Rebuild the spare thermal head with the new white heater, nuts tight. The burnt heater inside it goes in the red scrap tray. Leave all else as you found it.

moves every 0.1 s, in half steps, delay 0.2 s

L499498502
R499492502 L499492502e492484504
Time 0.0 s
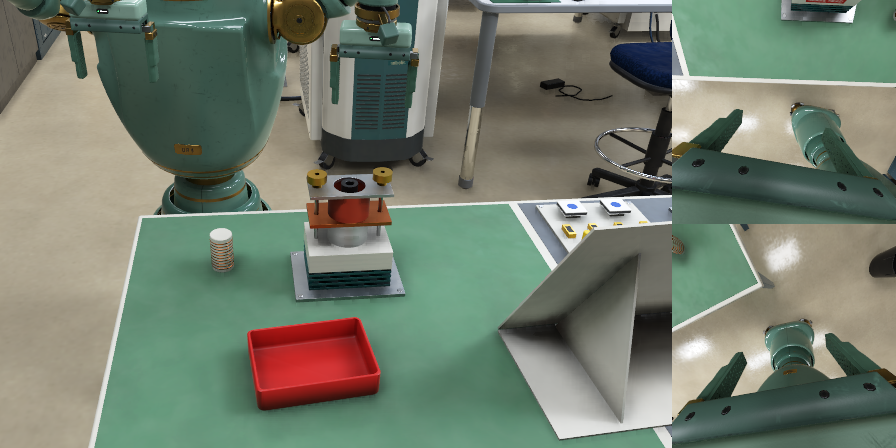C532 R412607527500600500400500508110e342558544 L517613523499600500400499508110e547550588

R501476504e501476511 L501478503e480456508
R500458506498500499500e503458518 L501460504498500499500e475436513
R500450506e504452520 L498448506e475430511
R499450502e504452518 L499448504e479436506
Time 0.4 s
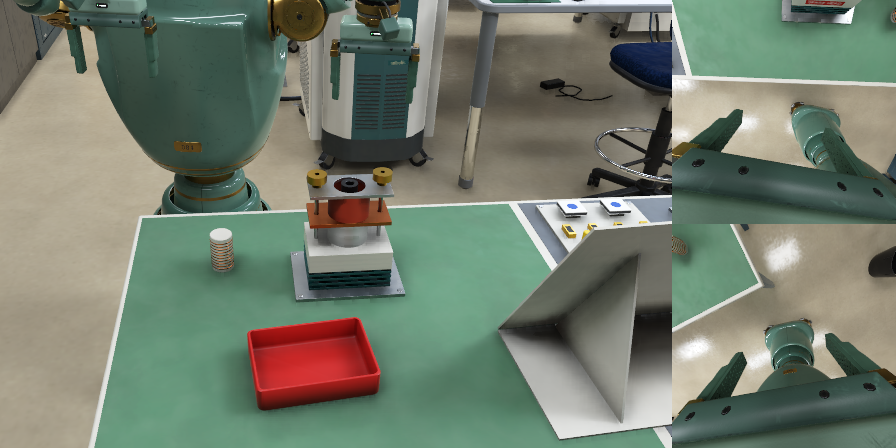C532 R412602527500600500400500508110e342553546 L517609523499600500400499508110e543542590

R499456497e505454516 L501454498e484444503
R499464497e504460512 L501464498e490452499
R501476498e504468508 L499476497e496458494
L499490497500500500500e496476492
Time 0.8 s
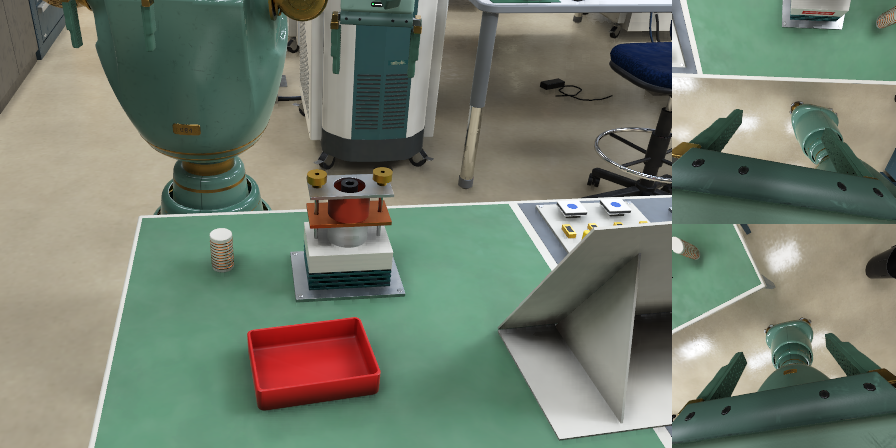C532 R412592527500600500400500508110e343543549 L517599523499600500400499508110e540529590

R500500500502500501500
hold
hold
R499496502498500499500
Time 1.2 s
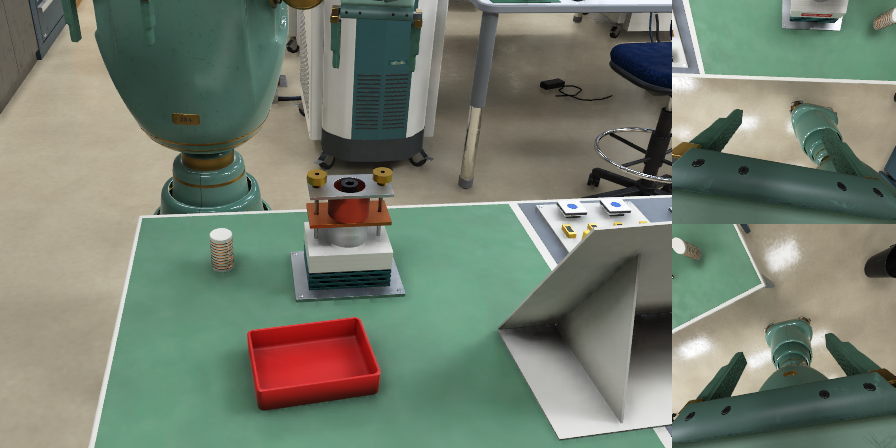C532 R412592527500600501400500508110e344541550 L517598522499600500400499508110e539526589

hold
R500498500 B502501501
B504503503
B507504505
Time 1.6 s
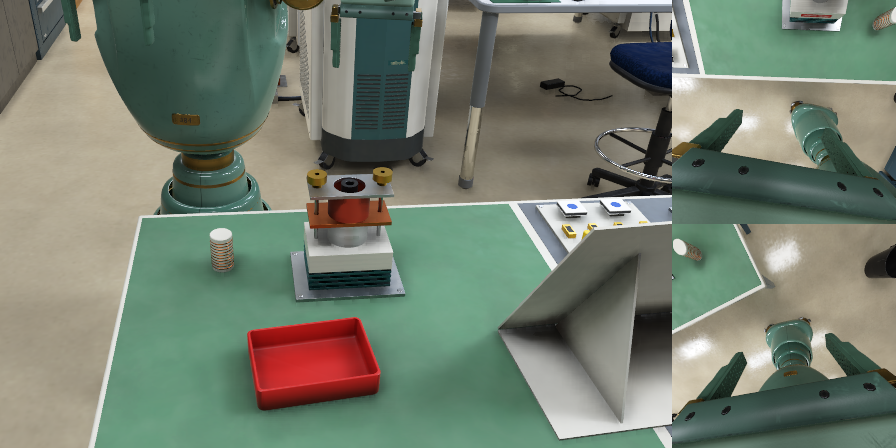C532 R412591527500600500400500508110e344541550 L517598523499600500400499508110e539526589

B510506507
B512508509
B514509511
B517511512
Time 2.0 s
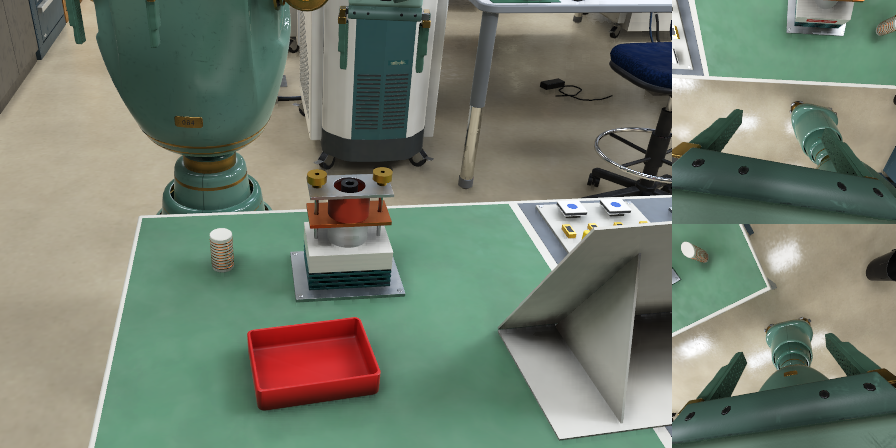C532 R416591522500600500400500506110e348541544 L522598520500600500400500506110e543526587

B519512513
B521513515
B523514517
B524516517
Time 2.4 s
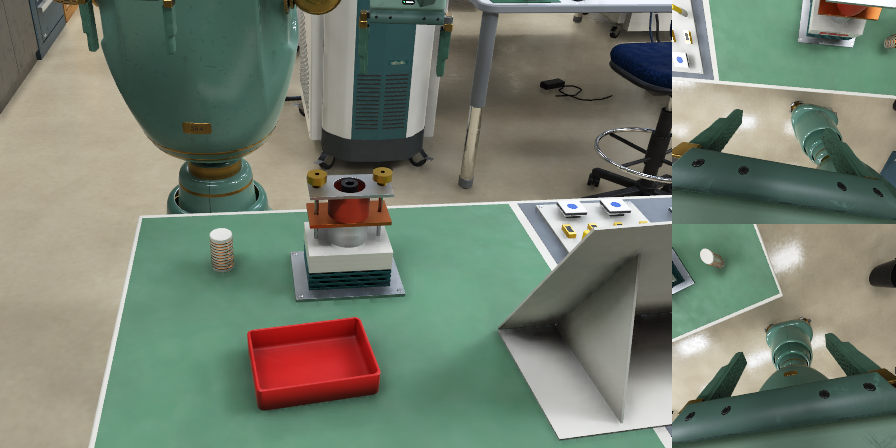C532 R424591514500600500400500503110e353541535 L529598516499600500400499502110e547526585

B525516518
B526517519
B527517520
B528517520
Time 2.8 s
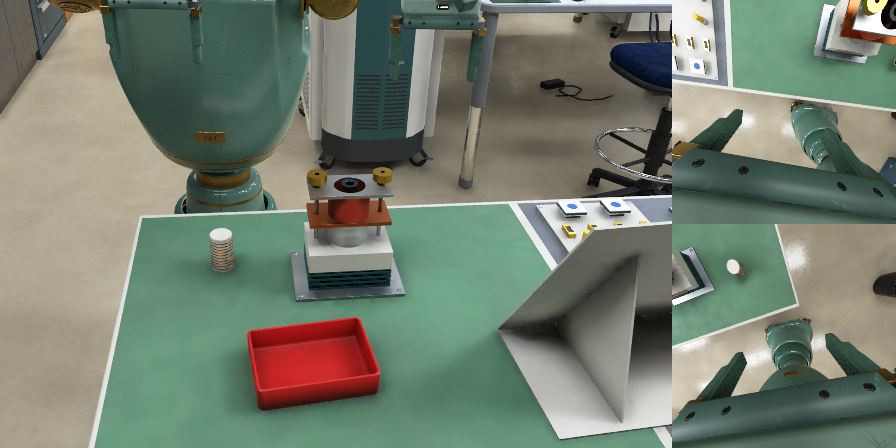C532 R438591502500600500400500497110e367541517 L543598510499600500400499496110e557526579

B527518519
B527518519
B527517519
B526516519
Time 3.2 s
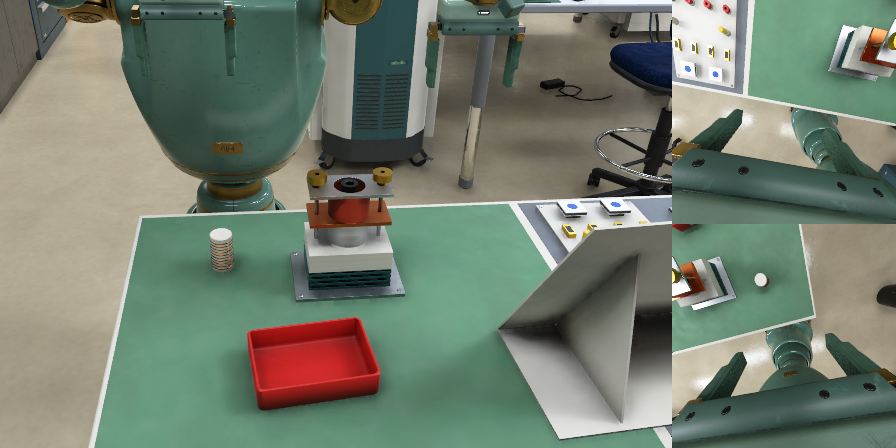C532 R452591490500600500400500491110e381541501 L557598505499600500400499490110e567526575

B525516518
B524515517
B522514516
B521513515
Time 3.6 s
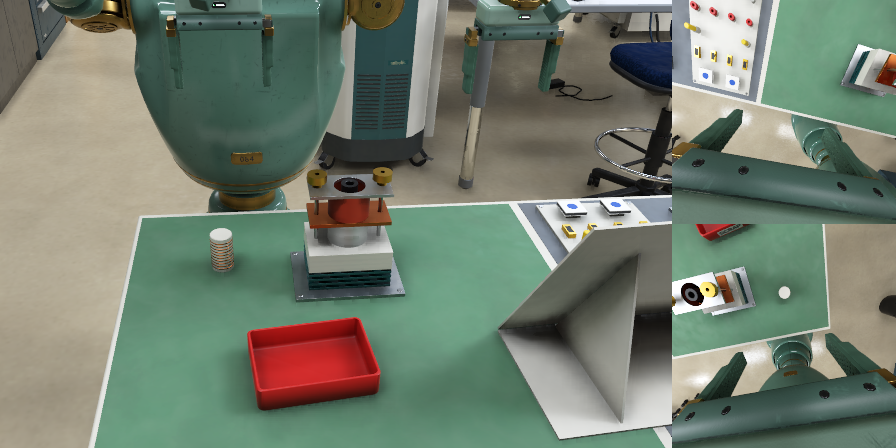C532 R464591482500600500401500486110e391541491 L568598501499600500401499485110e574526572

B519512514
B517511512
B514509510
B512508509
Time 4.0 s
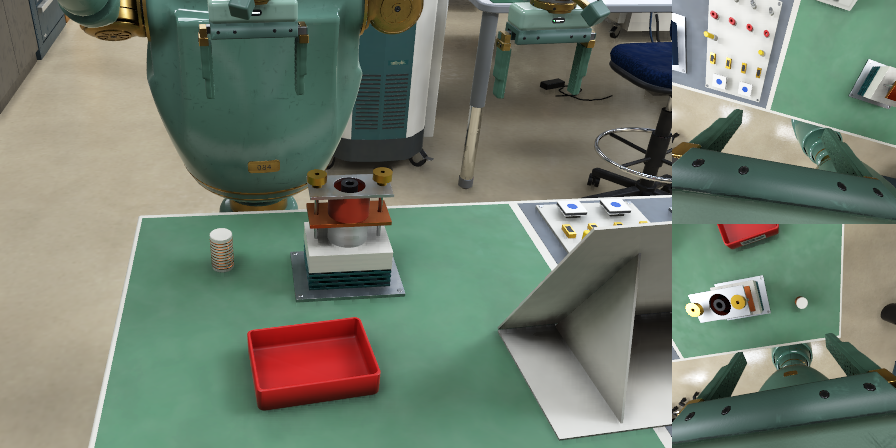C532 R477591474500600500402500481110e405541478 L579598498499600500402499481110e583526569

B509506507
B507504505
hold
hold
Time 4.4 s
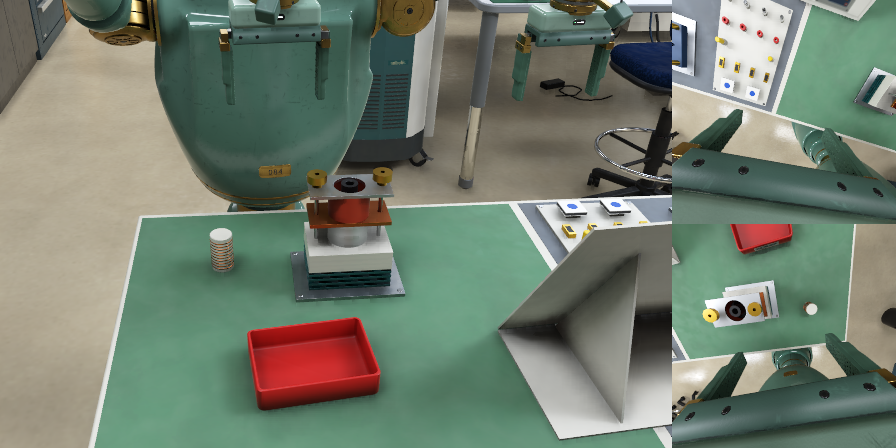C532 R483591470500600500402500479110e411541473 L585598497499600500402499479110e586526568

hold
hold
hold
hold
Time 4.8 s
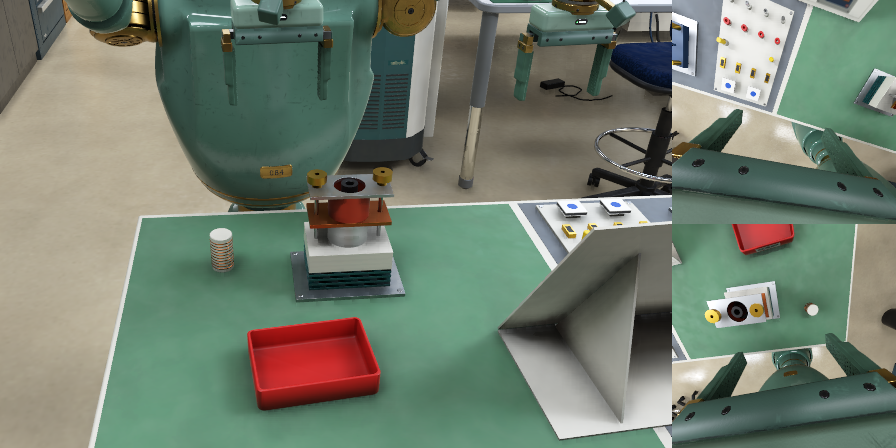C532 R483591470500600500402500479110e411541473 L585598497500600500402499478110e586526568

hold
hold
L500500503
L505500506499504502500
L511498512498508503500
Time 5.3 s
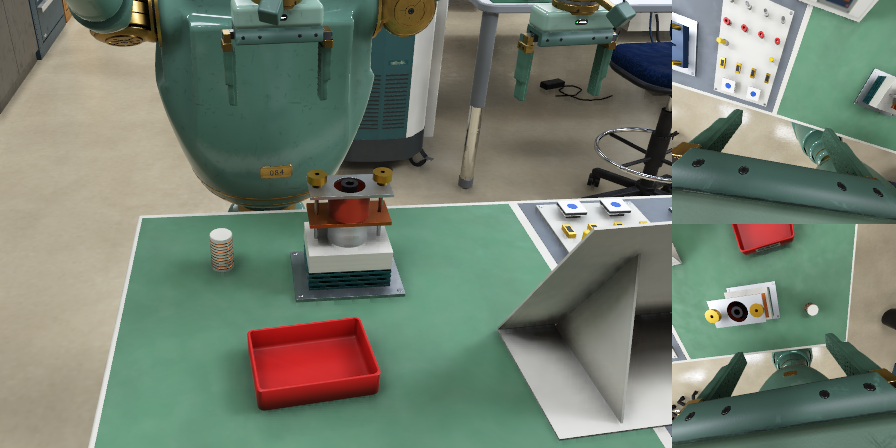C532 R483591470500600500402500479110e411541473 L585598497500600500402499478110e587526568

L516498519497512505500e513516526
L522502525495518507500e516522536
L524506529493524510500e523534543
L523512533489530512500e529546550
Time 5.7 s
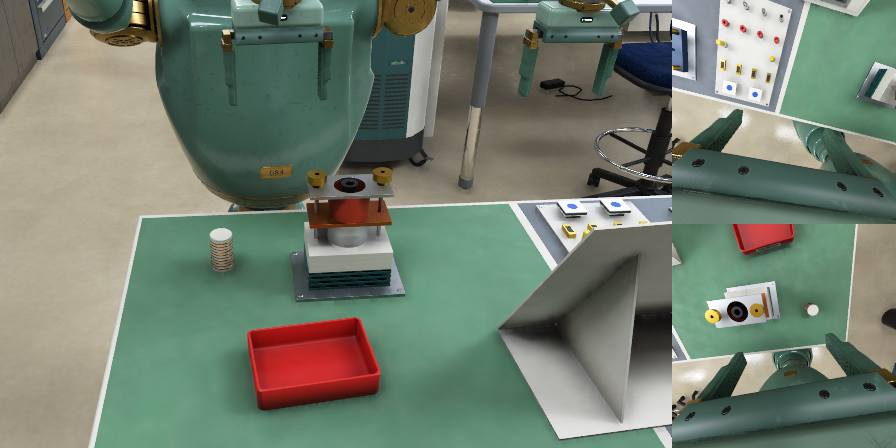C532 R483591470500600500402500479110e411541473 L588598501495600497401495488110e590530574

L519518533488536514500e530556551
L512526531487544515500e534566546
L504532525484552516500
L493538517481562516500
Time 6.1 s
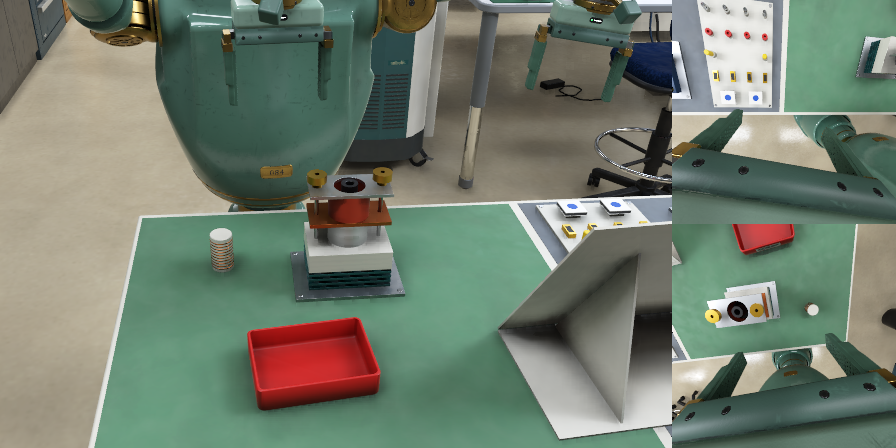C532 R483591470500600500402500479110e411541473 L592602507483598491402485516110e597542584

L481544506478570514500e535596513
L467546491474578513500e534602500
L453544479470586511500e532600479
L440538470467592509500e528594456
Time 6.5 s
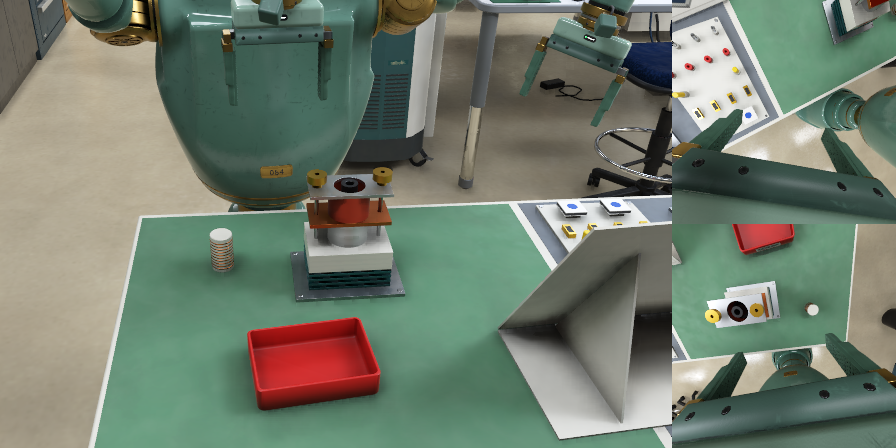C532 R483591470500600500402500479110e411541473 L588611508466593487426482565110e604563588

L432530462465598505500e524584438
L425522454463602501500e519574425
L420512453461604497500e512556410
L420502454461606492500e505534406
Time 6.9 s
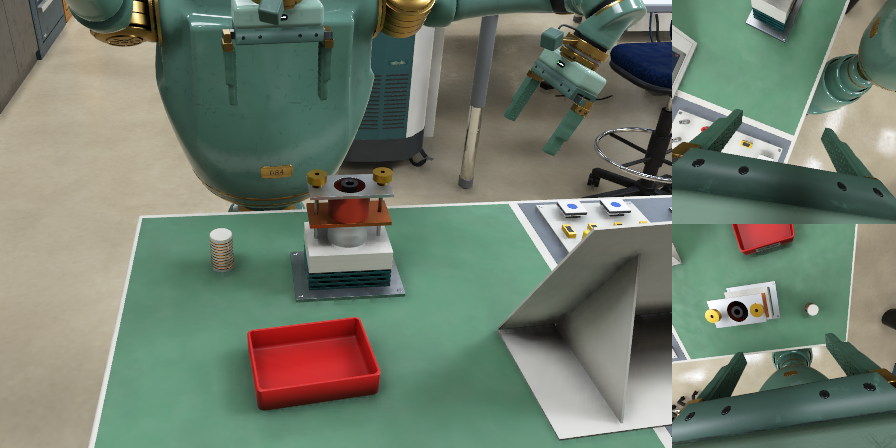C532 R483591470500600500402500479110e411541473 L576617502455589492481499598110e608577580

L422492455460606487500e498514398
L427488458463604483500e492498401
L434484466467600481500e485484404
L443480470471594479500e481470413
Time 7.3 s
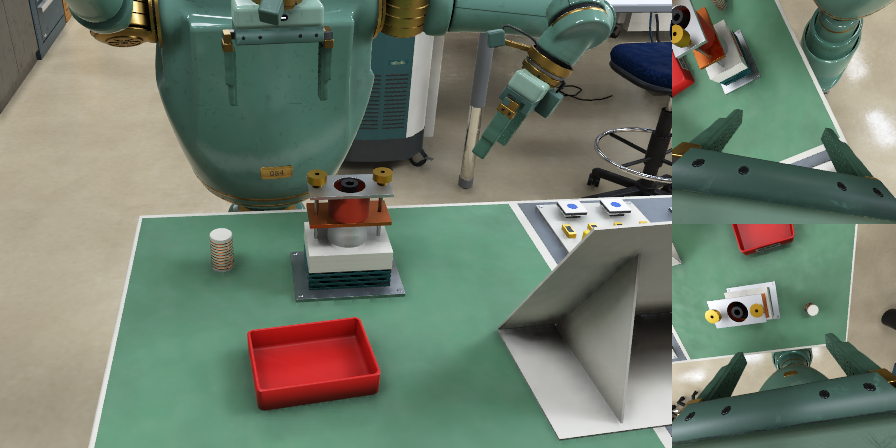C532 R483591470500600500402500479110e411541473 L558617491461592502565526571110e609586554

L452478474475586477500e477462422
L462478478478576475500e474456433
L469480481483568476500e473456442
L476480485487558476500e475458453
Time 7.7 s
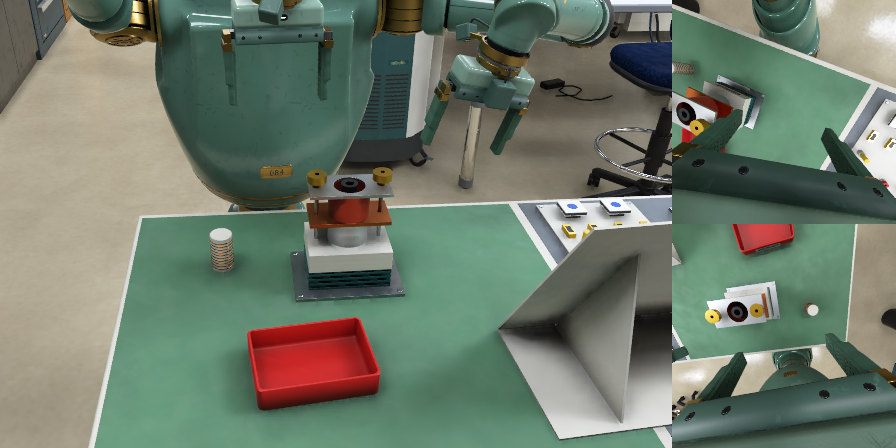C532 R483591470500600500402500479110e411541473 L547613485480598504598520511110e604578536

L481482489489548480500e477462464
L487486491493536483500e483468476
L492490494496526488500e487476484
L497492498497514493500
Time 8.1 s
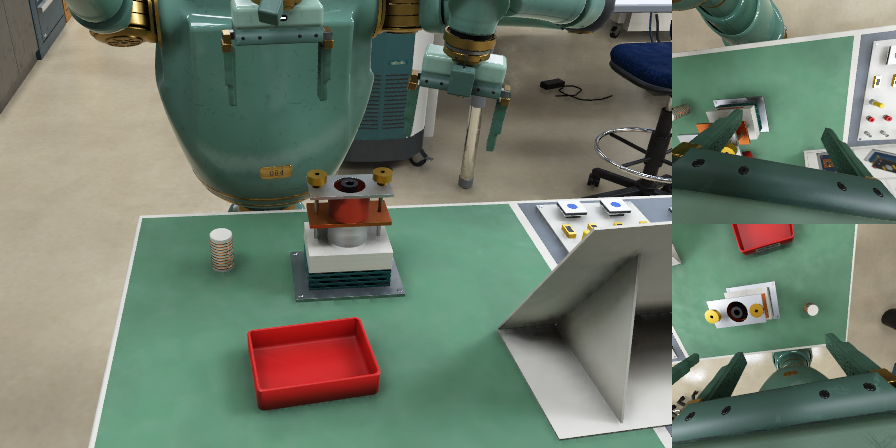C532 R483591470500600500402500479110e411541473 L543609482497600501596503473110e599570528

hold
hold
L500500500500500500500
hold
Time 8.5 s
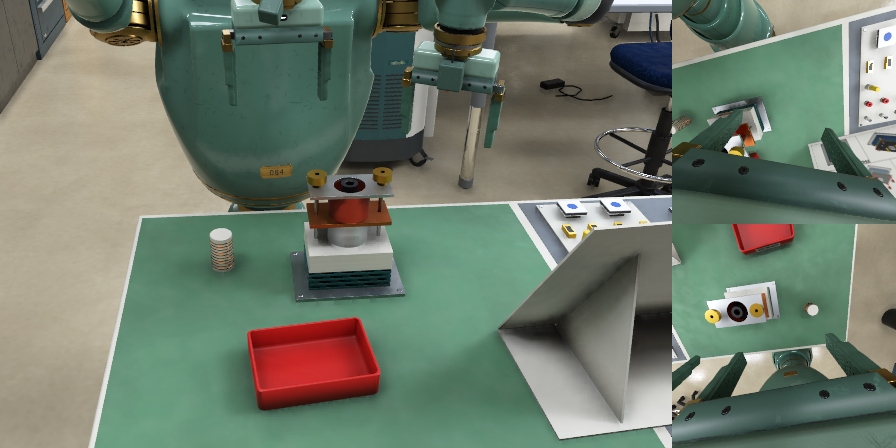C532 R483591470500600500402500479110e411541473 L543608482500600500594500466110e598568527

R499500502500504500495
R496502502500534500500
R494504501500568500495
R493506503500590500500
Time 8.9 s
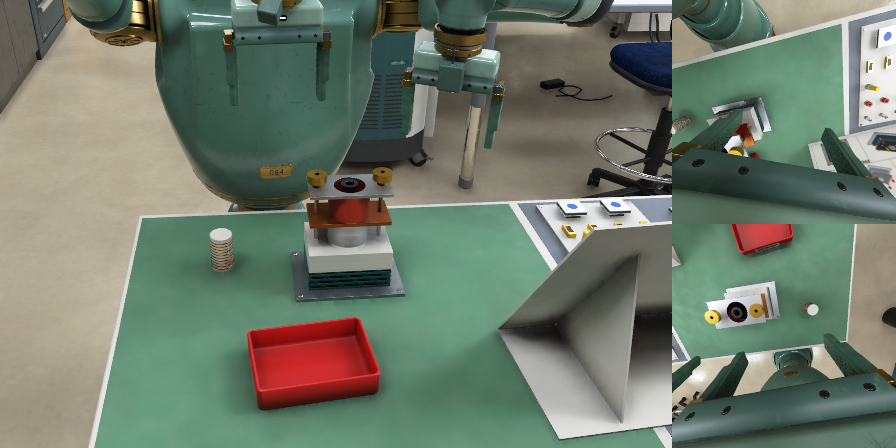C532 R482592470500600500401500483105e411541473 L543609482500600500594500466110e598568527

R492508504500600500494
R490508503500602500500
R492508501500602500495
R490508503500602500500
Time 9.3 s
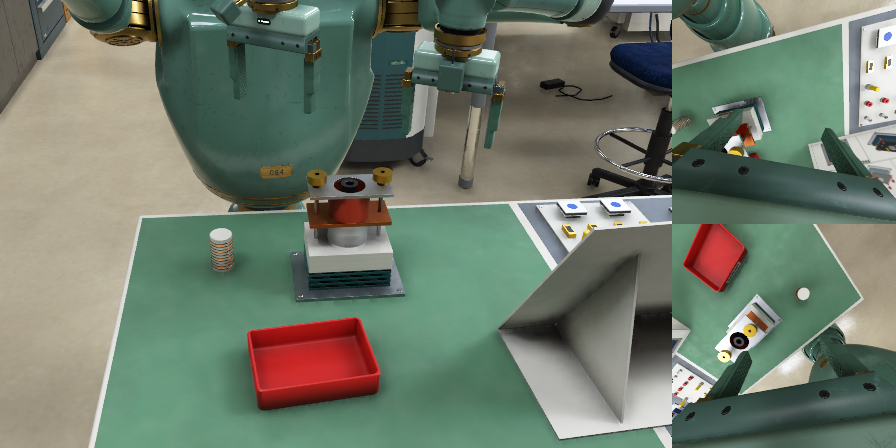C532 R481593471500600500418500557095e409543472 L543609482500600500594500466110e598568527

R492508504500602500495
R493506503500602500500
R492506501500602500495
R490508503500602500500
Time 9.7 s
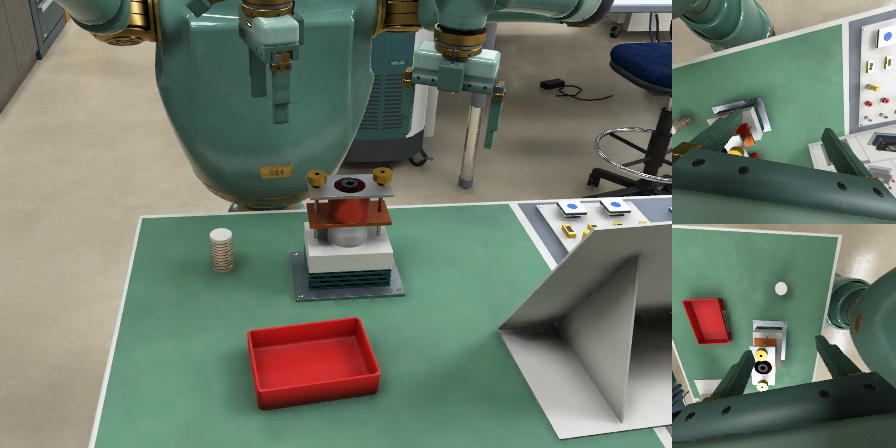C532 R479595471500600500481499598085e407545471 L543609482500600500594500466110e598568527

R490508503500602500495
R490508503500602500500
R492508504500602500495 L497498500500502500489
R492508504500602500500 L486496492500522500500
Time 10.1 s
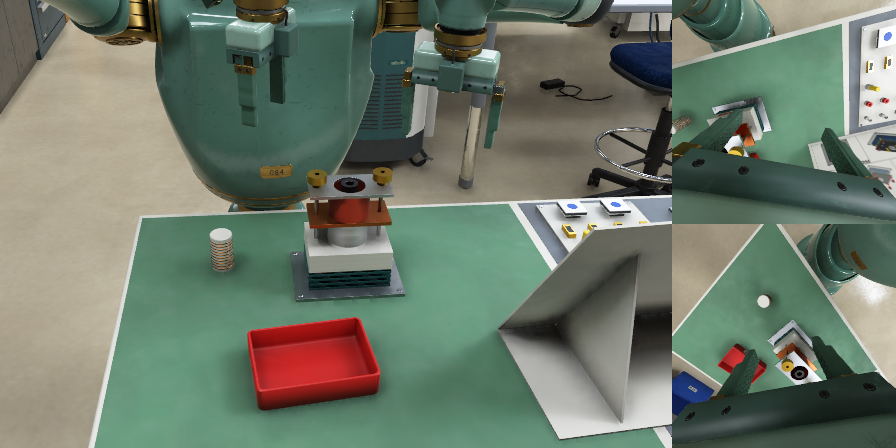C532 R477597471500600500546500589075e406547470 L543609482500600500594500466110e598568527

R492506501500602500494 L473492483500548500485
R492508501500602500500 L461490475500570500500
R492508501500602500495 L454486468500582500485
R492506501500602500500 L453486467500586500500
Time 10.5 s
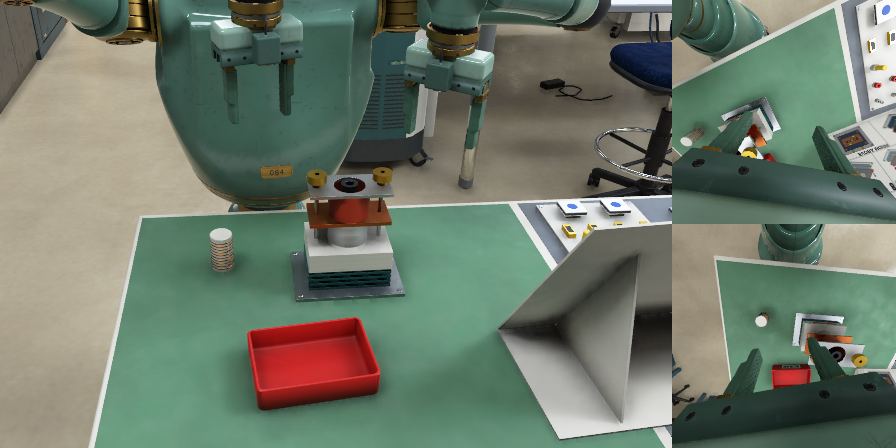C532 R476599472500600500595500532064e404549469 L539607479500600500583500445084e596568523

R490508503500602500495 L451486468499586502484
R492508504500602500500 L451488468499588502500
R492506504500602500495 L451488468500586500489
R492508504500602500500 L456496472500578500500
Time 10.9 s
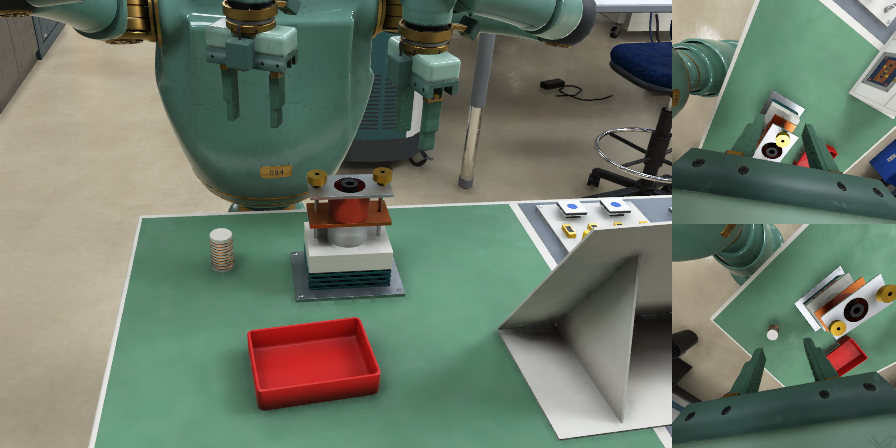C532 R474601472500600500591500458054e403553468 L528605472500600500533500406053e587571512

R492508501500602500495 L461508475499568502500
R493508503501602498500 L474524484499546502500
R492508504501600498496 L489532492500522500500
R493506503500590500500 L496524499498508499500
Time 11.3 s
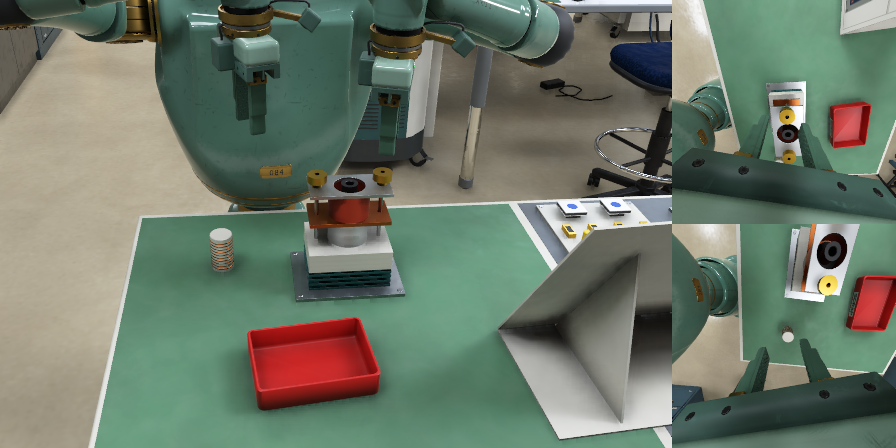C532 R472603473500600500527500404044e401557466 L519606466500600501476501403042e576578502

R493504503500574500500 L499508502498502499497
R496502502500544500500 L500500503500498500497
R499500502500516500500
hold
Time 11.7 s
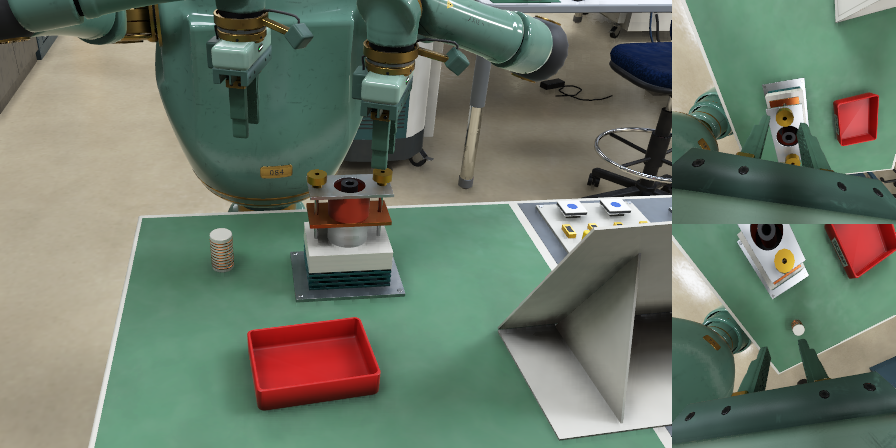C532 R471604473500600499474500404040e400561465 L518609465500600501472501404039e576581501

L500498500
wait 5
L500498503
hold
hold
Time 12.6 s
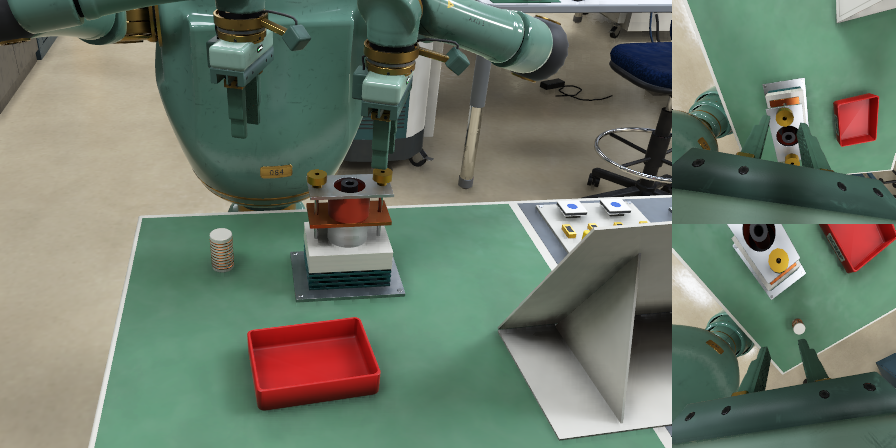C532 R471604473500600500473500404040e400561465 L518609465500600501473501404039e576581501

hold
L500518500
L502534501
L502538501
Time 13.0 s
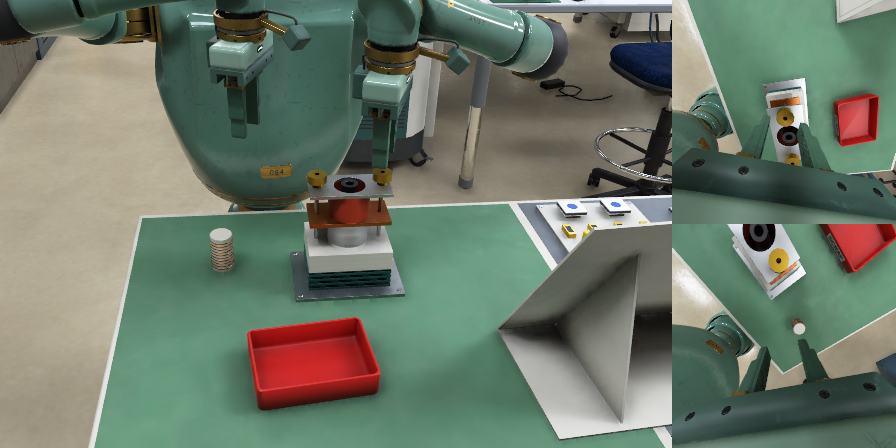C532 R471604473500600499473499404040e400561465 L518610465500600501473501404039e576582501

L502532501
L502518501
hold
hold
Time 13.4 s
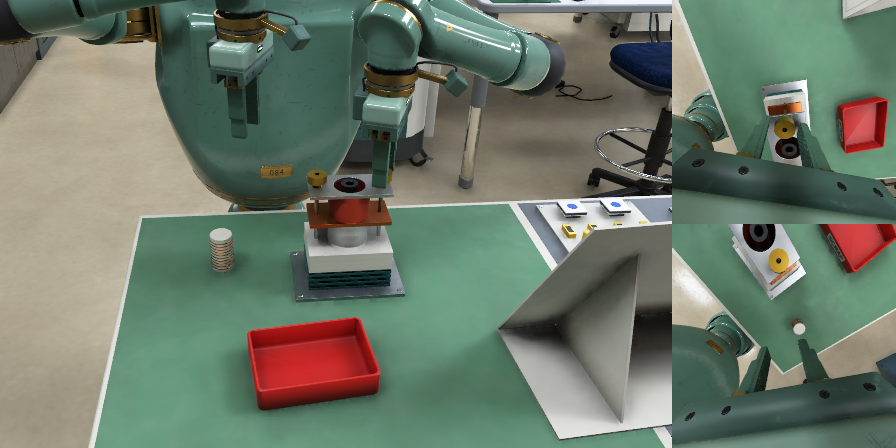C532 R471604473500600500473500404040e400561465 L519617465500600501473501404039e576587502

L499500502498500499461
hold
hold
hold
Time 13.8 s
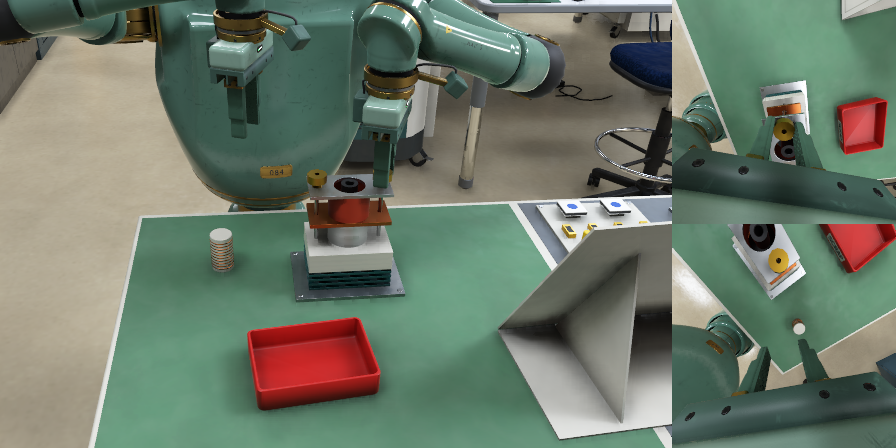C532 R471604473500600500473500404040e400561465 L519617465500600500473500404025e576588502

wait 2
L499498504502454501500
L499498504500406500500e509474504
L500498503500386500500
L499498502500382500500
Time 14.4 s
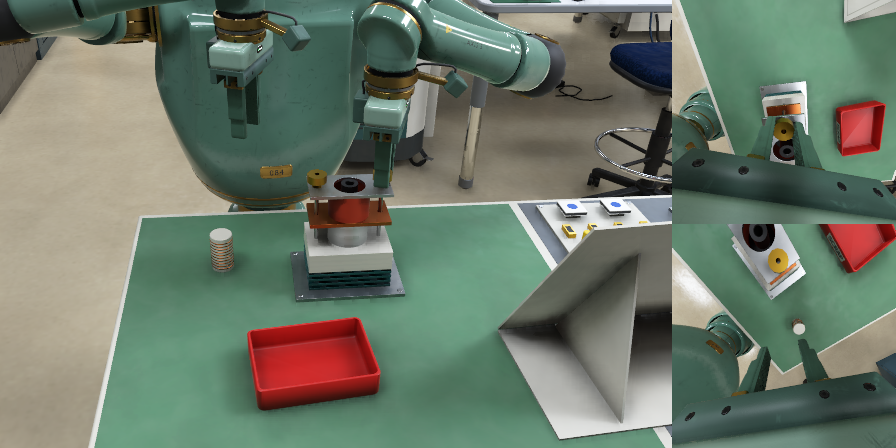C532 R471604473500600500473500404040e400561465 L519617465500600500496500400025e577585502

L499498502500382500500
L500498500500384500500
L500498500500384500500
L500498500500384500500
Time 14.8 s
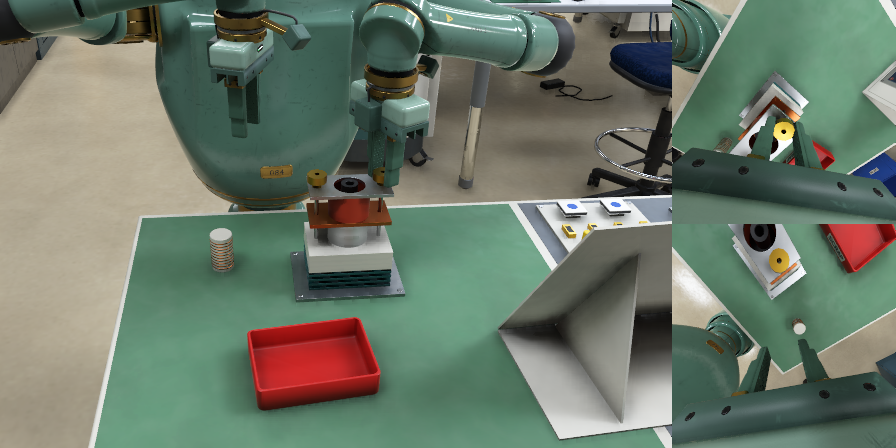C532 R471604473500600499473499404040e400561465 L519617465500600500573500432025e579576504

L500498500500384500500
L501498498500386500500
L501496498500386500500
R500500500 L503496500500384500500
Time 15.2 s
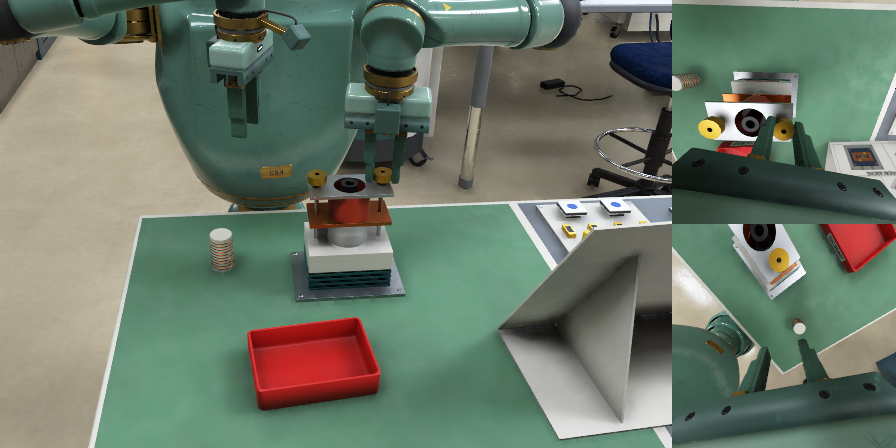C532 R471604473500600499473499404040e400561465 L519617466500600500599500512025e579567506

L503496500500384500500
L503496500500386500500
L503496500500386500500
L503496500502384501500
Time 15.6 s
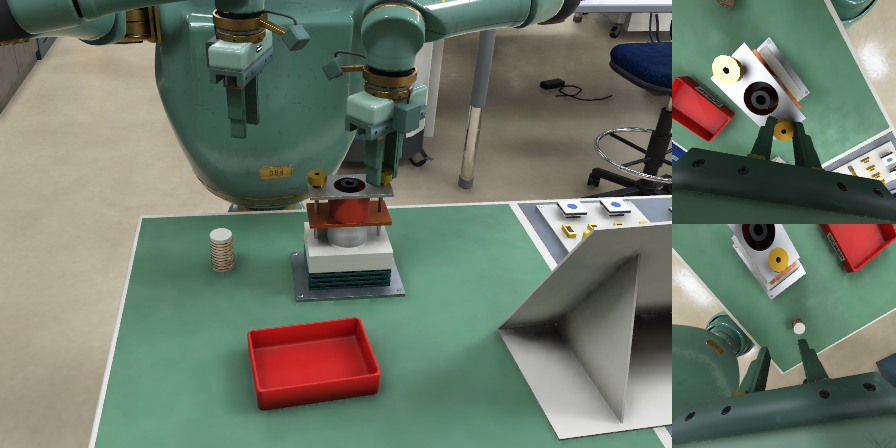C532 R471604473500600500473500404040e400561465 L518617465500600500564500577025e578560507

L503496500502384501500
L504496501500386500500
L504496501501386498500
L503496502503386500500e474448513
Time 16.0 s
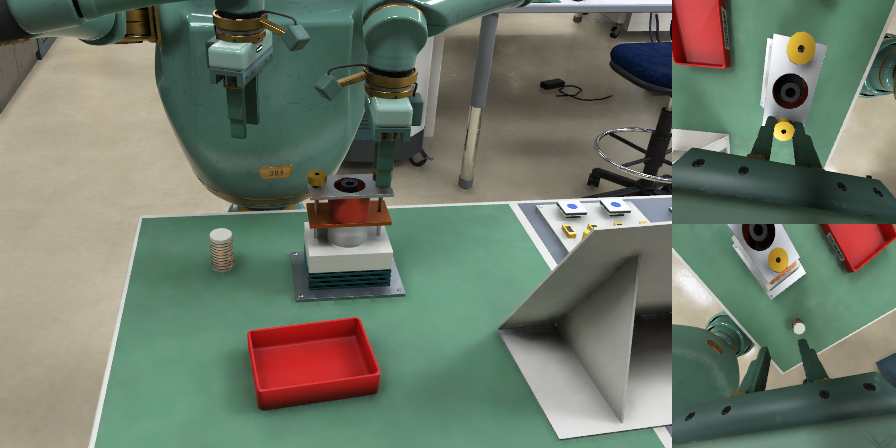C532 R471604473500600500473500404040e400561465 L518617465499600500473500596025e575550510

L503496502502384501500
L503494502502384501500e483472507
L503494502503386500500e496494502
L502494504502386501500e500500500
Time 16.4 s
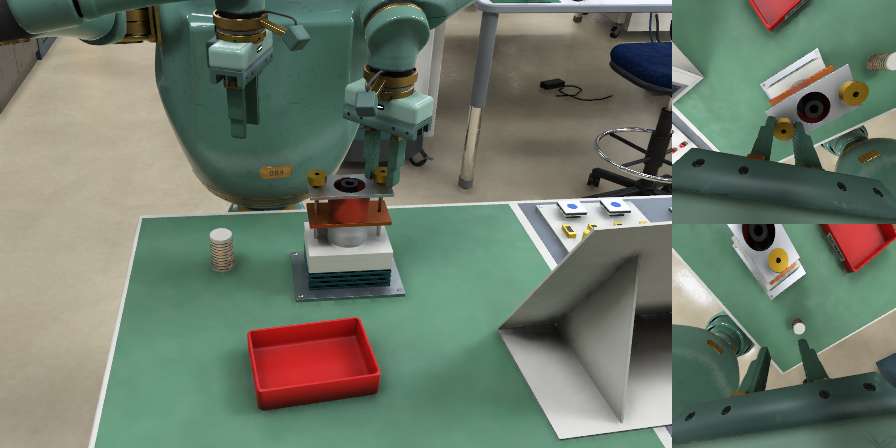C532 R471604473500600500473500404040e400561465 L519617465500600499409500541025e571541512

L500494503502384501500e500500500
L500494503502384501500e500500500
L500494503502386501500e500500500
L500494503502386501500
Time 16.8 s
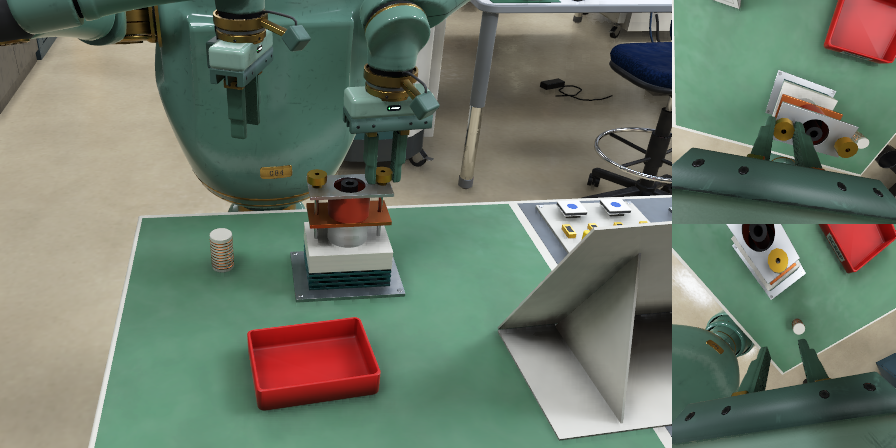C532 R471604473500600500473500404040e400561465 L519617465500600500409500458025e570541512

L499494502502386501500
L499494502500392500500
L499494502500432500500
L499494502500476500510
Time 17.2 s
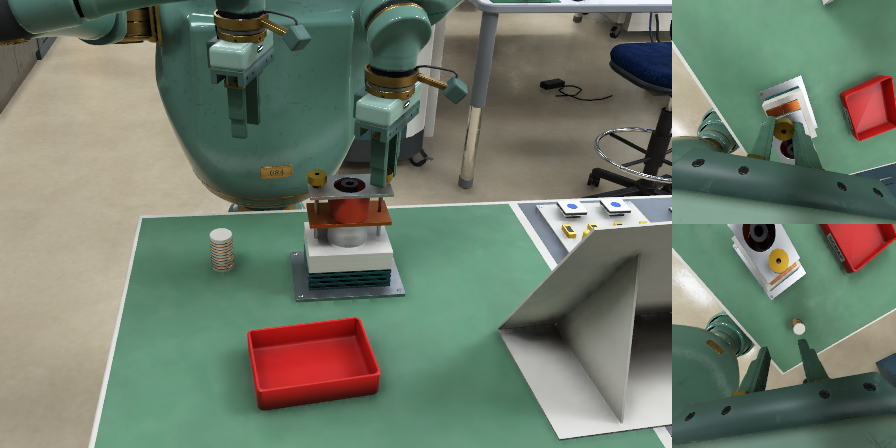C532 R471604473500600499473499404040e400561465 L519617465500600500463500407025e568537513

hold
hold
hold
hold
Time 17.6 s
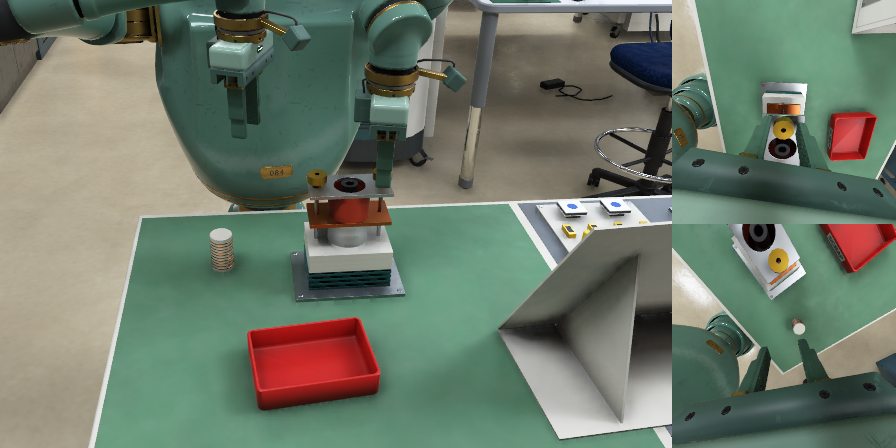C532 R471604473500600499473500404040e400561465 L519617465500600500492500400035e565534514

hold
L499500502500550500500
L499500502500600500500
L502502501500618500500
L502500501498620499500
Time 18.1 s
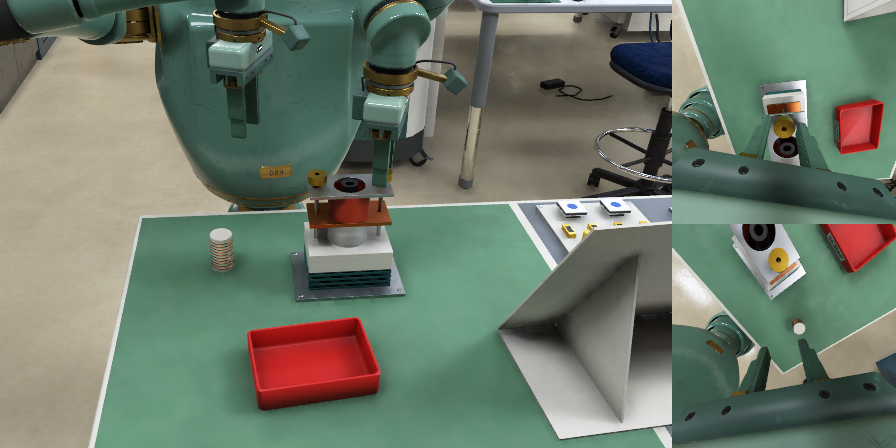C532 R471604473500600499473500404040e400561465 L519617465500600500457500410035e568538513

L500500500498620499500
L500500500500618500500
L502500501500618500500
L500500503500618500500
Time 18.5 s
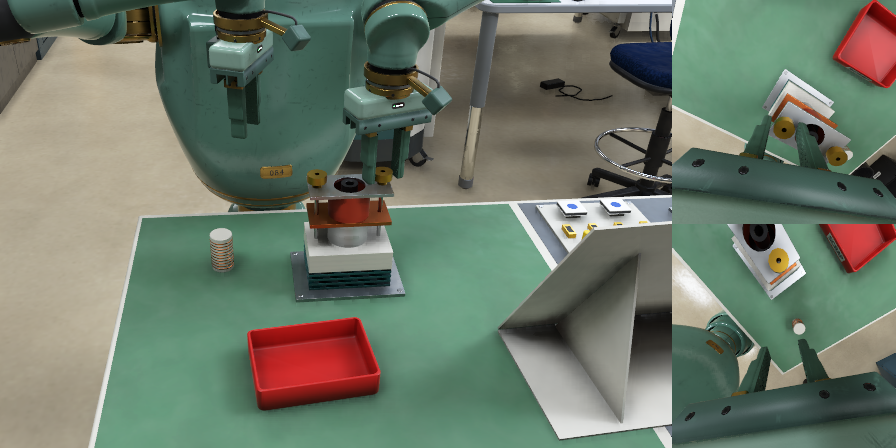C532 R471604473500600499473499404040e400561465 L519617465500600500403500478035e575548510

L499500502500618500500
L499500502500620500500
L500502500498620499500
L500502500498618499500
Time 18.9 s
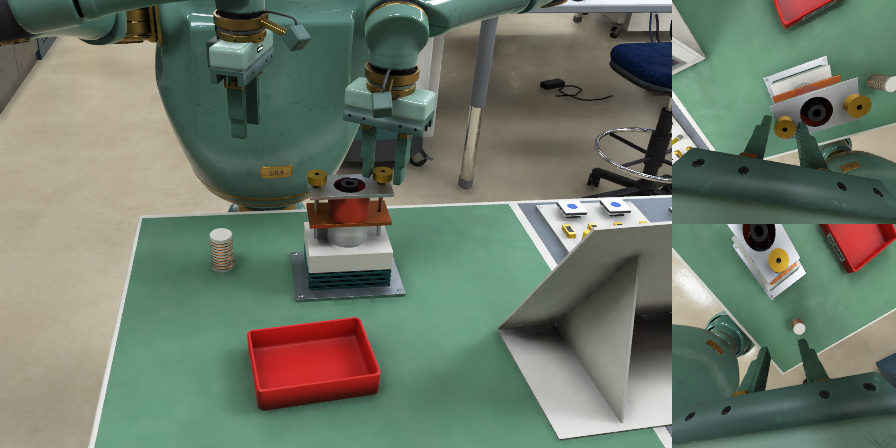C532 R471604473500600499473500404040e400561465 L519617465499600500422499562035e578558508

L499500502500618500500
L500500503500620500500
L500500503500620500500
L499500502498618499500
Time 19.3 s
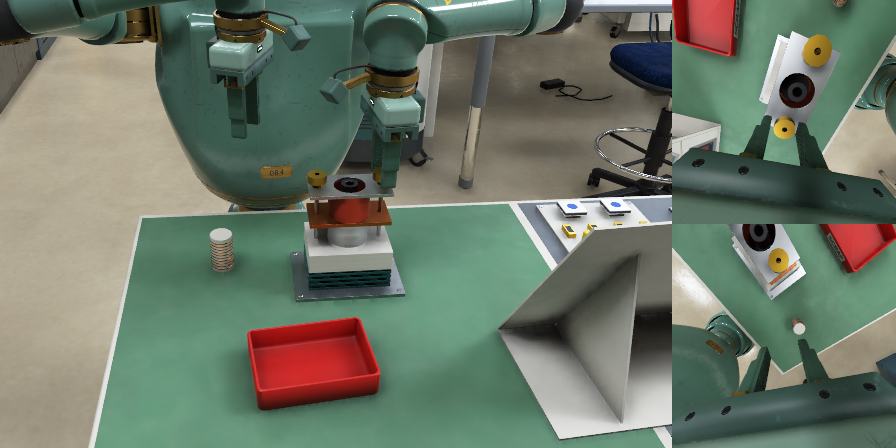C532 R471604473500600499473500404040e400561465 L519617465499600500500500600035e579567506

L499500502498618499500e495548489
L499500502500620500500
L499500502500620500500
L499502502500618500500
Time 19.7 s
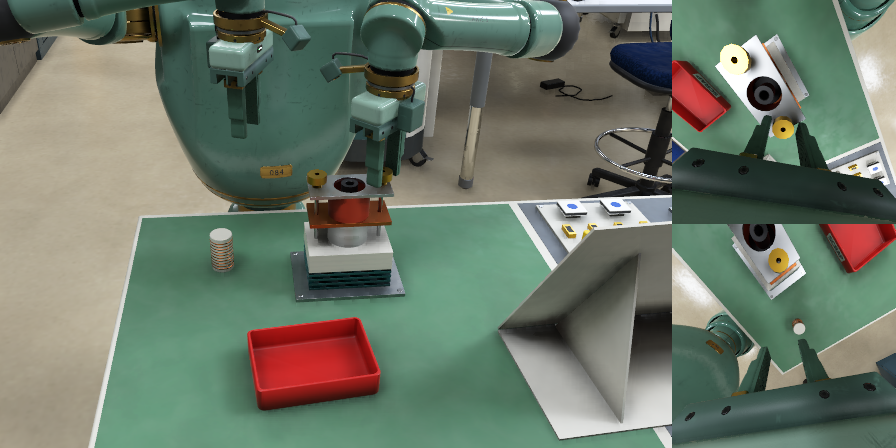C532 R471604473500600499473499404040e400561465 L519617465500600500578500563035e579577504

L499500502500618500500
L500500500500620500500e495522497
L500500500500620500500e500504500
L502500501499620502500e502500501
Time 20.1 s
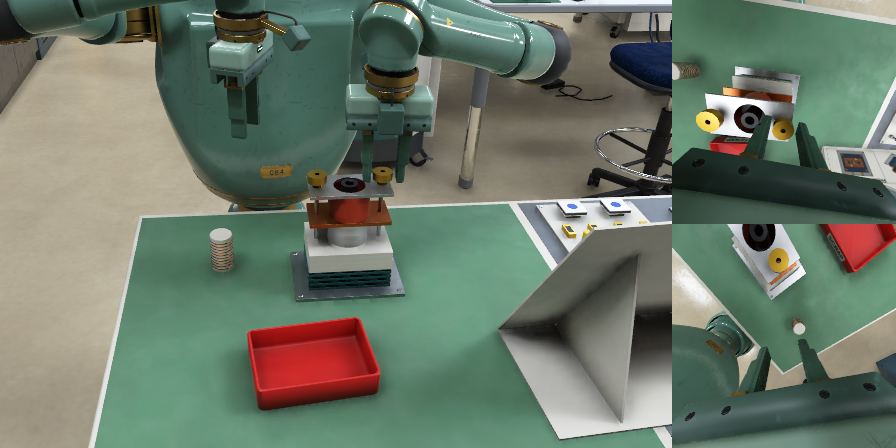C532 R471604473500600500473500404040e400561465 L519617465500600500599500489035e578583503

L500498503499618502500e502500501
L499498502499618502500e500500500
L499498502500620500500
L499500502500612500500
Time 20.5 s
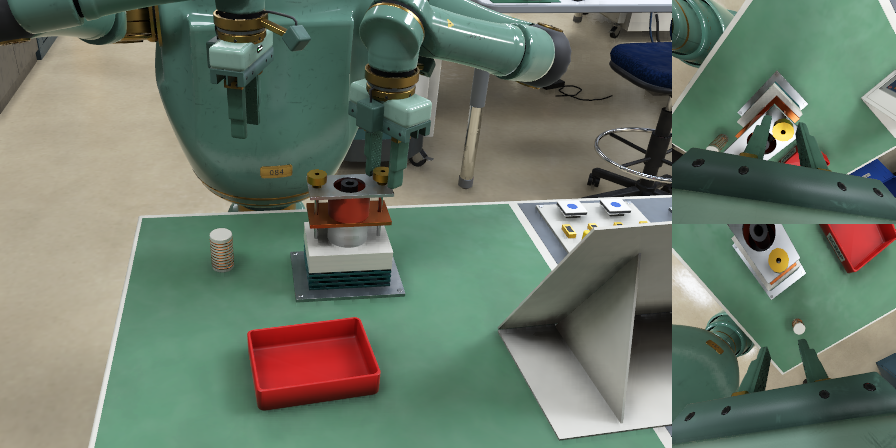C532 R471604473500600500473500404040e400561465 L519617465500600500544500410035e578584503

L500502500500570500500
L500500500500524500465
hold
L499498502500500500500
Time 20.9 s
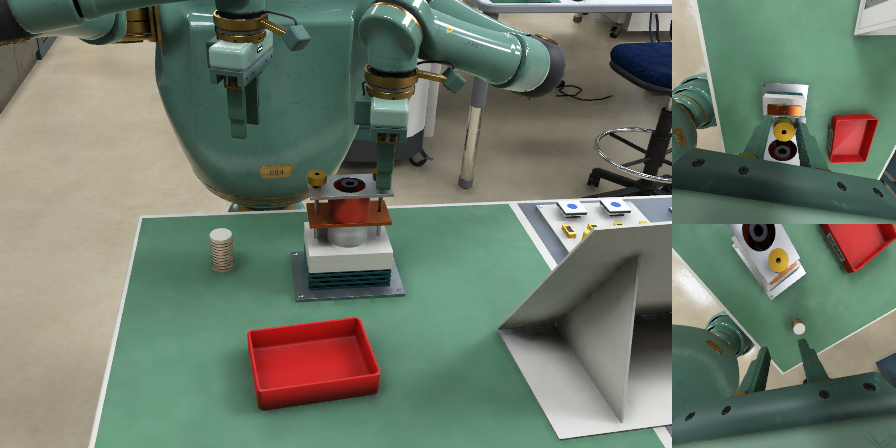C532 R471604473500600500473500404040e400561465 L519617465500600500492500400035e576588502

hold
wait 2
L499500502500450500500
L499498502500400500500
L499498502500380500500
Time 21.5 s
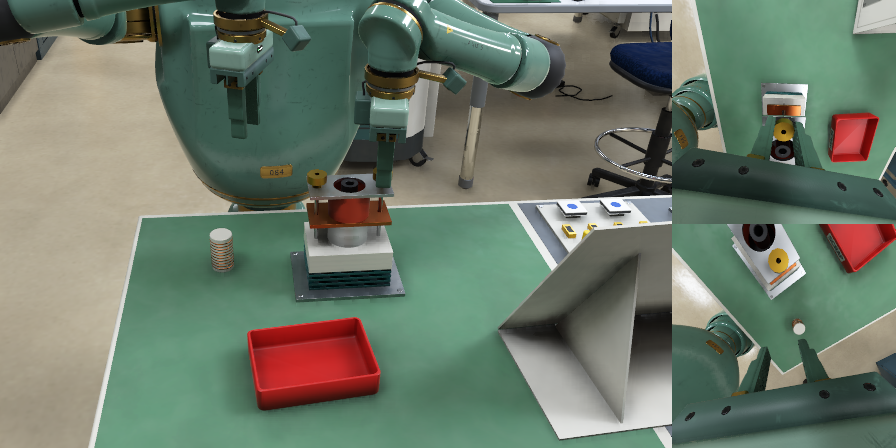C532 R471604473500600500473500404040e400561465 L519617465500600500496500400025e577587502

L499498502501380498500
L500498500501380498500
L500498500500380500500
L500498500500380500500
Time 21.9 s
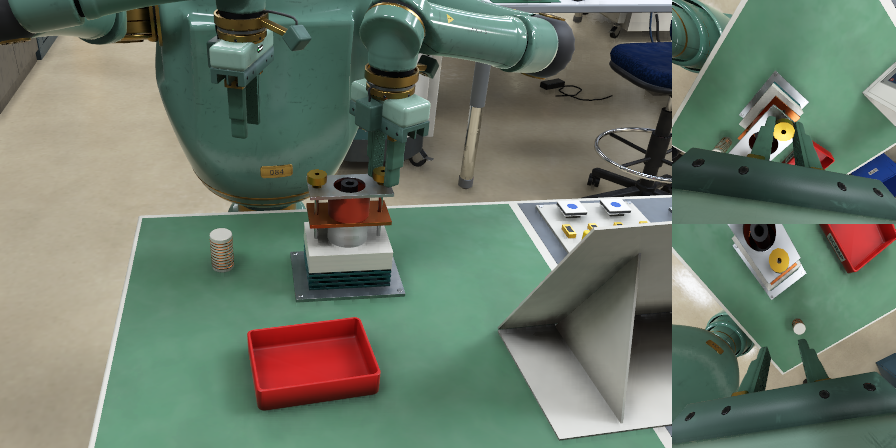C532 R471604473500600499473499404040e400561465 L519617465500600500574500433025e579577504

L501498498500380500500
L501498498500380500500
L501498498500380500500
L501498498502382501500
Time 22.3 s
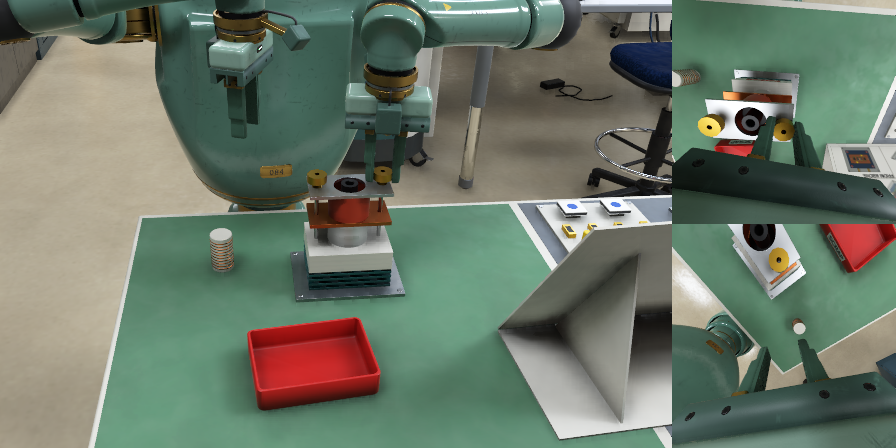C532 R471604473500600499473499404040e400561465 L519617466500600500599500517025e579567506

L503496500502382501500
L503496500500380500500
L503496500501380498500
L503496500501380498500
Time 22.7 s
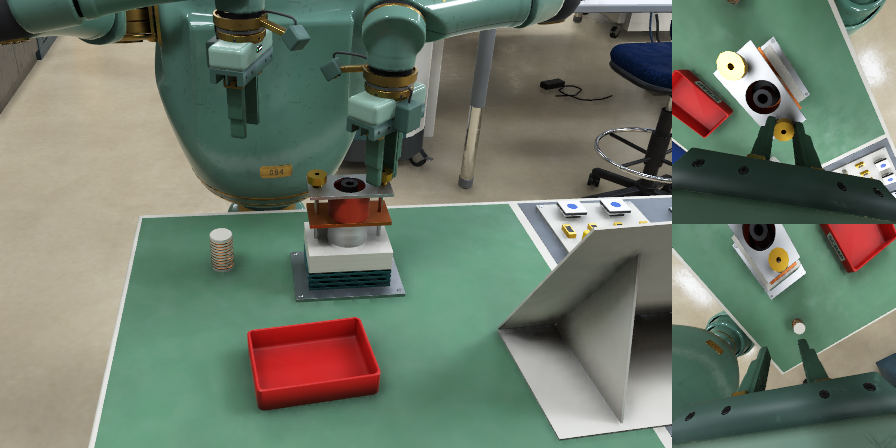C532 R471604473500600500473500404040e400561465 L518617465499600500549500587025e578558508

L504496501501382498500
L504496501503382500500
L503496502502380501500
L503496502502380501500e474450513
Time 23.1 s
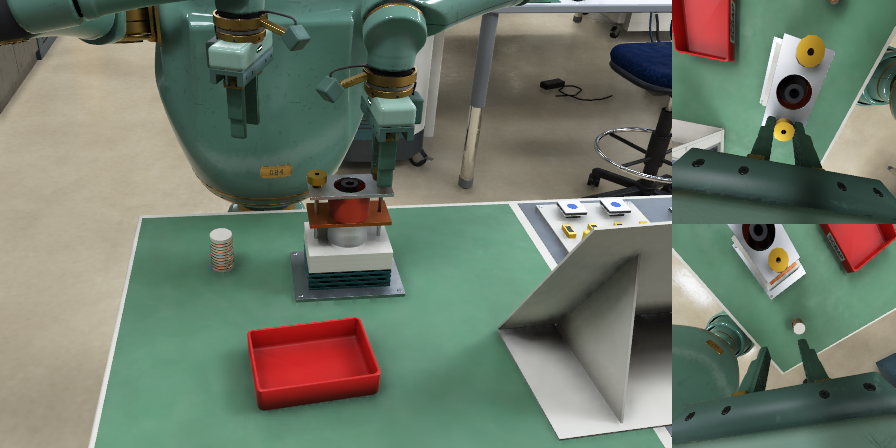C532 R471604473500600500473500404040e400561465 L518617465500600500462500593025e575549510

L503496502503382500500e476460510
L503496502503382500500e485476507
L502496504502380501500e496494502
L502496504502380501500e502500501
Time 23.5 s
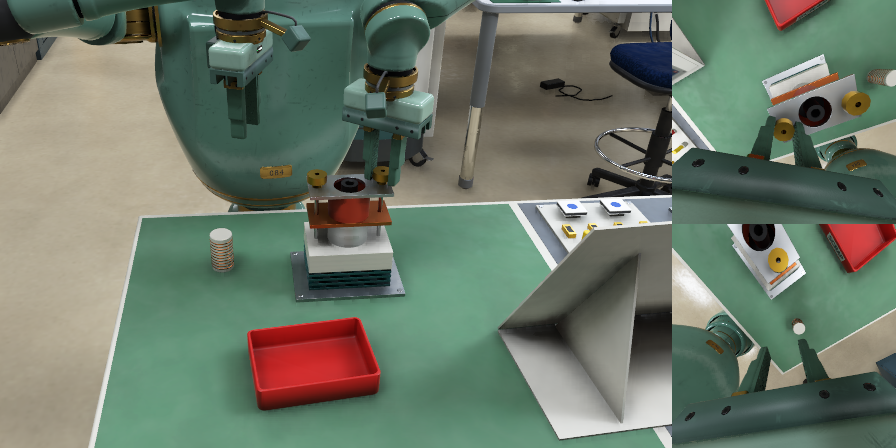C532 R471604473500600500473500404040e400561465 L519617465500600500404500528025e570541512

L500496503502380501500e500500500
L500496503502382501500e500500500
L500496503502382501500e496494502
L498494503502380501500
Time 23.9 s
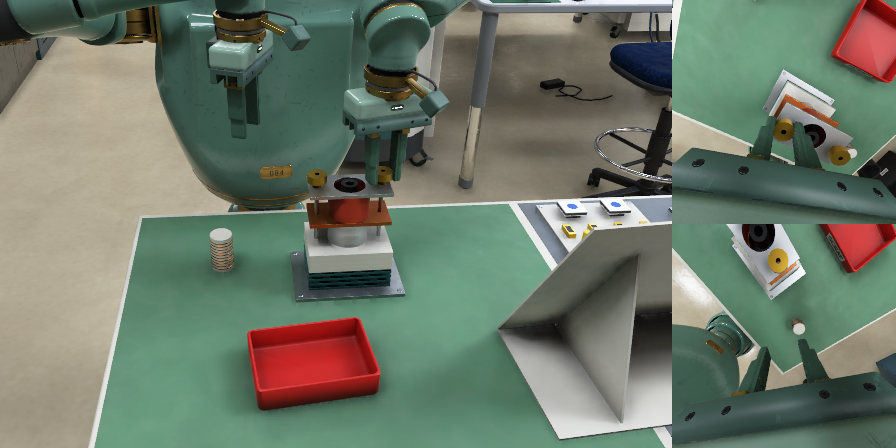C532 R471604473500600499473500404040e400561465 L519617465500600500413500452025e570541512

L499494502502388501500
L499494502500430500500
L497494500500476500510
hold
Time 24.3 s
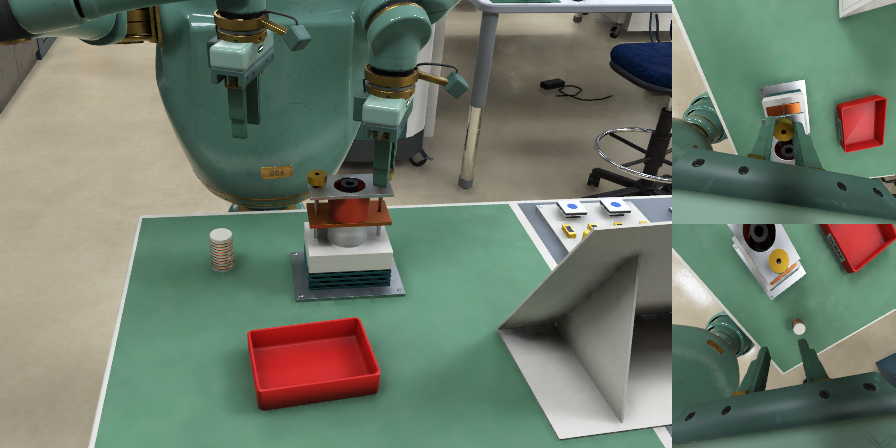C532 R471604473500600499473499404040e400561465 L519617465500600500481500402025e567536513

hold
hold
L502500501500500500500
hold
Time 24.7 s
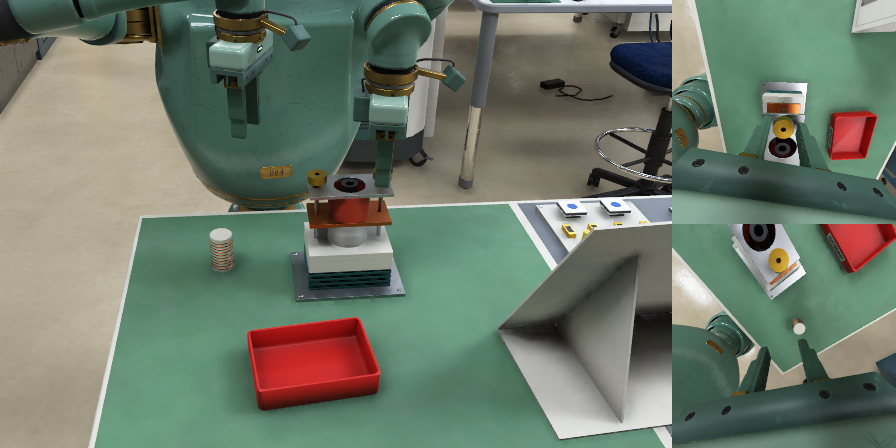C532 R471604473500600499473500404040e400561465 L519617465500600500492500400035e566535514

hold
L499500502
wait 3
L499498502500550500500
L499500502500600500500
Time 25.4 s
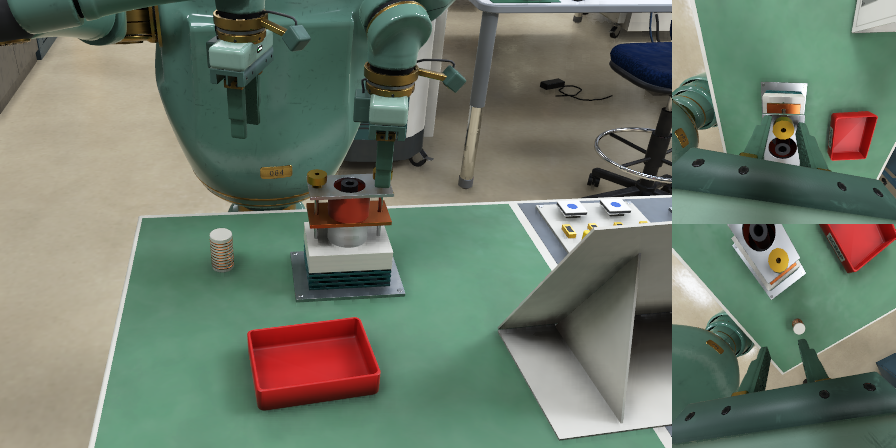C532 R471604473500600500473500404040e400561465 L519617465500600500492500400035e566535514

L502500501500618500500
L502500501498618499500
L502500501498618499500
L500500500500620500500
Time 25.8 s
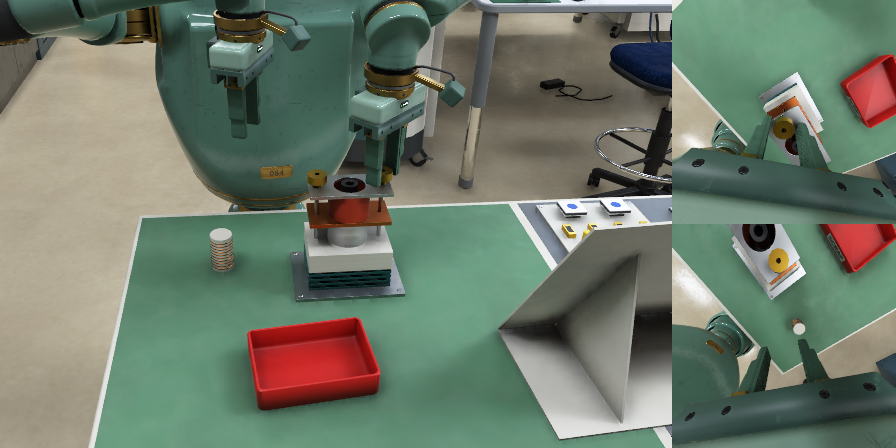C532 R471604473500600500473500404040e400561465 L519617465500600500429500429035e571542512

L500500500500620500500
L499500502500618500500
L500500503500618500500
L500500503500620500500
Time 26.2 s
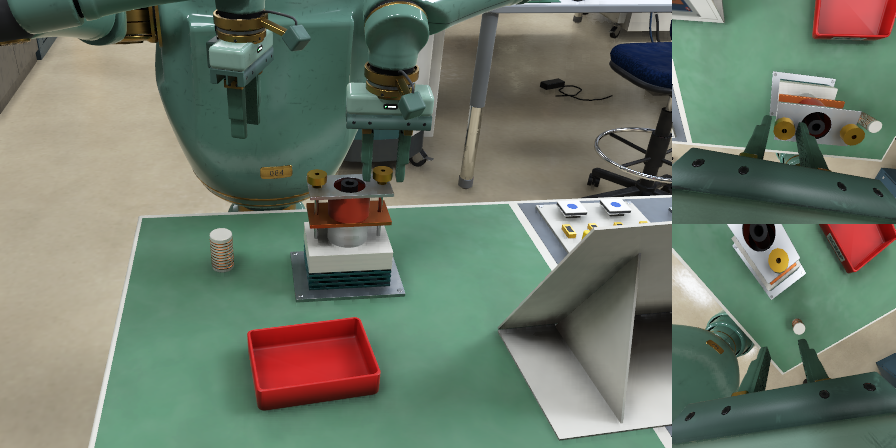C532 R471604473500600499473500404040e400561465 L519617465500600500402500522035e577554509

L499500502500620500500
L499500502498618499500
L500500500498618499500
L500500503500620500500
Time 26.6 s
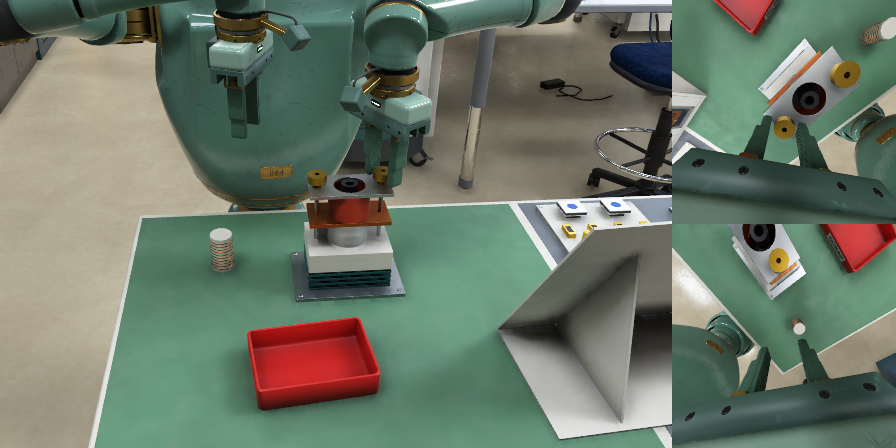C532 R471604473500600500473500404040e400561465 L519617465500600500456500590035e579563507

L499500502500620500500
L499500502500618500500
L499500502500618500500e497548490
L500500500498620499500
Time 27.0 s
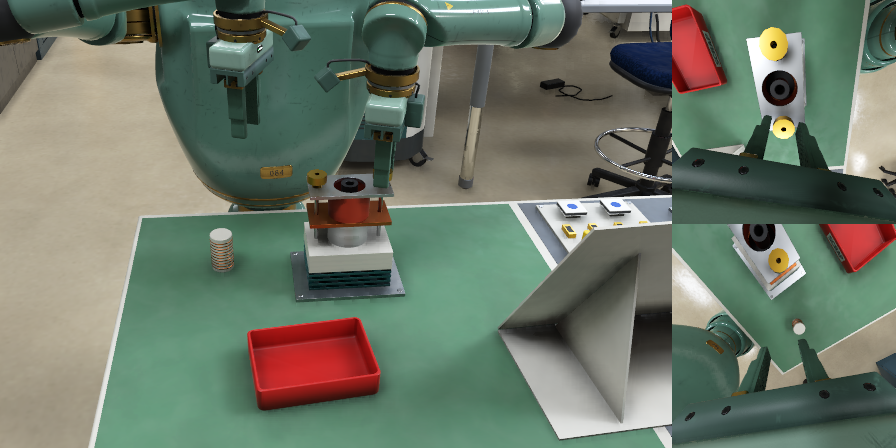C532 R471604473500600499473500404040e400561465 L519617465500600500533500594035e579570505

L500500500498620499500
L500500503500620500500
L500500503500618500500e493530495
L499500502500618500500e497516498
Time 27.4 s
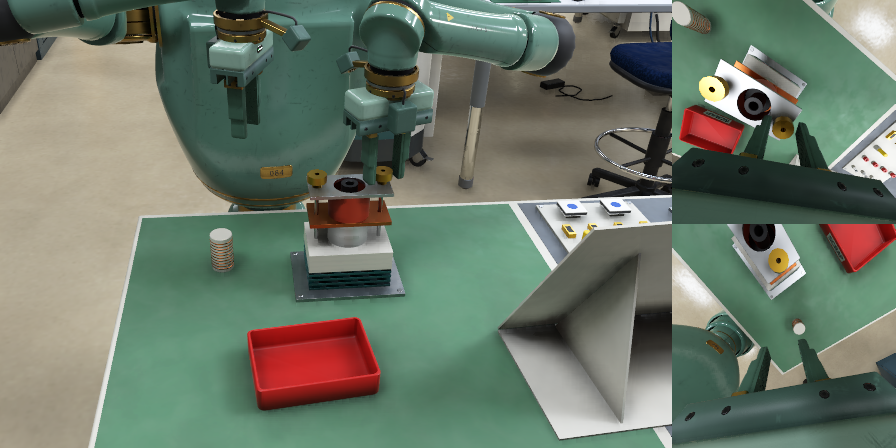C532 R471604473500600499473500404040e400561465 L519617465500600500597500522035e578582503

L499500502500620500500e498504499
L499500502500620500500e500500500
L500498500499618502500e502500501
L500498500499618502500e500502500
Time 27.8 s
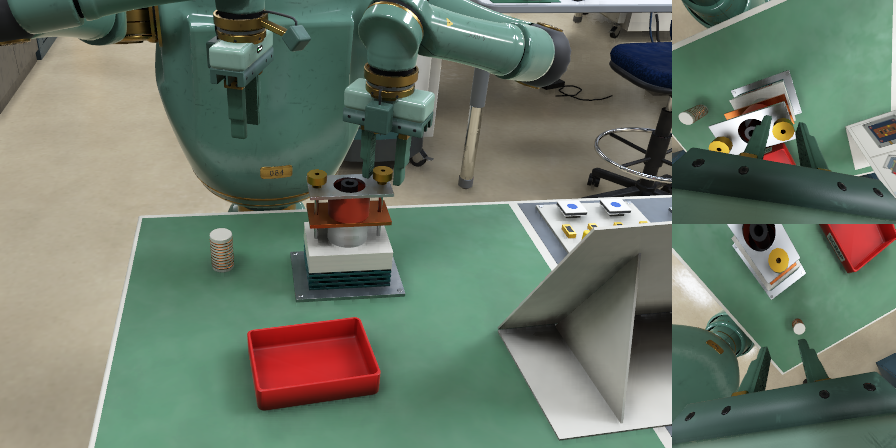C532 R471604473500600500473500404040e400561465 L519617465500600500578500438035e577584503

L502500501500620500500
L499500502500612500500
L499500502500570500500
L499500502500524500465
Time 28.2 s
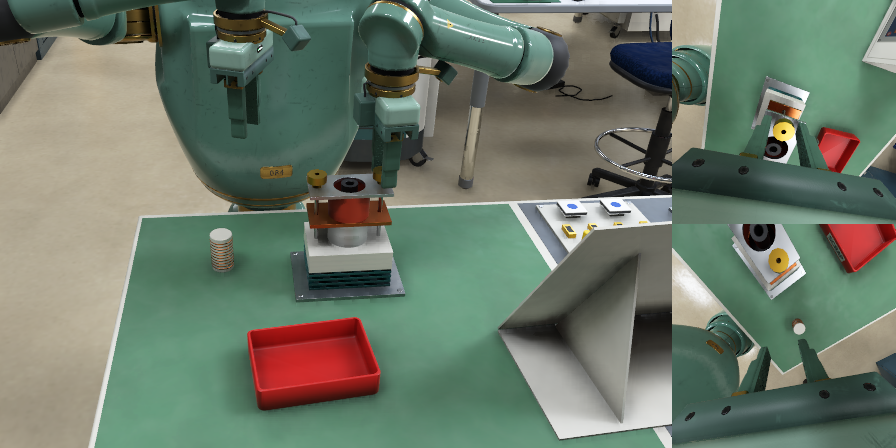C532 R471604473500600499473500404040e400561465 L519617465500600500503500400035e577587502

hold
hold
hold
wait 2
L500498503500450500500
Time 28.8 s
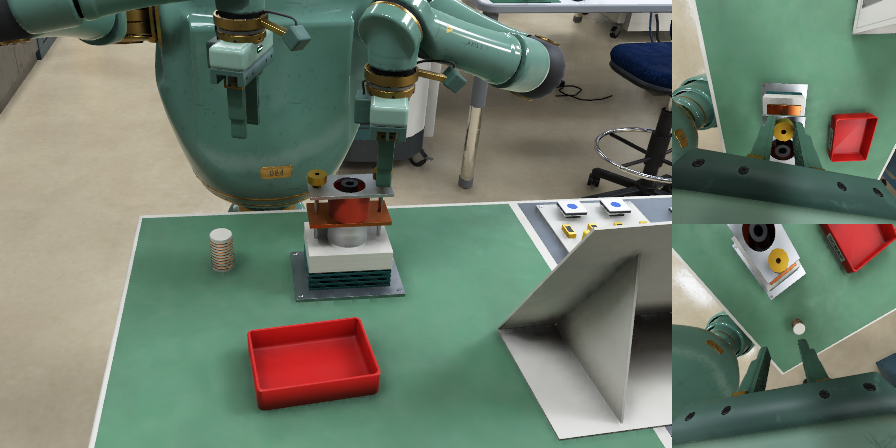C532 R471604473500600500473500404040e400561465 L519617465500600500492500400025e576588502

L500498503500400500500
L499498502500380500500
L499498502500378500500
L499498502500378500500
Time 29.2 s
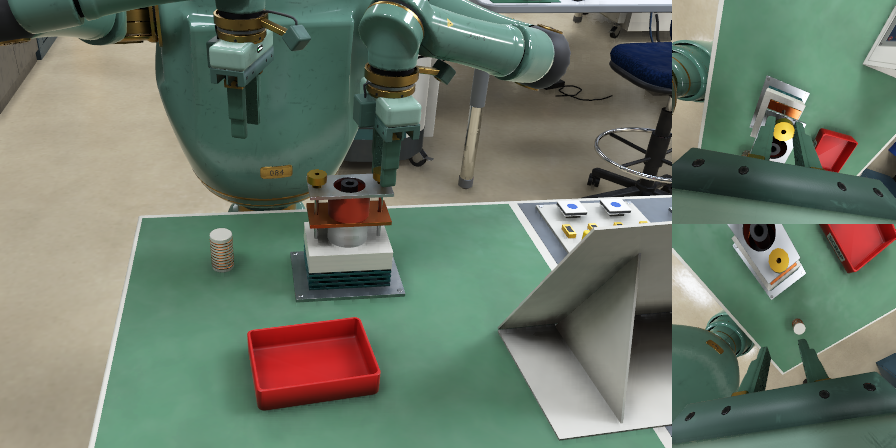C532 R471604473500600499473499404040e400561465 L519617465500600500547500412025e578582503

L500498500501380498500e505462506
L500498500502380501500
L501498498500380500500
L501498498500380500500
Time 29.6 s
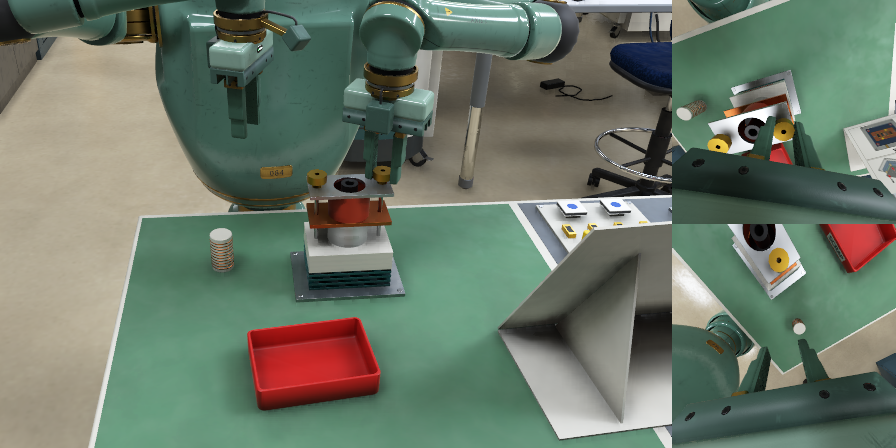C532 R471604473500600499473499404040e400561465 L519617466500600500598500483025e579573505

L501496498500380500500
L503496500500380500500
L503496500500380500500
L503496500502380501500
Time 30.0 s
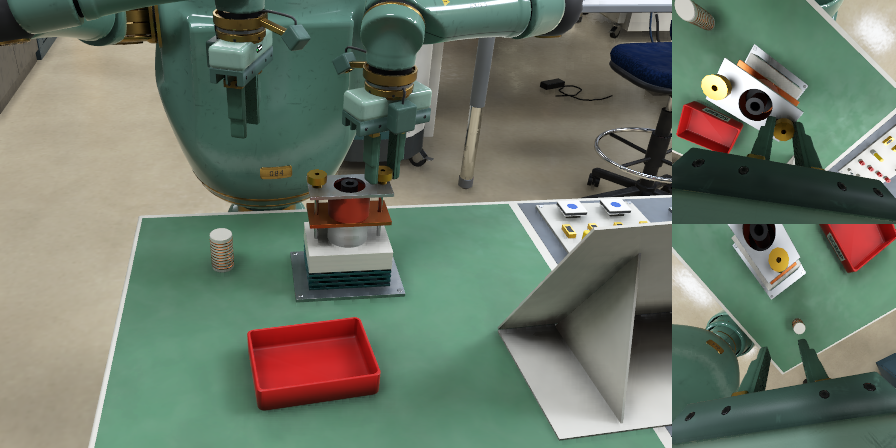C532 R471604473500600499473499404040e400561465 L518617466500600500582500558025e579566506

L503496500502380501500
L503496500500380500500
L504496501501380498500
L504496501501382498500e479446512
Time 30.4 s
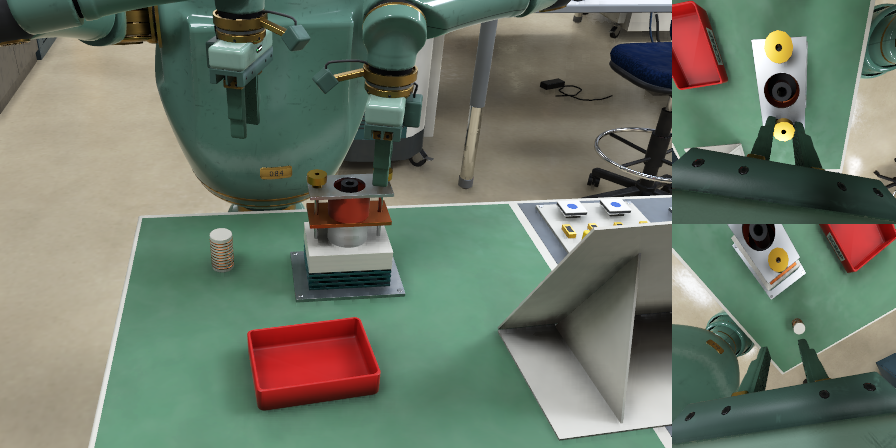C532 R471604473500600500473500404040e400561465 L518617465499600500494500600025e577555509

L503496502501382498500
L503496502502380501500
L503494502502380501500
L503494502503380500500e481470509
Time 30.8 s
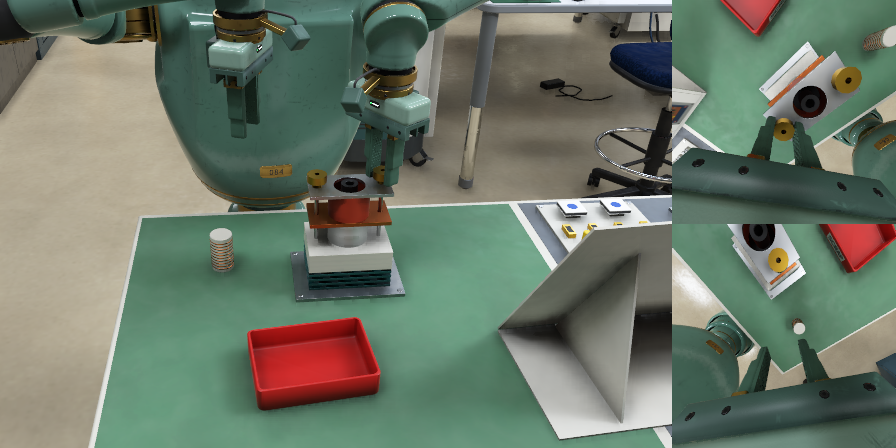C532 R471604473500600500473500404040e400561465 L519617465500600499419500558025e573544511

L502494504502380501500e492488504
L500494503502380501500e500500500
L500494503502382501500e499496502
L500494503502382501500e500500500
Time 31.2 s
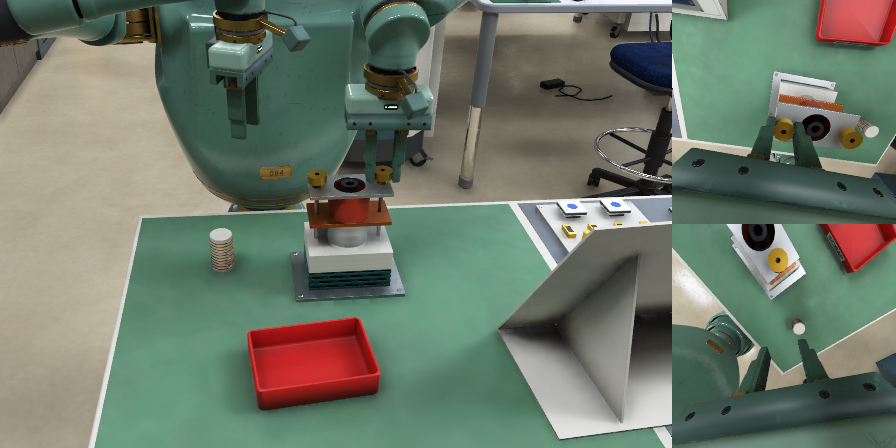C532 R471604473500600500473500404040e400561465 L519617465500600500401500483025e570541512

L500494503502380501500e502500501
L499494502502380501500
L499494502500388500500
L499494502500430500500
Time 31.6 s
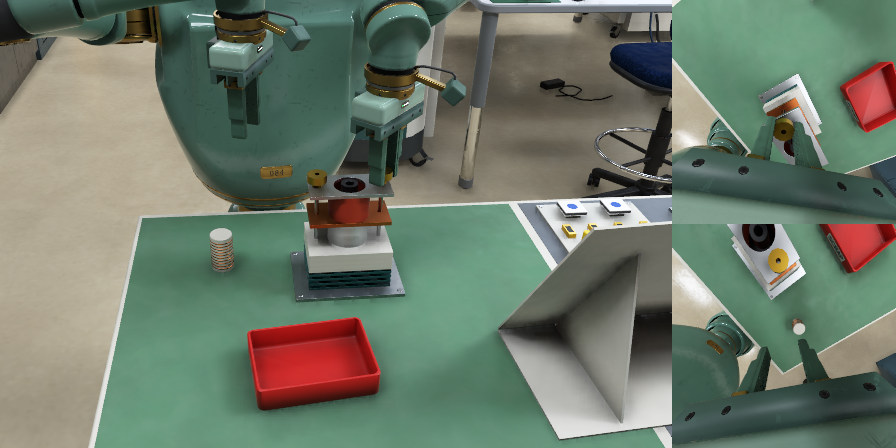C532 R471604473500600500473500404040e400561465 L519617465500600500461500408025e569539512

L497494500500476500510
hold
L499496502
L500500503500500500500
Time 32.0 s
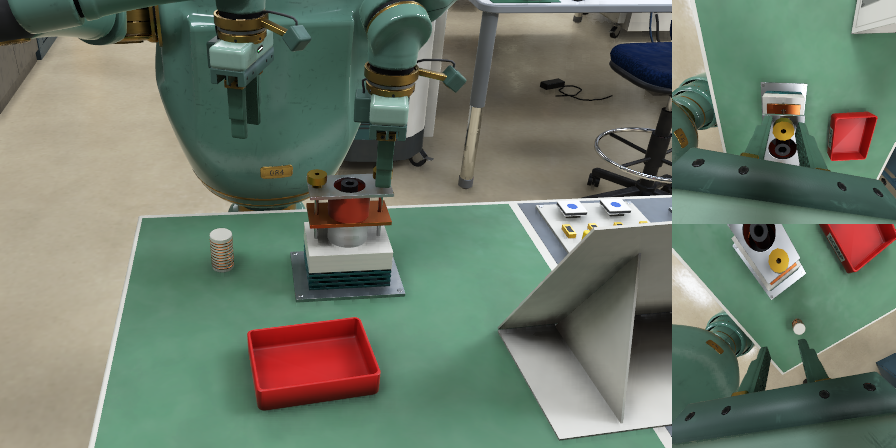C532 R471604473500600500473500404040e400561465 L519616465500600500492500400035e566535514

hold
hold
hold
L499498502500550500500
L500500500500600500500
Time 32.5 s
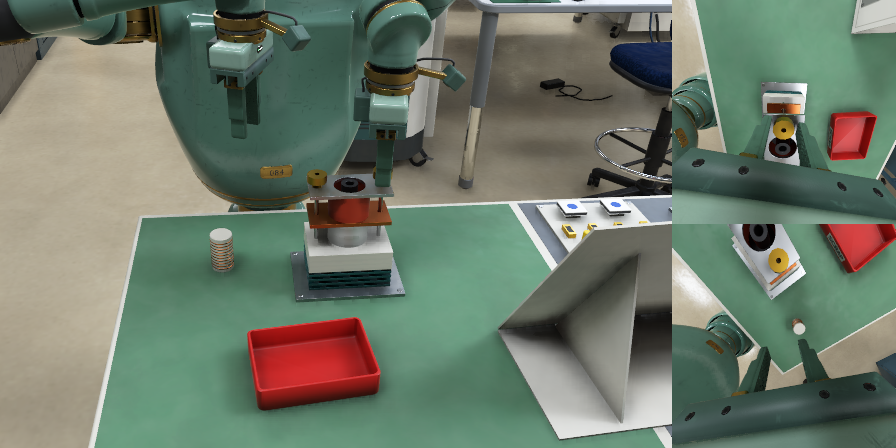C532 R471604473500600500473500404040e400561465 L519616465500600500492500400035e566535514

L502500501500618500500
L502500501500620500500
L499500502500620500500
L499500502498620499500
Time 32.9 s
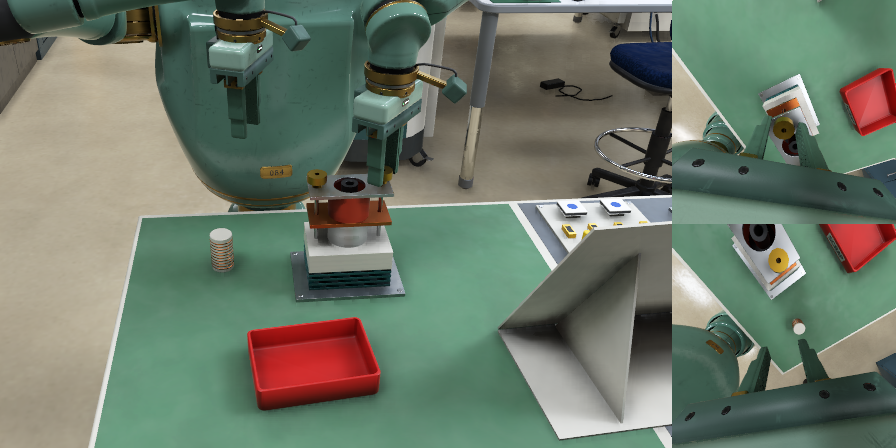C532 R471604473500600500473500404040e400561465 L519616465500600500430500429035e573545511

L500500500500618500500
L502500501500618500500
L499500502500618500500
L499500502500620500500
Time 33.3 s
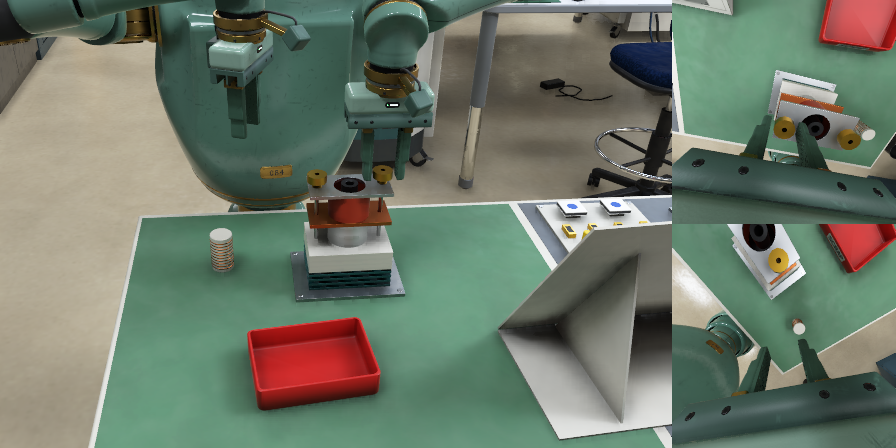C532 R471604473500600499473499404040e400561465 L519616465500600500401500511035e577555509

L500500500500620500500
L502500501498618499500
L500500503498618499500
L499500502500620500500
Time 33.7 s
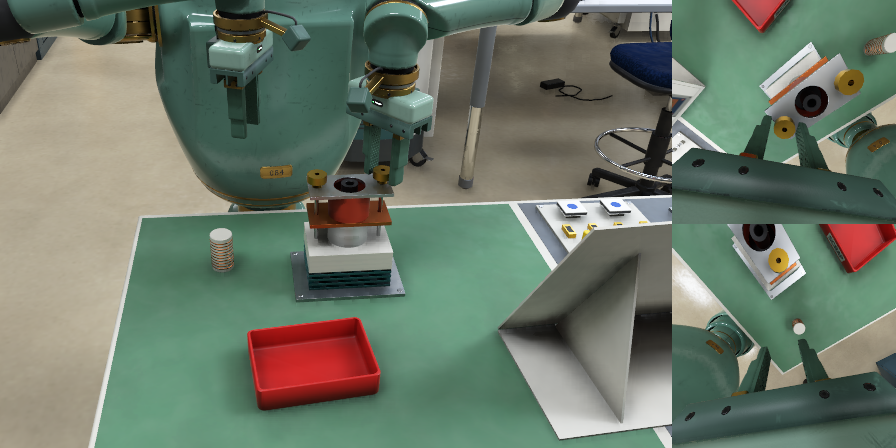C532 R471604473500600499473500404040e400561465 L519616465500600500438499578035e579562507

L499500502500620500500
L499500502500618500500
L499500502500618500500e495550489
L499500502500620500500
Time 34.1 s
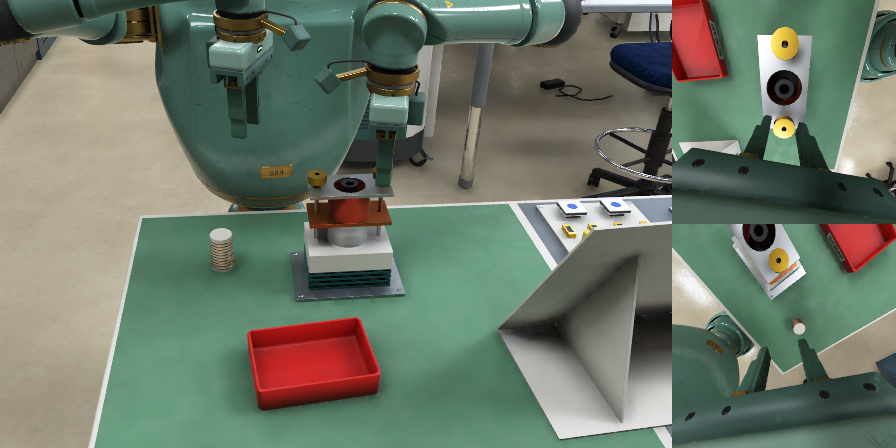C532 R471604473500600499473500404040e400561465 L519616465500600500533500594035e579573505

L499502502500620500500
L499500502500620500500
L499500502499618502500e495522497
L500500500499618502500e500510500
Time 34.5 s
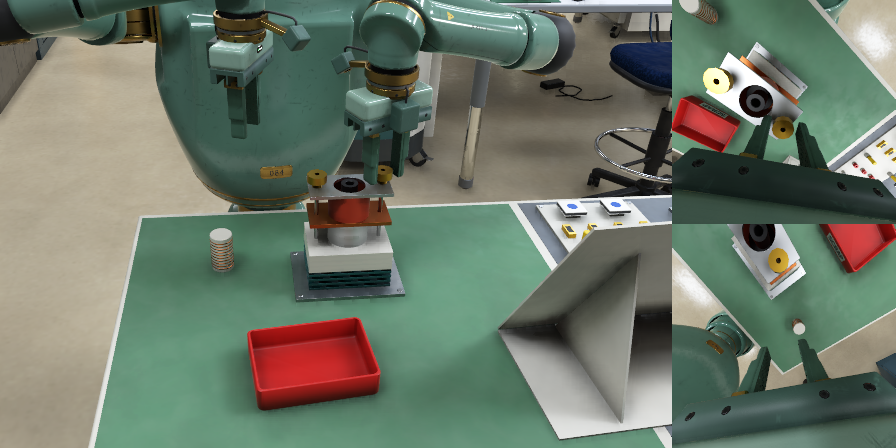C532 R471604473500600500473500404040e400561465 L519616465500600500590500543035e578580503

L502500501498618499500e500502500
L499498502498620499500e500496500
L499498502500620500500e500498500
L499498502502620501500e502500501
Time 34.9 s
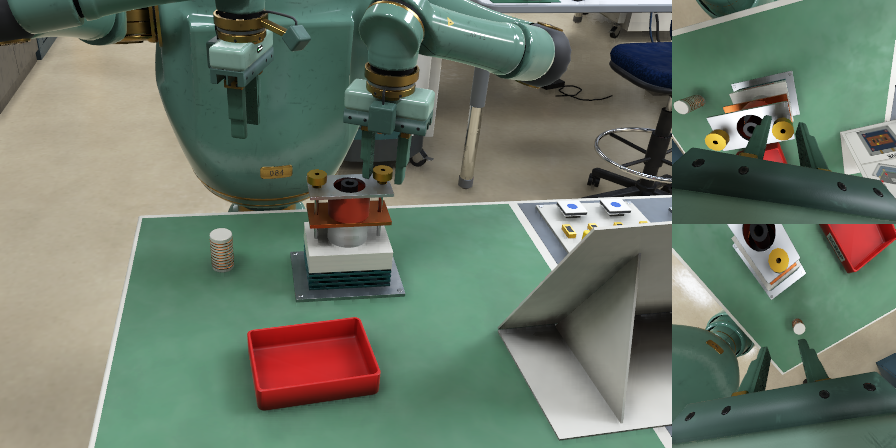C532 R471604473500600500473500404040e400561465 L519617465500600500590500457035e577584503

L502500501502618501500
L502500501499610502500
L499500502499570502500
L499498502500526500465
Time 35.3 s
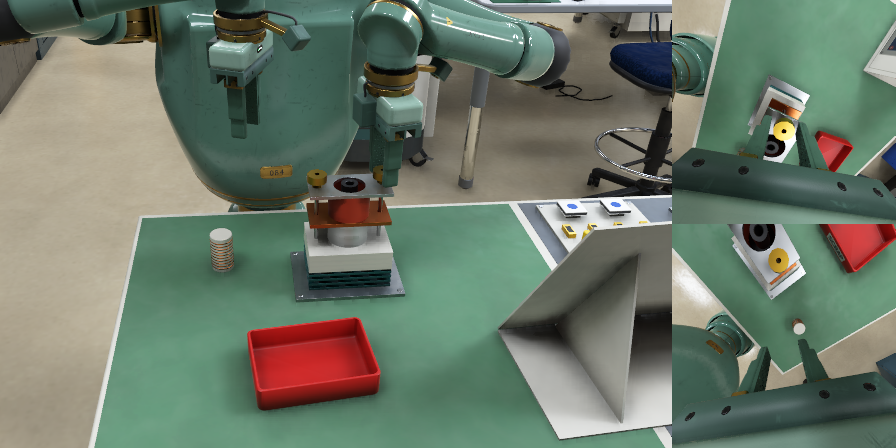C532 R471604473500600499473500404040e400561465 L519616465500600500513500401035e577587502

hold
hold
hold
hold
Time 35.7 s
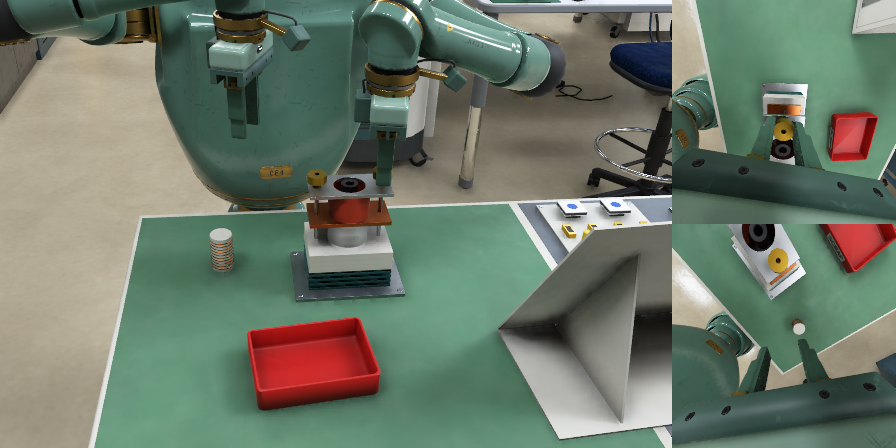C532 R471604473500600500473500404040e400561465 L519616465500600500491500400025e576588502

hold
L499500502500450500500
L499498502500402500500
L499498502501384498500
L499498502501382498500
L499498502500382500500
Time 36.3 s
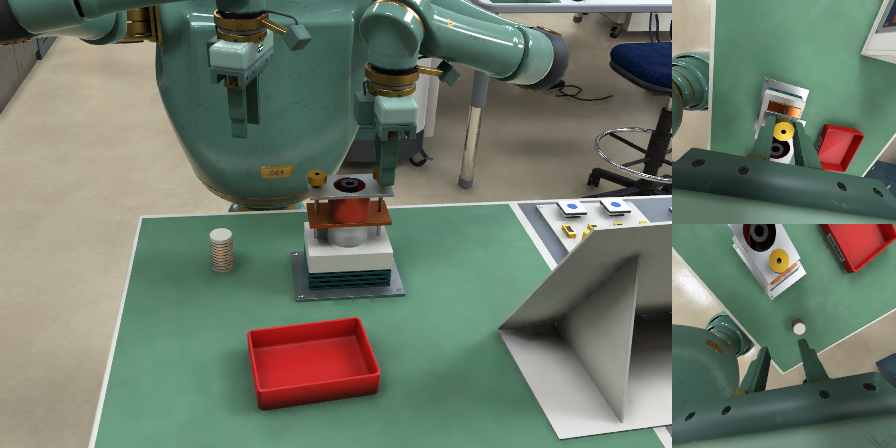C532 R471604473500600499473499404040e400561465 L519616465500600500536500407025e578582503

L500498500500382500500
L500498500500382500500
L501498498500382500500
L501498498500384500500
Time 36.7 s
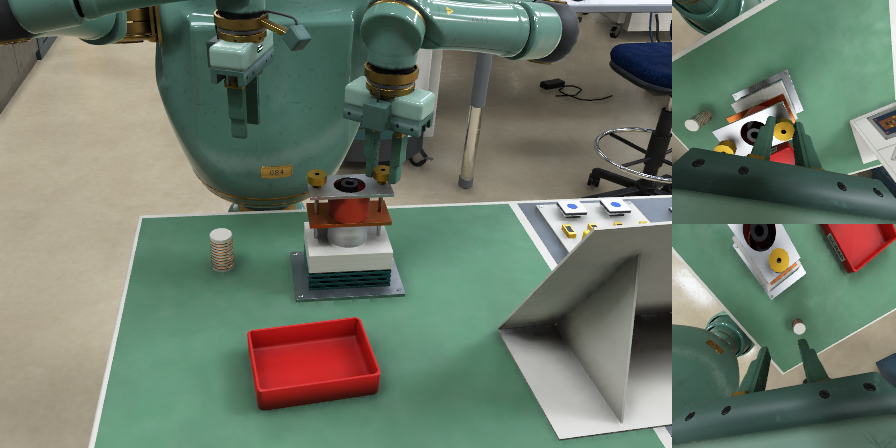C532 R471604473500600499473499404040e400561465 L519616466500600500595500469025e579572505

L501498498500384500500
L501498498502384501500
L503496500502384501500
L503496500500384500500
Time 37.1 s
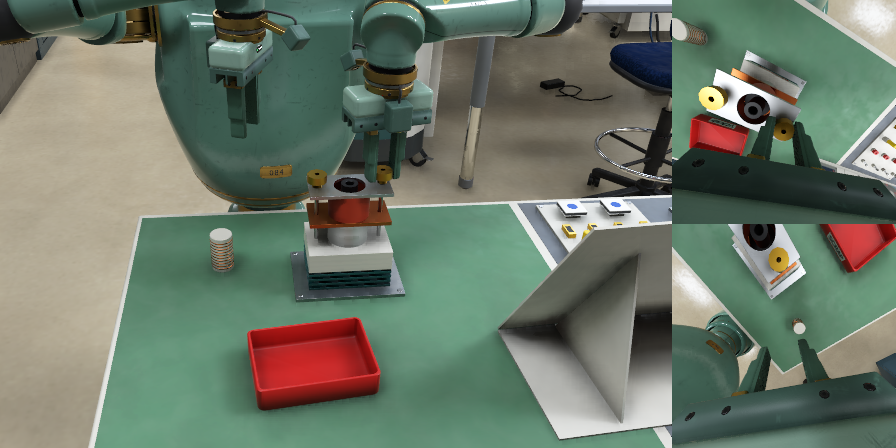C532 R471604473500600499473499404040e400561465 L519617466500600500590500544025e579565506

L503496500501382498500
L503496500500382500500
L504496501500384500500
L504496501503384500500e479450512
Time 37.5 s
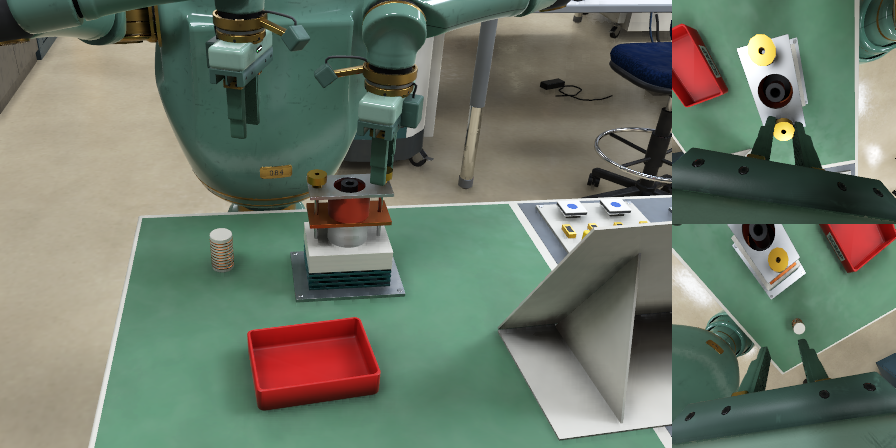C532 R471604473500600500473500404040e400561465 L518617465500600500513500599025e577553509

L504496501503384500500
L503496502501384498500
L503496502501384498500e480462511
L503496502502384501500e488478506
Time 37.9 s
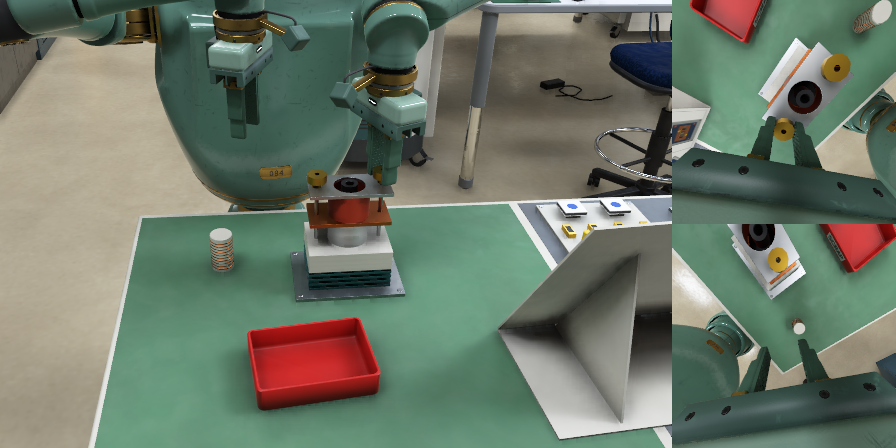C532 R471604473500600500473500404040e400561465 L518617465499600500441500581025e573546511

L502496504502384501500e493490503
L502496504502382501500e500500500
L500496503502382501500e502500501
L500496503502384501500e499498502
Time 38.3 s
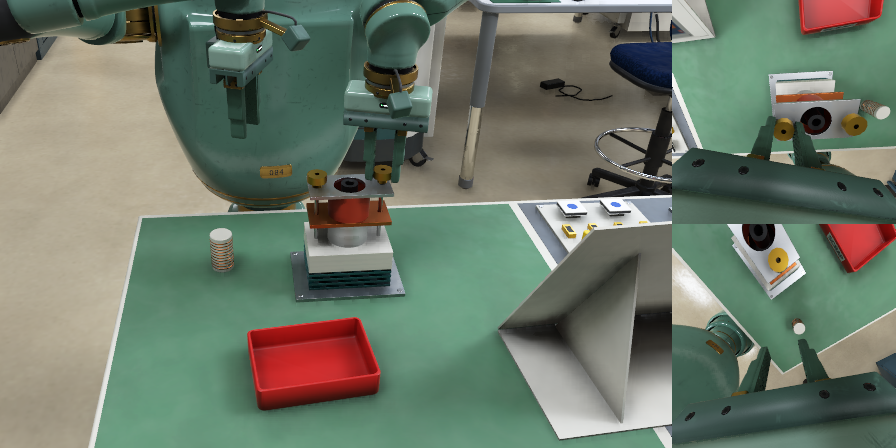C532 R471604473500600500473500404040e400561465 L519617465500600499400500506025e570541512

L500496503502384501500e499498502
L499496504500384503500e502500501
L498494503500384503500
L499494502500384503500
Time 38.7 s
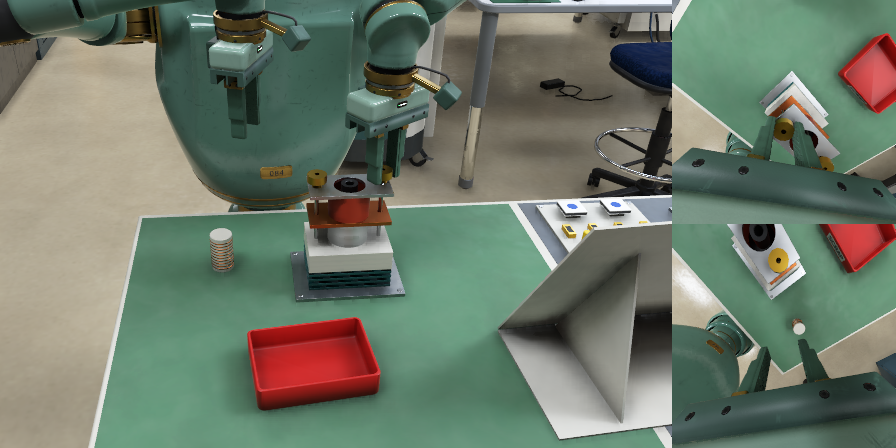C532 R471604473500600500473500404040e400561465 L519617465501600500440500420025e570540512

L497494500500392500500
L499488502500432500500
L497484500
L499488502500496500500
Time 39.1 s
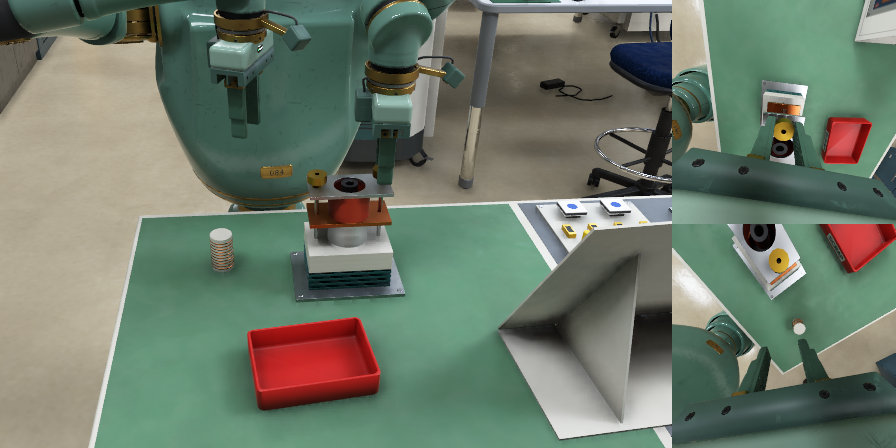C532 R471604473500600499473499404040e400561465 L519616465500600500516500401025e564533515

hold
hold
L505478503500512500500
L510464510500528500500
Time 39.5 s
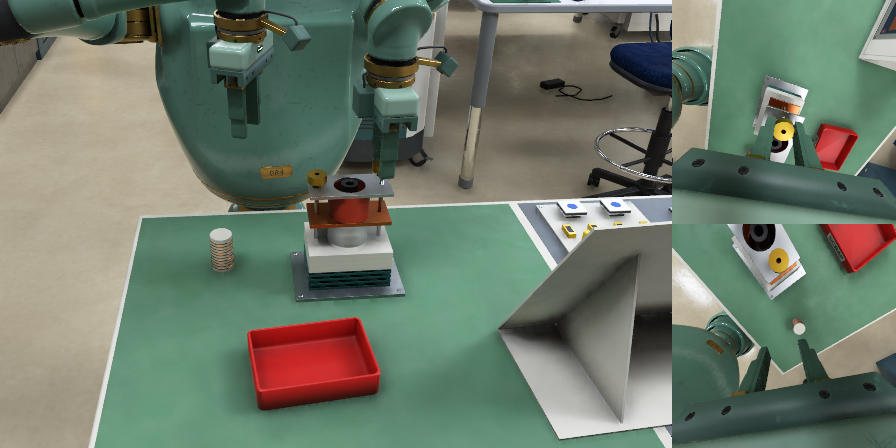C532 R471604473500600500473500404040e400561465 L519614465500600500521500402025e564532515

L521478519500554500500
L529504525500580500500
L535522527500592500500
R506500499 L535528530501596498500
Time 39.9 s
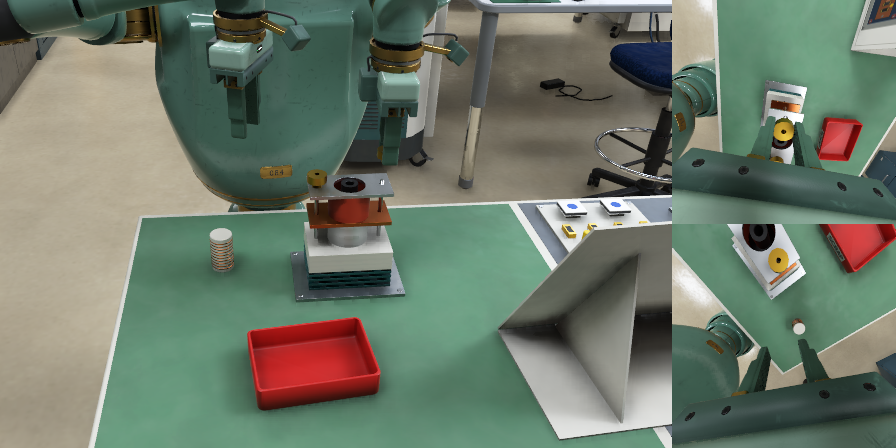C532 R471604473500600499473499404040e400561465 L522610468500600500491500400025e572535518

R531506487 L536530533501598498500
R560512474 L536532533500598500500
R586518461 L538542529500596500500
R598520454500500500500 L536554528500596500500
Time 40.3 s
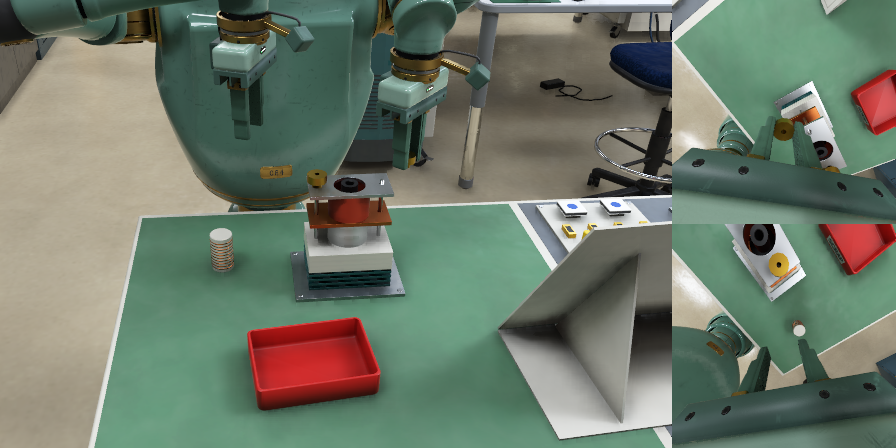C532 R473604472500600500473500404040e403561465 L528615473500600500434500425025e582543520

R584518461 L534574529501594498500
R560514474 L531592529501586498500
R532506486 L523606523500566500500
L516610516498544499500
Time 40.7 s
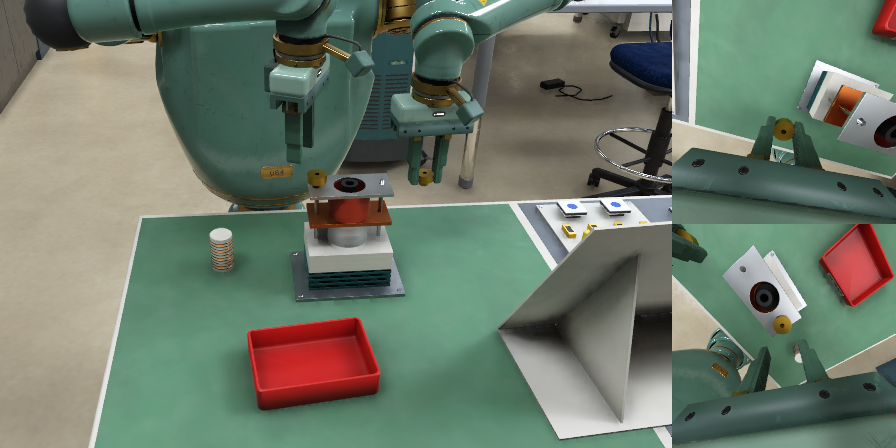C532 R492608463499600500473500404040e421562464 L537627479500600500401500488025e592558523

L508596510498524499500
L501574506500510500500
L500546503
L500524500
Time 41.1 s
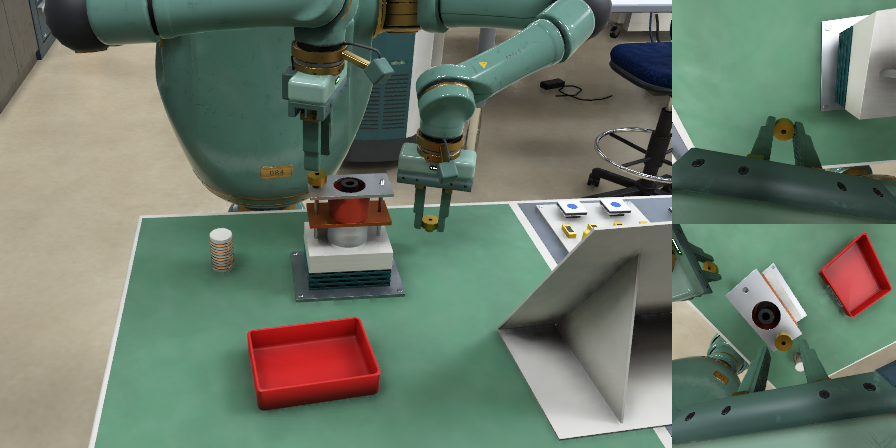C532 R496609461500600500473500404040e425562464 L540650483500600500403500524025e597574523

hold
L499500502498502499511
L499500502
L499500502500500500500
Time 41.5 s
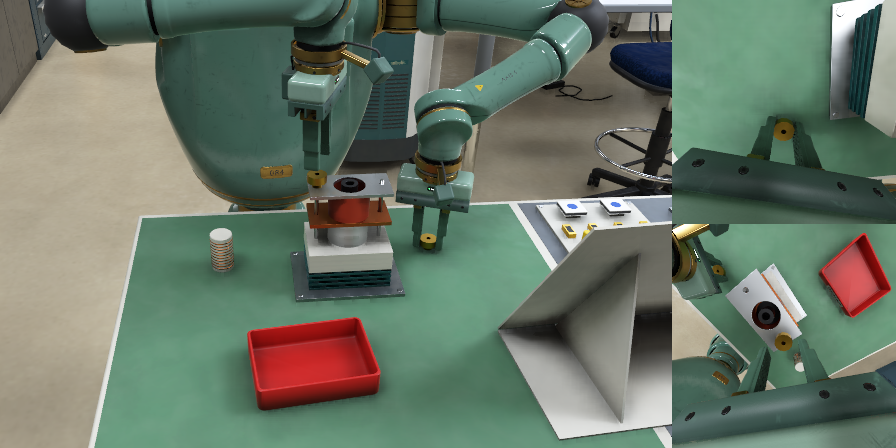C532 R496609461500600500473500404040e424562464 L540656483500600500403500525025e596578522

hold
hold
hold
R500518500 L500472500
R502536501 L501442498499502502504
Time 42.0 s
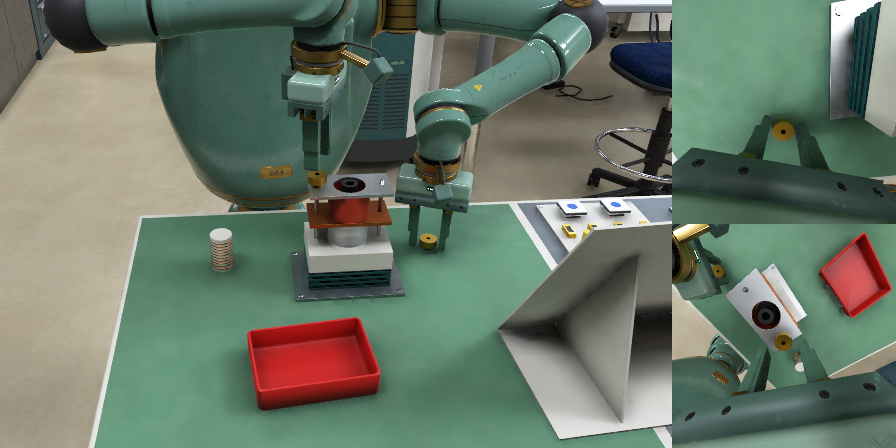C532 R496609461500600500473500404040e424562464 L540657483500600500403500526036e596578522

R500540503501500498500 L501418496500512500500
R500532503 L500404493500526500510
R499518502 L499398487500550500500
R499506502500500500460 L501404481500570500512
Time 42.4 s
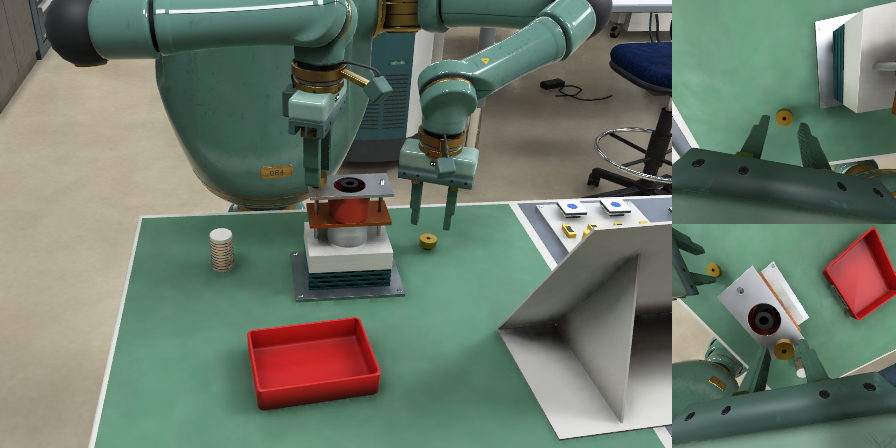C532 R496616461500600500473500404040e424566463 L541643482500600500405500532050e597572524

L503416478501582498500
L505430476501586498511
L503438475501586498500
L502442477500580500505
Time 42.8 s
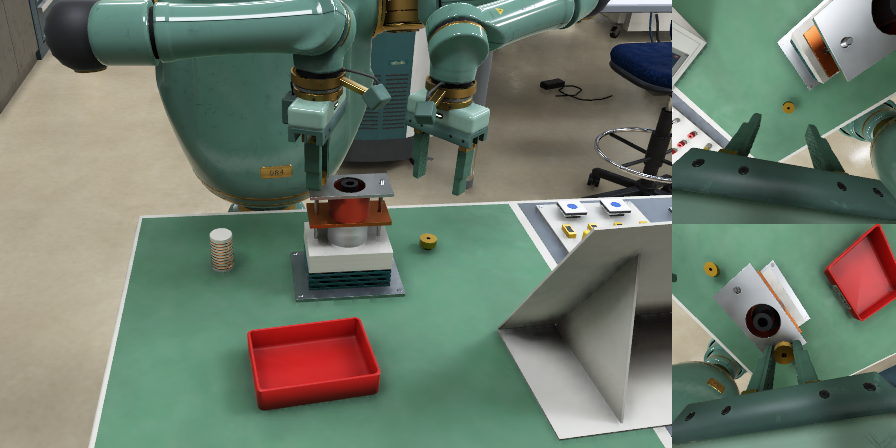C532 R496618461500600500473500404025e424568463 L541622477500600500441500580073e596564525

L502452484500564500500
L502468490500546500500
L500484493500524500500
L500494497
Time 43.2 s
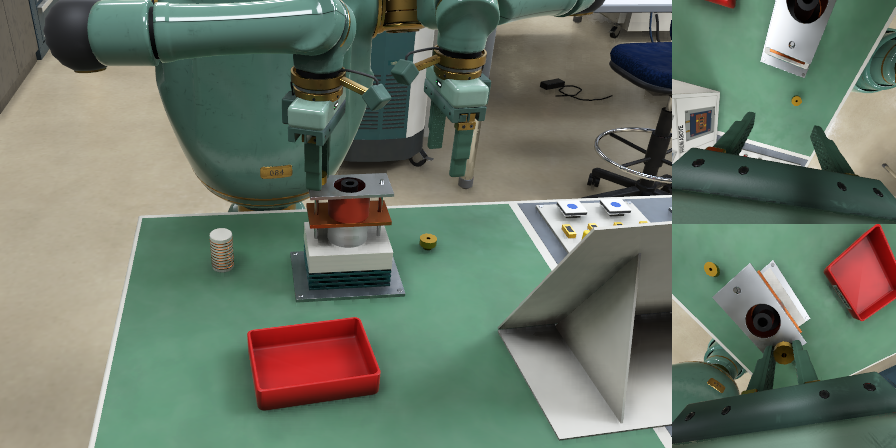C532 R496618461500600500473500404025e424568463 L542613474500600500482500598078e595563524

hold
hold
R500500500500452500500
R500500500499402502500
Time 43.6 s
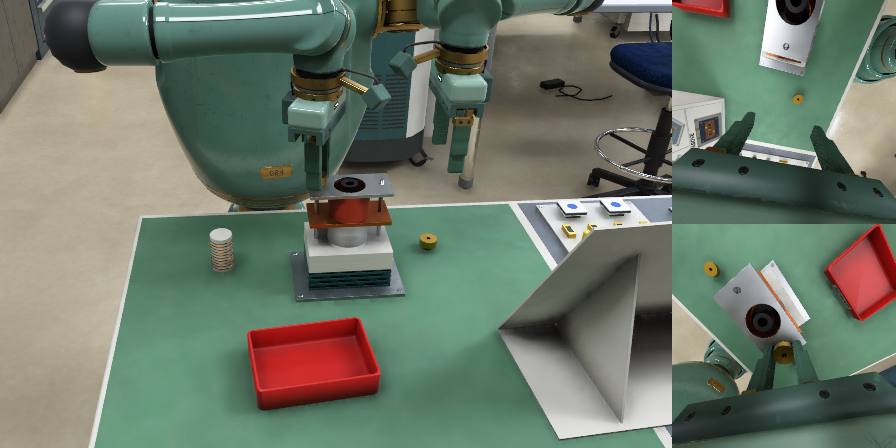C532 R496618461500600500473500404025e424568463 L542612473499600500489500599078e594562523

R500500500497384500500
R500500500497384500500
R500500500497382500500
R500500500497382500500
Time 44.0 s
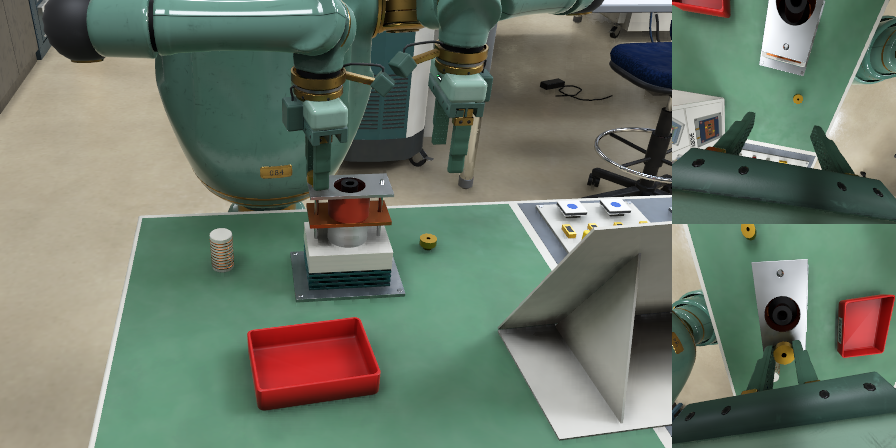C532 R496618461500600501549500413025e424564464 L542612473500600500488500599078e594562523

R500500500498382499500
R500500500498382499500
R500500500498384499500
R501500498498384499500
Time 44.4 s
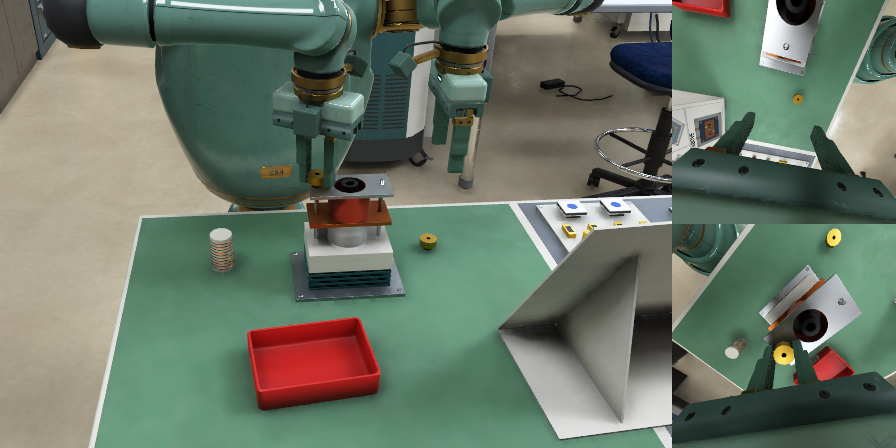C532 R496618461500600501598501483025e424560465 L542612473500600500488500599078e594562523

R501500498498382499500
R501500498498382499500
R503500500500382497500
R503500500500382497500
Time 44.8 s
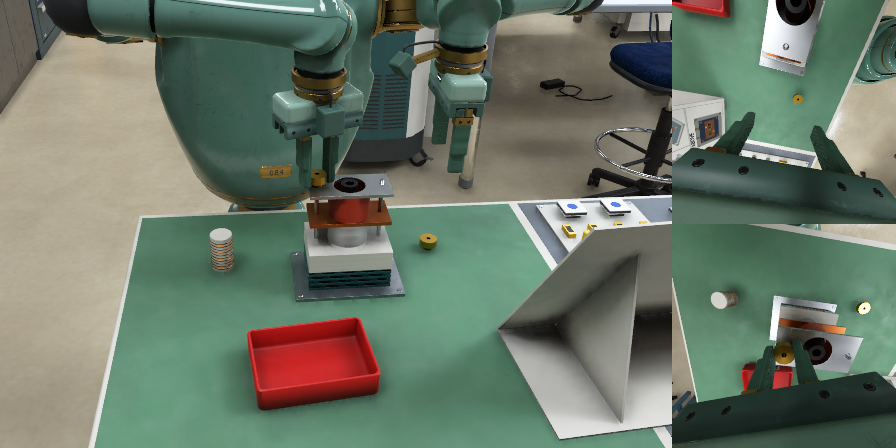C532 R496618461499600501583500556025e425558466 L542611473500600500488500599078e594562523

R503500500500382497500
R503500500500382497500
R502500501500384497500
R502500501500384497500
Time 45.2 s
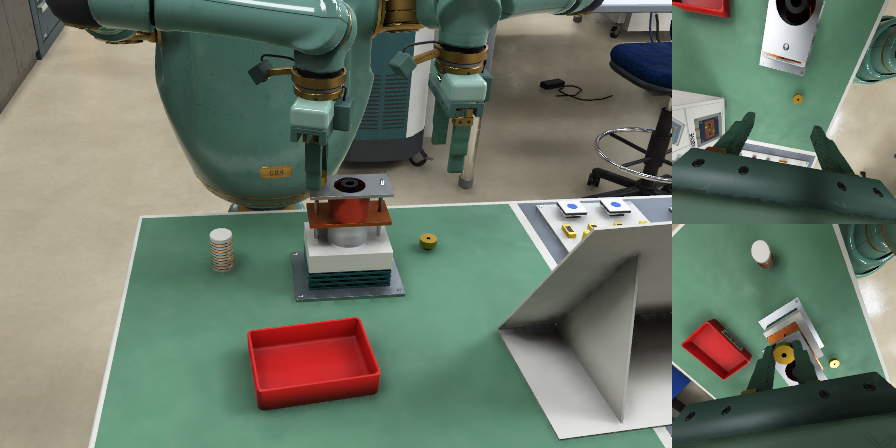C532 R496618461499600500499500600025e425555467 L542612473500600500488500599078e594562523

R502500501500382497500
R502500501500382500500
R502500501500382500500
R502500501500382500500
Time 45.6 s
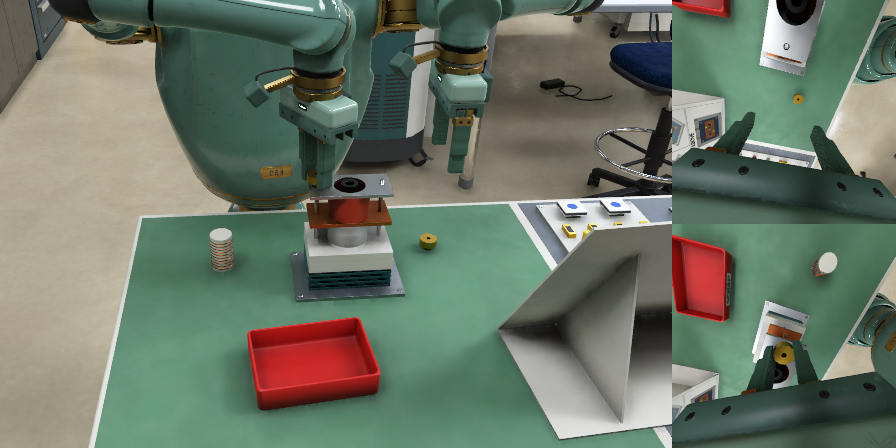C532 R496618461500600500422500563025e425554467 L542612473500600500488500599078e594562523

R500500503500382500500
R500500503500382500500
R500500503500384500500
R500500503498392499500
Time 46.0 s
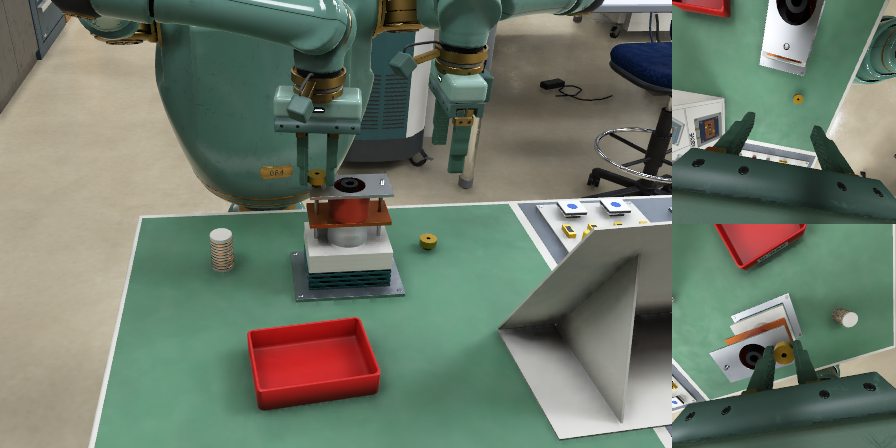C532 R496618461500600500402500480025e425552468 L542612473500600500488500599078e594562523

R500500503500432500500
R500500503500474500510
hold
hold
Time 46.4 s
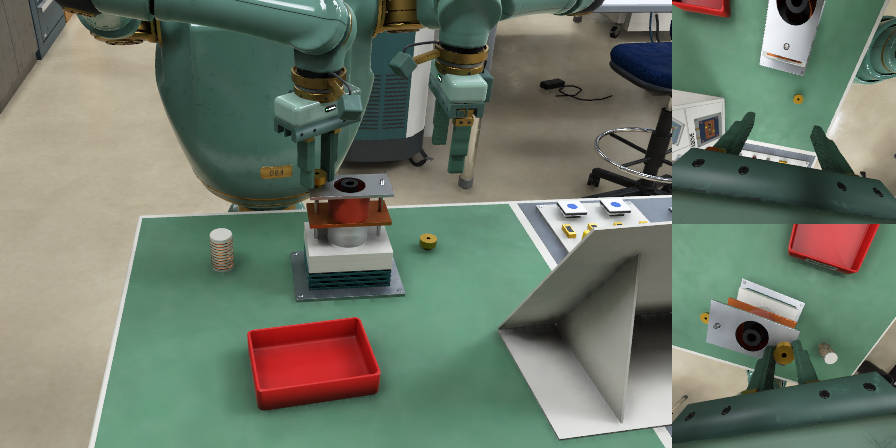C532 R496617461500600500425500434028e425552468 L542612473500600500488500599078e594562523

hold
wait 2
R500498500500548500500
R500498500500596500500
R499500502500614500500
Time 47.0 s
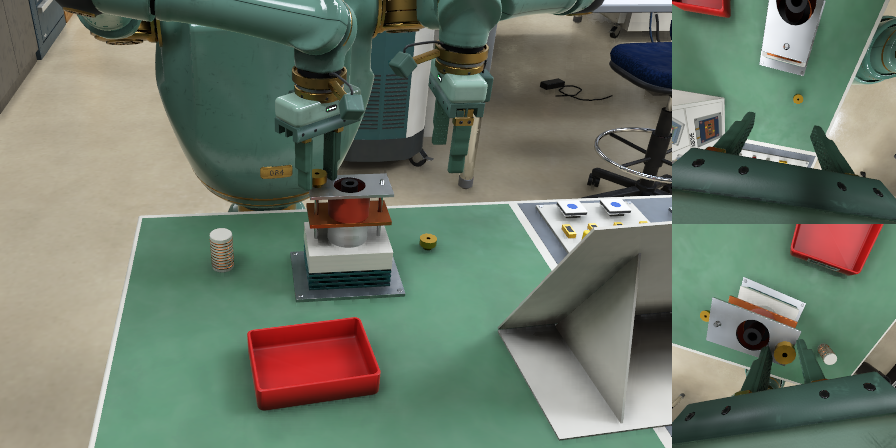C532 R496618461500600500422500437035e425552468 L542612473500600500488500599078e594562523

R499500502500614500500
R499498502501614498500
R499498502501614498500e496510495
R499500502500614500500
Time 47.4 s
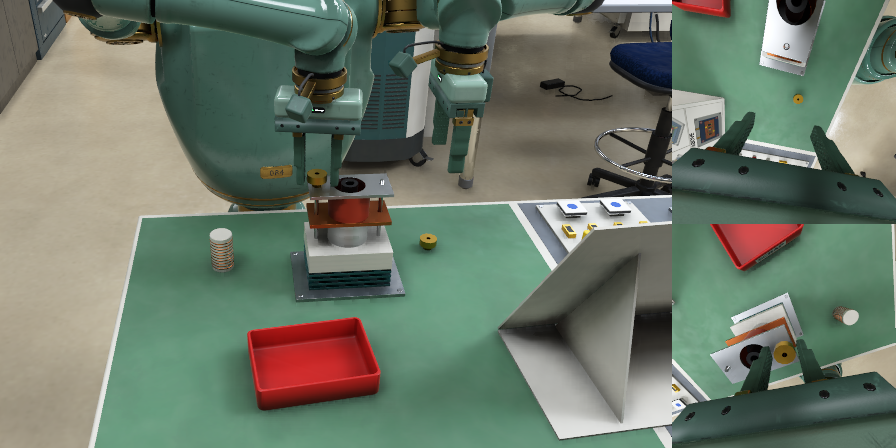C532 R496618461500600500404500526035e425553468 L542612473500600500488500599078e594562523

R500500500500614500500
R500498500500614500500
R500498500500614500500
R499500502500614500500
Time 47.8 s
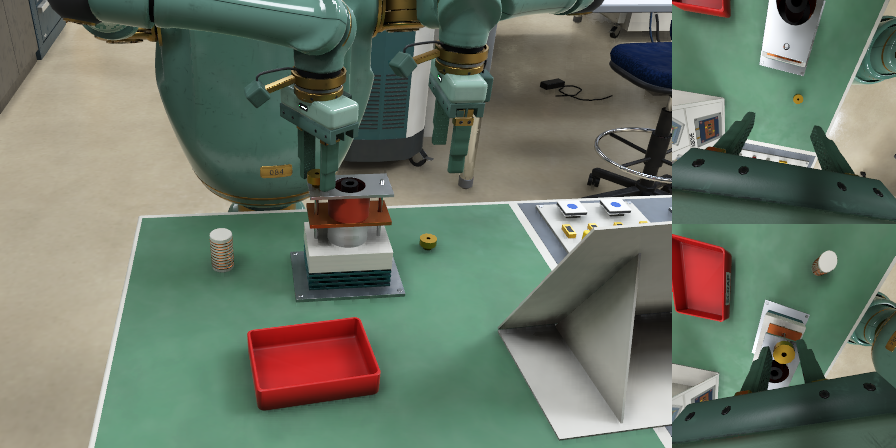C532 R496618461500600500447500585035e425554467 L542612473499600500488500599078e594562523

R499500502500614500500
R499500502500614500500
R500498500500614500500
R502498501500614500500e499518494
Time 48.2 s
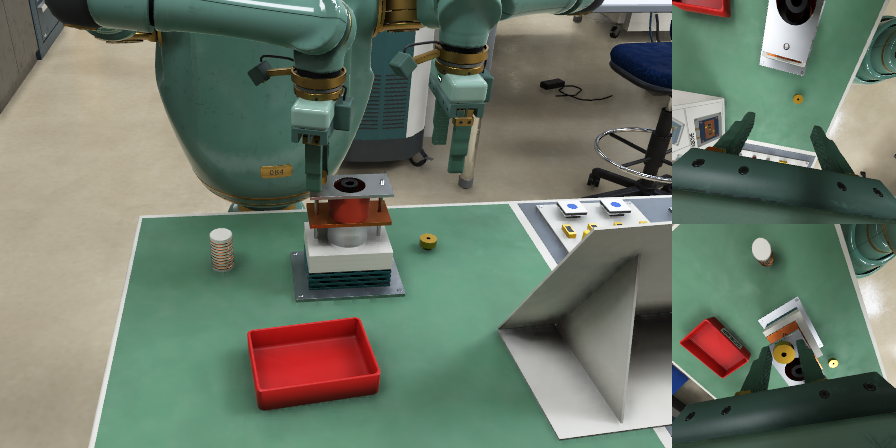C532 R496618461500600500540500592035e424556466 L542612473500600500488500599078e594562523

R500498503500614500500
R499500502500614500500
R497500500500614500500
R500500500500614500500
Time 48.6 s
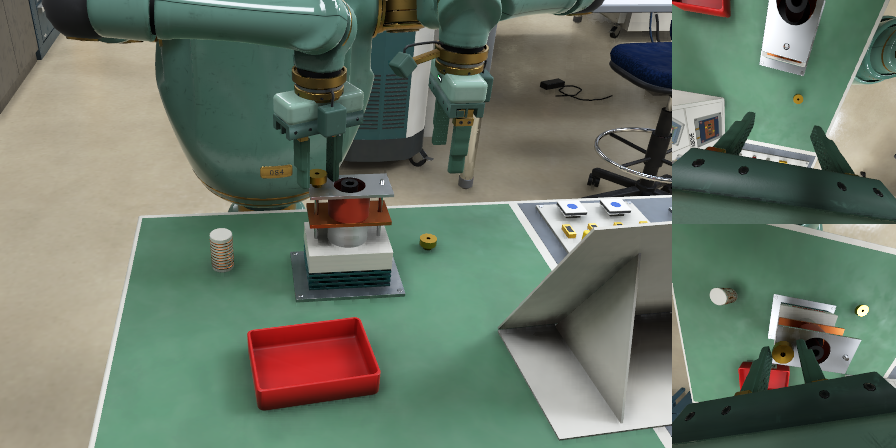C532 R496618461500600500595500530035e424559465 L542612473500600500488500599078e594562523

R500498500500614500500
R500498500500614500500
R499500502501606498500
R499500502500568500500
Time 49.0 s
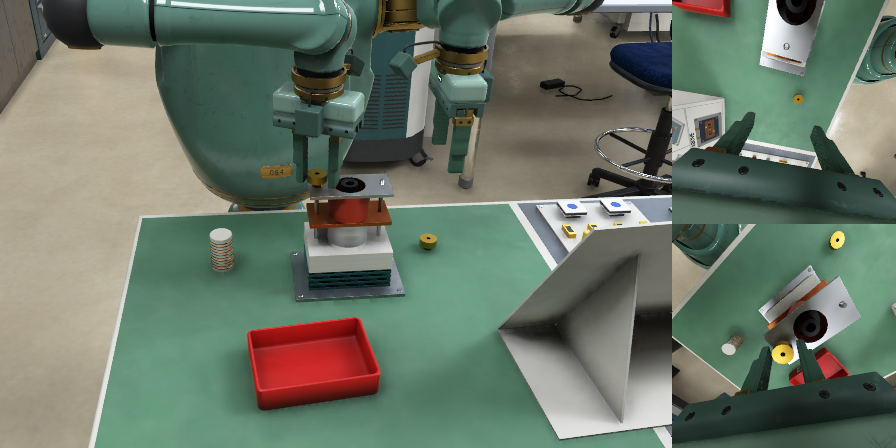C532 R496617461500600500585500448035e424562464 L542612473499600500488500599078e594562523

R499498502500524500465
hold
hold
hold
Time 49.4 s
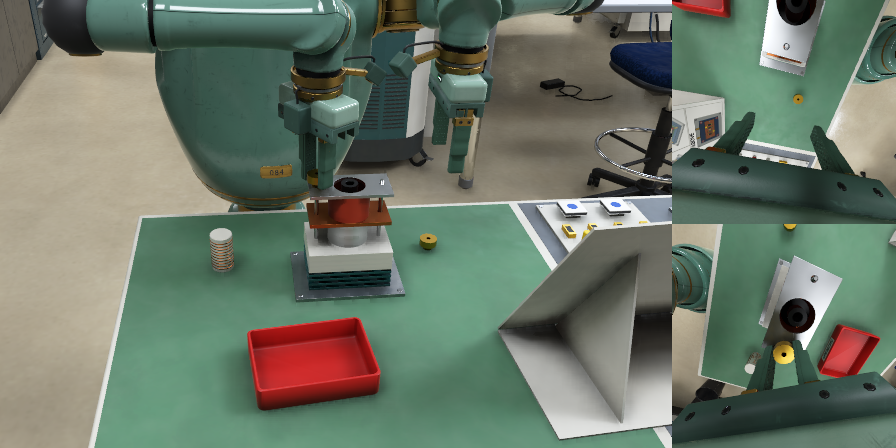C532 R496618461500600500566500425025e424563464 L542612473500600500488500599078e594562523

R502498501500500500500
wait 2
R502498501500452500500
R502498501500404500500
R502498501500386500500
R502498501498386499500
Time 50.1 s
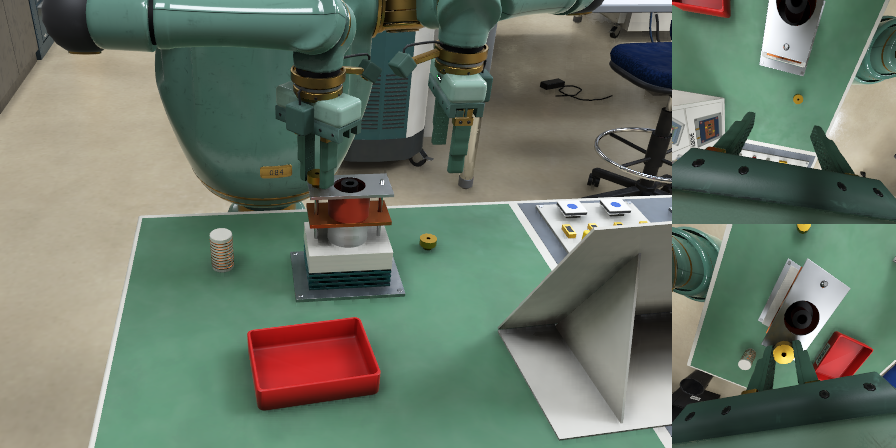C532 R496618461500600500587500451025e424562465 L542612473500600500488500599078e594562523

R502498501498384499500
R502498501498384499500
R502500501498384499500
R502500501498386499500
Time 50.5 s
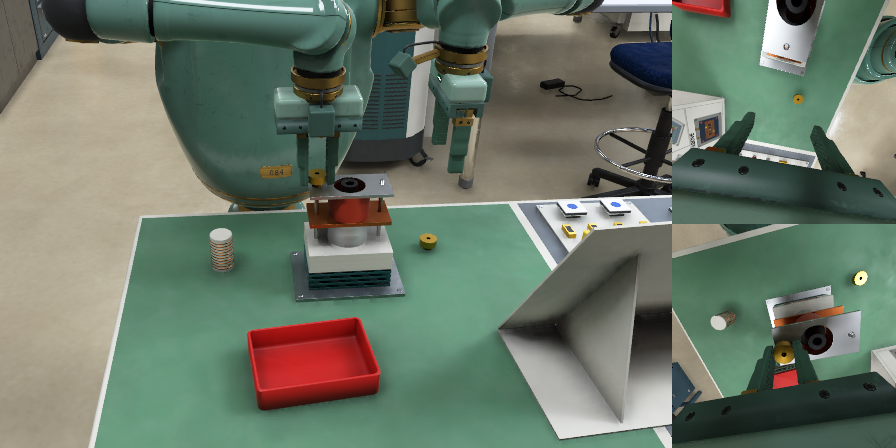C532 R496618461500600500594500535025e424559465 L542612473500600500488500599078e594562523

R502500501498386499500
R502500501498386499500
R502500501498386499500
R502500501498386499500
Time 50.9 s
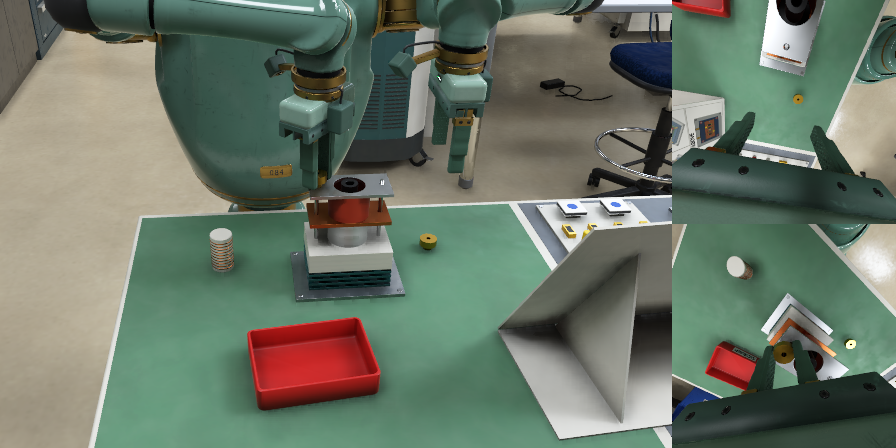C532 R496617461500600500535500593025e425556466 L542612473500600500488500599078e594562523

R502500501498384499500
R502500501498384499500
R502500501498386499500
R502500501498386499500
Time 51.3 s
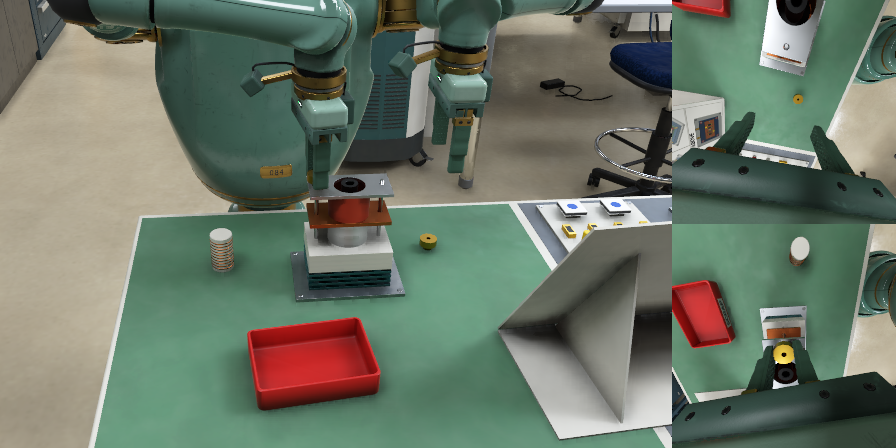C532 R496617461500600500452500588025e425554467 L542612473500600500488500599078e594562523

R502500501498386499500
R502500501498386499500
R502500501500386497500
R502500501501386498500
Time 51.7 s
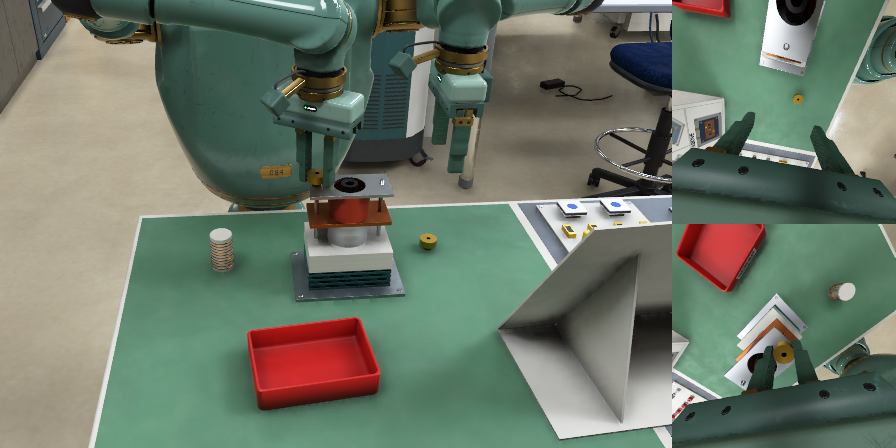C532 R496617461499600500402499522025e425553468 L542612473500600500488500599078e594562523

R502500501500386500500
R502500501498392499500
R502500501500432500500
R502500501500476500510
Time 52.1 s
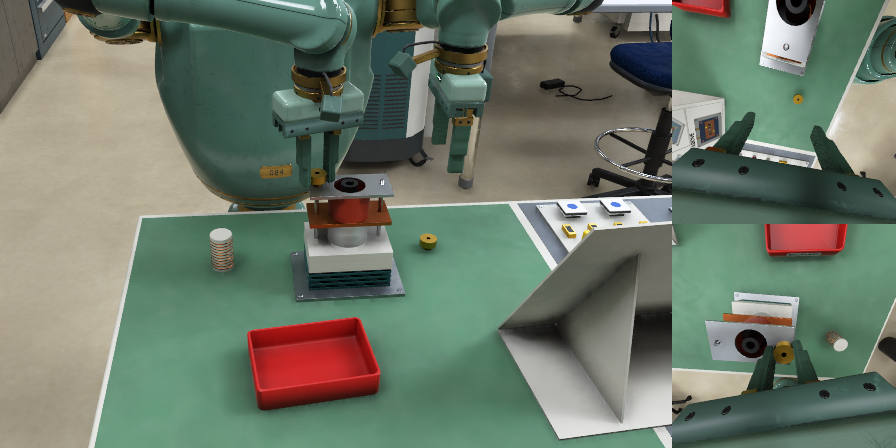C532 R496617461500600500413500450025e425552468 L542612473500600500488500599078e594562523

hold
hold
hold
R497498500
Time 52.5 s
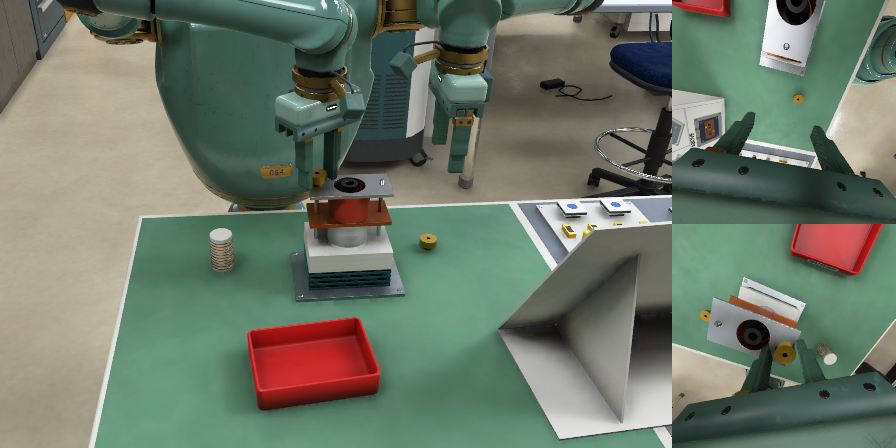C532 R496617461500600500425500434035e426552468 L542612473499600500488500599078e594562523

hold
hold
hold
R499500502500548500500
R499500502500594500500
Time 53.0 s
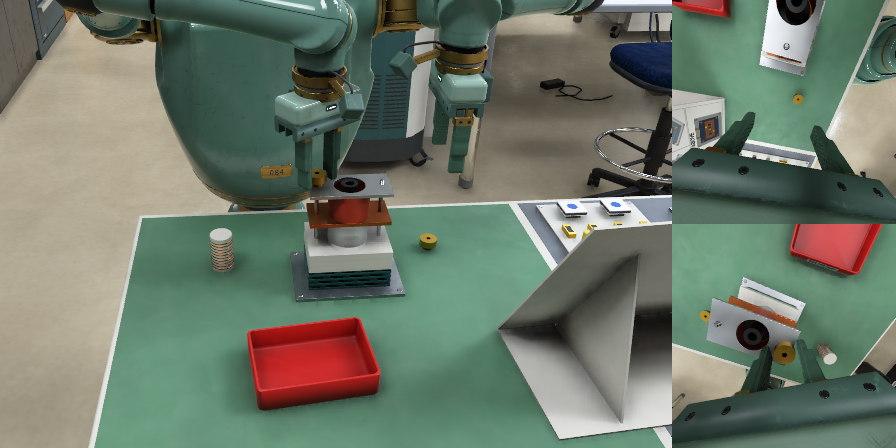C532 R496617461500600500425500434035e425552468 L542612473500600500488500599078e594562523

R500500500500612500500
R500498500501614498500
R499498502501614498500
R499498502500614500500
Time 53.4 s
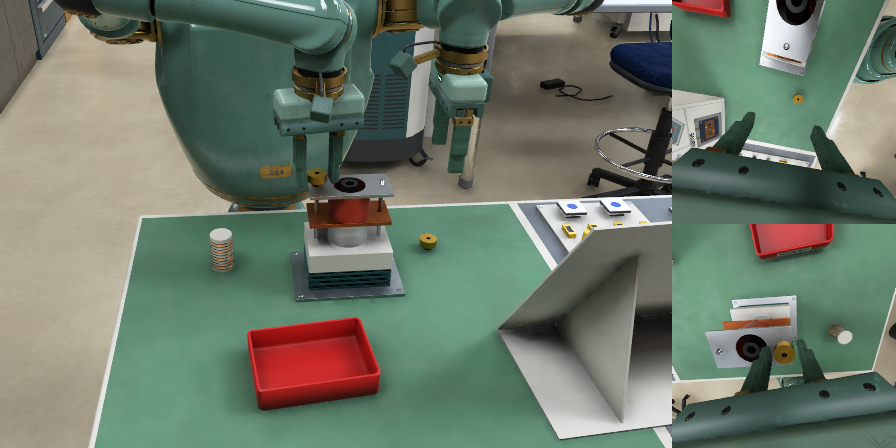C532 R496617461500600500400500494035e425553468 L542612473500600500488500599078e594562523

R500500503500614500500
R502500501500614500500e499514494
R500500500500614500500
R499500502500616500500
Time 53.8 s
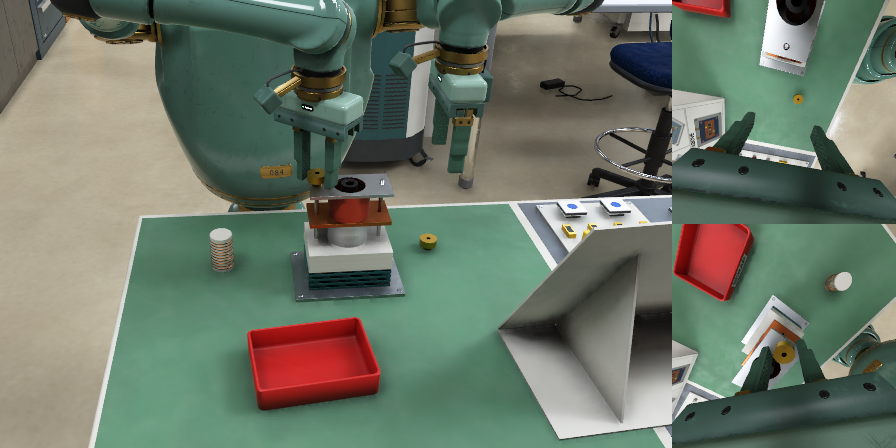C532 R496617461500600500423500564035e425553467 L542612473500600500488500599078e594562523

R499498502500614500500
R499498502500614500500
R500500500500614500500
R500500500500614500500
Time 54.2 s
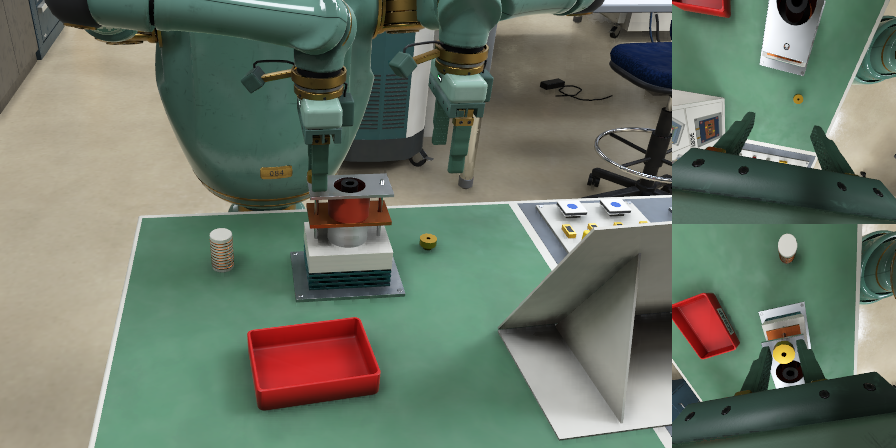C532 R496617461500600500498500600035e425556467 L542612473500600500488500599078e594562523

R499498502500614500500
R499498502500614500500
R499500502500614500500
R500500500500614500500
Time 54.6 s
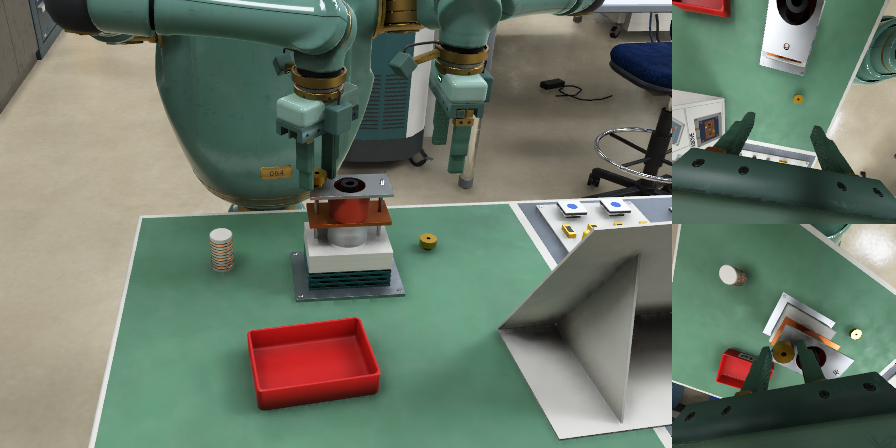C532 R496617461500600500581500559035e424558466 L542612473500600500488500599078e594562523

R500500500500614500500
R499500502500614500500
R499500502500614500500
R499498502500606500500
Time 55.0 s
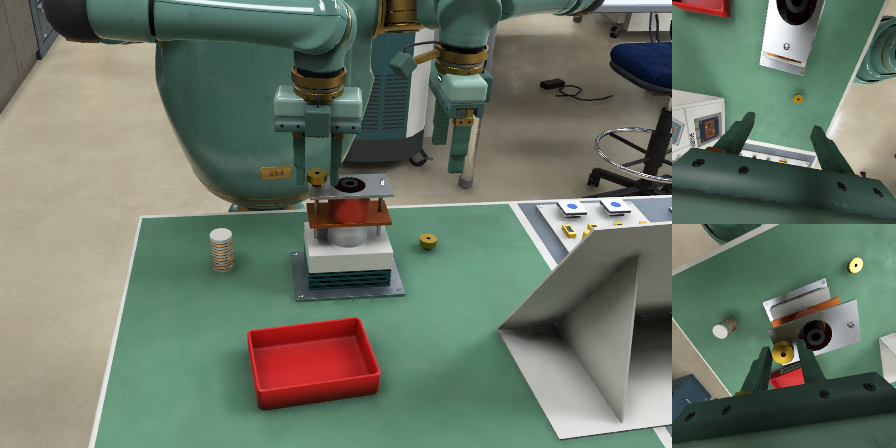C532 R496618461500600500597500478035e424560465 L542612473500600500488500599078e594562523

R500498500500568500500
R500500503500524500465
hold
hold
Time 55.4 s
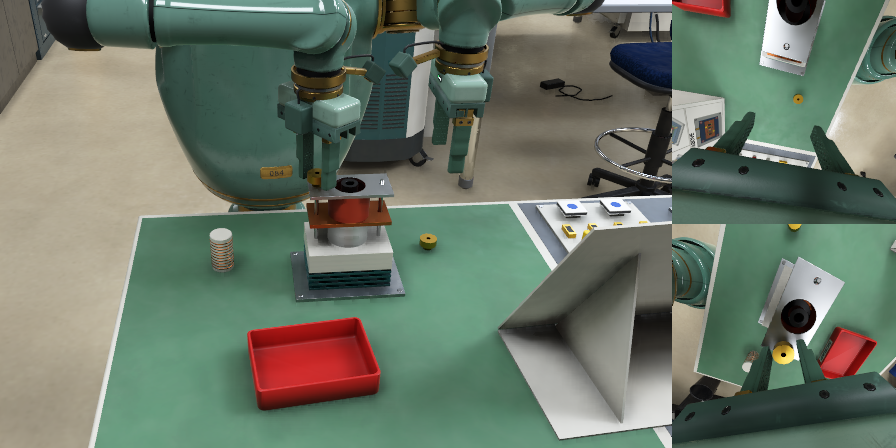C532 R496618461500600500566500425035e424562464 L542612473500600500488500599078e594562523

hold
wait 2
R500500500500452500500
R500498500500406500500
R500500500500388500500
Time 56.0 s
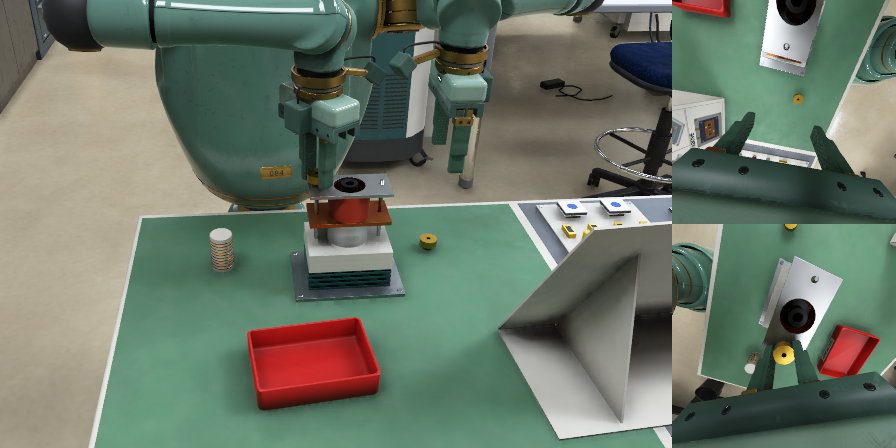C532 R496618461500600500569500428025e424561465 L542612473500600500488500599078e594562523

R500500500500386500500
R500500500500386500500
R500500500498386499500
R502500501498386499500
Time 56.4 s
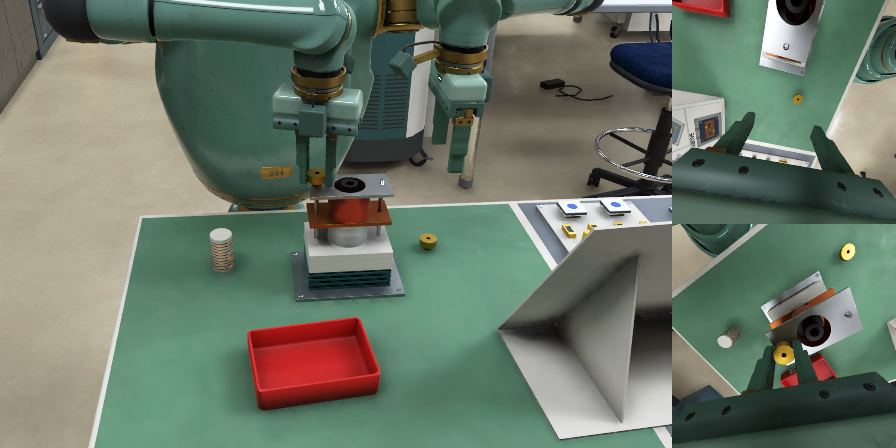C532 R496618461500600500600500503025e424559465 L542612473500600500488500599078e594562523

R502500501498386499500
R502500501498384499500
R502500501498384499500
R502500501498386499500
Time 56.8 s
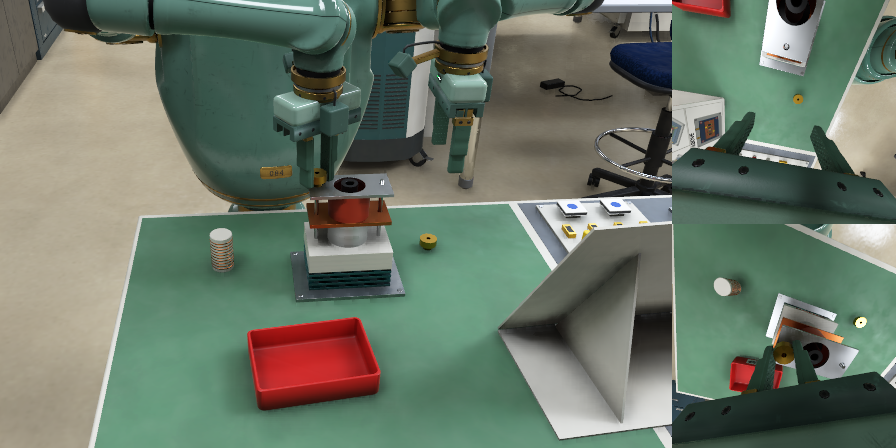C532 R496617461500600500563500577025e424556466 L542612473500600500488500599078e594562523

R502500501498386499500
R502500501498386499500
R502500501498386499500
R502500501498384499500
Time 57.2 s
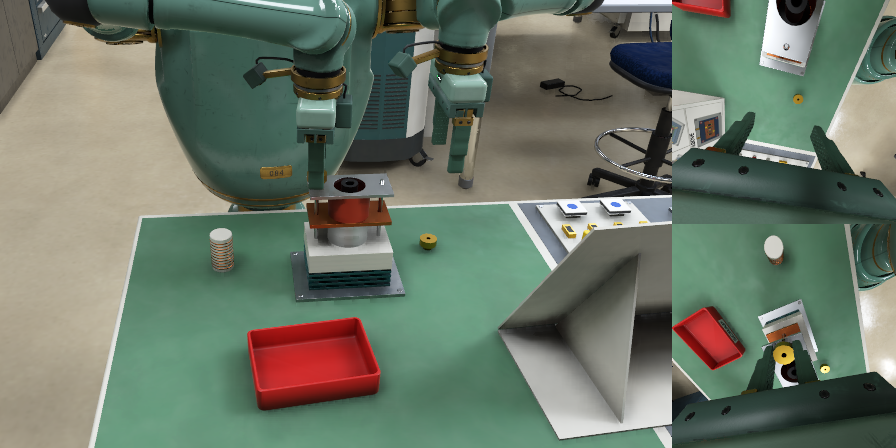C532 R496617461500600500493500600025e425555467 L542612473500600500488500599078e594562523

R502500501498384499500
R502500501498386499500
R502500501498386499500
R502500501498386499500
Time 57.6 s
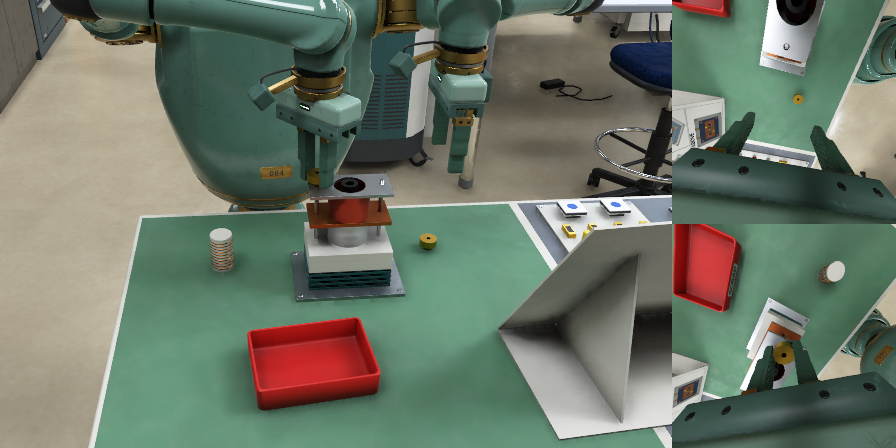C532 R496617461500600500420500560025e425553468 L542612473500600500488500599078e594562523

R502500501498386499500
R502500501500386500500
R502500501500394500500
R500500503500432500500
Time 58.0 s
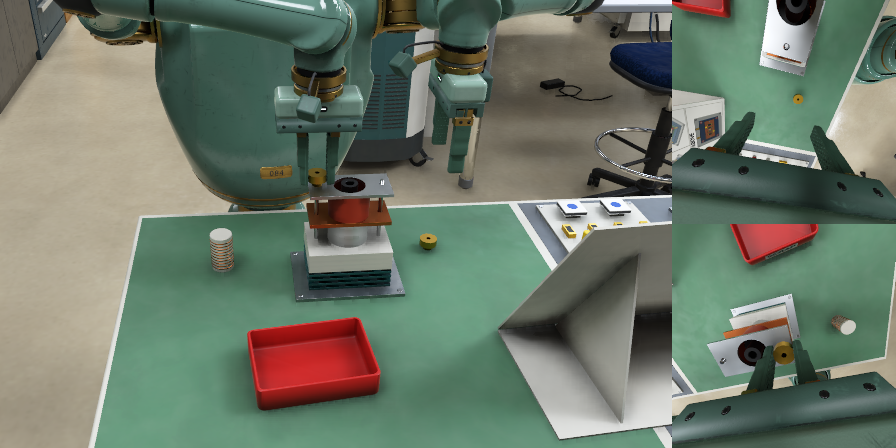C532 R496617461500600500405500469025e425552468 L542612473500600500488500599078e594562523

R500500503500476500510
hold
hold
R500498500
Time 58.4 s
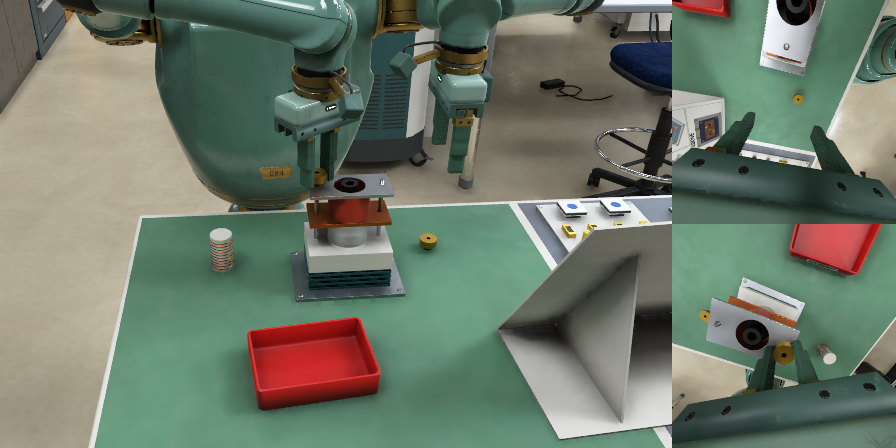C532 R496617461500600500425500434031e425551468 L542612473500600500488500599078e594562523

hold
hold
hold
hold
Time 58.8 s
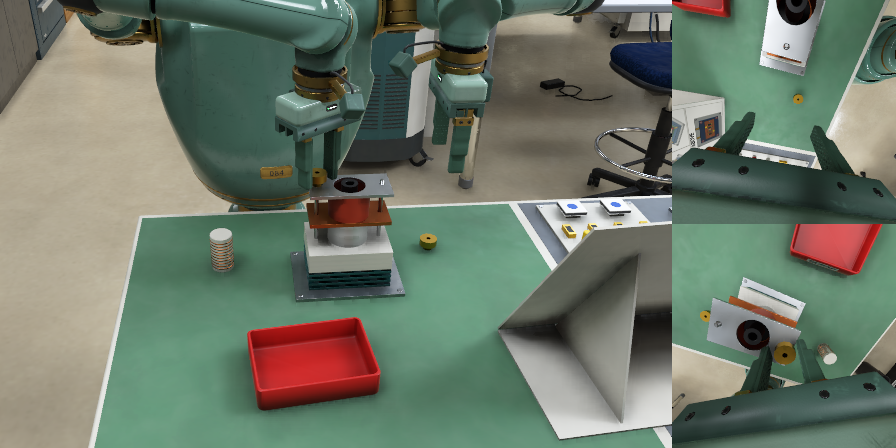C532 R496617461500600500425500434035e426552468 L542612473500600500488500599078e594562523

R499500502501546498500
R499500502501592498500
R500500500500612500500
R500498500500614500500
R499498502500612500500
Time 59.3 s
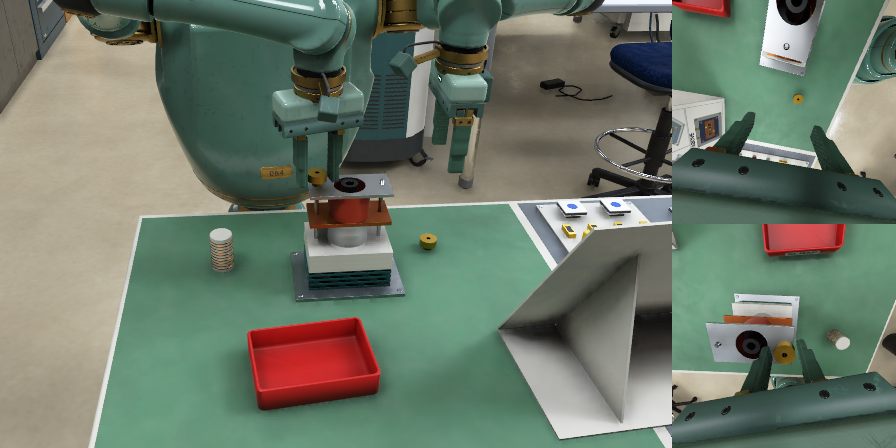C532 R496617461500600500402500483035e425552468 L542612473500600500488500599078e594562523

R499498502500612500500
R499498502500612500500e501510496
R500500500500612500500
R500500500500614500500
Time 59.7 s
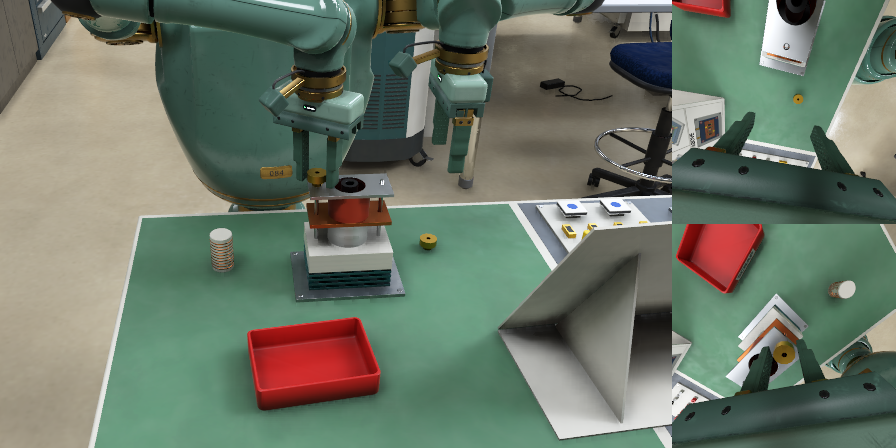C532 R496617461500600500422500562035e425553467 L542612473500600500488500599078e594562523

R499500502500614500500
R499498502500612500500
R499498502501612498500
R500500500500612500500
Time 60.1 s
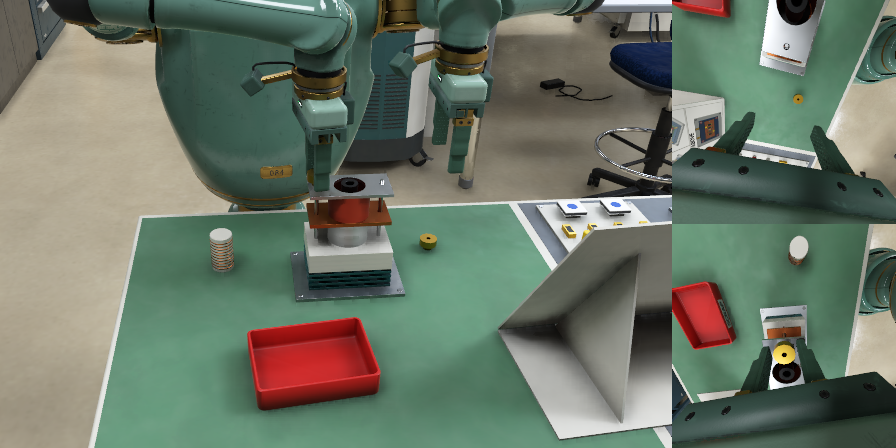C532 R496617461500600500495500600035e425555467 L542612473499600500488500599078e594562523

R500500500500612500500
R500498503500614500500
R500498503500614500500
R499500502500612500500
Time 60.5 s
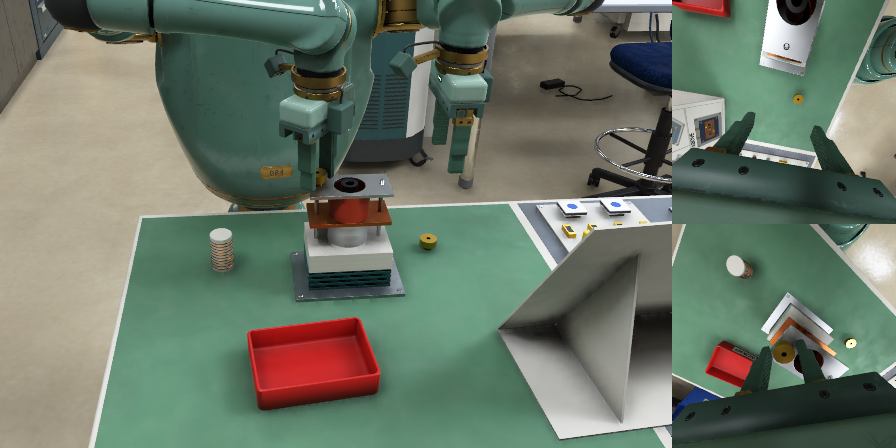C532 R496617461500600500571500570035e424557466 L542612473499600500488500599078e594562523

R500500500500612500500
R500498500500612500500
R499498502500612500500
R499500502500614500500
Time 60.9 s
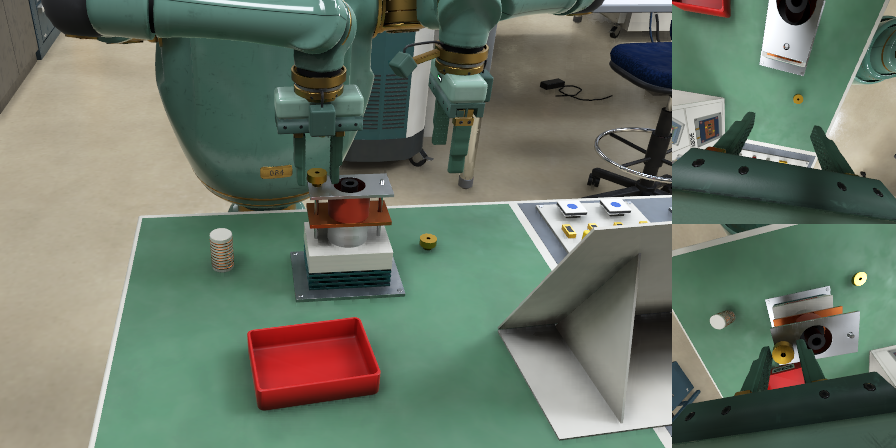C532 R496617461500600500600500493035e424559465 L542612473500600500488500599078e594562523

R500500500501614498500e500524493
R499500502501612498500
R499498502502612501500
R499498502502612501500
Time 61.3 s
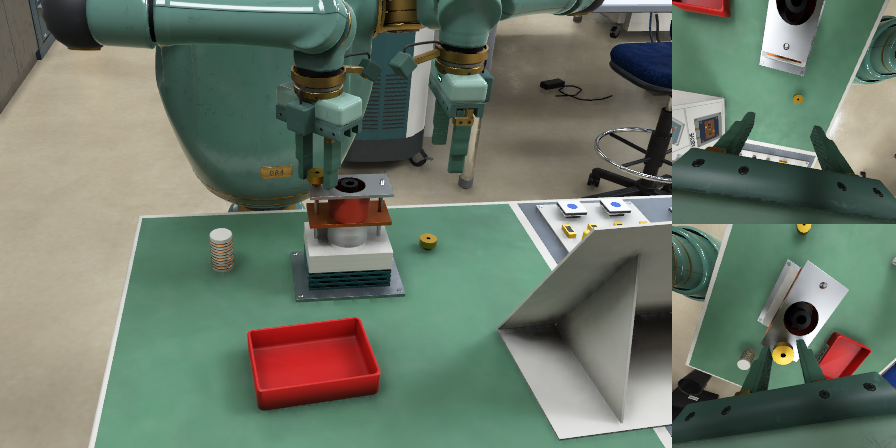C532 R496617461501600500561499421035e424563464 L542612473500600500488500599078e594562523

R500500500500606500500
R500500500500566500500
R499498502500524500465
hold
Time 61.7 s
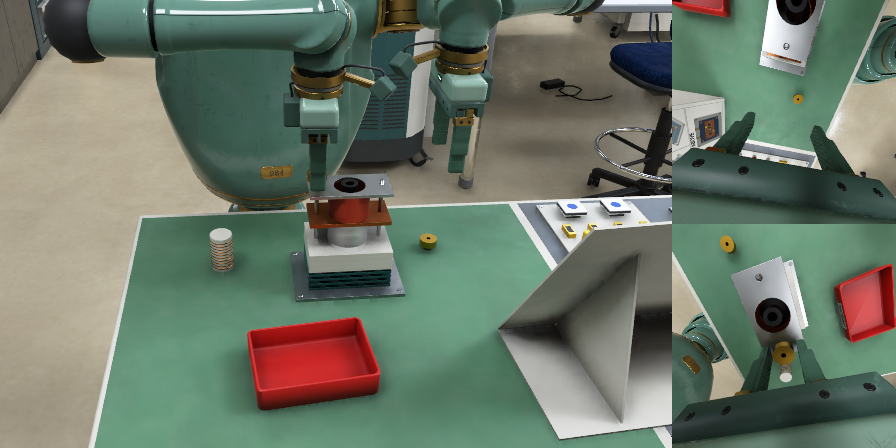C532 R496617461500600500498500400035e424565464 L542612473500600500488500599078e594562523

hold
hold
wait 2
R500500500500452500500
R500500500500406500500
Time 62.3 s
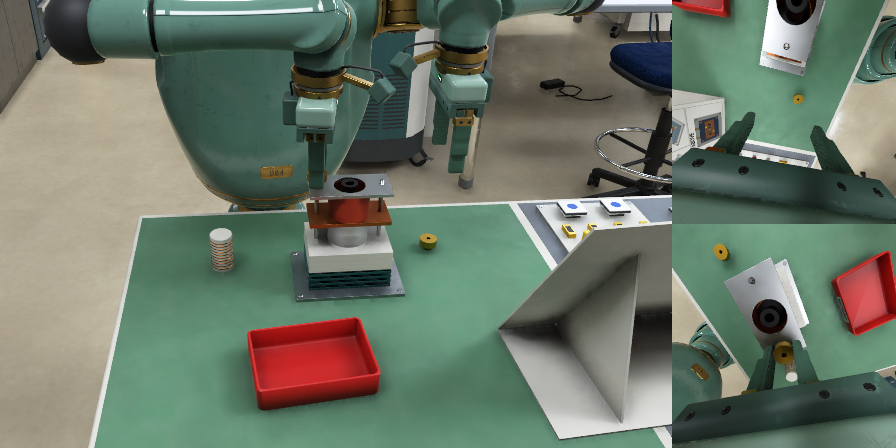C532 R496617461500600500494500400025e424566464 L542612473500600500488500599078e594562523

R500500500498388499500
R500500500498388499500
R500500500498388499500
R500500500498386499500
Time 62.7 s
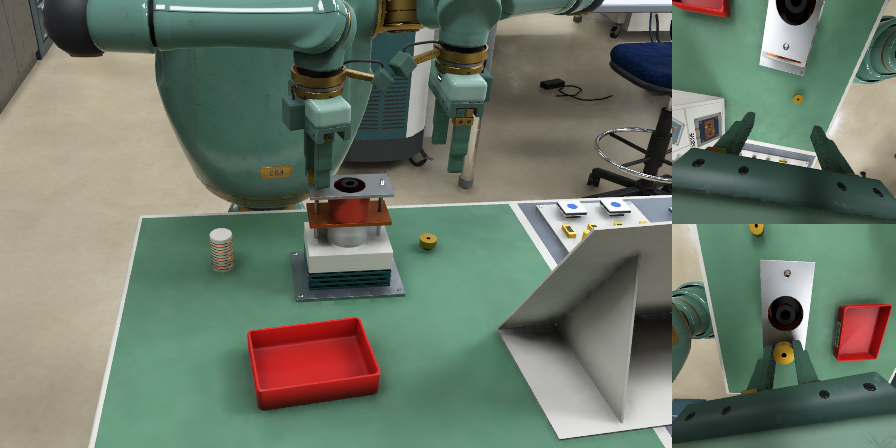C532 R496617461500600500556500417025e424562464 L542612473500600500488500599078e594562523

R500500500498386499500
R500500500498388499500
R500500500498388499500
R501500498498386499500
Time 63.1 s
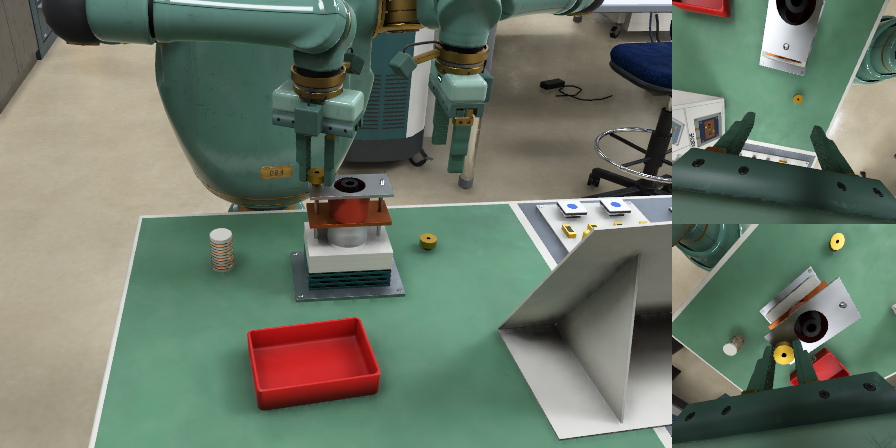C532 R496617461500600501599500487025e424559465 L542612473500600500488500599078e594562523

R501500498498386499500
R501500498498388499500
R503500500498388499500
R503500500500386497500
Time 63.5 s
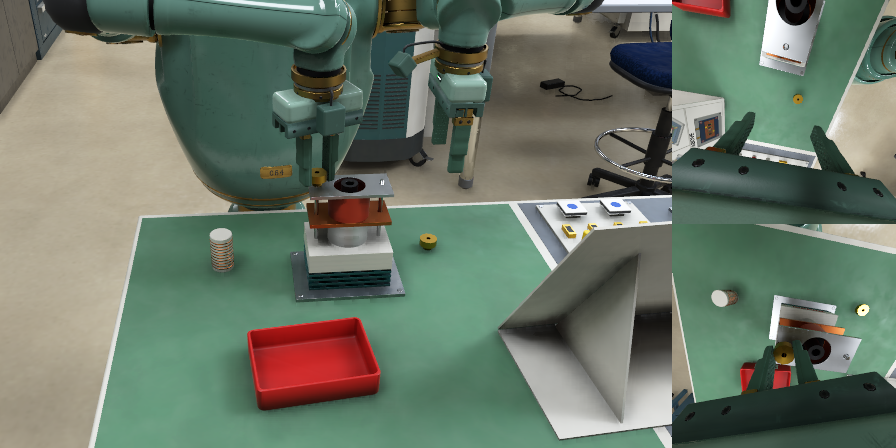C532 R496617461499600501575500566025e425556466 L542612473500600500488500599078e594562523

R502500501500386497500
R502500501500388497500
R502500501500388497500
R502500501498386499500
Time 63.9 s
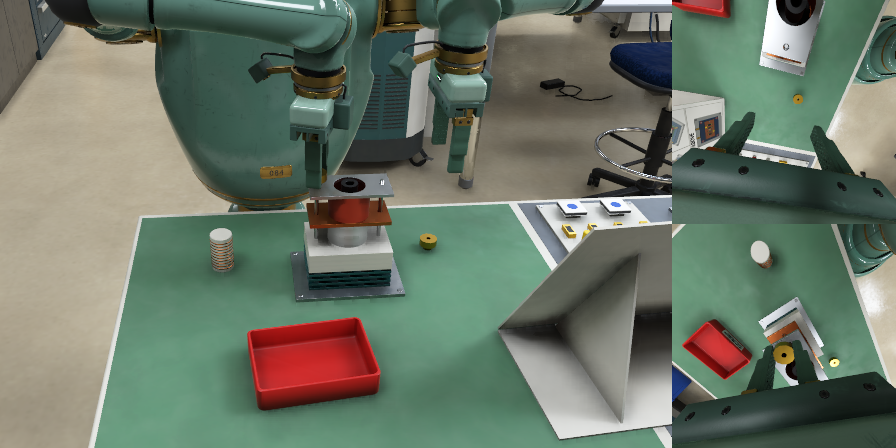C532 R496617461499600500511500599025e425555467 L542612473500600500488500599078e594562523

R502500501498386499500
R502500501500388500500
R502500501500388500500
R502500501498386499500
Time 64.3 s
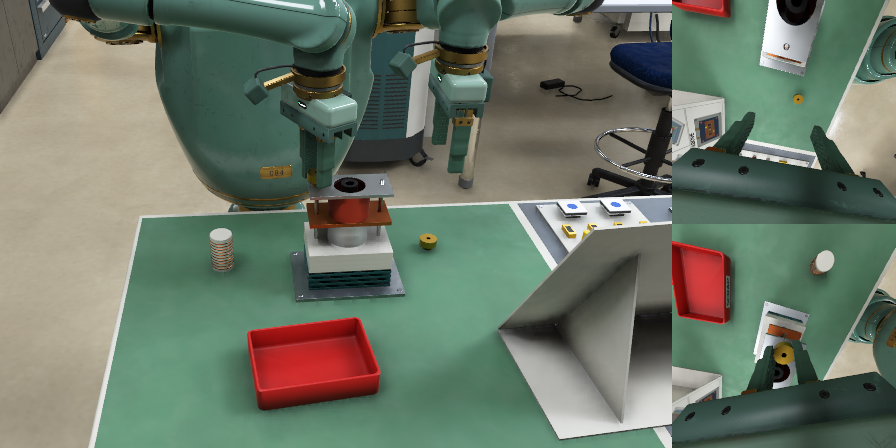C532 R496617461500600500433500574025e425553467 L542612473500600500488500599078e594562523

R502500501498386499500
R500500503500388500500
R500500503500388500500
R500500503500394500500
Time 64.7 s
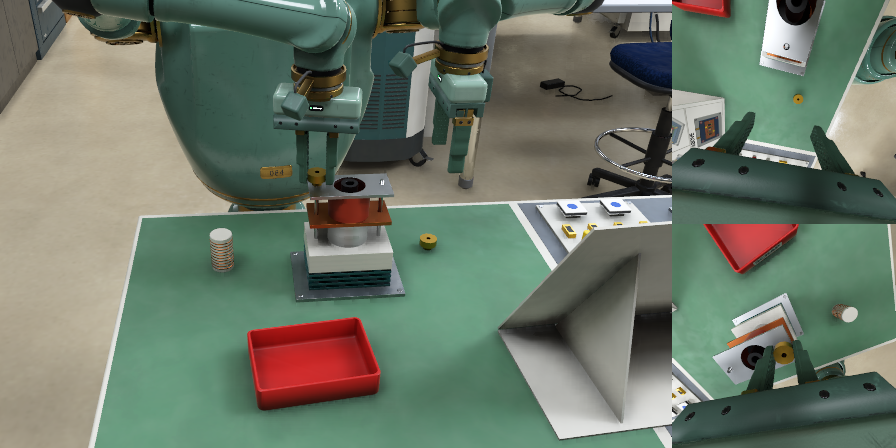C532 R496617461500600500400500499025e425552468 L542612473500600500488500599078e594562523

R500500503500434500500
R500500503501476498510
hold
hold
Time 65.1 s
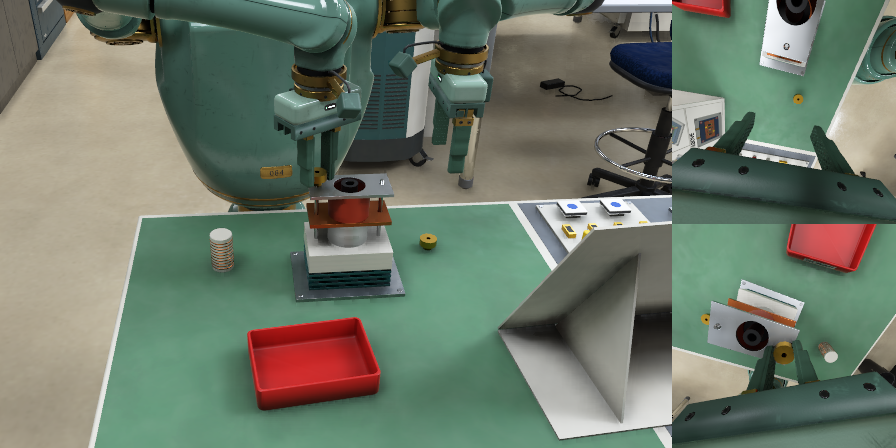C532 R496617461500600500425500434025e425551468 L542612473500600500488500599078e594562523

hold
hold
hold
R500498500500548500500
R500498500500594500500
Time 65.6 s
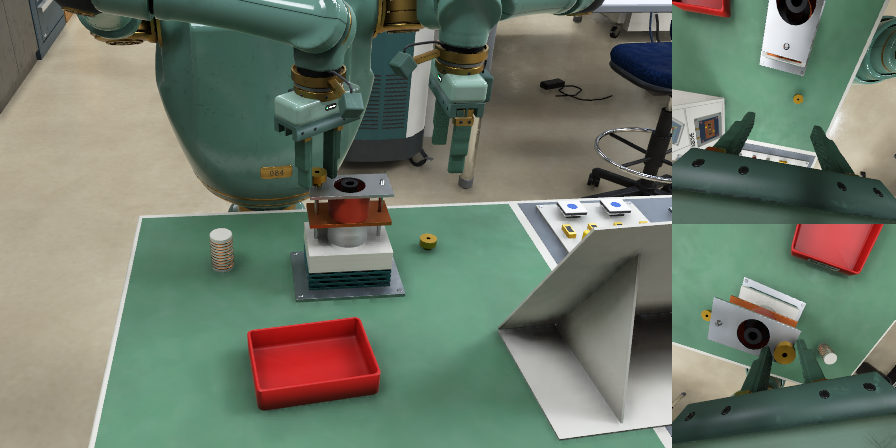C532 R496617461500600500425501434035e425552468 L542612473500600500488500599078e594562523

R500500500500612500500
R499500502500612500500
R499498502500612500500
R499498502500612500500
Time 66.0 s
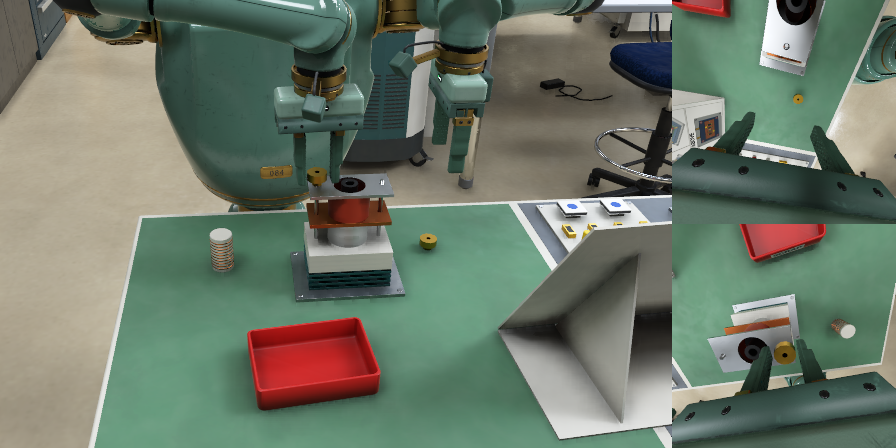C532 R496617461500600500400500493035e425552468 L542612473500600500488500599078e594562523

R500498500500614500500
R500500500500614500500
R500500500500612500500
R499500502501612498500
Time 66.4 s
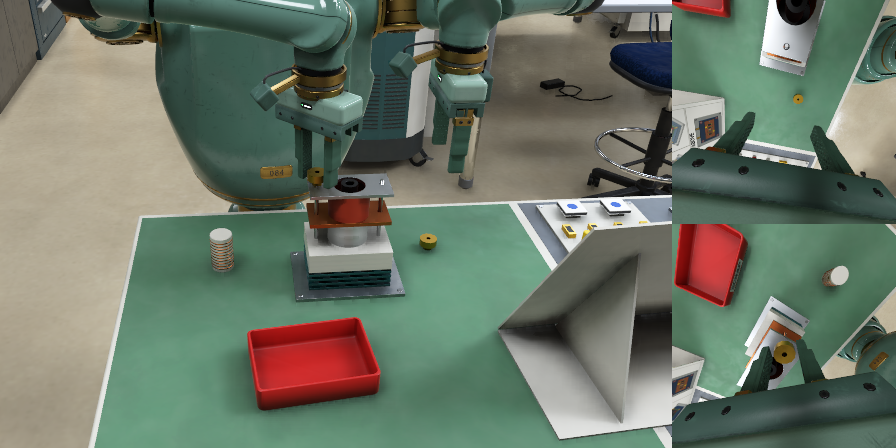C532 R496617461500600500429500570035e425553468 L542612473500600500488500599078e594562523

R499498502501612498500e493516493
R499498502500612500500
R500500500500614500500
R500500500500614500500
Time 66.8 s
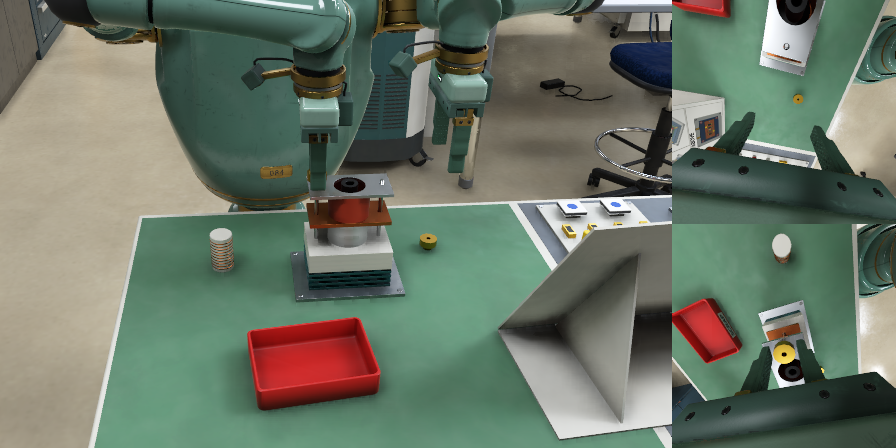C532 R496617461500600500505500600035e424555467 L542612473500600500488500599078e594562523

R499498502500612500500
R499498502500612500500
R500500500500612500500
R500500500500612500500
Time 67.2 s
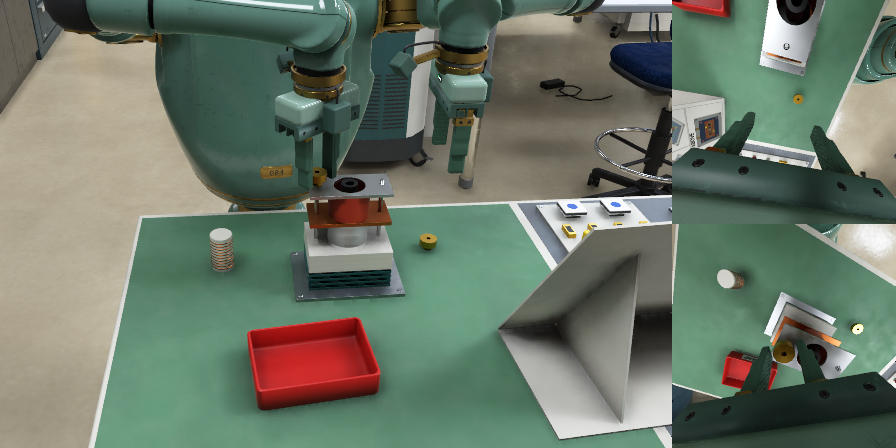C532 R496617461500600500578500562035e424557466 L542612473500600500488500599078e594562523

R500498500500614500500
R499498502501614498500
R499498502501612498500
R499500502502612501500
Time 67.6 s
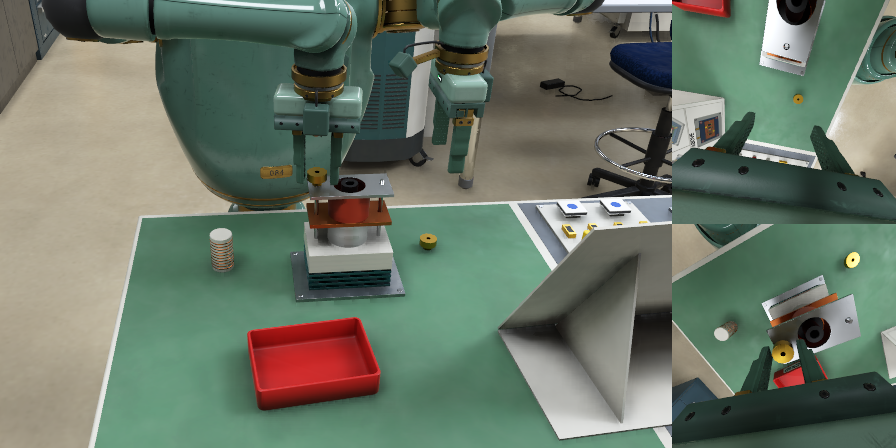C532 R496617461500600500598500482035e424559465 L542612473500600500488500599078e594562523

R500500500500612500500
R500500500500614500500
R500500500500614500500
R499498502501604498500
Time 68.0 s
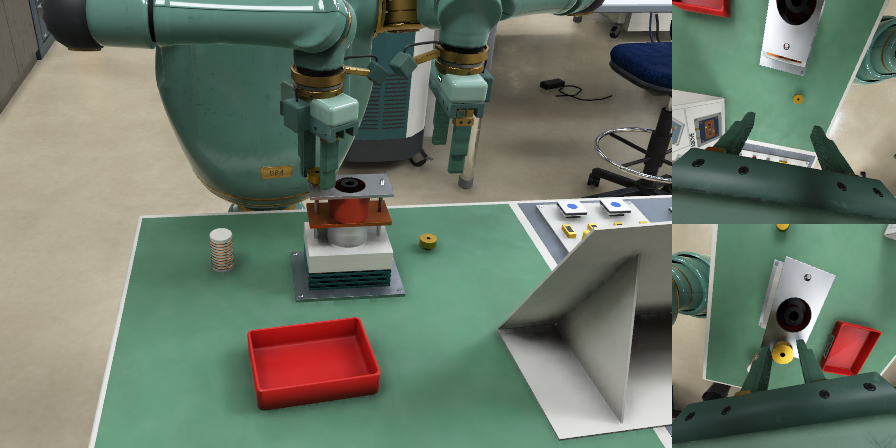C532 R496617461500600500543500410035e424563464 L542612473499600500488500599078e594562523

R499498502501566498500
R499500502500524500465
hold
hold
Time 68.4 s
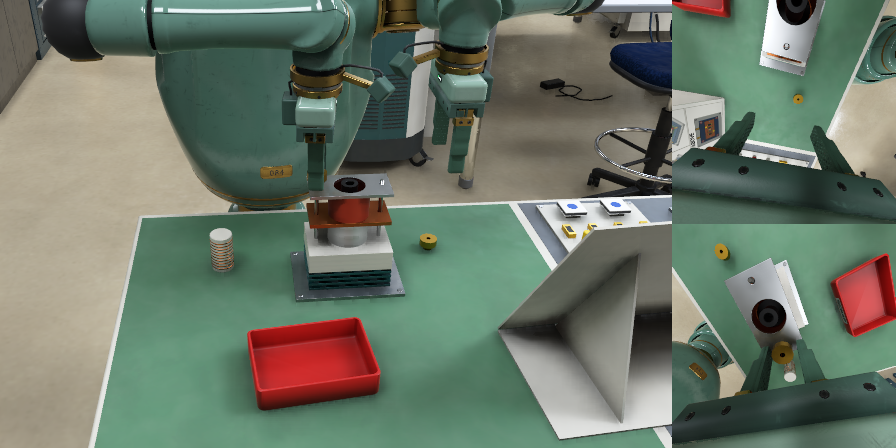C532 R496617461500600500493500400029e424565464 L542612473500600500488500599078e594562523

hold
R500498497
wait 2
R500498497500454500500
R500498497499406502500
R500498497497388500500
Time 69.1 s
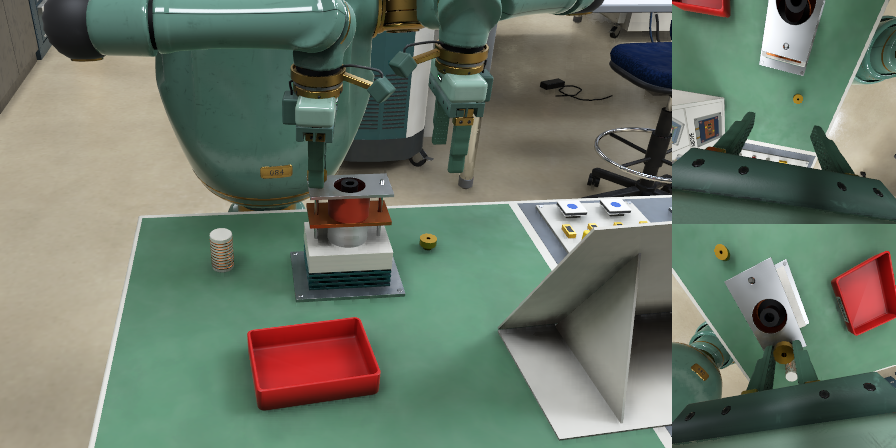C532 R496617461500600500497500400025e424564464 L542612473500600500488500599078e594562523

R500498497498388499500
R500498497497388500500
R500498497497388500500
R500498497498388499500
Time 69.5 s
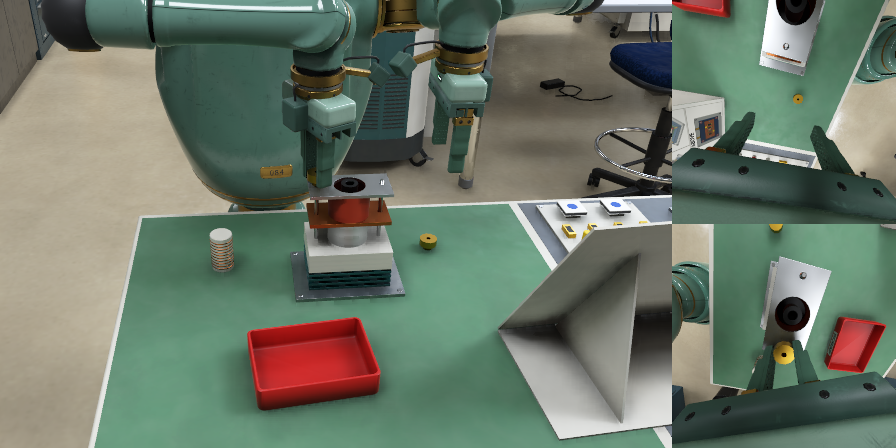C532 R496617461500600501570500429025e424561465 L542612473500600500488500599078e594562523

R500498497498388499500
R500498497497386500500
R500498497498386499500
R500498497498388499500
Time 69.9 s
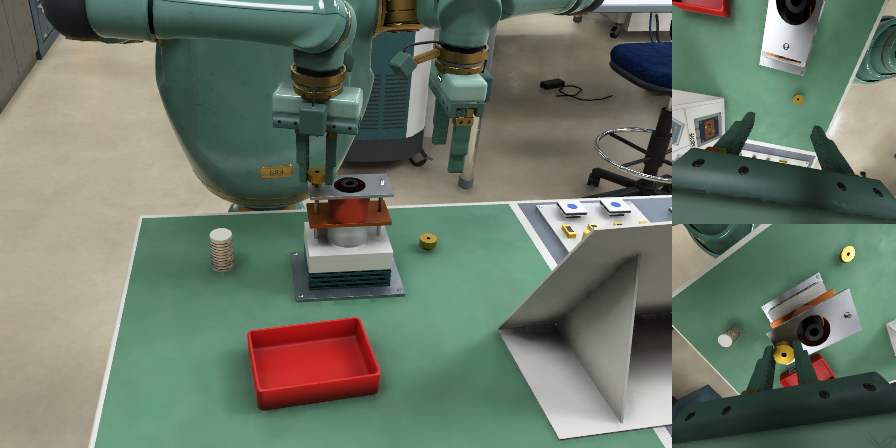C532 R496617461500600501600500504025e424558466 L542612473500600500488500599078e594562523

R500498497498388499500
R501498498498388499500
R501498498498388499500
R501498498498388499500
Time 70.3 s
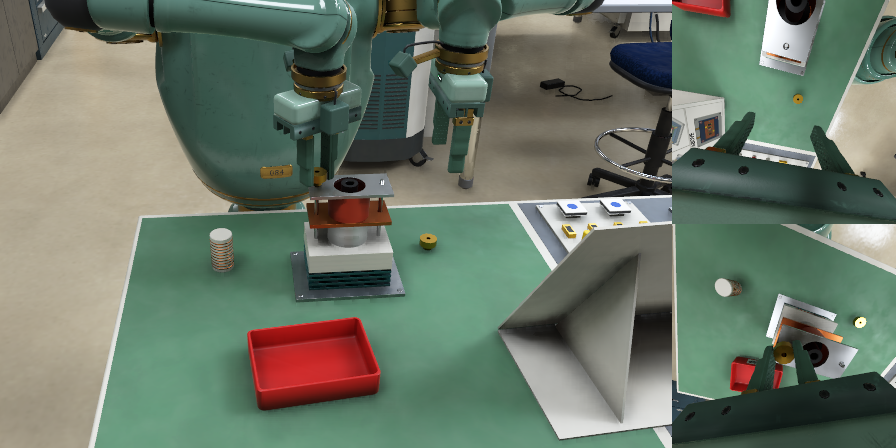C532 R496617461499600501564500577025e425556467 L542612473500600500488500599078e594562523

R501498498500388497500
R501498498500386497500
R501498498498386499500
R501498498498388499500
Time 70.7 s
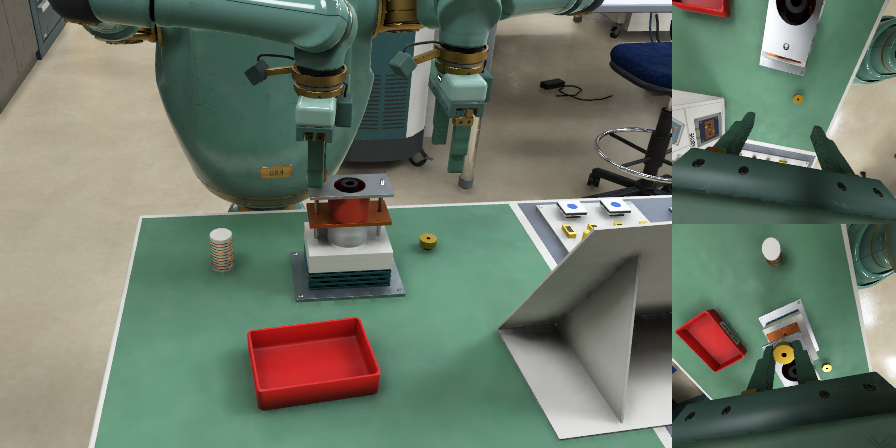C532 R496617461499600500487500599025e425554467 L542612473500600500488500599078e594562523

R501498498498388499500
R501498498498388499500
R501498498498388499500
R501498498498388499500
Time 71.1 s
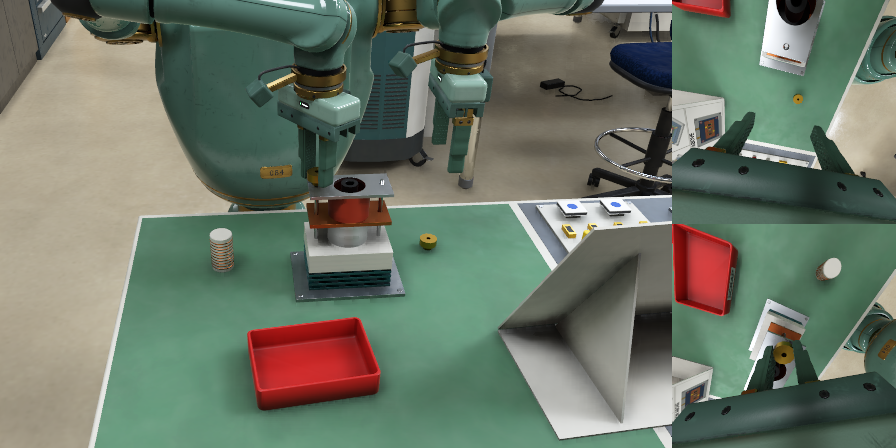C532 R496617461500600500418500557025e425553468 L542612473500600500488500599078e594562523

R501498498500394500500
R500492500500434500500
R500486500498476499500
R500488500
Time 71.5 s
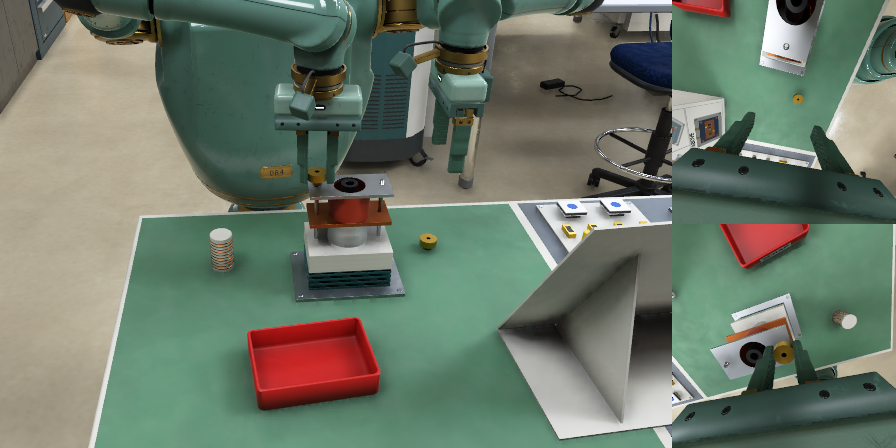C532 R496617461500600500401500483025e425551468 L542612473500600500488500599078e594562523

hold
hold
R500498500
R498494499
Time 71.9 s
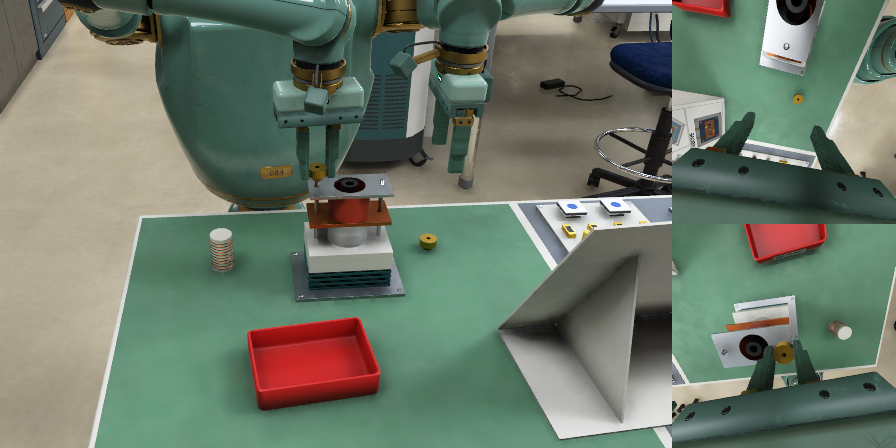C532 R496615461500600499402500479025e425551469 L542612473500600500488500599078e594562523

R493480495500510500500
R488470489500522500500
R476488475500546500500
R463520462502570501500 L494500501
R454542451501586498500 L476502493
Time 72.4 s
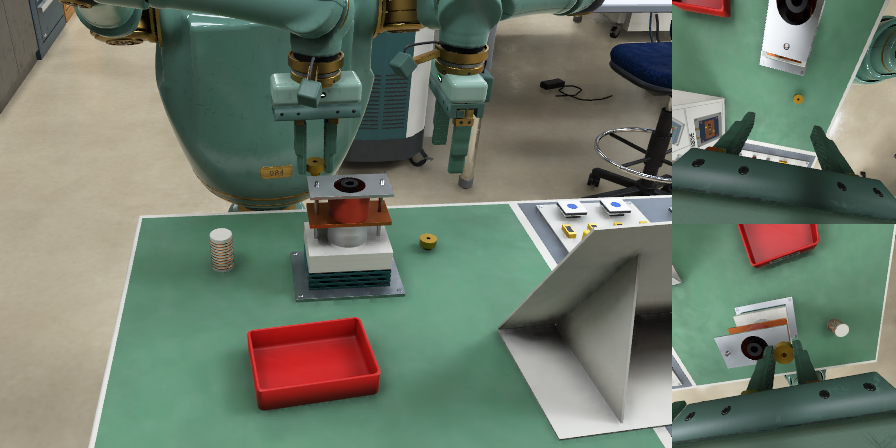C532 R494611459500600499400500491025e422549469 L542612473499600500488500599078e594562523

R449550444500596500500 L453504487
R446554445500600500500 L429506479
R446554445500602500500 L414510476
R446554445500602500500 L412510475
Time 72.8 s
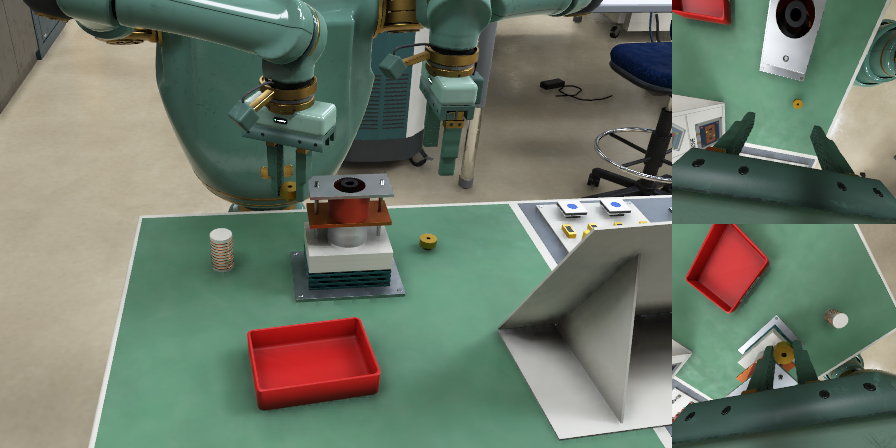C532 R486619449500600500411500546025e416554466 L537612471500600500488500599078e591562520

R447554443500602500500 L418510477
R449552444498600499500 L437506482
R449554444498600499500 L455504488
R453566449500594500500 L476502495
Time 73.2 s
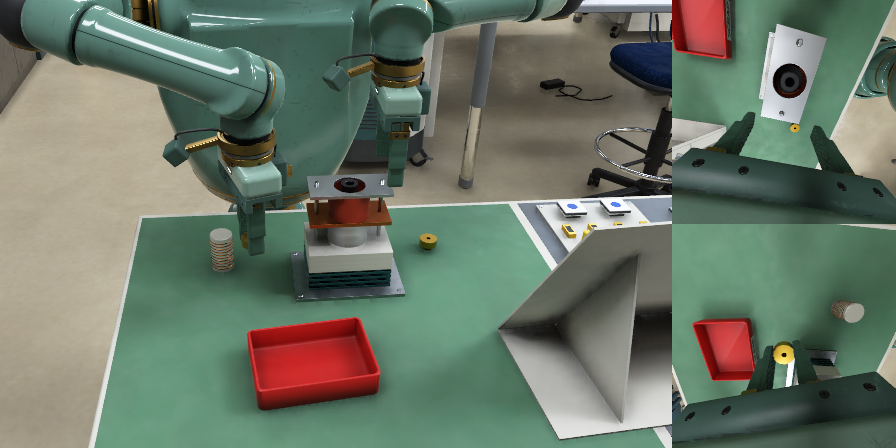C532 R472632435500600501478499597025e406565463 L517615466500600501489499599078e576560506

R460578457500582500500
R474578472499552502500
R489570488497524500500
R497548498498508499500
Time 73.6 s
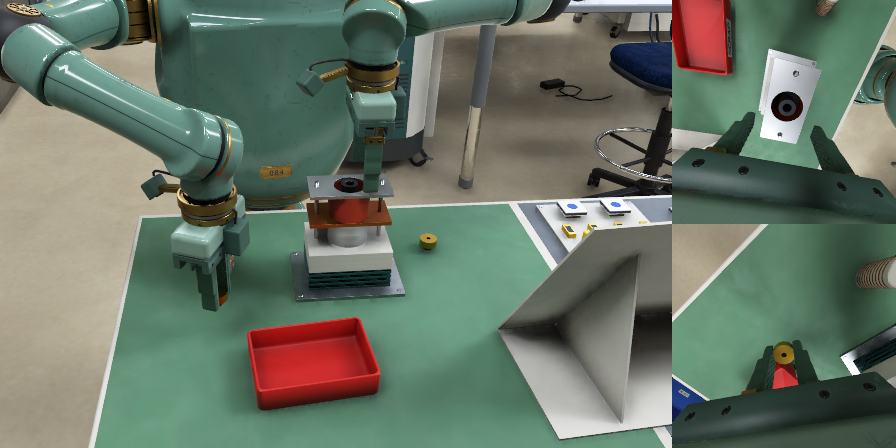C532 R462648425500600501541499591025e403576462 L513615465500600500488500599078e574560504

R499526502
R502510501
R502502501500500500511
hold
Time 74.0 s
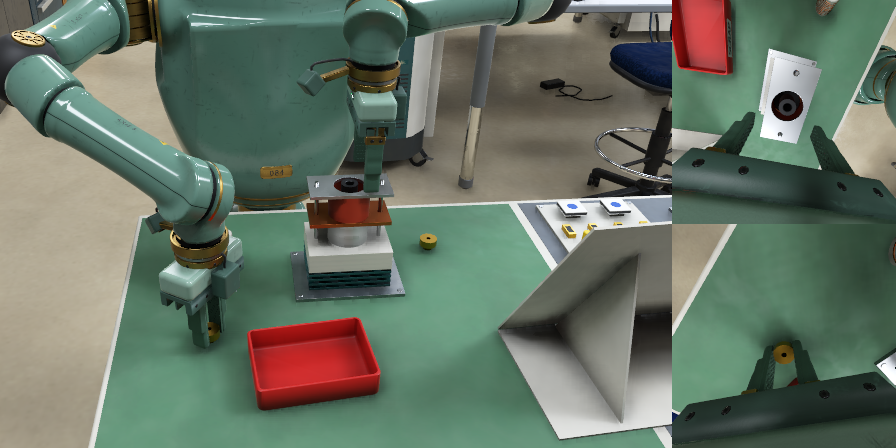C532 R461657424500600500547500588025e404580462 L513615465500600500488500599078e574560504

hold
hold
L499498502
hold
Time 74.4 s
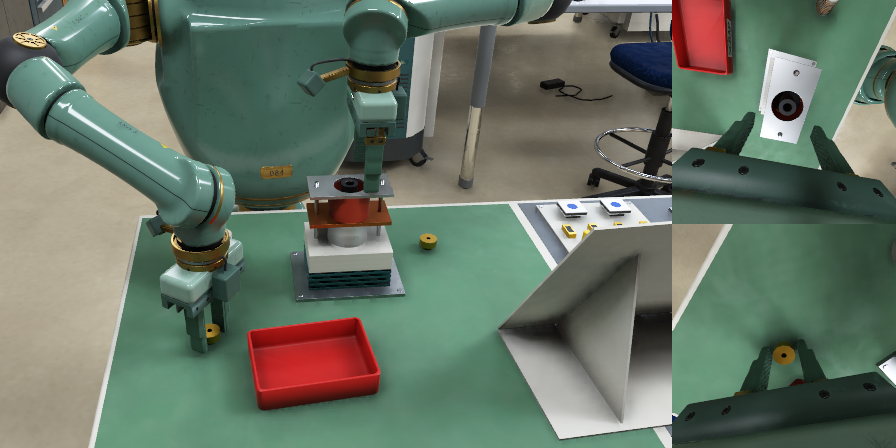C532 R462657424500600500547500588036e404580462 L513615465500600500488500599078e574560504

hold
hold
hold
R500496503
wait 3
L500524500
L500548500
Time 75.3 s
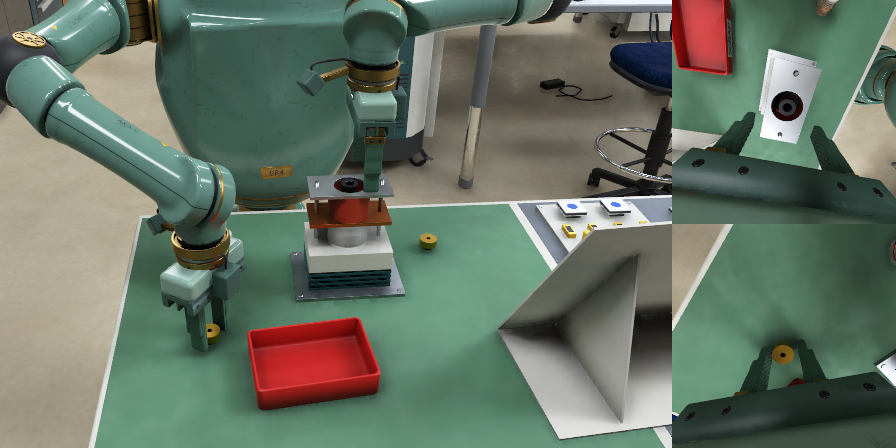C532 R462657424500600500547500588036e404580462 L513615465500600500488500599078e574560504

R500500500 L499560502
L499560502
L499556502
L499548502498502499500
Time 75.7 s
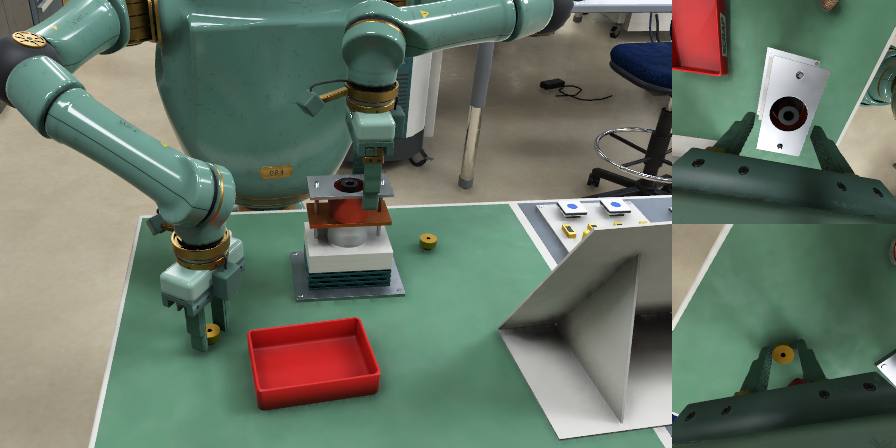C532 R462657424500600500547500588036e404580462 L512625464499600500488500599078e575568502

L499528502
L499508502500500500500
hold
hold
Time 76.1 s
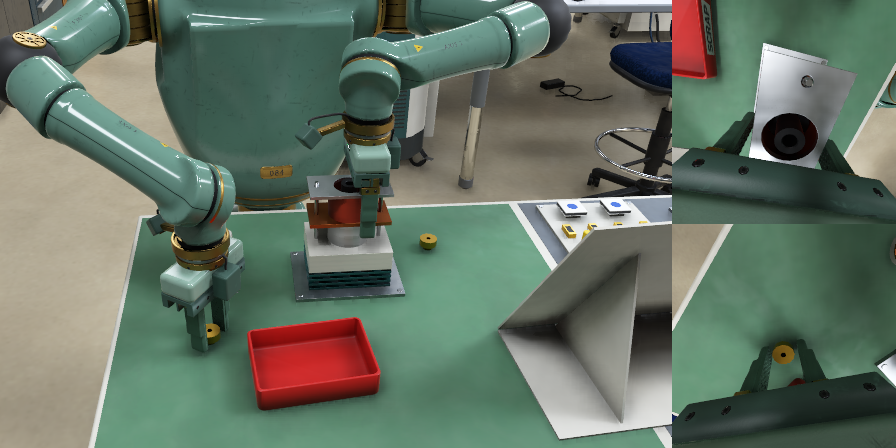C532 R462657424500600500547500588036e404580462 L512634464500600500489500599078e575572501

L502498501500500500460
L502498501500500500460
L499498502500500500460
L499498502500500500490
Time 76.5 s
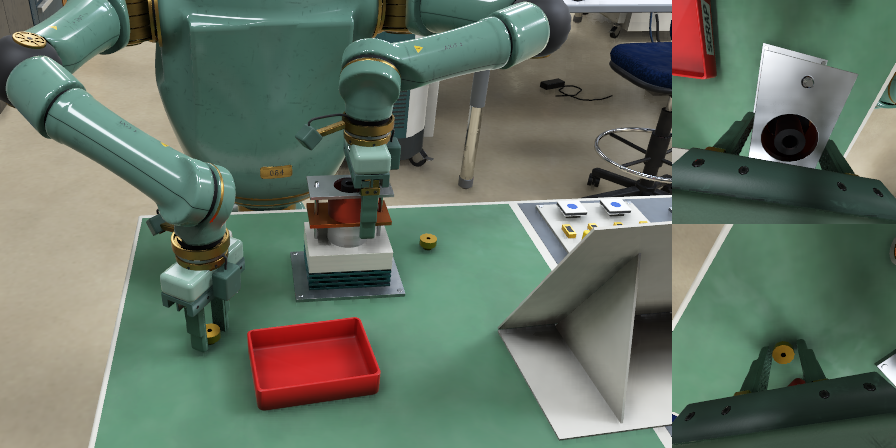C532 R462657424500600500547500588036e404580462 L512634464500600500489500599060e575572502

L499498502500500500490
L499498502500500500490
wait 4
R499468502 L499468502
R500432503500504500500 L500438500
R507402510500516500500 L500414500
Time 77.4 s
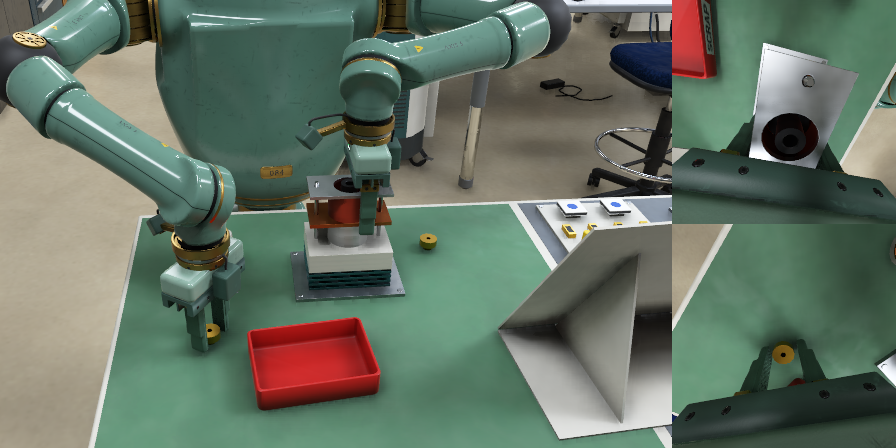C532 R462655424500600500547500588036e403579462 L512632465500600501489499599060e575571502

R518392520500530500503 L503406502
R534398531499556502500 L518412503
R549414545502580501500 L539430503
R559438552502592501500 L573464505
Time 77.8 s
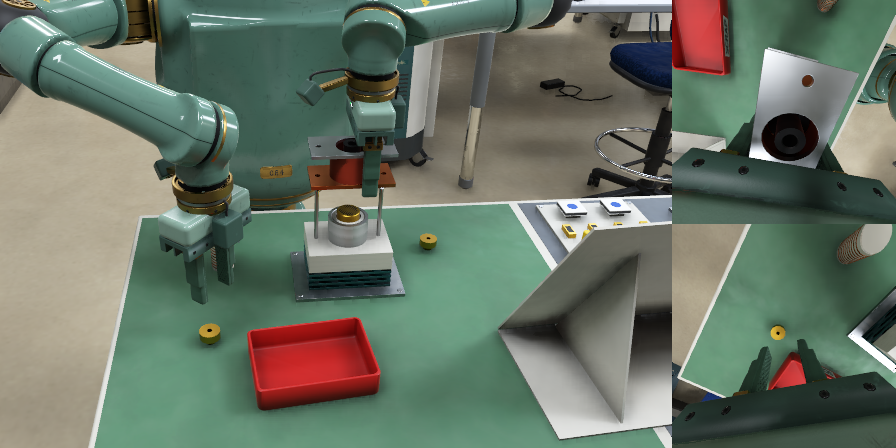C532 R466633428501600499567500574039e404567463 L514614465500600500489500599060e575559505

R561458553502596501500 L597496508
R562470554500598500500 L606528509
R561472553501600498504 L605546508
R560472554501600498500 L595566508
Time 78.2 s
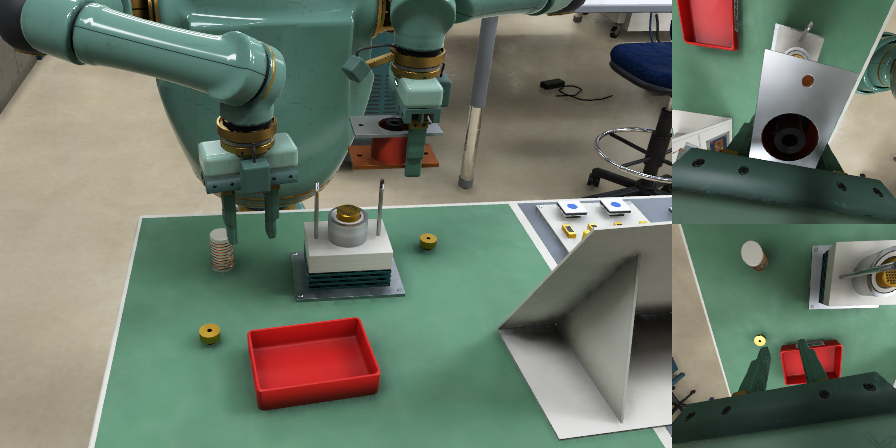C532 R477624437500600500598500522039e409563464 L530611465500600500489500599060e583559511

R560472554501598498500 L580582508
R561474553500598500500 L563596508
R559474551502600501503e554502506 L547602506
R558480553501598498500e557508506 L531606505
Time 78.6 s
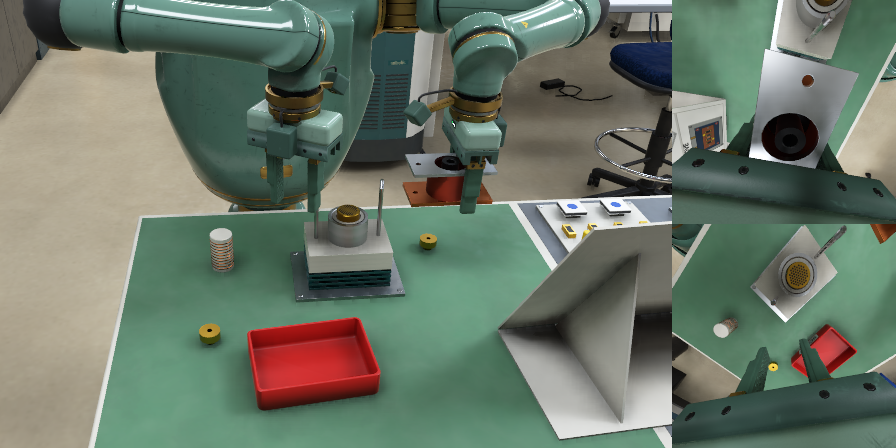C532 R493617450500600499582500443043e422561464 L550630466500600501489499599060e596575523

R556492552501594498500 L518602503
R548520543501580498500 L508582503
R536548533501560498500 L500556503
R518558520500534500500 L497526500
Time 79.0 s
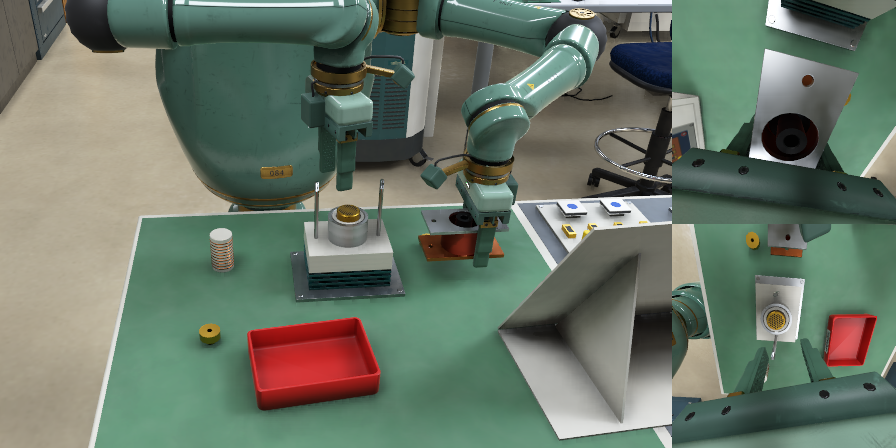C532 R505616460500600500527500404046e433564466 L555652467500600501489499599060e598587525

R506550509500514500500
R501528506
R500510503
hold
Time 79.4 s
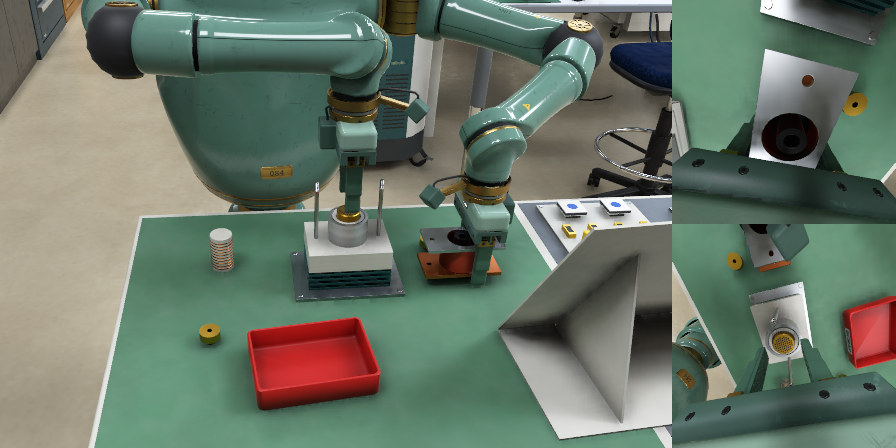C532 R508627463500600500511500401046e436571465 L555656467500600500489500599060e598589525

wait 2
L499496502
R499500502
R497516500
R496530499
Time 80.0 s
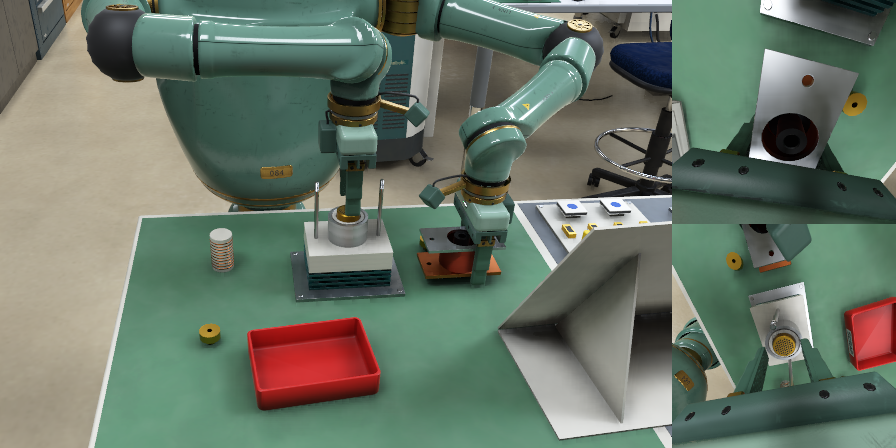C532 R508627462500600500512500401046e436571465 L555656467500600500489500599060e598589525

R497522500
hold
hold
R498498503500502500483
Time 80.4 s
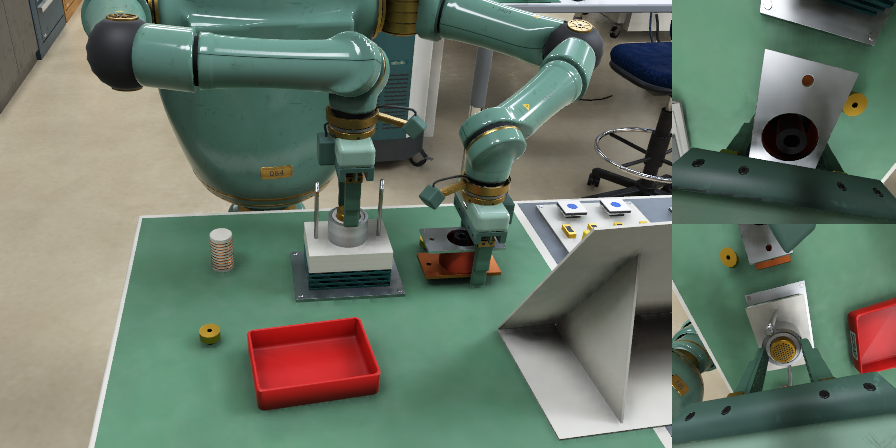C532 R507632462500600500512500401046e435574465 L555656467500600500489500599060e598589525

hold
hold
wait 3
R499468502
R494438501
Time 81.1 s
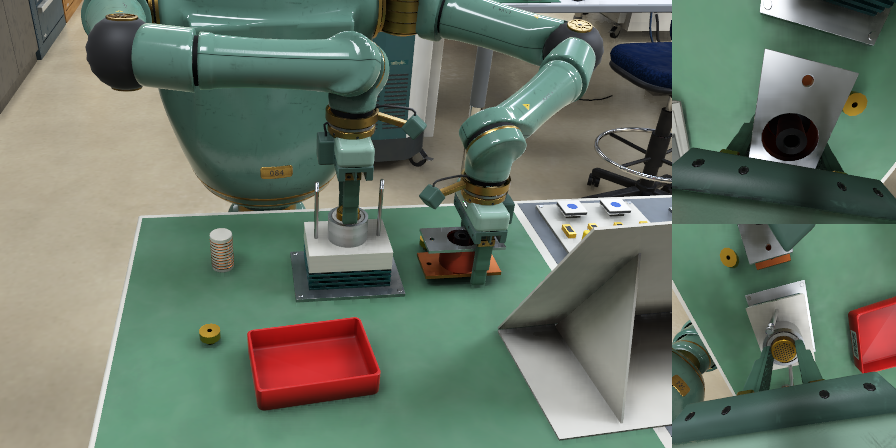C532 R507631462500600500511500401031e435574465 L555656467500600500489500599060e598589525

R478416497
R457414492
R429436486
R405468482
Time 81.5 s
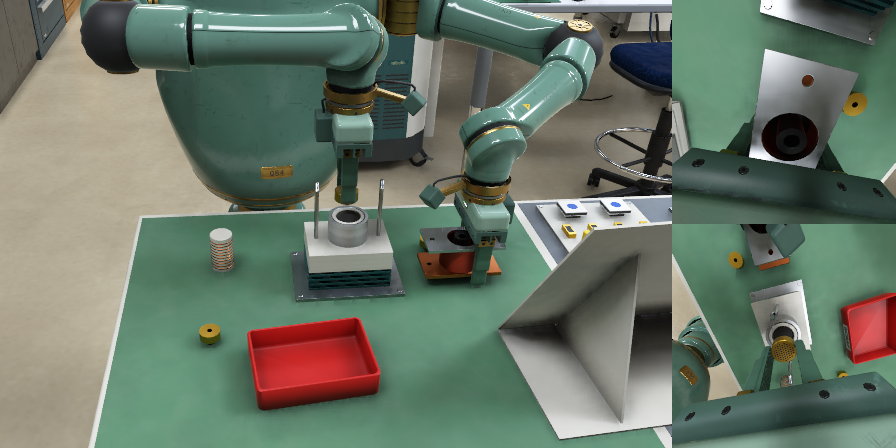C532 R504618462500600500511500401031e430564465 L555656467500600500489500599060e598589525

R391498477
R387518476
R387532479
R387538479
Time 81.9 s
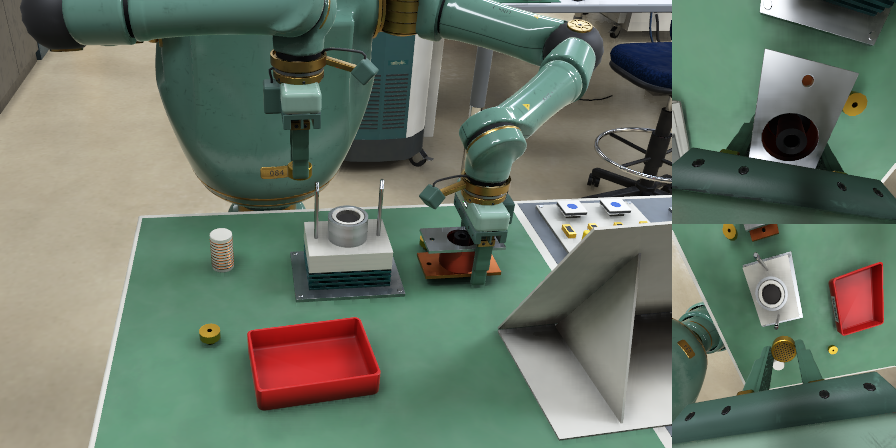C532 R487612458500600500511500401031e415562464 L555656467500600500489500599060e598589525

R393548478
R401560481
R416576484
R430590488
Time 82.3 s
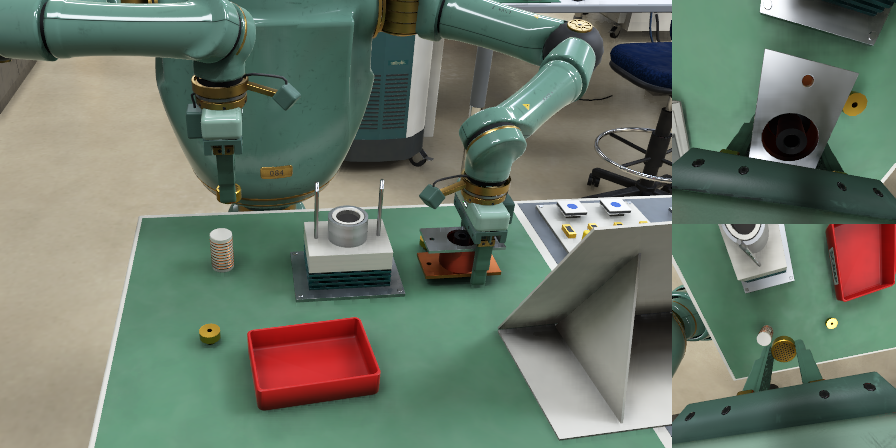C532 R461622453500600500511500401031e387570467 L555656467500600500489500599060e598589525

R448600490
R465602495
R481588499
R493568500498500499500
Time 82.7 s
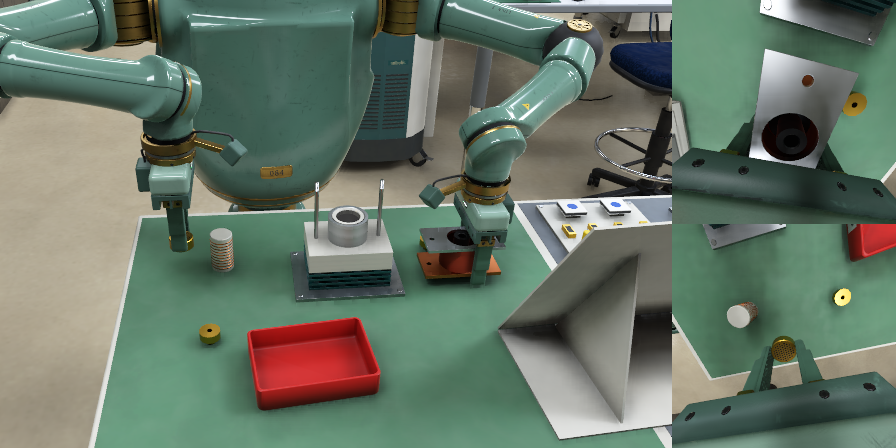C532 R448640451500600500511500401031e379578469 L555656467500600500489500599060e598589525

R497542500
R499522502
R499508502
R499502502500500500512
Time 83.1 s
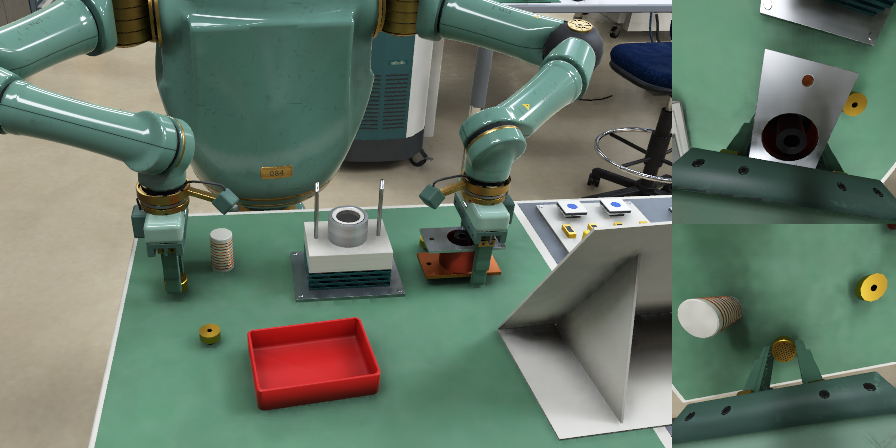C532 R445656450500600500511500401031e377587470 L555656467500600500489500599060e598589525

hold
hold
hold
hold
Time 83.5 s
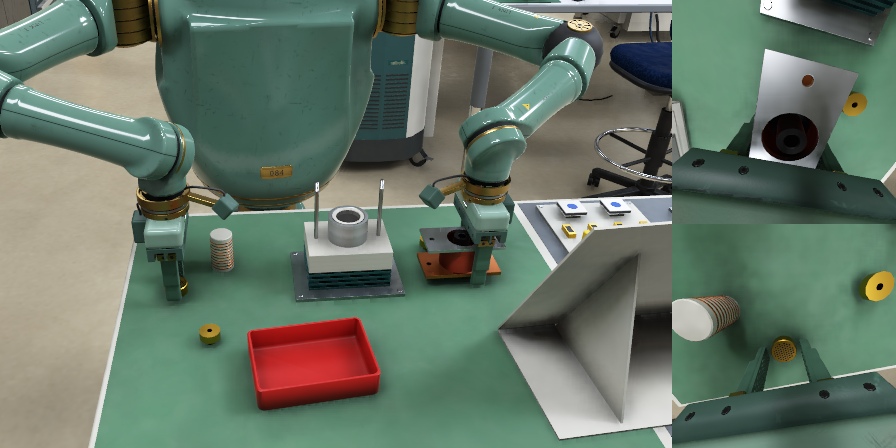C532 R445657450500600500511500401043e377587470 L555656467500600500489500599060e598589525

hold
R503468502
R509436504500500500504
R533424509
R560430515500500500506
R587446520
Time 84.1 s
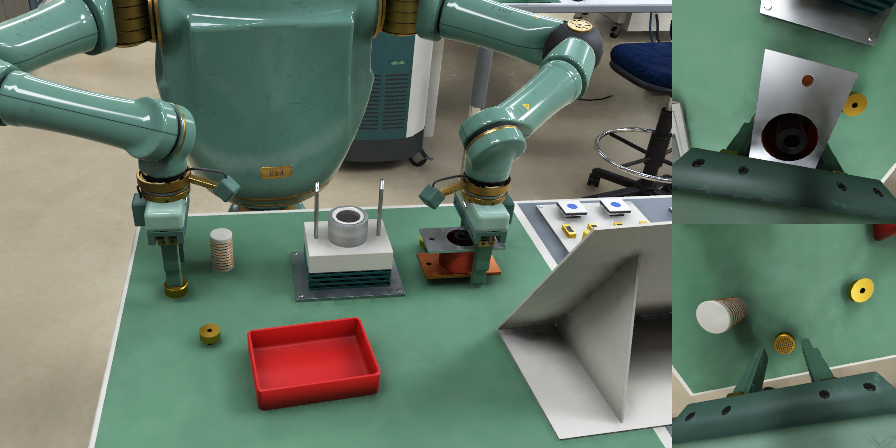C532 R449646451500600500511500401047e379582469 L555656467500600500489500599060e598589525

R606460523500498500506
R612470525
R612472525500500500506e609482481
R612472525e612480491
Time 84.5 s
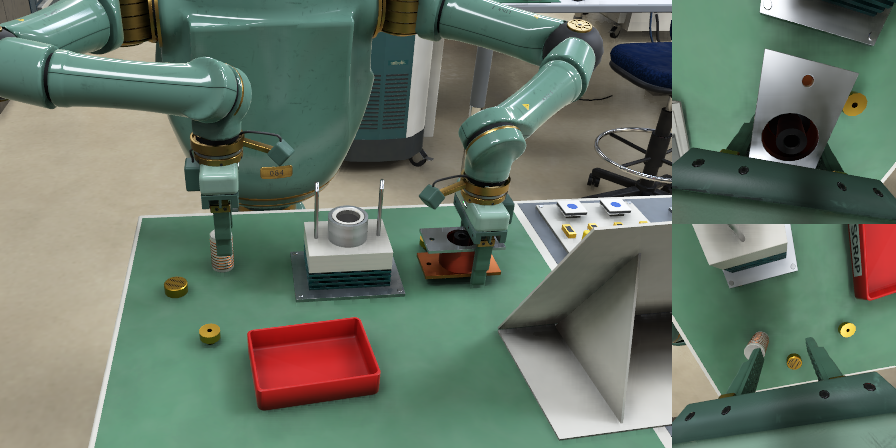C532 R470637455500600500512500401059e398578463 L555656467500600500489500599060e598589525

R612472525498500499505
R609472526500500497500
R603476524500500497503
R582492519
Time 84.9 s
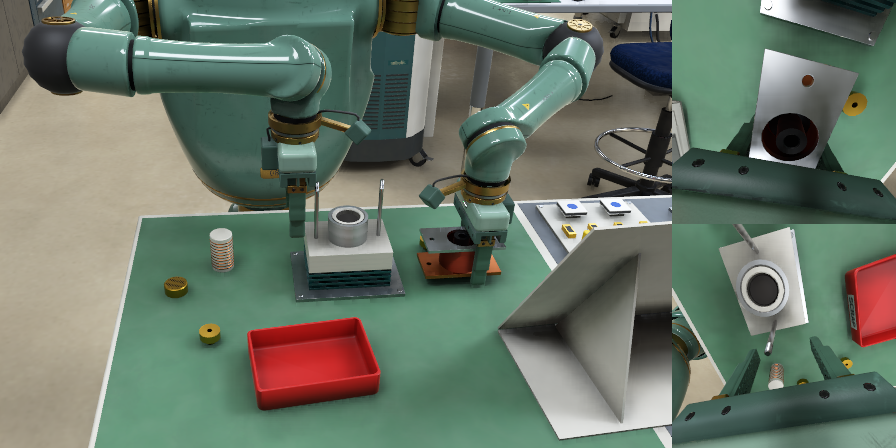C532 R494631460499600500511500401070e422574462 L555656467500600500489500599060e598589525

R555510512
R527528504
R507538500
R499526502
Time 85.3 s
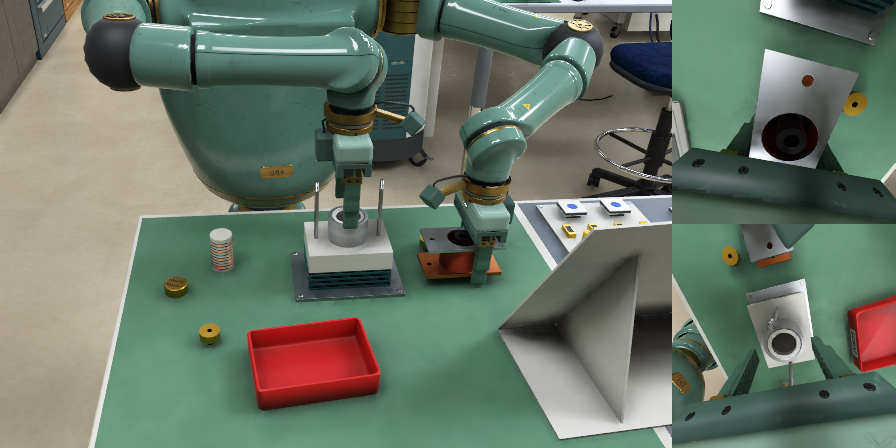C532 R507631463500600500511500401073e434574464 L555656467500600500489500599060e598589525

R499508502500500500460
R499498502500500500460
R499498502500500500460
R499498502500500500490
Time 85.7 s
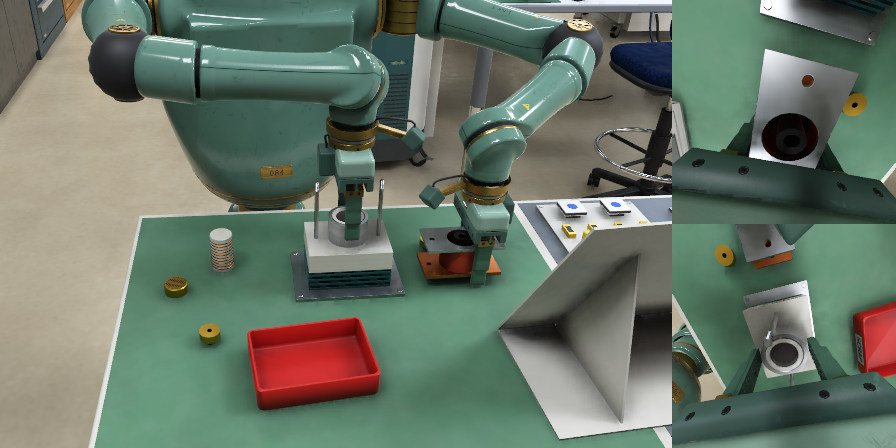C532 R508636462500600500511500401057e435577464 L555656467500600500489500599060e598589525

R500498500500500500490
R500498500500500500490
R499498502
hold
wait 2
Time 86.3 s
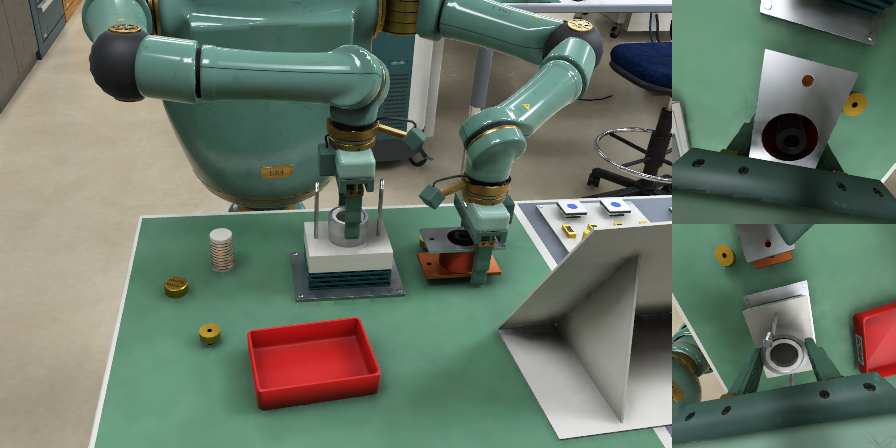C532 R507636462500600500511500401057e436577464 L555656467500600500489500599060e598589525

hold
R499470502
R499438502
R499416502
R497406500
R486404495
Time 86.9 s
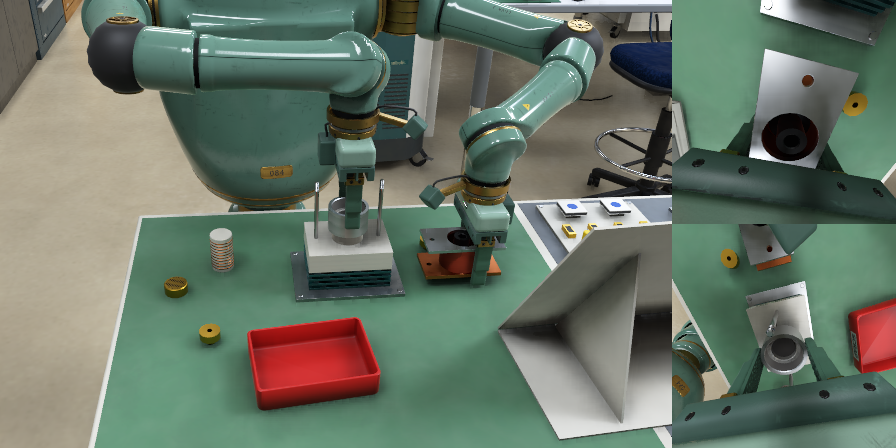C532 R508627462500600500511500401057e435571465 L555656467500600500489500599060e598589525

R469412488
R444440475
R422474465
R410510458
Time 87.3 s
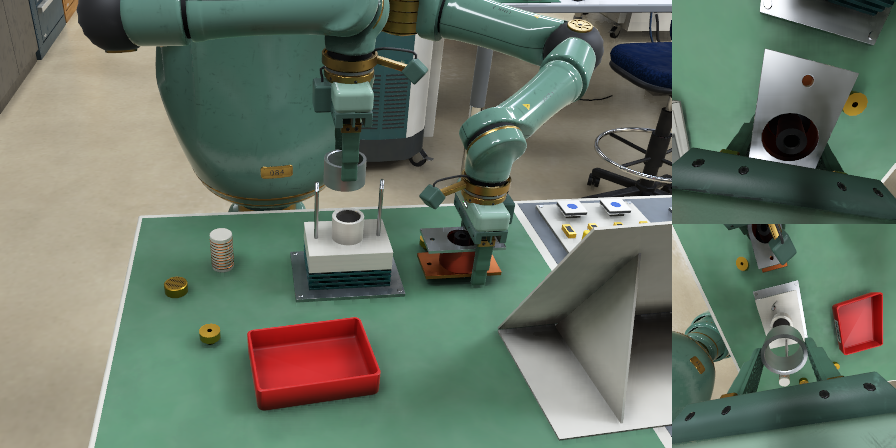C532 R505610461500600500511500401057e433561466 L555656467500600500489500599060e598589525

R408538457
R414562462
R428580466
R446594476
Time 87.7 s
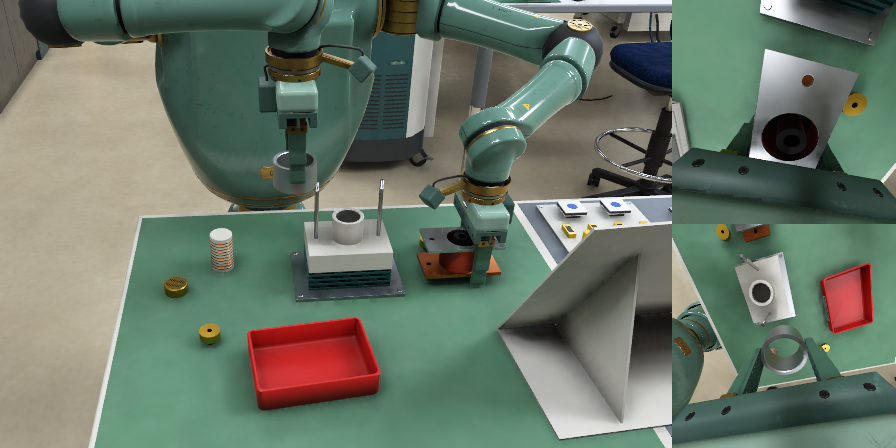C532 R484612451500600500511500401057e411564463 L555656467500600500489500599060e598589525

R461602482
R475606490498500499500
R485606494
R491588499
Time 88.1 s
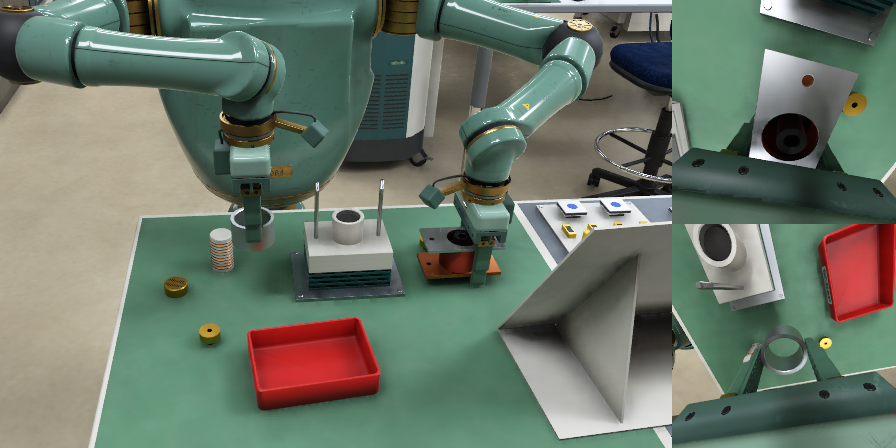C532 R473634446500600500511500401057e403577462 L555656467500600500489500599060e598589525

R497566500
R499540502
R499520502
R499508502
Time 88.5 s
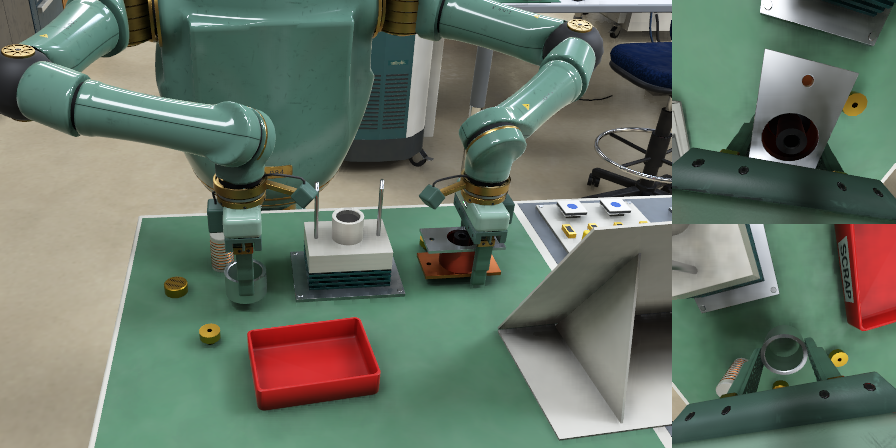C532 R472650446500600500512500401057e402585462 L555656467500600500489500599060e598589525

R499502502500500500512
hold
hold
hold
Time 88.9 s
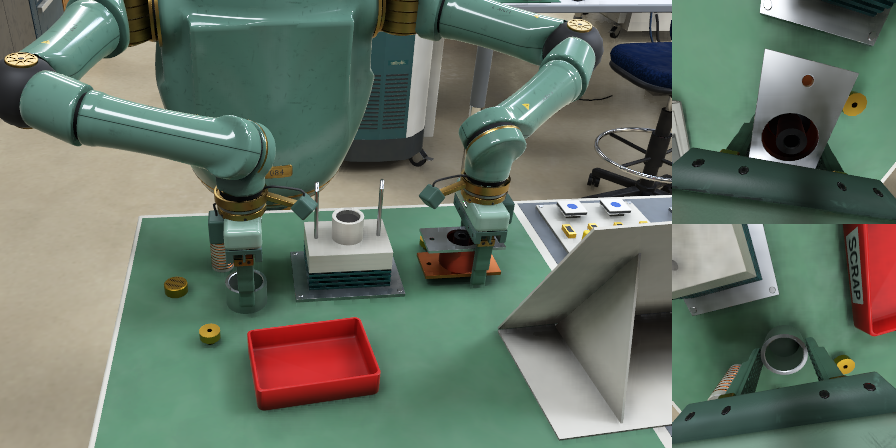C532 R472653446500600500511500401069e402587462 L555656467500600500489500599060e598589525

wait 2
R500470503
R503442502
R517422510
R538418522500500500497
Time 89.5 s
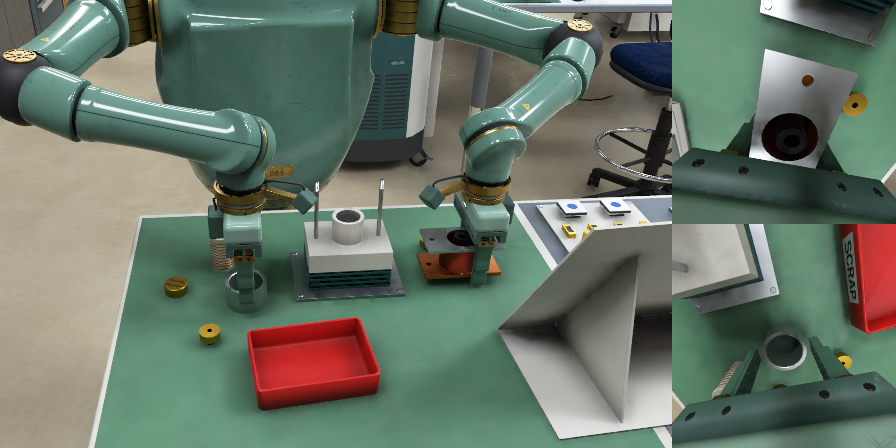C532 R472647446500600500511500401069e402584462 L555656467500600500489500599060e598589525

R562430534
R580448542500500500496
R591458545
R593464546
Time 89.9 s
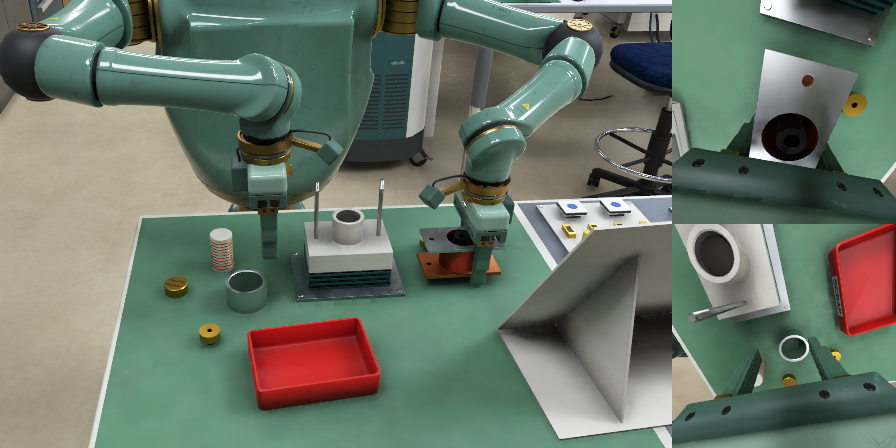C532 R482634451500600500511500401063e408577461 L555656467500600500489500599060e598589525

R585470543
R573482539
R552506527
R532532517500500500497
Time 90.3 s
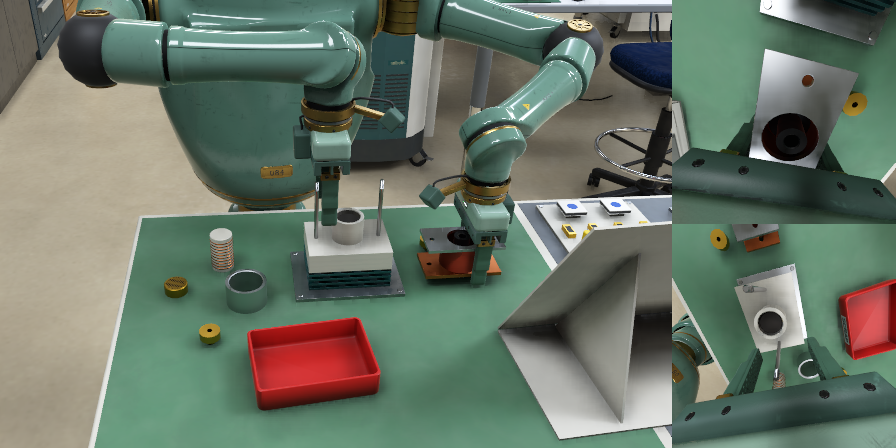C532 R503627460500600500511500401063e431572464 L555656467500600500489500599060e598589525

R514544508
R503540502
R499524502
hold
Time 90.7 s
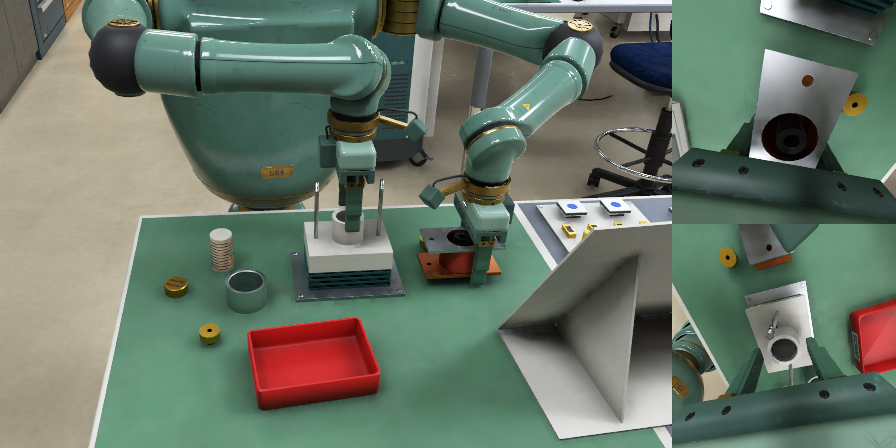C532 R508635462499600500511500401060e436577465 L555656467500600500489500599060e598589525

hold
hold
R499498502501500498460
R499498502501500498460
R499498502500500500460
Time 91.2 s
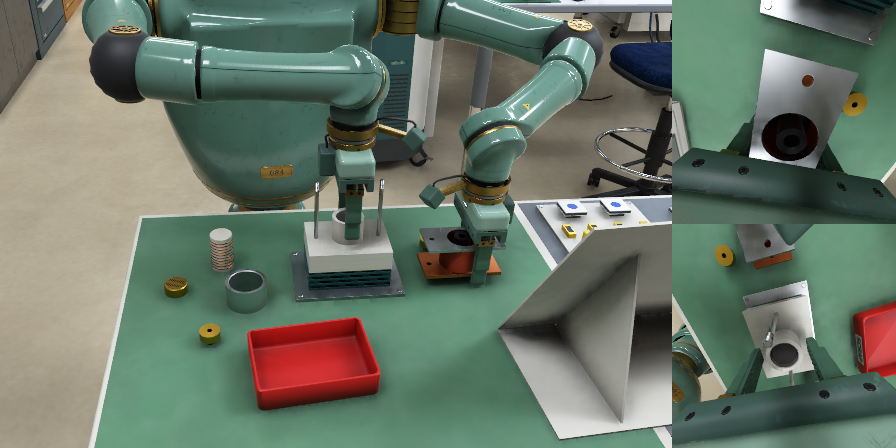C532 R508636462500600500511500401048e435578464 L555656467500600500489500599060e598589525

R499500502500500500490
R499500502500500500490
R499500502500500500490
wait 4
R499472502
R498444503
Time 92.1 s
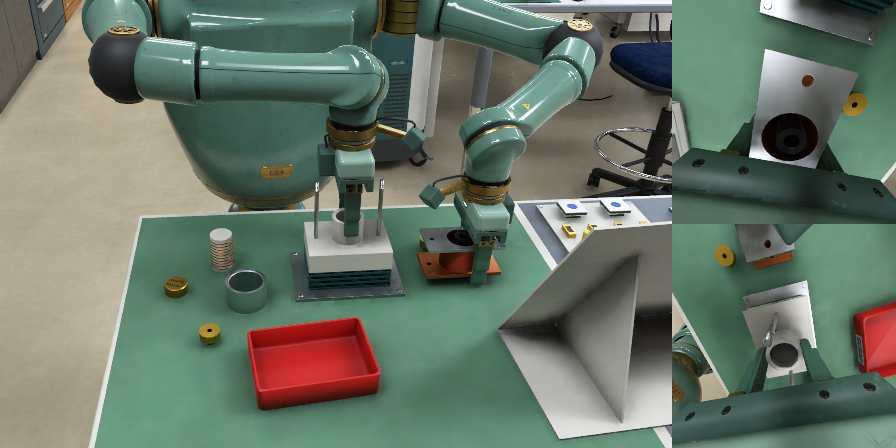C532 R508636462500600500511500401045e435578464 L555656467500600500489500599060e598589525

R496434509
R491444520
R481474541
R470506560
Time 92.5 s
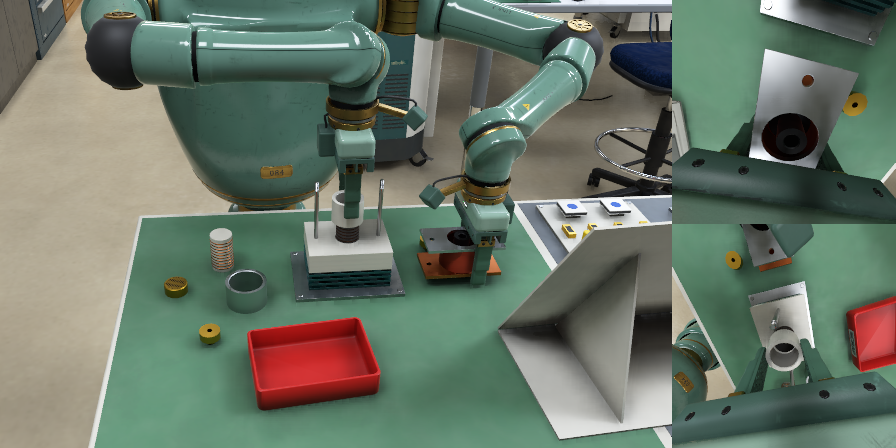C532 R507625464500600500511500401045e434571465 L555656467500600500489500599060e598589525

R455532571500500500500
R438546571
R419552553
R409554529
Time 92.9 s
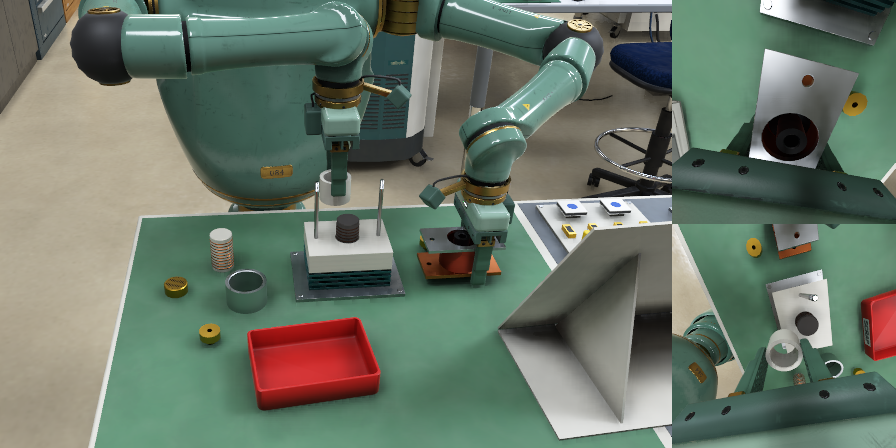C532 R501627474500600499511499401045e430573463 L555656467500600500489500599060e598589525

R414564510
R429576504
R456572500
R480560501
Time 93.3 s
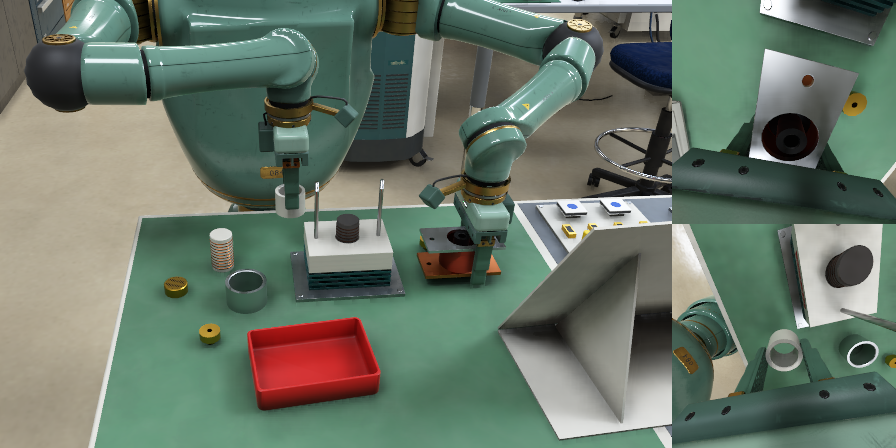C532 R482641482500600500511500401045e411584461 L555656467500600500489500599060e598589525

R494540501
R499522502
hold
R499500502498500499512
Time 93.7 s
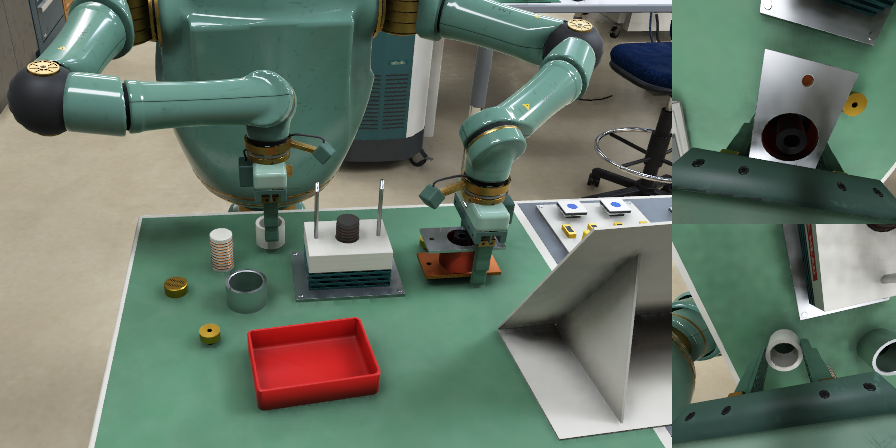C532 R478653482500600500511500401045e409590462 L555656467500600500489500599060e598589525

hold
hold
hold
hold
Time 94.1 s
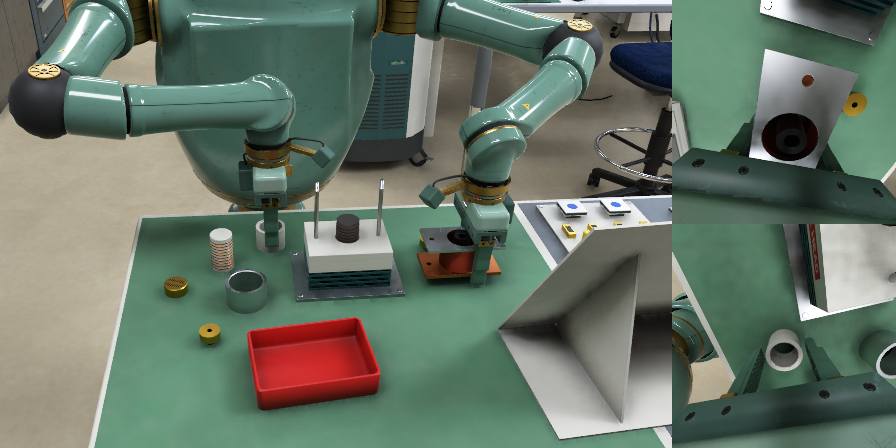C532 R478653482500600500511499401057e409590462 L555656467500600500489500599060e598589525

hold
R502472501
R506444502500500500497
R527432504
R552434502500500500496
R578442497
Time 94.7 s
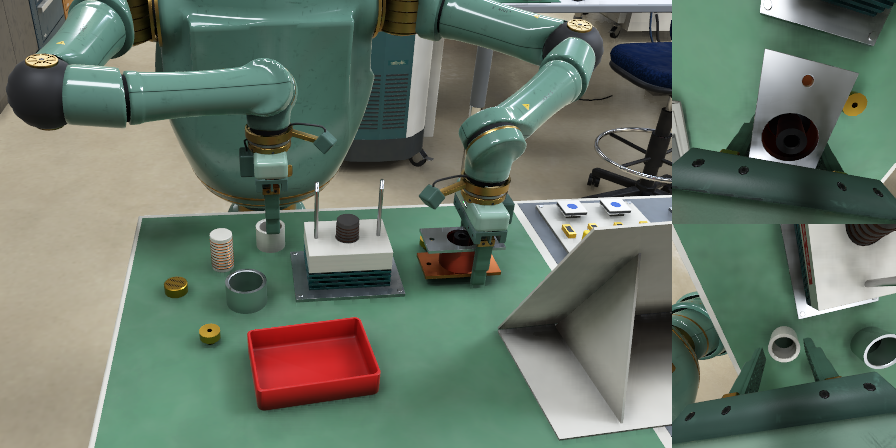C532 R480644482501600499511499401054e411585461 L555656467500600500489500599060e598589525

R591450489502500501496
R586454465
R573456441500500500497
R554464430
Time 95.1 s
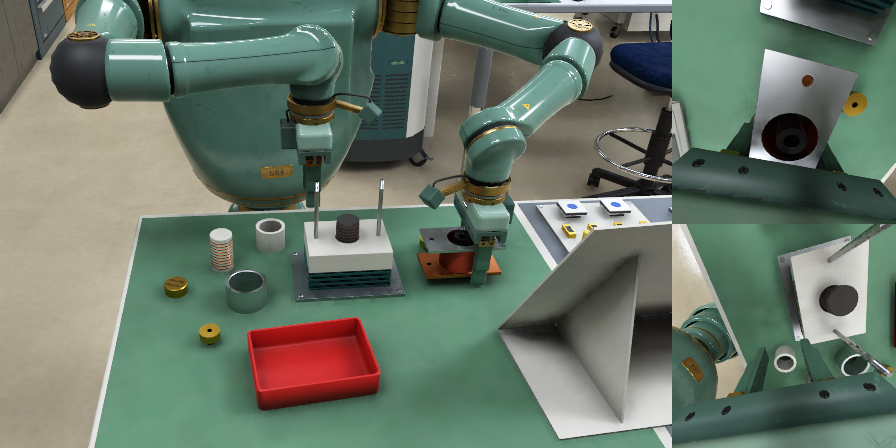C532 R498633478499600501511501401046e428577463 L555656467500600500489500599060e598589525

R536478432
R520508448
R510536468
R503548485
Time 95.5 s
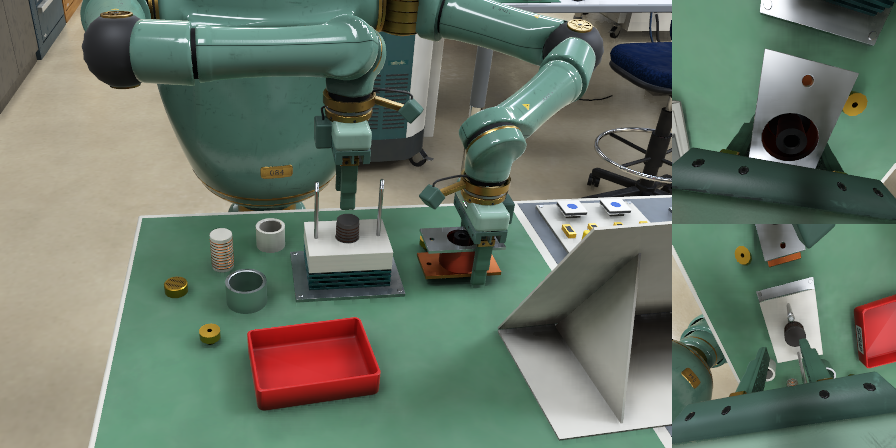C532 R507628464499600501511501401043e435574465 L555656467500600500489500599060e598589525

R501542496
R499526502
hold
hold
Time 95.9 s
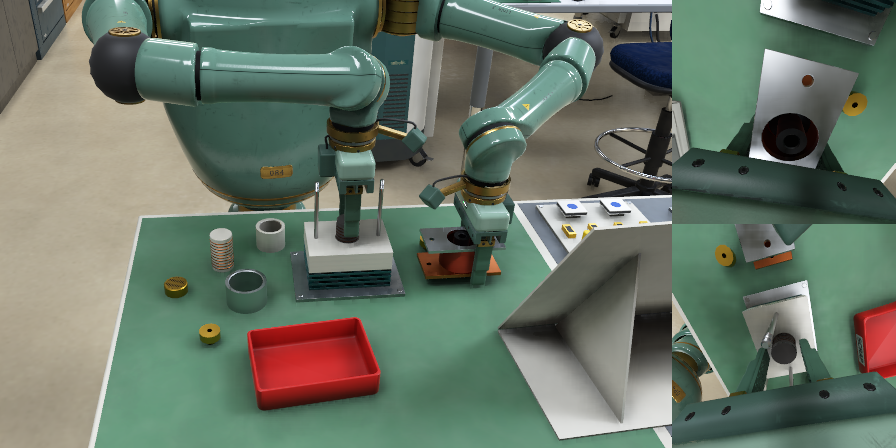C532 R508637462500600500511501401043e436578464 L555656467500600500489500599060e598589525

hold
R500498500500500500460
R499498502500500500460
R499498502500500500468
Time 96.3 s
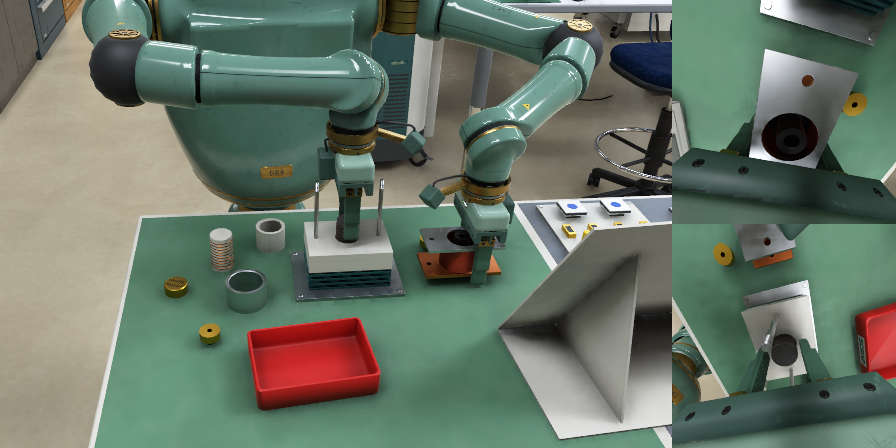C532 R508637463500600500511500401042e435579464 L555656467500600500489500599060e598589525

hold
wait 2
R499470502
R497442500
R494434491
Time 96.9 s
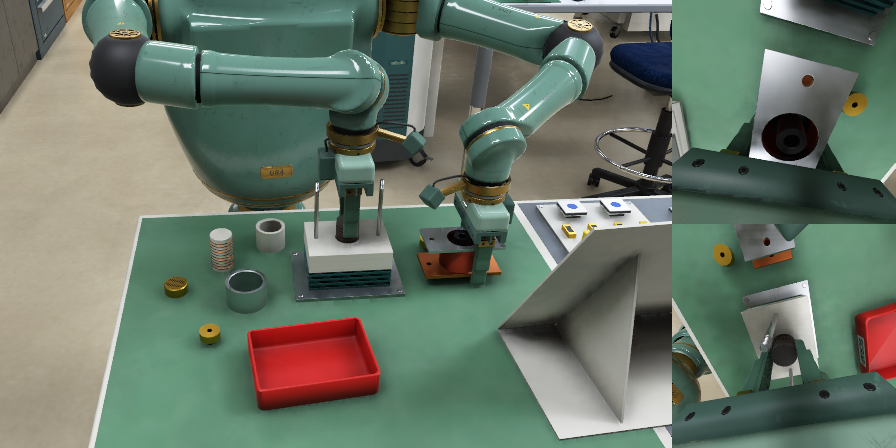C532 R507637462500600500511501401032e435578464 L555656467500600500489500599060e598589525

R489444478
R477470452
R466498427
R459518410
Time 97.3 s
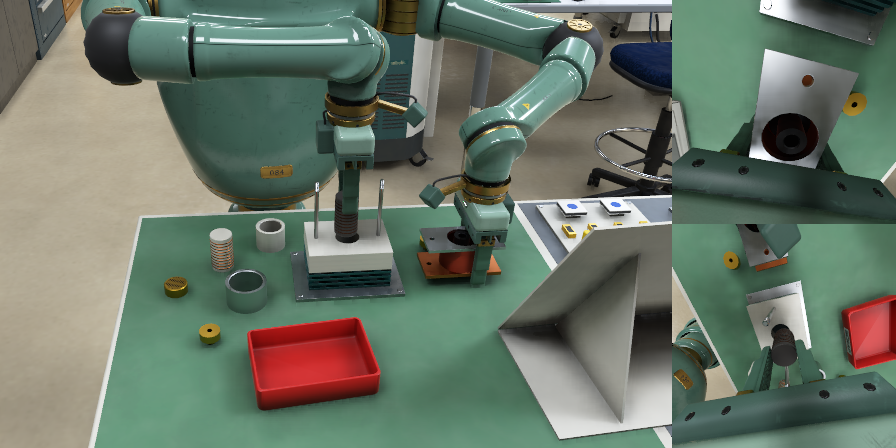C532 R507625460500600500511500401032e434571465 L555656467500600500489500599060e598589525

R454526402
R454528399
R452528398
R454526402
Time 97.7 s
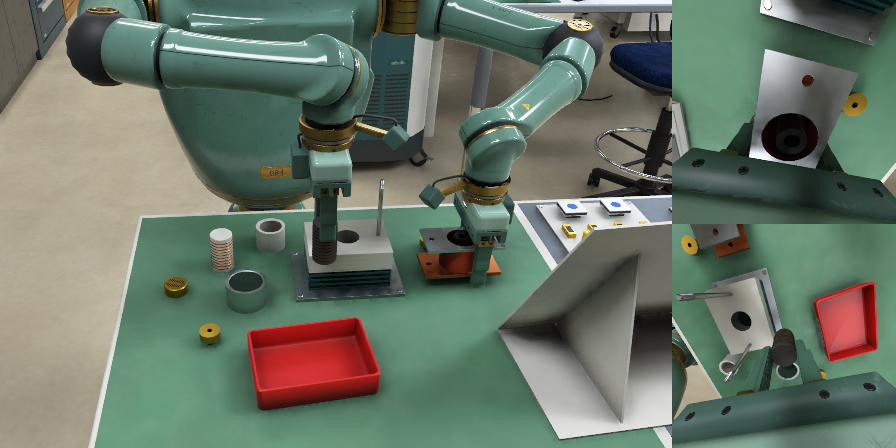C532 R497628439500600501511501401032e429573463 L555656467500600500489500599060e598589525

R458526407
R468518428
R477512449
R488506475
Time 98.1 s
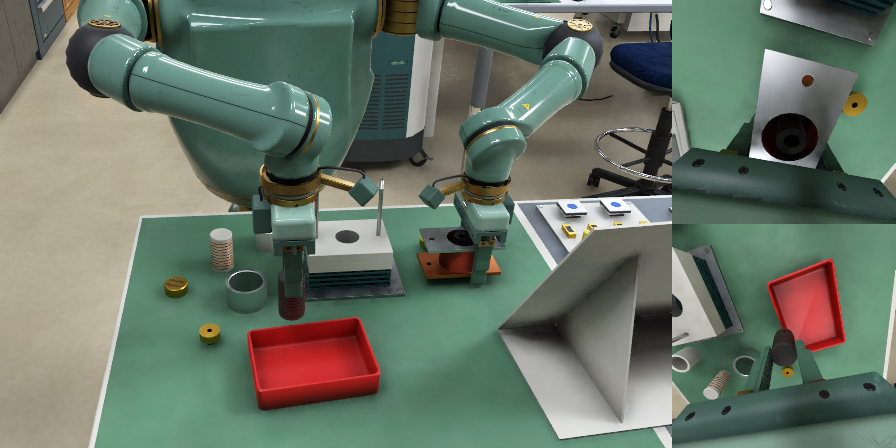C532 R487634418500600501511501401032e431577463 L555656467500600500489500599060e598589525

R497500493497500500500
hold
hold
R499498502
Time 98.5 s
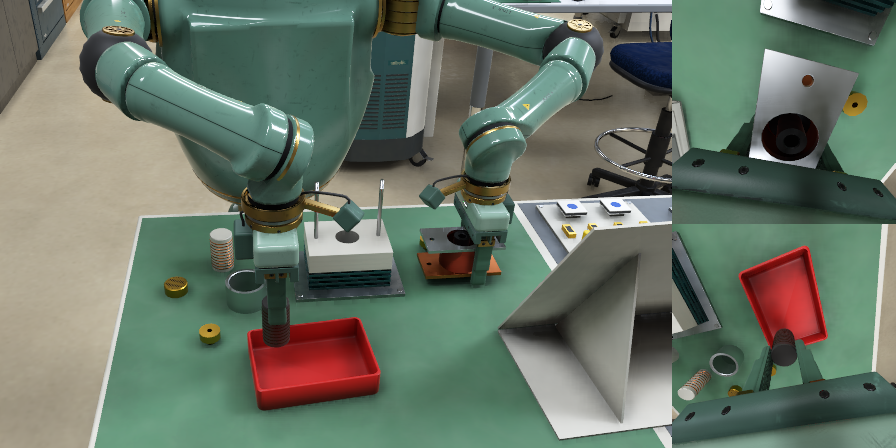C532 R485636413500600500511500401032e433578464 L555656467500600500489500599060e598589525

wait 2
R499518502
R499538502
R500544503
R500538503
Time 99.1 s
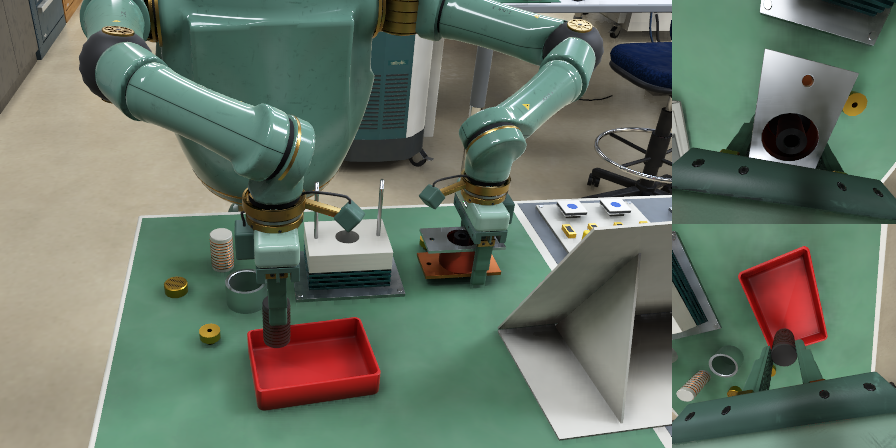C532 R485637413500600500511500401032e433579464 L555656467500600500489500599060e598589525

R499526502
R499516502
hold
R500504503500500500510
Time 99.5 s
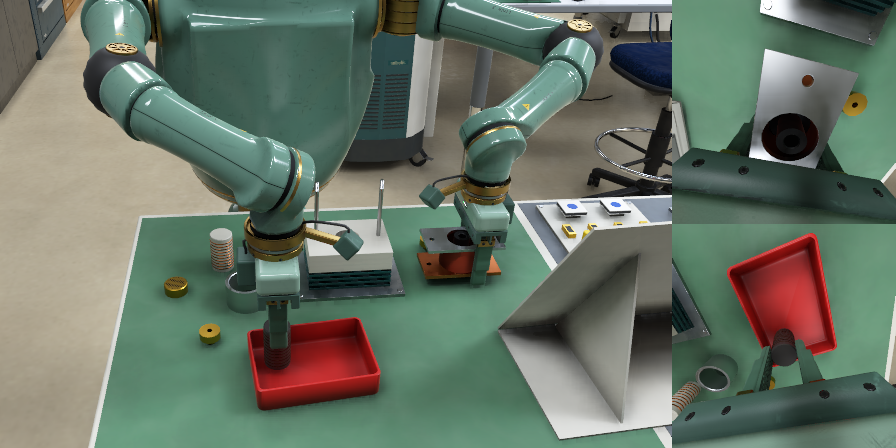C532 R485646413500600500511500401032e433584464 L555656467500600500489500599060e598589525

R500504503500500500506
hold
hold
hold
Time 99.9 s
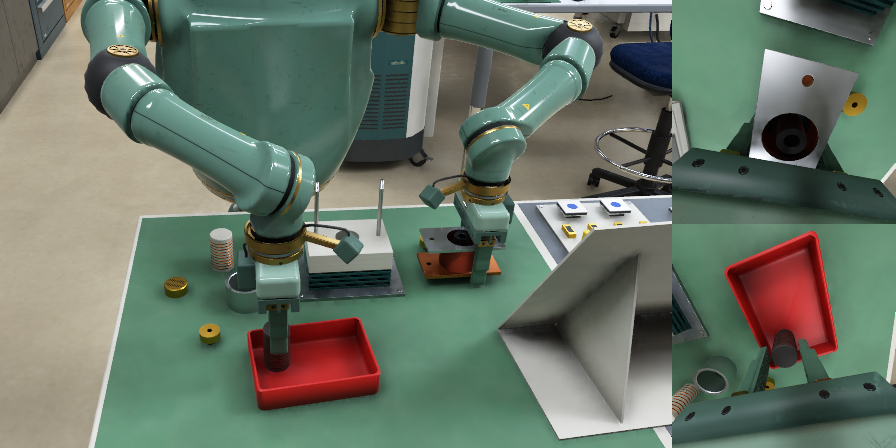C532 R485647413500600500511500401038e433584464 L555656467500600500489500599060e598589525

hold
hold
R498472503
R495446507
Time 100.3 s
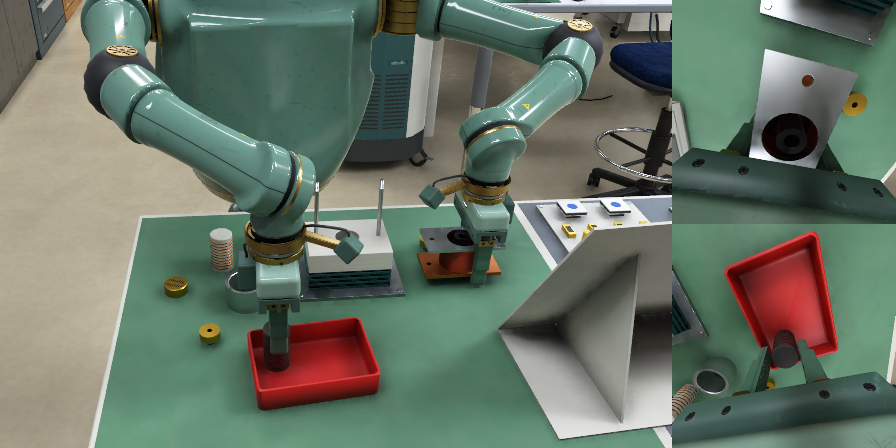C532 R485647414500600500511500401038e433584464 L555656467500600500489500599060e598589525

R488442524
R479458544500500500503
R466478569
R454496590
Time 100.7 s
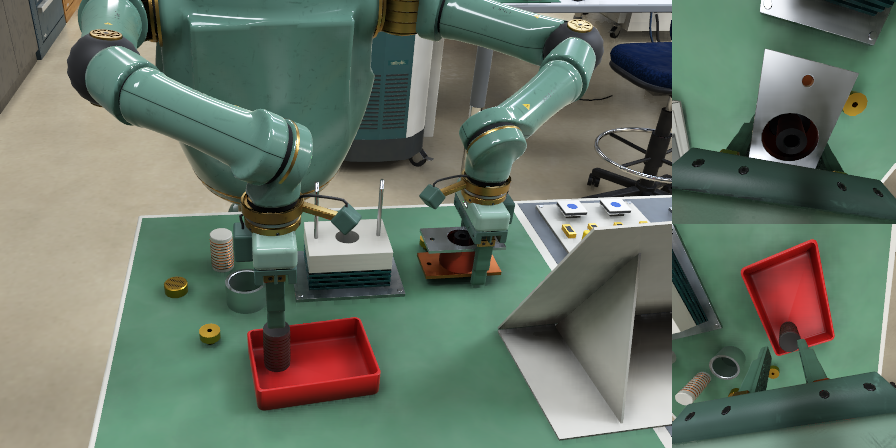C532 R483637418500600499511499401041e425577462 L555656467500600500489500599060e598589525

R449506601
R448508605503500500504
R449508606
R451508605
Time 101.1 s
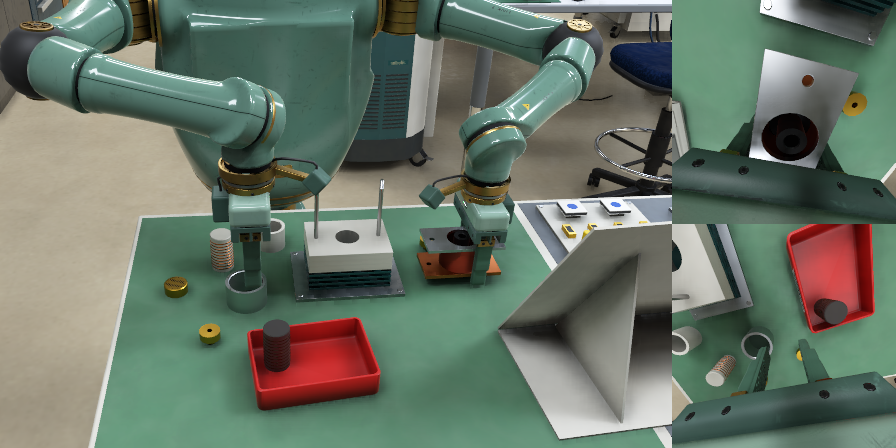C532 R473637439500600499511499401045e405577462 L555656467500600500489500599060e598589525

R452508603
R455508595502500501503
R464506575
R475504553
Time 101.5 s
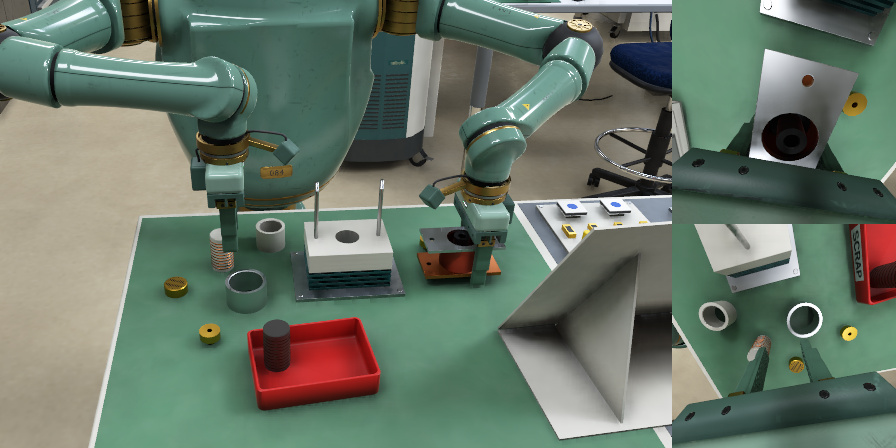C532 R463639460500600499511499401048e391579464 L555656467500600500489500599060e598589525

R485502528
hold
R499500502
hold
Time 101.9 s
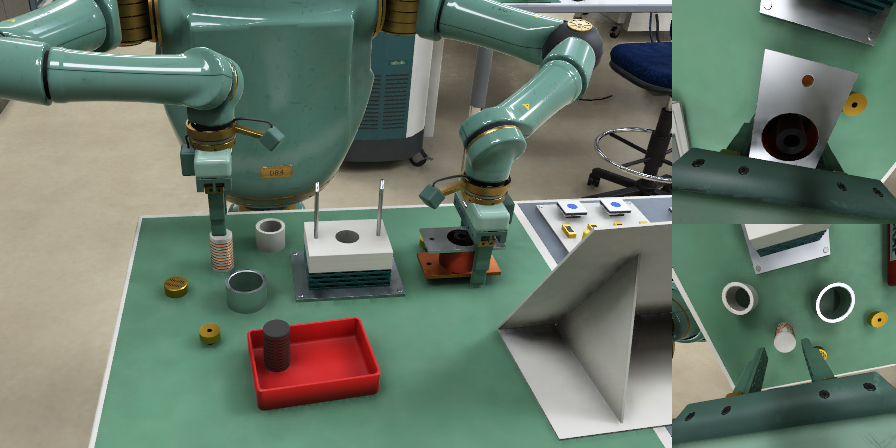C532 R460639467500600499511499401048e388579465 L555656467500600500489500599060e598589525

hold
R502516501
R503532500
R501536498
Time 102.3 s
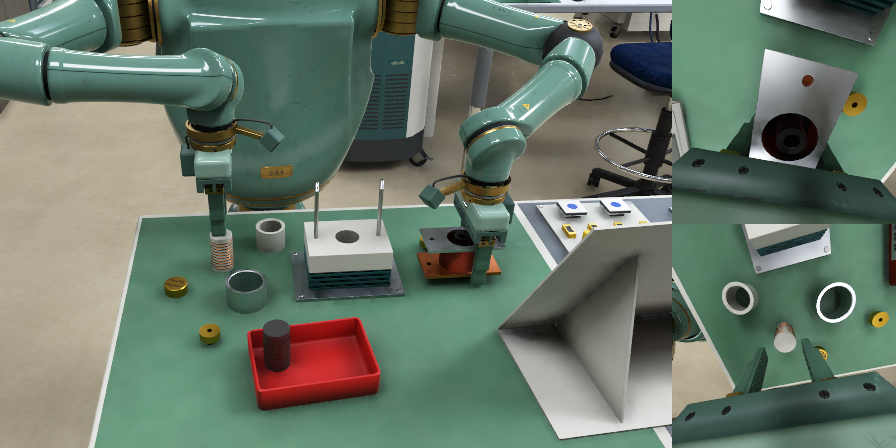C532 R460641467500600500511500401048e388580465 L555656467500600500489500599060e598589525

R500530500
R500516500
hold
hold
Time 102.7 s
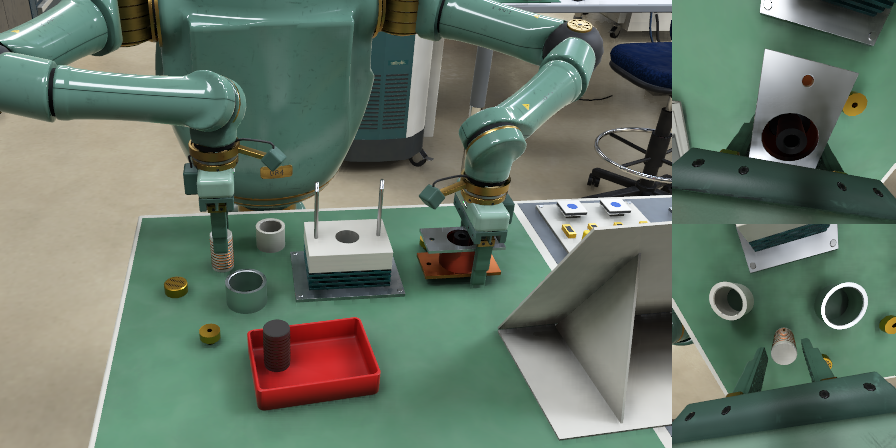C532 R460647466500600500511500401048e389584465 L555656467500600500489500599060e598589525

R500498503501500498460
R500498503501500498460
R499498502500500500464
hold
hold
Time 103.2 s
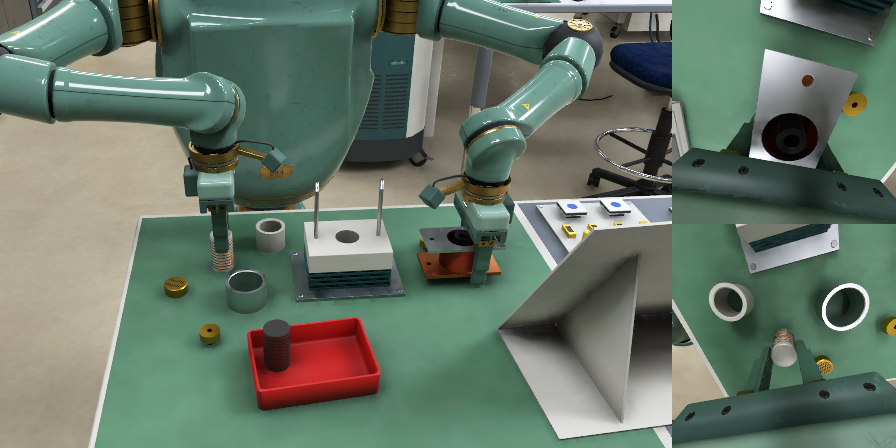C532 R461647466500600500511500401032e389584465 L555656467500600500489500599060e598589525

hold
R499468502
R502434501
R512406501
R524392500
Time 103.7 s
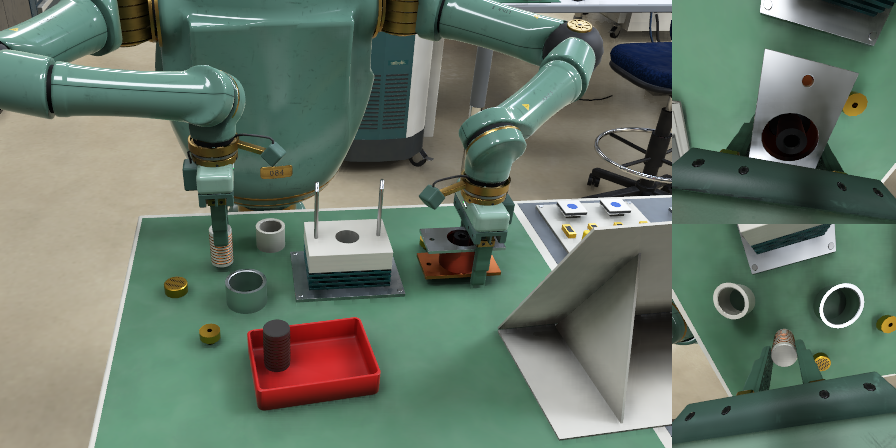C532 R461641466500600500511500401032e389580465 L555656467500600500489500599060e598589525

R541390497
R557398496
R574412496
R588424496
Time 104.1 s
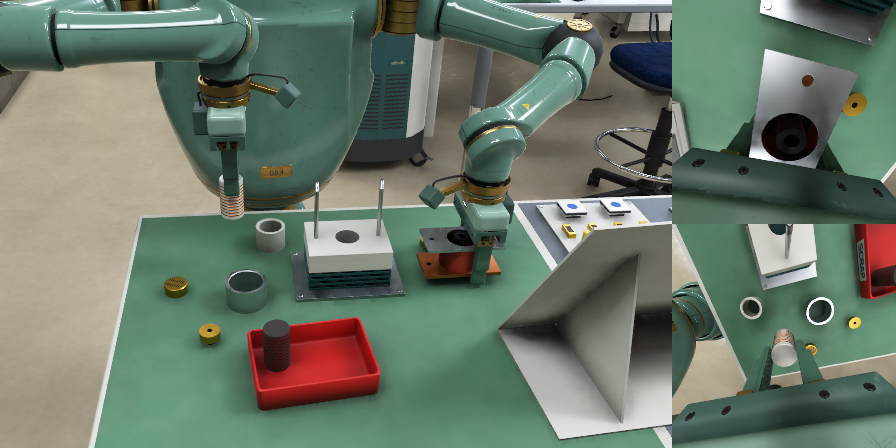C532 R467620466500600500511500401032e394571465 L555656467500600500489500599060e598589525

R601438495
R607452495
R604468495
R597488495
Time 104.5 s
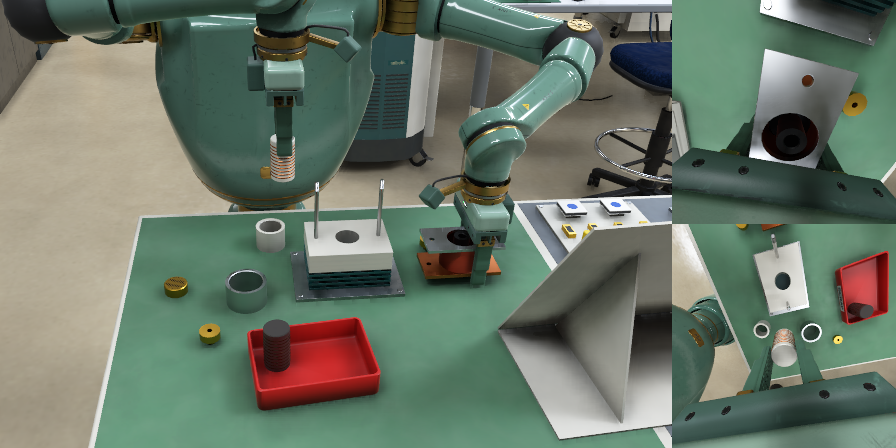C532 R490604464500600501511501401032e419558465 L555656467500600500489500599060e598589525

R574524496498500499500
R548562497
R523590499
R506602499
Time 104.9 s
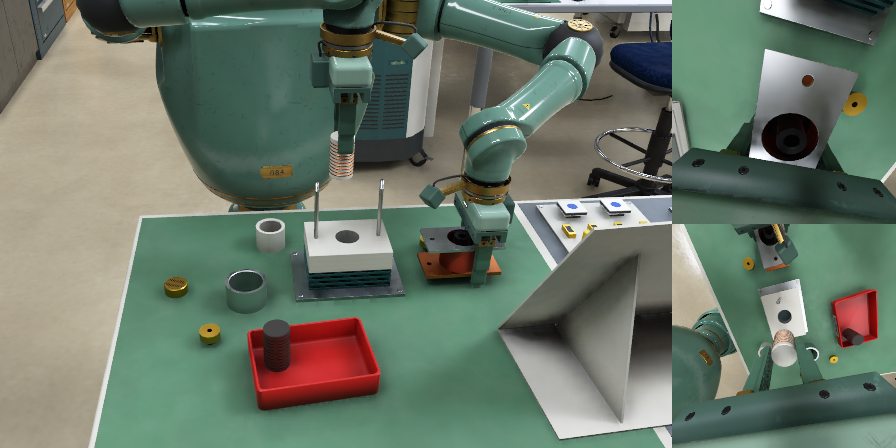C532 R507608463499600501511501401032e435560467 L555656467500600500489500599060e598589525

R500586500
R499560502
R498530503
hold
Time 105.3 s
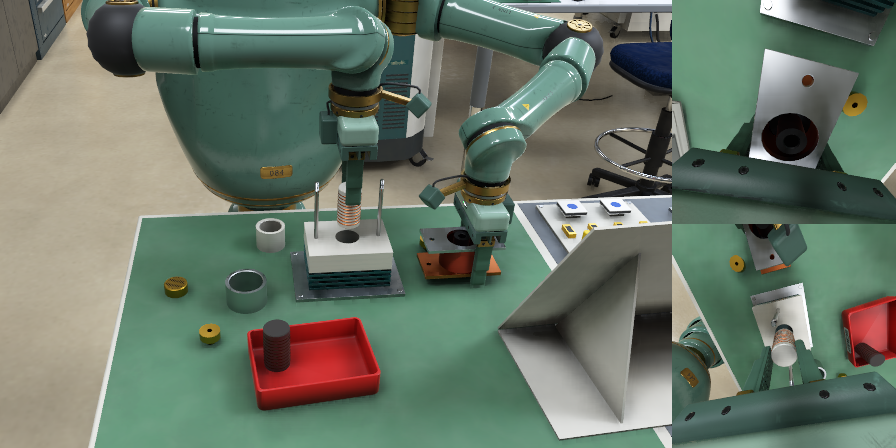C532 R508626462500600500511500401032e436571465 L555656467500600500489500599060e598589525

hold
R499498502
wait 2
R497502500
R497508500
R499512502
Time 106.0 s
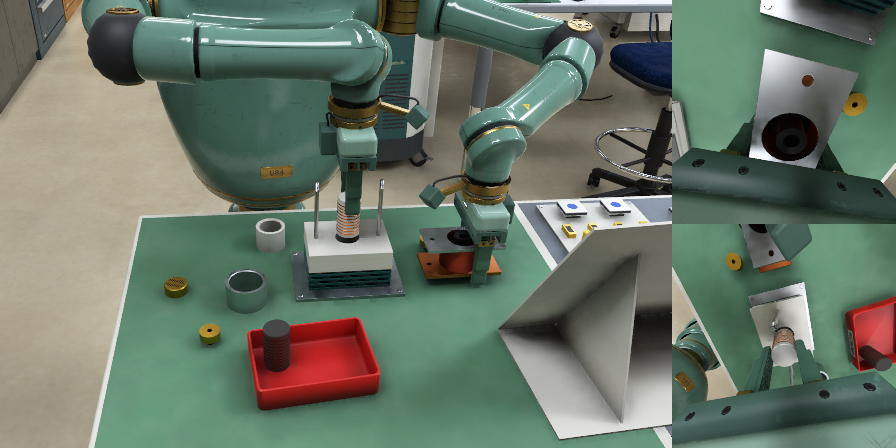C532 R508628463500600500511500401032e436572465 L555656467500600500489500599060e598589525

R499514502
R499528502
R499540502
R499532502
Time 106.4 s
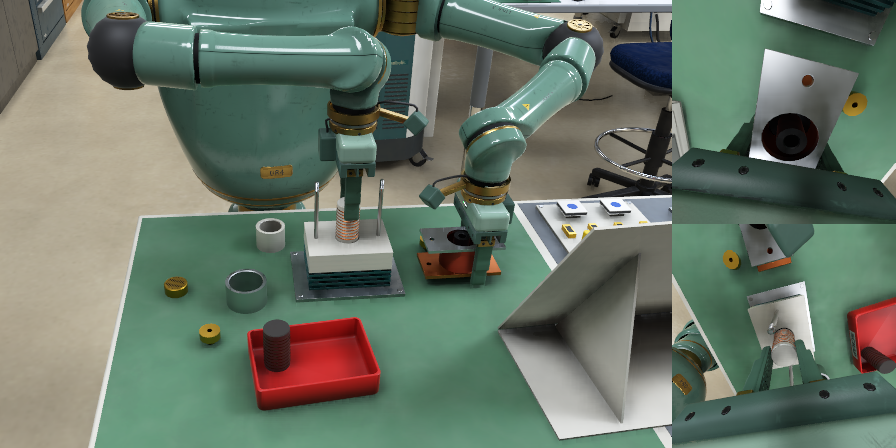C532 R508631462500600500511500401032e436574465 L555656467500600500489500599060e598589525

R499516502
R499504502
hold
hold
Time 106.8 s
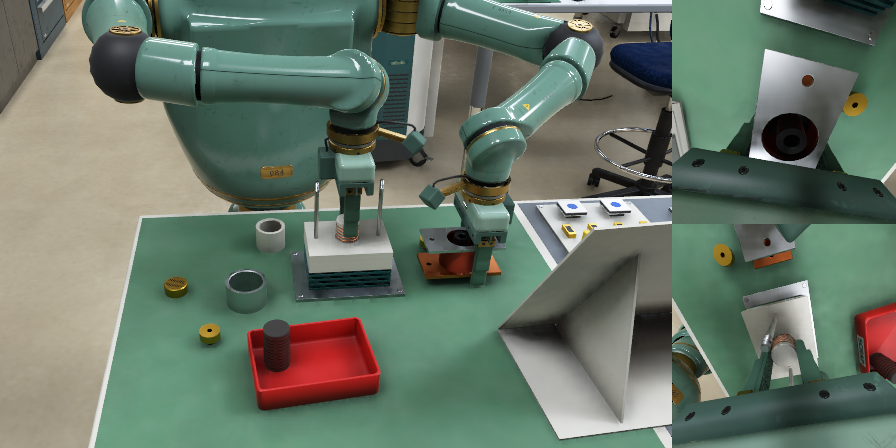C532 R508637462500600500511500401032e436578464 L555656467500600500489500599060e598589525

R499502502500500500512
hold
hold
hold
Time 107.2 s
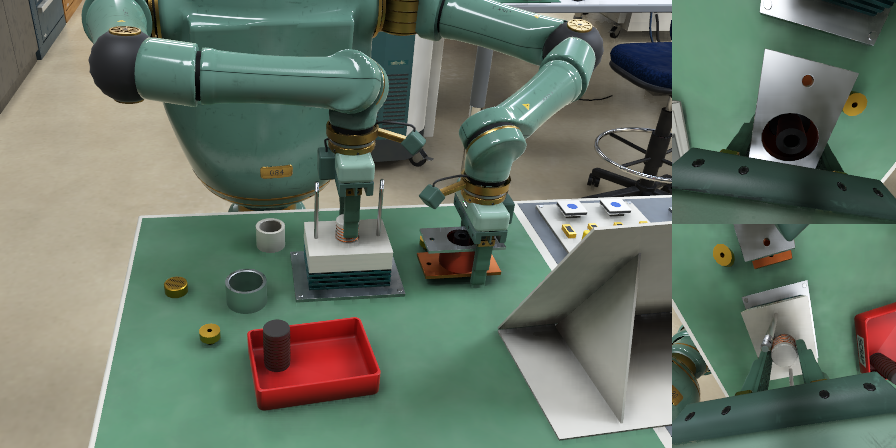C532 R508638462500600500511500401044e435578464 L555656467500600500489500599060e598589525

R499486502
R499464502
R484458501500500500503
R461474500
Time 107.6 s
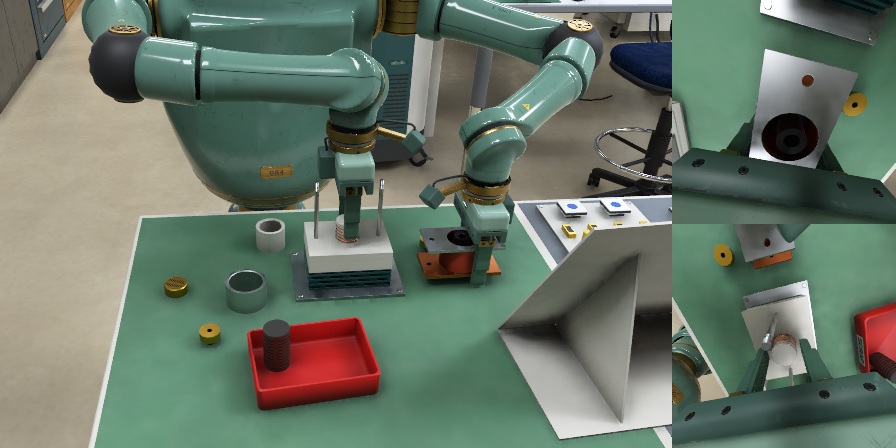C532 R507636462500600500511500401044e435578464 L555656467500600500489500599060e598589525

R434494500500500500505
R409512507
R403524527500500500505
R410528554
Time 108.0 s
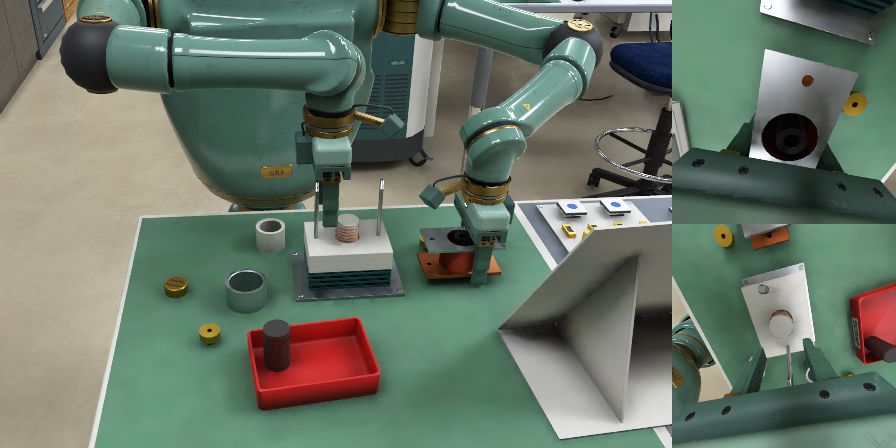C532 R495632463500600500511500401052e422575462 L555656467500600500489500599060e598589525

R431532574502500501504
R451536580
R468540566
R482544539
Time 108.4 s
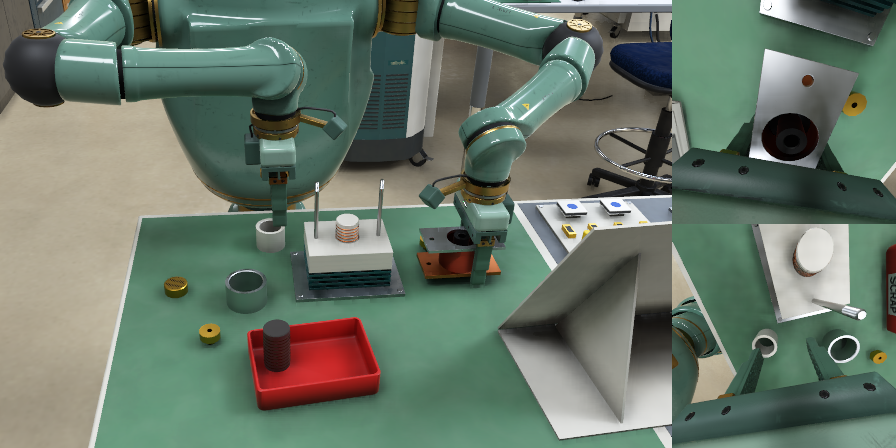C532 R480640477500600500511500401061e409580461 L555656467500600500489500599060e598589525

R493536517
R498516506
R500502503
hold
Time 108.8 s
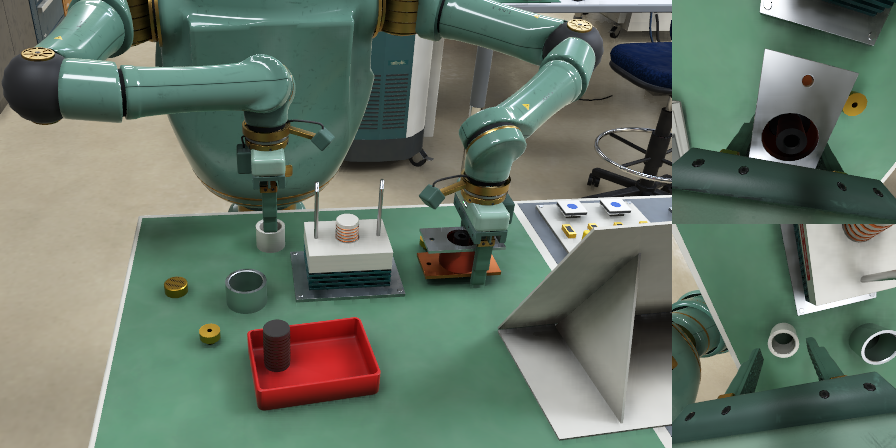C532 R477647482500600500511500401061e408585461 L555656467500600500489500599060e598589525

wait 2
R499514502
R500530503
R500532503
R500526503
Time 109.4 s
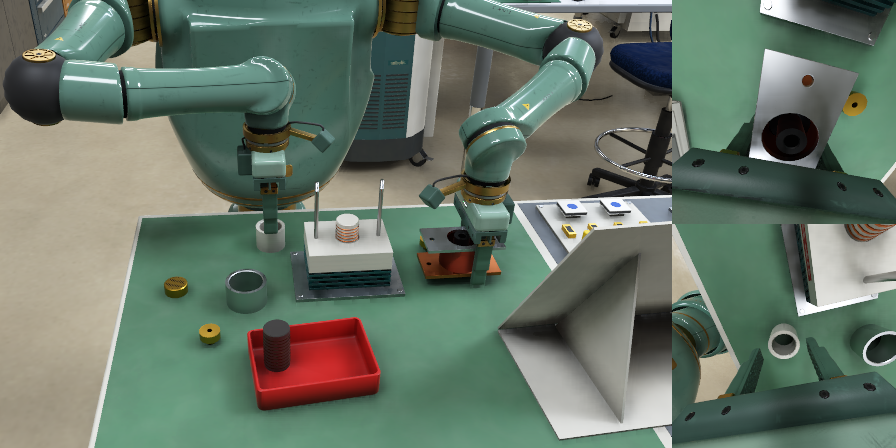C532 R477649482500600500511500401061e409587461 L555656467500600500489500599060e598589525

R499514502
R499504502
hold
R499498502500500500460
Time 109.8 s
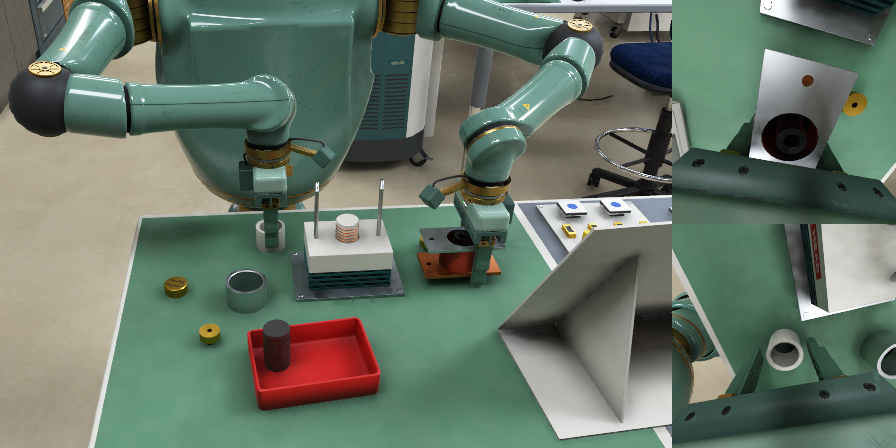C532 R478654482500600500511500401061e409589462 L555656467500600500489500599060e598589525

R499498502500500500460
R499498502498500499460
R499498502498500499490
R499498502500500500490
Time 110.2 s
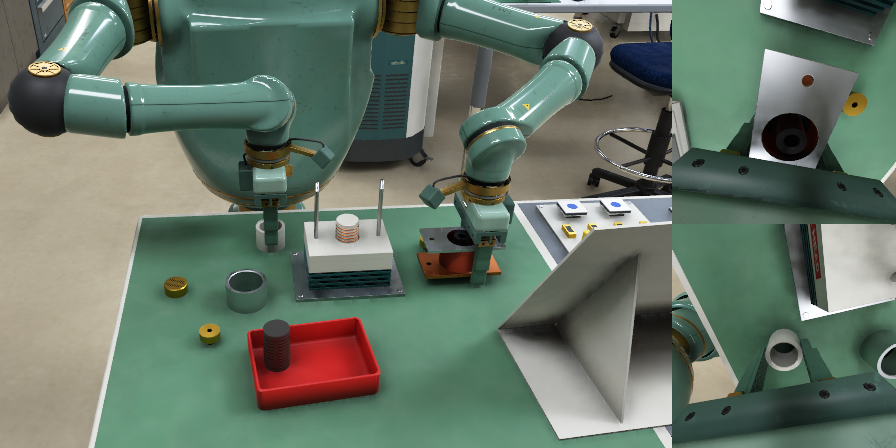C532 R478653482500600500511500401045e409589462 L555656467500600500489500599060e598589525

R500498500500500500490
hold
hold
hold
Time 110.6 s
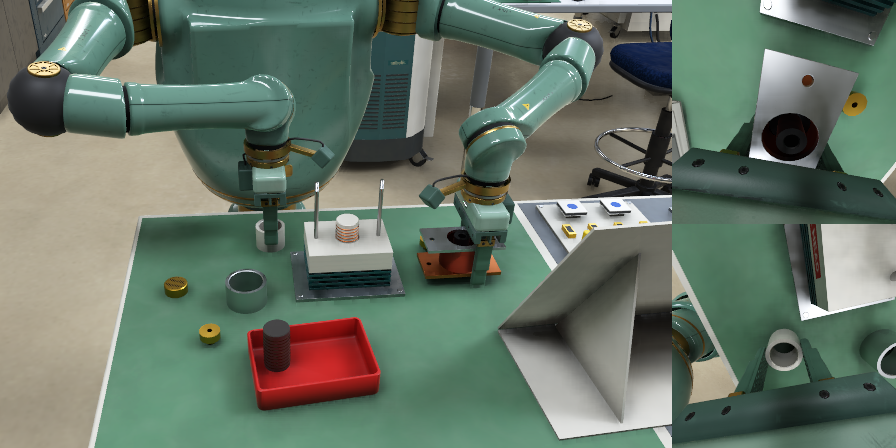C532 R478653482500600500511500401045e409589462 L555656467500600500489500599060e598589525

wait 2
R503468502
R510436502
R537418504
R564414503
R587422495
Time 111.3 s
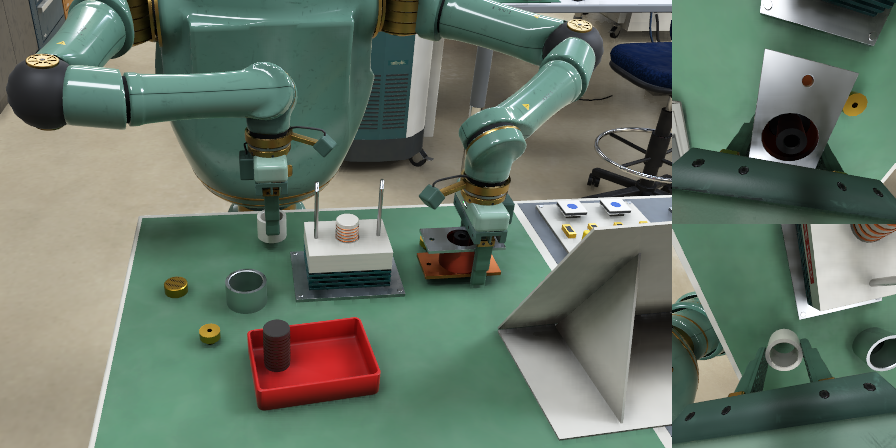C532 R479647482500600500511500401045e410586461 L555656467500600500489500599060e598589525

R594434481
R582440453
R564444430
R543460425
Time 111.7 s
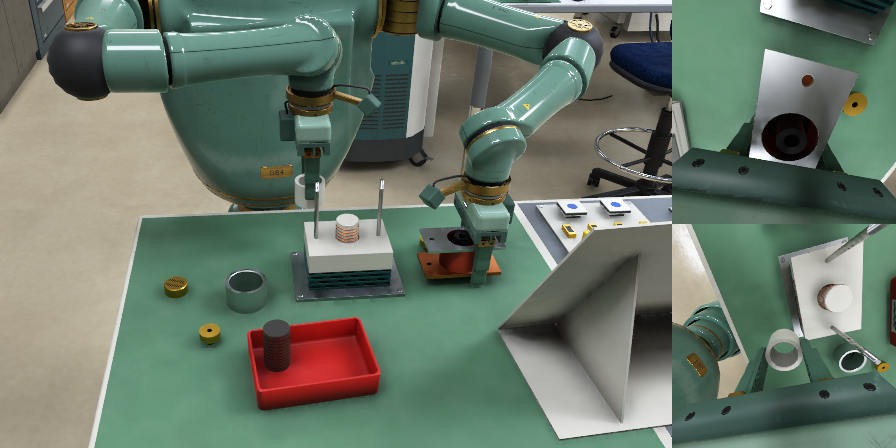C532 R498629479499600500511501401045e429573463 L555656467500600500489500599060e598589525

R528482436498500499500
R517510458
R508530479
R500524493
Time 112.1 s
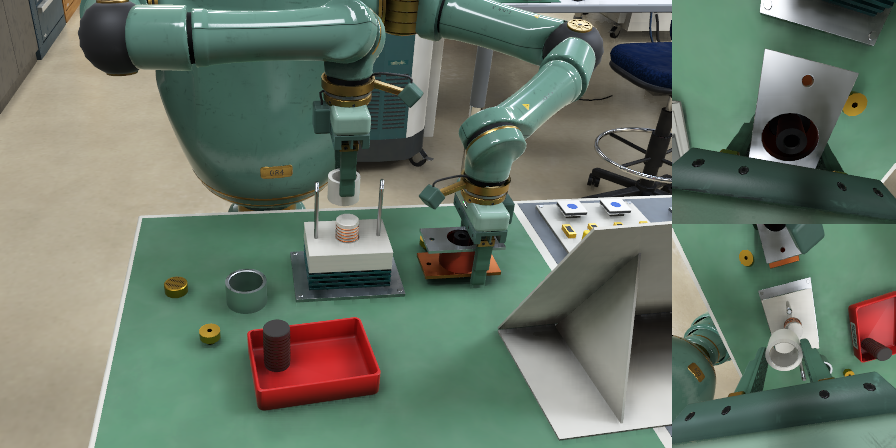C532 R507622464500600501511501401045e435569465 L555656467500600500489500599060e598589525

R498508499
hold
hold
hold
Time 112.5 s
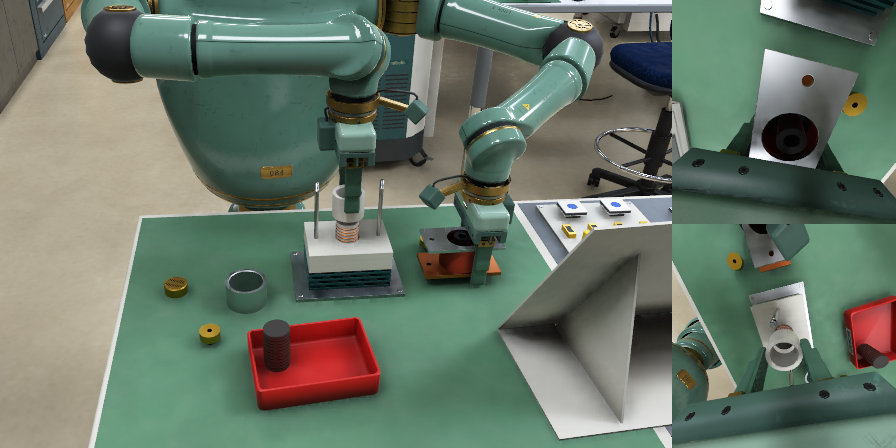C532 R507626462500600500511500401045e435572465 L555656467500600500489500599060e598589525

R497504500
R497508500
R499512502
R499516502
R499530502
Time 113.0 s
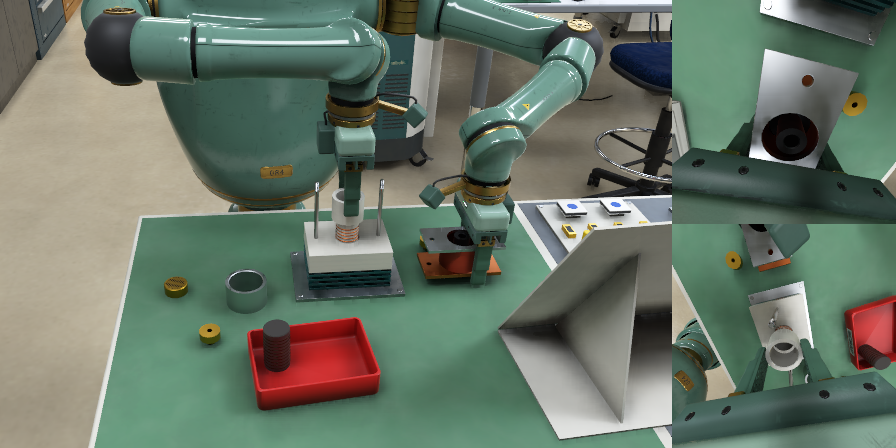C532 R507628462500600500511500401045e435572465 L555656467500600500489500599060e598589525

R499540502
R499532502
R500516503
hold
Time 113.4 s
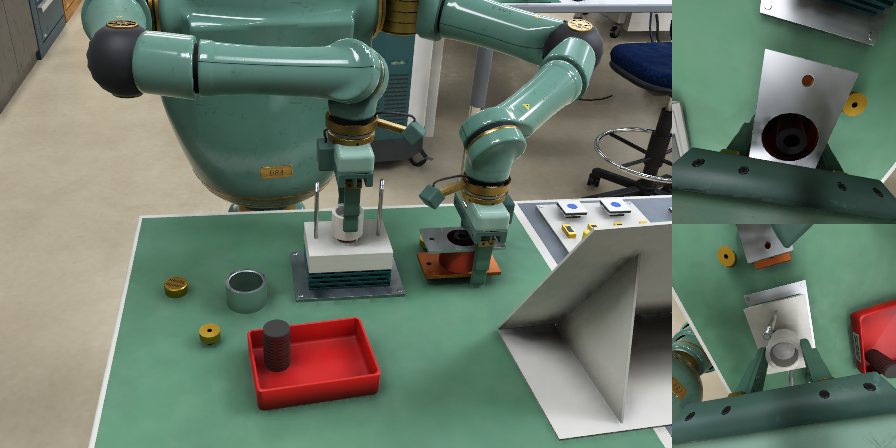C532 R507635462500600500511500401045e435577464 L555656467500600500489500599060e598589525

R499500502
hold
hold
R499500502500500500512
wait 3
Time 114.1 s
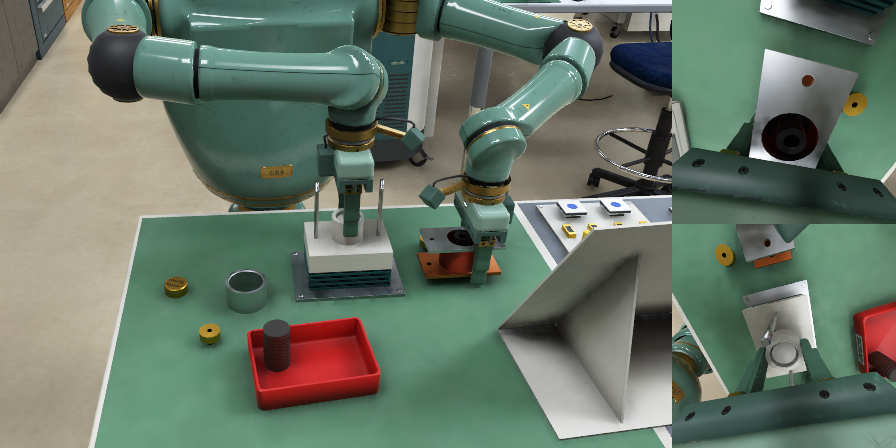C532 R507636462500600500511500401045e435578464 L555656467500600500489500599060e598589525

hold
hold
R499486502
R497464500
R480460503500500500503
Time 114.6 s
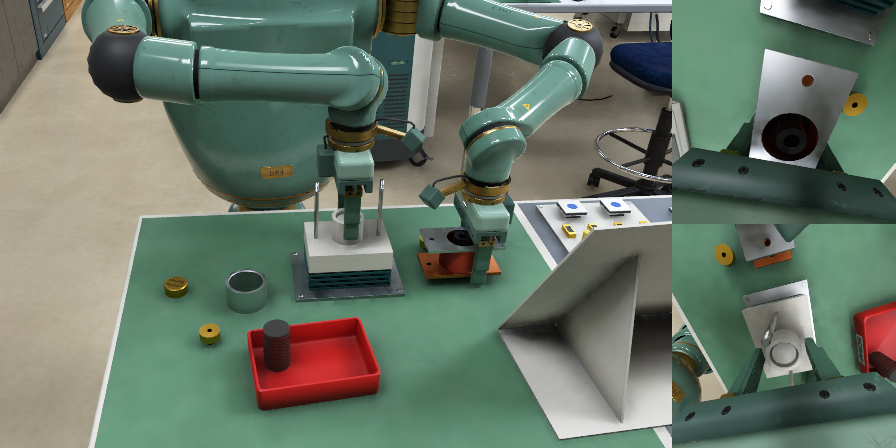C532 R507636462500600500511500401057e435577464 L555656467500600500489500599060e598589525

R455476508
R427498503500500500504
R404516498
R395528482500500500505
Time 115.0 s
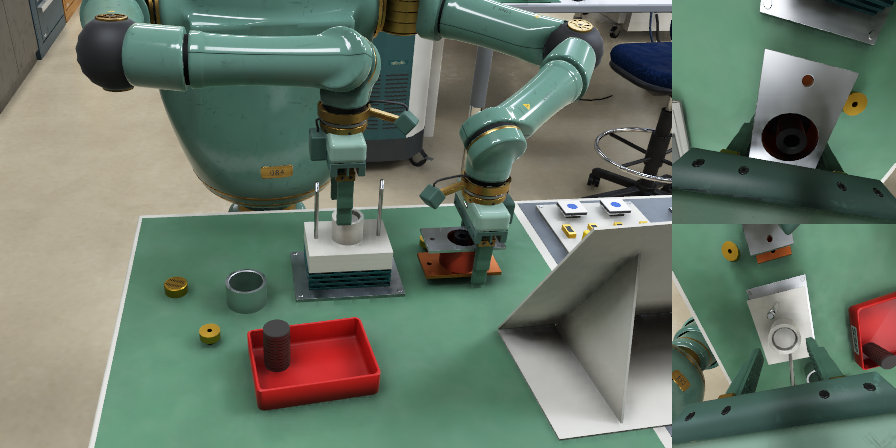C532 R503630463500600500511500401060e431574463 L555656467500600500489500599060e598589525

R399532456
R416536436502500501504
R434538427
R456542437499500502500
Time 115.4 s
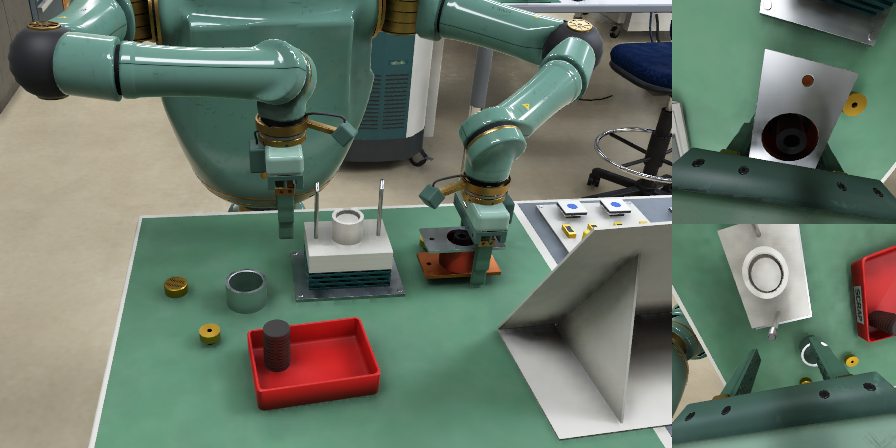C532 R480636457501600500511500401073e406578462 L555656467500600500489500599060e598589525

R477546464
R490536486
R497516498
hold
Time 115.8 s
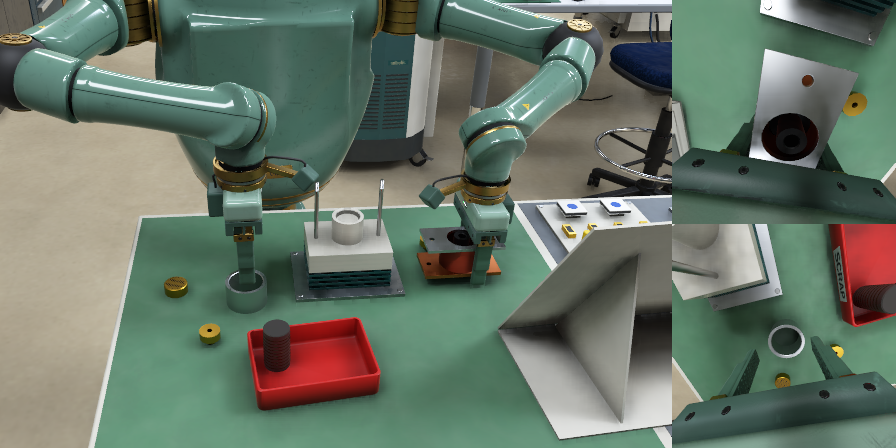C532 R472645446500600500511500401073e402582462 L555656467500600500489500599060e598589525

hold
hold
hold
R500514503
R500528503
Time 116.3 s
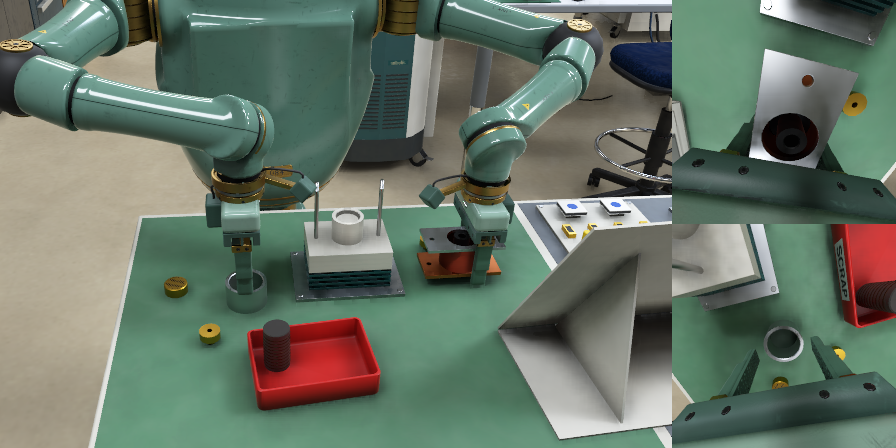C532 R471647446500600500511500401073e402583462 L555656467500600500489500599060e598589525

R500532503
R500526503
R500514503
hold
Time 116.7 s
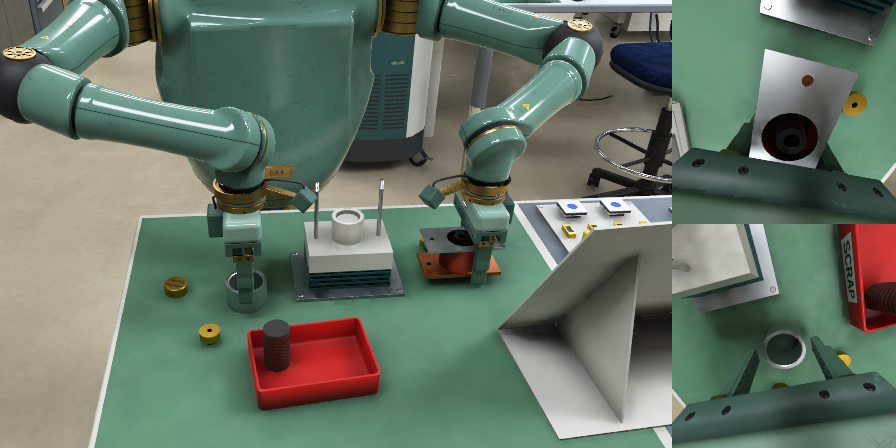C532 R472652446500600500511500401073e402586462 L555656467500600500489500599060e598589525

hold
R499498502500500500460
R499498502500500500460
R499498502500500500460
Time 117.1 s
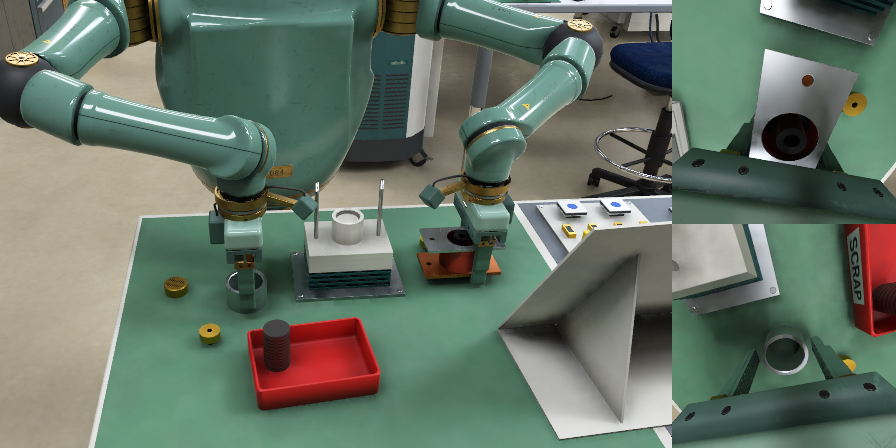C532 R472653446500600500511500401070e402587462 L555656467500600500489500599060e598589525

R499498502500500500490
R499498502500500500490
R499498502500500500490
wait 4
R500466500
R502430501
R505400503
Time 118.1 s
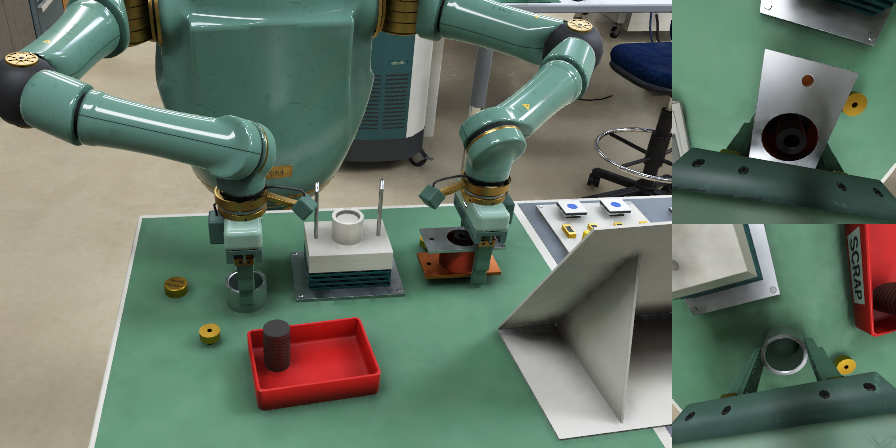C532 R472651446500600500511500401057e402585462 L555656467500600500489500599060e598589525

R511386508
R522380513
R533382519
R552392527
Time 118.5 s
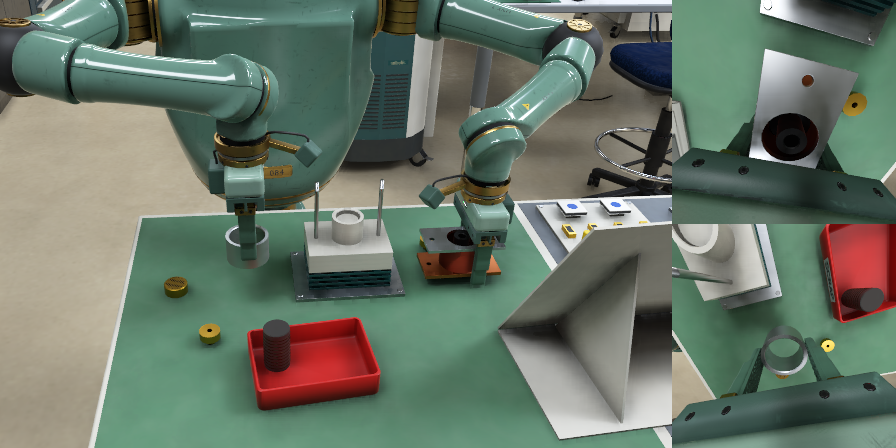C532 R474628447500600500511500401057e404572462 L555656467500600500489500599060e598589525

R568408536
R587432544
R597454549
R594486547
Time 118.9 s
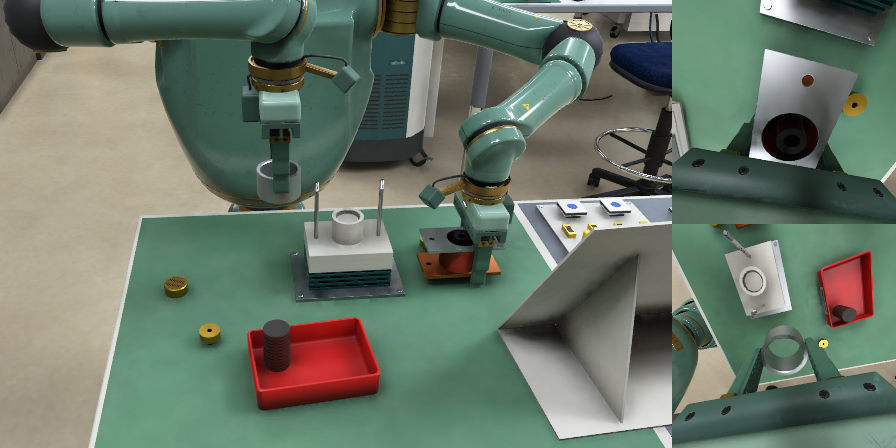C532 R489608454500600501511501401057e418560464 L555656467500600500489500599060e598589525

R579516541
R554556528
R528584515
R510582507
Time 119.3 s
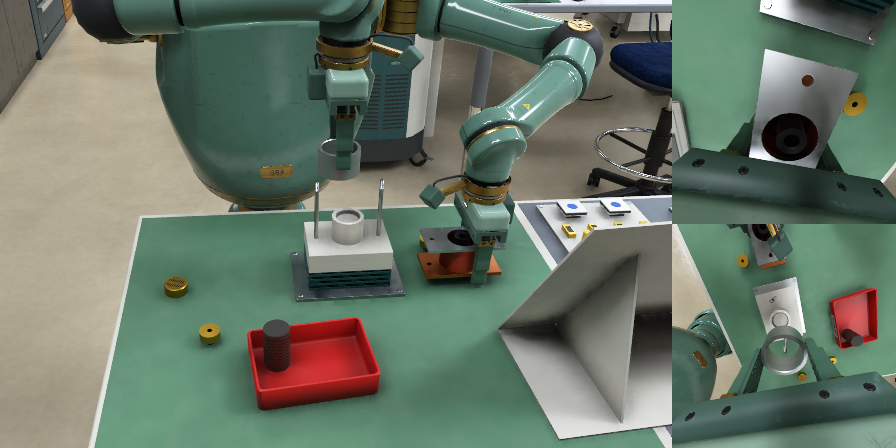C532 R506611462499600500511500401057e434562467 L555656467500600500489500599060e598589525

R500560503
R499530502
R499510502
hold
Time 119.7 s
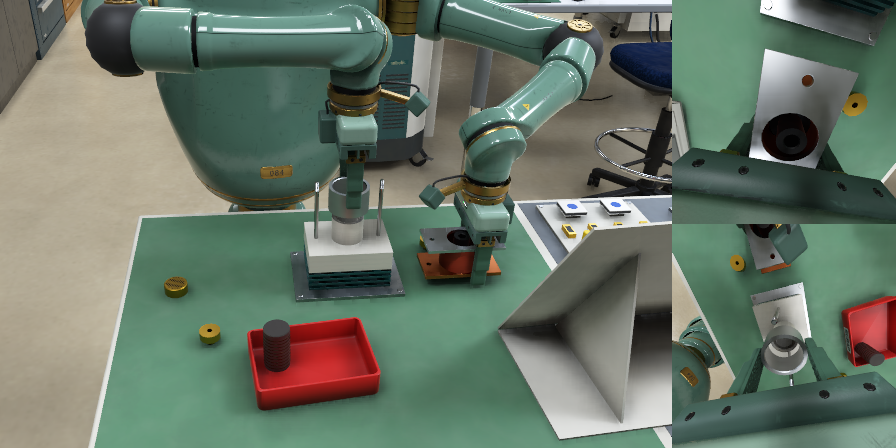C532 R508625463500600500511500401057e435570465 L555656467500600500489500599060e598589525

hold
hold
R499502502
R497506500
R497510500
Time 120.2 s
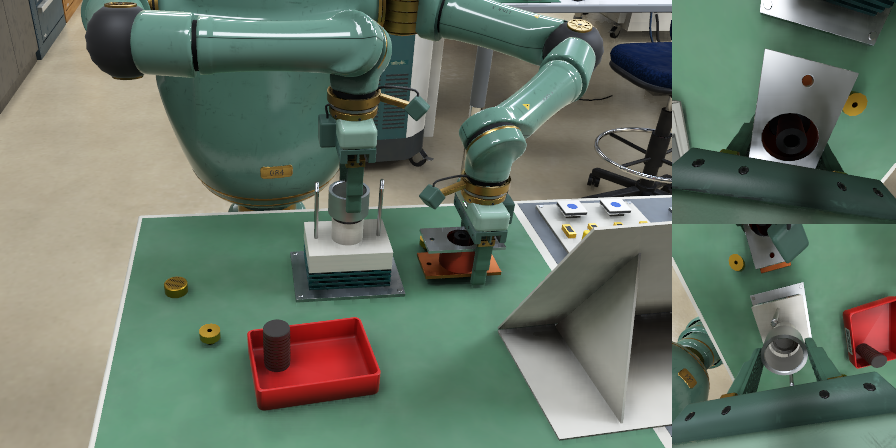C532 R508625462500600500511500401057e435570465 L555656467500600500489500599060e598589525

R499514502
R499524502
R499532502
R499532502
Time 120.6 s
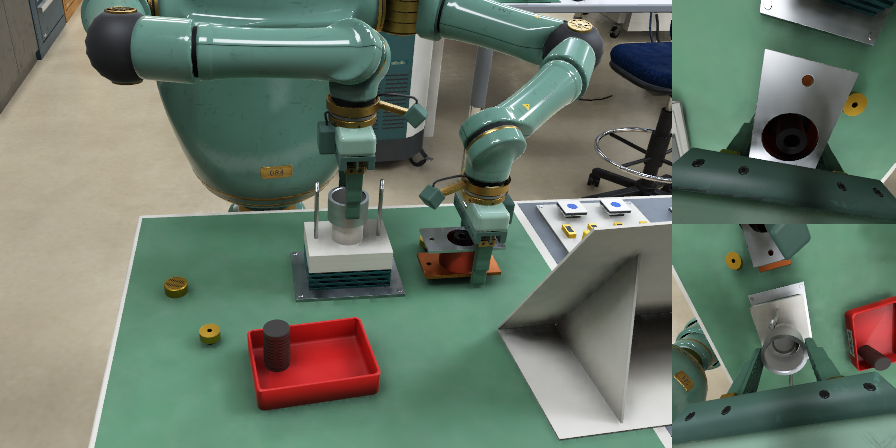C532 R507629462500600500512500401057e435573465 L555656467500600500489500599060e598589525

R499526502
R499518502
R499512502
hold
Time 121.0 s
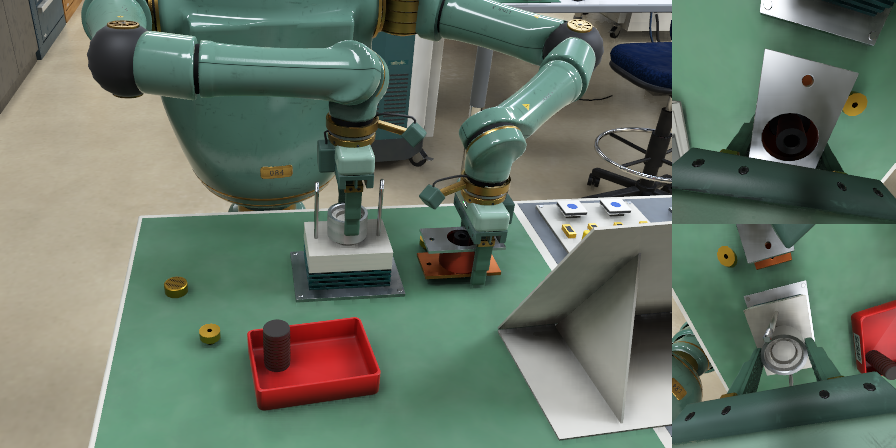C532 R507635462500600500511500401057e435577464 L555656467500600500489500599060e598589525

hold
R499500502500500500512
hold
hold
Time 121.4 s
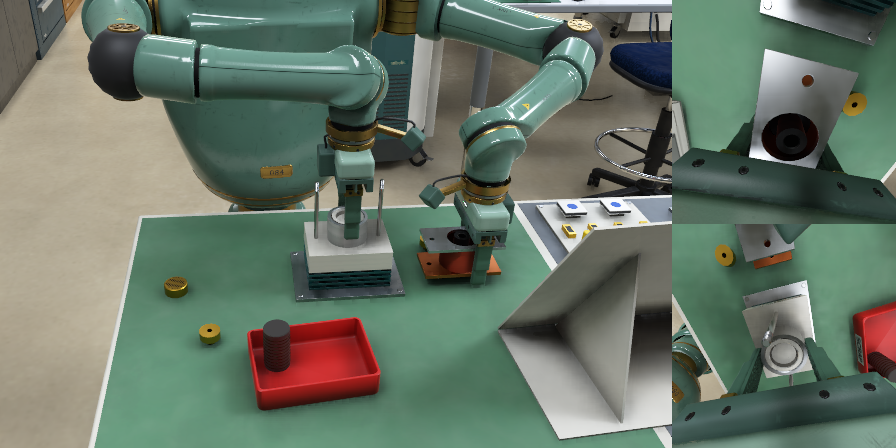C532 R507636462500600500511500401059e435577464 L555656467500600500489500599060e598589525

hold
R499494502
R499472502
R494450501
R480452498
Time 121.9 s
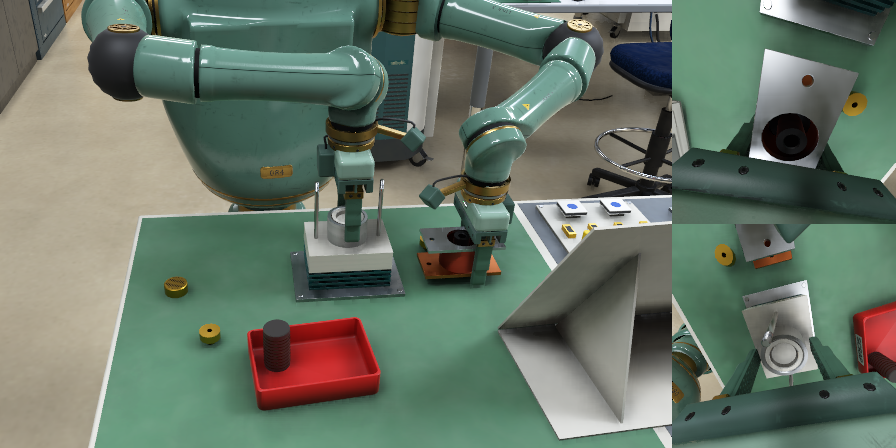C532 R507635462500600500511500401069e435576464 L555656467500600500489500599060e598589525

R463472493500500500495
R438502488
R418526484500500500496
R405538482
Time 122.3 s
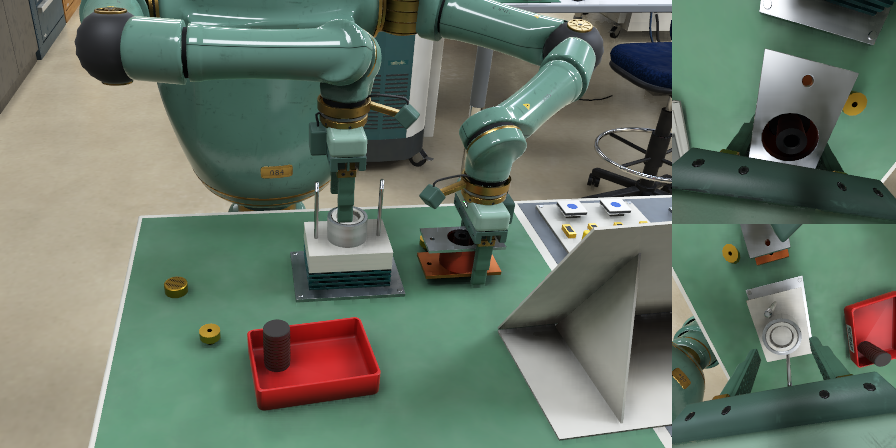C532 R502627461500600500512500401064e427572463 L555656467500600500489500599060e598589525

R401542481500500500496
R399544480
R399544480500500503496
R399542480
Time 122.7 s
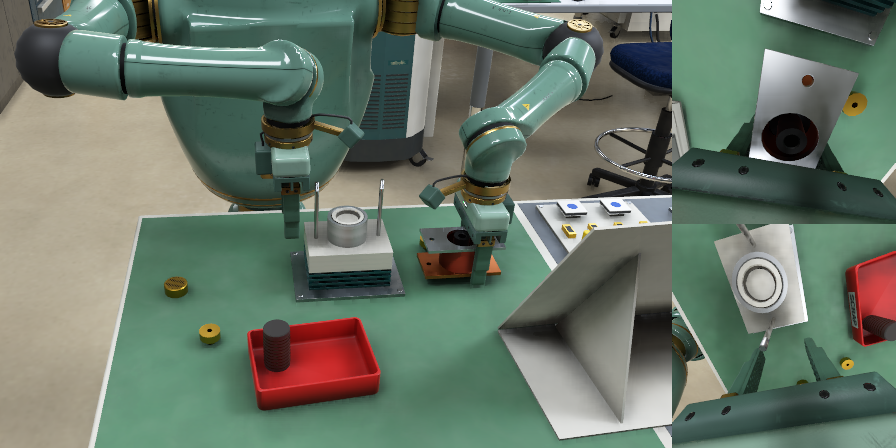C532 R481636457501600500511500401056e406578462 L555656467500600500489500599060e598589525

R399542480500500500497
R403542481
R409538483e427510527
R428530488
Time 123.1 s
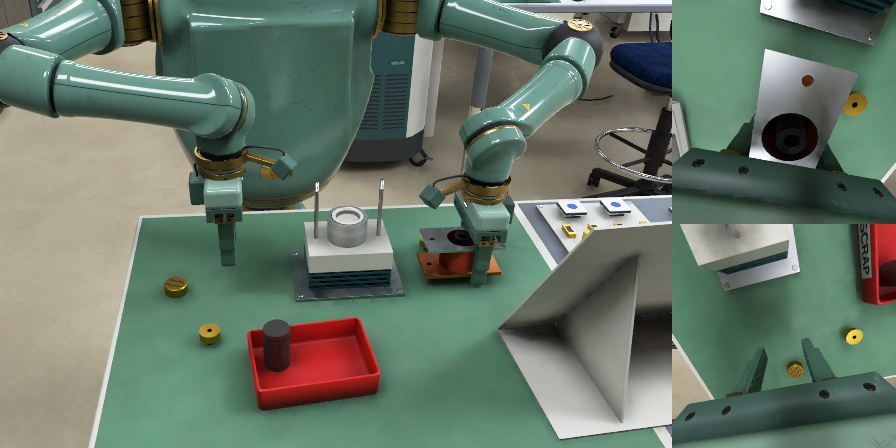C532 R460646453501600500512500401049e386582466 L555656467500600500489500599060e598589525

R451520493
R476510495
R491502499500500503497
hold
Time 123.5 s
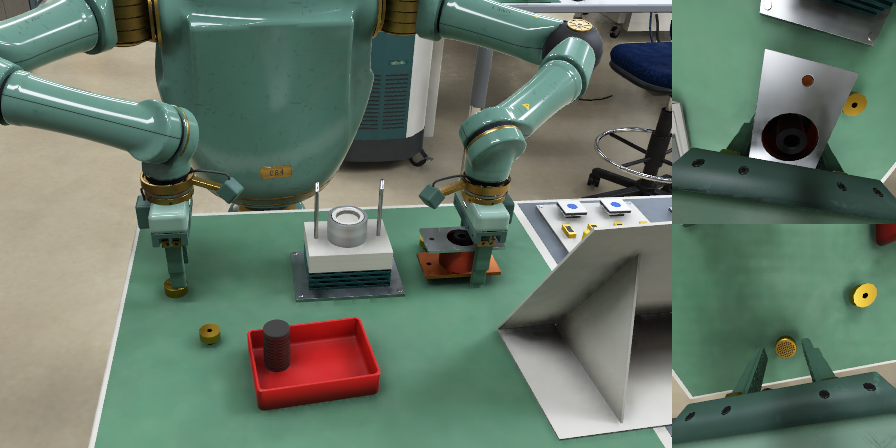C532 R446652451501600500512500401049e377584470 L555656467500600500489500599060e598589525

hold
hold
hold
hold
R502518501
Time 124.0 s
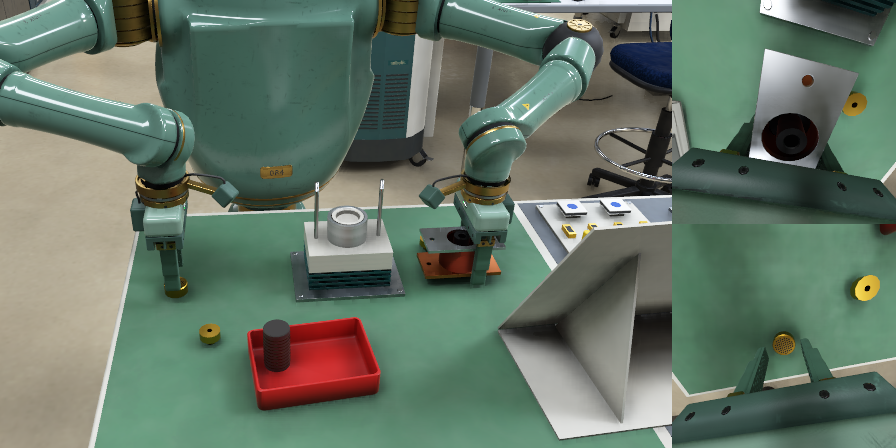C532 R445652450500600500512500401046e377583470 L555656467500600500489500599060e598589525

R502534501
R500526503498500499500
R500508503
hold
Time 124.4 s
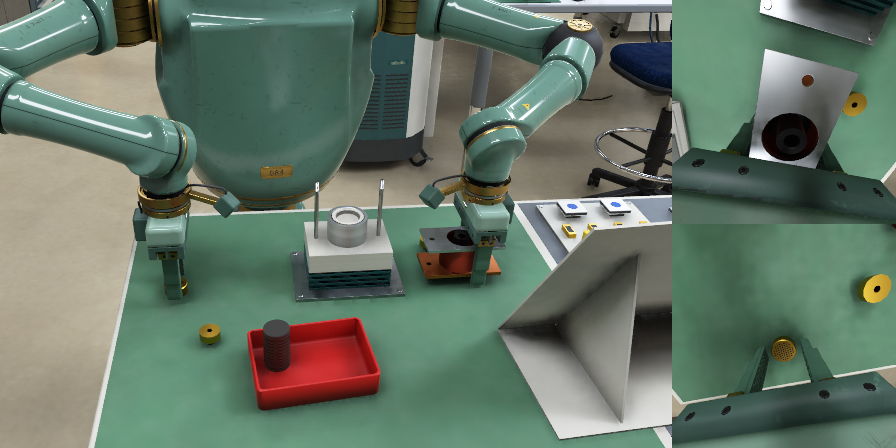C532 R446657450500600500512500401046e378585470 L555656467500600500489500599060e598589525

hold
R500498500500500500483
hold
R499498502
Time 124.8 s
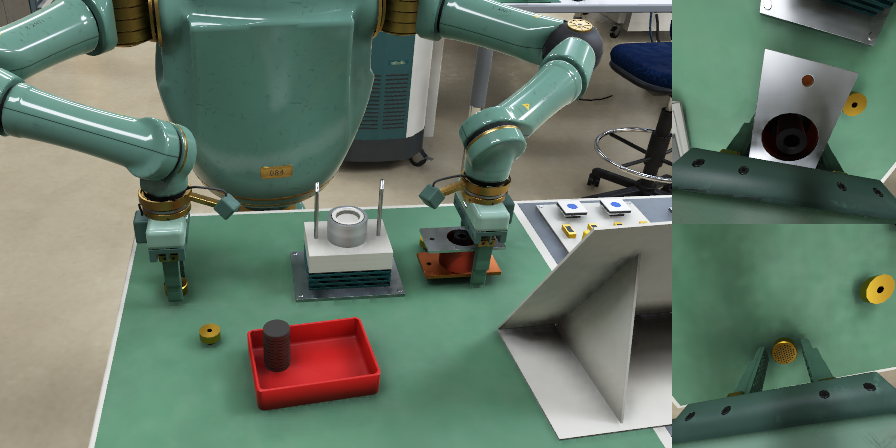C532 R446657450500600500512500401031e378586470 L555656467500600500489500599060e598589525

hold
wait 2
R502468501
R505436503
R517410504
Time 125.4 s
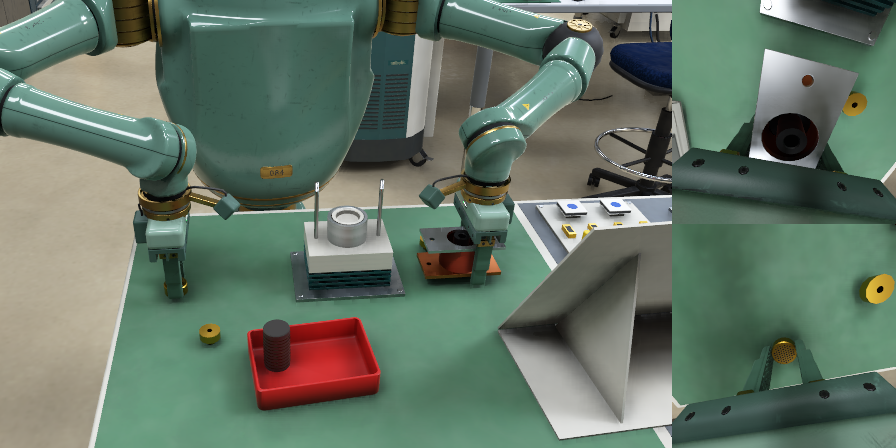C532 R446656450500600500512500401031e378585470 L555656467500600500489500599060e598589525

R531398507
R552400512
R571412518
R587426520
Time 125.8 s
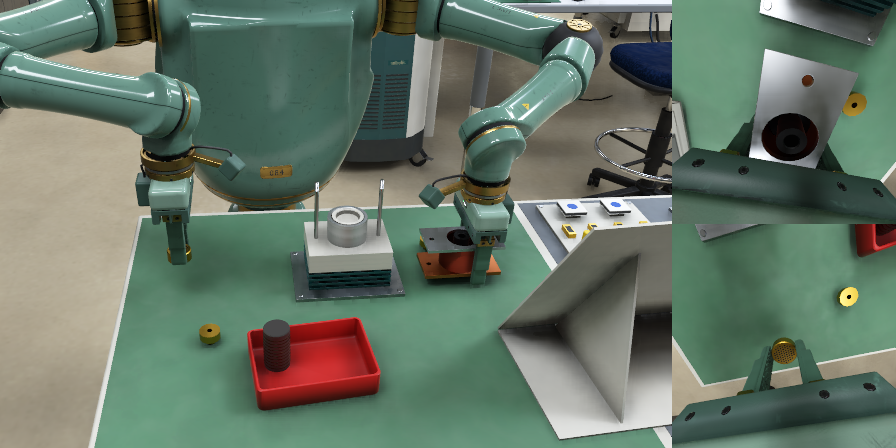C532 R451637451500600499511499401031e382575468 L555656467500600500489500599060e598589525

R597440522e593462480
R601448523e598462486
R603450524
R606452523
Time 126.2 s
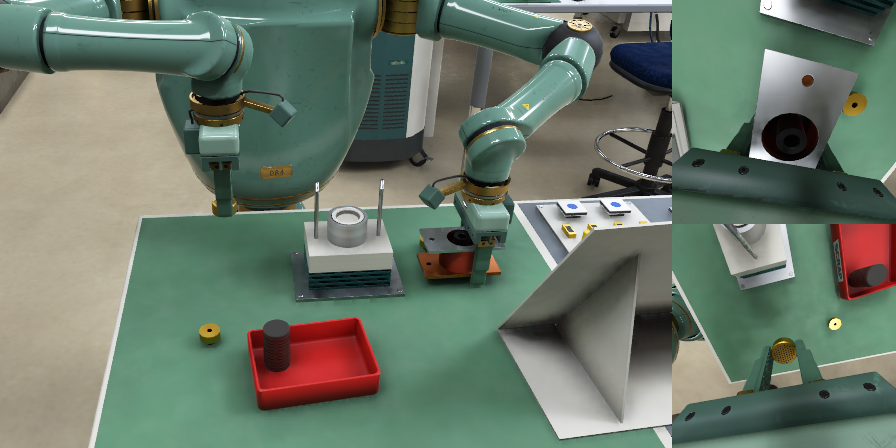C532 R470622455500600500511500401031e402566464 L555656467500600500489500599060e598589525

R606460523
R602480523
R593504521
R570540515
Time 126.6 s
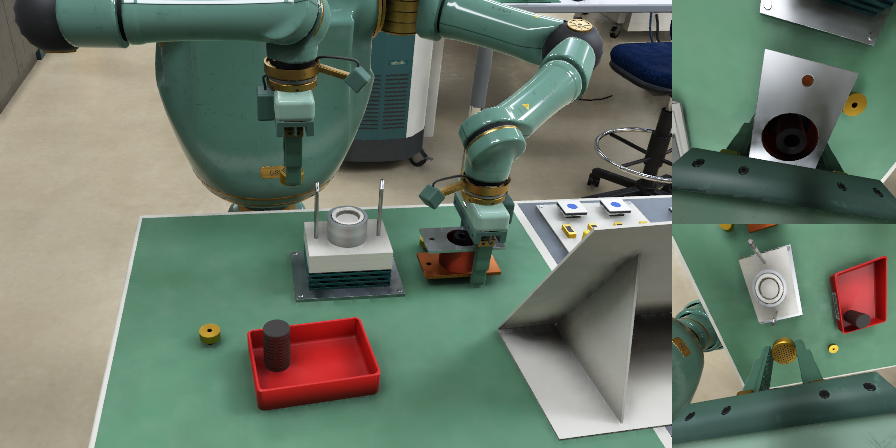C532 R491613459500600500511500401031e419562464 L555656467500600500489500599060e598589525

R546570511
R523572506
R506556502
R500530500501500498500
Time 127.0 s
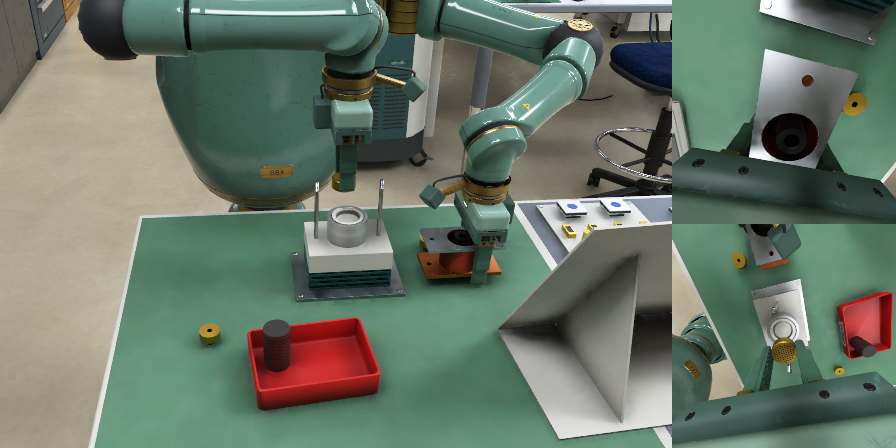C532 R507620462499600500512500401031e435566466 L555656467500600500489500599060e598589525

hold
hold
hold
hold
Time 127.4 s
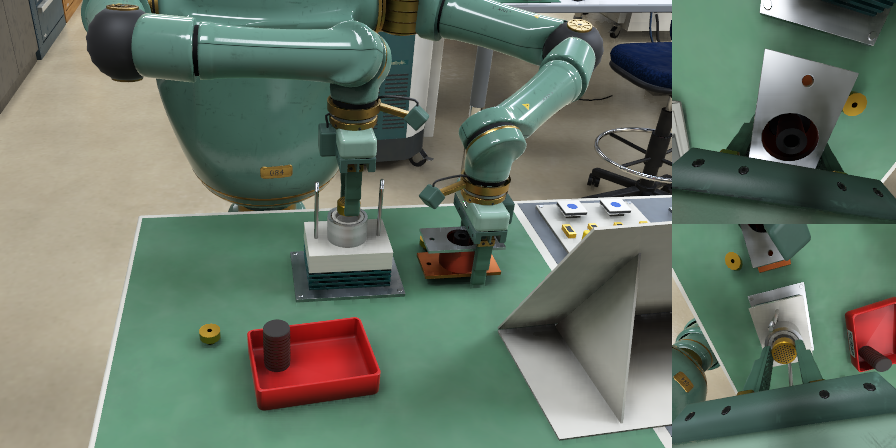C532 R508628462500600500511500401031e435571465 L555656467500600500489500599060e598589525

R498504503
R498508503
R499512502
R499512502
R499510502
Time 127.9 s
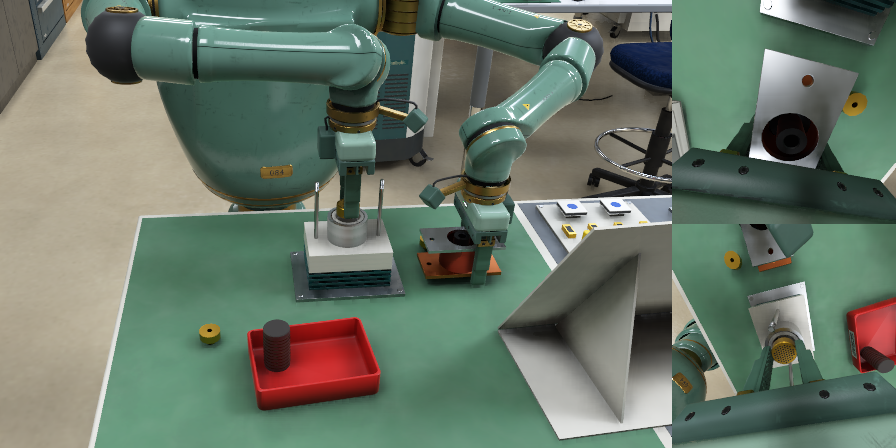C532 R508630462500600500511500401031e435572465 L555656467500600500489500599060e598589525

R499506502
R499504502
hold
hold
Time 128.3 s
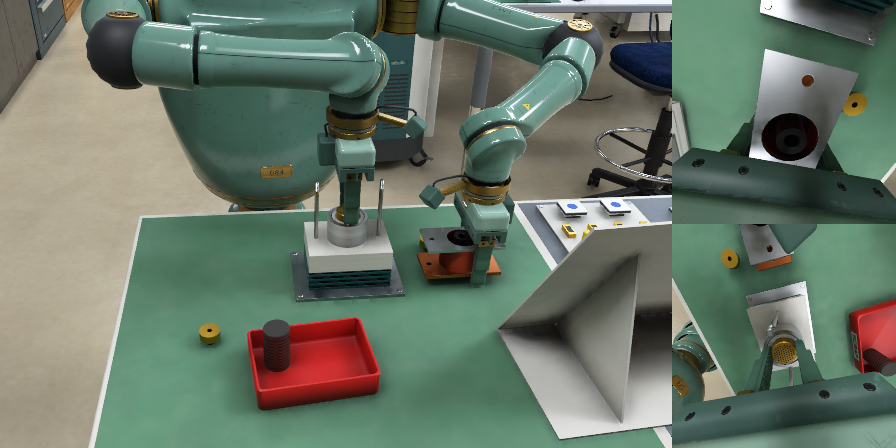C532 R508632462500600500511500401031e435573465 L555656467500600500489500599060e598589525

R499500502500500500511
hold
hold
hold
R499482502
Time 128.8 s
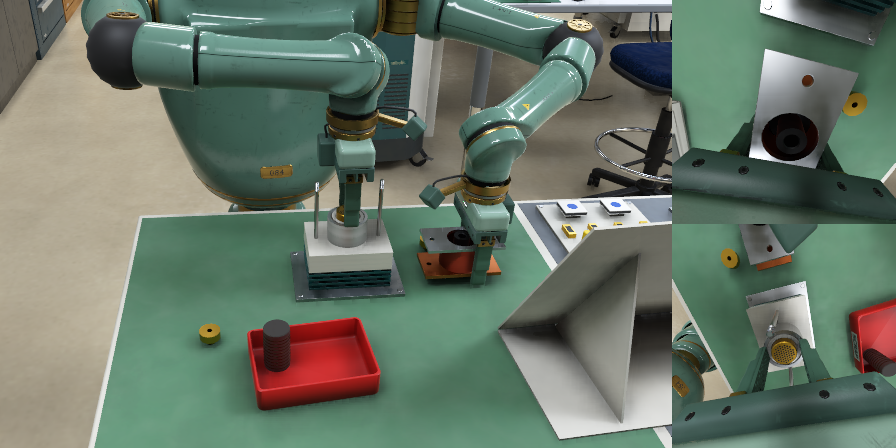C532 R507632462500600500511500401042e435573465 L555656467500600500489500599060e598589525

R497454500
R492430497498490499500 L499476502
R484416488499476502500 L497446500
R470428476499456502500 L491412499
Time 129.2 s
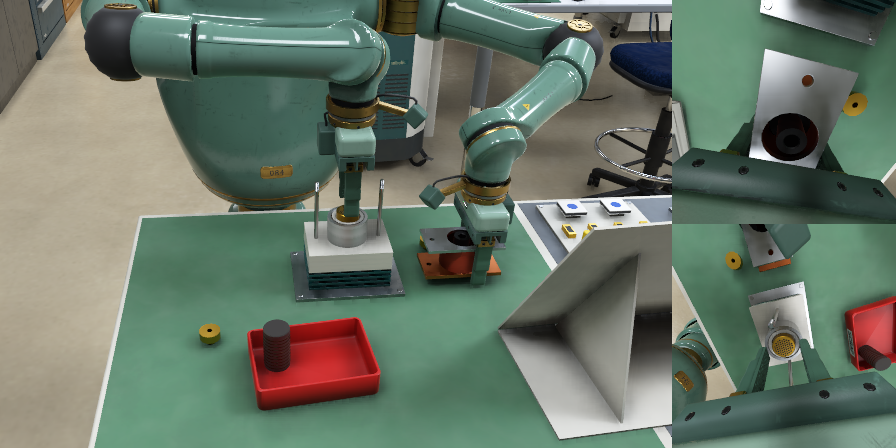C532 R507626462500600500512500401042e435571465 L555656467500600500489500599060e598589525

R457460467500434500500 L486388500
R446496459500418500500 L472378498
R442524454500410500500 L458378497
R441538451499406502500 L436390497
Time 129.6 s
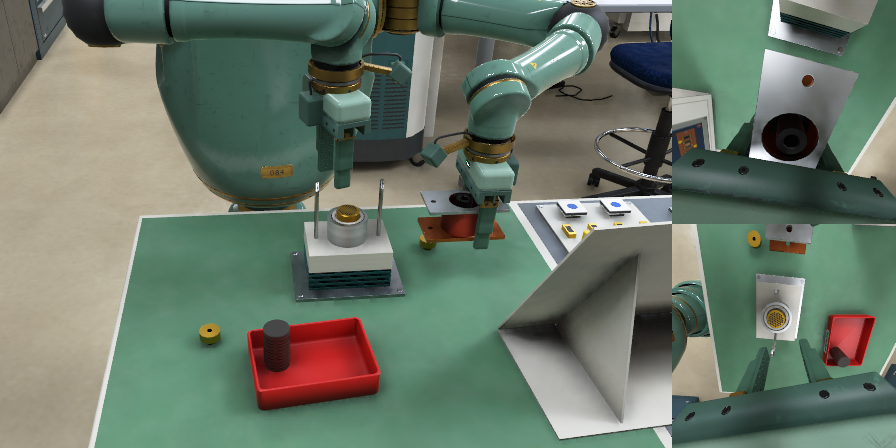C532 R498614455500600500556500417042e427561465 L552634467500600500489500599060e597577524

R441544451499406502500 L416406494
R441546451498406499500 L397428493
R441546451498406499500 L383452493499500502500
R440546453497406500500 L384474494
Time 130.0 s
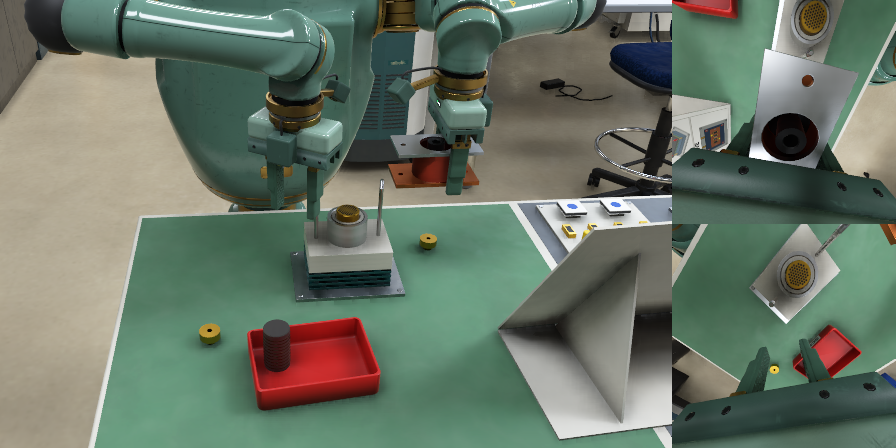C532 R486624445500600500596500473042e416564463 L536614466500600500489500599060e588564515

R440544453499406502500 L400490496
R443544452500406500500 L428508498
R443546452498406499500 L460528498
R445548454497410500497 L483530500
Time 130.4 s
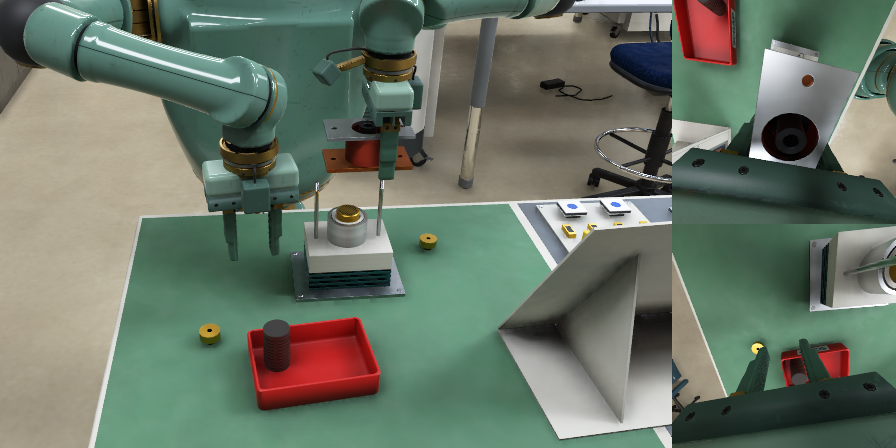C532 R473634434500600501591500542042e408568463 L515613465501600500489500599060e575559505

R450552457497418500500 L496514502
R462552471499438502500 L500500503
R479550485500466500500
R493536495498486499500
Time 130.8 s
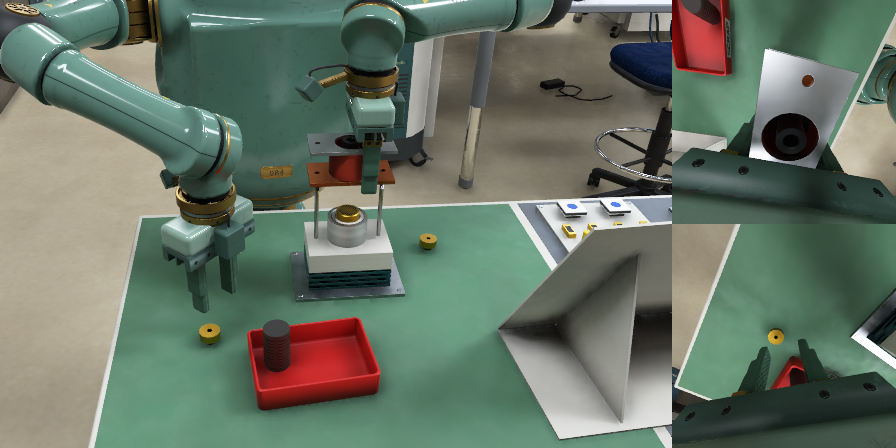C532 R462645425500600500552500586039e403573462 L512617464500600500489500599060e574562504

hold
R499500502
R499498502
hold
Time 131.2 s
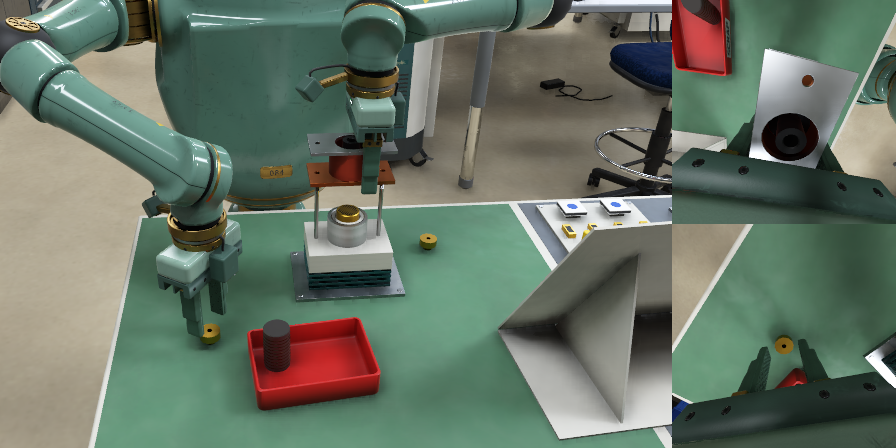C532 R461650424500600500546500589039e403576462 L513617464500600500489500599060e574562504

hold
hold
R502512501 L499500502
R503526500 L499506502
R503530500 L499510502
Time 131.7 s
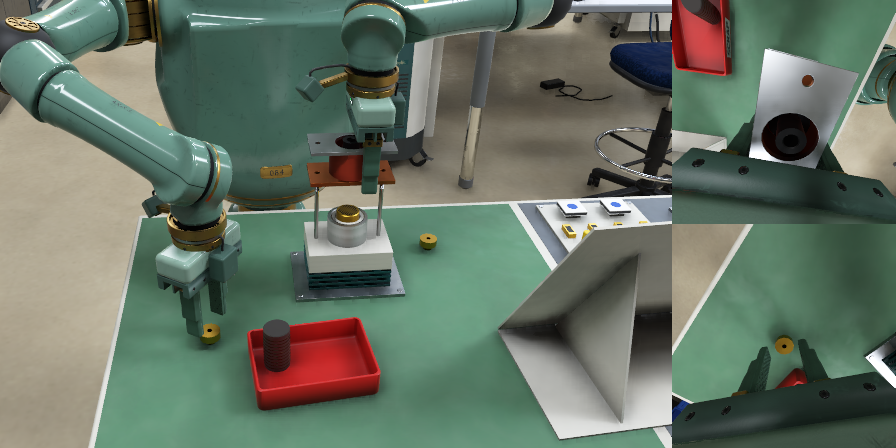C532 R461651424500600499547500589039e403576462 L513617465500600500489500599060e574562503

R503524500500500500500 L499512502
R502512501 L499526502
R500504503500500500460 L499540502
L500544503
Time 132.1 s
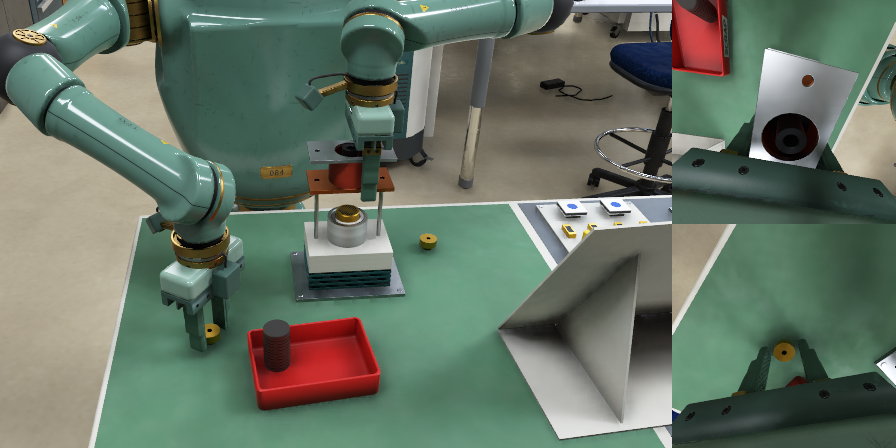C532 R462657424500600500547500589039e404579462 L512622464500600500489500599060e574565503

R499498502 L500536503
L499524502
L499516502
L499514502
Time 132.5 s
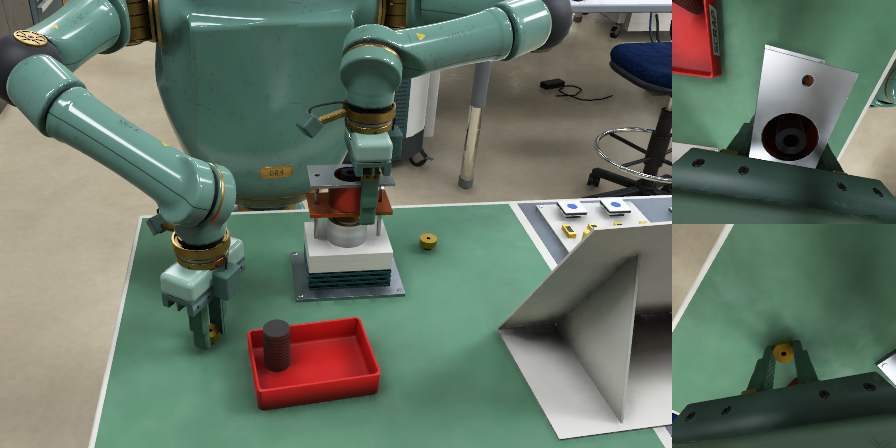C532 R462657424500600500547500588025e404579462 L512631464500600500489500599060e575571502

L502512501
L500506503
hold
L499498502500500500500
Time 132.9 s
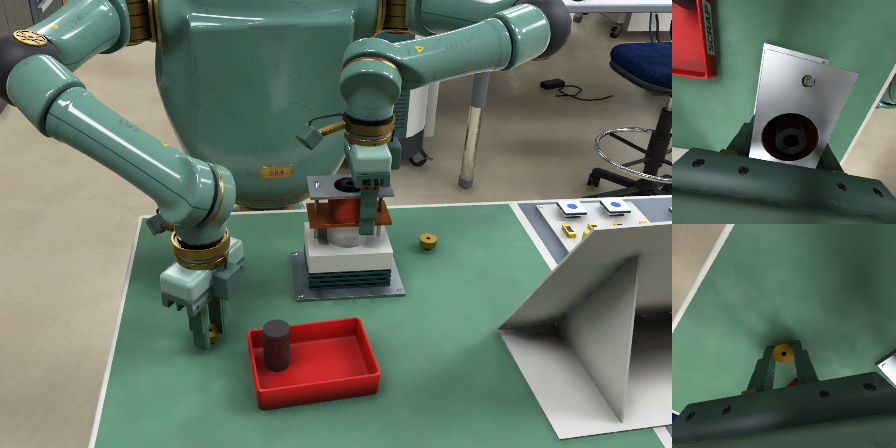C532 R462657424500600500547500588025e404579462 L513634464500600500489500599060e575573502

hold
L499502502500500500514
hold
hold
hold
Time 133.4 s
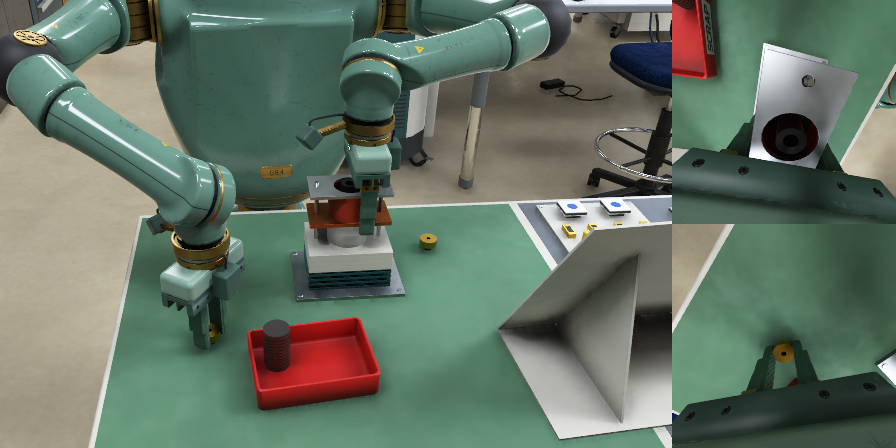C532 R462657424500600500547500588025e404580462 L512634465500600500489500599074e575573501

R500494503 L502494501
R500468503500496500500 L500468500
R504438505500488500500 L499438502
R516420519500462500500 L499420502
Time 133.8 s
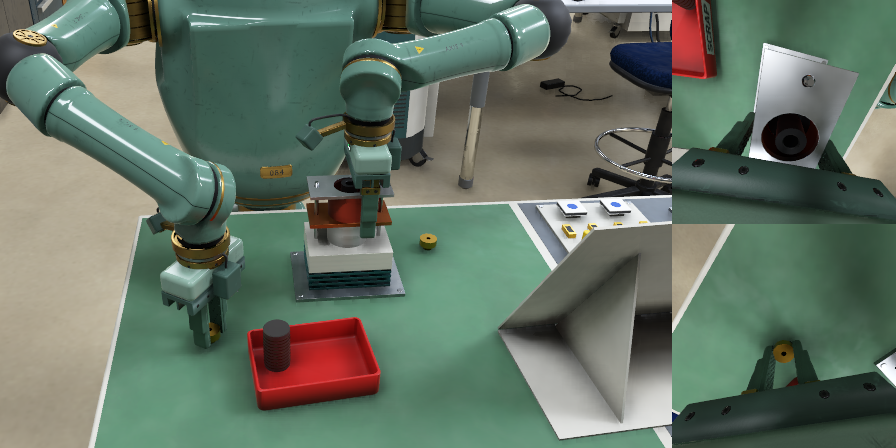C532 R462654424500600500545500589025e404578462 L513631464500600500489500599074e575571502

R527418534499436502500 L502416504500498500497
R536432543499418502500 L510432510500486500500
R539446545502408501500 L523458516500470500491
R539452545502404501500 L541494529500448500500
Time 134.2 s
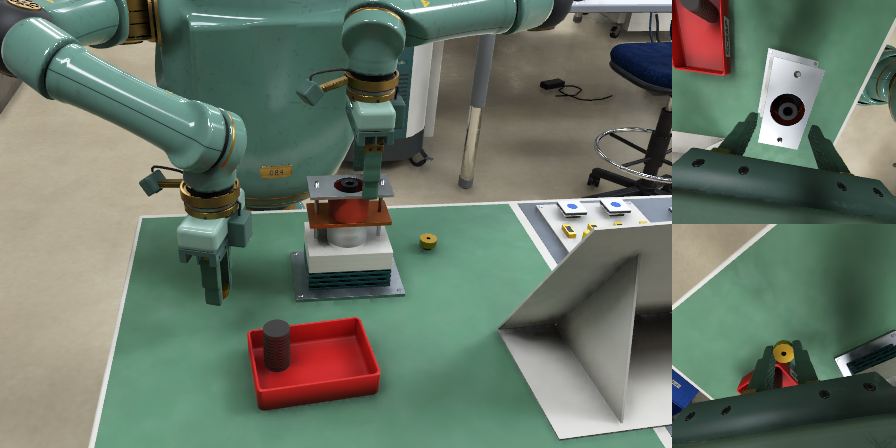C532 R466640429500600499513501599025e404570463 L513616465500600500487500599071e574563503

R541452546500402500500 L557522540502428501489
R543454547500404500500 L571542548502414501500
R541454546500404500500 L575552550501408498492
R539454545500404500500 L569570548501412498500
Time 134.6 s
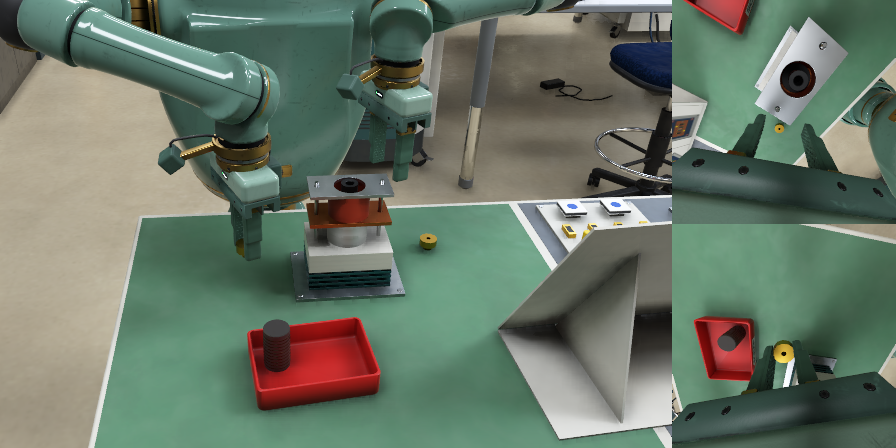C532 R476628440500600499437501578025e410560464 L525619473499600500439500579051e585558514

R538452547500404500500 L560586543500424500497
R540454548502402501500 L546598532500444500500
R541454546500402503500 L530600524501464498500
R539454545500404500500 L514584512501482498500
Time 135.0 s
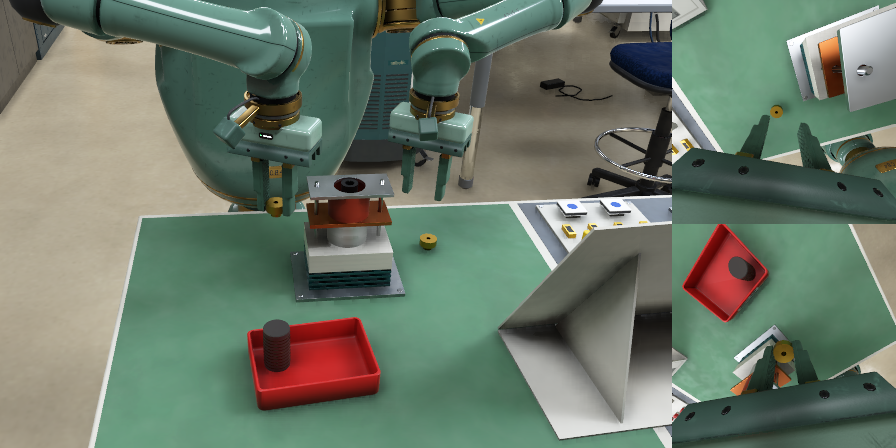C532 R485618449500600500401500516025e416553467 L538637481500600499406500534040e595565524

R539456545500406500500 L504558505500492500500
R533470540500418500500 L500528503
R527488531500434500500 L502508501
R516514519500458500500
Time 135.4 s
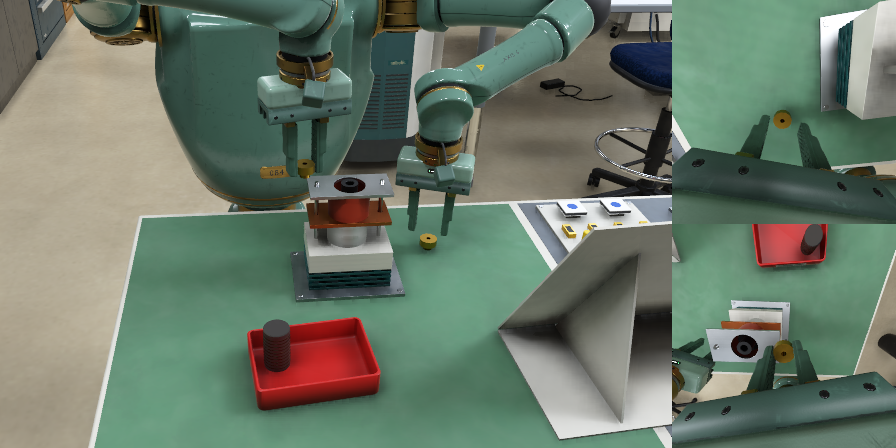C532 R494610459500600500413500450025e423547470 L540650483500600500403500525040e596572523

R507532510500480500500
R502524504
hold
R499500502 L499498502
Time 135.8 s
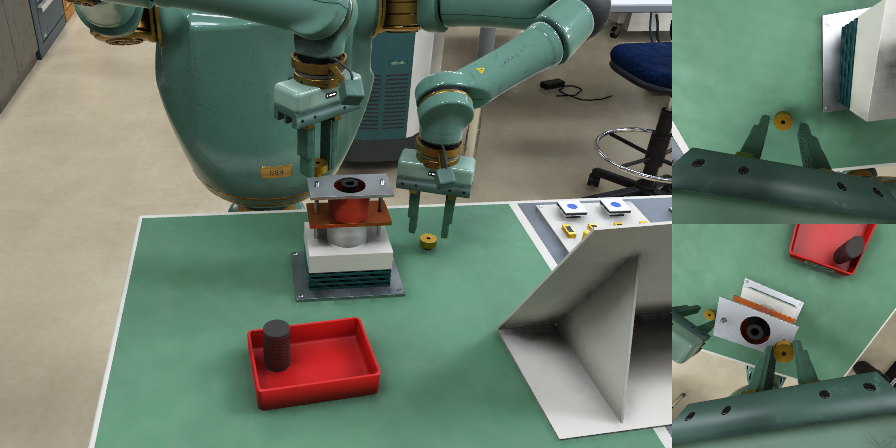C532 R496614461500600500425500434025e425549469 L540650483500600500403500525040e596572523

hold
hold
hold
hold
R500502500 L502514501
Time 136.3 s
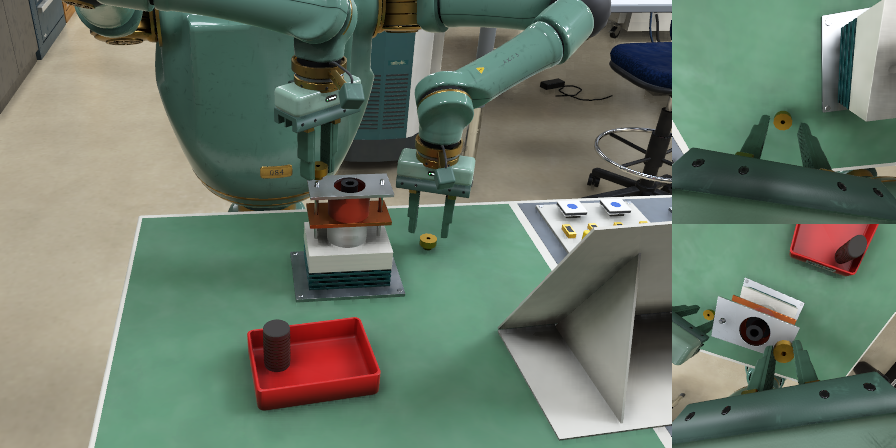C532 R496614461500600500425500434025e425550469 L540650483500600500403500525040e596572523

R498506499 L502526501
R497508500 L500530503
R499508502 L500524503
R499506502 L500512503
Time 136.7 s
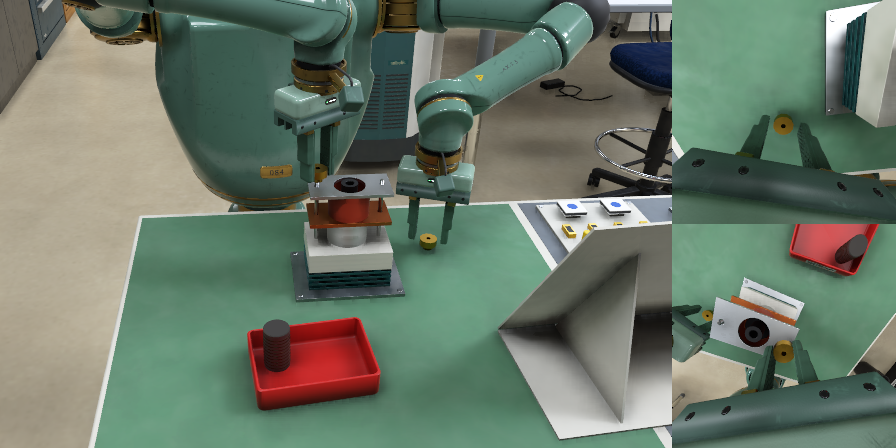C532 R496616461500600500425500434025e425550469 L540655483500600500403500526040e596575522

R500506500
hold
hold
L500500500500500500460
hold
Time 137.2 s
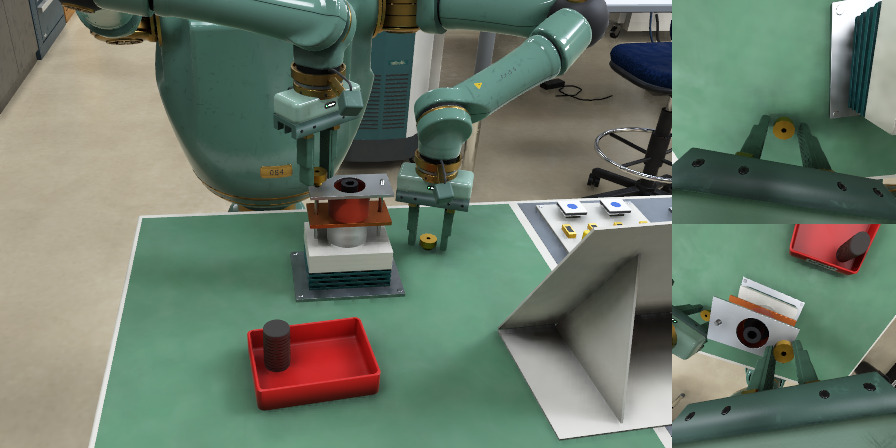C532 R496616461500600500425500434025e425551469 L540656483500600500403500525040e596576522

hold
hold
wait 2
R500504500500546500500 L500470500500498500500
R500504500500594500500 L500440500500494500500
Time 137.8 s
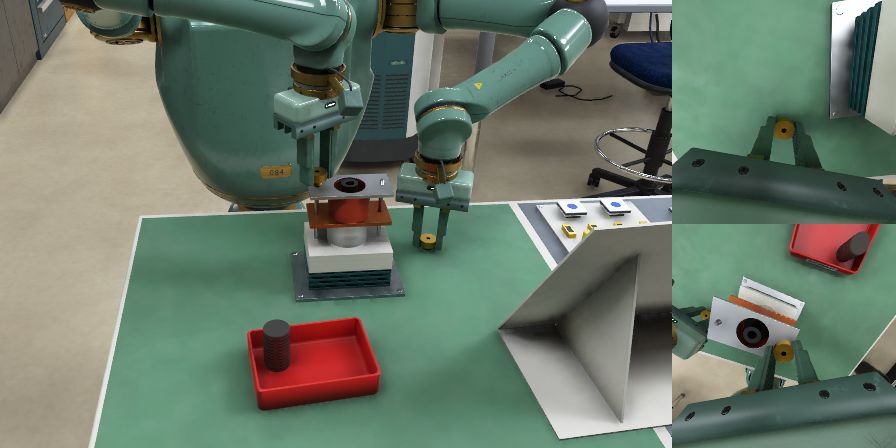C532 R496616461500600500425500434025e425551469 L541656483500600500403500525025e596576522

R500504500500614500500 L502414501500478500500
R498504499500616500500e501504498 L503400500500458500500e498430520
R498504499500616500500 L506400499502436501500
R498504499500616500500 L509410501502420501500
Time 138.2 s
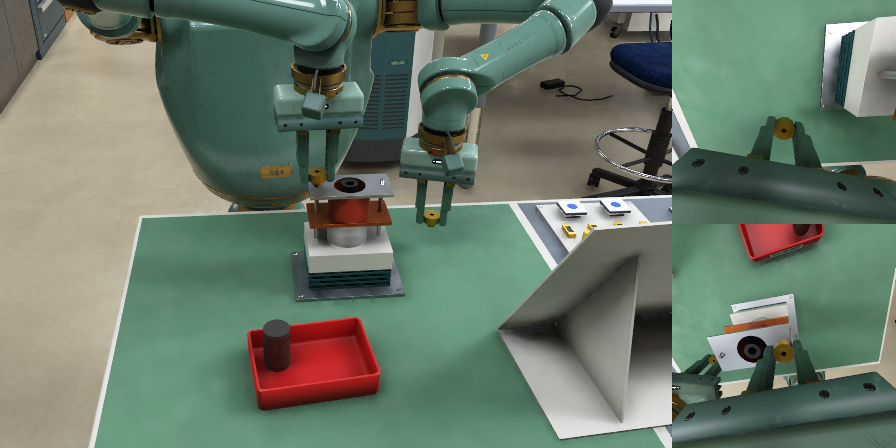C532 R496616461500600500400500504025e425551468 L541640483500600499400500509025e597565526

R498504499500616500500 L510422500502412501500
R498504499500616500500 L510432500503410500500
R498504499500616500500 L510436500501410498500
R498504499500616500500 L507440500500414500500
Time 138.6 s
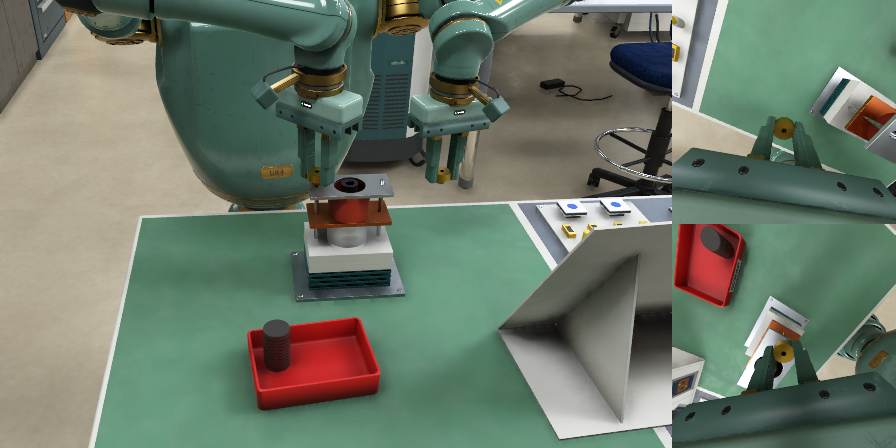C532 R496616461500600500430500571025e425552468 L543624483499600500410499456025e596555531

R497504500500616500500 L507452500500430500500e495474518
R497504500500618500500 L506464499500450500500e498486510
R497504500500618500500e495514494 L503480500500474500500
R497504500500616500500
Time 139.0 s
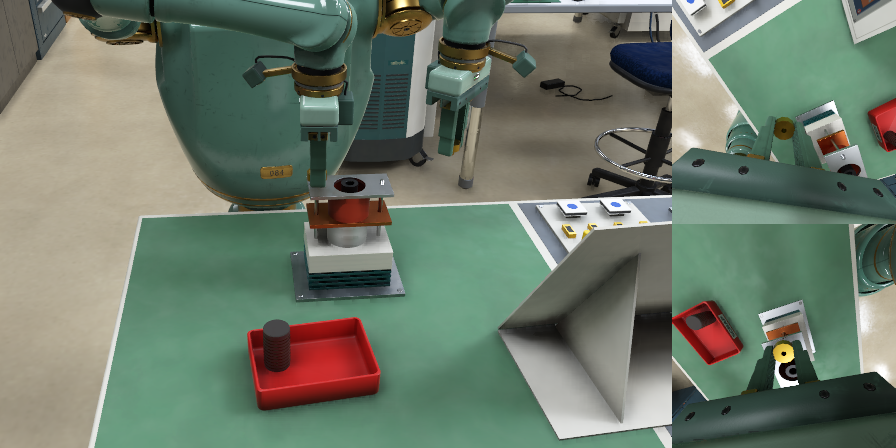C532 R496617461500600500508500600025e425553468 L545613483500600500449500414025e594546535

R497504500500616500500
R497504500500616500500 L499498502500500500500
R497504500500616500500
R499504502500616500500
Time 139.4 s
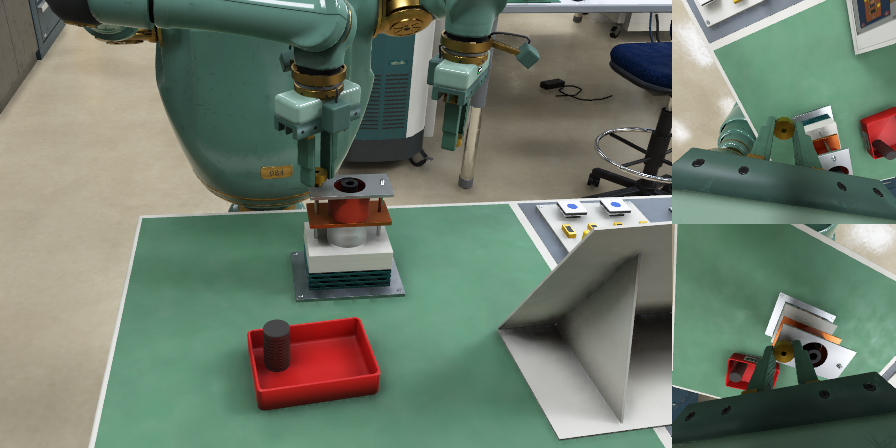C532 R496617461500600500587500549025e424555467 L545612483500600500455500410025e594545536

R499504502501616498500
R499504502501616498500 L500500500
R499504502500616500500
R499504502501616498500
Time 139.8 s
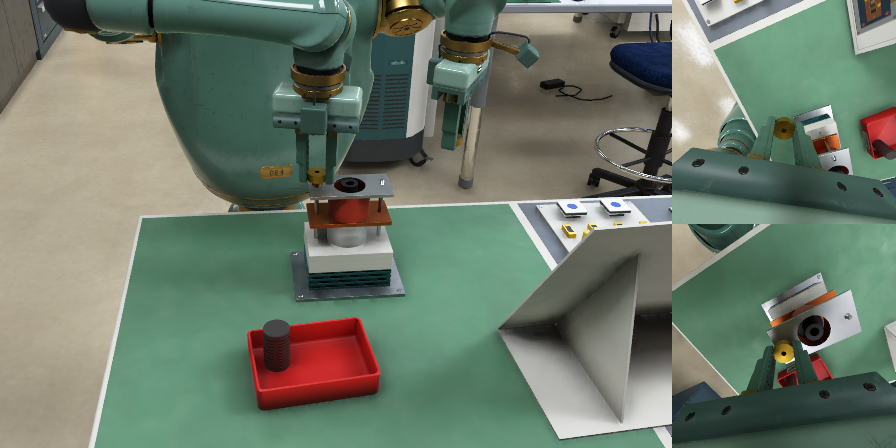C532 R496617461500600500597500476025e424557466 L545612483500600500455500410025e594545536

R499504502501616498500
R499504502501616498500
R500504500501616498500
R500504500501612498500
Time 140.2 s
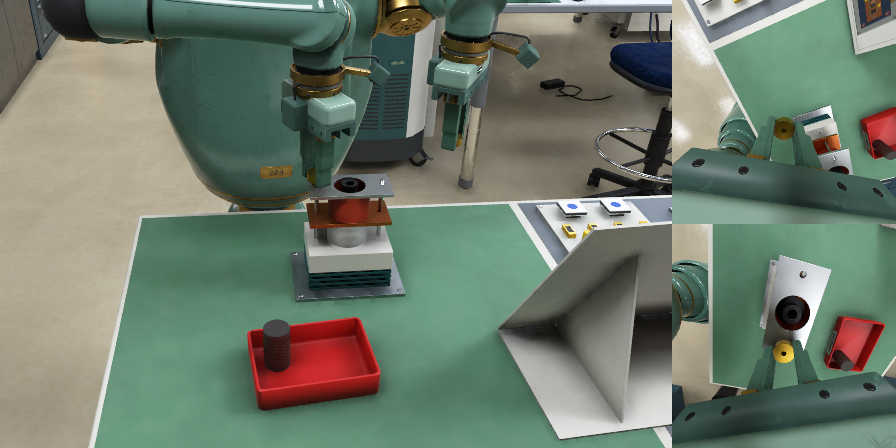C532 R496617461500600500546500411025e424559465 L545612483500600500455500410025e594545536

R500502500501592498500
R500502500501570498500
R502502501500558500500e506562487
R501502498500554500500e514614483
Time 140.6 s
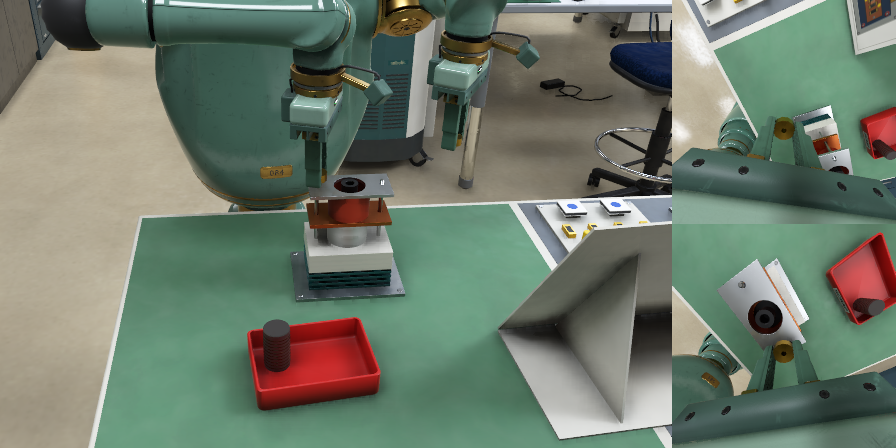C532 R496617461500600500469500405025e424562464 L545612483500600500455500410025e594545536

R501502498502536497500e510592490
R501502498501516496510
hold
hold
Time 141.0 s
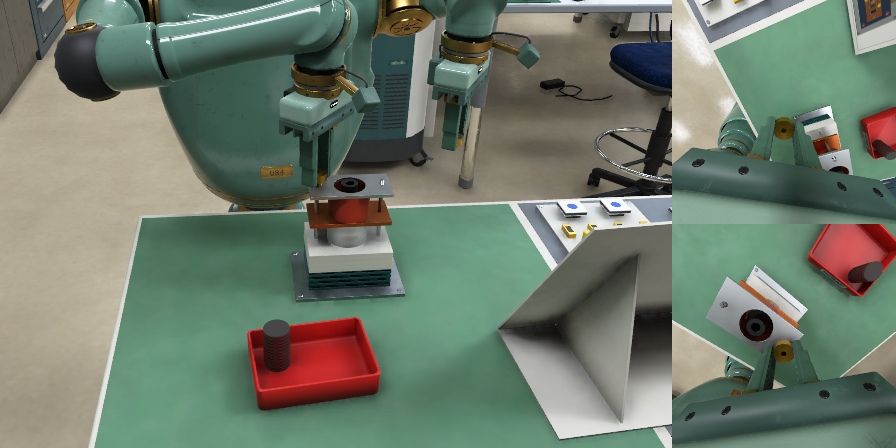C532 R496617461499600500446499416028e426577462 L545612484500600500455500410025e594545536

hold
hold
R499498502500452500500
R499498502500404500500
R499498502500388500500
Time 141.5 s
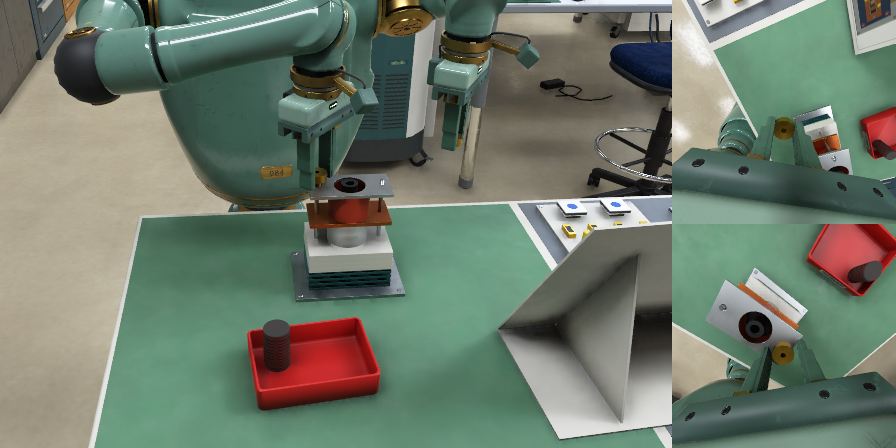C532 R496617461500600500449500414035e425577462 L545612483500600500455500411025e594545536

R499498502500386500500
R500498500500386500500
R500498500498386499500
R499498502498386499500e496484502
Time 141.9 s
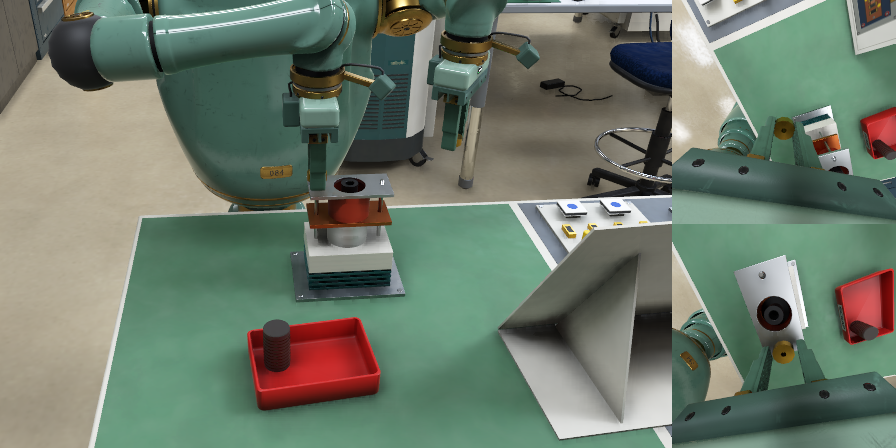C532 R496617461500600500519500402035e424573462 L545612483500600500455500410025e594545536

R499500502497386500500
R500498503497386500500
R500498503500386500500
R499498502500386500500
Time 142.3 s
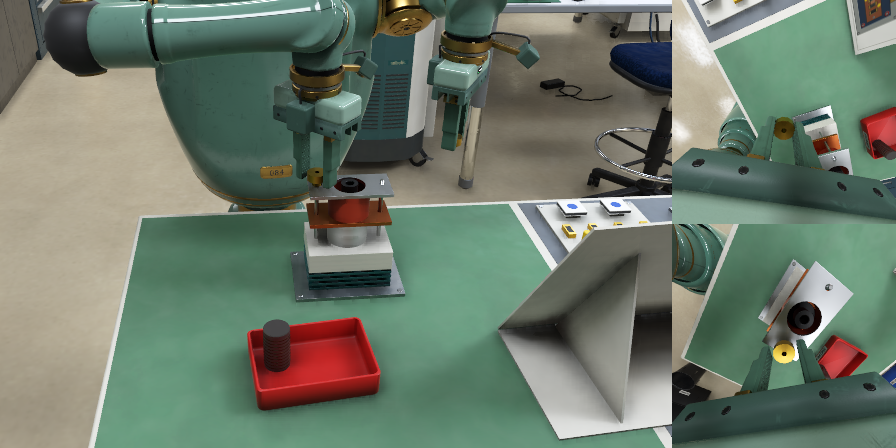C532 R496617461500600500591500460035e424567463 L545612483500600500455500410025e594545536

R499498502500386500500
R499498502500386500500
R500498503500386500500
R500498500498386499500
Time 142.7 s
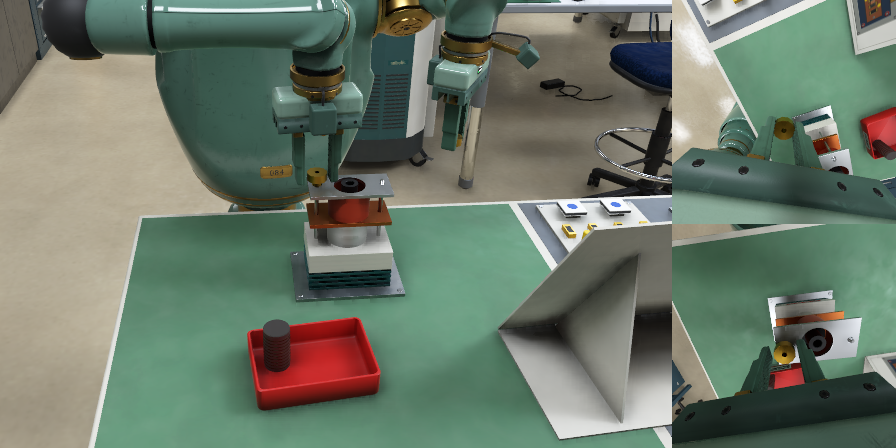C532 R496617461500600500590500543035e424563464 L545612483500600500455500411025e594545536

R500498500498386499500
R499498502500386500500
R499498502500386500500
R499498502498386499500e499494502
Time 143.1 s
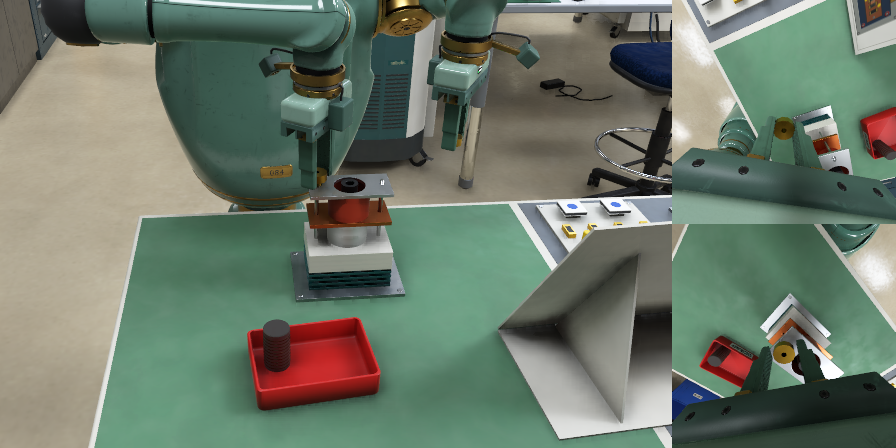C532 R496617461500600500527500596035e424559465 L545612483500600500455500411025e594545536

R499498502498386499500
R499500502500386500500
R500500500499394502500
R502498501500434500500
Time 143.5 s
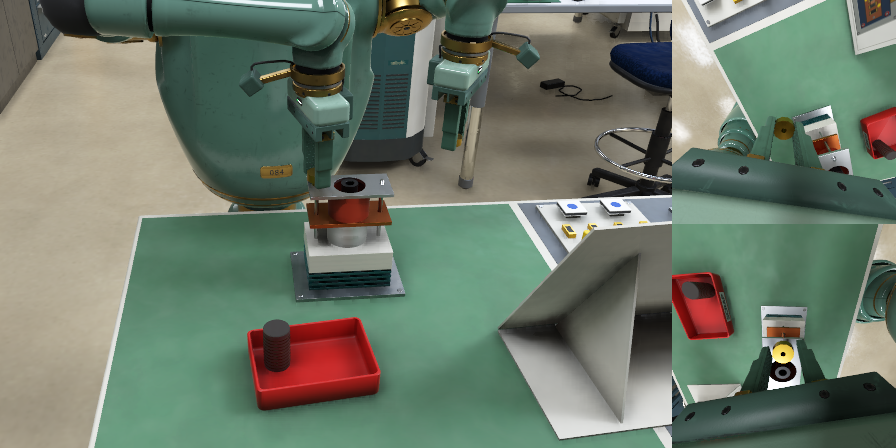C532 R496617461500600500445500583035e424557466 L545612483500600500455500411025e594545536

R499498502500476500465
hold
hold
hold
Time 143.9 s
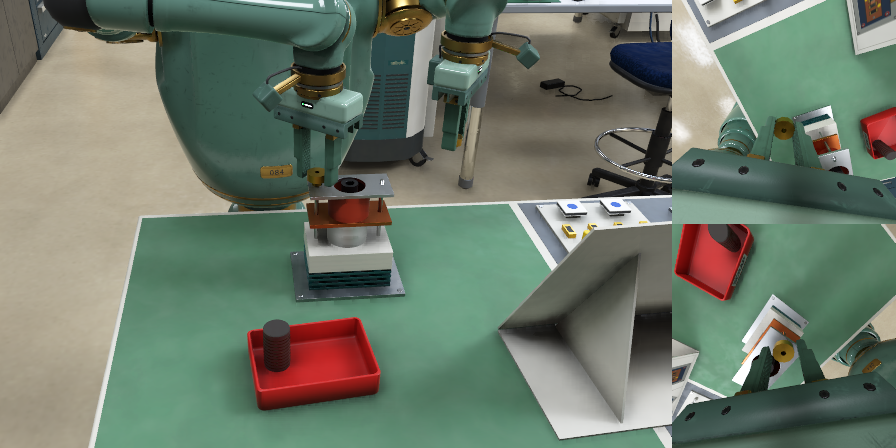C532 R496617461500600500416500555035e424556466 L545612483500600500455500410025e594545536

hold
hold
R499498502500548500500
R499498502500596500500
R499498502502614501500
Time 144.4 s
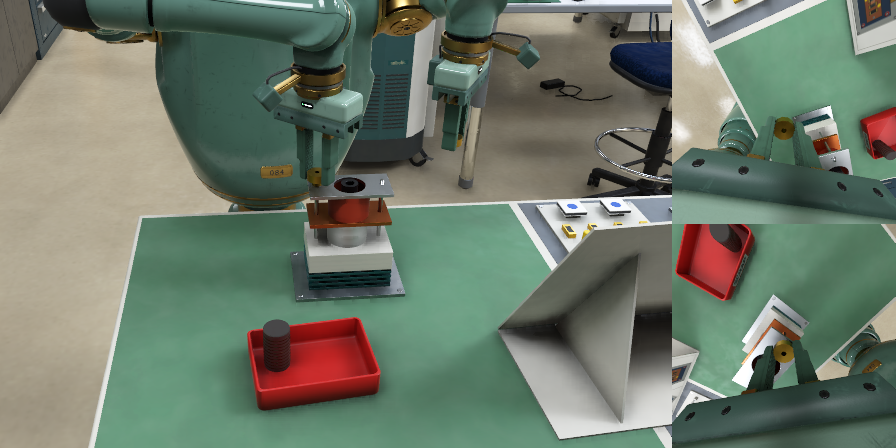C532 R496617461500600500424500566025e424556466 L545612483500600500455500410025e594545536

R499498502502614501500
R499498502500614500500
R498498503501614498500e497520493
R498498503501614498500
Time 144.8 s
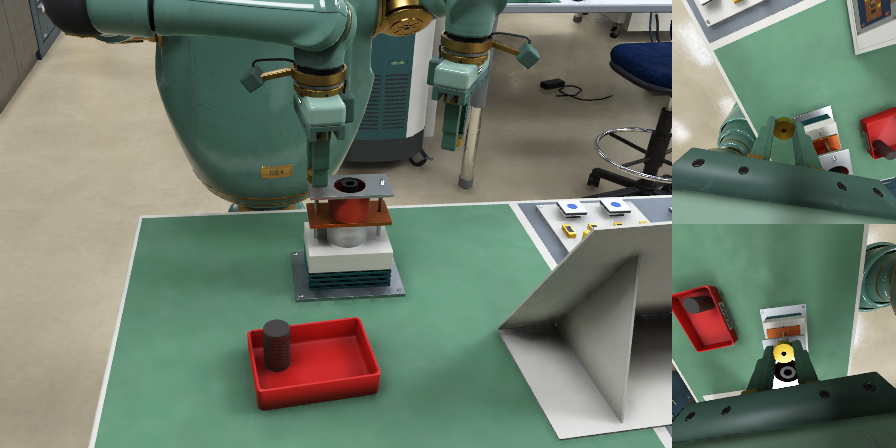C532 R496617461500600500489500599025e424558466 L545612483500600500455500411025e594545536

R498498503501614498500
R498498503501614498500
R498498503501614498500
R498498503503616500500
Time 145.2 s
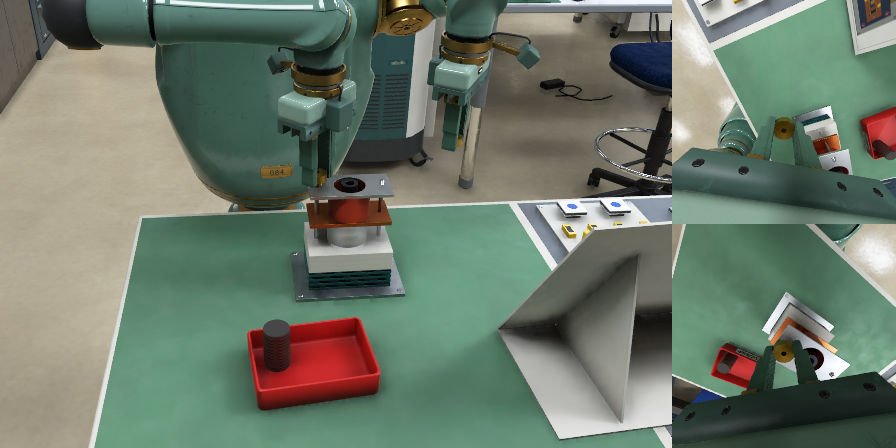C532 R496617461500600499575500566025e424562464 L545612483500600500455500410025e594545536

R498498503503616500500
R498498503501614498500
R499498504501614498500
R500498503501614498500
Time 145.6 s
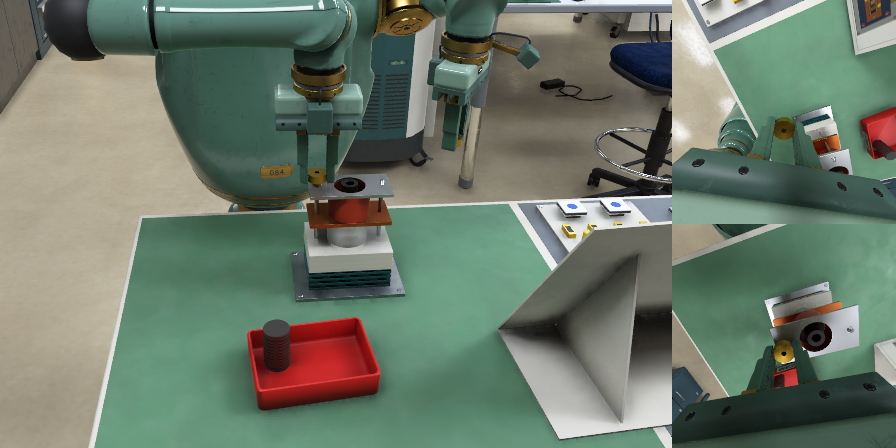C532 R496617461499600499599500486025e424565464 L545612483500600500455500411025e594545536

R500498503501614498500e499530494
R500498503501614498500 L499498502
R500498503501614498500
R500498503500614497500
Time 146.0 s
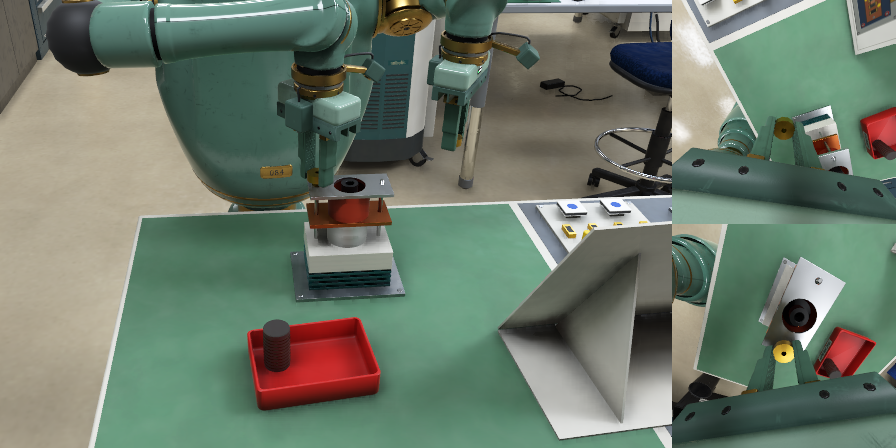C532 R496617461499600500563500422025e425569463 L545612483500600500455500411025e594545536

R499498502500614497500
R499498502500614497500
R500498500500606497500
R500498500500568497500
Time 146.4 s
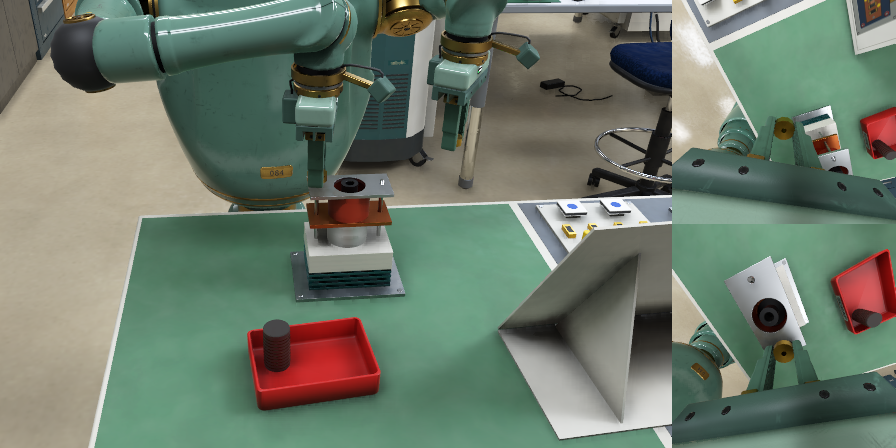C532 R496617461499600500472500404025e425575462 L545612483500600500455500410025e594545536

R500498500501524498510
hold
hold
R500500503498500499500
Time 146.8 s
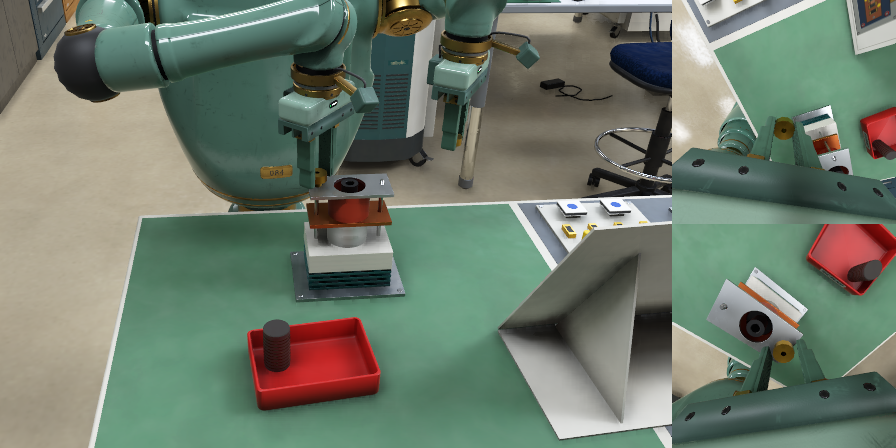C532 R496617461500600500445500417035e426577462 L545612483500600500455500411025e594545536

hold
R499498502
hold
hold
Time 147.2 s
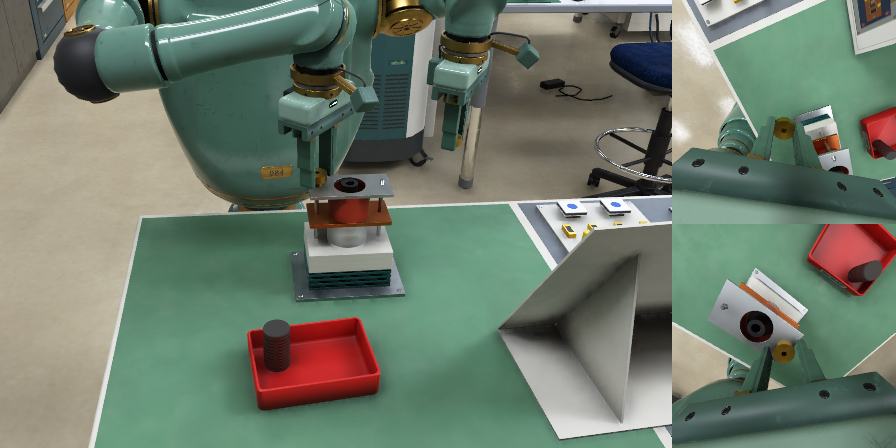C532 R496617461500600500445500417035e425577462 L545612483500600500455500411025e594545536

hold
R499500502500452500500
R499500502500404500500
R500498500500386500500e499480502
R500498500499386502500
R500500503497386500500
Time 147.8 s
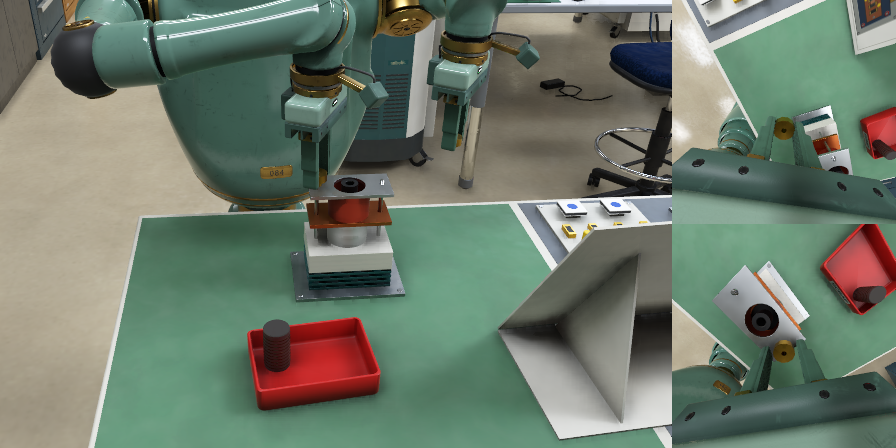C532 R496617461500600500487500401035e425574462 L545612483500600500455500411025e594545536

R499498502498386499500
R499498502500386500500
R499498502500386500500
R500498500500386500500
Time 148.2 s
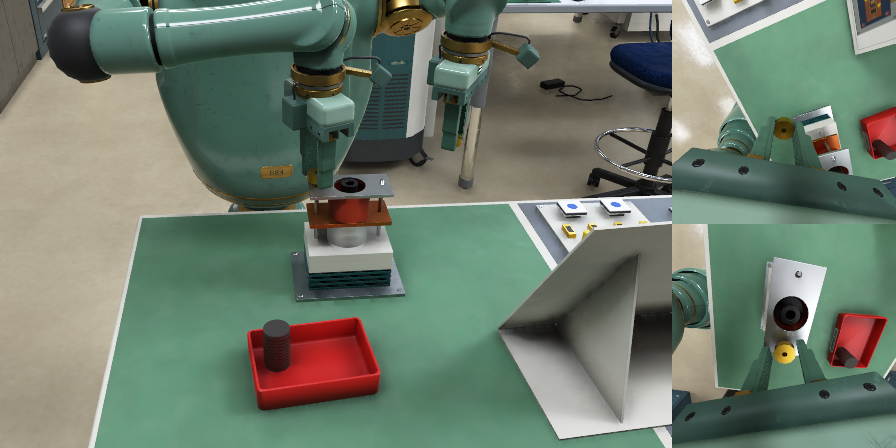C532 R496617461500600500567500425035e424569463 L545612483500600500455500411025e594545536

R500500500500386500500
R499500502498386499500
R499498502498386499500
R499498502498386499500
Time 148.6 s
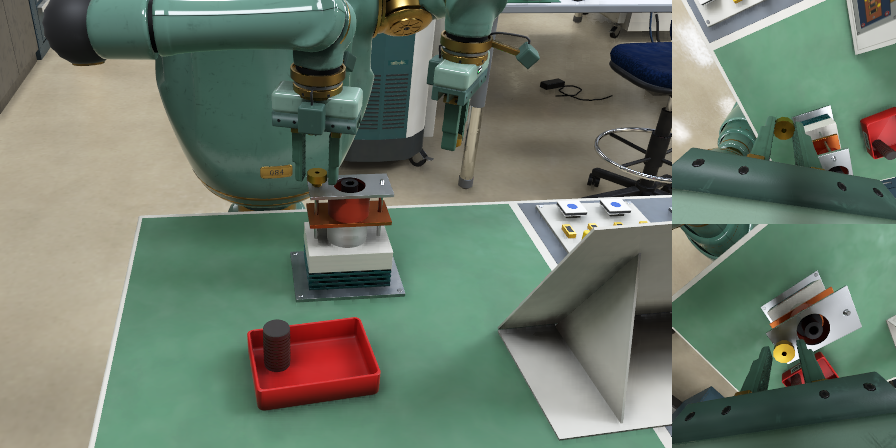C532 R496617461500600501600500491035e424565464 L545612483500600500455500410025e594545536

R500500503499386502500e500492503
R500498500499386502500
R500498500500386500500
R499500502500386500500
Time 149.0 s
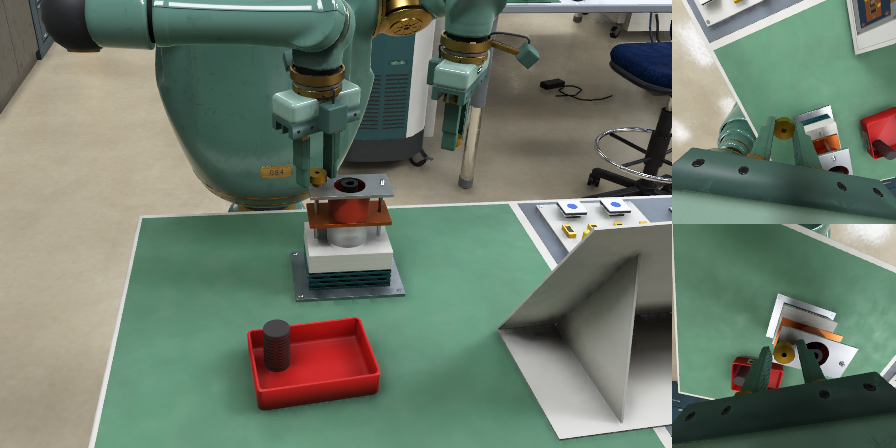C532 R496617461500600500564500576035e424561465 L545612483500600500455500411025e594545536

R499500502500386500500
R500498500500386500500
R499498502500386500500
R499498502500386500500
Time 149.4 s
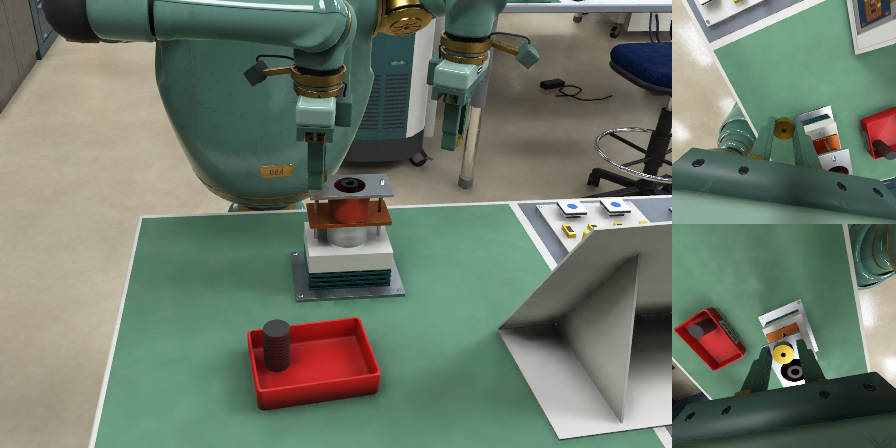C532 R496617461500600500484500599035e424558466 L545612483500600500455500411025e594545536

R499498502500394500500
R502500501501434498500
R500500500500476500465
hold
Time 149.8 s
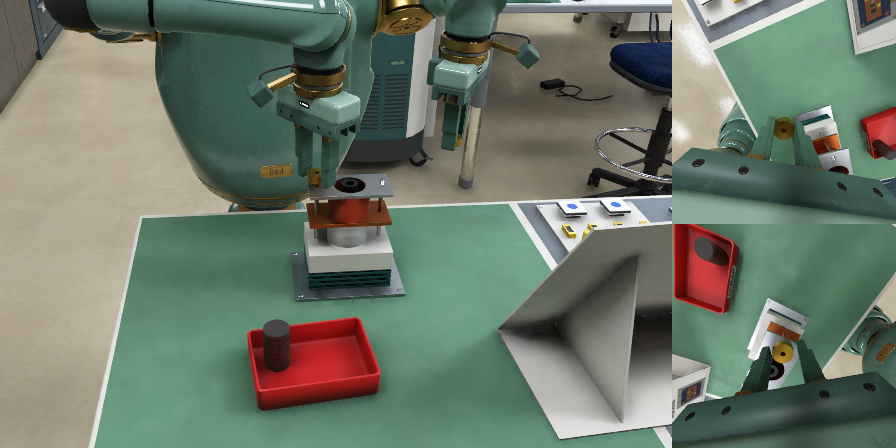C532 R496617461500600500419500559035e424556466 L545612483500600500455500411025e594545536

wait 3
R499498502500500500500
hold
hold
R499498502500548500500
R499498502500596500500
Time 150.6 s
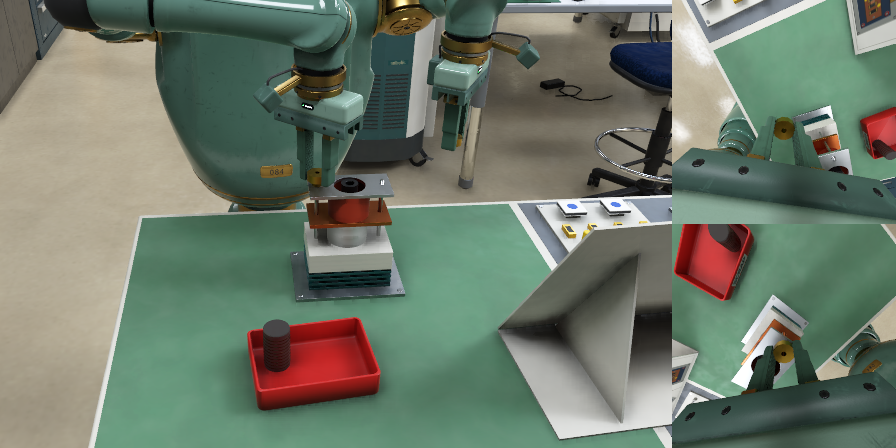C532 R496617461500600500416500555025e424556466 L545612483500600500455500410025e594545536

R499498502500612500500
R499498502500614500500e496516495
R498498503500614500500
R498498503500614500500
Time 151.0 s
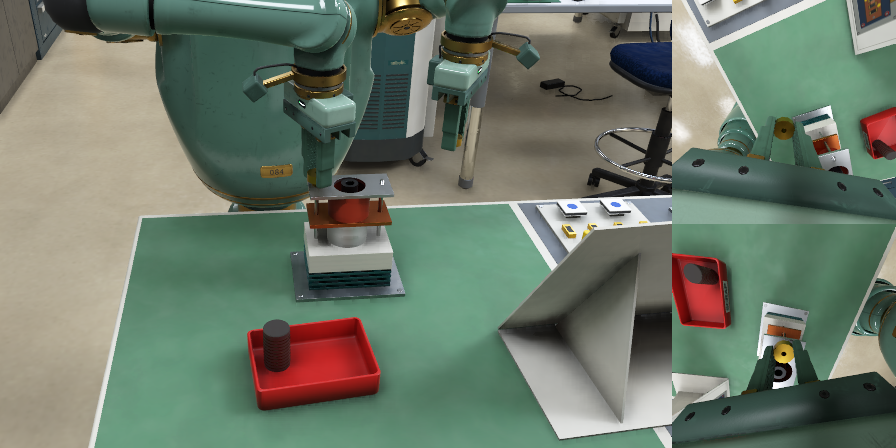C532 R496617461500600500468500595025e424558466 L545612483500600500455500410025e594545536

R498498503501614498500
R498498503501614498500
R498498503501614498500
R498498503503614500500
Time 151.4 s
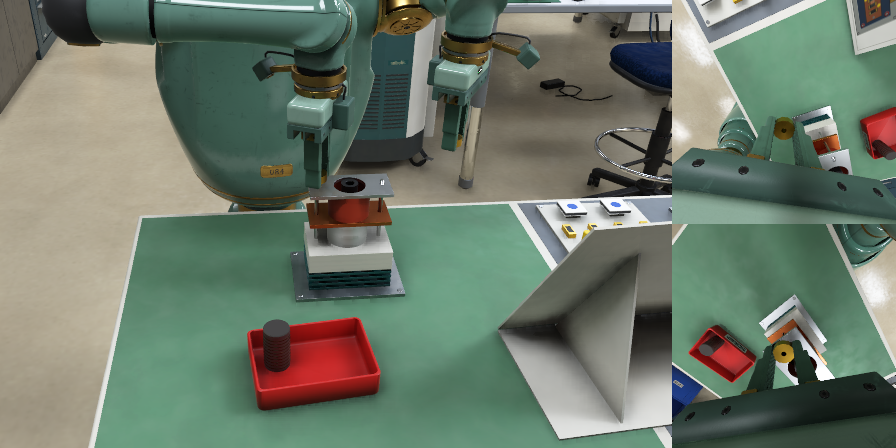C532 R496617461500600500551500586025e424561465 L545612483500600500455500410025e594545536

R498498503503614500500
R498498503501616498500
R498498503501616498500
R499498504501614498500e502526494
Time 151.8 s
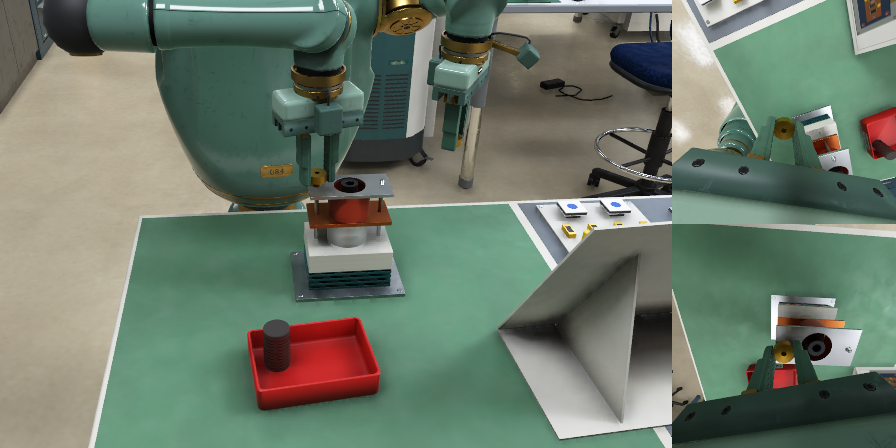C532 R496617461500600500596500529025e424564464 L545612483500600500455500411025e594545536

R499498504501614498500
R500498503501614498500
R500498503501614498500
R500498503501614498500
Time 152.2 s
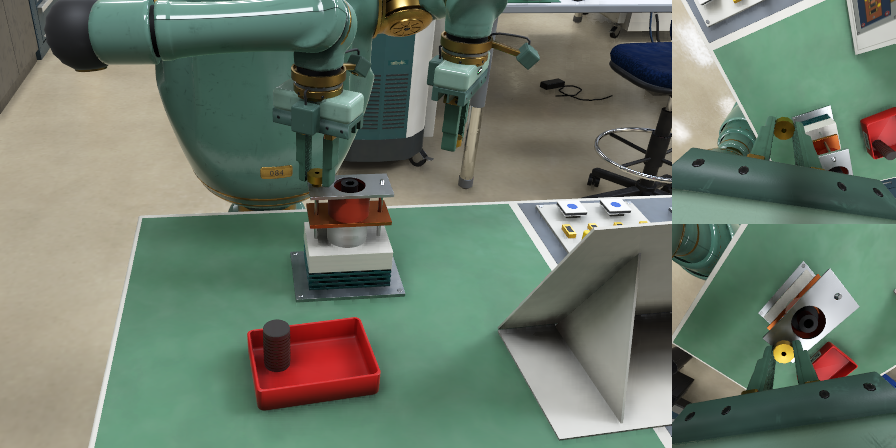C532 R496617461499600499584500446025e424568463 L545612483500600500455500410025e594545536

R500498503501614498500
R500496503500614497500
R500496503500614497500
R500496500500606497500e504534498
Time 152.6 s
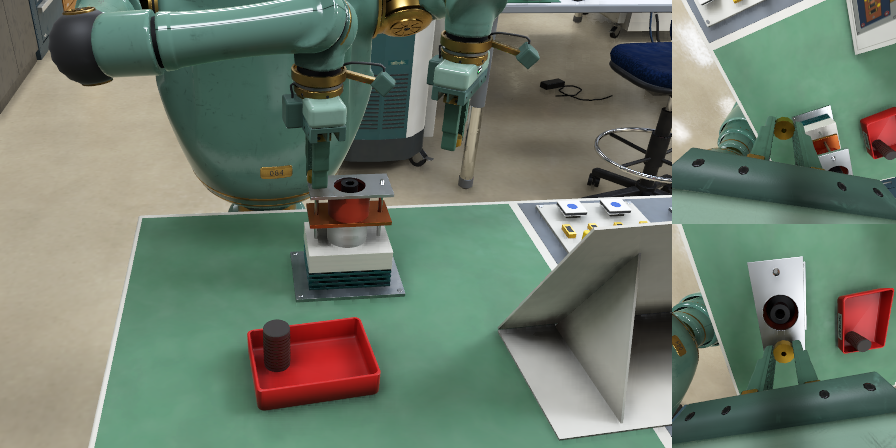C532 R496617461499600500514500401025e425572463 L545612483500600500455500411025e594545536

R500496500500568497500
R500496500500524497510
hold
hold
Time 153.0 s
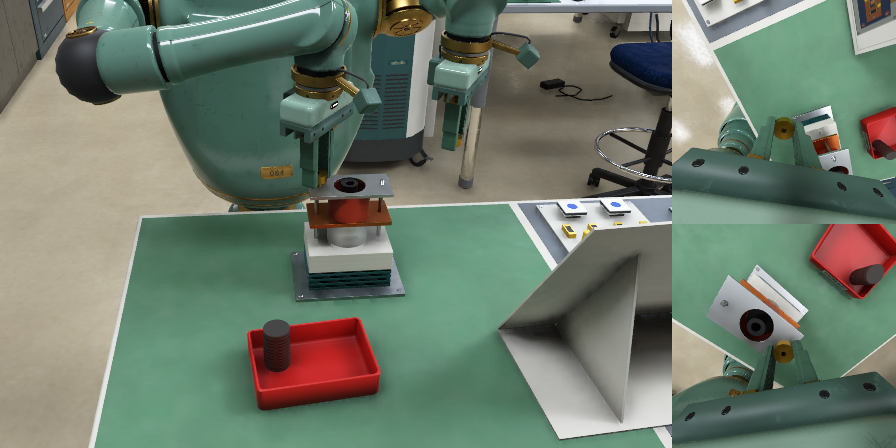C532 R496617461499600500445500416025e426578462 L545612483500600500455500410025e594545536

hold
hold
hold
R500500503500454500500
R500500503500406500500
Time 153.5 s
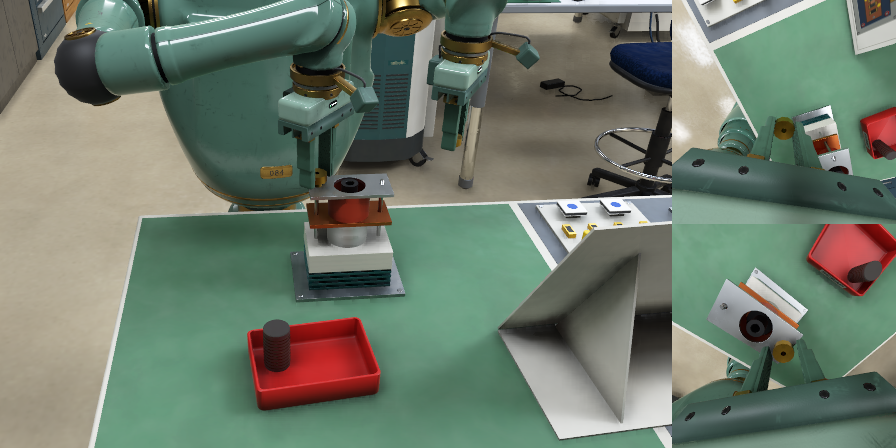C532 R496617461500600500445500416035e426578462 L545612483500600500455500411025e594545536

R499500502500388500500
R499498502500388500500
R499498502500388500500
R500498500497388500500
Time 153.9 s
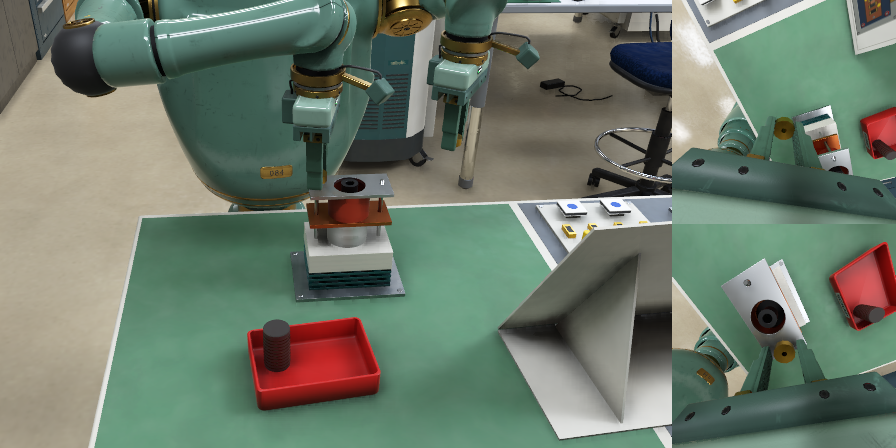C532 R496617461500600500508500400035e425573462 L545612483500600500455500411025e594545536

R500500500497388500500
R499498502500386500500
R499498502500386500500
R499498502500388500500
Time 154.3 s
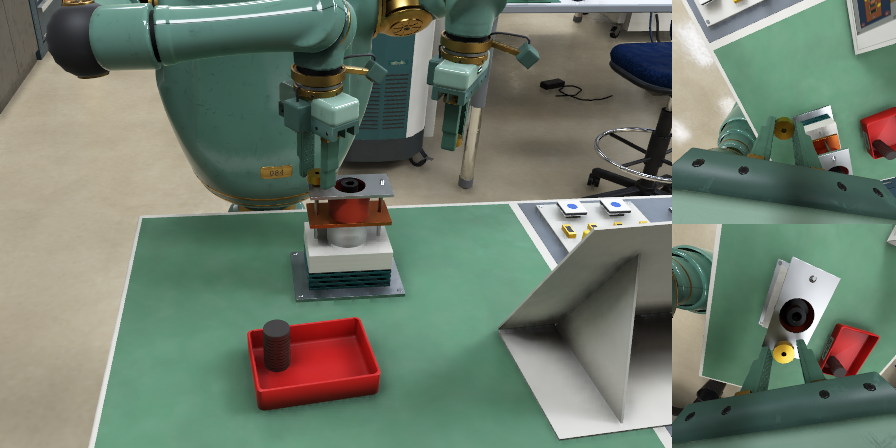C532 R496617461500600500573500431035e424569463 L545612483500600500455500410025e594545536

R499500502500388500500
R500500500498388499500
R500498500498388499500e500488503
R499498502500388500500
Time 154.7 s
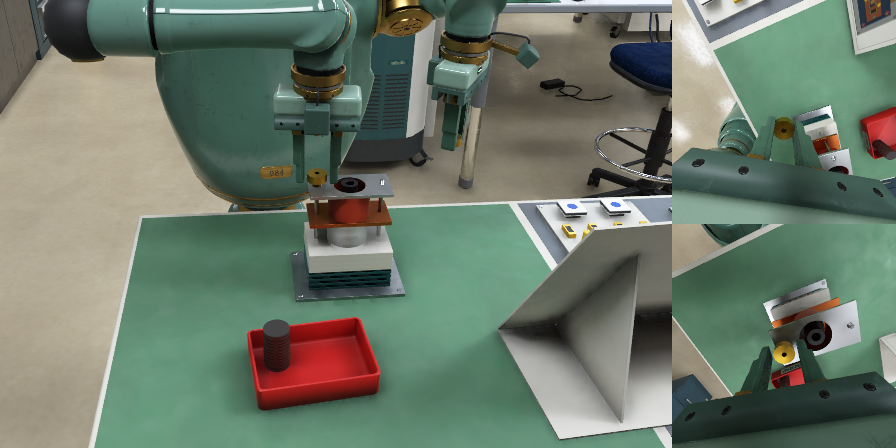C532 R496617461500600500600500509035e424564464 L545612483500600500455500411025e594545536

R499498502500388500500
R499498502500386500500
R500500500500386500500
R500498500498388499500
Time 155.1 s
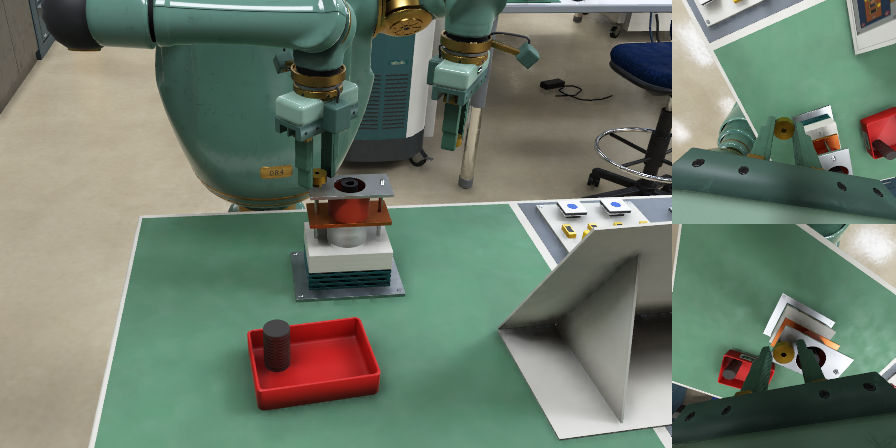C532 R496617461500600500560500580035e424561465 L545612483500600500455500410025e594545536

R499500502500388500500
R499498502500388500500
R499498502500388500500
R499500502500386500500
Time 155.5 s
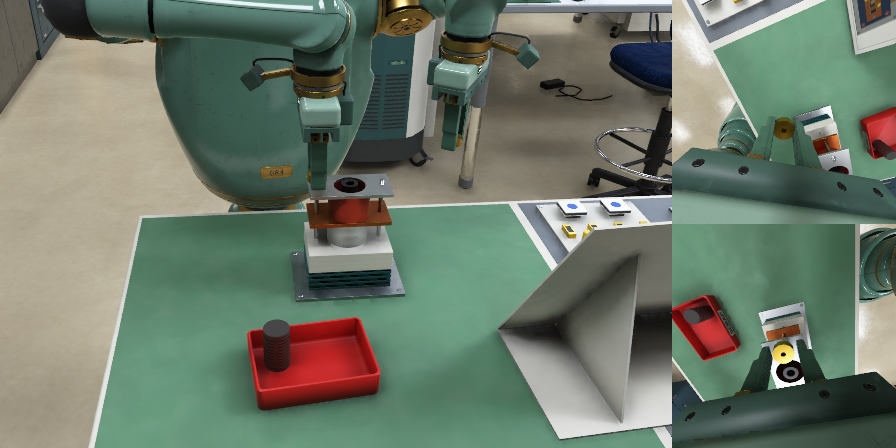C532 R496617461500600500469500595035e424557466 L545612483500600500455500410025e594545536

R500500500500386500500
R500498500500388500500
R500498503500388500500
R499500502500394500500
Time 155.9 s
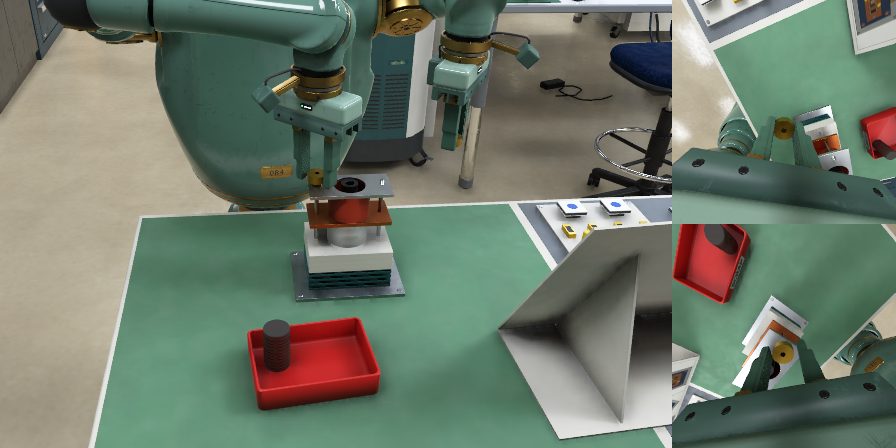C532 R496617461500600500408500540035e424555467 L545612483500600500455500410025e594545536

R499500502500434500500
R500498500500476500465
hold
hold
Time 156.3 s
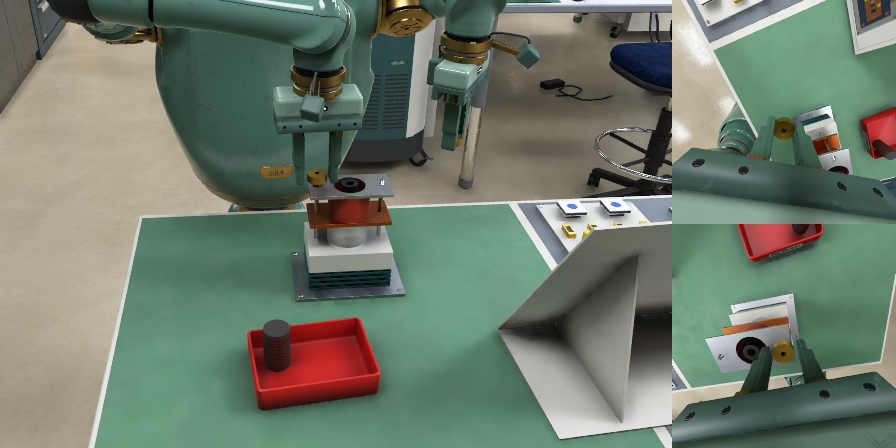C532 R496617461500600500402500480035e425554467 L545612483500600500455500411025e594545536

hold
hold
hold
R499498502500548500500e501510496
R499498502500594500500
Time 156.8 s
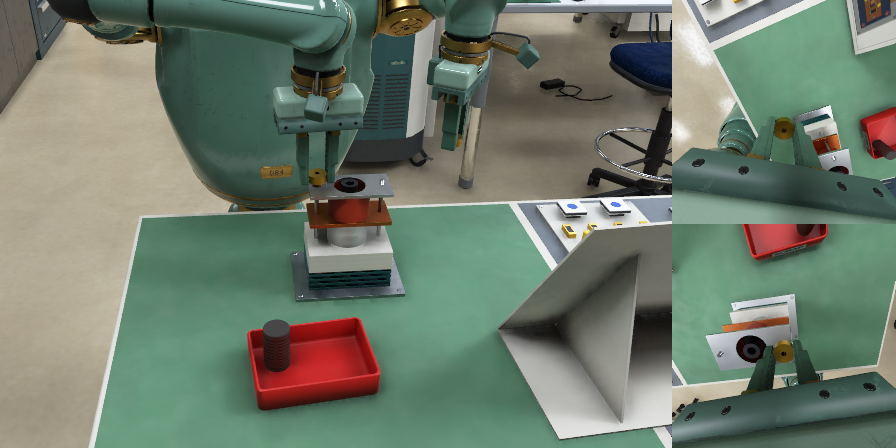C532 R496617461500600500402500479025e425554467 L545612483500600500455500410025e594545536

R499498502500612500500
R499498502500614500500
R499498502500614500500
R499498502500612500500
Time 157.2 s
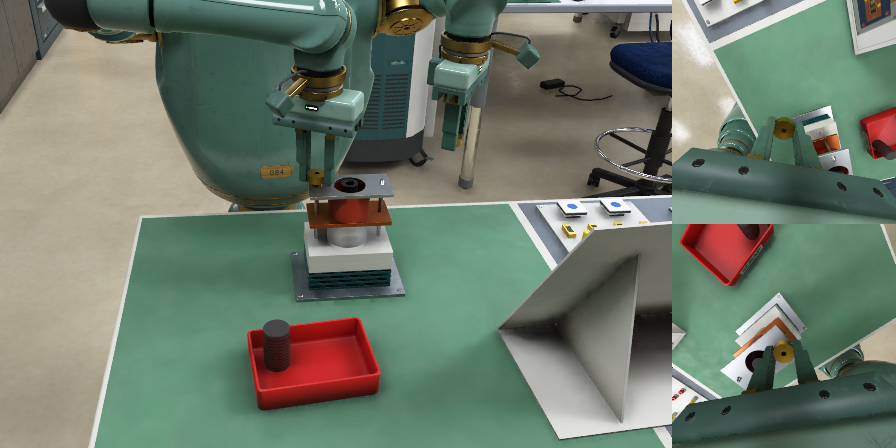C532 R496617461500600500415500553025e424557466 L545612483500600500455500410025e594545536

R499498502500612500500
R499498502500612500500
R498498503500614500500
R498498503500614500500
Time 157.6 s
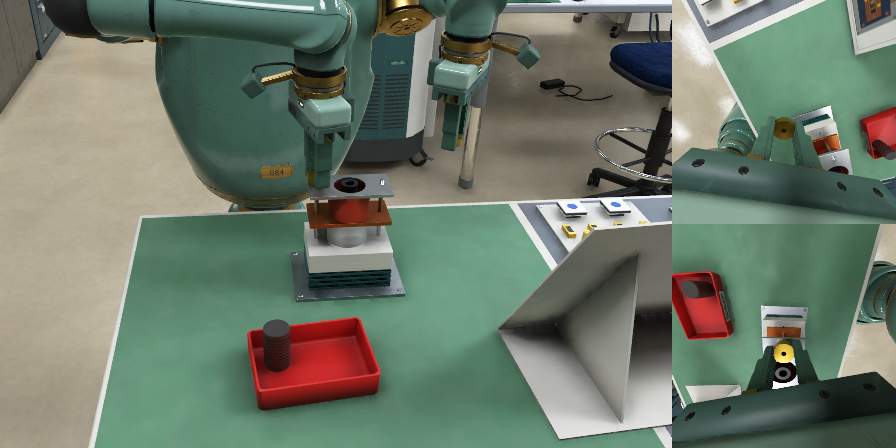C532 R496617461500600500483500599025e424559465 L545612483500600500455500410025e594545536

R498498503501612498500
R498498503501612498500e497522493
R498498503500612500500
R498498503503614500500
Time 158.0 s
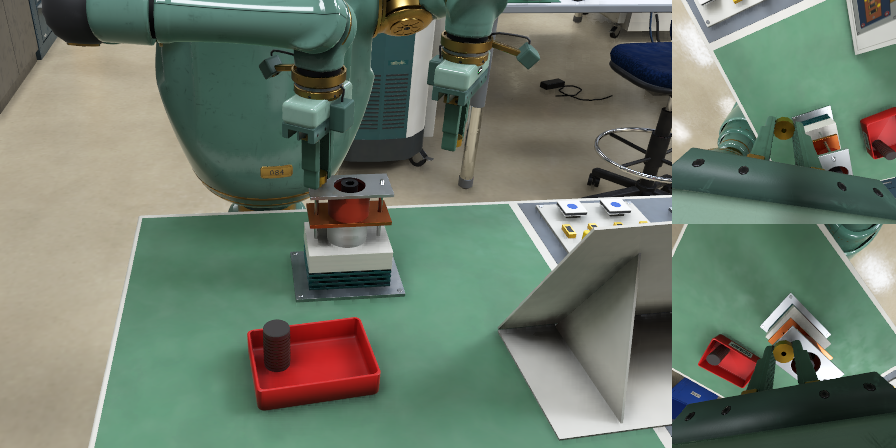C532 R496617461500600500563500578025e424562465 L545612483500600500455500411025e594545536

R498498503503614500500
R498498503501612498500
R499498504501612498500
R499498504501612498500
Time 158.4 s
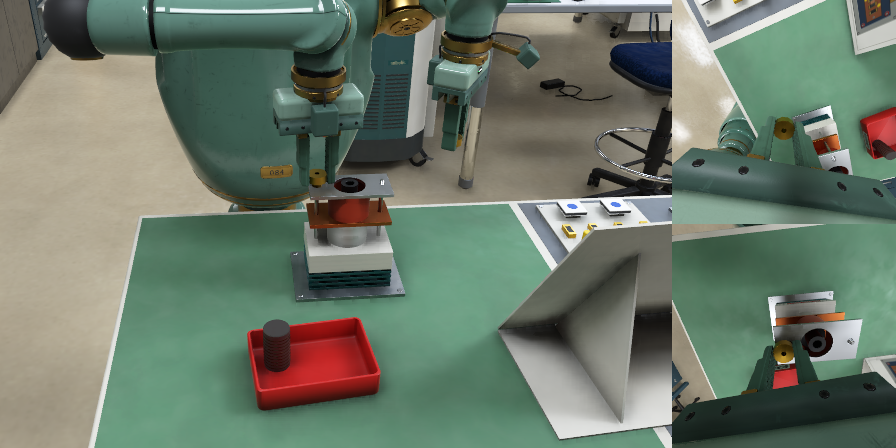C532 R496617461500600500599500515025e424564464 L545612483500600500455500411025e594545536

R499498504501612498500
R499498504501614498500
R500498503501614498500
R500498503501612498500e501530496
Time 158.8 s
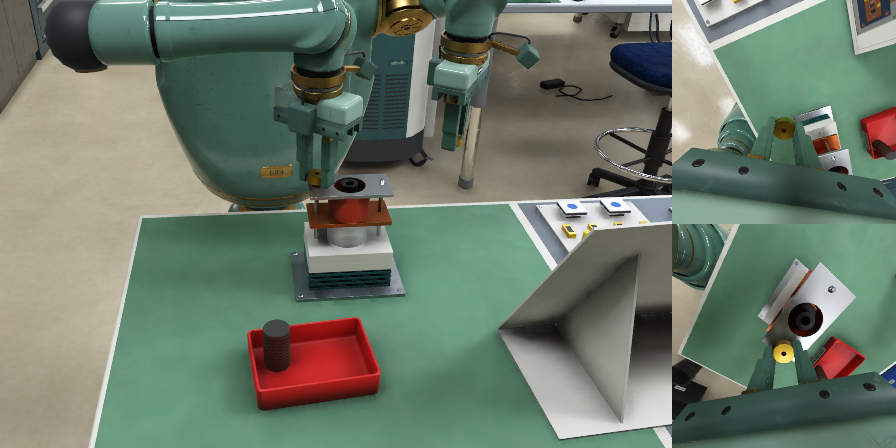C532 R496617461499600500569500428025e424569463 L545612483500600500455500411025e594545536

R500498503501612498500
R500498503501612498500
R502498501500612497500
R502498501500606497500
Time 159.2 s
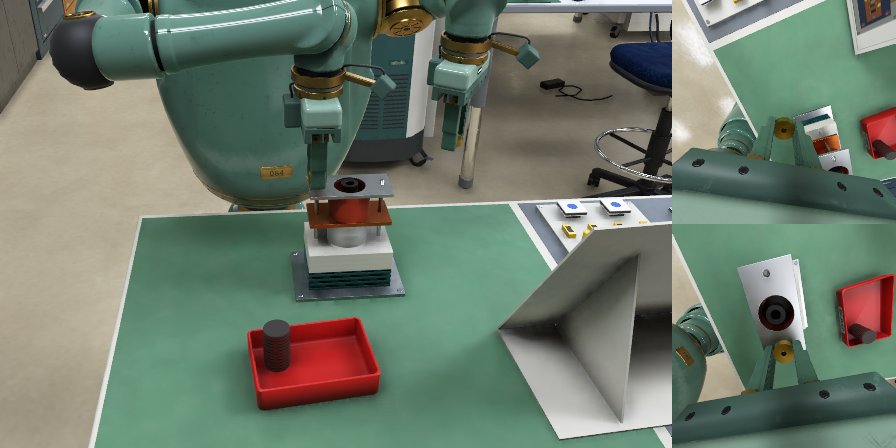C532 R496618461499600500493500400025e425574462 L545612483500600500455500411025e594545536

R502498501500566497500
R500498500500524497510
hold
hold
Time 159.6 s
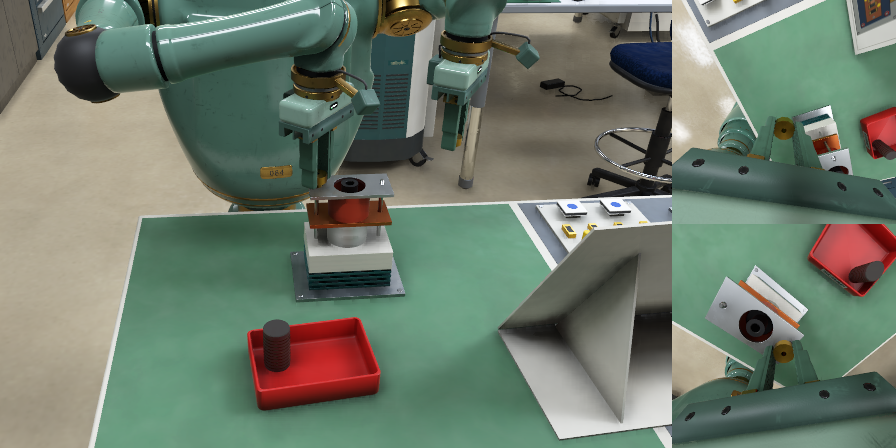C532 R496618461499600500445500416026e426577462 L545612483500600500455500411025e594545536

hold
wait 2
R500498503500452500500
R500498503500406500500e502484501
R499498502500388500500
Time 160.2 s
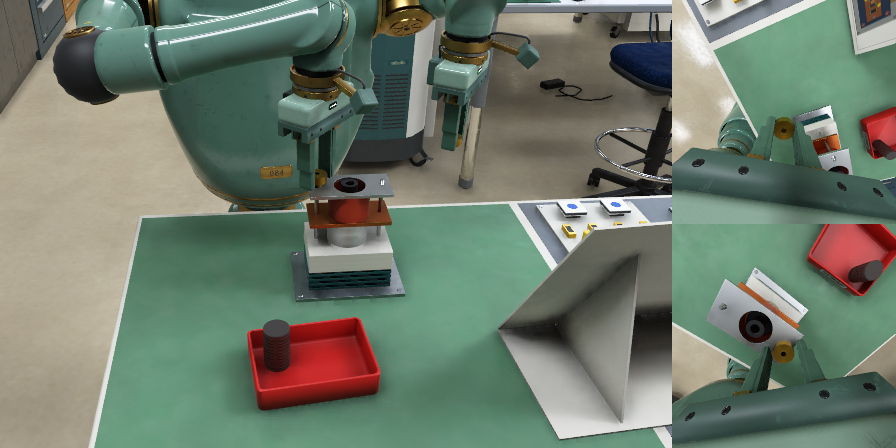C532 R496618461500600500448500414035e425577462 L545612483500600500455500410025e594545536

R500500500500388500500
R500498500497388500500
R499498502497388500500
R499498502500386500500
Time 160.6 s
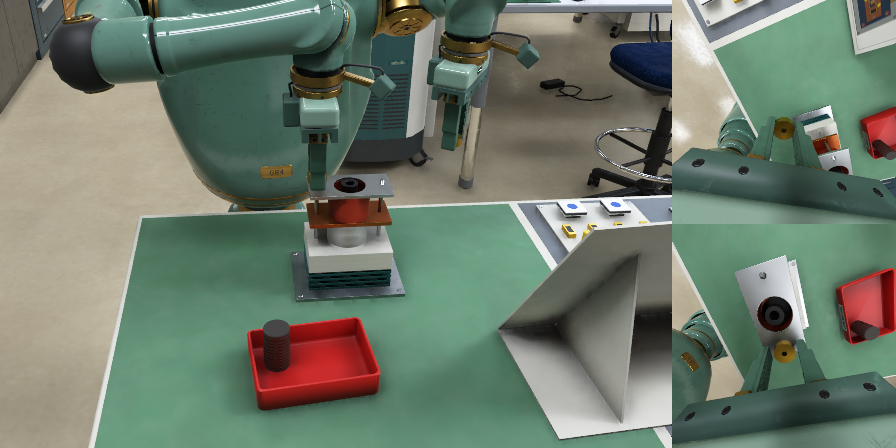C532 R496618461500600501528501404035e425572463 L545612483500600500455500410025e594545536

R499498502500386500500
R500498500500388500500
R499498502500388500500
R499498502498388499500
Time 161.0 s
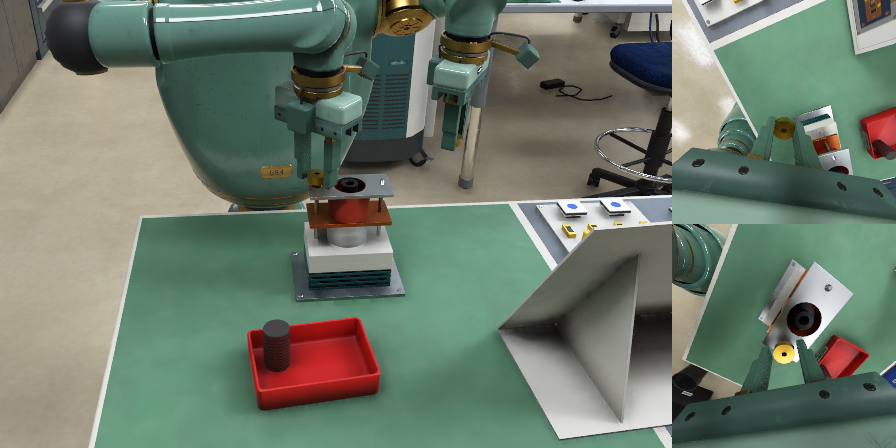C532 R496617461500600500591500458035e424567463 L545612483500600500455500411025e594545536

R499500502498388499500
R500500500500388500500e500490503
R500498500500388500500
R499498502498388499500
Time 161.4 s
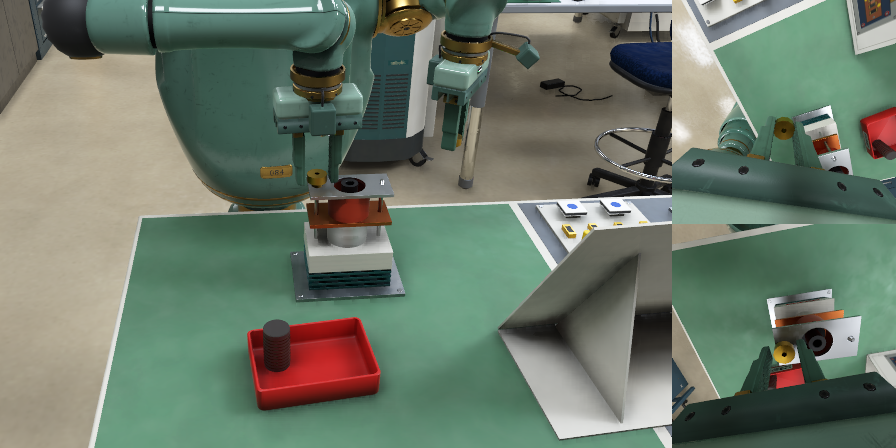C532 R496617461500600500592500540035e424563464 L545612483500600500455500411025e594545536

R499498502498386499500
R499498502500386500500
R500498503500388500500
R500500500500388500500
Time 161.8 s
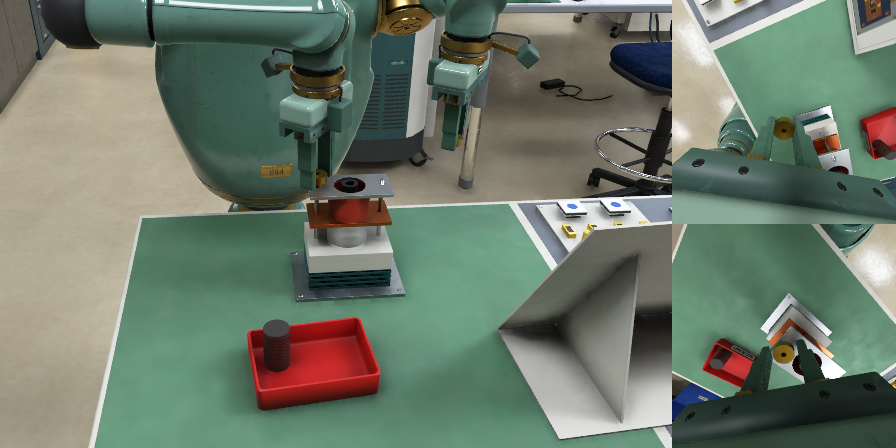C532 R496617461500600500531500595035e424560465 L545612483500600500455500410025e594545536

R500500500500388500500
R499498502500388500500
R499498502498386499500
R499498502498386499500
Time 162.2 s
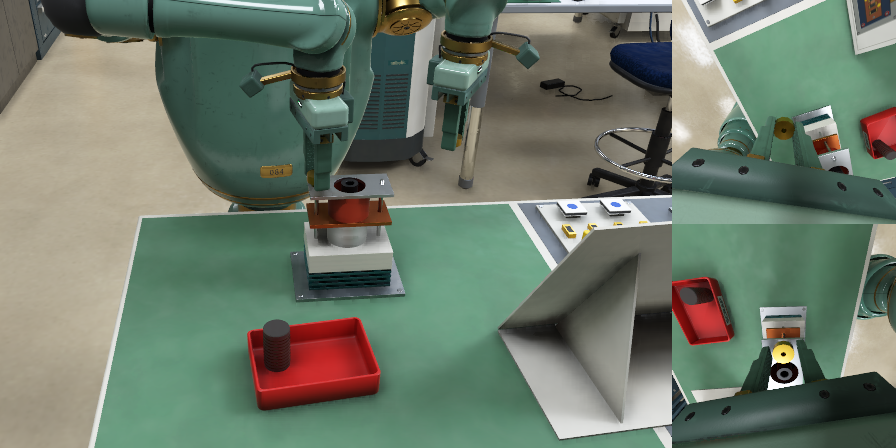C532 R496617461500600500450500587035e424557466 L545612483500600500455500411025e594545536

R500498500500388500500
R500498500500388500500
R499500502500396500500e500500500
R499500502500434500500
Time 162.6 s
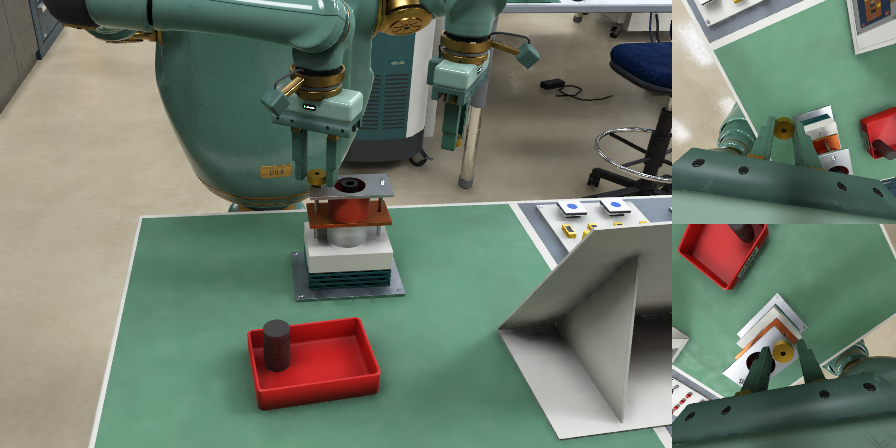C532 R496617461500600500402500520035e424555467 L545612483500600500455500410025e594545536

R499500502500476500465
hold
R499498502
hold
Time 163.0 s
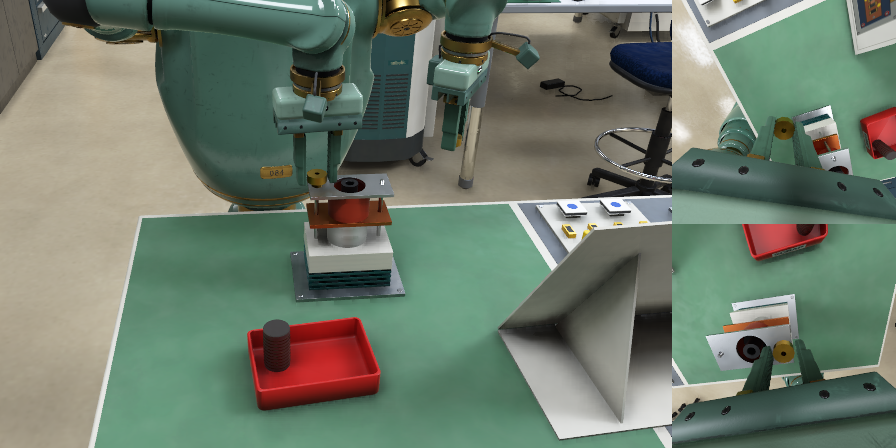C532 R496617461500600500402500479025e424555467 L545612483500600500455500410025e594545536

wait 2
R499498502499548502500
R499498502500598500500
R499498502500616500500
R499498502500616500500
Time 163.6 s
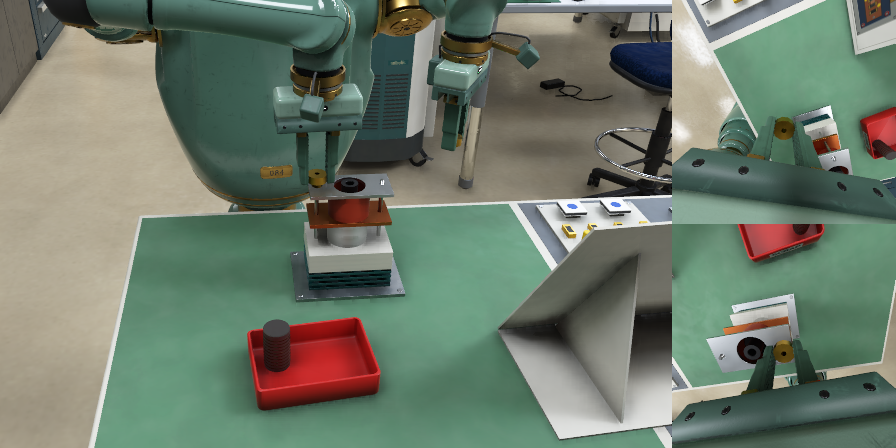C532 R496617461500600500400500504025e424556466 L545612483500600500455500410025e594545536

R499498502502616501500
R499498502502616501500
R499498502500616500500
R499498502500616500500
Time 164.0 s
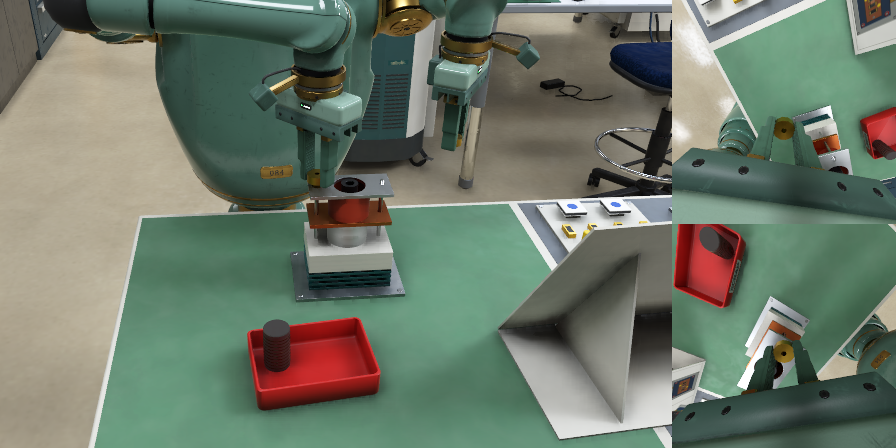C532 R496617461500600500439500579025e424557466 L545612483500600500455500410025e594545536

R498498503501616498500
R498498503501616498500e497520493
R498498503502616501500
R498498503503618500500
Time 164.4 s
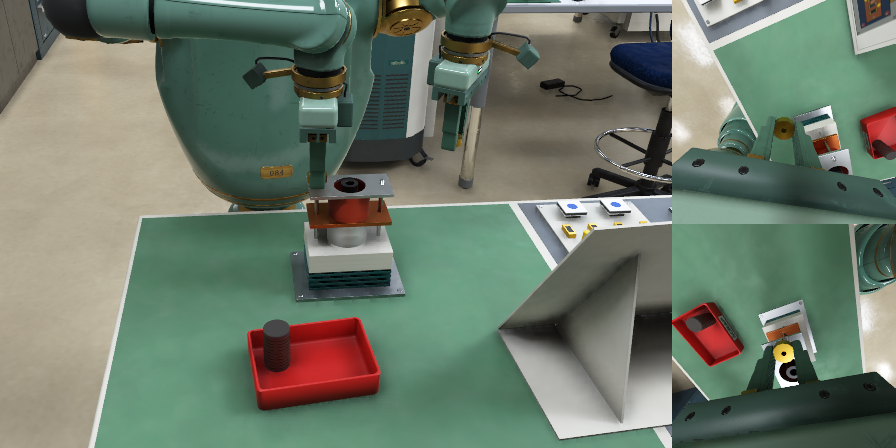C532 R496617461500600500521500598025e424560465 L545612483500600500455500411025e594545536

R498498503501618498500
R498498503501616498500
R498498503503616500500
R498498503503616500500
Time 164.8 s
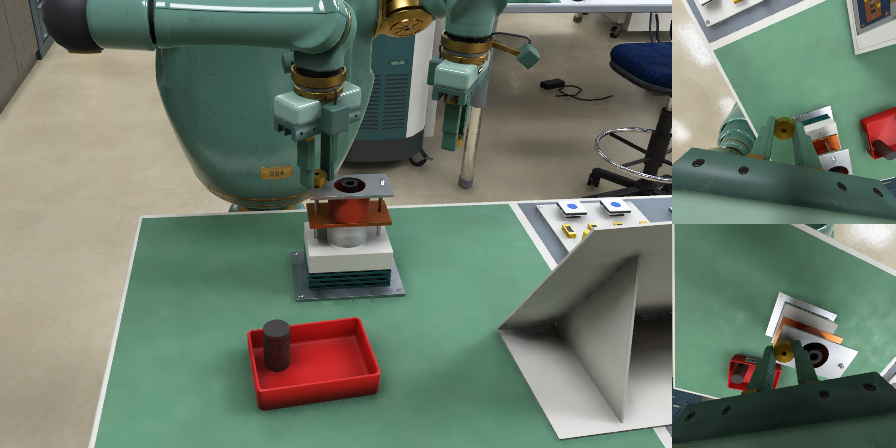C532 R496617461500600499589500547025e424563464 L545612483500600500455500410025e594545536

R499498504501616498500
R499498504501616498500e503526495
R500498503501616498500
R500498503501618498500
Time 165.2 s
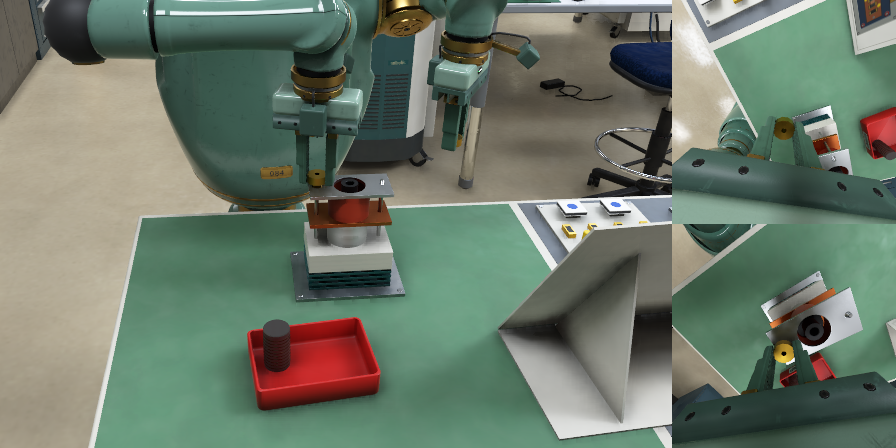C532 R496617461499600500593500462025e424568463 L545612483500600500455500411025e594545536

R500498503501616498500
R500498503501608498500
R500498503501568498500
R500498503501526498500
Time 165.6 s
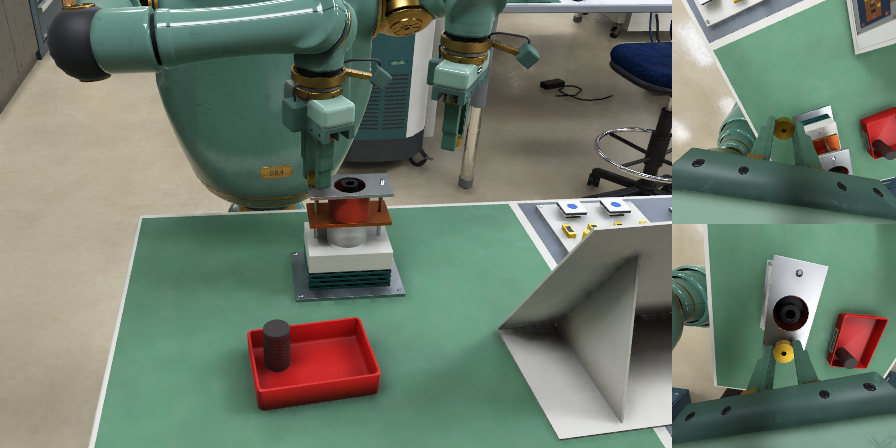C532 R496618461499600500541500409025e425571463 L545612483500600500455500411025e594545536

hold
hold
R500498503500498497511
hold
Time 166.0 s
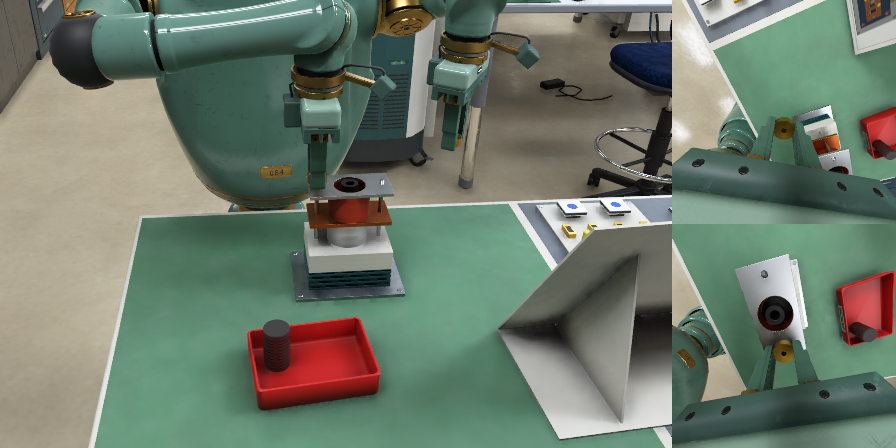C532 R496618461499600500511500401025e425573463 L545612483500600500455500411025e594545536

hold
hold
R498494499
R497468500
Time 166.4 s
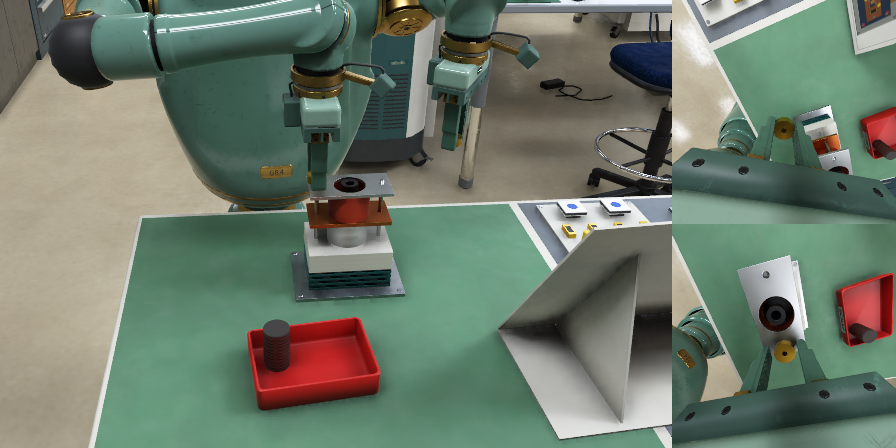C532 R496617461500600500512500401036e425573462 L545612483500600500455500410025e594545536

R489444505500500500505 L496498499500498500500
R466446517 L481494489500486500500
R440464529500500500506 L461490475500472500500
R415484538 L440484460500456500500
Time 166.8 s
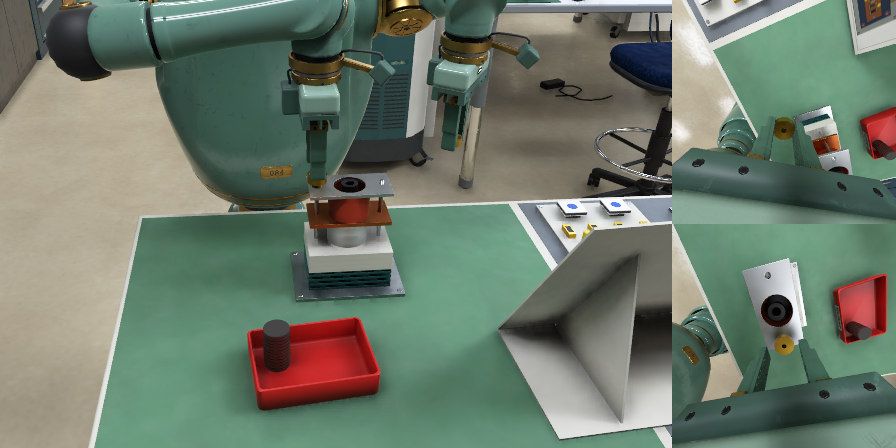C532 R494610462500600500512500401041e422568463 L545612483500600500457500410025e592544535

R403498544502500501503 L427480451500446500500
R415502540 L422480447500442500500
R440502529 L424484449497444500500
R470502515 L438498459497454500500
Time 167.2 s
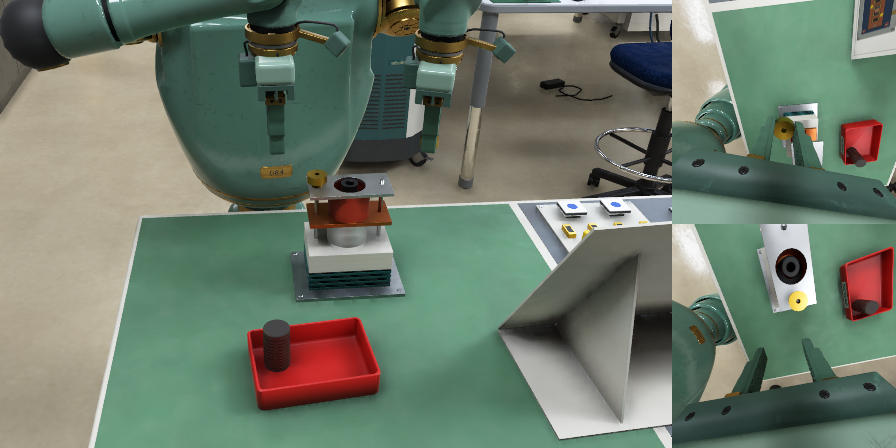C532 R477607470501600500512500401050e405568463 L531608474500600501490501400025e577535523

R490500507 L455514470499466502500
L475528483499480502500e470502476
L490532493499492502500e485502487
L497522500
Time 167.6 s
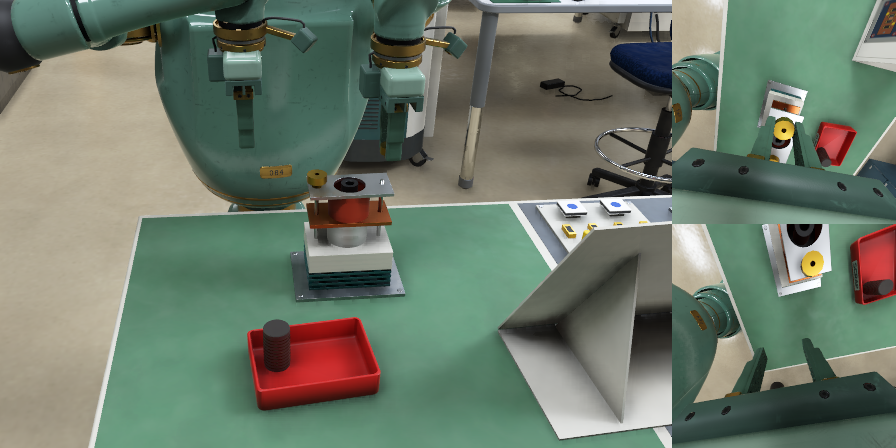C532 R471607473500600500512500401050e401569463 L519610466500600500521500402025e566532516

hold
hold
hold
hold
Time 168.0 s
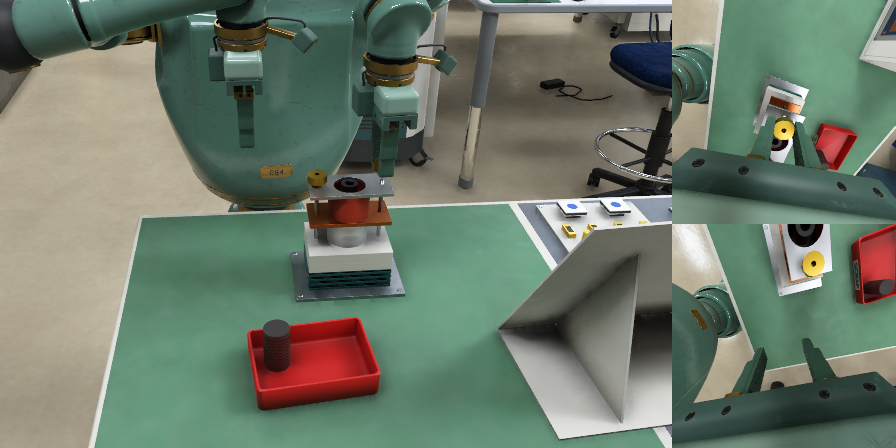C532 R471607473500600500512500401050e402569463 L519614465500600500523500403025e565533515

L502506501
L502512501
L500512500
L500508500
L499506502
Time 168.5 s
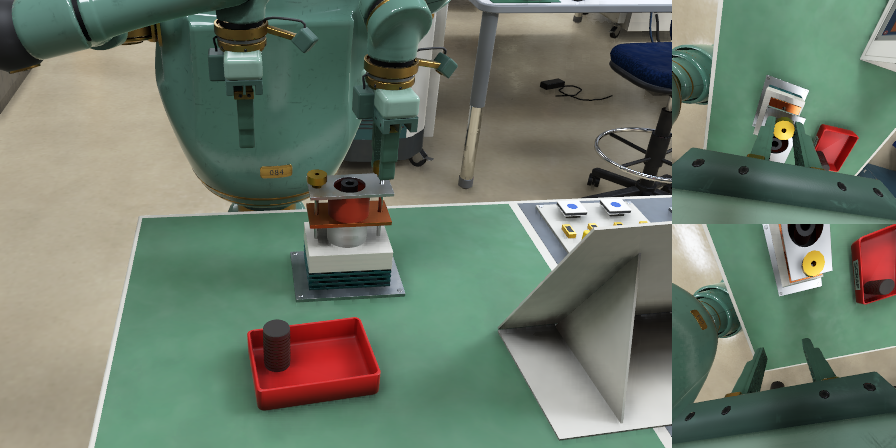C532 R471607473500600500512500401050e402569463 L519615465500600500523500403025e565534514

L499506502
hold
hold
L500504500500546500500
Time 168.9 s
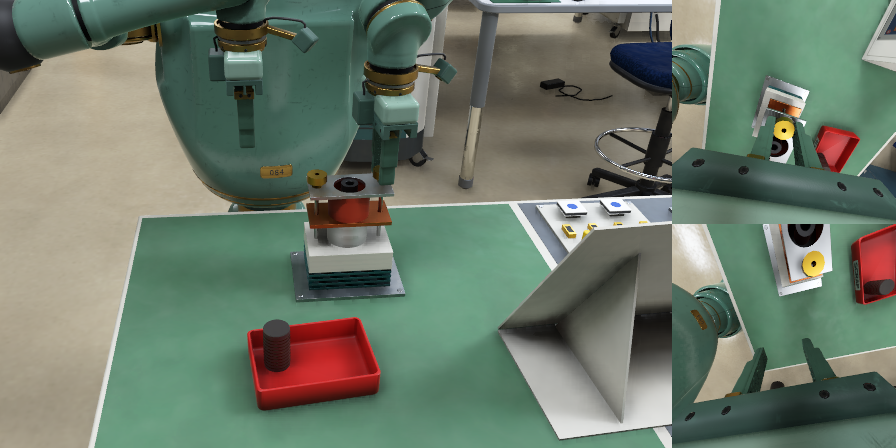C532 R471607473500600500512500401050e402569463 L519617465500600500523500403025e565534514

L500504500500594500500
L500504500500614500500
L500504500500616500500
L500504500498616499500
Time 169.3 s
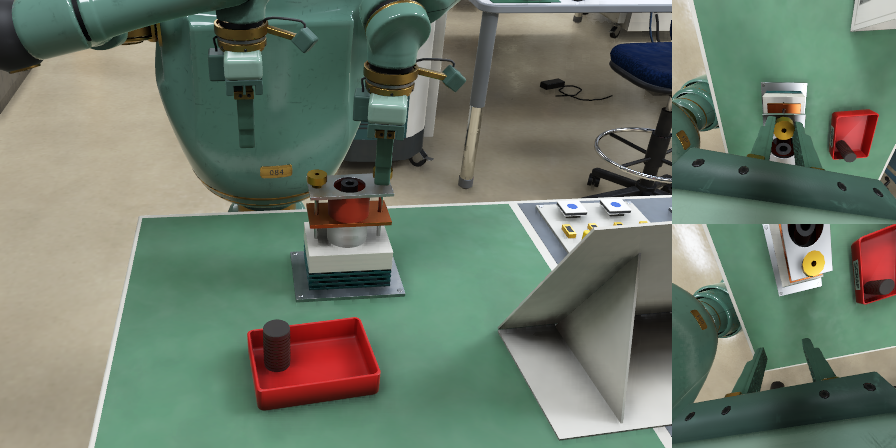C532 R471607473500600500512500401050e402569463 L519617465500600500468500405025e570540512

L500504500500616500500
L499504502500616500500
L499504502500616500500
L499504502500616500500
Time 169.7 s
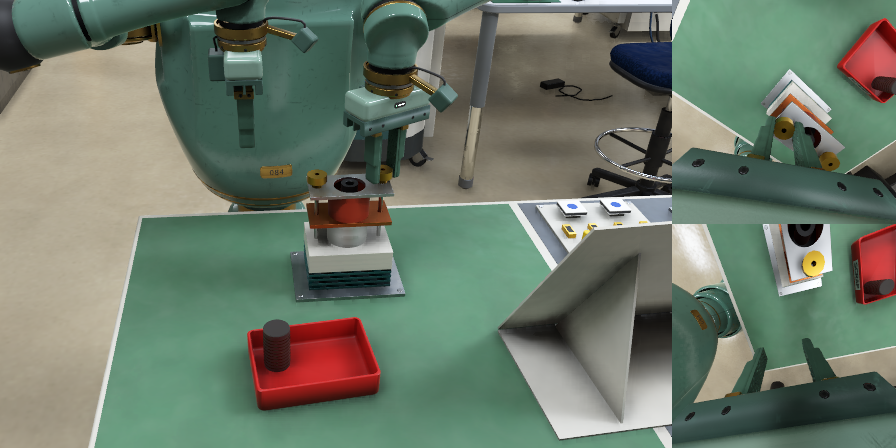C532 R471607473500600500512500401050e402569463 L519616465500600500408500462025e575550510

L500506503500616500500
L500506503500616500500
L500506503500616500500
L500506503500616500500
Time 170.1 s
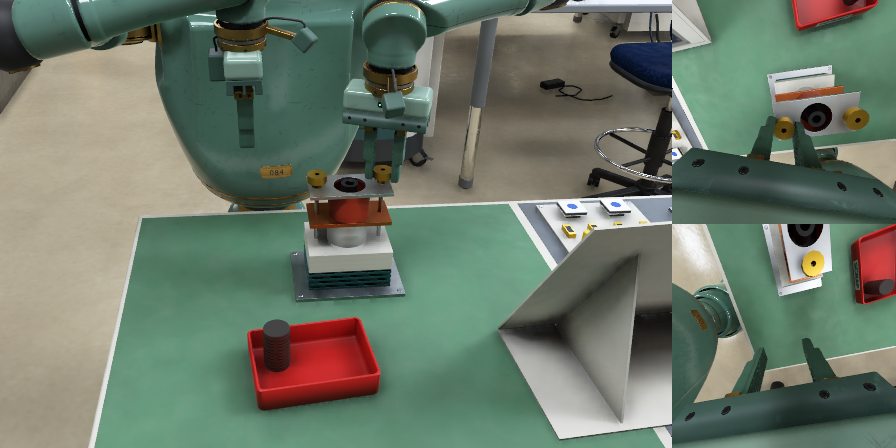C532 R471607473500600500512500401050e401569463 L519616465500600500411500545025e578559507

L500506503500616500500
L500506503500616500500
L500506503500616500500
L500506503500616500500
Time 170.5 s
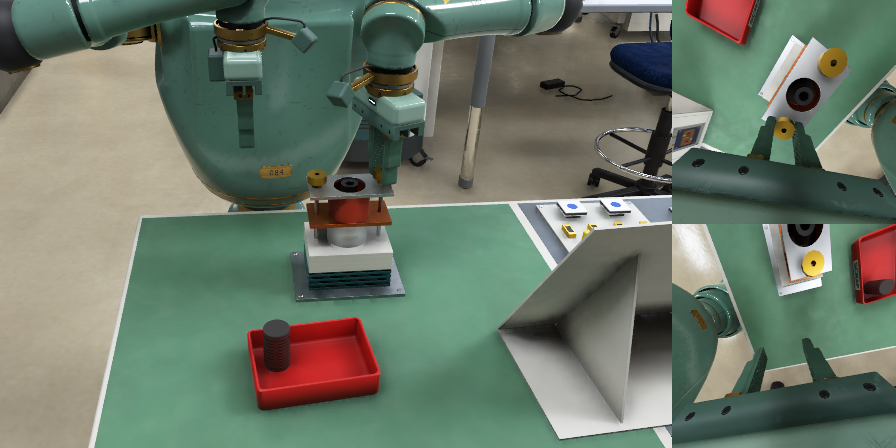C532 R471607473500600500512500401050e401569463 L519616465500600500476500597025e579567506

L500506503500616500500e499552492
L500506503500616500500
L500506503500616500500
L500508503500616500500
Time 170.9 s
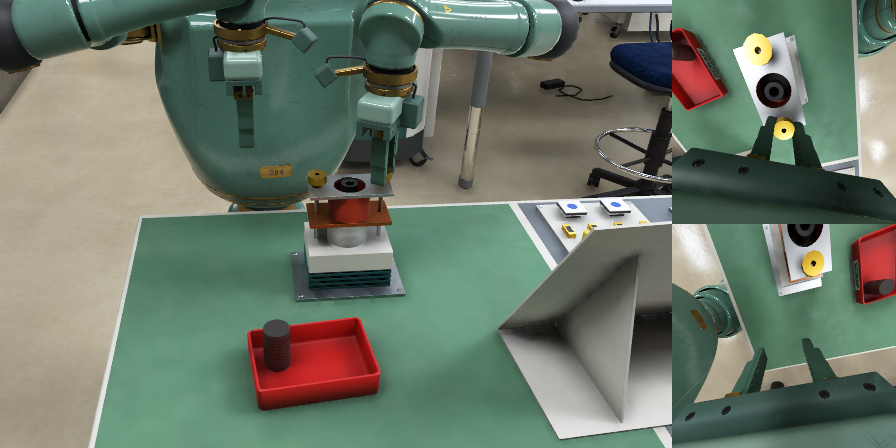C532 R471607473500600500512500401050e401569463 L519616465500600500549500587025e579574504

L500508503500616500500
L500508503502616501500e496530495
L500508503502616501500e500512500
L500508503500618500500e502508501
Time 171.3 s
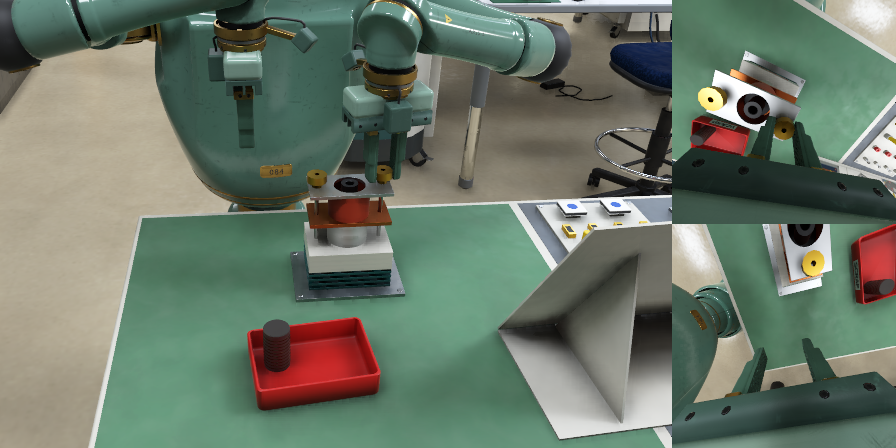C532 R471607473500600500512500401050e402569463 L519616465500600500600500510025e577583503

L500508503500616500500e500512500
L500508503502616501500e502508501
L500508503502616501500e502506501
L500508503500616500500e498512499
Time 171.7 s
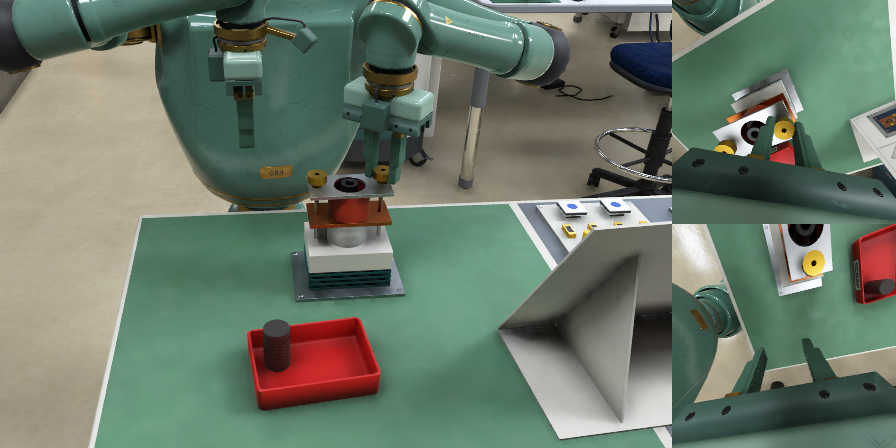C532 R471607473500600500512500401050e402569463 L519616465500600499579500439025e577584503

L500508503501616498500
L500508503503616500500
L500508503502610501500
L500508503502570501500
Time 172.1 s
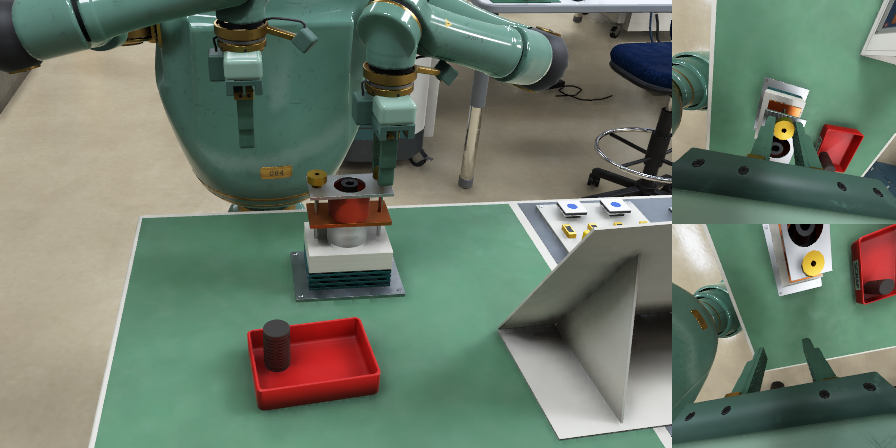C532 R471607473500600500512500401050e402569463 L519616465500600500495500400025e576587502

L500508503502526501510
hold
L500504503500500500500
hold
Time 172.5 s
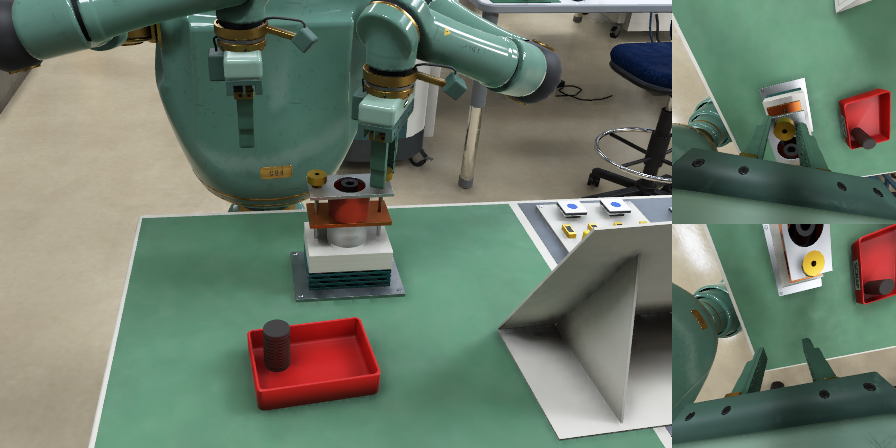C532 R471607473500600500512500401050e402569463 L519618465500600500465500406035e575591502

hold
hold
R500500500
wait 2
L500498500500452500500
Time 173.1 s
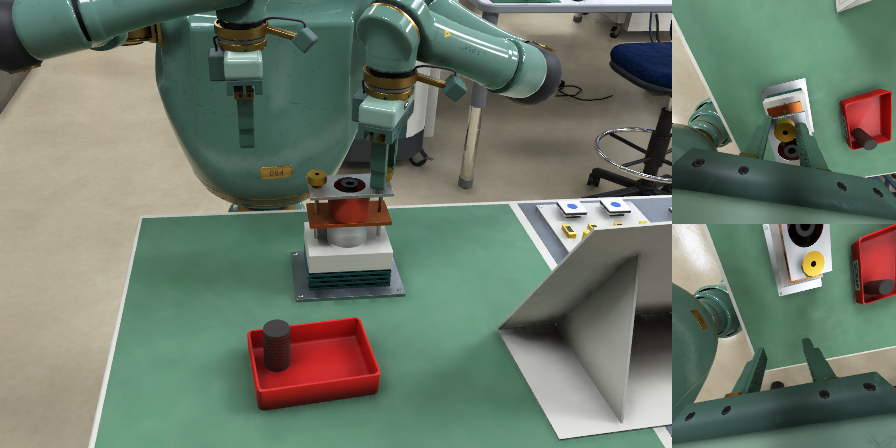C532 R471607473500600500512500401050e402569463 L519617465500600500465500406035e575591502

L500498500500404500500
L500498500500386500500e511466505
L500498500500386500500
L502498501500386500500
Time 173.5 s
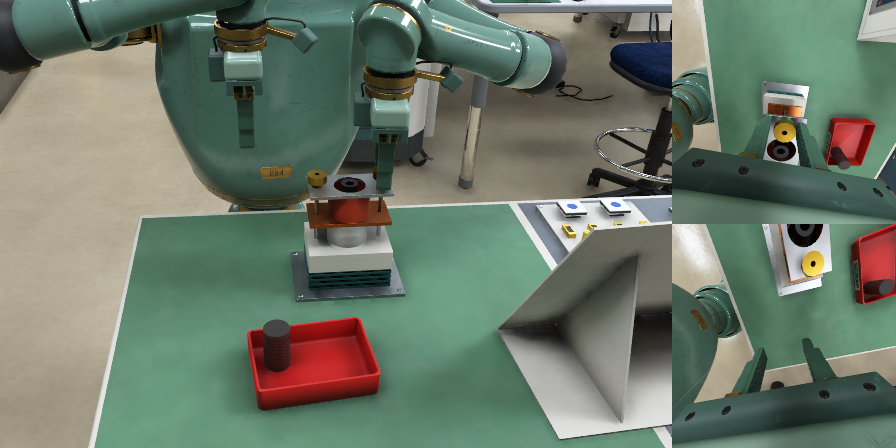C532 R471607473500600500512500401050e402569463 L519617465500600500520500402035e577585502

L502498501498386499500
L499498502498386499500
L499498502500388500500
L500498500500388500500
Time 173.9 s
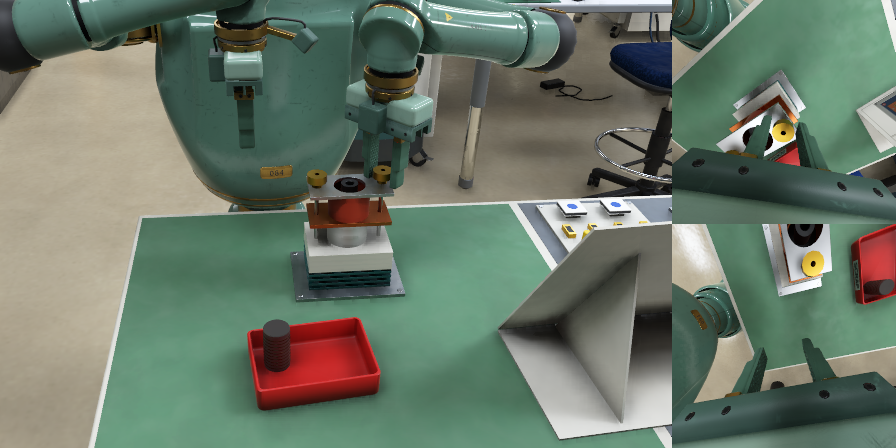C532 R471607473500600500512500401050e402569463 L519617465501600500588500452035e579576504

L500498500500386500500
L500496500499386502500
L500496500500386500500
L499498502500386500500
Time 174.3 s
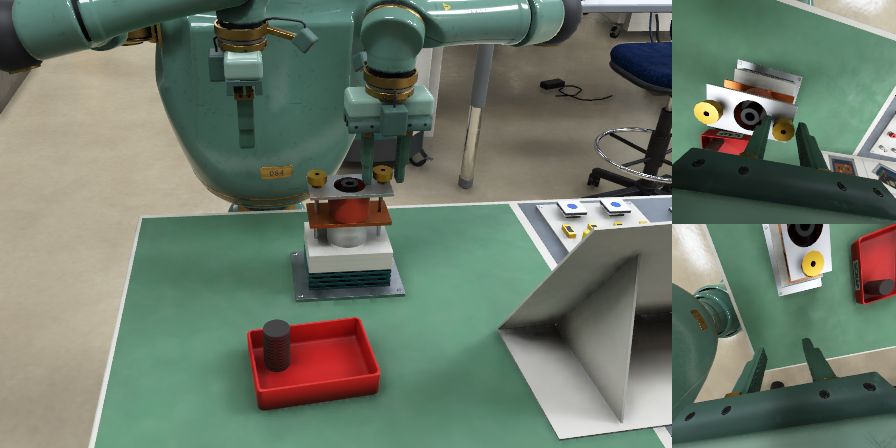C532 R471607473500600500512500401050e402569463 L519617465500600500594500534035e579567506

L499498502500386500500
L499498502500386500500
L500498500500386500500
L500498500500386500500
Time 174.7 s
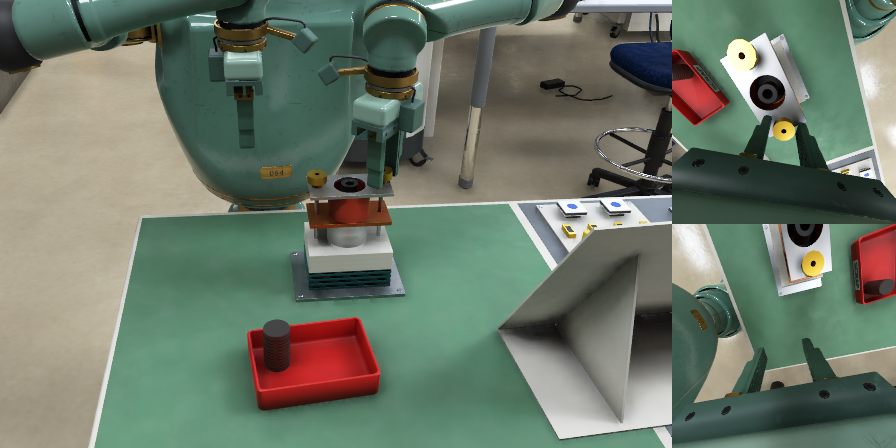C532 R471607473500600500512500401050e402569463 L519617465500600500545500589035e578560507

L499496502500386500500
L499496502500386500500
L500498503500386500500
L500498500500386500500
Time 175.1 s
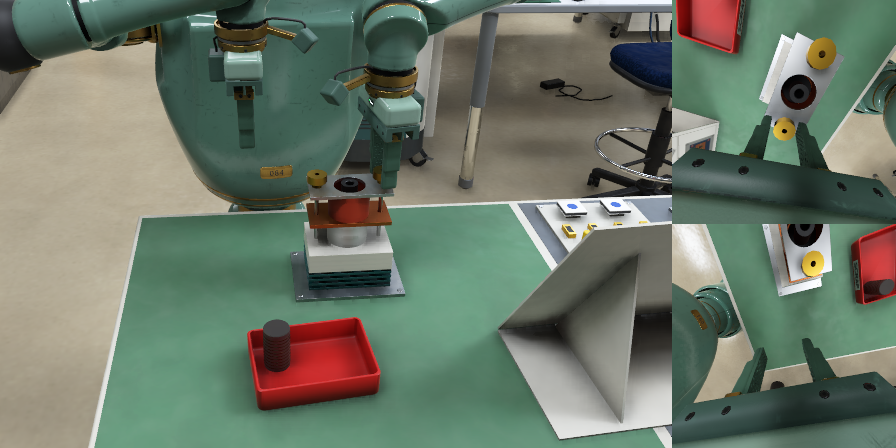C532 R471607473500600500512500401050e402569463 L519617465500600500452500588035e575549510

L500498500500386500500
L500498500499386502500e483468510
L499498502499386502500e494486505
L500498503502386501500e502500501
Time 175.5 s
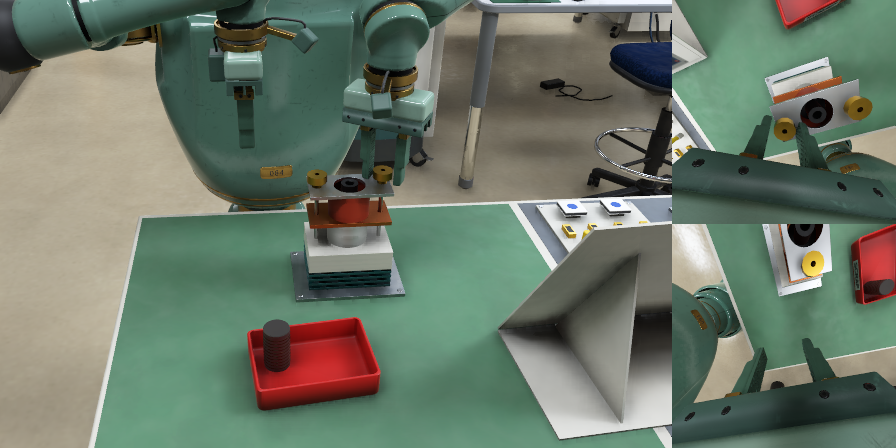C532 R471607473500600500512500401050e402569463 L519617465500600500402501521035e570541512

L502498501502386501500e503504500
L500498500500386500500e502500501
L499498502500386500500e500500500
L499498502500386500500e493490503
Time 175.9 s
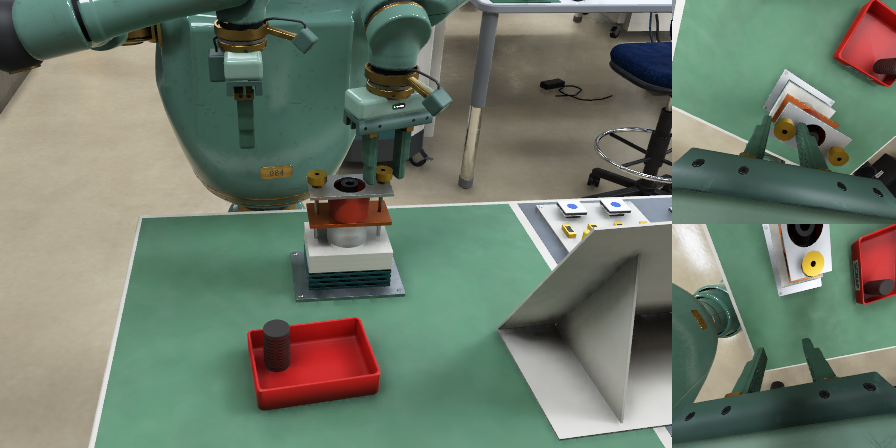C532 R471607473500600500512500401050e402569463 L519617465500600500420500440035e570541512

L499498502500386500500
L500498500500386500500
L499498502499394502500
L500498500499434502500
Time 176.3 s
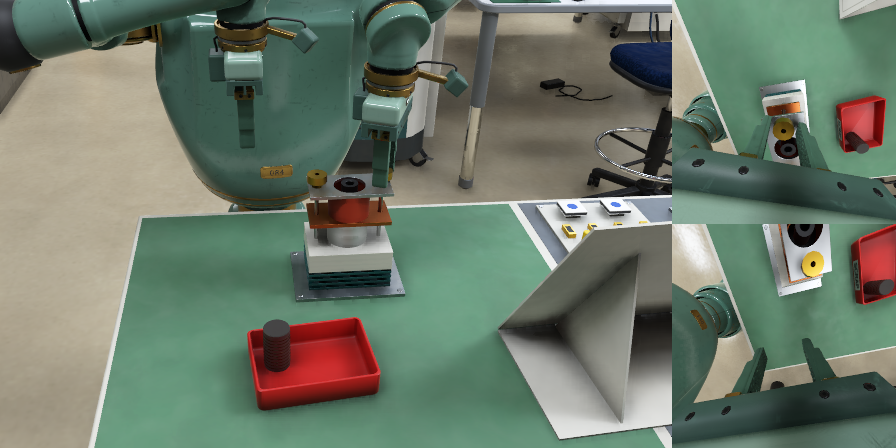C532 R471607473500600500512500401050e402569463 L519617465500600500494500400035e566535513

L500498500500476500465
hold
hold
hold
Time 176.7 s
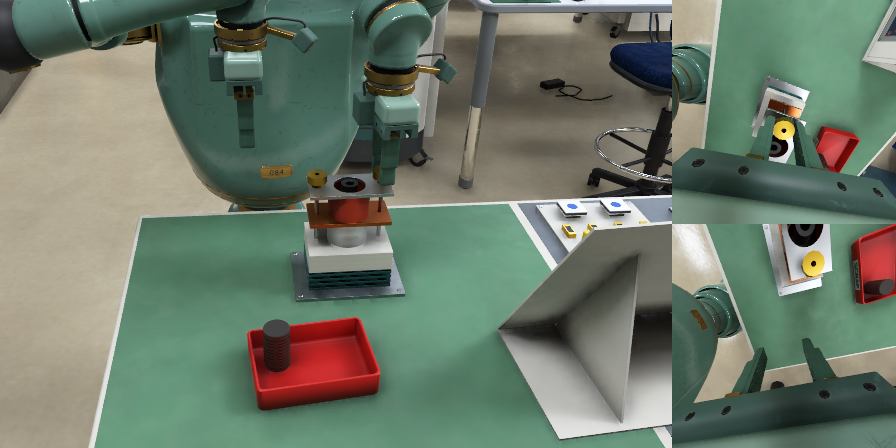C532 R471607473500600500512500401050e402569463 L519617465500600500524500403027e563532515

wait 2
L500500500498552499500
L500500500498602499500
L500500500500620500500
L500500500500620500500
L500500500500620500500
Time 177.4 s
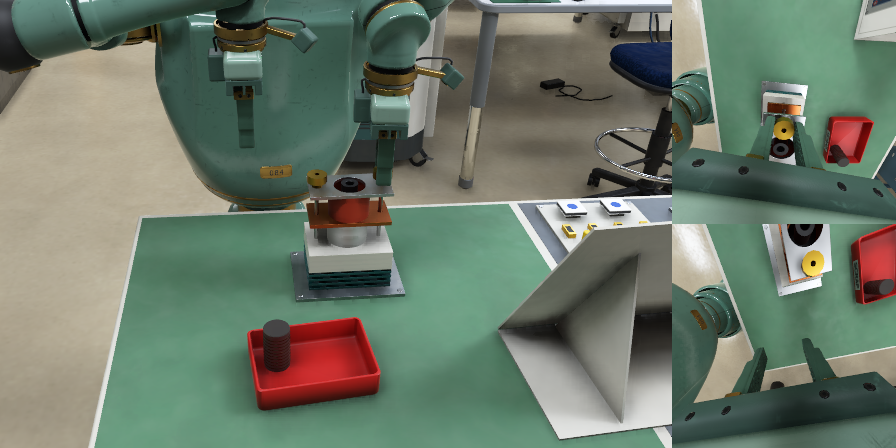C532 R471607473500600500512500401050e401569463 L519617465501600500477500403026e569539513

L502500501500620500500
L502500501500620500500
L502500501500620500500
L502502501500620500500
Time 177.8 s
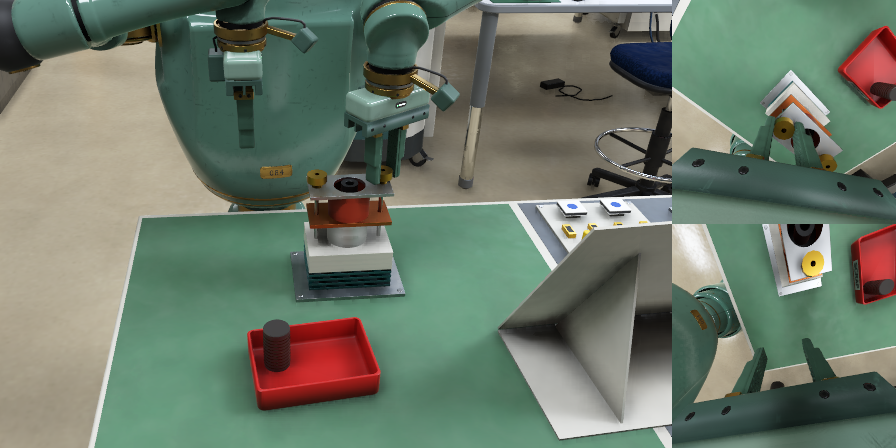C532 R471607473500600500512500401050e401569463 L519617465500600500409500458026e575549510

L502502501500618500500
L502502501500618500500
L503502502500620500500
L503502502500620500500
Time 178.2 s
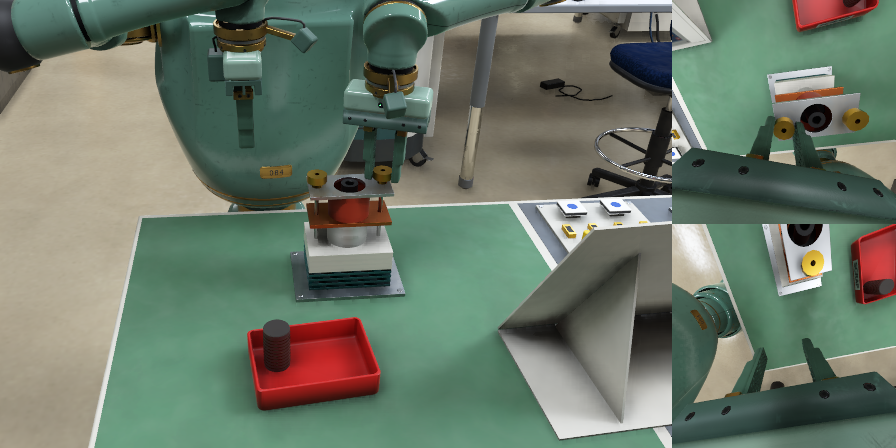C532 R471607473500600500512500401050e401569463 L519617465500600500410500545026e578559508

L503502502500620500500
L502502501500620500500
L502502501498620499500
L502502501498618499500
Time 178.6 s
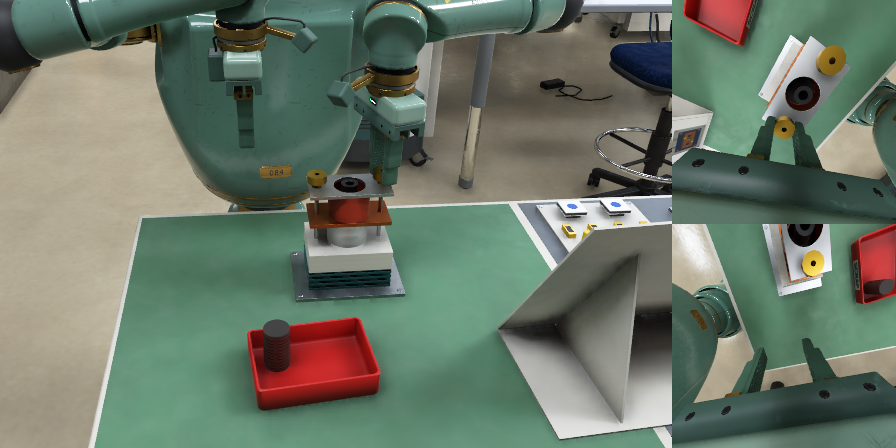C532 R471607473500600500512500401050e401569463 L519617465500600500479500598025e579568506

L502502501500620500500
L500502503500620500500e496550492
Re501508498 L502504504500620500500
L502504504500620500500
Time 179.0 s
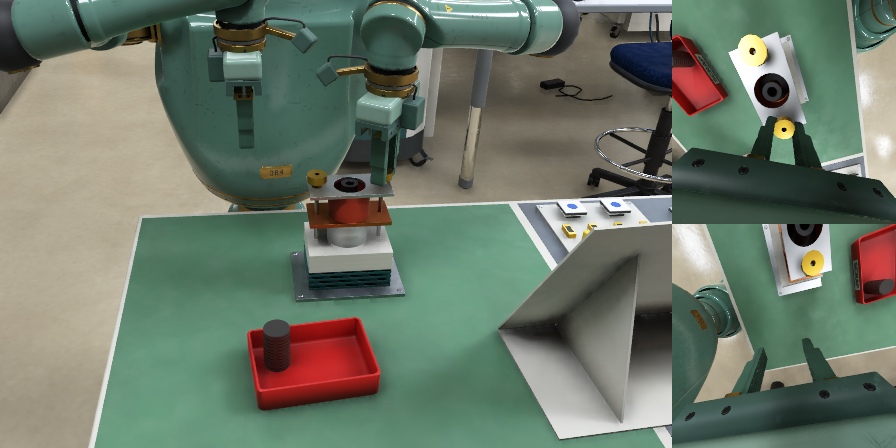C532 R471607473500600500512500401050e401569463 L519616465500600500564500577025e579577504

L502504504500620500500e496532495
L502504504500620500500e498516499
L502504504500620500500e500508500
L502504504500620500500e502506501
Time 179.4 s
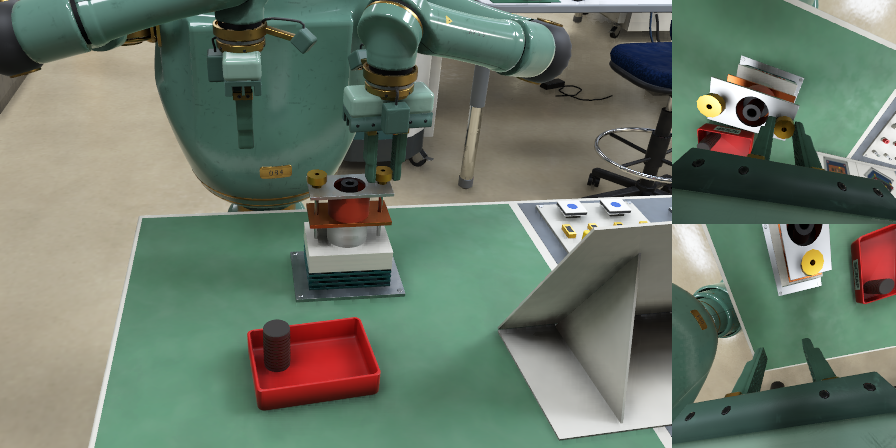C532 R471607473500600501512500401050e402570463 L519616465500600500600500498025e577583503

L505504503500620500500e502504501
L505504503502620501500e502504501
L505504503502610501500e500508500
L505504503500570500500
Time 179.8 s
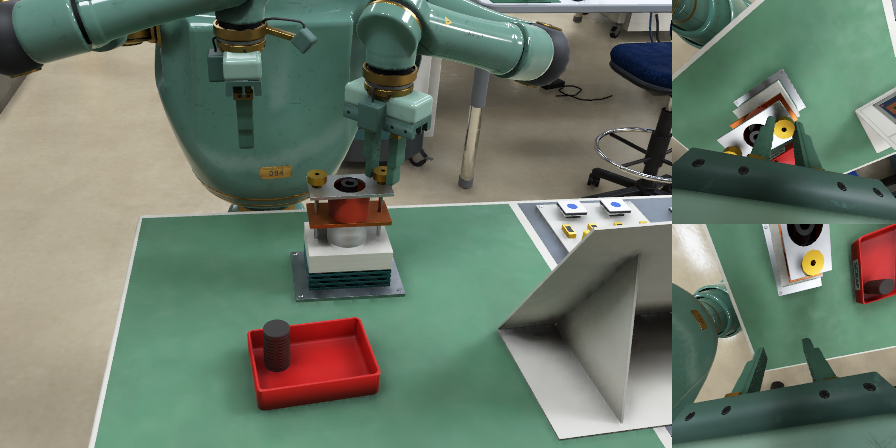C532 R471607473500600500512500401050e402570463 L518616465500600500561500421025e577584502

L505504503500526500510
hold
hold
hold
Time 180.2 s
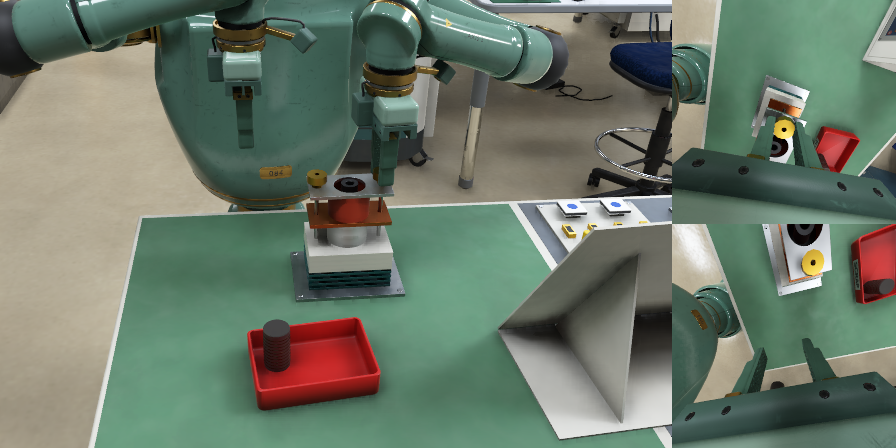C532 R471607473500600500512500401050e402570463 L519617465500600500523500403035e577585503

hold
hold
hold
L499498502500450500500
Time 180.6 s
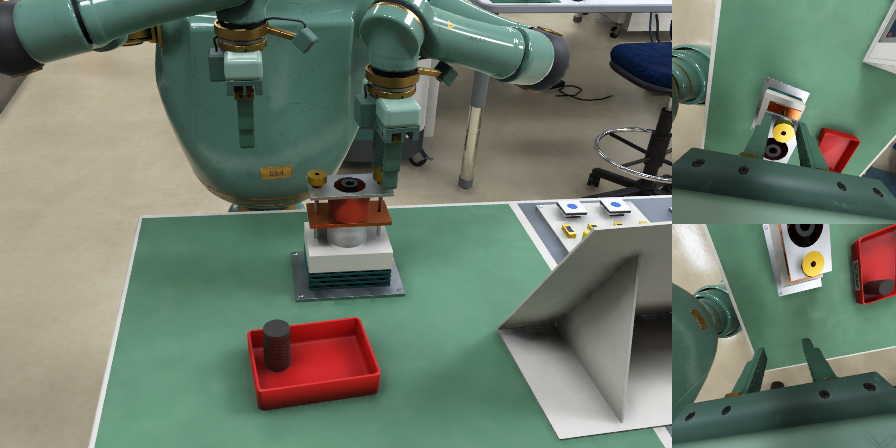C532 R471607473500600500512500401050e402570463 L519617465500600500523500403035e577585503

L497498500500400500500
L500498500500382500500
L500498500500382500500
L500498500500380500500
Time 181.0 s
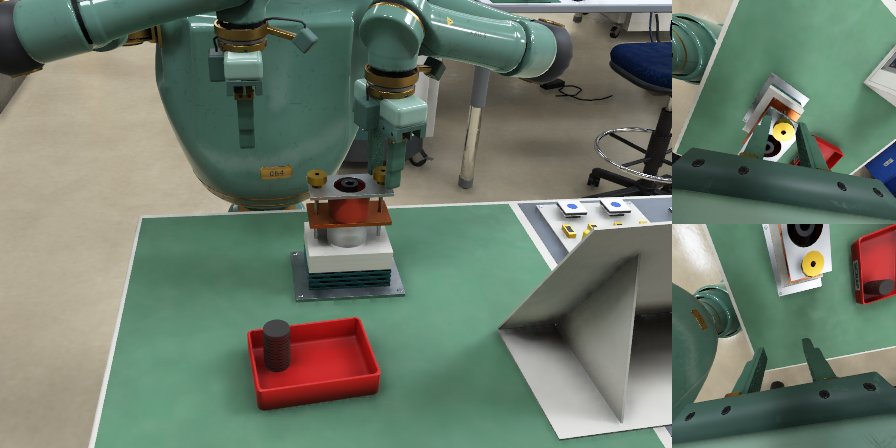C532 R471607473500600500512500401050e402570463 L519617465500600500565500424035e579579504

L499498502500380500500
L499498502500380500500
L499498502500382500500
L500498500500382500500
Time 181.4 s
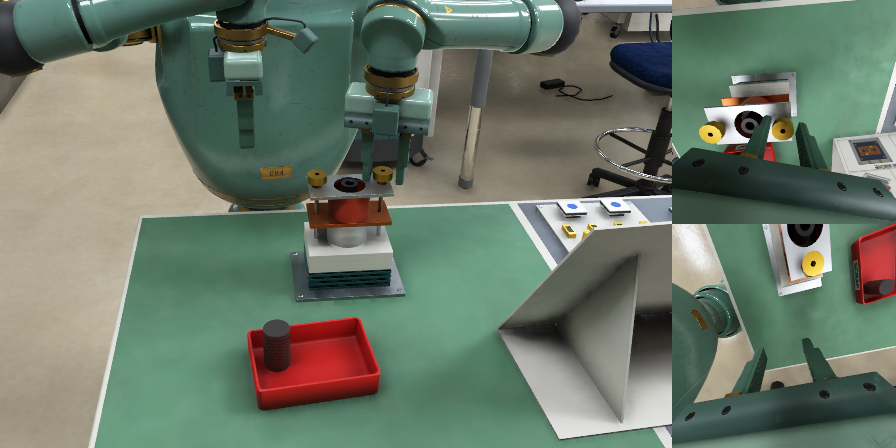C532 R471607473500600500512500401050e402570463 L519617465500600500600500504035e579569505

L500498500500380500500
L499498502500380500500
L499496502500382500500
L499496502500382500500
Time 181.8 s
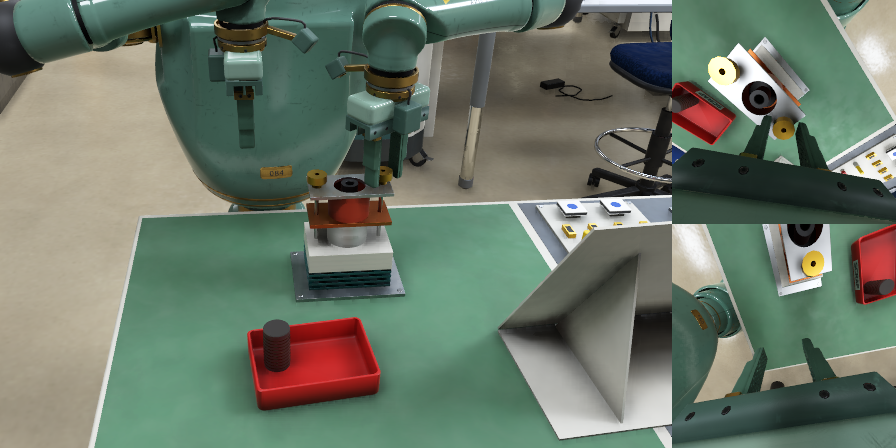C532 R471607473500600500512500401050e402570463 L519617465500600500559500581035e578559507

L500498500500382500500
L500498500500382500500
L499498502500380500500
L499498502500380500500
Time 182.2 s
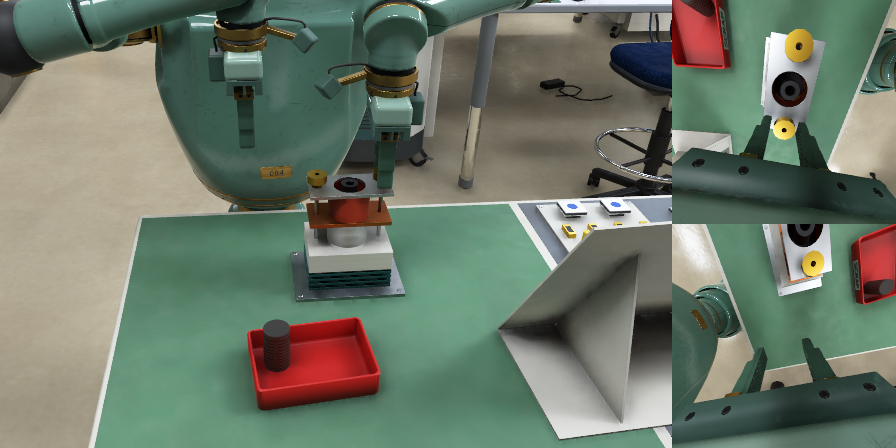C532 R471607473500600500512500401050e402570463 L519617465500600500475500597035e575550509

L499498502500382500500e474450513
L500498500499380502500e480464511
L499498502499380502500e494486505
L499500502502382501500e500500500
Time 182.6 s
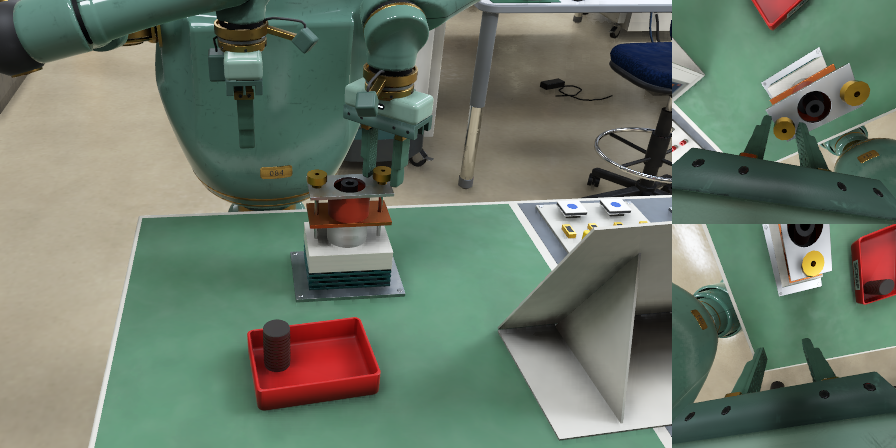C532 R471607473500600500512500401050e402570463 L519617465501600500408501540035e570541512

L500498500502382501500e498500499
L499498502500380500500e500500500
L499498502500380500500e500500500
L499500502500380500500e493490503
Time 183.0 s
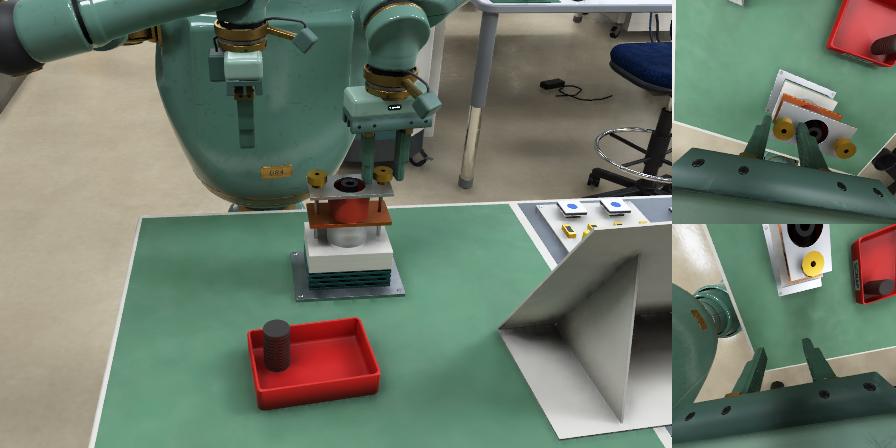C532 R471607473500600500512500401050e402570463 L519617465500600500407500464035e570541512

L500500500500382500500
L499498502500382500500
L499496502499388502500
L499498502499430502500
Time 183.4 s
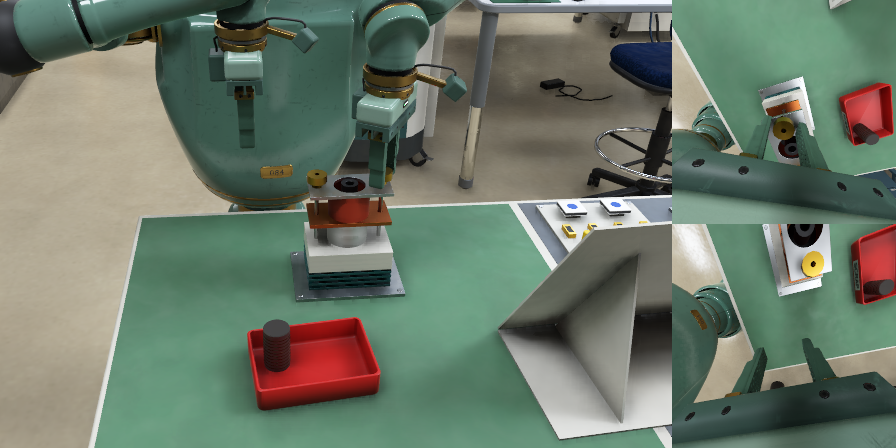C532 R471607473500600500512500401050e402570463 L519617465500600500481500402035e566536513

L500500500500476500465
hold
hold
hold
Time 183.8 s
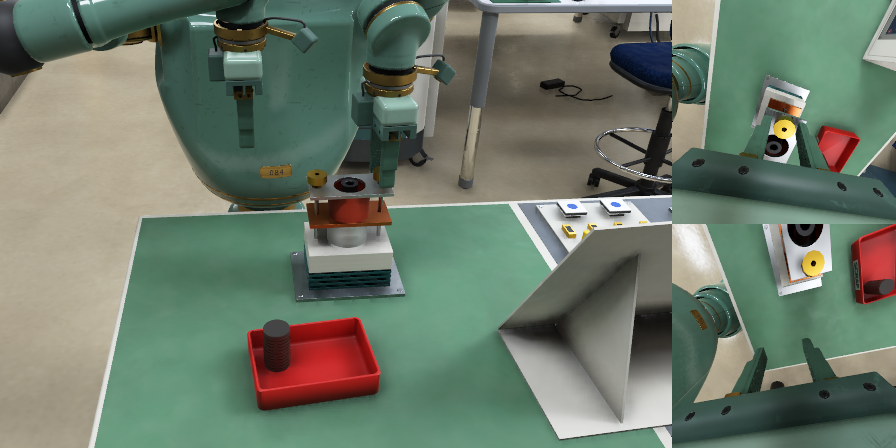C532 R471607473500600500512500401050e402570463 L519617465500600500524500403026e563532514

hold
hold
L500498500500550500500
L502500501500600500500
L502500501500618500500
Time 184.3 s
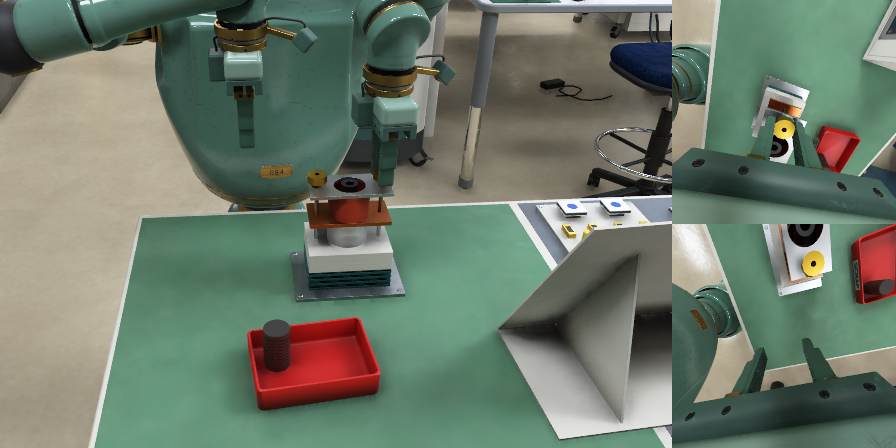C532 R471607473500600500512500401050e402570463 L519617465500600500509500400025e565534514

L500500500500620500500
L500500500500620500500
L500500500500620500500
L500500500500620500500
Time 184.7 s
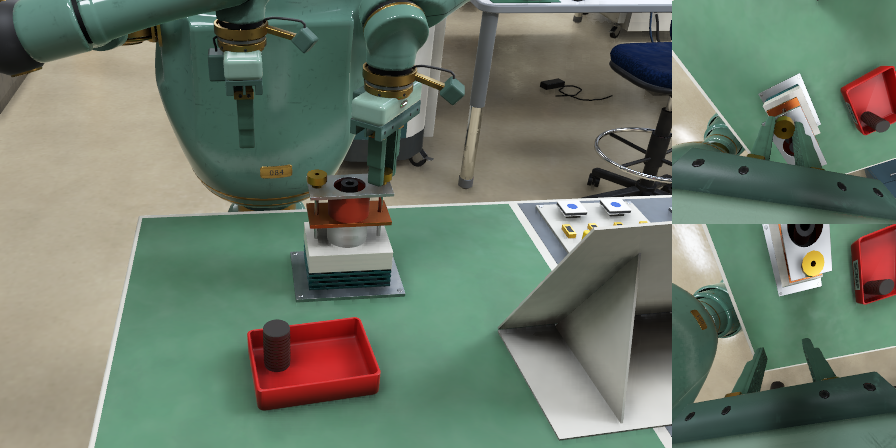C532 R471607473500600500512500401050e402570463 L519617466500600500429500430025e572544511

L501500498500620500500
L500500500500622500500
L500500500500620500500
L500500500500620500500
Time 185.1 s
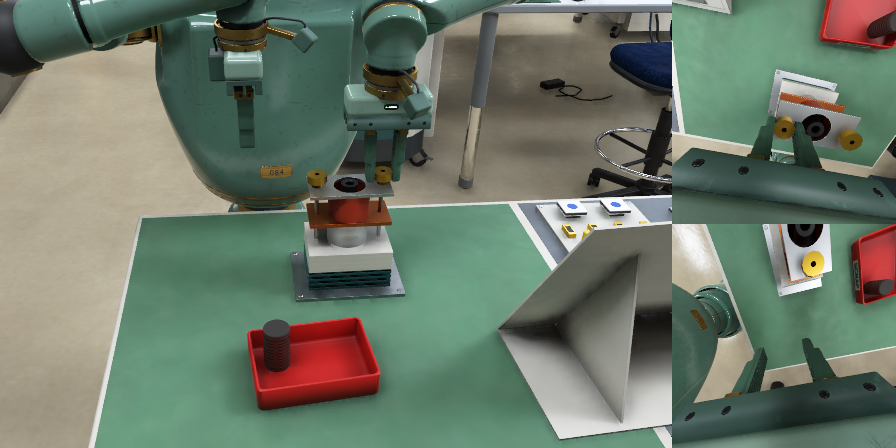C532 R471607473500600500512500401050e402570463 L519617466500600500401500512025e576554508

L500502500500620500500
L500502500500620500500
L500502500500620500500
L499502502500620500500
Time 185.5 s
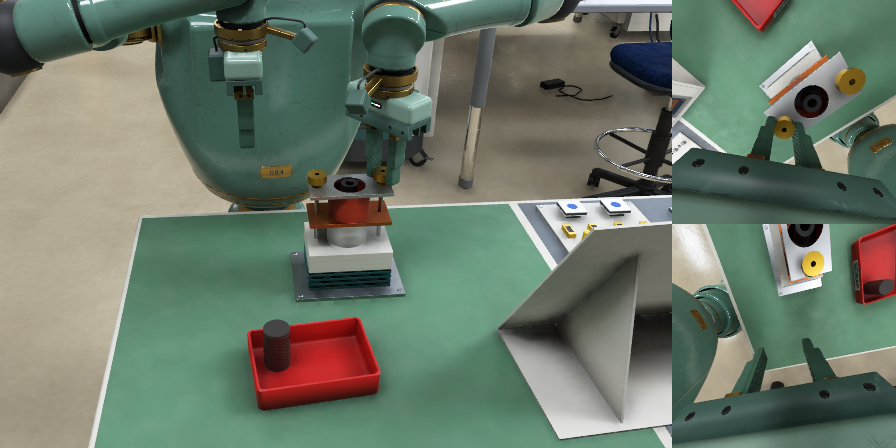C532 R471607473500600500512500401050e402570463 L519617465501600500448500585025e579563506

L499502502500622500500
L499502502502622501500
L499502502502620501500
L498502503502620501500
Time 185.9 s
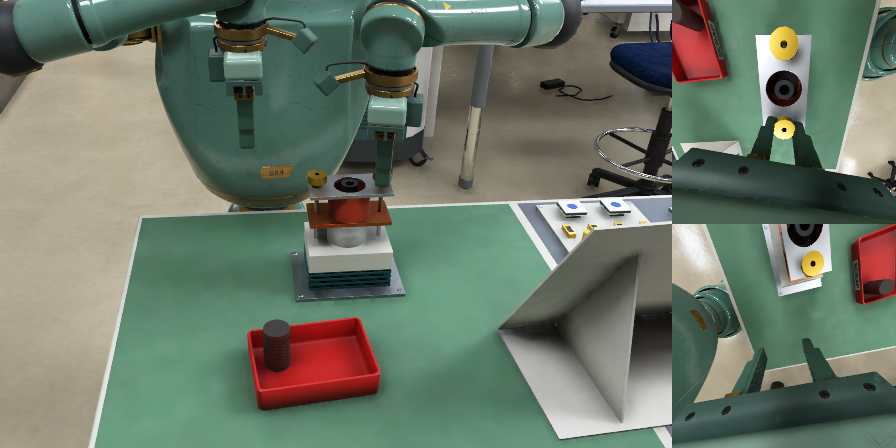C532 R471607473500600500512500401050e402570463 L519617465500600500534500594025e579572505

L498502503502620501500e494550491
L499502504502620501500
L499502504500620500500
L499504504500622500500e497520498
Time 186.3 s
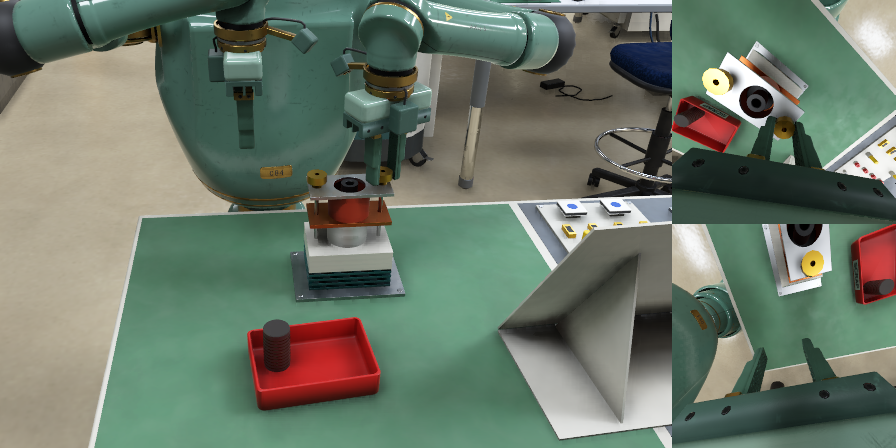C532 R471607473500600501512501401050e402570463 L519617465500600500590500543025e578579503

L499504504502622501500e500506500
L499504504502620501500e502504501
L501504506502620501500e502502501
L502504504502620501500e502504501
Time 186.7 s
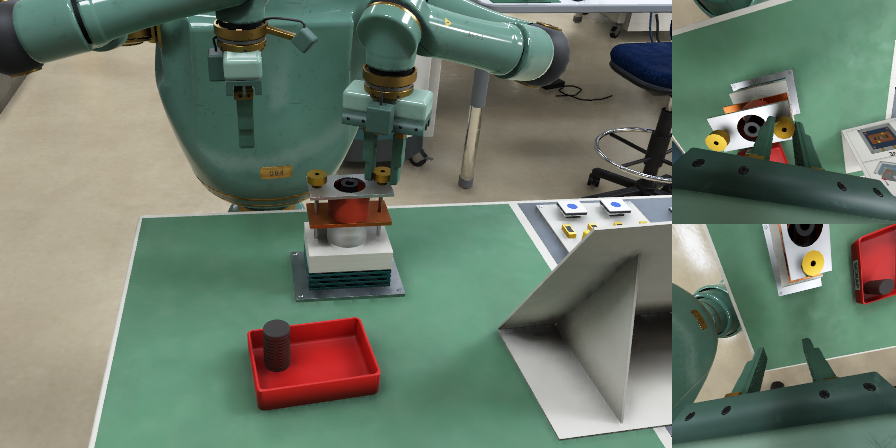C532 R471607473500600500512500401050e402570463 L519617465500600500590500456025e577584502

L502504504502612501500
L502504504502572501500
L502504504502526501510
hold
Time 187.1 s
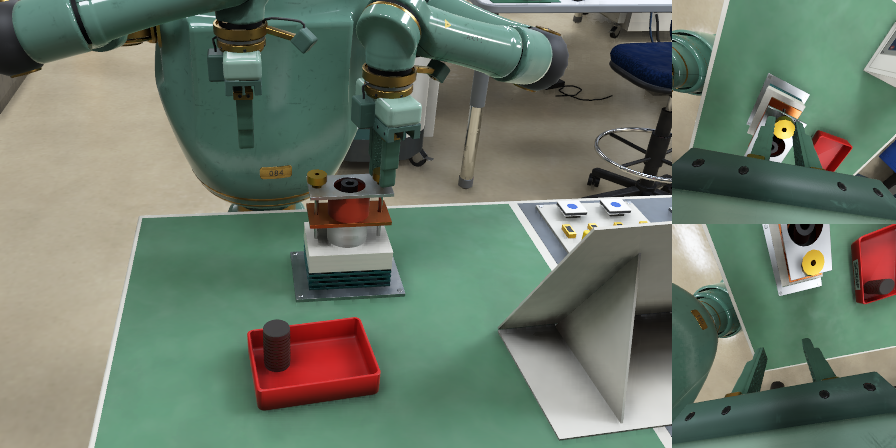C532 R471607473500600500512500401050e402570463 L518617465500600499528499404025e577585502

hold
L499498502500500500500
hold
hold
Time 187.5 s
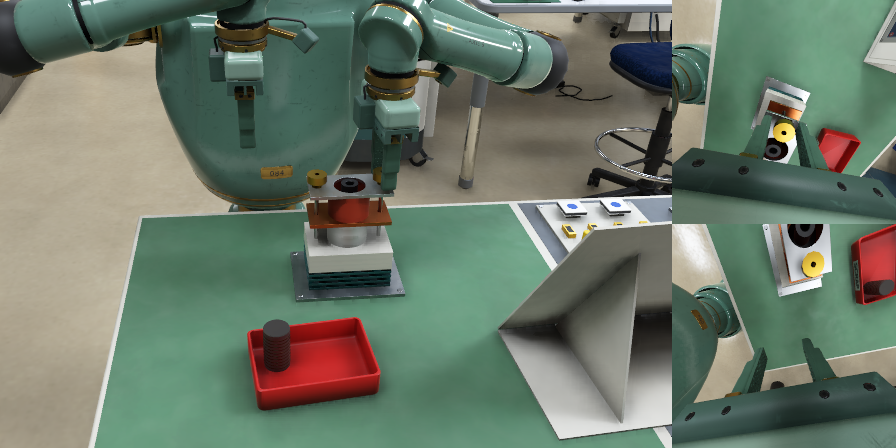C532 R471607473500600500512500401050e402570463 L519617465500600500524500403035e577587502

hold
L502500501500450500500
L499500502500402500500
L500498500500382500500
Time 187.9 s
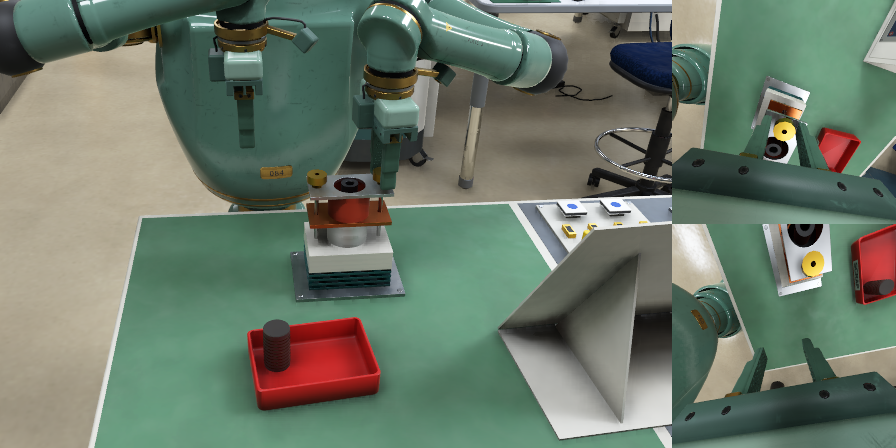C532 R471607473500600500512500401050e402570463 L519618465500600500537500407035e577585502

L500498500500380500500
L500498500500380500500
L500496503500382500500
L502496501500382500500
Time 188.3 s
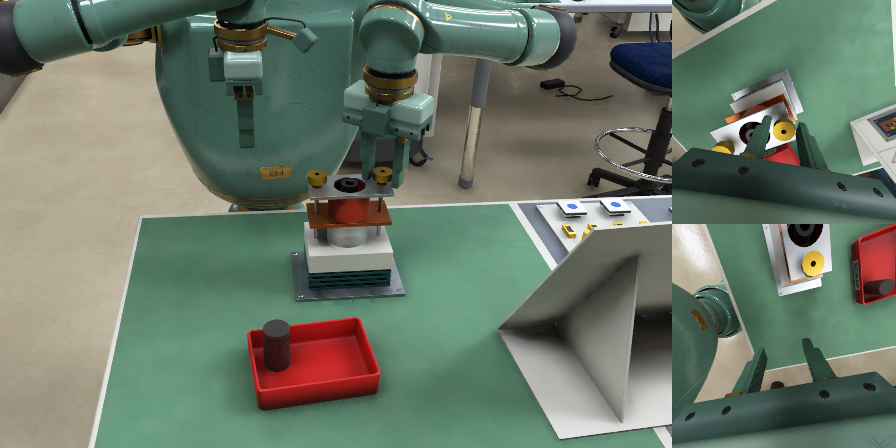C532 R471607473500600500512500401050e402570463 L519618465500600500596500471035e579575504

L500498500500380500500
L499498502500380500500
L499498502500382500500
L499498502500382500500
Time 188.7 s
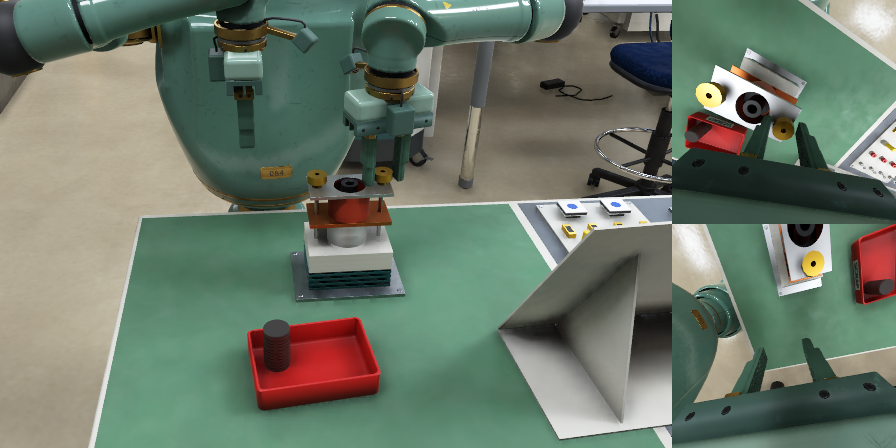C532 R471607473500600500512500401050e402570463 L519617465500600500583500556035e579565506

L499498502500380500500
L500498500500382500500
L500498500500382500500
L500498500500380500500
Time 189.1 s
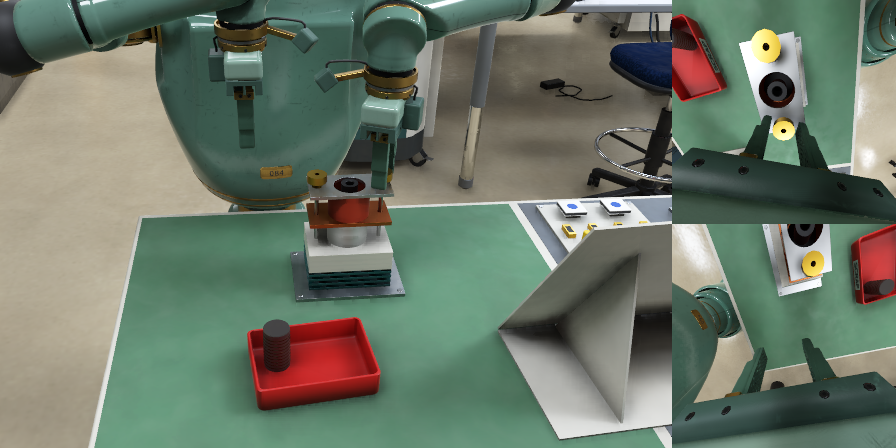C532 R471607473500600500512500401050e402570463 L519617465500600500519500598035e578558508

L499498502500380500500
L499498502500382500500
L499498502502382501500e476452513
L500498500499382502500e476456513
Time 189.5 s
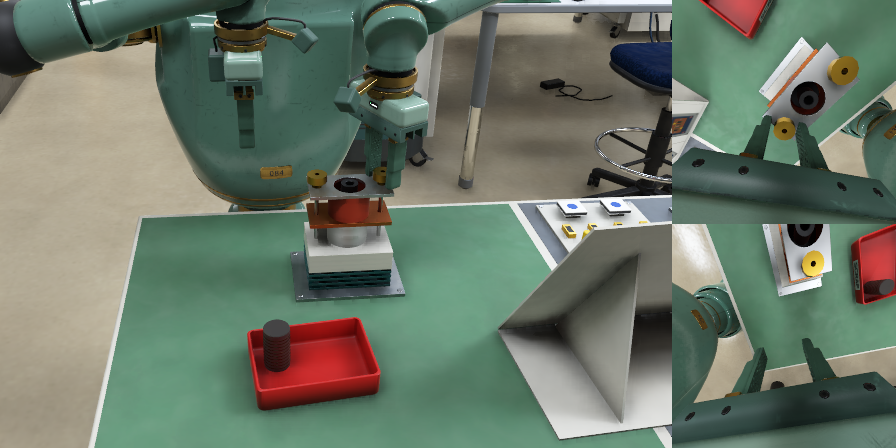C532 R471607473500600500512500401050e402570463 L519618465500600500427500568035e573547510

L500498500500380500500e487476508
L500498503502380501500e500500500
L502498501500382500500e502500501
L500498500500382500500e499496502
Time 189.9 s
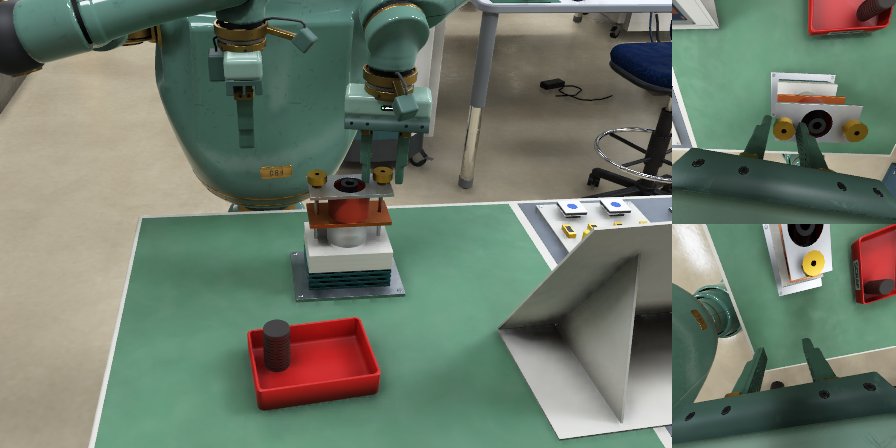C532 R471607473500600500512500401050e402570463 L519617465500600500401500485035e570541512

L499498502500380500500e500500500
L499500502500380500500e499496502
L499500502499380502500
L499498502499380502500
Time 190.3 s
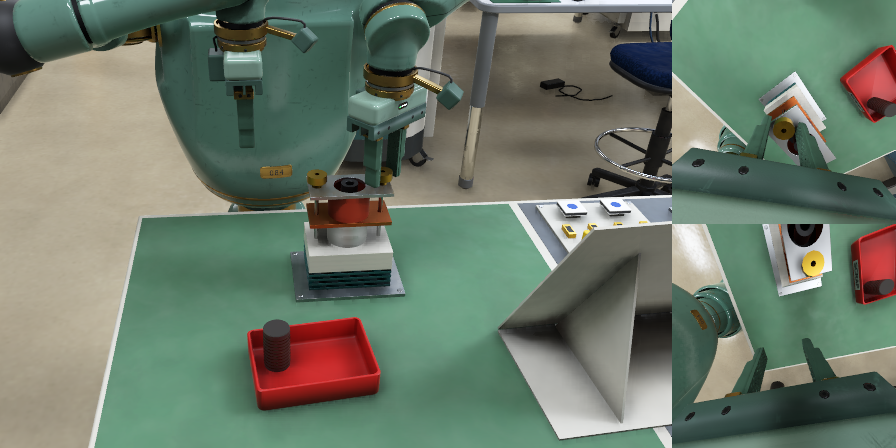C532 R471607473500600500512500401050e402570463 L519617465500600500440500420035e570541512

L499498502500390500500
L500498500500432500500
L500498500500476500465
L502498501500496500500
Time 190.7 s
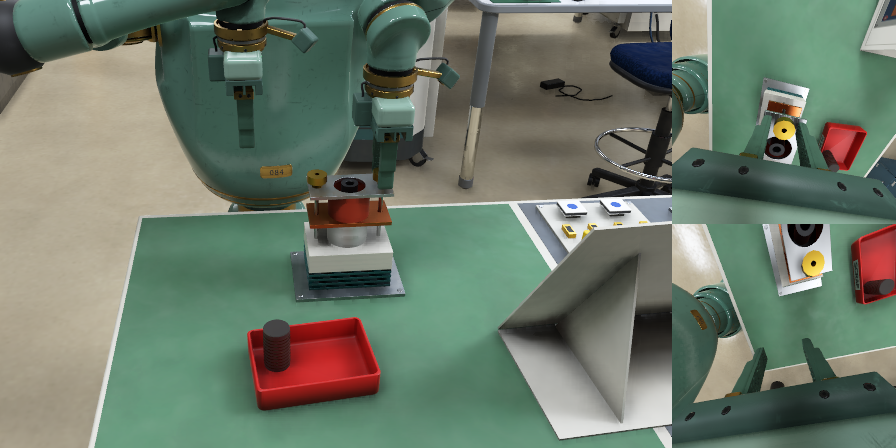C532 R471607473500600500512500401050e402570463 L519617465500600500521500402035e564533514

hold
hold
hold
hold
L502500501500550500500
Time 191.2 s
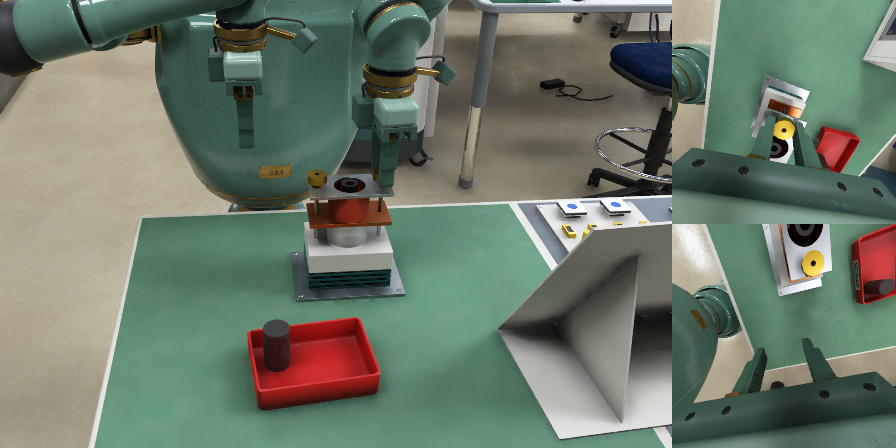C532 R471607473500600500512500401050e402570463 L519617465500600500523500403025e564533514

L502500501500598500500
L502500501500614500500
L502500501500616500500
L502500501500618500500
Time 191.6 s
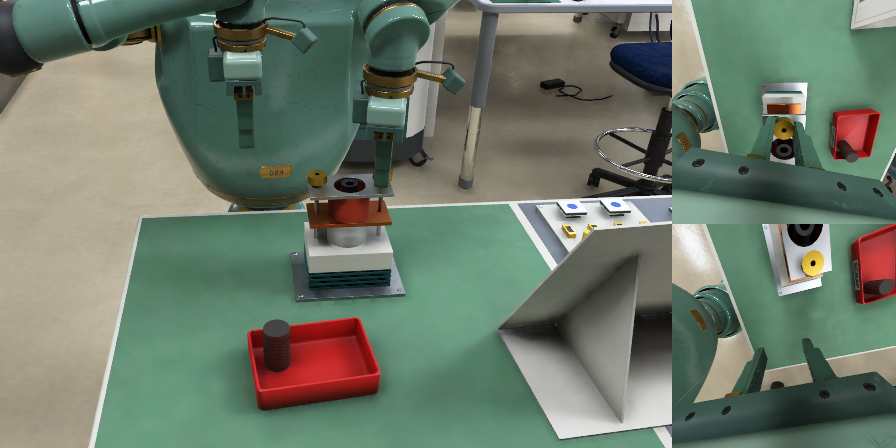C532 R471607473500600500512500401050e402570463 L519617465500600500467500405025e569539512

L502500501500616500500
L502500501500616500500
L502500501500616500500
L502500501500616500500
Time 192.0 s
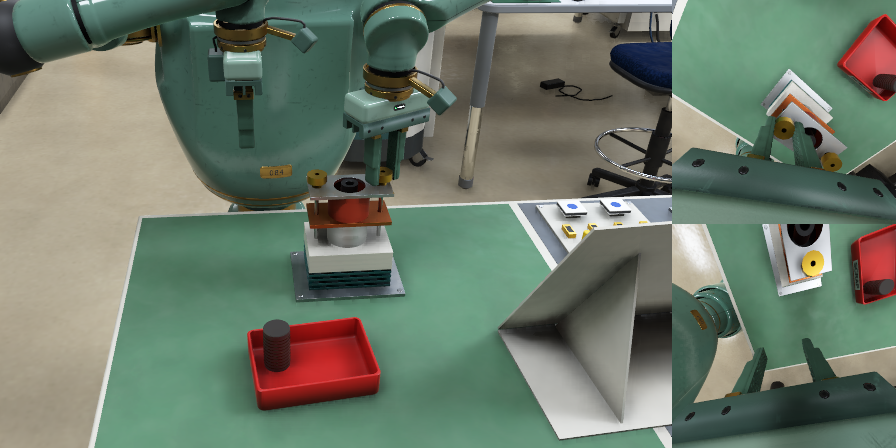C532 R471607473500600500512500401050e402570463 L519617465500600500411500454025e574547510

L502500501500616500500
L502502501500616500500
L502502501500616500500
L502502501500616500500
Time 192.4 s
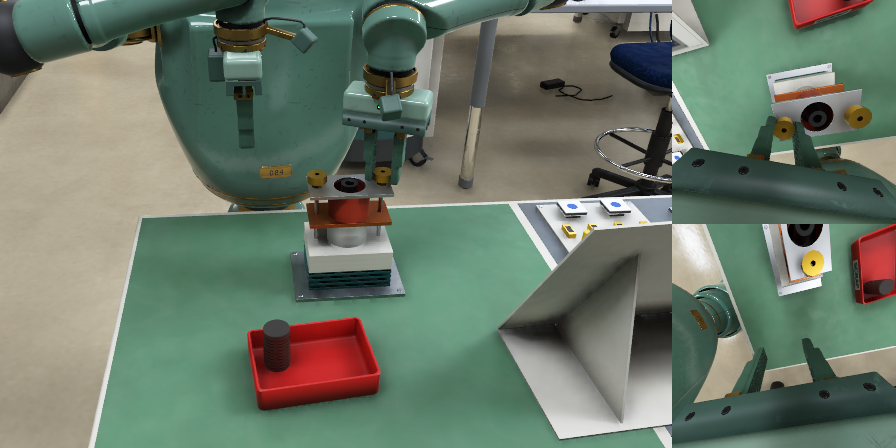C532 R471607473500600500512500401050e402570463 L519617465500600500413500549025e578558508

L502502501500616500500
L502502501500616500500
L502502501500616500500
L500502503500616500500
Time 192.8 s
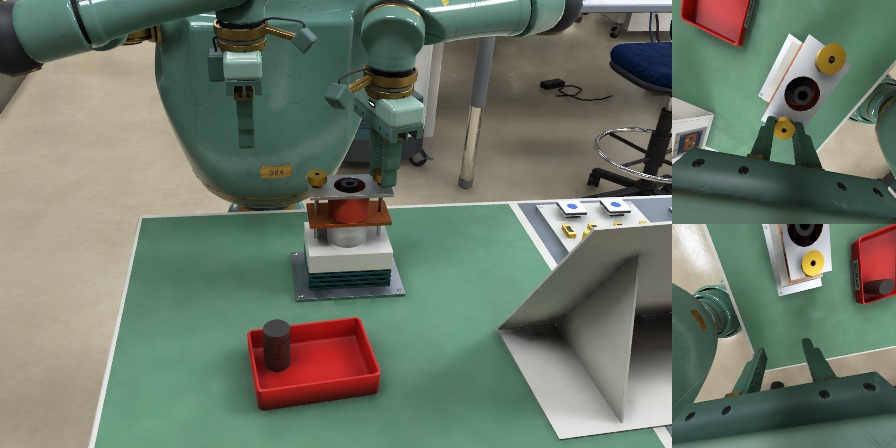C532 R471607473500600500512500401050e402570463 L519617465500600500481500598025e579567506

L500502503500616500500e499550492
L500502503500618500500
L500502503502618501500
L502504504502616501500
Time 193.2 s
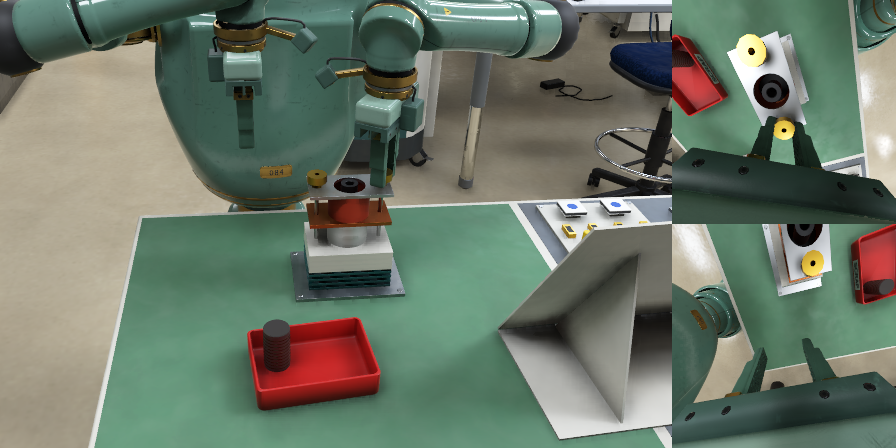C532 R471607473500600500512500401050e402570463 L519617465500600500554500584025e579574504

L502504504500616500500
L502504504500616500500e495526497
L502504504500616500500e498512499
L502504504500618500500e500504500
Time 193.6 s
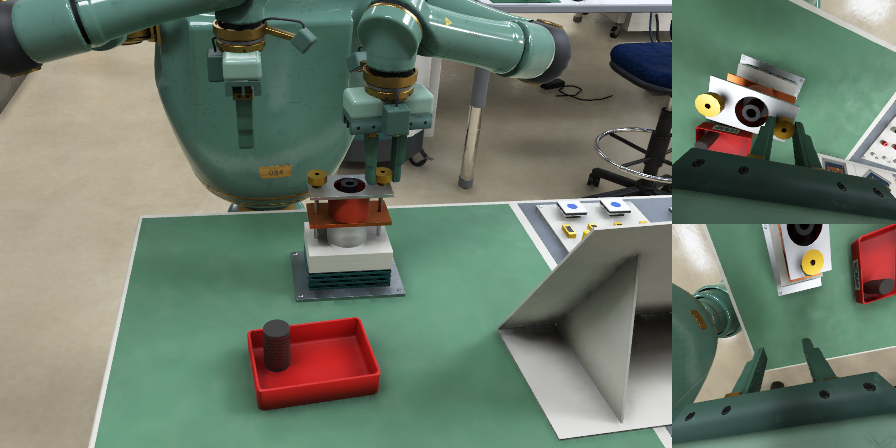C532 R471607473500600501512500401050e402570463 L519617465500600500599500512025e578583503

L502504504502618501500e502504501
L502504504502618501500e500506500
L502504504500618500500e500508500
L502504504500618500500e500508500
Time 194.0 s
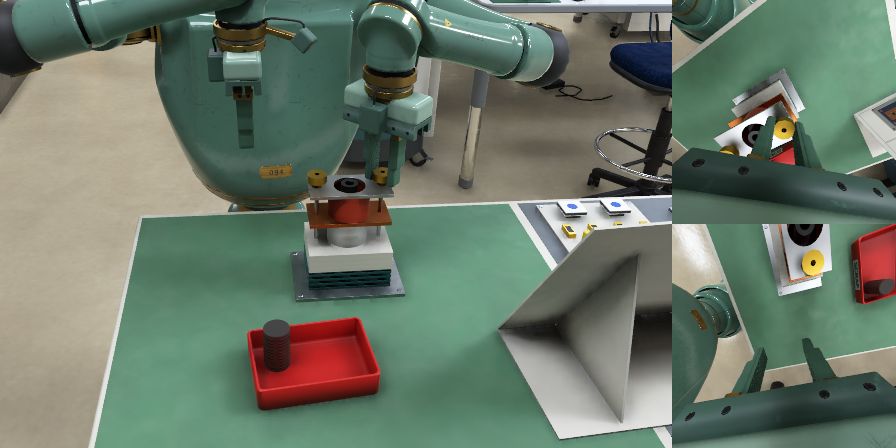C532 R471607473500600500512500401050e402570463 L519617465500600500566500424025e577584503

L502504504502610501500
L502504504500570500500
hold
hold
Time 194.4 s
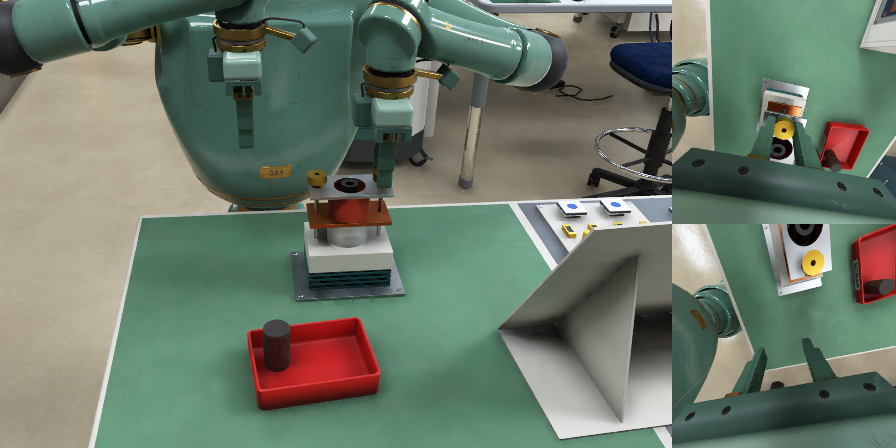C532 R471607473500600500512500401050e402570463 L519617465500600499500499400025e577587502

L502504504501504498500
hold
L502504504501504498511
hold
hold
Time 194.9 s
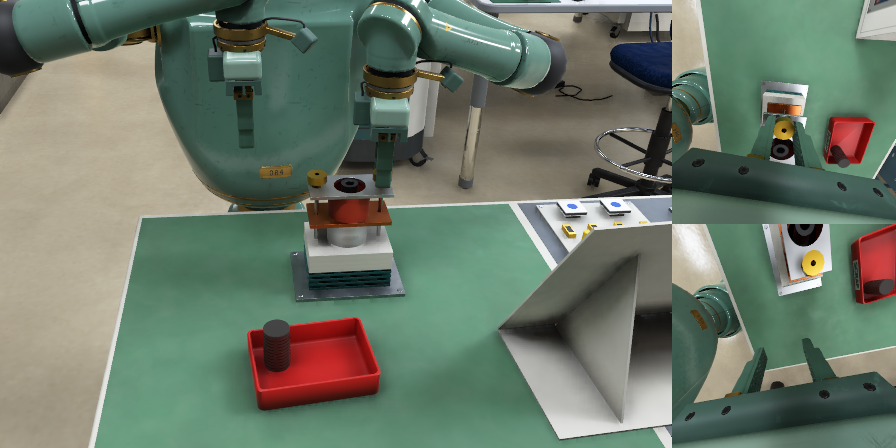C532 R471607473500600500512500401050e402570463 L519617465500600499498499400025e577587502

hold
L499492502500500500500
L500468503
L508446506500496500504
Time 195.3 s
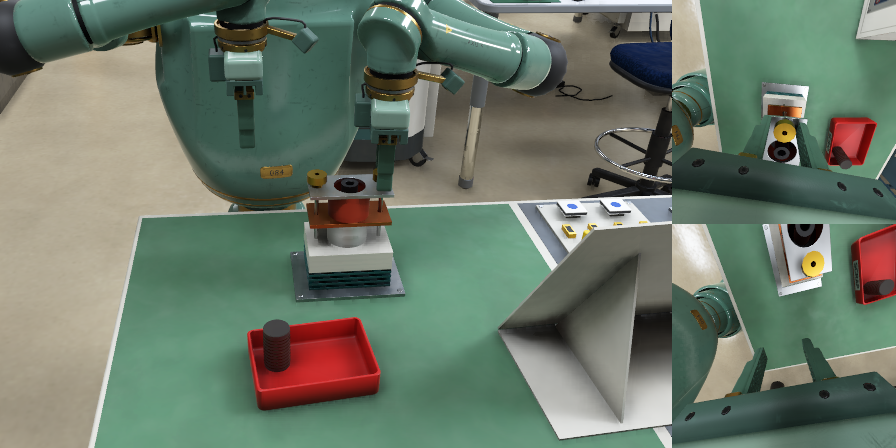C532 R471607473500600500512500401050e402570463 L519617465500600500497500400036e577587502

L527448517500486500500
L551462531502476501507
L574482545502466501500
L585496553500460500503
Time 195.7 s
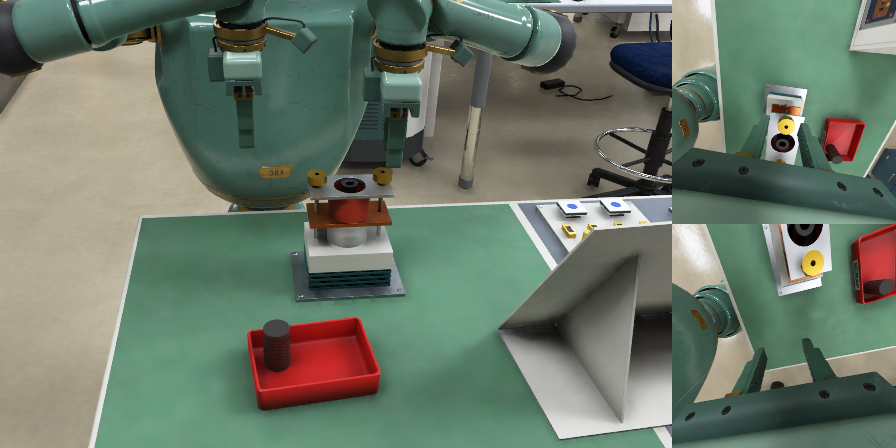C532 R471607473500600500512500401050e402570463 L525608469500600500506500400047e582578507

L573500546500466500500
L550500533500476500500
L526500516501488498500
L508500506503496500500
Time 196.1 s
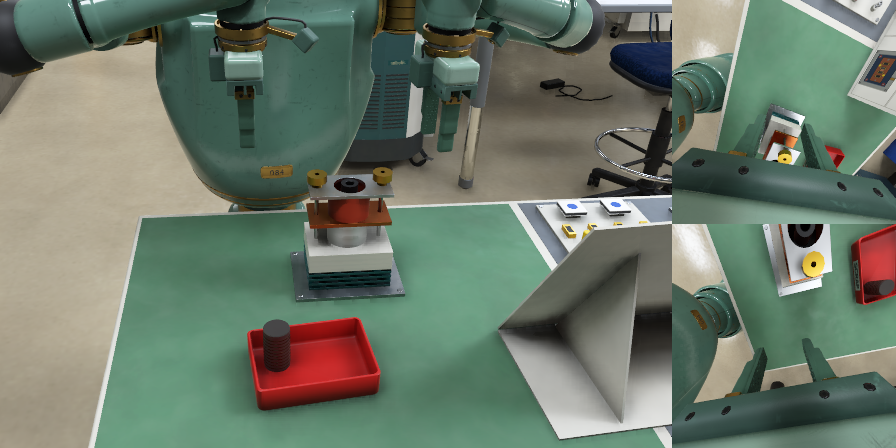C532 R471607473500600500512500401050e402570463 L540607478500600499530499405050e595576520

hold
hold
hold
hold
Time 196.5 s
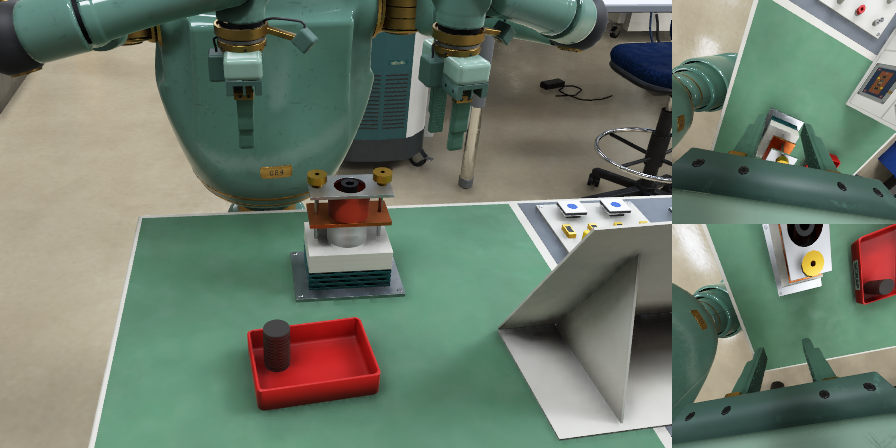C532 R471607473500600500512500401050e402570463 L541607478500600500532500405050e595576521

hold
hold
hold
hold
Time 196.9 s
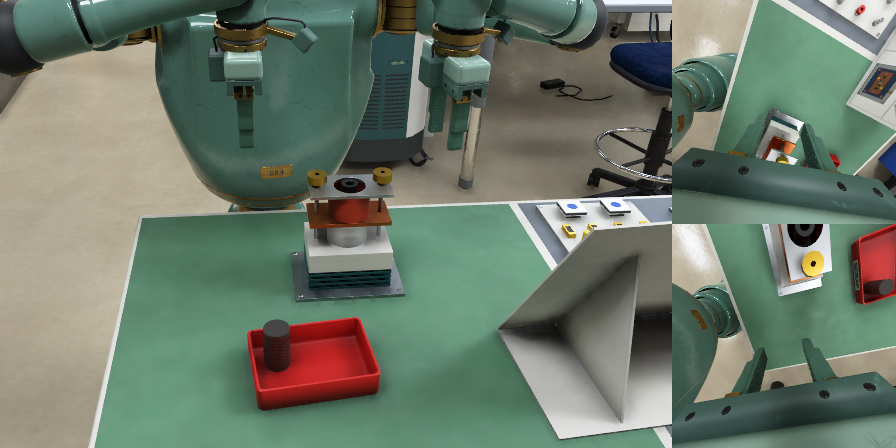C532 R471607473500600500512500401050e402570463 L541607478500600500532500405050e595576521

hold
hold
hold
hold
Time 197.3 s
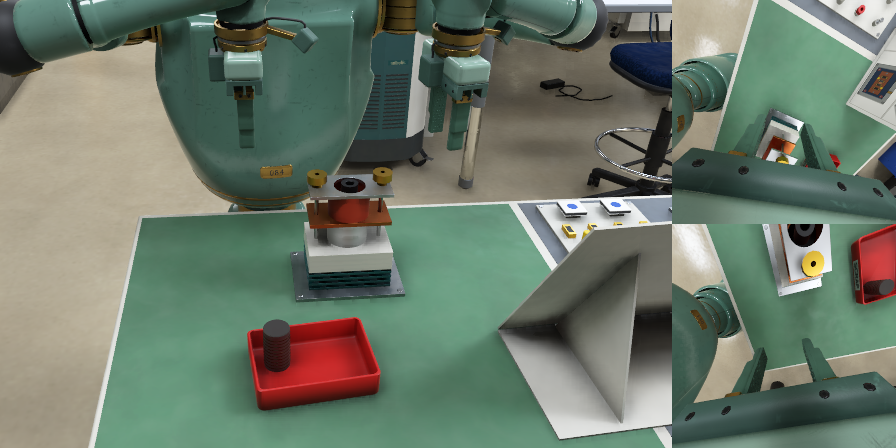C532 R471607473500600500512500401050e402570463 L541607478500600500532500405050e595576521

done
